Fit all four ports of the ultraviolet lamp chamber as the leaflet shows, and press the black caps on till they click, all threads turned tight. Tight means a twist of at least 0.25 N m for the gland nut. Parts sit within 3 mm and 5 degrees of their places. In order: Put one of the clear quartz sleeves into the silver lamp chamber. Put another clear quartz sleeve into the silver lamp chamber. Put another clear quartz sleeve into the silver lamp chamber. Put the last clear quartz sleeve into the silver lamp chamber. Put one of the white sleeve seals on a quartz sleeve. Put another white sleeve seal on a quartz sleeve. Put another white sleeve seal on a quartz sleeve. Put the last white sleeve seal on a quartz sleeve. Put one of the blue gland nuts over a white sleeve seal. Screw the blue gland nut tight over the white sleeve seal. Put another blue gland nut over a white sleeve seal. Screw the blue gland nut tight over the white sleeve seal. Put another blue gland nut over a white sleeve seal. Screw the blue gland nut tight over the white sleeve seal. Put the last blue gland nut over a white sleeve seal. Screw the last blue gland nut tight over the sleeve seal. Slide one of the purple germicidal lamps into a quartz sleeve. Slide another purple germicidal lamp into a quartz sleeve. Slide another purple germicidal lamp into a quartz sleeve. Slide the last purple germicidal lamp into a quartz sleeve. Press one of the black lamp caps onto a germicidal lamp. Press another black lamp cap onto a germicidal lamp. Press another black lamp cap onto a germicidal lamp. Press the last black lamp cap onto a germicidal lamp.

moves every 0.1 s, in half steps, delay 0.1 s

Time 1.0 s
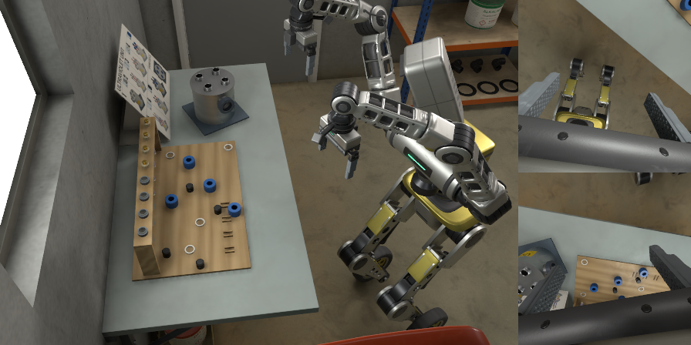C547 R527733576500600500550500413110e584713605 L548745482500600500449500586110e615713467

hold
R500496500 L500496500
R500488500e500488500 L500488500e500488500
R500476500e500474502 L500476500e500472500
R500464500e500462502 L500462500e500460500
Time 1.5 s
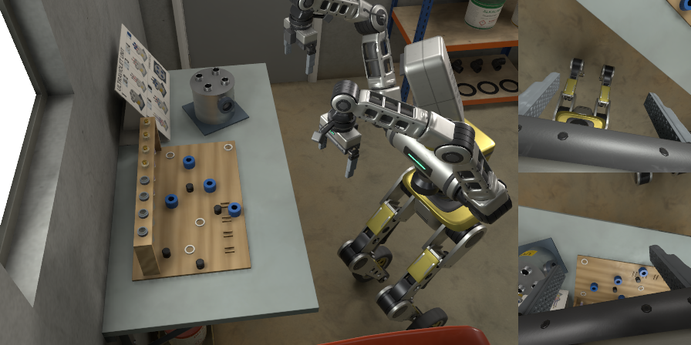C547 R527731576500600500550500413110e584712604 L548743482500600500450500586110e615712467

R500454500e500456498 L500452500e498458500
R500444500e499452492 L500446500e494460503
R500450500e499456494 L500450500e496460503
R500456500e500458500 L500458500e498460500
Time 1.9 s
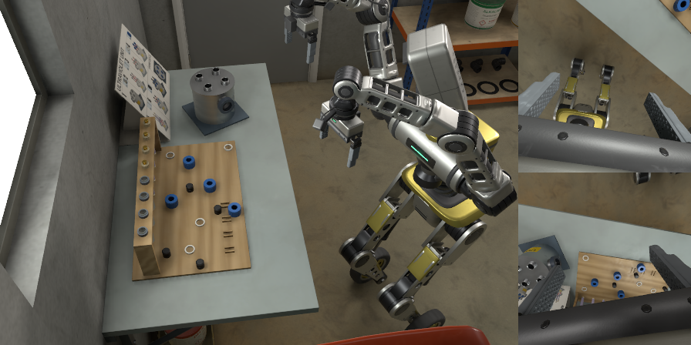C547 R527720576500600500550500413110e584700603 L548731482500600500450500586110e614702468

R500460500e500458500 L500460500e500458500
R500462500e500460502 L500462500e502458500
R500460500e500460502 L500460500e500458500
R500458500e500458500 L500458500e500458500
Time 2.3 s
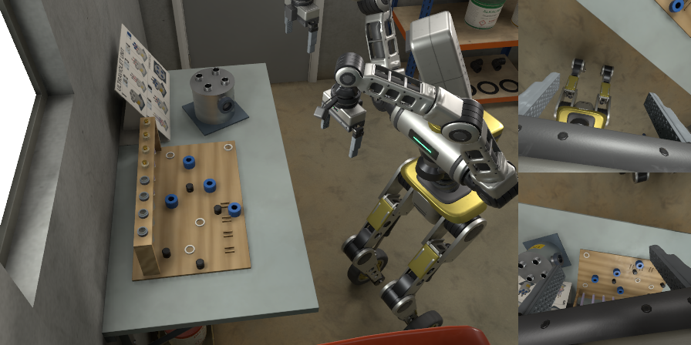C547 R527711576500600500550500413110e584692604 L548722482500600500450500586110e614693468

R500458500e500458500 L500458500e500458500
R500460500e500460502 L500460500e500458500
R500458500e500458500 L500458500e500458500
R500458500e500458500 L500458500e500458500
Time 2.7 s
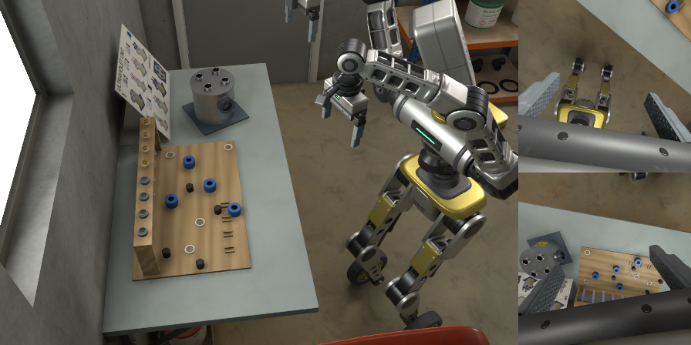C547 R527703576500600500550500413110e584685604 L548714482500600500450500586110e614686468

R500460500e500458500 L500458500e500458500
R500462500e500460502 L500460500e500458498
R500464500e501460504 L500464500e502458498
R500472500e503464508 L500474500e506456497
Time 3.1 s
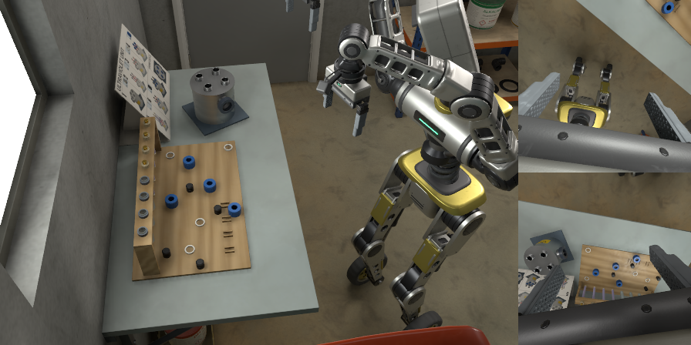C547 R527694576500600500550500413110e584676604 L548706482500600500450500586110e614677468

R500484500e501478506 L500484500e504472497
Re500492502
hold
hold
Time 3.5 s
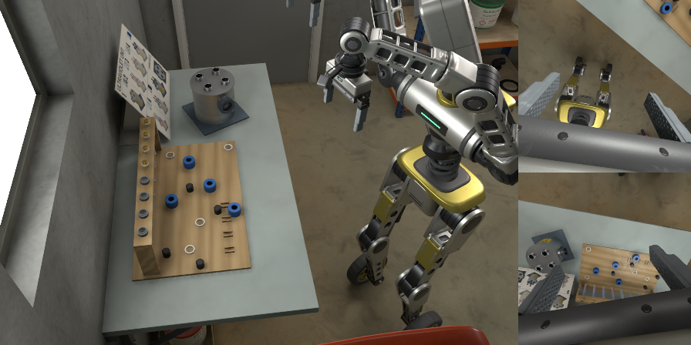C547 R527692576500600500550500413110e584671605 L548703482500600500449500586110e615671467

hold
L500500500 E499502
E495516
E489538
E484554
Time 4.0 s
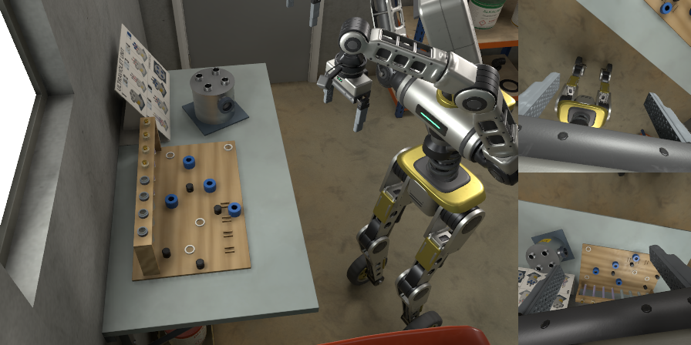C547 R527691576500600500550500413110e584671605 L548703482500600500449500586110e615671467

E485550
hold
hold
hold
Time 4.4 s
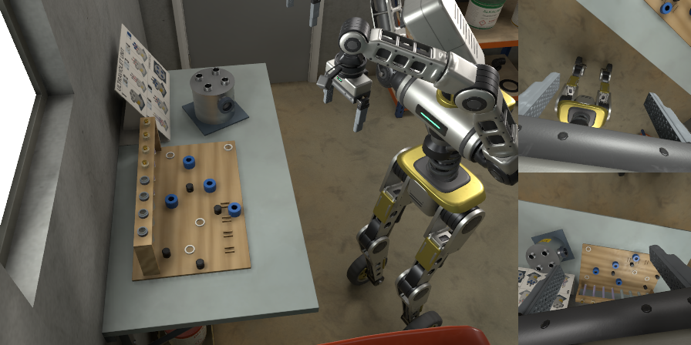C547 R527691576500600500550500413110e584671605 L548703482500600500449500586110e615671467

hold
hold
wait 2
B500500496
B500500483
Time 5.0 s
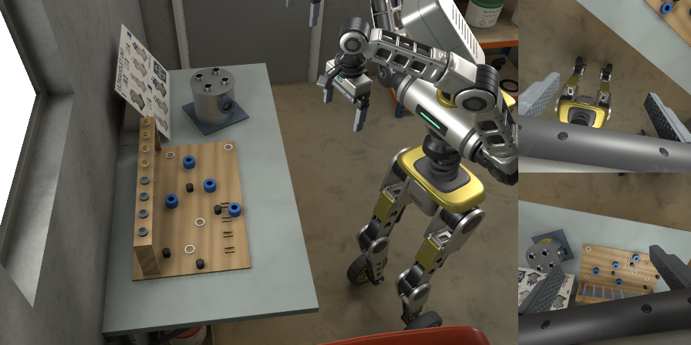C547 R527691576500600500550500413110e584671605 L548703482500600500450500586110e615671467

B500500466
R501500504 L499500504 B500500450
R502500506 B500500439
B500500434
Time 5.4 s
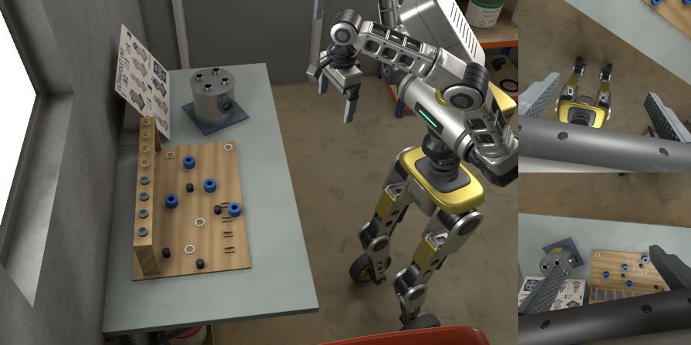C547 R534691588500600500540500408110e592671609 L543703493500600500460500591110e610671470

B500500436
B500500443
B500500455
R499500498 B500500471
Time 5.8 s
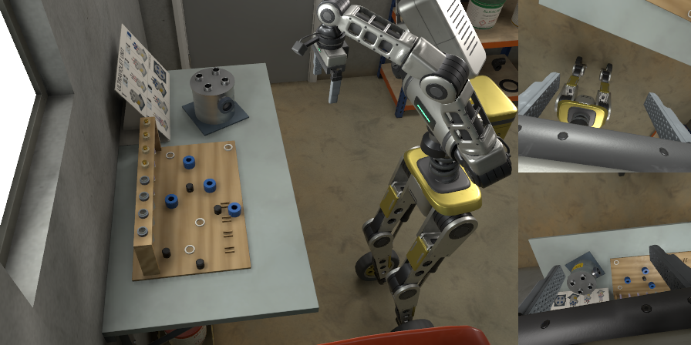C547 R547691607500600500522500403110e608671617 L539703511500600500477500597110e600671476

B501500488
R498500497 L499500496 B508500498
B521500502
B535500501
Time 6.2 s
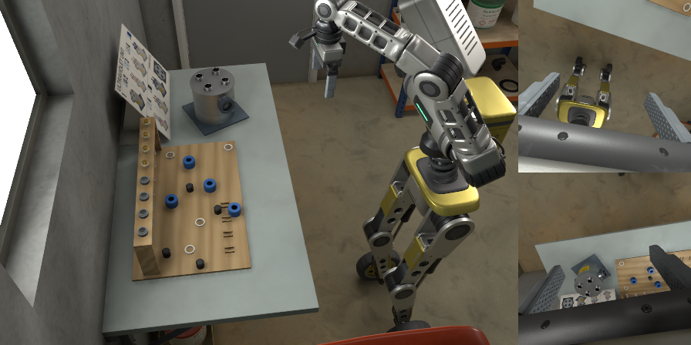C547 R548691609499600500519500402110e610671618 L536702513499600500480500598110e594671477

B547500501
B555500501
B561500501
B563500500
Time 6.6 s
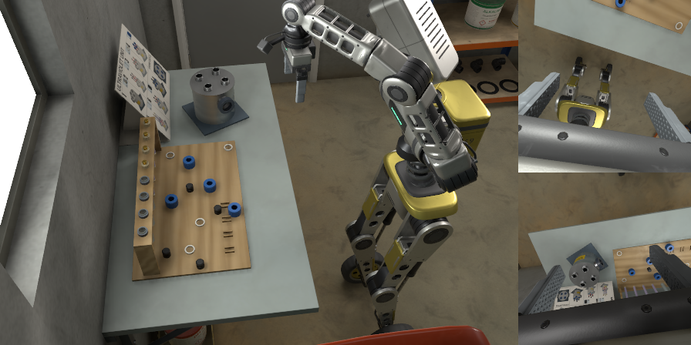C547 R524691604500600500519500402110e587671613 L513703508500600500480500598110e572671473

B561500500
B555500501
B547500501
B536500501
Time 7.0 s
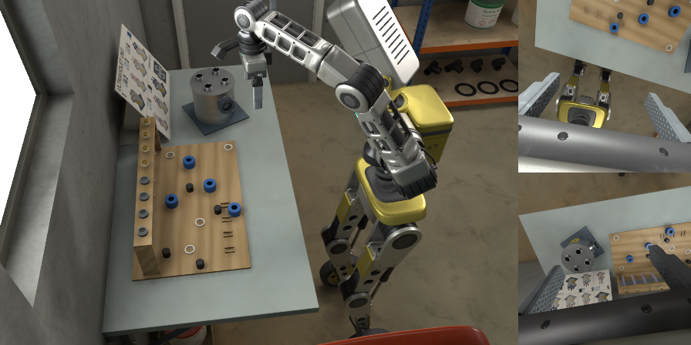C547 R500692599500600500519500402110e563671608 L489703503500600500480500598110e548671468

B523500500
B509500501
R506498501 B500500509
B498500523
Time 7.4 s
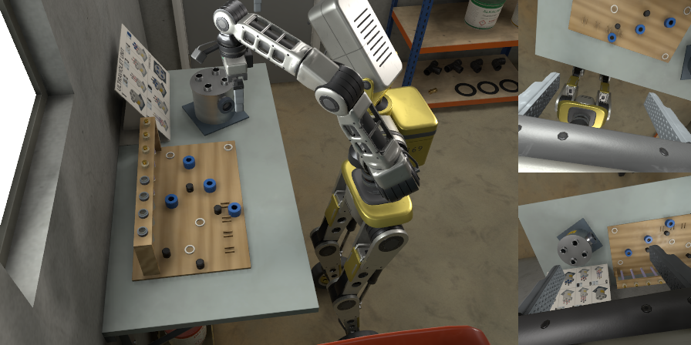C547 R493692598500600500520500402110e557671607 L483703502500600500479500598110e542671467

B499500540
R494502494 B500500554
L498500497 B500500564
B500500569
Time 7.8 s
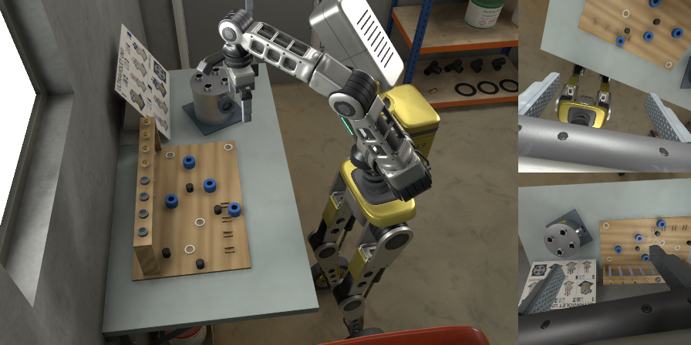C547 R484692585500600500532500405110e548671604 L486703489500600500467500594110e548671463

R502498499 B499500570
B499500566
B499500557
R501500502 L500500500 B500500545
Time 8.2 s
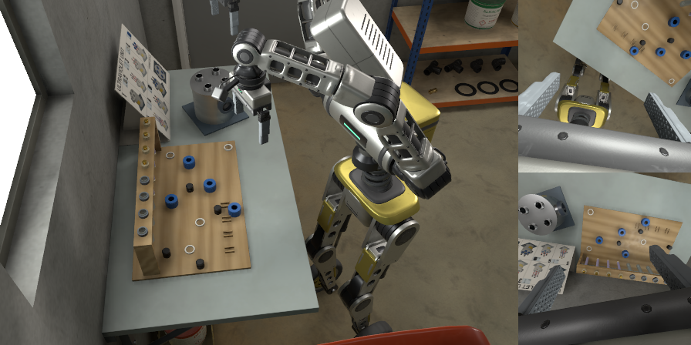C547 R472691564500600500550500414110e531671594 L494703470500600500449500586110e560671456

B500500530
R501500504 B500500513
L499500504
R501500504
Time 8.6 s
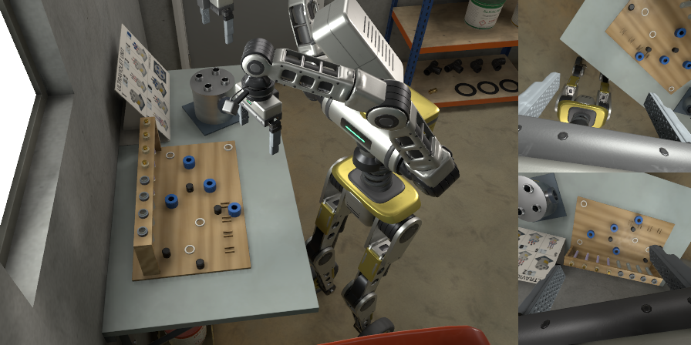C547 R469691555500600500557500418110e523671589 L497703463500600500442500582110e565671454

hold
hold
hold
hold
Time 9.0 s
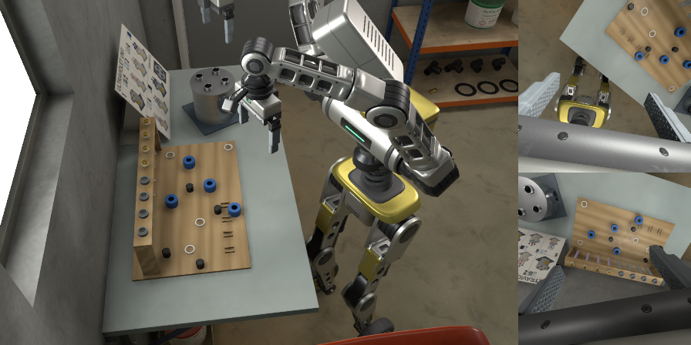C547 R469691556500600500557500418110e523671589 L497703464500600500443500582110e565671455

L500500500
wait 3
R496502501500502502500
R489504504499504504500
R481508507499506506500
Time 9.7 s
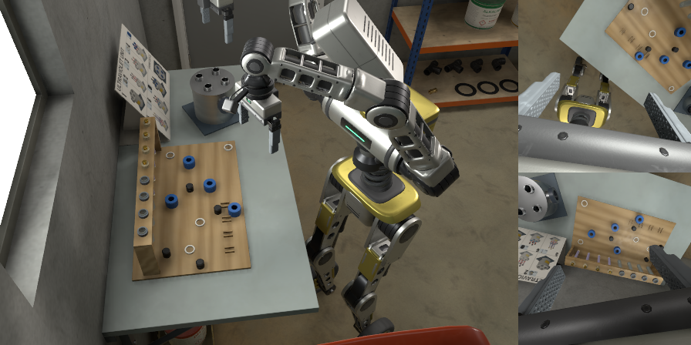C547 R469692556499600500556500417110e523671589 L497703464500600500443500582110e565671454

R473512511500508510500
R464516512498510514500
R456518516497512519500
R446520519497514521500e490518522
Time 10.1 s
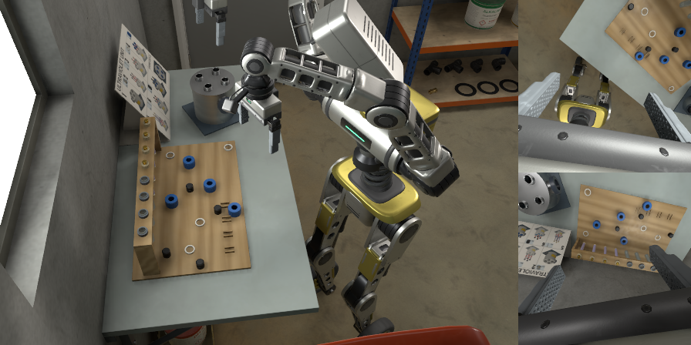C547 R462694558491600499550504414110e523672591 L497703464500600500443500582110e565671454

R439522521498514523500
R431522522496516527500
R425522525495516531500
R421522526496516533500e489530530
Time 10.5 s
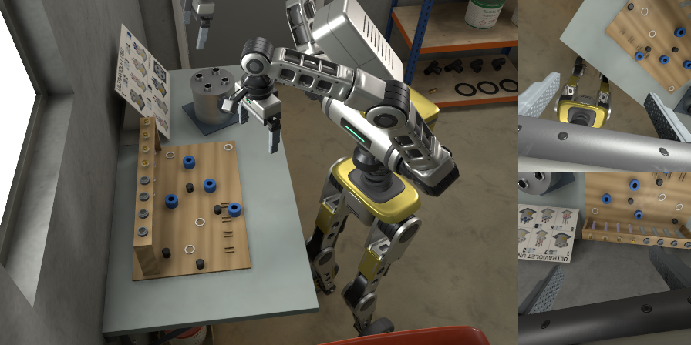C547 R448699563473596499538510408110e521676595 L497703464500600500443500582110e565671454

R417520526494514538500
R413518523493512540500
R410514519493508542500
R411510513492504546500e483542531
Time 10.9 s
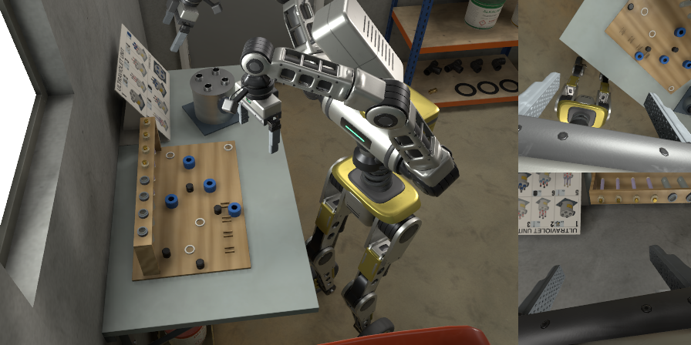C547 R428704569444583499525515404110e518684603 L497703464500600500443500582110e565671454

R412504505490502548500e481548534
R416500494488496549500
R423494479486490551500
R435490462484484551500
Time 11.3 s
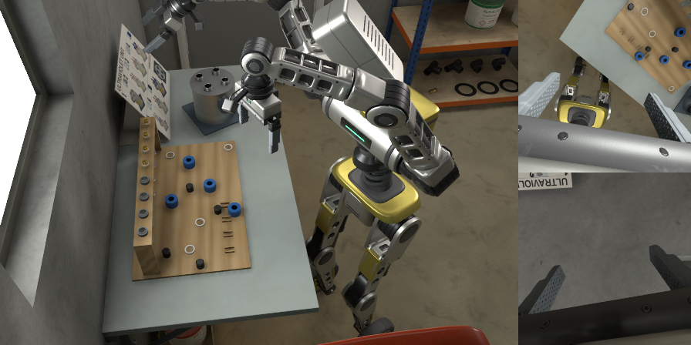C547 R410704568419558492521516404110e514694609 L497703464500600500443500582110e565671454

R448484444484478551500
R463480427482470552500
R481476414482464552500e476562516
R496468417487460555500e478560512
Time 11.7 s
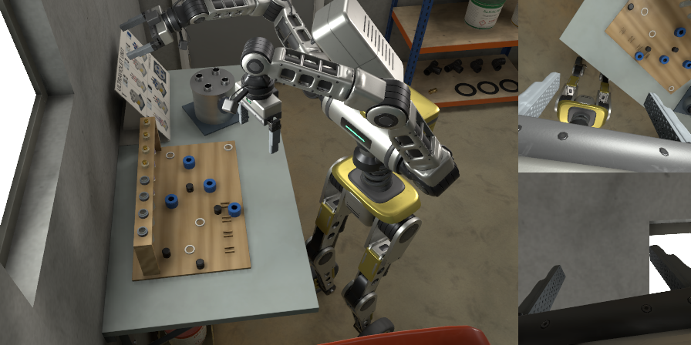C547 R402701556408526472533514407110e510703612 L497703464500600500443500582110e565671454

R499460445500466559500e482558511
R494458479515476562500
R494466491525482563500
R501478484529482560500
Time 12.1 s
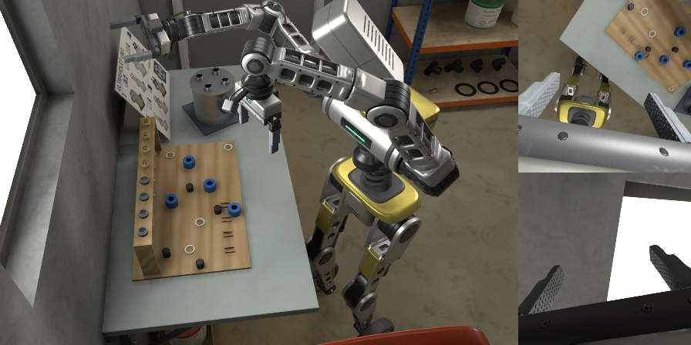C547 R401693547413489451542535417110e505715614 L497703464500600500443500582110e565671454

R511492468534480559500
R518506452538478558500
R524522439542476556500e471544485
R530538426545474551500
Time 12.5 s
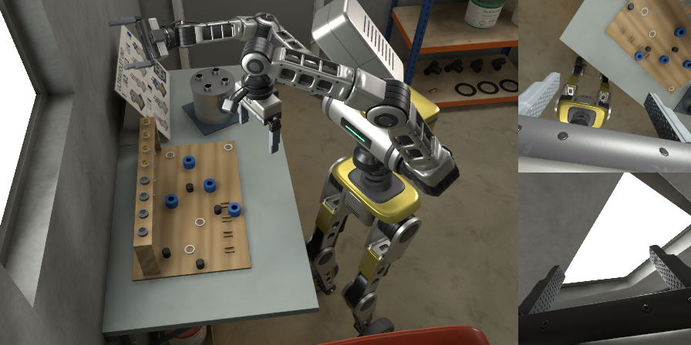C547 R403692539431471433530572437110e501725613 L497703464500600500443500582110e565671454

R535554419547474549500e467542475
R538566416551472548500e469530473 Le502494498
R542576414553470548500e467524471
R546586413557466547500e464520466
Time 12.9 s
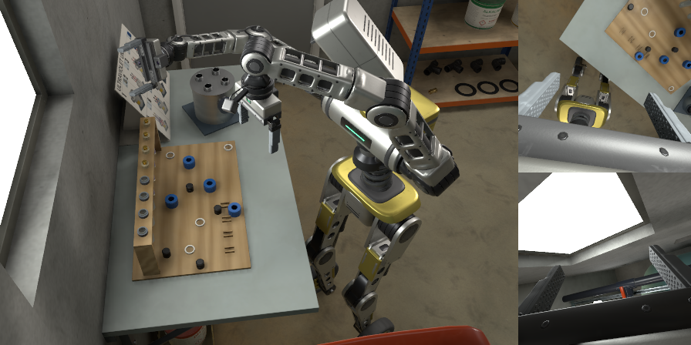C547 R410704522456478413510595471110e494734609 L497703464500600500443500582110e565670454

R541598420558466543500e466514465
R537600433557468539500e468506465
R533602446559470537500
R527602459559470535500
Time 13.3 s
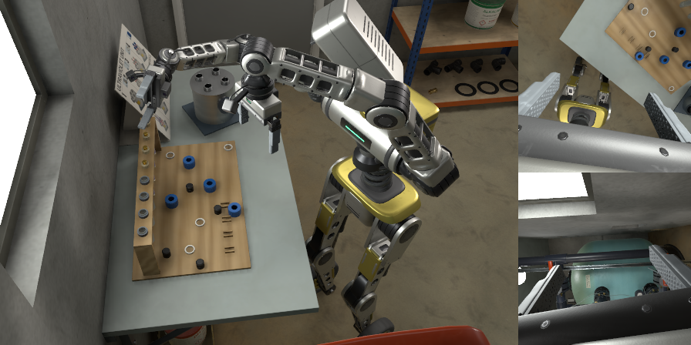C547 R420727504484515402477596518110e485737599 L497703464500600500443500582110e565671454

R519598470558472533500
R511592482558474531500
R505584495558476529500e476486464
R499574506555480527500e480482469
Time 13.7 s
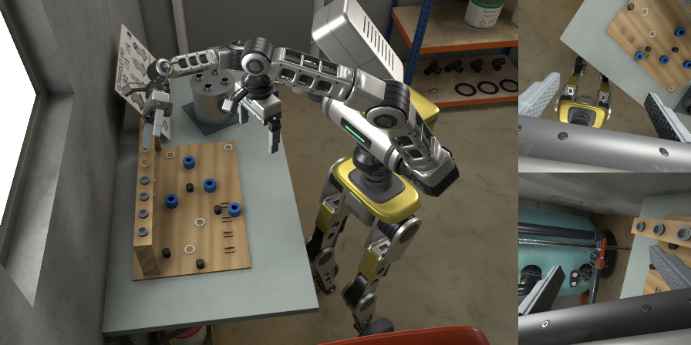C547 R423747500495553415451573548110e479736591 L497703464500600500443500582110e565671454

R492562514553482525500e485484472
R489552520550484522500
R484542525548488520500
R482532527544490519500
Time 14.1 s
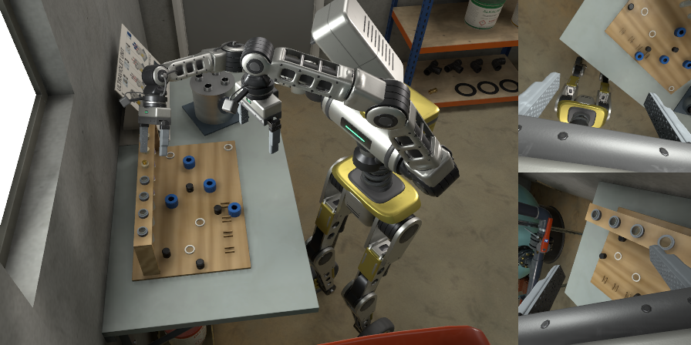C547 R421758503493577436436546562110e476734586 L497703464500600500443500582110e565671454

R483522529540492518500
R481514530537494516500
R482508527533496513500
R484504525528498509500
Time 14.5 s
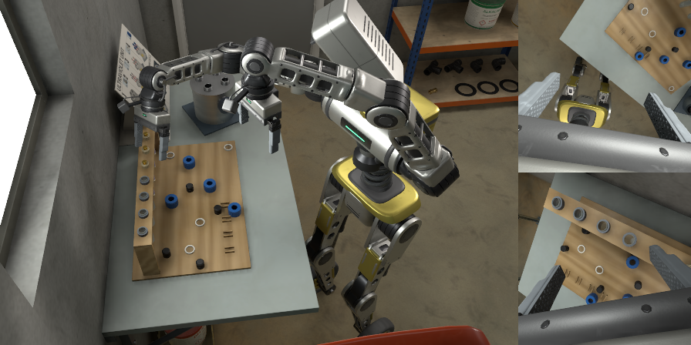C547 R417762510485592463428516568110e474730580 L497703464500600500443500582110e565671454

R486502523524498508500
R489500518520498509500
R492498514513498506500
R495498509509500505500
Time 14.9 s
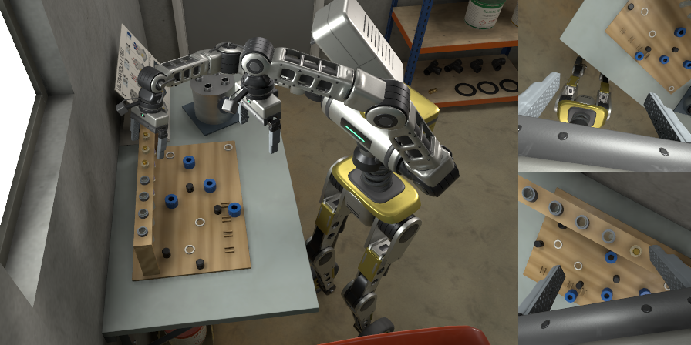C547 R415762513481595476427502568110e473729578 L497703464500600500443500582110e565671454

hold
hold
R495516497500500500460 L516500489
R492536491500500500460 L532500474e536484461
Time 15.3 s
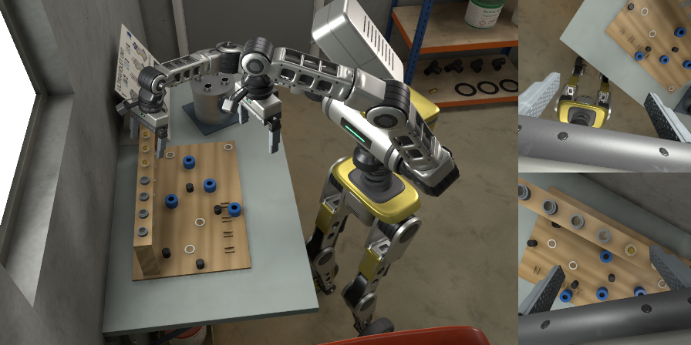C547 R414763514479595479427500568096e473729577 L498703463500600500443500582110e567670453

R489558486500500498460 L553500456e553484432
R485572482500500498480e496518487 L568500444e565488416
R483580483 L577498438
R485574484 L581498438e579496426
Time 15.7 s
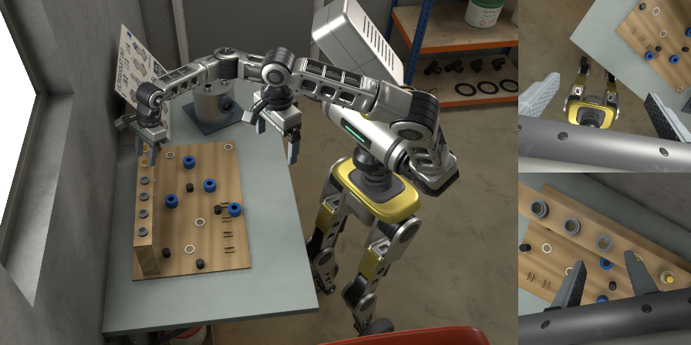C547 R411776511481596479427500568050e472732575 L509703453500600500443500582110e576668442

R487566486 L583500437e577506428
R488554488 L580500436e577510438
R490542490 L580500436e573518441
R493532493498500502475 L583498437e571526439
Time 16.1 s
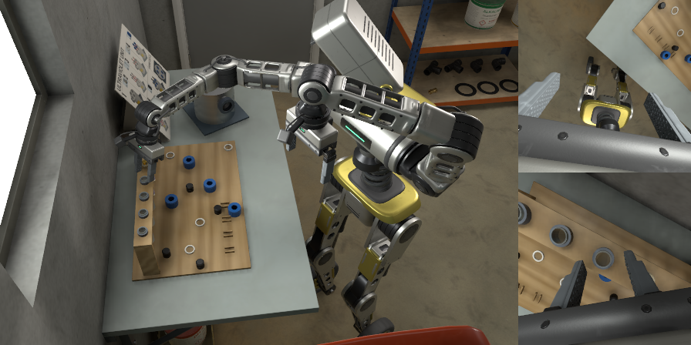C547 R408789509481596479427501568050e471736571 L527703440500600500443500582110e593668427

R497518496 L582500435e570530447
R500500498500500500500 L580500436e572530459
R498476500 L580500436e569532466
R498448500 L578500436e565538463
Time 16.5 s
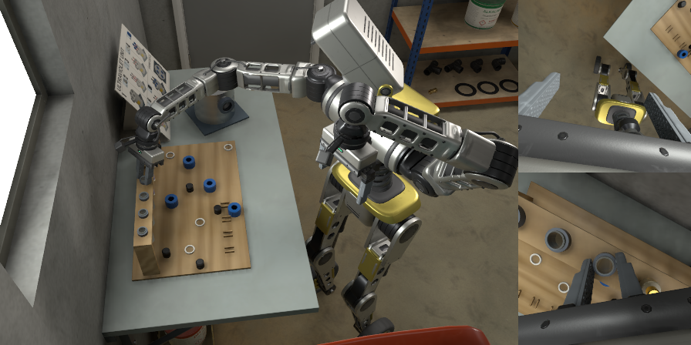C547 R408792508480596478427500568029e471738570 L544703426499600500443500582110e608674415

R498416500 L577500440e557540468
R500396500 L570500445e559526488
R500388500 L554500458e550510506
R500388502 L536498474e535500512
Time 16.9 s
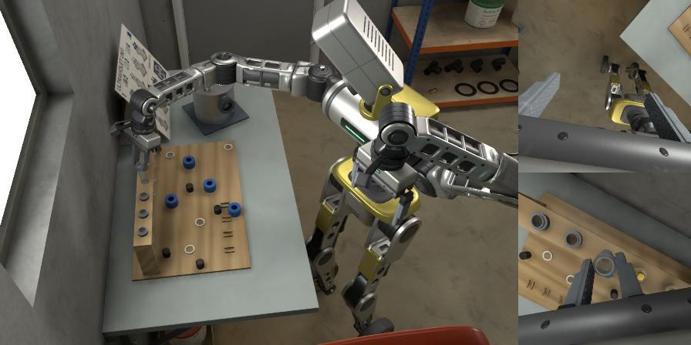C547 R408770508480596478427500568029e470730569 L560703412500600500443500582110e624682409

R499394504 L518500487e518498509
R500402510500504500500 L505500495
R504426534500512500500
R508454561500520500500
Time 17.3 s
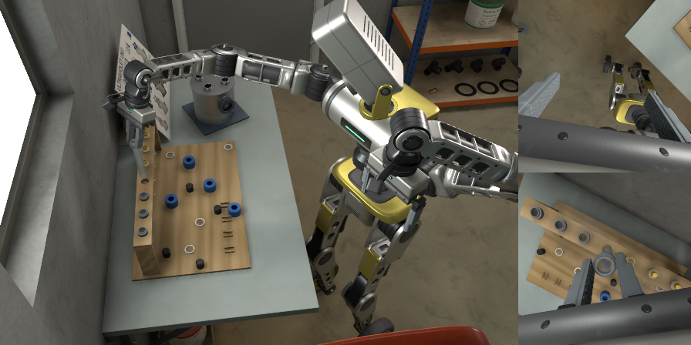C547 R408751509480596478428501570029e470723566 L563703410500600500443500582110e627682410

R511478589500528500500
R514492607500532500500
R517500613500536500500
R517502613500536500500
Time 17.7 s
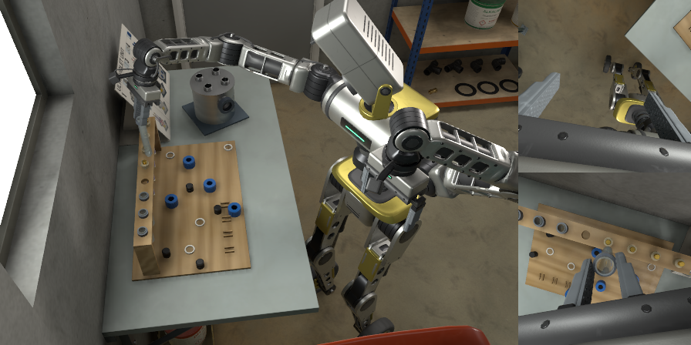C547 R411747529475595483445500583029e474722579 L563703410500600500443500582110e626682411

R519502612502536500500
R519504612502534498500
R519504612500534500500
R521504612500534500500
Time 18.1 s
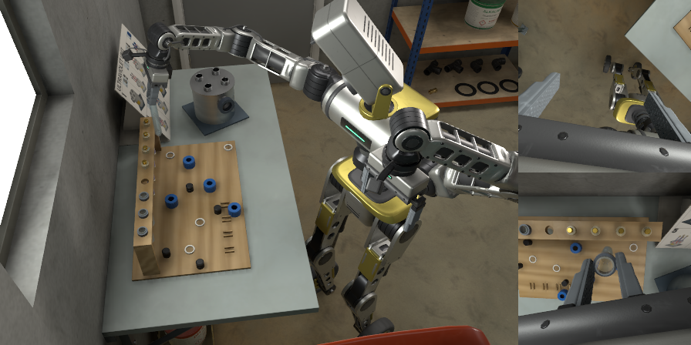C547 R416748556472596491472500596029e485726598 L563703410500600500443500582110e626682410

R523504612500534500500
R525504611500534498500
R525504611500534498500
R525504611502534500500
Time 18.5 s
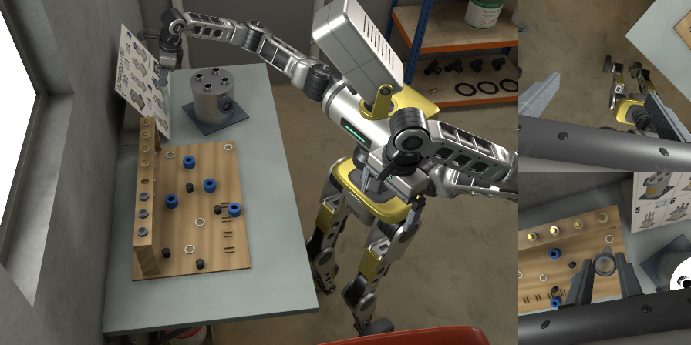C547 R420749577471596497493501600029e492729607 L563703410500600500443500582110e626682410

R527504611502534500500
R529504611500534500500
R531504610500536500500
R531506610502536500500e538516522
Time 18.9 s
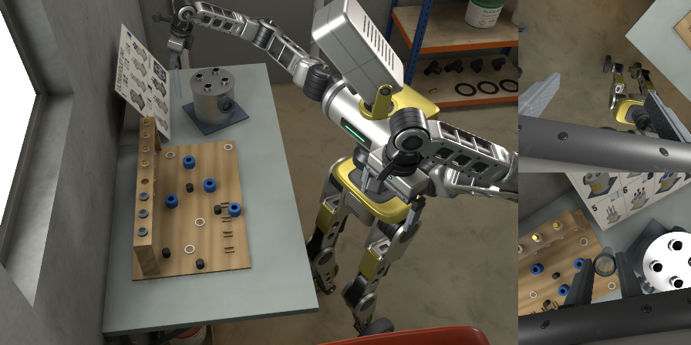C547 R427749601471596505519501598029e502732615 L563703410500600500443500582110e626682410

R531504608502534500500e533518517
R533504608500532500500e531516515
R534504606500532500500e527510514
R533506600500532500500e522510510
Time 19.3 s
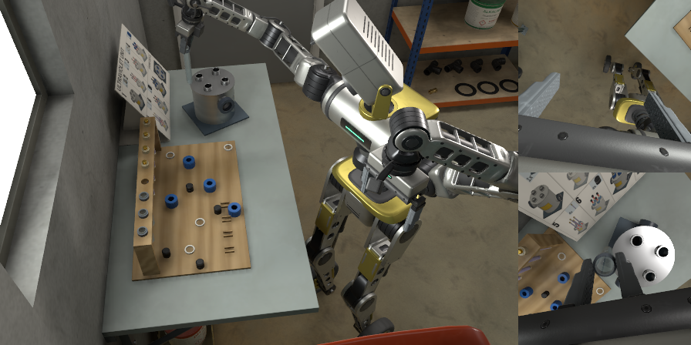C547 R434750625473596512543500590029e509735619 L563703410500600500443500582110e626682411

R526508579502526500500e515506508
R517510552502516500500
R508506525502508500500
hold
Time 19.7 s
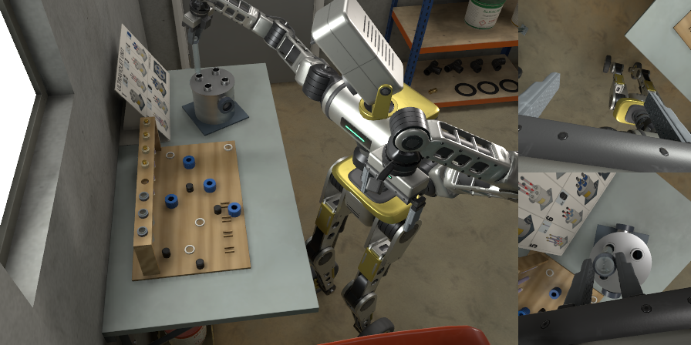C547 R439752639476596517557500582029e513737621 L563703410500600500443500582110e626682411

hold
hold
hold
R498512498
R495524497498500500500
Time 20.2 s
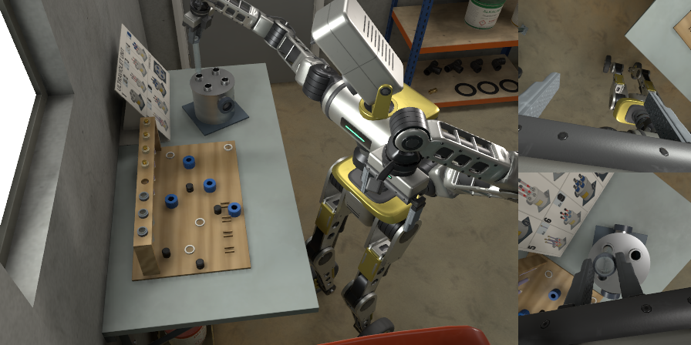C547 R439752640476596517557500582029e514737621 L563703410500600500443500582110e626682411

R496530499
R500536500
R500548500
R500562500
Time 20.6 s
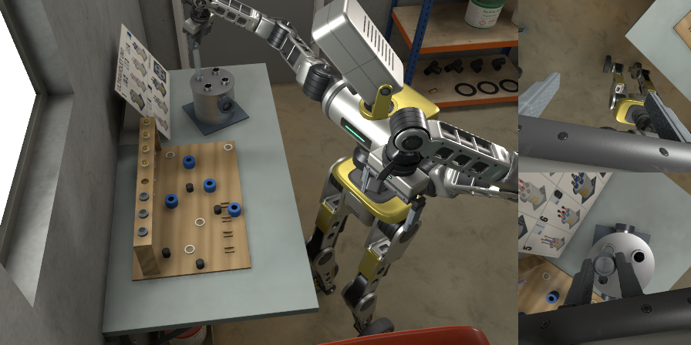C547 R439760639476596517558500582029e516738622 L563703410500600500443500582110e626682411

R500576500e528516507
R500582498e525518506
R500582498e517518503
R500574498
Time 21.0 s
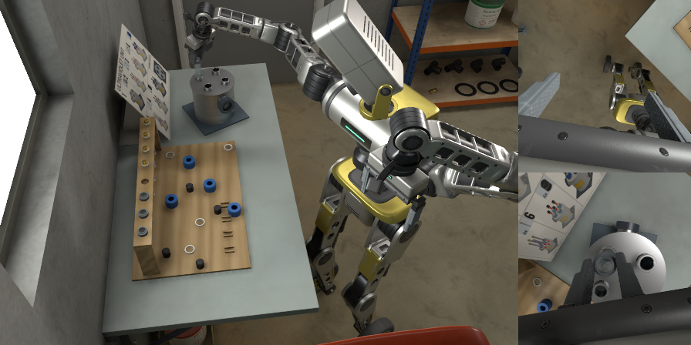C547 R439776639476596517558500582029e521740623 L563703410500600500443500582110e626682411

R500558498
R500540498
R500528498
R500522498
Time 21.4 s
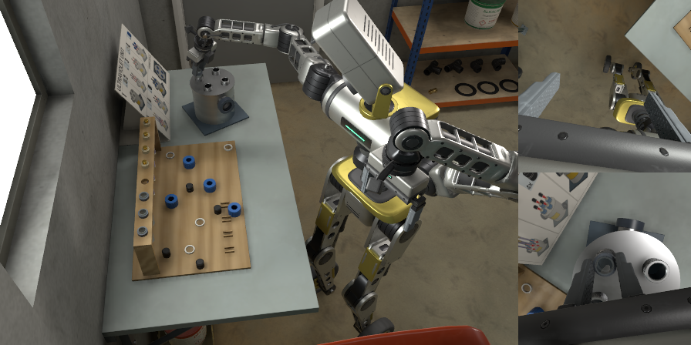C547 R439788639476596517558500582029e524742624 L563703410500600500443500582110e627682410

R500512498
hold
hold
R498500500500500500500
hold
hold
hold
R500500500
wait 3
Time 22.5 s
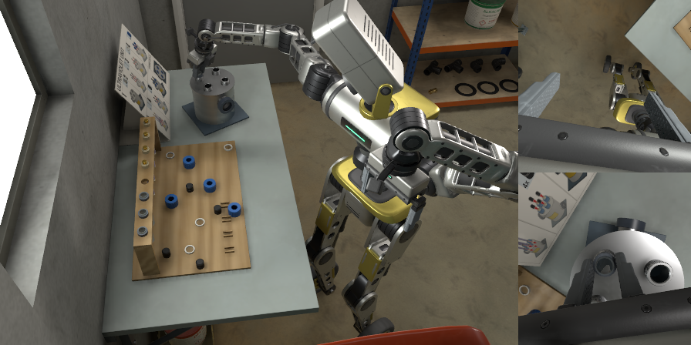C547 R439790639476596517558500582029e524742624 L563703410500600500443500582110e627682410

R500500500500500500515
hold
hold
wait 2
R497488496500498500500
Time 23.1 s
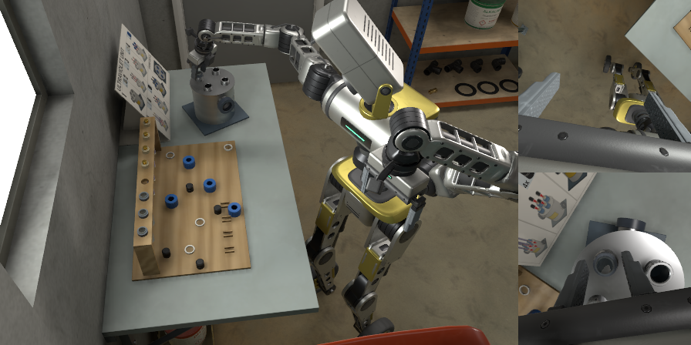C547 R439790639476596517558500582044e524742624 L563703410500600500443500582110e627682410

R496468489500496500500
R490462467500490500500
R484470442500482500500
R476484419500474500500
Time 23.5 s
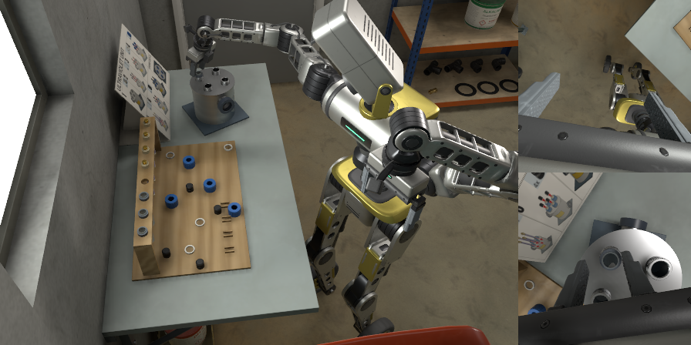C547 R438784636475596516555500584044e523741624 L563703410500600500443500582110e627682410

R471494401500470500506e470496491
R470498394500466500500e468496489
R471498391500466500500e465492488
R473500389500466498500e461488484
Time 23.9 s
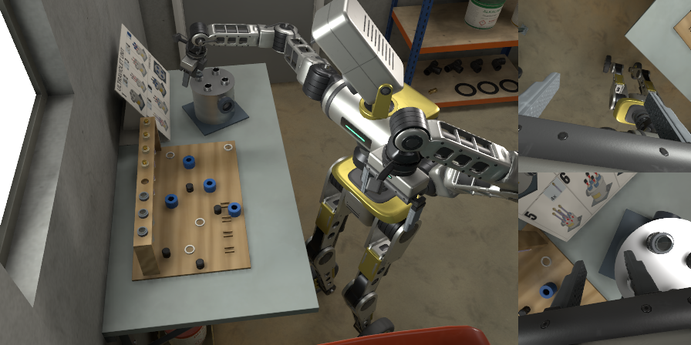C547 R431782614472595510532500595050e516739621 L563703410500600500443500582110e627682410

R475500389498464500500
R475500389498464500500
R477500390500466500500
R477498390500466500500
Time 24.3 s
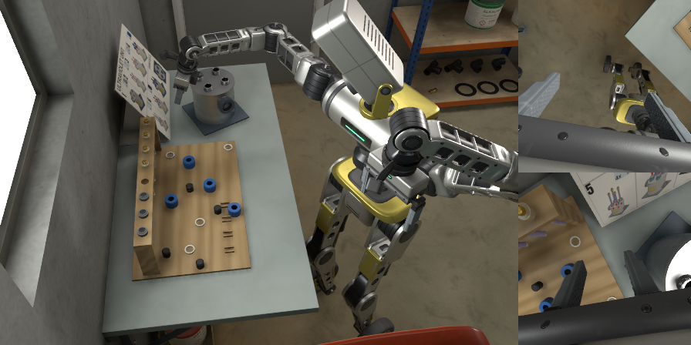C547 R426782593471596503510500599050e509737618 L563703410500600500443500582110e627682410

R479498390500466500500
R479498388498466500500
R481498388498464500500
R483498389500464500500
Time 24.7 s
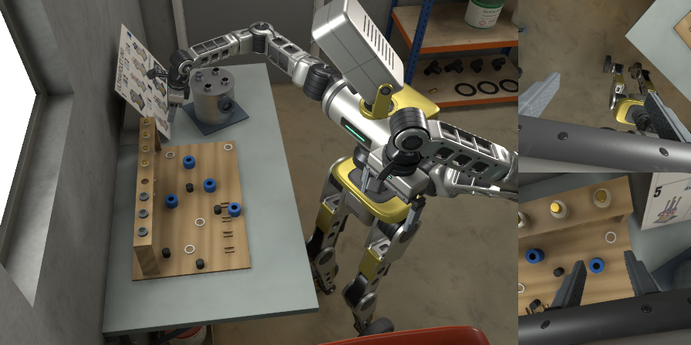C547 R421782569471596496485500599050e497732611 L563703410500600500443500582110e627682410

R483498389500466500500
R483498389498466500500
R485498389498464500500e450482435
R487498389500464500500e454478431
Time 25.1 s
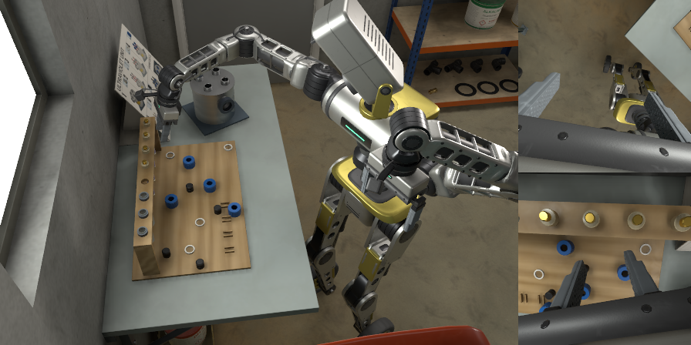C547 R417782545473596488460500592050e485729600 L563703410500600500443500582110e627682410

R487498389500464502500
R489498388500464500500
R489498388498464500500
R491498390498464500500
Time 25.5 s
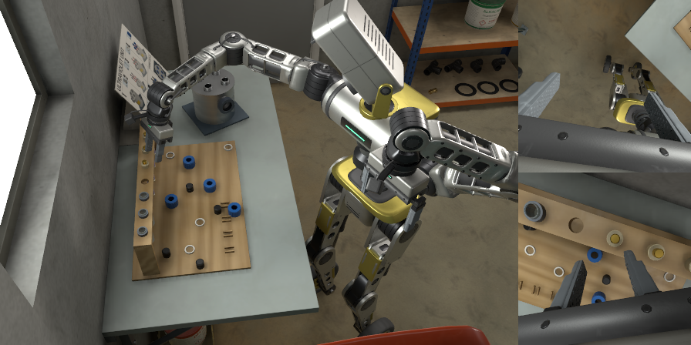C547 R414781521478596482437500577050e476725584 L563703410500600500443500582110e627682410

R492500394500464500500
R495498410500470502500
R497500434500478502500
R498498464498488500500
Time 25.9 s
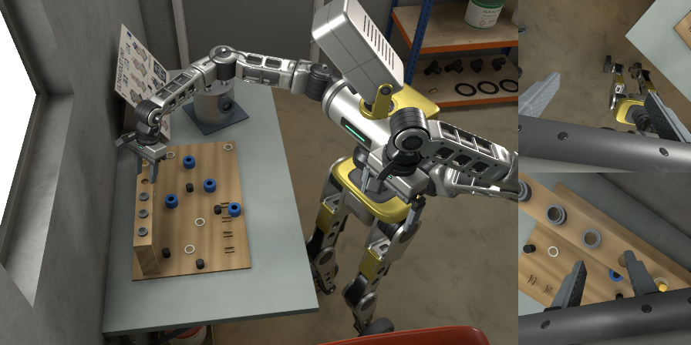C547 R412781499483596476419500559050e470726566 L563703410500600500443500582110e627682410

R498500486
hold
hold
R500502500
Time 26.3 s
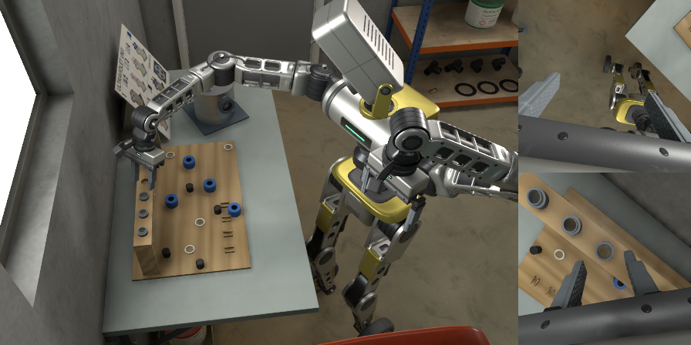C547 R412781494484595475416501554050e469726561 L563703410500600500443500582110e627682410

R498512498
R497526494
R494538491
R494542487
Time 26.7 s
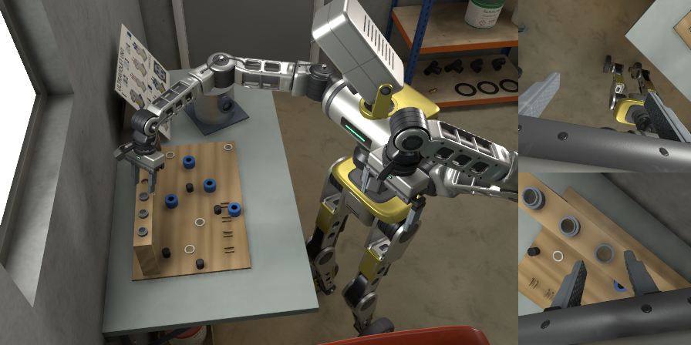C547 R411785493484595475416501555050e469727560 L563703410500600500443500582110e627682410

R494538489
R495528493
R497514496500500502500
hold
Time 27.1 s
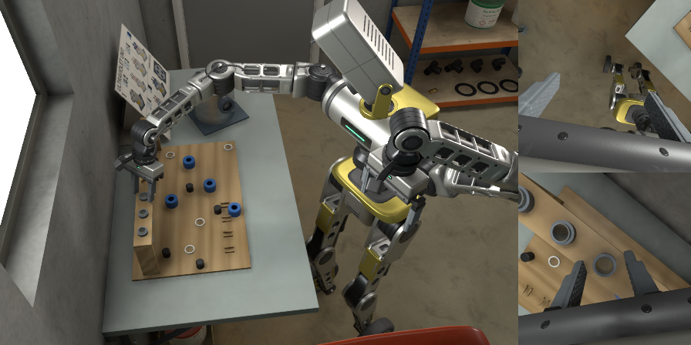C547 R410792491484595475416501555050e468731557 L563703410500600500443500582110e627682410

hold
R500500500500500500475
hold
hold
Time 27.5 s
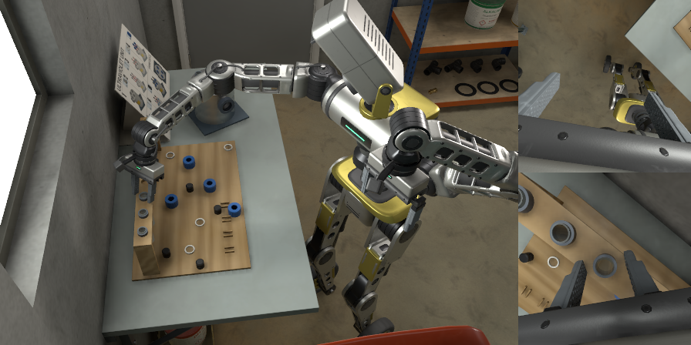C547 R410792491484595475416500554029e468731557 L563703410500600500443500582110e627682410

hold
R500496500
R500476500
R500450500
R500420500
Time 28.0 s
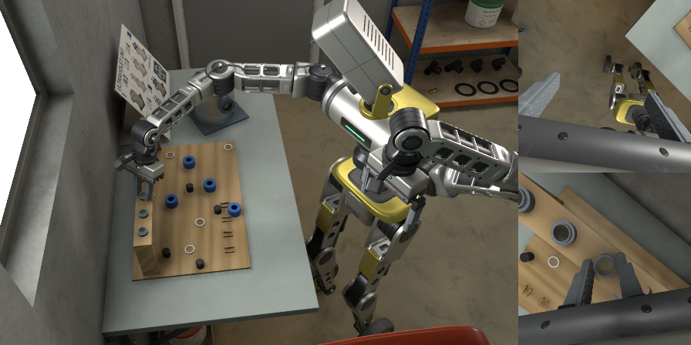C547 R410790491484595475416500554029e468730557 L563703410500600500443500582110e627682410

R500402500e504452497
R500392500
R500392500
R500396502
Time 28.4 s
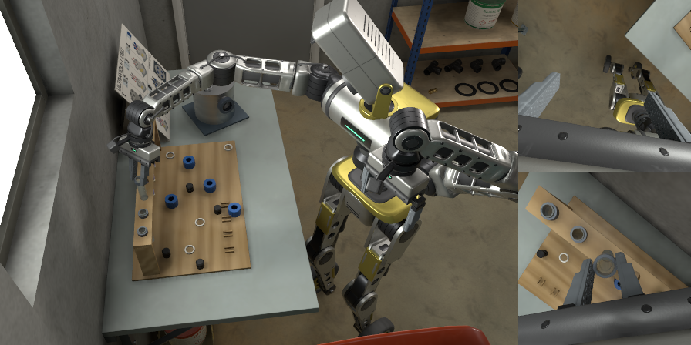C547 R410771491484595475416500554029e469721557 L563703410500600500443500582110e627682410

R503404508502502500500
R510428523500510500500
R517454542500516500500
R526480571500526500500
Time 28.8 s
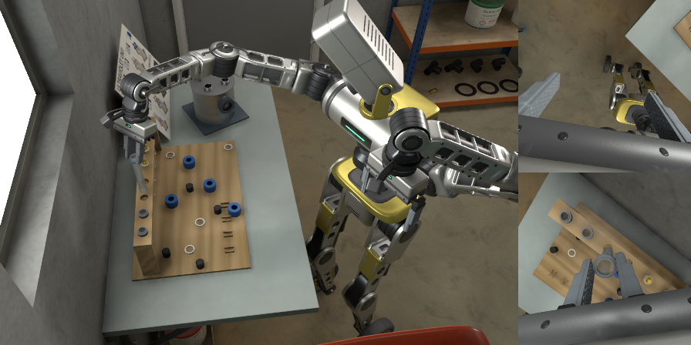C547 R411750494482595476419500558029e471713559 L563703410500600500443500582110e627682410

R534496592500532500500
R538502601500536498500
R538502603500536498500
R536502605500536498500
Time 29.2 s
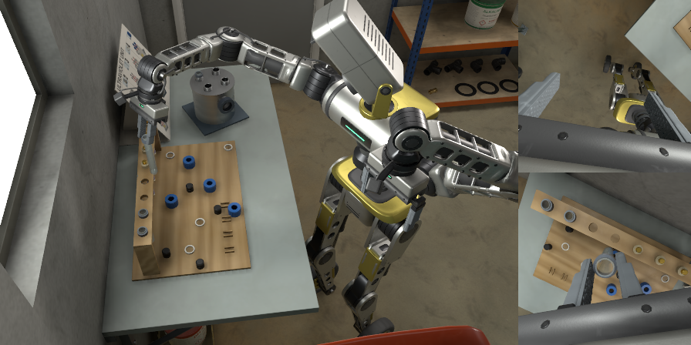C547 R418749511478595480432500573029e475714576 L563703410500600500443500582110e627682410

R536502605500536500500
R534502606502536500500 L500500500
R532502606502536498500
R530502606500534498500
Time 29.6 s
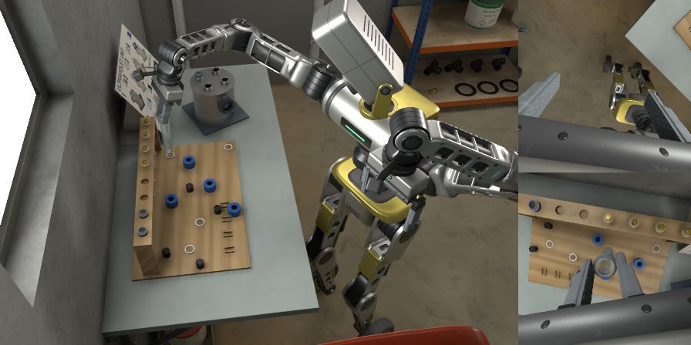C547 R426749533473595486454500589029e483719595 L563703410500600500443500582110e627682410

R530502606500534500500
R530502606502534500500
R528502607502534498500
R526502607500534498500
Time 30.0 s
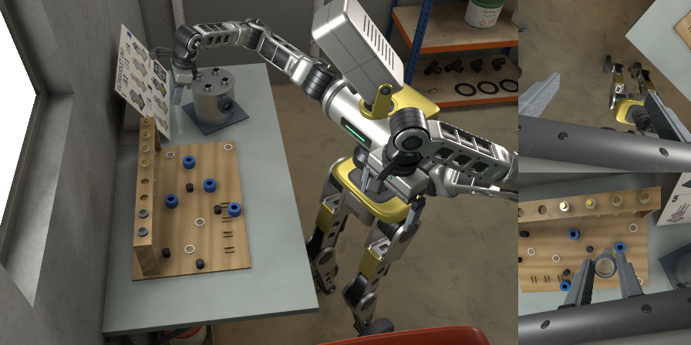C547 R433749556471595493478500598029e493727608 L563703410500600500443500582110e627682410

R527502609500534500500
R527502609502534500500e543544527
R526502607502534500500e538542522
R524502605500534500500e542536521
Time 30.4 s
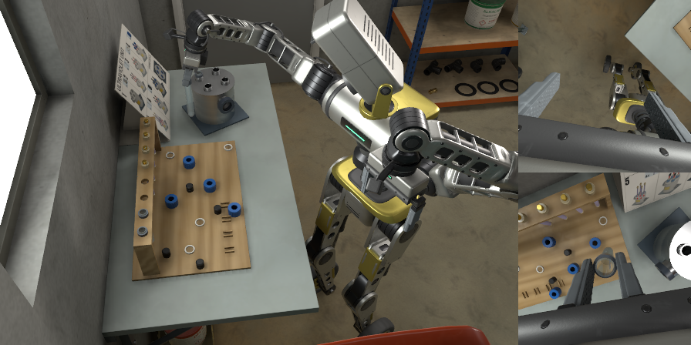C547 R439750579470595501503500600029e504736616 L563703410500600500443500582110e627682410

R524502607500534500500e546518523
R525502609500534498500e553504525
R525502609502532498500e551492524
R522500608502532500500e550484522
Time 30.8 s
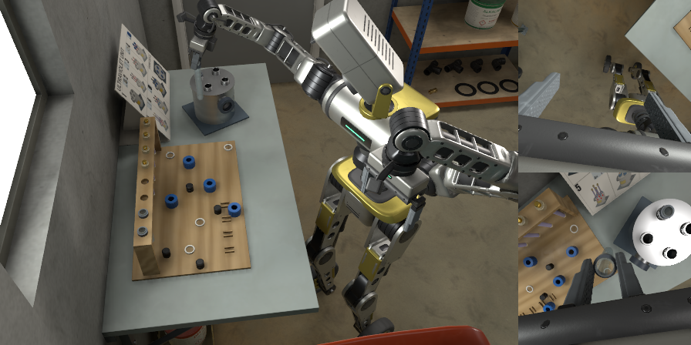C547 R445750602472596508528501596029e514741620 L563703410500600500443500582110e627682410

R520500608500534500500e552482520
R520502608500534500500e545470517
R520502608502534500500e545464515
R520502606502532502500e540458511 Le500500500
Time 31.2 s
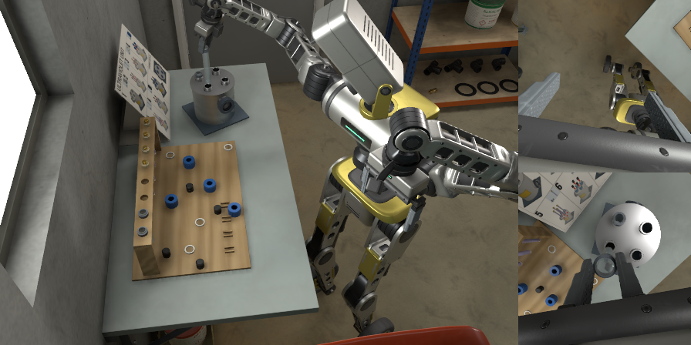C547 R450751626475596514551501586029e524737624 L563703410500600500443500582110e626682410

R517502599500530502500e536454506
R513506577500524500500
R509508551502516500500
R504506526
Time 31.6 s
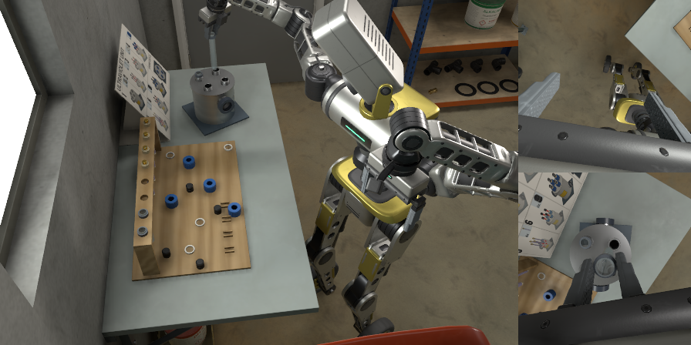C547 R454752647479596520569500572029e531728626 L563703410500600500443500582110e627682410

R501502508500502500500
hold
R500500498
hold
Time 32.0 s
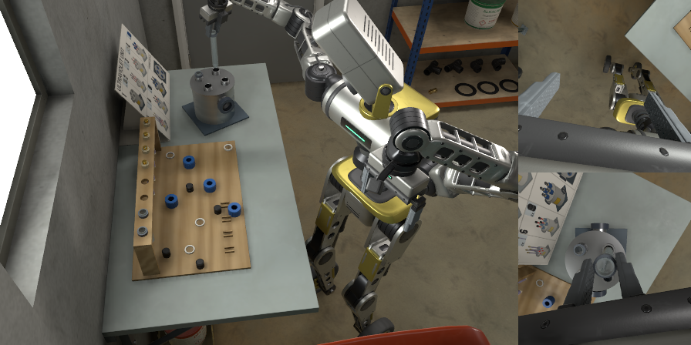C547 R454752649479596521571500571029e531728626 L563703410500600500443500582110e627682410

hold
R498512500
R496524501
R498532500
R500536500
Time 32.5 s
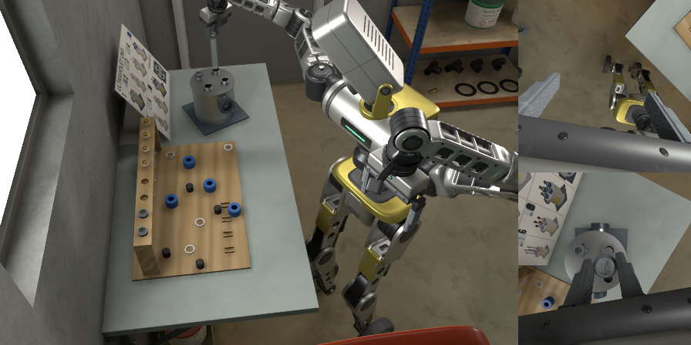C547 R454756649479596521571500571029e532729626 L563703410500600500443500582110e627682410

R500548498
R500562498
R500576500e515520504
R500582500e512524500
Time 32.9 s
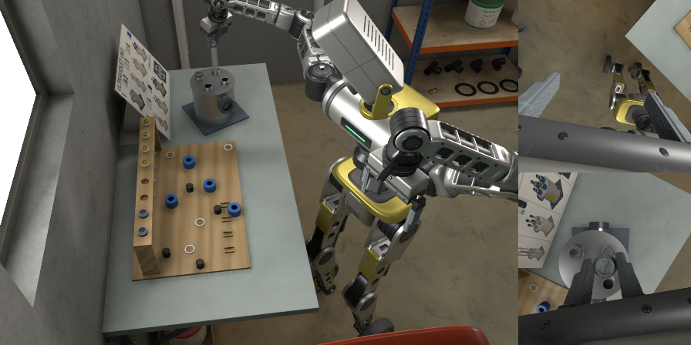C547 R454765649479596521571500571029e534731626 L563703410500600500443500582110e627682410

R500580498e510520500
R500574498e508514501 Le500498500
R500558500e502514500
R500540500e502510500
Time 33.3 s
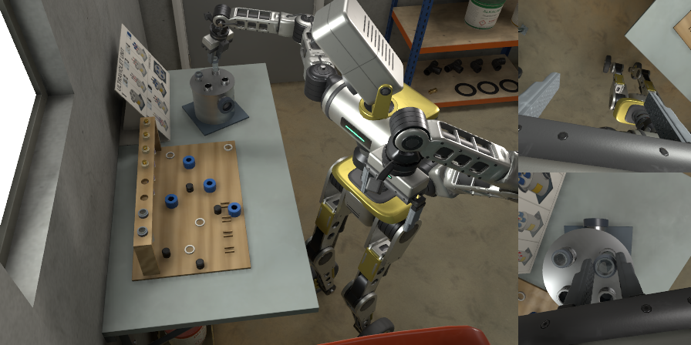C547 R454782649479596521571500571029e536735627 L563703410500600500443500582110e626682411

R500528498
R500522498
R500512498
hold
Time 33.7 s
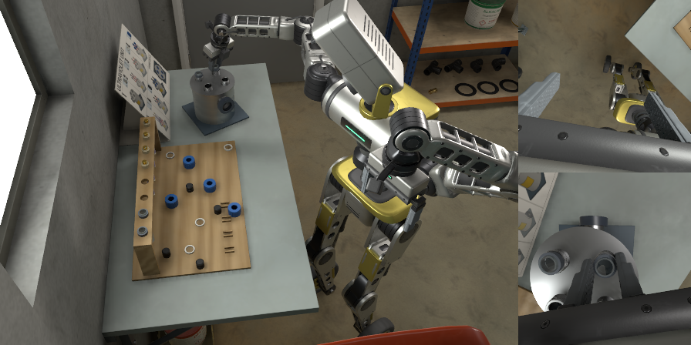C547 R454789649479596521571500571029e537736627 L563703410500600500443500582110e627682410

hold
R500502498500500500515
hold
hold
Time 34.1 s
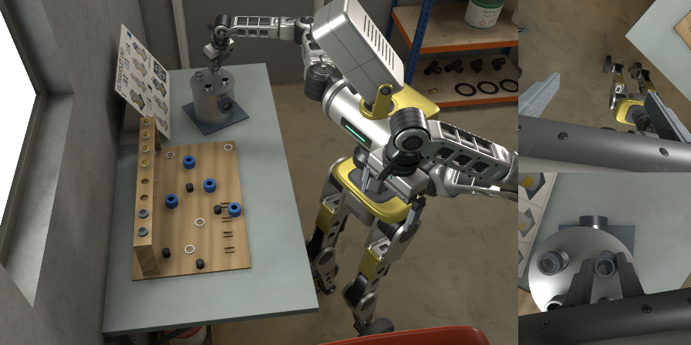C547 R454790649479595521571500571043e537736627 L563703410500600500443500582110e627682410

hold
R500488498
R497466492500498500500
R495458472500490500500
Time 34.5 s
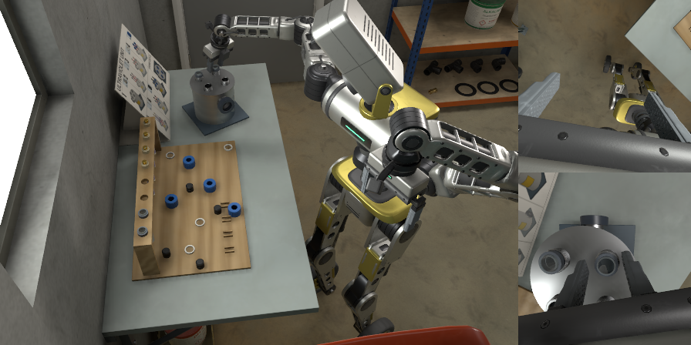C547 R454788649479595521571500571044e537736626 L563703410500600500443500582110e627682410

R490468443502480502500
R486484417503474504500
R481494400503468504500e494506499
R477498390503464504506
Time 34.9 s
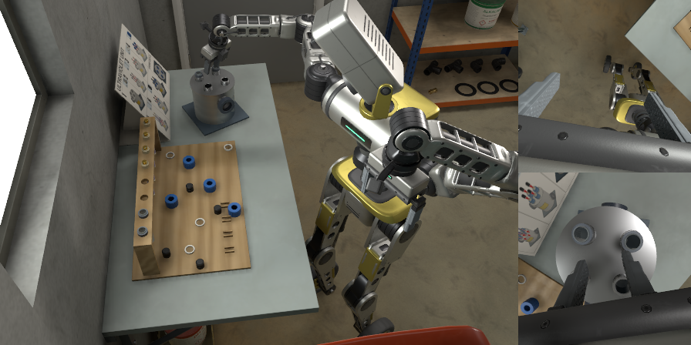C547 R451782635474595519559500581044e537734627 L563703410500600500443500582110e627682410

R477500386501464504500
R477500386501466504500
R477500388501466504500e464504494
R477500386501464504500
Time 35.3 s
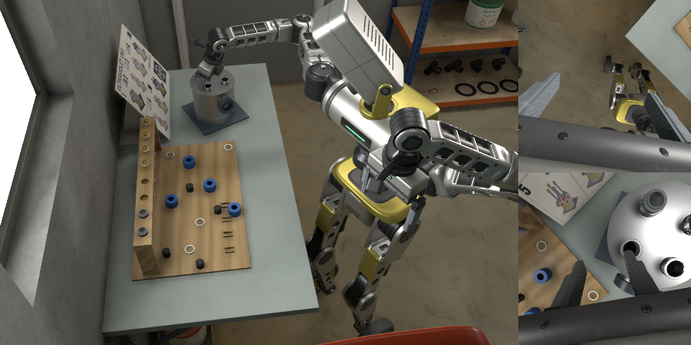C547 R446782611467594513536500593050e533734626 L563703410500600500443500582110e627682410

R475500387501464504500
R477500386501466504500
R477500386499468504500
R477500386499466504500
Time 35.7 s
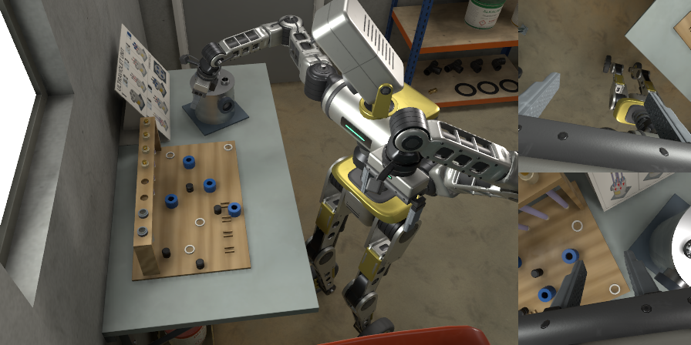C547 R440782587462593505511499599050e523734624 L563703410500600500443500582110e627681410

R475500387499466504500
R477500386499466504500
R477500386499468504500
R477498388499468504500
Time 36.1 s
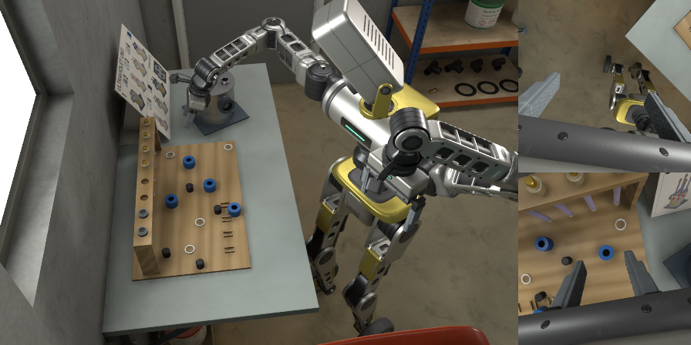C547 R435782562460591494486500599050e509733619 L563703410500600500443500582110e627681410

R477498386499466504500
R477498386499466504500
R479500386499466504500
R479500386497466505500
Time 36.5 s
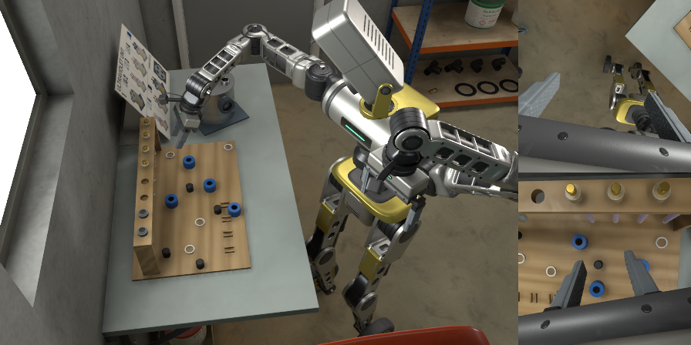C547 R429782535460590483459500591050e490732605 L563703410500600500443500582110e627681410

R479500386497468505500e444494434 Le500502500
R481498386497468505500
R481496386497466505500
R481500388496466503500
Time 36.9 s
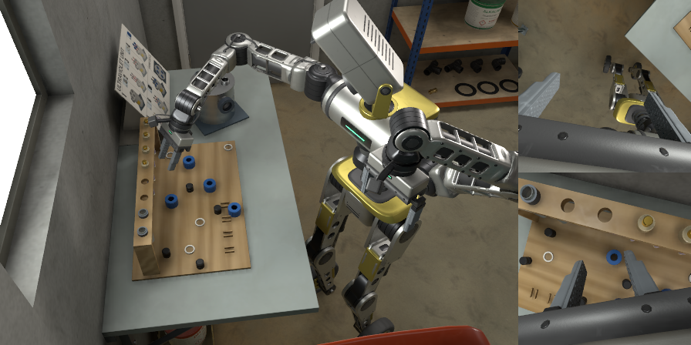C547 R425782513463589473441500581050e481731594 L563703410500600500443500582110e627682410

R481500388496466503500
R481500386497464505500
R482498385497464505500
R483498389496466503500
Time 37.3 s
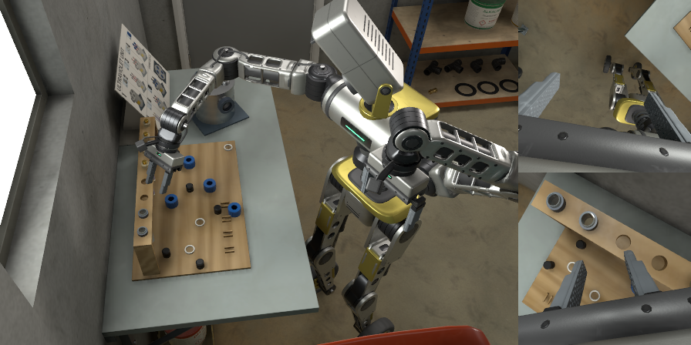C547 R420782489469587462422500562050e472732576 L563703410500600500443500582110e627682410

R482498392494466503500
R484500407494470503500
R490500431496478503500
R493500459498486502500
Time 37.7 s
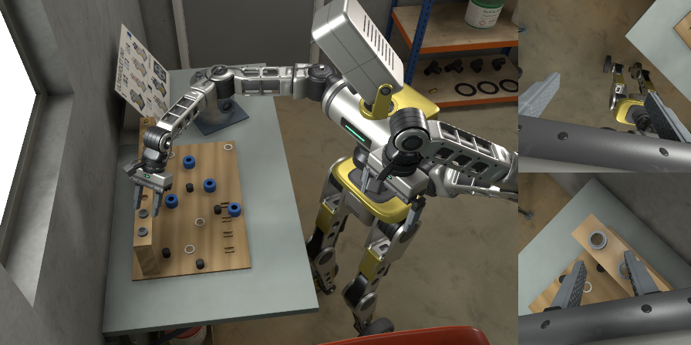C547 R417782467478586453410500543050e468734556 L563703410500600500443500582110e627682410

hold
R500500498
hold
hold
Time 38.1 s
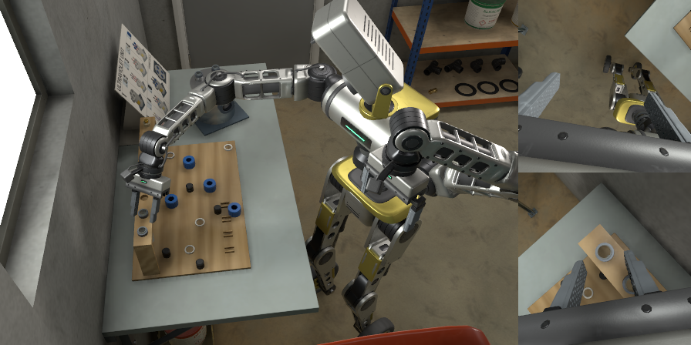C547 R416782464479585452408500539050e468735550 L563703410500600500443500582110e627682410

R497510494
R494524487
R493534481
R492536479
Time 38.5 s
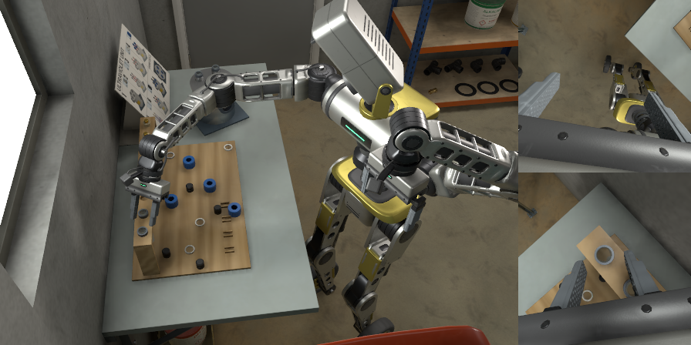C547 R415785462479585452408500539050e468736548 L563703410500600500443500582110e627682410

R493530481
R496524487
R499514492
hold
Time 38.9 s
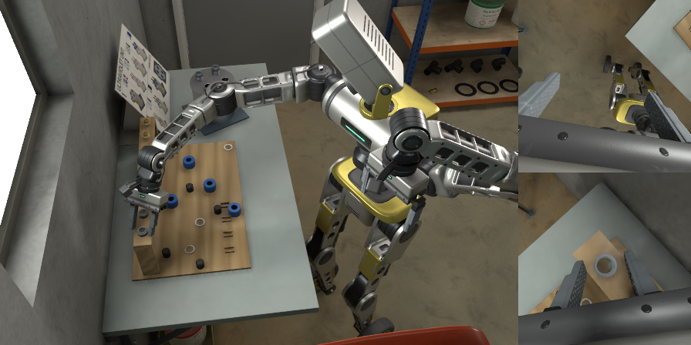C547 R414791459479585452408500539050e469739542 L563703410500600500443500582110e627682410

hold
R500500500500500500475
hold
hold
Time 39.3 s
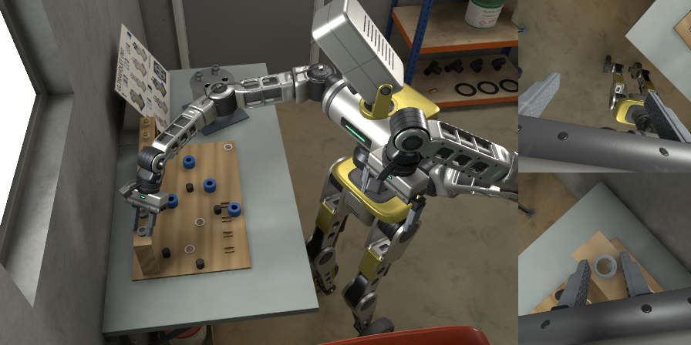C547 R414792458479585452408500539029e469740542 L563703410500600500443500582110e627682410

hold
R500496500
R500476500
R500448500
R500418500
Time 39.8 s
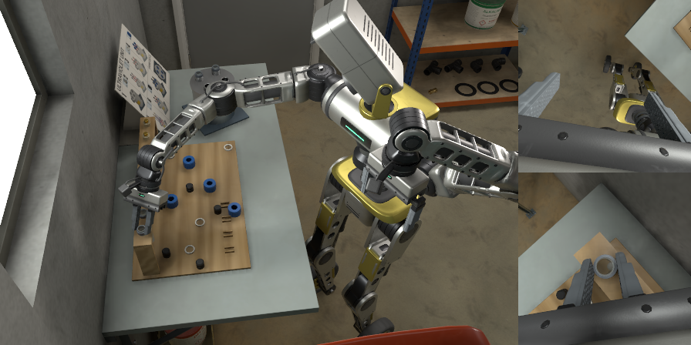C547 R414786458479585452408500539029e469737542 L563703410500600500443500582110e627682410

R500400500
R500390500
R500390500
R500394502e506444487
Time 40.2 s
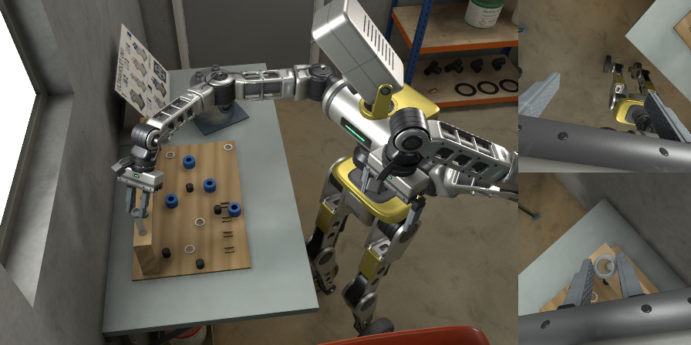C547 R414767458479585452408500539029e469730542 L563703410500600500443500582110e627682410

R503404508500502500500e508446497
R509430527500510500500
R513460551500518500500
R519484578500526500500
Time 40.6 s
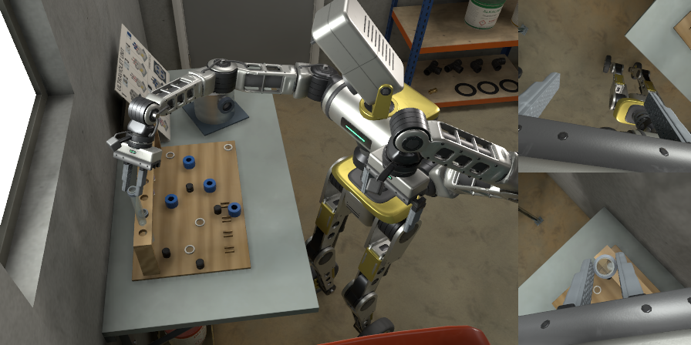C547 R416749464476585453411499545029e470719547 L563703410500600500443500582110e627682410

R525496597500532498500
R529502609500534498500
R527502611500534498500
R525502609500534500500
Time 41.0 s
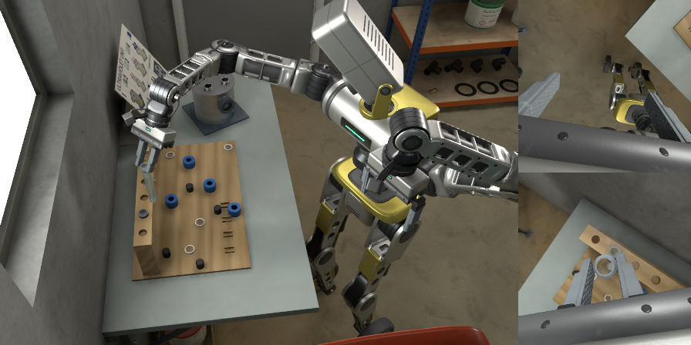C547 R421748483467585459422500563029e471719565 L563703410500600500443500582110e627682410

R525502609502534500500
R523504612502532498500
R521502612500532498500
R521502612500532500500
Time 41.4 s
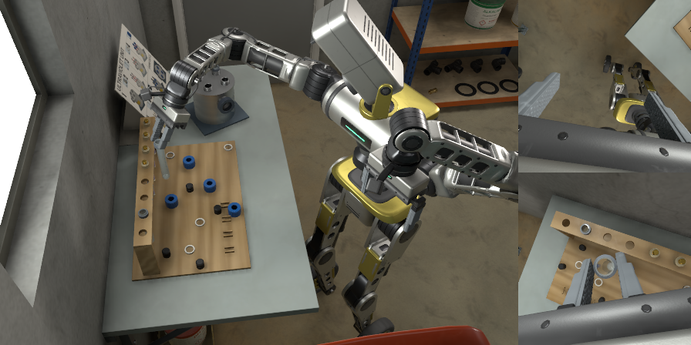C547 R426748506458585468440500580029e477721585 L563703410500600500443500582110e627682410

R521502612502532500500
R519502612502532500500
R519502612500532498500
R519502612500530498500
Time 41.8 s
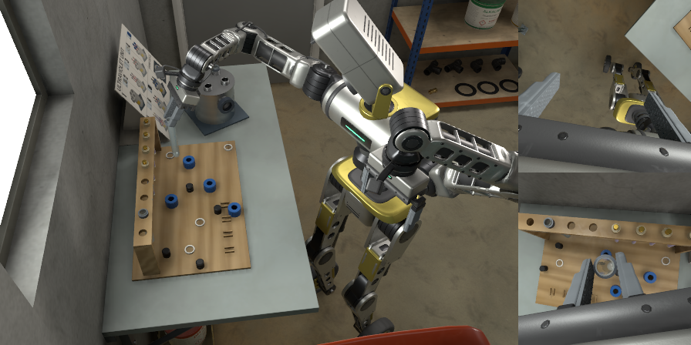C547 R432749533451585480463500593029e490727604 L563703410500600500443500582110e627682410

R519502612502530500500
R519502612502530500500
R517502613500530500500
R517500613500530500500e561534538
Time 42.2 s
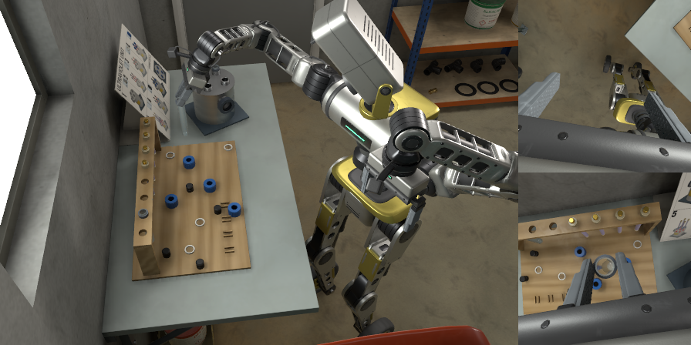C547 R436749558448585492485500599029e503733615 L563703410500600500443500582110e627682410

R519502612500530500500e556534529
R519502610500528500500
R517504611502528500500
R517502613502530500500
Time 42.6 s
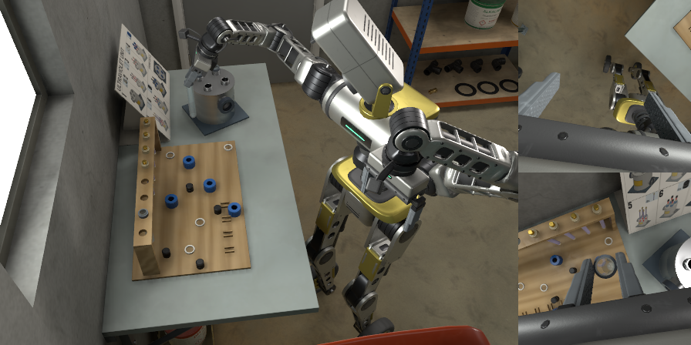C547 R440750578447585501503501600029e512739620 L563703410500600500443500582110e627681410

R517500613500530500500
R517500613500528500500e547524512
R517502613500528500500e536522506
R517504609500528500500e538508508
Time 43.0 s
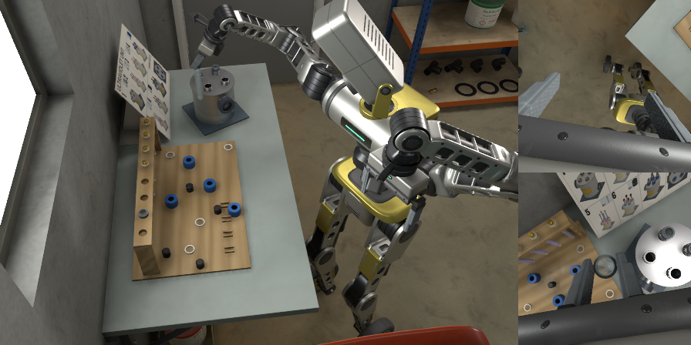C547 R445750606449585514527501596029e525745624 L563703410500600500443500582110e627682410

R515504601502526500500e542492511
R514506581502520500500
R509506555500514500500
R505504528500508500500
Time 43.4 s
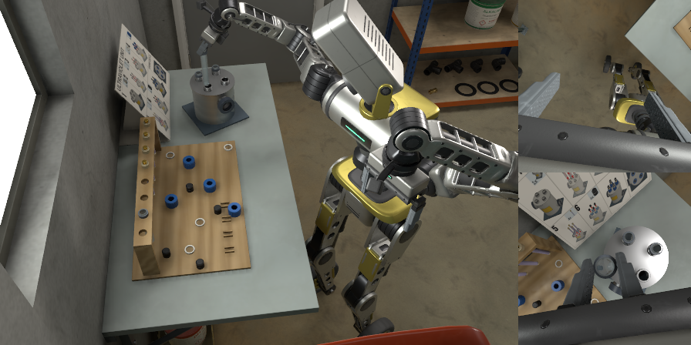C547 R448751623452585521541500591029e532744625 L563703410500600500443500582110e627682410

R501502508
hold
hold
hold
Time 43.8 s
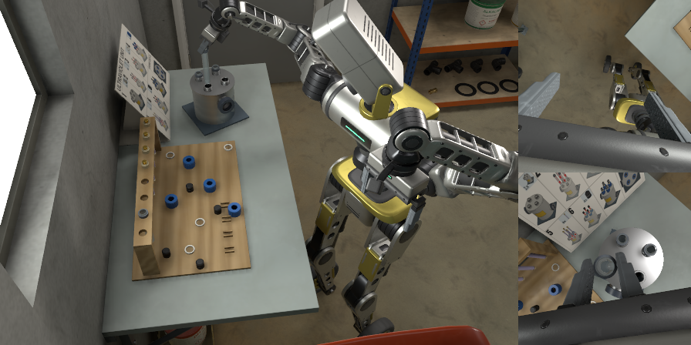C547 R448752624453585522543500590029e533744625 L563703410500600500443500582110e626682410

R500512498
R500524498
R500532498
R500536500
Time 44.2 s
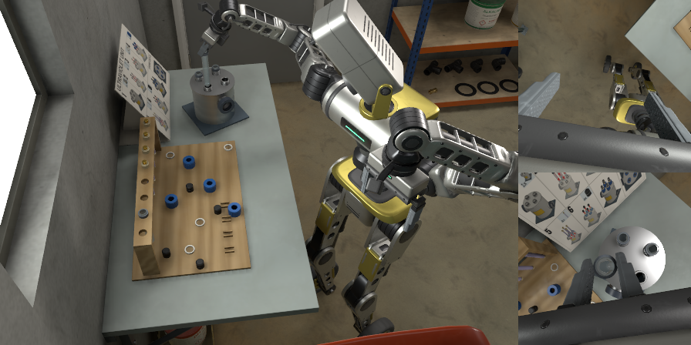C547 R448755624453585522543500591029e534745625 L563703410500600500443500582110e626682410

R500548500e518516499
R500562500e522520498
R500576500e526520498
R500582500e526516498
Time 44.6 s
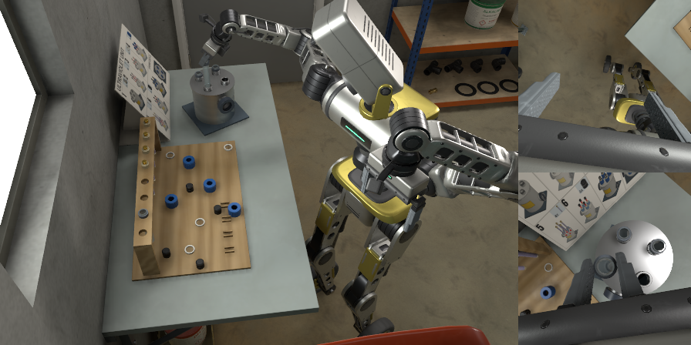C547 R448767624453585522543500590029e538748625 L563703410500600500443500582110e626682410

R500582498e526516498
R500576500e520516497
R500558498e514512498
R500540498e508508499
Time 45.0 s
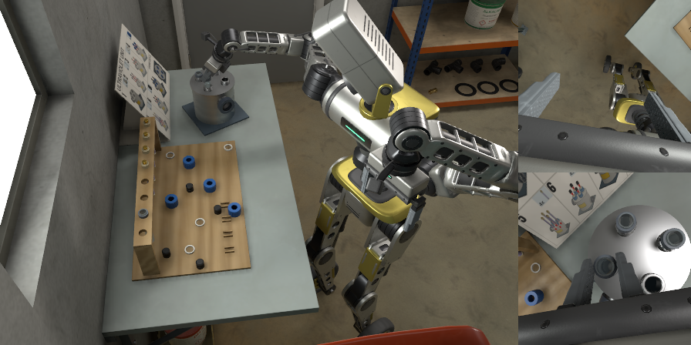C547 R448785624453585522543500590029e543752624 L563703410500600500443500582110e627682410

R500528498e506506499
R500522498
R500512498
hold
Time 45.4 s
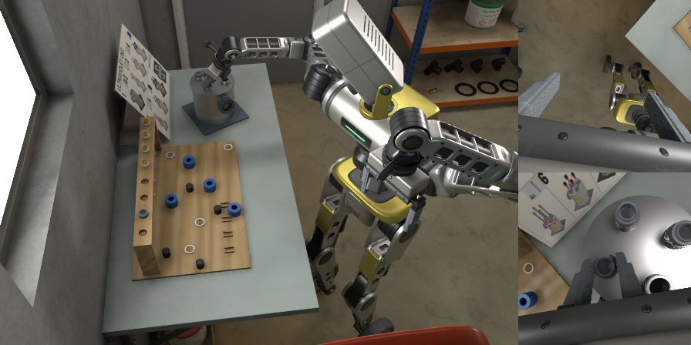C547 R448789624453585523543500590029e544752624 L563703410500600500443500582110e626682410

hold
R500500500500500500500
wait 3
R498500500500500500515
hold
R500500500
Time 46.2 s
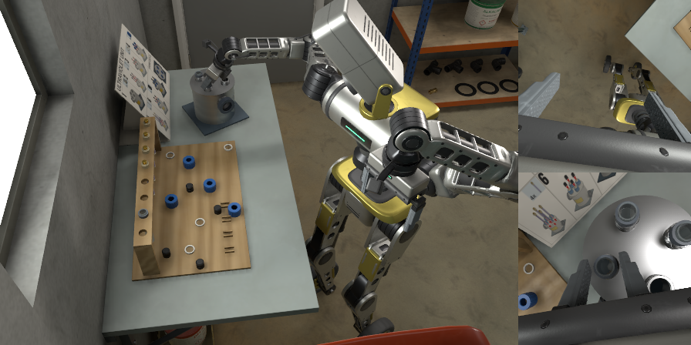C547 R448789624452585523543500590044e544752624 L563703410500600500443500582110e627682410

hold
hold
R499484494500498498500
R496464487500496498500
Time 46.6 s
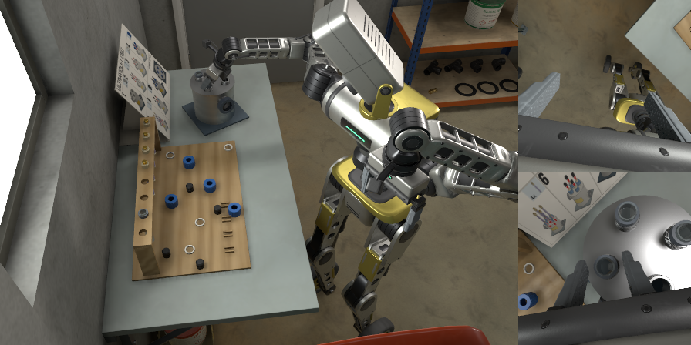C547 R448788624453585522542500591044e544752624 L563703410500600500443500582110e627682410

R488460464500490500500
R479472437498486498500e468492501
R473486413500480498500e453492498
R468496396500476498506e445488497
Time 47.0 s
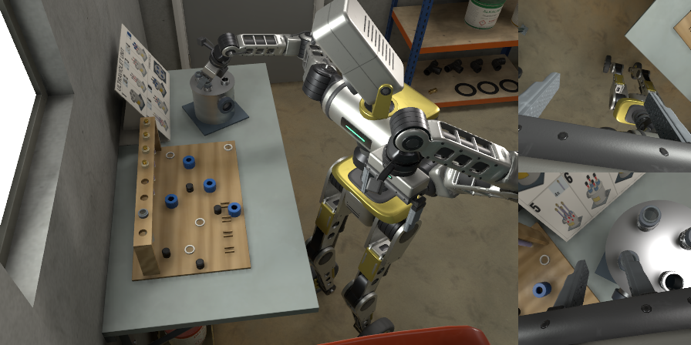C547 R444782614452586518535500594044e540750625 L563703410500600500443500582110e627682410

R467500390500474498500e440482496
R469500390499474496500e432478491
R469498390499474496500e429474488
R471500389498474498500e428474482
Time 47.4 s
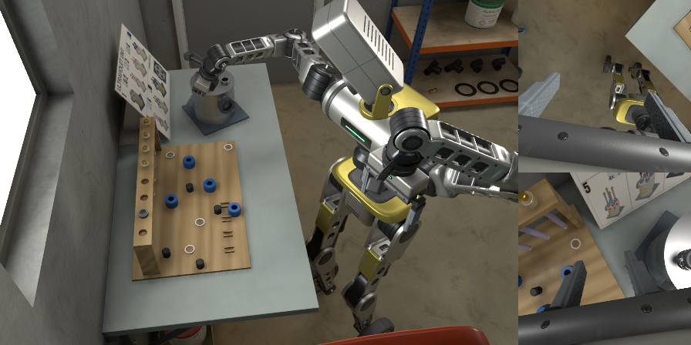C547 R437782591451587509517499599050e527746624 L563703410500600500443500582110e627682410

R473500389498472498500e427472476
R473500389500472498500e424468470
R473498389500472498500
R475500389499472496500
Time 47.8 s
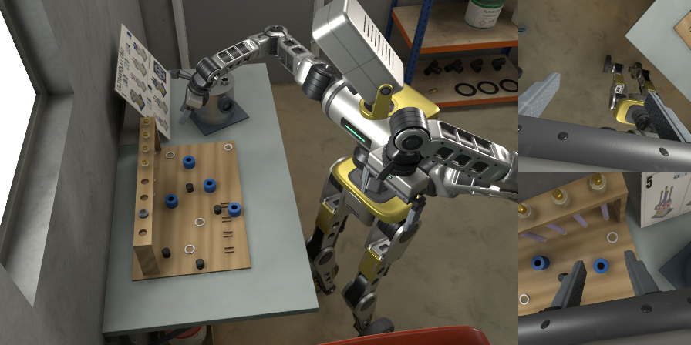C547 R431782567452588499497500600050e511740619 L563703410500600500443500582110e626682411

R477500388499474496500
R479500388500474498500
R479498388500472498500
R479498388500472498500
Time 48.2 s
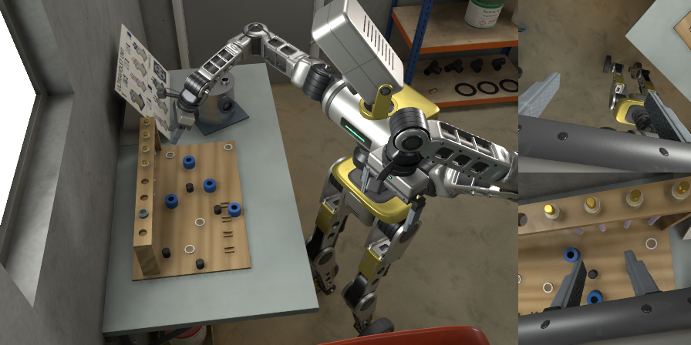C547 R425782543455589490477500597050e494732609 L563703410500600500443500582110e627682410

R481498388500472498500e441466427
R481500388502470498500e446466422
R481498388502470498500
R483500387502472498500
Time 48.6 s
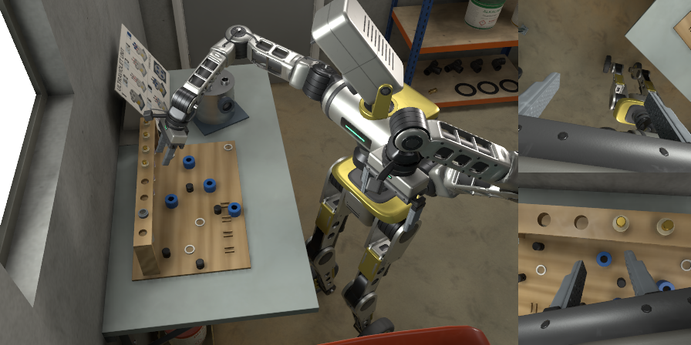C547 R421782519460590481457500590050e481725593 L563703410500600500443500582110e627682410

R483498389500472498500
R483498389500470498500
R485498391502470498500
R486500395502472500500
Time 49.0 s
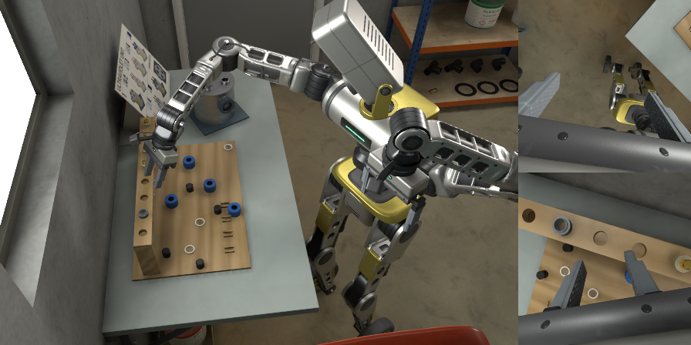C547 R417782492468591473436500577050e471722568 L563703410500600500443500582110e627682410

R489500415500478500500
R492500441500484500500
R495498468500490500500
hold
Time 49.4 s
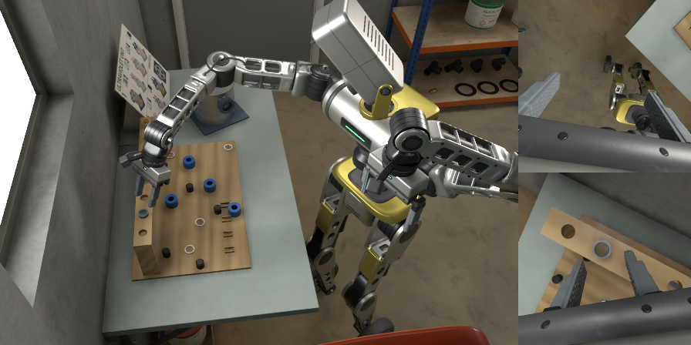C547 R415782478472591470427500568050e469724555 L563703410500600500443500582110e627682410

hold
hold
hold
R495512497
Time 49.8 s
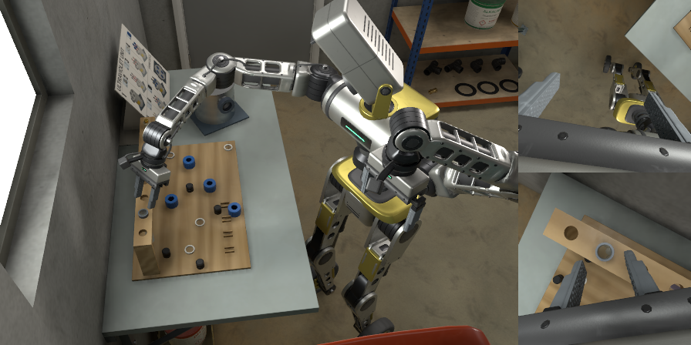C547 R415782478472591470427500568050e469724555 L563703410500600500443500582110e627682410

R492526491
R490536488
R489538486
R490534488
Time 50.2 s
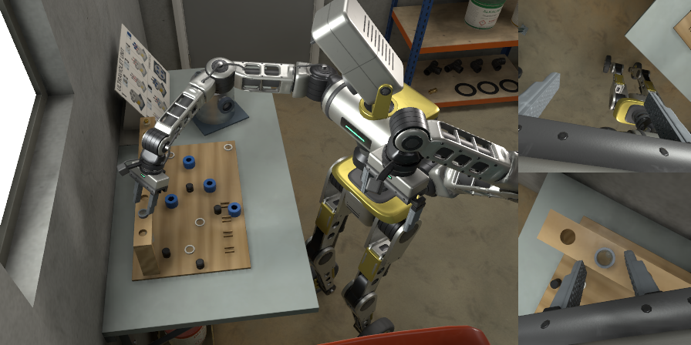C547 R413788476472591470427500568050e468727551 L563703410500600500443500582110e626682410

R494528491
R497514496
hold
R500500500
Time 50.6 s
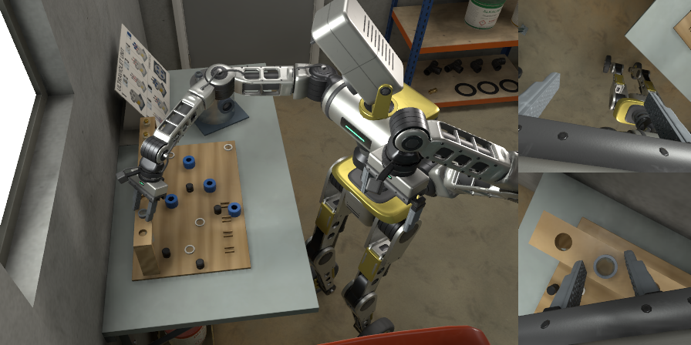C547 R412792475472591470427500568050e468729549 L563703410500600500443500582110e627682410

R500500500500500500475
hold
hold
R500500500
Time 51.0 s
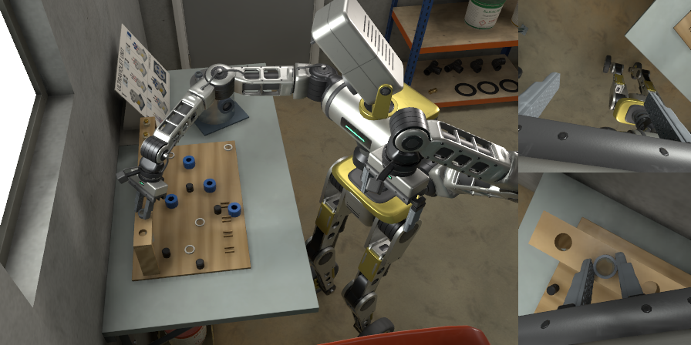C547 R412792475472591470427500568029e468729549 L563703410500600500443500582110e627682410

R500486500
R500462500500500500496
R500432500e502460502
R500408500e504452499
R500392500
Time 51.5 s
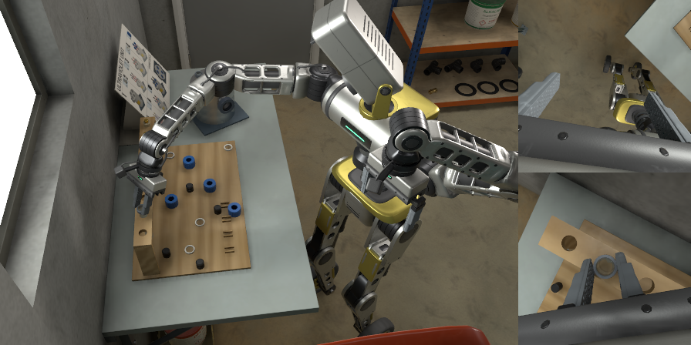C547 R412782475472591470427500568029e469722550 L563703410500600500443500582110e627682410

R500388500
R500390502
R501396504500502500500
R497416521500508500500
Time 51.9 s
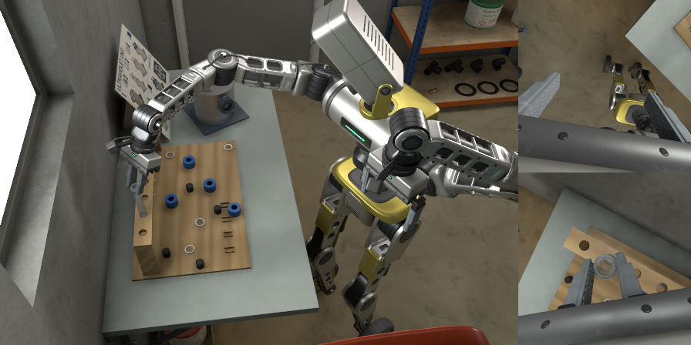C547 R412761475472591470427500568029e470715549 L563703410500600500443500582110e627682410

R496446545500514500500
R492472574500522500500
R492488599500530500500
R495496612500534500500
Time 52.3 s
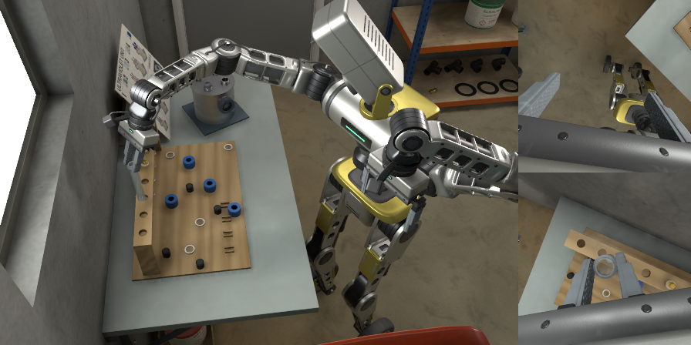C547 R411748484469591473434500575029e472710555 L563703410500600500443500582110e627682410

R499498616500534500500
R501496615500534500500
R505496615502536498500e523504577
R509498614502536498500e527508575
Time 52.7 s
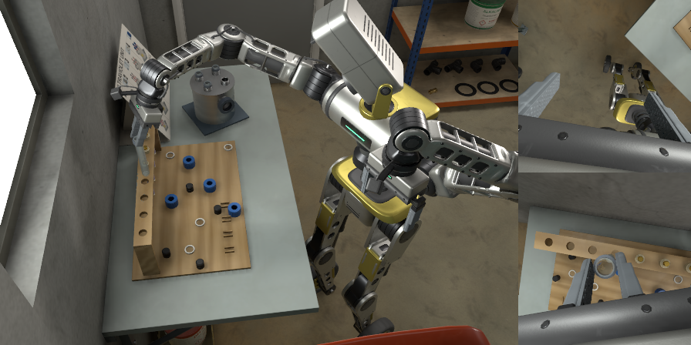C547 R411747508463591481455500589029e475711575 L563703410500600500443500582110e627682410

R513500613500534500500e529516574
R516500615500534500500e533522574
R518500615500534500500
R521500612502536500500
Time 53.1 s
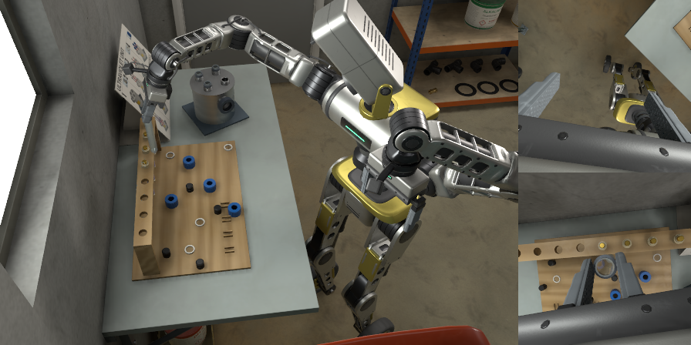C547 R414747536460591492482501598029e484716595 L563703410500600500443500582110e626682410

R527500611502536500500
R531500610500534500500
R533500610500534498500
R535500610500534498500
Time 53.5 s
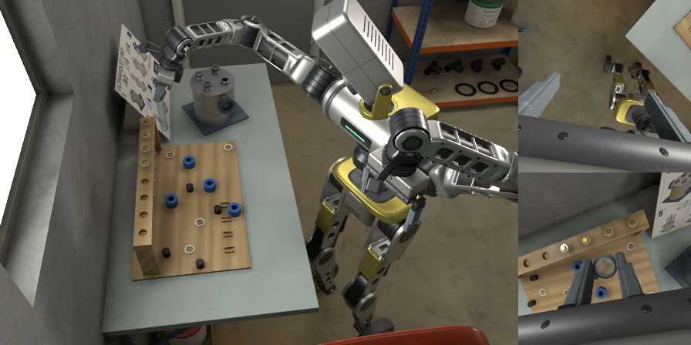C547 R420747557459591502505500600029e490722604 L563703410500600500443500582110e626682410

R539500607502534500500
R542498606502534500500
R546498606502534500500
R545500596500532500500
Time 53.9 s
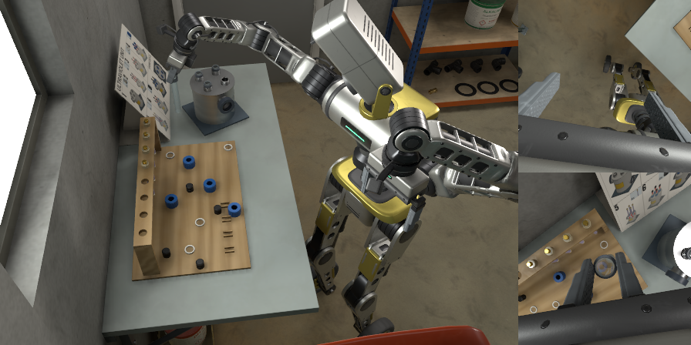C547 R430747583461591513533500594029e501735614 L563703410500600500443500582110e626682410

R540500578500526500500e527540514
R533500565500522498500e527524514
R535500565502522498500e538504522
R546500577502526500500e554492529
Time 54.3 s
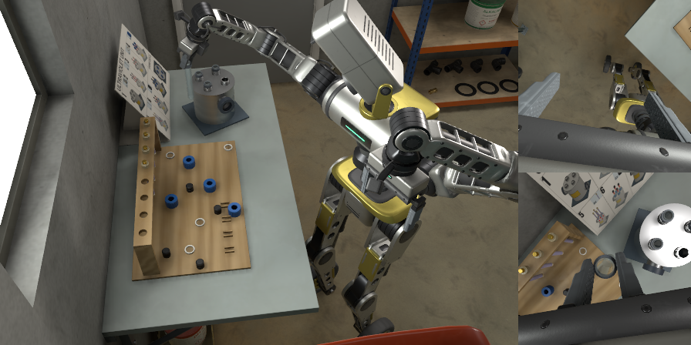C547 R438747599465591520551501586029e508741618 L563703410500600500443500582110e627682410

R556498588500530500500e569494533
R562498593500532500500e570494529
R565502594500534500500e571494524
R566510588500532500500e581488523
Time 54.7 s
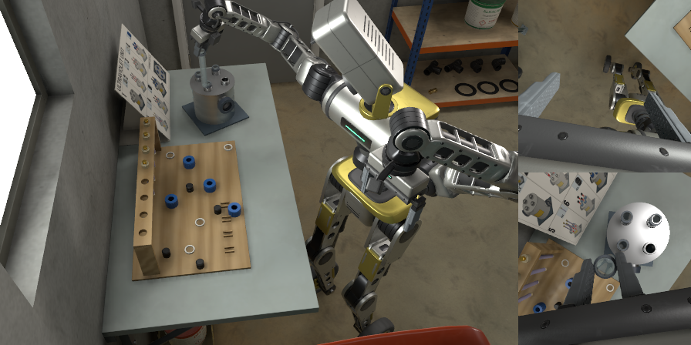C547 R449747616469591526566500575029e519740623 L563703410500600500443500582110e626682410

R562516579500528500500e587480520
R549522559502522500500e569478513
R531522537502514500500e548482506
R513514516500506500500e523490502
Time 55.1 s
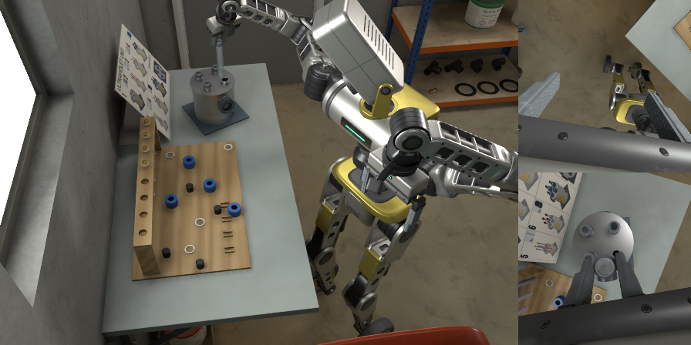C547 R462750632476591533580500560029e536737626 L563703410500600500443500582110e627682410

Re508494501
hold
R500498500500500500500
R500502500
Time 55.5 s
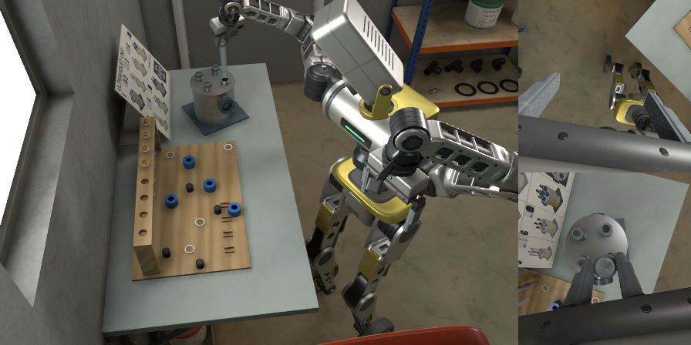C547 R464752634476591533582500557029e540735627 L563703410500600500443500582110e626682411

R498514498e508492501
R496526499e514480502
R498532500e520478501
R500536500e522480500
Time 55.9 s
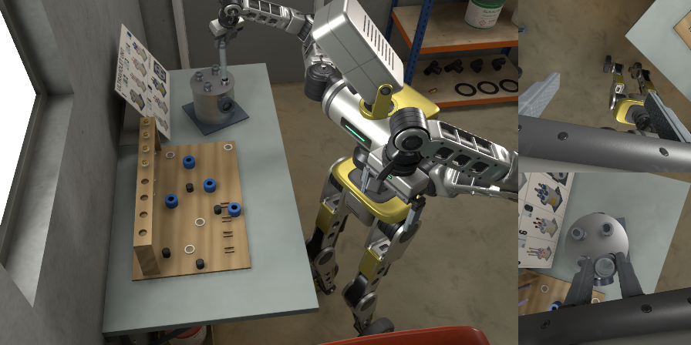C547 R463755634477591533582500557029e541733627 L563703410500600500443500582110e627682410

R502548500e520496501
R502564500
R500576500
R500582500
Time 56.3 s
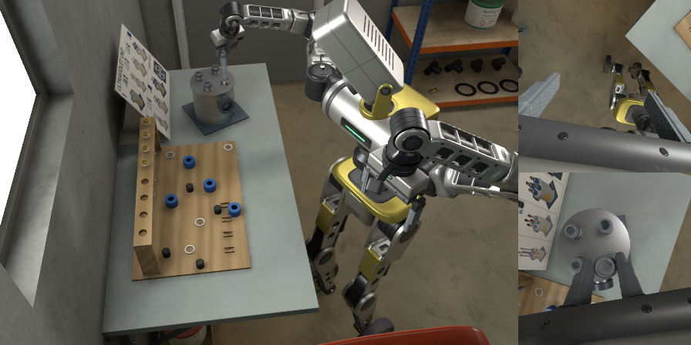C547 R463765634477591534582500557029e546732627 L563703410500600500443500582110e627682410

R500580500
R500574498e504516499
R500556498
R500538498
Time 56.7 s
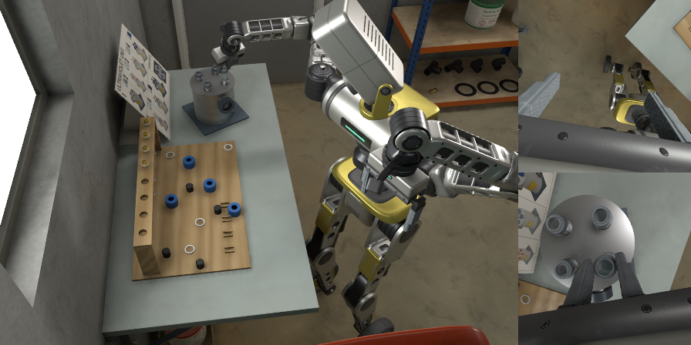C547 R463782634477591534582500557029e547734627 L563703410500600500443500582110e626682411

R500526498
R500522498
hold
hold
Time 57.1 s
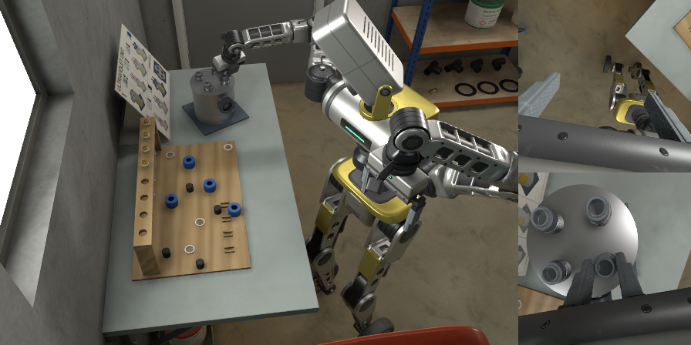C547 R463789634477591534582500557029e548735627 L563703410500600500443500582110e626682411

R498500498498500500515
hold
hold
R500500500
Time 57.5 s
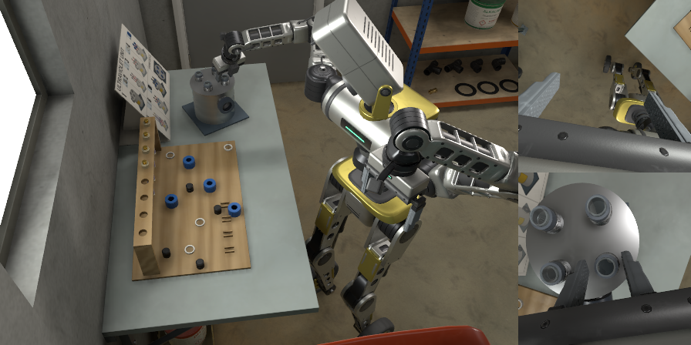C547 R463790634476591533582500557044e547735627 L563703410500600500443500582110e626682411

R502500500
R500488498
R497468492
R486460478
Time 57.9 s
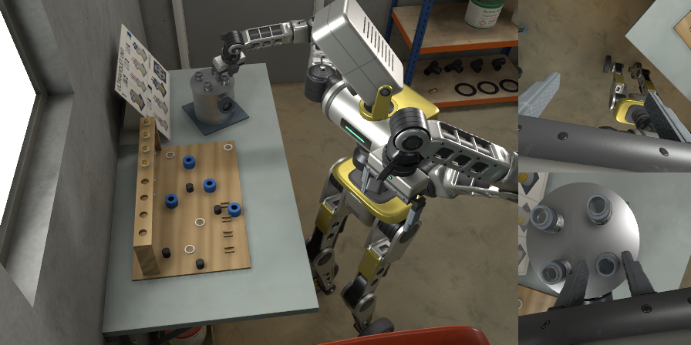C547 R463788634476591533582501557044e547735627 L563703410500600500443500582110e626682411

R473468458502500500500e464500500
R459484436e439500498
R448496422502500500504e424496495
R445508414e417498490
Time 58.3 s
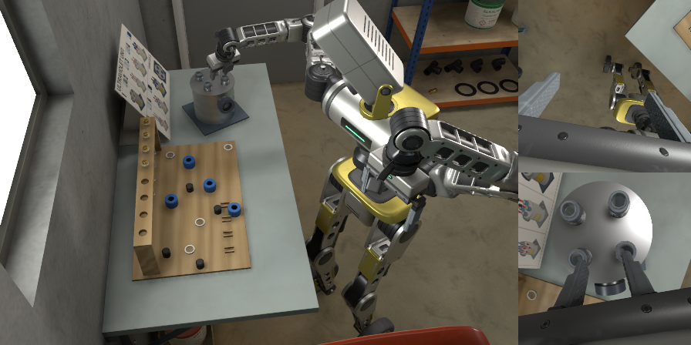C547 R458782625476591534582500557044e540734627 L563703410500600500443500582110e626682411

R444514412e414500484
R447526416500498502500
R448540420500494502500
R448552424500490502500
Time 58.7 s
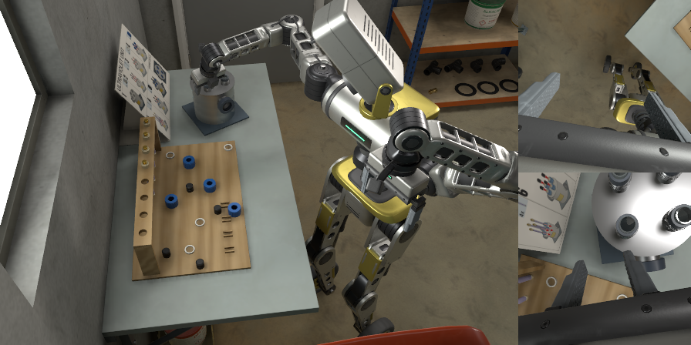C547 R446785607476591534582500558048e522734624 L563703410500600500443500582110e627682410

R449558426500488502500
R451562429500486500500
R454566433500486500500
R456570434500488502500
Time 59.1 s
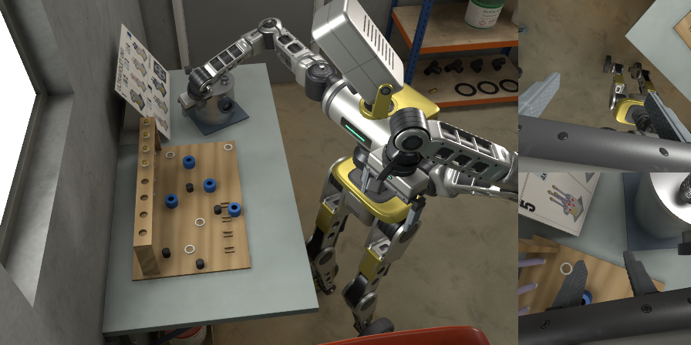C547 R433799590473591533576499565048e501733614 L563703410500600500443500582110e627682410

R456570434500488502500
R455568437500488502500
R452564443500490500500
R456554459500492500500
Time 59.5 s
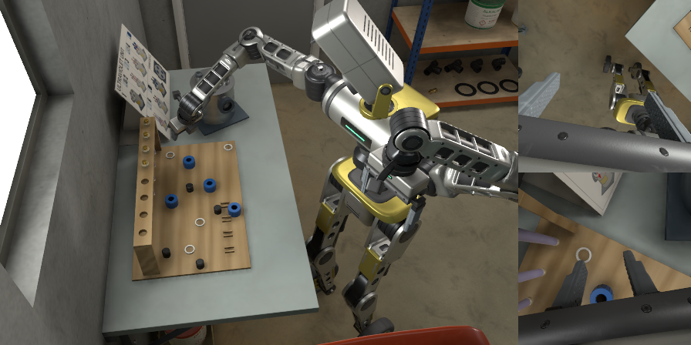C547 R425813578469590531571500571048e491735606 L563703410500600500443500582110e627682410

R464540478
R478522492
R489506498
R498500500
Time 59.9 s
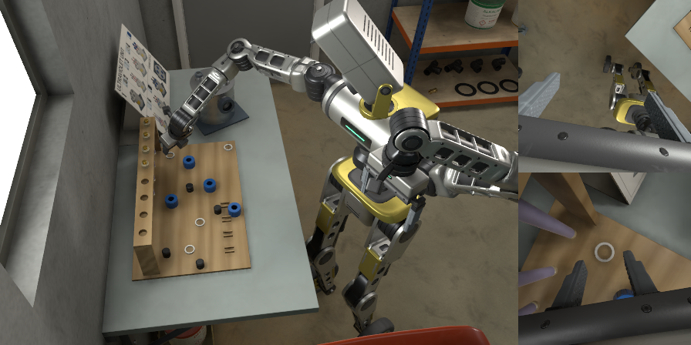C547 R417822572469590530568500573048e483739596 L563703410500600500443500582110e627682410

hold
hold
R498508502
R493520507
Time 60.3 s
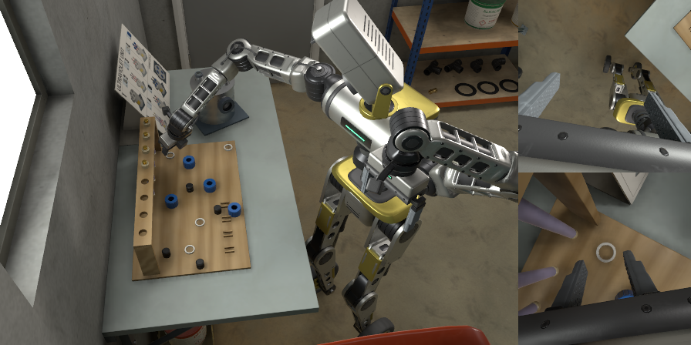C547 R417822572468590530568500573048e483739597 L563703410500600500443500582110e627682410

R490530510
R488536510
R490536510e489504482
R491530510e491502485
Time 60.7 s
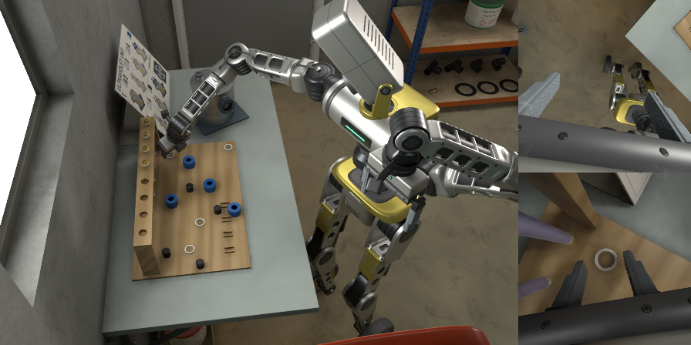C547 R415829574469590530568500573048e482741594 L563703410500600500443500582110e627682410

R493516505e494506491
R498508502
hold
R500500500500498500480
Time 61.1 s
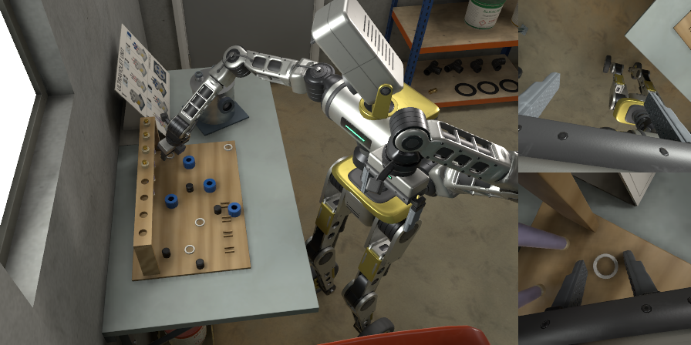C547 R414832575468590530568500573048e480742592 L563703410500600500443500582110e627682410

hold
hold
R506486497
R512468490
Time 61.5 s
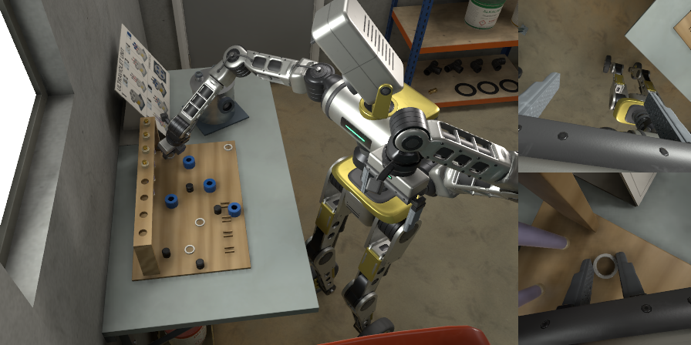C547 R414832575468590530568500574031e480742592 L563703410500600500443500582110e627682410

R525446490500502500500
R538432496
R539426516500508500500
R532428543500514500500
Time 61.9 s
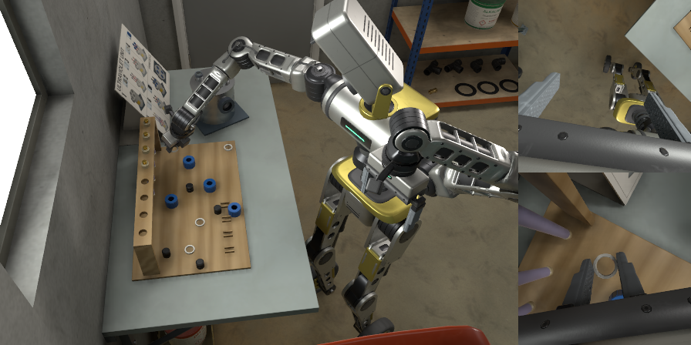C547 R421817574469590530570500572031e486737601 L563703410500600500443500582110e627682410

R523430565500520500500
R519432576500522500500
R517432578500522500500
R515432579500524498500
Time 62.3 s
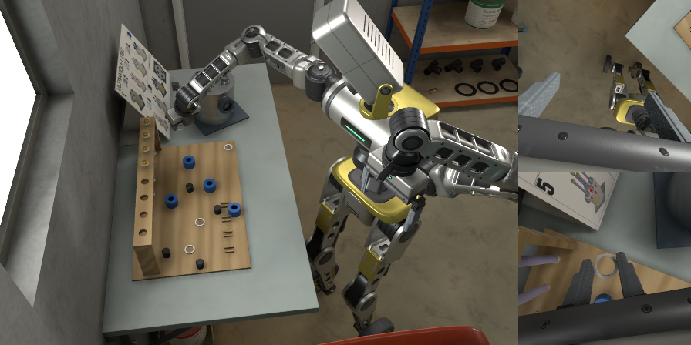C547 R425803589473590534580500561031e497734611 L563703410500600500443500582110e627682410

R516434580500524498500
R518438582500524500500
R520442584502526500500
R521446588502528500500e531504517
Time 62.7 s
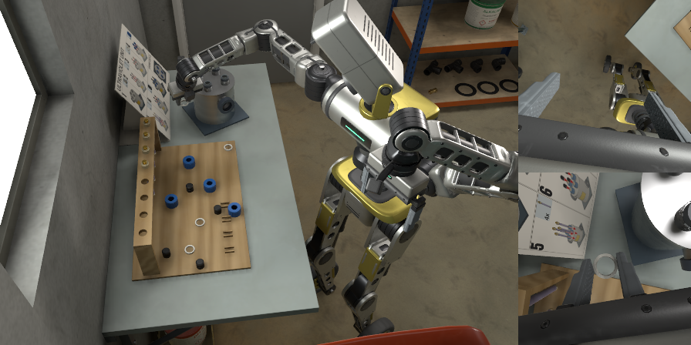C547 R430789607481590539589500545031e505733617 L563703410500600500443500582110e627682410

R524456591500530500500e531506515
R525470597500532500500e529506515
R527480597502532500500e522504510
R526490595502530500500
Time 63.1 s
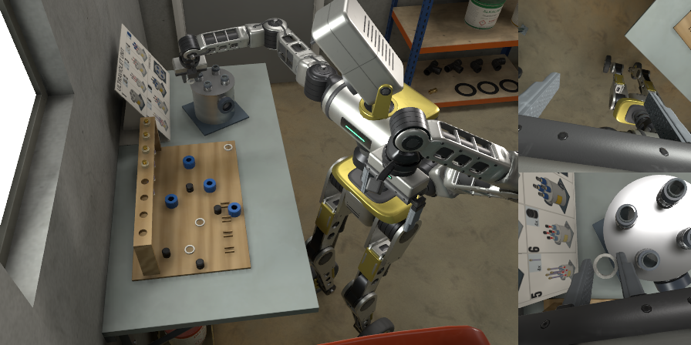C547 R435782625489590541597500526031e510734619 L563703410500600500443500582110e626682411

R521494578500526500500
R516496556500520500500
R510498533502512500500
R504500513
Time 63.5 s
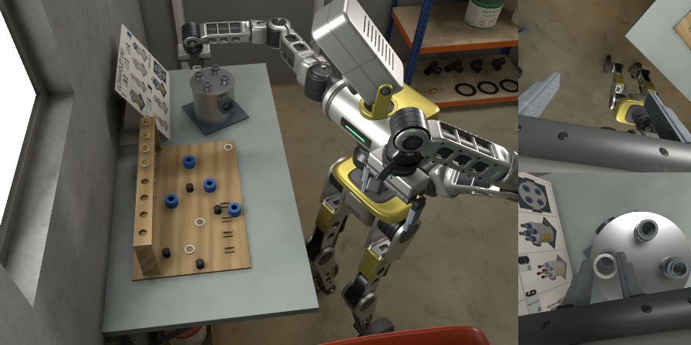C547 R439781639496590543600500509031e513734621 L563703410500600500443500582110e627682410

hold
hold
R500512500
R500524500
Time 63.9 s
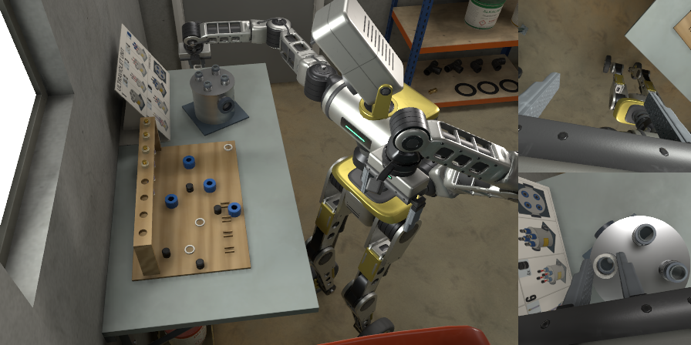C547 R439781640497590544600500508031e513734621 L563703410500600500443500582110e626682410

R500526500
R500520500
R500516500
R500514500
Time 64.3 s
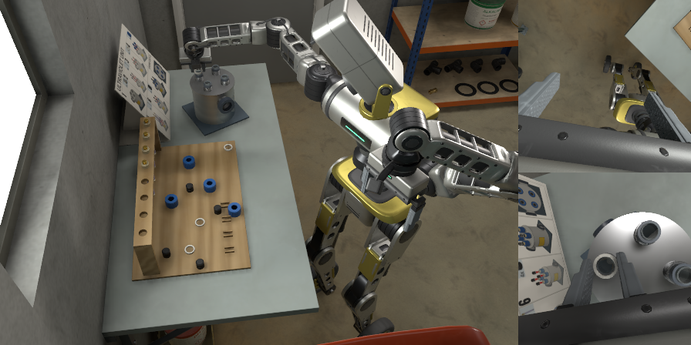C547 R439786640497590544600500508031e513734621 L563703410500600500443500582110e626682410

R500508500
hold
R500502500
hold
R500502500500500500513
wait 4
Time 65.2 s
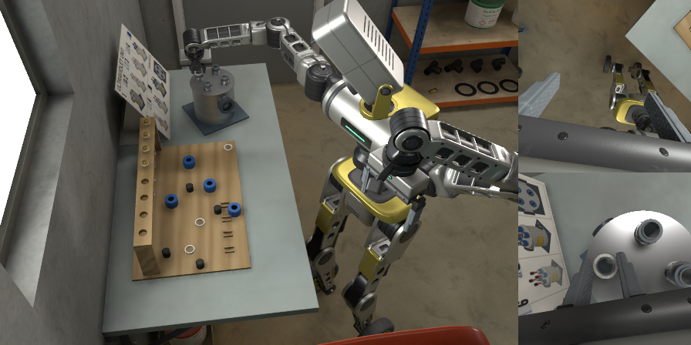C547 R439787640497590544600500508031e513734621 L563703410500600500443500582110e626682410

hold
R502496498498500500500
R506482489496500501500
R512468476494500501500
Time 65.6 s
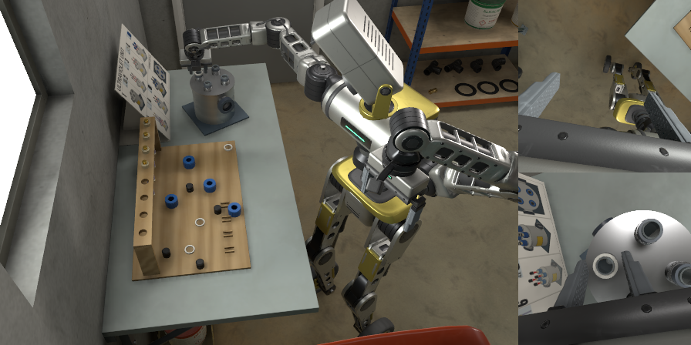C547 R439787640497590543600500508044e513734621 L563703410500600500443500582110e626682410

R527472447487500498500e519508507
R541488420481500497500e526512510
R551502404477500498500e530512511
R556512397475502498504e532510511
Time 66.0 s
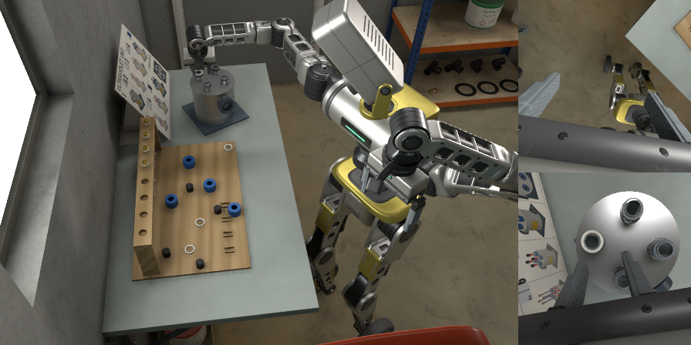C547 R445782629497594535600500508044e517735622 L563703410500600500443500582110e627682410

R556526397475508498500e526510508
R554540401477516498500e519510505
R552558410477522498500e517512503
R547572417479524497500e515510504
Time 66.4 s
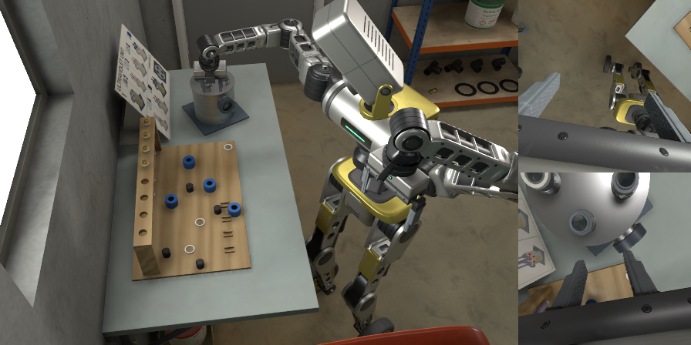C547 R456787608499598520600501503048e523737624 L563703410500600500443500582110e626682411

R537586431482522499500e506504501
R529596442486518500500e500502500
R524598449488516502500e489504496
R521592454488514502500e485506494
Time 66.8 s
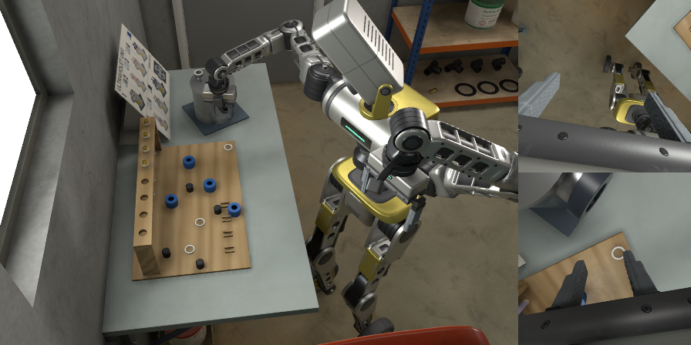C547 R464807591501600506599500486048e524739624 L563703410500600500443500582110e626682410

R514572465490512502500e485506494
R510550476492508501500
R504526487496504501500
hold
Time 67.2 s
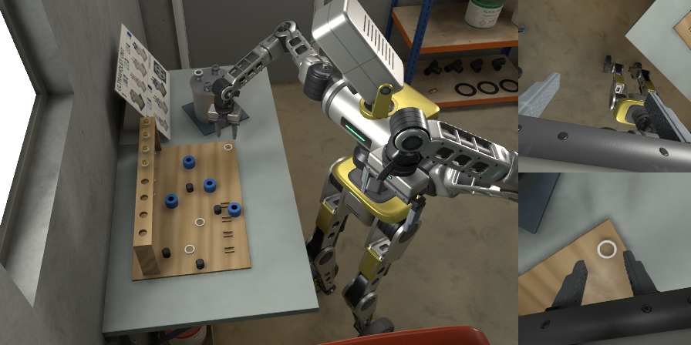C547 R467821585500600500598500478048e522739623 L563703410500600500443500582110e627681410

R500500500
hold
R500502500
R500514500
R500526500
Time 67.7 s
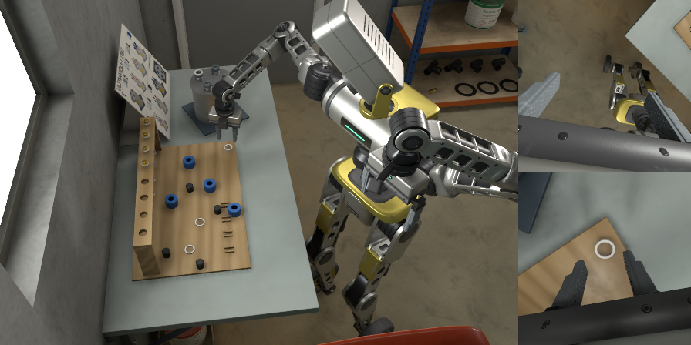C547 R467822584500600500597500478048e521739623 L563703410500600500443500582110e627682410

R500536500
R502540500e470484491
R502538502e472484491
R502528500e478492492
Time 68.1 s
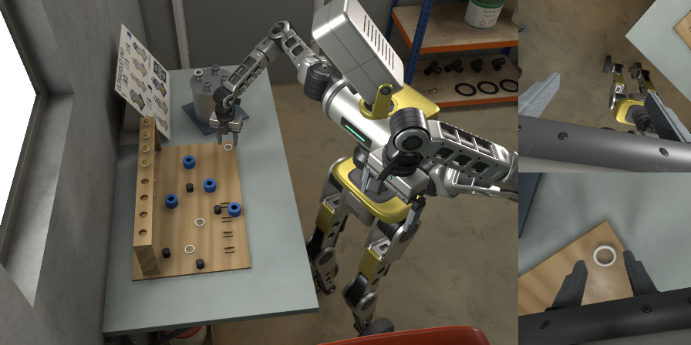C547 R467829584500600500598500478048e517738622 L563703410500600500443500582110e627682410

R500514500e489496496
Re496496499
hold
R500500500500500500480
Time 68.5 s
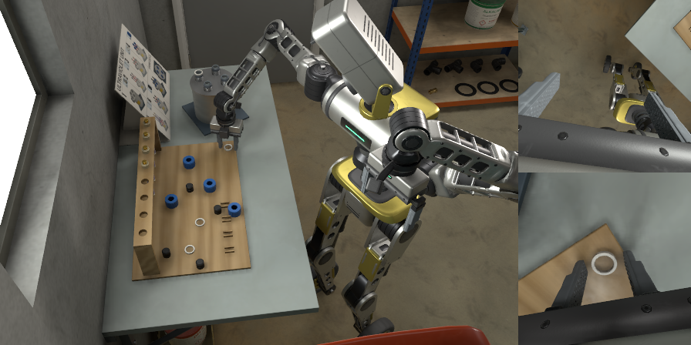C547 R467833584500600500597500478048e514736621 L563703410500600500443500582110e627682410

hold
hold
hold
R500496500
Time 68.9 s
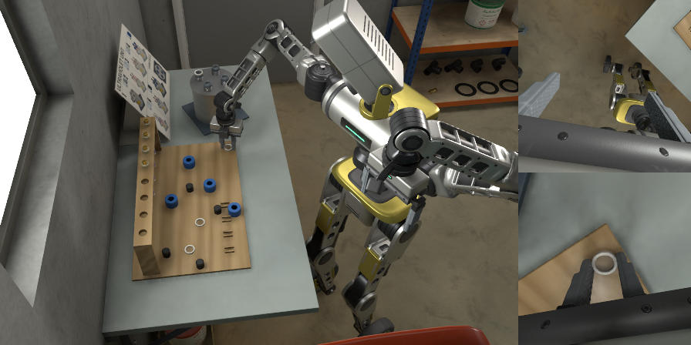C547 R467833584500600500597500478031e514736621 L563703410500600500443500582110e627682410

R500478500
R500456502
R497430509500502500500
R497412517500506500500e549506516
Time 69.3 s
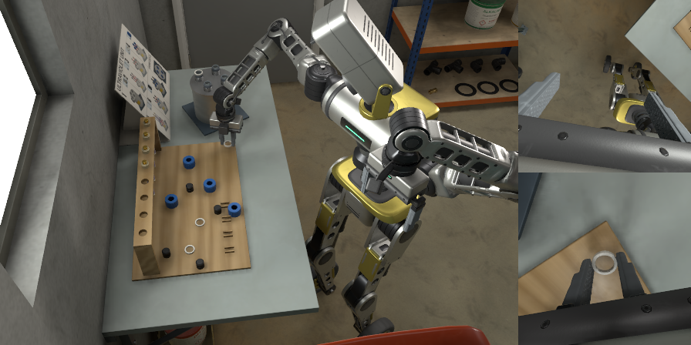C547 R467824585500600500597500477031e519736623 L563703410500600500443500582110e627682410

R495406527500510500500
R492406536500512500500
R491406542500514500500
R489408544500516500500e527502505
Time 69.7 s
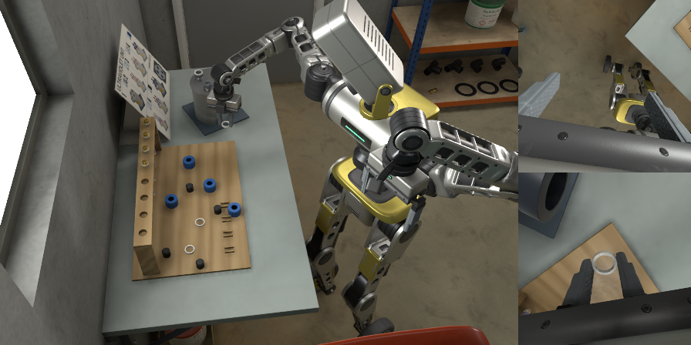C547 R466804592500600500595500469031e529736625 L563703410500600500443500582110e626682410

R487414555500518498500e519508503
R485424565500522498500
R483438578500526500500
R482452586502528500500
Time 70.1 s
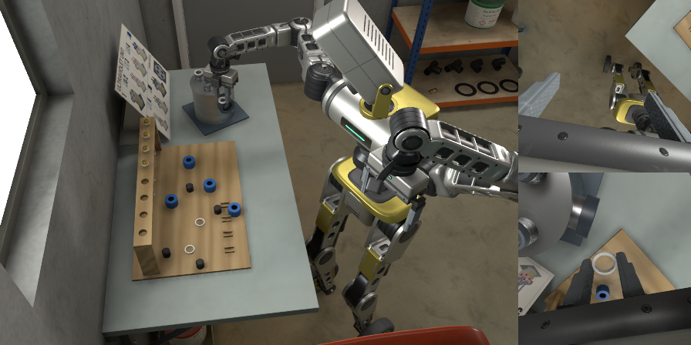C547 R464789604500600499590500457031e532737626 L563703410500600500443500582110e627681410

R480470595502530500500e494498499
R478484597500532500500e487502498
R476492599500534500500e487496498
R479496601502534500500e477496496
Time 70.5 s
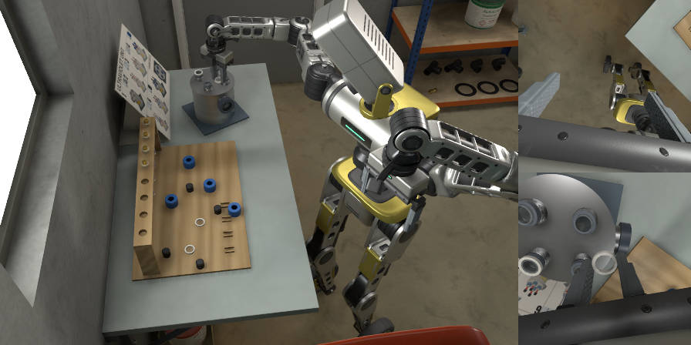C547 R459782627500600499576499435031e531736626 L563703410500600500443500582110e627682410

R480496597502532500500
R479496589502530502500
R484498572502524502500
R490500548502516500500
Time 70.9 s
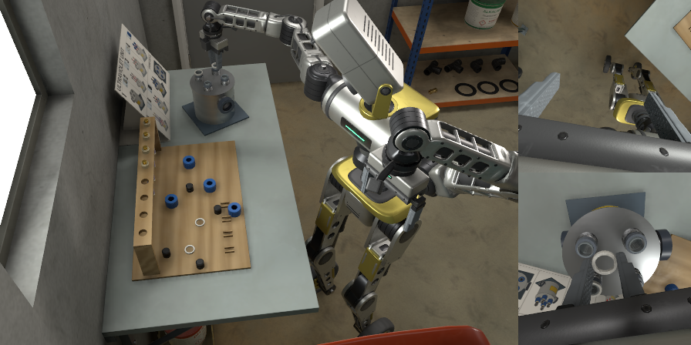C547 R456782644500600499561499421031e526735625 L563703410500600500443500582110e627682410

R494500525502508500500
hold
hold
hold
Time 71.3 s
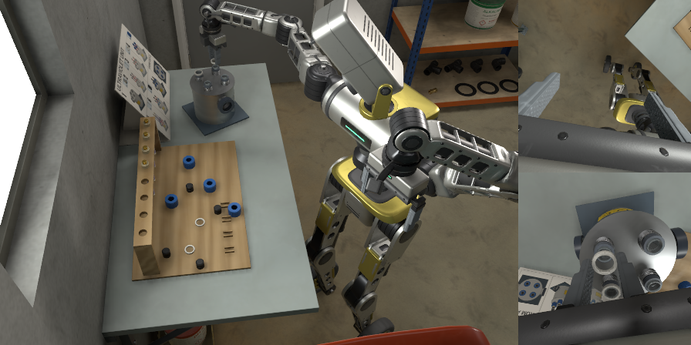C547 R455782648500600500557500418031e522734624 L563703410500600500443500582110e627682410

R500514500
R498526500
R498526500
R500518500
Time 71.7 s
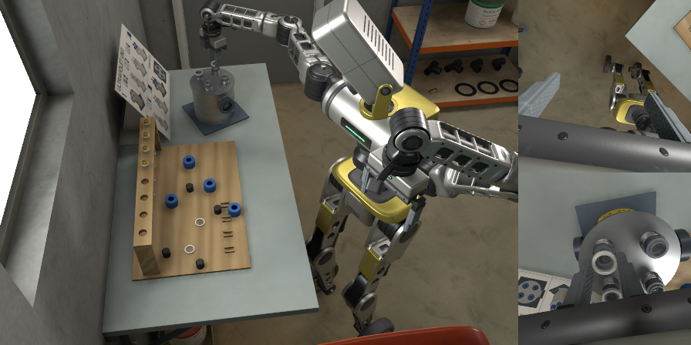C547 R455785648500600500557500418031e522734624 L563703410500600500443500582110e627682410

R500514500
R500514500
hold
hold
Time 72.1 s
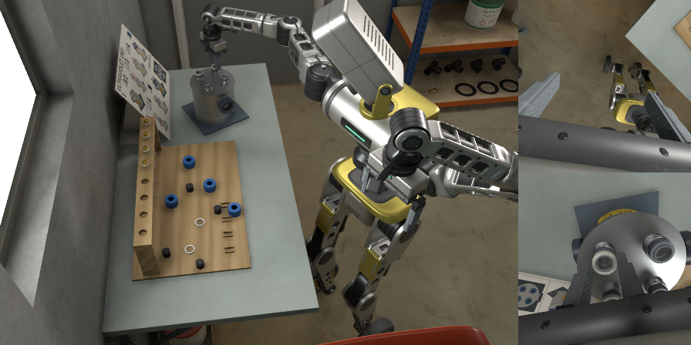C547 R455788648500600500557500418031e522735624 L563703410500600500443500582110e627682410

R500502500500500500513
hold
hold
hold
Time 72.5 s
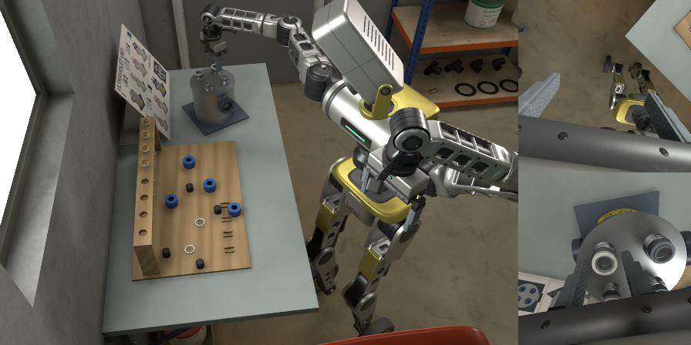C547 R455788648500600500557500418044e522735624 L563703410500600500443500582110e627682410

R502496498
R500482490500496500500
R500468474500492500500e504504501
R497472444500482500500
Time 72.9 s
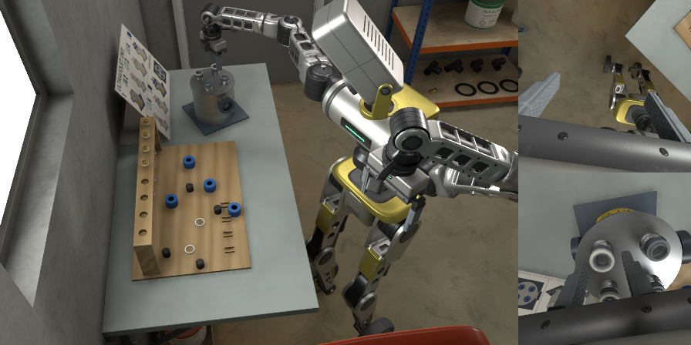C547 R455785646500600500559500420044e523735624 L563703410500600500443500582110e627681410

R494486418500472500500
R495496399500466500500
R494498392500464500504
R493502390498464500500
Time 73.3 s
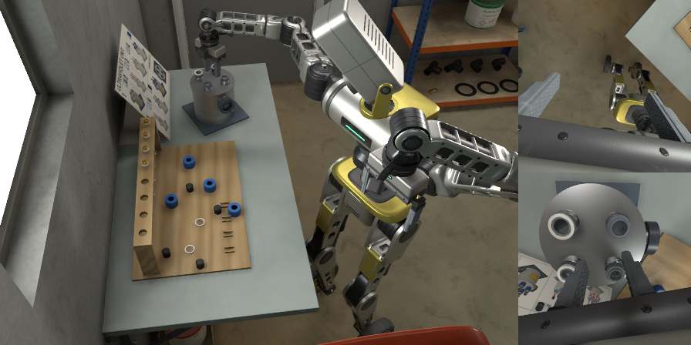C547 R453783629500600501574500433044e525735625 L563703410500600500443500582110e627681410

R493504390498464500500e481502495
R494510392500464498500e479506494
R494518392500464498500e470502491
R494524392498464500500e465500488
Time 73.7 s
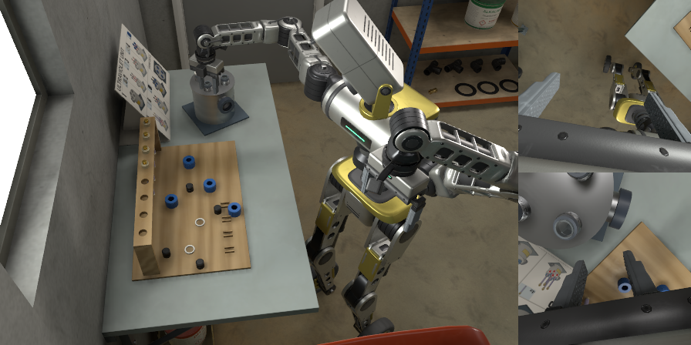C547 R451785602500600501591500458048e520735623 L563703410500600500443500582110e626682411

R494528393498464500500
R494528393498464500500
R494530393500464500500
R494530393500466500500
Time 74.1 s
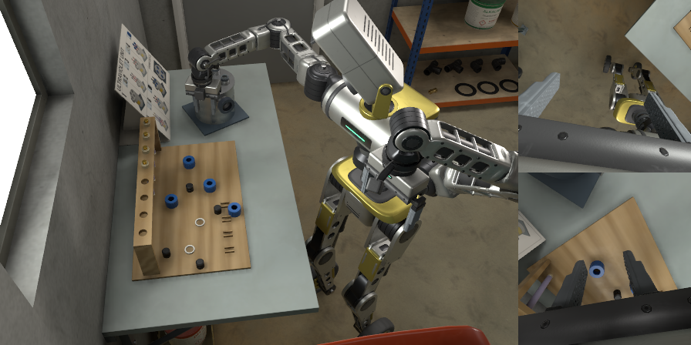C547 R450790582500600500598500481048e513734621 L563703410500600500443500582110e627682410

R494530395500466500500
R494528395498464500500
R494528393498464500500
R494530393500466500500
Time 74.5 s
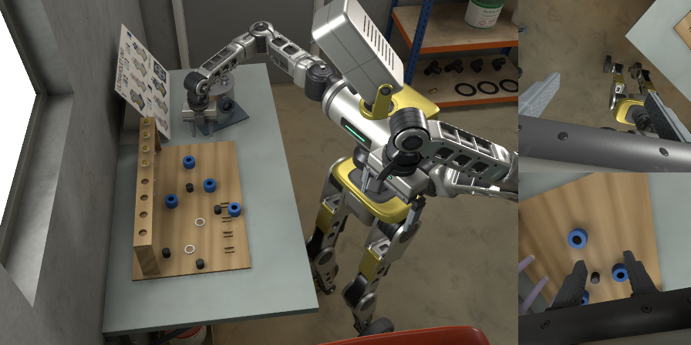C547 R448798557500600500599500510048e496733610 L563703410500600500443500582110e627682410

R494530393500466500500
R494528395498464500500
R494528395498466500500e441502425
R494528393500470500500e445502418
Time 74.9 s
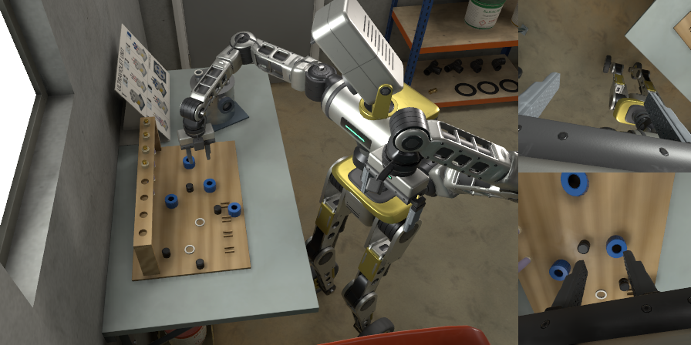C547 R447803537500600500595500532048e485734600 L563703410500600500443500582110e627682410

R492528394500476500500e448506407
R494530393500486500500
R492528396
R494528395
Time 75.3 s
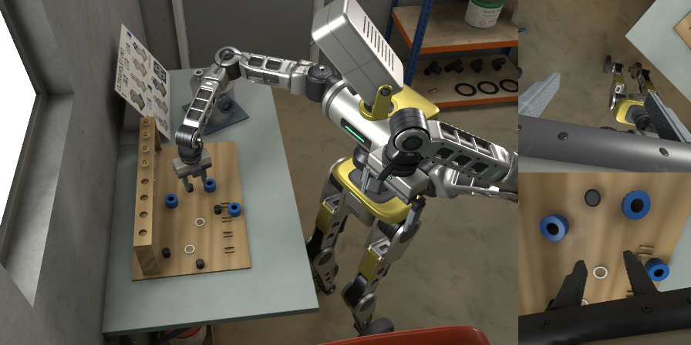C547 R445810514501600501589499546048e474735580 L563703410500600500443500582110e626682411

R494530393
R494530393
R494528393
R495528397
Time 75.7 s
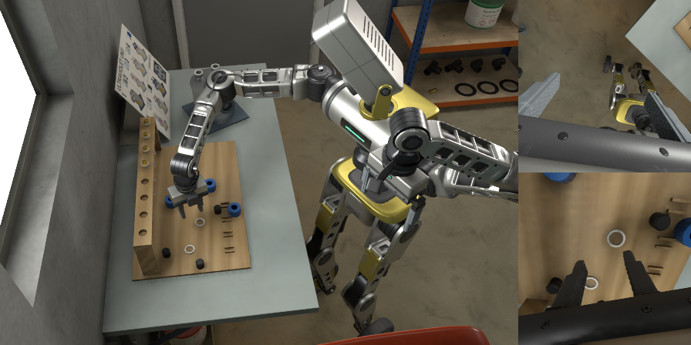C547 R444816491501600501589499546048e469740558 L563703410500600500443500582110e626682411

R494526404
R495520424498500502500
R497514448
R498508476
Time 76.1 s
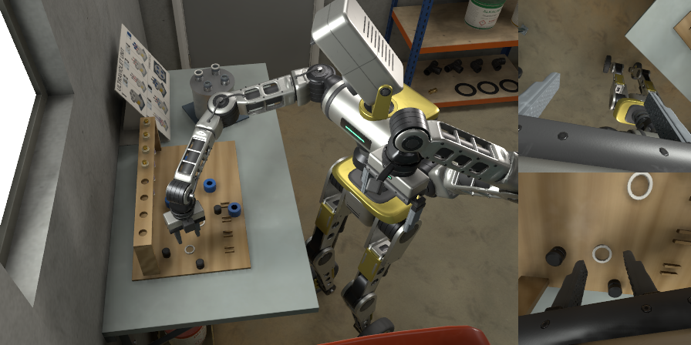C547 R443821473500600500589499546048e471745537 L563703410500600500443500582110e626682411

R499502492
hold
hold
R498514500
R498528502
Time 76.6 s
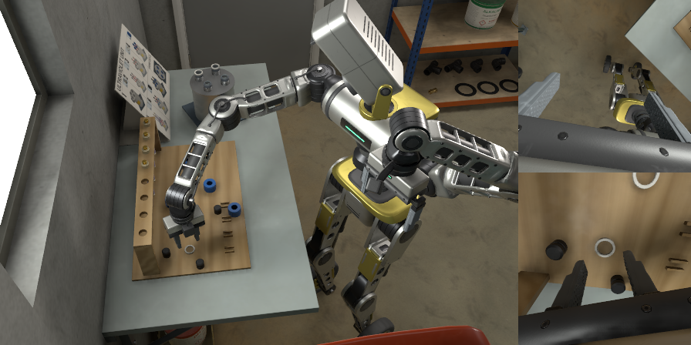C547 R442822471500600500589500546048e472746533 L563703410500600500443500582110e626682411

R500540502
R500542502
R500538502
R500528502
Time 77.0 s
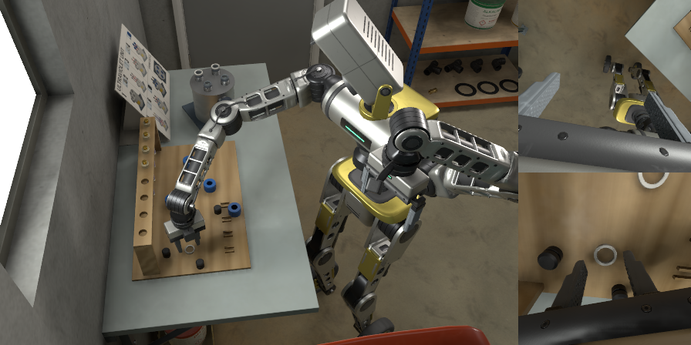C547 R442829471500600500589500545048e473750532 L563703410500600500443500582110e626682411

R500516500
hold
hold
R500498500500500500480
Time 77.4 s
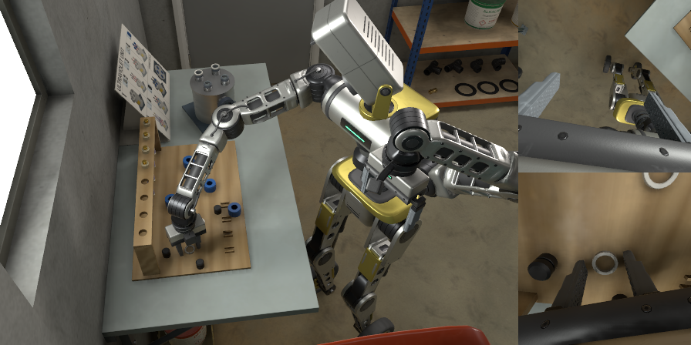C547 R442833471500600500589500546048e474752531 L563703410500600500443500582110e626682411

hold
hold
hold
R500496500
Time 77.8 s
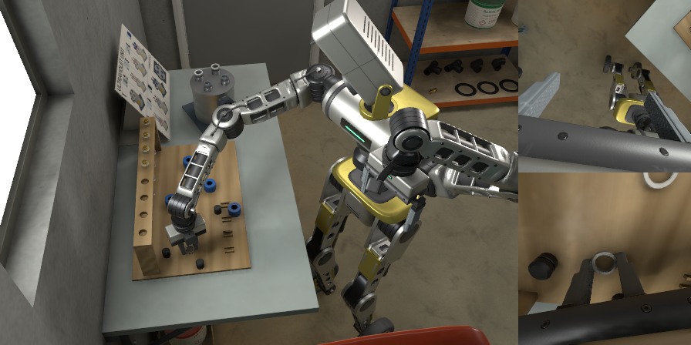C547 R442833471500600500589500546031e474752531 L563703410500600500443500582110e626682411

R500474502
R499450506500498500500
R500440526500490500500
R502442548500482500500
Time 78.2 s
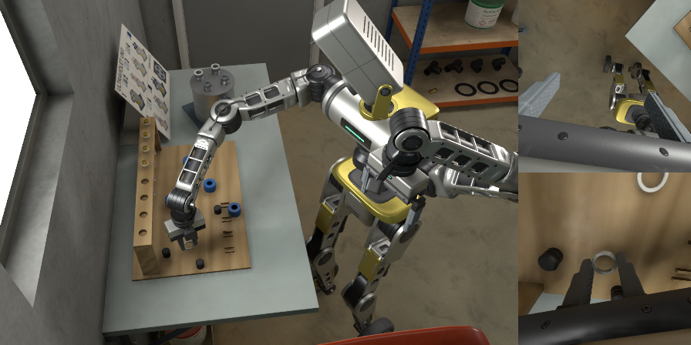C547 R442826472500600500588500547031e473749533 L563703410500600500443500582110e626682411

R503454579500472500500
R503464599500466498500
R503470611502462498500e496470610
R503468611502460498500e504466605
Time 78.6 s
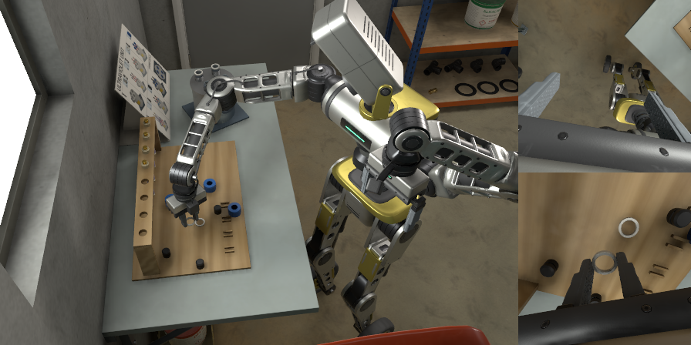C547 R443815493500600499574501567031e469740558 L563703410500600500443500582110e627682410

R505470611502460500500e514474607
R505472611502462500500e521480602
R502470609500462498500e532482602
R502470609500462498500
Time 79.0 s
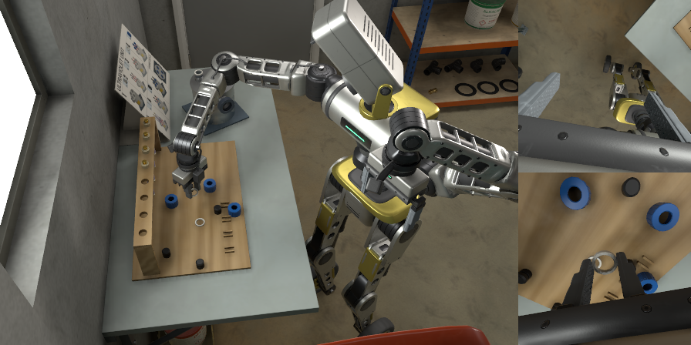C547 R444810514499600500554500584031e472736575 L563703410500600500443500582110e626682410

R502468609500460500500
R502470609502460500500
R504470609502460500500
R504470609500462500500
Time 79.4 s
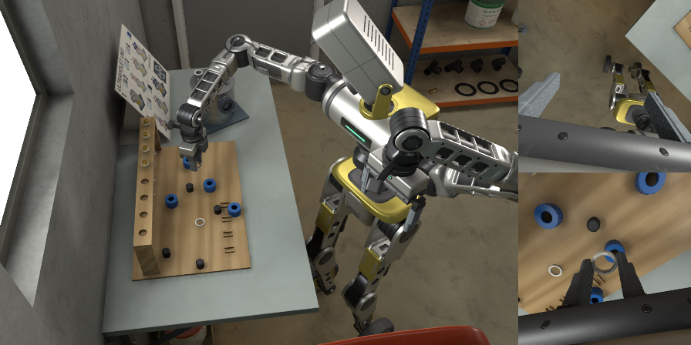C547 R445803537500600500528500596031e482734595 L563703410500600500443500582110e627682410

R503470611500462500500
R503470611502460500500
R502470609502460498500
R502470609500460498500
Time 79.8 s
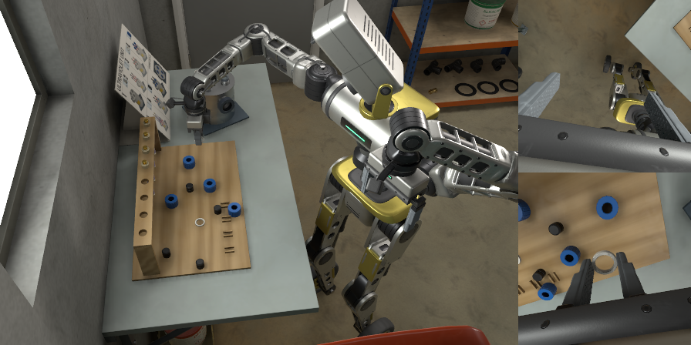C547 R446797561500600500499500600031e496733610 L563703410500600500443500582110e627682410

R502470609500460500500
R502468609500460500500e558508531
R502470609502460500500e553512527
R502470609502460500500e544510521
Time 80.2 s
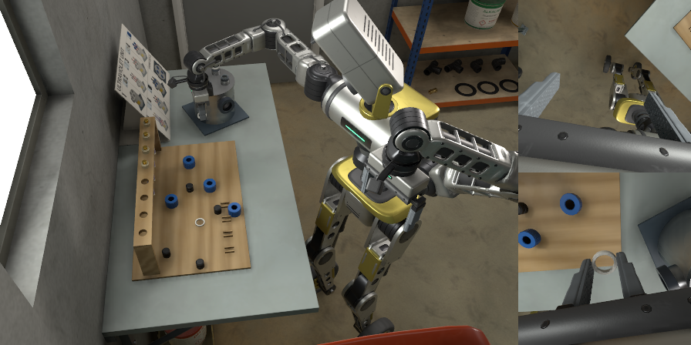C547 R447790584500600499471501596031e509734619 L563703410500600500443500582110e627682410

R503470611502460500500e541508517
R502472609500460500500
R504478607500462500500
R503484601502464500500
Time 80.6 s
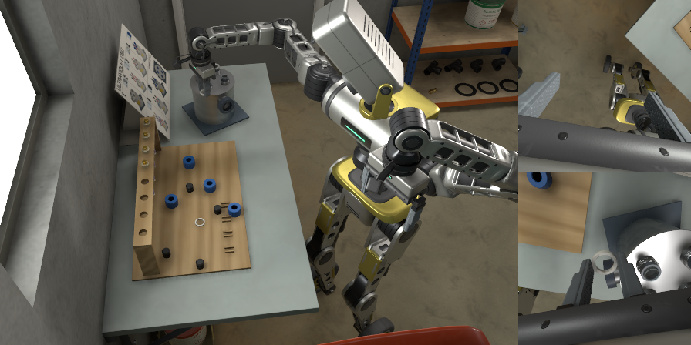C547 R448784608500600499445501583031e518736622 L563703410500600500443500582110e627682410

R502490581502470500500
R502496557500478500500
R501498528
hold
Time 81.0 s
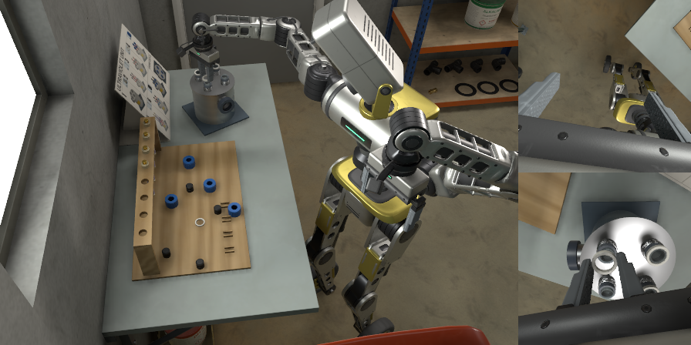C547 R449782623500600499430501571031e520735623 L563703410500600500443500582110e627682410

hold
hold
hold
R500514500
R500524498
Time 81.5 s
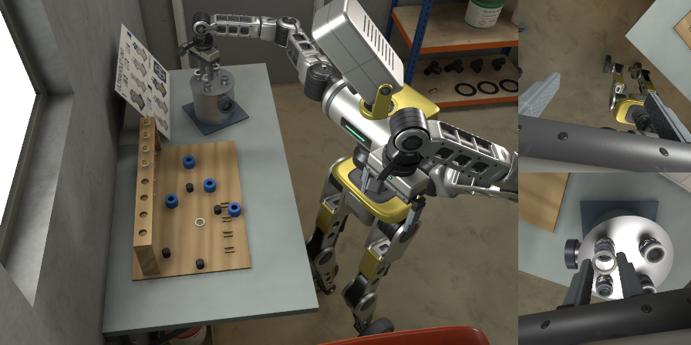C547 R449782624500600500430500571031e521735623 L563703410500600500443500582110e627682410

R500524500
R500520500
R500516500
R500514500
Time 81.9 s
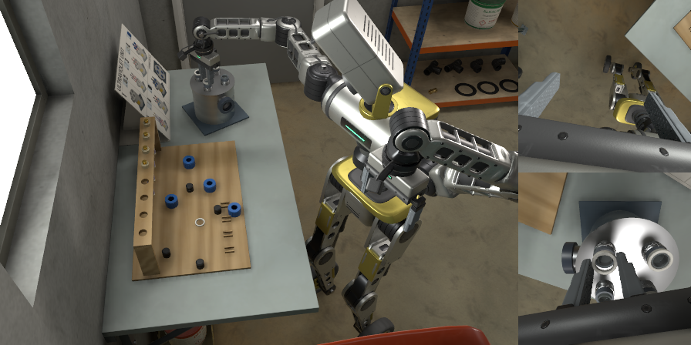C547 R449786624500600500430500571031e521735624 L563703410500600500443500582110e627682410

hold
hold
R500502500500498500513
Re502508500
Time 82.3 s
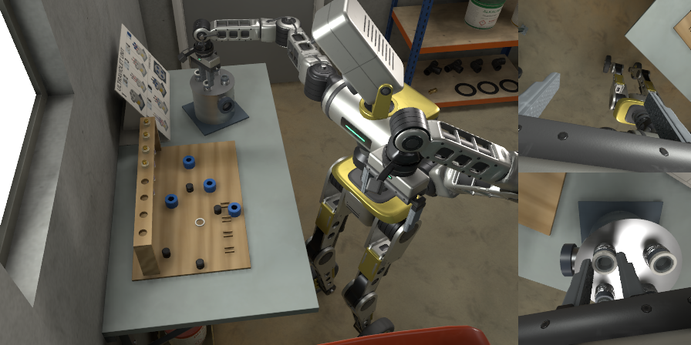C547 R449788624500600500430500571031e521735624 L563703410500600500443500582110e627682410

hold
hold
R500496498
R500482490
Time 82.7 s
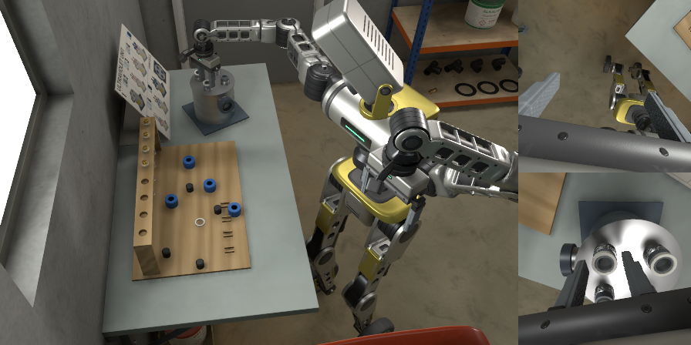C547 R449788624500600500429500571044e521736624 L563703410500600500443500582110e627682410

R500470474
R499474445
R499488421
R500504405500498500500
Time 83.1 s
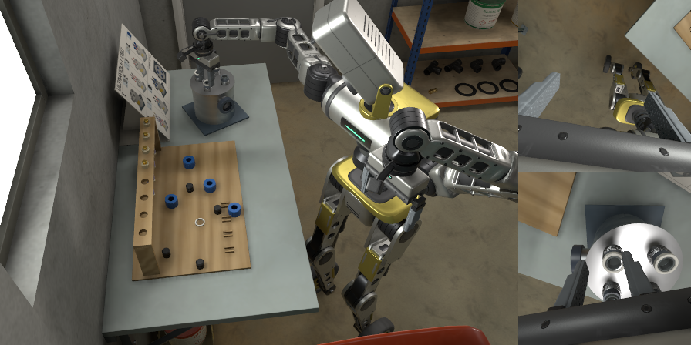C547 R449784618500600500429500571044e520735623 L563703410500600500443500582110e627682410

R501518398500498500504
R503530396500498500500e474506488
R501534396500498500500
R499534397
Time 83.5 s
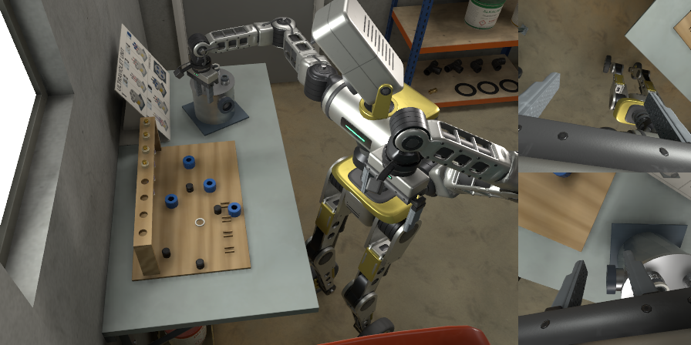C547 R449787596500600500428500570048e516735622 L563703410500600500443500582110e627682410

R501536398500498498500
R503536398
R501536398498498500500
R501536398
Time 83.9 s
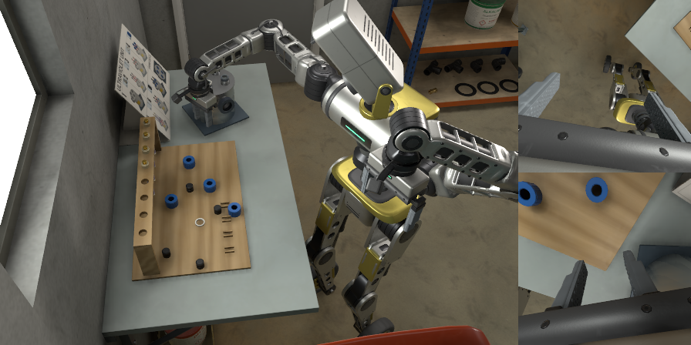C547 R448795574501600501428500569048e506734617 L563703410500600500443500582110e627682410

R501536398500498500500
R501534398
R499534399
R499536401
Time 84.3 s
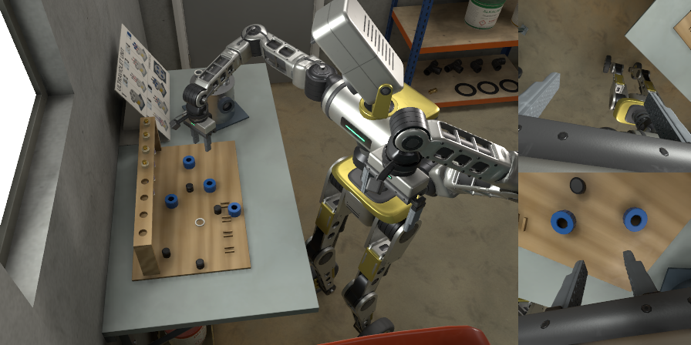C547 R448802552501600501427500568048e492733607 L563703410500600500443500582110e627682410

R501536400
R501536398e446504424
R499534397498500502500
R499534399
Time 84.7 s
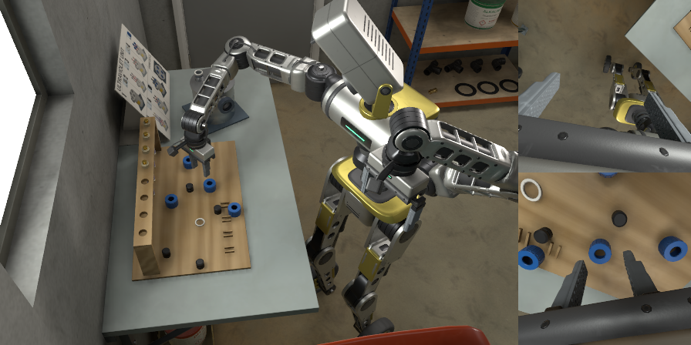C547 R448810531501600501427500568048e480735592 L563703410500600500443500582110e627682410

R501534400
R500534403
R501532409
R500524427
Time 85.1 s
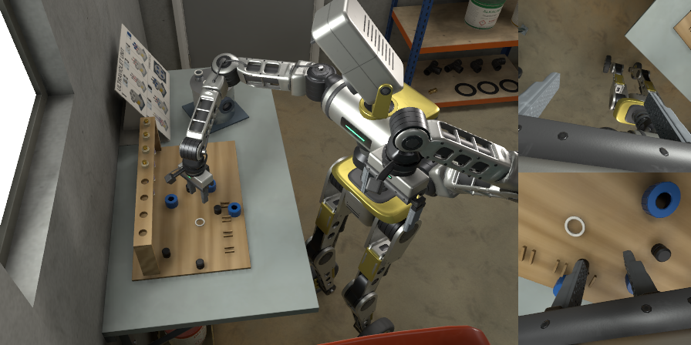C547 R448818509500600500427500568048e471739573 L563703410500600500443500582110e627682410

R499516449
R500508476
hold
hold
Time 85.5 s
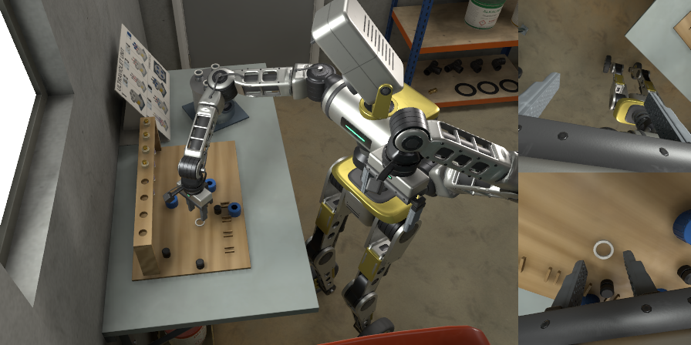C547 R448822498500600500427500568048e469742562 L563703410500600500443500582110e627682410

hold
R500500500
R500508500
R500520500
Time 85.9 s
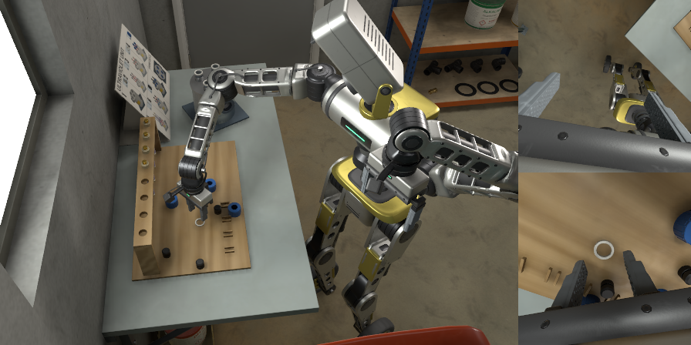C547 R448822498500600500427500568048e469742562 L563703410500600500443500582110e627682410

R500534500
R502542500
R502540500e500510486
R502534500e500506488
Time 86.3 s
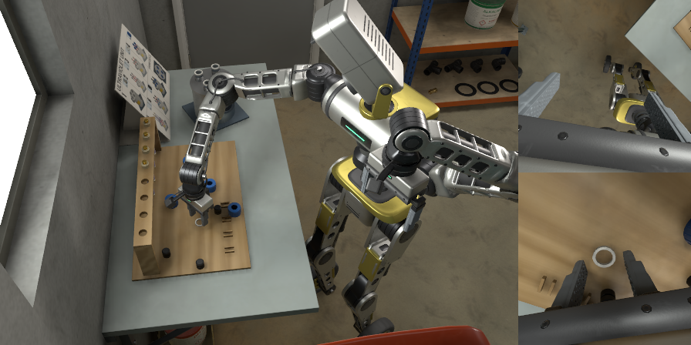C547 R448830498500600500427500568048e470745560 L563703410500600500443500582110e627682410

R500520500e501508494
hold
R500502500
hold
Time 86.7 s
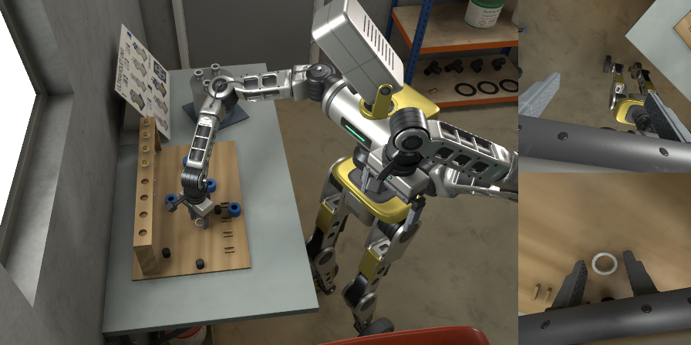C547 R448833498500600500427500568048e470746559 L563703410500600500443500582110e627682410

R500500500500500500480
hold
hold
hold
R500486502
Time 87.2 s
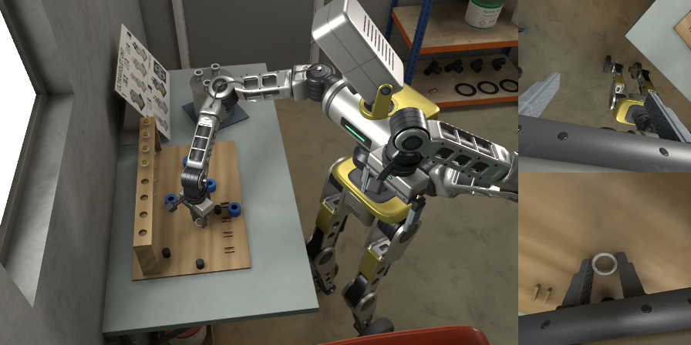C547 R448833498500600500427500568031e470746559 L563703410500600500443500582110e627682410

R500462502
R500444514500496500500
R504438534500490500500
R506444560500482498500
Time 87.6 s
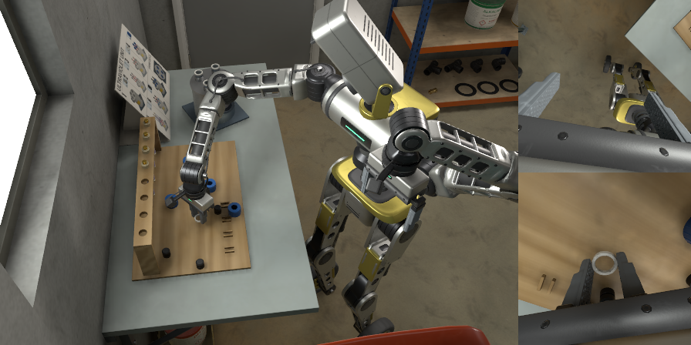C547 R448826499500600500426500567031e470743562 L563703410500600500443500582110e627682410

R509456586500474498500
R511464602500468500500
R512466606502468500500
R512466606502468500500
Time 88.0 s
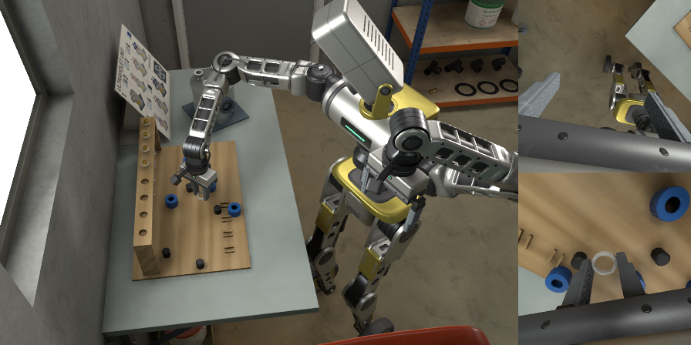C547 R450816515500600499415500553031e474737580 L563703410500600500443500582110e627682410

R510466606502468498500
R510466606500468498500
R512466606500468500500
R512466606500468500500
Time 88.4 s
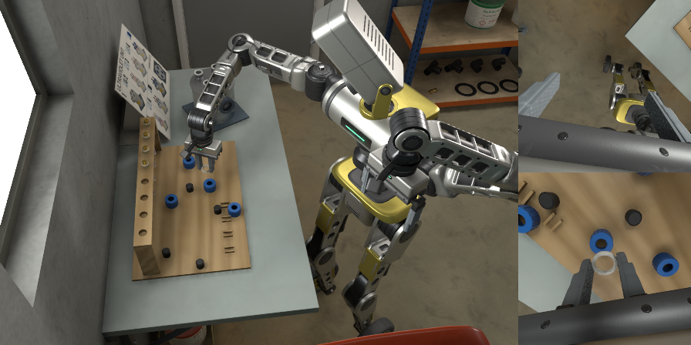C547 R453807541500600499404500529031e490734604 L563703410500600500443500582110e627682410

R510466604502466500500
R510466604502466500500
R512466606502468500500e582506551
R512466606500468498500e581512545
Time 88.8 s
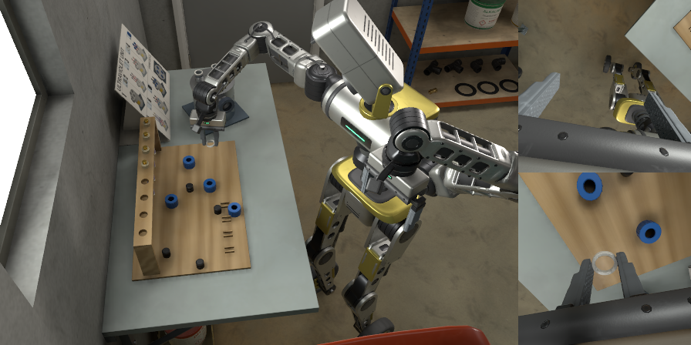C547 R455801561500600500400500508031e502733615 L563703410500600500443500582110e627682410

R510468606500468498500
R510468606500468500500
R512466606502472500500
R512466606502478500500
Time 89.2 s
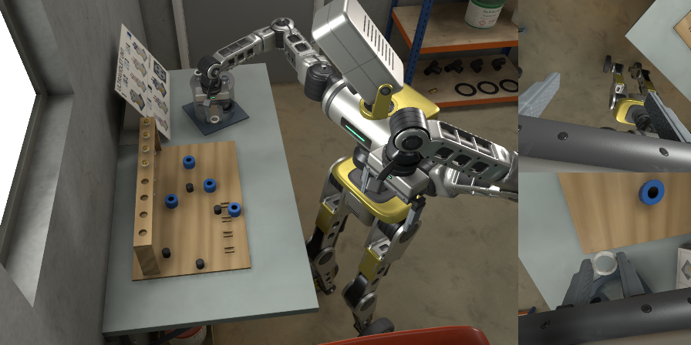C547 R458794583500600499401500484031e519735623 L563703410500600500443500582110e627682410

R510466606e553506513
R510468606500496500500e544510509
R510468606
R510474606
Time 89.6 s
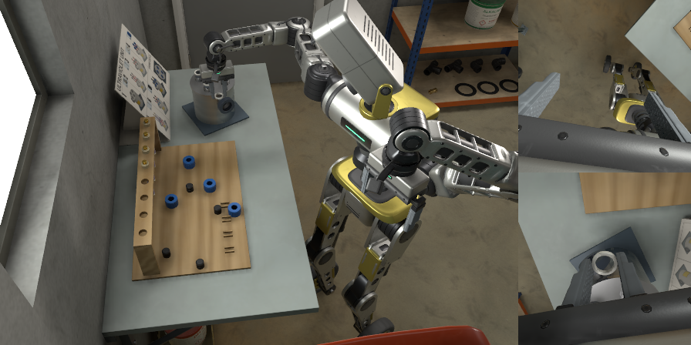C547 R461786606500600499403500475031e531736626 L563703410500600500443500582110e627682410

R510484604
R509490590
R507494568e508504501
R503496542
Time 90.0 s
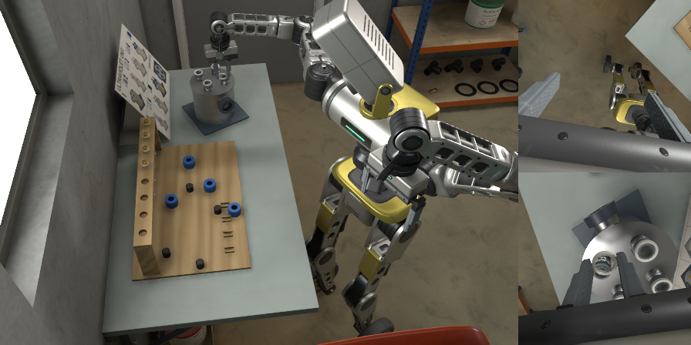C547 R464782629500600499403500475031e536736626 L563703410500600500443500582110e627682410

R501500518
hold
hold
hold
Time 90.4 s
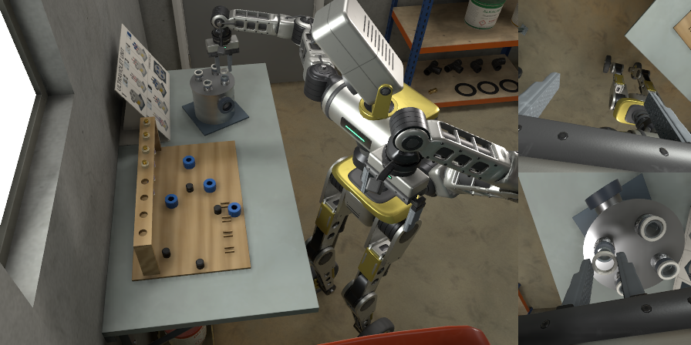C547 R464782633500600500403500474031e536736626 L563703410500600500443500582110e626682410

R500512498
R500524498
R500526498
R500520500
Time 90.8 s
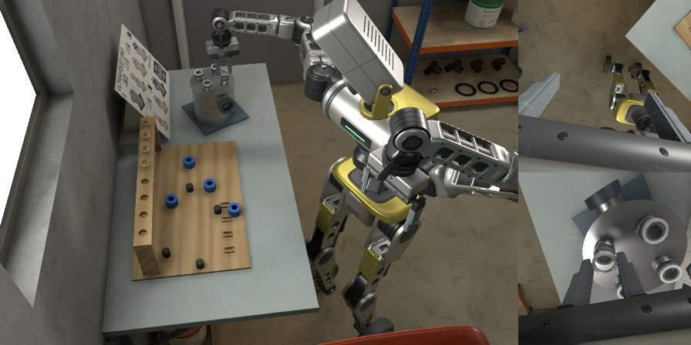C547 R464785633500600500403500475031e536736626 L563703410500600500443500582110e626682410

R500514500
R500514500
hold
hold
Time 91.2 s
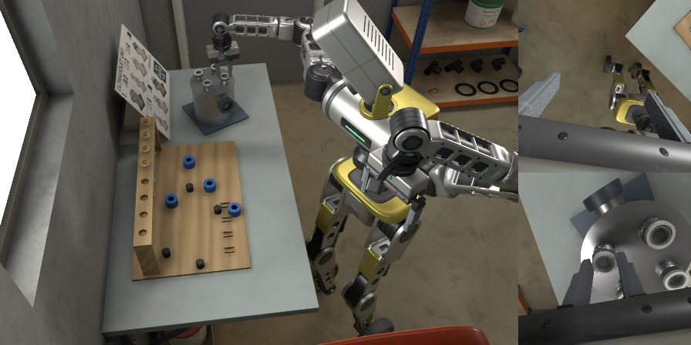C547 R464788633500600500403500475031e536737626 L563703410500600500443500582110e626682410

hold
R500502500500500500513
hold
hold
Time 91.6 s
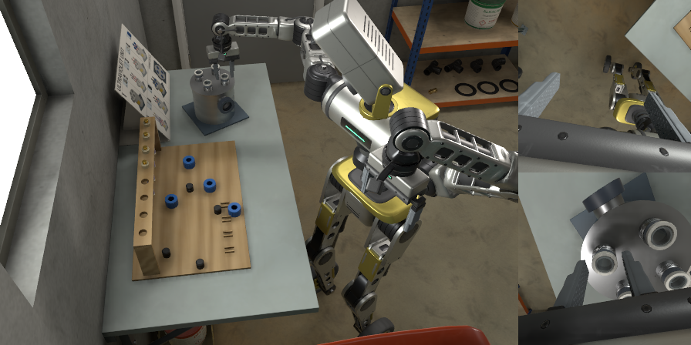C547 R464788633500600500403500475044e536737626 L563703410500600500443500582110e627682410

hold
R497490494
R493472485
R486468464500498500500
R473478436e469502495
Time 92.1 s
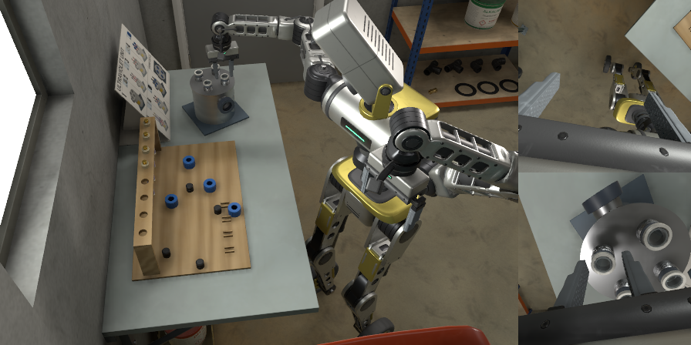C547 R464786632500600500403500475044e535736626 L563703410500600500443500582110e627682410

R463494415500496500500
R458508406500496500500
R459524403500496500516
R460536405
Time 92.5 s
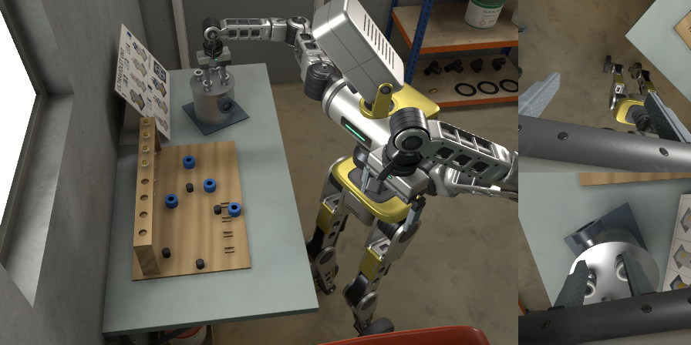C547 R456784615500600500404500472044e528735625 L563703410500600500443500582110e627681410

R462548409500498500500e442498481
R463554411e437502476
R463558415
R464560417
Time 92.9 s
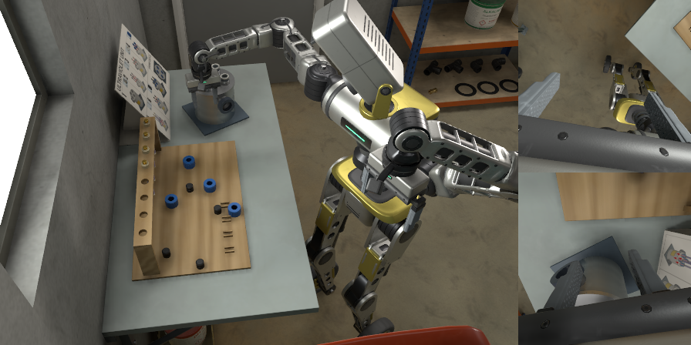C547 R448794596500600500404500471060e515735621 L563703410500600500443500582110e627682410

R466564419
R466566419
R467564423
R467562424
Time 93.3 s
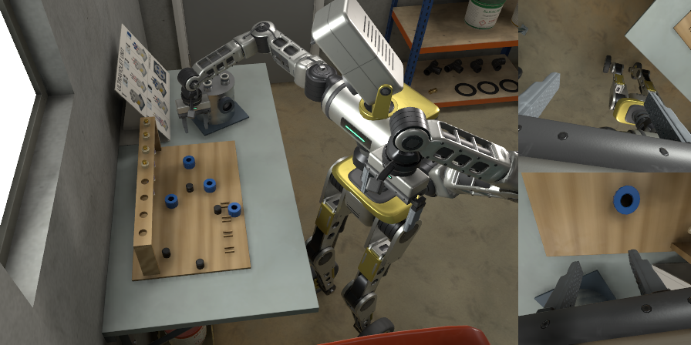C547 R440807578500600500404500471060e500734613 L563703410500600500443500582110e626682411

R470552434
R479538451
R487522470
hold
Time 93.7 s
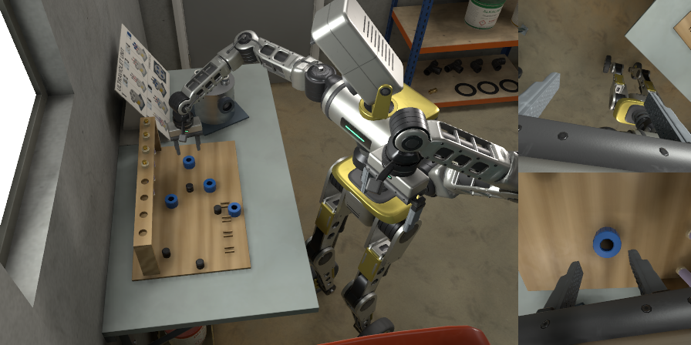C547 R434818564500600500404500471060e488736603 L563703410500600500443500582110e626682411

R498502498
hold
hold
R500512500
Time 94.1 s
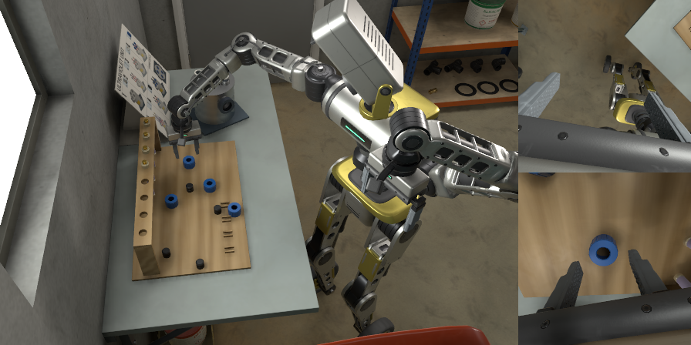C547 R433820563500600500404500471060e487736601 L563703410500600500443500582110e626682411

R502528500e490502490
R502540500e490500488
R500542500
R500536500
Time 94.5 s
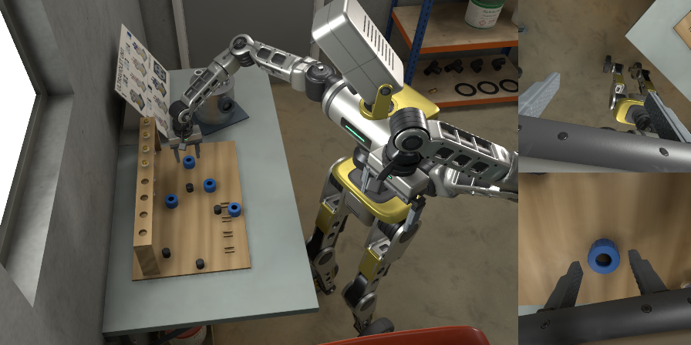C547 R433826563500600500404500471060e485736600 L563703410500600500443500582110e627682410

R502528502
R502516500
hold
hold
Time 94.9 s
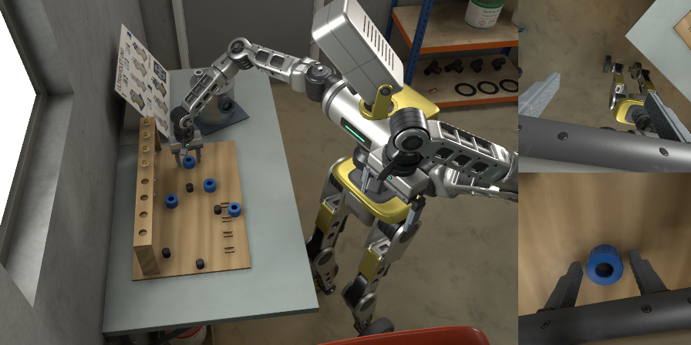C547 R433831562500600500404500471060e484738598 L563703410500600500443500582110e626682411

R500500500500500500474
hold
hold
hold
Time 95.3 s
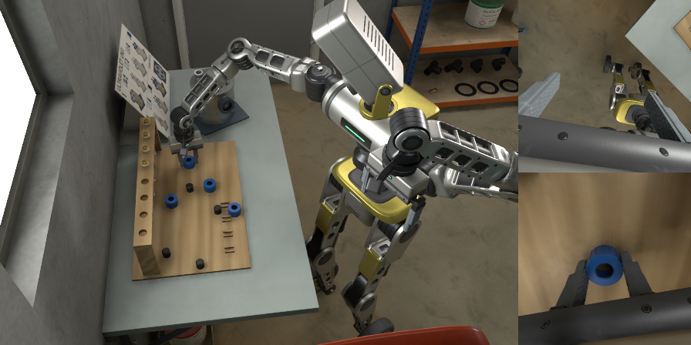C547 R433831562500600500404500471041e484738597 L563703410500600500443500582110e626682411

R500496500
R500476500500498500492
R499452504
R501432520500496500500
R502422538500492500500
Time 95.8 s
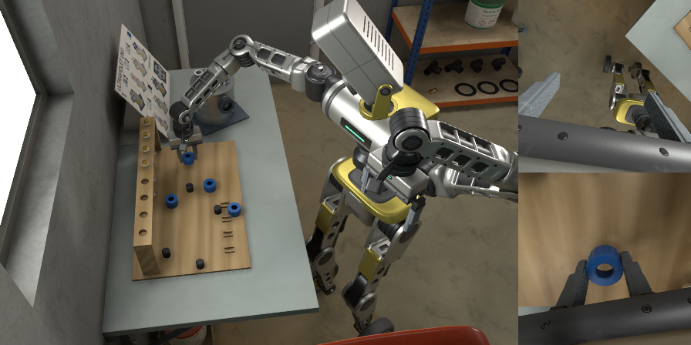C547 R433824563500600500405500470041e485737599 L563703410500600500443500582110e626682411

R504422558500486500500
R504428572500482498500
R506432580500480498500
R506432582502480500500
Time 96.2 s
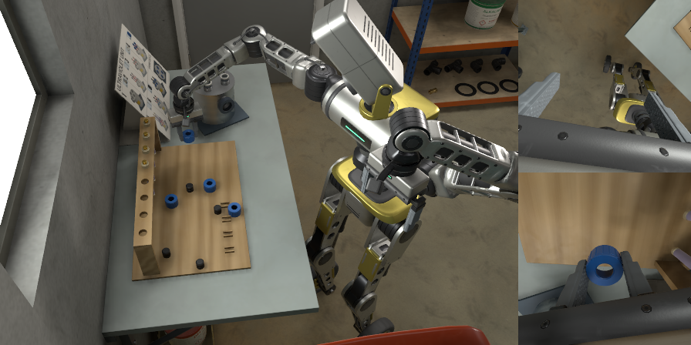C547 R434806578500600499409500458041e497734611 L563703410500600500443500582110e626682411

R506432582502480500500
R506434582500480500500
R506436582500480500500
R504438584502478500500
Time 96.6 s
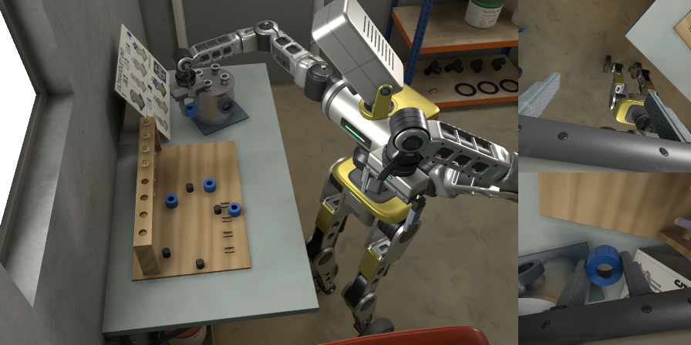C547 R436792596500600499417499445041e505734617 L563703410500600500443500582110e626682411

R505444588502478500500
R506452592500478500500
R507466598500476500500
R507480602502474500500e506506501
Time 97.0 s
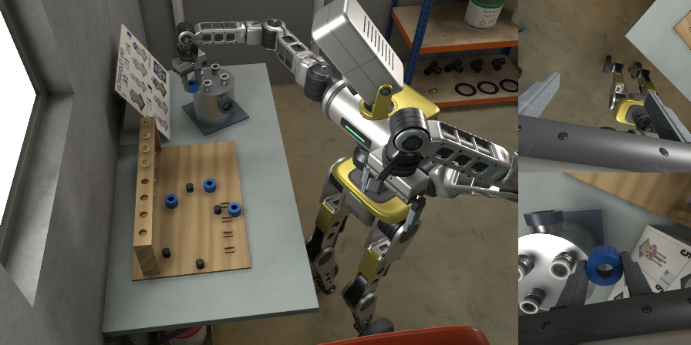C547 R437782613500600499426499433041e509734619 L563703410500600500443500582110e626682411

R507490602502474500500
R506494594500476500500
R505498574502480500500
R502498550502486500500
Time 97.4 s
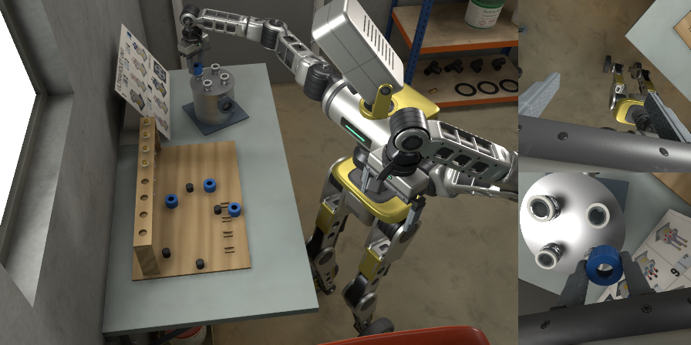C547 R439780634500600499439499421041e509734619 L563703410500600500443500582110e627682410

R500498524
R499500508
hold
hold
R498512498
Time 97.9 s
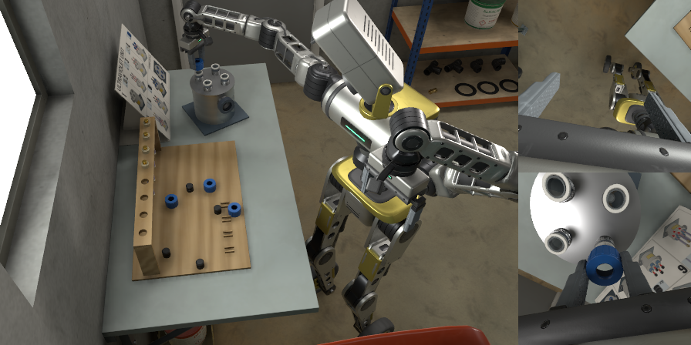C547 R440780639500600500442500418041e508734618 L563703410500600500443500582110e627682410

R498524498
R500528498
R502524500
R502520500
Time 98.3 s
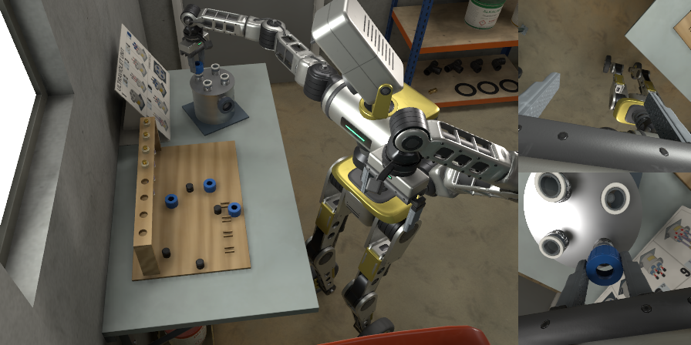C547 R439784639500600500442500418041e508734618 L563703410500600500443500582110e627682410

R500520500
R500520500
R500516500
R500510500
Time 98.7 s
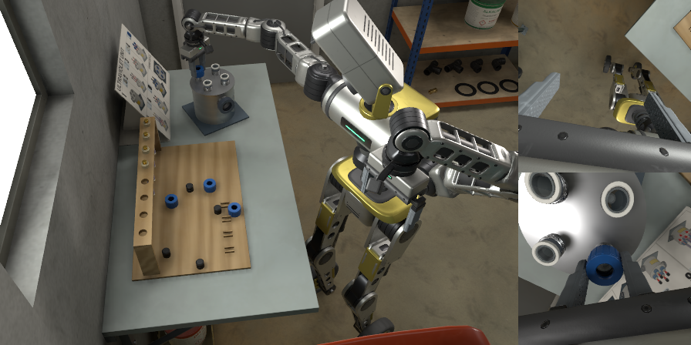C547 R439788639500600500442500418041e509734619 L563703410500600500443500582110e627682410

hold
hold
hold
R498502498500542500504
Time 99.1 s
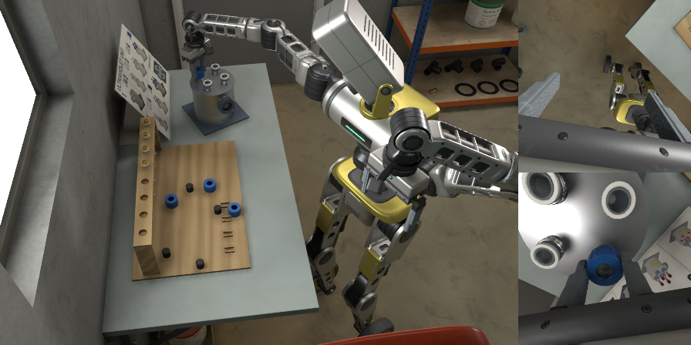C547 R440789639500600500442500419041e509734619 L563703410500600500443500582110e627682410

R498502498500586500500
R496502499500604500500e499506496
R498502498500606500500
R498502498500608500500
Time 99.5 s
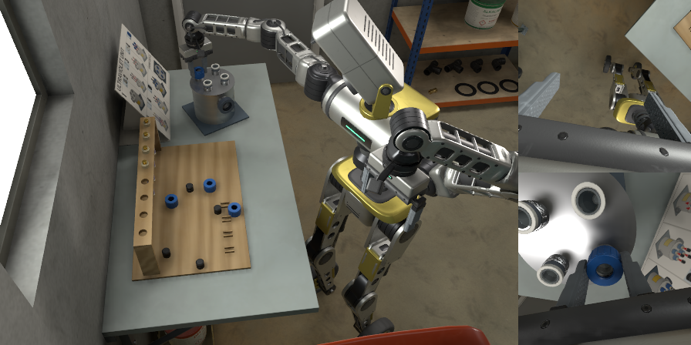C547 R440789639500600500411500455041e509734619 L563703410500600500443500582110e627682410

R498502500500608500500
R498502500500606500500
R498502500500606500500e498502498
R498502500500606500500
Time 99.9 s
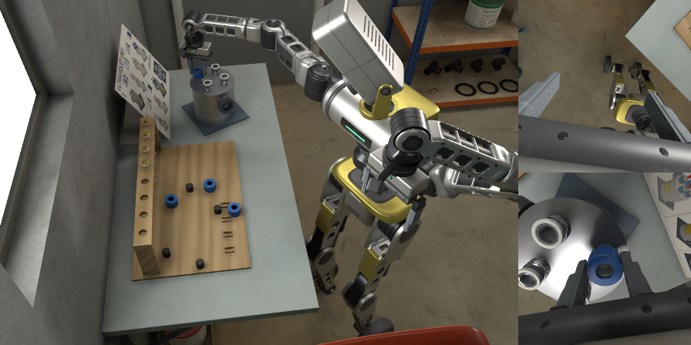C547 R439789639500600500405500531041e509734619 L563703410500600500443500582110e627682410

R498502500500606500500
R500502500500606500500
R500502500500606500500e500508498
R500502500500606500500
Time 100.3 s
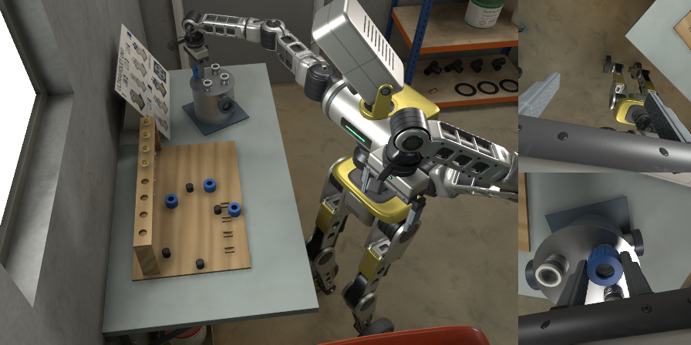C547 R439789639500600500463500593041e509735618 L563703410500600500443500582110e627682410

R500502500500606500500
R500502498500606498500
R500502498500606498500
R500502498500606500500
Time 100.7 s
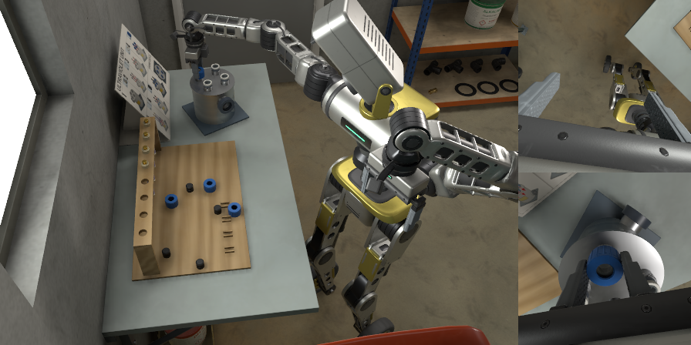C547 R439789639500600500539500592041e508735618 L563703410500600500443500582110e627682410

R500502498500606500500e502502500
R500502498500606500500
R500502498500606500500
R499502496500606500500e502502500
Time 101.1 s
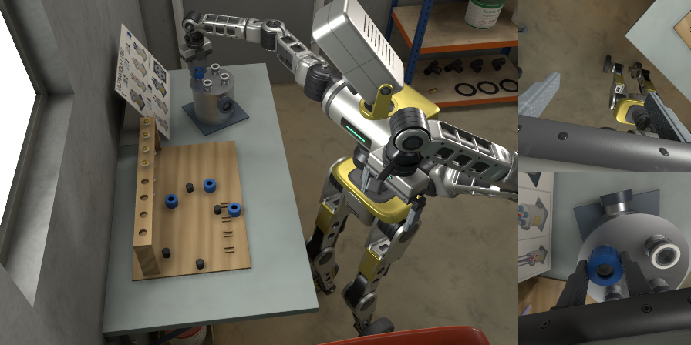C547 R439789639500600500588500547041e509735619 L563703410500600500443500582110e627682410

R499502496500606500500
R499502496500606500500
R499502496500606500500
R499502496500606500500e498504498
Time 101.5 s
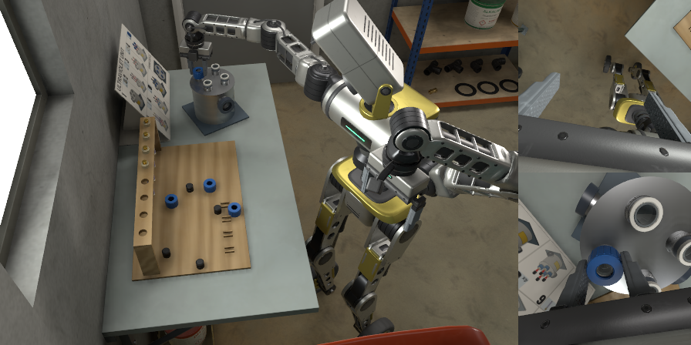C547 R440789639500600500596500471041e509735619 L563703410500600500443500582110e626682411

R497502496500606500500
R497502496500606500500
R497502496500598500510
R497502496500562500500
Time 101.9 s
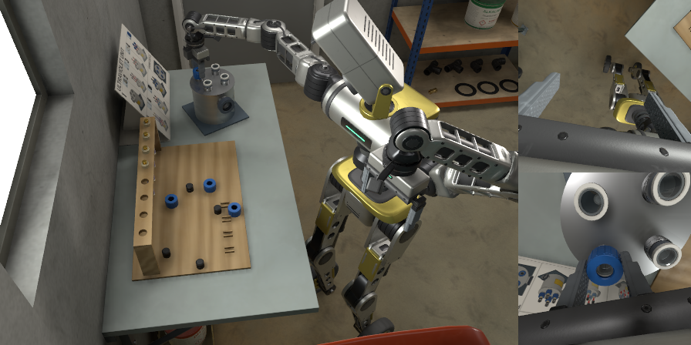C547 R440790639500600500547500412041e509735619 L563703410500600500443500582110e627682410

R498502498500524500500
hold
R500500500500498500500
R500500500500484500500
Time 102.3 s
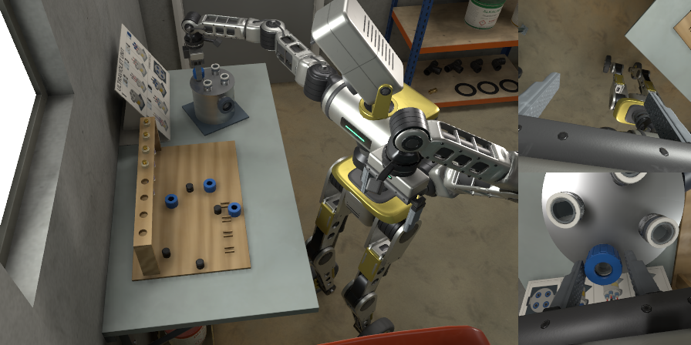C547 R439790639500600500521500402051e508734618 L563703410500600500443500582110e627682410

R500500500500470500500e498508498
R500500500500464500500
R500500502500462500500
R502500502500462500500
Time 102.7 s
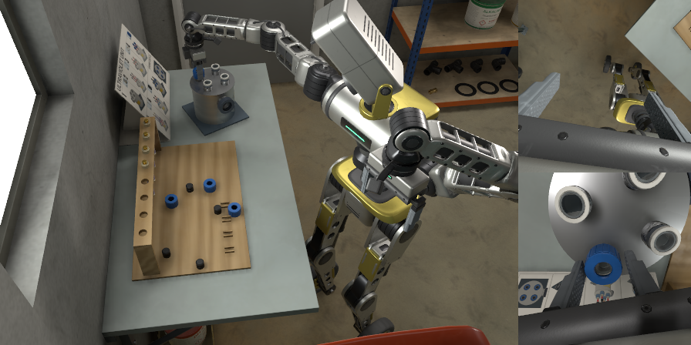C547 R439790639500600500541500409051e509735618 L563703410500600500443500582110e627682410

R500500500500458500500
R500500500500432500500
R498500500500404500500
R500500500500390500500
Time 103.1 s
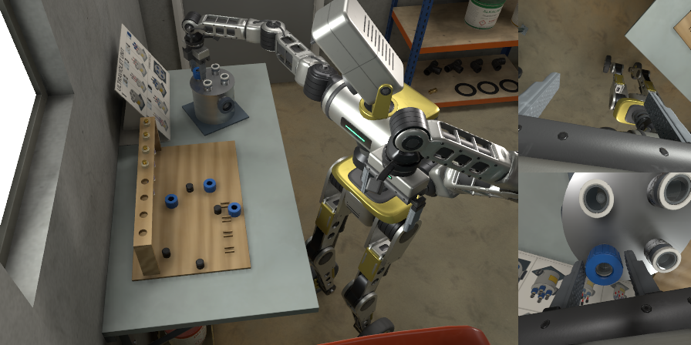C547 R439790639500600500569500428051e509735619 L563703410500600500443500582110e627682410

R500500500500386500500e502502500
R500500500498386500500
R500500500500386500500
R500500500500386500500
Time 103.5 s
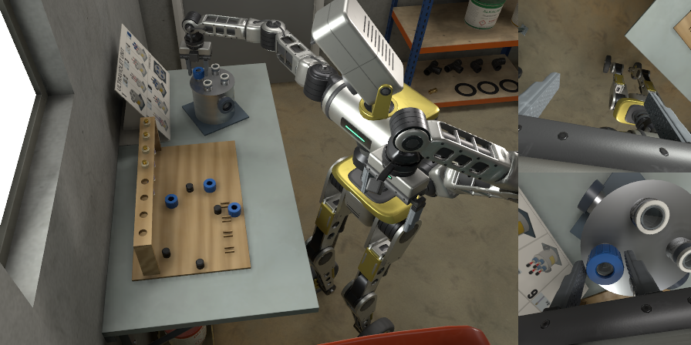C547 R439790639500600500599500512051e509735619 L563703410500600500443500582110e626682411

R500500500500386500500e498502498
R500500500500386500500
R500500498500386500500
R500500500500386500500
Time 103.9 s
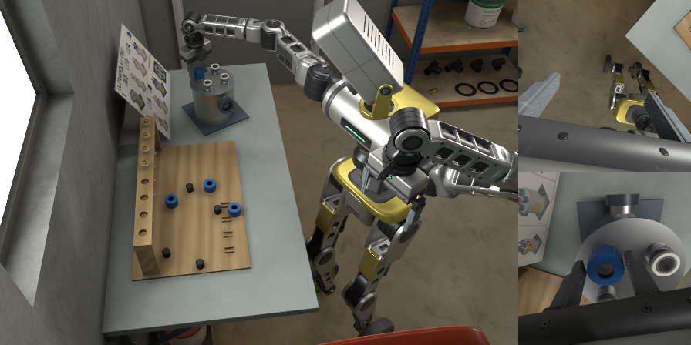C547 R439790639500600500558500582051e509734619 L563703410500600500443500582110e626682410

R498500500500386500500e497506496
R500500500500388500500
R500500500500388500500
R500500500500386500500
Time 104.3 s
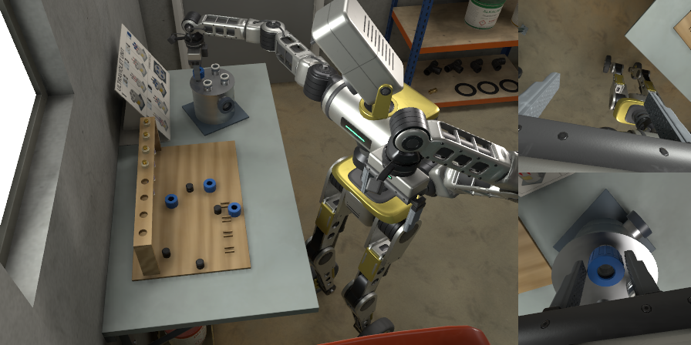C547 R439790639500600500479500598051e509735619 L563703410500600500443500582110e627682410

R500500500500386500500
R500500500500386500500
R500500500500386500500e500506498
R500500500500386498500
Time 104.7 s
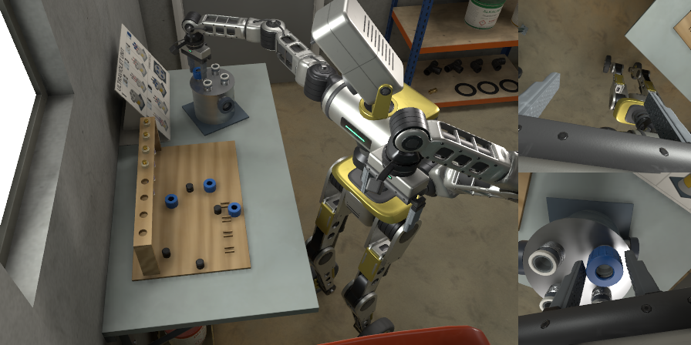C547 R439790639500600500413500549051e509735619 L563703410500600500443500582110e627682410

R500500500500386498500
R500500500500386500500
R500500500498386500500
R502500500498388500500
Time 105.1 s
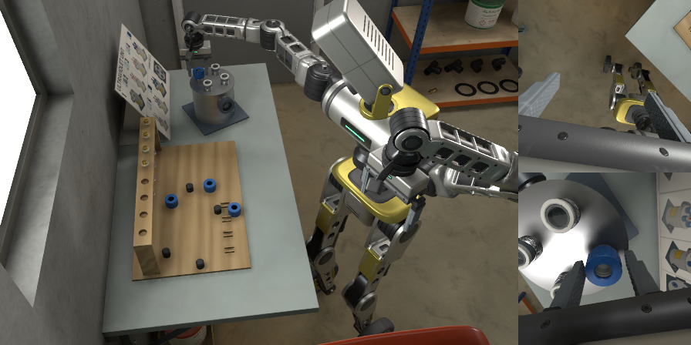C547 R439790639500600500405500468051e508734618 L563703410500600500443500582110e627682410

R500500500500394500500e502506498
R500500500500432500500
hold
hold
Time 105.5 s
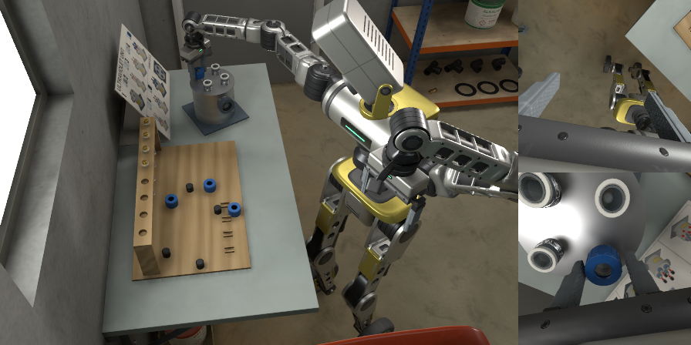C547 R439790639500600500439500421051e509735619 L563703410500600500443500582110e627682410

R500500500500500500484
hold
hold
hold
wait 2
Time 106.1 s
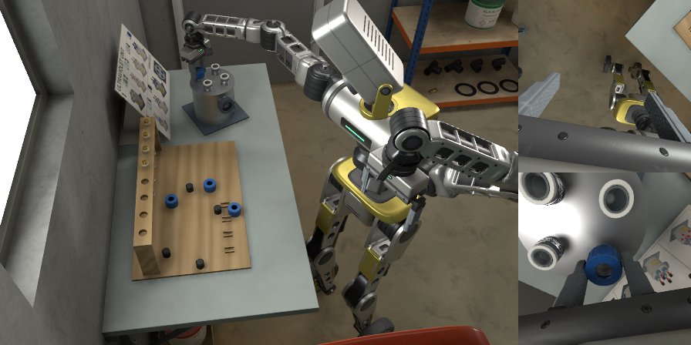C547 R440790639500600500440500420040e509735619 L563703410500600500443500582110e627682410

hold
R498500498500500500493
R498500498500500500504
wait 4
R498500498500546500500
R498500498500592500500
R498500498500612500500
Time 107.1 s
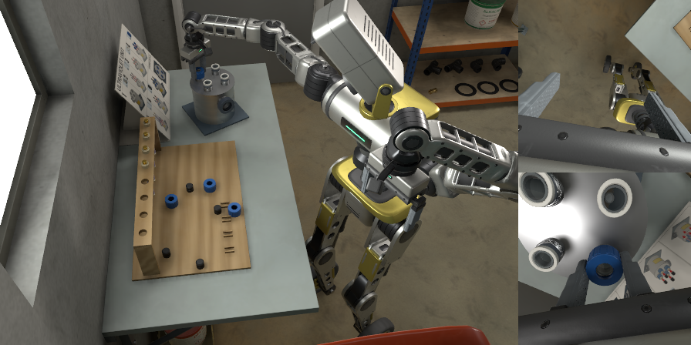C547 R439790639500600500431500427040e508735618 L563703410500600500443500582110e627682410

R498500498500616500500
R498500498502616500500e500502498
R498500498502614500500
R498500498500614500500
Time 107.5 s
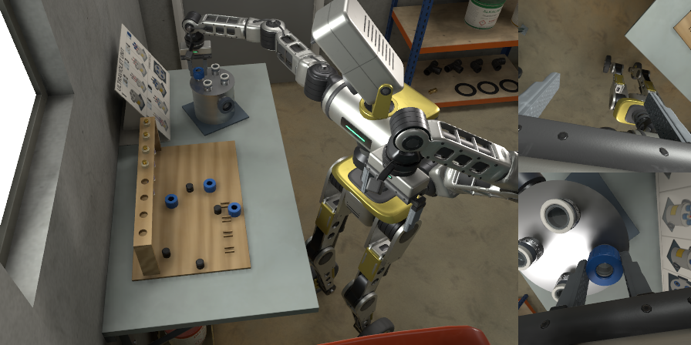C547 R439790639500600500400500501040e508734618 L563703410500600500443500582110e627682410

R498500498500616500500
R498500498500616500500e500506500 Le502500500
R498500498500616500500
R498500498500616500500
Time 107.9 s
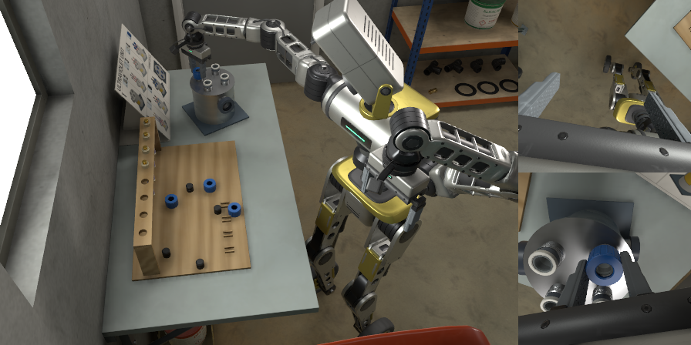C547 R439790639500600500434500575040e508735618 L563703410500600500443500582110e627682411

R498500498500616500500
R498500498500614500500
R498500498502614500500e500502498
R498500498502616500500
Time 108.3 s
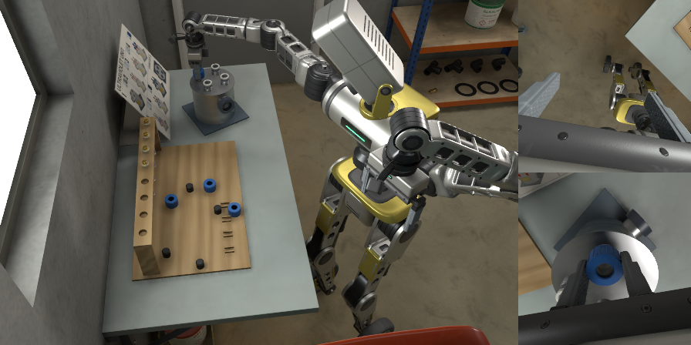C547 R439790639500600500511500599040e508734618 L563703410500600500443500582110e627682410

R498500498502616500500
R500500498502616500500
R500500498500616500500e500508498
R498500498500614500500
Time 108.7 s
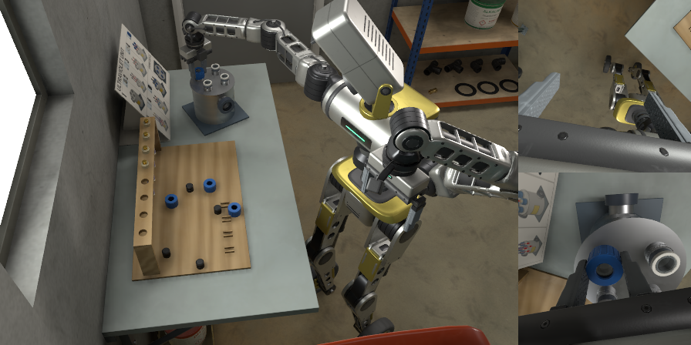C547 R439790639500600500581500558040e509734619 L563703410500600500443500582110e627682410

R498500498500614500500
R498500498500616500500
R498500498500616500500
R498500498500614500500
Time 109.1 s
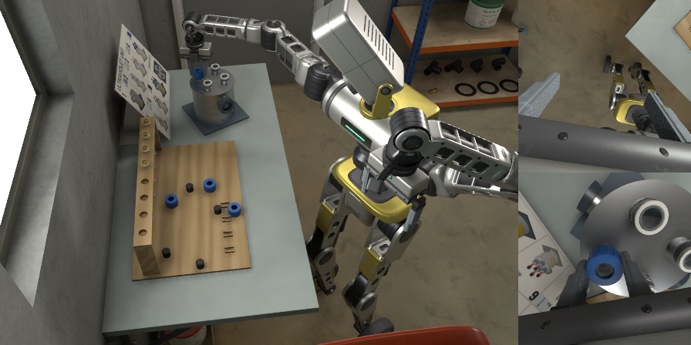C547 R439790639500600500598500478040e509735619 L563703410500600500443500582110e627682410

R498500498500614500500e498504498
R498500498500614500500
R498500498500608500510
R498500498500568500500
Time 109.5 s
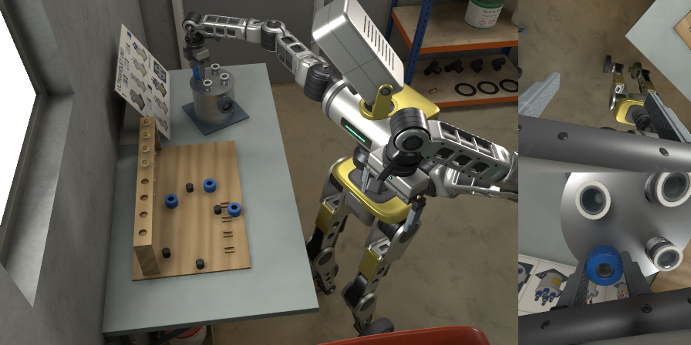C547 R439790639500600500550500413040e509735619 L563703410500600500443500582110e626682411

R500500498500526500500
hold
R502500502500492500500
R500500500500454498500
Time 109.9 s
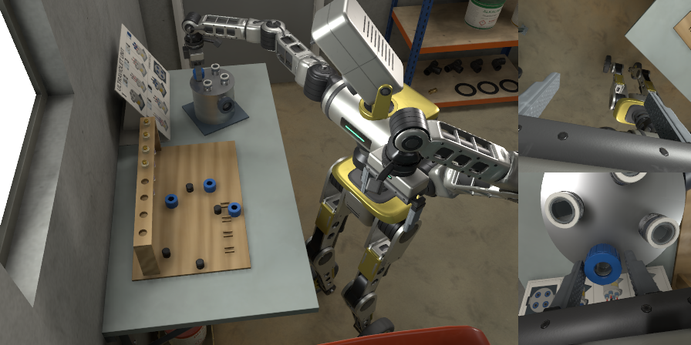C547 R439790639500600500522500402050e509735619 L563703410500600500443500582110e626682411

R500500500500412498500
R500500500500390500500e500506498
R500500500500386500500
R500500500498386500500
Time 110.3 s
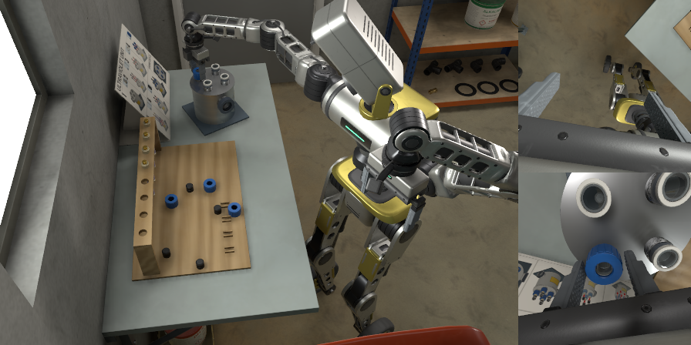C547 R439790639500600500568500427050e508735618 L563703410500600500443500582110e626682411

R500500500500386500500
R500500500500386500500
R500500500500388500500e500506498
R500500500500388500500
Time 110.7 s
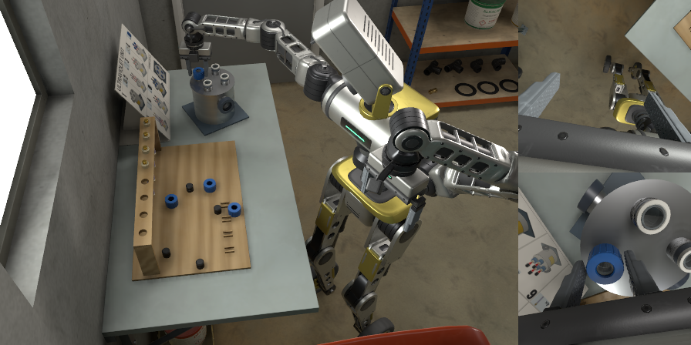C547 R439790639500600500599500512050e508735618 L563703410500600500443500582110e627682410

R500500500500386500500
R500500500500386500500
R500500500498386500500
R500500500500386500500
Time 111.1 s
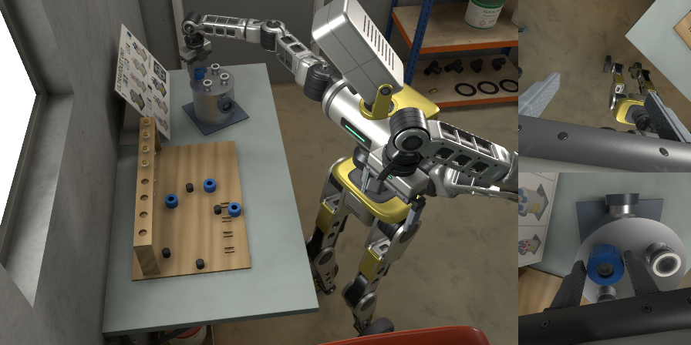C547 R439790639500600500566500575050e509735619 L563703410500600500443500582110e627682410

R500500500500386500500e500506498
R500500500500386500500
R500500500500386500500
R500500502500386500500
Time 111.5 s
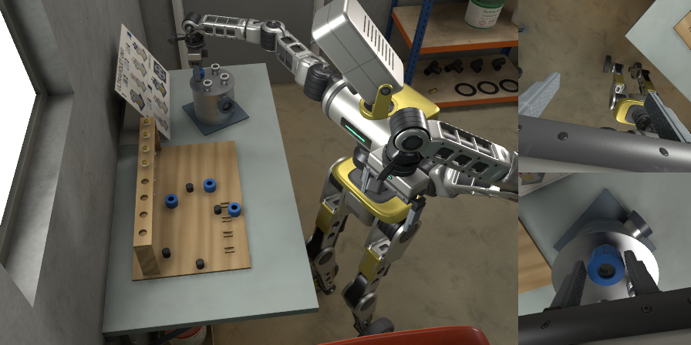C547 R439790639500600500489500599050e509735619 L563703410500600500443500582110e627682410

R500500500500388500500
R500500500500388500500
R500500500500386500500e496506499
R500500500500386498500
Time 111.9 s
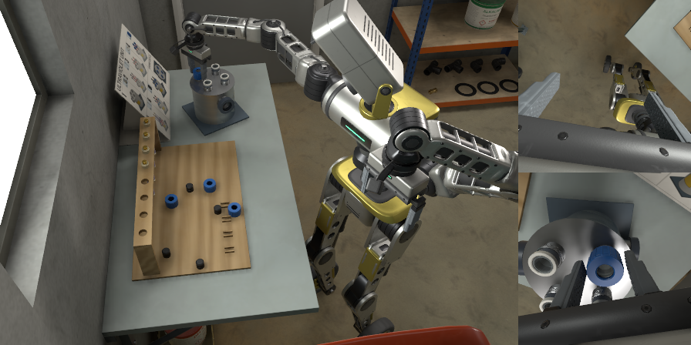C547 R439790639500600500419500558050e509734619 L563703410500600500443500582110e627682410

R500500500500386498500
R500500500500386500500
R500500500498386500500
R500500500498386500500
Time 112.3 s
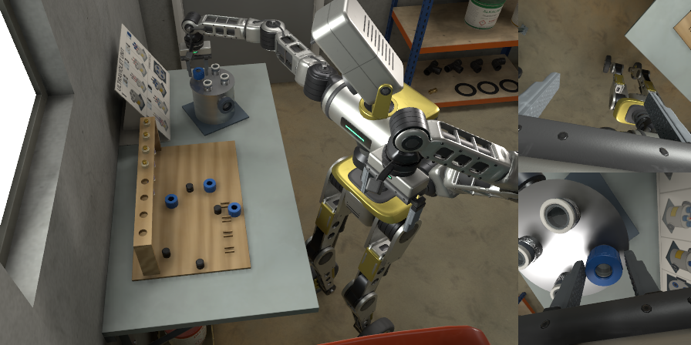C547 R439790639500600500405500469050e509734619 L563703410500600500443500582110e627682410

R500500500500394500500e500506498
R500500500500432500500
hold
R500500500
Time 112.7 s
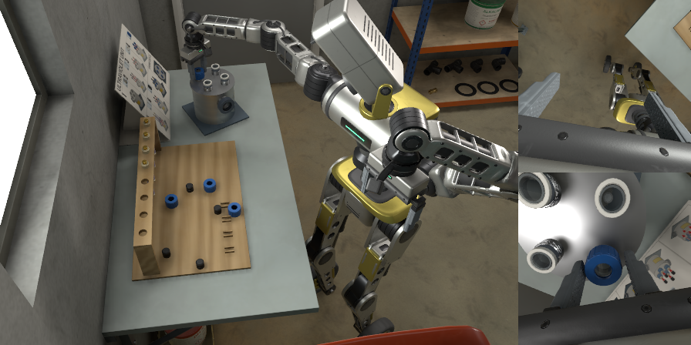C547 R439790639500600500439500421050e509735619 L563703410500600500443500582110e627682410

R500500498500500500484
R500500500
R498500498500500500500
hold
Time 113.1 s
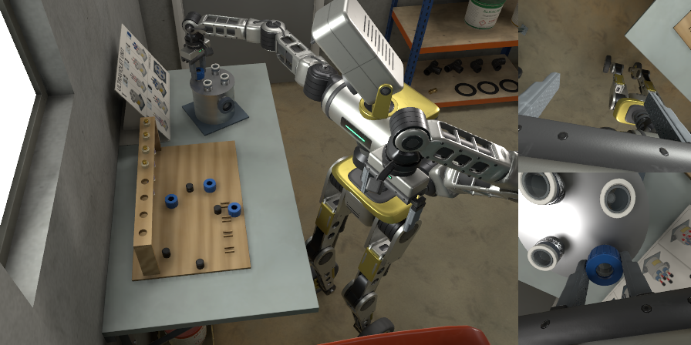C547 R439790639500600500441500419040e509735619 L563703410500600500443500582110e627682410

R498500498500500500493
R498500498500500500504
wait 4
R498500498500546500500
R498500498500594500500
R498500498500614500500
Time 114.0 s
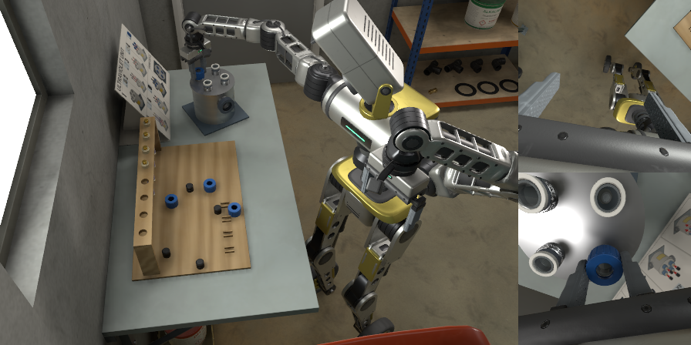C547 R439790639500600500424500435040e508735618 L563703410500600500443500582110e627682410

R498500498500614500500
R498500498502614500500e502502498
R498500498502616500500
R498500498500616500500
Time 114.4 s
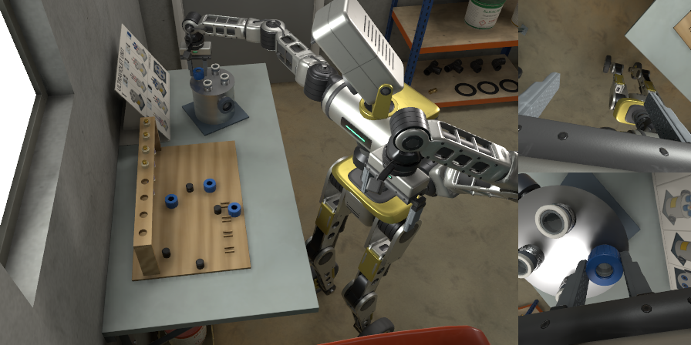C547 R439790639500600500401500512040e508734618 L563703410500600500443500582110e627682410

R498500498500614500500
R498500498500614500500e500504498
R498500498500616500500
R498500498500616500500
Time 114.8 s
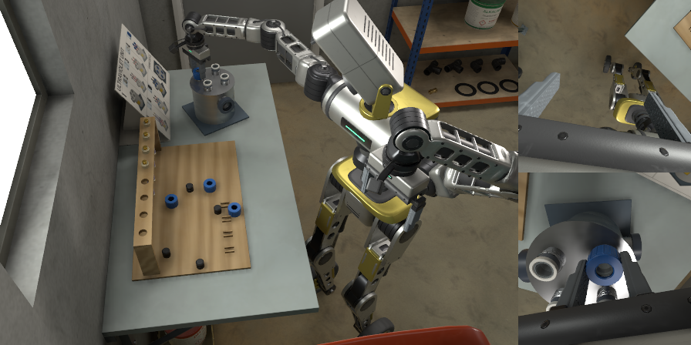C547 R439790639500600500442500582040e509735618 L563703410500600500443500582110e626682411

R498500498500614500500
R498500498500614500500e500504498
R498500498500614500500
R498500498500616500500
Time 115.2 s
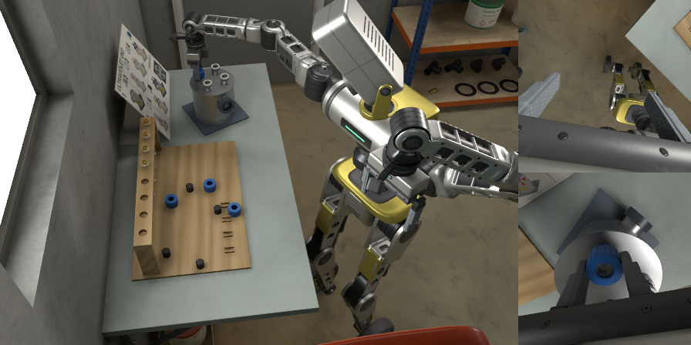C547 R439790639500600500522500598040e509735619 L563703410500600500443500582110e626682411

R498500498500616500500
R498500498502614500500
R498500498502614500500e500506498 Le500498500
R498500498500614500500
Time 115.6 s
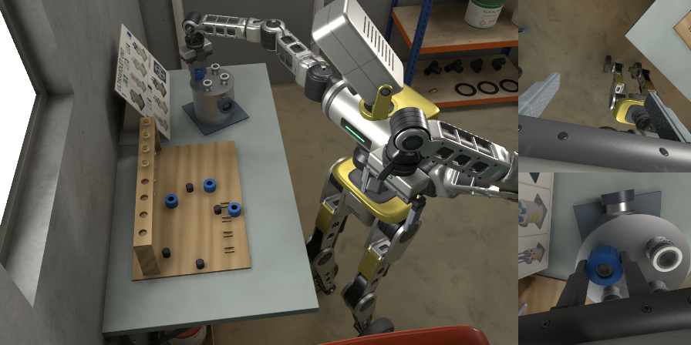C547 R439791639500600500592500540040e509735619 L563703410500600500443500582110e626682411

R498500498500614500500
R498500498500614500500
R498500498500616500500
R498500498500616500500e500502498
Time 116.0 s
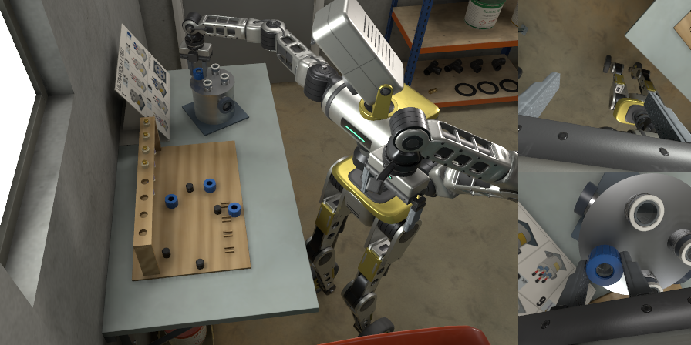C547 R439791639500600500595500468040e509735619 L563703410500600500443500582110e626682411

R498500498500614500500
R498500498500614500500
R498500498500606500510
R498500498500568500500
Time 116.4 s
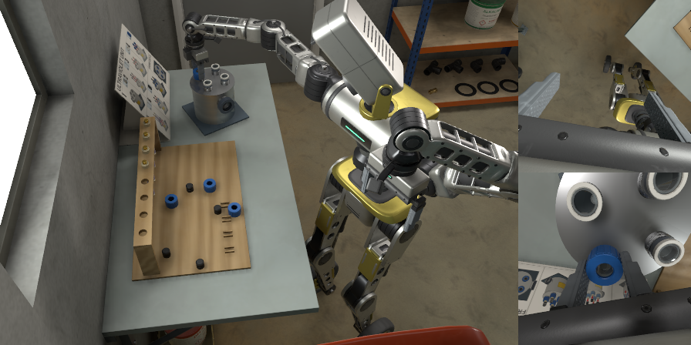C547 R439791639500600500532500405040e509735619 L563703410500600500443500582110e626682411

R498500498500526500500
hold
hold
hold
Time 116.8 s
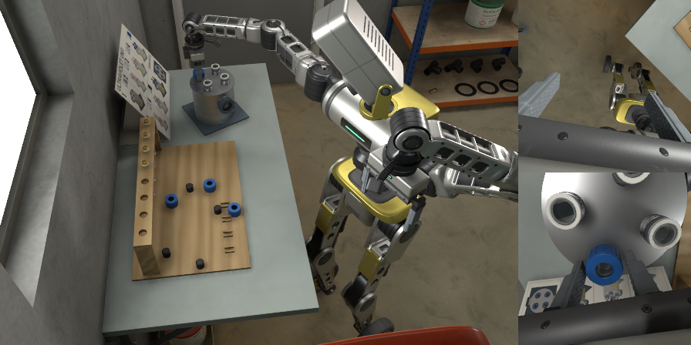C547 R439791639500600500521500402050e509734618 L563703410500600500443500582110e626682411

R502500500500494500500e498508498
R502500500500454500500e500506502
R500500500500412500500
R500500502500392500500
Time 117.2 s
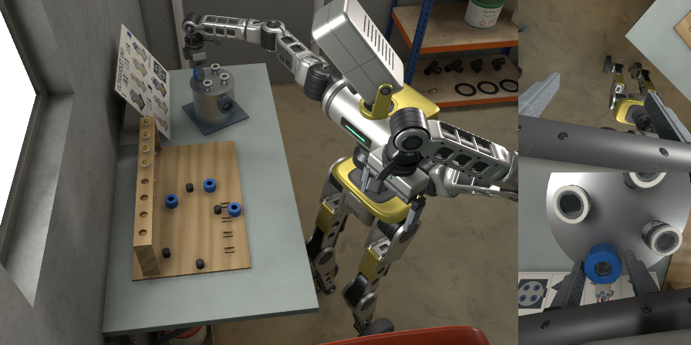C547 R439791639500600500543500410050e509735619 L563703410500600500443500582110e627682411

R500500500500386500500
R500500500500386500500e500502498
R500500500500386500500
R500500500500386500500
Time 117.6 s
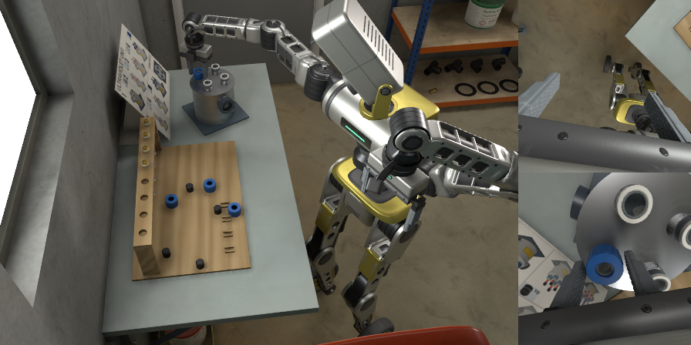C547 R439791639500600500595500470050e509735619 L563703410500600500443500582110e627682411

R500500500500386500500
R500500500500386500500e500504498
R500500500500386500500
R500500500500386500500
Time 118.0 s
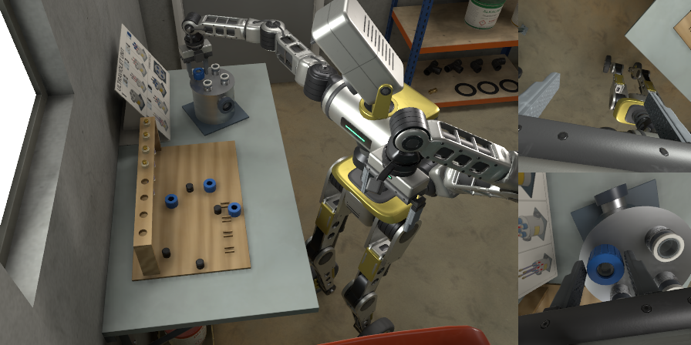C547 R439791639500600500580500560050e508735618 L563703410500600500443500582110e627682411

R500500500500388500500
R500500500500388500500
R500500500500386500500e500506498
R500500500500386500500
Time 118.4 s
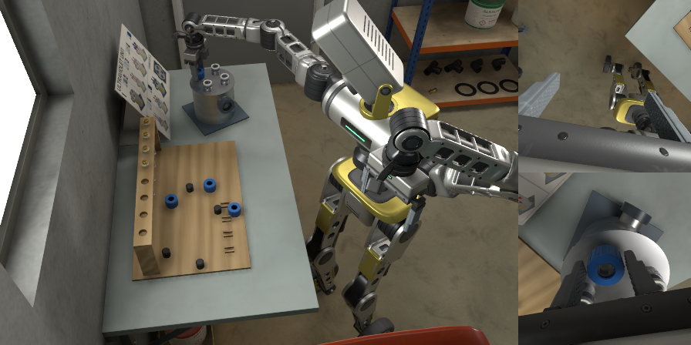C547 R439791639500600500520500598050e508734618 L563703410500600500443500582110e627682411

R500500500498386500500
R502500500500386500500
R500500500500386500500
R500500500500386500500e500506498
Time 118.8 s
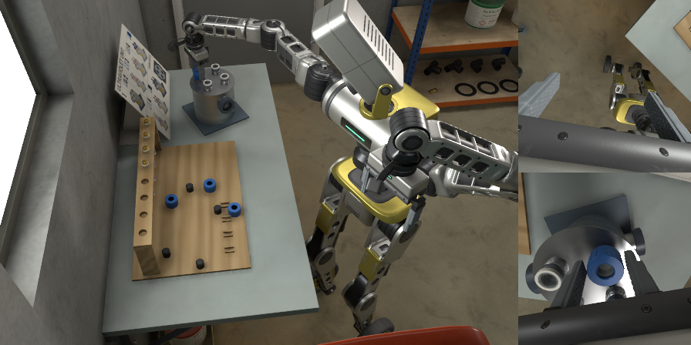C547 R439791639500600500440500580050e509735619 L563703410500600500443500582110e627682411

R500500500500386500500
R500500500500386500500
R500500500500388500500
R500500500500388500500
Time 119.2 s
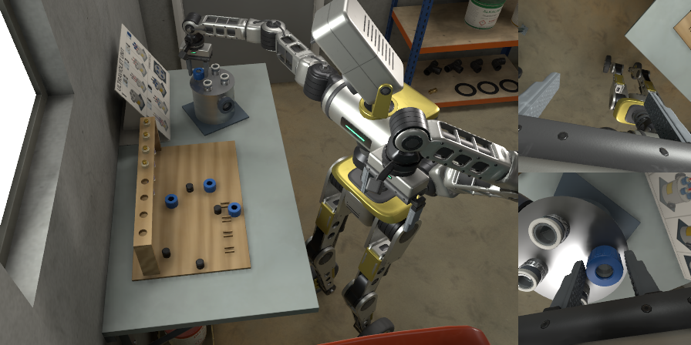C547 R439791639500600500400500510050e509735619 L563703410500600500443500582110e627682410

R500500500500394500500
R500500500500432498500
R500500500500474498500
hold
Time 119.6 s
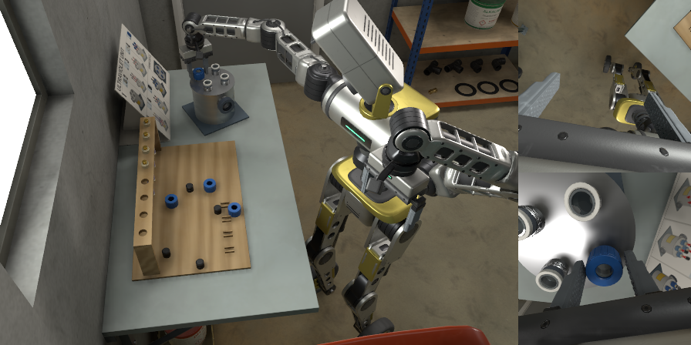C547 R439791639500600500413500451050e509734619 L563703410500600500443500582110e627682410

R500500500500500500484
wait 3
R498500500500500502492
hold
hold
R498500498500544502500e500508500
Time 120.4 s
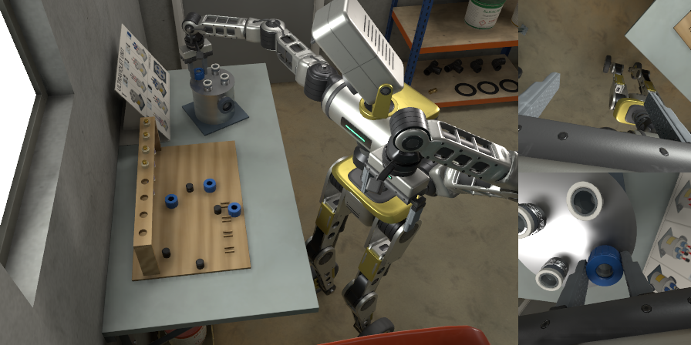C547 R440791639501600500413501450041e508734618 L563703410500600500443500582110e627682410

R498500498500588502500
R498500498500608502500
R498500500500608502500
R498500500500608502500
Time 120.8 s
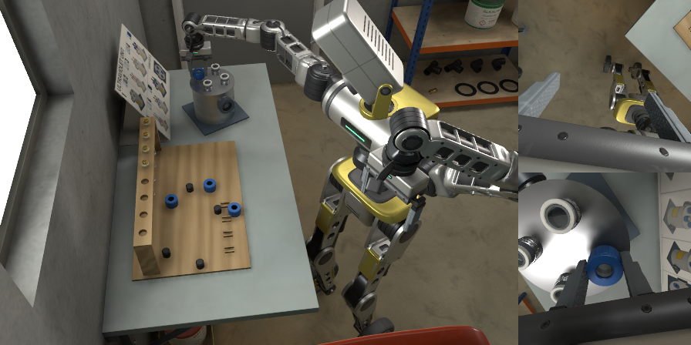C547 R439791639501600500400501499041e508735618 L563703410500600500443500582110e627682411

R498500500500608502500e502504500
R498500500502608502500
R500500500502608502500
R500500500502608502500
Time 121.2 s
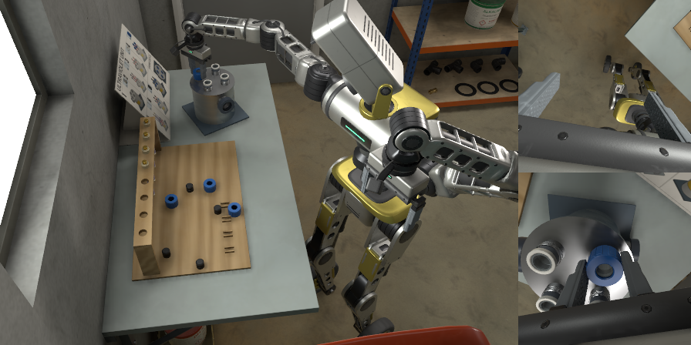C547 R439791639500600500429501571041e508735618 L563703410500600500443500582110e627682411

R500500498502608500500e502502500
R500500498502608500500
R500500498502604500500
R500500498502588500500
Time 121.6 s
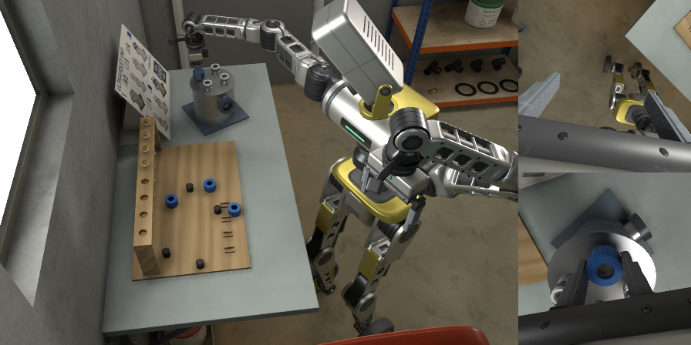C547 R439791639500600499501501600041e508735618 L563703410500600500443500582110e626682411

R500500498502570500500
R500500498502560500500e500506500 Le500498500
R500500498502560500500
R500500498502560500500
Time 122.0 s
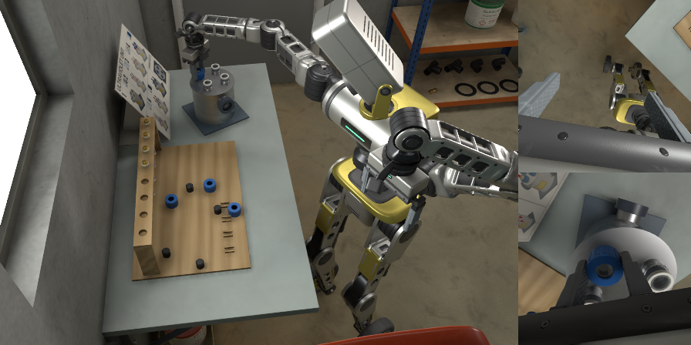C547 R439791639500600499558501581041e509735619 L563703410500600500443500582110e627682411

R500500498502560500500
R499500496500560498500
R499500496500560498500
R500500498500546500500
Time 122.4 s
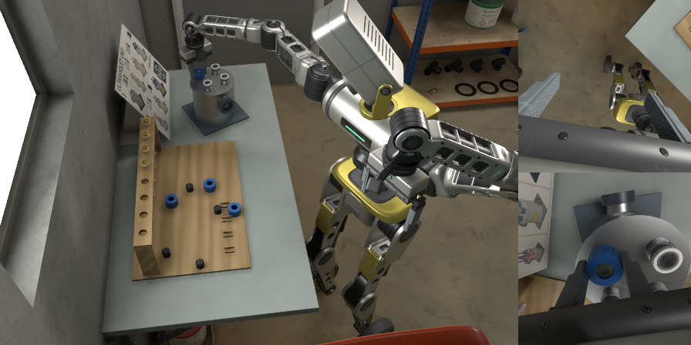C547 R439791639500600500584500554042e509735619 L563703410500600500443500582110e627682411

R500500500500480500500
R500500500500464500504
hold
hold
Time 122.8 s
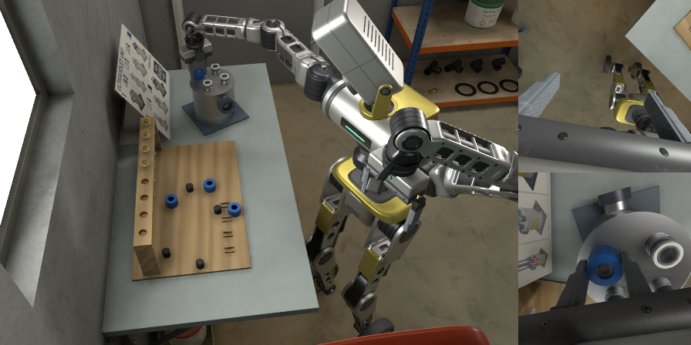C547 R439791639500600500586500552040e509734619 L563703410500600500443500582110e627682411

hold
R500500500500544500500
R500500500500590500500
R500500500500614500500e498504498
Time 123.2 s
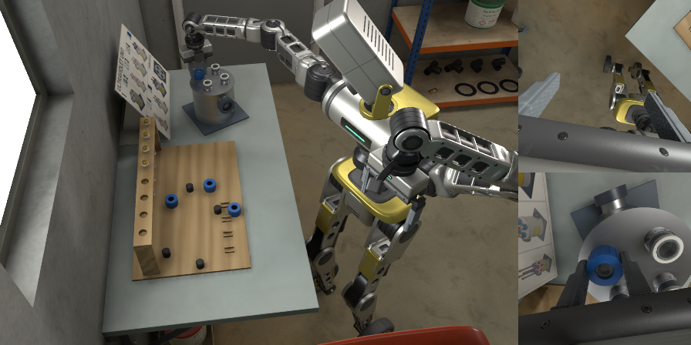C547 R439791639500600500597500524041e509734619 L563703410500600500443500582110e627682411

R500500498500610500510
R500500498500572500508
R500500500
R500500502500506500500
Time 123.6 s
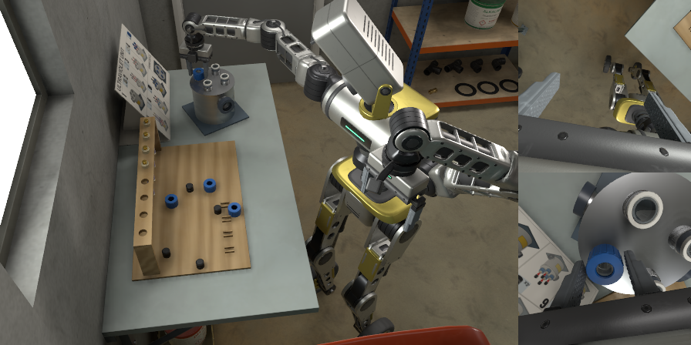C547 R439791639500600500596500473050e509735619 L563703410500600500443500582110e627682411

R500496500
R500476498
R498456490502496500500
R495456470504490497500
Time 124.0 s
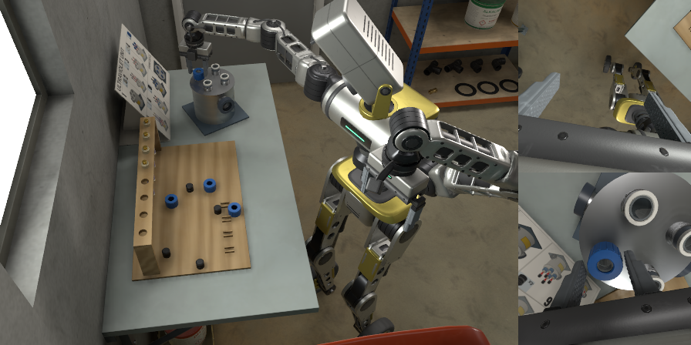C547 R439787639500600500596500472050e509734619 L563703410500600500443500582110e627682411

R491470447506482497500
R486488419508474499500
R485502401512468498510
R484512393512464500500
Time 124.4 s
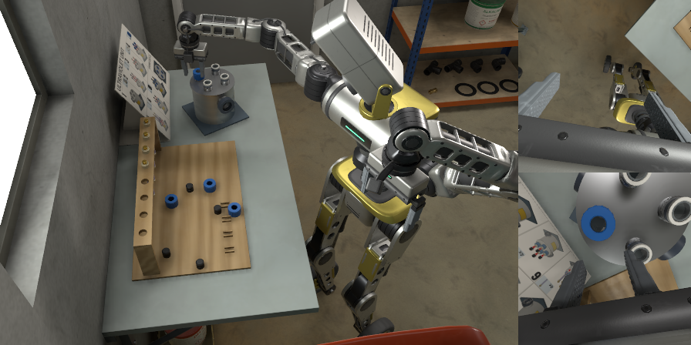C547 R437782625500600505599500487050e508734618 L563703410500600500443500582110e627682411

R484520393512464500500
R484528395510466500500
R484534395510466500500
R486538397511466502500
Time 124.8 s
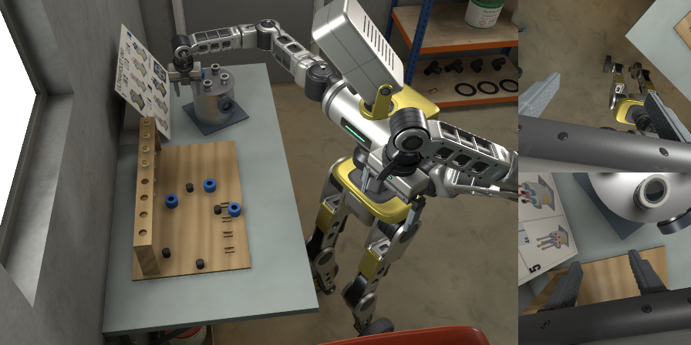C547 R433787603498599514599500513060e504733616 L563703410500600500443500582110e627682411

R488538396511468502500
R490536396511468504500
R490536396509468505500
R490536396509468505500
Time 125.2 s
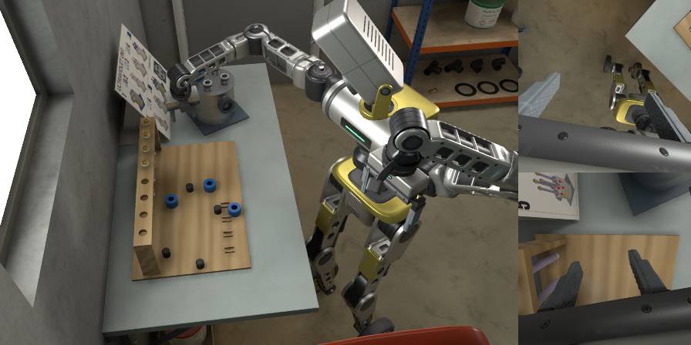C547 R430795580491597522593500537060e495733610 L563703410500600500443500582110e627682411

R492536396509468505500e451500450 Le500500500
R494536395509468507500
R496534395507468507500
R500538394507470507500
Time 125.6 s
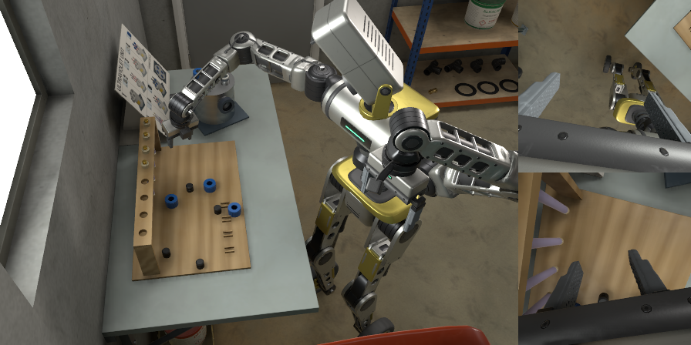C547 R429804555481595525580500560060e482734596 L563703410500600500443500582110e627682411

R500536394507470507500
R502536394507470507500
R502536394505472507500
R503536398505474507500
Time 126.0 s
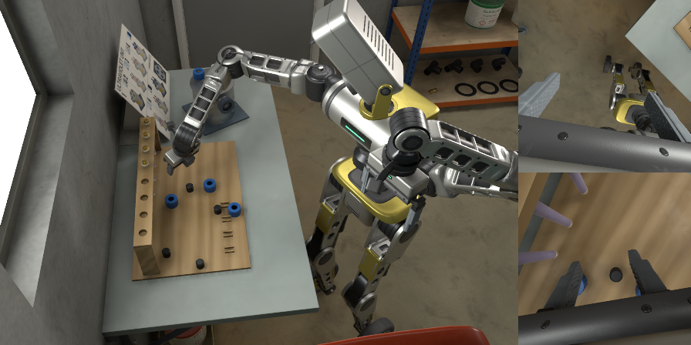C547 R428811535472593526567500574060e476737585 L563703410500600500443500582110e627682411

R502536406505476507500e476514419
R494534430503482506500e485512436
R484526456501488504500
R489516482
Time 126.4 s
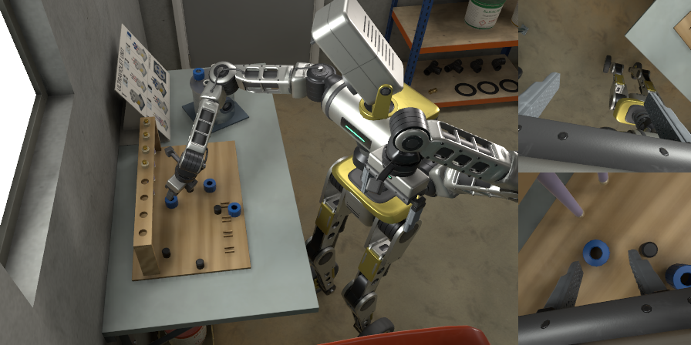C547 R428818518464590524555500584060e470741568 L563703410500600500443500582110e627682411

R495504495
hold
R500500500
R500502500
R494514503
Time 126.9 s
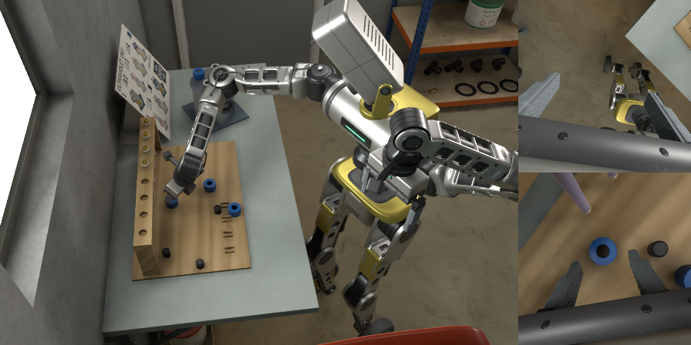C547 R427820516464590523554500584060e470742566 L563703410500600500443500582110e627681411

R489526506
R485534507
R483536507
R485534507
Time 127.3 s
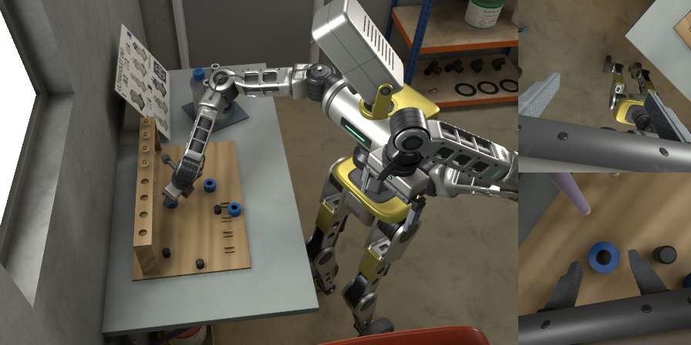C547 R424825517464590523554500584060e470744564 L563703410500600500443500582110e627681411

R487526506500500502500
R492514503
R498504500
hold
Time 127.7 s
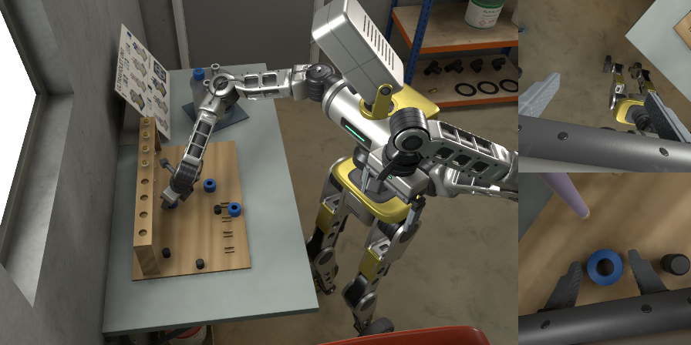C547 R422830518463590523554500584060e470747563 L563703410500600500443500582110e627681411

R500500502500500500474
hold
R500500500
hold
R502496500
R509478494500500500493
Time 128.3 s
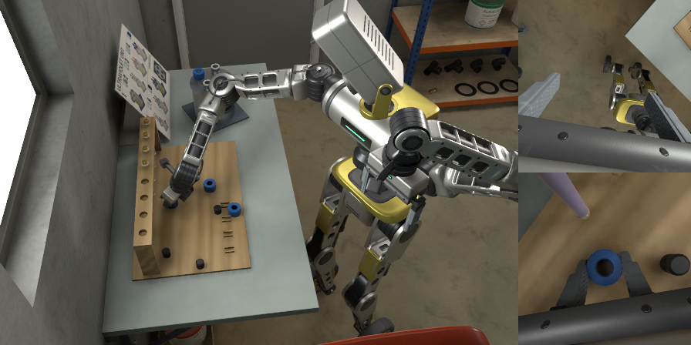C547 R422830518463590523554500584041e470747563 L563703410500600500443500582110e627681411

R519458491500500500504
R530442497500498500500
R539438512500494500500
R538444542500484500500
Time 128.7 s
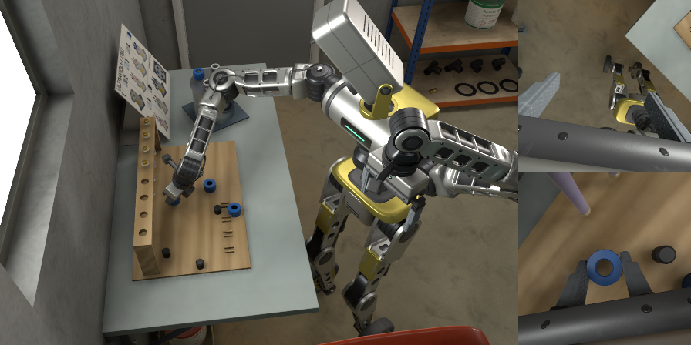C547 R427820517462590523553500585041e471742569 L563703410500600500443500582110e627681411

R532454572500476498500
R528460591500470498500
R526462595500468500500
R524462595502468500500
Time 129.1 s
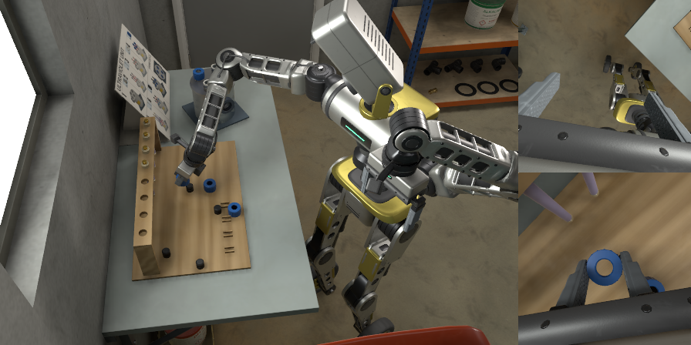C547 R433811530460590516539501592041e476737586 L563703410500600500443500582110e627681411

R522462596502468500500
R522462594500466498500
R522462596500466498500
R520462596500466500500e614502576
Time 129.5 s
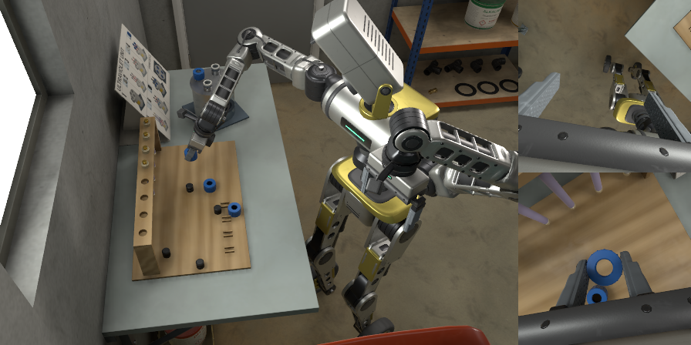C547 R438803550457590506515500599041e494734609 L563703410500600500443500582110e627681411

R518462596500468500500e614510564
R518464596500468500500e612510550
R518462596502466500500e604502537
R518462596502466500500
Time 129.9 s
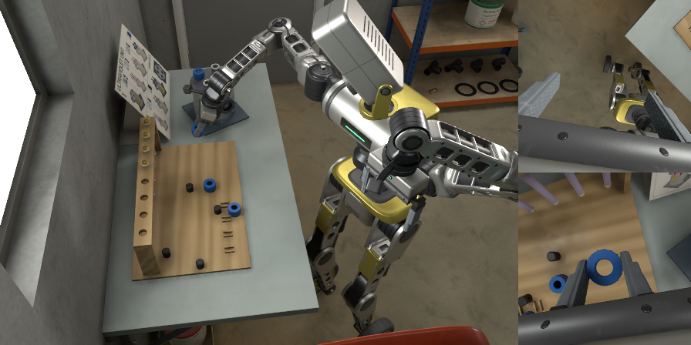C547 R443795571457590495491501600041e519735623 L563703410500600500443500582110e627681411

R517462599502466500500
R515462599500466500500
R514462597500466500500e554510505
R514464597500466500500e537514502
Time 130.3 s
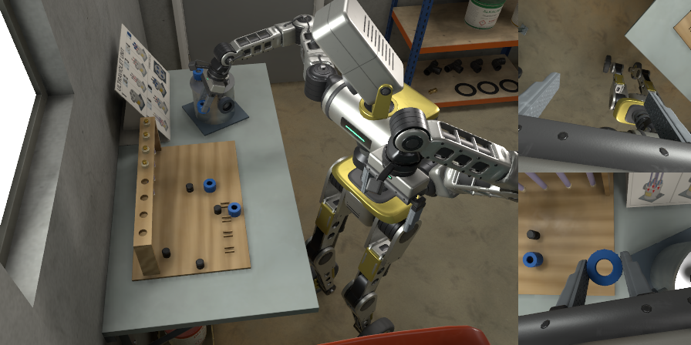C547 R447786592459590485467500594041e537735627 L563703410500600500443500582110e627682411

R513468599502466500500e520510501
R511478602502466500500e504510499
R512488604502464500500
R510494604500464500500
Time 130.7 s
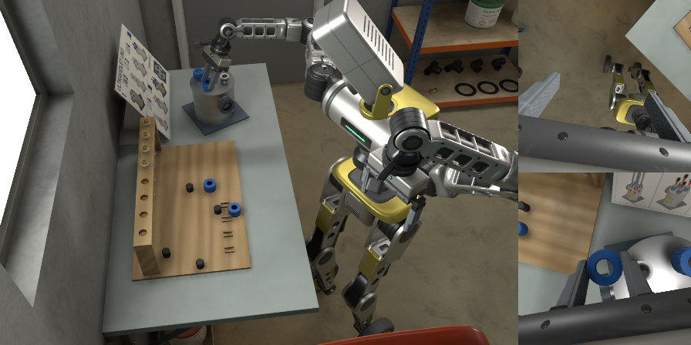C547 R450780613464590476445501584041e542738627 L563703410500600500443500582110e627681411

R508496604500466502500
R505498603502468502500
R507500598502470500500
R505502578502476500500
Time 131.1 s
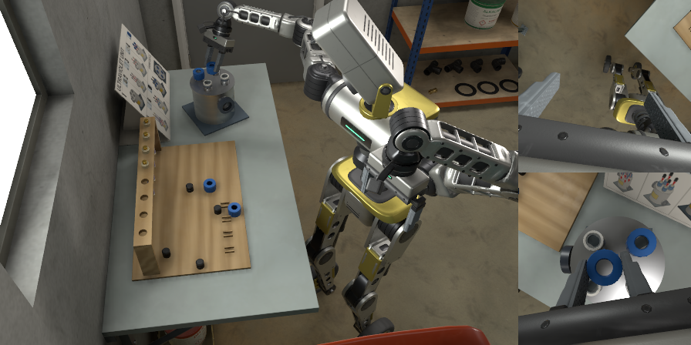C547 R453778635470590467426500567041e535737626 L563703410500600500443500582110e627681411

R503502552502484500500
R500500526
hold
R500502502502500500500
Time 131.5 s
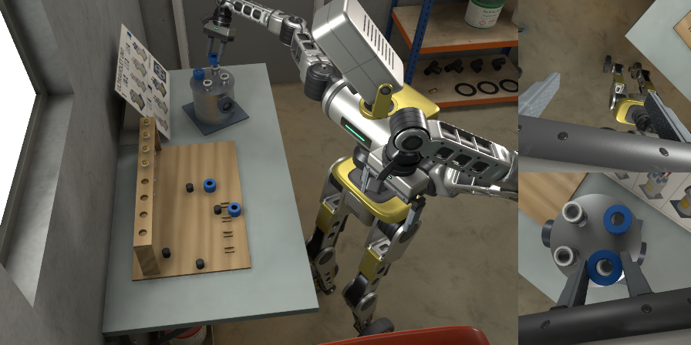C547 R454779647475590464418500557041e525735625 L563703410500600500443500582110e627681411

hold
R500502500
R500512500
R502524500e506516499
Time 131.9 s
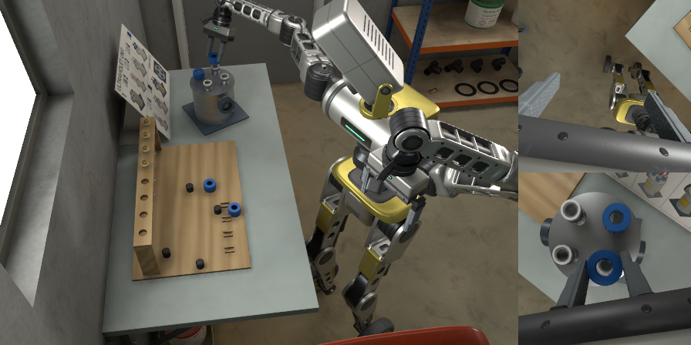C547 R454779648475590464418500557041e525735625 L563703410500600500443500582110e627681411

R502526500
R500522500
R500520500
R500520500
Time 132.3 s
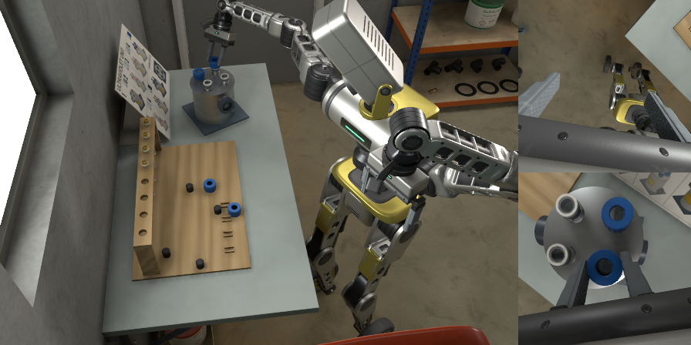C547 R454784647475590464418500557041e526737625 L563703410500600500443500582110e627682411

R500520500
R500518500
hold
hold
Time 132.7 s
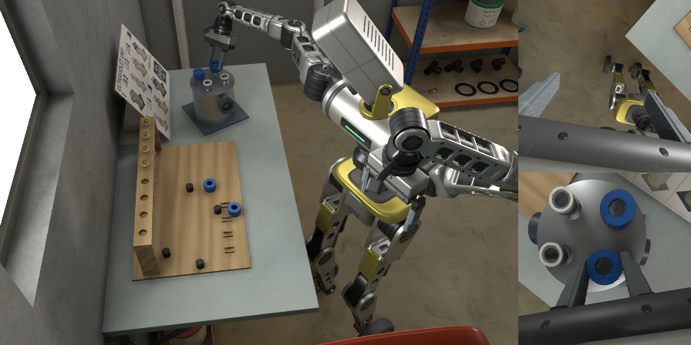C547 R454788647475590464418500557040e526739625 L563703410500600500443500582110e627682411

hold
R498502500500500500500
hold
hold
hold
R500500500
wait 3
R500500500500500500512
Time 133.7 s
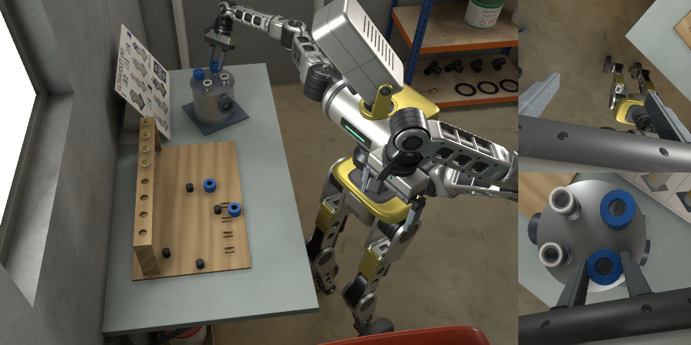C547 R454788647475590464418500557040e526739625 L563703410500600500443500582110e627682411

hold
hold
hold
R500502500502500498500
R500504502513500492500
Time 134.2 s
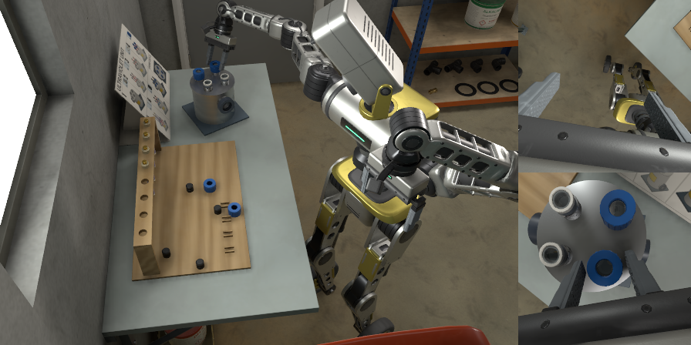C547 R454788647475590464418500557052e526739625 L563703410500600500443500582110e627682411

R500506502522500486500
R502504502526500483500
R503504504526500483500
R503504504526500483500
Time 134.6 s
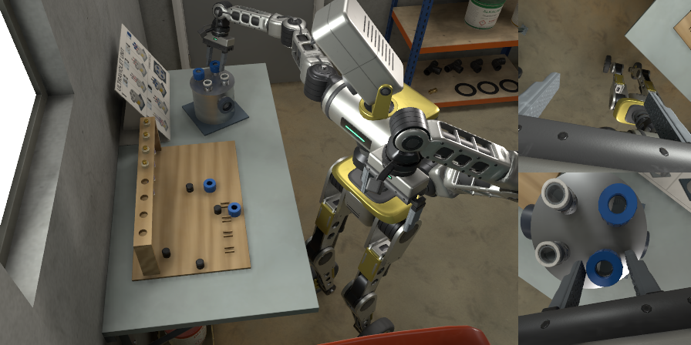C547 R454789648483596476418500557052e526736625 L563703410500600500443500582110e627682411

R501502504524500484500
R500502502524500484500
R500502500524490484500
R500502500515454491500
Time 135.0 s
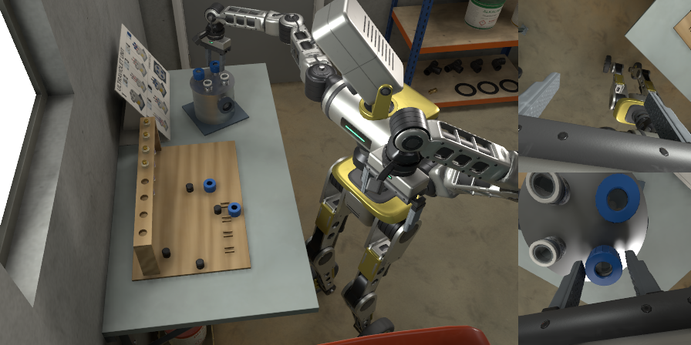C547 R455789649495600494418500557052e524732624 L563703410500600500443500582110e627682411

R500500500506420497500e496506501
R500500500500404500500
R500500500498400500500
R502500500500400500500
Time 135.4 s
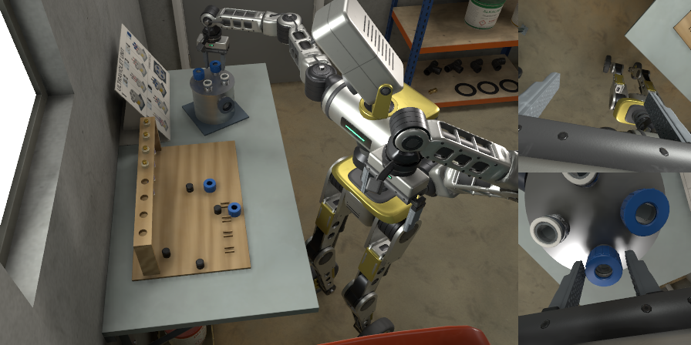C547 R454789648500600500401500512052e522732624 L563703410500600500443500582110e627681411

R500500500500400500500e502502500
R500500500500400500500
R498500500500410500500
R500500500500446500500
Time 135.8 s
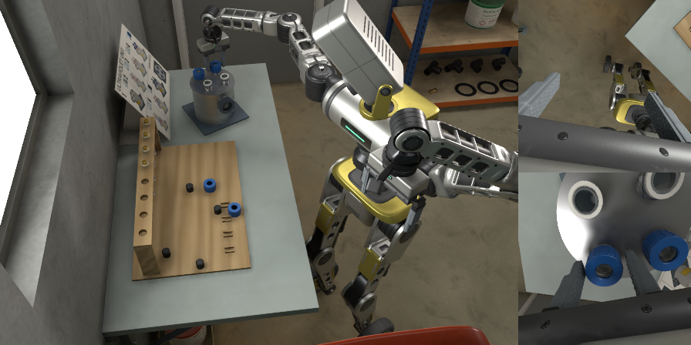C547 R455790648500600500419500442052e523732624 L563703410500600500443500582110e627682411

R500500500500480500500
hold
R500500500500500500482
hold
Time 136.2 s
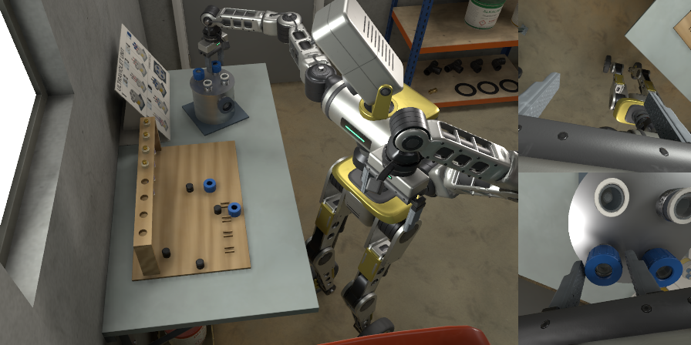C547 R454789648500600500435500424052e523731624 L563703410500600500443500582110e626682411

hold
hold
R500500498500510500493
R500500498500548500500e500508502
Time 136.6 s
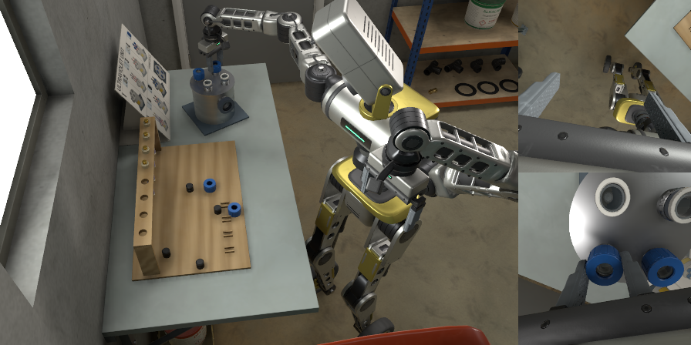C547 R455789649500600500433500425041e523731624 L563703410500600500443500582110e626682411

R500502498500586500500
R500502498500604500500
R500502498500606500500
R500502498500606500500e500500500
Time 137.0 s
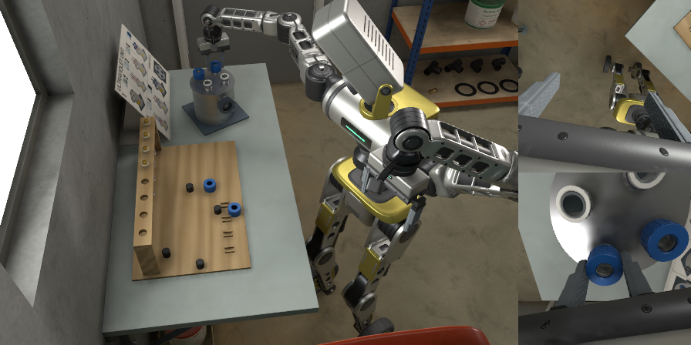C547 R455790649500600500403500475041e523732624 L563703410500600500443500582110e627682411

R500502498500606500500
R498502498500608500500
R498500498500608500500e500502500
R498500498500606500500
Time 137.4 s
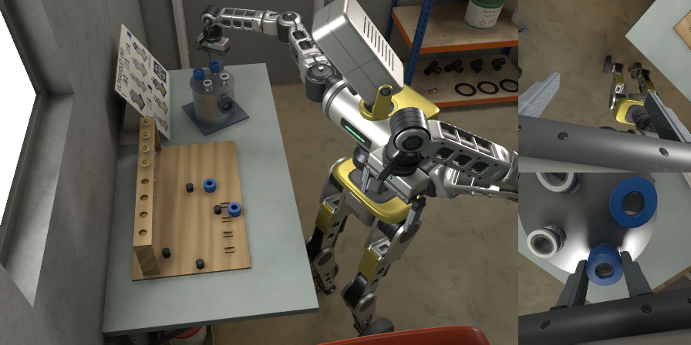C547 R455790649500600500414500550041e522731624 L563703410500600500443500582110e626682411

R498502498500606500500
R498502498500606500500e500500500
R498502498500606500500
R498500498500606500500
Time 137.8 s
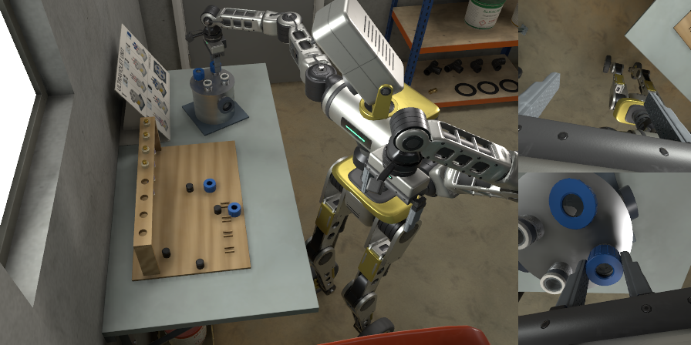C547 R455790649500600500483500598041e522731624 L563703410500600500443500582110e627681411

R498500498500606500500e500502500
R498500498500606500500
R498500498500606500500
R498500500500606500500e500500500
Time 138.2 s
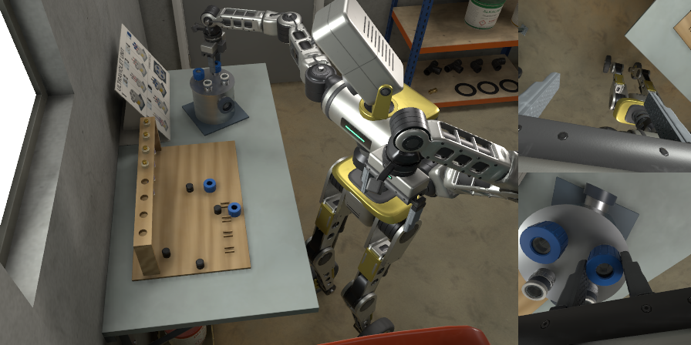C547 R455790649500600500557500582041e523731624 L563703410500600500443500582110e626682411

R498500500500606500500
R498502500500608500500
R498502500500608500500
R498502500500606500500e498502500
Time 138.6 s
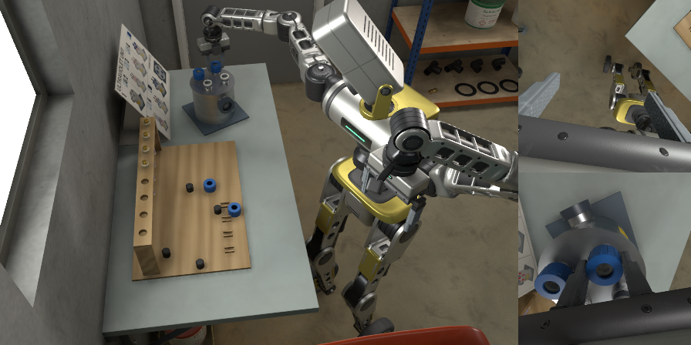C547 R455790649500600500596501528041e523730624 L563703410500600500443500582110e627682411

R498502500500606500500
R498502500500606500500
R500502500500606500500e498502502
R500502500500606500500
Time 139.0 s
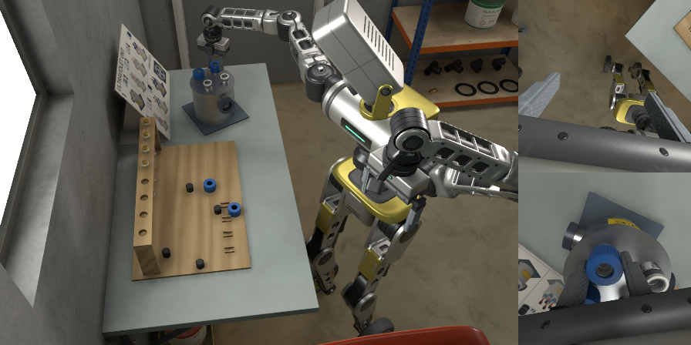C547 R455790649499600500583501444041e523730624 L563703410500600500443500582110e627681411

R500502500500606500500
R500500500500606498500
R500500500500596500510e498502500
R500500498500558500509
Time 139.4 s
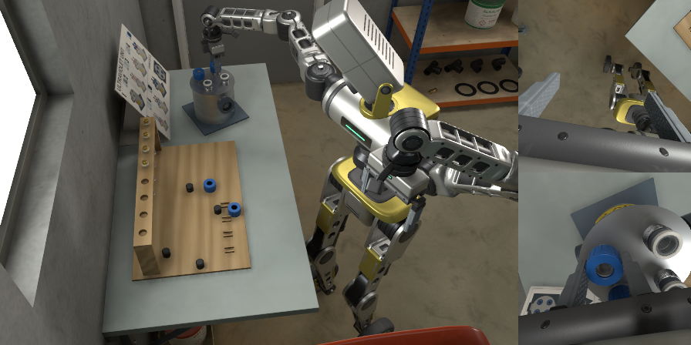C547 R455790649500600500530500405043e522729624 L563703410500600500443500582110e627681410

R500500500
hold
R500502500500490500500
R500500500500450500500
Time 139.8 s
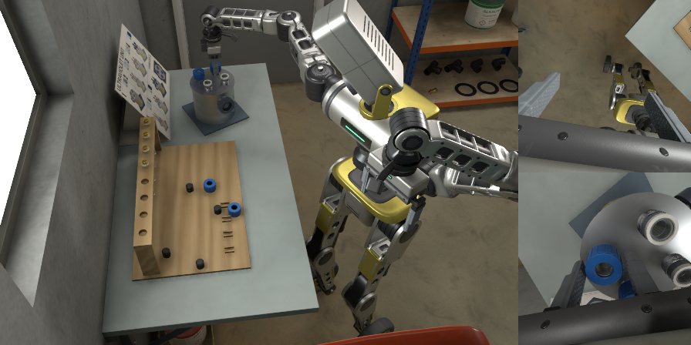C547 R454790648500600500514500401050e522730624 L563703410500600500443500582110e627682411

R502500500500408500500
R500500500500390500500e500502500
R500500500500386500500
R500500500500386500500
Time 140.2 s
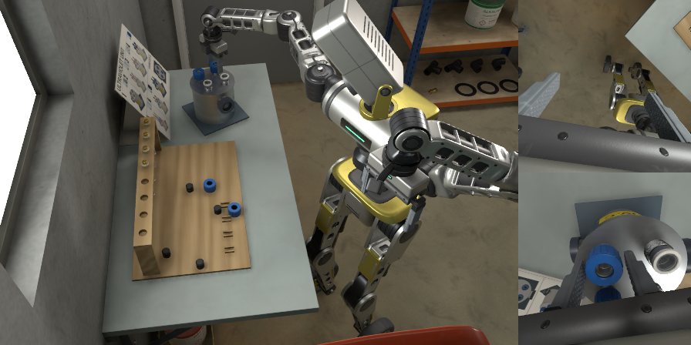C547 R455790648500600500571500430050e523730624 L563703410500600500443500582110e626682411

R500500500500386500500e500508502
R500500500500386500500
R500500500500386500500
R500500502500386500500
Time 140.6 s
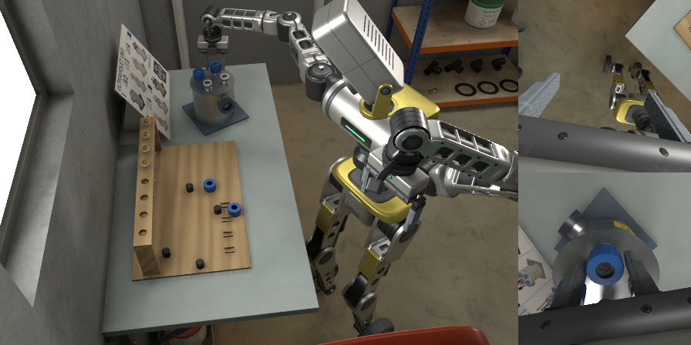C547 R455790648500600500599500517050e523731624 L563703410500600500443500582110e627681411

R500500500500386500500e498502500
R500500500500388500500
R500500500500388500500e500504500
R500500500500386500500
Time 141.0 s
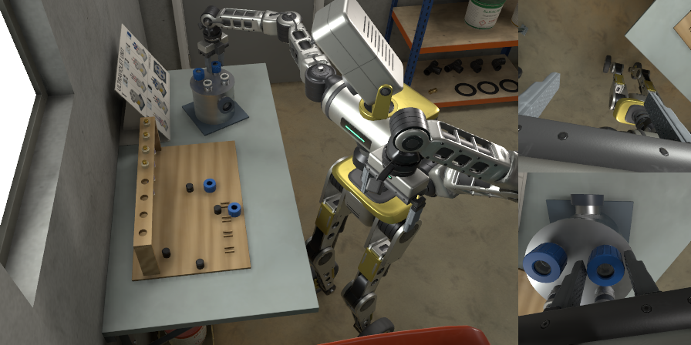C547 R455790648500600500563500578050e522731624 L563703410500600500443500582110e627682411

R500500500500386500500
R500500500500386500500e502506502
R500500500500386500500
R500500500500386500500
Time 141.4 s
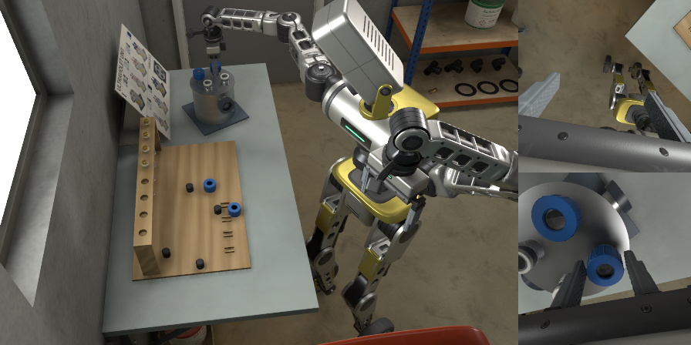C547 R455790648500600500484500599050e522731624 L563703410500600500443500582110e627682411

R500500500500386500500e500502500
R500500500500386500500
R500500500500388500500
R500500500500386500500e500506502
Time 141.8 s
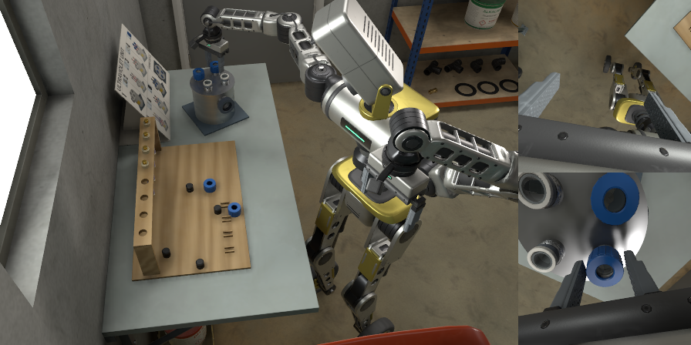C547 R455790648500600500416500554050e523731624 L563703410500600500443500582110e627682411

R500500500498386500500
R500500500500386500500
R500500500500386500500
R500500500500386500500e498500500
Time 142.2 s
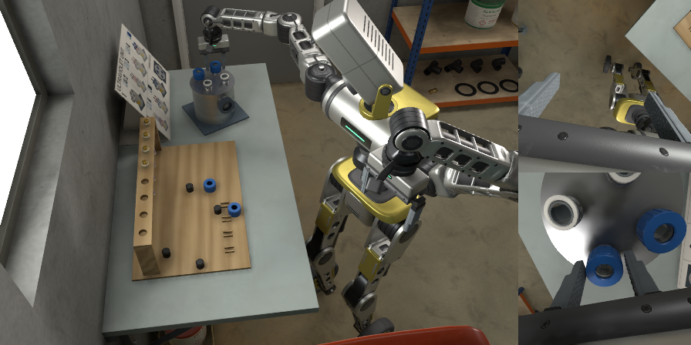C547 R455790648500600500404500474050e523732624 L563703410500600500443500582110e627682411

R498500500500398500500
R500500500500438500500
R500500500500478500500
hold
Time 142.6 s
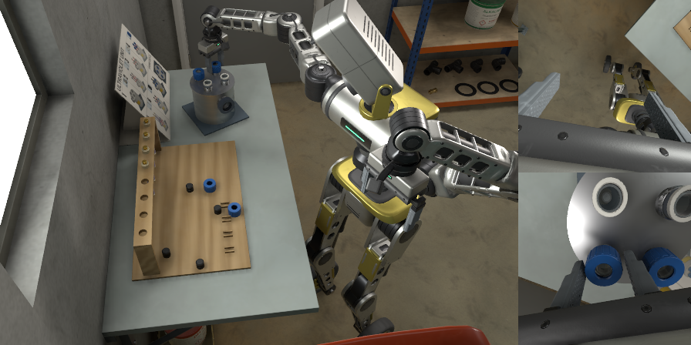C547 R455790648500600500434500424050e523731624 L563703410500600500443500582110e627682411

R500500500500500500485
hold
hold
hold
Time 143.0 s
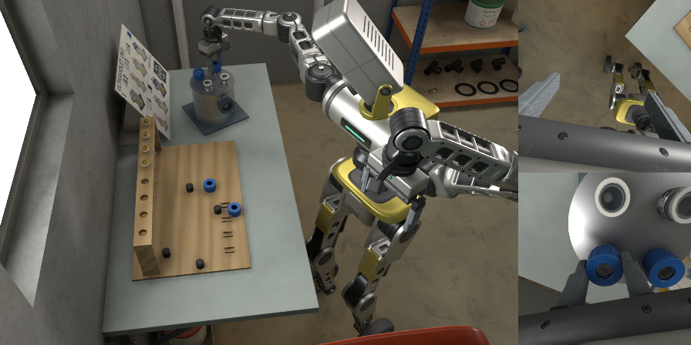C547 R455790649500600500435500424041e523731624 L563703410500600500443500582110e627682411

hold
R500500498500500500493
R500500498500500500504
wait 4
R500500498500546500500e498508502
R500500498500594500500
R500500498500614500500
R500500498500614500500
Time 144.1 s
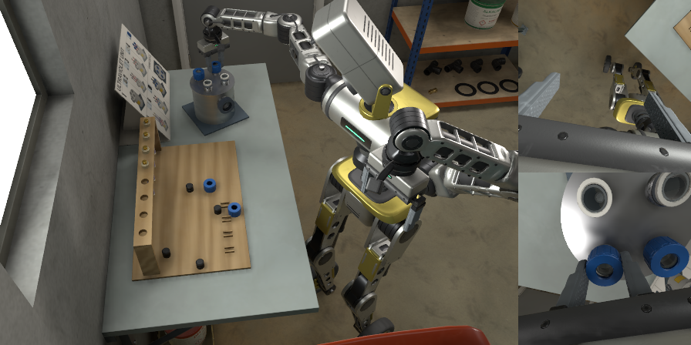C547 R455790649500600500409500459041e523732624 L563703410500600500443500582110e627682411

R500500498500614500500e498504502
R500500498500614500500
R500500498500614500500
R500500498500614500500
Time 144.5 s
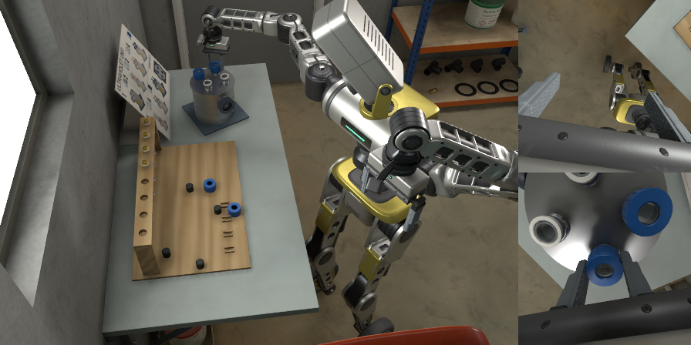C547 R455790649500600500405500530041e523732624 L563703410500600500443500582110e627681411

R498500498500614500500e498504500
R498500498500614500500
R498500498500614500500
R500500498500614500500
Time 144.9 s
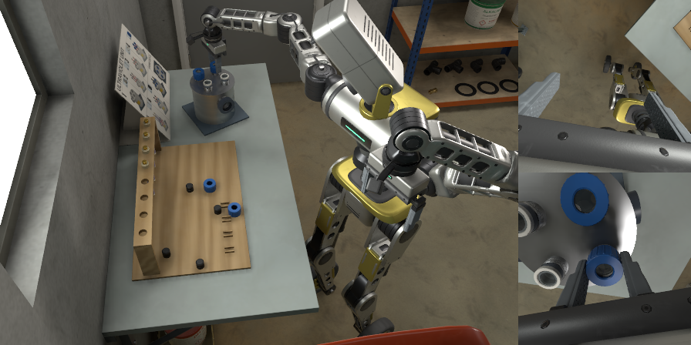C547 R455790649500600500458500591041e523732624 L563703410500600500443500582110e627682411

R500500498500614500500e500500500
R500500498500614500500
R498500498500614500500
R498500498500614500500e498504500
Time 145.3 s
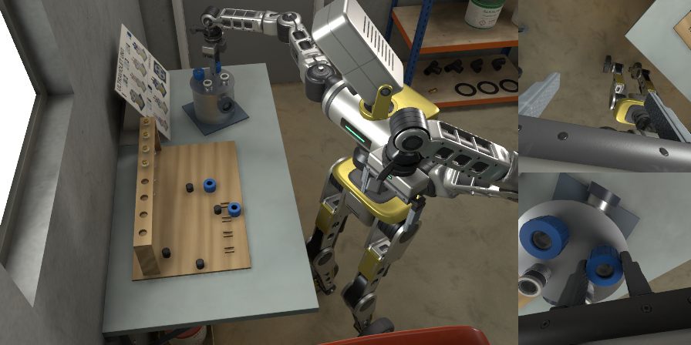C547 R455790649500600500540500592041e523731624 L563703410500600500443500582110e626682411

R498500498500614500500
R500500498500614500500
R500500498500614500500
R500500498500614500500e500498500
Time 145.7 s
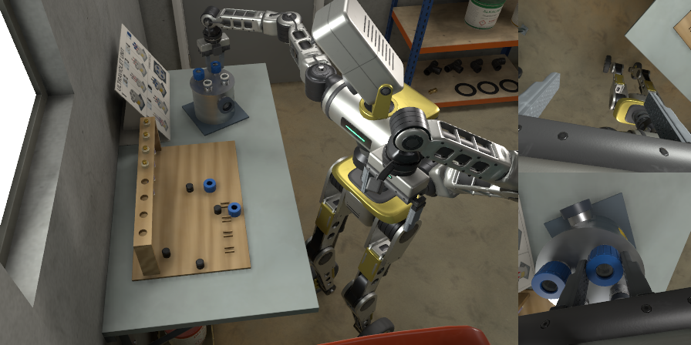C547 R455790649500600500598500522041e522730624 L563703410500600500443500582110e627682411

R498500498500614500500
R498500498500614500500e500504500
R498500498500614500500
R500500498500614500500
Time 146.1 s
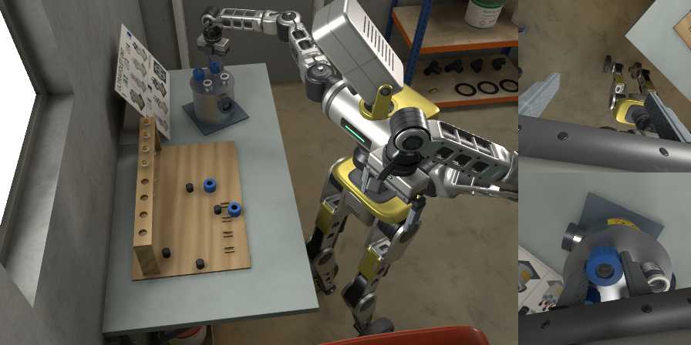C547 R455790649500600500582500442041e522730624 L563703410500600500443500582110e627681411

R500500498500612500500
R500500498500606500510e500500500
R498500498500568500500
R500500500500526500500
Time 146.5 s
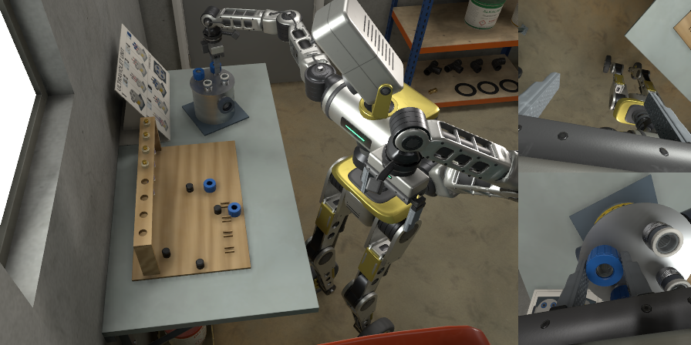C547 R455790648500600500525500403045e522730624 L563703410500600500443500582110e627682411

R500500502
R500500502500492500500
R500500500500452500500
R500500500500412500500
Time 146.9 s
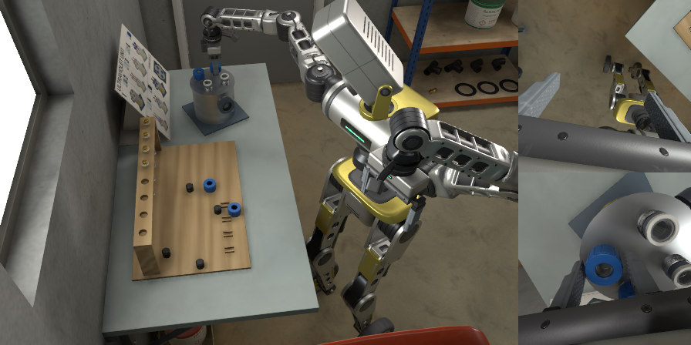C547 R454790648500600500515500401051e522730624 L563703410500600500443500582110e626682411

R500500500500392500500e502508502
R500500500500386500500
R500500500500386500500
R502502502500386500500
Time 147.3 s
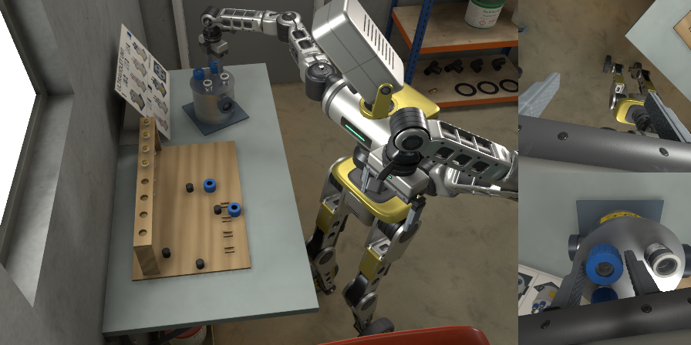C547 R454790648500600500577500436051e522731624 L563703410500600500443500582110e627681410

R500500500500386500500e502504500
R500500500500386500500
R500500500500386500500
R500498500500386500500e500502500
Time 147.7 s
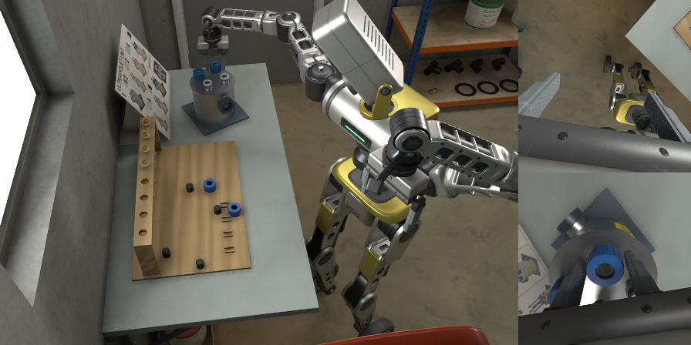C547 R455791648500600500599500515051e522731624 L563703410500600500443500582110e627682411

R500500500500386500500
R500500500500386500500
R500500500500388500500e502506502
R500500500498388500500
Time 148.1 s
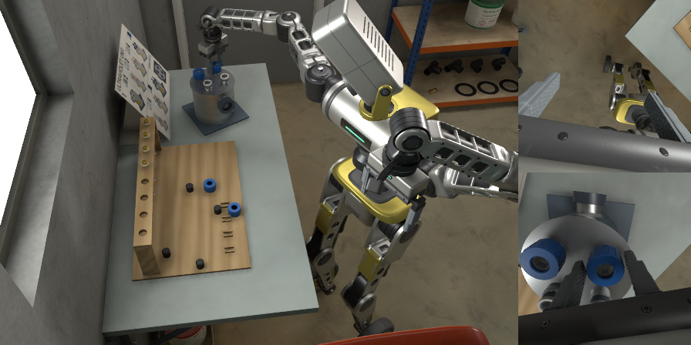C547 R455790648500600500555500583051e522731624 L563703410500600500443500582110e626682411

R500500500498386500500
R500500500500386500500
R500500500500386502500e502502502
R500500500500386500500
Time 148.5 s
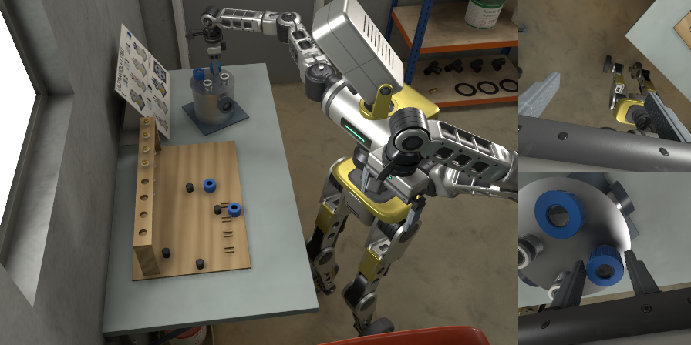C547 R455790648500600500476500597051e522731624 L563703410500600500443500582110e627682411

R500500500500386500500e500508502
R500500500500386500500
R500500500500386500500
R500500500500386500500
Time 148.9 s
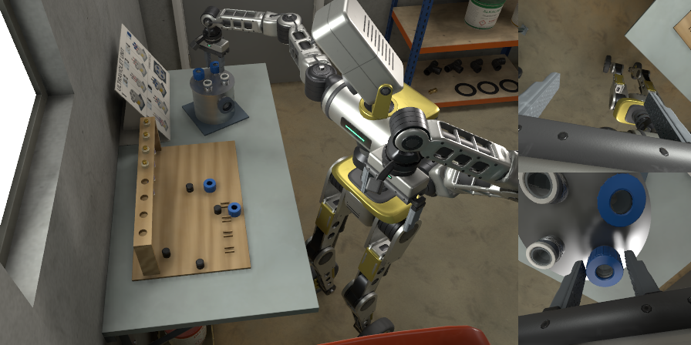C547 R455790649500600500407500537051e523732624 L563703410500600500443500582110e627681411

R498500500500386500500e500504500
R500500500500388500500
R500500500500388500500
R500500500500394500500e500504502
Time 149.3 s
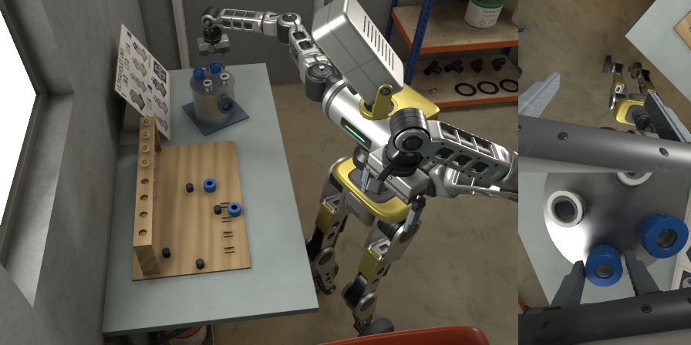C547 R455790648500600500406500466051e523732624 L563703410500600500443500582110e627682411

R500500500500432500500
R500500500500474500500
hold
R500500500500500500484
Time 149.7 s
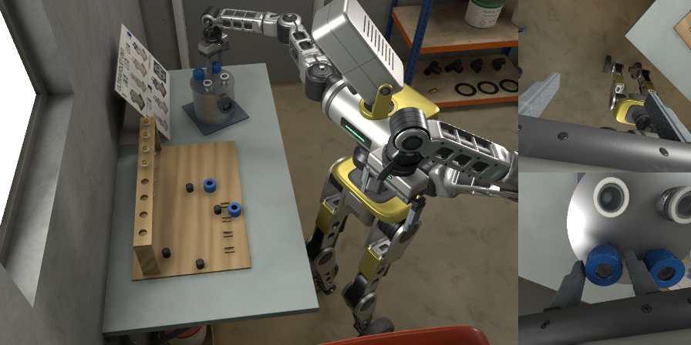C547 R455790648500600500435500424051e523732624 L563703410500600500443500582110e627682411

hold
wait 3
R500500498500500500493
R500500498500500500504
hold
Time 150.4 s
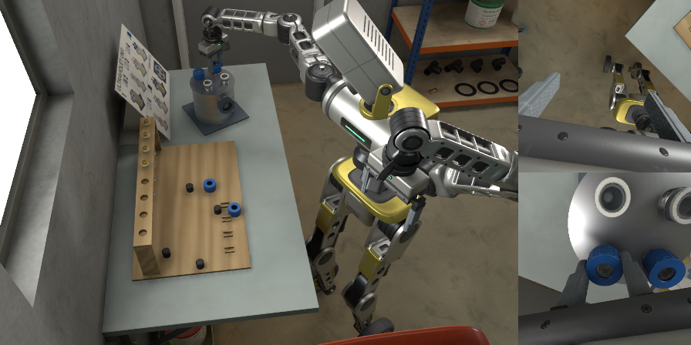C547 R455790649500600500435500424040e523732624 L563703410500600500443500582110e627682411

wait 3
R500500498500548500500
R500500498500594500500
R500500498500612500500e498498500
R500500498500614500500
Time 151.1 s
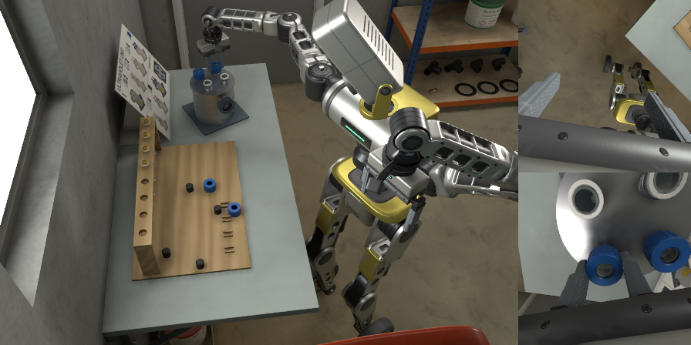C547 R455790649500600500405500468040e523732624 L563703410500600500443500582110e627682411

R500500498500614500500e498506502
R500500498500614500500
R500500498500614500500
R500500498500614500500
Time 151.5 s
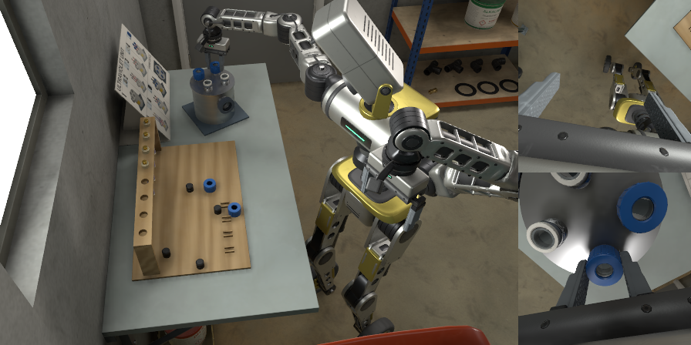C547 R455790649500600500408500539040e523732624 L563703410500600500443500582110e627682411

R498500498500614500500e498504500
R498500498500614500500
R498500498500614500500
R498500498500614500500
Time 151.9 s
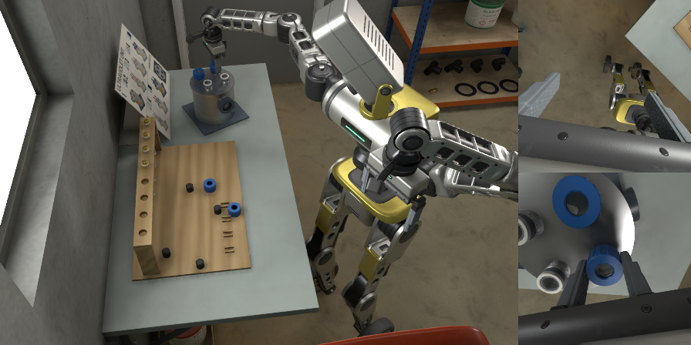C547 R455791649500600500468500595040e523732624 L563703410500600500443500582110e627682411

R498500498500614500500e500502500
R498500498500614500500
R498500498500614500500
R498500498500614500500
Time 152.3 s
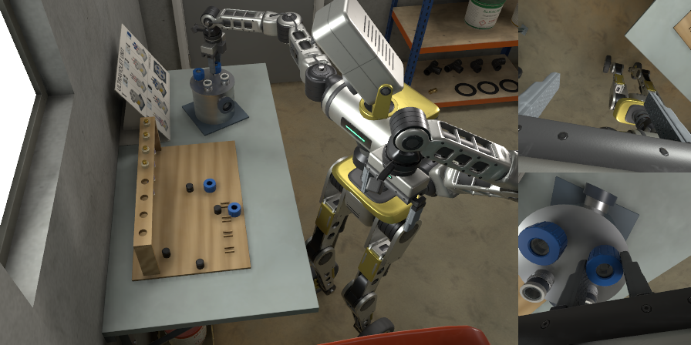C547 R455791649500600500548500587040e522731624 L563703410500600500443500582110e627682411

R498500498500614500500e500502500
R498500498500614500500
R498500500500614500500
R498500500500614500500e500502500
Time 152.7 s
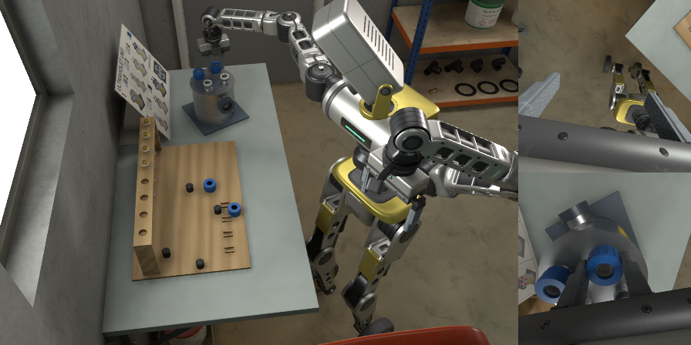C547 R455791649500600500597500523040e522731624 L563703410500600500443500582110e627682411

R498500500500614500500
R498500498500614500500
R500500498500614500500
R500500498500614500500e500498500
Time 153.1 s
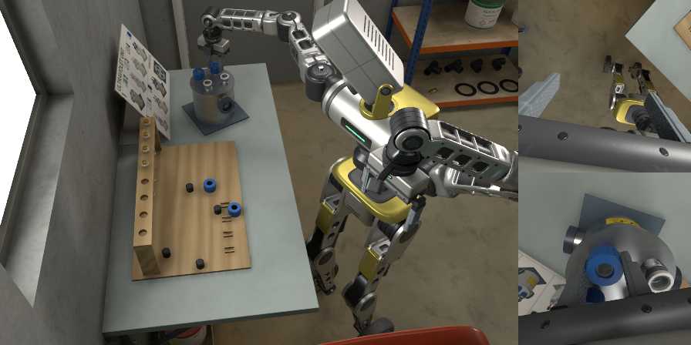C547 R455791649500600500576500435040e522730624 L563703410500600500443500582110e627682411

R500500500500614500500
R500500500500606500510
R500500498500568500500e498504502
R500500500500526500500
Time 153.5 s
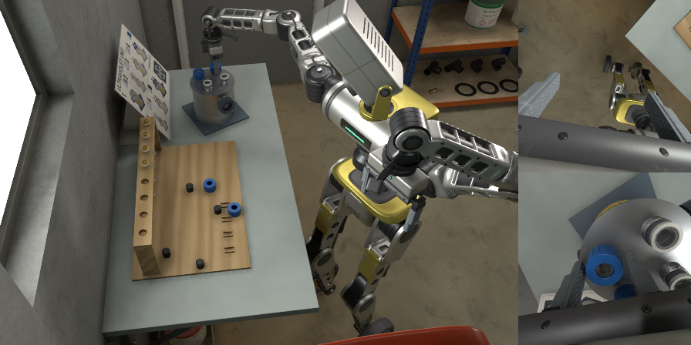C547 R455791649500600500518500402050e522729624 L563703410500600500443500582110e626682411

hold
R500502502500492498500
R500500500500454500500
R500500500500412500500
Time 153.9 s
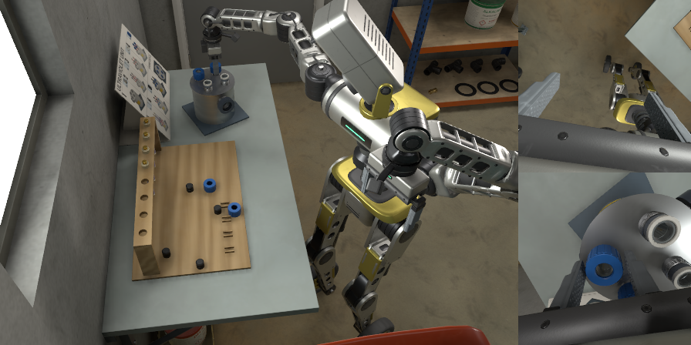C547 R454791648500600500519500402050e522730624 L563703410500600500443500582110e627681411

R502500500500390500500
R500500500500386500500e500504500
R500500500500386500500
R500500500500386500500
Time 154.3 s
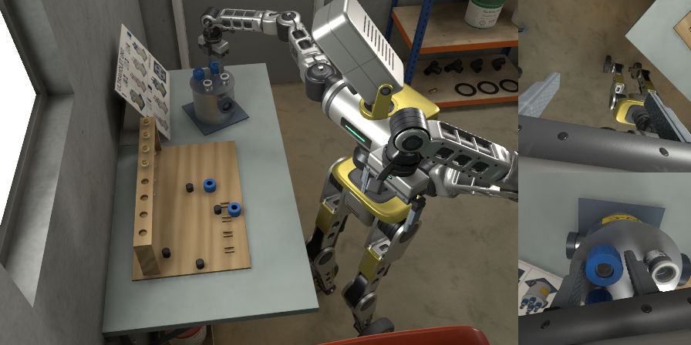C547 R455791648500600500589500454050e522730624 L563703410500600500443500582110e627682411

R500500500500386500500e500502500
R500500500500386500500
R498500500500388500500
R500500500500388500500e502506502
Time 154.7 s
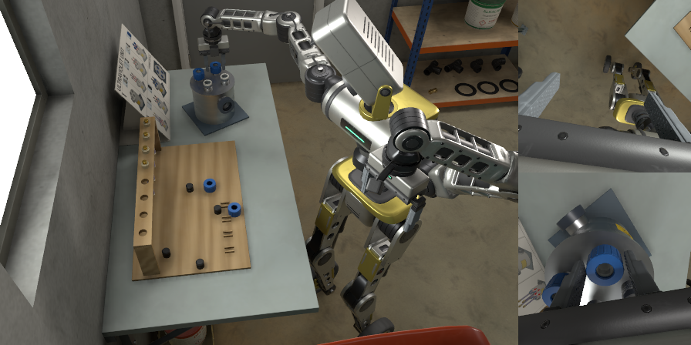C547 R455791648500600500597500525050e522731624 L563703410500600500443500582110e626682411

R500500500500386500500
R500500500498386500500
R500500500500386500500
R500500500500386500500e502508502
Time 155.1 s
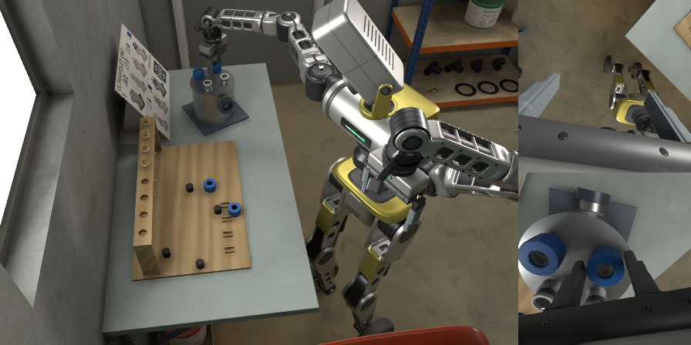C547 R455791648500600500547500588050e522731624 L563703410500600500443500582110e627682411

R500500500500386500500
R500500500500386500500
R500500500500386500500
R500500500500386500500e500506502
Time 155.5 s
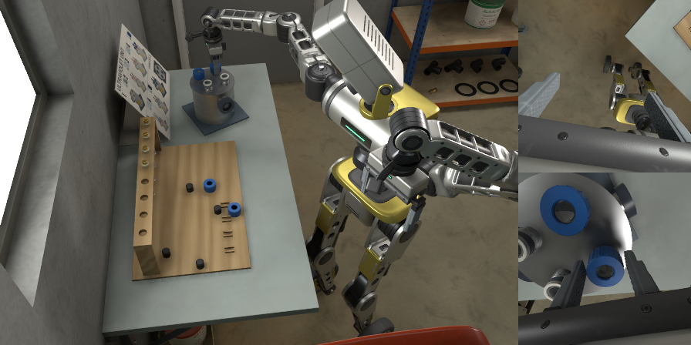C547 R454791648500600500465500594050e522731624 L563703410500600500443500582110e627681411

R500500500498388500500
R500500500498388500500
R500500502500386500500
R500500500500386500500e500504500
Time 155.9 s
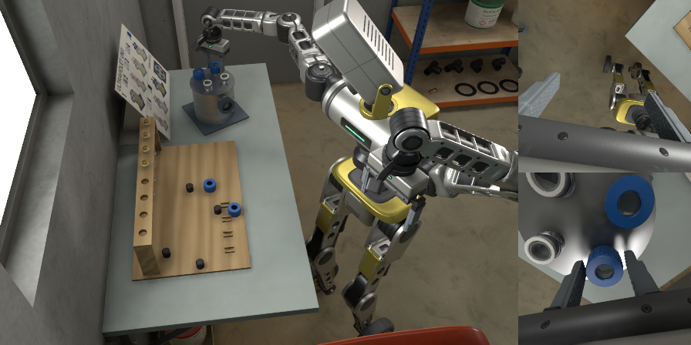C547 R455791649500600500404500528050e522731624 L563703410500600500443500582110e627682411

R500500500500386500500
R500500500500394500500
R500500500500432500500
R500500500500474500500
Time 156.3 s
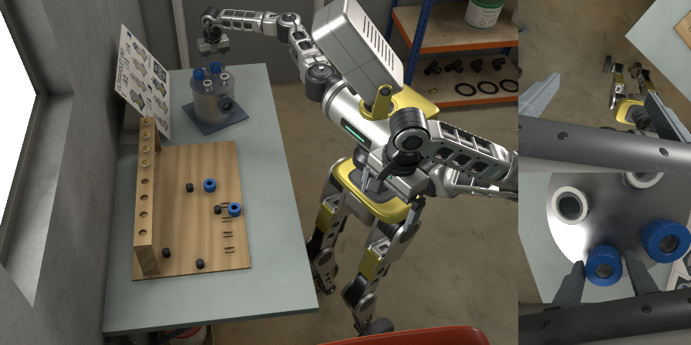C547 R455791649500600500408500462050e522732624 L563703410500600500443500582110e626682411

hold
R500500500500502500484
hold
hold
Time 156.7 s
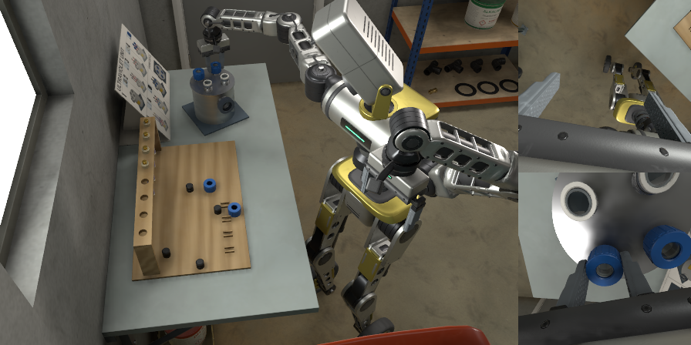C547 R455791649500600500409500458041e522732624 L563703410500600500443500582110e626682411

hold
R500500498500500500493
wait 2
R500500498500544500500e500508502
R500500498500588500500
R500500498500606500500
R500500498500608500500
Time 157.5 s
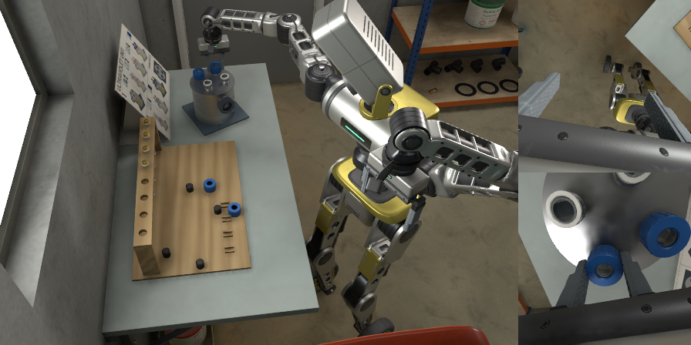C547 R455791649500600500401500487041e523732624 L563703410500600500443500582110e627682411

R498500498500610500500e500502500
R498500498500610500500
R498500498500610500500
R498500498500610500500
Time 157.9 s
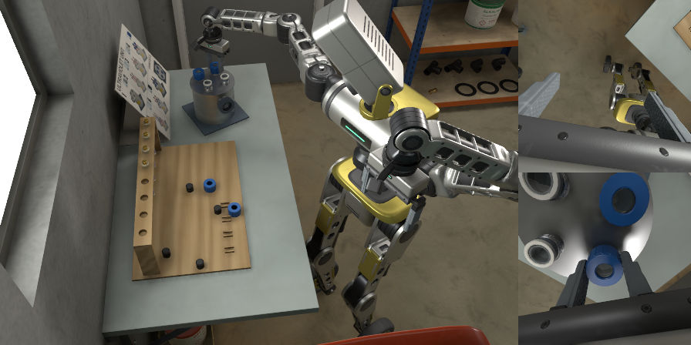C547 R455791649500600500421500562041e522732624 L563703410500600500443500582110e627682411

R498500498500610500500e500500500
R498500498500608500500
R498500498500608500500e500502500
R498500498500606500500
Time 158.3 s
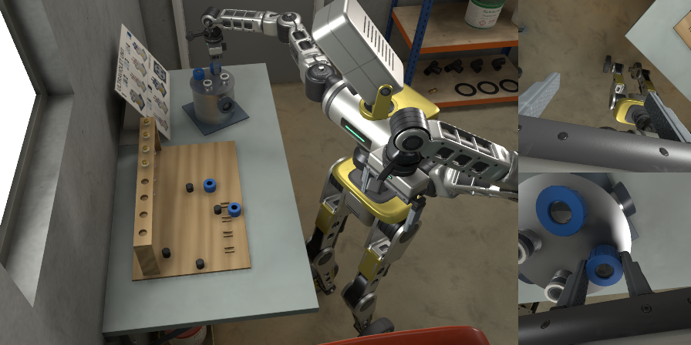C547 R455791649500600500489500599041e523731624 L563703410500600500443500582110e627682411

R498500498500590500500
R498500498500572500500
R498500498500562500500e498502500
R498500500500560500500
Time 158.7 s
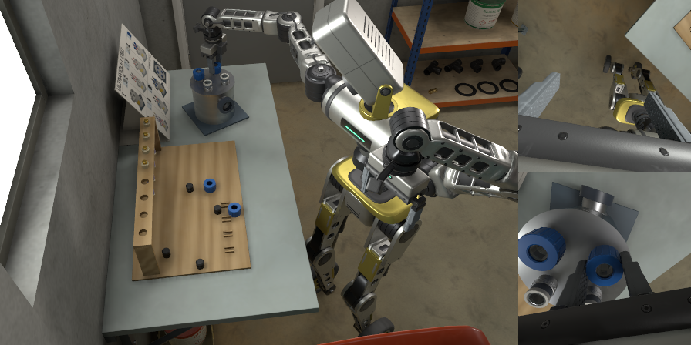C547 R455791649500600500552500585041e523731624 L563703410500600500443500582110e626682411

R498500500500560500500
R498500500500560500500
R498500498500560500500e498502500
R498500498500560500500
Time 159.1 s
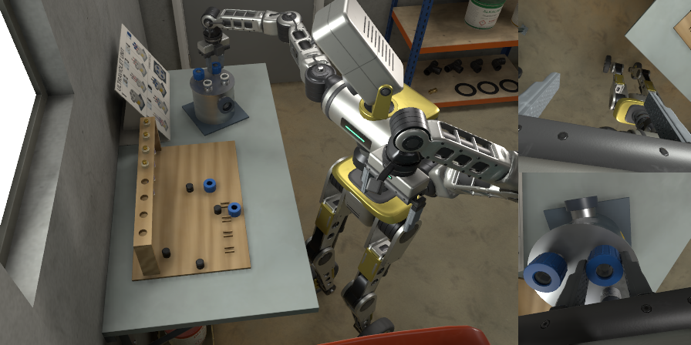C547 R455791649499600500584501555041e523730624 L563703410500600500443500582110e626682411

R500500498500560500500
R500500498500558500500
R500500500500500500500
hold
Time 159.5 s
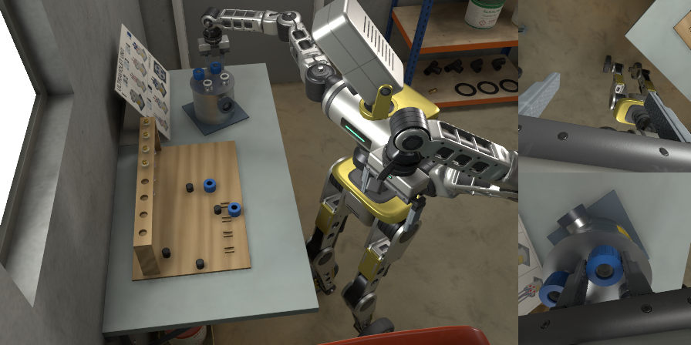C547 R455791648500600500599500517042e523730624 L563703410500600500443500582110e627682411

hold
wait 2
R498500500500506500500
R498500500500544500500
R500500500500590500500e500500500
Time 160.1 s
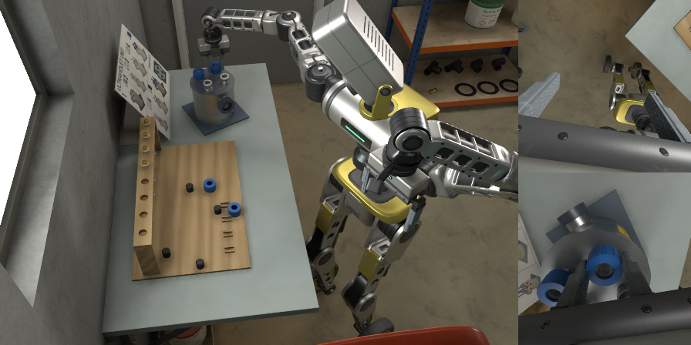C547 R455791648500600500597500525040e522730624 L563703410500600500443500582110e627682411

R500500500500614500500
R500500500500610500508e498500500
R500500502500572500500
hold
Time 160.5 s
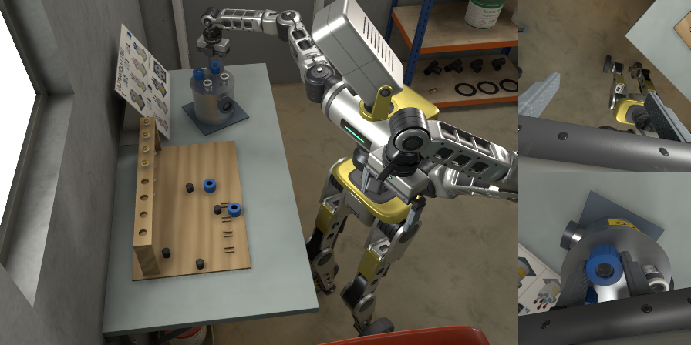C547 R455791648500600500590500457050e522730624 L563703410500600500443500582110e626682411

R500500500
R500496498
R499476496
R501454492500498500500
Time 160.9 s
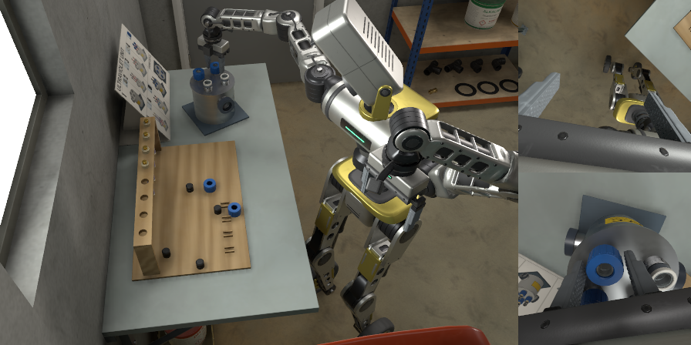C547 R455791648500600500584500446050e522730624 L563703410500600500443500582110e626682411

R501454471500488500500
R503468445502480500500e515496506
R502484416500470500500e521504506
R501494398500464500510
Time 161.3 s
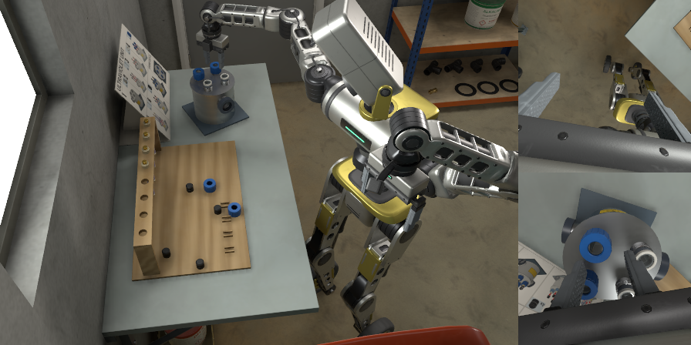C547 R455782642500600501588500453050e525728624 L563703410500600500443500582110e626682411

R500502392500462500500
R502508390500462500500
R502518390498460498500
R502530390498460498500e479510495
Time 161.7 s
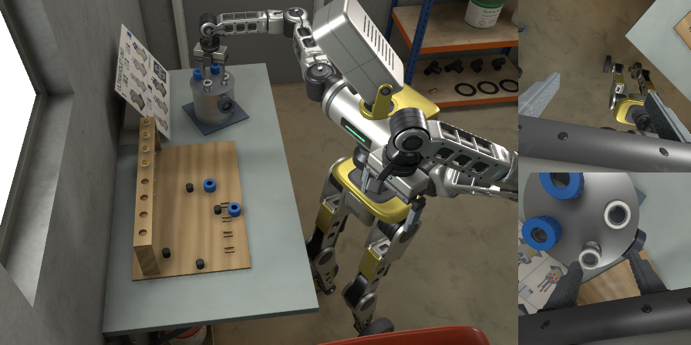C547 R455782620499600501598501478060e527727625 L563703410500600500443500582110e627682411

R500540394498462500500
R501546396500464500500
R501548398500464500500
R501550396498464500500
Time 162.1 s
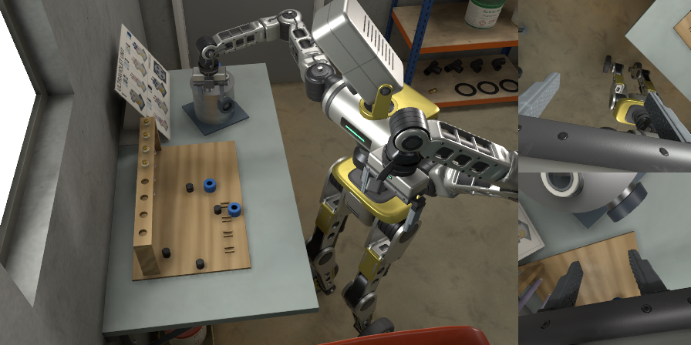C547 R455790597500600501600500507060e521729624 L563703410500600500443500582110e627682411

R501550396498464500500
R501550398500464498500
R501548398500462500500
R501548396500462500500
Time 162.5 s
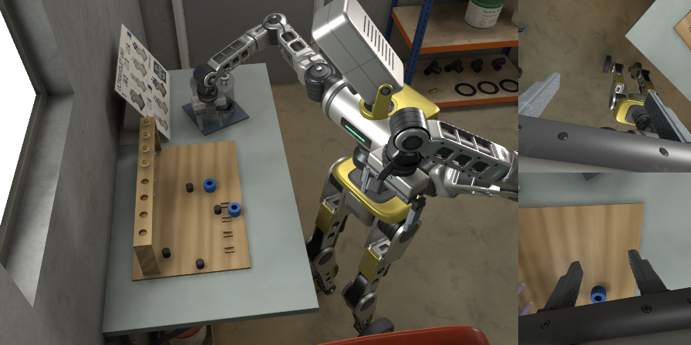C547 R454801575500600501594500533060e509730619 L563703410500600500443500582110e627682411

R501548398500464500500
R501550398500464500500
R501548400498464500500
R500544407498466500500
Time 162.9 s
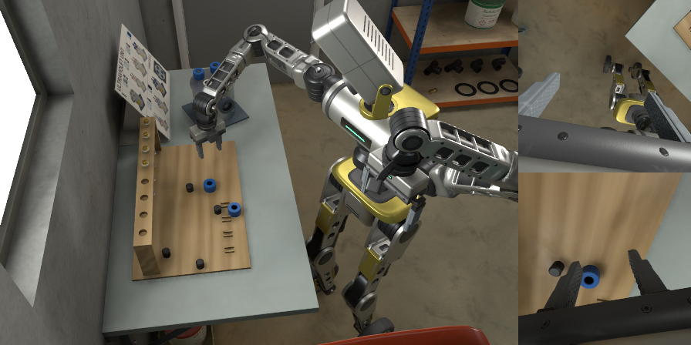C547 R454813550500600501579499561060e491737605 L563703410500600500443500582110e627682411

R500536427500474500500
R501526449500482500500
R502512473
hold
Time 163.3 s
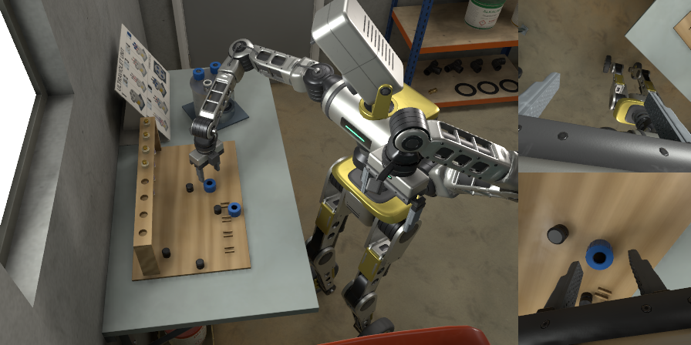C547 R454820537500600501568499573060e484741598 L563703410500600500443500582110e627682411

hold
hold
hold
R498514500
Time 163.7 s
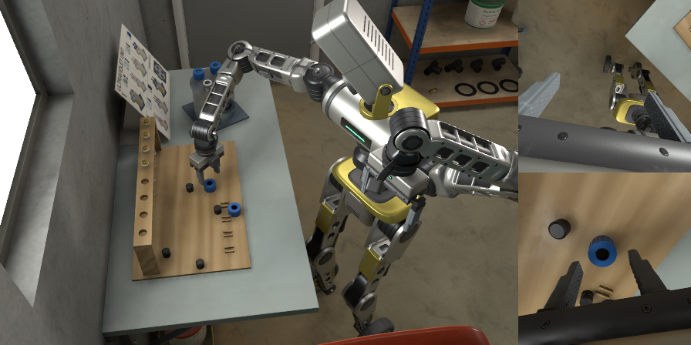C547 R454820536500600500568500574060e484741597 L563703410500600500443500582110e627682411

R498528498
R498538498
R498540498e492506487
R500536498
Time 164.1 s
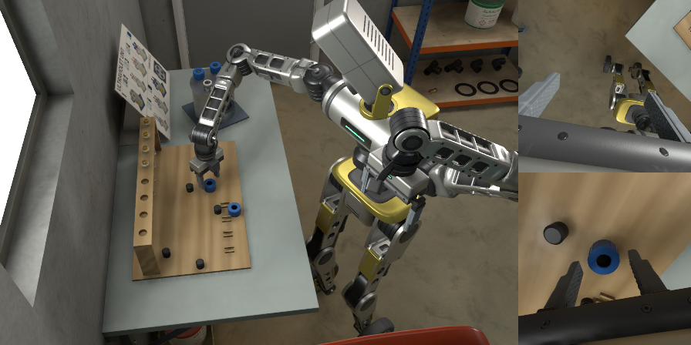C547 R454827535500600500568499574060e482743595 L563703410500600500443500582110e627682411

R498528498
R500516500
hold
hold
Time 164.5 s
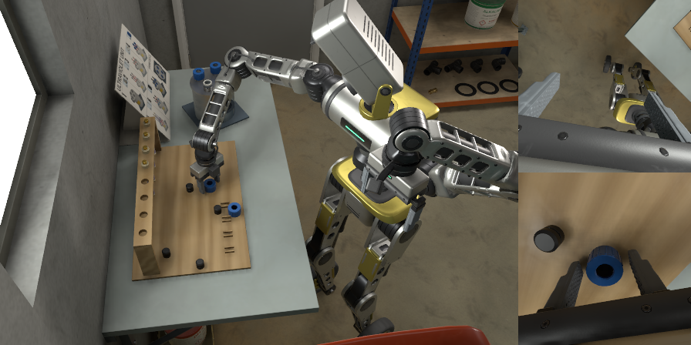C547 R454831535500600500568500574060e481744593 L563703410500600500443500582110e627682411

R500500500500500500474
hold
hold
hold
R500488500
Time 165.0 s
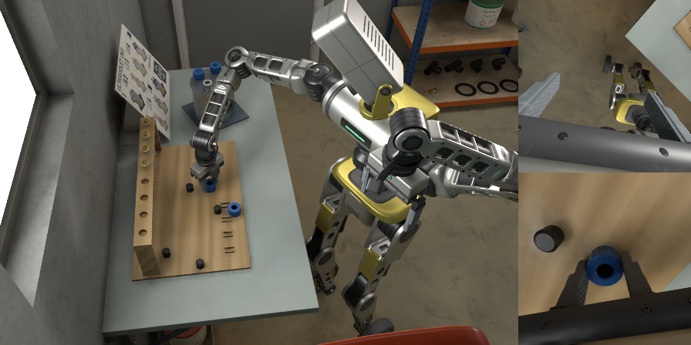C547 R454831535500600500568500574041e481744593 L563703410500600500443500582110e627682411

R500466500500498500492
R500444510500494500500
R499432529500490500500
R497432553500482500500
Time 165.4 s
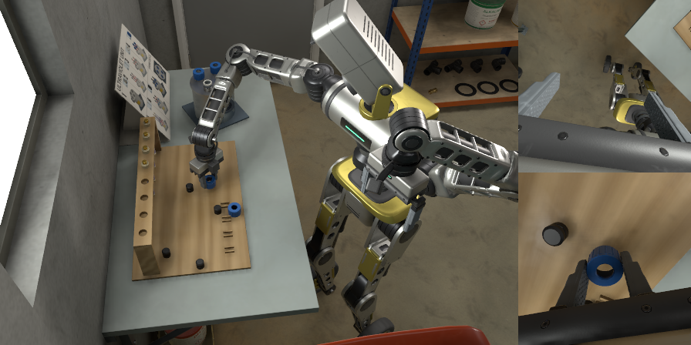C547 R454823537500600500566500576041e484740598 L563703410500600500443500582110e627682411

R495442576500472500500
R493448588500466500500
R493450592500464498500
R491450593500464500500
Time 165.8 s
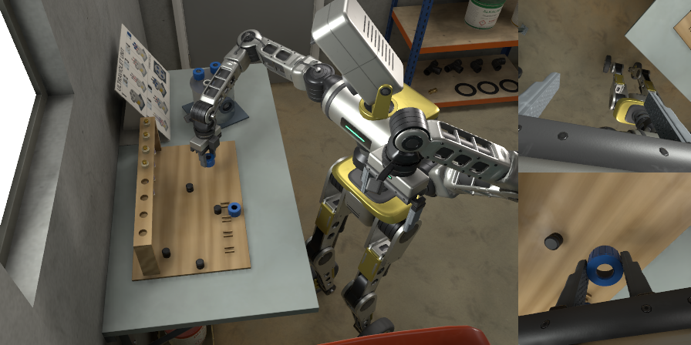C547 R453811551500600500551500586041e493736607 L563703410500600500443500582110e627682411

R491450593500464500500
R493450592502464500500
R493450592502464500500e552494534
R491452593500462500500
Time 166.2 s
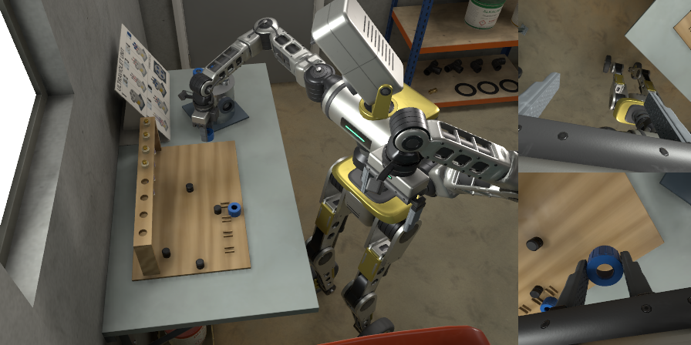C547 R452801570500600500527500596041e505731617 L563703410500600500443500582110e627682411

R491452593500462500500
R493450592500464500500
R493450592502464500500
R492454595502464500500
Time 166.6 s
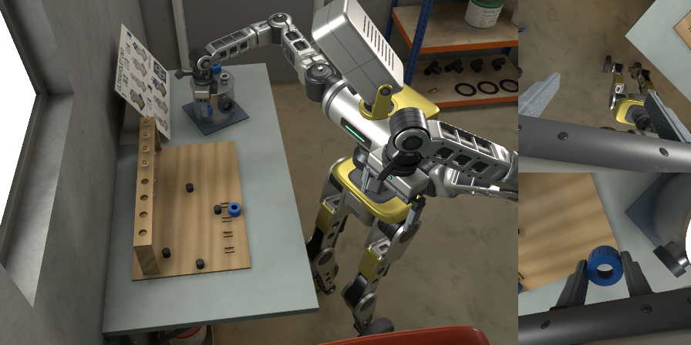C547 R450790590500600500501500600041e516730622 L563703410500600500443500582110e627682411

R492460595500464500500
R493470592500464500500e515502506
R493480590502464500500e509504503
R493490576502468500500e500500500
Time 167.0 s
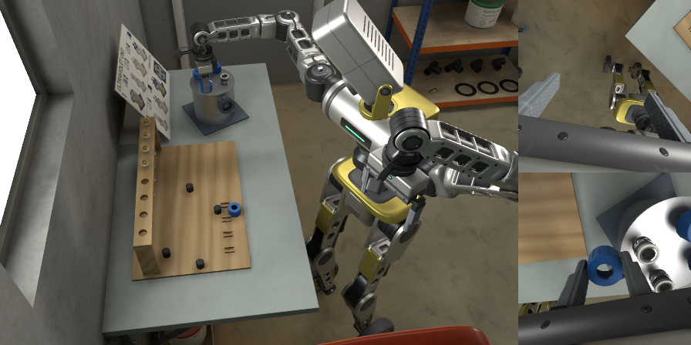C547 R449781611500600499475501597041e520729623 L563703410500600500443500582110e627682411

R495496556500476500500e500500500
R497498533500486500500
hold
hold
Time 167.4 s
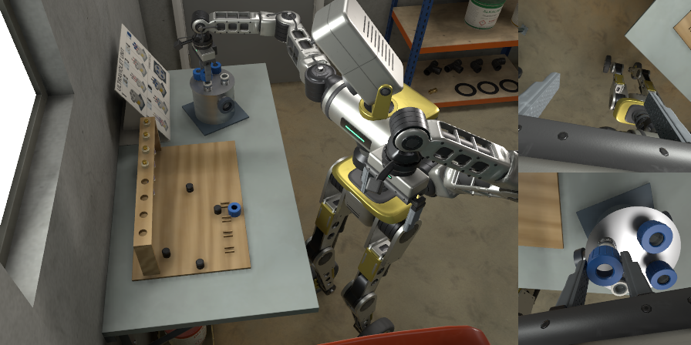C547 R448780623500600499458500591041e521730623 L563703410500600500443500582110e626682411

hold
hold
R500512500
R500524500
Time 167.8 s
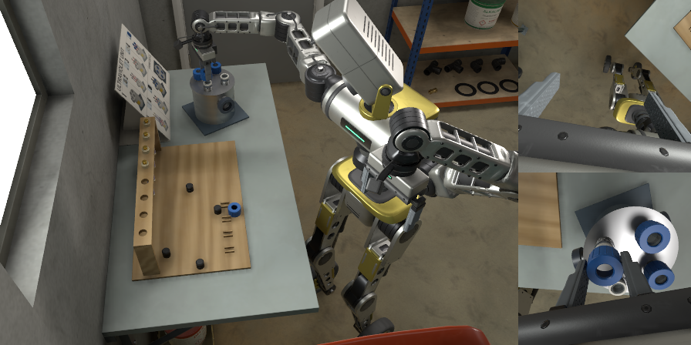C547 R448780624500600500457500591041e520730623 L563703410500600500443500582110e627682411

R500528500
R500524500
R500520500
R500518500
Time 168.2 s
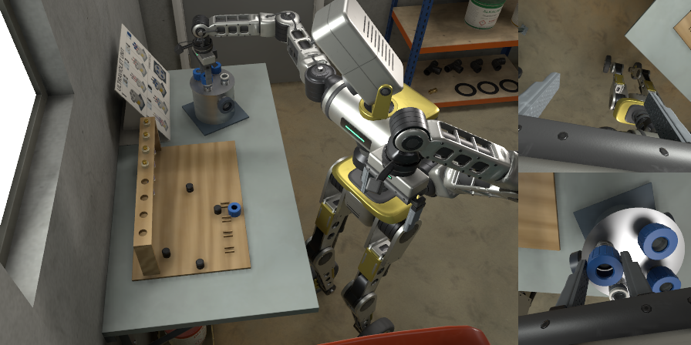C547 R448785624500600500457500591041e521730623 L563703410500600500443500582110e627682411

R500520500
R500518500
R500510500
hold
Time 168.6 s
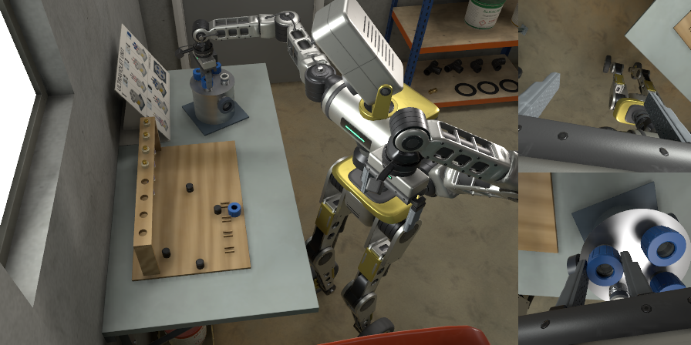C547 R448789624500600500458500591041e520730623 L563703410500600500443500582110e627682411

hold
R498502500500542500500
R498502500500586500500e500502500
R498502500500604500500
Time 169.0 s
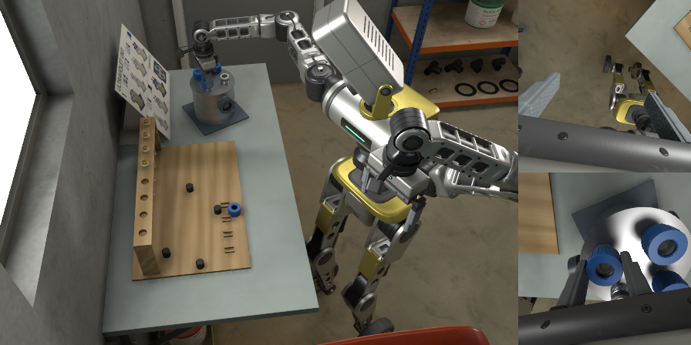C547 R448789624500600500468500595041e520730623 L563703410500600500443500582110e627682411

R498502500500606500500
R500504500500606500500e498500500
R500504500500606500500
R500504500500606500500e498502500
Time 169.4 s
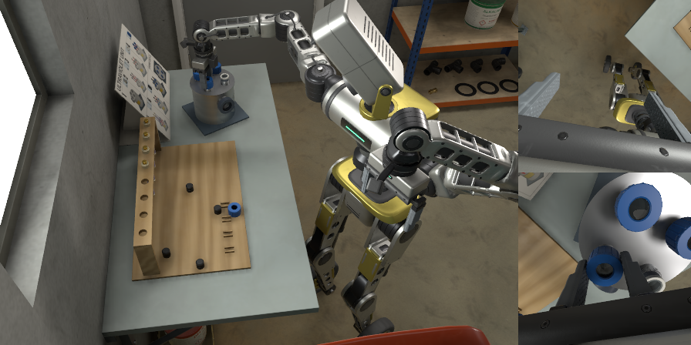C547 R448789624500600500543500590041e521729623 L563703410500600500443500582110e626682411

R500504500500606500500
R500504500500606500500
R500504498500606500500e498504500
R500504498498606500500
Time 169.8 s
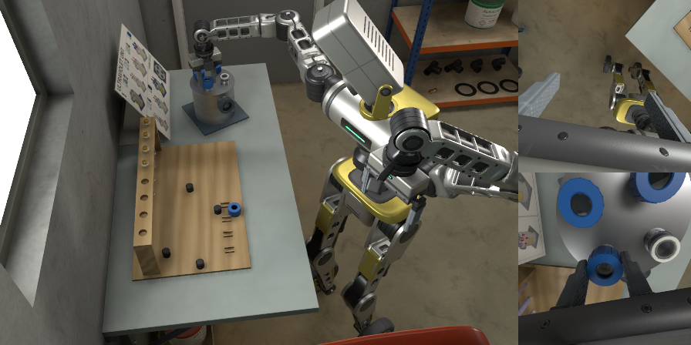C547 R449789624499600501594500535041e521729623 L563703410500600500443500582110e626682411

R498502498498606500500
R498502498498606500500
R498502498498606500500e500502500
R498502498500606500500
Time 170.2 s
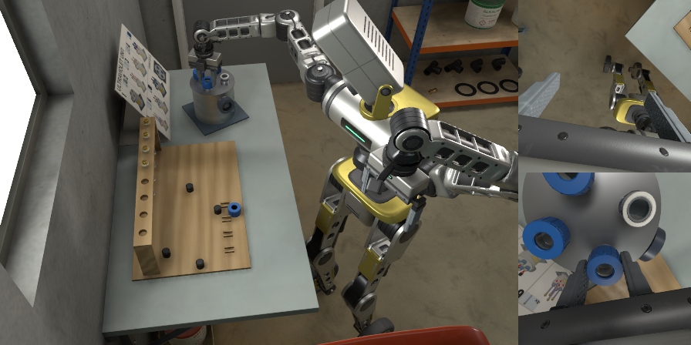C547 R449789624500600500591500460041e521729623 L563703410500600500443500582110e626682411

R498502498500598500510
R498502498500562500500
R498502498500524502500
hold
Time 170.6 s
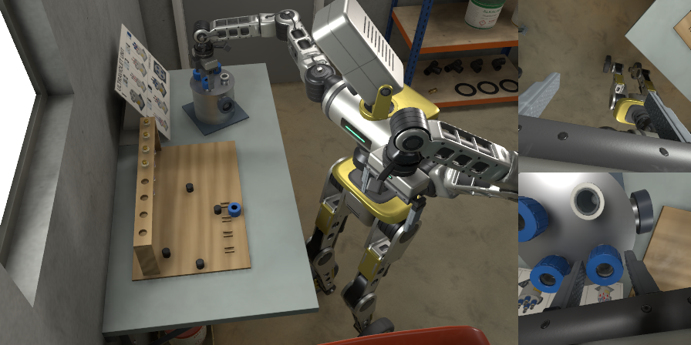C547 R449789624500600500549500413051e521729623 L563703410500600500443500582110e626682411

R500500502500494500500
R500500502500454498500e500506500
R500500500500412500500
R498500500500390500500
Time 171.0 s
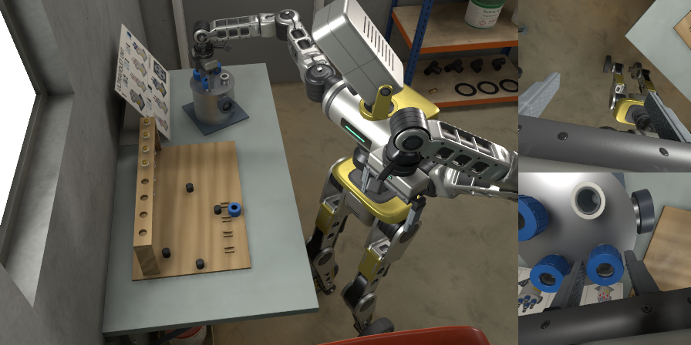C547 R449790624500600500566500424051e521729623 L563703410500600500443500582110e627682411

R500500500500386500500e498504500
R498500498500386500500
R500500500500386500500
R500500500500386500500e498504500
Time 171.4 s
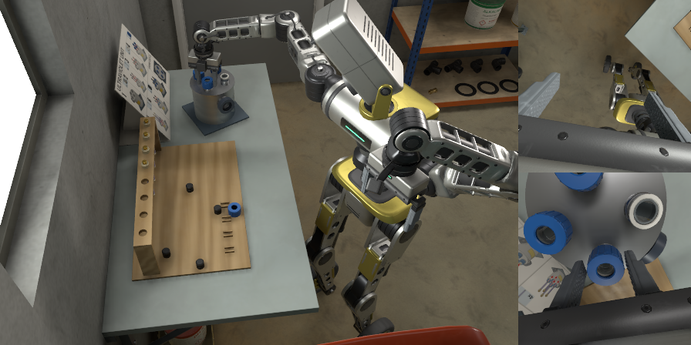C547 R448790624500600500600500498051e521729623 L563703410500600500443500582110e627682411

R500500500500386500500
R498500498500386500500
R500500498500388500500e498502500
R500500498500388500500
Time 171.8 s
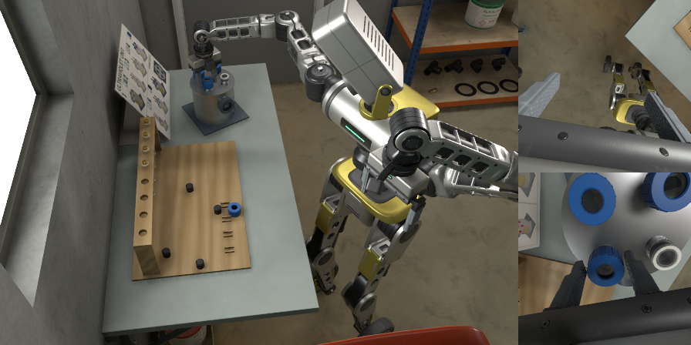C547 R448790624500600500569500573051e521730623 L563703410500600500443500582110e627682411

R500500500500386500500
R500500500500386500500e498506500
R500500500500386500500
R500500500500386500500
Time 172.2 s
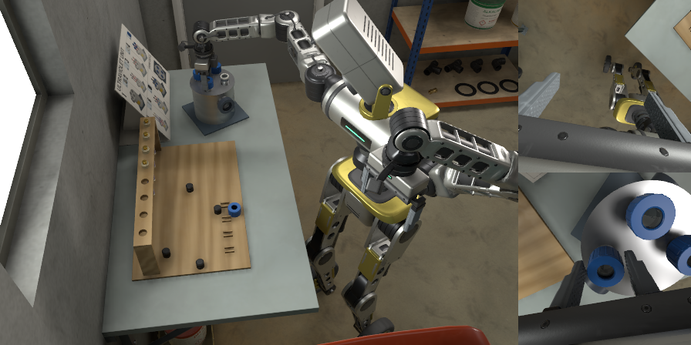C547 R448790624500600500503500600051e521730623 L563703410500600500443500582110e627682411

R502500500500386500500
R500500500500386500500e498504500
R500500500500386500500
R500500500500386500500
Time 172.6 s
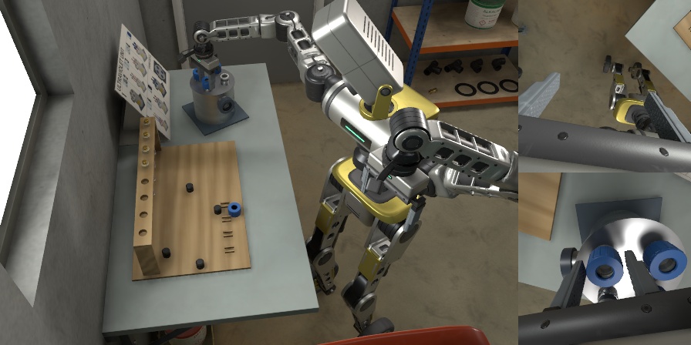C547 R449790624500600500428500569051e521730623 L563703410500600500443500582110e626682411

R500500500500386500500e498502500
R500500500500388500500
R500500500500388500500
R502500502500386500500e502504502
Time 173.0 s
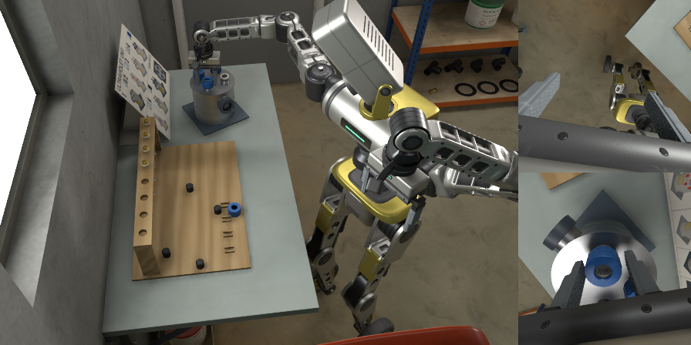C547 R448790623499600500400499493051e521730623 L563703410500600500443500582110e626682411

R500500500500386500500
R500500500500386500500
R500500500500394500500
R500500500502432500500e500502500
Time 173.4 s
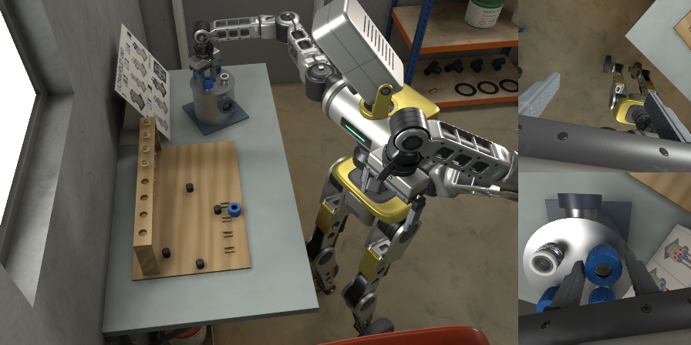C547 R449790624500600500438499421051e521730624 L563703410500600500443500582110e627682411

hold
R500500500500496500500
R500500500500500500484
hold
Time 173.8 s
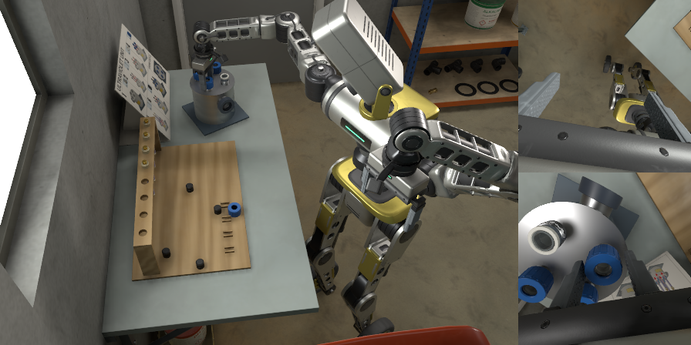C547 R449790624500600500465500406051e521731624 L563703410500600500443500582110e627682411

R500500500
hold
R500500498500508500500
R500500498498546500492
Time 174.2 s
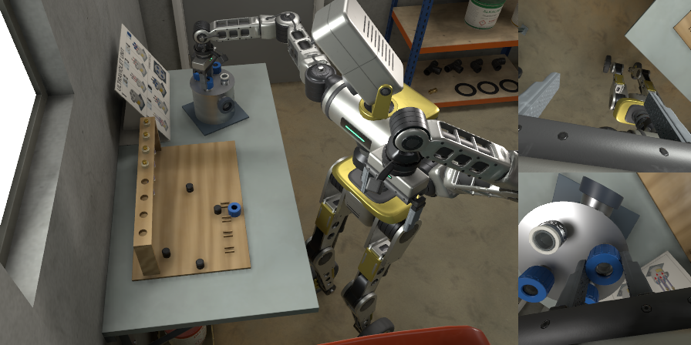C547 R449790624500600501464500407041e521731624 L563703410500600500443500582110e626682411

R500500498498588500500e498502500
R500500498500610500500
R500500498498614500500
R498500498498614500500e500502500
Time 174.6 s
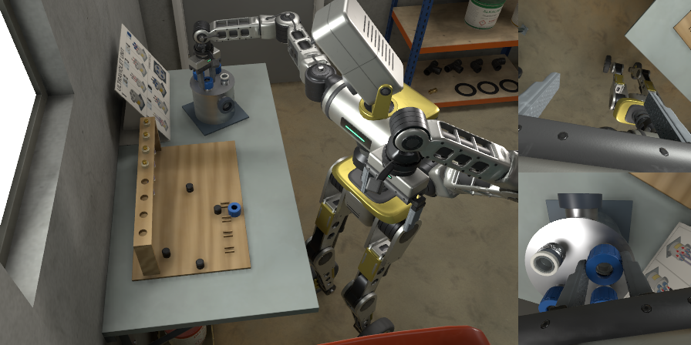C547 R449790624500600501422500437041e521731624 L563703410500600500443500582110e627682411

R497500496500614500500
R497500496500614502500
R497500496500614502500e498502500
R497500496500614502500
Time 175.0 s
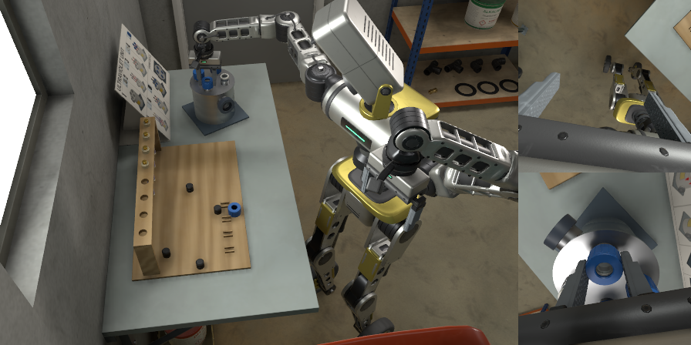C547 R449790624500600500404500526041e521730623 L563703410500600500443500582110e627682411

R497500496500614502500
R495500497500614502500
R495500497500614502500e498502500
R496500499500614502500
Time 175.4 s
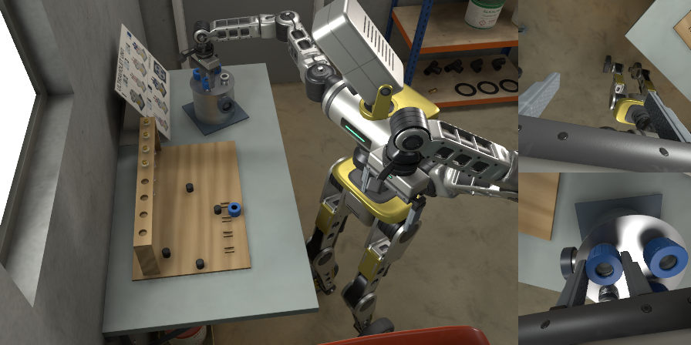C547 R449790624500600500446500584041e521730623 L563703410500600500443500582110e626682411

R496500499500614502500
R496500499502614502500e500500500
R496500499502614502500
R496500499502614500500
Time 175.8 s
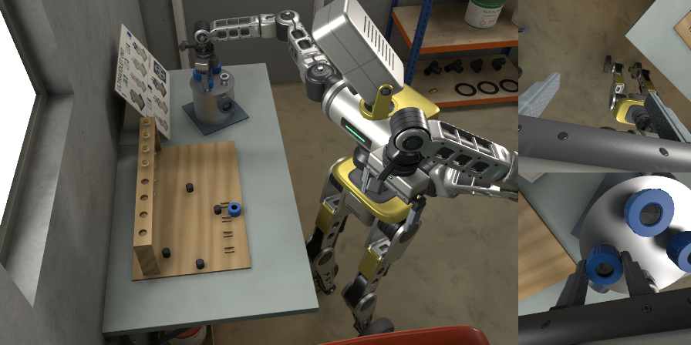C547 R449790624500600500526500597041e521730623 L563703410500600500443500582110e627682411

R496500499502614500500e496500499
R496500501502614500500
R496500501502614500500
R496500501502614500500e500502500
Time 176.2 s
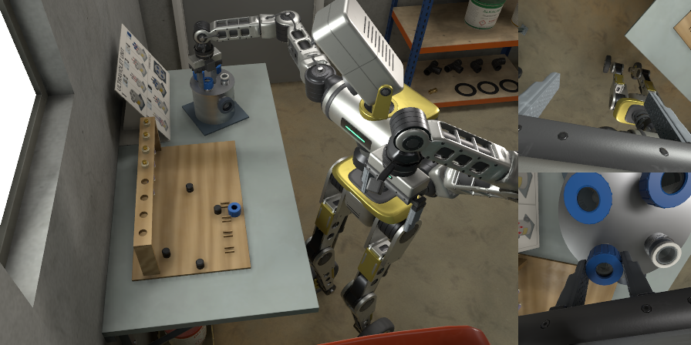C547 R449790624500600499589500545041e521730623 L563703410500600500443500582110e626682411

R496500501502614500500
R496500501502614500500
R498500500502614500500
R498500500500614500500e500502500
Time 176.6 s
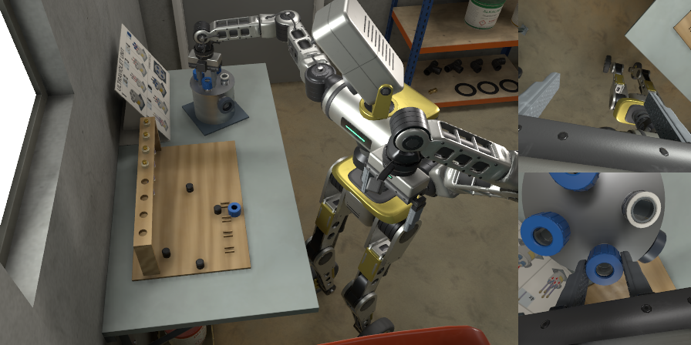C547 R449790624500600500589500455041e521729623 L563703410500600500443500582110e627682411

R498500500500606500510
R498500500500568500509
R498500500500526500500
hold
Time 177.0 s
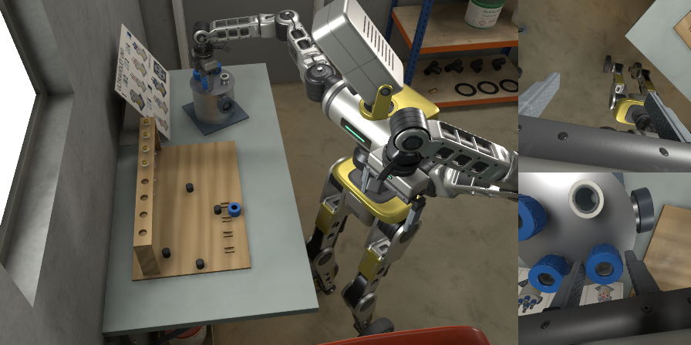C547 R448790624500600500548500413051e521729623 L563703410500600500443500582110e627682411

hold
hold
R502500500500454500500
R500500500500406500500e504504501
R500500500500388500500
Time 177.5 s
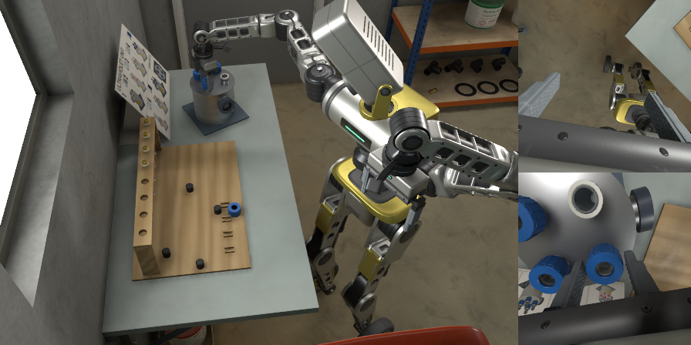C547 R449790624500600500557500418050e521729623 L563703410500600500443500582110e626682411

R500500500500386500500
R500500500500386500500e500502500
R500500500500392500500
R500500500500418500500
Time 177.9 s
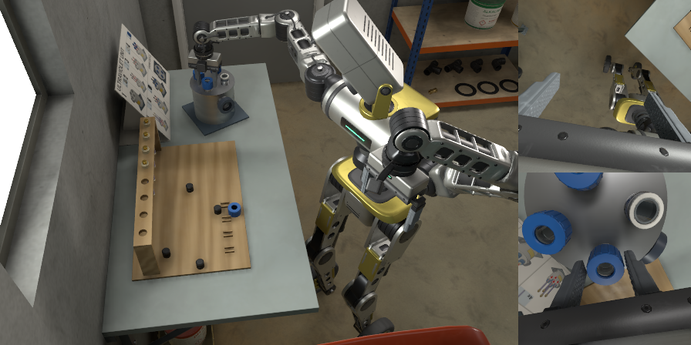C547 R449790624500600500599500487050e521729623 L563703410500600500443500582110e627682411

R500500500500444500500
R500500500500458500500
R500500500500462500500e498506500
R500500500500464500500
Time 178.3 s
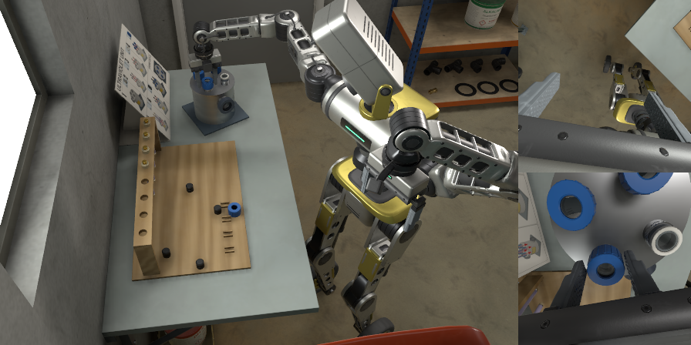C547 R449790624500600500594500535050e521729623 L563703410500600500443500582110e626682411

R500500500500460500500
R500500500500432500500
R500500500500404500500e498504500
R500500500500390500500
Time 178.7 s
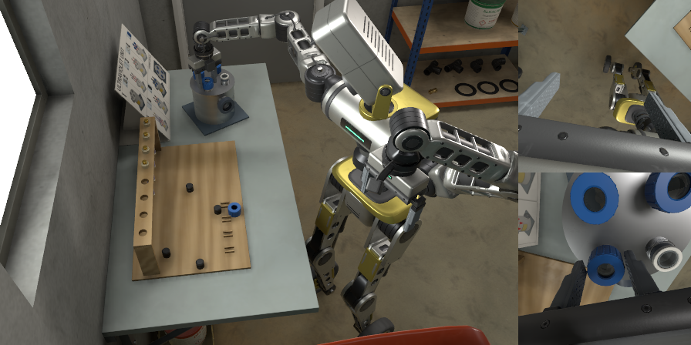C547 R449790624500600500569500573050e521730623 L563703410500600500443500582110e626682411

R500500500500386500500
R500500500500386500500e498502500
R500500500500386500500
R500500500500386500500
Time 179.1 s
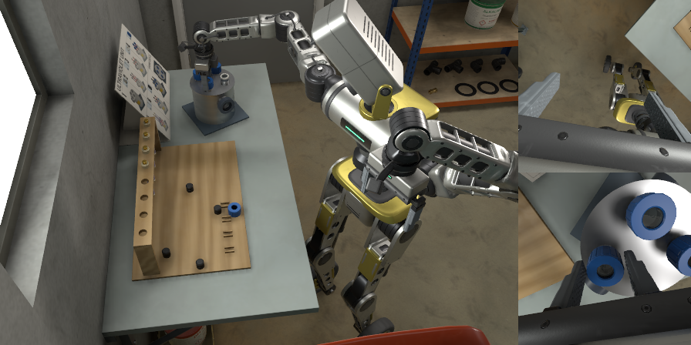C547 R449790624500600500503500600050e521730623 L563703410500600500443500582110e626682411

R500500500500386500500e498504500
R500500500500386500500
R500500500500392500500
R500500500500418500500
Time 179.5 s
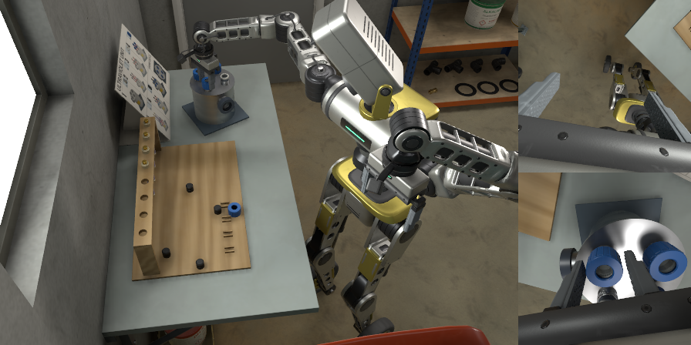C547 R449790624500600500421500561050e521730623 L563703410500600500443500582110e626682411

R500500500500446500500
R500500500500460500500e498504500
R500500500500462500500
R500500500500462500500
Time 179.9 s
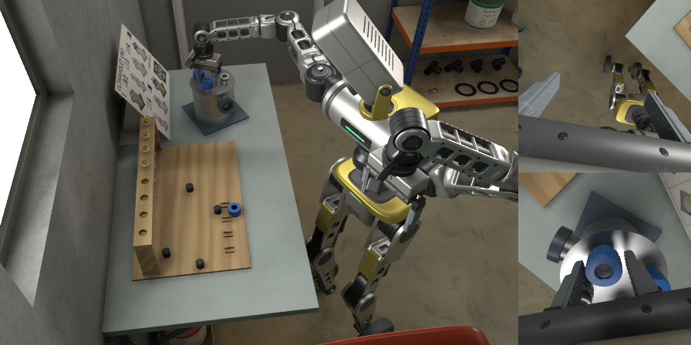C547 R449790624500600500404500528050e521730623 L563703410500600500443500582110e626682411

R500500500500458500500
R500500500500432500500e498504500
R500500500500404498500
R500500500500390498500
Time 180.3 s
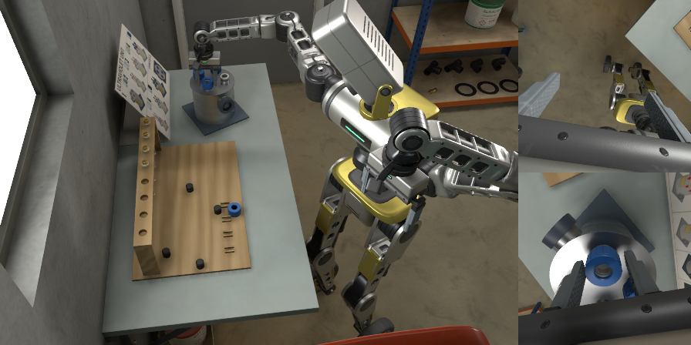C547 R449790624499600500400499491050e521730624 L563703410500600500443500582110e626682411

R500500500500388500500e498502500
R500500500500386500500
R500500500500394500500
R500500500500432500500
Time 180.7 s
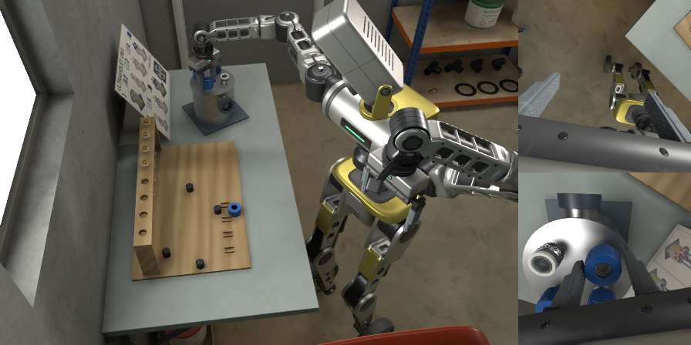C547 R449790624500600500447500415050e521730623 L563703410500600500443500582110e626682411

Re502508502
R500500500500496500500
R500500500500500500484
hold
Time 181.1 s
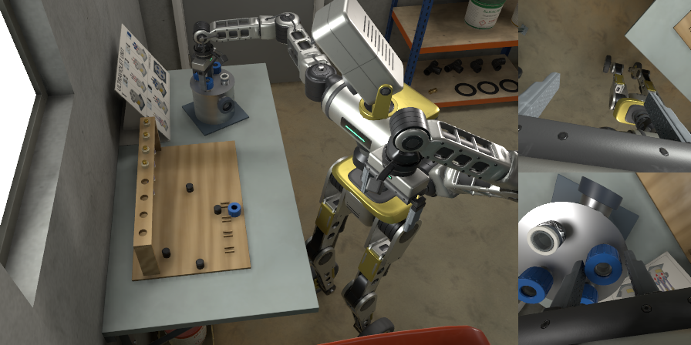C547 R449790624500600500465500406050e521731624 L563703410500600500443500582110e627682411

hold
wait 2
R500500498500500500492
R500500498500508500500
R500500498500546500500
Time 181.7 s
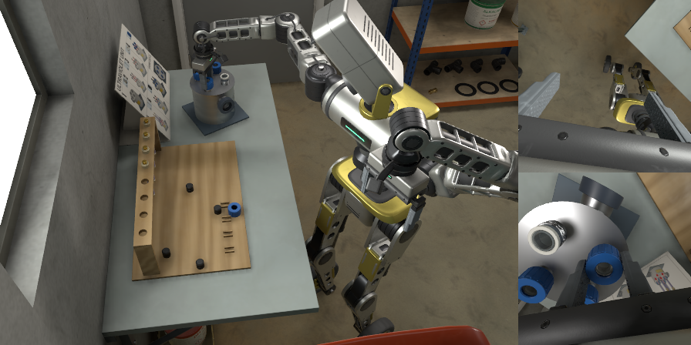C547 R449790624500600500465500406041e521731624 L563703410500600500443500582110e627682411

R500500498500590500500
R500500498500610500500
R500500498500614500500e500502500
R499500496500616500500
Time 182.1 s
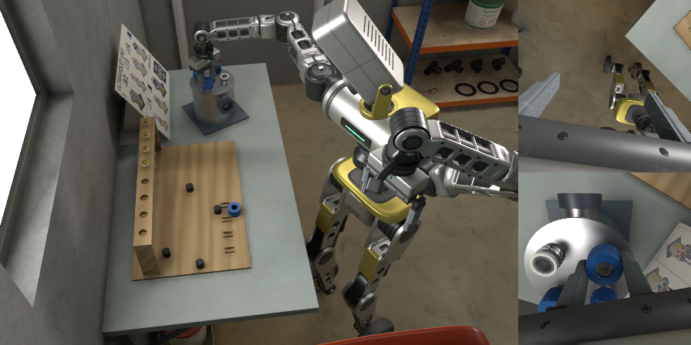C547 R449790624500600500422500437041e521730623 L563703410500600500443500582110e627682411

R499500496500616500500
R497500496500614500500e500502500
R497500496500614500500
R497500496500616502500
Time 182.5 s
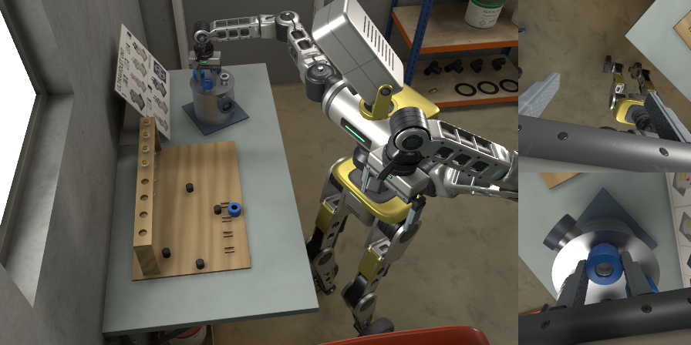C547 R449790624500600500403500526041e521731624 L563703410500600500443500582110e626682411

R497500496500616500500e500500500
R495500497500614500500
R495500497500614502500
R495500497500616500500e500502500
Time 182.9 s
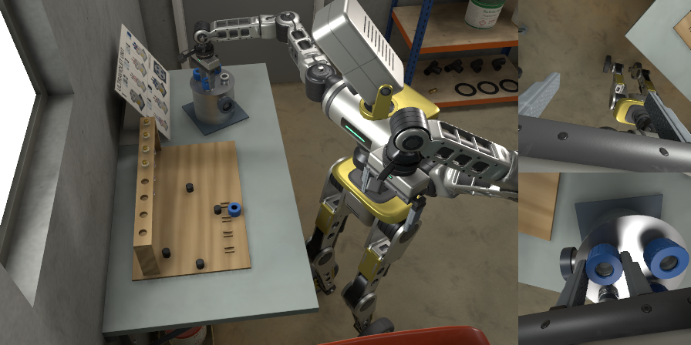C547 R449790624500600500445500584041e521730624 L563703410500600500443500582110e627682411

R496500499500616500500
R496500499502616502500
R494500499502616500500
R494500499500614500500e496500499
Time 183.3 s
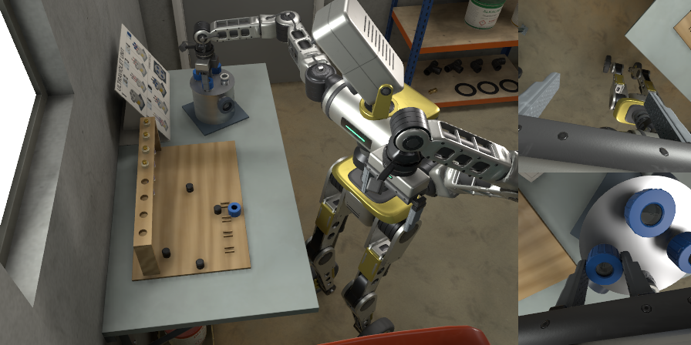C547 R449790624500600500536500593041e521729623 L563703410500600500443500582110e627682411

R494500499502614502500
R496500501502616502500e498502500
R496500501502616500500
R496500501502616500500
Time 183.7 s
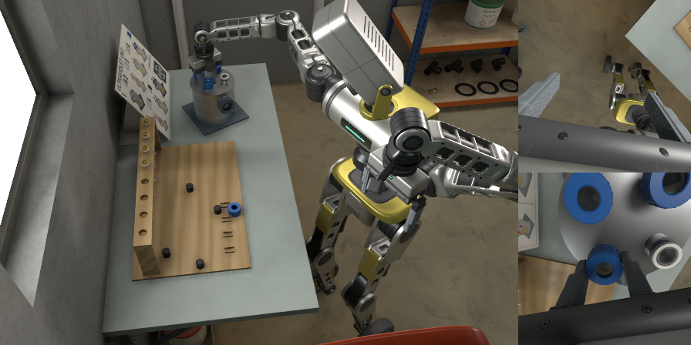C547 R449790623500600500589500546041e521730623 L563703410500600500443500582110e626682411

R496500501502616500500e500504500
R496500501502614500500
R498500500500614500500
R498500500500616500500
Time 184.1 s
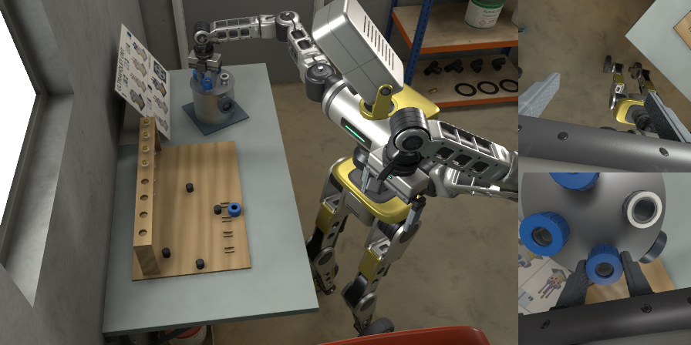C547 R449790623500600500594500465041e521730623 L563703410500600500443500582110e627682411

R498500500500608500510e500502500
R498500500500568500509
R500500500500526500500
hold
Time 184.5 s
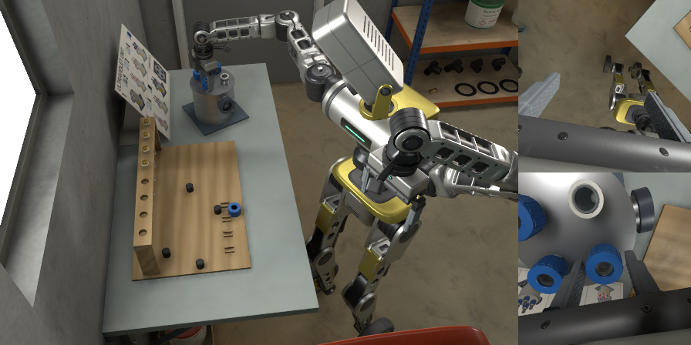C547 R448790624500600500548500413050e521730623 L563703410500600500443500582110e627682411

hold
hold
R500500500500454500500
R500500500500406500500
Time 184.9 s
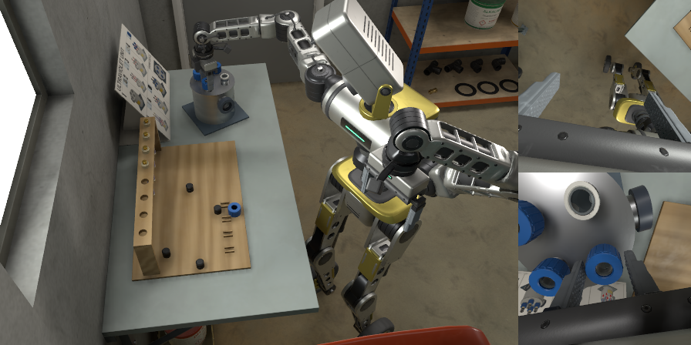C547 R449790624500600500547500412050e521729623 L563703410500600500443500582110e627682411

R500500500500388500500
R500500500500386500500e498506500
R500500500500386500500
R498500500500386500500
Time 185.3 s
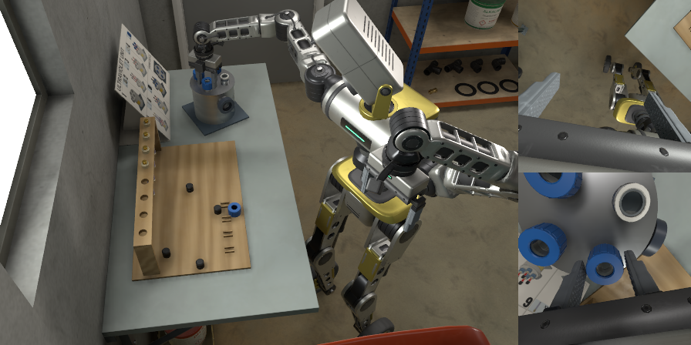C547 R449790624500600500594500467050e521729623 L563703410500600500443500582110e627682411

R500500500500386500500e500500500
R500500500500386500500
R500500502500386500500e498504500
R500500500500386500500
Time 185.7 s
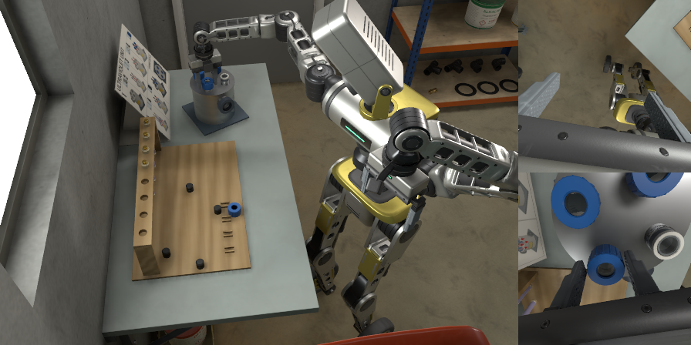C547 R449790624500600500588500548050e521729623 L563703410500600500443500582110e626682411

R500500500500388500500
R500500500500388500500e500502500
R500500500500386500500
R500500500500386500500
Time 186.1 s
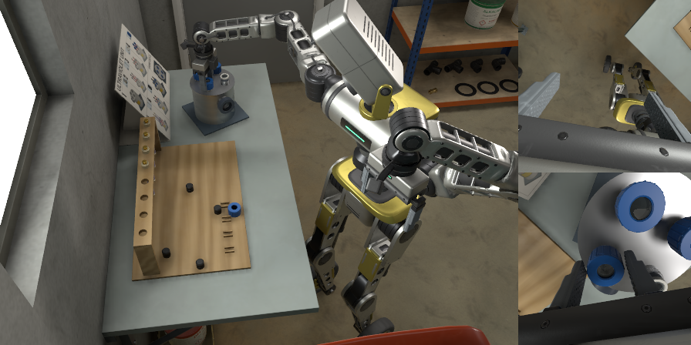C547 R449790624500600500524500597050e520730623 L563703410500600500443500582110e626682411

R500500500500386500500e504502501
R500500500500386500500
R500500500498386500500e498504500
R500500500500386500500
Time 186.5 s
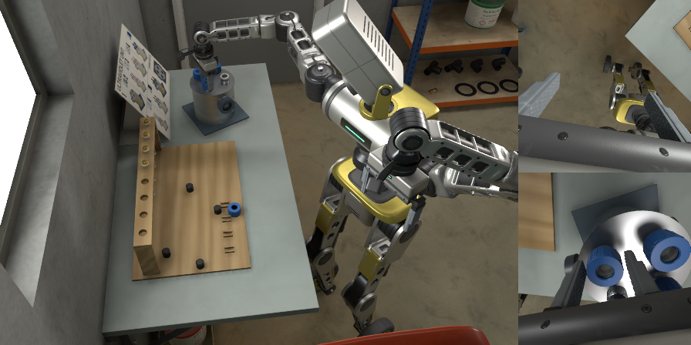C547 R449790624500600500435500576050e521730623 L563703410500600500443500582110e627682411

R500500500500386500500
R500500500500386500500e498502500
R500500500500388500500
R500500500500388500500e498504500
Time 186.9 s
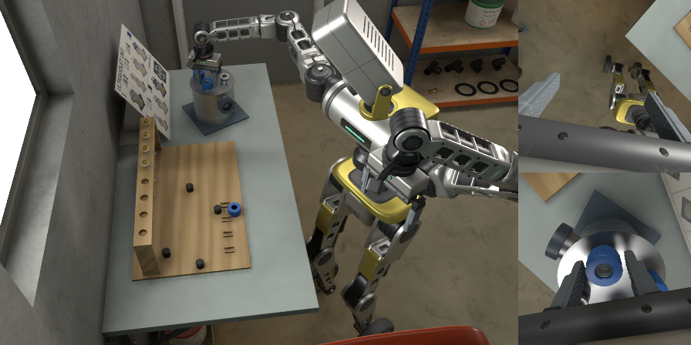C547 R449790624500600500401500513050e521730623 L563703410500600500443500582110e626682411

R500500500500386500500
R500500500500386500500
R500500500500386500500e498504500
R500500500500394500500
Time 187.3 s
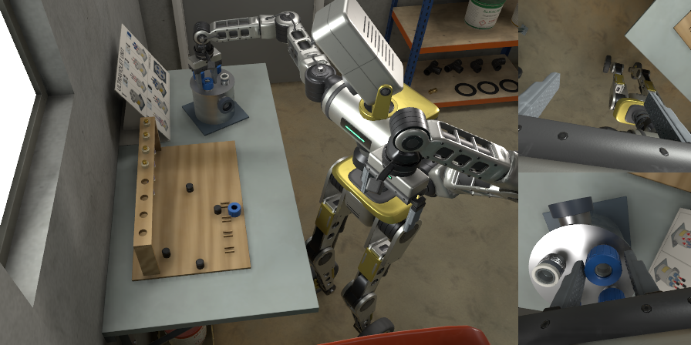C547 R449790624499600500423500436050e521730624 L563703410500600500443500582110e626682411

R500500500500432500500
R500500500
hold
R500500500500500500484
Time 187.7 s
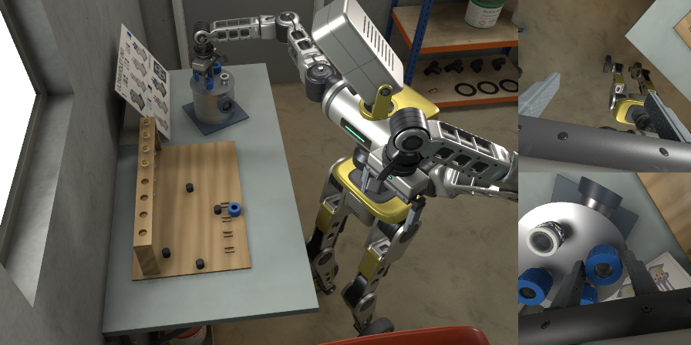C547 R449790624500600500465500406050e521731624 L563703410500600500443500582110e626682411

hold
hold
hold
R500500498500508500492
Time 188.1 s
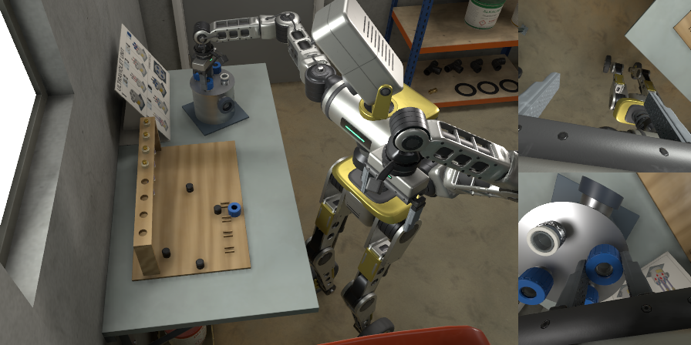C547 R449790624500600500465500406041e521731624 L563703410500600500443500582110e626682411

R500500498500544500500
R500500498500584500500e498504500
R500500498500604500500
R500500498500608500500
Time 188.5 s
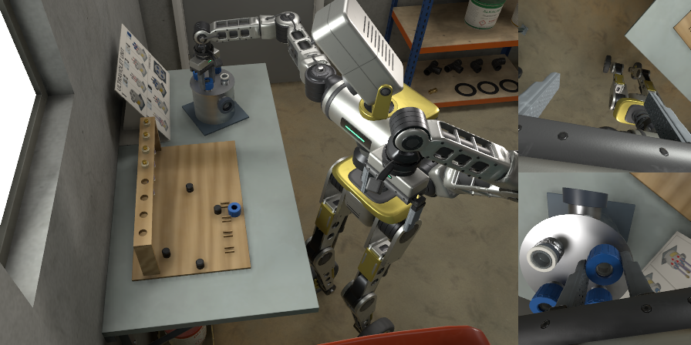C547 R449790624500600500431500428041e521731624 L563703410500600500443500582110e626682411

R500500498500608500500e498502500
R497500496500608500500
R497500496500608500500
R497500496500608500500
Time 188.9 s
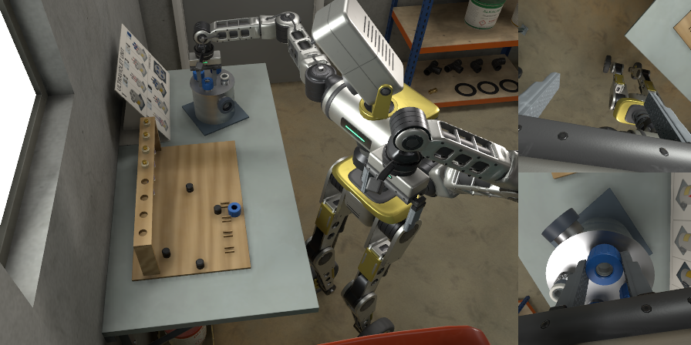C547 R449790624500600500400500498041e521731624 L563703410500600500443500582110e626682411

R497500496500608500500e500502500
R497500496500608500500
R497500496500608500500
R495500497500610500500e496498499
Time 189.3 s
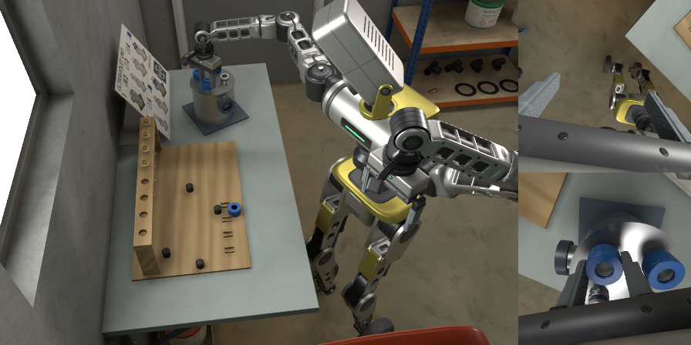C547 R449791624500600500428500570041e521730624 L563703410500600500443500582110e627682411

R495500497500610500500
R495500497500608500500e500504500
R496500499500608502500
R496500499500608502500
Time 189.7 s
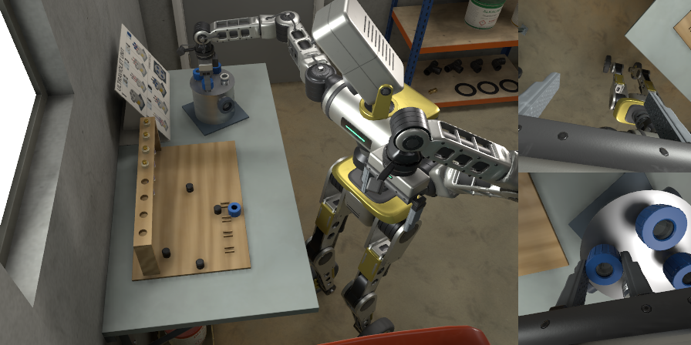C547 R449791624500600500509500600041e521730624 L563703410500600500443500582110e627681411

R496500499500608500500
R496500499500608500500e496500499
R496500499500610502500
R496500501502610500500e500506500
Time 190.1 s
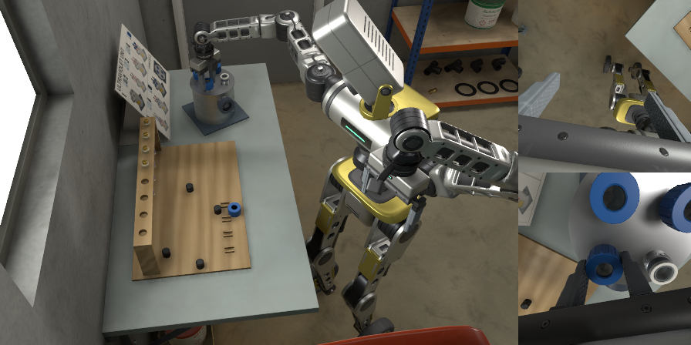C547 R449791624500600500570500571041e521729623 L563703410500600500443500582110e627682411

R496500501502608500500
R496500501502608500500
R496500501502610500500
R496500501500602500510
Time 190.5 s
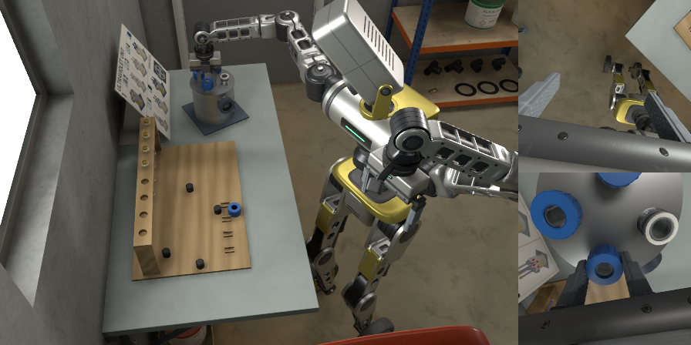C547 R449791624500600500600500490041e521729623 L563703410500600500443500582110e627682411

R498500500500564500509e498506500
R498500500502526500500
hold
R500500500500492500500
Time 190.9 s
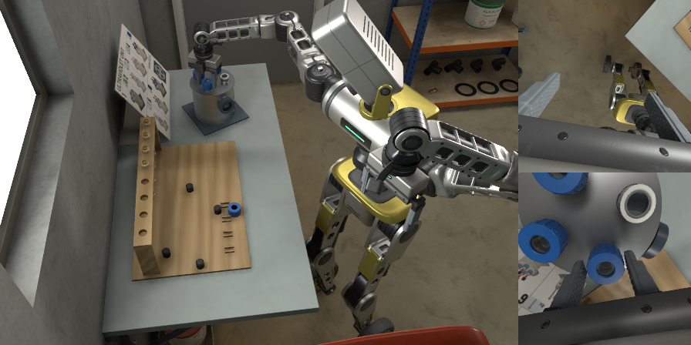C547 R448791623500600500592500462050e521730623 L563703410500600500443500582110e627682411

R500500502500452500500
R500500502500412500500
R502500500500392500500
R502500500500386500500e498502500
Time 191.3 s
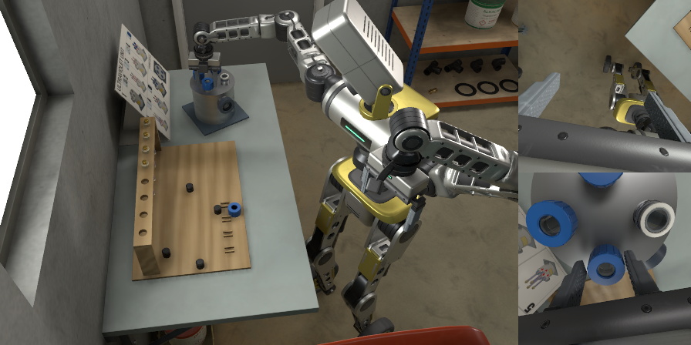C547 R448791624500600500600500504050e521729623 L563703410500600500443500582110e627682411

R500500500500386500500
R498500500500386500500
R500500500500386500500e496506501
R500500500500386500500
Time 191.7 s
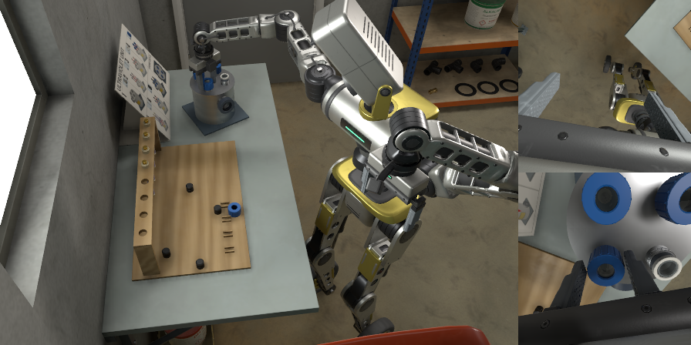C547 R449791624500600500555500583050e521730623 L563703410500600500443500582110e626682411

R500500500500386500500
R500500500500386500500e498504500
R500500500500386500500
R500500500500388500500
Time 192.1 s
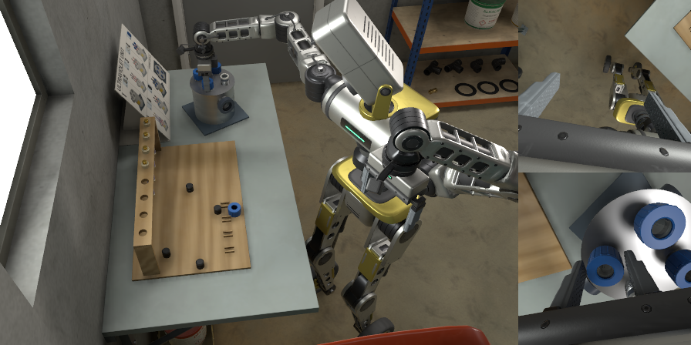C547 R449791624500600500475500597050e521730623 L563703410500600500443500582110e627682411

R500500500500388500500
R500500500500394500500e498504500
R500500500500432500500
R500500500500474500500
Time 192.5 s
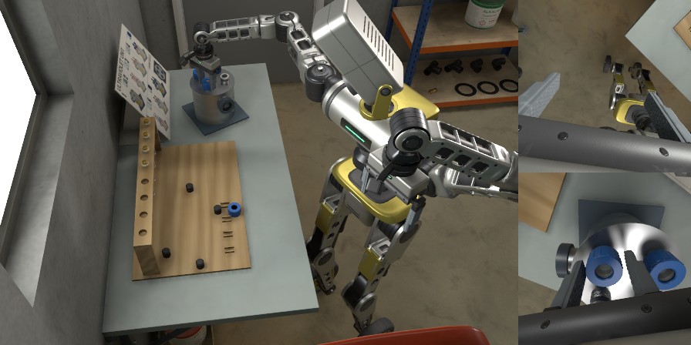C547 R449791624500600500419500558050e521731623 L563703410500600500443500582110e626682411

hold
R500500500500500500484
hold
hold
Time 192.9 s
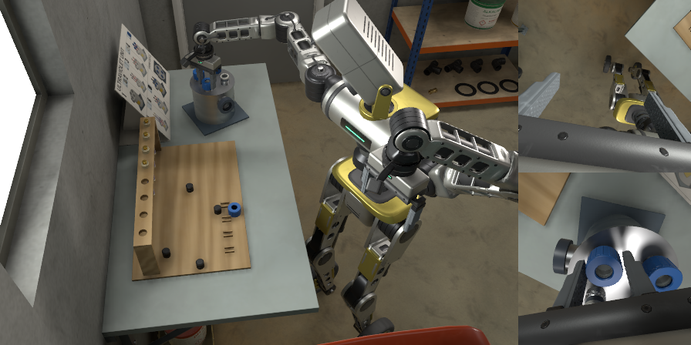C547 R449791624500600500417500556040e521730623 L563703410500600500443500582110e626682411

hold
hold
R498500500500500500493
R498500500500500500504
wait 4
R498500500500526500500
R498500500500550500500
R498500500500560500500
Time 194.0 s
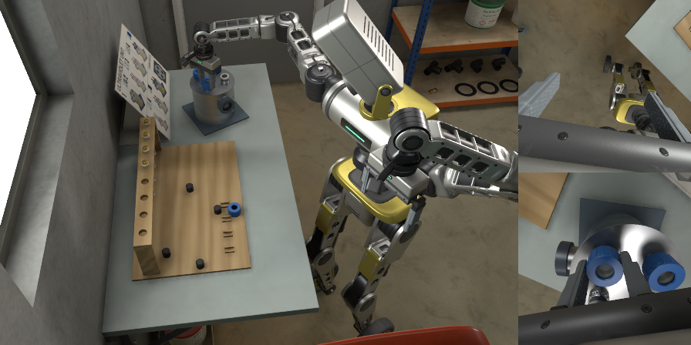C547 R449791624500600500425500566040e521730623 L563703410500600500443500582110e626682411

R498500500500560500500
R498500500500560500500e500502500
R500500500500560500500
R500500500500560500500
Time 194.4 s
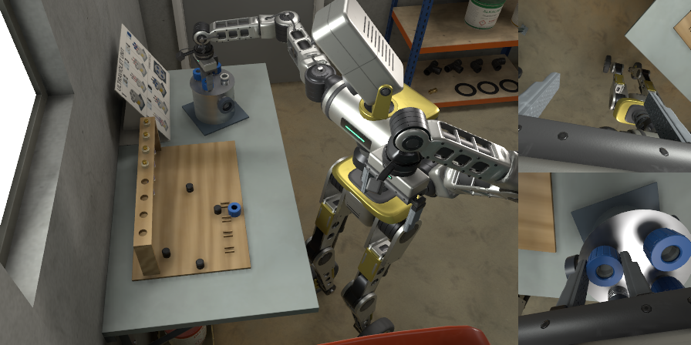C547 R449791624500600500460500592040e521730623 L563703410500600500443500582110e626682411

R500500500500560500500
R500500500500560500500e498504500
R500500500500560500500
R500500498500560500500
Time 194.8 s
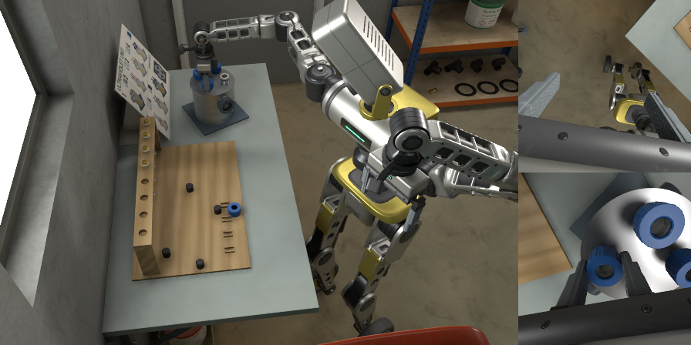C547 R449791624500600500509500600040e521730623 L563703410500600500443500582110e626682411

R500500498500558500500
R500500498500558500500
R500500498500560500500e498504500
R500500498500560500500
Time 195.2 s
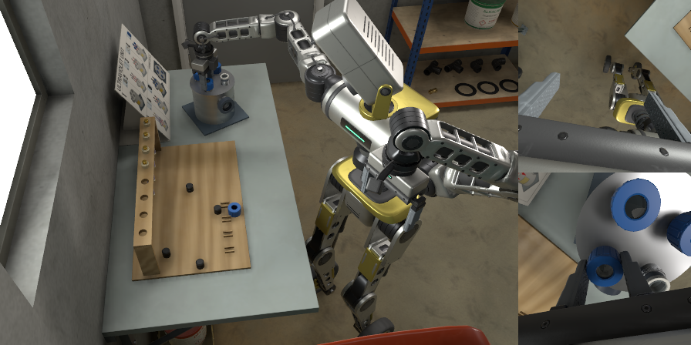C547 R449791624500600500545500589040e521729623 L563703410500600500443500582110e626682411

R500500498500560500500
R500500498500560500500
R500500498500554500500
R499500496500534500500
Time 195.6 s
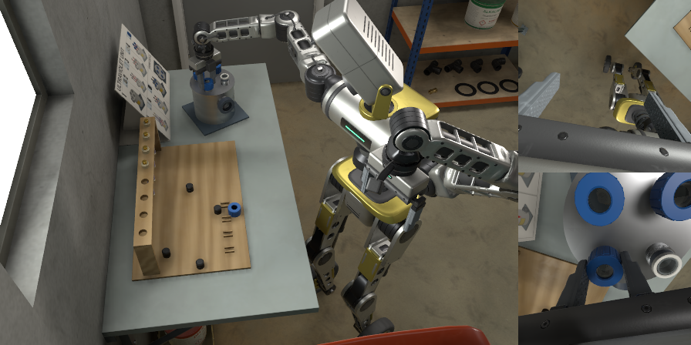C547 R449791624500600500579500561040e521729623 L563703410500600500443500582110e626682411

hold
hold
hold
R500500500500500500500
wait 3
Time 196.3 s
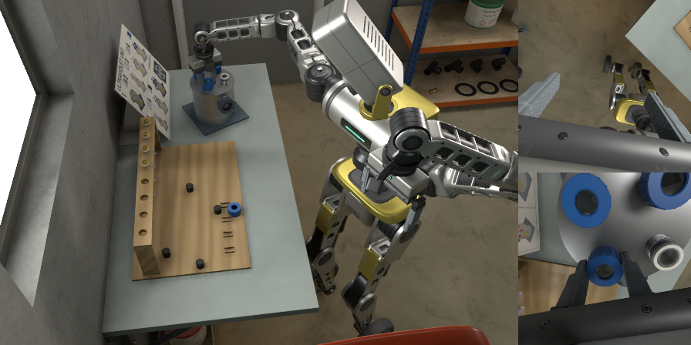C547 R449791624500600500585500553040e521729623 L563703410500600500443500582110e626682411

R500500498500500500510
hold
hold
hold
R500500500500482500500
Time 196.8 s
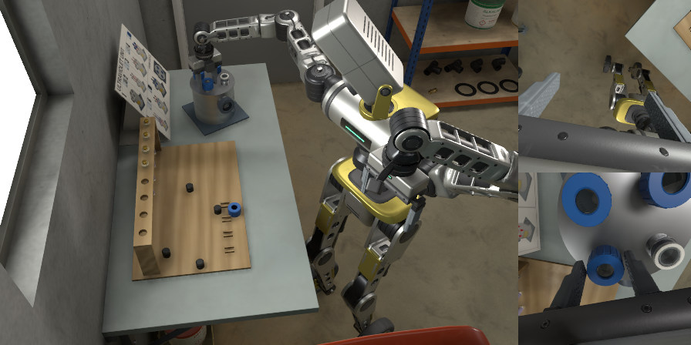C547 R449791624500600500585500552050e521729623 L563703410500600500443500582110e626682411

R500500500502438500500
R498500498500402500500
R498500498500388500500e500504500
R500500500500386500500
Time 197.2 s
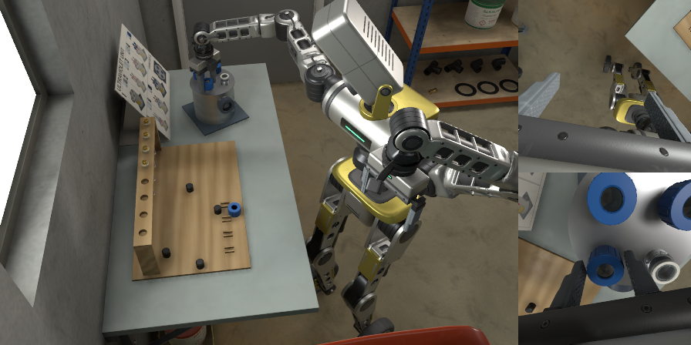C547 R449791624500600500558500581050e520729623 L563703410500600500443500582110e626682411

R502500500500386500500
R500500500500388500500e498504500
R500500500500388500500
R500500500500386500500 L498500500
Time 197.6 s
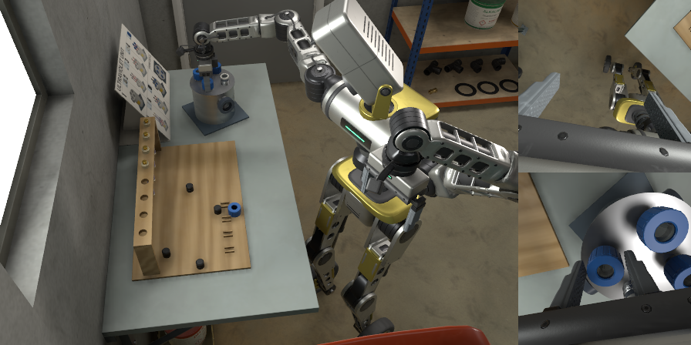C547 R449791624500600500479500598050e521729623 L563703410500600500443500582110e626682411

R500500500500386500500e498504500
R500500500500386500500
R500500500500386500500
R500500500500404500500
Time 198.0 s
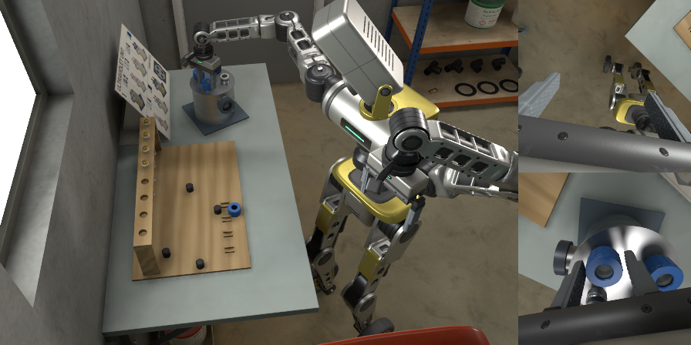C547 R448791624500600500409500541050e521730623 L562703410500600500443500582110e626682411

R500500500500446500500
hold
hold
R500500500500500500484
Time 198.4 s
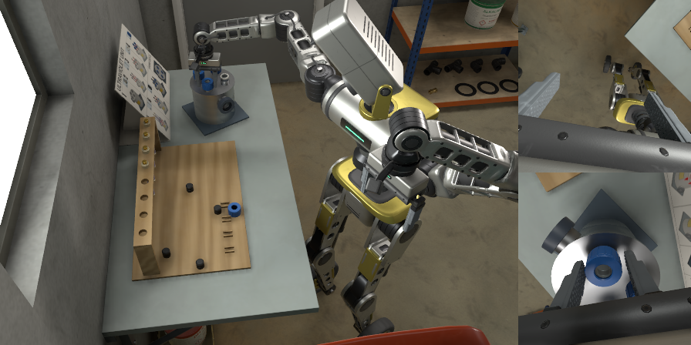C547 R448791624500600500400500507050e521729623 L562703410500600500443500582110e626682411

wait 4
R498500500500500500493
hold
hold
R498500500500524500500e498508500
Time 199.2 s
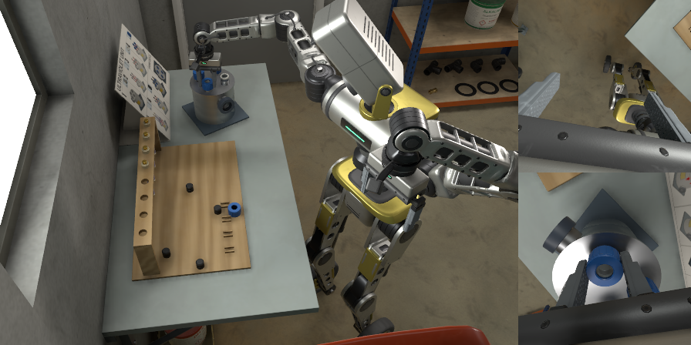C547 R449791624500600500400500507041e521729623 L563703410500600500443500582110e626682411

R498500500500548500500
R498500500500558500500
R498500500500558500500
R498500500500558500500
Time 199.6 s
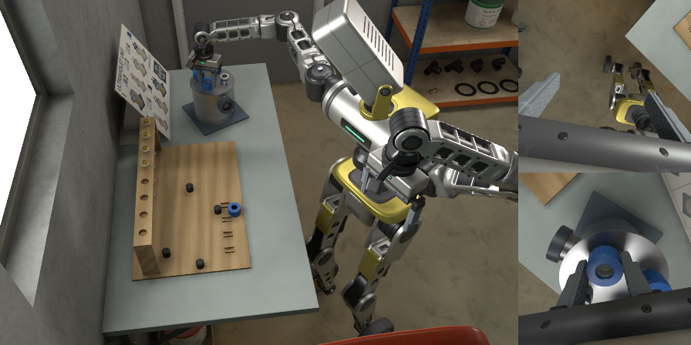C547 R449791624500600500406500533041e521730623 L563703410500600500443500582110e626682411

R498500500500558500500
R498500500500558500500e500502500
R498500500500558500500
R500500502500546500500
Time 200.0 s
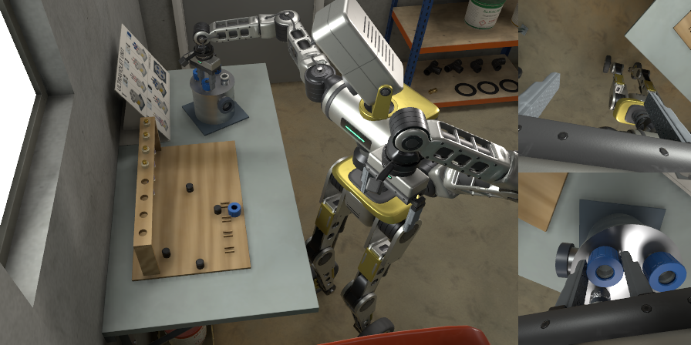C547 R448791623500600500430500571042e521730623 L562703410500600500443500582110e626682411

R500500502500530500500
R500500500500522500500
R500500500500520500500
R500500500500520500500
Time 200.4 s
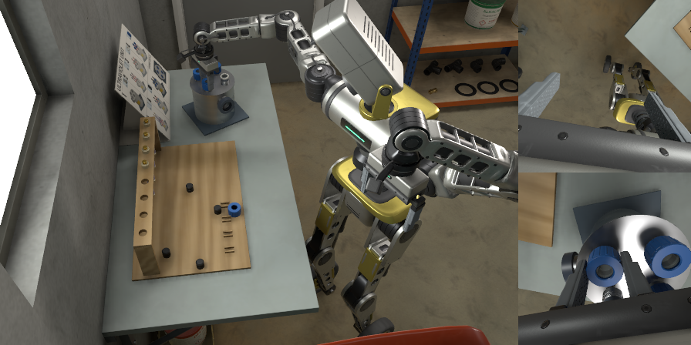C547 R449791624500600500446500584041e521729623 L562703410500600500443500582110e626682411

R500500502500522500500
R500500502500538500500e498504500
R500500500500550500500
R498500500500544500500
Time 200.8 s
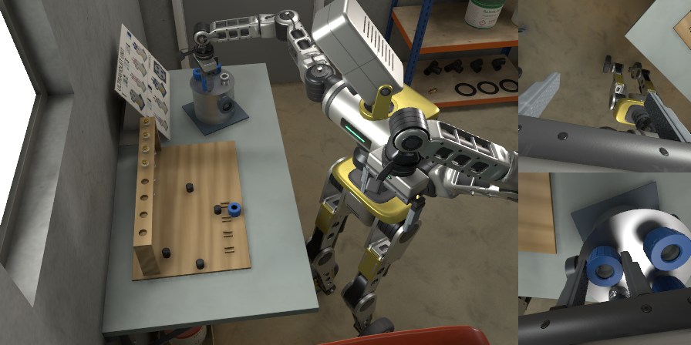C547 R449791624500600500461500592042e521729623 L563703410500600500443500582110e626682411

R500500500500530500500
R500500500500524500500
R500500500500522500500
R500500500500520500500
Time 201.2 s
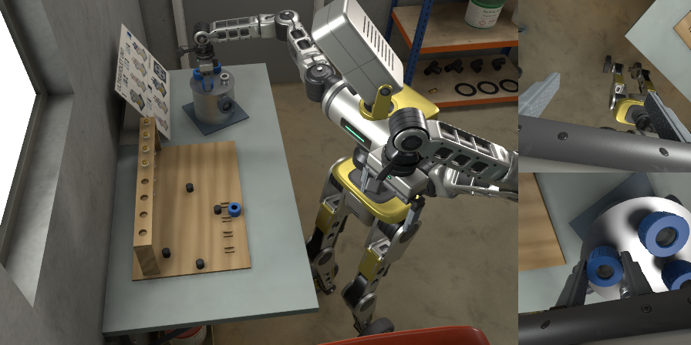C547 R449791624500600500484500599042e521729623 L562703410500600500443500582110e626682411

R500500500500522500500
R500500500500536500500
R500500500500550500500e498506500
R500500498500558500500
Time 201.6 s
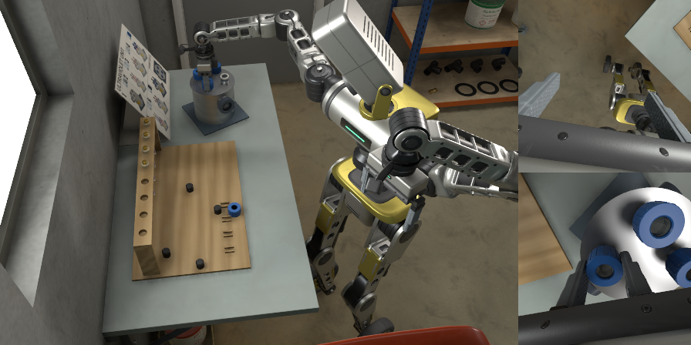C547 R449791624500600500502500600041e521729623 L563703410500600500443500582110e626682411

R500500498500558500500
R500500498500544500500
R502500498500530498500
R500500498500522500500
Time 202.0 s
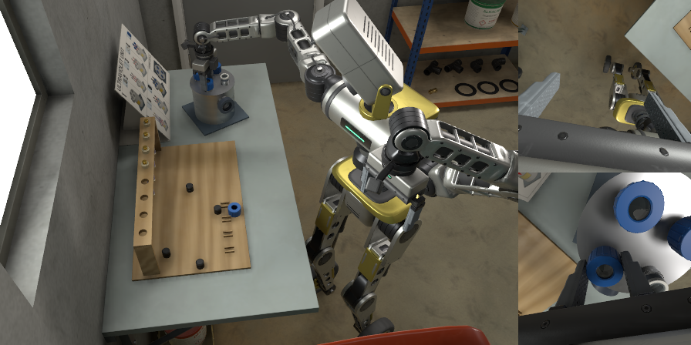C547 R449791624499600500538500593042e521729623 L562703410500600500443500582110e626682411

R500500498500520500500
R498500498500520500500
R500500498500522500504
R500500498500536500500
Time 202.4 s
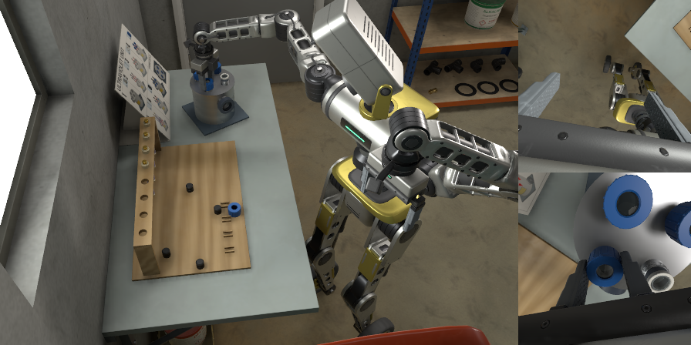C547 R449791624500600500551500586041e520729623 L562703410500600500443500582110e626682411

R500500498500550500500e498506500
R498500498500544500500
R500500498500530500490
R499500496500522500500
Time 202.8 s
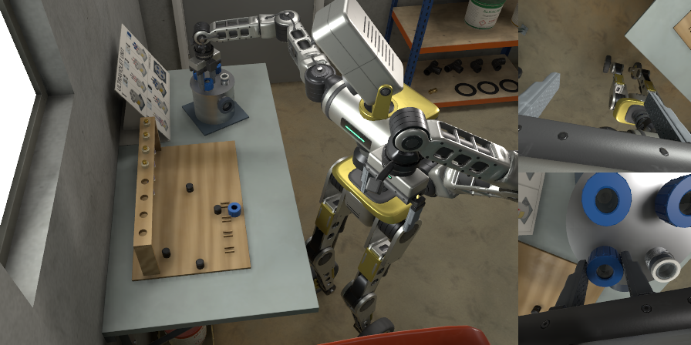C547 R449791624500600500572500569042e521729623 L562703410500600500443500582110e626682411

R499500496500522500500
R498500498500522500500
R498500498500524500500
R498500498500536500500
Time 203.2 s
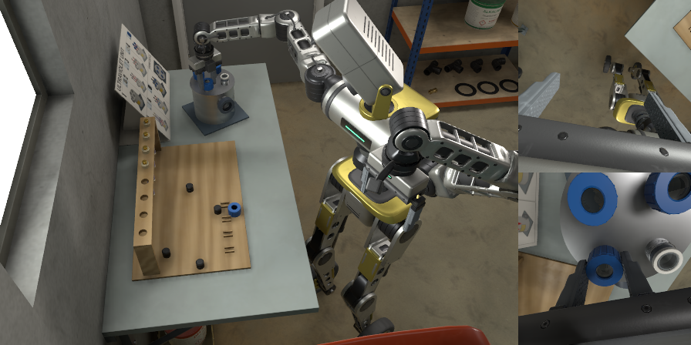C547 R449791624500600500582500558041e521729623 L563703410500600500443500582110e626682411

R499500496500548500500
R499500496500556500504
R500500500500492500500
hold
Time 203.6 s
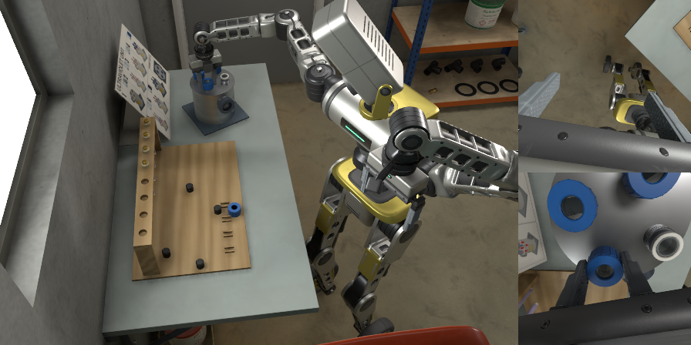C547 R449791624500600500595500531042e521728623 L563703410500600500443500582110e626682411

hold
R498500500
hold
R498500500500506500500
R498500500500544500500e500504500
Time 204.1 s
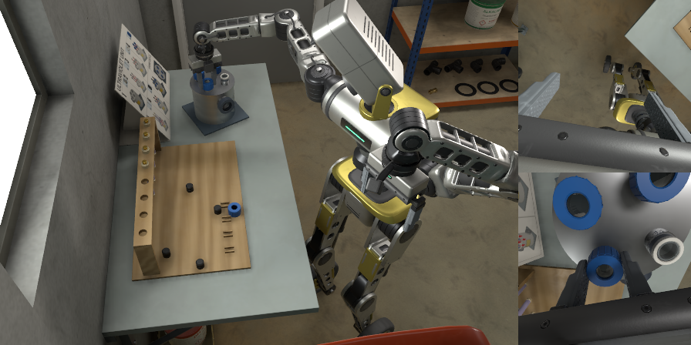C547 R449791624500600500590500543040e520728623 L563703410500600500443500582110e626682411

R498500500500590500500
R500500498500614500490
R499500496500610500508e500498500
R497500496500570500500
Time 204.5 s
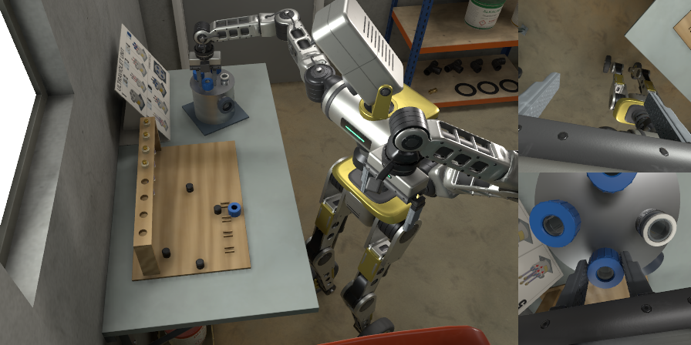C547 R449791625500600500600500493041e521728623 L563703410500600500443500582110e626682411

R498500500500530500500
R500500502
R502496500
R502476498
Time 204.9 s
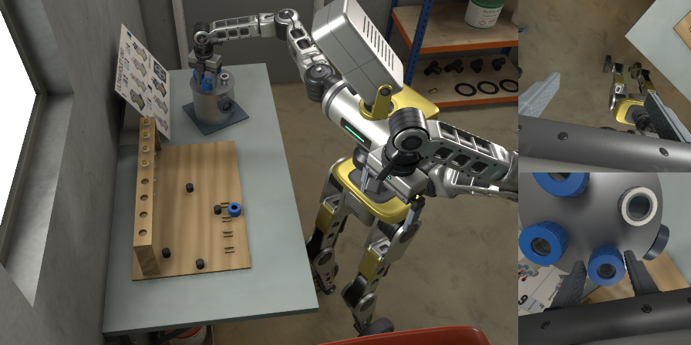C547 R449791624500600500593500462050e521728623 L563703410500600500443500582110e626682411

R501456496500496500500
R505456483500490500500
R508468466500482500500
R514482449500474500500e507506503
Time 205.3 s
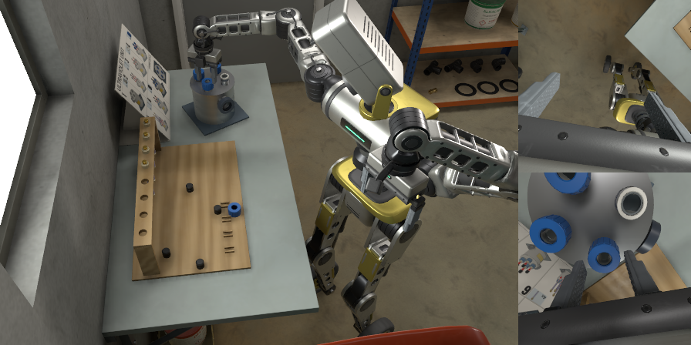C547 R449784622499600500594500465050e521727623 L562703410500600500443500582110e626682411

R516494436500466500510
R518508430500464500500
R518516430500462498500
R520522430500462498500
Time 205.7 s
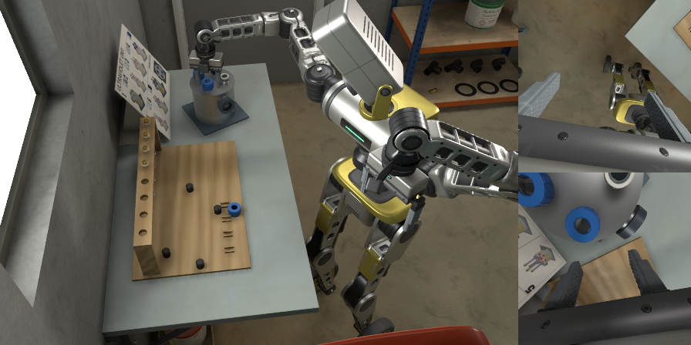C547 R453783608499600500600501491060e523727624 L563703410500600500443500582110e626682411

R518526428500462500500
R518528428500462500500
R518528428500462500500
R518528428498464500500
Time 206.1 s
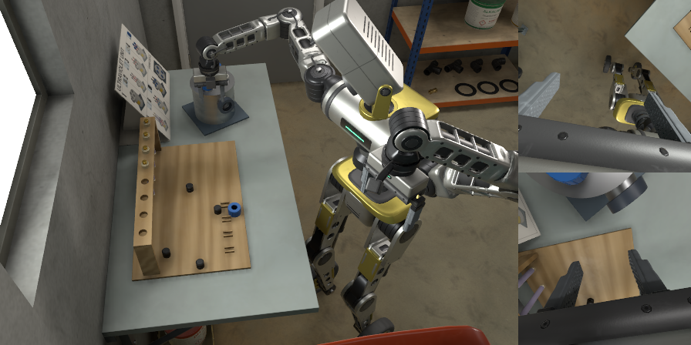C547 R456788592500600501598500519060e521727623 L563703410500600500443500582110e626682411

R518526428498464500500e476508492
R518526428500462500500e472510491
R518526428500462500500e467510487
R518526428500462500500e460510482
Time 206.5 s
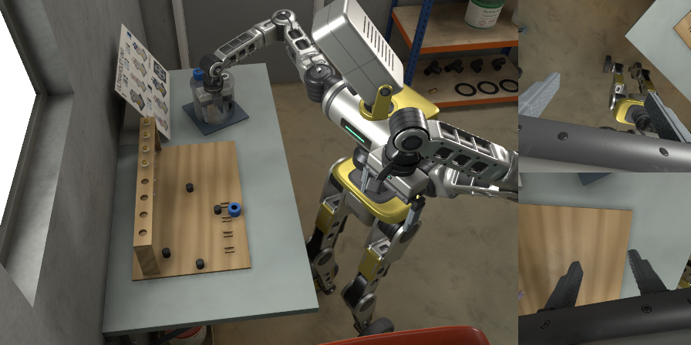C547 R460793579499600500591500543060e517728622 L563703410500600500443500582110e626682411

R518528428500464498500
R518528430500464500500
R518528430500462500500
R518526428498462500500
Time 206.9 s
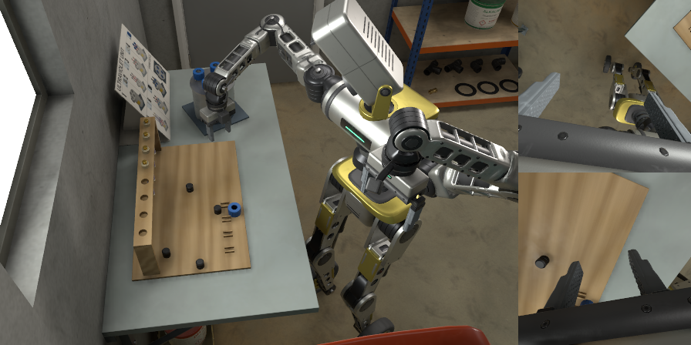C547 R463799563500600501575500566060e508730618 L562703410500600500443500582110e626682411

R518526428500462500500
R518526428500462500500
R518526428500464500500
R518528428500464500500
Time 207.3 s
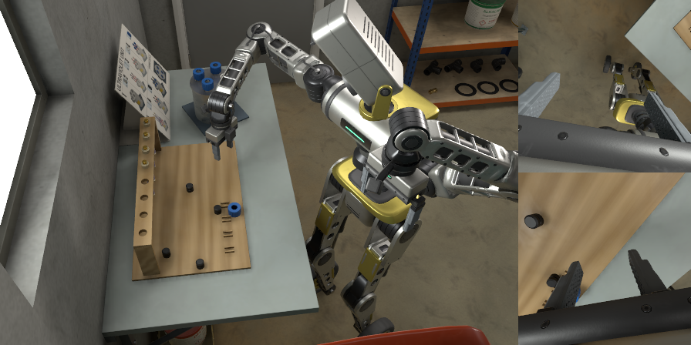C547 R467805548500600501554500584060e497734611 L562703410500600500443500582110e626682411

R518528428500462500500
R518528430498462498500e455520449
R518526430498462498500e456516443
R518526428500464500500e457522438
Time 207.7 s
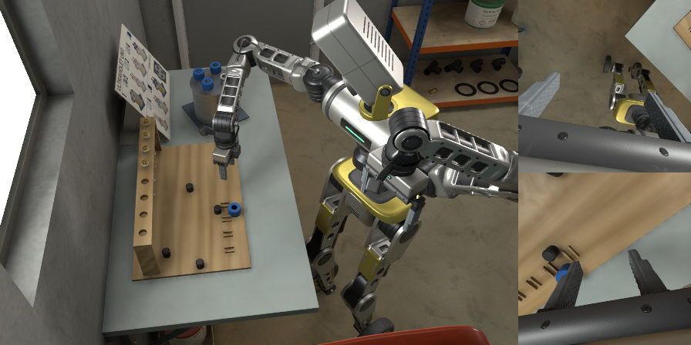C547 R471811532500600500529500596060e486740601 L562703410500600500443500582110e626682411

R518526428500464502500e460524434
R518526430500464500500e467526435
R516524436500466500500
R514520449500474500500
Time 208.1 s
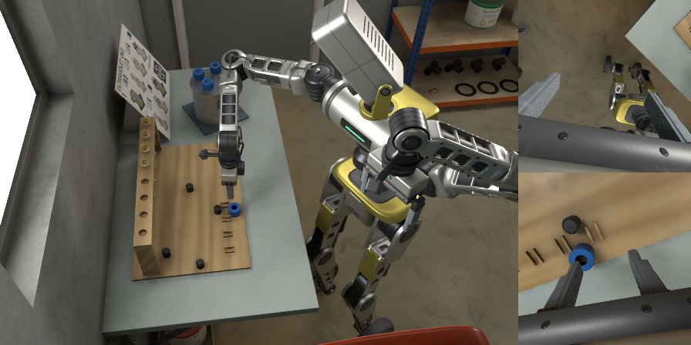C547 R475817517500600500502500600060e478744587 L562703410500600500443500582110e626682411

R508512464498482500500
R505506483498490500500
hold
hold
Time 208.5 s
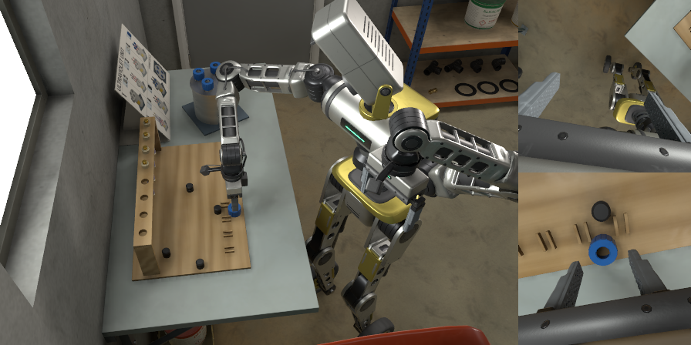C547 R477820509500600500487500599060e475748579 L562703410500600500443500582110e626682411

hold
R498514500
R498528498
R500538498
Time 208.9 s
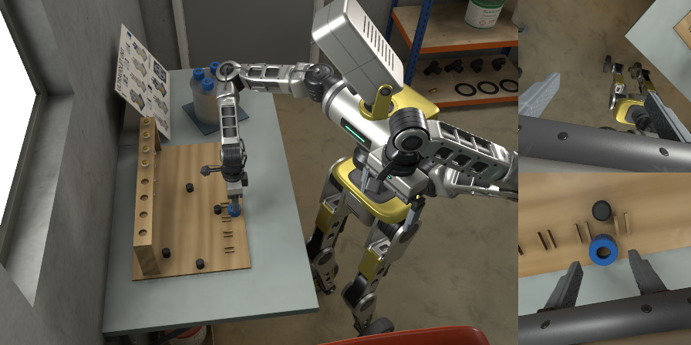C547 R477821509500600500487500599060e475748579 L563703410500600500443500582110e626682411

R500540498
R500538500
R498530500500502500500
R498516500
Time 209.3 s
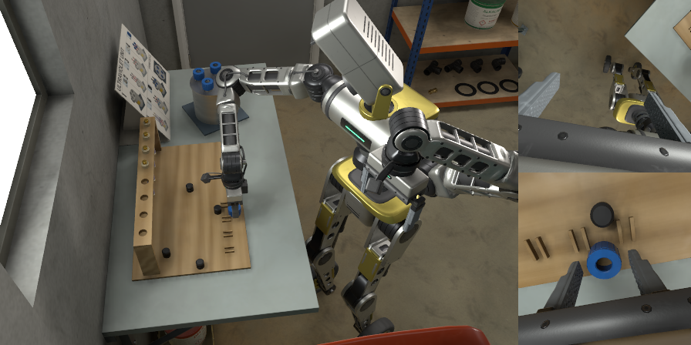C547 R476829508500600500487500599060e475752577 L562703410500600500443500582110e626682411

R500504498
hold
R502500500500500500474
R500500500
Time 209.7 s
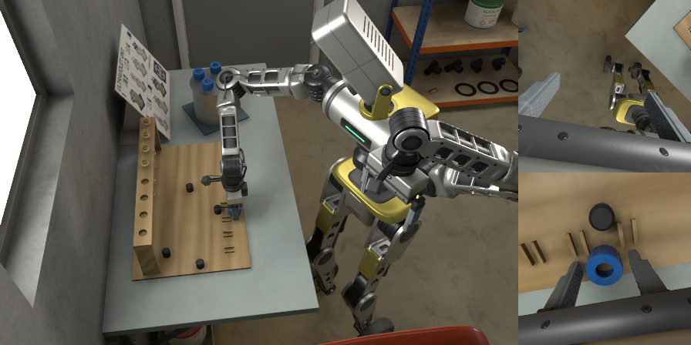C547 R476831508500600500488500599058e475752577 L562703410500600500443500582110e626682411

hold
hold
R500486500
R500462502500498500492
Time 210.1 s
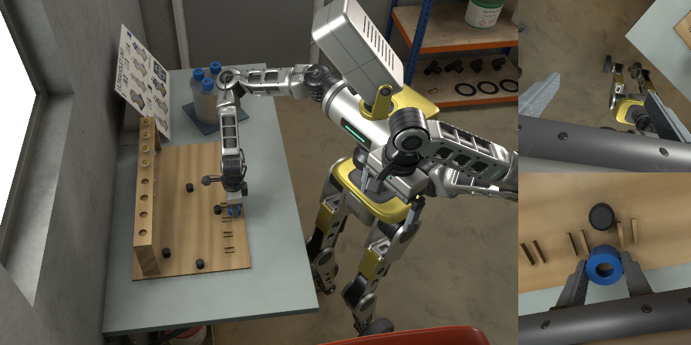C547 R476831508500600500488500599041e475752577 L562703410500600500443500582110e626682411

R498444513500494500500
R496438533500488500500
R494442558500478500500
R491454581500468498500
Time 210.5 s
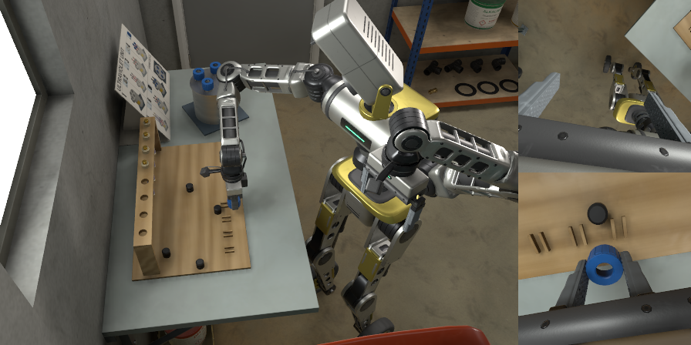C547 R476819513499600500481500598041e477746586 L562703410500600500443500582110e626682411

R489462593502464498500
R488466597502462500500
R488466597500462500500
R490466597500462500500
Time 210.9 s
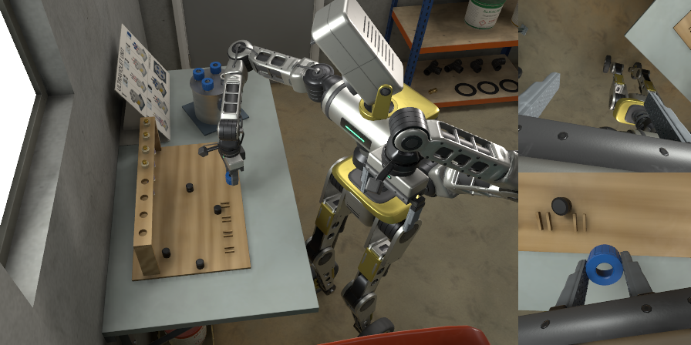C547 R474812530500600500459500591041e486740600 L562703410500600500443500582110e626682411

R490464597500460500500
R488464597502460500500
R488466597502460500500e580478555
R488466597500462500500
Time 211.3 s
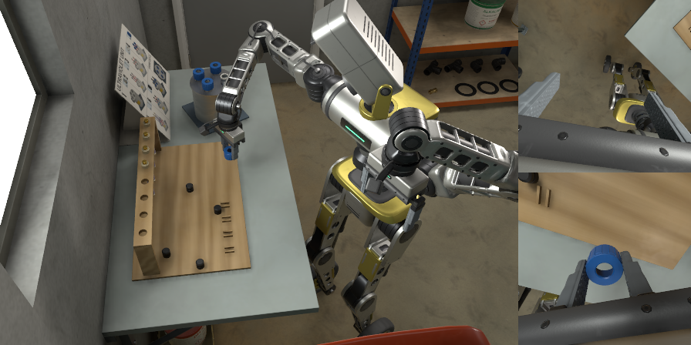C547 R472804551500600500435500576041e502732615 L562703410500600500443500582110e626682411

R488466597500462498500
R488466597502460500500
R488466597502460500500
R490466597500460500500e562492516
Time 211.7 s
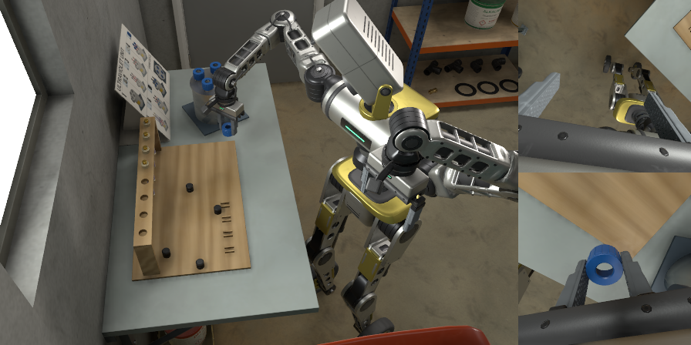C547 R470797572500600500416500554041e519728623 L562703410500600500443500582110e626682411

R488464597500460500500e553498511
R488466597500460500500e546496508
R488466597502460500500e538494506
R488464597502460500500e531498505
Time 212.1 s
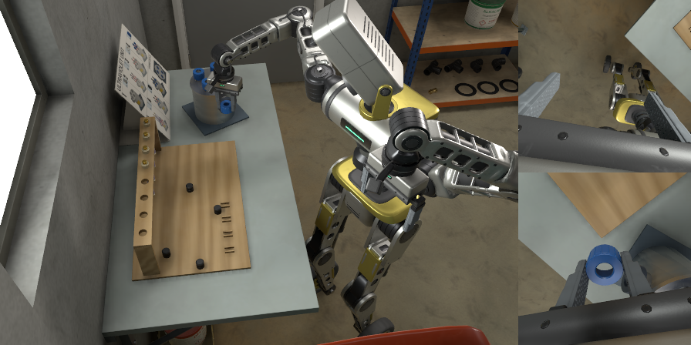C547 R467788596500600500403500525041e534726626 L562703410500600500443500582110e626682411

R488466597500462500500e521500503
R488472597500462500500e514500502
R490478595502460500500e508498501
R489484591502462500500e500502500
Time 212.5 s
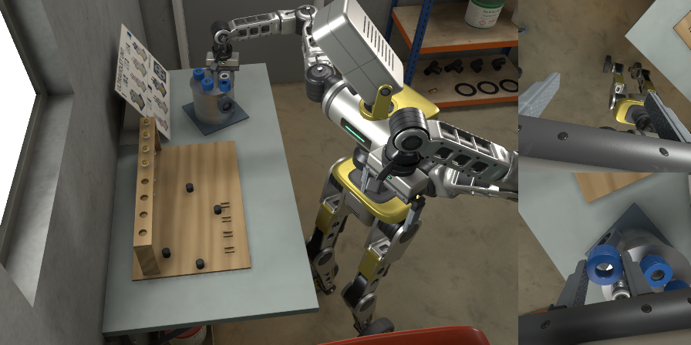C547 R466782614500600499400500501041e537726626 L563703410500600500443500582110e626682411

R491490579500468500500
R492496558500474500500
R496498535502484500500
R498498514
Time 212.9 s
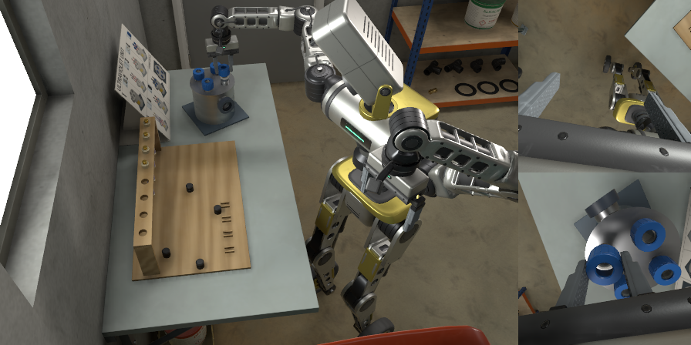C547 R464780631500600499403500477041e536727626 L562703410500600500443500582110e626682411

hold
R500500500
hold
R500508500
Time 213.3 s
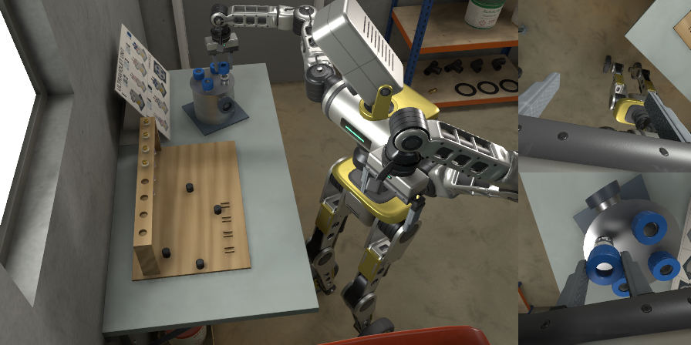C547 R464779633500600500403500474041e535726626 L562703410500600500443500582110e626682411

R502520502
R502528502
R500526502
R500522500
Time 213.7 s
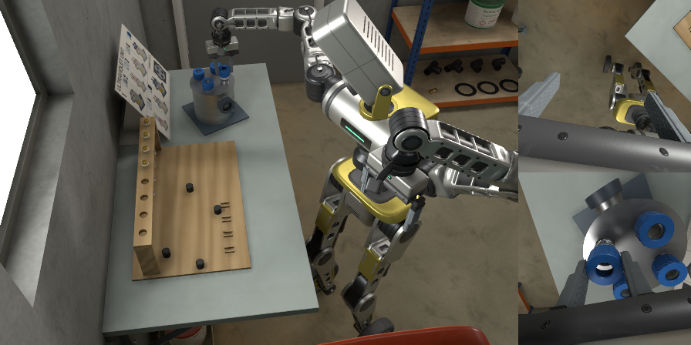C547 R464784633500600500403501474041e536727626 L562703410500600500443500582110e626682411

R500520500
R500520500
R500520500
R500514500
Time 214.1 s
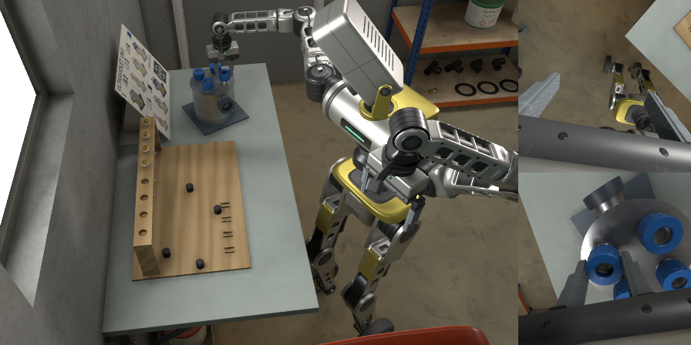C547 R464788633500600500403500474041e536727626 L562703410500600500443500582110e626682411

hold
hold
hold
R500502500500546502500e504504501
R500502500500592502500
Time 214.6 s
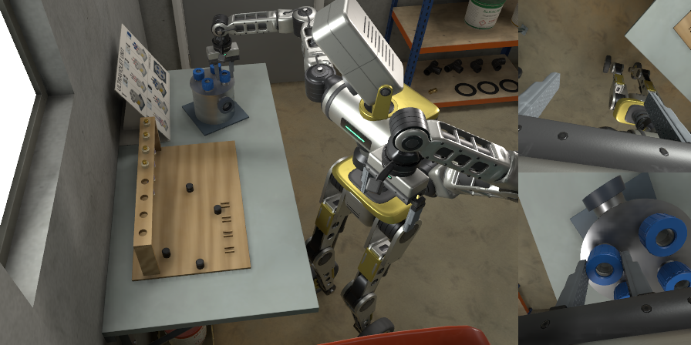C547 R464789633500600500403500474041e536727626 L563703410500600500443500582110e626682411

R500502500500610500500e502500500
R500502500500612500500
R500502500500614500500
R500502500500614500500e502496500
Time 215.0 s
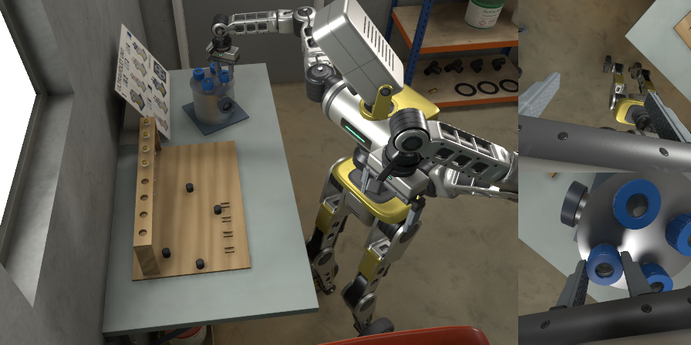C547 R464789633500600500416500555041e536727626 L563703410500600500443500582110e626682411

R500502498500614500500
R500502498500614500500e500498500
R500502498500612500500
R500502500500612500500e502496500
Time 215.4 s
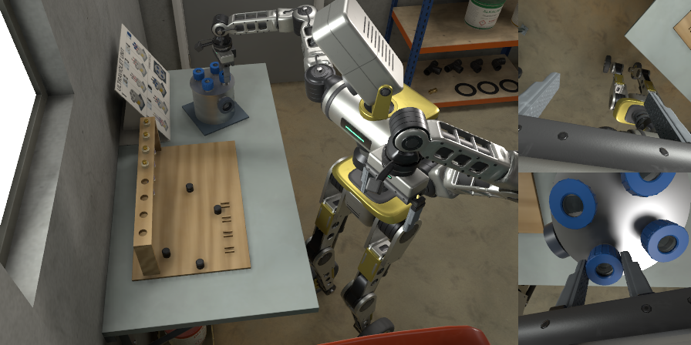C547 R464789633500600500485500599041e536726626 L563703410500600500443500582110e626682411

R500502500500614500500
R500502500502614500500e500498500
R500502498502614500500
R498502498500614500500
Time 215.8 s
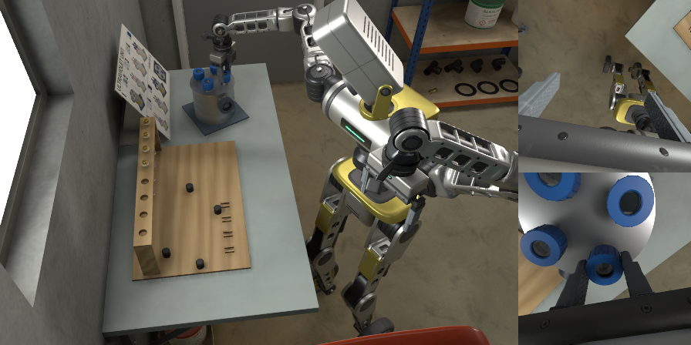C547 R464789633500600500554500584041e536725626 L563703410500600500443500582110e626682411

R498502498500612500500e496494499
R498502500500612500500
R500502500500614500500e496494499
R500502500500614500500
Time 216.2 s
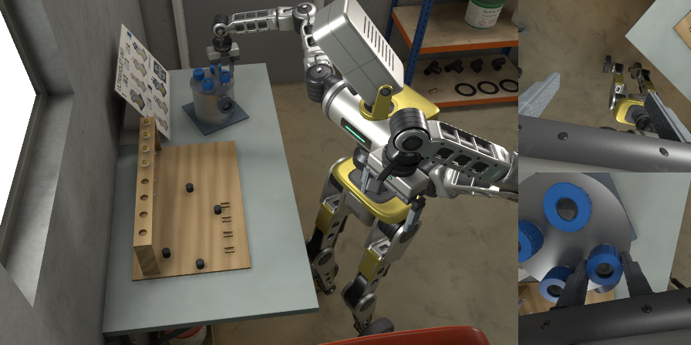C547 R464789633499600500600501507041e535723626 L563703410500600500443500582110e626682411

R498502500500614500500e494494499
R498502500500614498500
R498502500500614500500e494494499
R498502500500606500510
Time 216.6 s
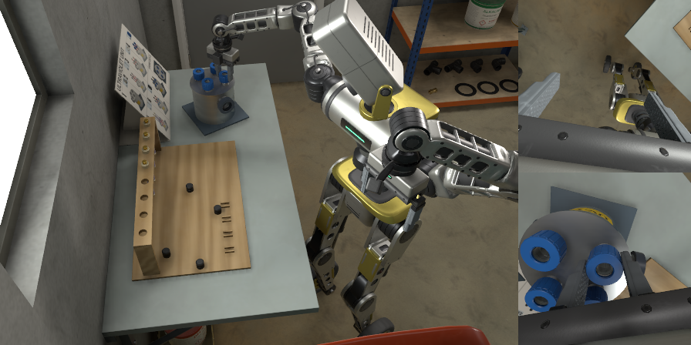C547 R464790633500600500579500438041e535722626 L563703410500600500443500582110e626682411

R500502500500566500509
R500502500500524500500
hold
R500500500500492500500
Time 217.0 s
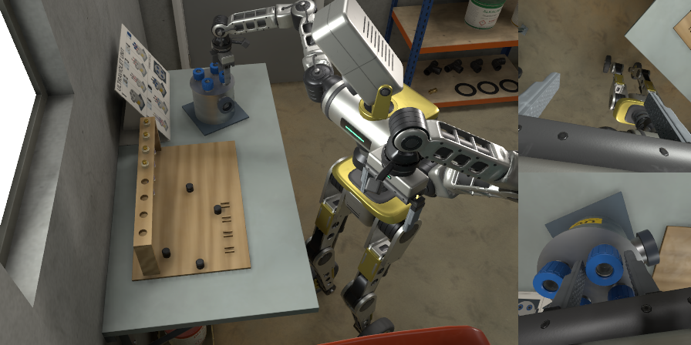C547 R464790633500600500539501408050e535721625 L562703410500600500443500582110e626682411

R500500500500454498500e500512502
R500500500500418498500
R500500500500422500500
R500500500500444500500
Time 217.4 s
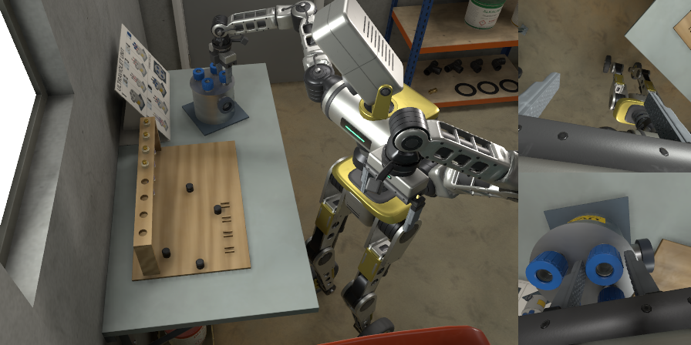C547 R464790633500600500571500429050e535722626 L562703410500600500443500582110e626682411

R500500500500458500500
R500500500500462500500
R500500500500464500500
R500500500500458500500e502510502
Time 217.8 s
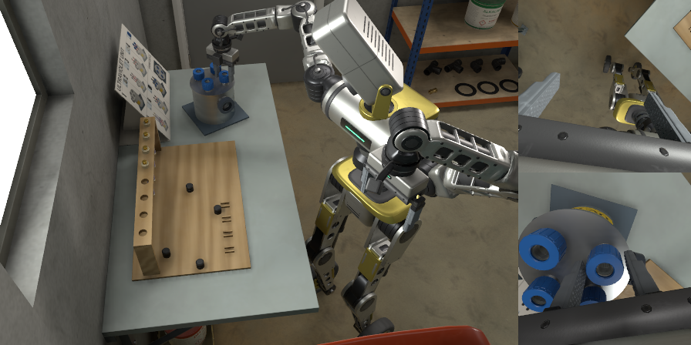C547 R464790633500600500588500452050e535722626 L562703410500600500443500582110e626682411

R500500500500432500500
R500500500500404500500
R500500500500390500500e502510502
R500500500498388500500
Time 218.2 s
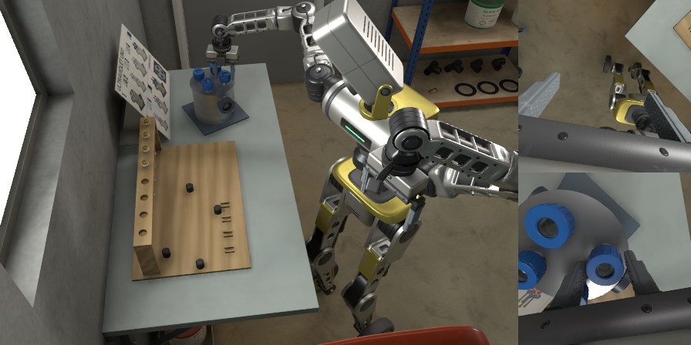C547 R464790633500600500600500499050e535723626 L562703410500600500443500582110e626682411

R500500500500386500500
R500500500500386500500e504508501
R500500500500386500500
R500500500500386500500
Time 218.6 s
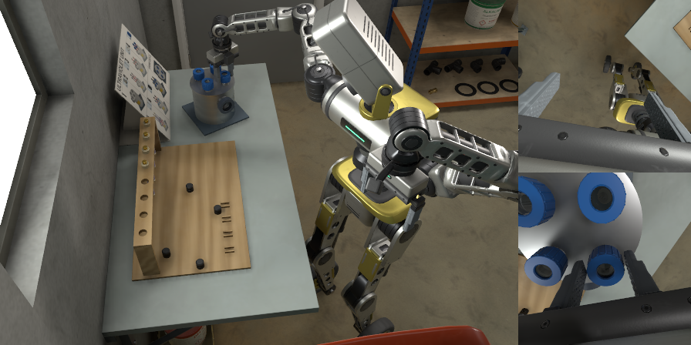C547 R464790633500600500568500574050e535725626 L562703410500600500443500582110e626682411

R500500502500386500500e500504500
R500500500500388500500
R500500500500388500500e504510501
R500500500500386500500
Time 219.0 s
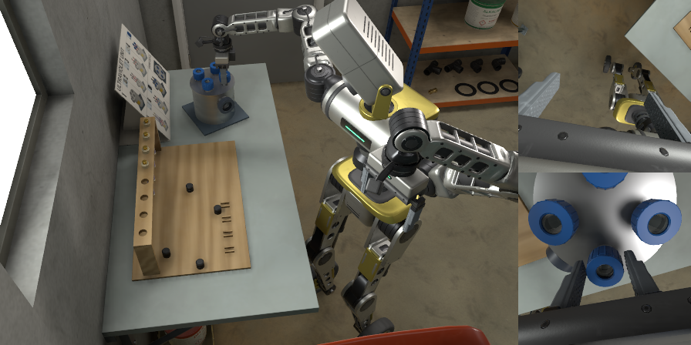C547 R464790633500600500491500600050e535726626 L562703410500600500443500582110e626682411

R500500500500386500500
R500500500500386500500e500506500
R500500500500386500500
R500500500500386500500
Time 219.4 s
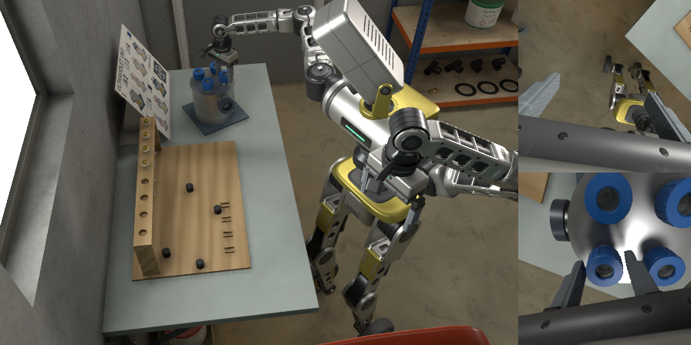C547 R464790633500600500420500560050e536727626 L563703410500600500443500582110e626682411

R500500500500386500500e498504500
R500500500500386500500
R500500500500386500500e498506500
R500500500500386500500
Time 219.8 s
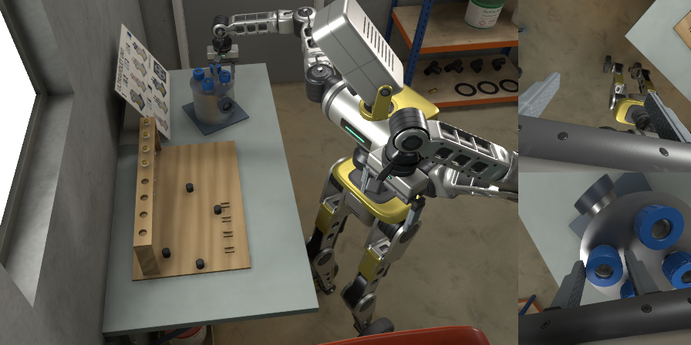C547 R464790633499600500404500471050e536728626 L562703410500600500443500582110e626682411

R500500500500388500500e498506500
R500500500500394498500
R500500500500432498500
R500500500500474500500
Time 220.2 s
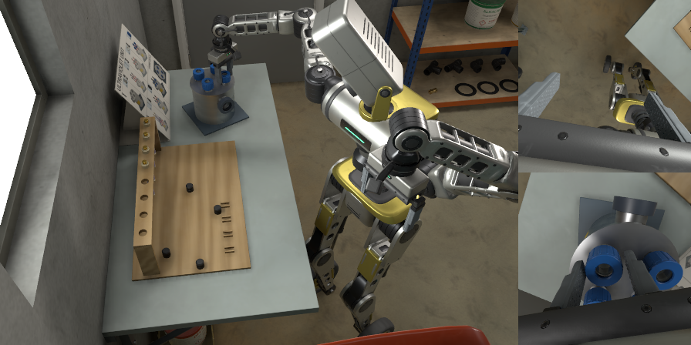C547 R464790633500600500453500412050e535728626 L563703410500600500443500582110e626682411

hold
R500500500500500500484
R500500500
hold
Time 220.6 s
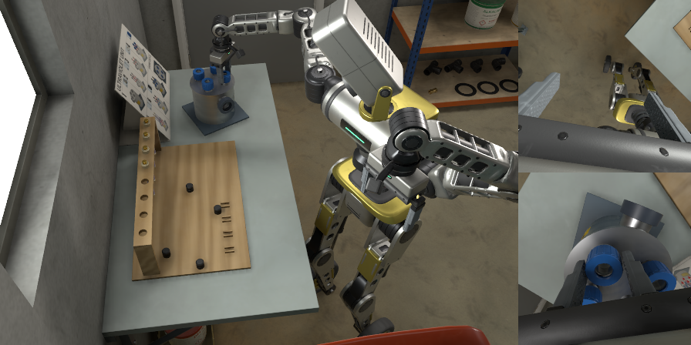C547 R464790633500600500457500410041e536728626 L563703410500600500443500582110e626682411

hold
R500500500500508500492
R500500500500548500500e498502500
R500500500500590500500
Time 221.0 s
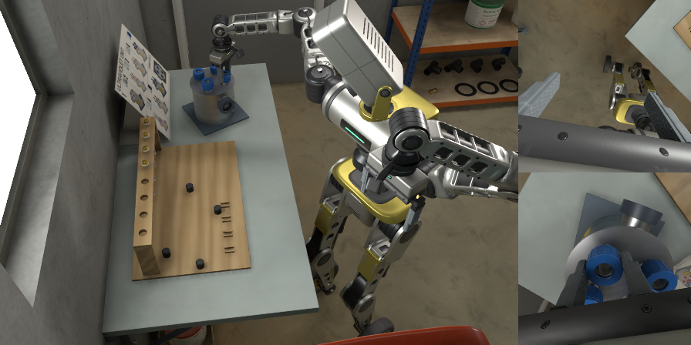C547 R464790633500600500451500413041e536728626 L563703410500600500443500582110e626682411

R500500498500610500500e498498500
R500500498500612500500
R500500498500614500500e498500500
R500500498500614500500
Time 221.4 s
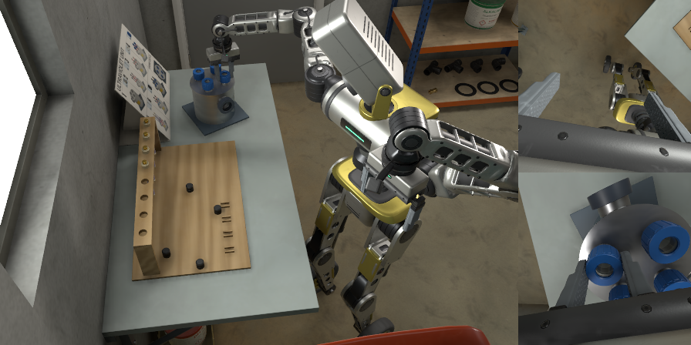C547 R464790633500600500404500473041e536728626 L562703410500600500443500582110e626682411

R500500498500614500500e500498500
R500500498500614500500
R500500498500614500500e500498500
R500500498500614500500
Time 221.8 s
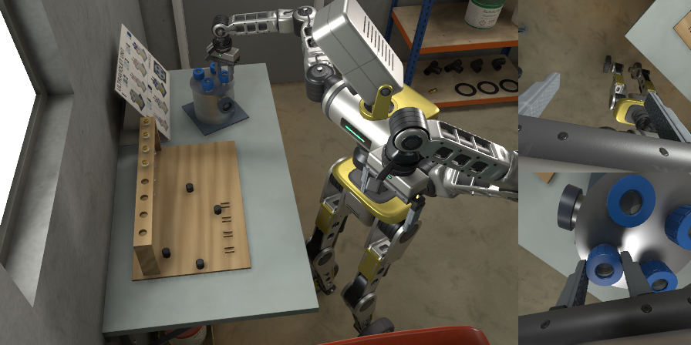C547 R464790633500600500416500554041e536727626 L563703410500600500443500582110e626682411

R498500498500614500500e500500500
R498500498500614500500
R498500498500614500500
R498500498500614500500e496494499
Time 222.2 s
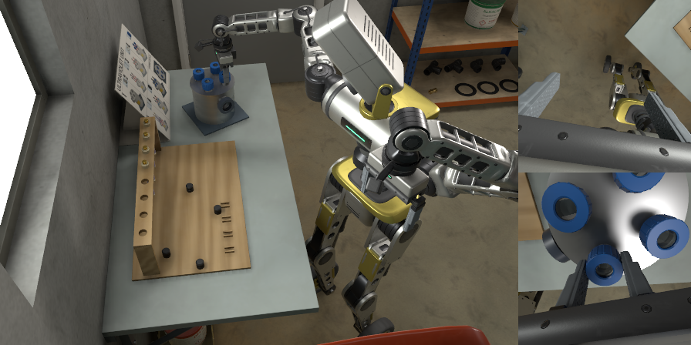C547 R464790633500600500483500599041e536727626 L563703410500600500443500582110e626681411

R498500500500614500500
R498500500500614500500e500500500
R498500500500614500500
R498500500500614500500
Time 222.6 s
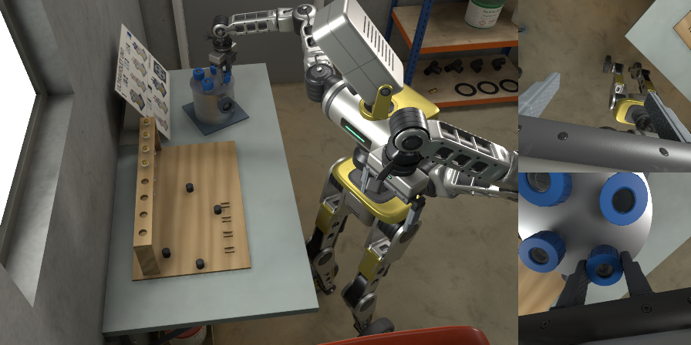C547 R464790633500600500562500578041e536725626 L563703410500600500443500582110e626682411

R498500500500614500500e498494498
R498500500500614500500
R498500500500614500500e502498500
R500500500500614500500
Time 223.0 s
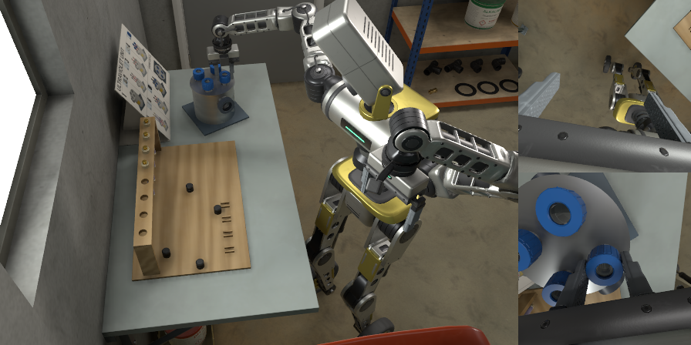C547 R464790633500600500600500496041e535724626 L563703410500600500443500582110e626682411

R500500500500614500500
R500500500500614500500e498492498
R500500500500614500500
R500500500500606500510e496494499
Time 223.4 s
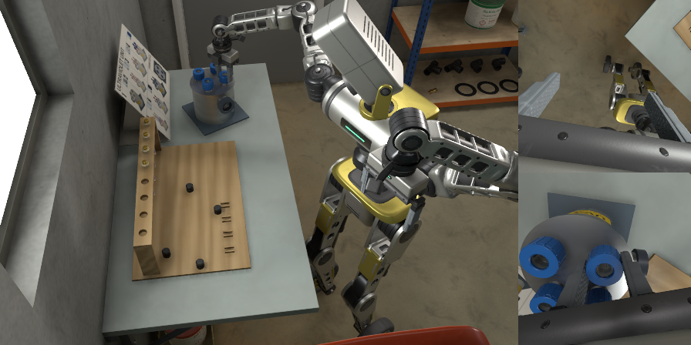C547 R464790633500600500572500430041e535722626 L562703410500600500443500582110e626682411

R500500500500568500509
hold
hold
hold
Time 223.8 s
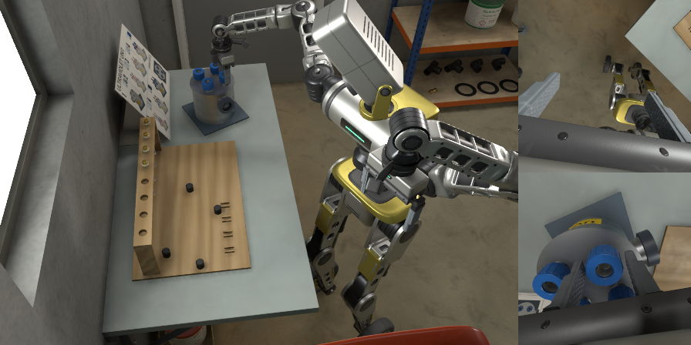C547 R464790633500600500539500408051e535721625 L562703410500600500443500582110e626682411

hold
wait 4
R500500500500454500500
R500500500500408500500e500510502
R500500500500388500500
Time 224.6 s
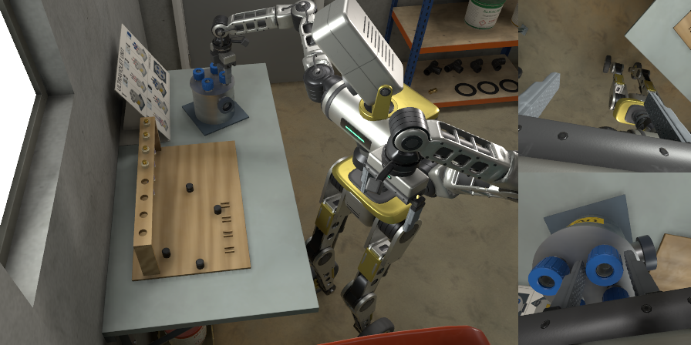C547 R464790633500600500558500419050e535721625 L562703410500600500443500582110e626682411

R500500500500386500500e500512502
R500500500500386500500
R500500500500386500500
R500500500500386500500e502510502
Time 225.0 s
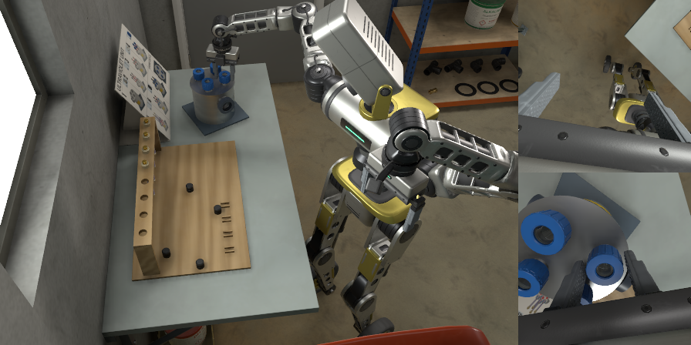C547 R464790633500600500599500489050e535724626 L562703410500600500443500582110e626682411

R500500500500386500500
R500502500500386500500
R500500500500388500500e498504500
R500500500500388500500
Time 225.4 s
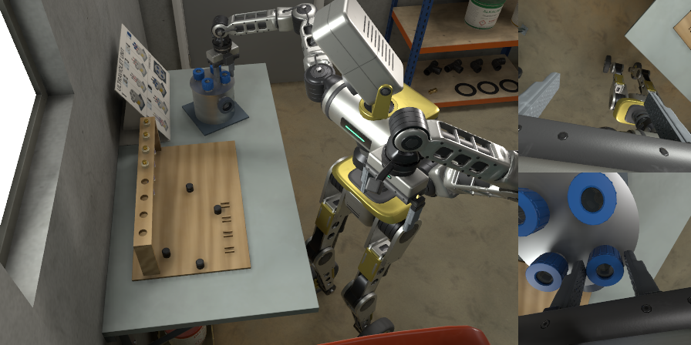C547 R464790633500600500575500566050e535725626 L562703410500600500443500582110e626682411

R500500500500386500500e504512501
R500500500500386500500
R500500500500386500500
R500500500500386500500e500502500
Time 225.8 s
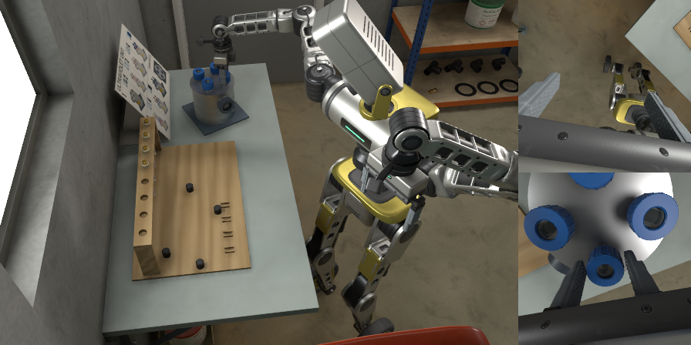C547 R464790633500600500491500600050e535726626 L562703410500600500443500582110e626682411

R500500500500386500500
R500500502500386500500e504510501
R500500500500386500500
R500500500498388500500
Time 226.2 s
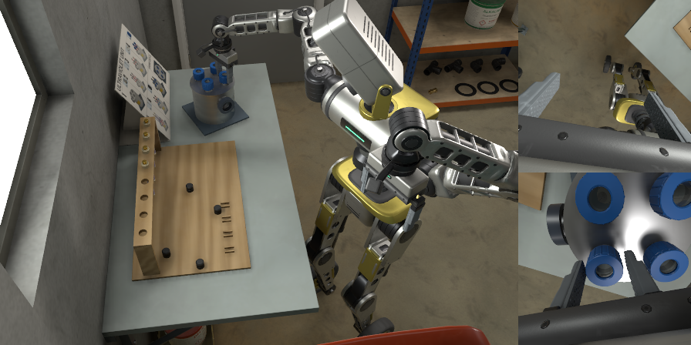C547 R464790633500600500427500568050e536727626 L562703410500600500443500582110e626682411

R500500500500386500500e498506500
R500500500500386500500
R500500500500386500500
R500500500500386500500e498502500
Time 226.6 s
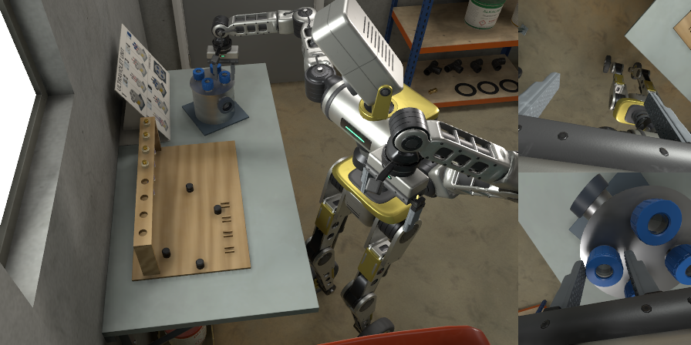C547 R464790633500600500400500491050e536728626 L562703410500600500443500582110e626682411

R500500500500386500500
R500500500500388500500e498506500
R500500500500394500500
R500500500500432500500
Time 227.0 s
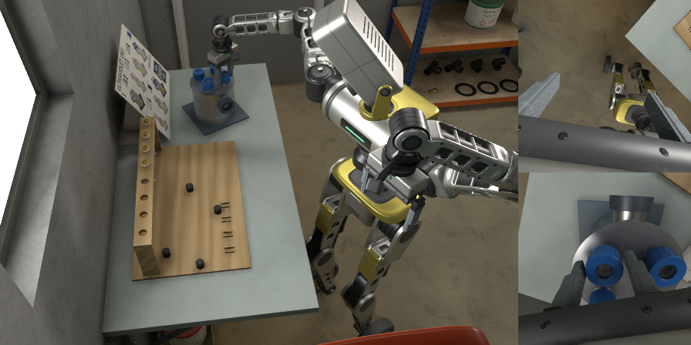C547 R464790633500600500447500415050e536729626 L562703410500600500443500582110e626682411

hold
hold
R500500500500500500484
hold
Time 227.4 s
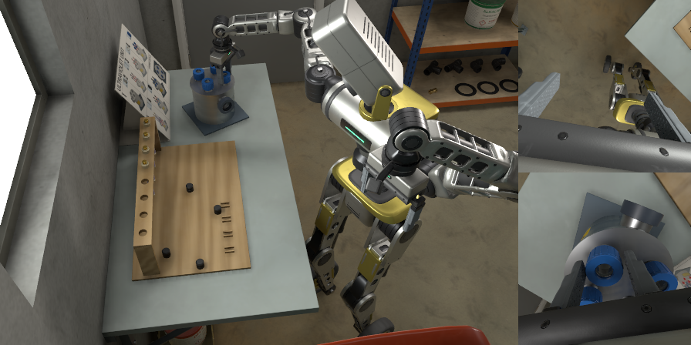C547 R464790633500600500456500410046e536728626 L562703410500600500443500582110e626682411

hold
hold
R500500500500508500492
R500500500500546500500e496502501
R500500500500588500500
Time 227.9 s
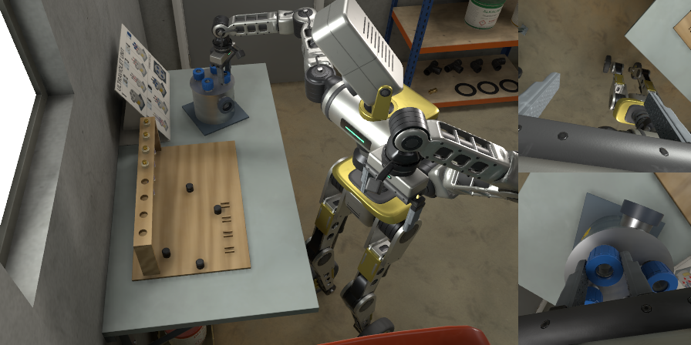C547 R464790633500600500455500411041e536728626 L562703410500600500443500582110e626682411

R500500500500610500500e498502500
R500500500500614500500
R500500500500614500500
R500500500500614500500e500498500
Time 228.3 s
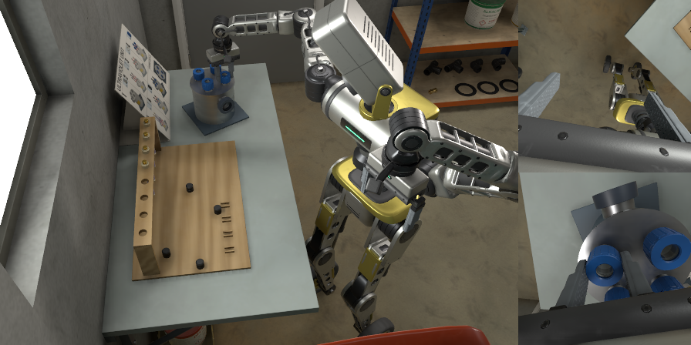C547 R464790633500600500407500463041e536728626 L563703410500600500443500582110e626682411

R500500500500614500500
R500500500500614500500
R500500500500614500500e500500500
R500500500500614500500
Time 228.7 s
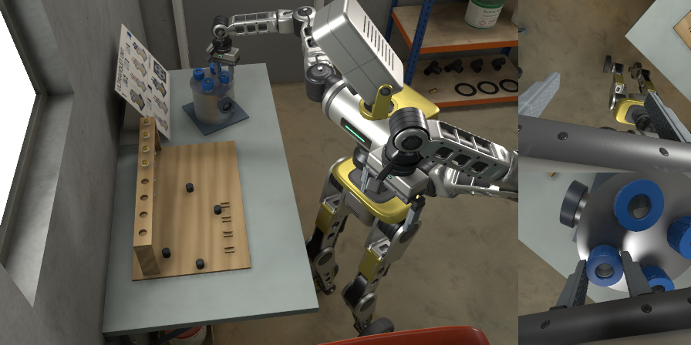C547 R464791633500600500410500544041e536727626 L562703410500600500443500582110e626682411

R500500500500614500500
R500500500500614500500e500498500
R500500500500614500500
R500500500500614500500
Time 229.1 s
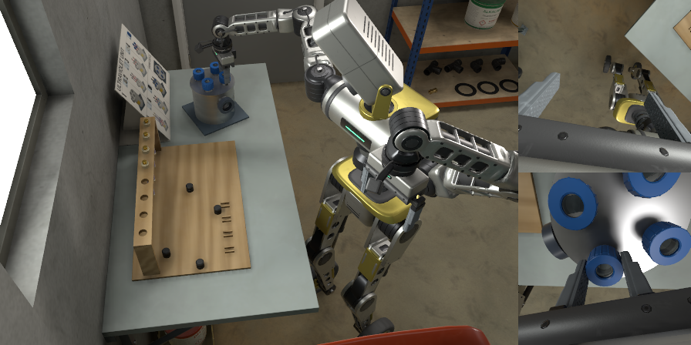C547 R464791633500600500473500596041e536727626 L562703410500600500443500582110e626682411

R500500500500614500500e496492499
R500500500500614500500
R500500500500614500500e500498500
R500500500500614500500
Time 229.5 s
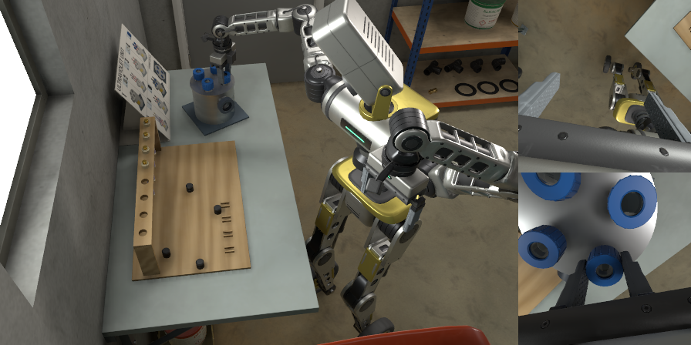C547 R464791633500600500553500585041e535725626 L563703410500600500443500582110e626682411

R500500500500614500500e500498500
R500500500500614500500
R500500500500614500500
R500500500500614500500e496492499
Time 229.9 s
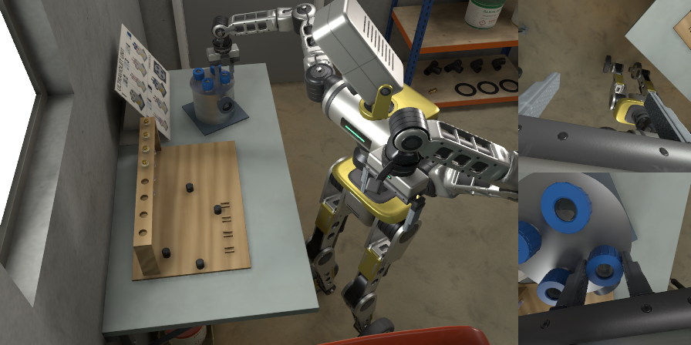C547 R464791633500600500599500517041e535724626 L562703410500600500443500582110e626682411

R500500500500614500500
R500500500500614500500e496494499
R500500500500614500500
R500500500500606500510e500498500
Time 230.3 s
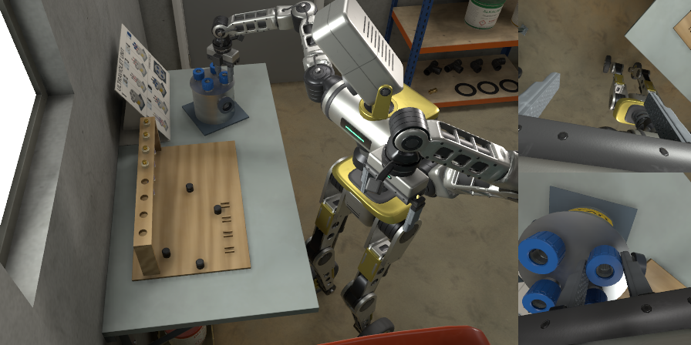C547 R464791633500600500579500438041e535722626 L562703410500600500443500582110e626682411

R500500500500568500509
hold
hold
hold
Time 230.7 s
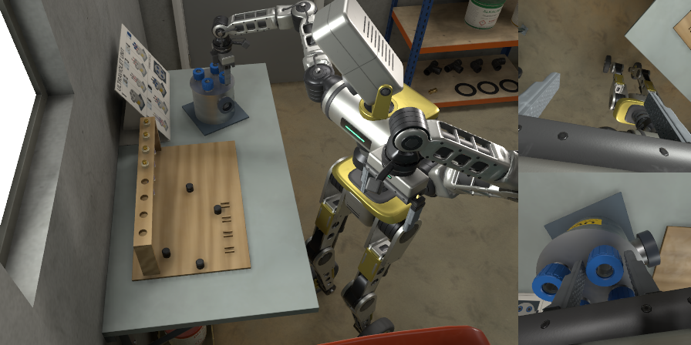C547 R464791633500600500539500408050e535722626 L563703410500600500443500582110e626682411

hold
R500500500500454500500
R500500500500408500500
R500500500500388500500e500512502
R500500500500392500500
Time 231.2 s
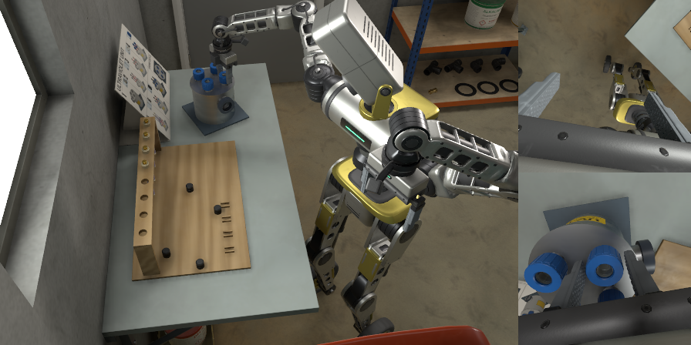C547 R464791633500600500566500425050e535722626 L562703410500600500443500582110e626682411

R500500500500416500500
R500500500500444500500
R500500500500460500500
R500500500500464500500
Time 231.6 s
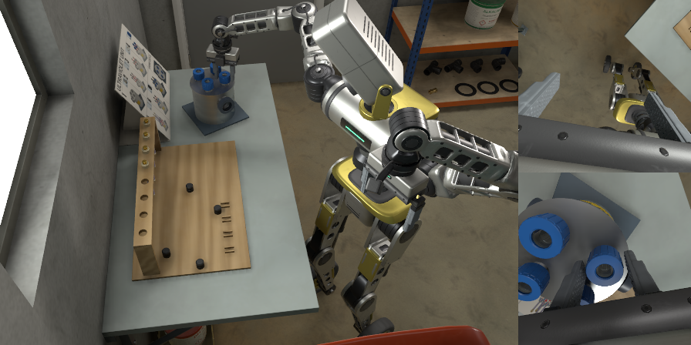C547 R464791633500600500598500478050e535723626 L562703410500600500443500582110e626682411

R500500500500464500500e502510502
R500500500500462500500
R500500500500462500500
R500500500500464500500
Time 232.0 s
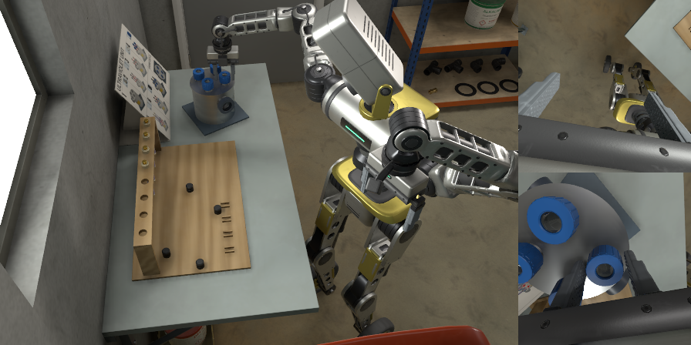C547 R464791633500600500600500509050e535725626 L562703410500600500443500582110e626682411

R500500500500464500500
R500500500500462500500
R500500500500504500500
hold
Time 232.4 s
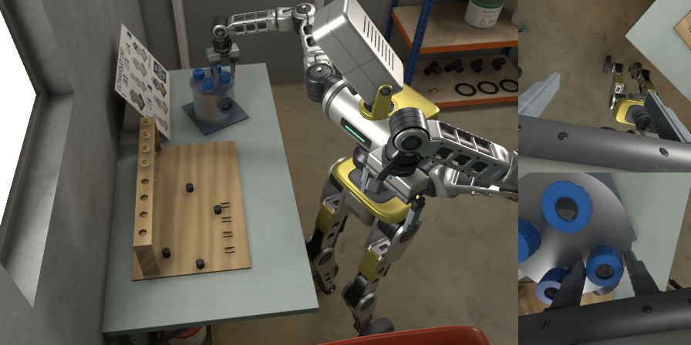C547 R464791633500600500594500533050e535724626 L562703410500600500443500582110e626682411

hold
hold
hold
hold
R500498500500492500500
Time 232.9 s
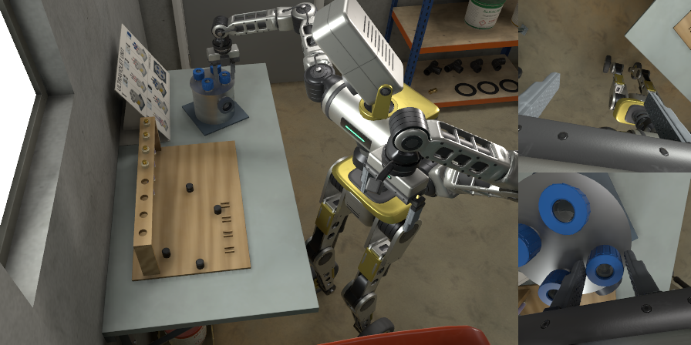C547 R464791633500600500597500524050e535724626 L562703410500600500443500582110e626682411

R500498500500456500500
R500500500500416500500e504510501
R500500500500394500500
R500500500500390500500
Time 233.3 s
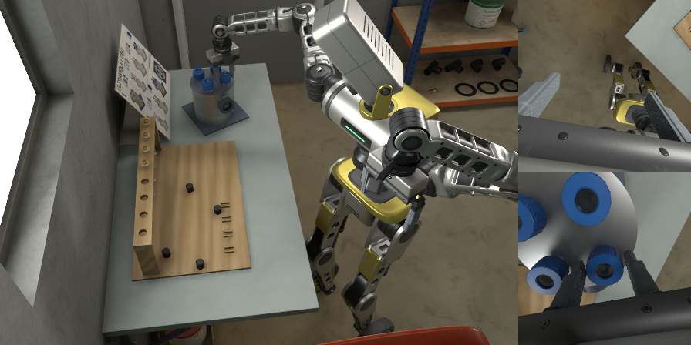C547 R464791633500600500573500569050e535725626 L562703410500600500443500582110e626682411

R500500500500390500500e498504500
R500500500500392500500
R500500500500392500500e504512501
R500500500498390500500
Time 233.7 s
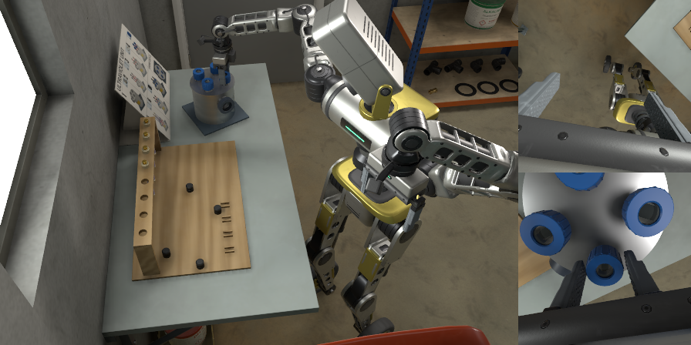C547 R464791633500600500501500600050e535726626 L562703410500600500443500582110e626682411

R500500500498390500500
R500500500500392500500e498502500
R500500500500392500500
R500500500500390500500e498506500
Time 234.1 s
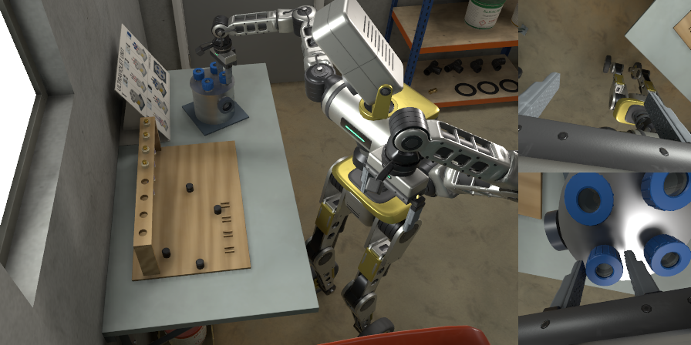C547 R464791633500600500436500577050e535727626 L562703410500600500443500582110e626682411

R500502500500390500500
R500500500500392500500e504510501
R500500500500392500500
R500500500498390500500
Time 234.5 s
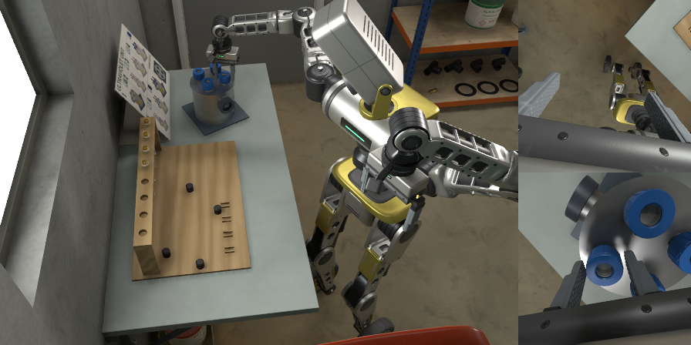C547 R464791633500600500400500508050e536728626 L562703410500600500443500582110e626681411

R500500500498390500500e500506500
R500500500500392500500
R500500500500392500500
R500500500500398500500e498504500
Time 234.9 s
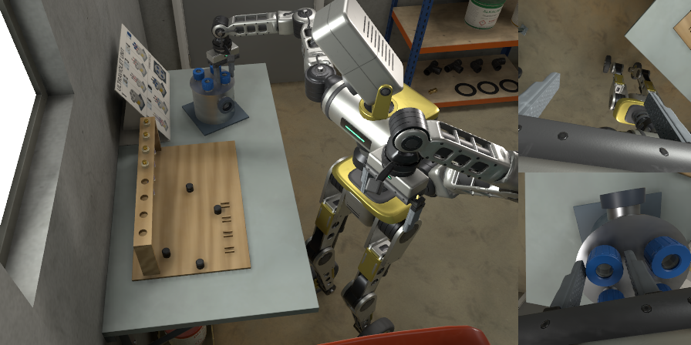C547 R464791633500600500425500434050e536729626 L562703410500600500443500582110e626682411

R500500500500434500500
R500500500
hold
R500500500500500500484
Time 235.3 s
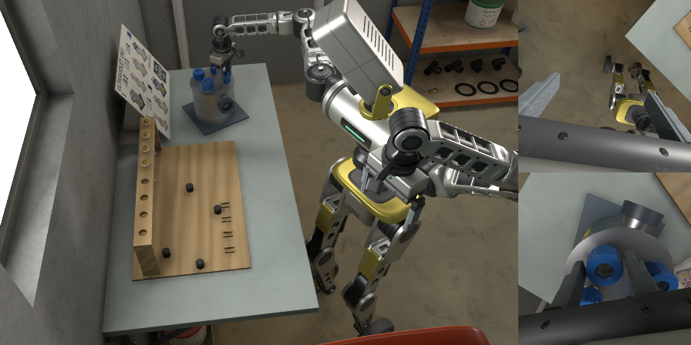C547 R464791633500600500456500410050e536729626 L562703410500600500443500582110e626682411

hold
hold
hold
R500500500500508500500
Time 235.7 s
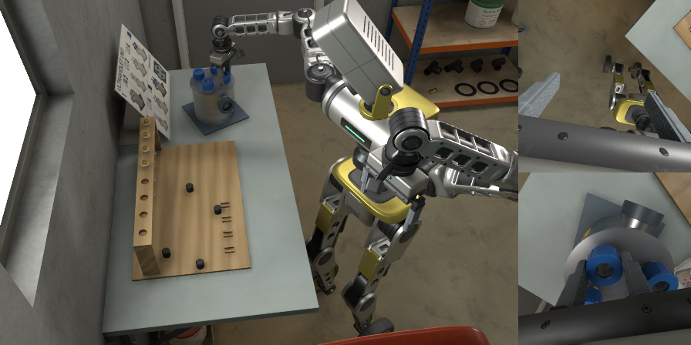C547 R464791633500600500456500410041e536729626 L562703410500600500443500582110e626682411

R500500500500546500492
R500500500500586500500
R500500500500606500500e500498500
R500500500500610500500
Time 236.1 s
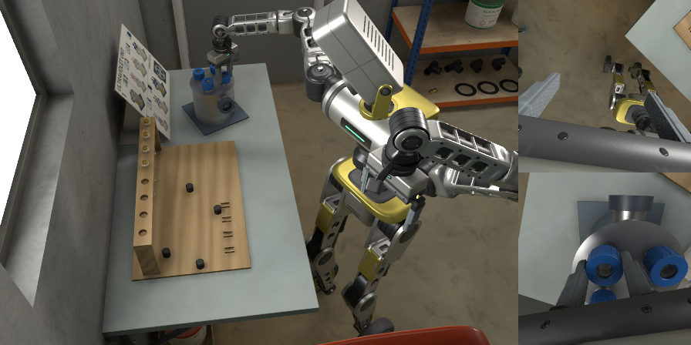C547 R464791633500600500424500436041e536728626 L562703410500600500443500582110e626682411

R500500500500610500500e500498500
R500500500500610500500
R500500500500612500500e500498500
R500500500500612500500
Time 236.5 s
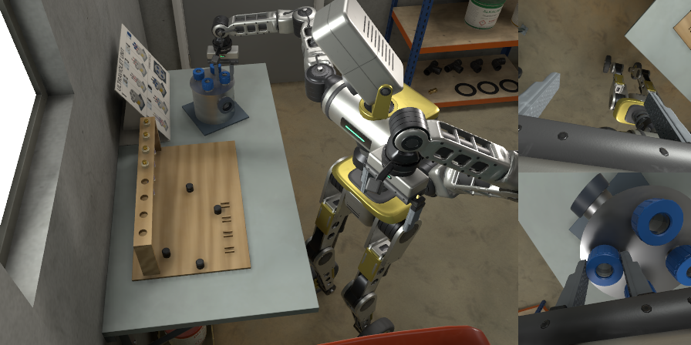C547 R464791633500600499401500511041e536728626 L562703410500600500443500582110e626682411

R500500500500610500500e498500500
R500500500500610498500
R500500500500610498500e500500500
R500500500500610498500
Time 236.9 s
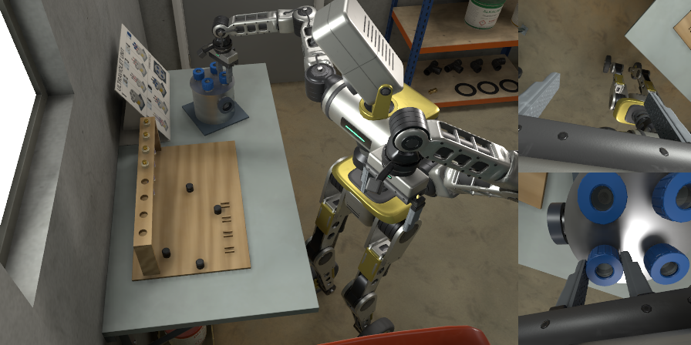C547 R464791633499600500448500585041e536727626 L563703410500600500443500582110e626681411

R500500500500612498500
R500500500500608498500e496496499
R500500500500590498500
R500500500500572500500
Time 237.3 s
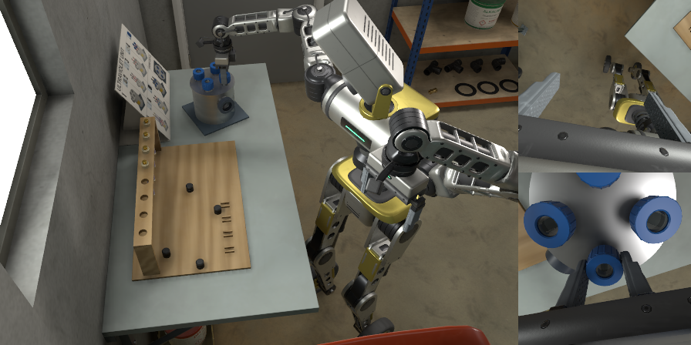C547 R464791633500600500520500598041e535726626 L563703410500600500443500582110e626682411

R500500500500562500500
R500500500500560500500e498502500
R500500500500560500500
R500500500500558500500
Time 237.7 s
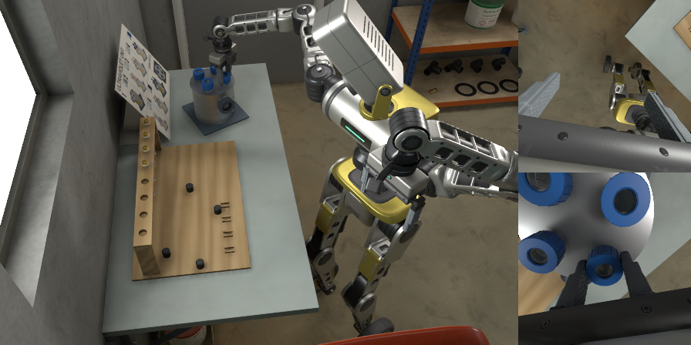C547 R464791633500600500557500582041e535725626 L562703410500600500443500582110e626682411

R500500500500558500500
R500500500500560500500e498500500
R500500500500560500500
R500500500500560500500
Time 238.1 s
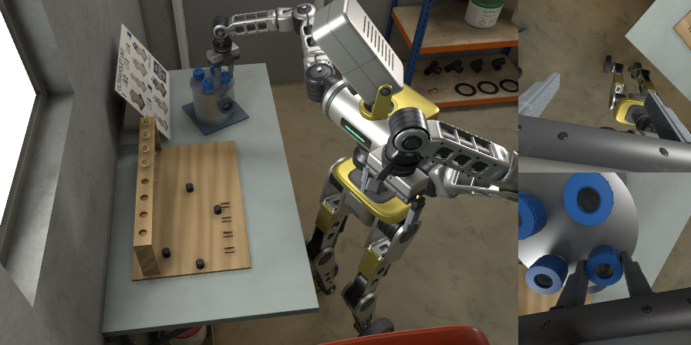C547 R464791633500600500586500551041e535725626 L562703410500600500443500582110e626682411

R500500500500560500500
R500500500500562500500e500500500
R500500500500562500500
R498500502500562500500
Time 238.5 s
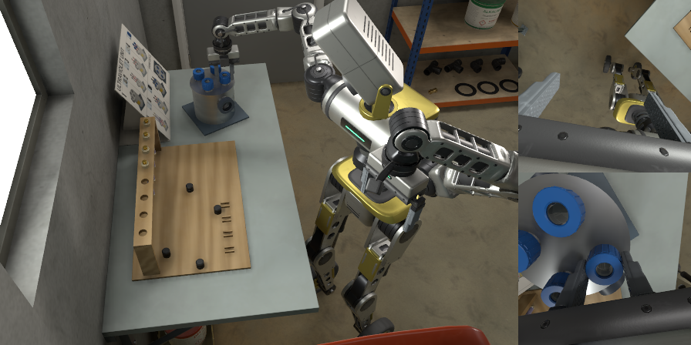C547 R464791633500600500599500510042e535724626 L563703410500600500443500582110e626682411

R500500500500562500500
R500500500500562500504
R500500500500564500500e500500500
R500500500500564500500
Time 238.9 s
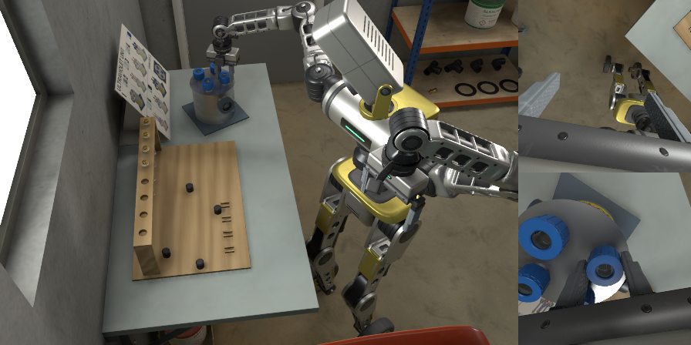C547 R464791633500600500595500467042e535723626 L562703410500600500443500582110e626682411

R500500498500564500490
R500500498500558500500
R500500500500536500500
hold
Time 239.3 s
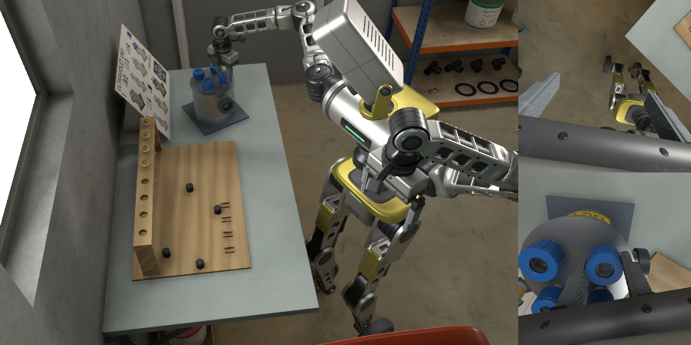C547 R464791633500600500574500432041e535722626 L562703410500600500443500582110e626682411

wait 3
R500500500500504500510
R500500500500498500509
R500500500500458500500e502510502
R500500500500414500500
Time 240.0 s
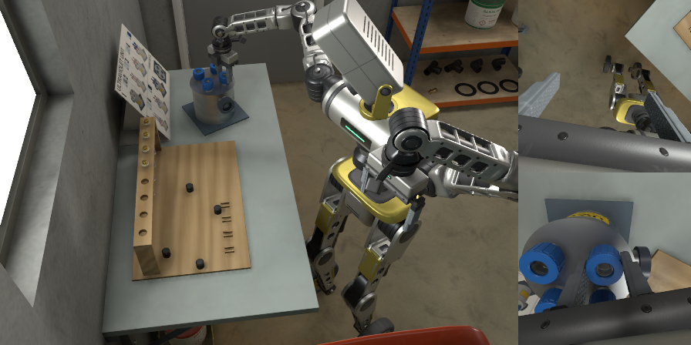C547 R464791633500600500573500431041e535722626 L562703410500600500443500582110e626682411

R500500500500390500500
R500500500500386500500e502510502
R500500500500386500500
R500500500500386500500
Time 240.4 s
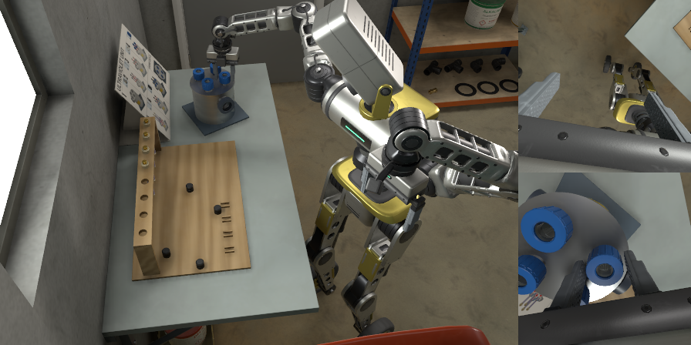C547 R464791633500600500600500496050e535724626 L562703410500600500443500582110e626682411

R500500500500386500500e502510502
R500500500500386500500
R500500500500386500500
R500500500500386500500e498504500
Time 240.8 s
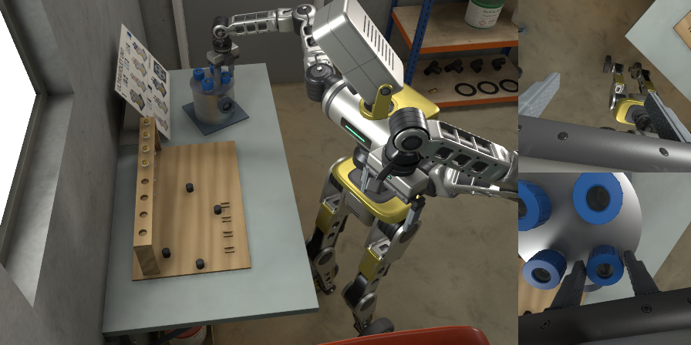C547 R464791633500600500570500571050e535725626 L562703410500600500443500582110e626681411

R500500498500386500500
R500500500500394500500e498506500
R500500502500432500500
hold
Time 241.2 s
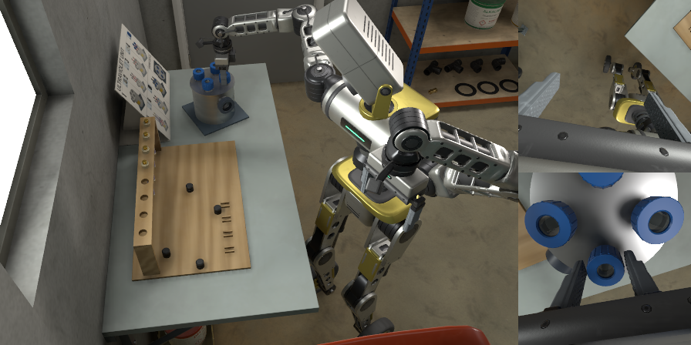C547 R464791633500600500489500599050e535726626 L562703410500600500443500582110e626682411

R500500500500496500500
R500500500500500500485
hold
hold
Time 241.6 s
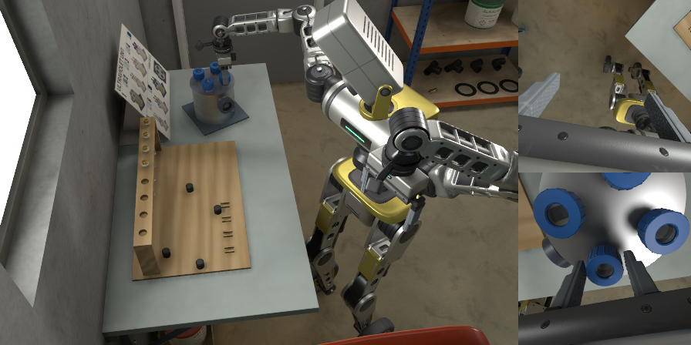C547 R464791633500600500484500599040e535726626 L562703410500600500443500582110e626682411

hold
R500500500500500500493
R500500500500500500504
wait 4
R500500500500524500500
R500500500500548500500
R500500500500558500500e498500500
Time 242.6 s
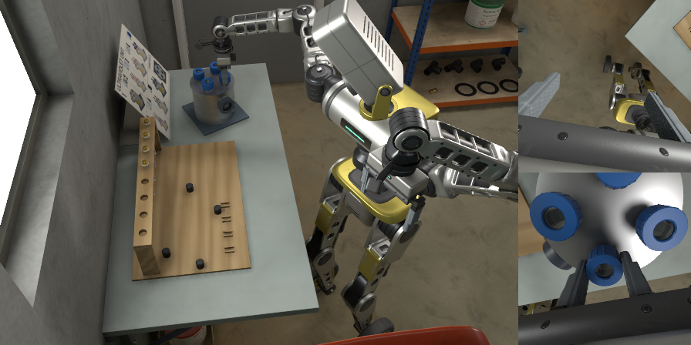C547 R464791633500600500495500600041e535726626 L562703410500600500443500582110e626682411

R500500500500558500500
R500500500500560500500
R500500500500490500500
R500500500500466500490
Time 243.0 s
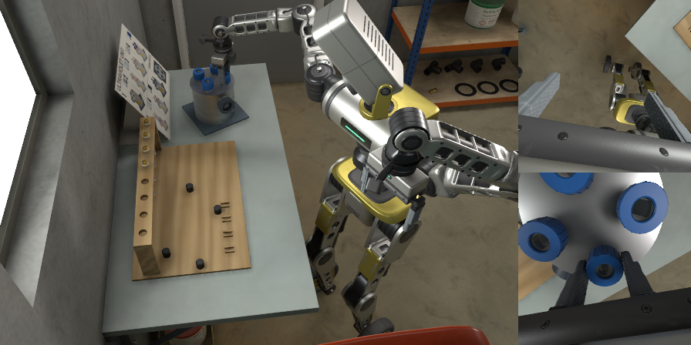C547 R464791633500600500532500595042e535725626 L562703410500600500443500582110e626682411

hold
hold
hold
R502500500500544500500e500502500
R502500500500590500500
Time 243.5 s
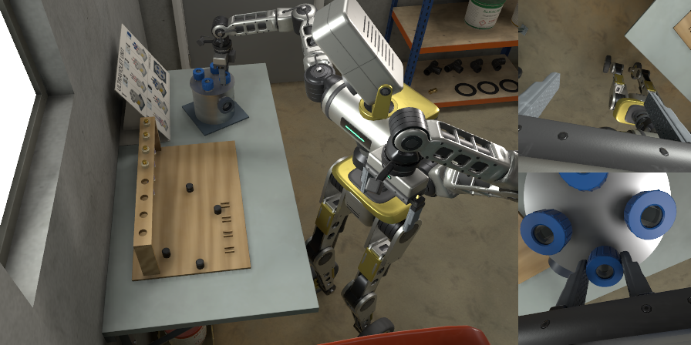C547 R464791633500600500520500598041e535725626 L562703410500600500443500582110e626682411

R502500500500616500500e500498500
R498500500500612500510
R496500503500572500509
hold
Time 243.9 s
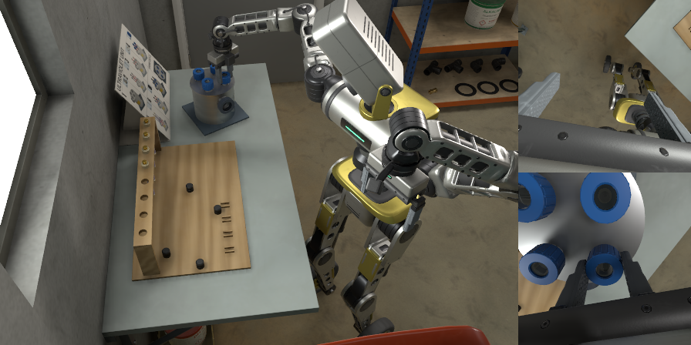C547 R464791633500600500577500564042e535725626 L563703410500600500443500582110e626682411

hold
R500496498
R499476496
R495456493502498500500
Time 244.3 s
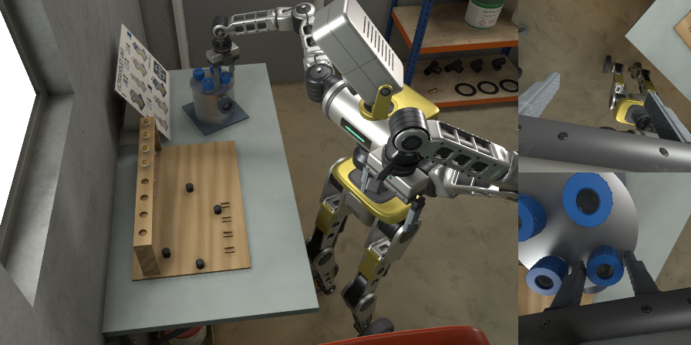C547 R464790633500600500584500554050e535724626 L562703410500600500443500582110e626682411

R484454476505492503500e492498499
R468466455507484505500
R450480431509476507500
R437494417510470509496
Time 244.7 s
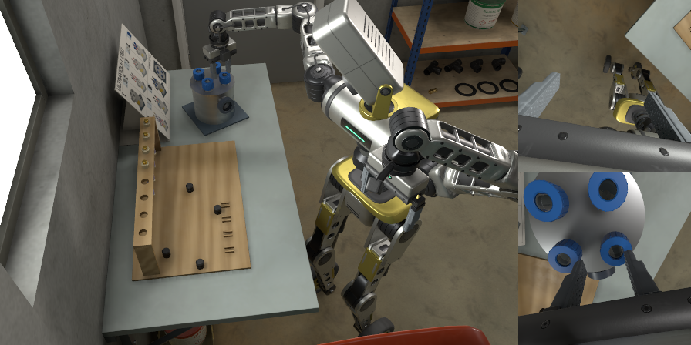C547 R460782628498600503581500559050e534723626 L563703410500600500443500582110e626682411

R432498408510468510500
R432500408510470510500e441514486
R434500408508470511500e434520481
R434500408508470511500e433522477
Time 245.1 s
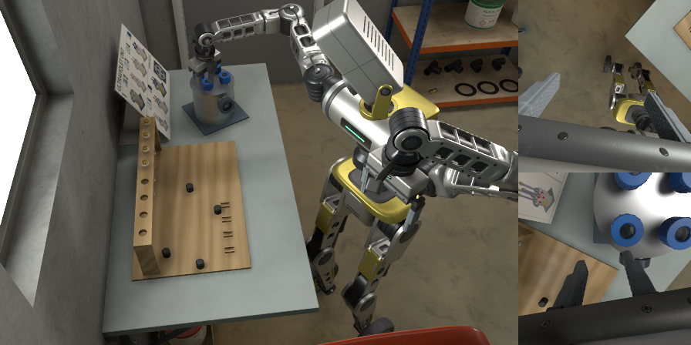C547 R444781607489599510564500577046e518725622 L563703410500600500443500582110e626682411

R434500408508472513500
R433500406506474513500
R433500406504476511500
R433502406504478511500
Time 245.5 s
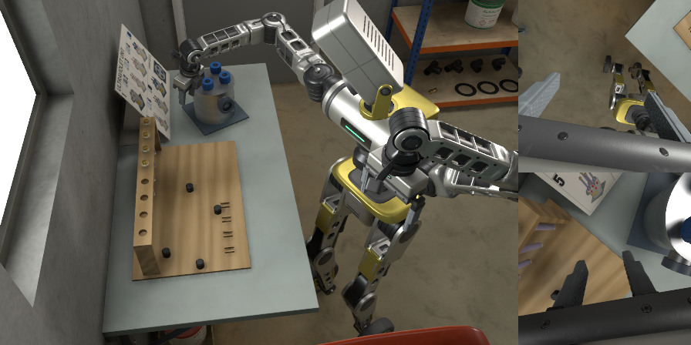C547 R430781587478597512547500588046e503730615 L563703410500600500443500582110e626682411

R435502406506484513500
R435500406506492513500
R436500409504498513500
R439500415504500513500
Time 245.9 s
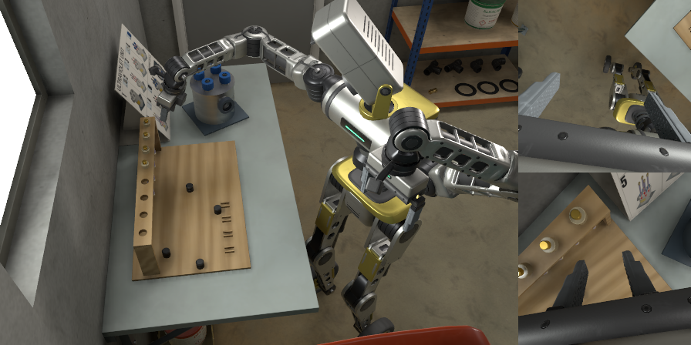C547 R416782567469594513538500593046e488736603 L563703410500600500443500582110e626682411

R454500433504500511500
R468498453501500508500e473504462
R484498478501500504500
hold
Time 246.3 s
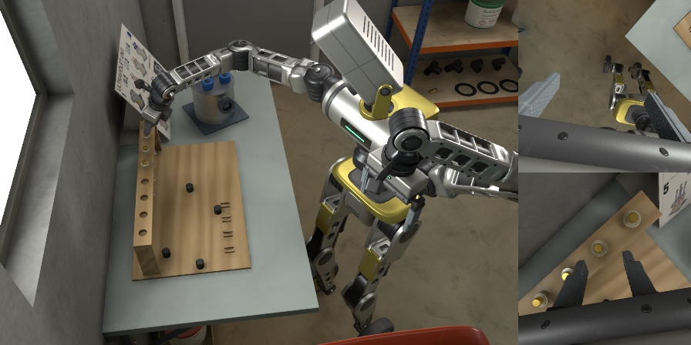C547 R407782555463592515538500592046e481738594 L562703410500600500443500582110e626682411

R500502500
hold
R500502500
R494512503
R489524506
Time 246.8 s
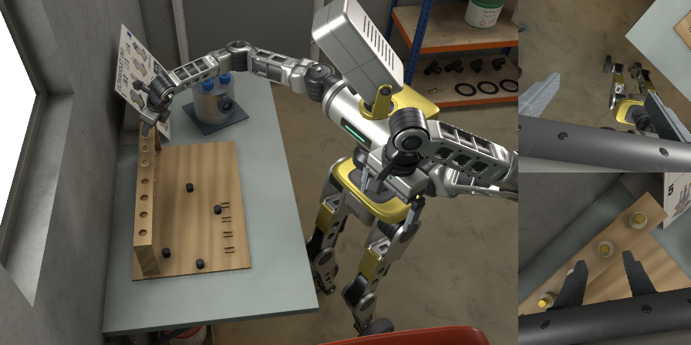C547 R406782554463592515538500593046e481738593 L562703410500600500443500582110e626682411

R483536509
R481538509
R483534509
R487526506500500502500
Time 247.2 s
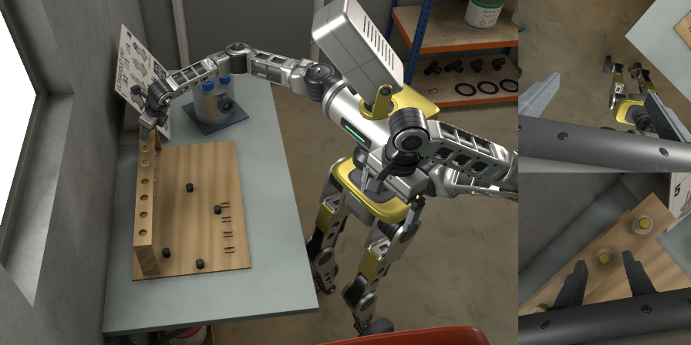C547 R403789556463592515538500593046e480740592 L562703410500600500443500582110e626682411

R492516503
hold
hold
R500498500500500500474
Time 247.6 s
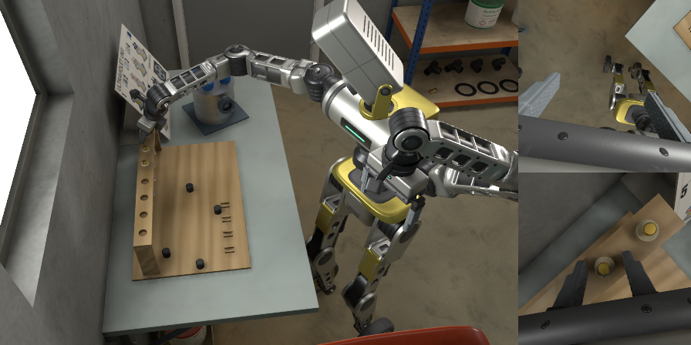C547 R401792557462591516538500593046e480741592 L562703410500600500443500582110e626682411

hold
hold
hold
R500496500
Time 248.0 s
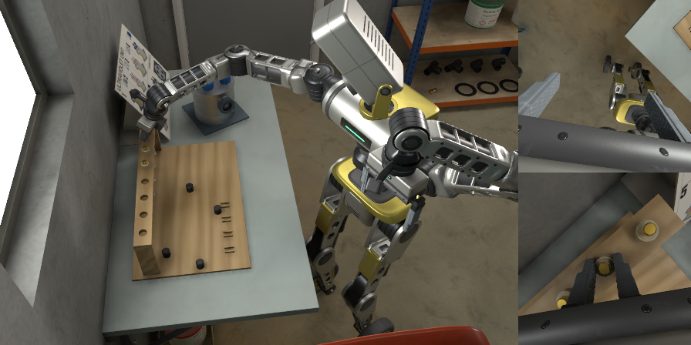C547 R401792557462591516538500593024e480741592 L562703410500600500443500582110e626682411

R500474500
R500448498
R500420500
R500402500
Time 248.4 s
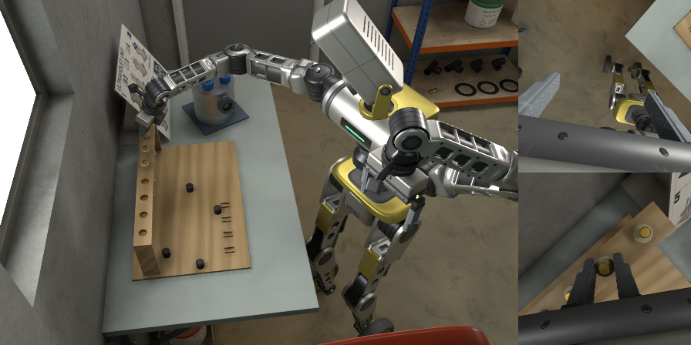C547 R401785557462591515538500592024e480740592 L562703410500600500443500582110e626682411

R500392500
R500390500
R500392502
R501398506
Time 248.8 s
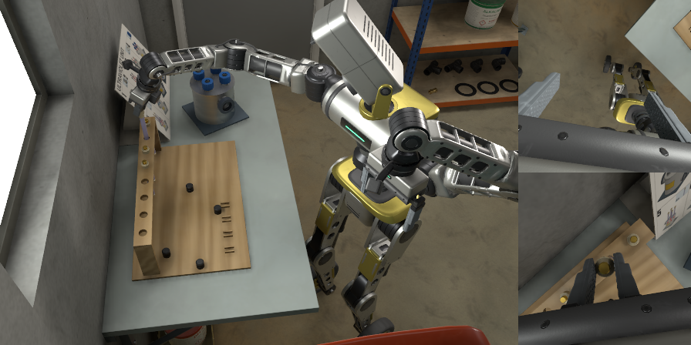C547 R401761557462591515538500593024e478734589 L562703410500600500443500582110e626682411

R498418525
R496444547
R499470577500502500500
R503488599
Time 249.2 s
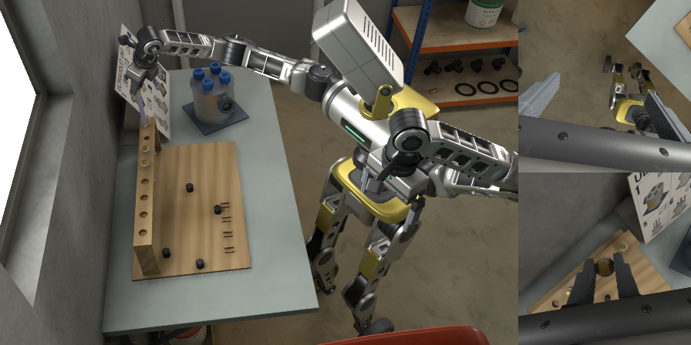C547 R401746564462591515538500593024e477729587 L562703410500600500443500582110e626682411

R508496608
R515498609
R522498608500502500500
R530498606500506500500
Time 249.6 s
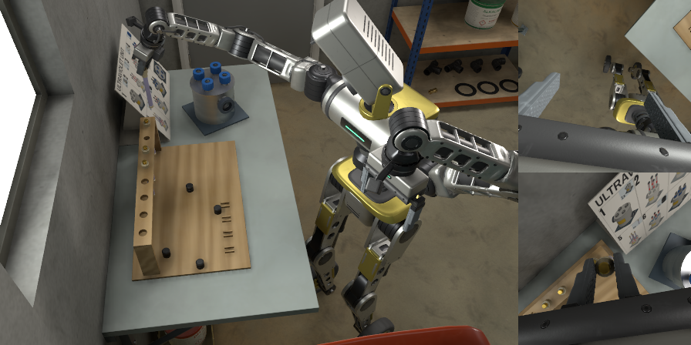C547 R404745590462591516539500592024e486729600 L562703410500600500443500582110e626682411

R538498605502516500500
R546498604502526500500
R552498601500532500500
R559498597500536500500
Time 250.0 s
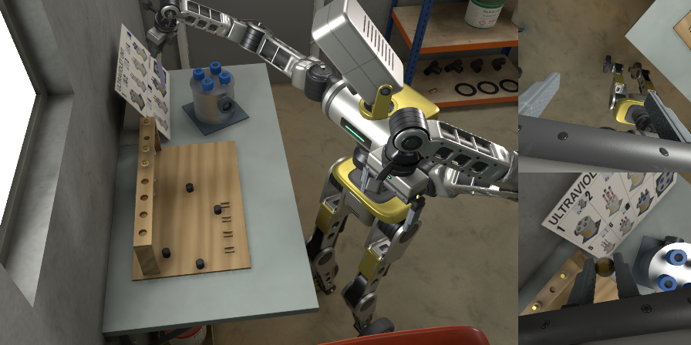C547 R413744609465591521551500586024e493730607 L562703410500600500443500582110e626682411

R565498594500536500500
R568498590500534500500e549506536
R573500583500534500500e548510532
R571502573500532500500e548510530
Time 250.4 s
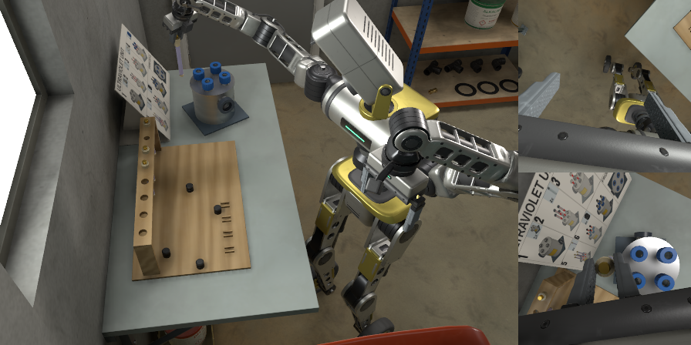C547 R429744631472591530574501568024e506731617 L562703410500600500443500582110e626682411

R556504557500524498500e540508522
R539508538500516498500e529506515
R519506519
R507502505
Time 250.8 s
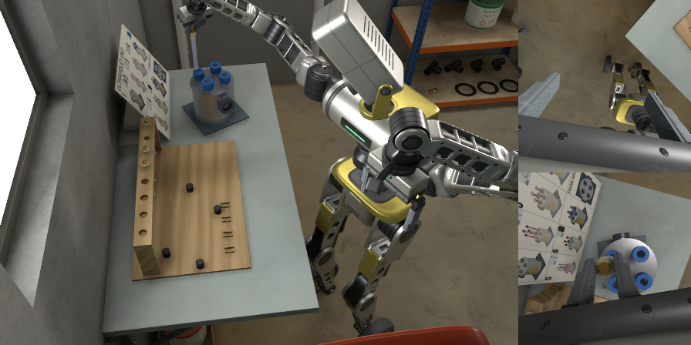C547 R438745640477591533582500557024e513733621 L562703410500600500443500582110e626682411

hold
hold
R500512500
R502526498
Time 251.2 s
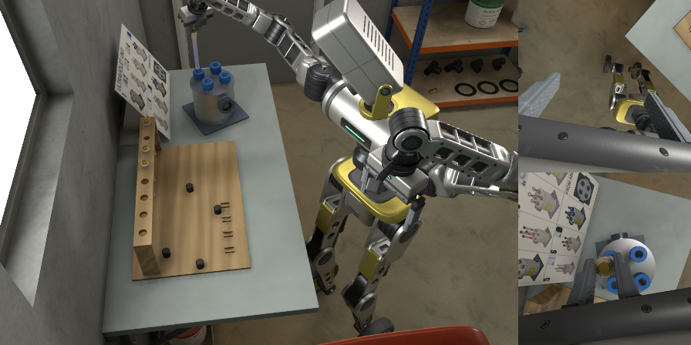C547 R438745640477591533582500558024e513733621 L562703410500600500443500582110e626682411

R502532498
R500536500
R500552500
R500568500
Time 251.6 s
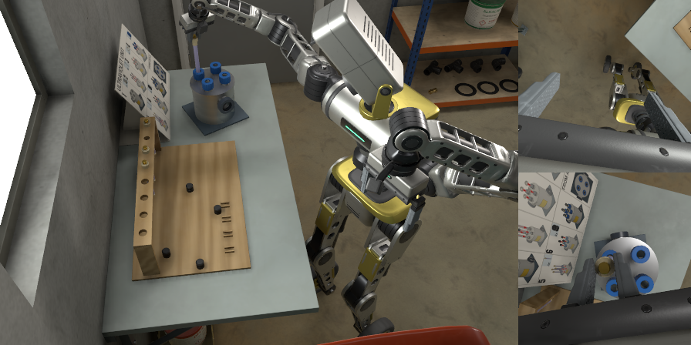C547 R439753640477591533582500558024e516733622 L562703410500600500443500582110e626682411

R500578500e526512508
R500584500e523512506
R500584500e519512505
R500578498
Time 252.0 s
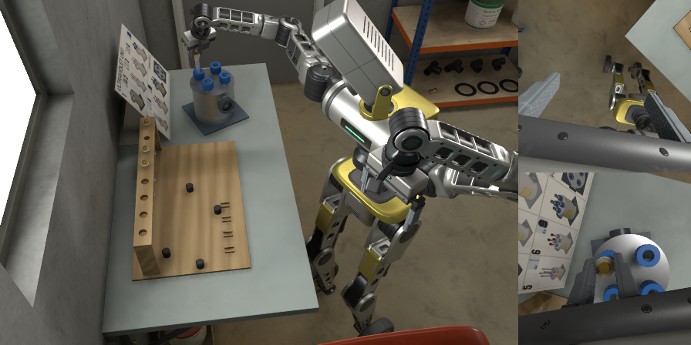C547 R438770640477591534582500558024e521735624 L562703410500600500443500582110e626682411

R502560500
R502542500
R500530500
R500524498
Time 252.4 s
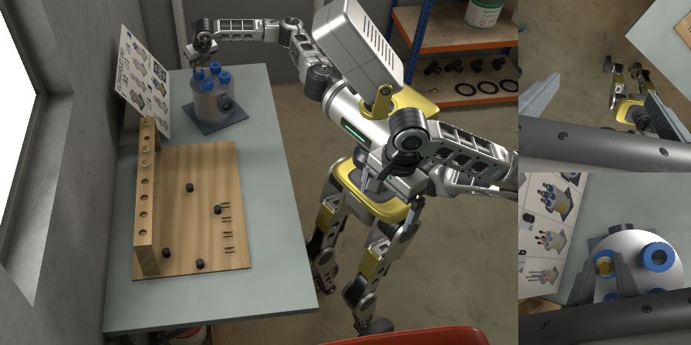C547 R439782640477591534582500558024e524736624 L563703410500600500443500582110e626682411

hold
R500504500
R500500500
hold
R500500500500500500516
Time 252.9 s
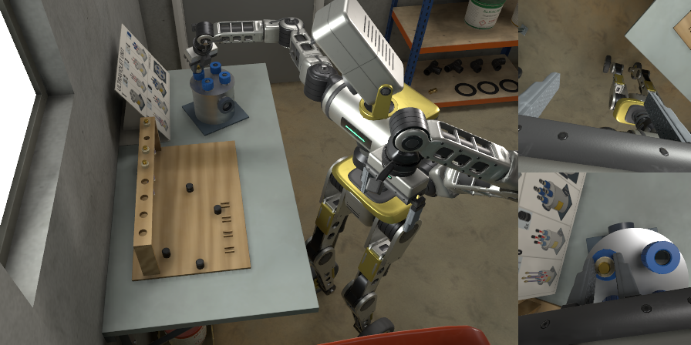C547 R439784640477591533582500558024e524736624 L563703410500600500443500582110e626682411

hold
hold
R500500500
R500496500
R498476498
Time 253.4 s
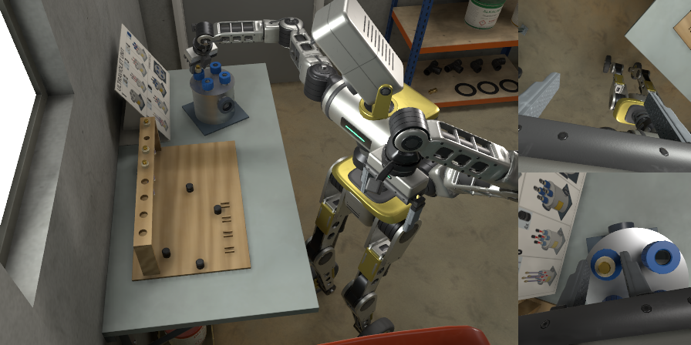C547 R439784640477591533582500558040e524736624 L562703410500600500443500582110e626682411

R497456492
R488454476500502502500
R478464455502502502500e470498491
R464480431504504501500e455502483
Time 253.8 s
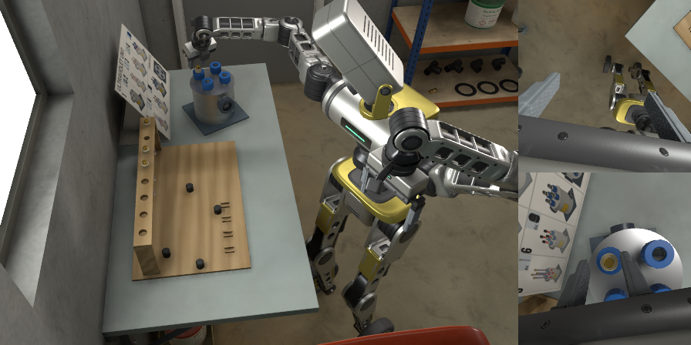C547 R437776636476591534582501557040e520735623 L563703410500600500443500582110e626682411

R455496412504504501506
R451506405505506503500
R453510403505506503500
R453512403505506503500
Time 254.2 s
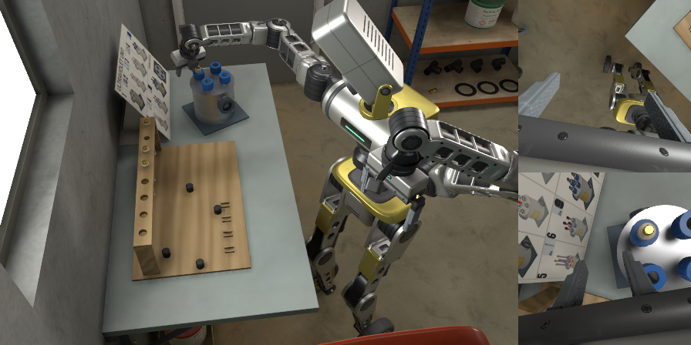C547 R429775621476590537584500554046e511734620 L562703410500600500443500582110e626682411

R451512403505504503500
R451512405503504504500
R453512404502506502500
R453512403504506501500
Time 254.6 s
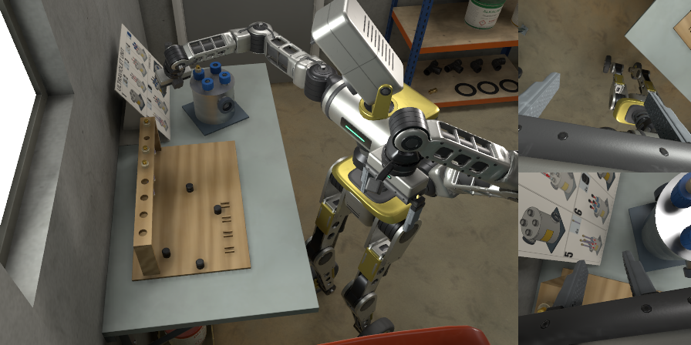C547 R417778597476588541586500551046e492732607 L562703410500600500443500582110e626682411

R453512403505504503500
R456512406505504503500
R457510412505504503500e448496420 Le498500500
R466508431503504504500
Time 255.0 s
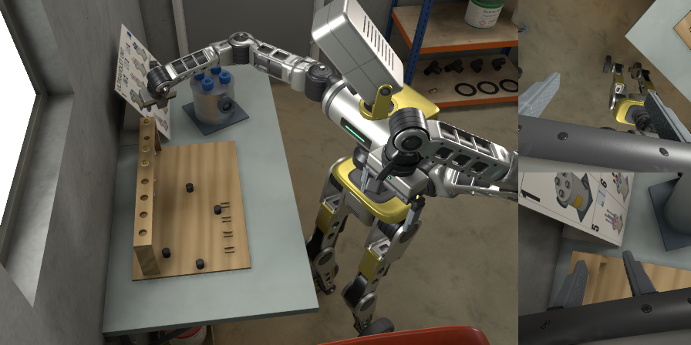C547 R407781577476586545588500547046e478732590 L562703410500600500443500582110e626682411

R475504451
R490504477
R497502492500500500500
hold
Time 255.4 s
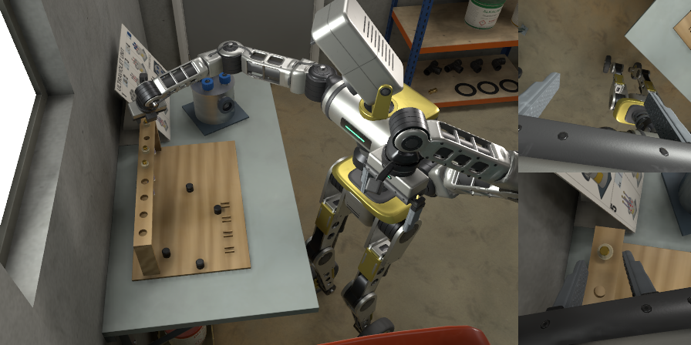C547 R402782568476585546589500546046e475732584 L562703410500600500443500582110e626682411

hold
R497512507
R494524515
R491532520
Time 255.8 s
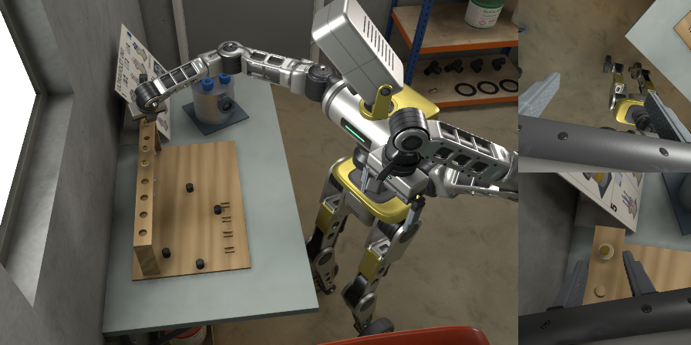C547 R402784569476585546589500546046e475733584 L563703410500600500443500582110e626682411

R489536520
R491532518
R494524513
R497512507
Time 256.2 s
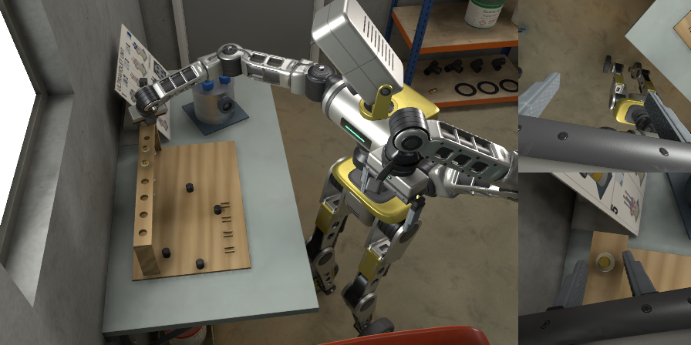C547 R400790573476585546589500546046e475735584 L562703410500600500443500582110e626682411

R498504502
hold
R500500500500500500474
hold
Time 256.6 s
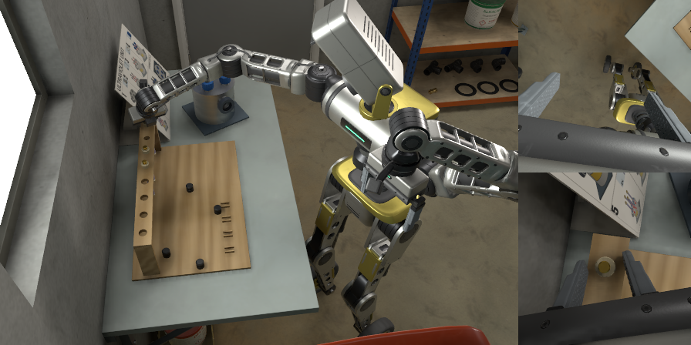C547 R400792574476585546589500546046e475735584 L562703410500600500443500582110e626682411

hold
hold
R500496500
R500476500
R500448500
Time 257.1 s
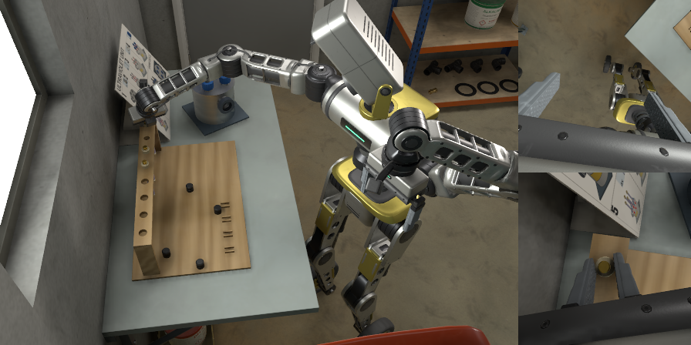C547 R400791574476585546589500546024e475735584 L562703410500600500443500582110e626682411

R500420500
R500400500
R500390500
R500390500
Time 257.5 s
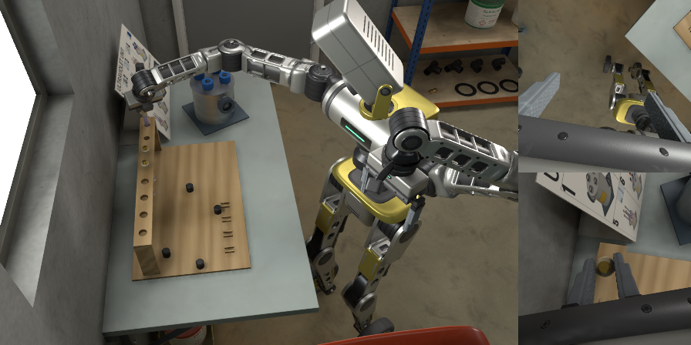C547 R400770574476585546589500546024e475729584 L562703410500600500443500582110e626682411

R500392502
R501398506502498500500
R502420524502492500500
R504446548500486500500
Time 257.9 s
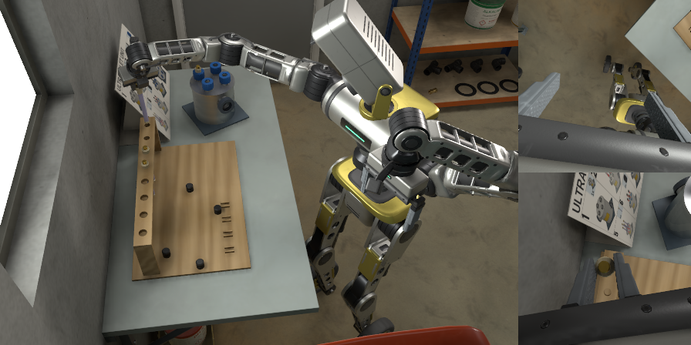C547 R400749576475585546588500548024e475722582 L562703410500600500443500582110e626682411

R509468576500476500500
R512480595500468500500
R520486604500464500500
R526488603500462500500
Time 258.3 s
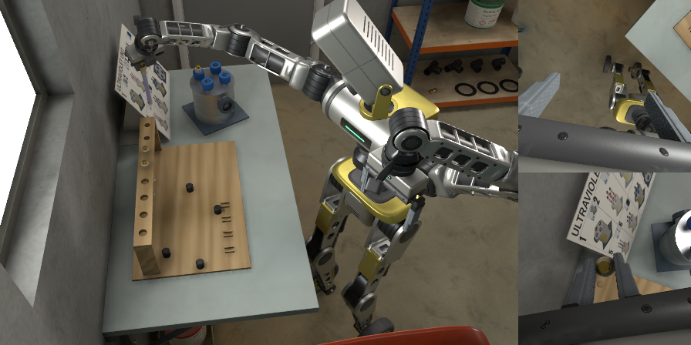C547 R403743595466585539575500566024e484724597 L562703410500600500443500582110e626682411

R533488598500462500500
R538486593500462500500
R546486590500462500500
R553486586500462500500
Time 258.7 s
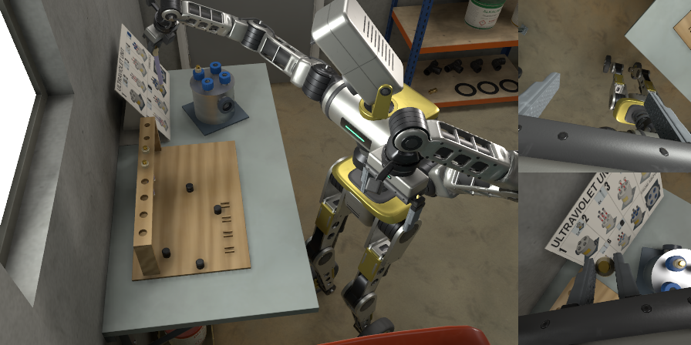C547 R410741612457585530557500582024e494729608 L562703410500600500443500582110e626682411

R560486581500462500500
R566488576500462500500e550538530
R573490573502462500500e545538525
R579494568502462500500e544536521
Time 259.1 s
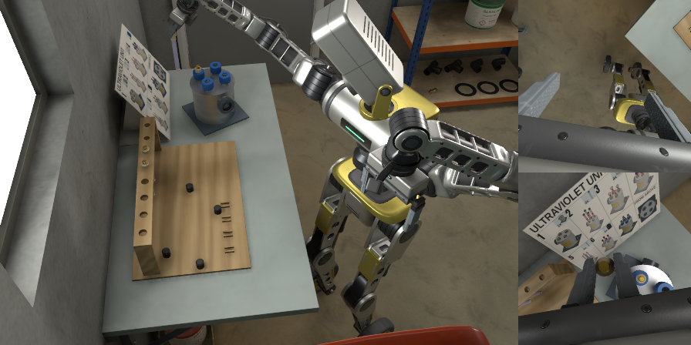C547 R424738630450585516532501595024e506736617 L563703410500600500443500582110e626682411

R584498563500462498500e543530517
R589504560500464498500e550522520
R586514552500468500500e565514523
R579526545502472500500e577510523
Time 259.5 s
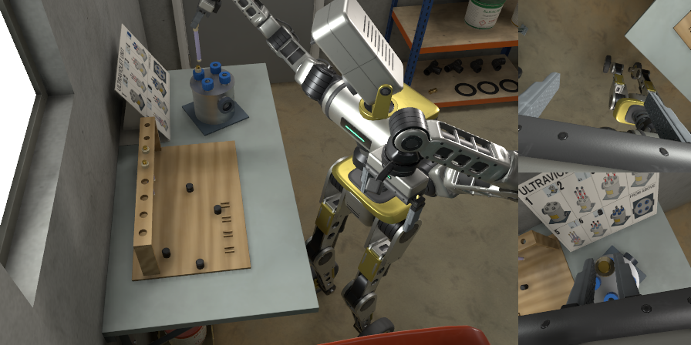C547 R442738643448585502505500600024e516742621 L562703410500600500443500582110e626682411

R558532531502478500500e570504518
R535532516500488498500e553502511
R513520506e525498506
R504508501500498500500
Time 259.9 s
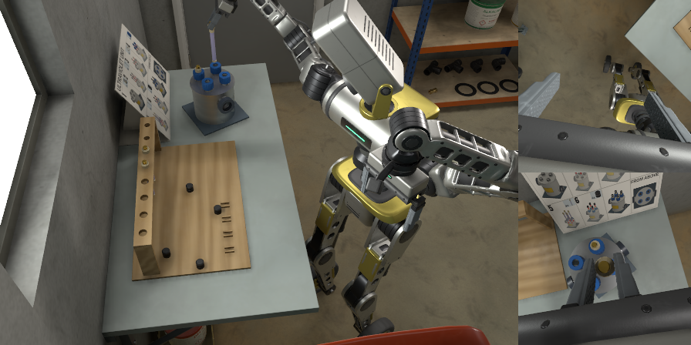C547 R453745648448585496492500600024e530744625 L563703410500600500443500582110e626681411

hold
hold
R498512500e511498502
R498526500e525498504
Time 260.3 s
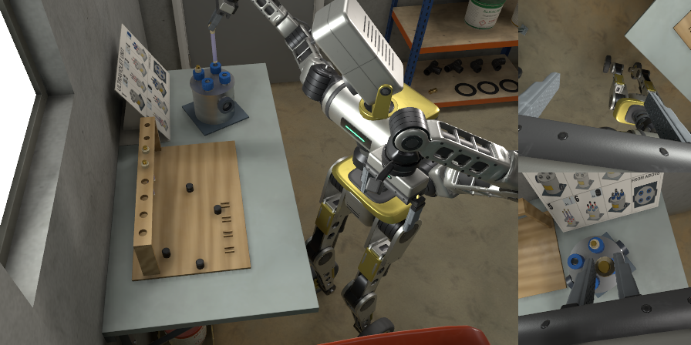C547 R453745648448585496491500600024e532744625 L563703410500600500443500582110e626682411

R500532500
R502536500
R500552500
R500566500
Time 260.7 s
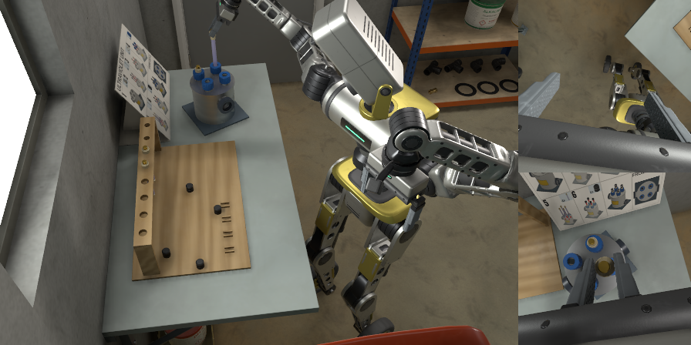C547 R453753648448585496491500600024e536745626 L562703410500600500443500582110e626682411

R500578500e523534494
R500584500e521542490
R500584500
R500578498
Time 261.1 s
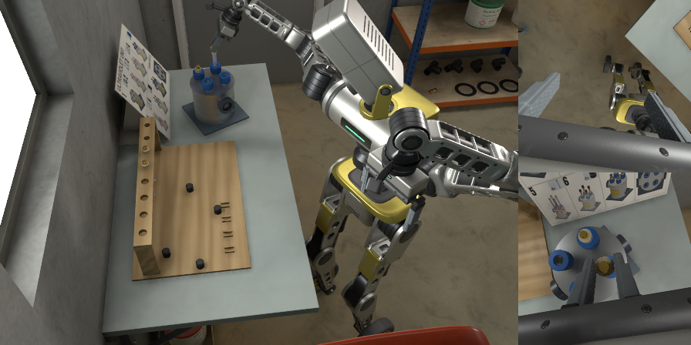C547 R453772648448585496491500600024e542754624 L562703410500600500443500582110e626682411

R502560500
R502542500
R500530500
R500526498e501514496
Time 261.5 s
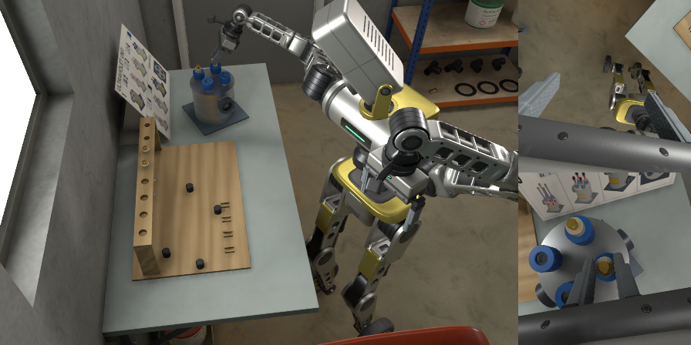C547 R453781648448585496492499600024e545757623 L563703410500600500443500582110e626682411

R500514498
hold
hold
R500502498498500498516
hold
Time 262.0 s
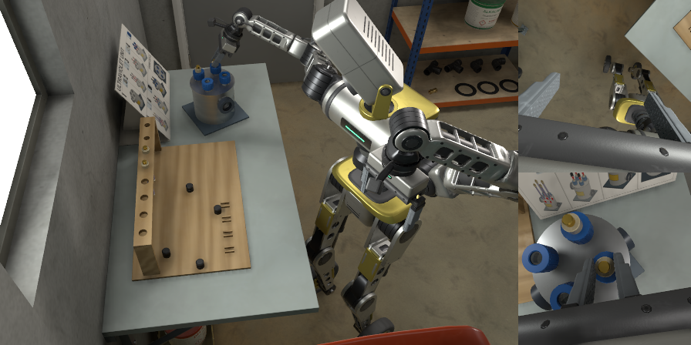C547 R453784648448585496492499600024e545759622 L563703410500600500443500582110e626682411

hold
hold
R500486500500498500500
R500464498
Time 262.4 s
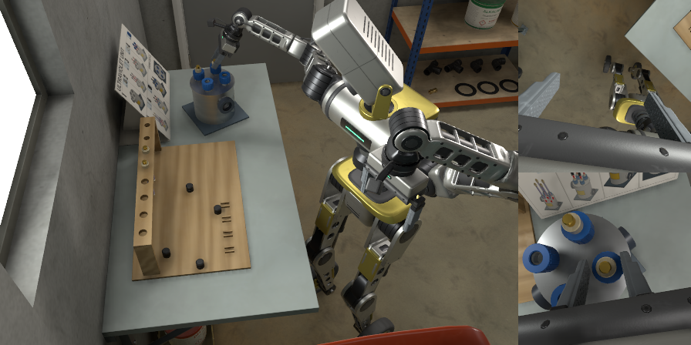C547 R453784648448585495492500600040e545759622 L562703410500600500443500582110e626682411

R493452485500496500500
R486456464500494500500
R477472439502488498500e480494501
R467488416502484498500e475500498
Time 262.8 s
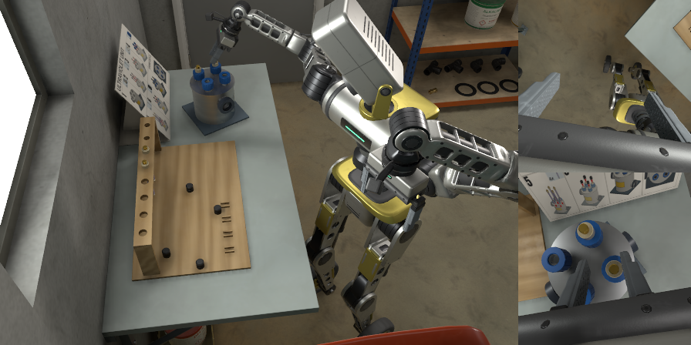C547 R452776645448585494489500599040e543755624 L563703410500600500443500582110e626682411

R461498401500480498506e471498499
R460500395500478498500e467494499
R462504395501478496500e464490500
R464506395501478496500e461488499
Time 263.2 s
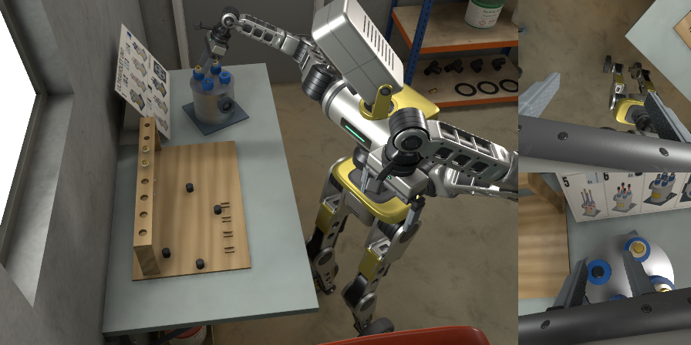C547 R444775625451586488475500597046e537754623 L563703410500600500443500582110e626682411

R464508395500478498500e457484497
R462506395500478498500e450482494
R464506397502478498500e444480491
R464506397502478498500
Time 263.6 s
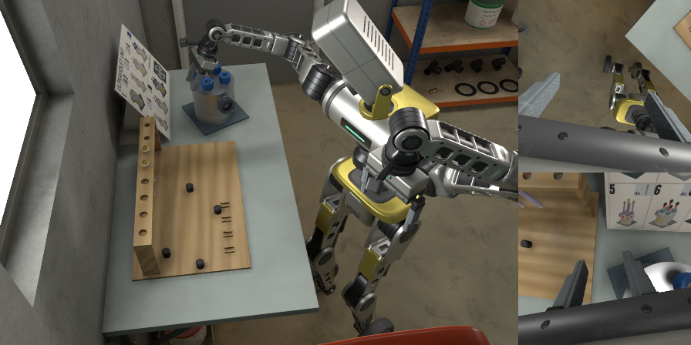C547 R436776602456588481460500592046e527751623 L563703410500600500443500582110e626682411

R464508397502478498500
R464508397500478498500
R464508397500478498500
R464508397502476498500
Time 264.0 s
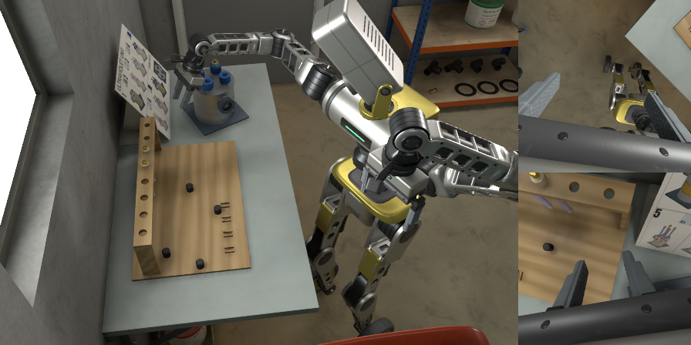C547 R427778580461589475445500584046e514744620 L563703410500600500443500582110e626682411

R464506397502476498500
R464506397502476498500
R466508396502478498500
R466508396502478498500
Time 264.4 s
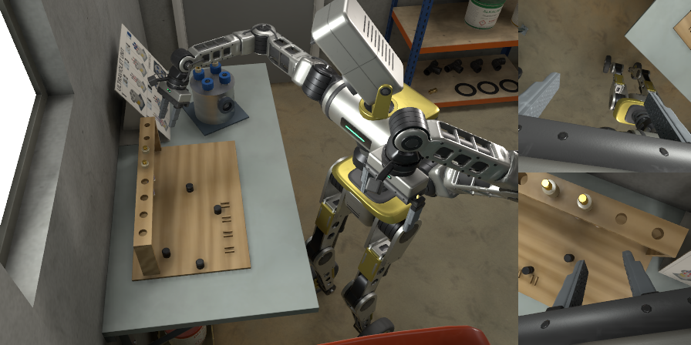C547 R419779558468590470432500573046e498734612 L562703410500600500443500582110e626682411

R464506399502476498500e432454424
R465506402502476500500e438458419
R470502418502480500500e451472427
R479504439502486500500e464492443
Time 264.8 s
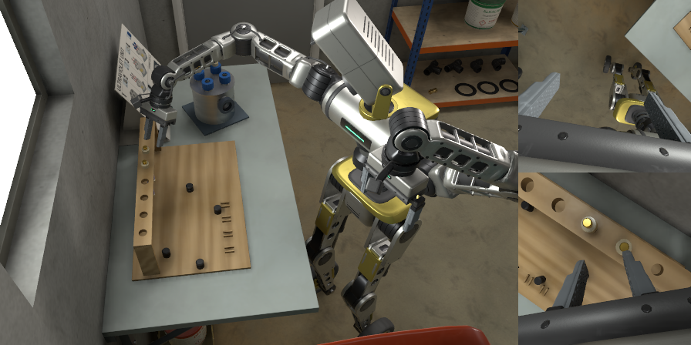C547 R411781534476591466419500558046e481724593 L562703410500600500443500582110e626682411

R487502462500492500500e480496465
R495502485e491498485
hold
hold
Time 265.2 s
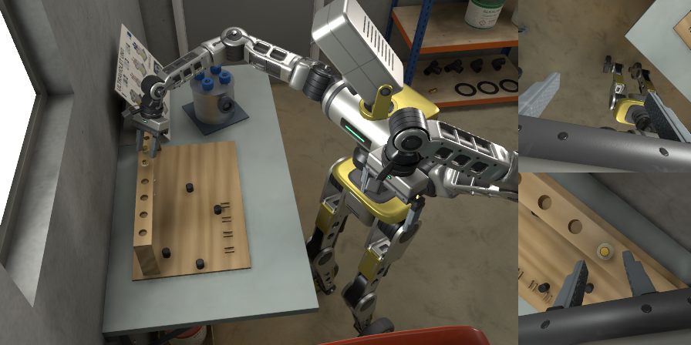C547 R408782527478591466416500554046e478723588 L562703410500600500443500582110e626682411

hold
R497512496
R492526491
R492536487
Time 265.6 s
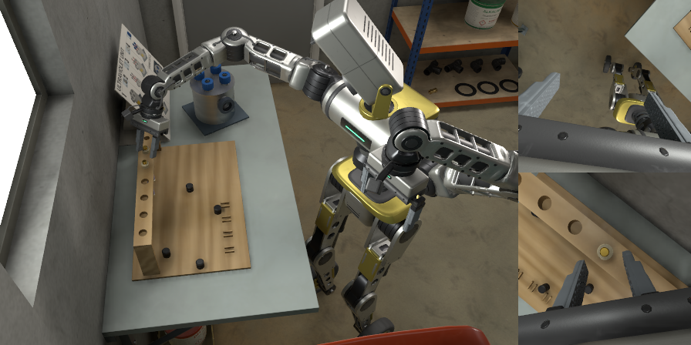C547 R408782527478591465416500554046e478723588 L563703410500600500443500582110e626682411

R491538485
R492534487
R492526491
R495514495
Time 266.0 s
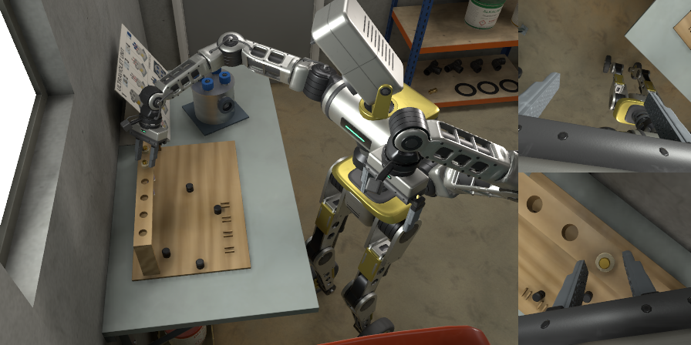C547 R406790524478591466416500554046e476725584 L562703410500600500443500582110e626682411

hold
hold
R500498502500500500474
hold
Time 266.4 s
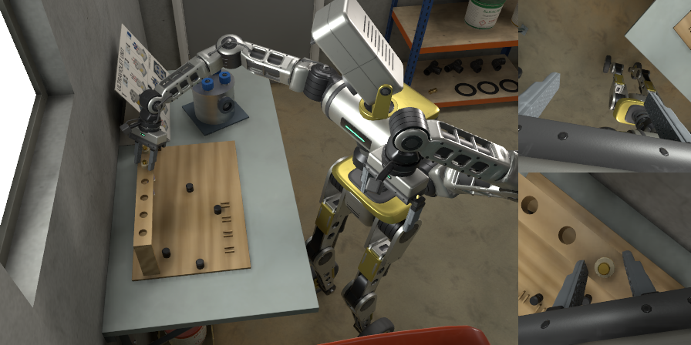C547 R406792523478591465416500554046e475726583 L563703410500600500443500582110e626682411

R500500500
hold
R500496500
R500474500
R500448500
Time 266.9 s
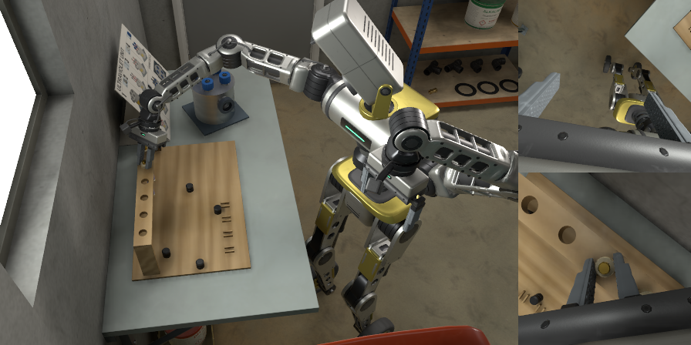C547 R406792523478591466416500554024e475726583 L562703410500600500443500582110e626682411

R500420500
R500400500
R502388498
R502388498
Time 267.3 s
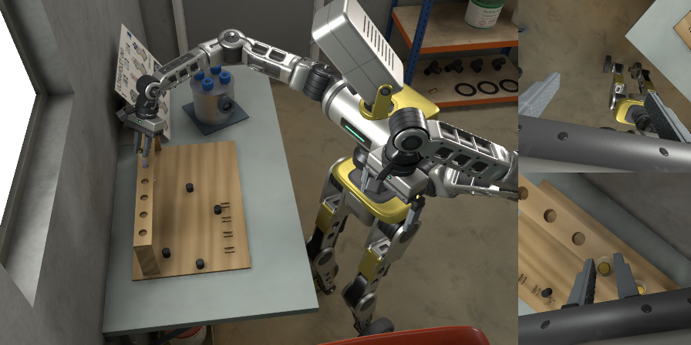C547 R405776523478591465416500554024e476722584 L562703410500600500443500582110e626682411

R500392502e504458487
R501398508500502500500
R508420525500508500500
R517448550500516500500
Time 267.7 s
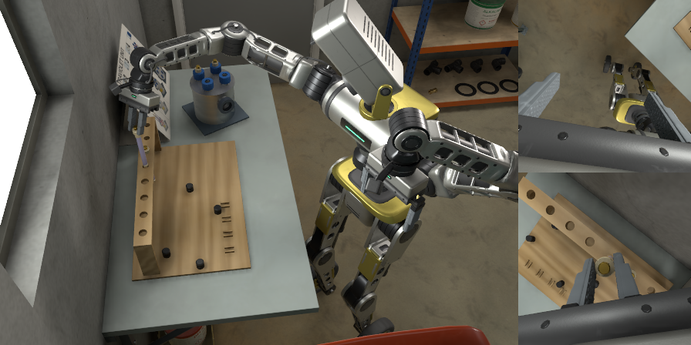C547 R406750524478591466417500555024e478712583 L562703410500600500443500582110e626682411

R526474579500526500500
R531488598500532500500
R536496605500534500500
R538498605502534500500
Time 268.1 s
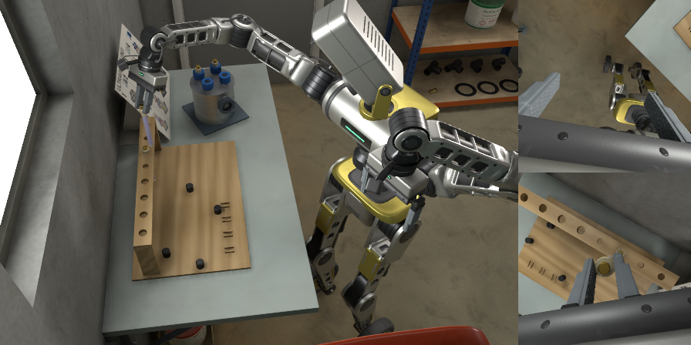C547 R411745539472591470427500568024e484715595 L562703410500600500443500582110e626682411

R538500605502534498500
R539500607500534498500
R539500609500532500500
R540498607502532500500
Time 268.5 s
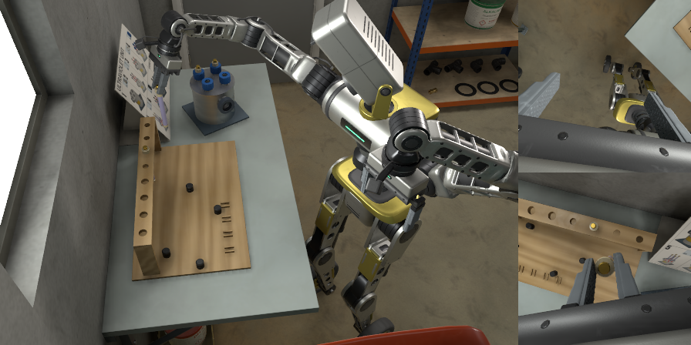C547 R421745564465591479449500586024e496730610 L562703410500600500443500582110e626682411

R542498606502532500500
R542498606500532500500
R544498606500532498500
R544498606502532498500
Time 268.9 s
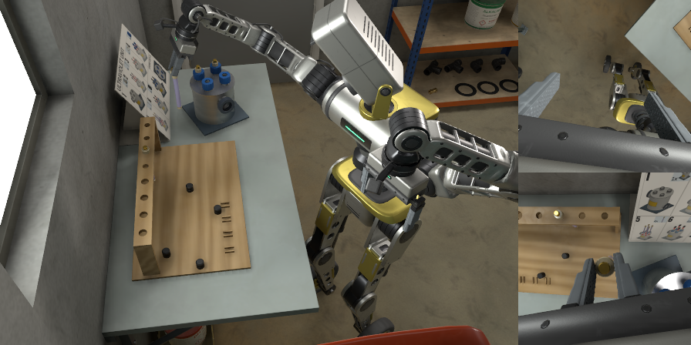C547 R429744584461591486468500595024e503739615 L562703410500600500443500582110e626682411

R546498606502532500500e544526521
R546498606502532500500e551514524
R548500603502530498500e548506522
R545502596500528498500e555500523
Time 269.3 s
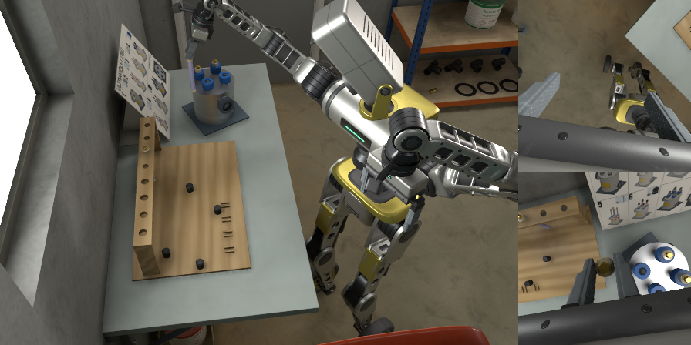C547 R439744607459591496491500600024e512745619 L562703410500600500443500582110e626682411

R535504573500522500500e550496520
R525504551502516500500e539496514
R512504524
R503502508500502500500
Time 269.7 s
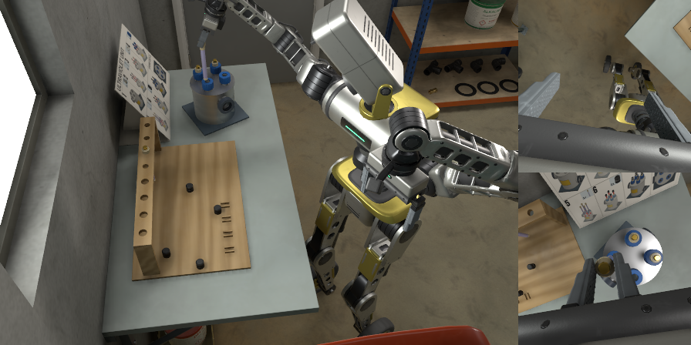C547 R448745623460591504509500600024e522744623 L563703410500600500443500582110e626682411

hold
hold
R500514498e513500504
R498526498e526496508
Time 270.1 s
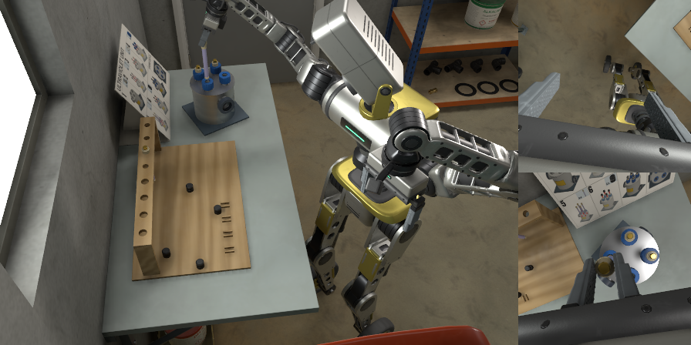C547 R448745624459591504509500600024e522745623 L562703410500600500443500582110e626682411

R500532498e530492509
R500536500e532494509
R500550500
R500566500
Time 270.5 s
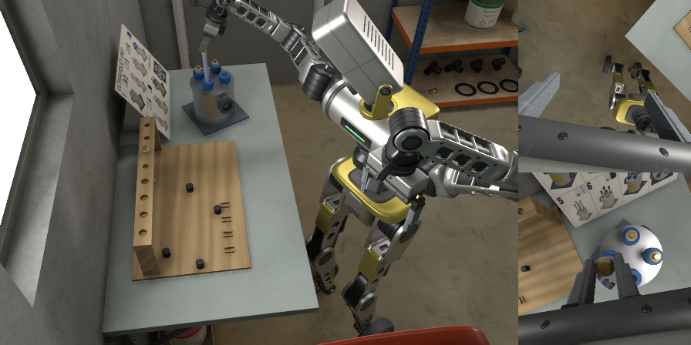C547 R447752624459591504509500600024e528744625 L562703410500600500443500582110e626682411

R500578500
R500586500e535524500
R502586500e526526498
R500578500e524522498
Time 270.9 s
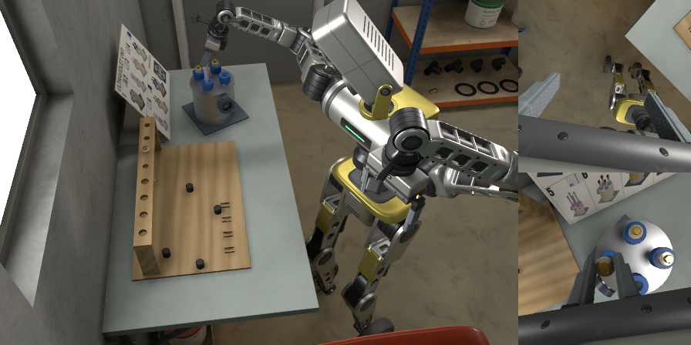C547 R447768624459591504509500600024e536747625 L562703410500600500443500582110e626682411

R500560500e514514498
R502542500
R500530498
R500526498
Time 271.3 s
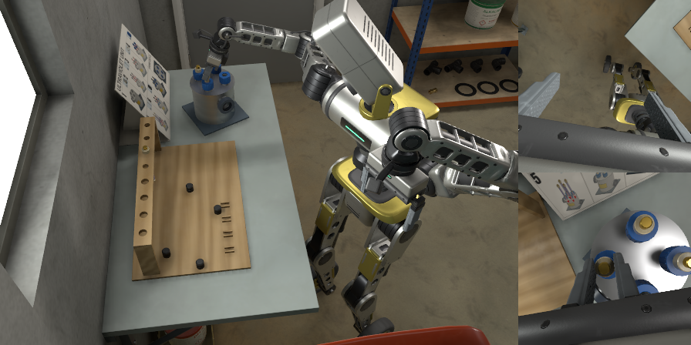C547 R448782624459591504509500600024e540751625 L563703410500600500443500582110e626682411

hold
R500504498
R500500498
hold
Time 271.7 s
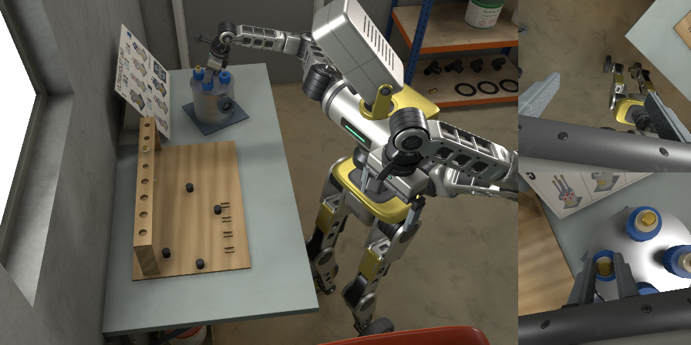C547 R448784624459591504509500600024e540751625 L563703410500600500443500582110e626682411

R500500498500500500516
hold
hold
hold
R500496500
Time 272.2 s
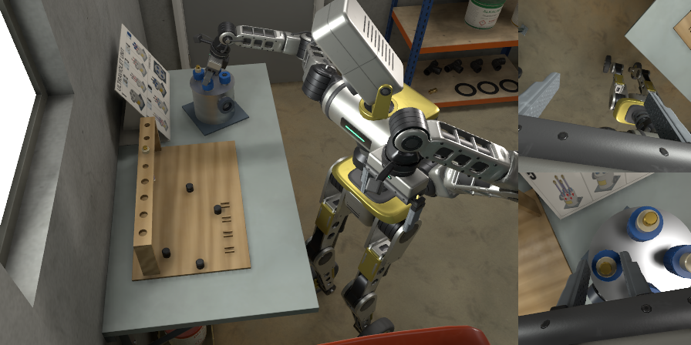C547 R448784624459591504509499600040e540751625 L562703410500600500443500582110e626682411

R500476498
R497456492500498498500
R488454478500492498500e474490500
R477464459500488498500e463492498
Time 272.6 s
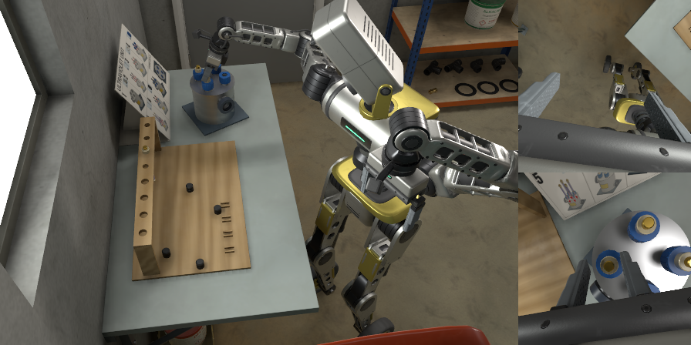C547 R447778622460591503508500600040e539749625 L563703410500600500443500582110e626682411

R462480433500480498500e451486496
R455494412499474496506e442482494
R451504403499472496500
R451508403501470496500
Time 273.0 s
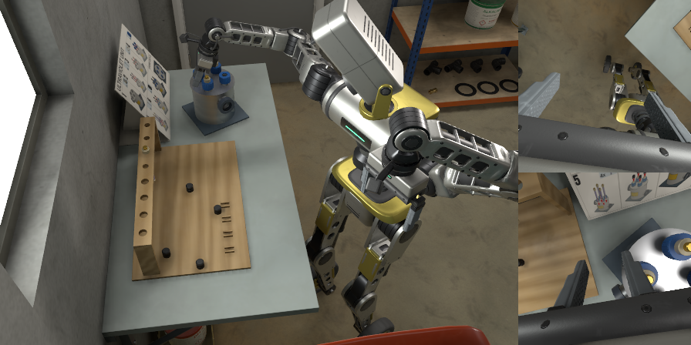C547 R437775605462592496489500599046e525745624 L562703410500600500443500582110e626682411

R453510403502470498500
R453510403500470498500
R453508403499470496500
R453508403501468496500
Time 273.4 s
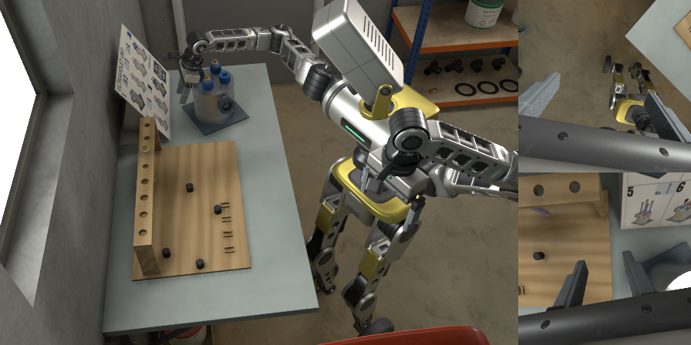C547 R427777584467594488467500595046e510738619 L563703410500600500443500582110e626682411

R453510403502468498500
R453510403502468498500
R455508404501468496500
R455508404501468496500
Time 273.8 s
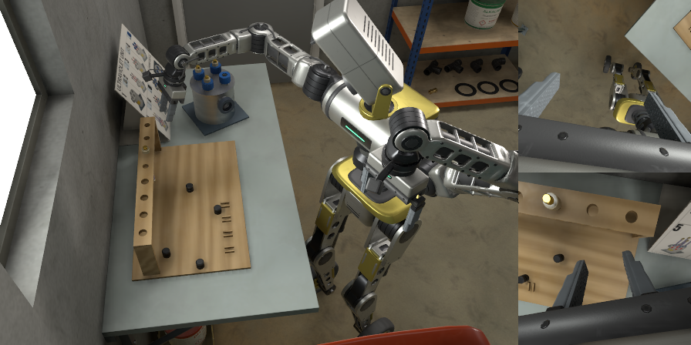C547 R418779565472594483448500586046e498733612 L563703410500600500443500582110e626682411

R454508406502468498500e433474426
R457508412502470500500e441472425
R466504433502476500500e457482438
R478504455502484500500
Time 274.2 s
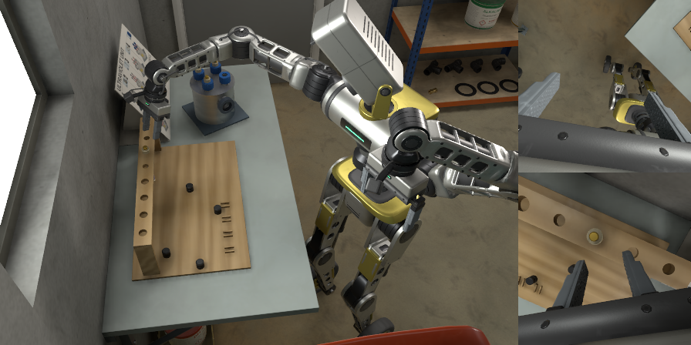C547 R408781546478595479430500572046e483727597 L562703410500600500443500582110e626682411

R490504477
R497500492500498500500
hold
hold
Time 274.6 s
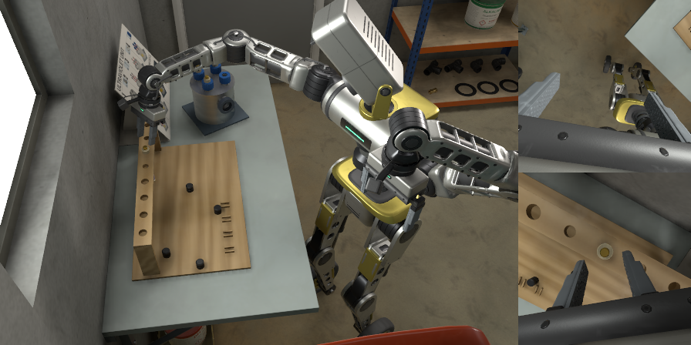C547 R406781542480596479427500568046e479726590 L562703410500600500443500582110e626682411

R498514498
R493528495
R493538493
R492540491
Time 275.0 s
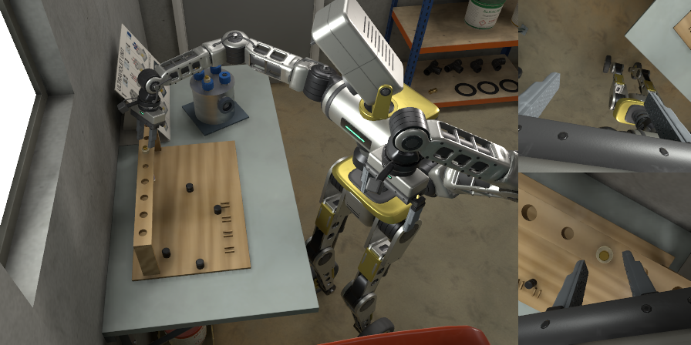C547 R405786541480596478427500568046e478728589 L562703410500600500443500582110e626682411

R493536493
R493526495
R497514496
hold
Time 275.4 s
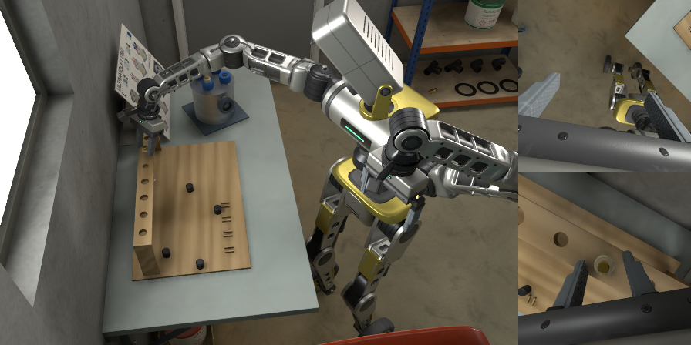C547 R404792540480596479427500568046e477729587 L562703410500600500443500582110e626682411

hold
R500500500500500500474
hold
hold
hold
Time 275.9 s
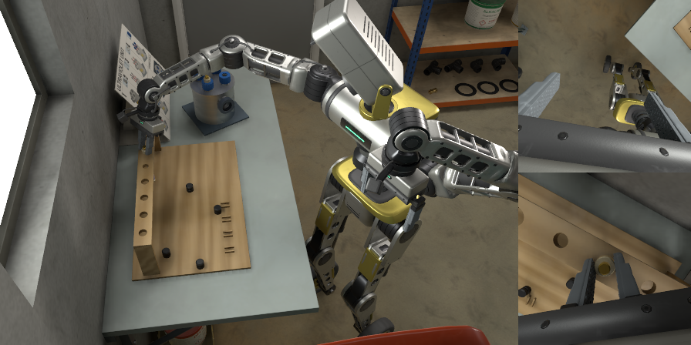C547 R404792540480596478427500568024e477729587 L562703410500600500443500582110e626682411

R500496500
R500474500
R500448500
R500418500
R500398500
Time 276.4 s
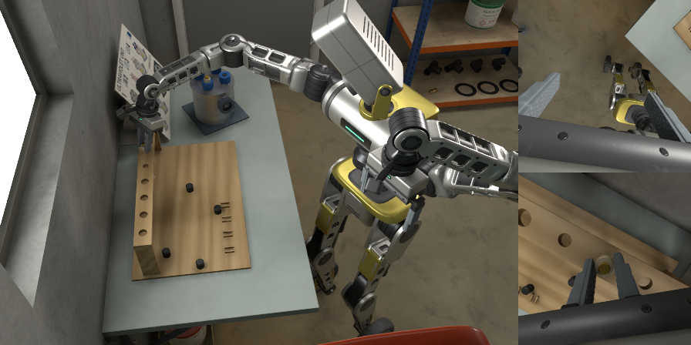C547 R404787540480596478427500568024e477728587 L562703410500600500443500582110e626682411

R500388500
R500388500e500460488
R502392500e502458486
R508400501
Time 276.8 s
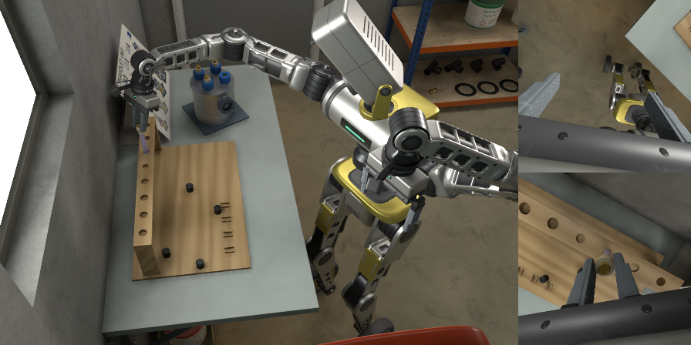C547 R404764540480596478427500568024e477721586 L562703410500600500443500582110e626682411

R526426510500502500500
R548454518500506500500
R573478534500508500500
R591490545500508500500
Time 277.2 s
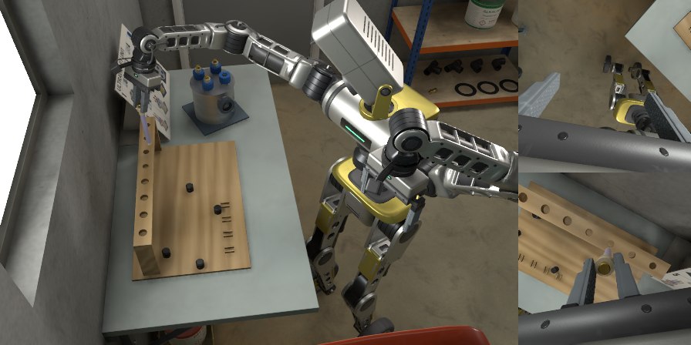C547 R411747542479596479429500570024e482718593 L562703410500600500443500582110e626682411

R597498555500510498500
R595498559500510498500
R592498565500510498500
R587498572500512498500
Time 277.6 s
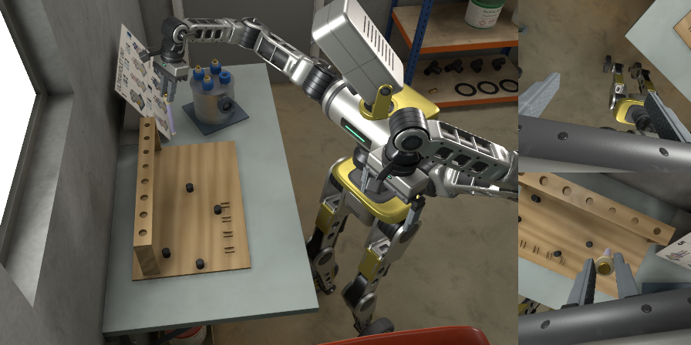C547 R431746554477595480434500575024e494728609 L562703410500600500443500582110e626682411

R581500582500512498500
R573498585500510498500e552562534
R560498579502510498500e545552527
R547500571502508498500e544532523
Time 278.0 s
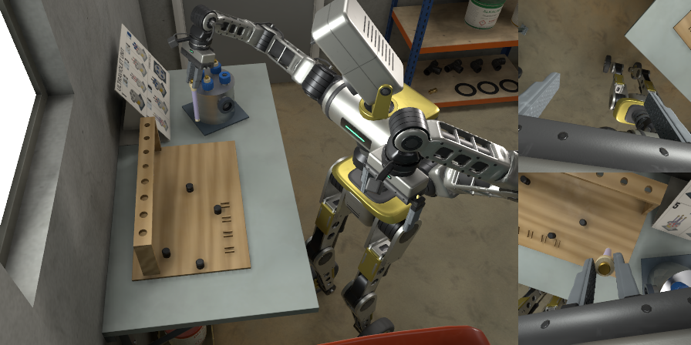C547 R447745569476595482440500580024e503737615 L563703410500600500443500582110e626682411

R539502573502508498500e553512527
R539498587500508500500e570500533
R539498601500510500500e581496533
R533494608500510500500e578492527
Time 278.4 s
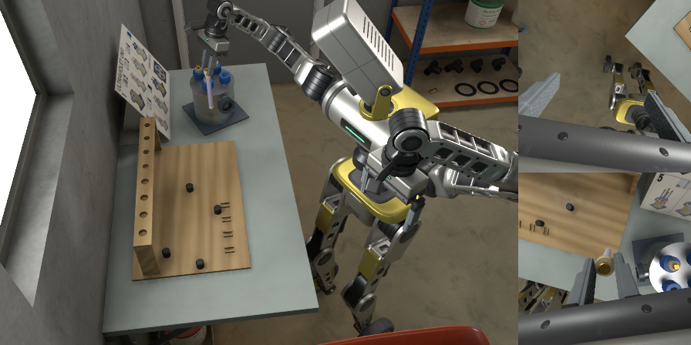C547 R457745588475595484445500584024e520741623 L562703410500600500443500582110e626682411

R525496609500512500500e570488520
R519498610500512500500e562474516
R513498611502510500500e563462514
R507500610502508500500e550452510
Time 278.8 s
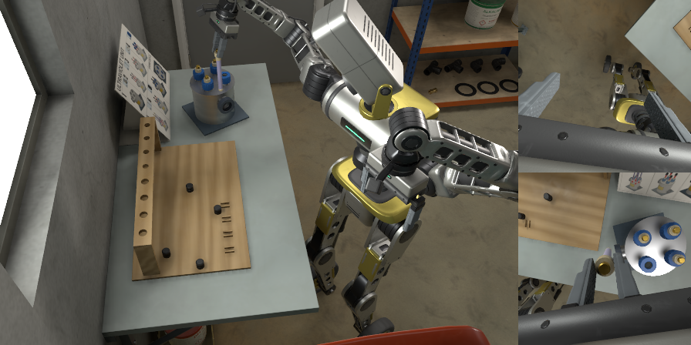C547 R462744608474595485452501588024e531739626 L562703410500600500443500582110e626682411

R501500601500508500500e541448503 Le502498498
R499506579500508500500e531454501
R497508553e518470499
R498506525
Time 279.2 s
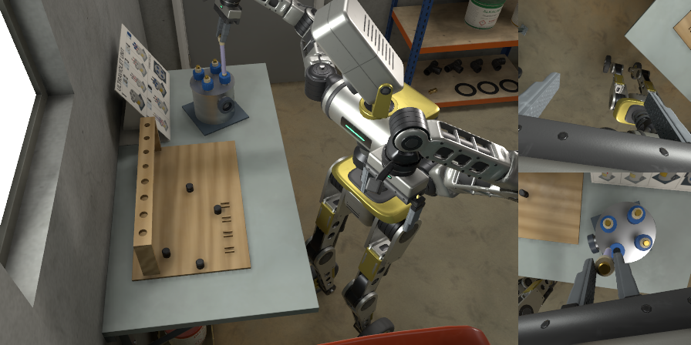C547 R464745629474596487457501590024e540728627 L563703410500600500443500582110e627681410

R499502506
hold
hold
R500514500e510494500
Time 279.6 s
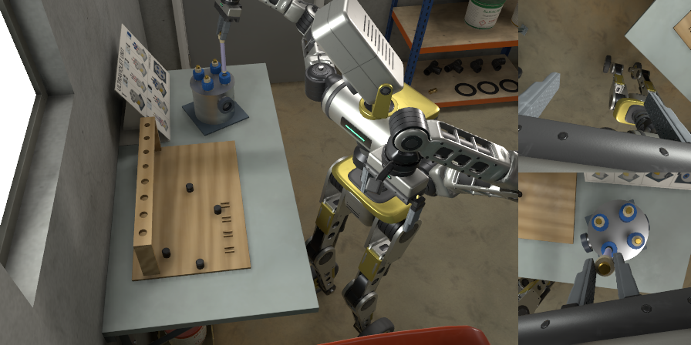C547 R463745633474596487457500591024e541727627 L562703410500600500443500582110e626681410

R500526500e520488499
R500532500
R500536500
R500550500
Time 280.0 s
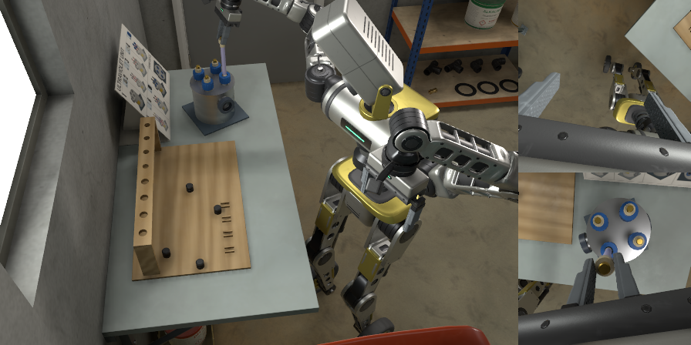C547 R463751633474596487457500591024e543725626 L563703410500600500443500582110e626682411

R500566500
R500578500
R500586500
R500584500e516530501
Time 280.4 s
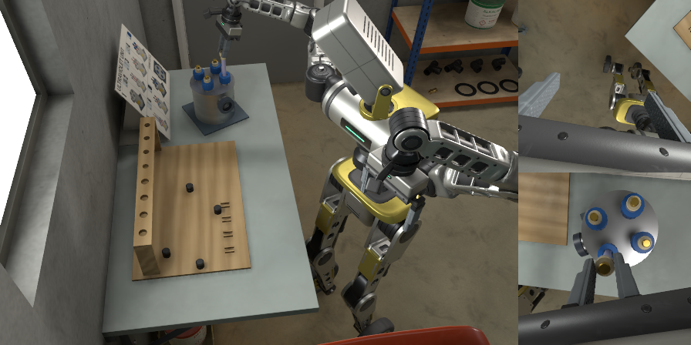C547 R463766633474596487458500591024e546729627 L562703410500600500443500582110e626682411

R502578500e512528500
R500560500e508520499 Le498502502
R500542500
R500530500
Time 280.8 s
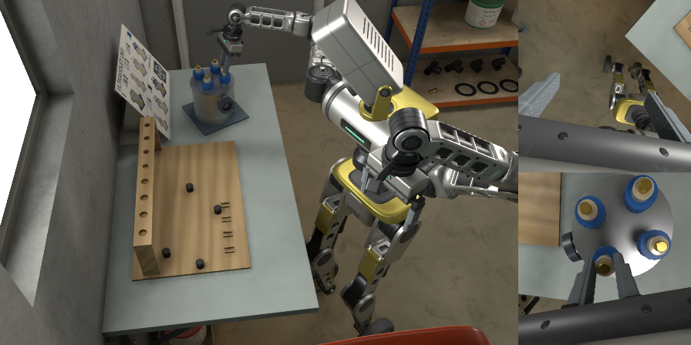C547 R463781633473596487458500591024e549734627 L562703410500600500443500582110e626682411

R502524500
R500512500
hold
hold
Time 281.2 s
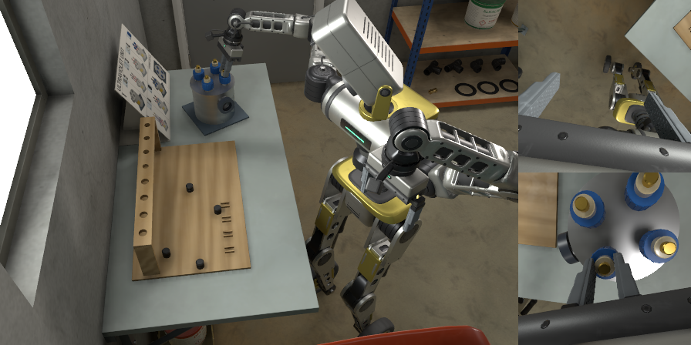C547 R463785633473596488458500591024e549735627 L563703410500600500443500582110e626682411

R500502500500500500516
hold
R500500500
hold
R500486498
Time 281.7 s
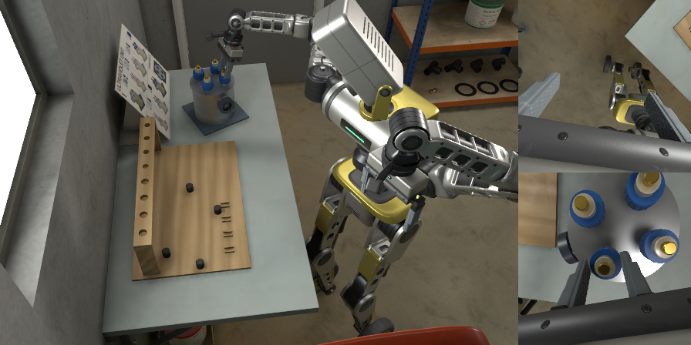C547 R463785633473596488457500591040e549736627 L562703410500600500443500582110e626682411

R499462496
R502452486500494500500
R504458467502486498500
R507476446503476495500e494496503
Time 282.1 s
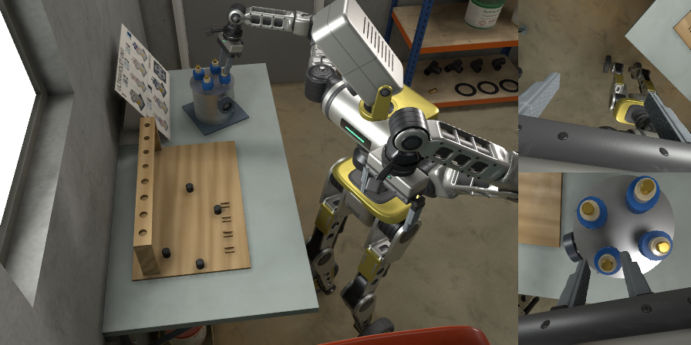C547 R463778632473596487456500590040e549733627 L562703410500600500443500582110e626682411

R508492428505468493500e490502502
R508506417505464493504
R510516417505462493500
R511520419505462493500
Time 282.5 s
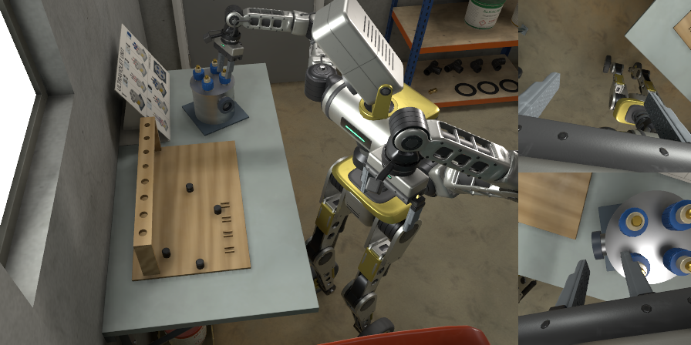C547 R465776617480597486438499578044e547732627 L562703410500600500443500582110e626682411

R509522421505462493500
R507522422505462495500
R505520424505462495500e465504500
R506520428505462495500
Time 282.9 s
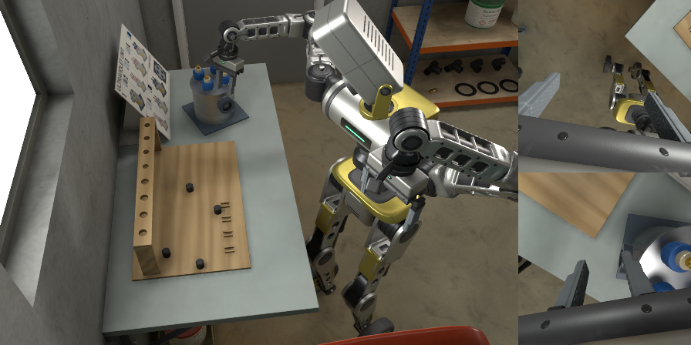C547 R467780600489598485418500558044e542731627 L562703410500600500443500582110e626682411

R504520430508462497500
R502520431508460497500
R501518433508462497500
R497518434508462499500
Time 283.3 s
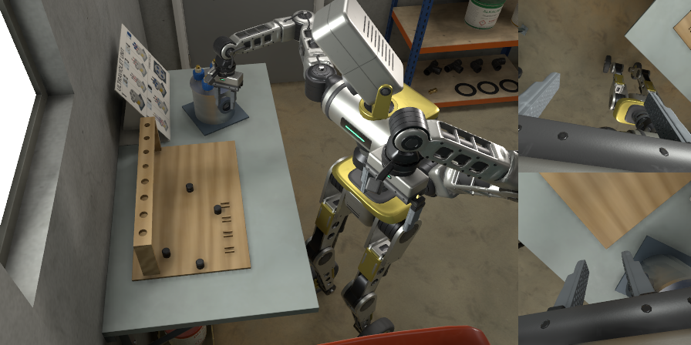C547 R467785585496599489405500532044e532731626 L563703410500600500443500582110e626682411

R495520436508462499500
R493520436508462499500
R491518437508462501500
R489518435508462501500
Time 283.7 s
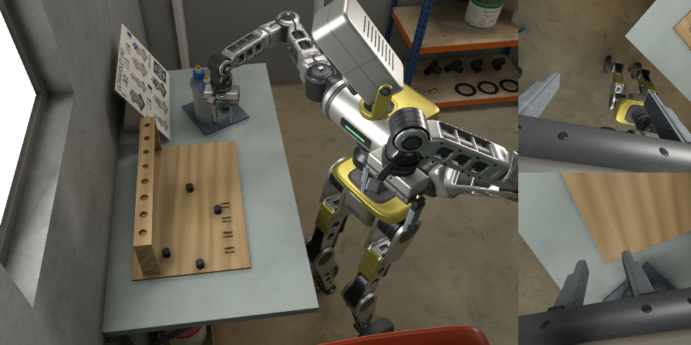C547 R466789569500600495400500501044e515731622 L562703410500600500443500582110e626682411

R487518435506462501500
R483518436507462503500
R481518436507462503500
R481518434509462503500
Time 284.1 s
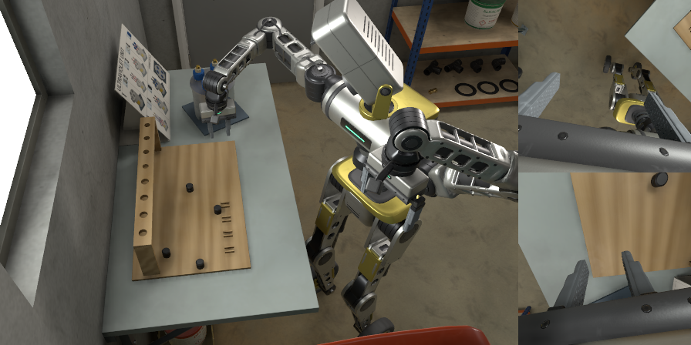C547 R463793557500600500403500476044e504732616 L562703410500600500443500582110e626682411

R478520433509462503500
R476520431507462505500
R474520431507462505500
R472520430507462505500e447510438
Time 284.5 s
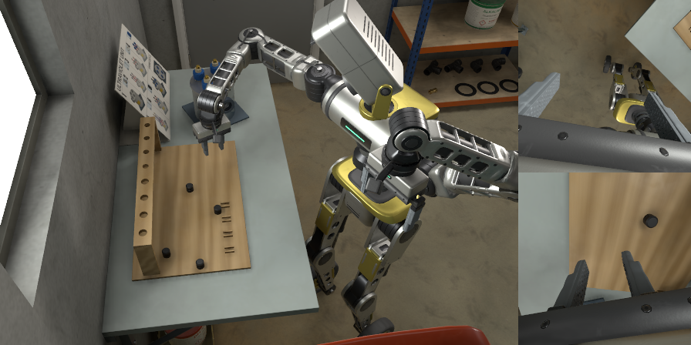C547 R458797543497600506414500449044e490735605 L562703410500600500443500582110e626682411

R471520428505462505500e452508435
R469520426505462507500e456508430
R471524424505462507500e459508426
R468522420503462508500e465512427
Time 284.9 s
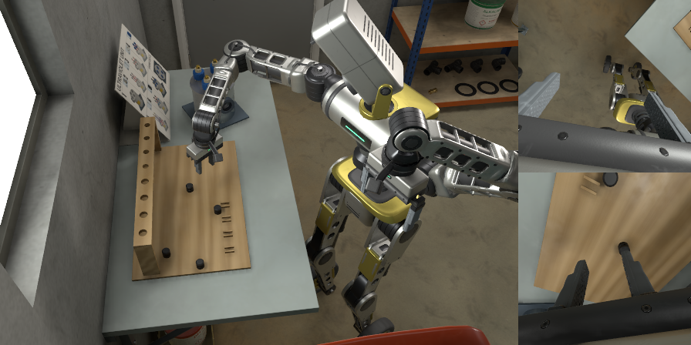C547 R451802525490599509434501425044e477738586 L563703410500600500443500582110e626682411

R466522419503460508500e471516426
R467524416503462508500e475514423
R467524414503462508500 L500500500
R467524412504462510500
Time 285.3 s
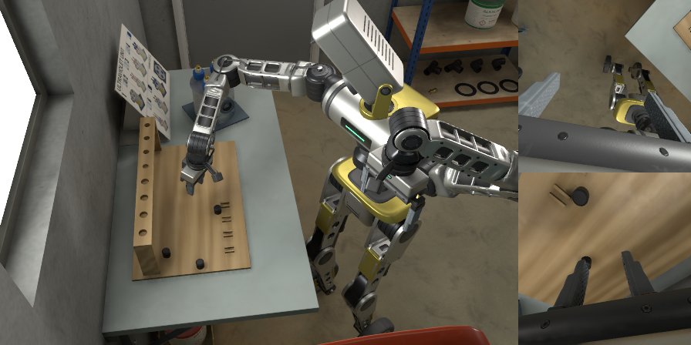C547 R445807510484598509455500411044e472740574 L562703410500600500443500582110e626681411

R468524410502462510500
R468526406501462508500
R467526404499462508500
R469526402499462508500
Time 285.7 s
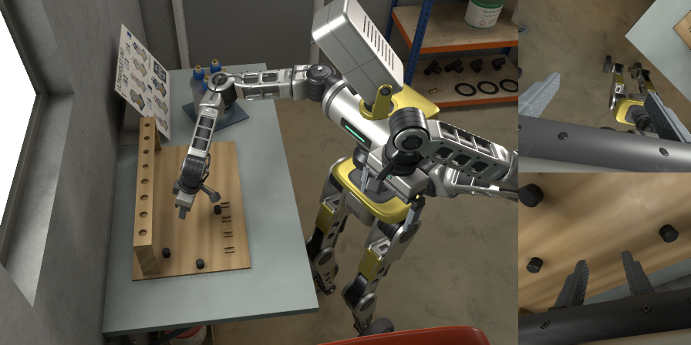C547 R438812491476597505482501402044e469743556 L562703410500600500443500582110e626682411

R469528404499462508500
R470528420499470508500
R469528447499480506500
R475520472498490502500
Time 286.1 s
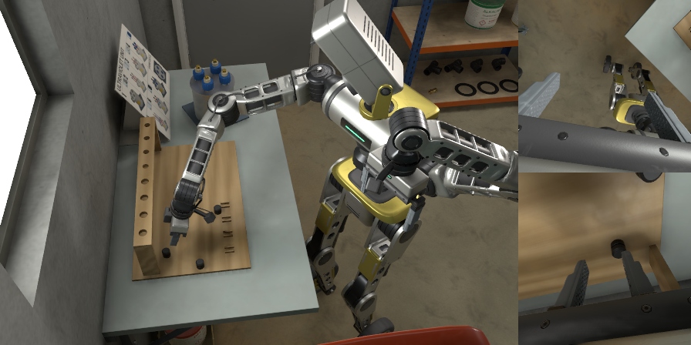C547 R431818471470595498508501400044e471747538 L562703410500600500443500582110e626682411

hold
hold
hold
R498500500
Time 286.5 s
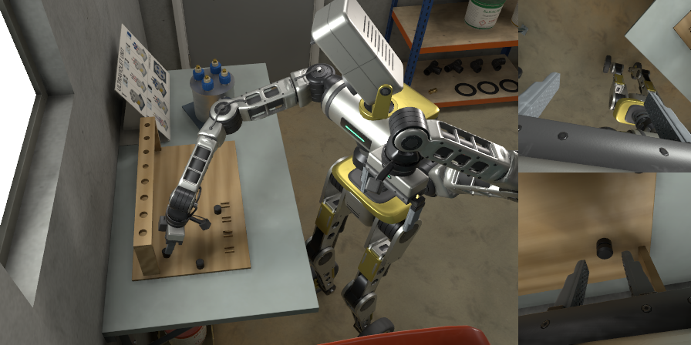C547 R428821467469595496513500401044e473749533 L562703410500600500443500582110e626682411

hold
hold
R496514499
R492528499
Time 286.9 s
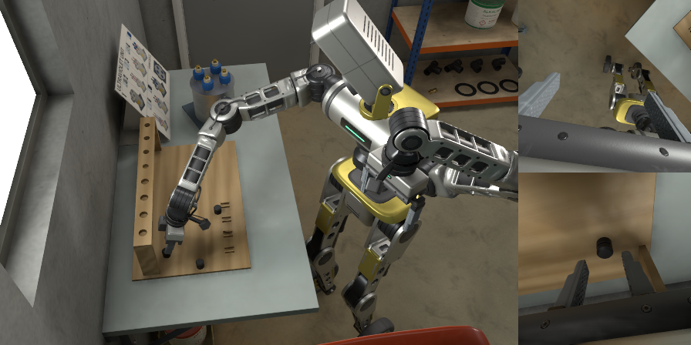C547 R427821467469595496512500401044e473750532 L562703410500600500443500582110e626682411

R489538498
R487538498
R489534498
R491526497
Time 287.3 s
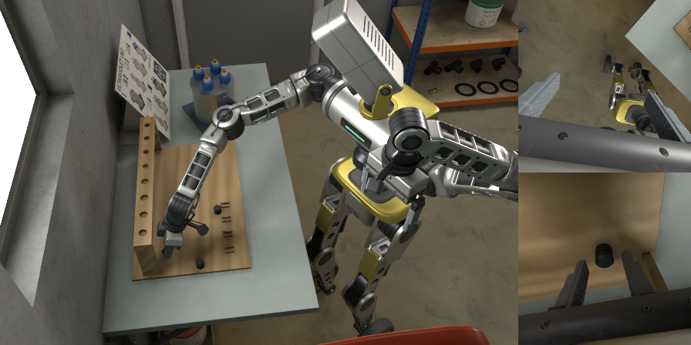C547 R425828467469595496512500401044e475753529 L562703410500600500443500582110e626682411

R496516499
hold
hold
R498500500500500502471
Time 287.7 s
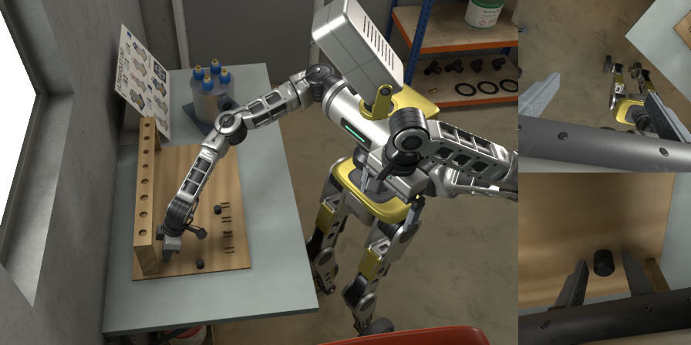C547 R424831467469595496512500401044e476755527 L562703410500600500443500582110e626682411

hold
R500500500
hold
R500496502
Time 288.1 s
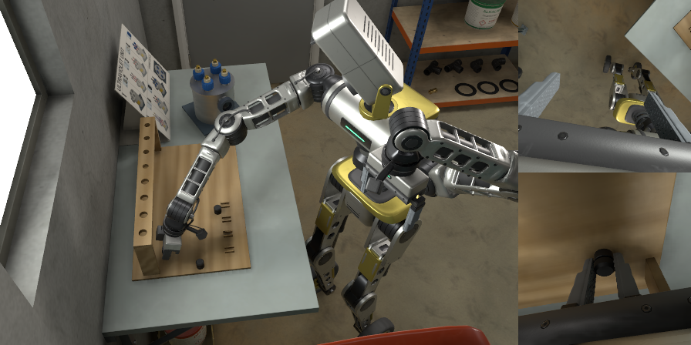C547 R424831467468595496512500401024e476755527 L562703410500600500443500582110e626682411

R508476501
R517452503
R525438516500502498500
R530436533500506498500
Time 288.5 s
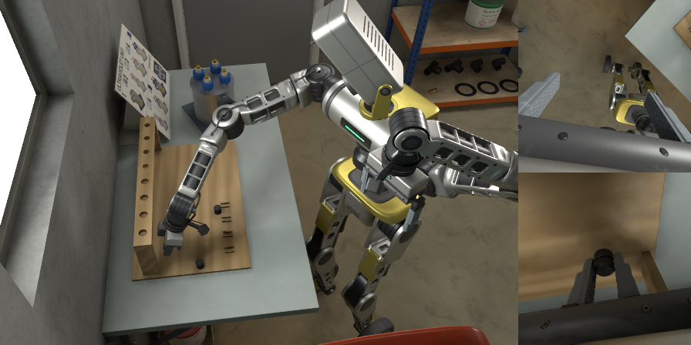C547 R427823468468595496512500401024e473750533 L562703410500600500443500582110e626682411

R521446561500514500500
R507458590500522500500
R500466608500524498500
R496468610500526498500
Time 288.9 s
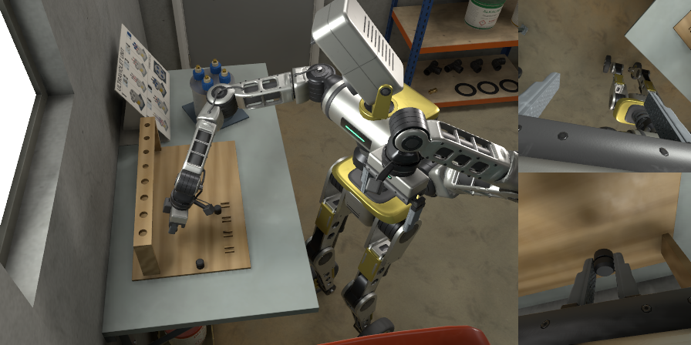C547 R430814482468595499501500400024e469745546 L562703410500600500443500582110e626682411

R496468610502526500500
R497468612502526500500
R499468614500526498500
R499468612500526498500
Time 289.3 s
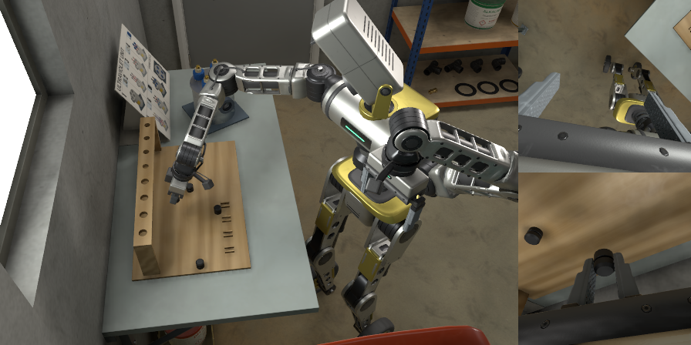C547 R430806509469595506480500402024e471740572 L562703410500600500443500582110e626682411

R498468610500526500500
R500468609502528500500
R502468609502526500500
R503468611500526500500
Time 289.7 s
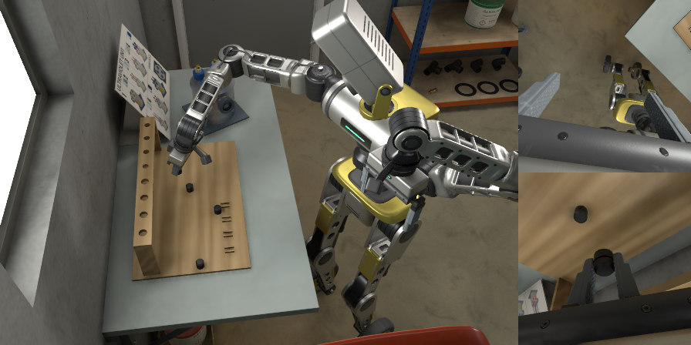C547 R430799532471595512461500408024e478736590 L562703410500600500443500582110e626682411

R503468611500526500500
R502468609500526500500
R502470609502526498500
R505468611502526500500
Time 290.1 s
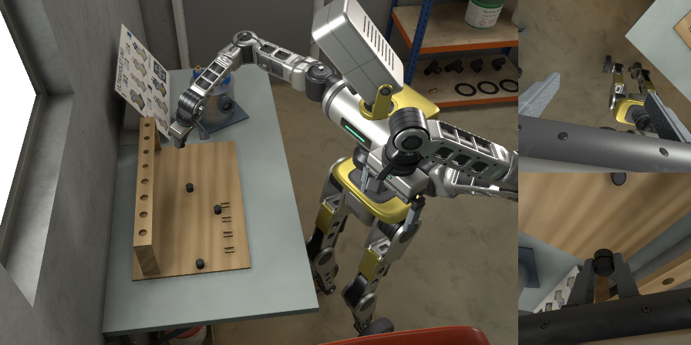C547 R431793553473595516446499416024e486734601 L562703410500600500443500582110e626682411

R505468611500526500500
R506468608500526500500
R506468608500528500500
R506468608502528500500
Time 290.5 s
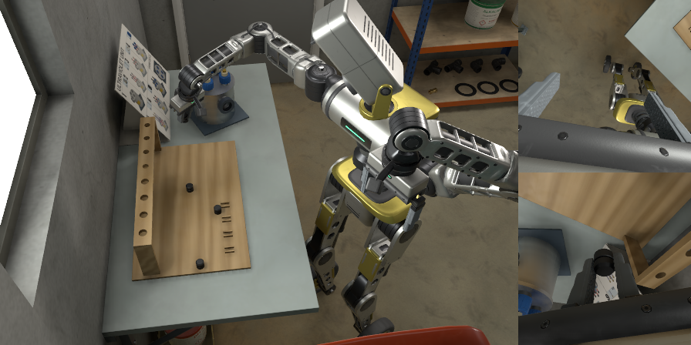C547 R433786577477595521431500428024e498733612 L563703410500600500443500582110e626682411

R507468610502526500500e544502529
R509468610500526500500e541506525
R508468608500528500500e536504522
R508468608502528500500e529502517
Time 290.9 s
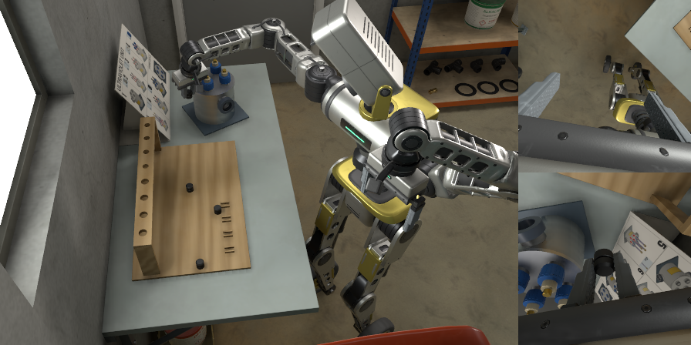C547 R435779600482595525418499443024e508733618 L562703410500600500443500582110e626682411

R509474610502528500500e524502512
R511478612500528500500e519502507
R511484610500526500500e515502506
R510492604502526500500
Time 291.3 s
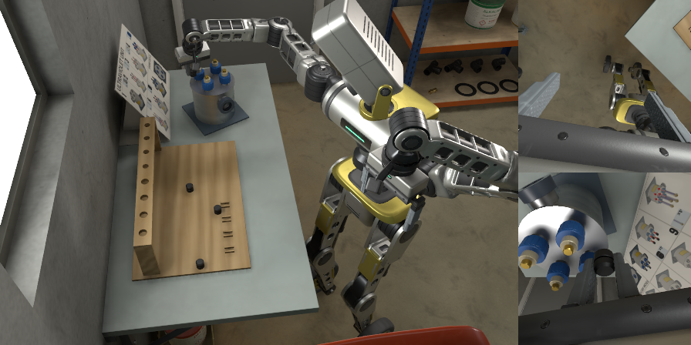C547 R437773624488595528408500461024e514733621 L562703410500600500443500582110e626682411

R508496582502520500500
R505496556502514502500
R503498528
R501500508500502500500
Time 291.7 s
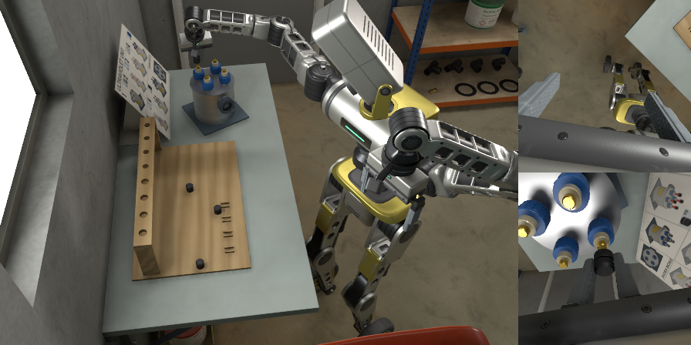C547 R439773640492595530403500474024e515733621 L562703410500600500443500582110e626682411

hold
hold
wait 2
R498512498
R498526498
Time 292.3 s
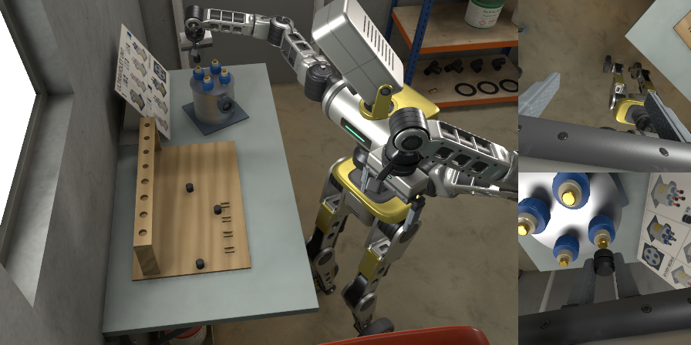C547 R439773640492595530403500474024e515733621 L562703410500600500443500582110e626682411

R500528500
R500522500
R502520500
R500520500
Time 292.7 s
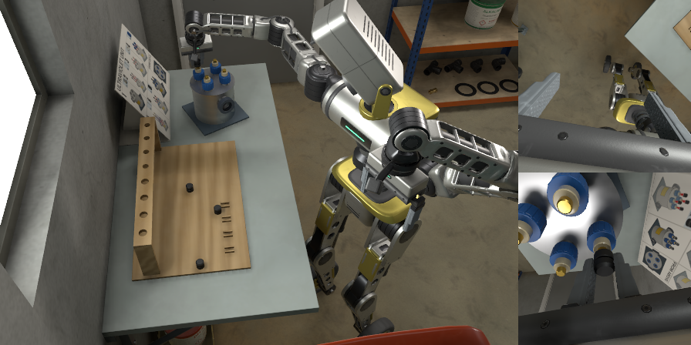C547 R439778640492595530403500474024e515733622 L563703410500600500443500582110e626682411

R500526500
R500524500
R500522500
hold
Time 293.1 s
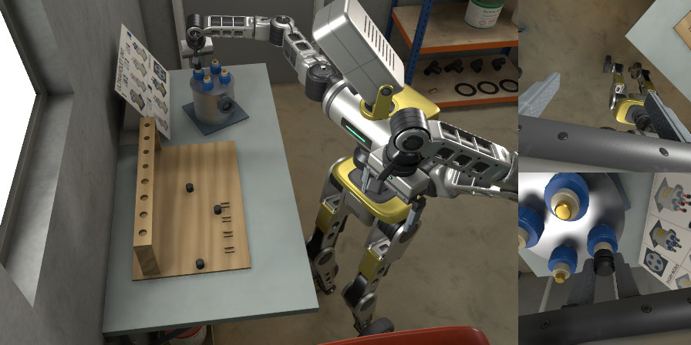C547 R439780640491595531403499474024e516733622 L563703410500600500443500582110e626681411

R498514500
R500506498
R500498498
R500492498e497504496
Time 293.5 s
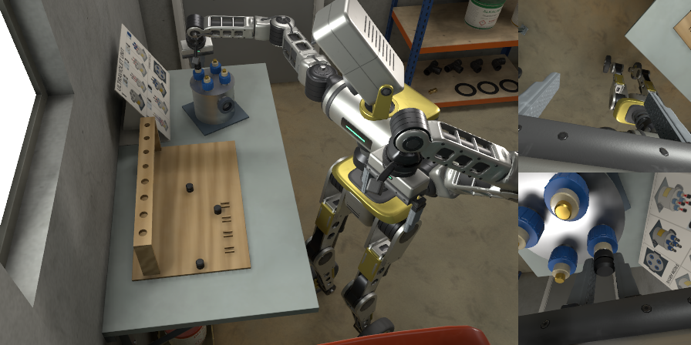C547 R439780640492595531403500474024e516733622 L563703410500600500443500582110e626682411

Re498506498
R500494498
hold
hold
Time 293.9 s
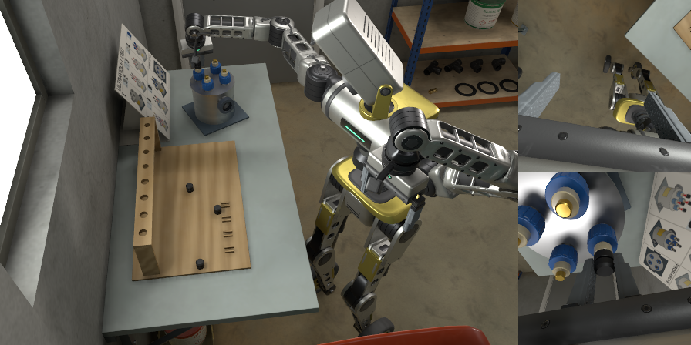C547 R439779640492595531403500474024e515734622 L562703410500600500443500582110e626682411

R500502498
R500506498500500500516
hold
hold
hold
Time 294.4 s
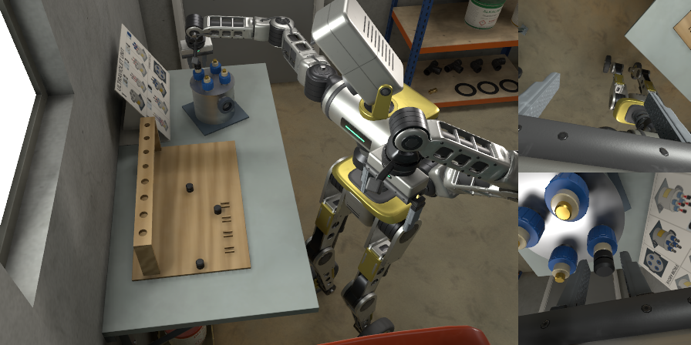C547 R439780639492595531403500474040e515734622 L562703410500600500443500582110e626682411

R500496502
R500478498
R501458492
R499458470498500500500
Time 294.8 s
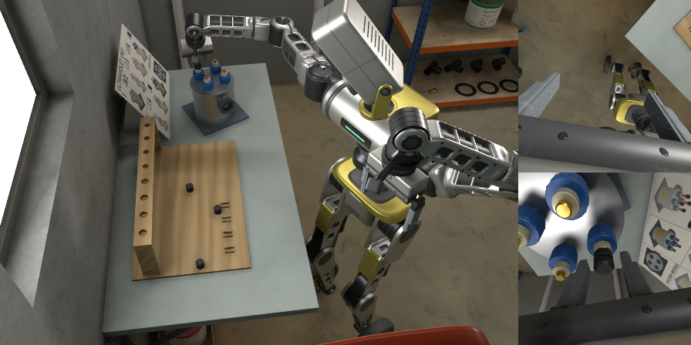C547 R439777639492595530403500474040e515733622 L562703410500600500443500582110e626682411

R499470447496500499500
R499492421493500497500
R499512401491500497504
R500526392491500497500
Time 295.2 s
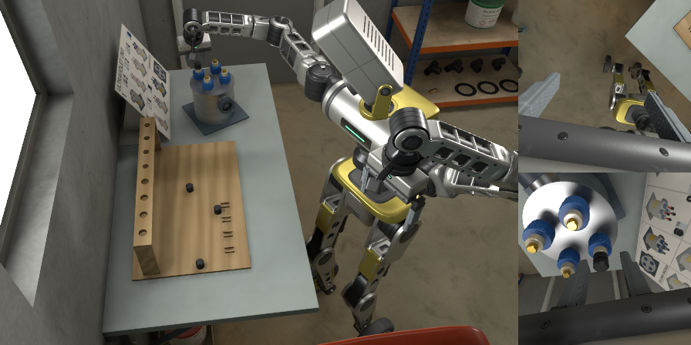C547 R439772626493596527403500474040e513733621 L562703410500600500443500582110e626682411

R500534394491500497500
R499544397489500498500
R499552401489500496500
R500554403491500497500
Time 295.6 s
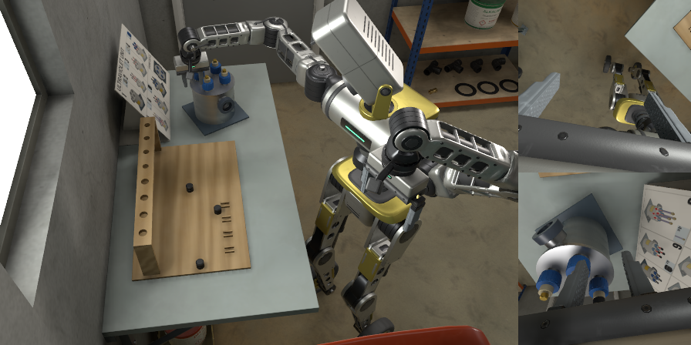C547 R438779606494597522403500474044e509732619 L562703410500600500443500582110e626682411

R498556403491500497500
R500556405491500497500
R498554405491498497500
R498554403491498497500
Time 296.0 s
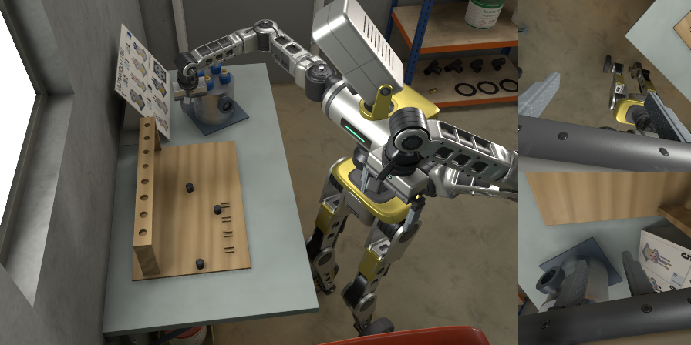C547 R438792583496599515403500474044e499733613 L562703410500600500443500582110e626682411

R498556403489498498500
R500556405490498500500
R500554405492498499500e454506455
R500554403491498497500e450508448
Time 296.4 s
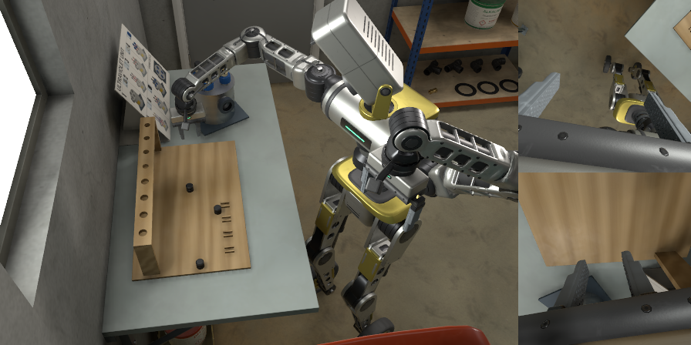C547 R437803565497600509404500473044e492735607 L562703410500600500443500582110e626682411

R498554403491498497500e451510441
R499554409491498497500
R499548413492498499500
R501540433494498499500
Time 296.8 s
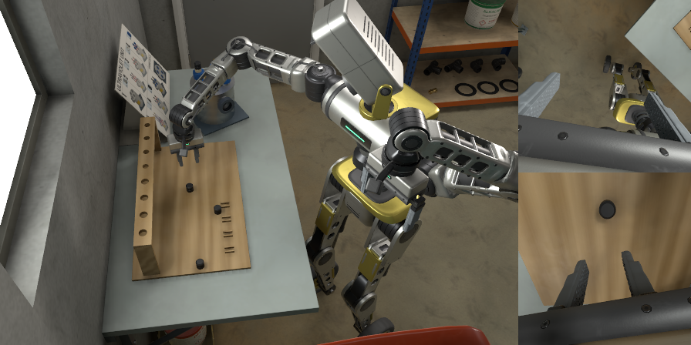C547 R437816542500600503404500471044e480738592 L562703410500600500443500582110e626682411

R500526453496498499500
R500512476
hold
hold
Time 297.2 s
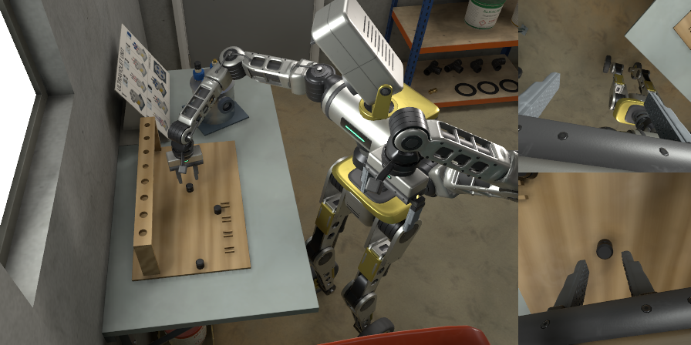C547 R437821533500600500404500470044e477740587 L562703410500600500443500582110e626682411

R500500502
R500502502
R500514500
R500528500
R500538500
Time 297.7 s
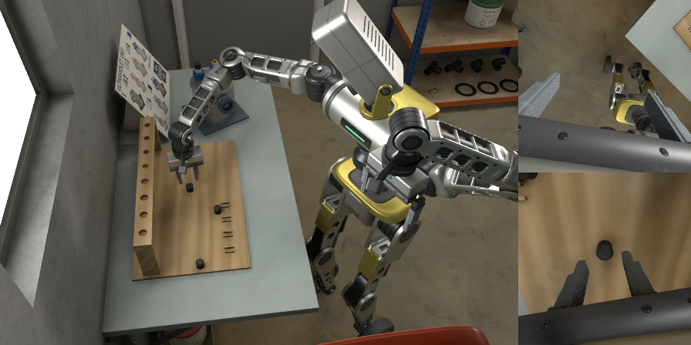C547 R437822533500600500404500470044e477740587 L563703410500600500443500582110e626682411

R500542500
R500538498
R500528498
R500516500
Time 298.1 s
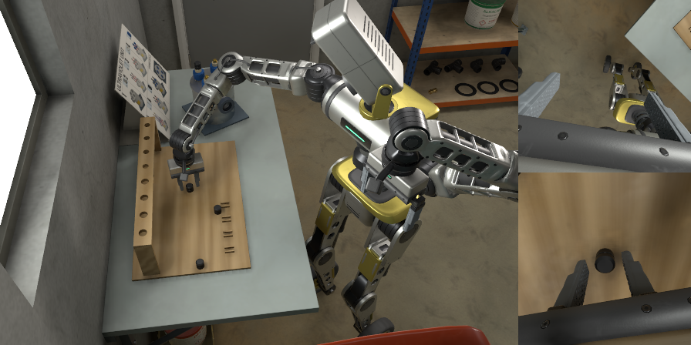C547 R437831533500600500404500470044e476744584 L562703410500600500443500582110e626682411

hold
hold
R500498500500500500471
hold
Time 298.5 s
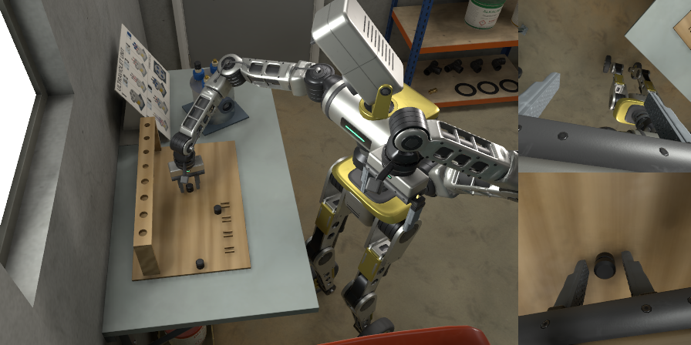C547 R437832533500600500404500470044e476744584 L562703410500600500443500582110e626682411

hold
hold
R500496500
R500476500
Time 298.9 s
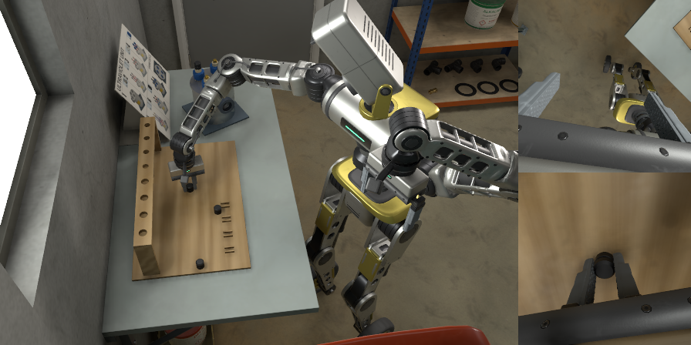C547 R437832533500600500404500470024e476744584 L562703410500600500443500582110e626682411

R499452504
R502434524
R508428545500502500500
R510432569500504500500
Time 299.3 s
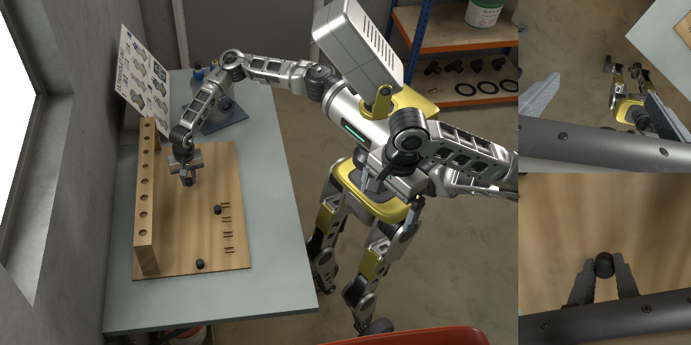C547 R437823535500600500404500470024e478741588 L562703410500600500443500582110e626682411

R512440585500506500500
R514444593500506498500
R514444595500504498500
R514444595500504500500
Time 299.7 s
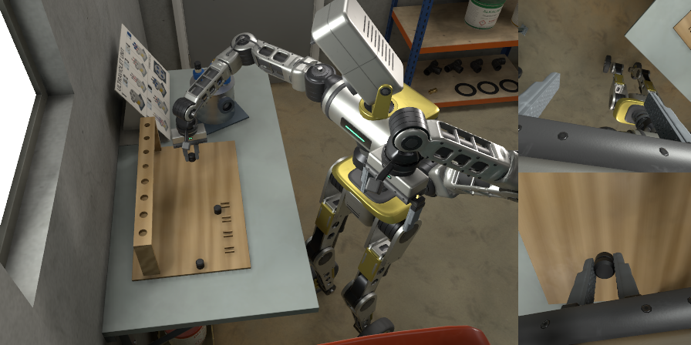C547 R440809552500600500403500474024e488736603 L562703410500600500443500582110e626682411

R514444593500506500500
R512444593502506500500
R512444595502504500500
R512446595500504500500e555500535
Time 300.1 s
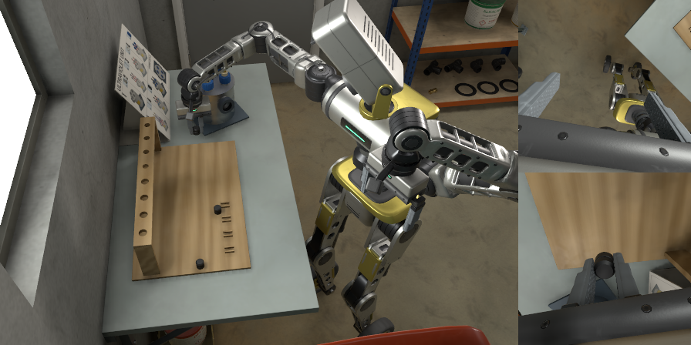C547 R443796575499600500402499478024e504733616 L562703410500600500443500582110e626682411

R514446595500506498500e552504530
R514444593502506498500e544504523
R512444593502506500500e539502516
R512446595e535504514
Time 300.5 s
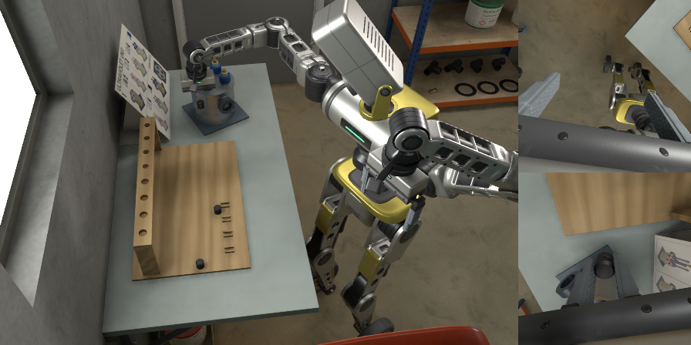C547 R446785593500600500402500481024e513733620 L562703410500600500443500582110e626682411

R513450597500504500500
R513460601500506500500
R516470605502506500500
R516478607502506500500
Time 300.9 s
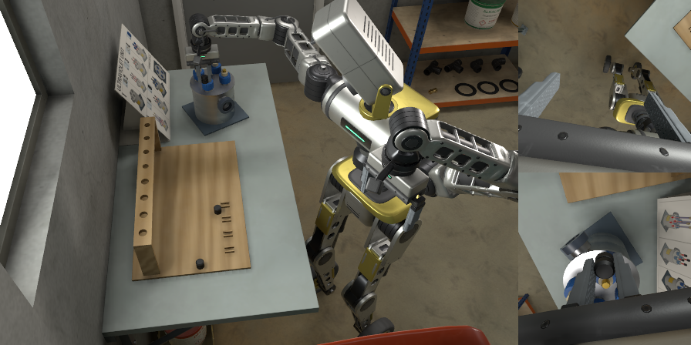C547 R450774616500600500401500485024e521733624 L562703410500600500443500582110e626682411

R514484607500506500500
R514494605500506500500
R513502599502506500500
R509510578
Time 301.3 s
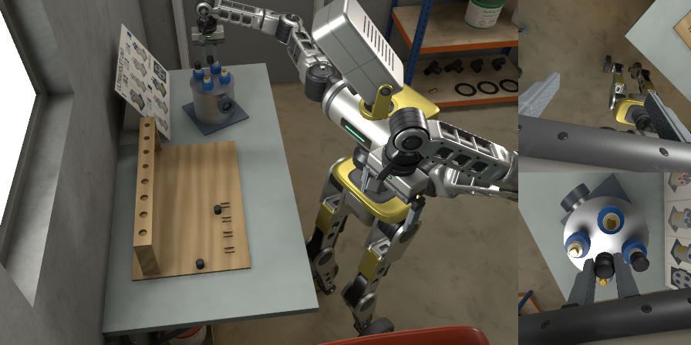C547 R453771636500600499401500489024e522732624 L562703410500600500443500582110e626682411

R507514552502502500500
R502510524
R499504506
hold
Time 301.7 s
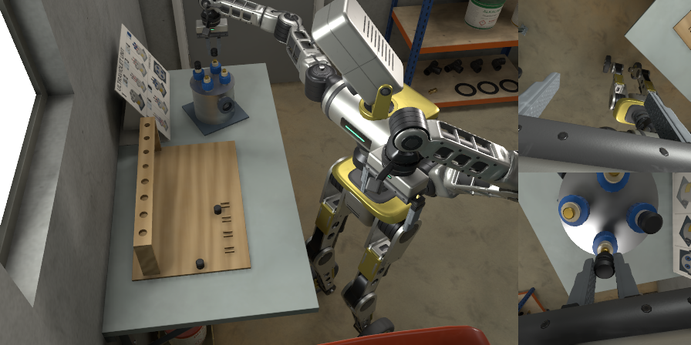C547 R455773648500600500400500491024e521731624 L562703410500600500443500582110e626682411

hold
R500514500
R500526500
R500526500
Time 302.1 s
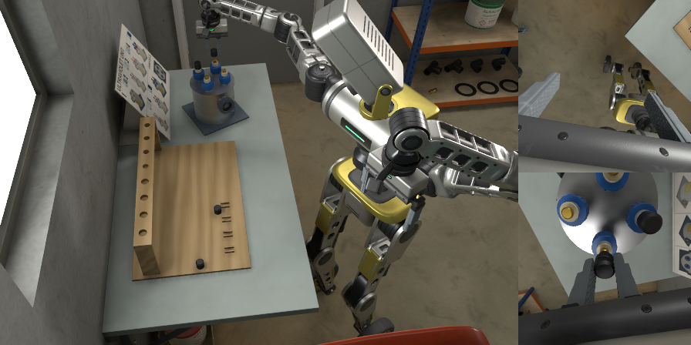C547 R455774648500600500400500491024e521731624 L562703410500600500443500582110e626682411

R500522500
R500520498
R500520498
R500522500
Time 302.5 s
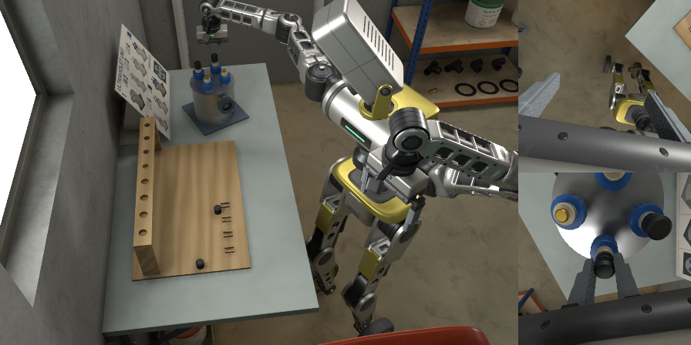C547 R455780648500600500400500491024e522732624 L562703410500600500443500582110e626682411

R500522500
R500524500
hold
R500514500
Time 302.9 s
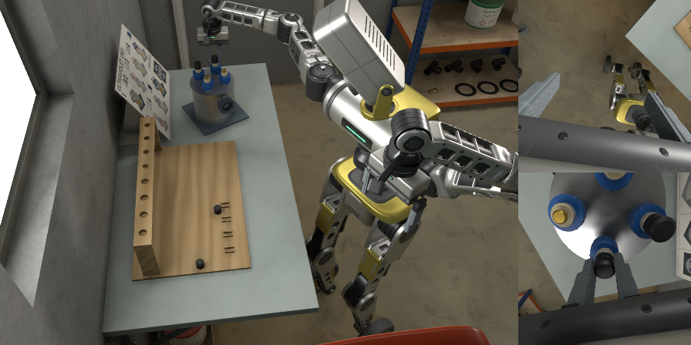C547 R455781648499600501400499491024e522732624 L563703410500600500443500582110e626682411

R500506500
R500500500
R500494498
R500492498
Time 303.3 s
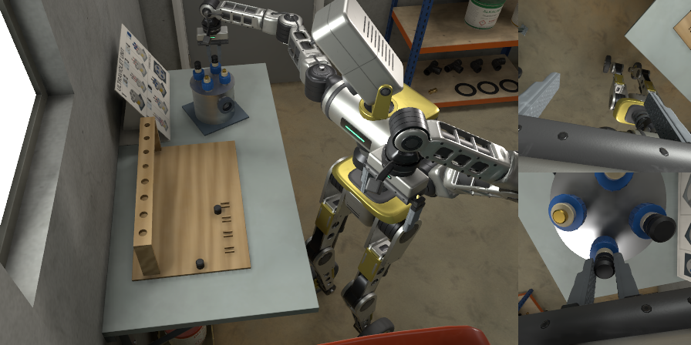C547 R455781648500600500400500491024e522732624 L562703410500600500443500582110e626682411

hold
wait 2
R500502500
R500506500500500500516
hold
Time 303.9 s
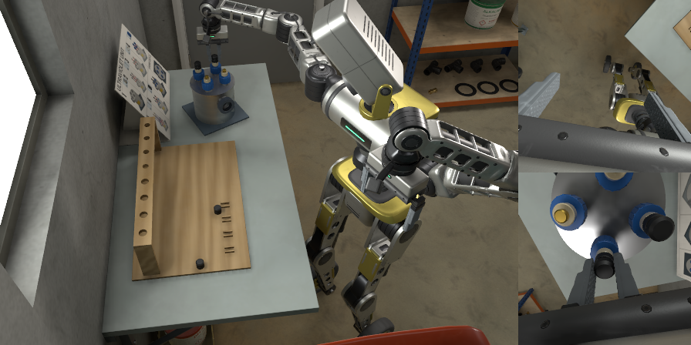C547 R455780648500600500400500491024e522732624 L562703410500600500443500582110e626682411

hold
R500500500
R500496500
R500478498
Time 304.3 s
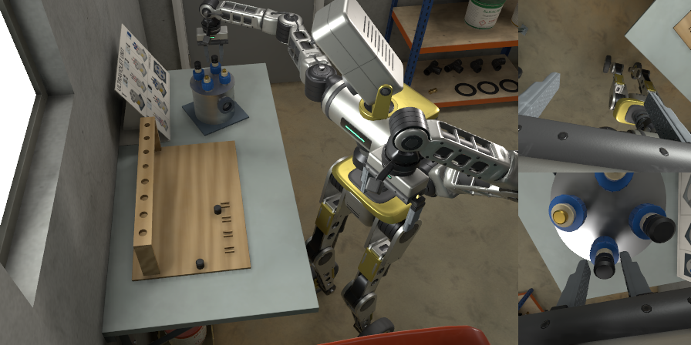C547 R455781648500600500400500491040e522732624 L562703410500600500443500582110e626682411

R501458492
R499456472
R499468447
R501484421e517508505
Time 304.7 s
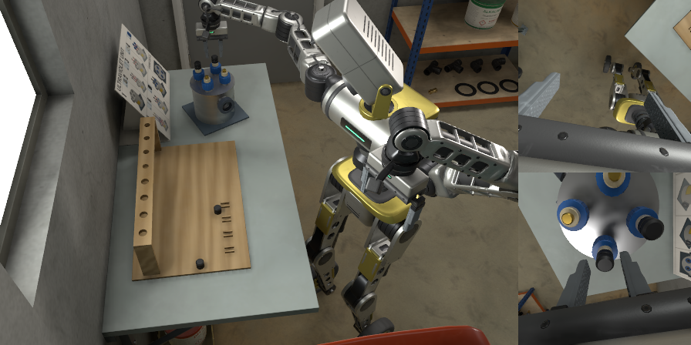C547 R454773644500600500400500491040e523730624 L563703410500600500443500582110e626682411

R501498400498502500504e513510504
R500512392e507508503
R500522394500500500500e502506502
R500528392e494504499
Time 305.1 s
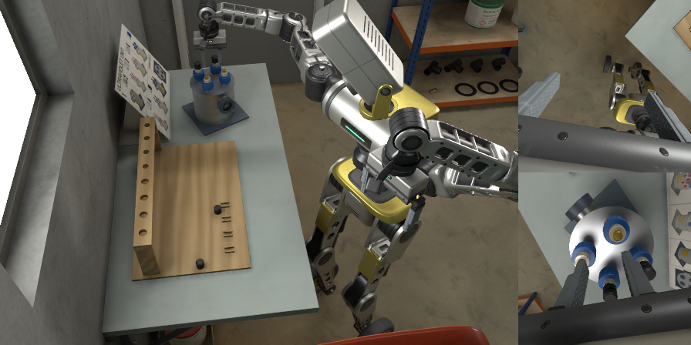C547 R454773623500600500400500492044e525732625 L563703410500600500443500582110e626681411

R500530394e485502496
R500530394e477502494
R500530394e472502493
R500530394
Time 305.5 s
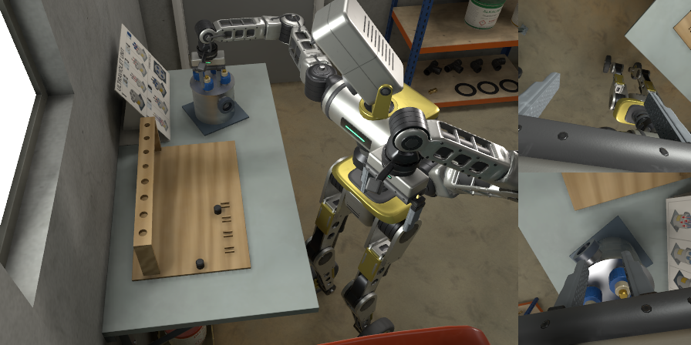C547 R454779604500600501400500491044e523732624 L562703410500600500443500582110e626682411

R498530395
R501530396
R501530396
R501530396
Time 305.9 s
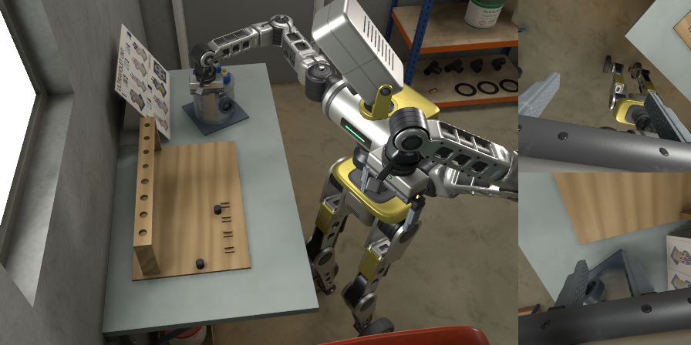C547 R454785581500600501400500491044e514732621 L562703410500600500443500582110e626682411

R500530394
R500530394
R498528395
R499528397
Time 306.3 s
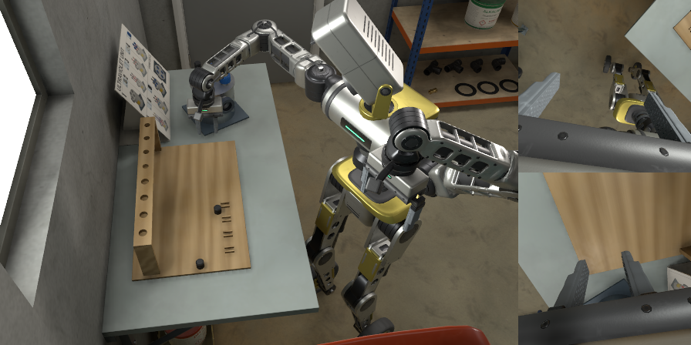C547 R454792558500600501400500491044e500733613 L562703410500600500443500582110e626682411

R499530397
R501530396500498500500e435508430
R500530394
R498528395
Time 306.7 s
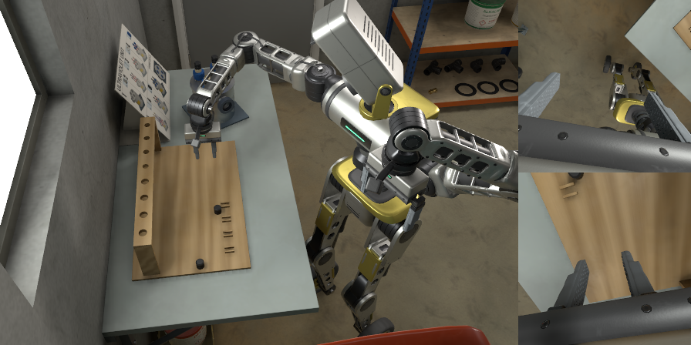C547 R453799533500600501400500491044e482735595 L562703410500600500443500582110e626681411

R501530396498498500500
R501528396
R501530396
R498530395
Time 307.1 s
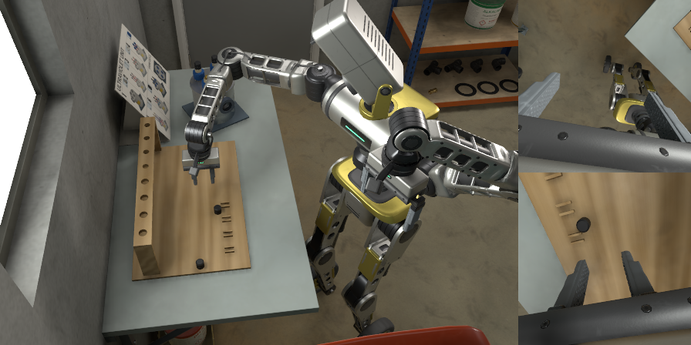C547 R453805514500600500401501490044e474739581 L562703410500600500443500582110e626681411

R498530395500498502500e479516402
R501528396e487514399
R501528396e495516397
R500530394498498500500e503516396
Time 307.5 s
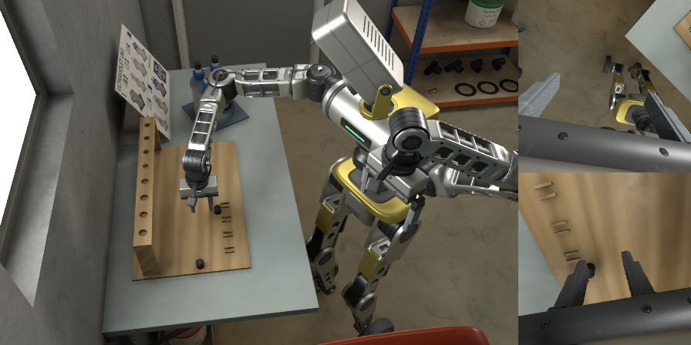C547 R452811491500600501401500489044e469742560 L562703410500600500443500582110e626681411

R501530396e510518395
R499526399e521520395
R500526405
R499520425
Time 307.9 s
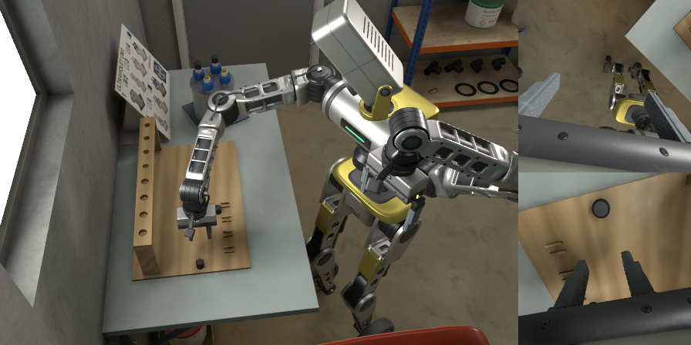C547 R452817469500600500401500488044e471747536 L562703410500600500443500582110e626682411

R499514449
R498508476
R499504492500498500500
hold
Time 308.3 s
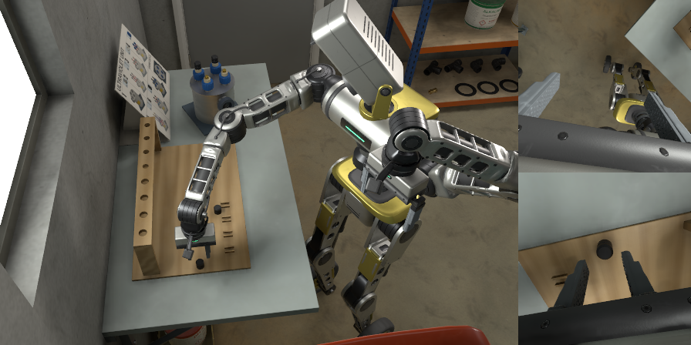C547 R452821457500600500401500488044e476749523 L562703410500600500443500582110e626682411

hold
R500514500
R500528500
R502538500
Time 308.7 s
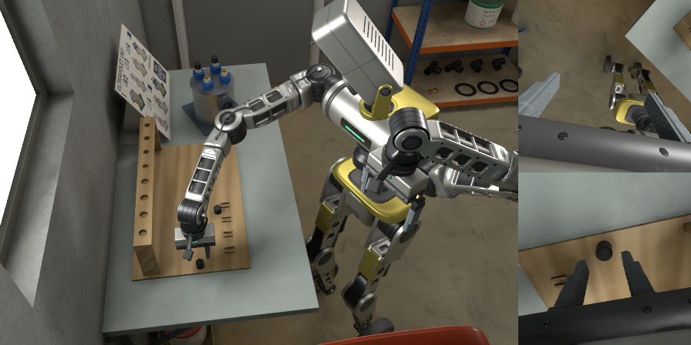C547 R452822457500600500401500487044e477750522 L563703410500600500443500582110e626682411

R500540500
R500538500
R500528498
R500516500
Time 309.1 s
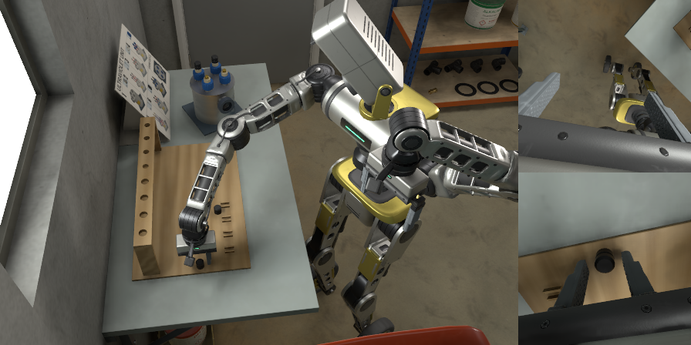C547 R452830457500600500401500487044e479754520 L562703410500600500443500582110e626682411

hold
hold
R500500500500500500471
hold
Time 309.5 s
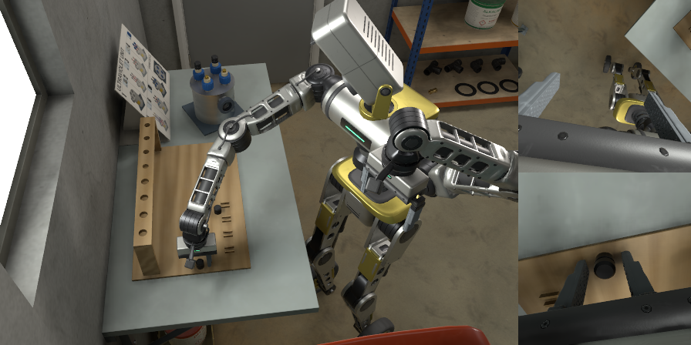C547 R452832457500600500401500487044e479755520 L562703410500600500443500582110e626682411

hold
hold
R500496500
R500474500
R499452504500502500500
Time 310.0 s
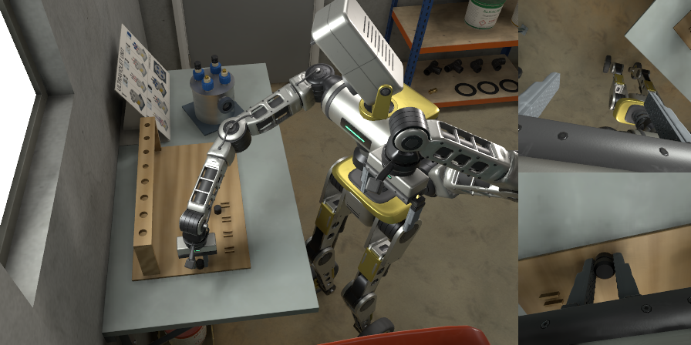C547 R452831457500600500401500487024e479754520 L562703410500600500443500582110e626682411

R500442522500506500500
R499442543500512500500
R496452572500520500500
R496462594500526500500
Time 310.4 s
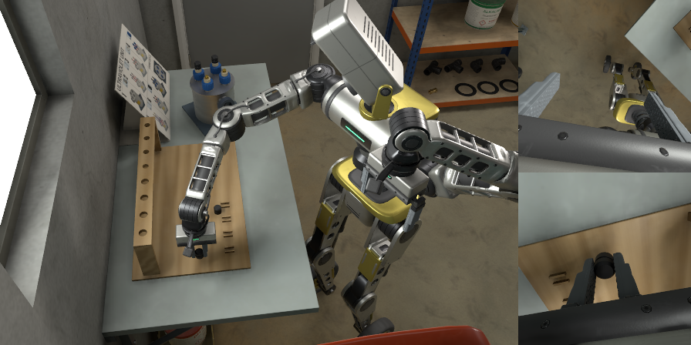C547 R452821461500600500400500492024e474749528 L562703410500600500443500582110e626682411

R497468604500528498500
R498468606500530498500
R498470606502530498500
R498470606502530500500
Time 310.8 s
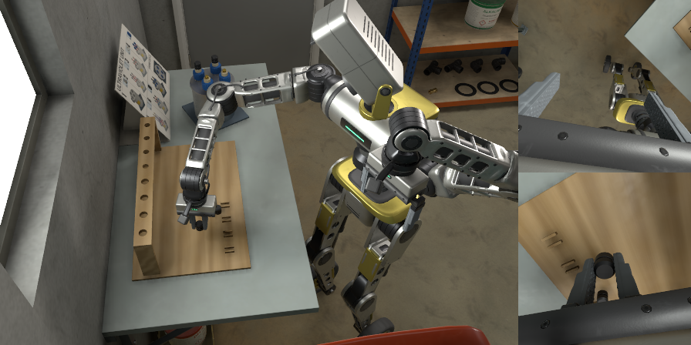C547 R452813482500600499401500512024e469744551 L562703410500600500443500582110e626682411

R497470604500528500500
R495468604500528500500
R495468604502530498500
R495470604502530498500
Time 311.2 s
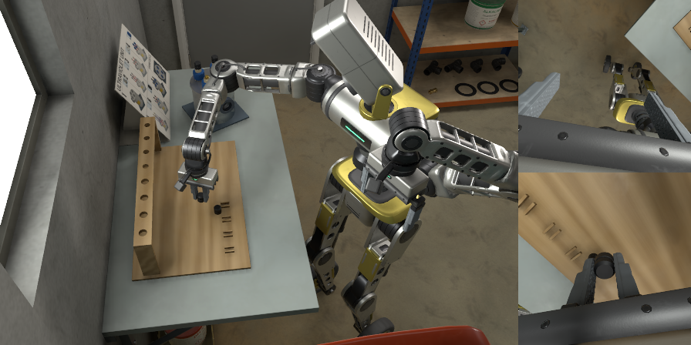C547 R451806505499600499406499533024e472740574 L562703410500600500443500582110e626682411

R497470604500528500500
R498468606500528500500
R495468604502530500500
R495470604502530498500
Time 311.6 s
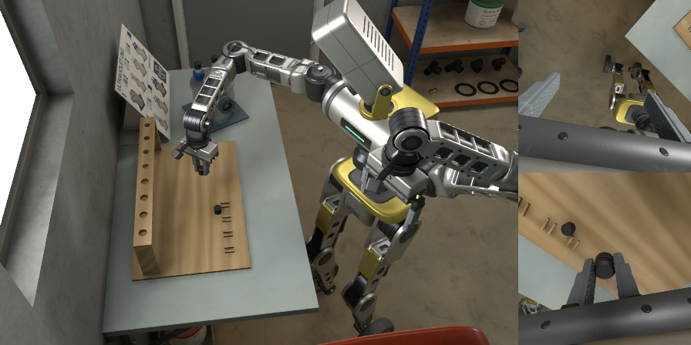C547 R451799527499600499415500553024e480737593 L562703410500600500443500582110e626682411

R497470604500528498500
R497470604500528500500
R495468604502528500500
R495468604502528500500
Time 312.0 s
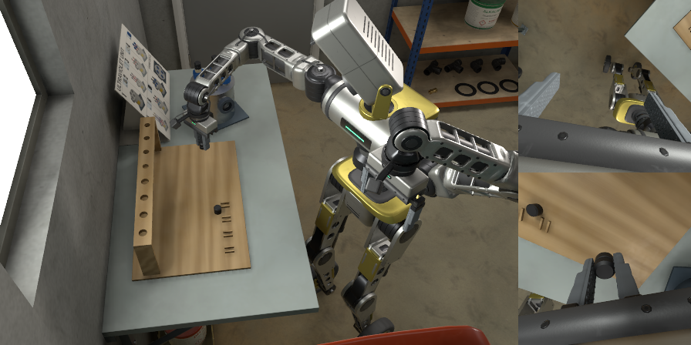C547 R450792553500600500430500572024e496733611 L563703410500600500443500582110e626682411

R495470604500530500500
R495470604500530500500
R497470604500528500500e552500532
R495468604502528500500e549504528
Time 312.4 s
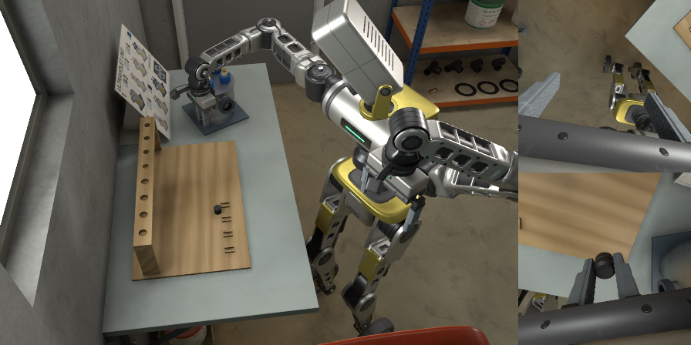C547 R450785575500600500447500585024e509732619 L563703410500600500443500582110e626682411

R495468604502530500500e542504519
R495470604502530500500e537500516
R497470604500528500500e531500513
R495470604500528500500e524500508
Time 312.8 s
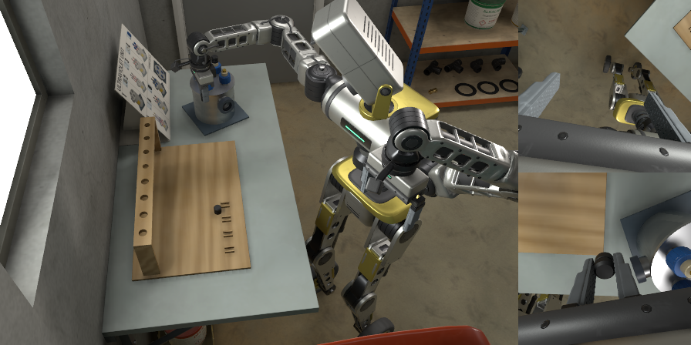C547 R449778597500600500467500594024e517732622 L562703410500600500443500582110e626681411

R495474602502528500500e517500503
R496478596502526500500
R499488575502522500500
R499498553500516500500
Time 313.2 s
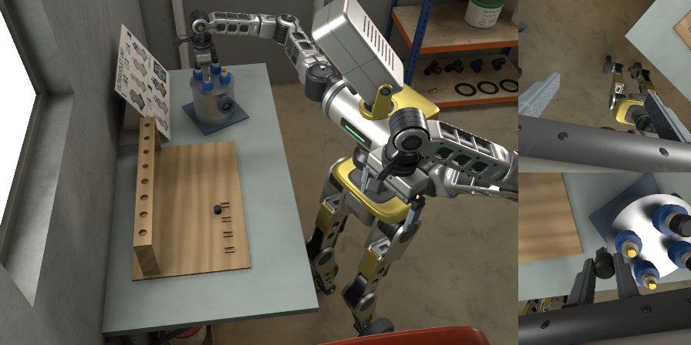C547 R449774616500600500484500599024e519732623 L562703410500600500443500582110e626682411

R498502527
R499502508
hold
hold
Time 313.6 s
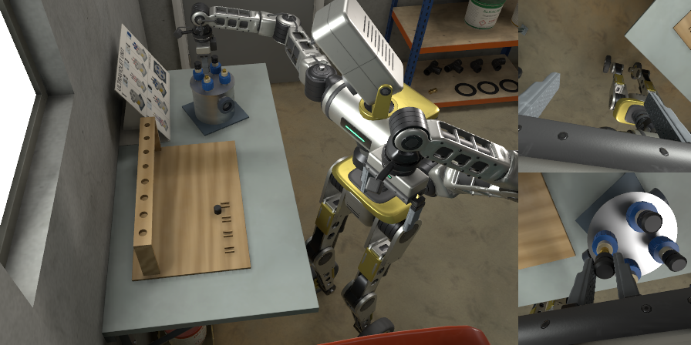C547 R449773624500600499491501600024e520732623 L562703410500600500443500582110e626682411

R500512500
R500526500
R500528500
R500522500
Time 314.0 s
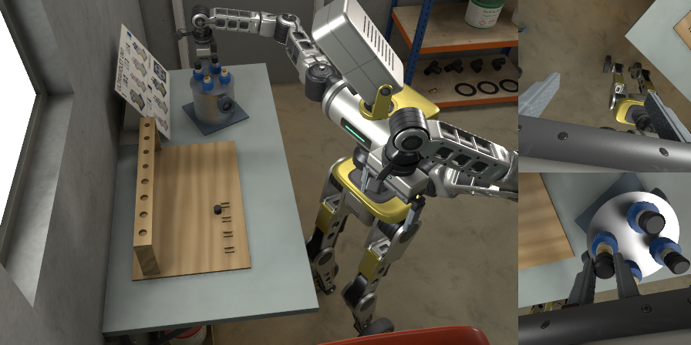C547 R449776624500600500491500600024e520732623 L562703410500600500443500582110e626682411

R500520500
R500520500
R500522500
R500522500
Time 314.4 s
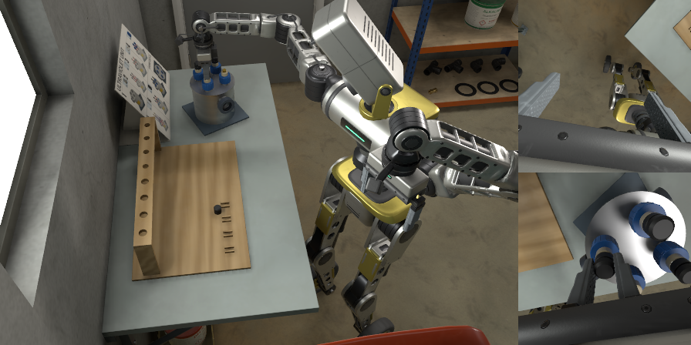C547 R449781624500600500491500600024e521732624 L562703410500600500443500582110e626682411

R500524500
R500522500500500498500
R500514500
R500506500
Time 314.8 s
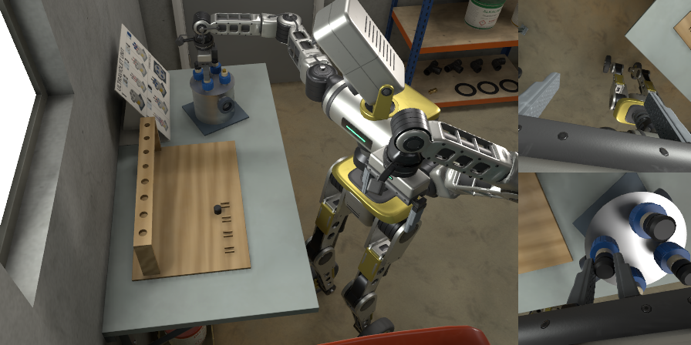C547 R449781624499600500491500600024e521732624 L563703410500600500443500582110e626682411

R500500500e496506501
R500492500e498508500
hold
hold
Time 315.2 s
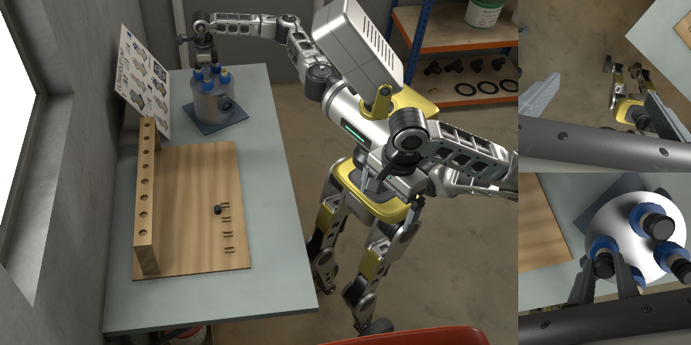C547 R449780624500600500491500600024e521733624 L562703410500600500443500582110e626682411

hold
hold
R498504498
R500510498500500500516
R500508500
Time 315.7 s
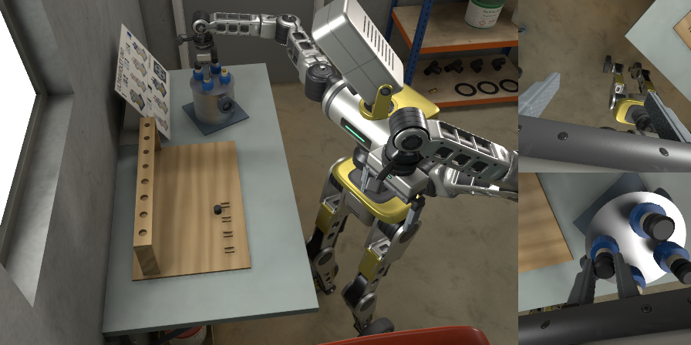C547 R449781624500600500491500600026e521733624 L562703410500600500443500582110e626682411

hold
hold
R500496500
R500478498
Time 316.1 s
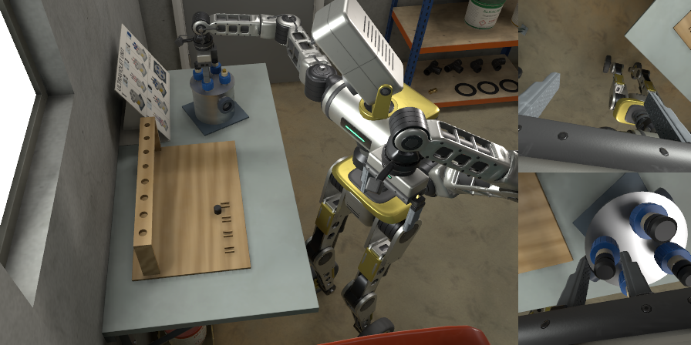C547 R449781624500600500491500600040e521733624 L562703410500600500443500582110e626682411

R501458492500498500500
R504454475500490500500
R506464454500482500500
R510482427500474500500
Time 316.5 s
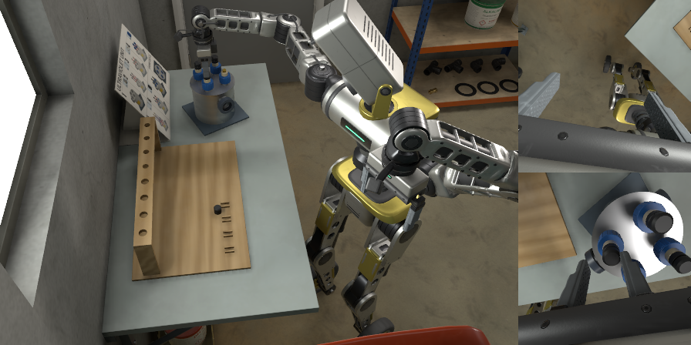C547 R449773620500600500487500599040e520732623 L563703410500600500443500582110e626682411

R511500409500468500504
R513522400500464500500e492506499
R513536398500464500500e487508496
R513544400500464500500
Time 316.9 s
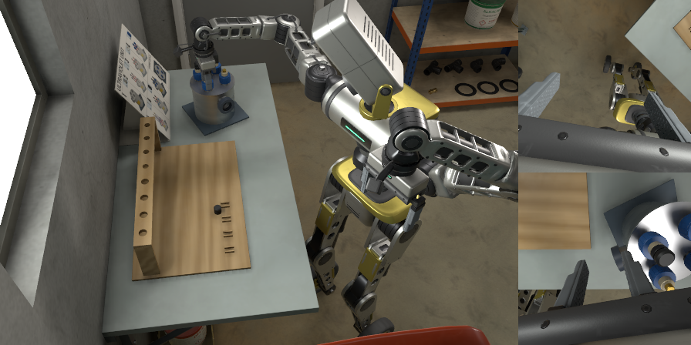C547 R452775601500600500463499593044e519732623 L563703410500600500443500582110e626682411

R514548402500466498500
R512550405498466498500
R512548405498464500500
R514548404500464500500
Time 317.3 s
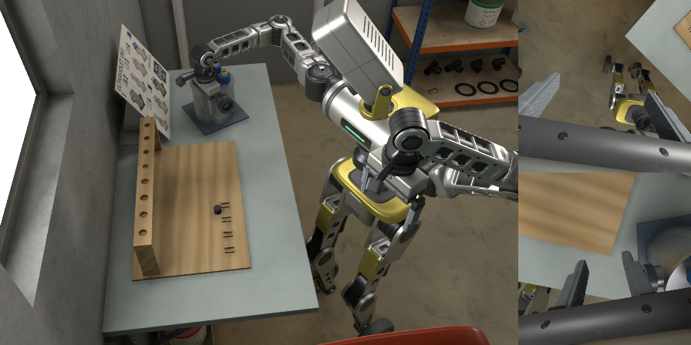C547 R454785580500600500441500580044e514732621 L562703410500600500443500582110e626682411

R512548403500466500500
R512550403498466500500
R512548405498466500500
R514548404498466500500
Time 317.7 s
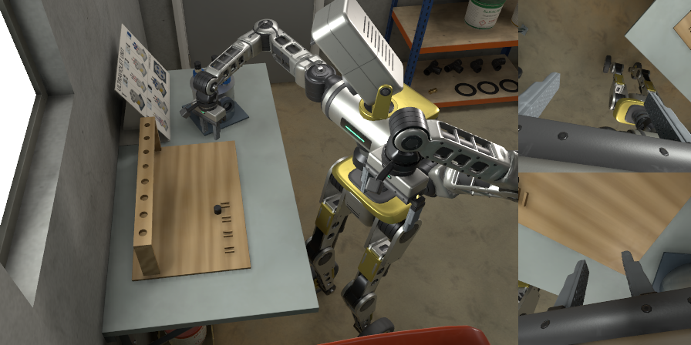C547 R457797556500600500420500560044e500733613 L562703410500600500443500582110e626682411

R512548403500464500500
R512548403500464500500
R512548405500466500500e438514433
R512548405498466500500e443516427
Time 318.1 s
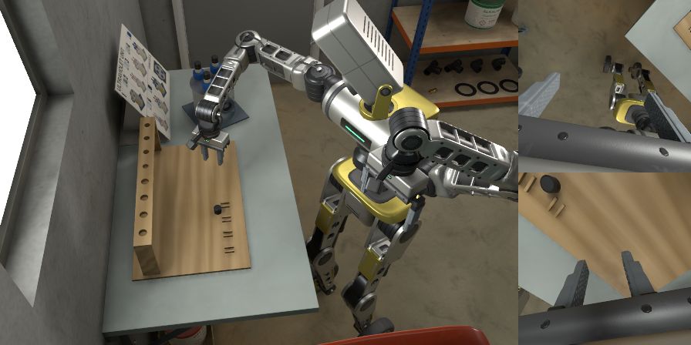C547 R459806538500600501408500540044e489736604 L562703410500600500443500582110e626682411

R510546405498466500500e445516418
R512548407500466500500e454524421
R512542413500468500500e462526419
R511534431500476500500
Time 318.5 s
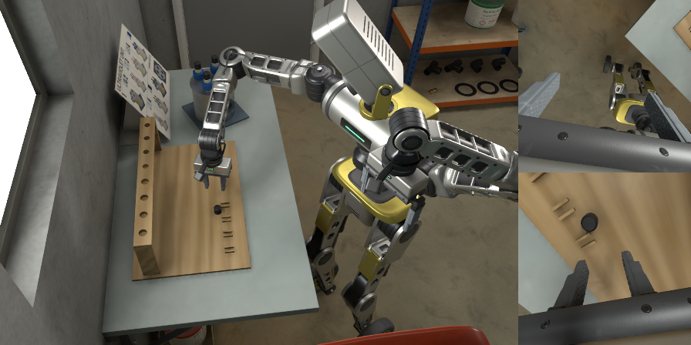C547 R462818515500600501401500513044e475741583 L562703410500600500443500582110e626682411

R506522452498484500500
R502512477498490500500
R501504494
hold
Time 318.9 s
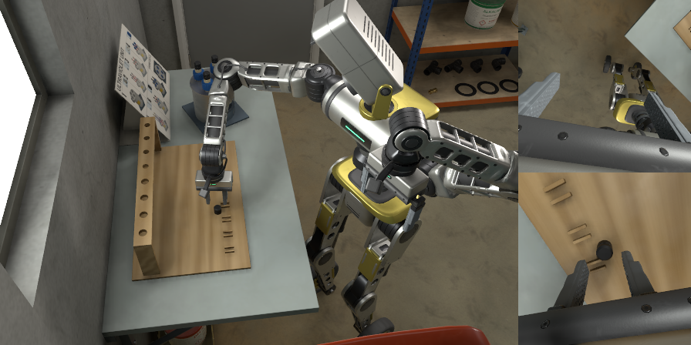C547 R462821509500600500400500505044e473743577 L562703410500600500443500582110e626682411

hold
R500514500
R500528500
R500538500
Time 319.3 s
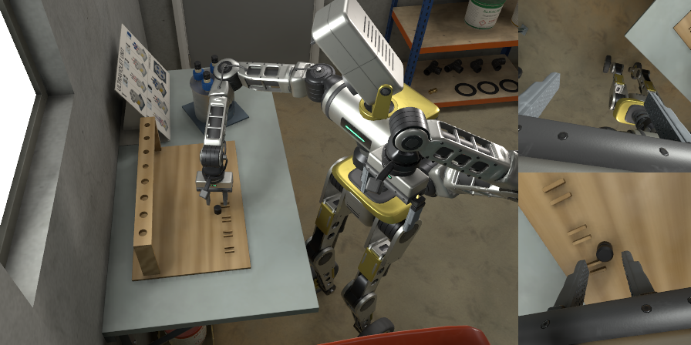C547 R462823509500600500400500505044e473744577 L563703410500600500443500582110e626682411

R500542500
R500538500
R500528500
R500514500
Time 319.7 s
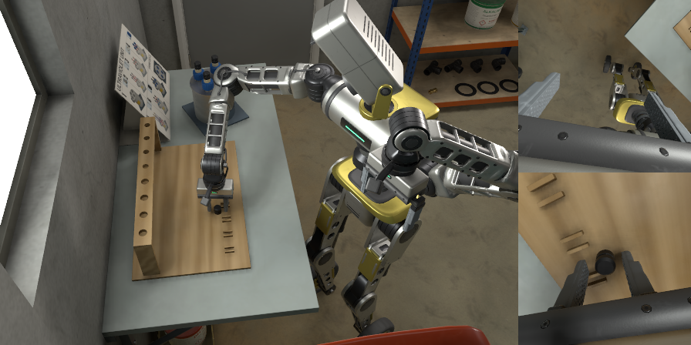C547 R462831509500600500400500505044e473747575 L562703410500600500443500582110e626682411

hold
hold
R500500500500500500471
hold
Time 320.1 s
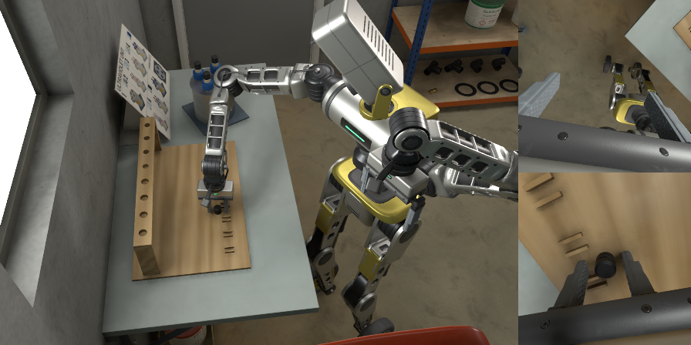C547 R462832509500600500400500505044e473748574 L562703410500600500443500582110e626682411

hold
hold
R500496500
R500476502
R499454504500502500500
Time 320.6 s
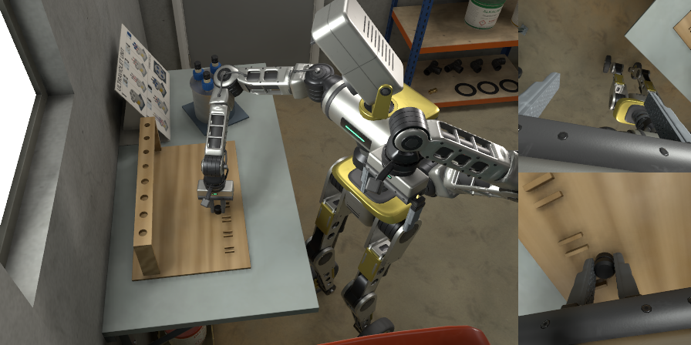C547 R463832509500600500400500504024e473748574 L562703410500600500443500582110e626682411

R499440520500508500500
R500436538500514500500
R499440565500522500500
R500448585500528500500
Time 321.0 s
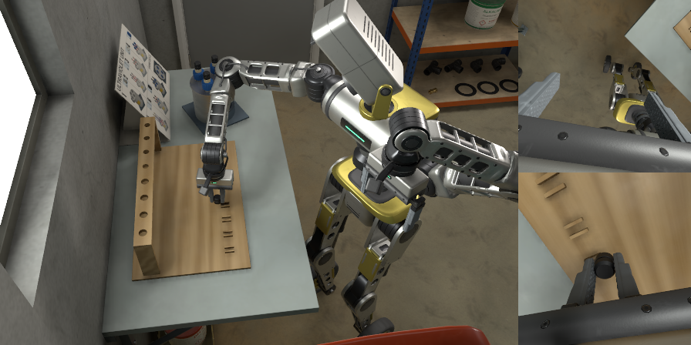C547 R462820513500600500400500510024e475743581 L562703410500600500443500582110e626682411

R500454595500532500500
R500456597502532500500
R500456597502532498500
R500456595500532498500
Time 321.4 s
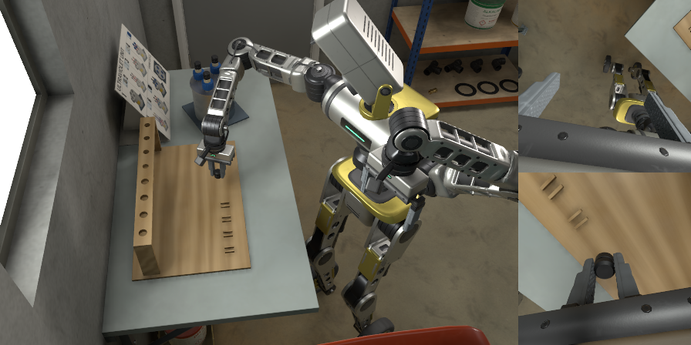C547 R463808535500600500406500534024e489736603 L562703410500600500443500582110e626682411

R500456595500532500500
R500456597502532500500
R500456597502532500500
R500456595500532500500e575494546
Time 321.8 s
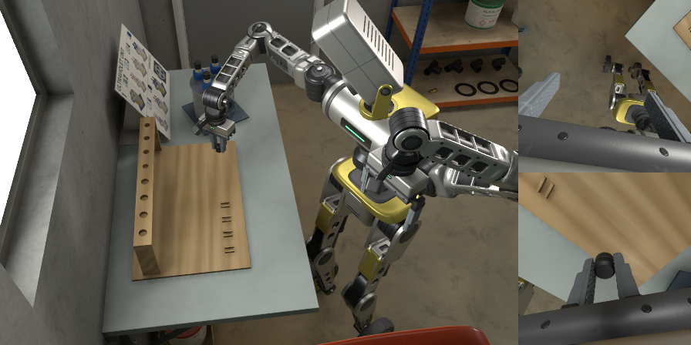C547 R463800553500600500415500553024e501733614 L562703410500600500443500582110e626682411

R500456595500532500500e576500540
R500456597500532500500e570500529
R500456597502532500500e563500524
R498456596502532500500
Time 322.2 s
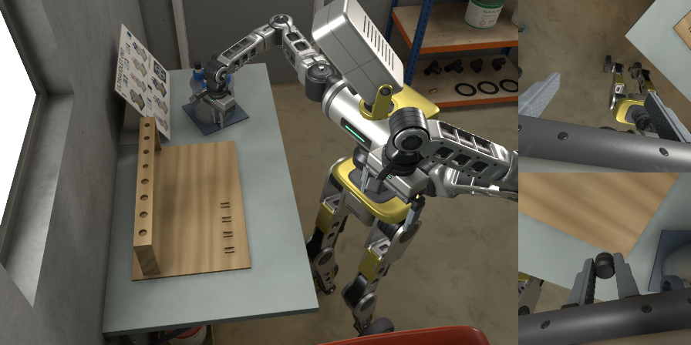C547 R463790574500600499430500572024e517732622 L562703410500600500443500582110e626682411

R498456596500532500500
R500456597500532500500
R500456597502532500500
R500458595502532500500e525500504
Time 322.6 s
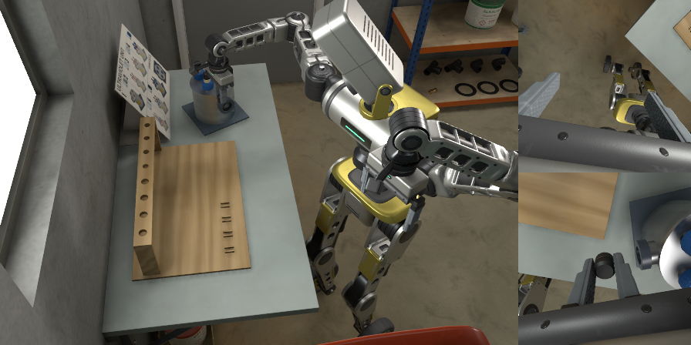C547 R464781595500600499450500586024e529731626 L562703410500600500443500582110e626681411

R498462598500532500500
R499470600500534500500e516478501
R501484599502534500500
R500496593502530500500
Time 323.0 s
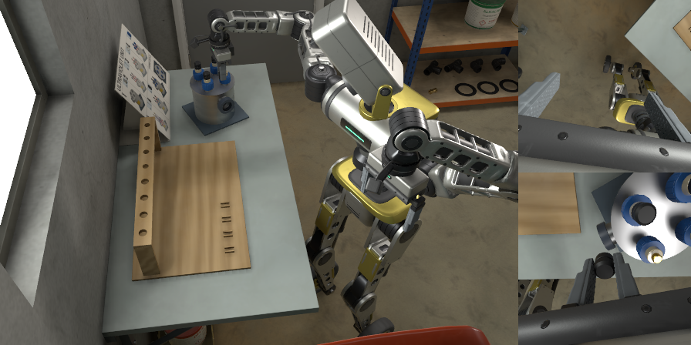C547 R464772616500600499472501596024e534730626 L562703410500600500443500582110e626682411

R499506575502524500500
R501512551500516500500
R500508524500508500500
hold
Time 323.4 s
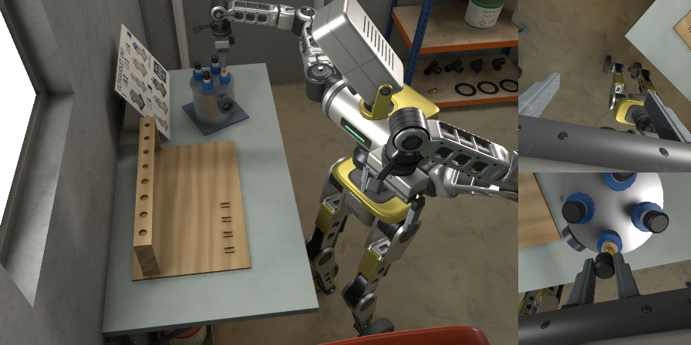C547 R464773632500600500490500600024e535728626 L562703410500600500443500582110e626682411

hold
hold
hold
R500514500
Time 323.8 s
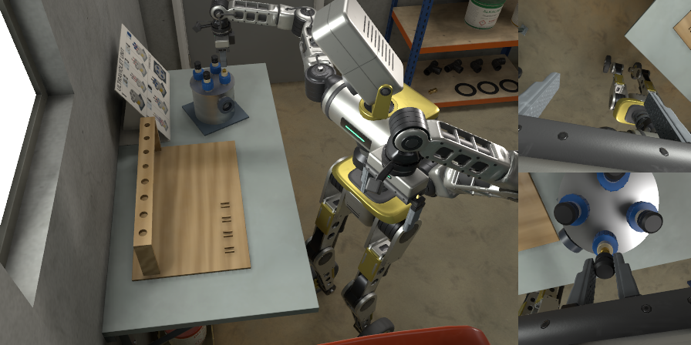C547 R464773633500600500491500600024e535728626 L562703410500600500443500582110e626682411

R500526500
R500528500
R500522500
R500518500
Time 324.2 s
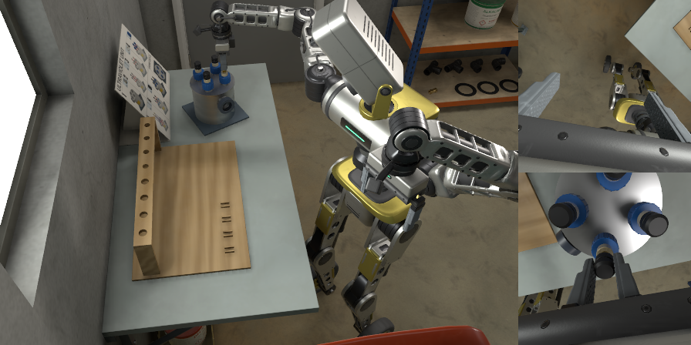C547 R464778633500600500491500600024e536728626 L562703410500600500443500582110e626682411

R500520500
R500522500e500508500
R500522500e498510500
R500524500e498508500
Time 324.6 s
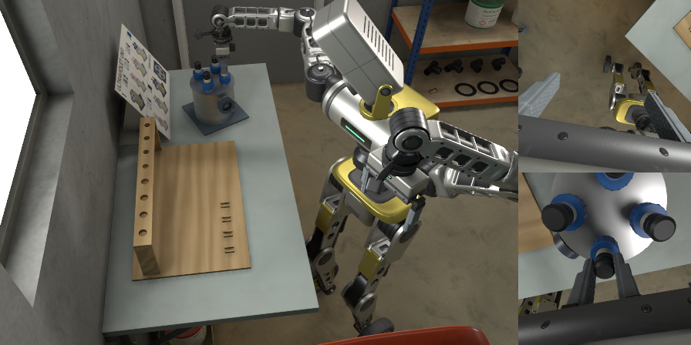C547 R464781633500600500491500600024e536729626 L563703410500600500443500582110e626682411

R500522500500500498500e498502500
R500516500e498502500
R500508500e498500500
R500500500e498500500
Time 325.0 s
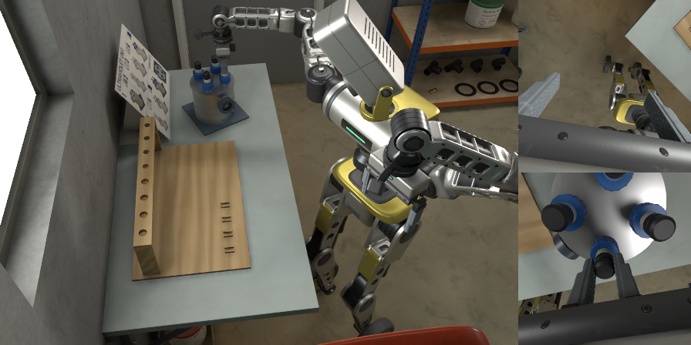C547 R464781633499600500492500600024e536729626 L563703410500600500443500582110e626682411

R500494500e500500500
R500492500
hold
hold
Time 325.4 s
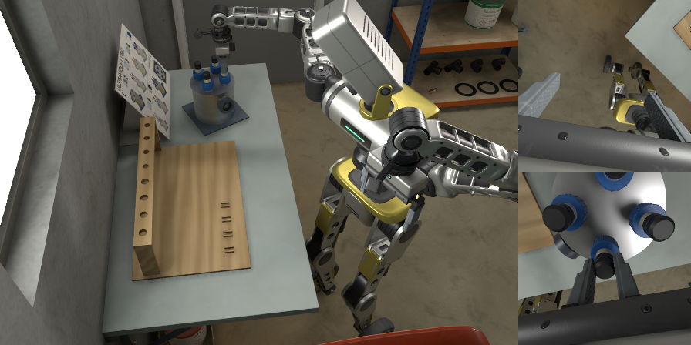C547 R464780633500600500491500600024e536729626 L562703410500600500443500582110e626682411

hold
R500506500
R500512500500500500516
R500510500
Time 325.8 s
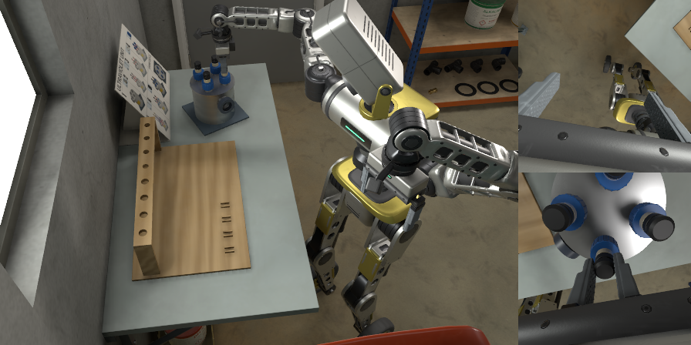C547 R464781633500600500491500600024e536729626 L562703410500600500443500582110e626682411

hold
hold
R500496500
R500480500
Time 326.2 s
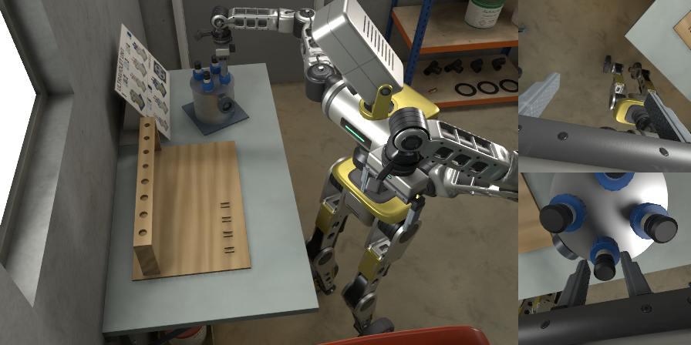C547 R464782633500600500491500600040e536729626 L562703410500600500443500582110e626682411

R500458500
R503432495
R509414490e504468497
R517408483e513442494
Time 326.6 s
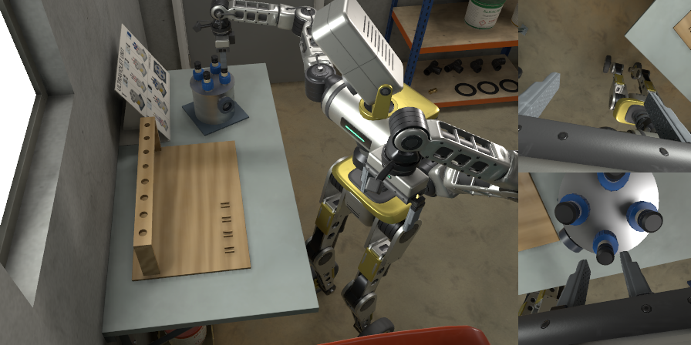C547 R464771633500600500491500600040e536727626 L562703410500600500443500582110e626682411

R525416478e523428490
R523436478e520438488
R516456485e514454489
R505478493e505474493
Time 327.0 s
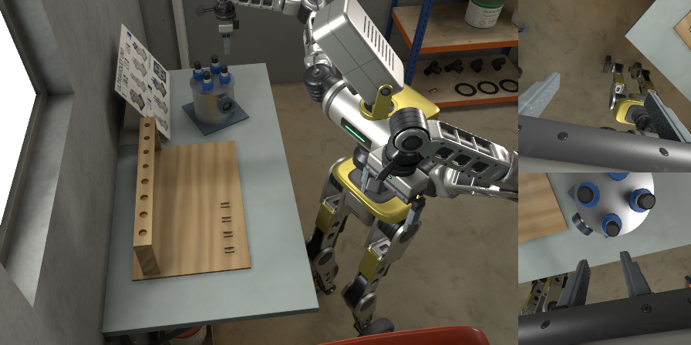C547 R469754628500600500491500600040e539714624 L563703410500600500443500582110e626682411

hold
R500502500
hold
hold
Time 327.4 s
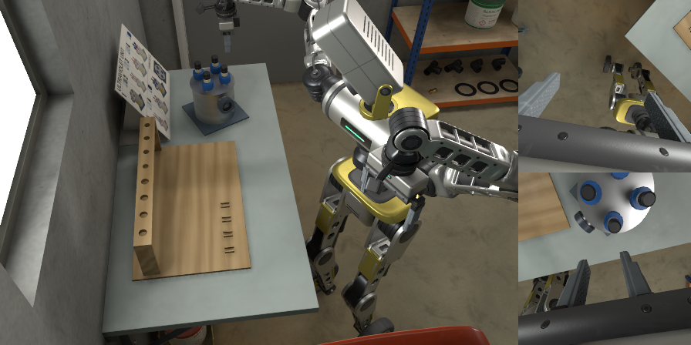C547 R469753628500600500491500600040e540711624 L562703410500600500443500582110e626682411

hold
hold
hold
hold
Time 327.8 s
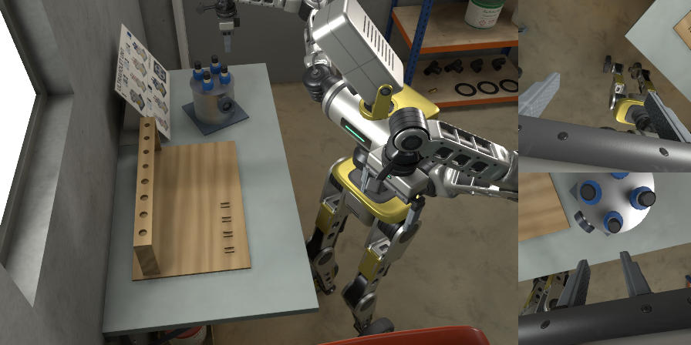C547 R469753628500600500491500600040e540711624 L562703410500600500443500582110e626682411

hold
hold
hold
hold
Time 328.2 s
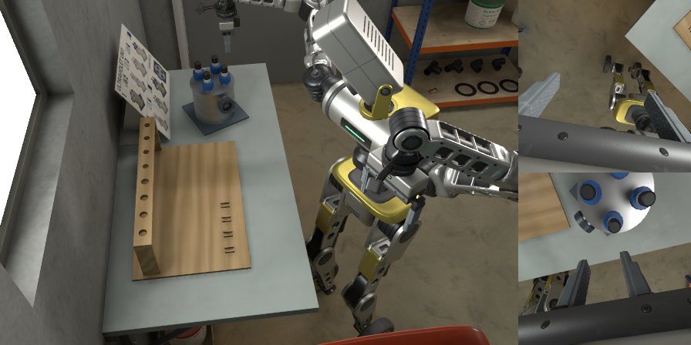C547 R469753628500600500491500600040e540711624 L562703410500600500443500582110e626682411

done
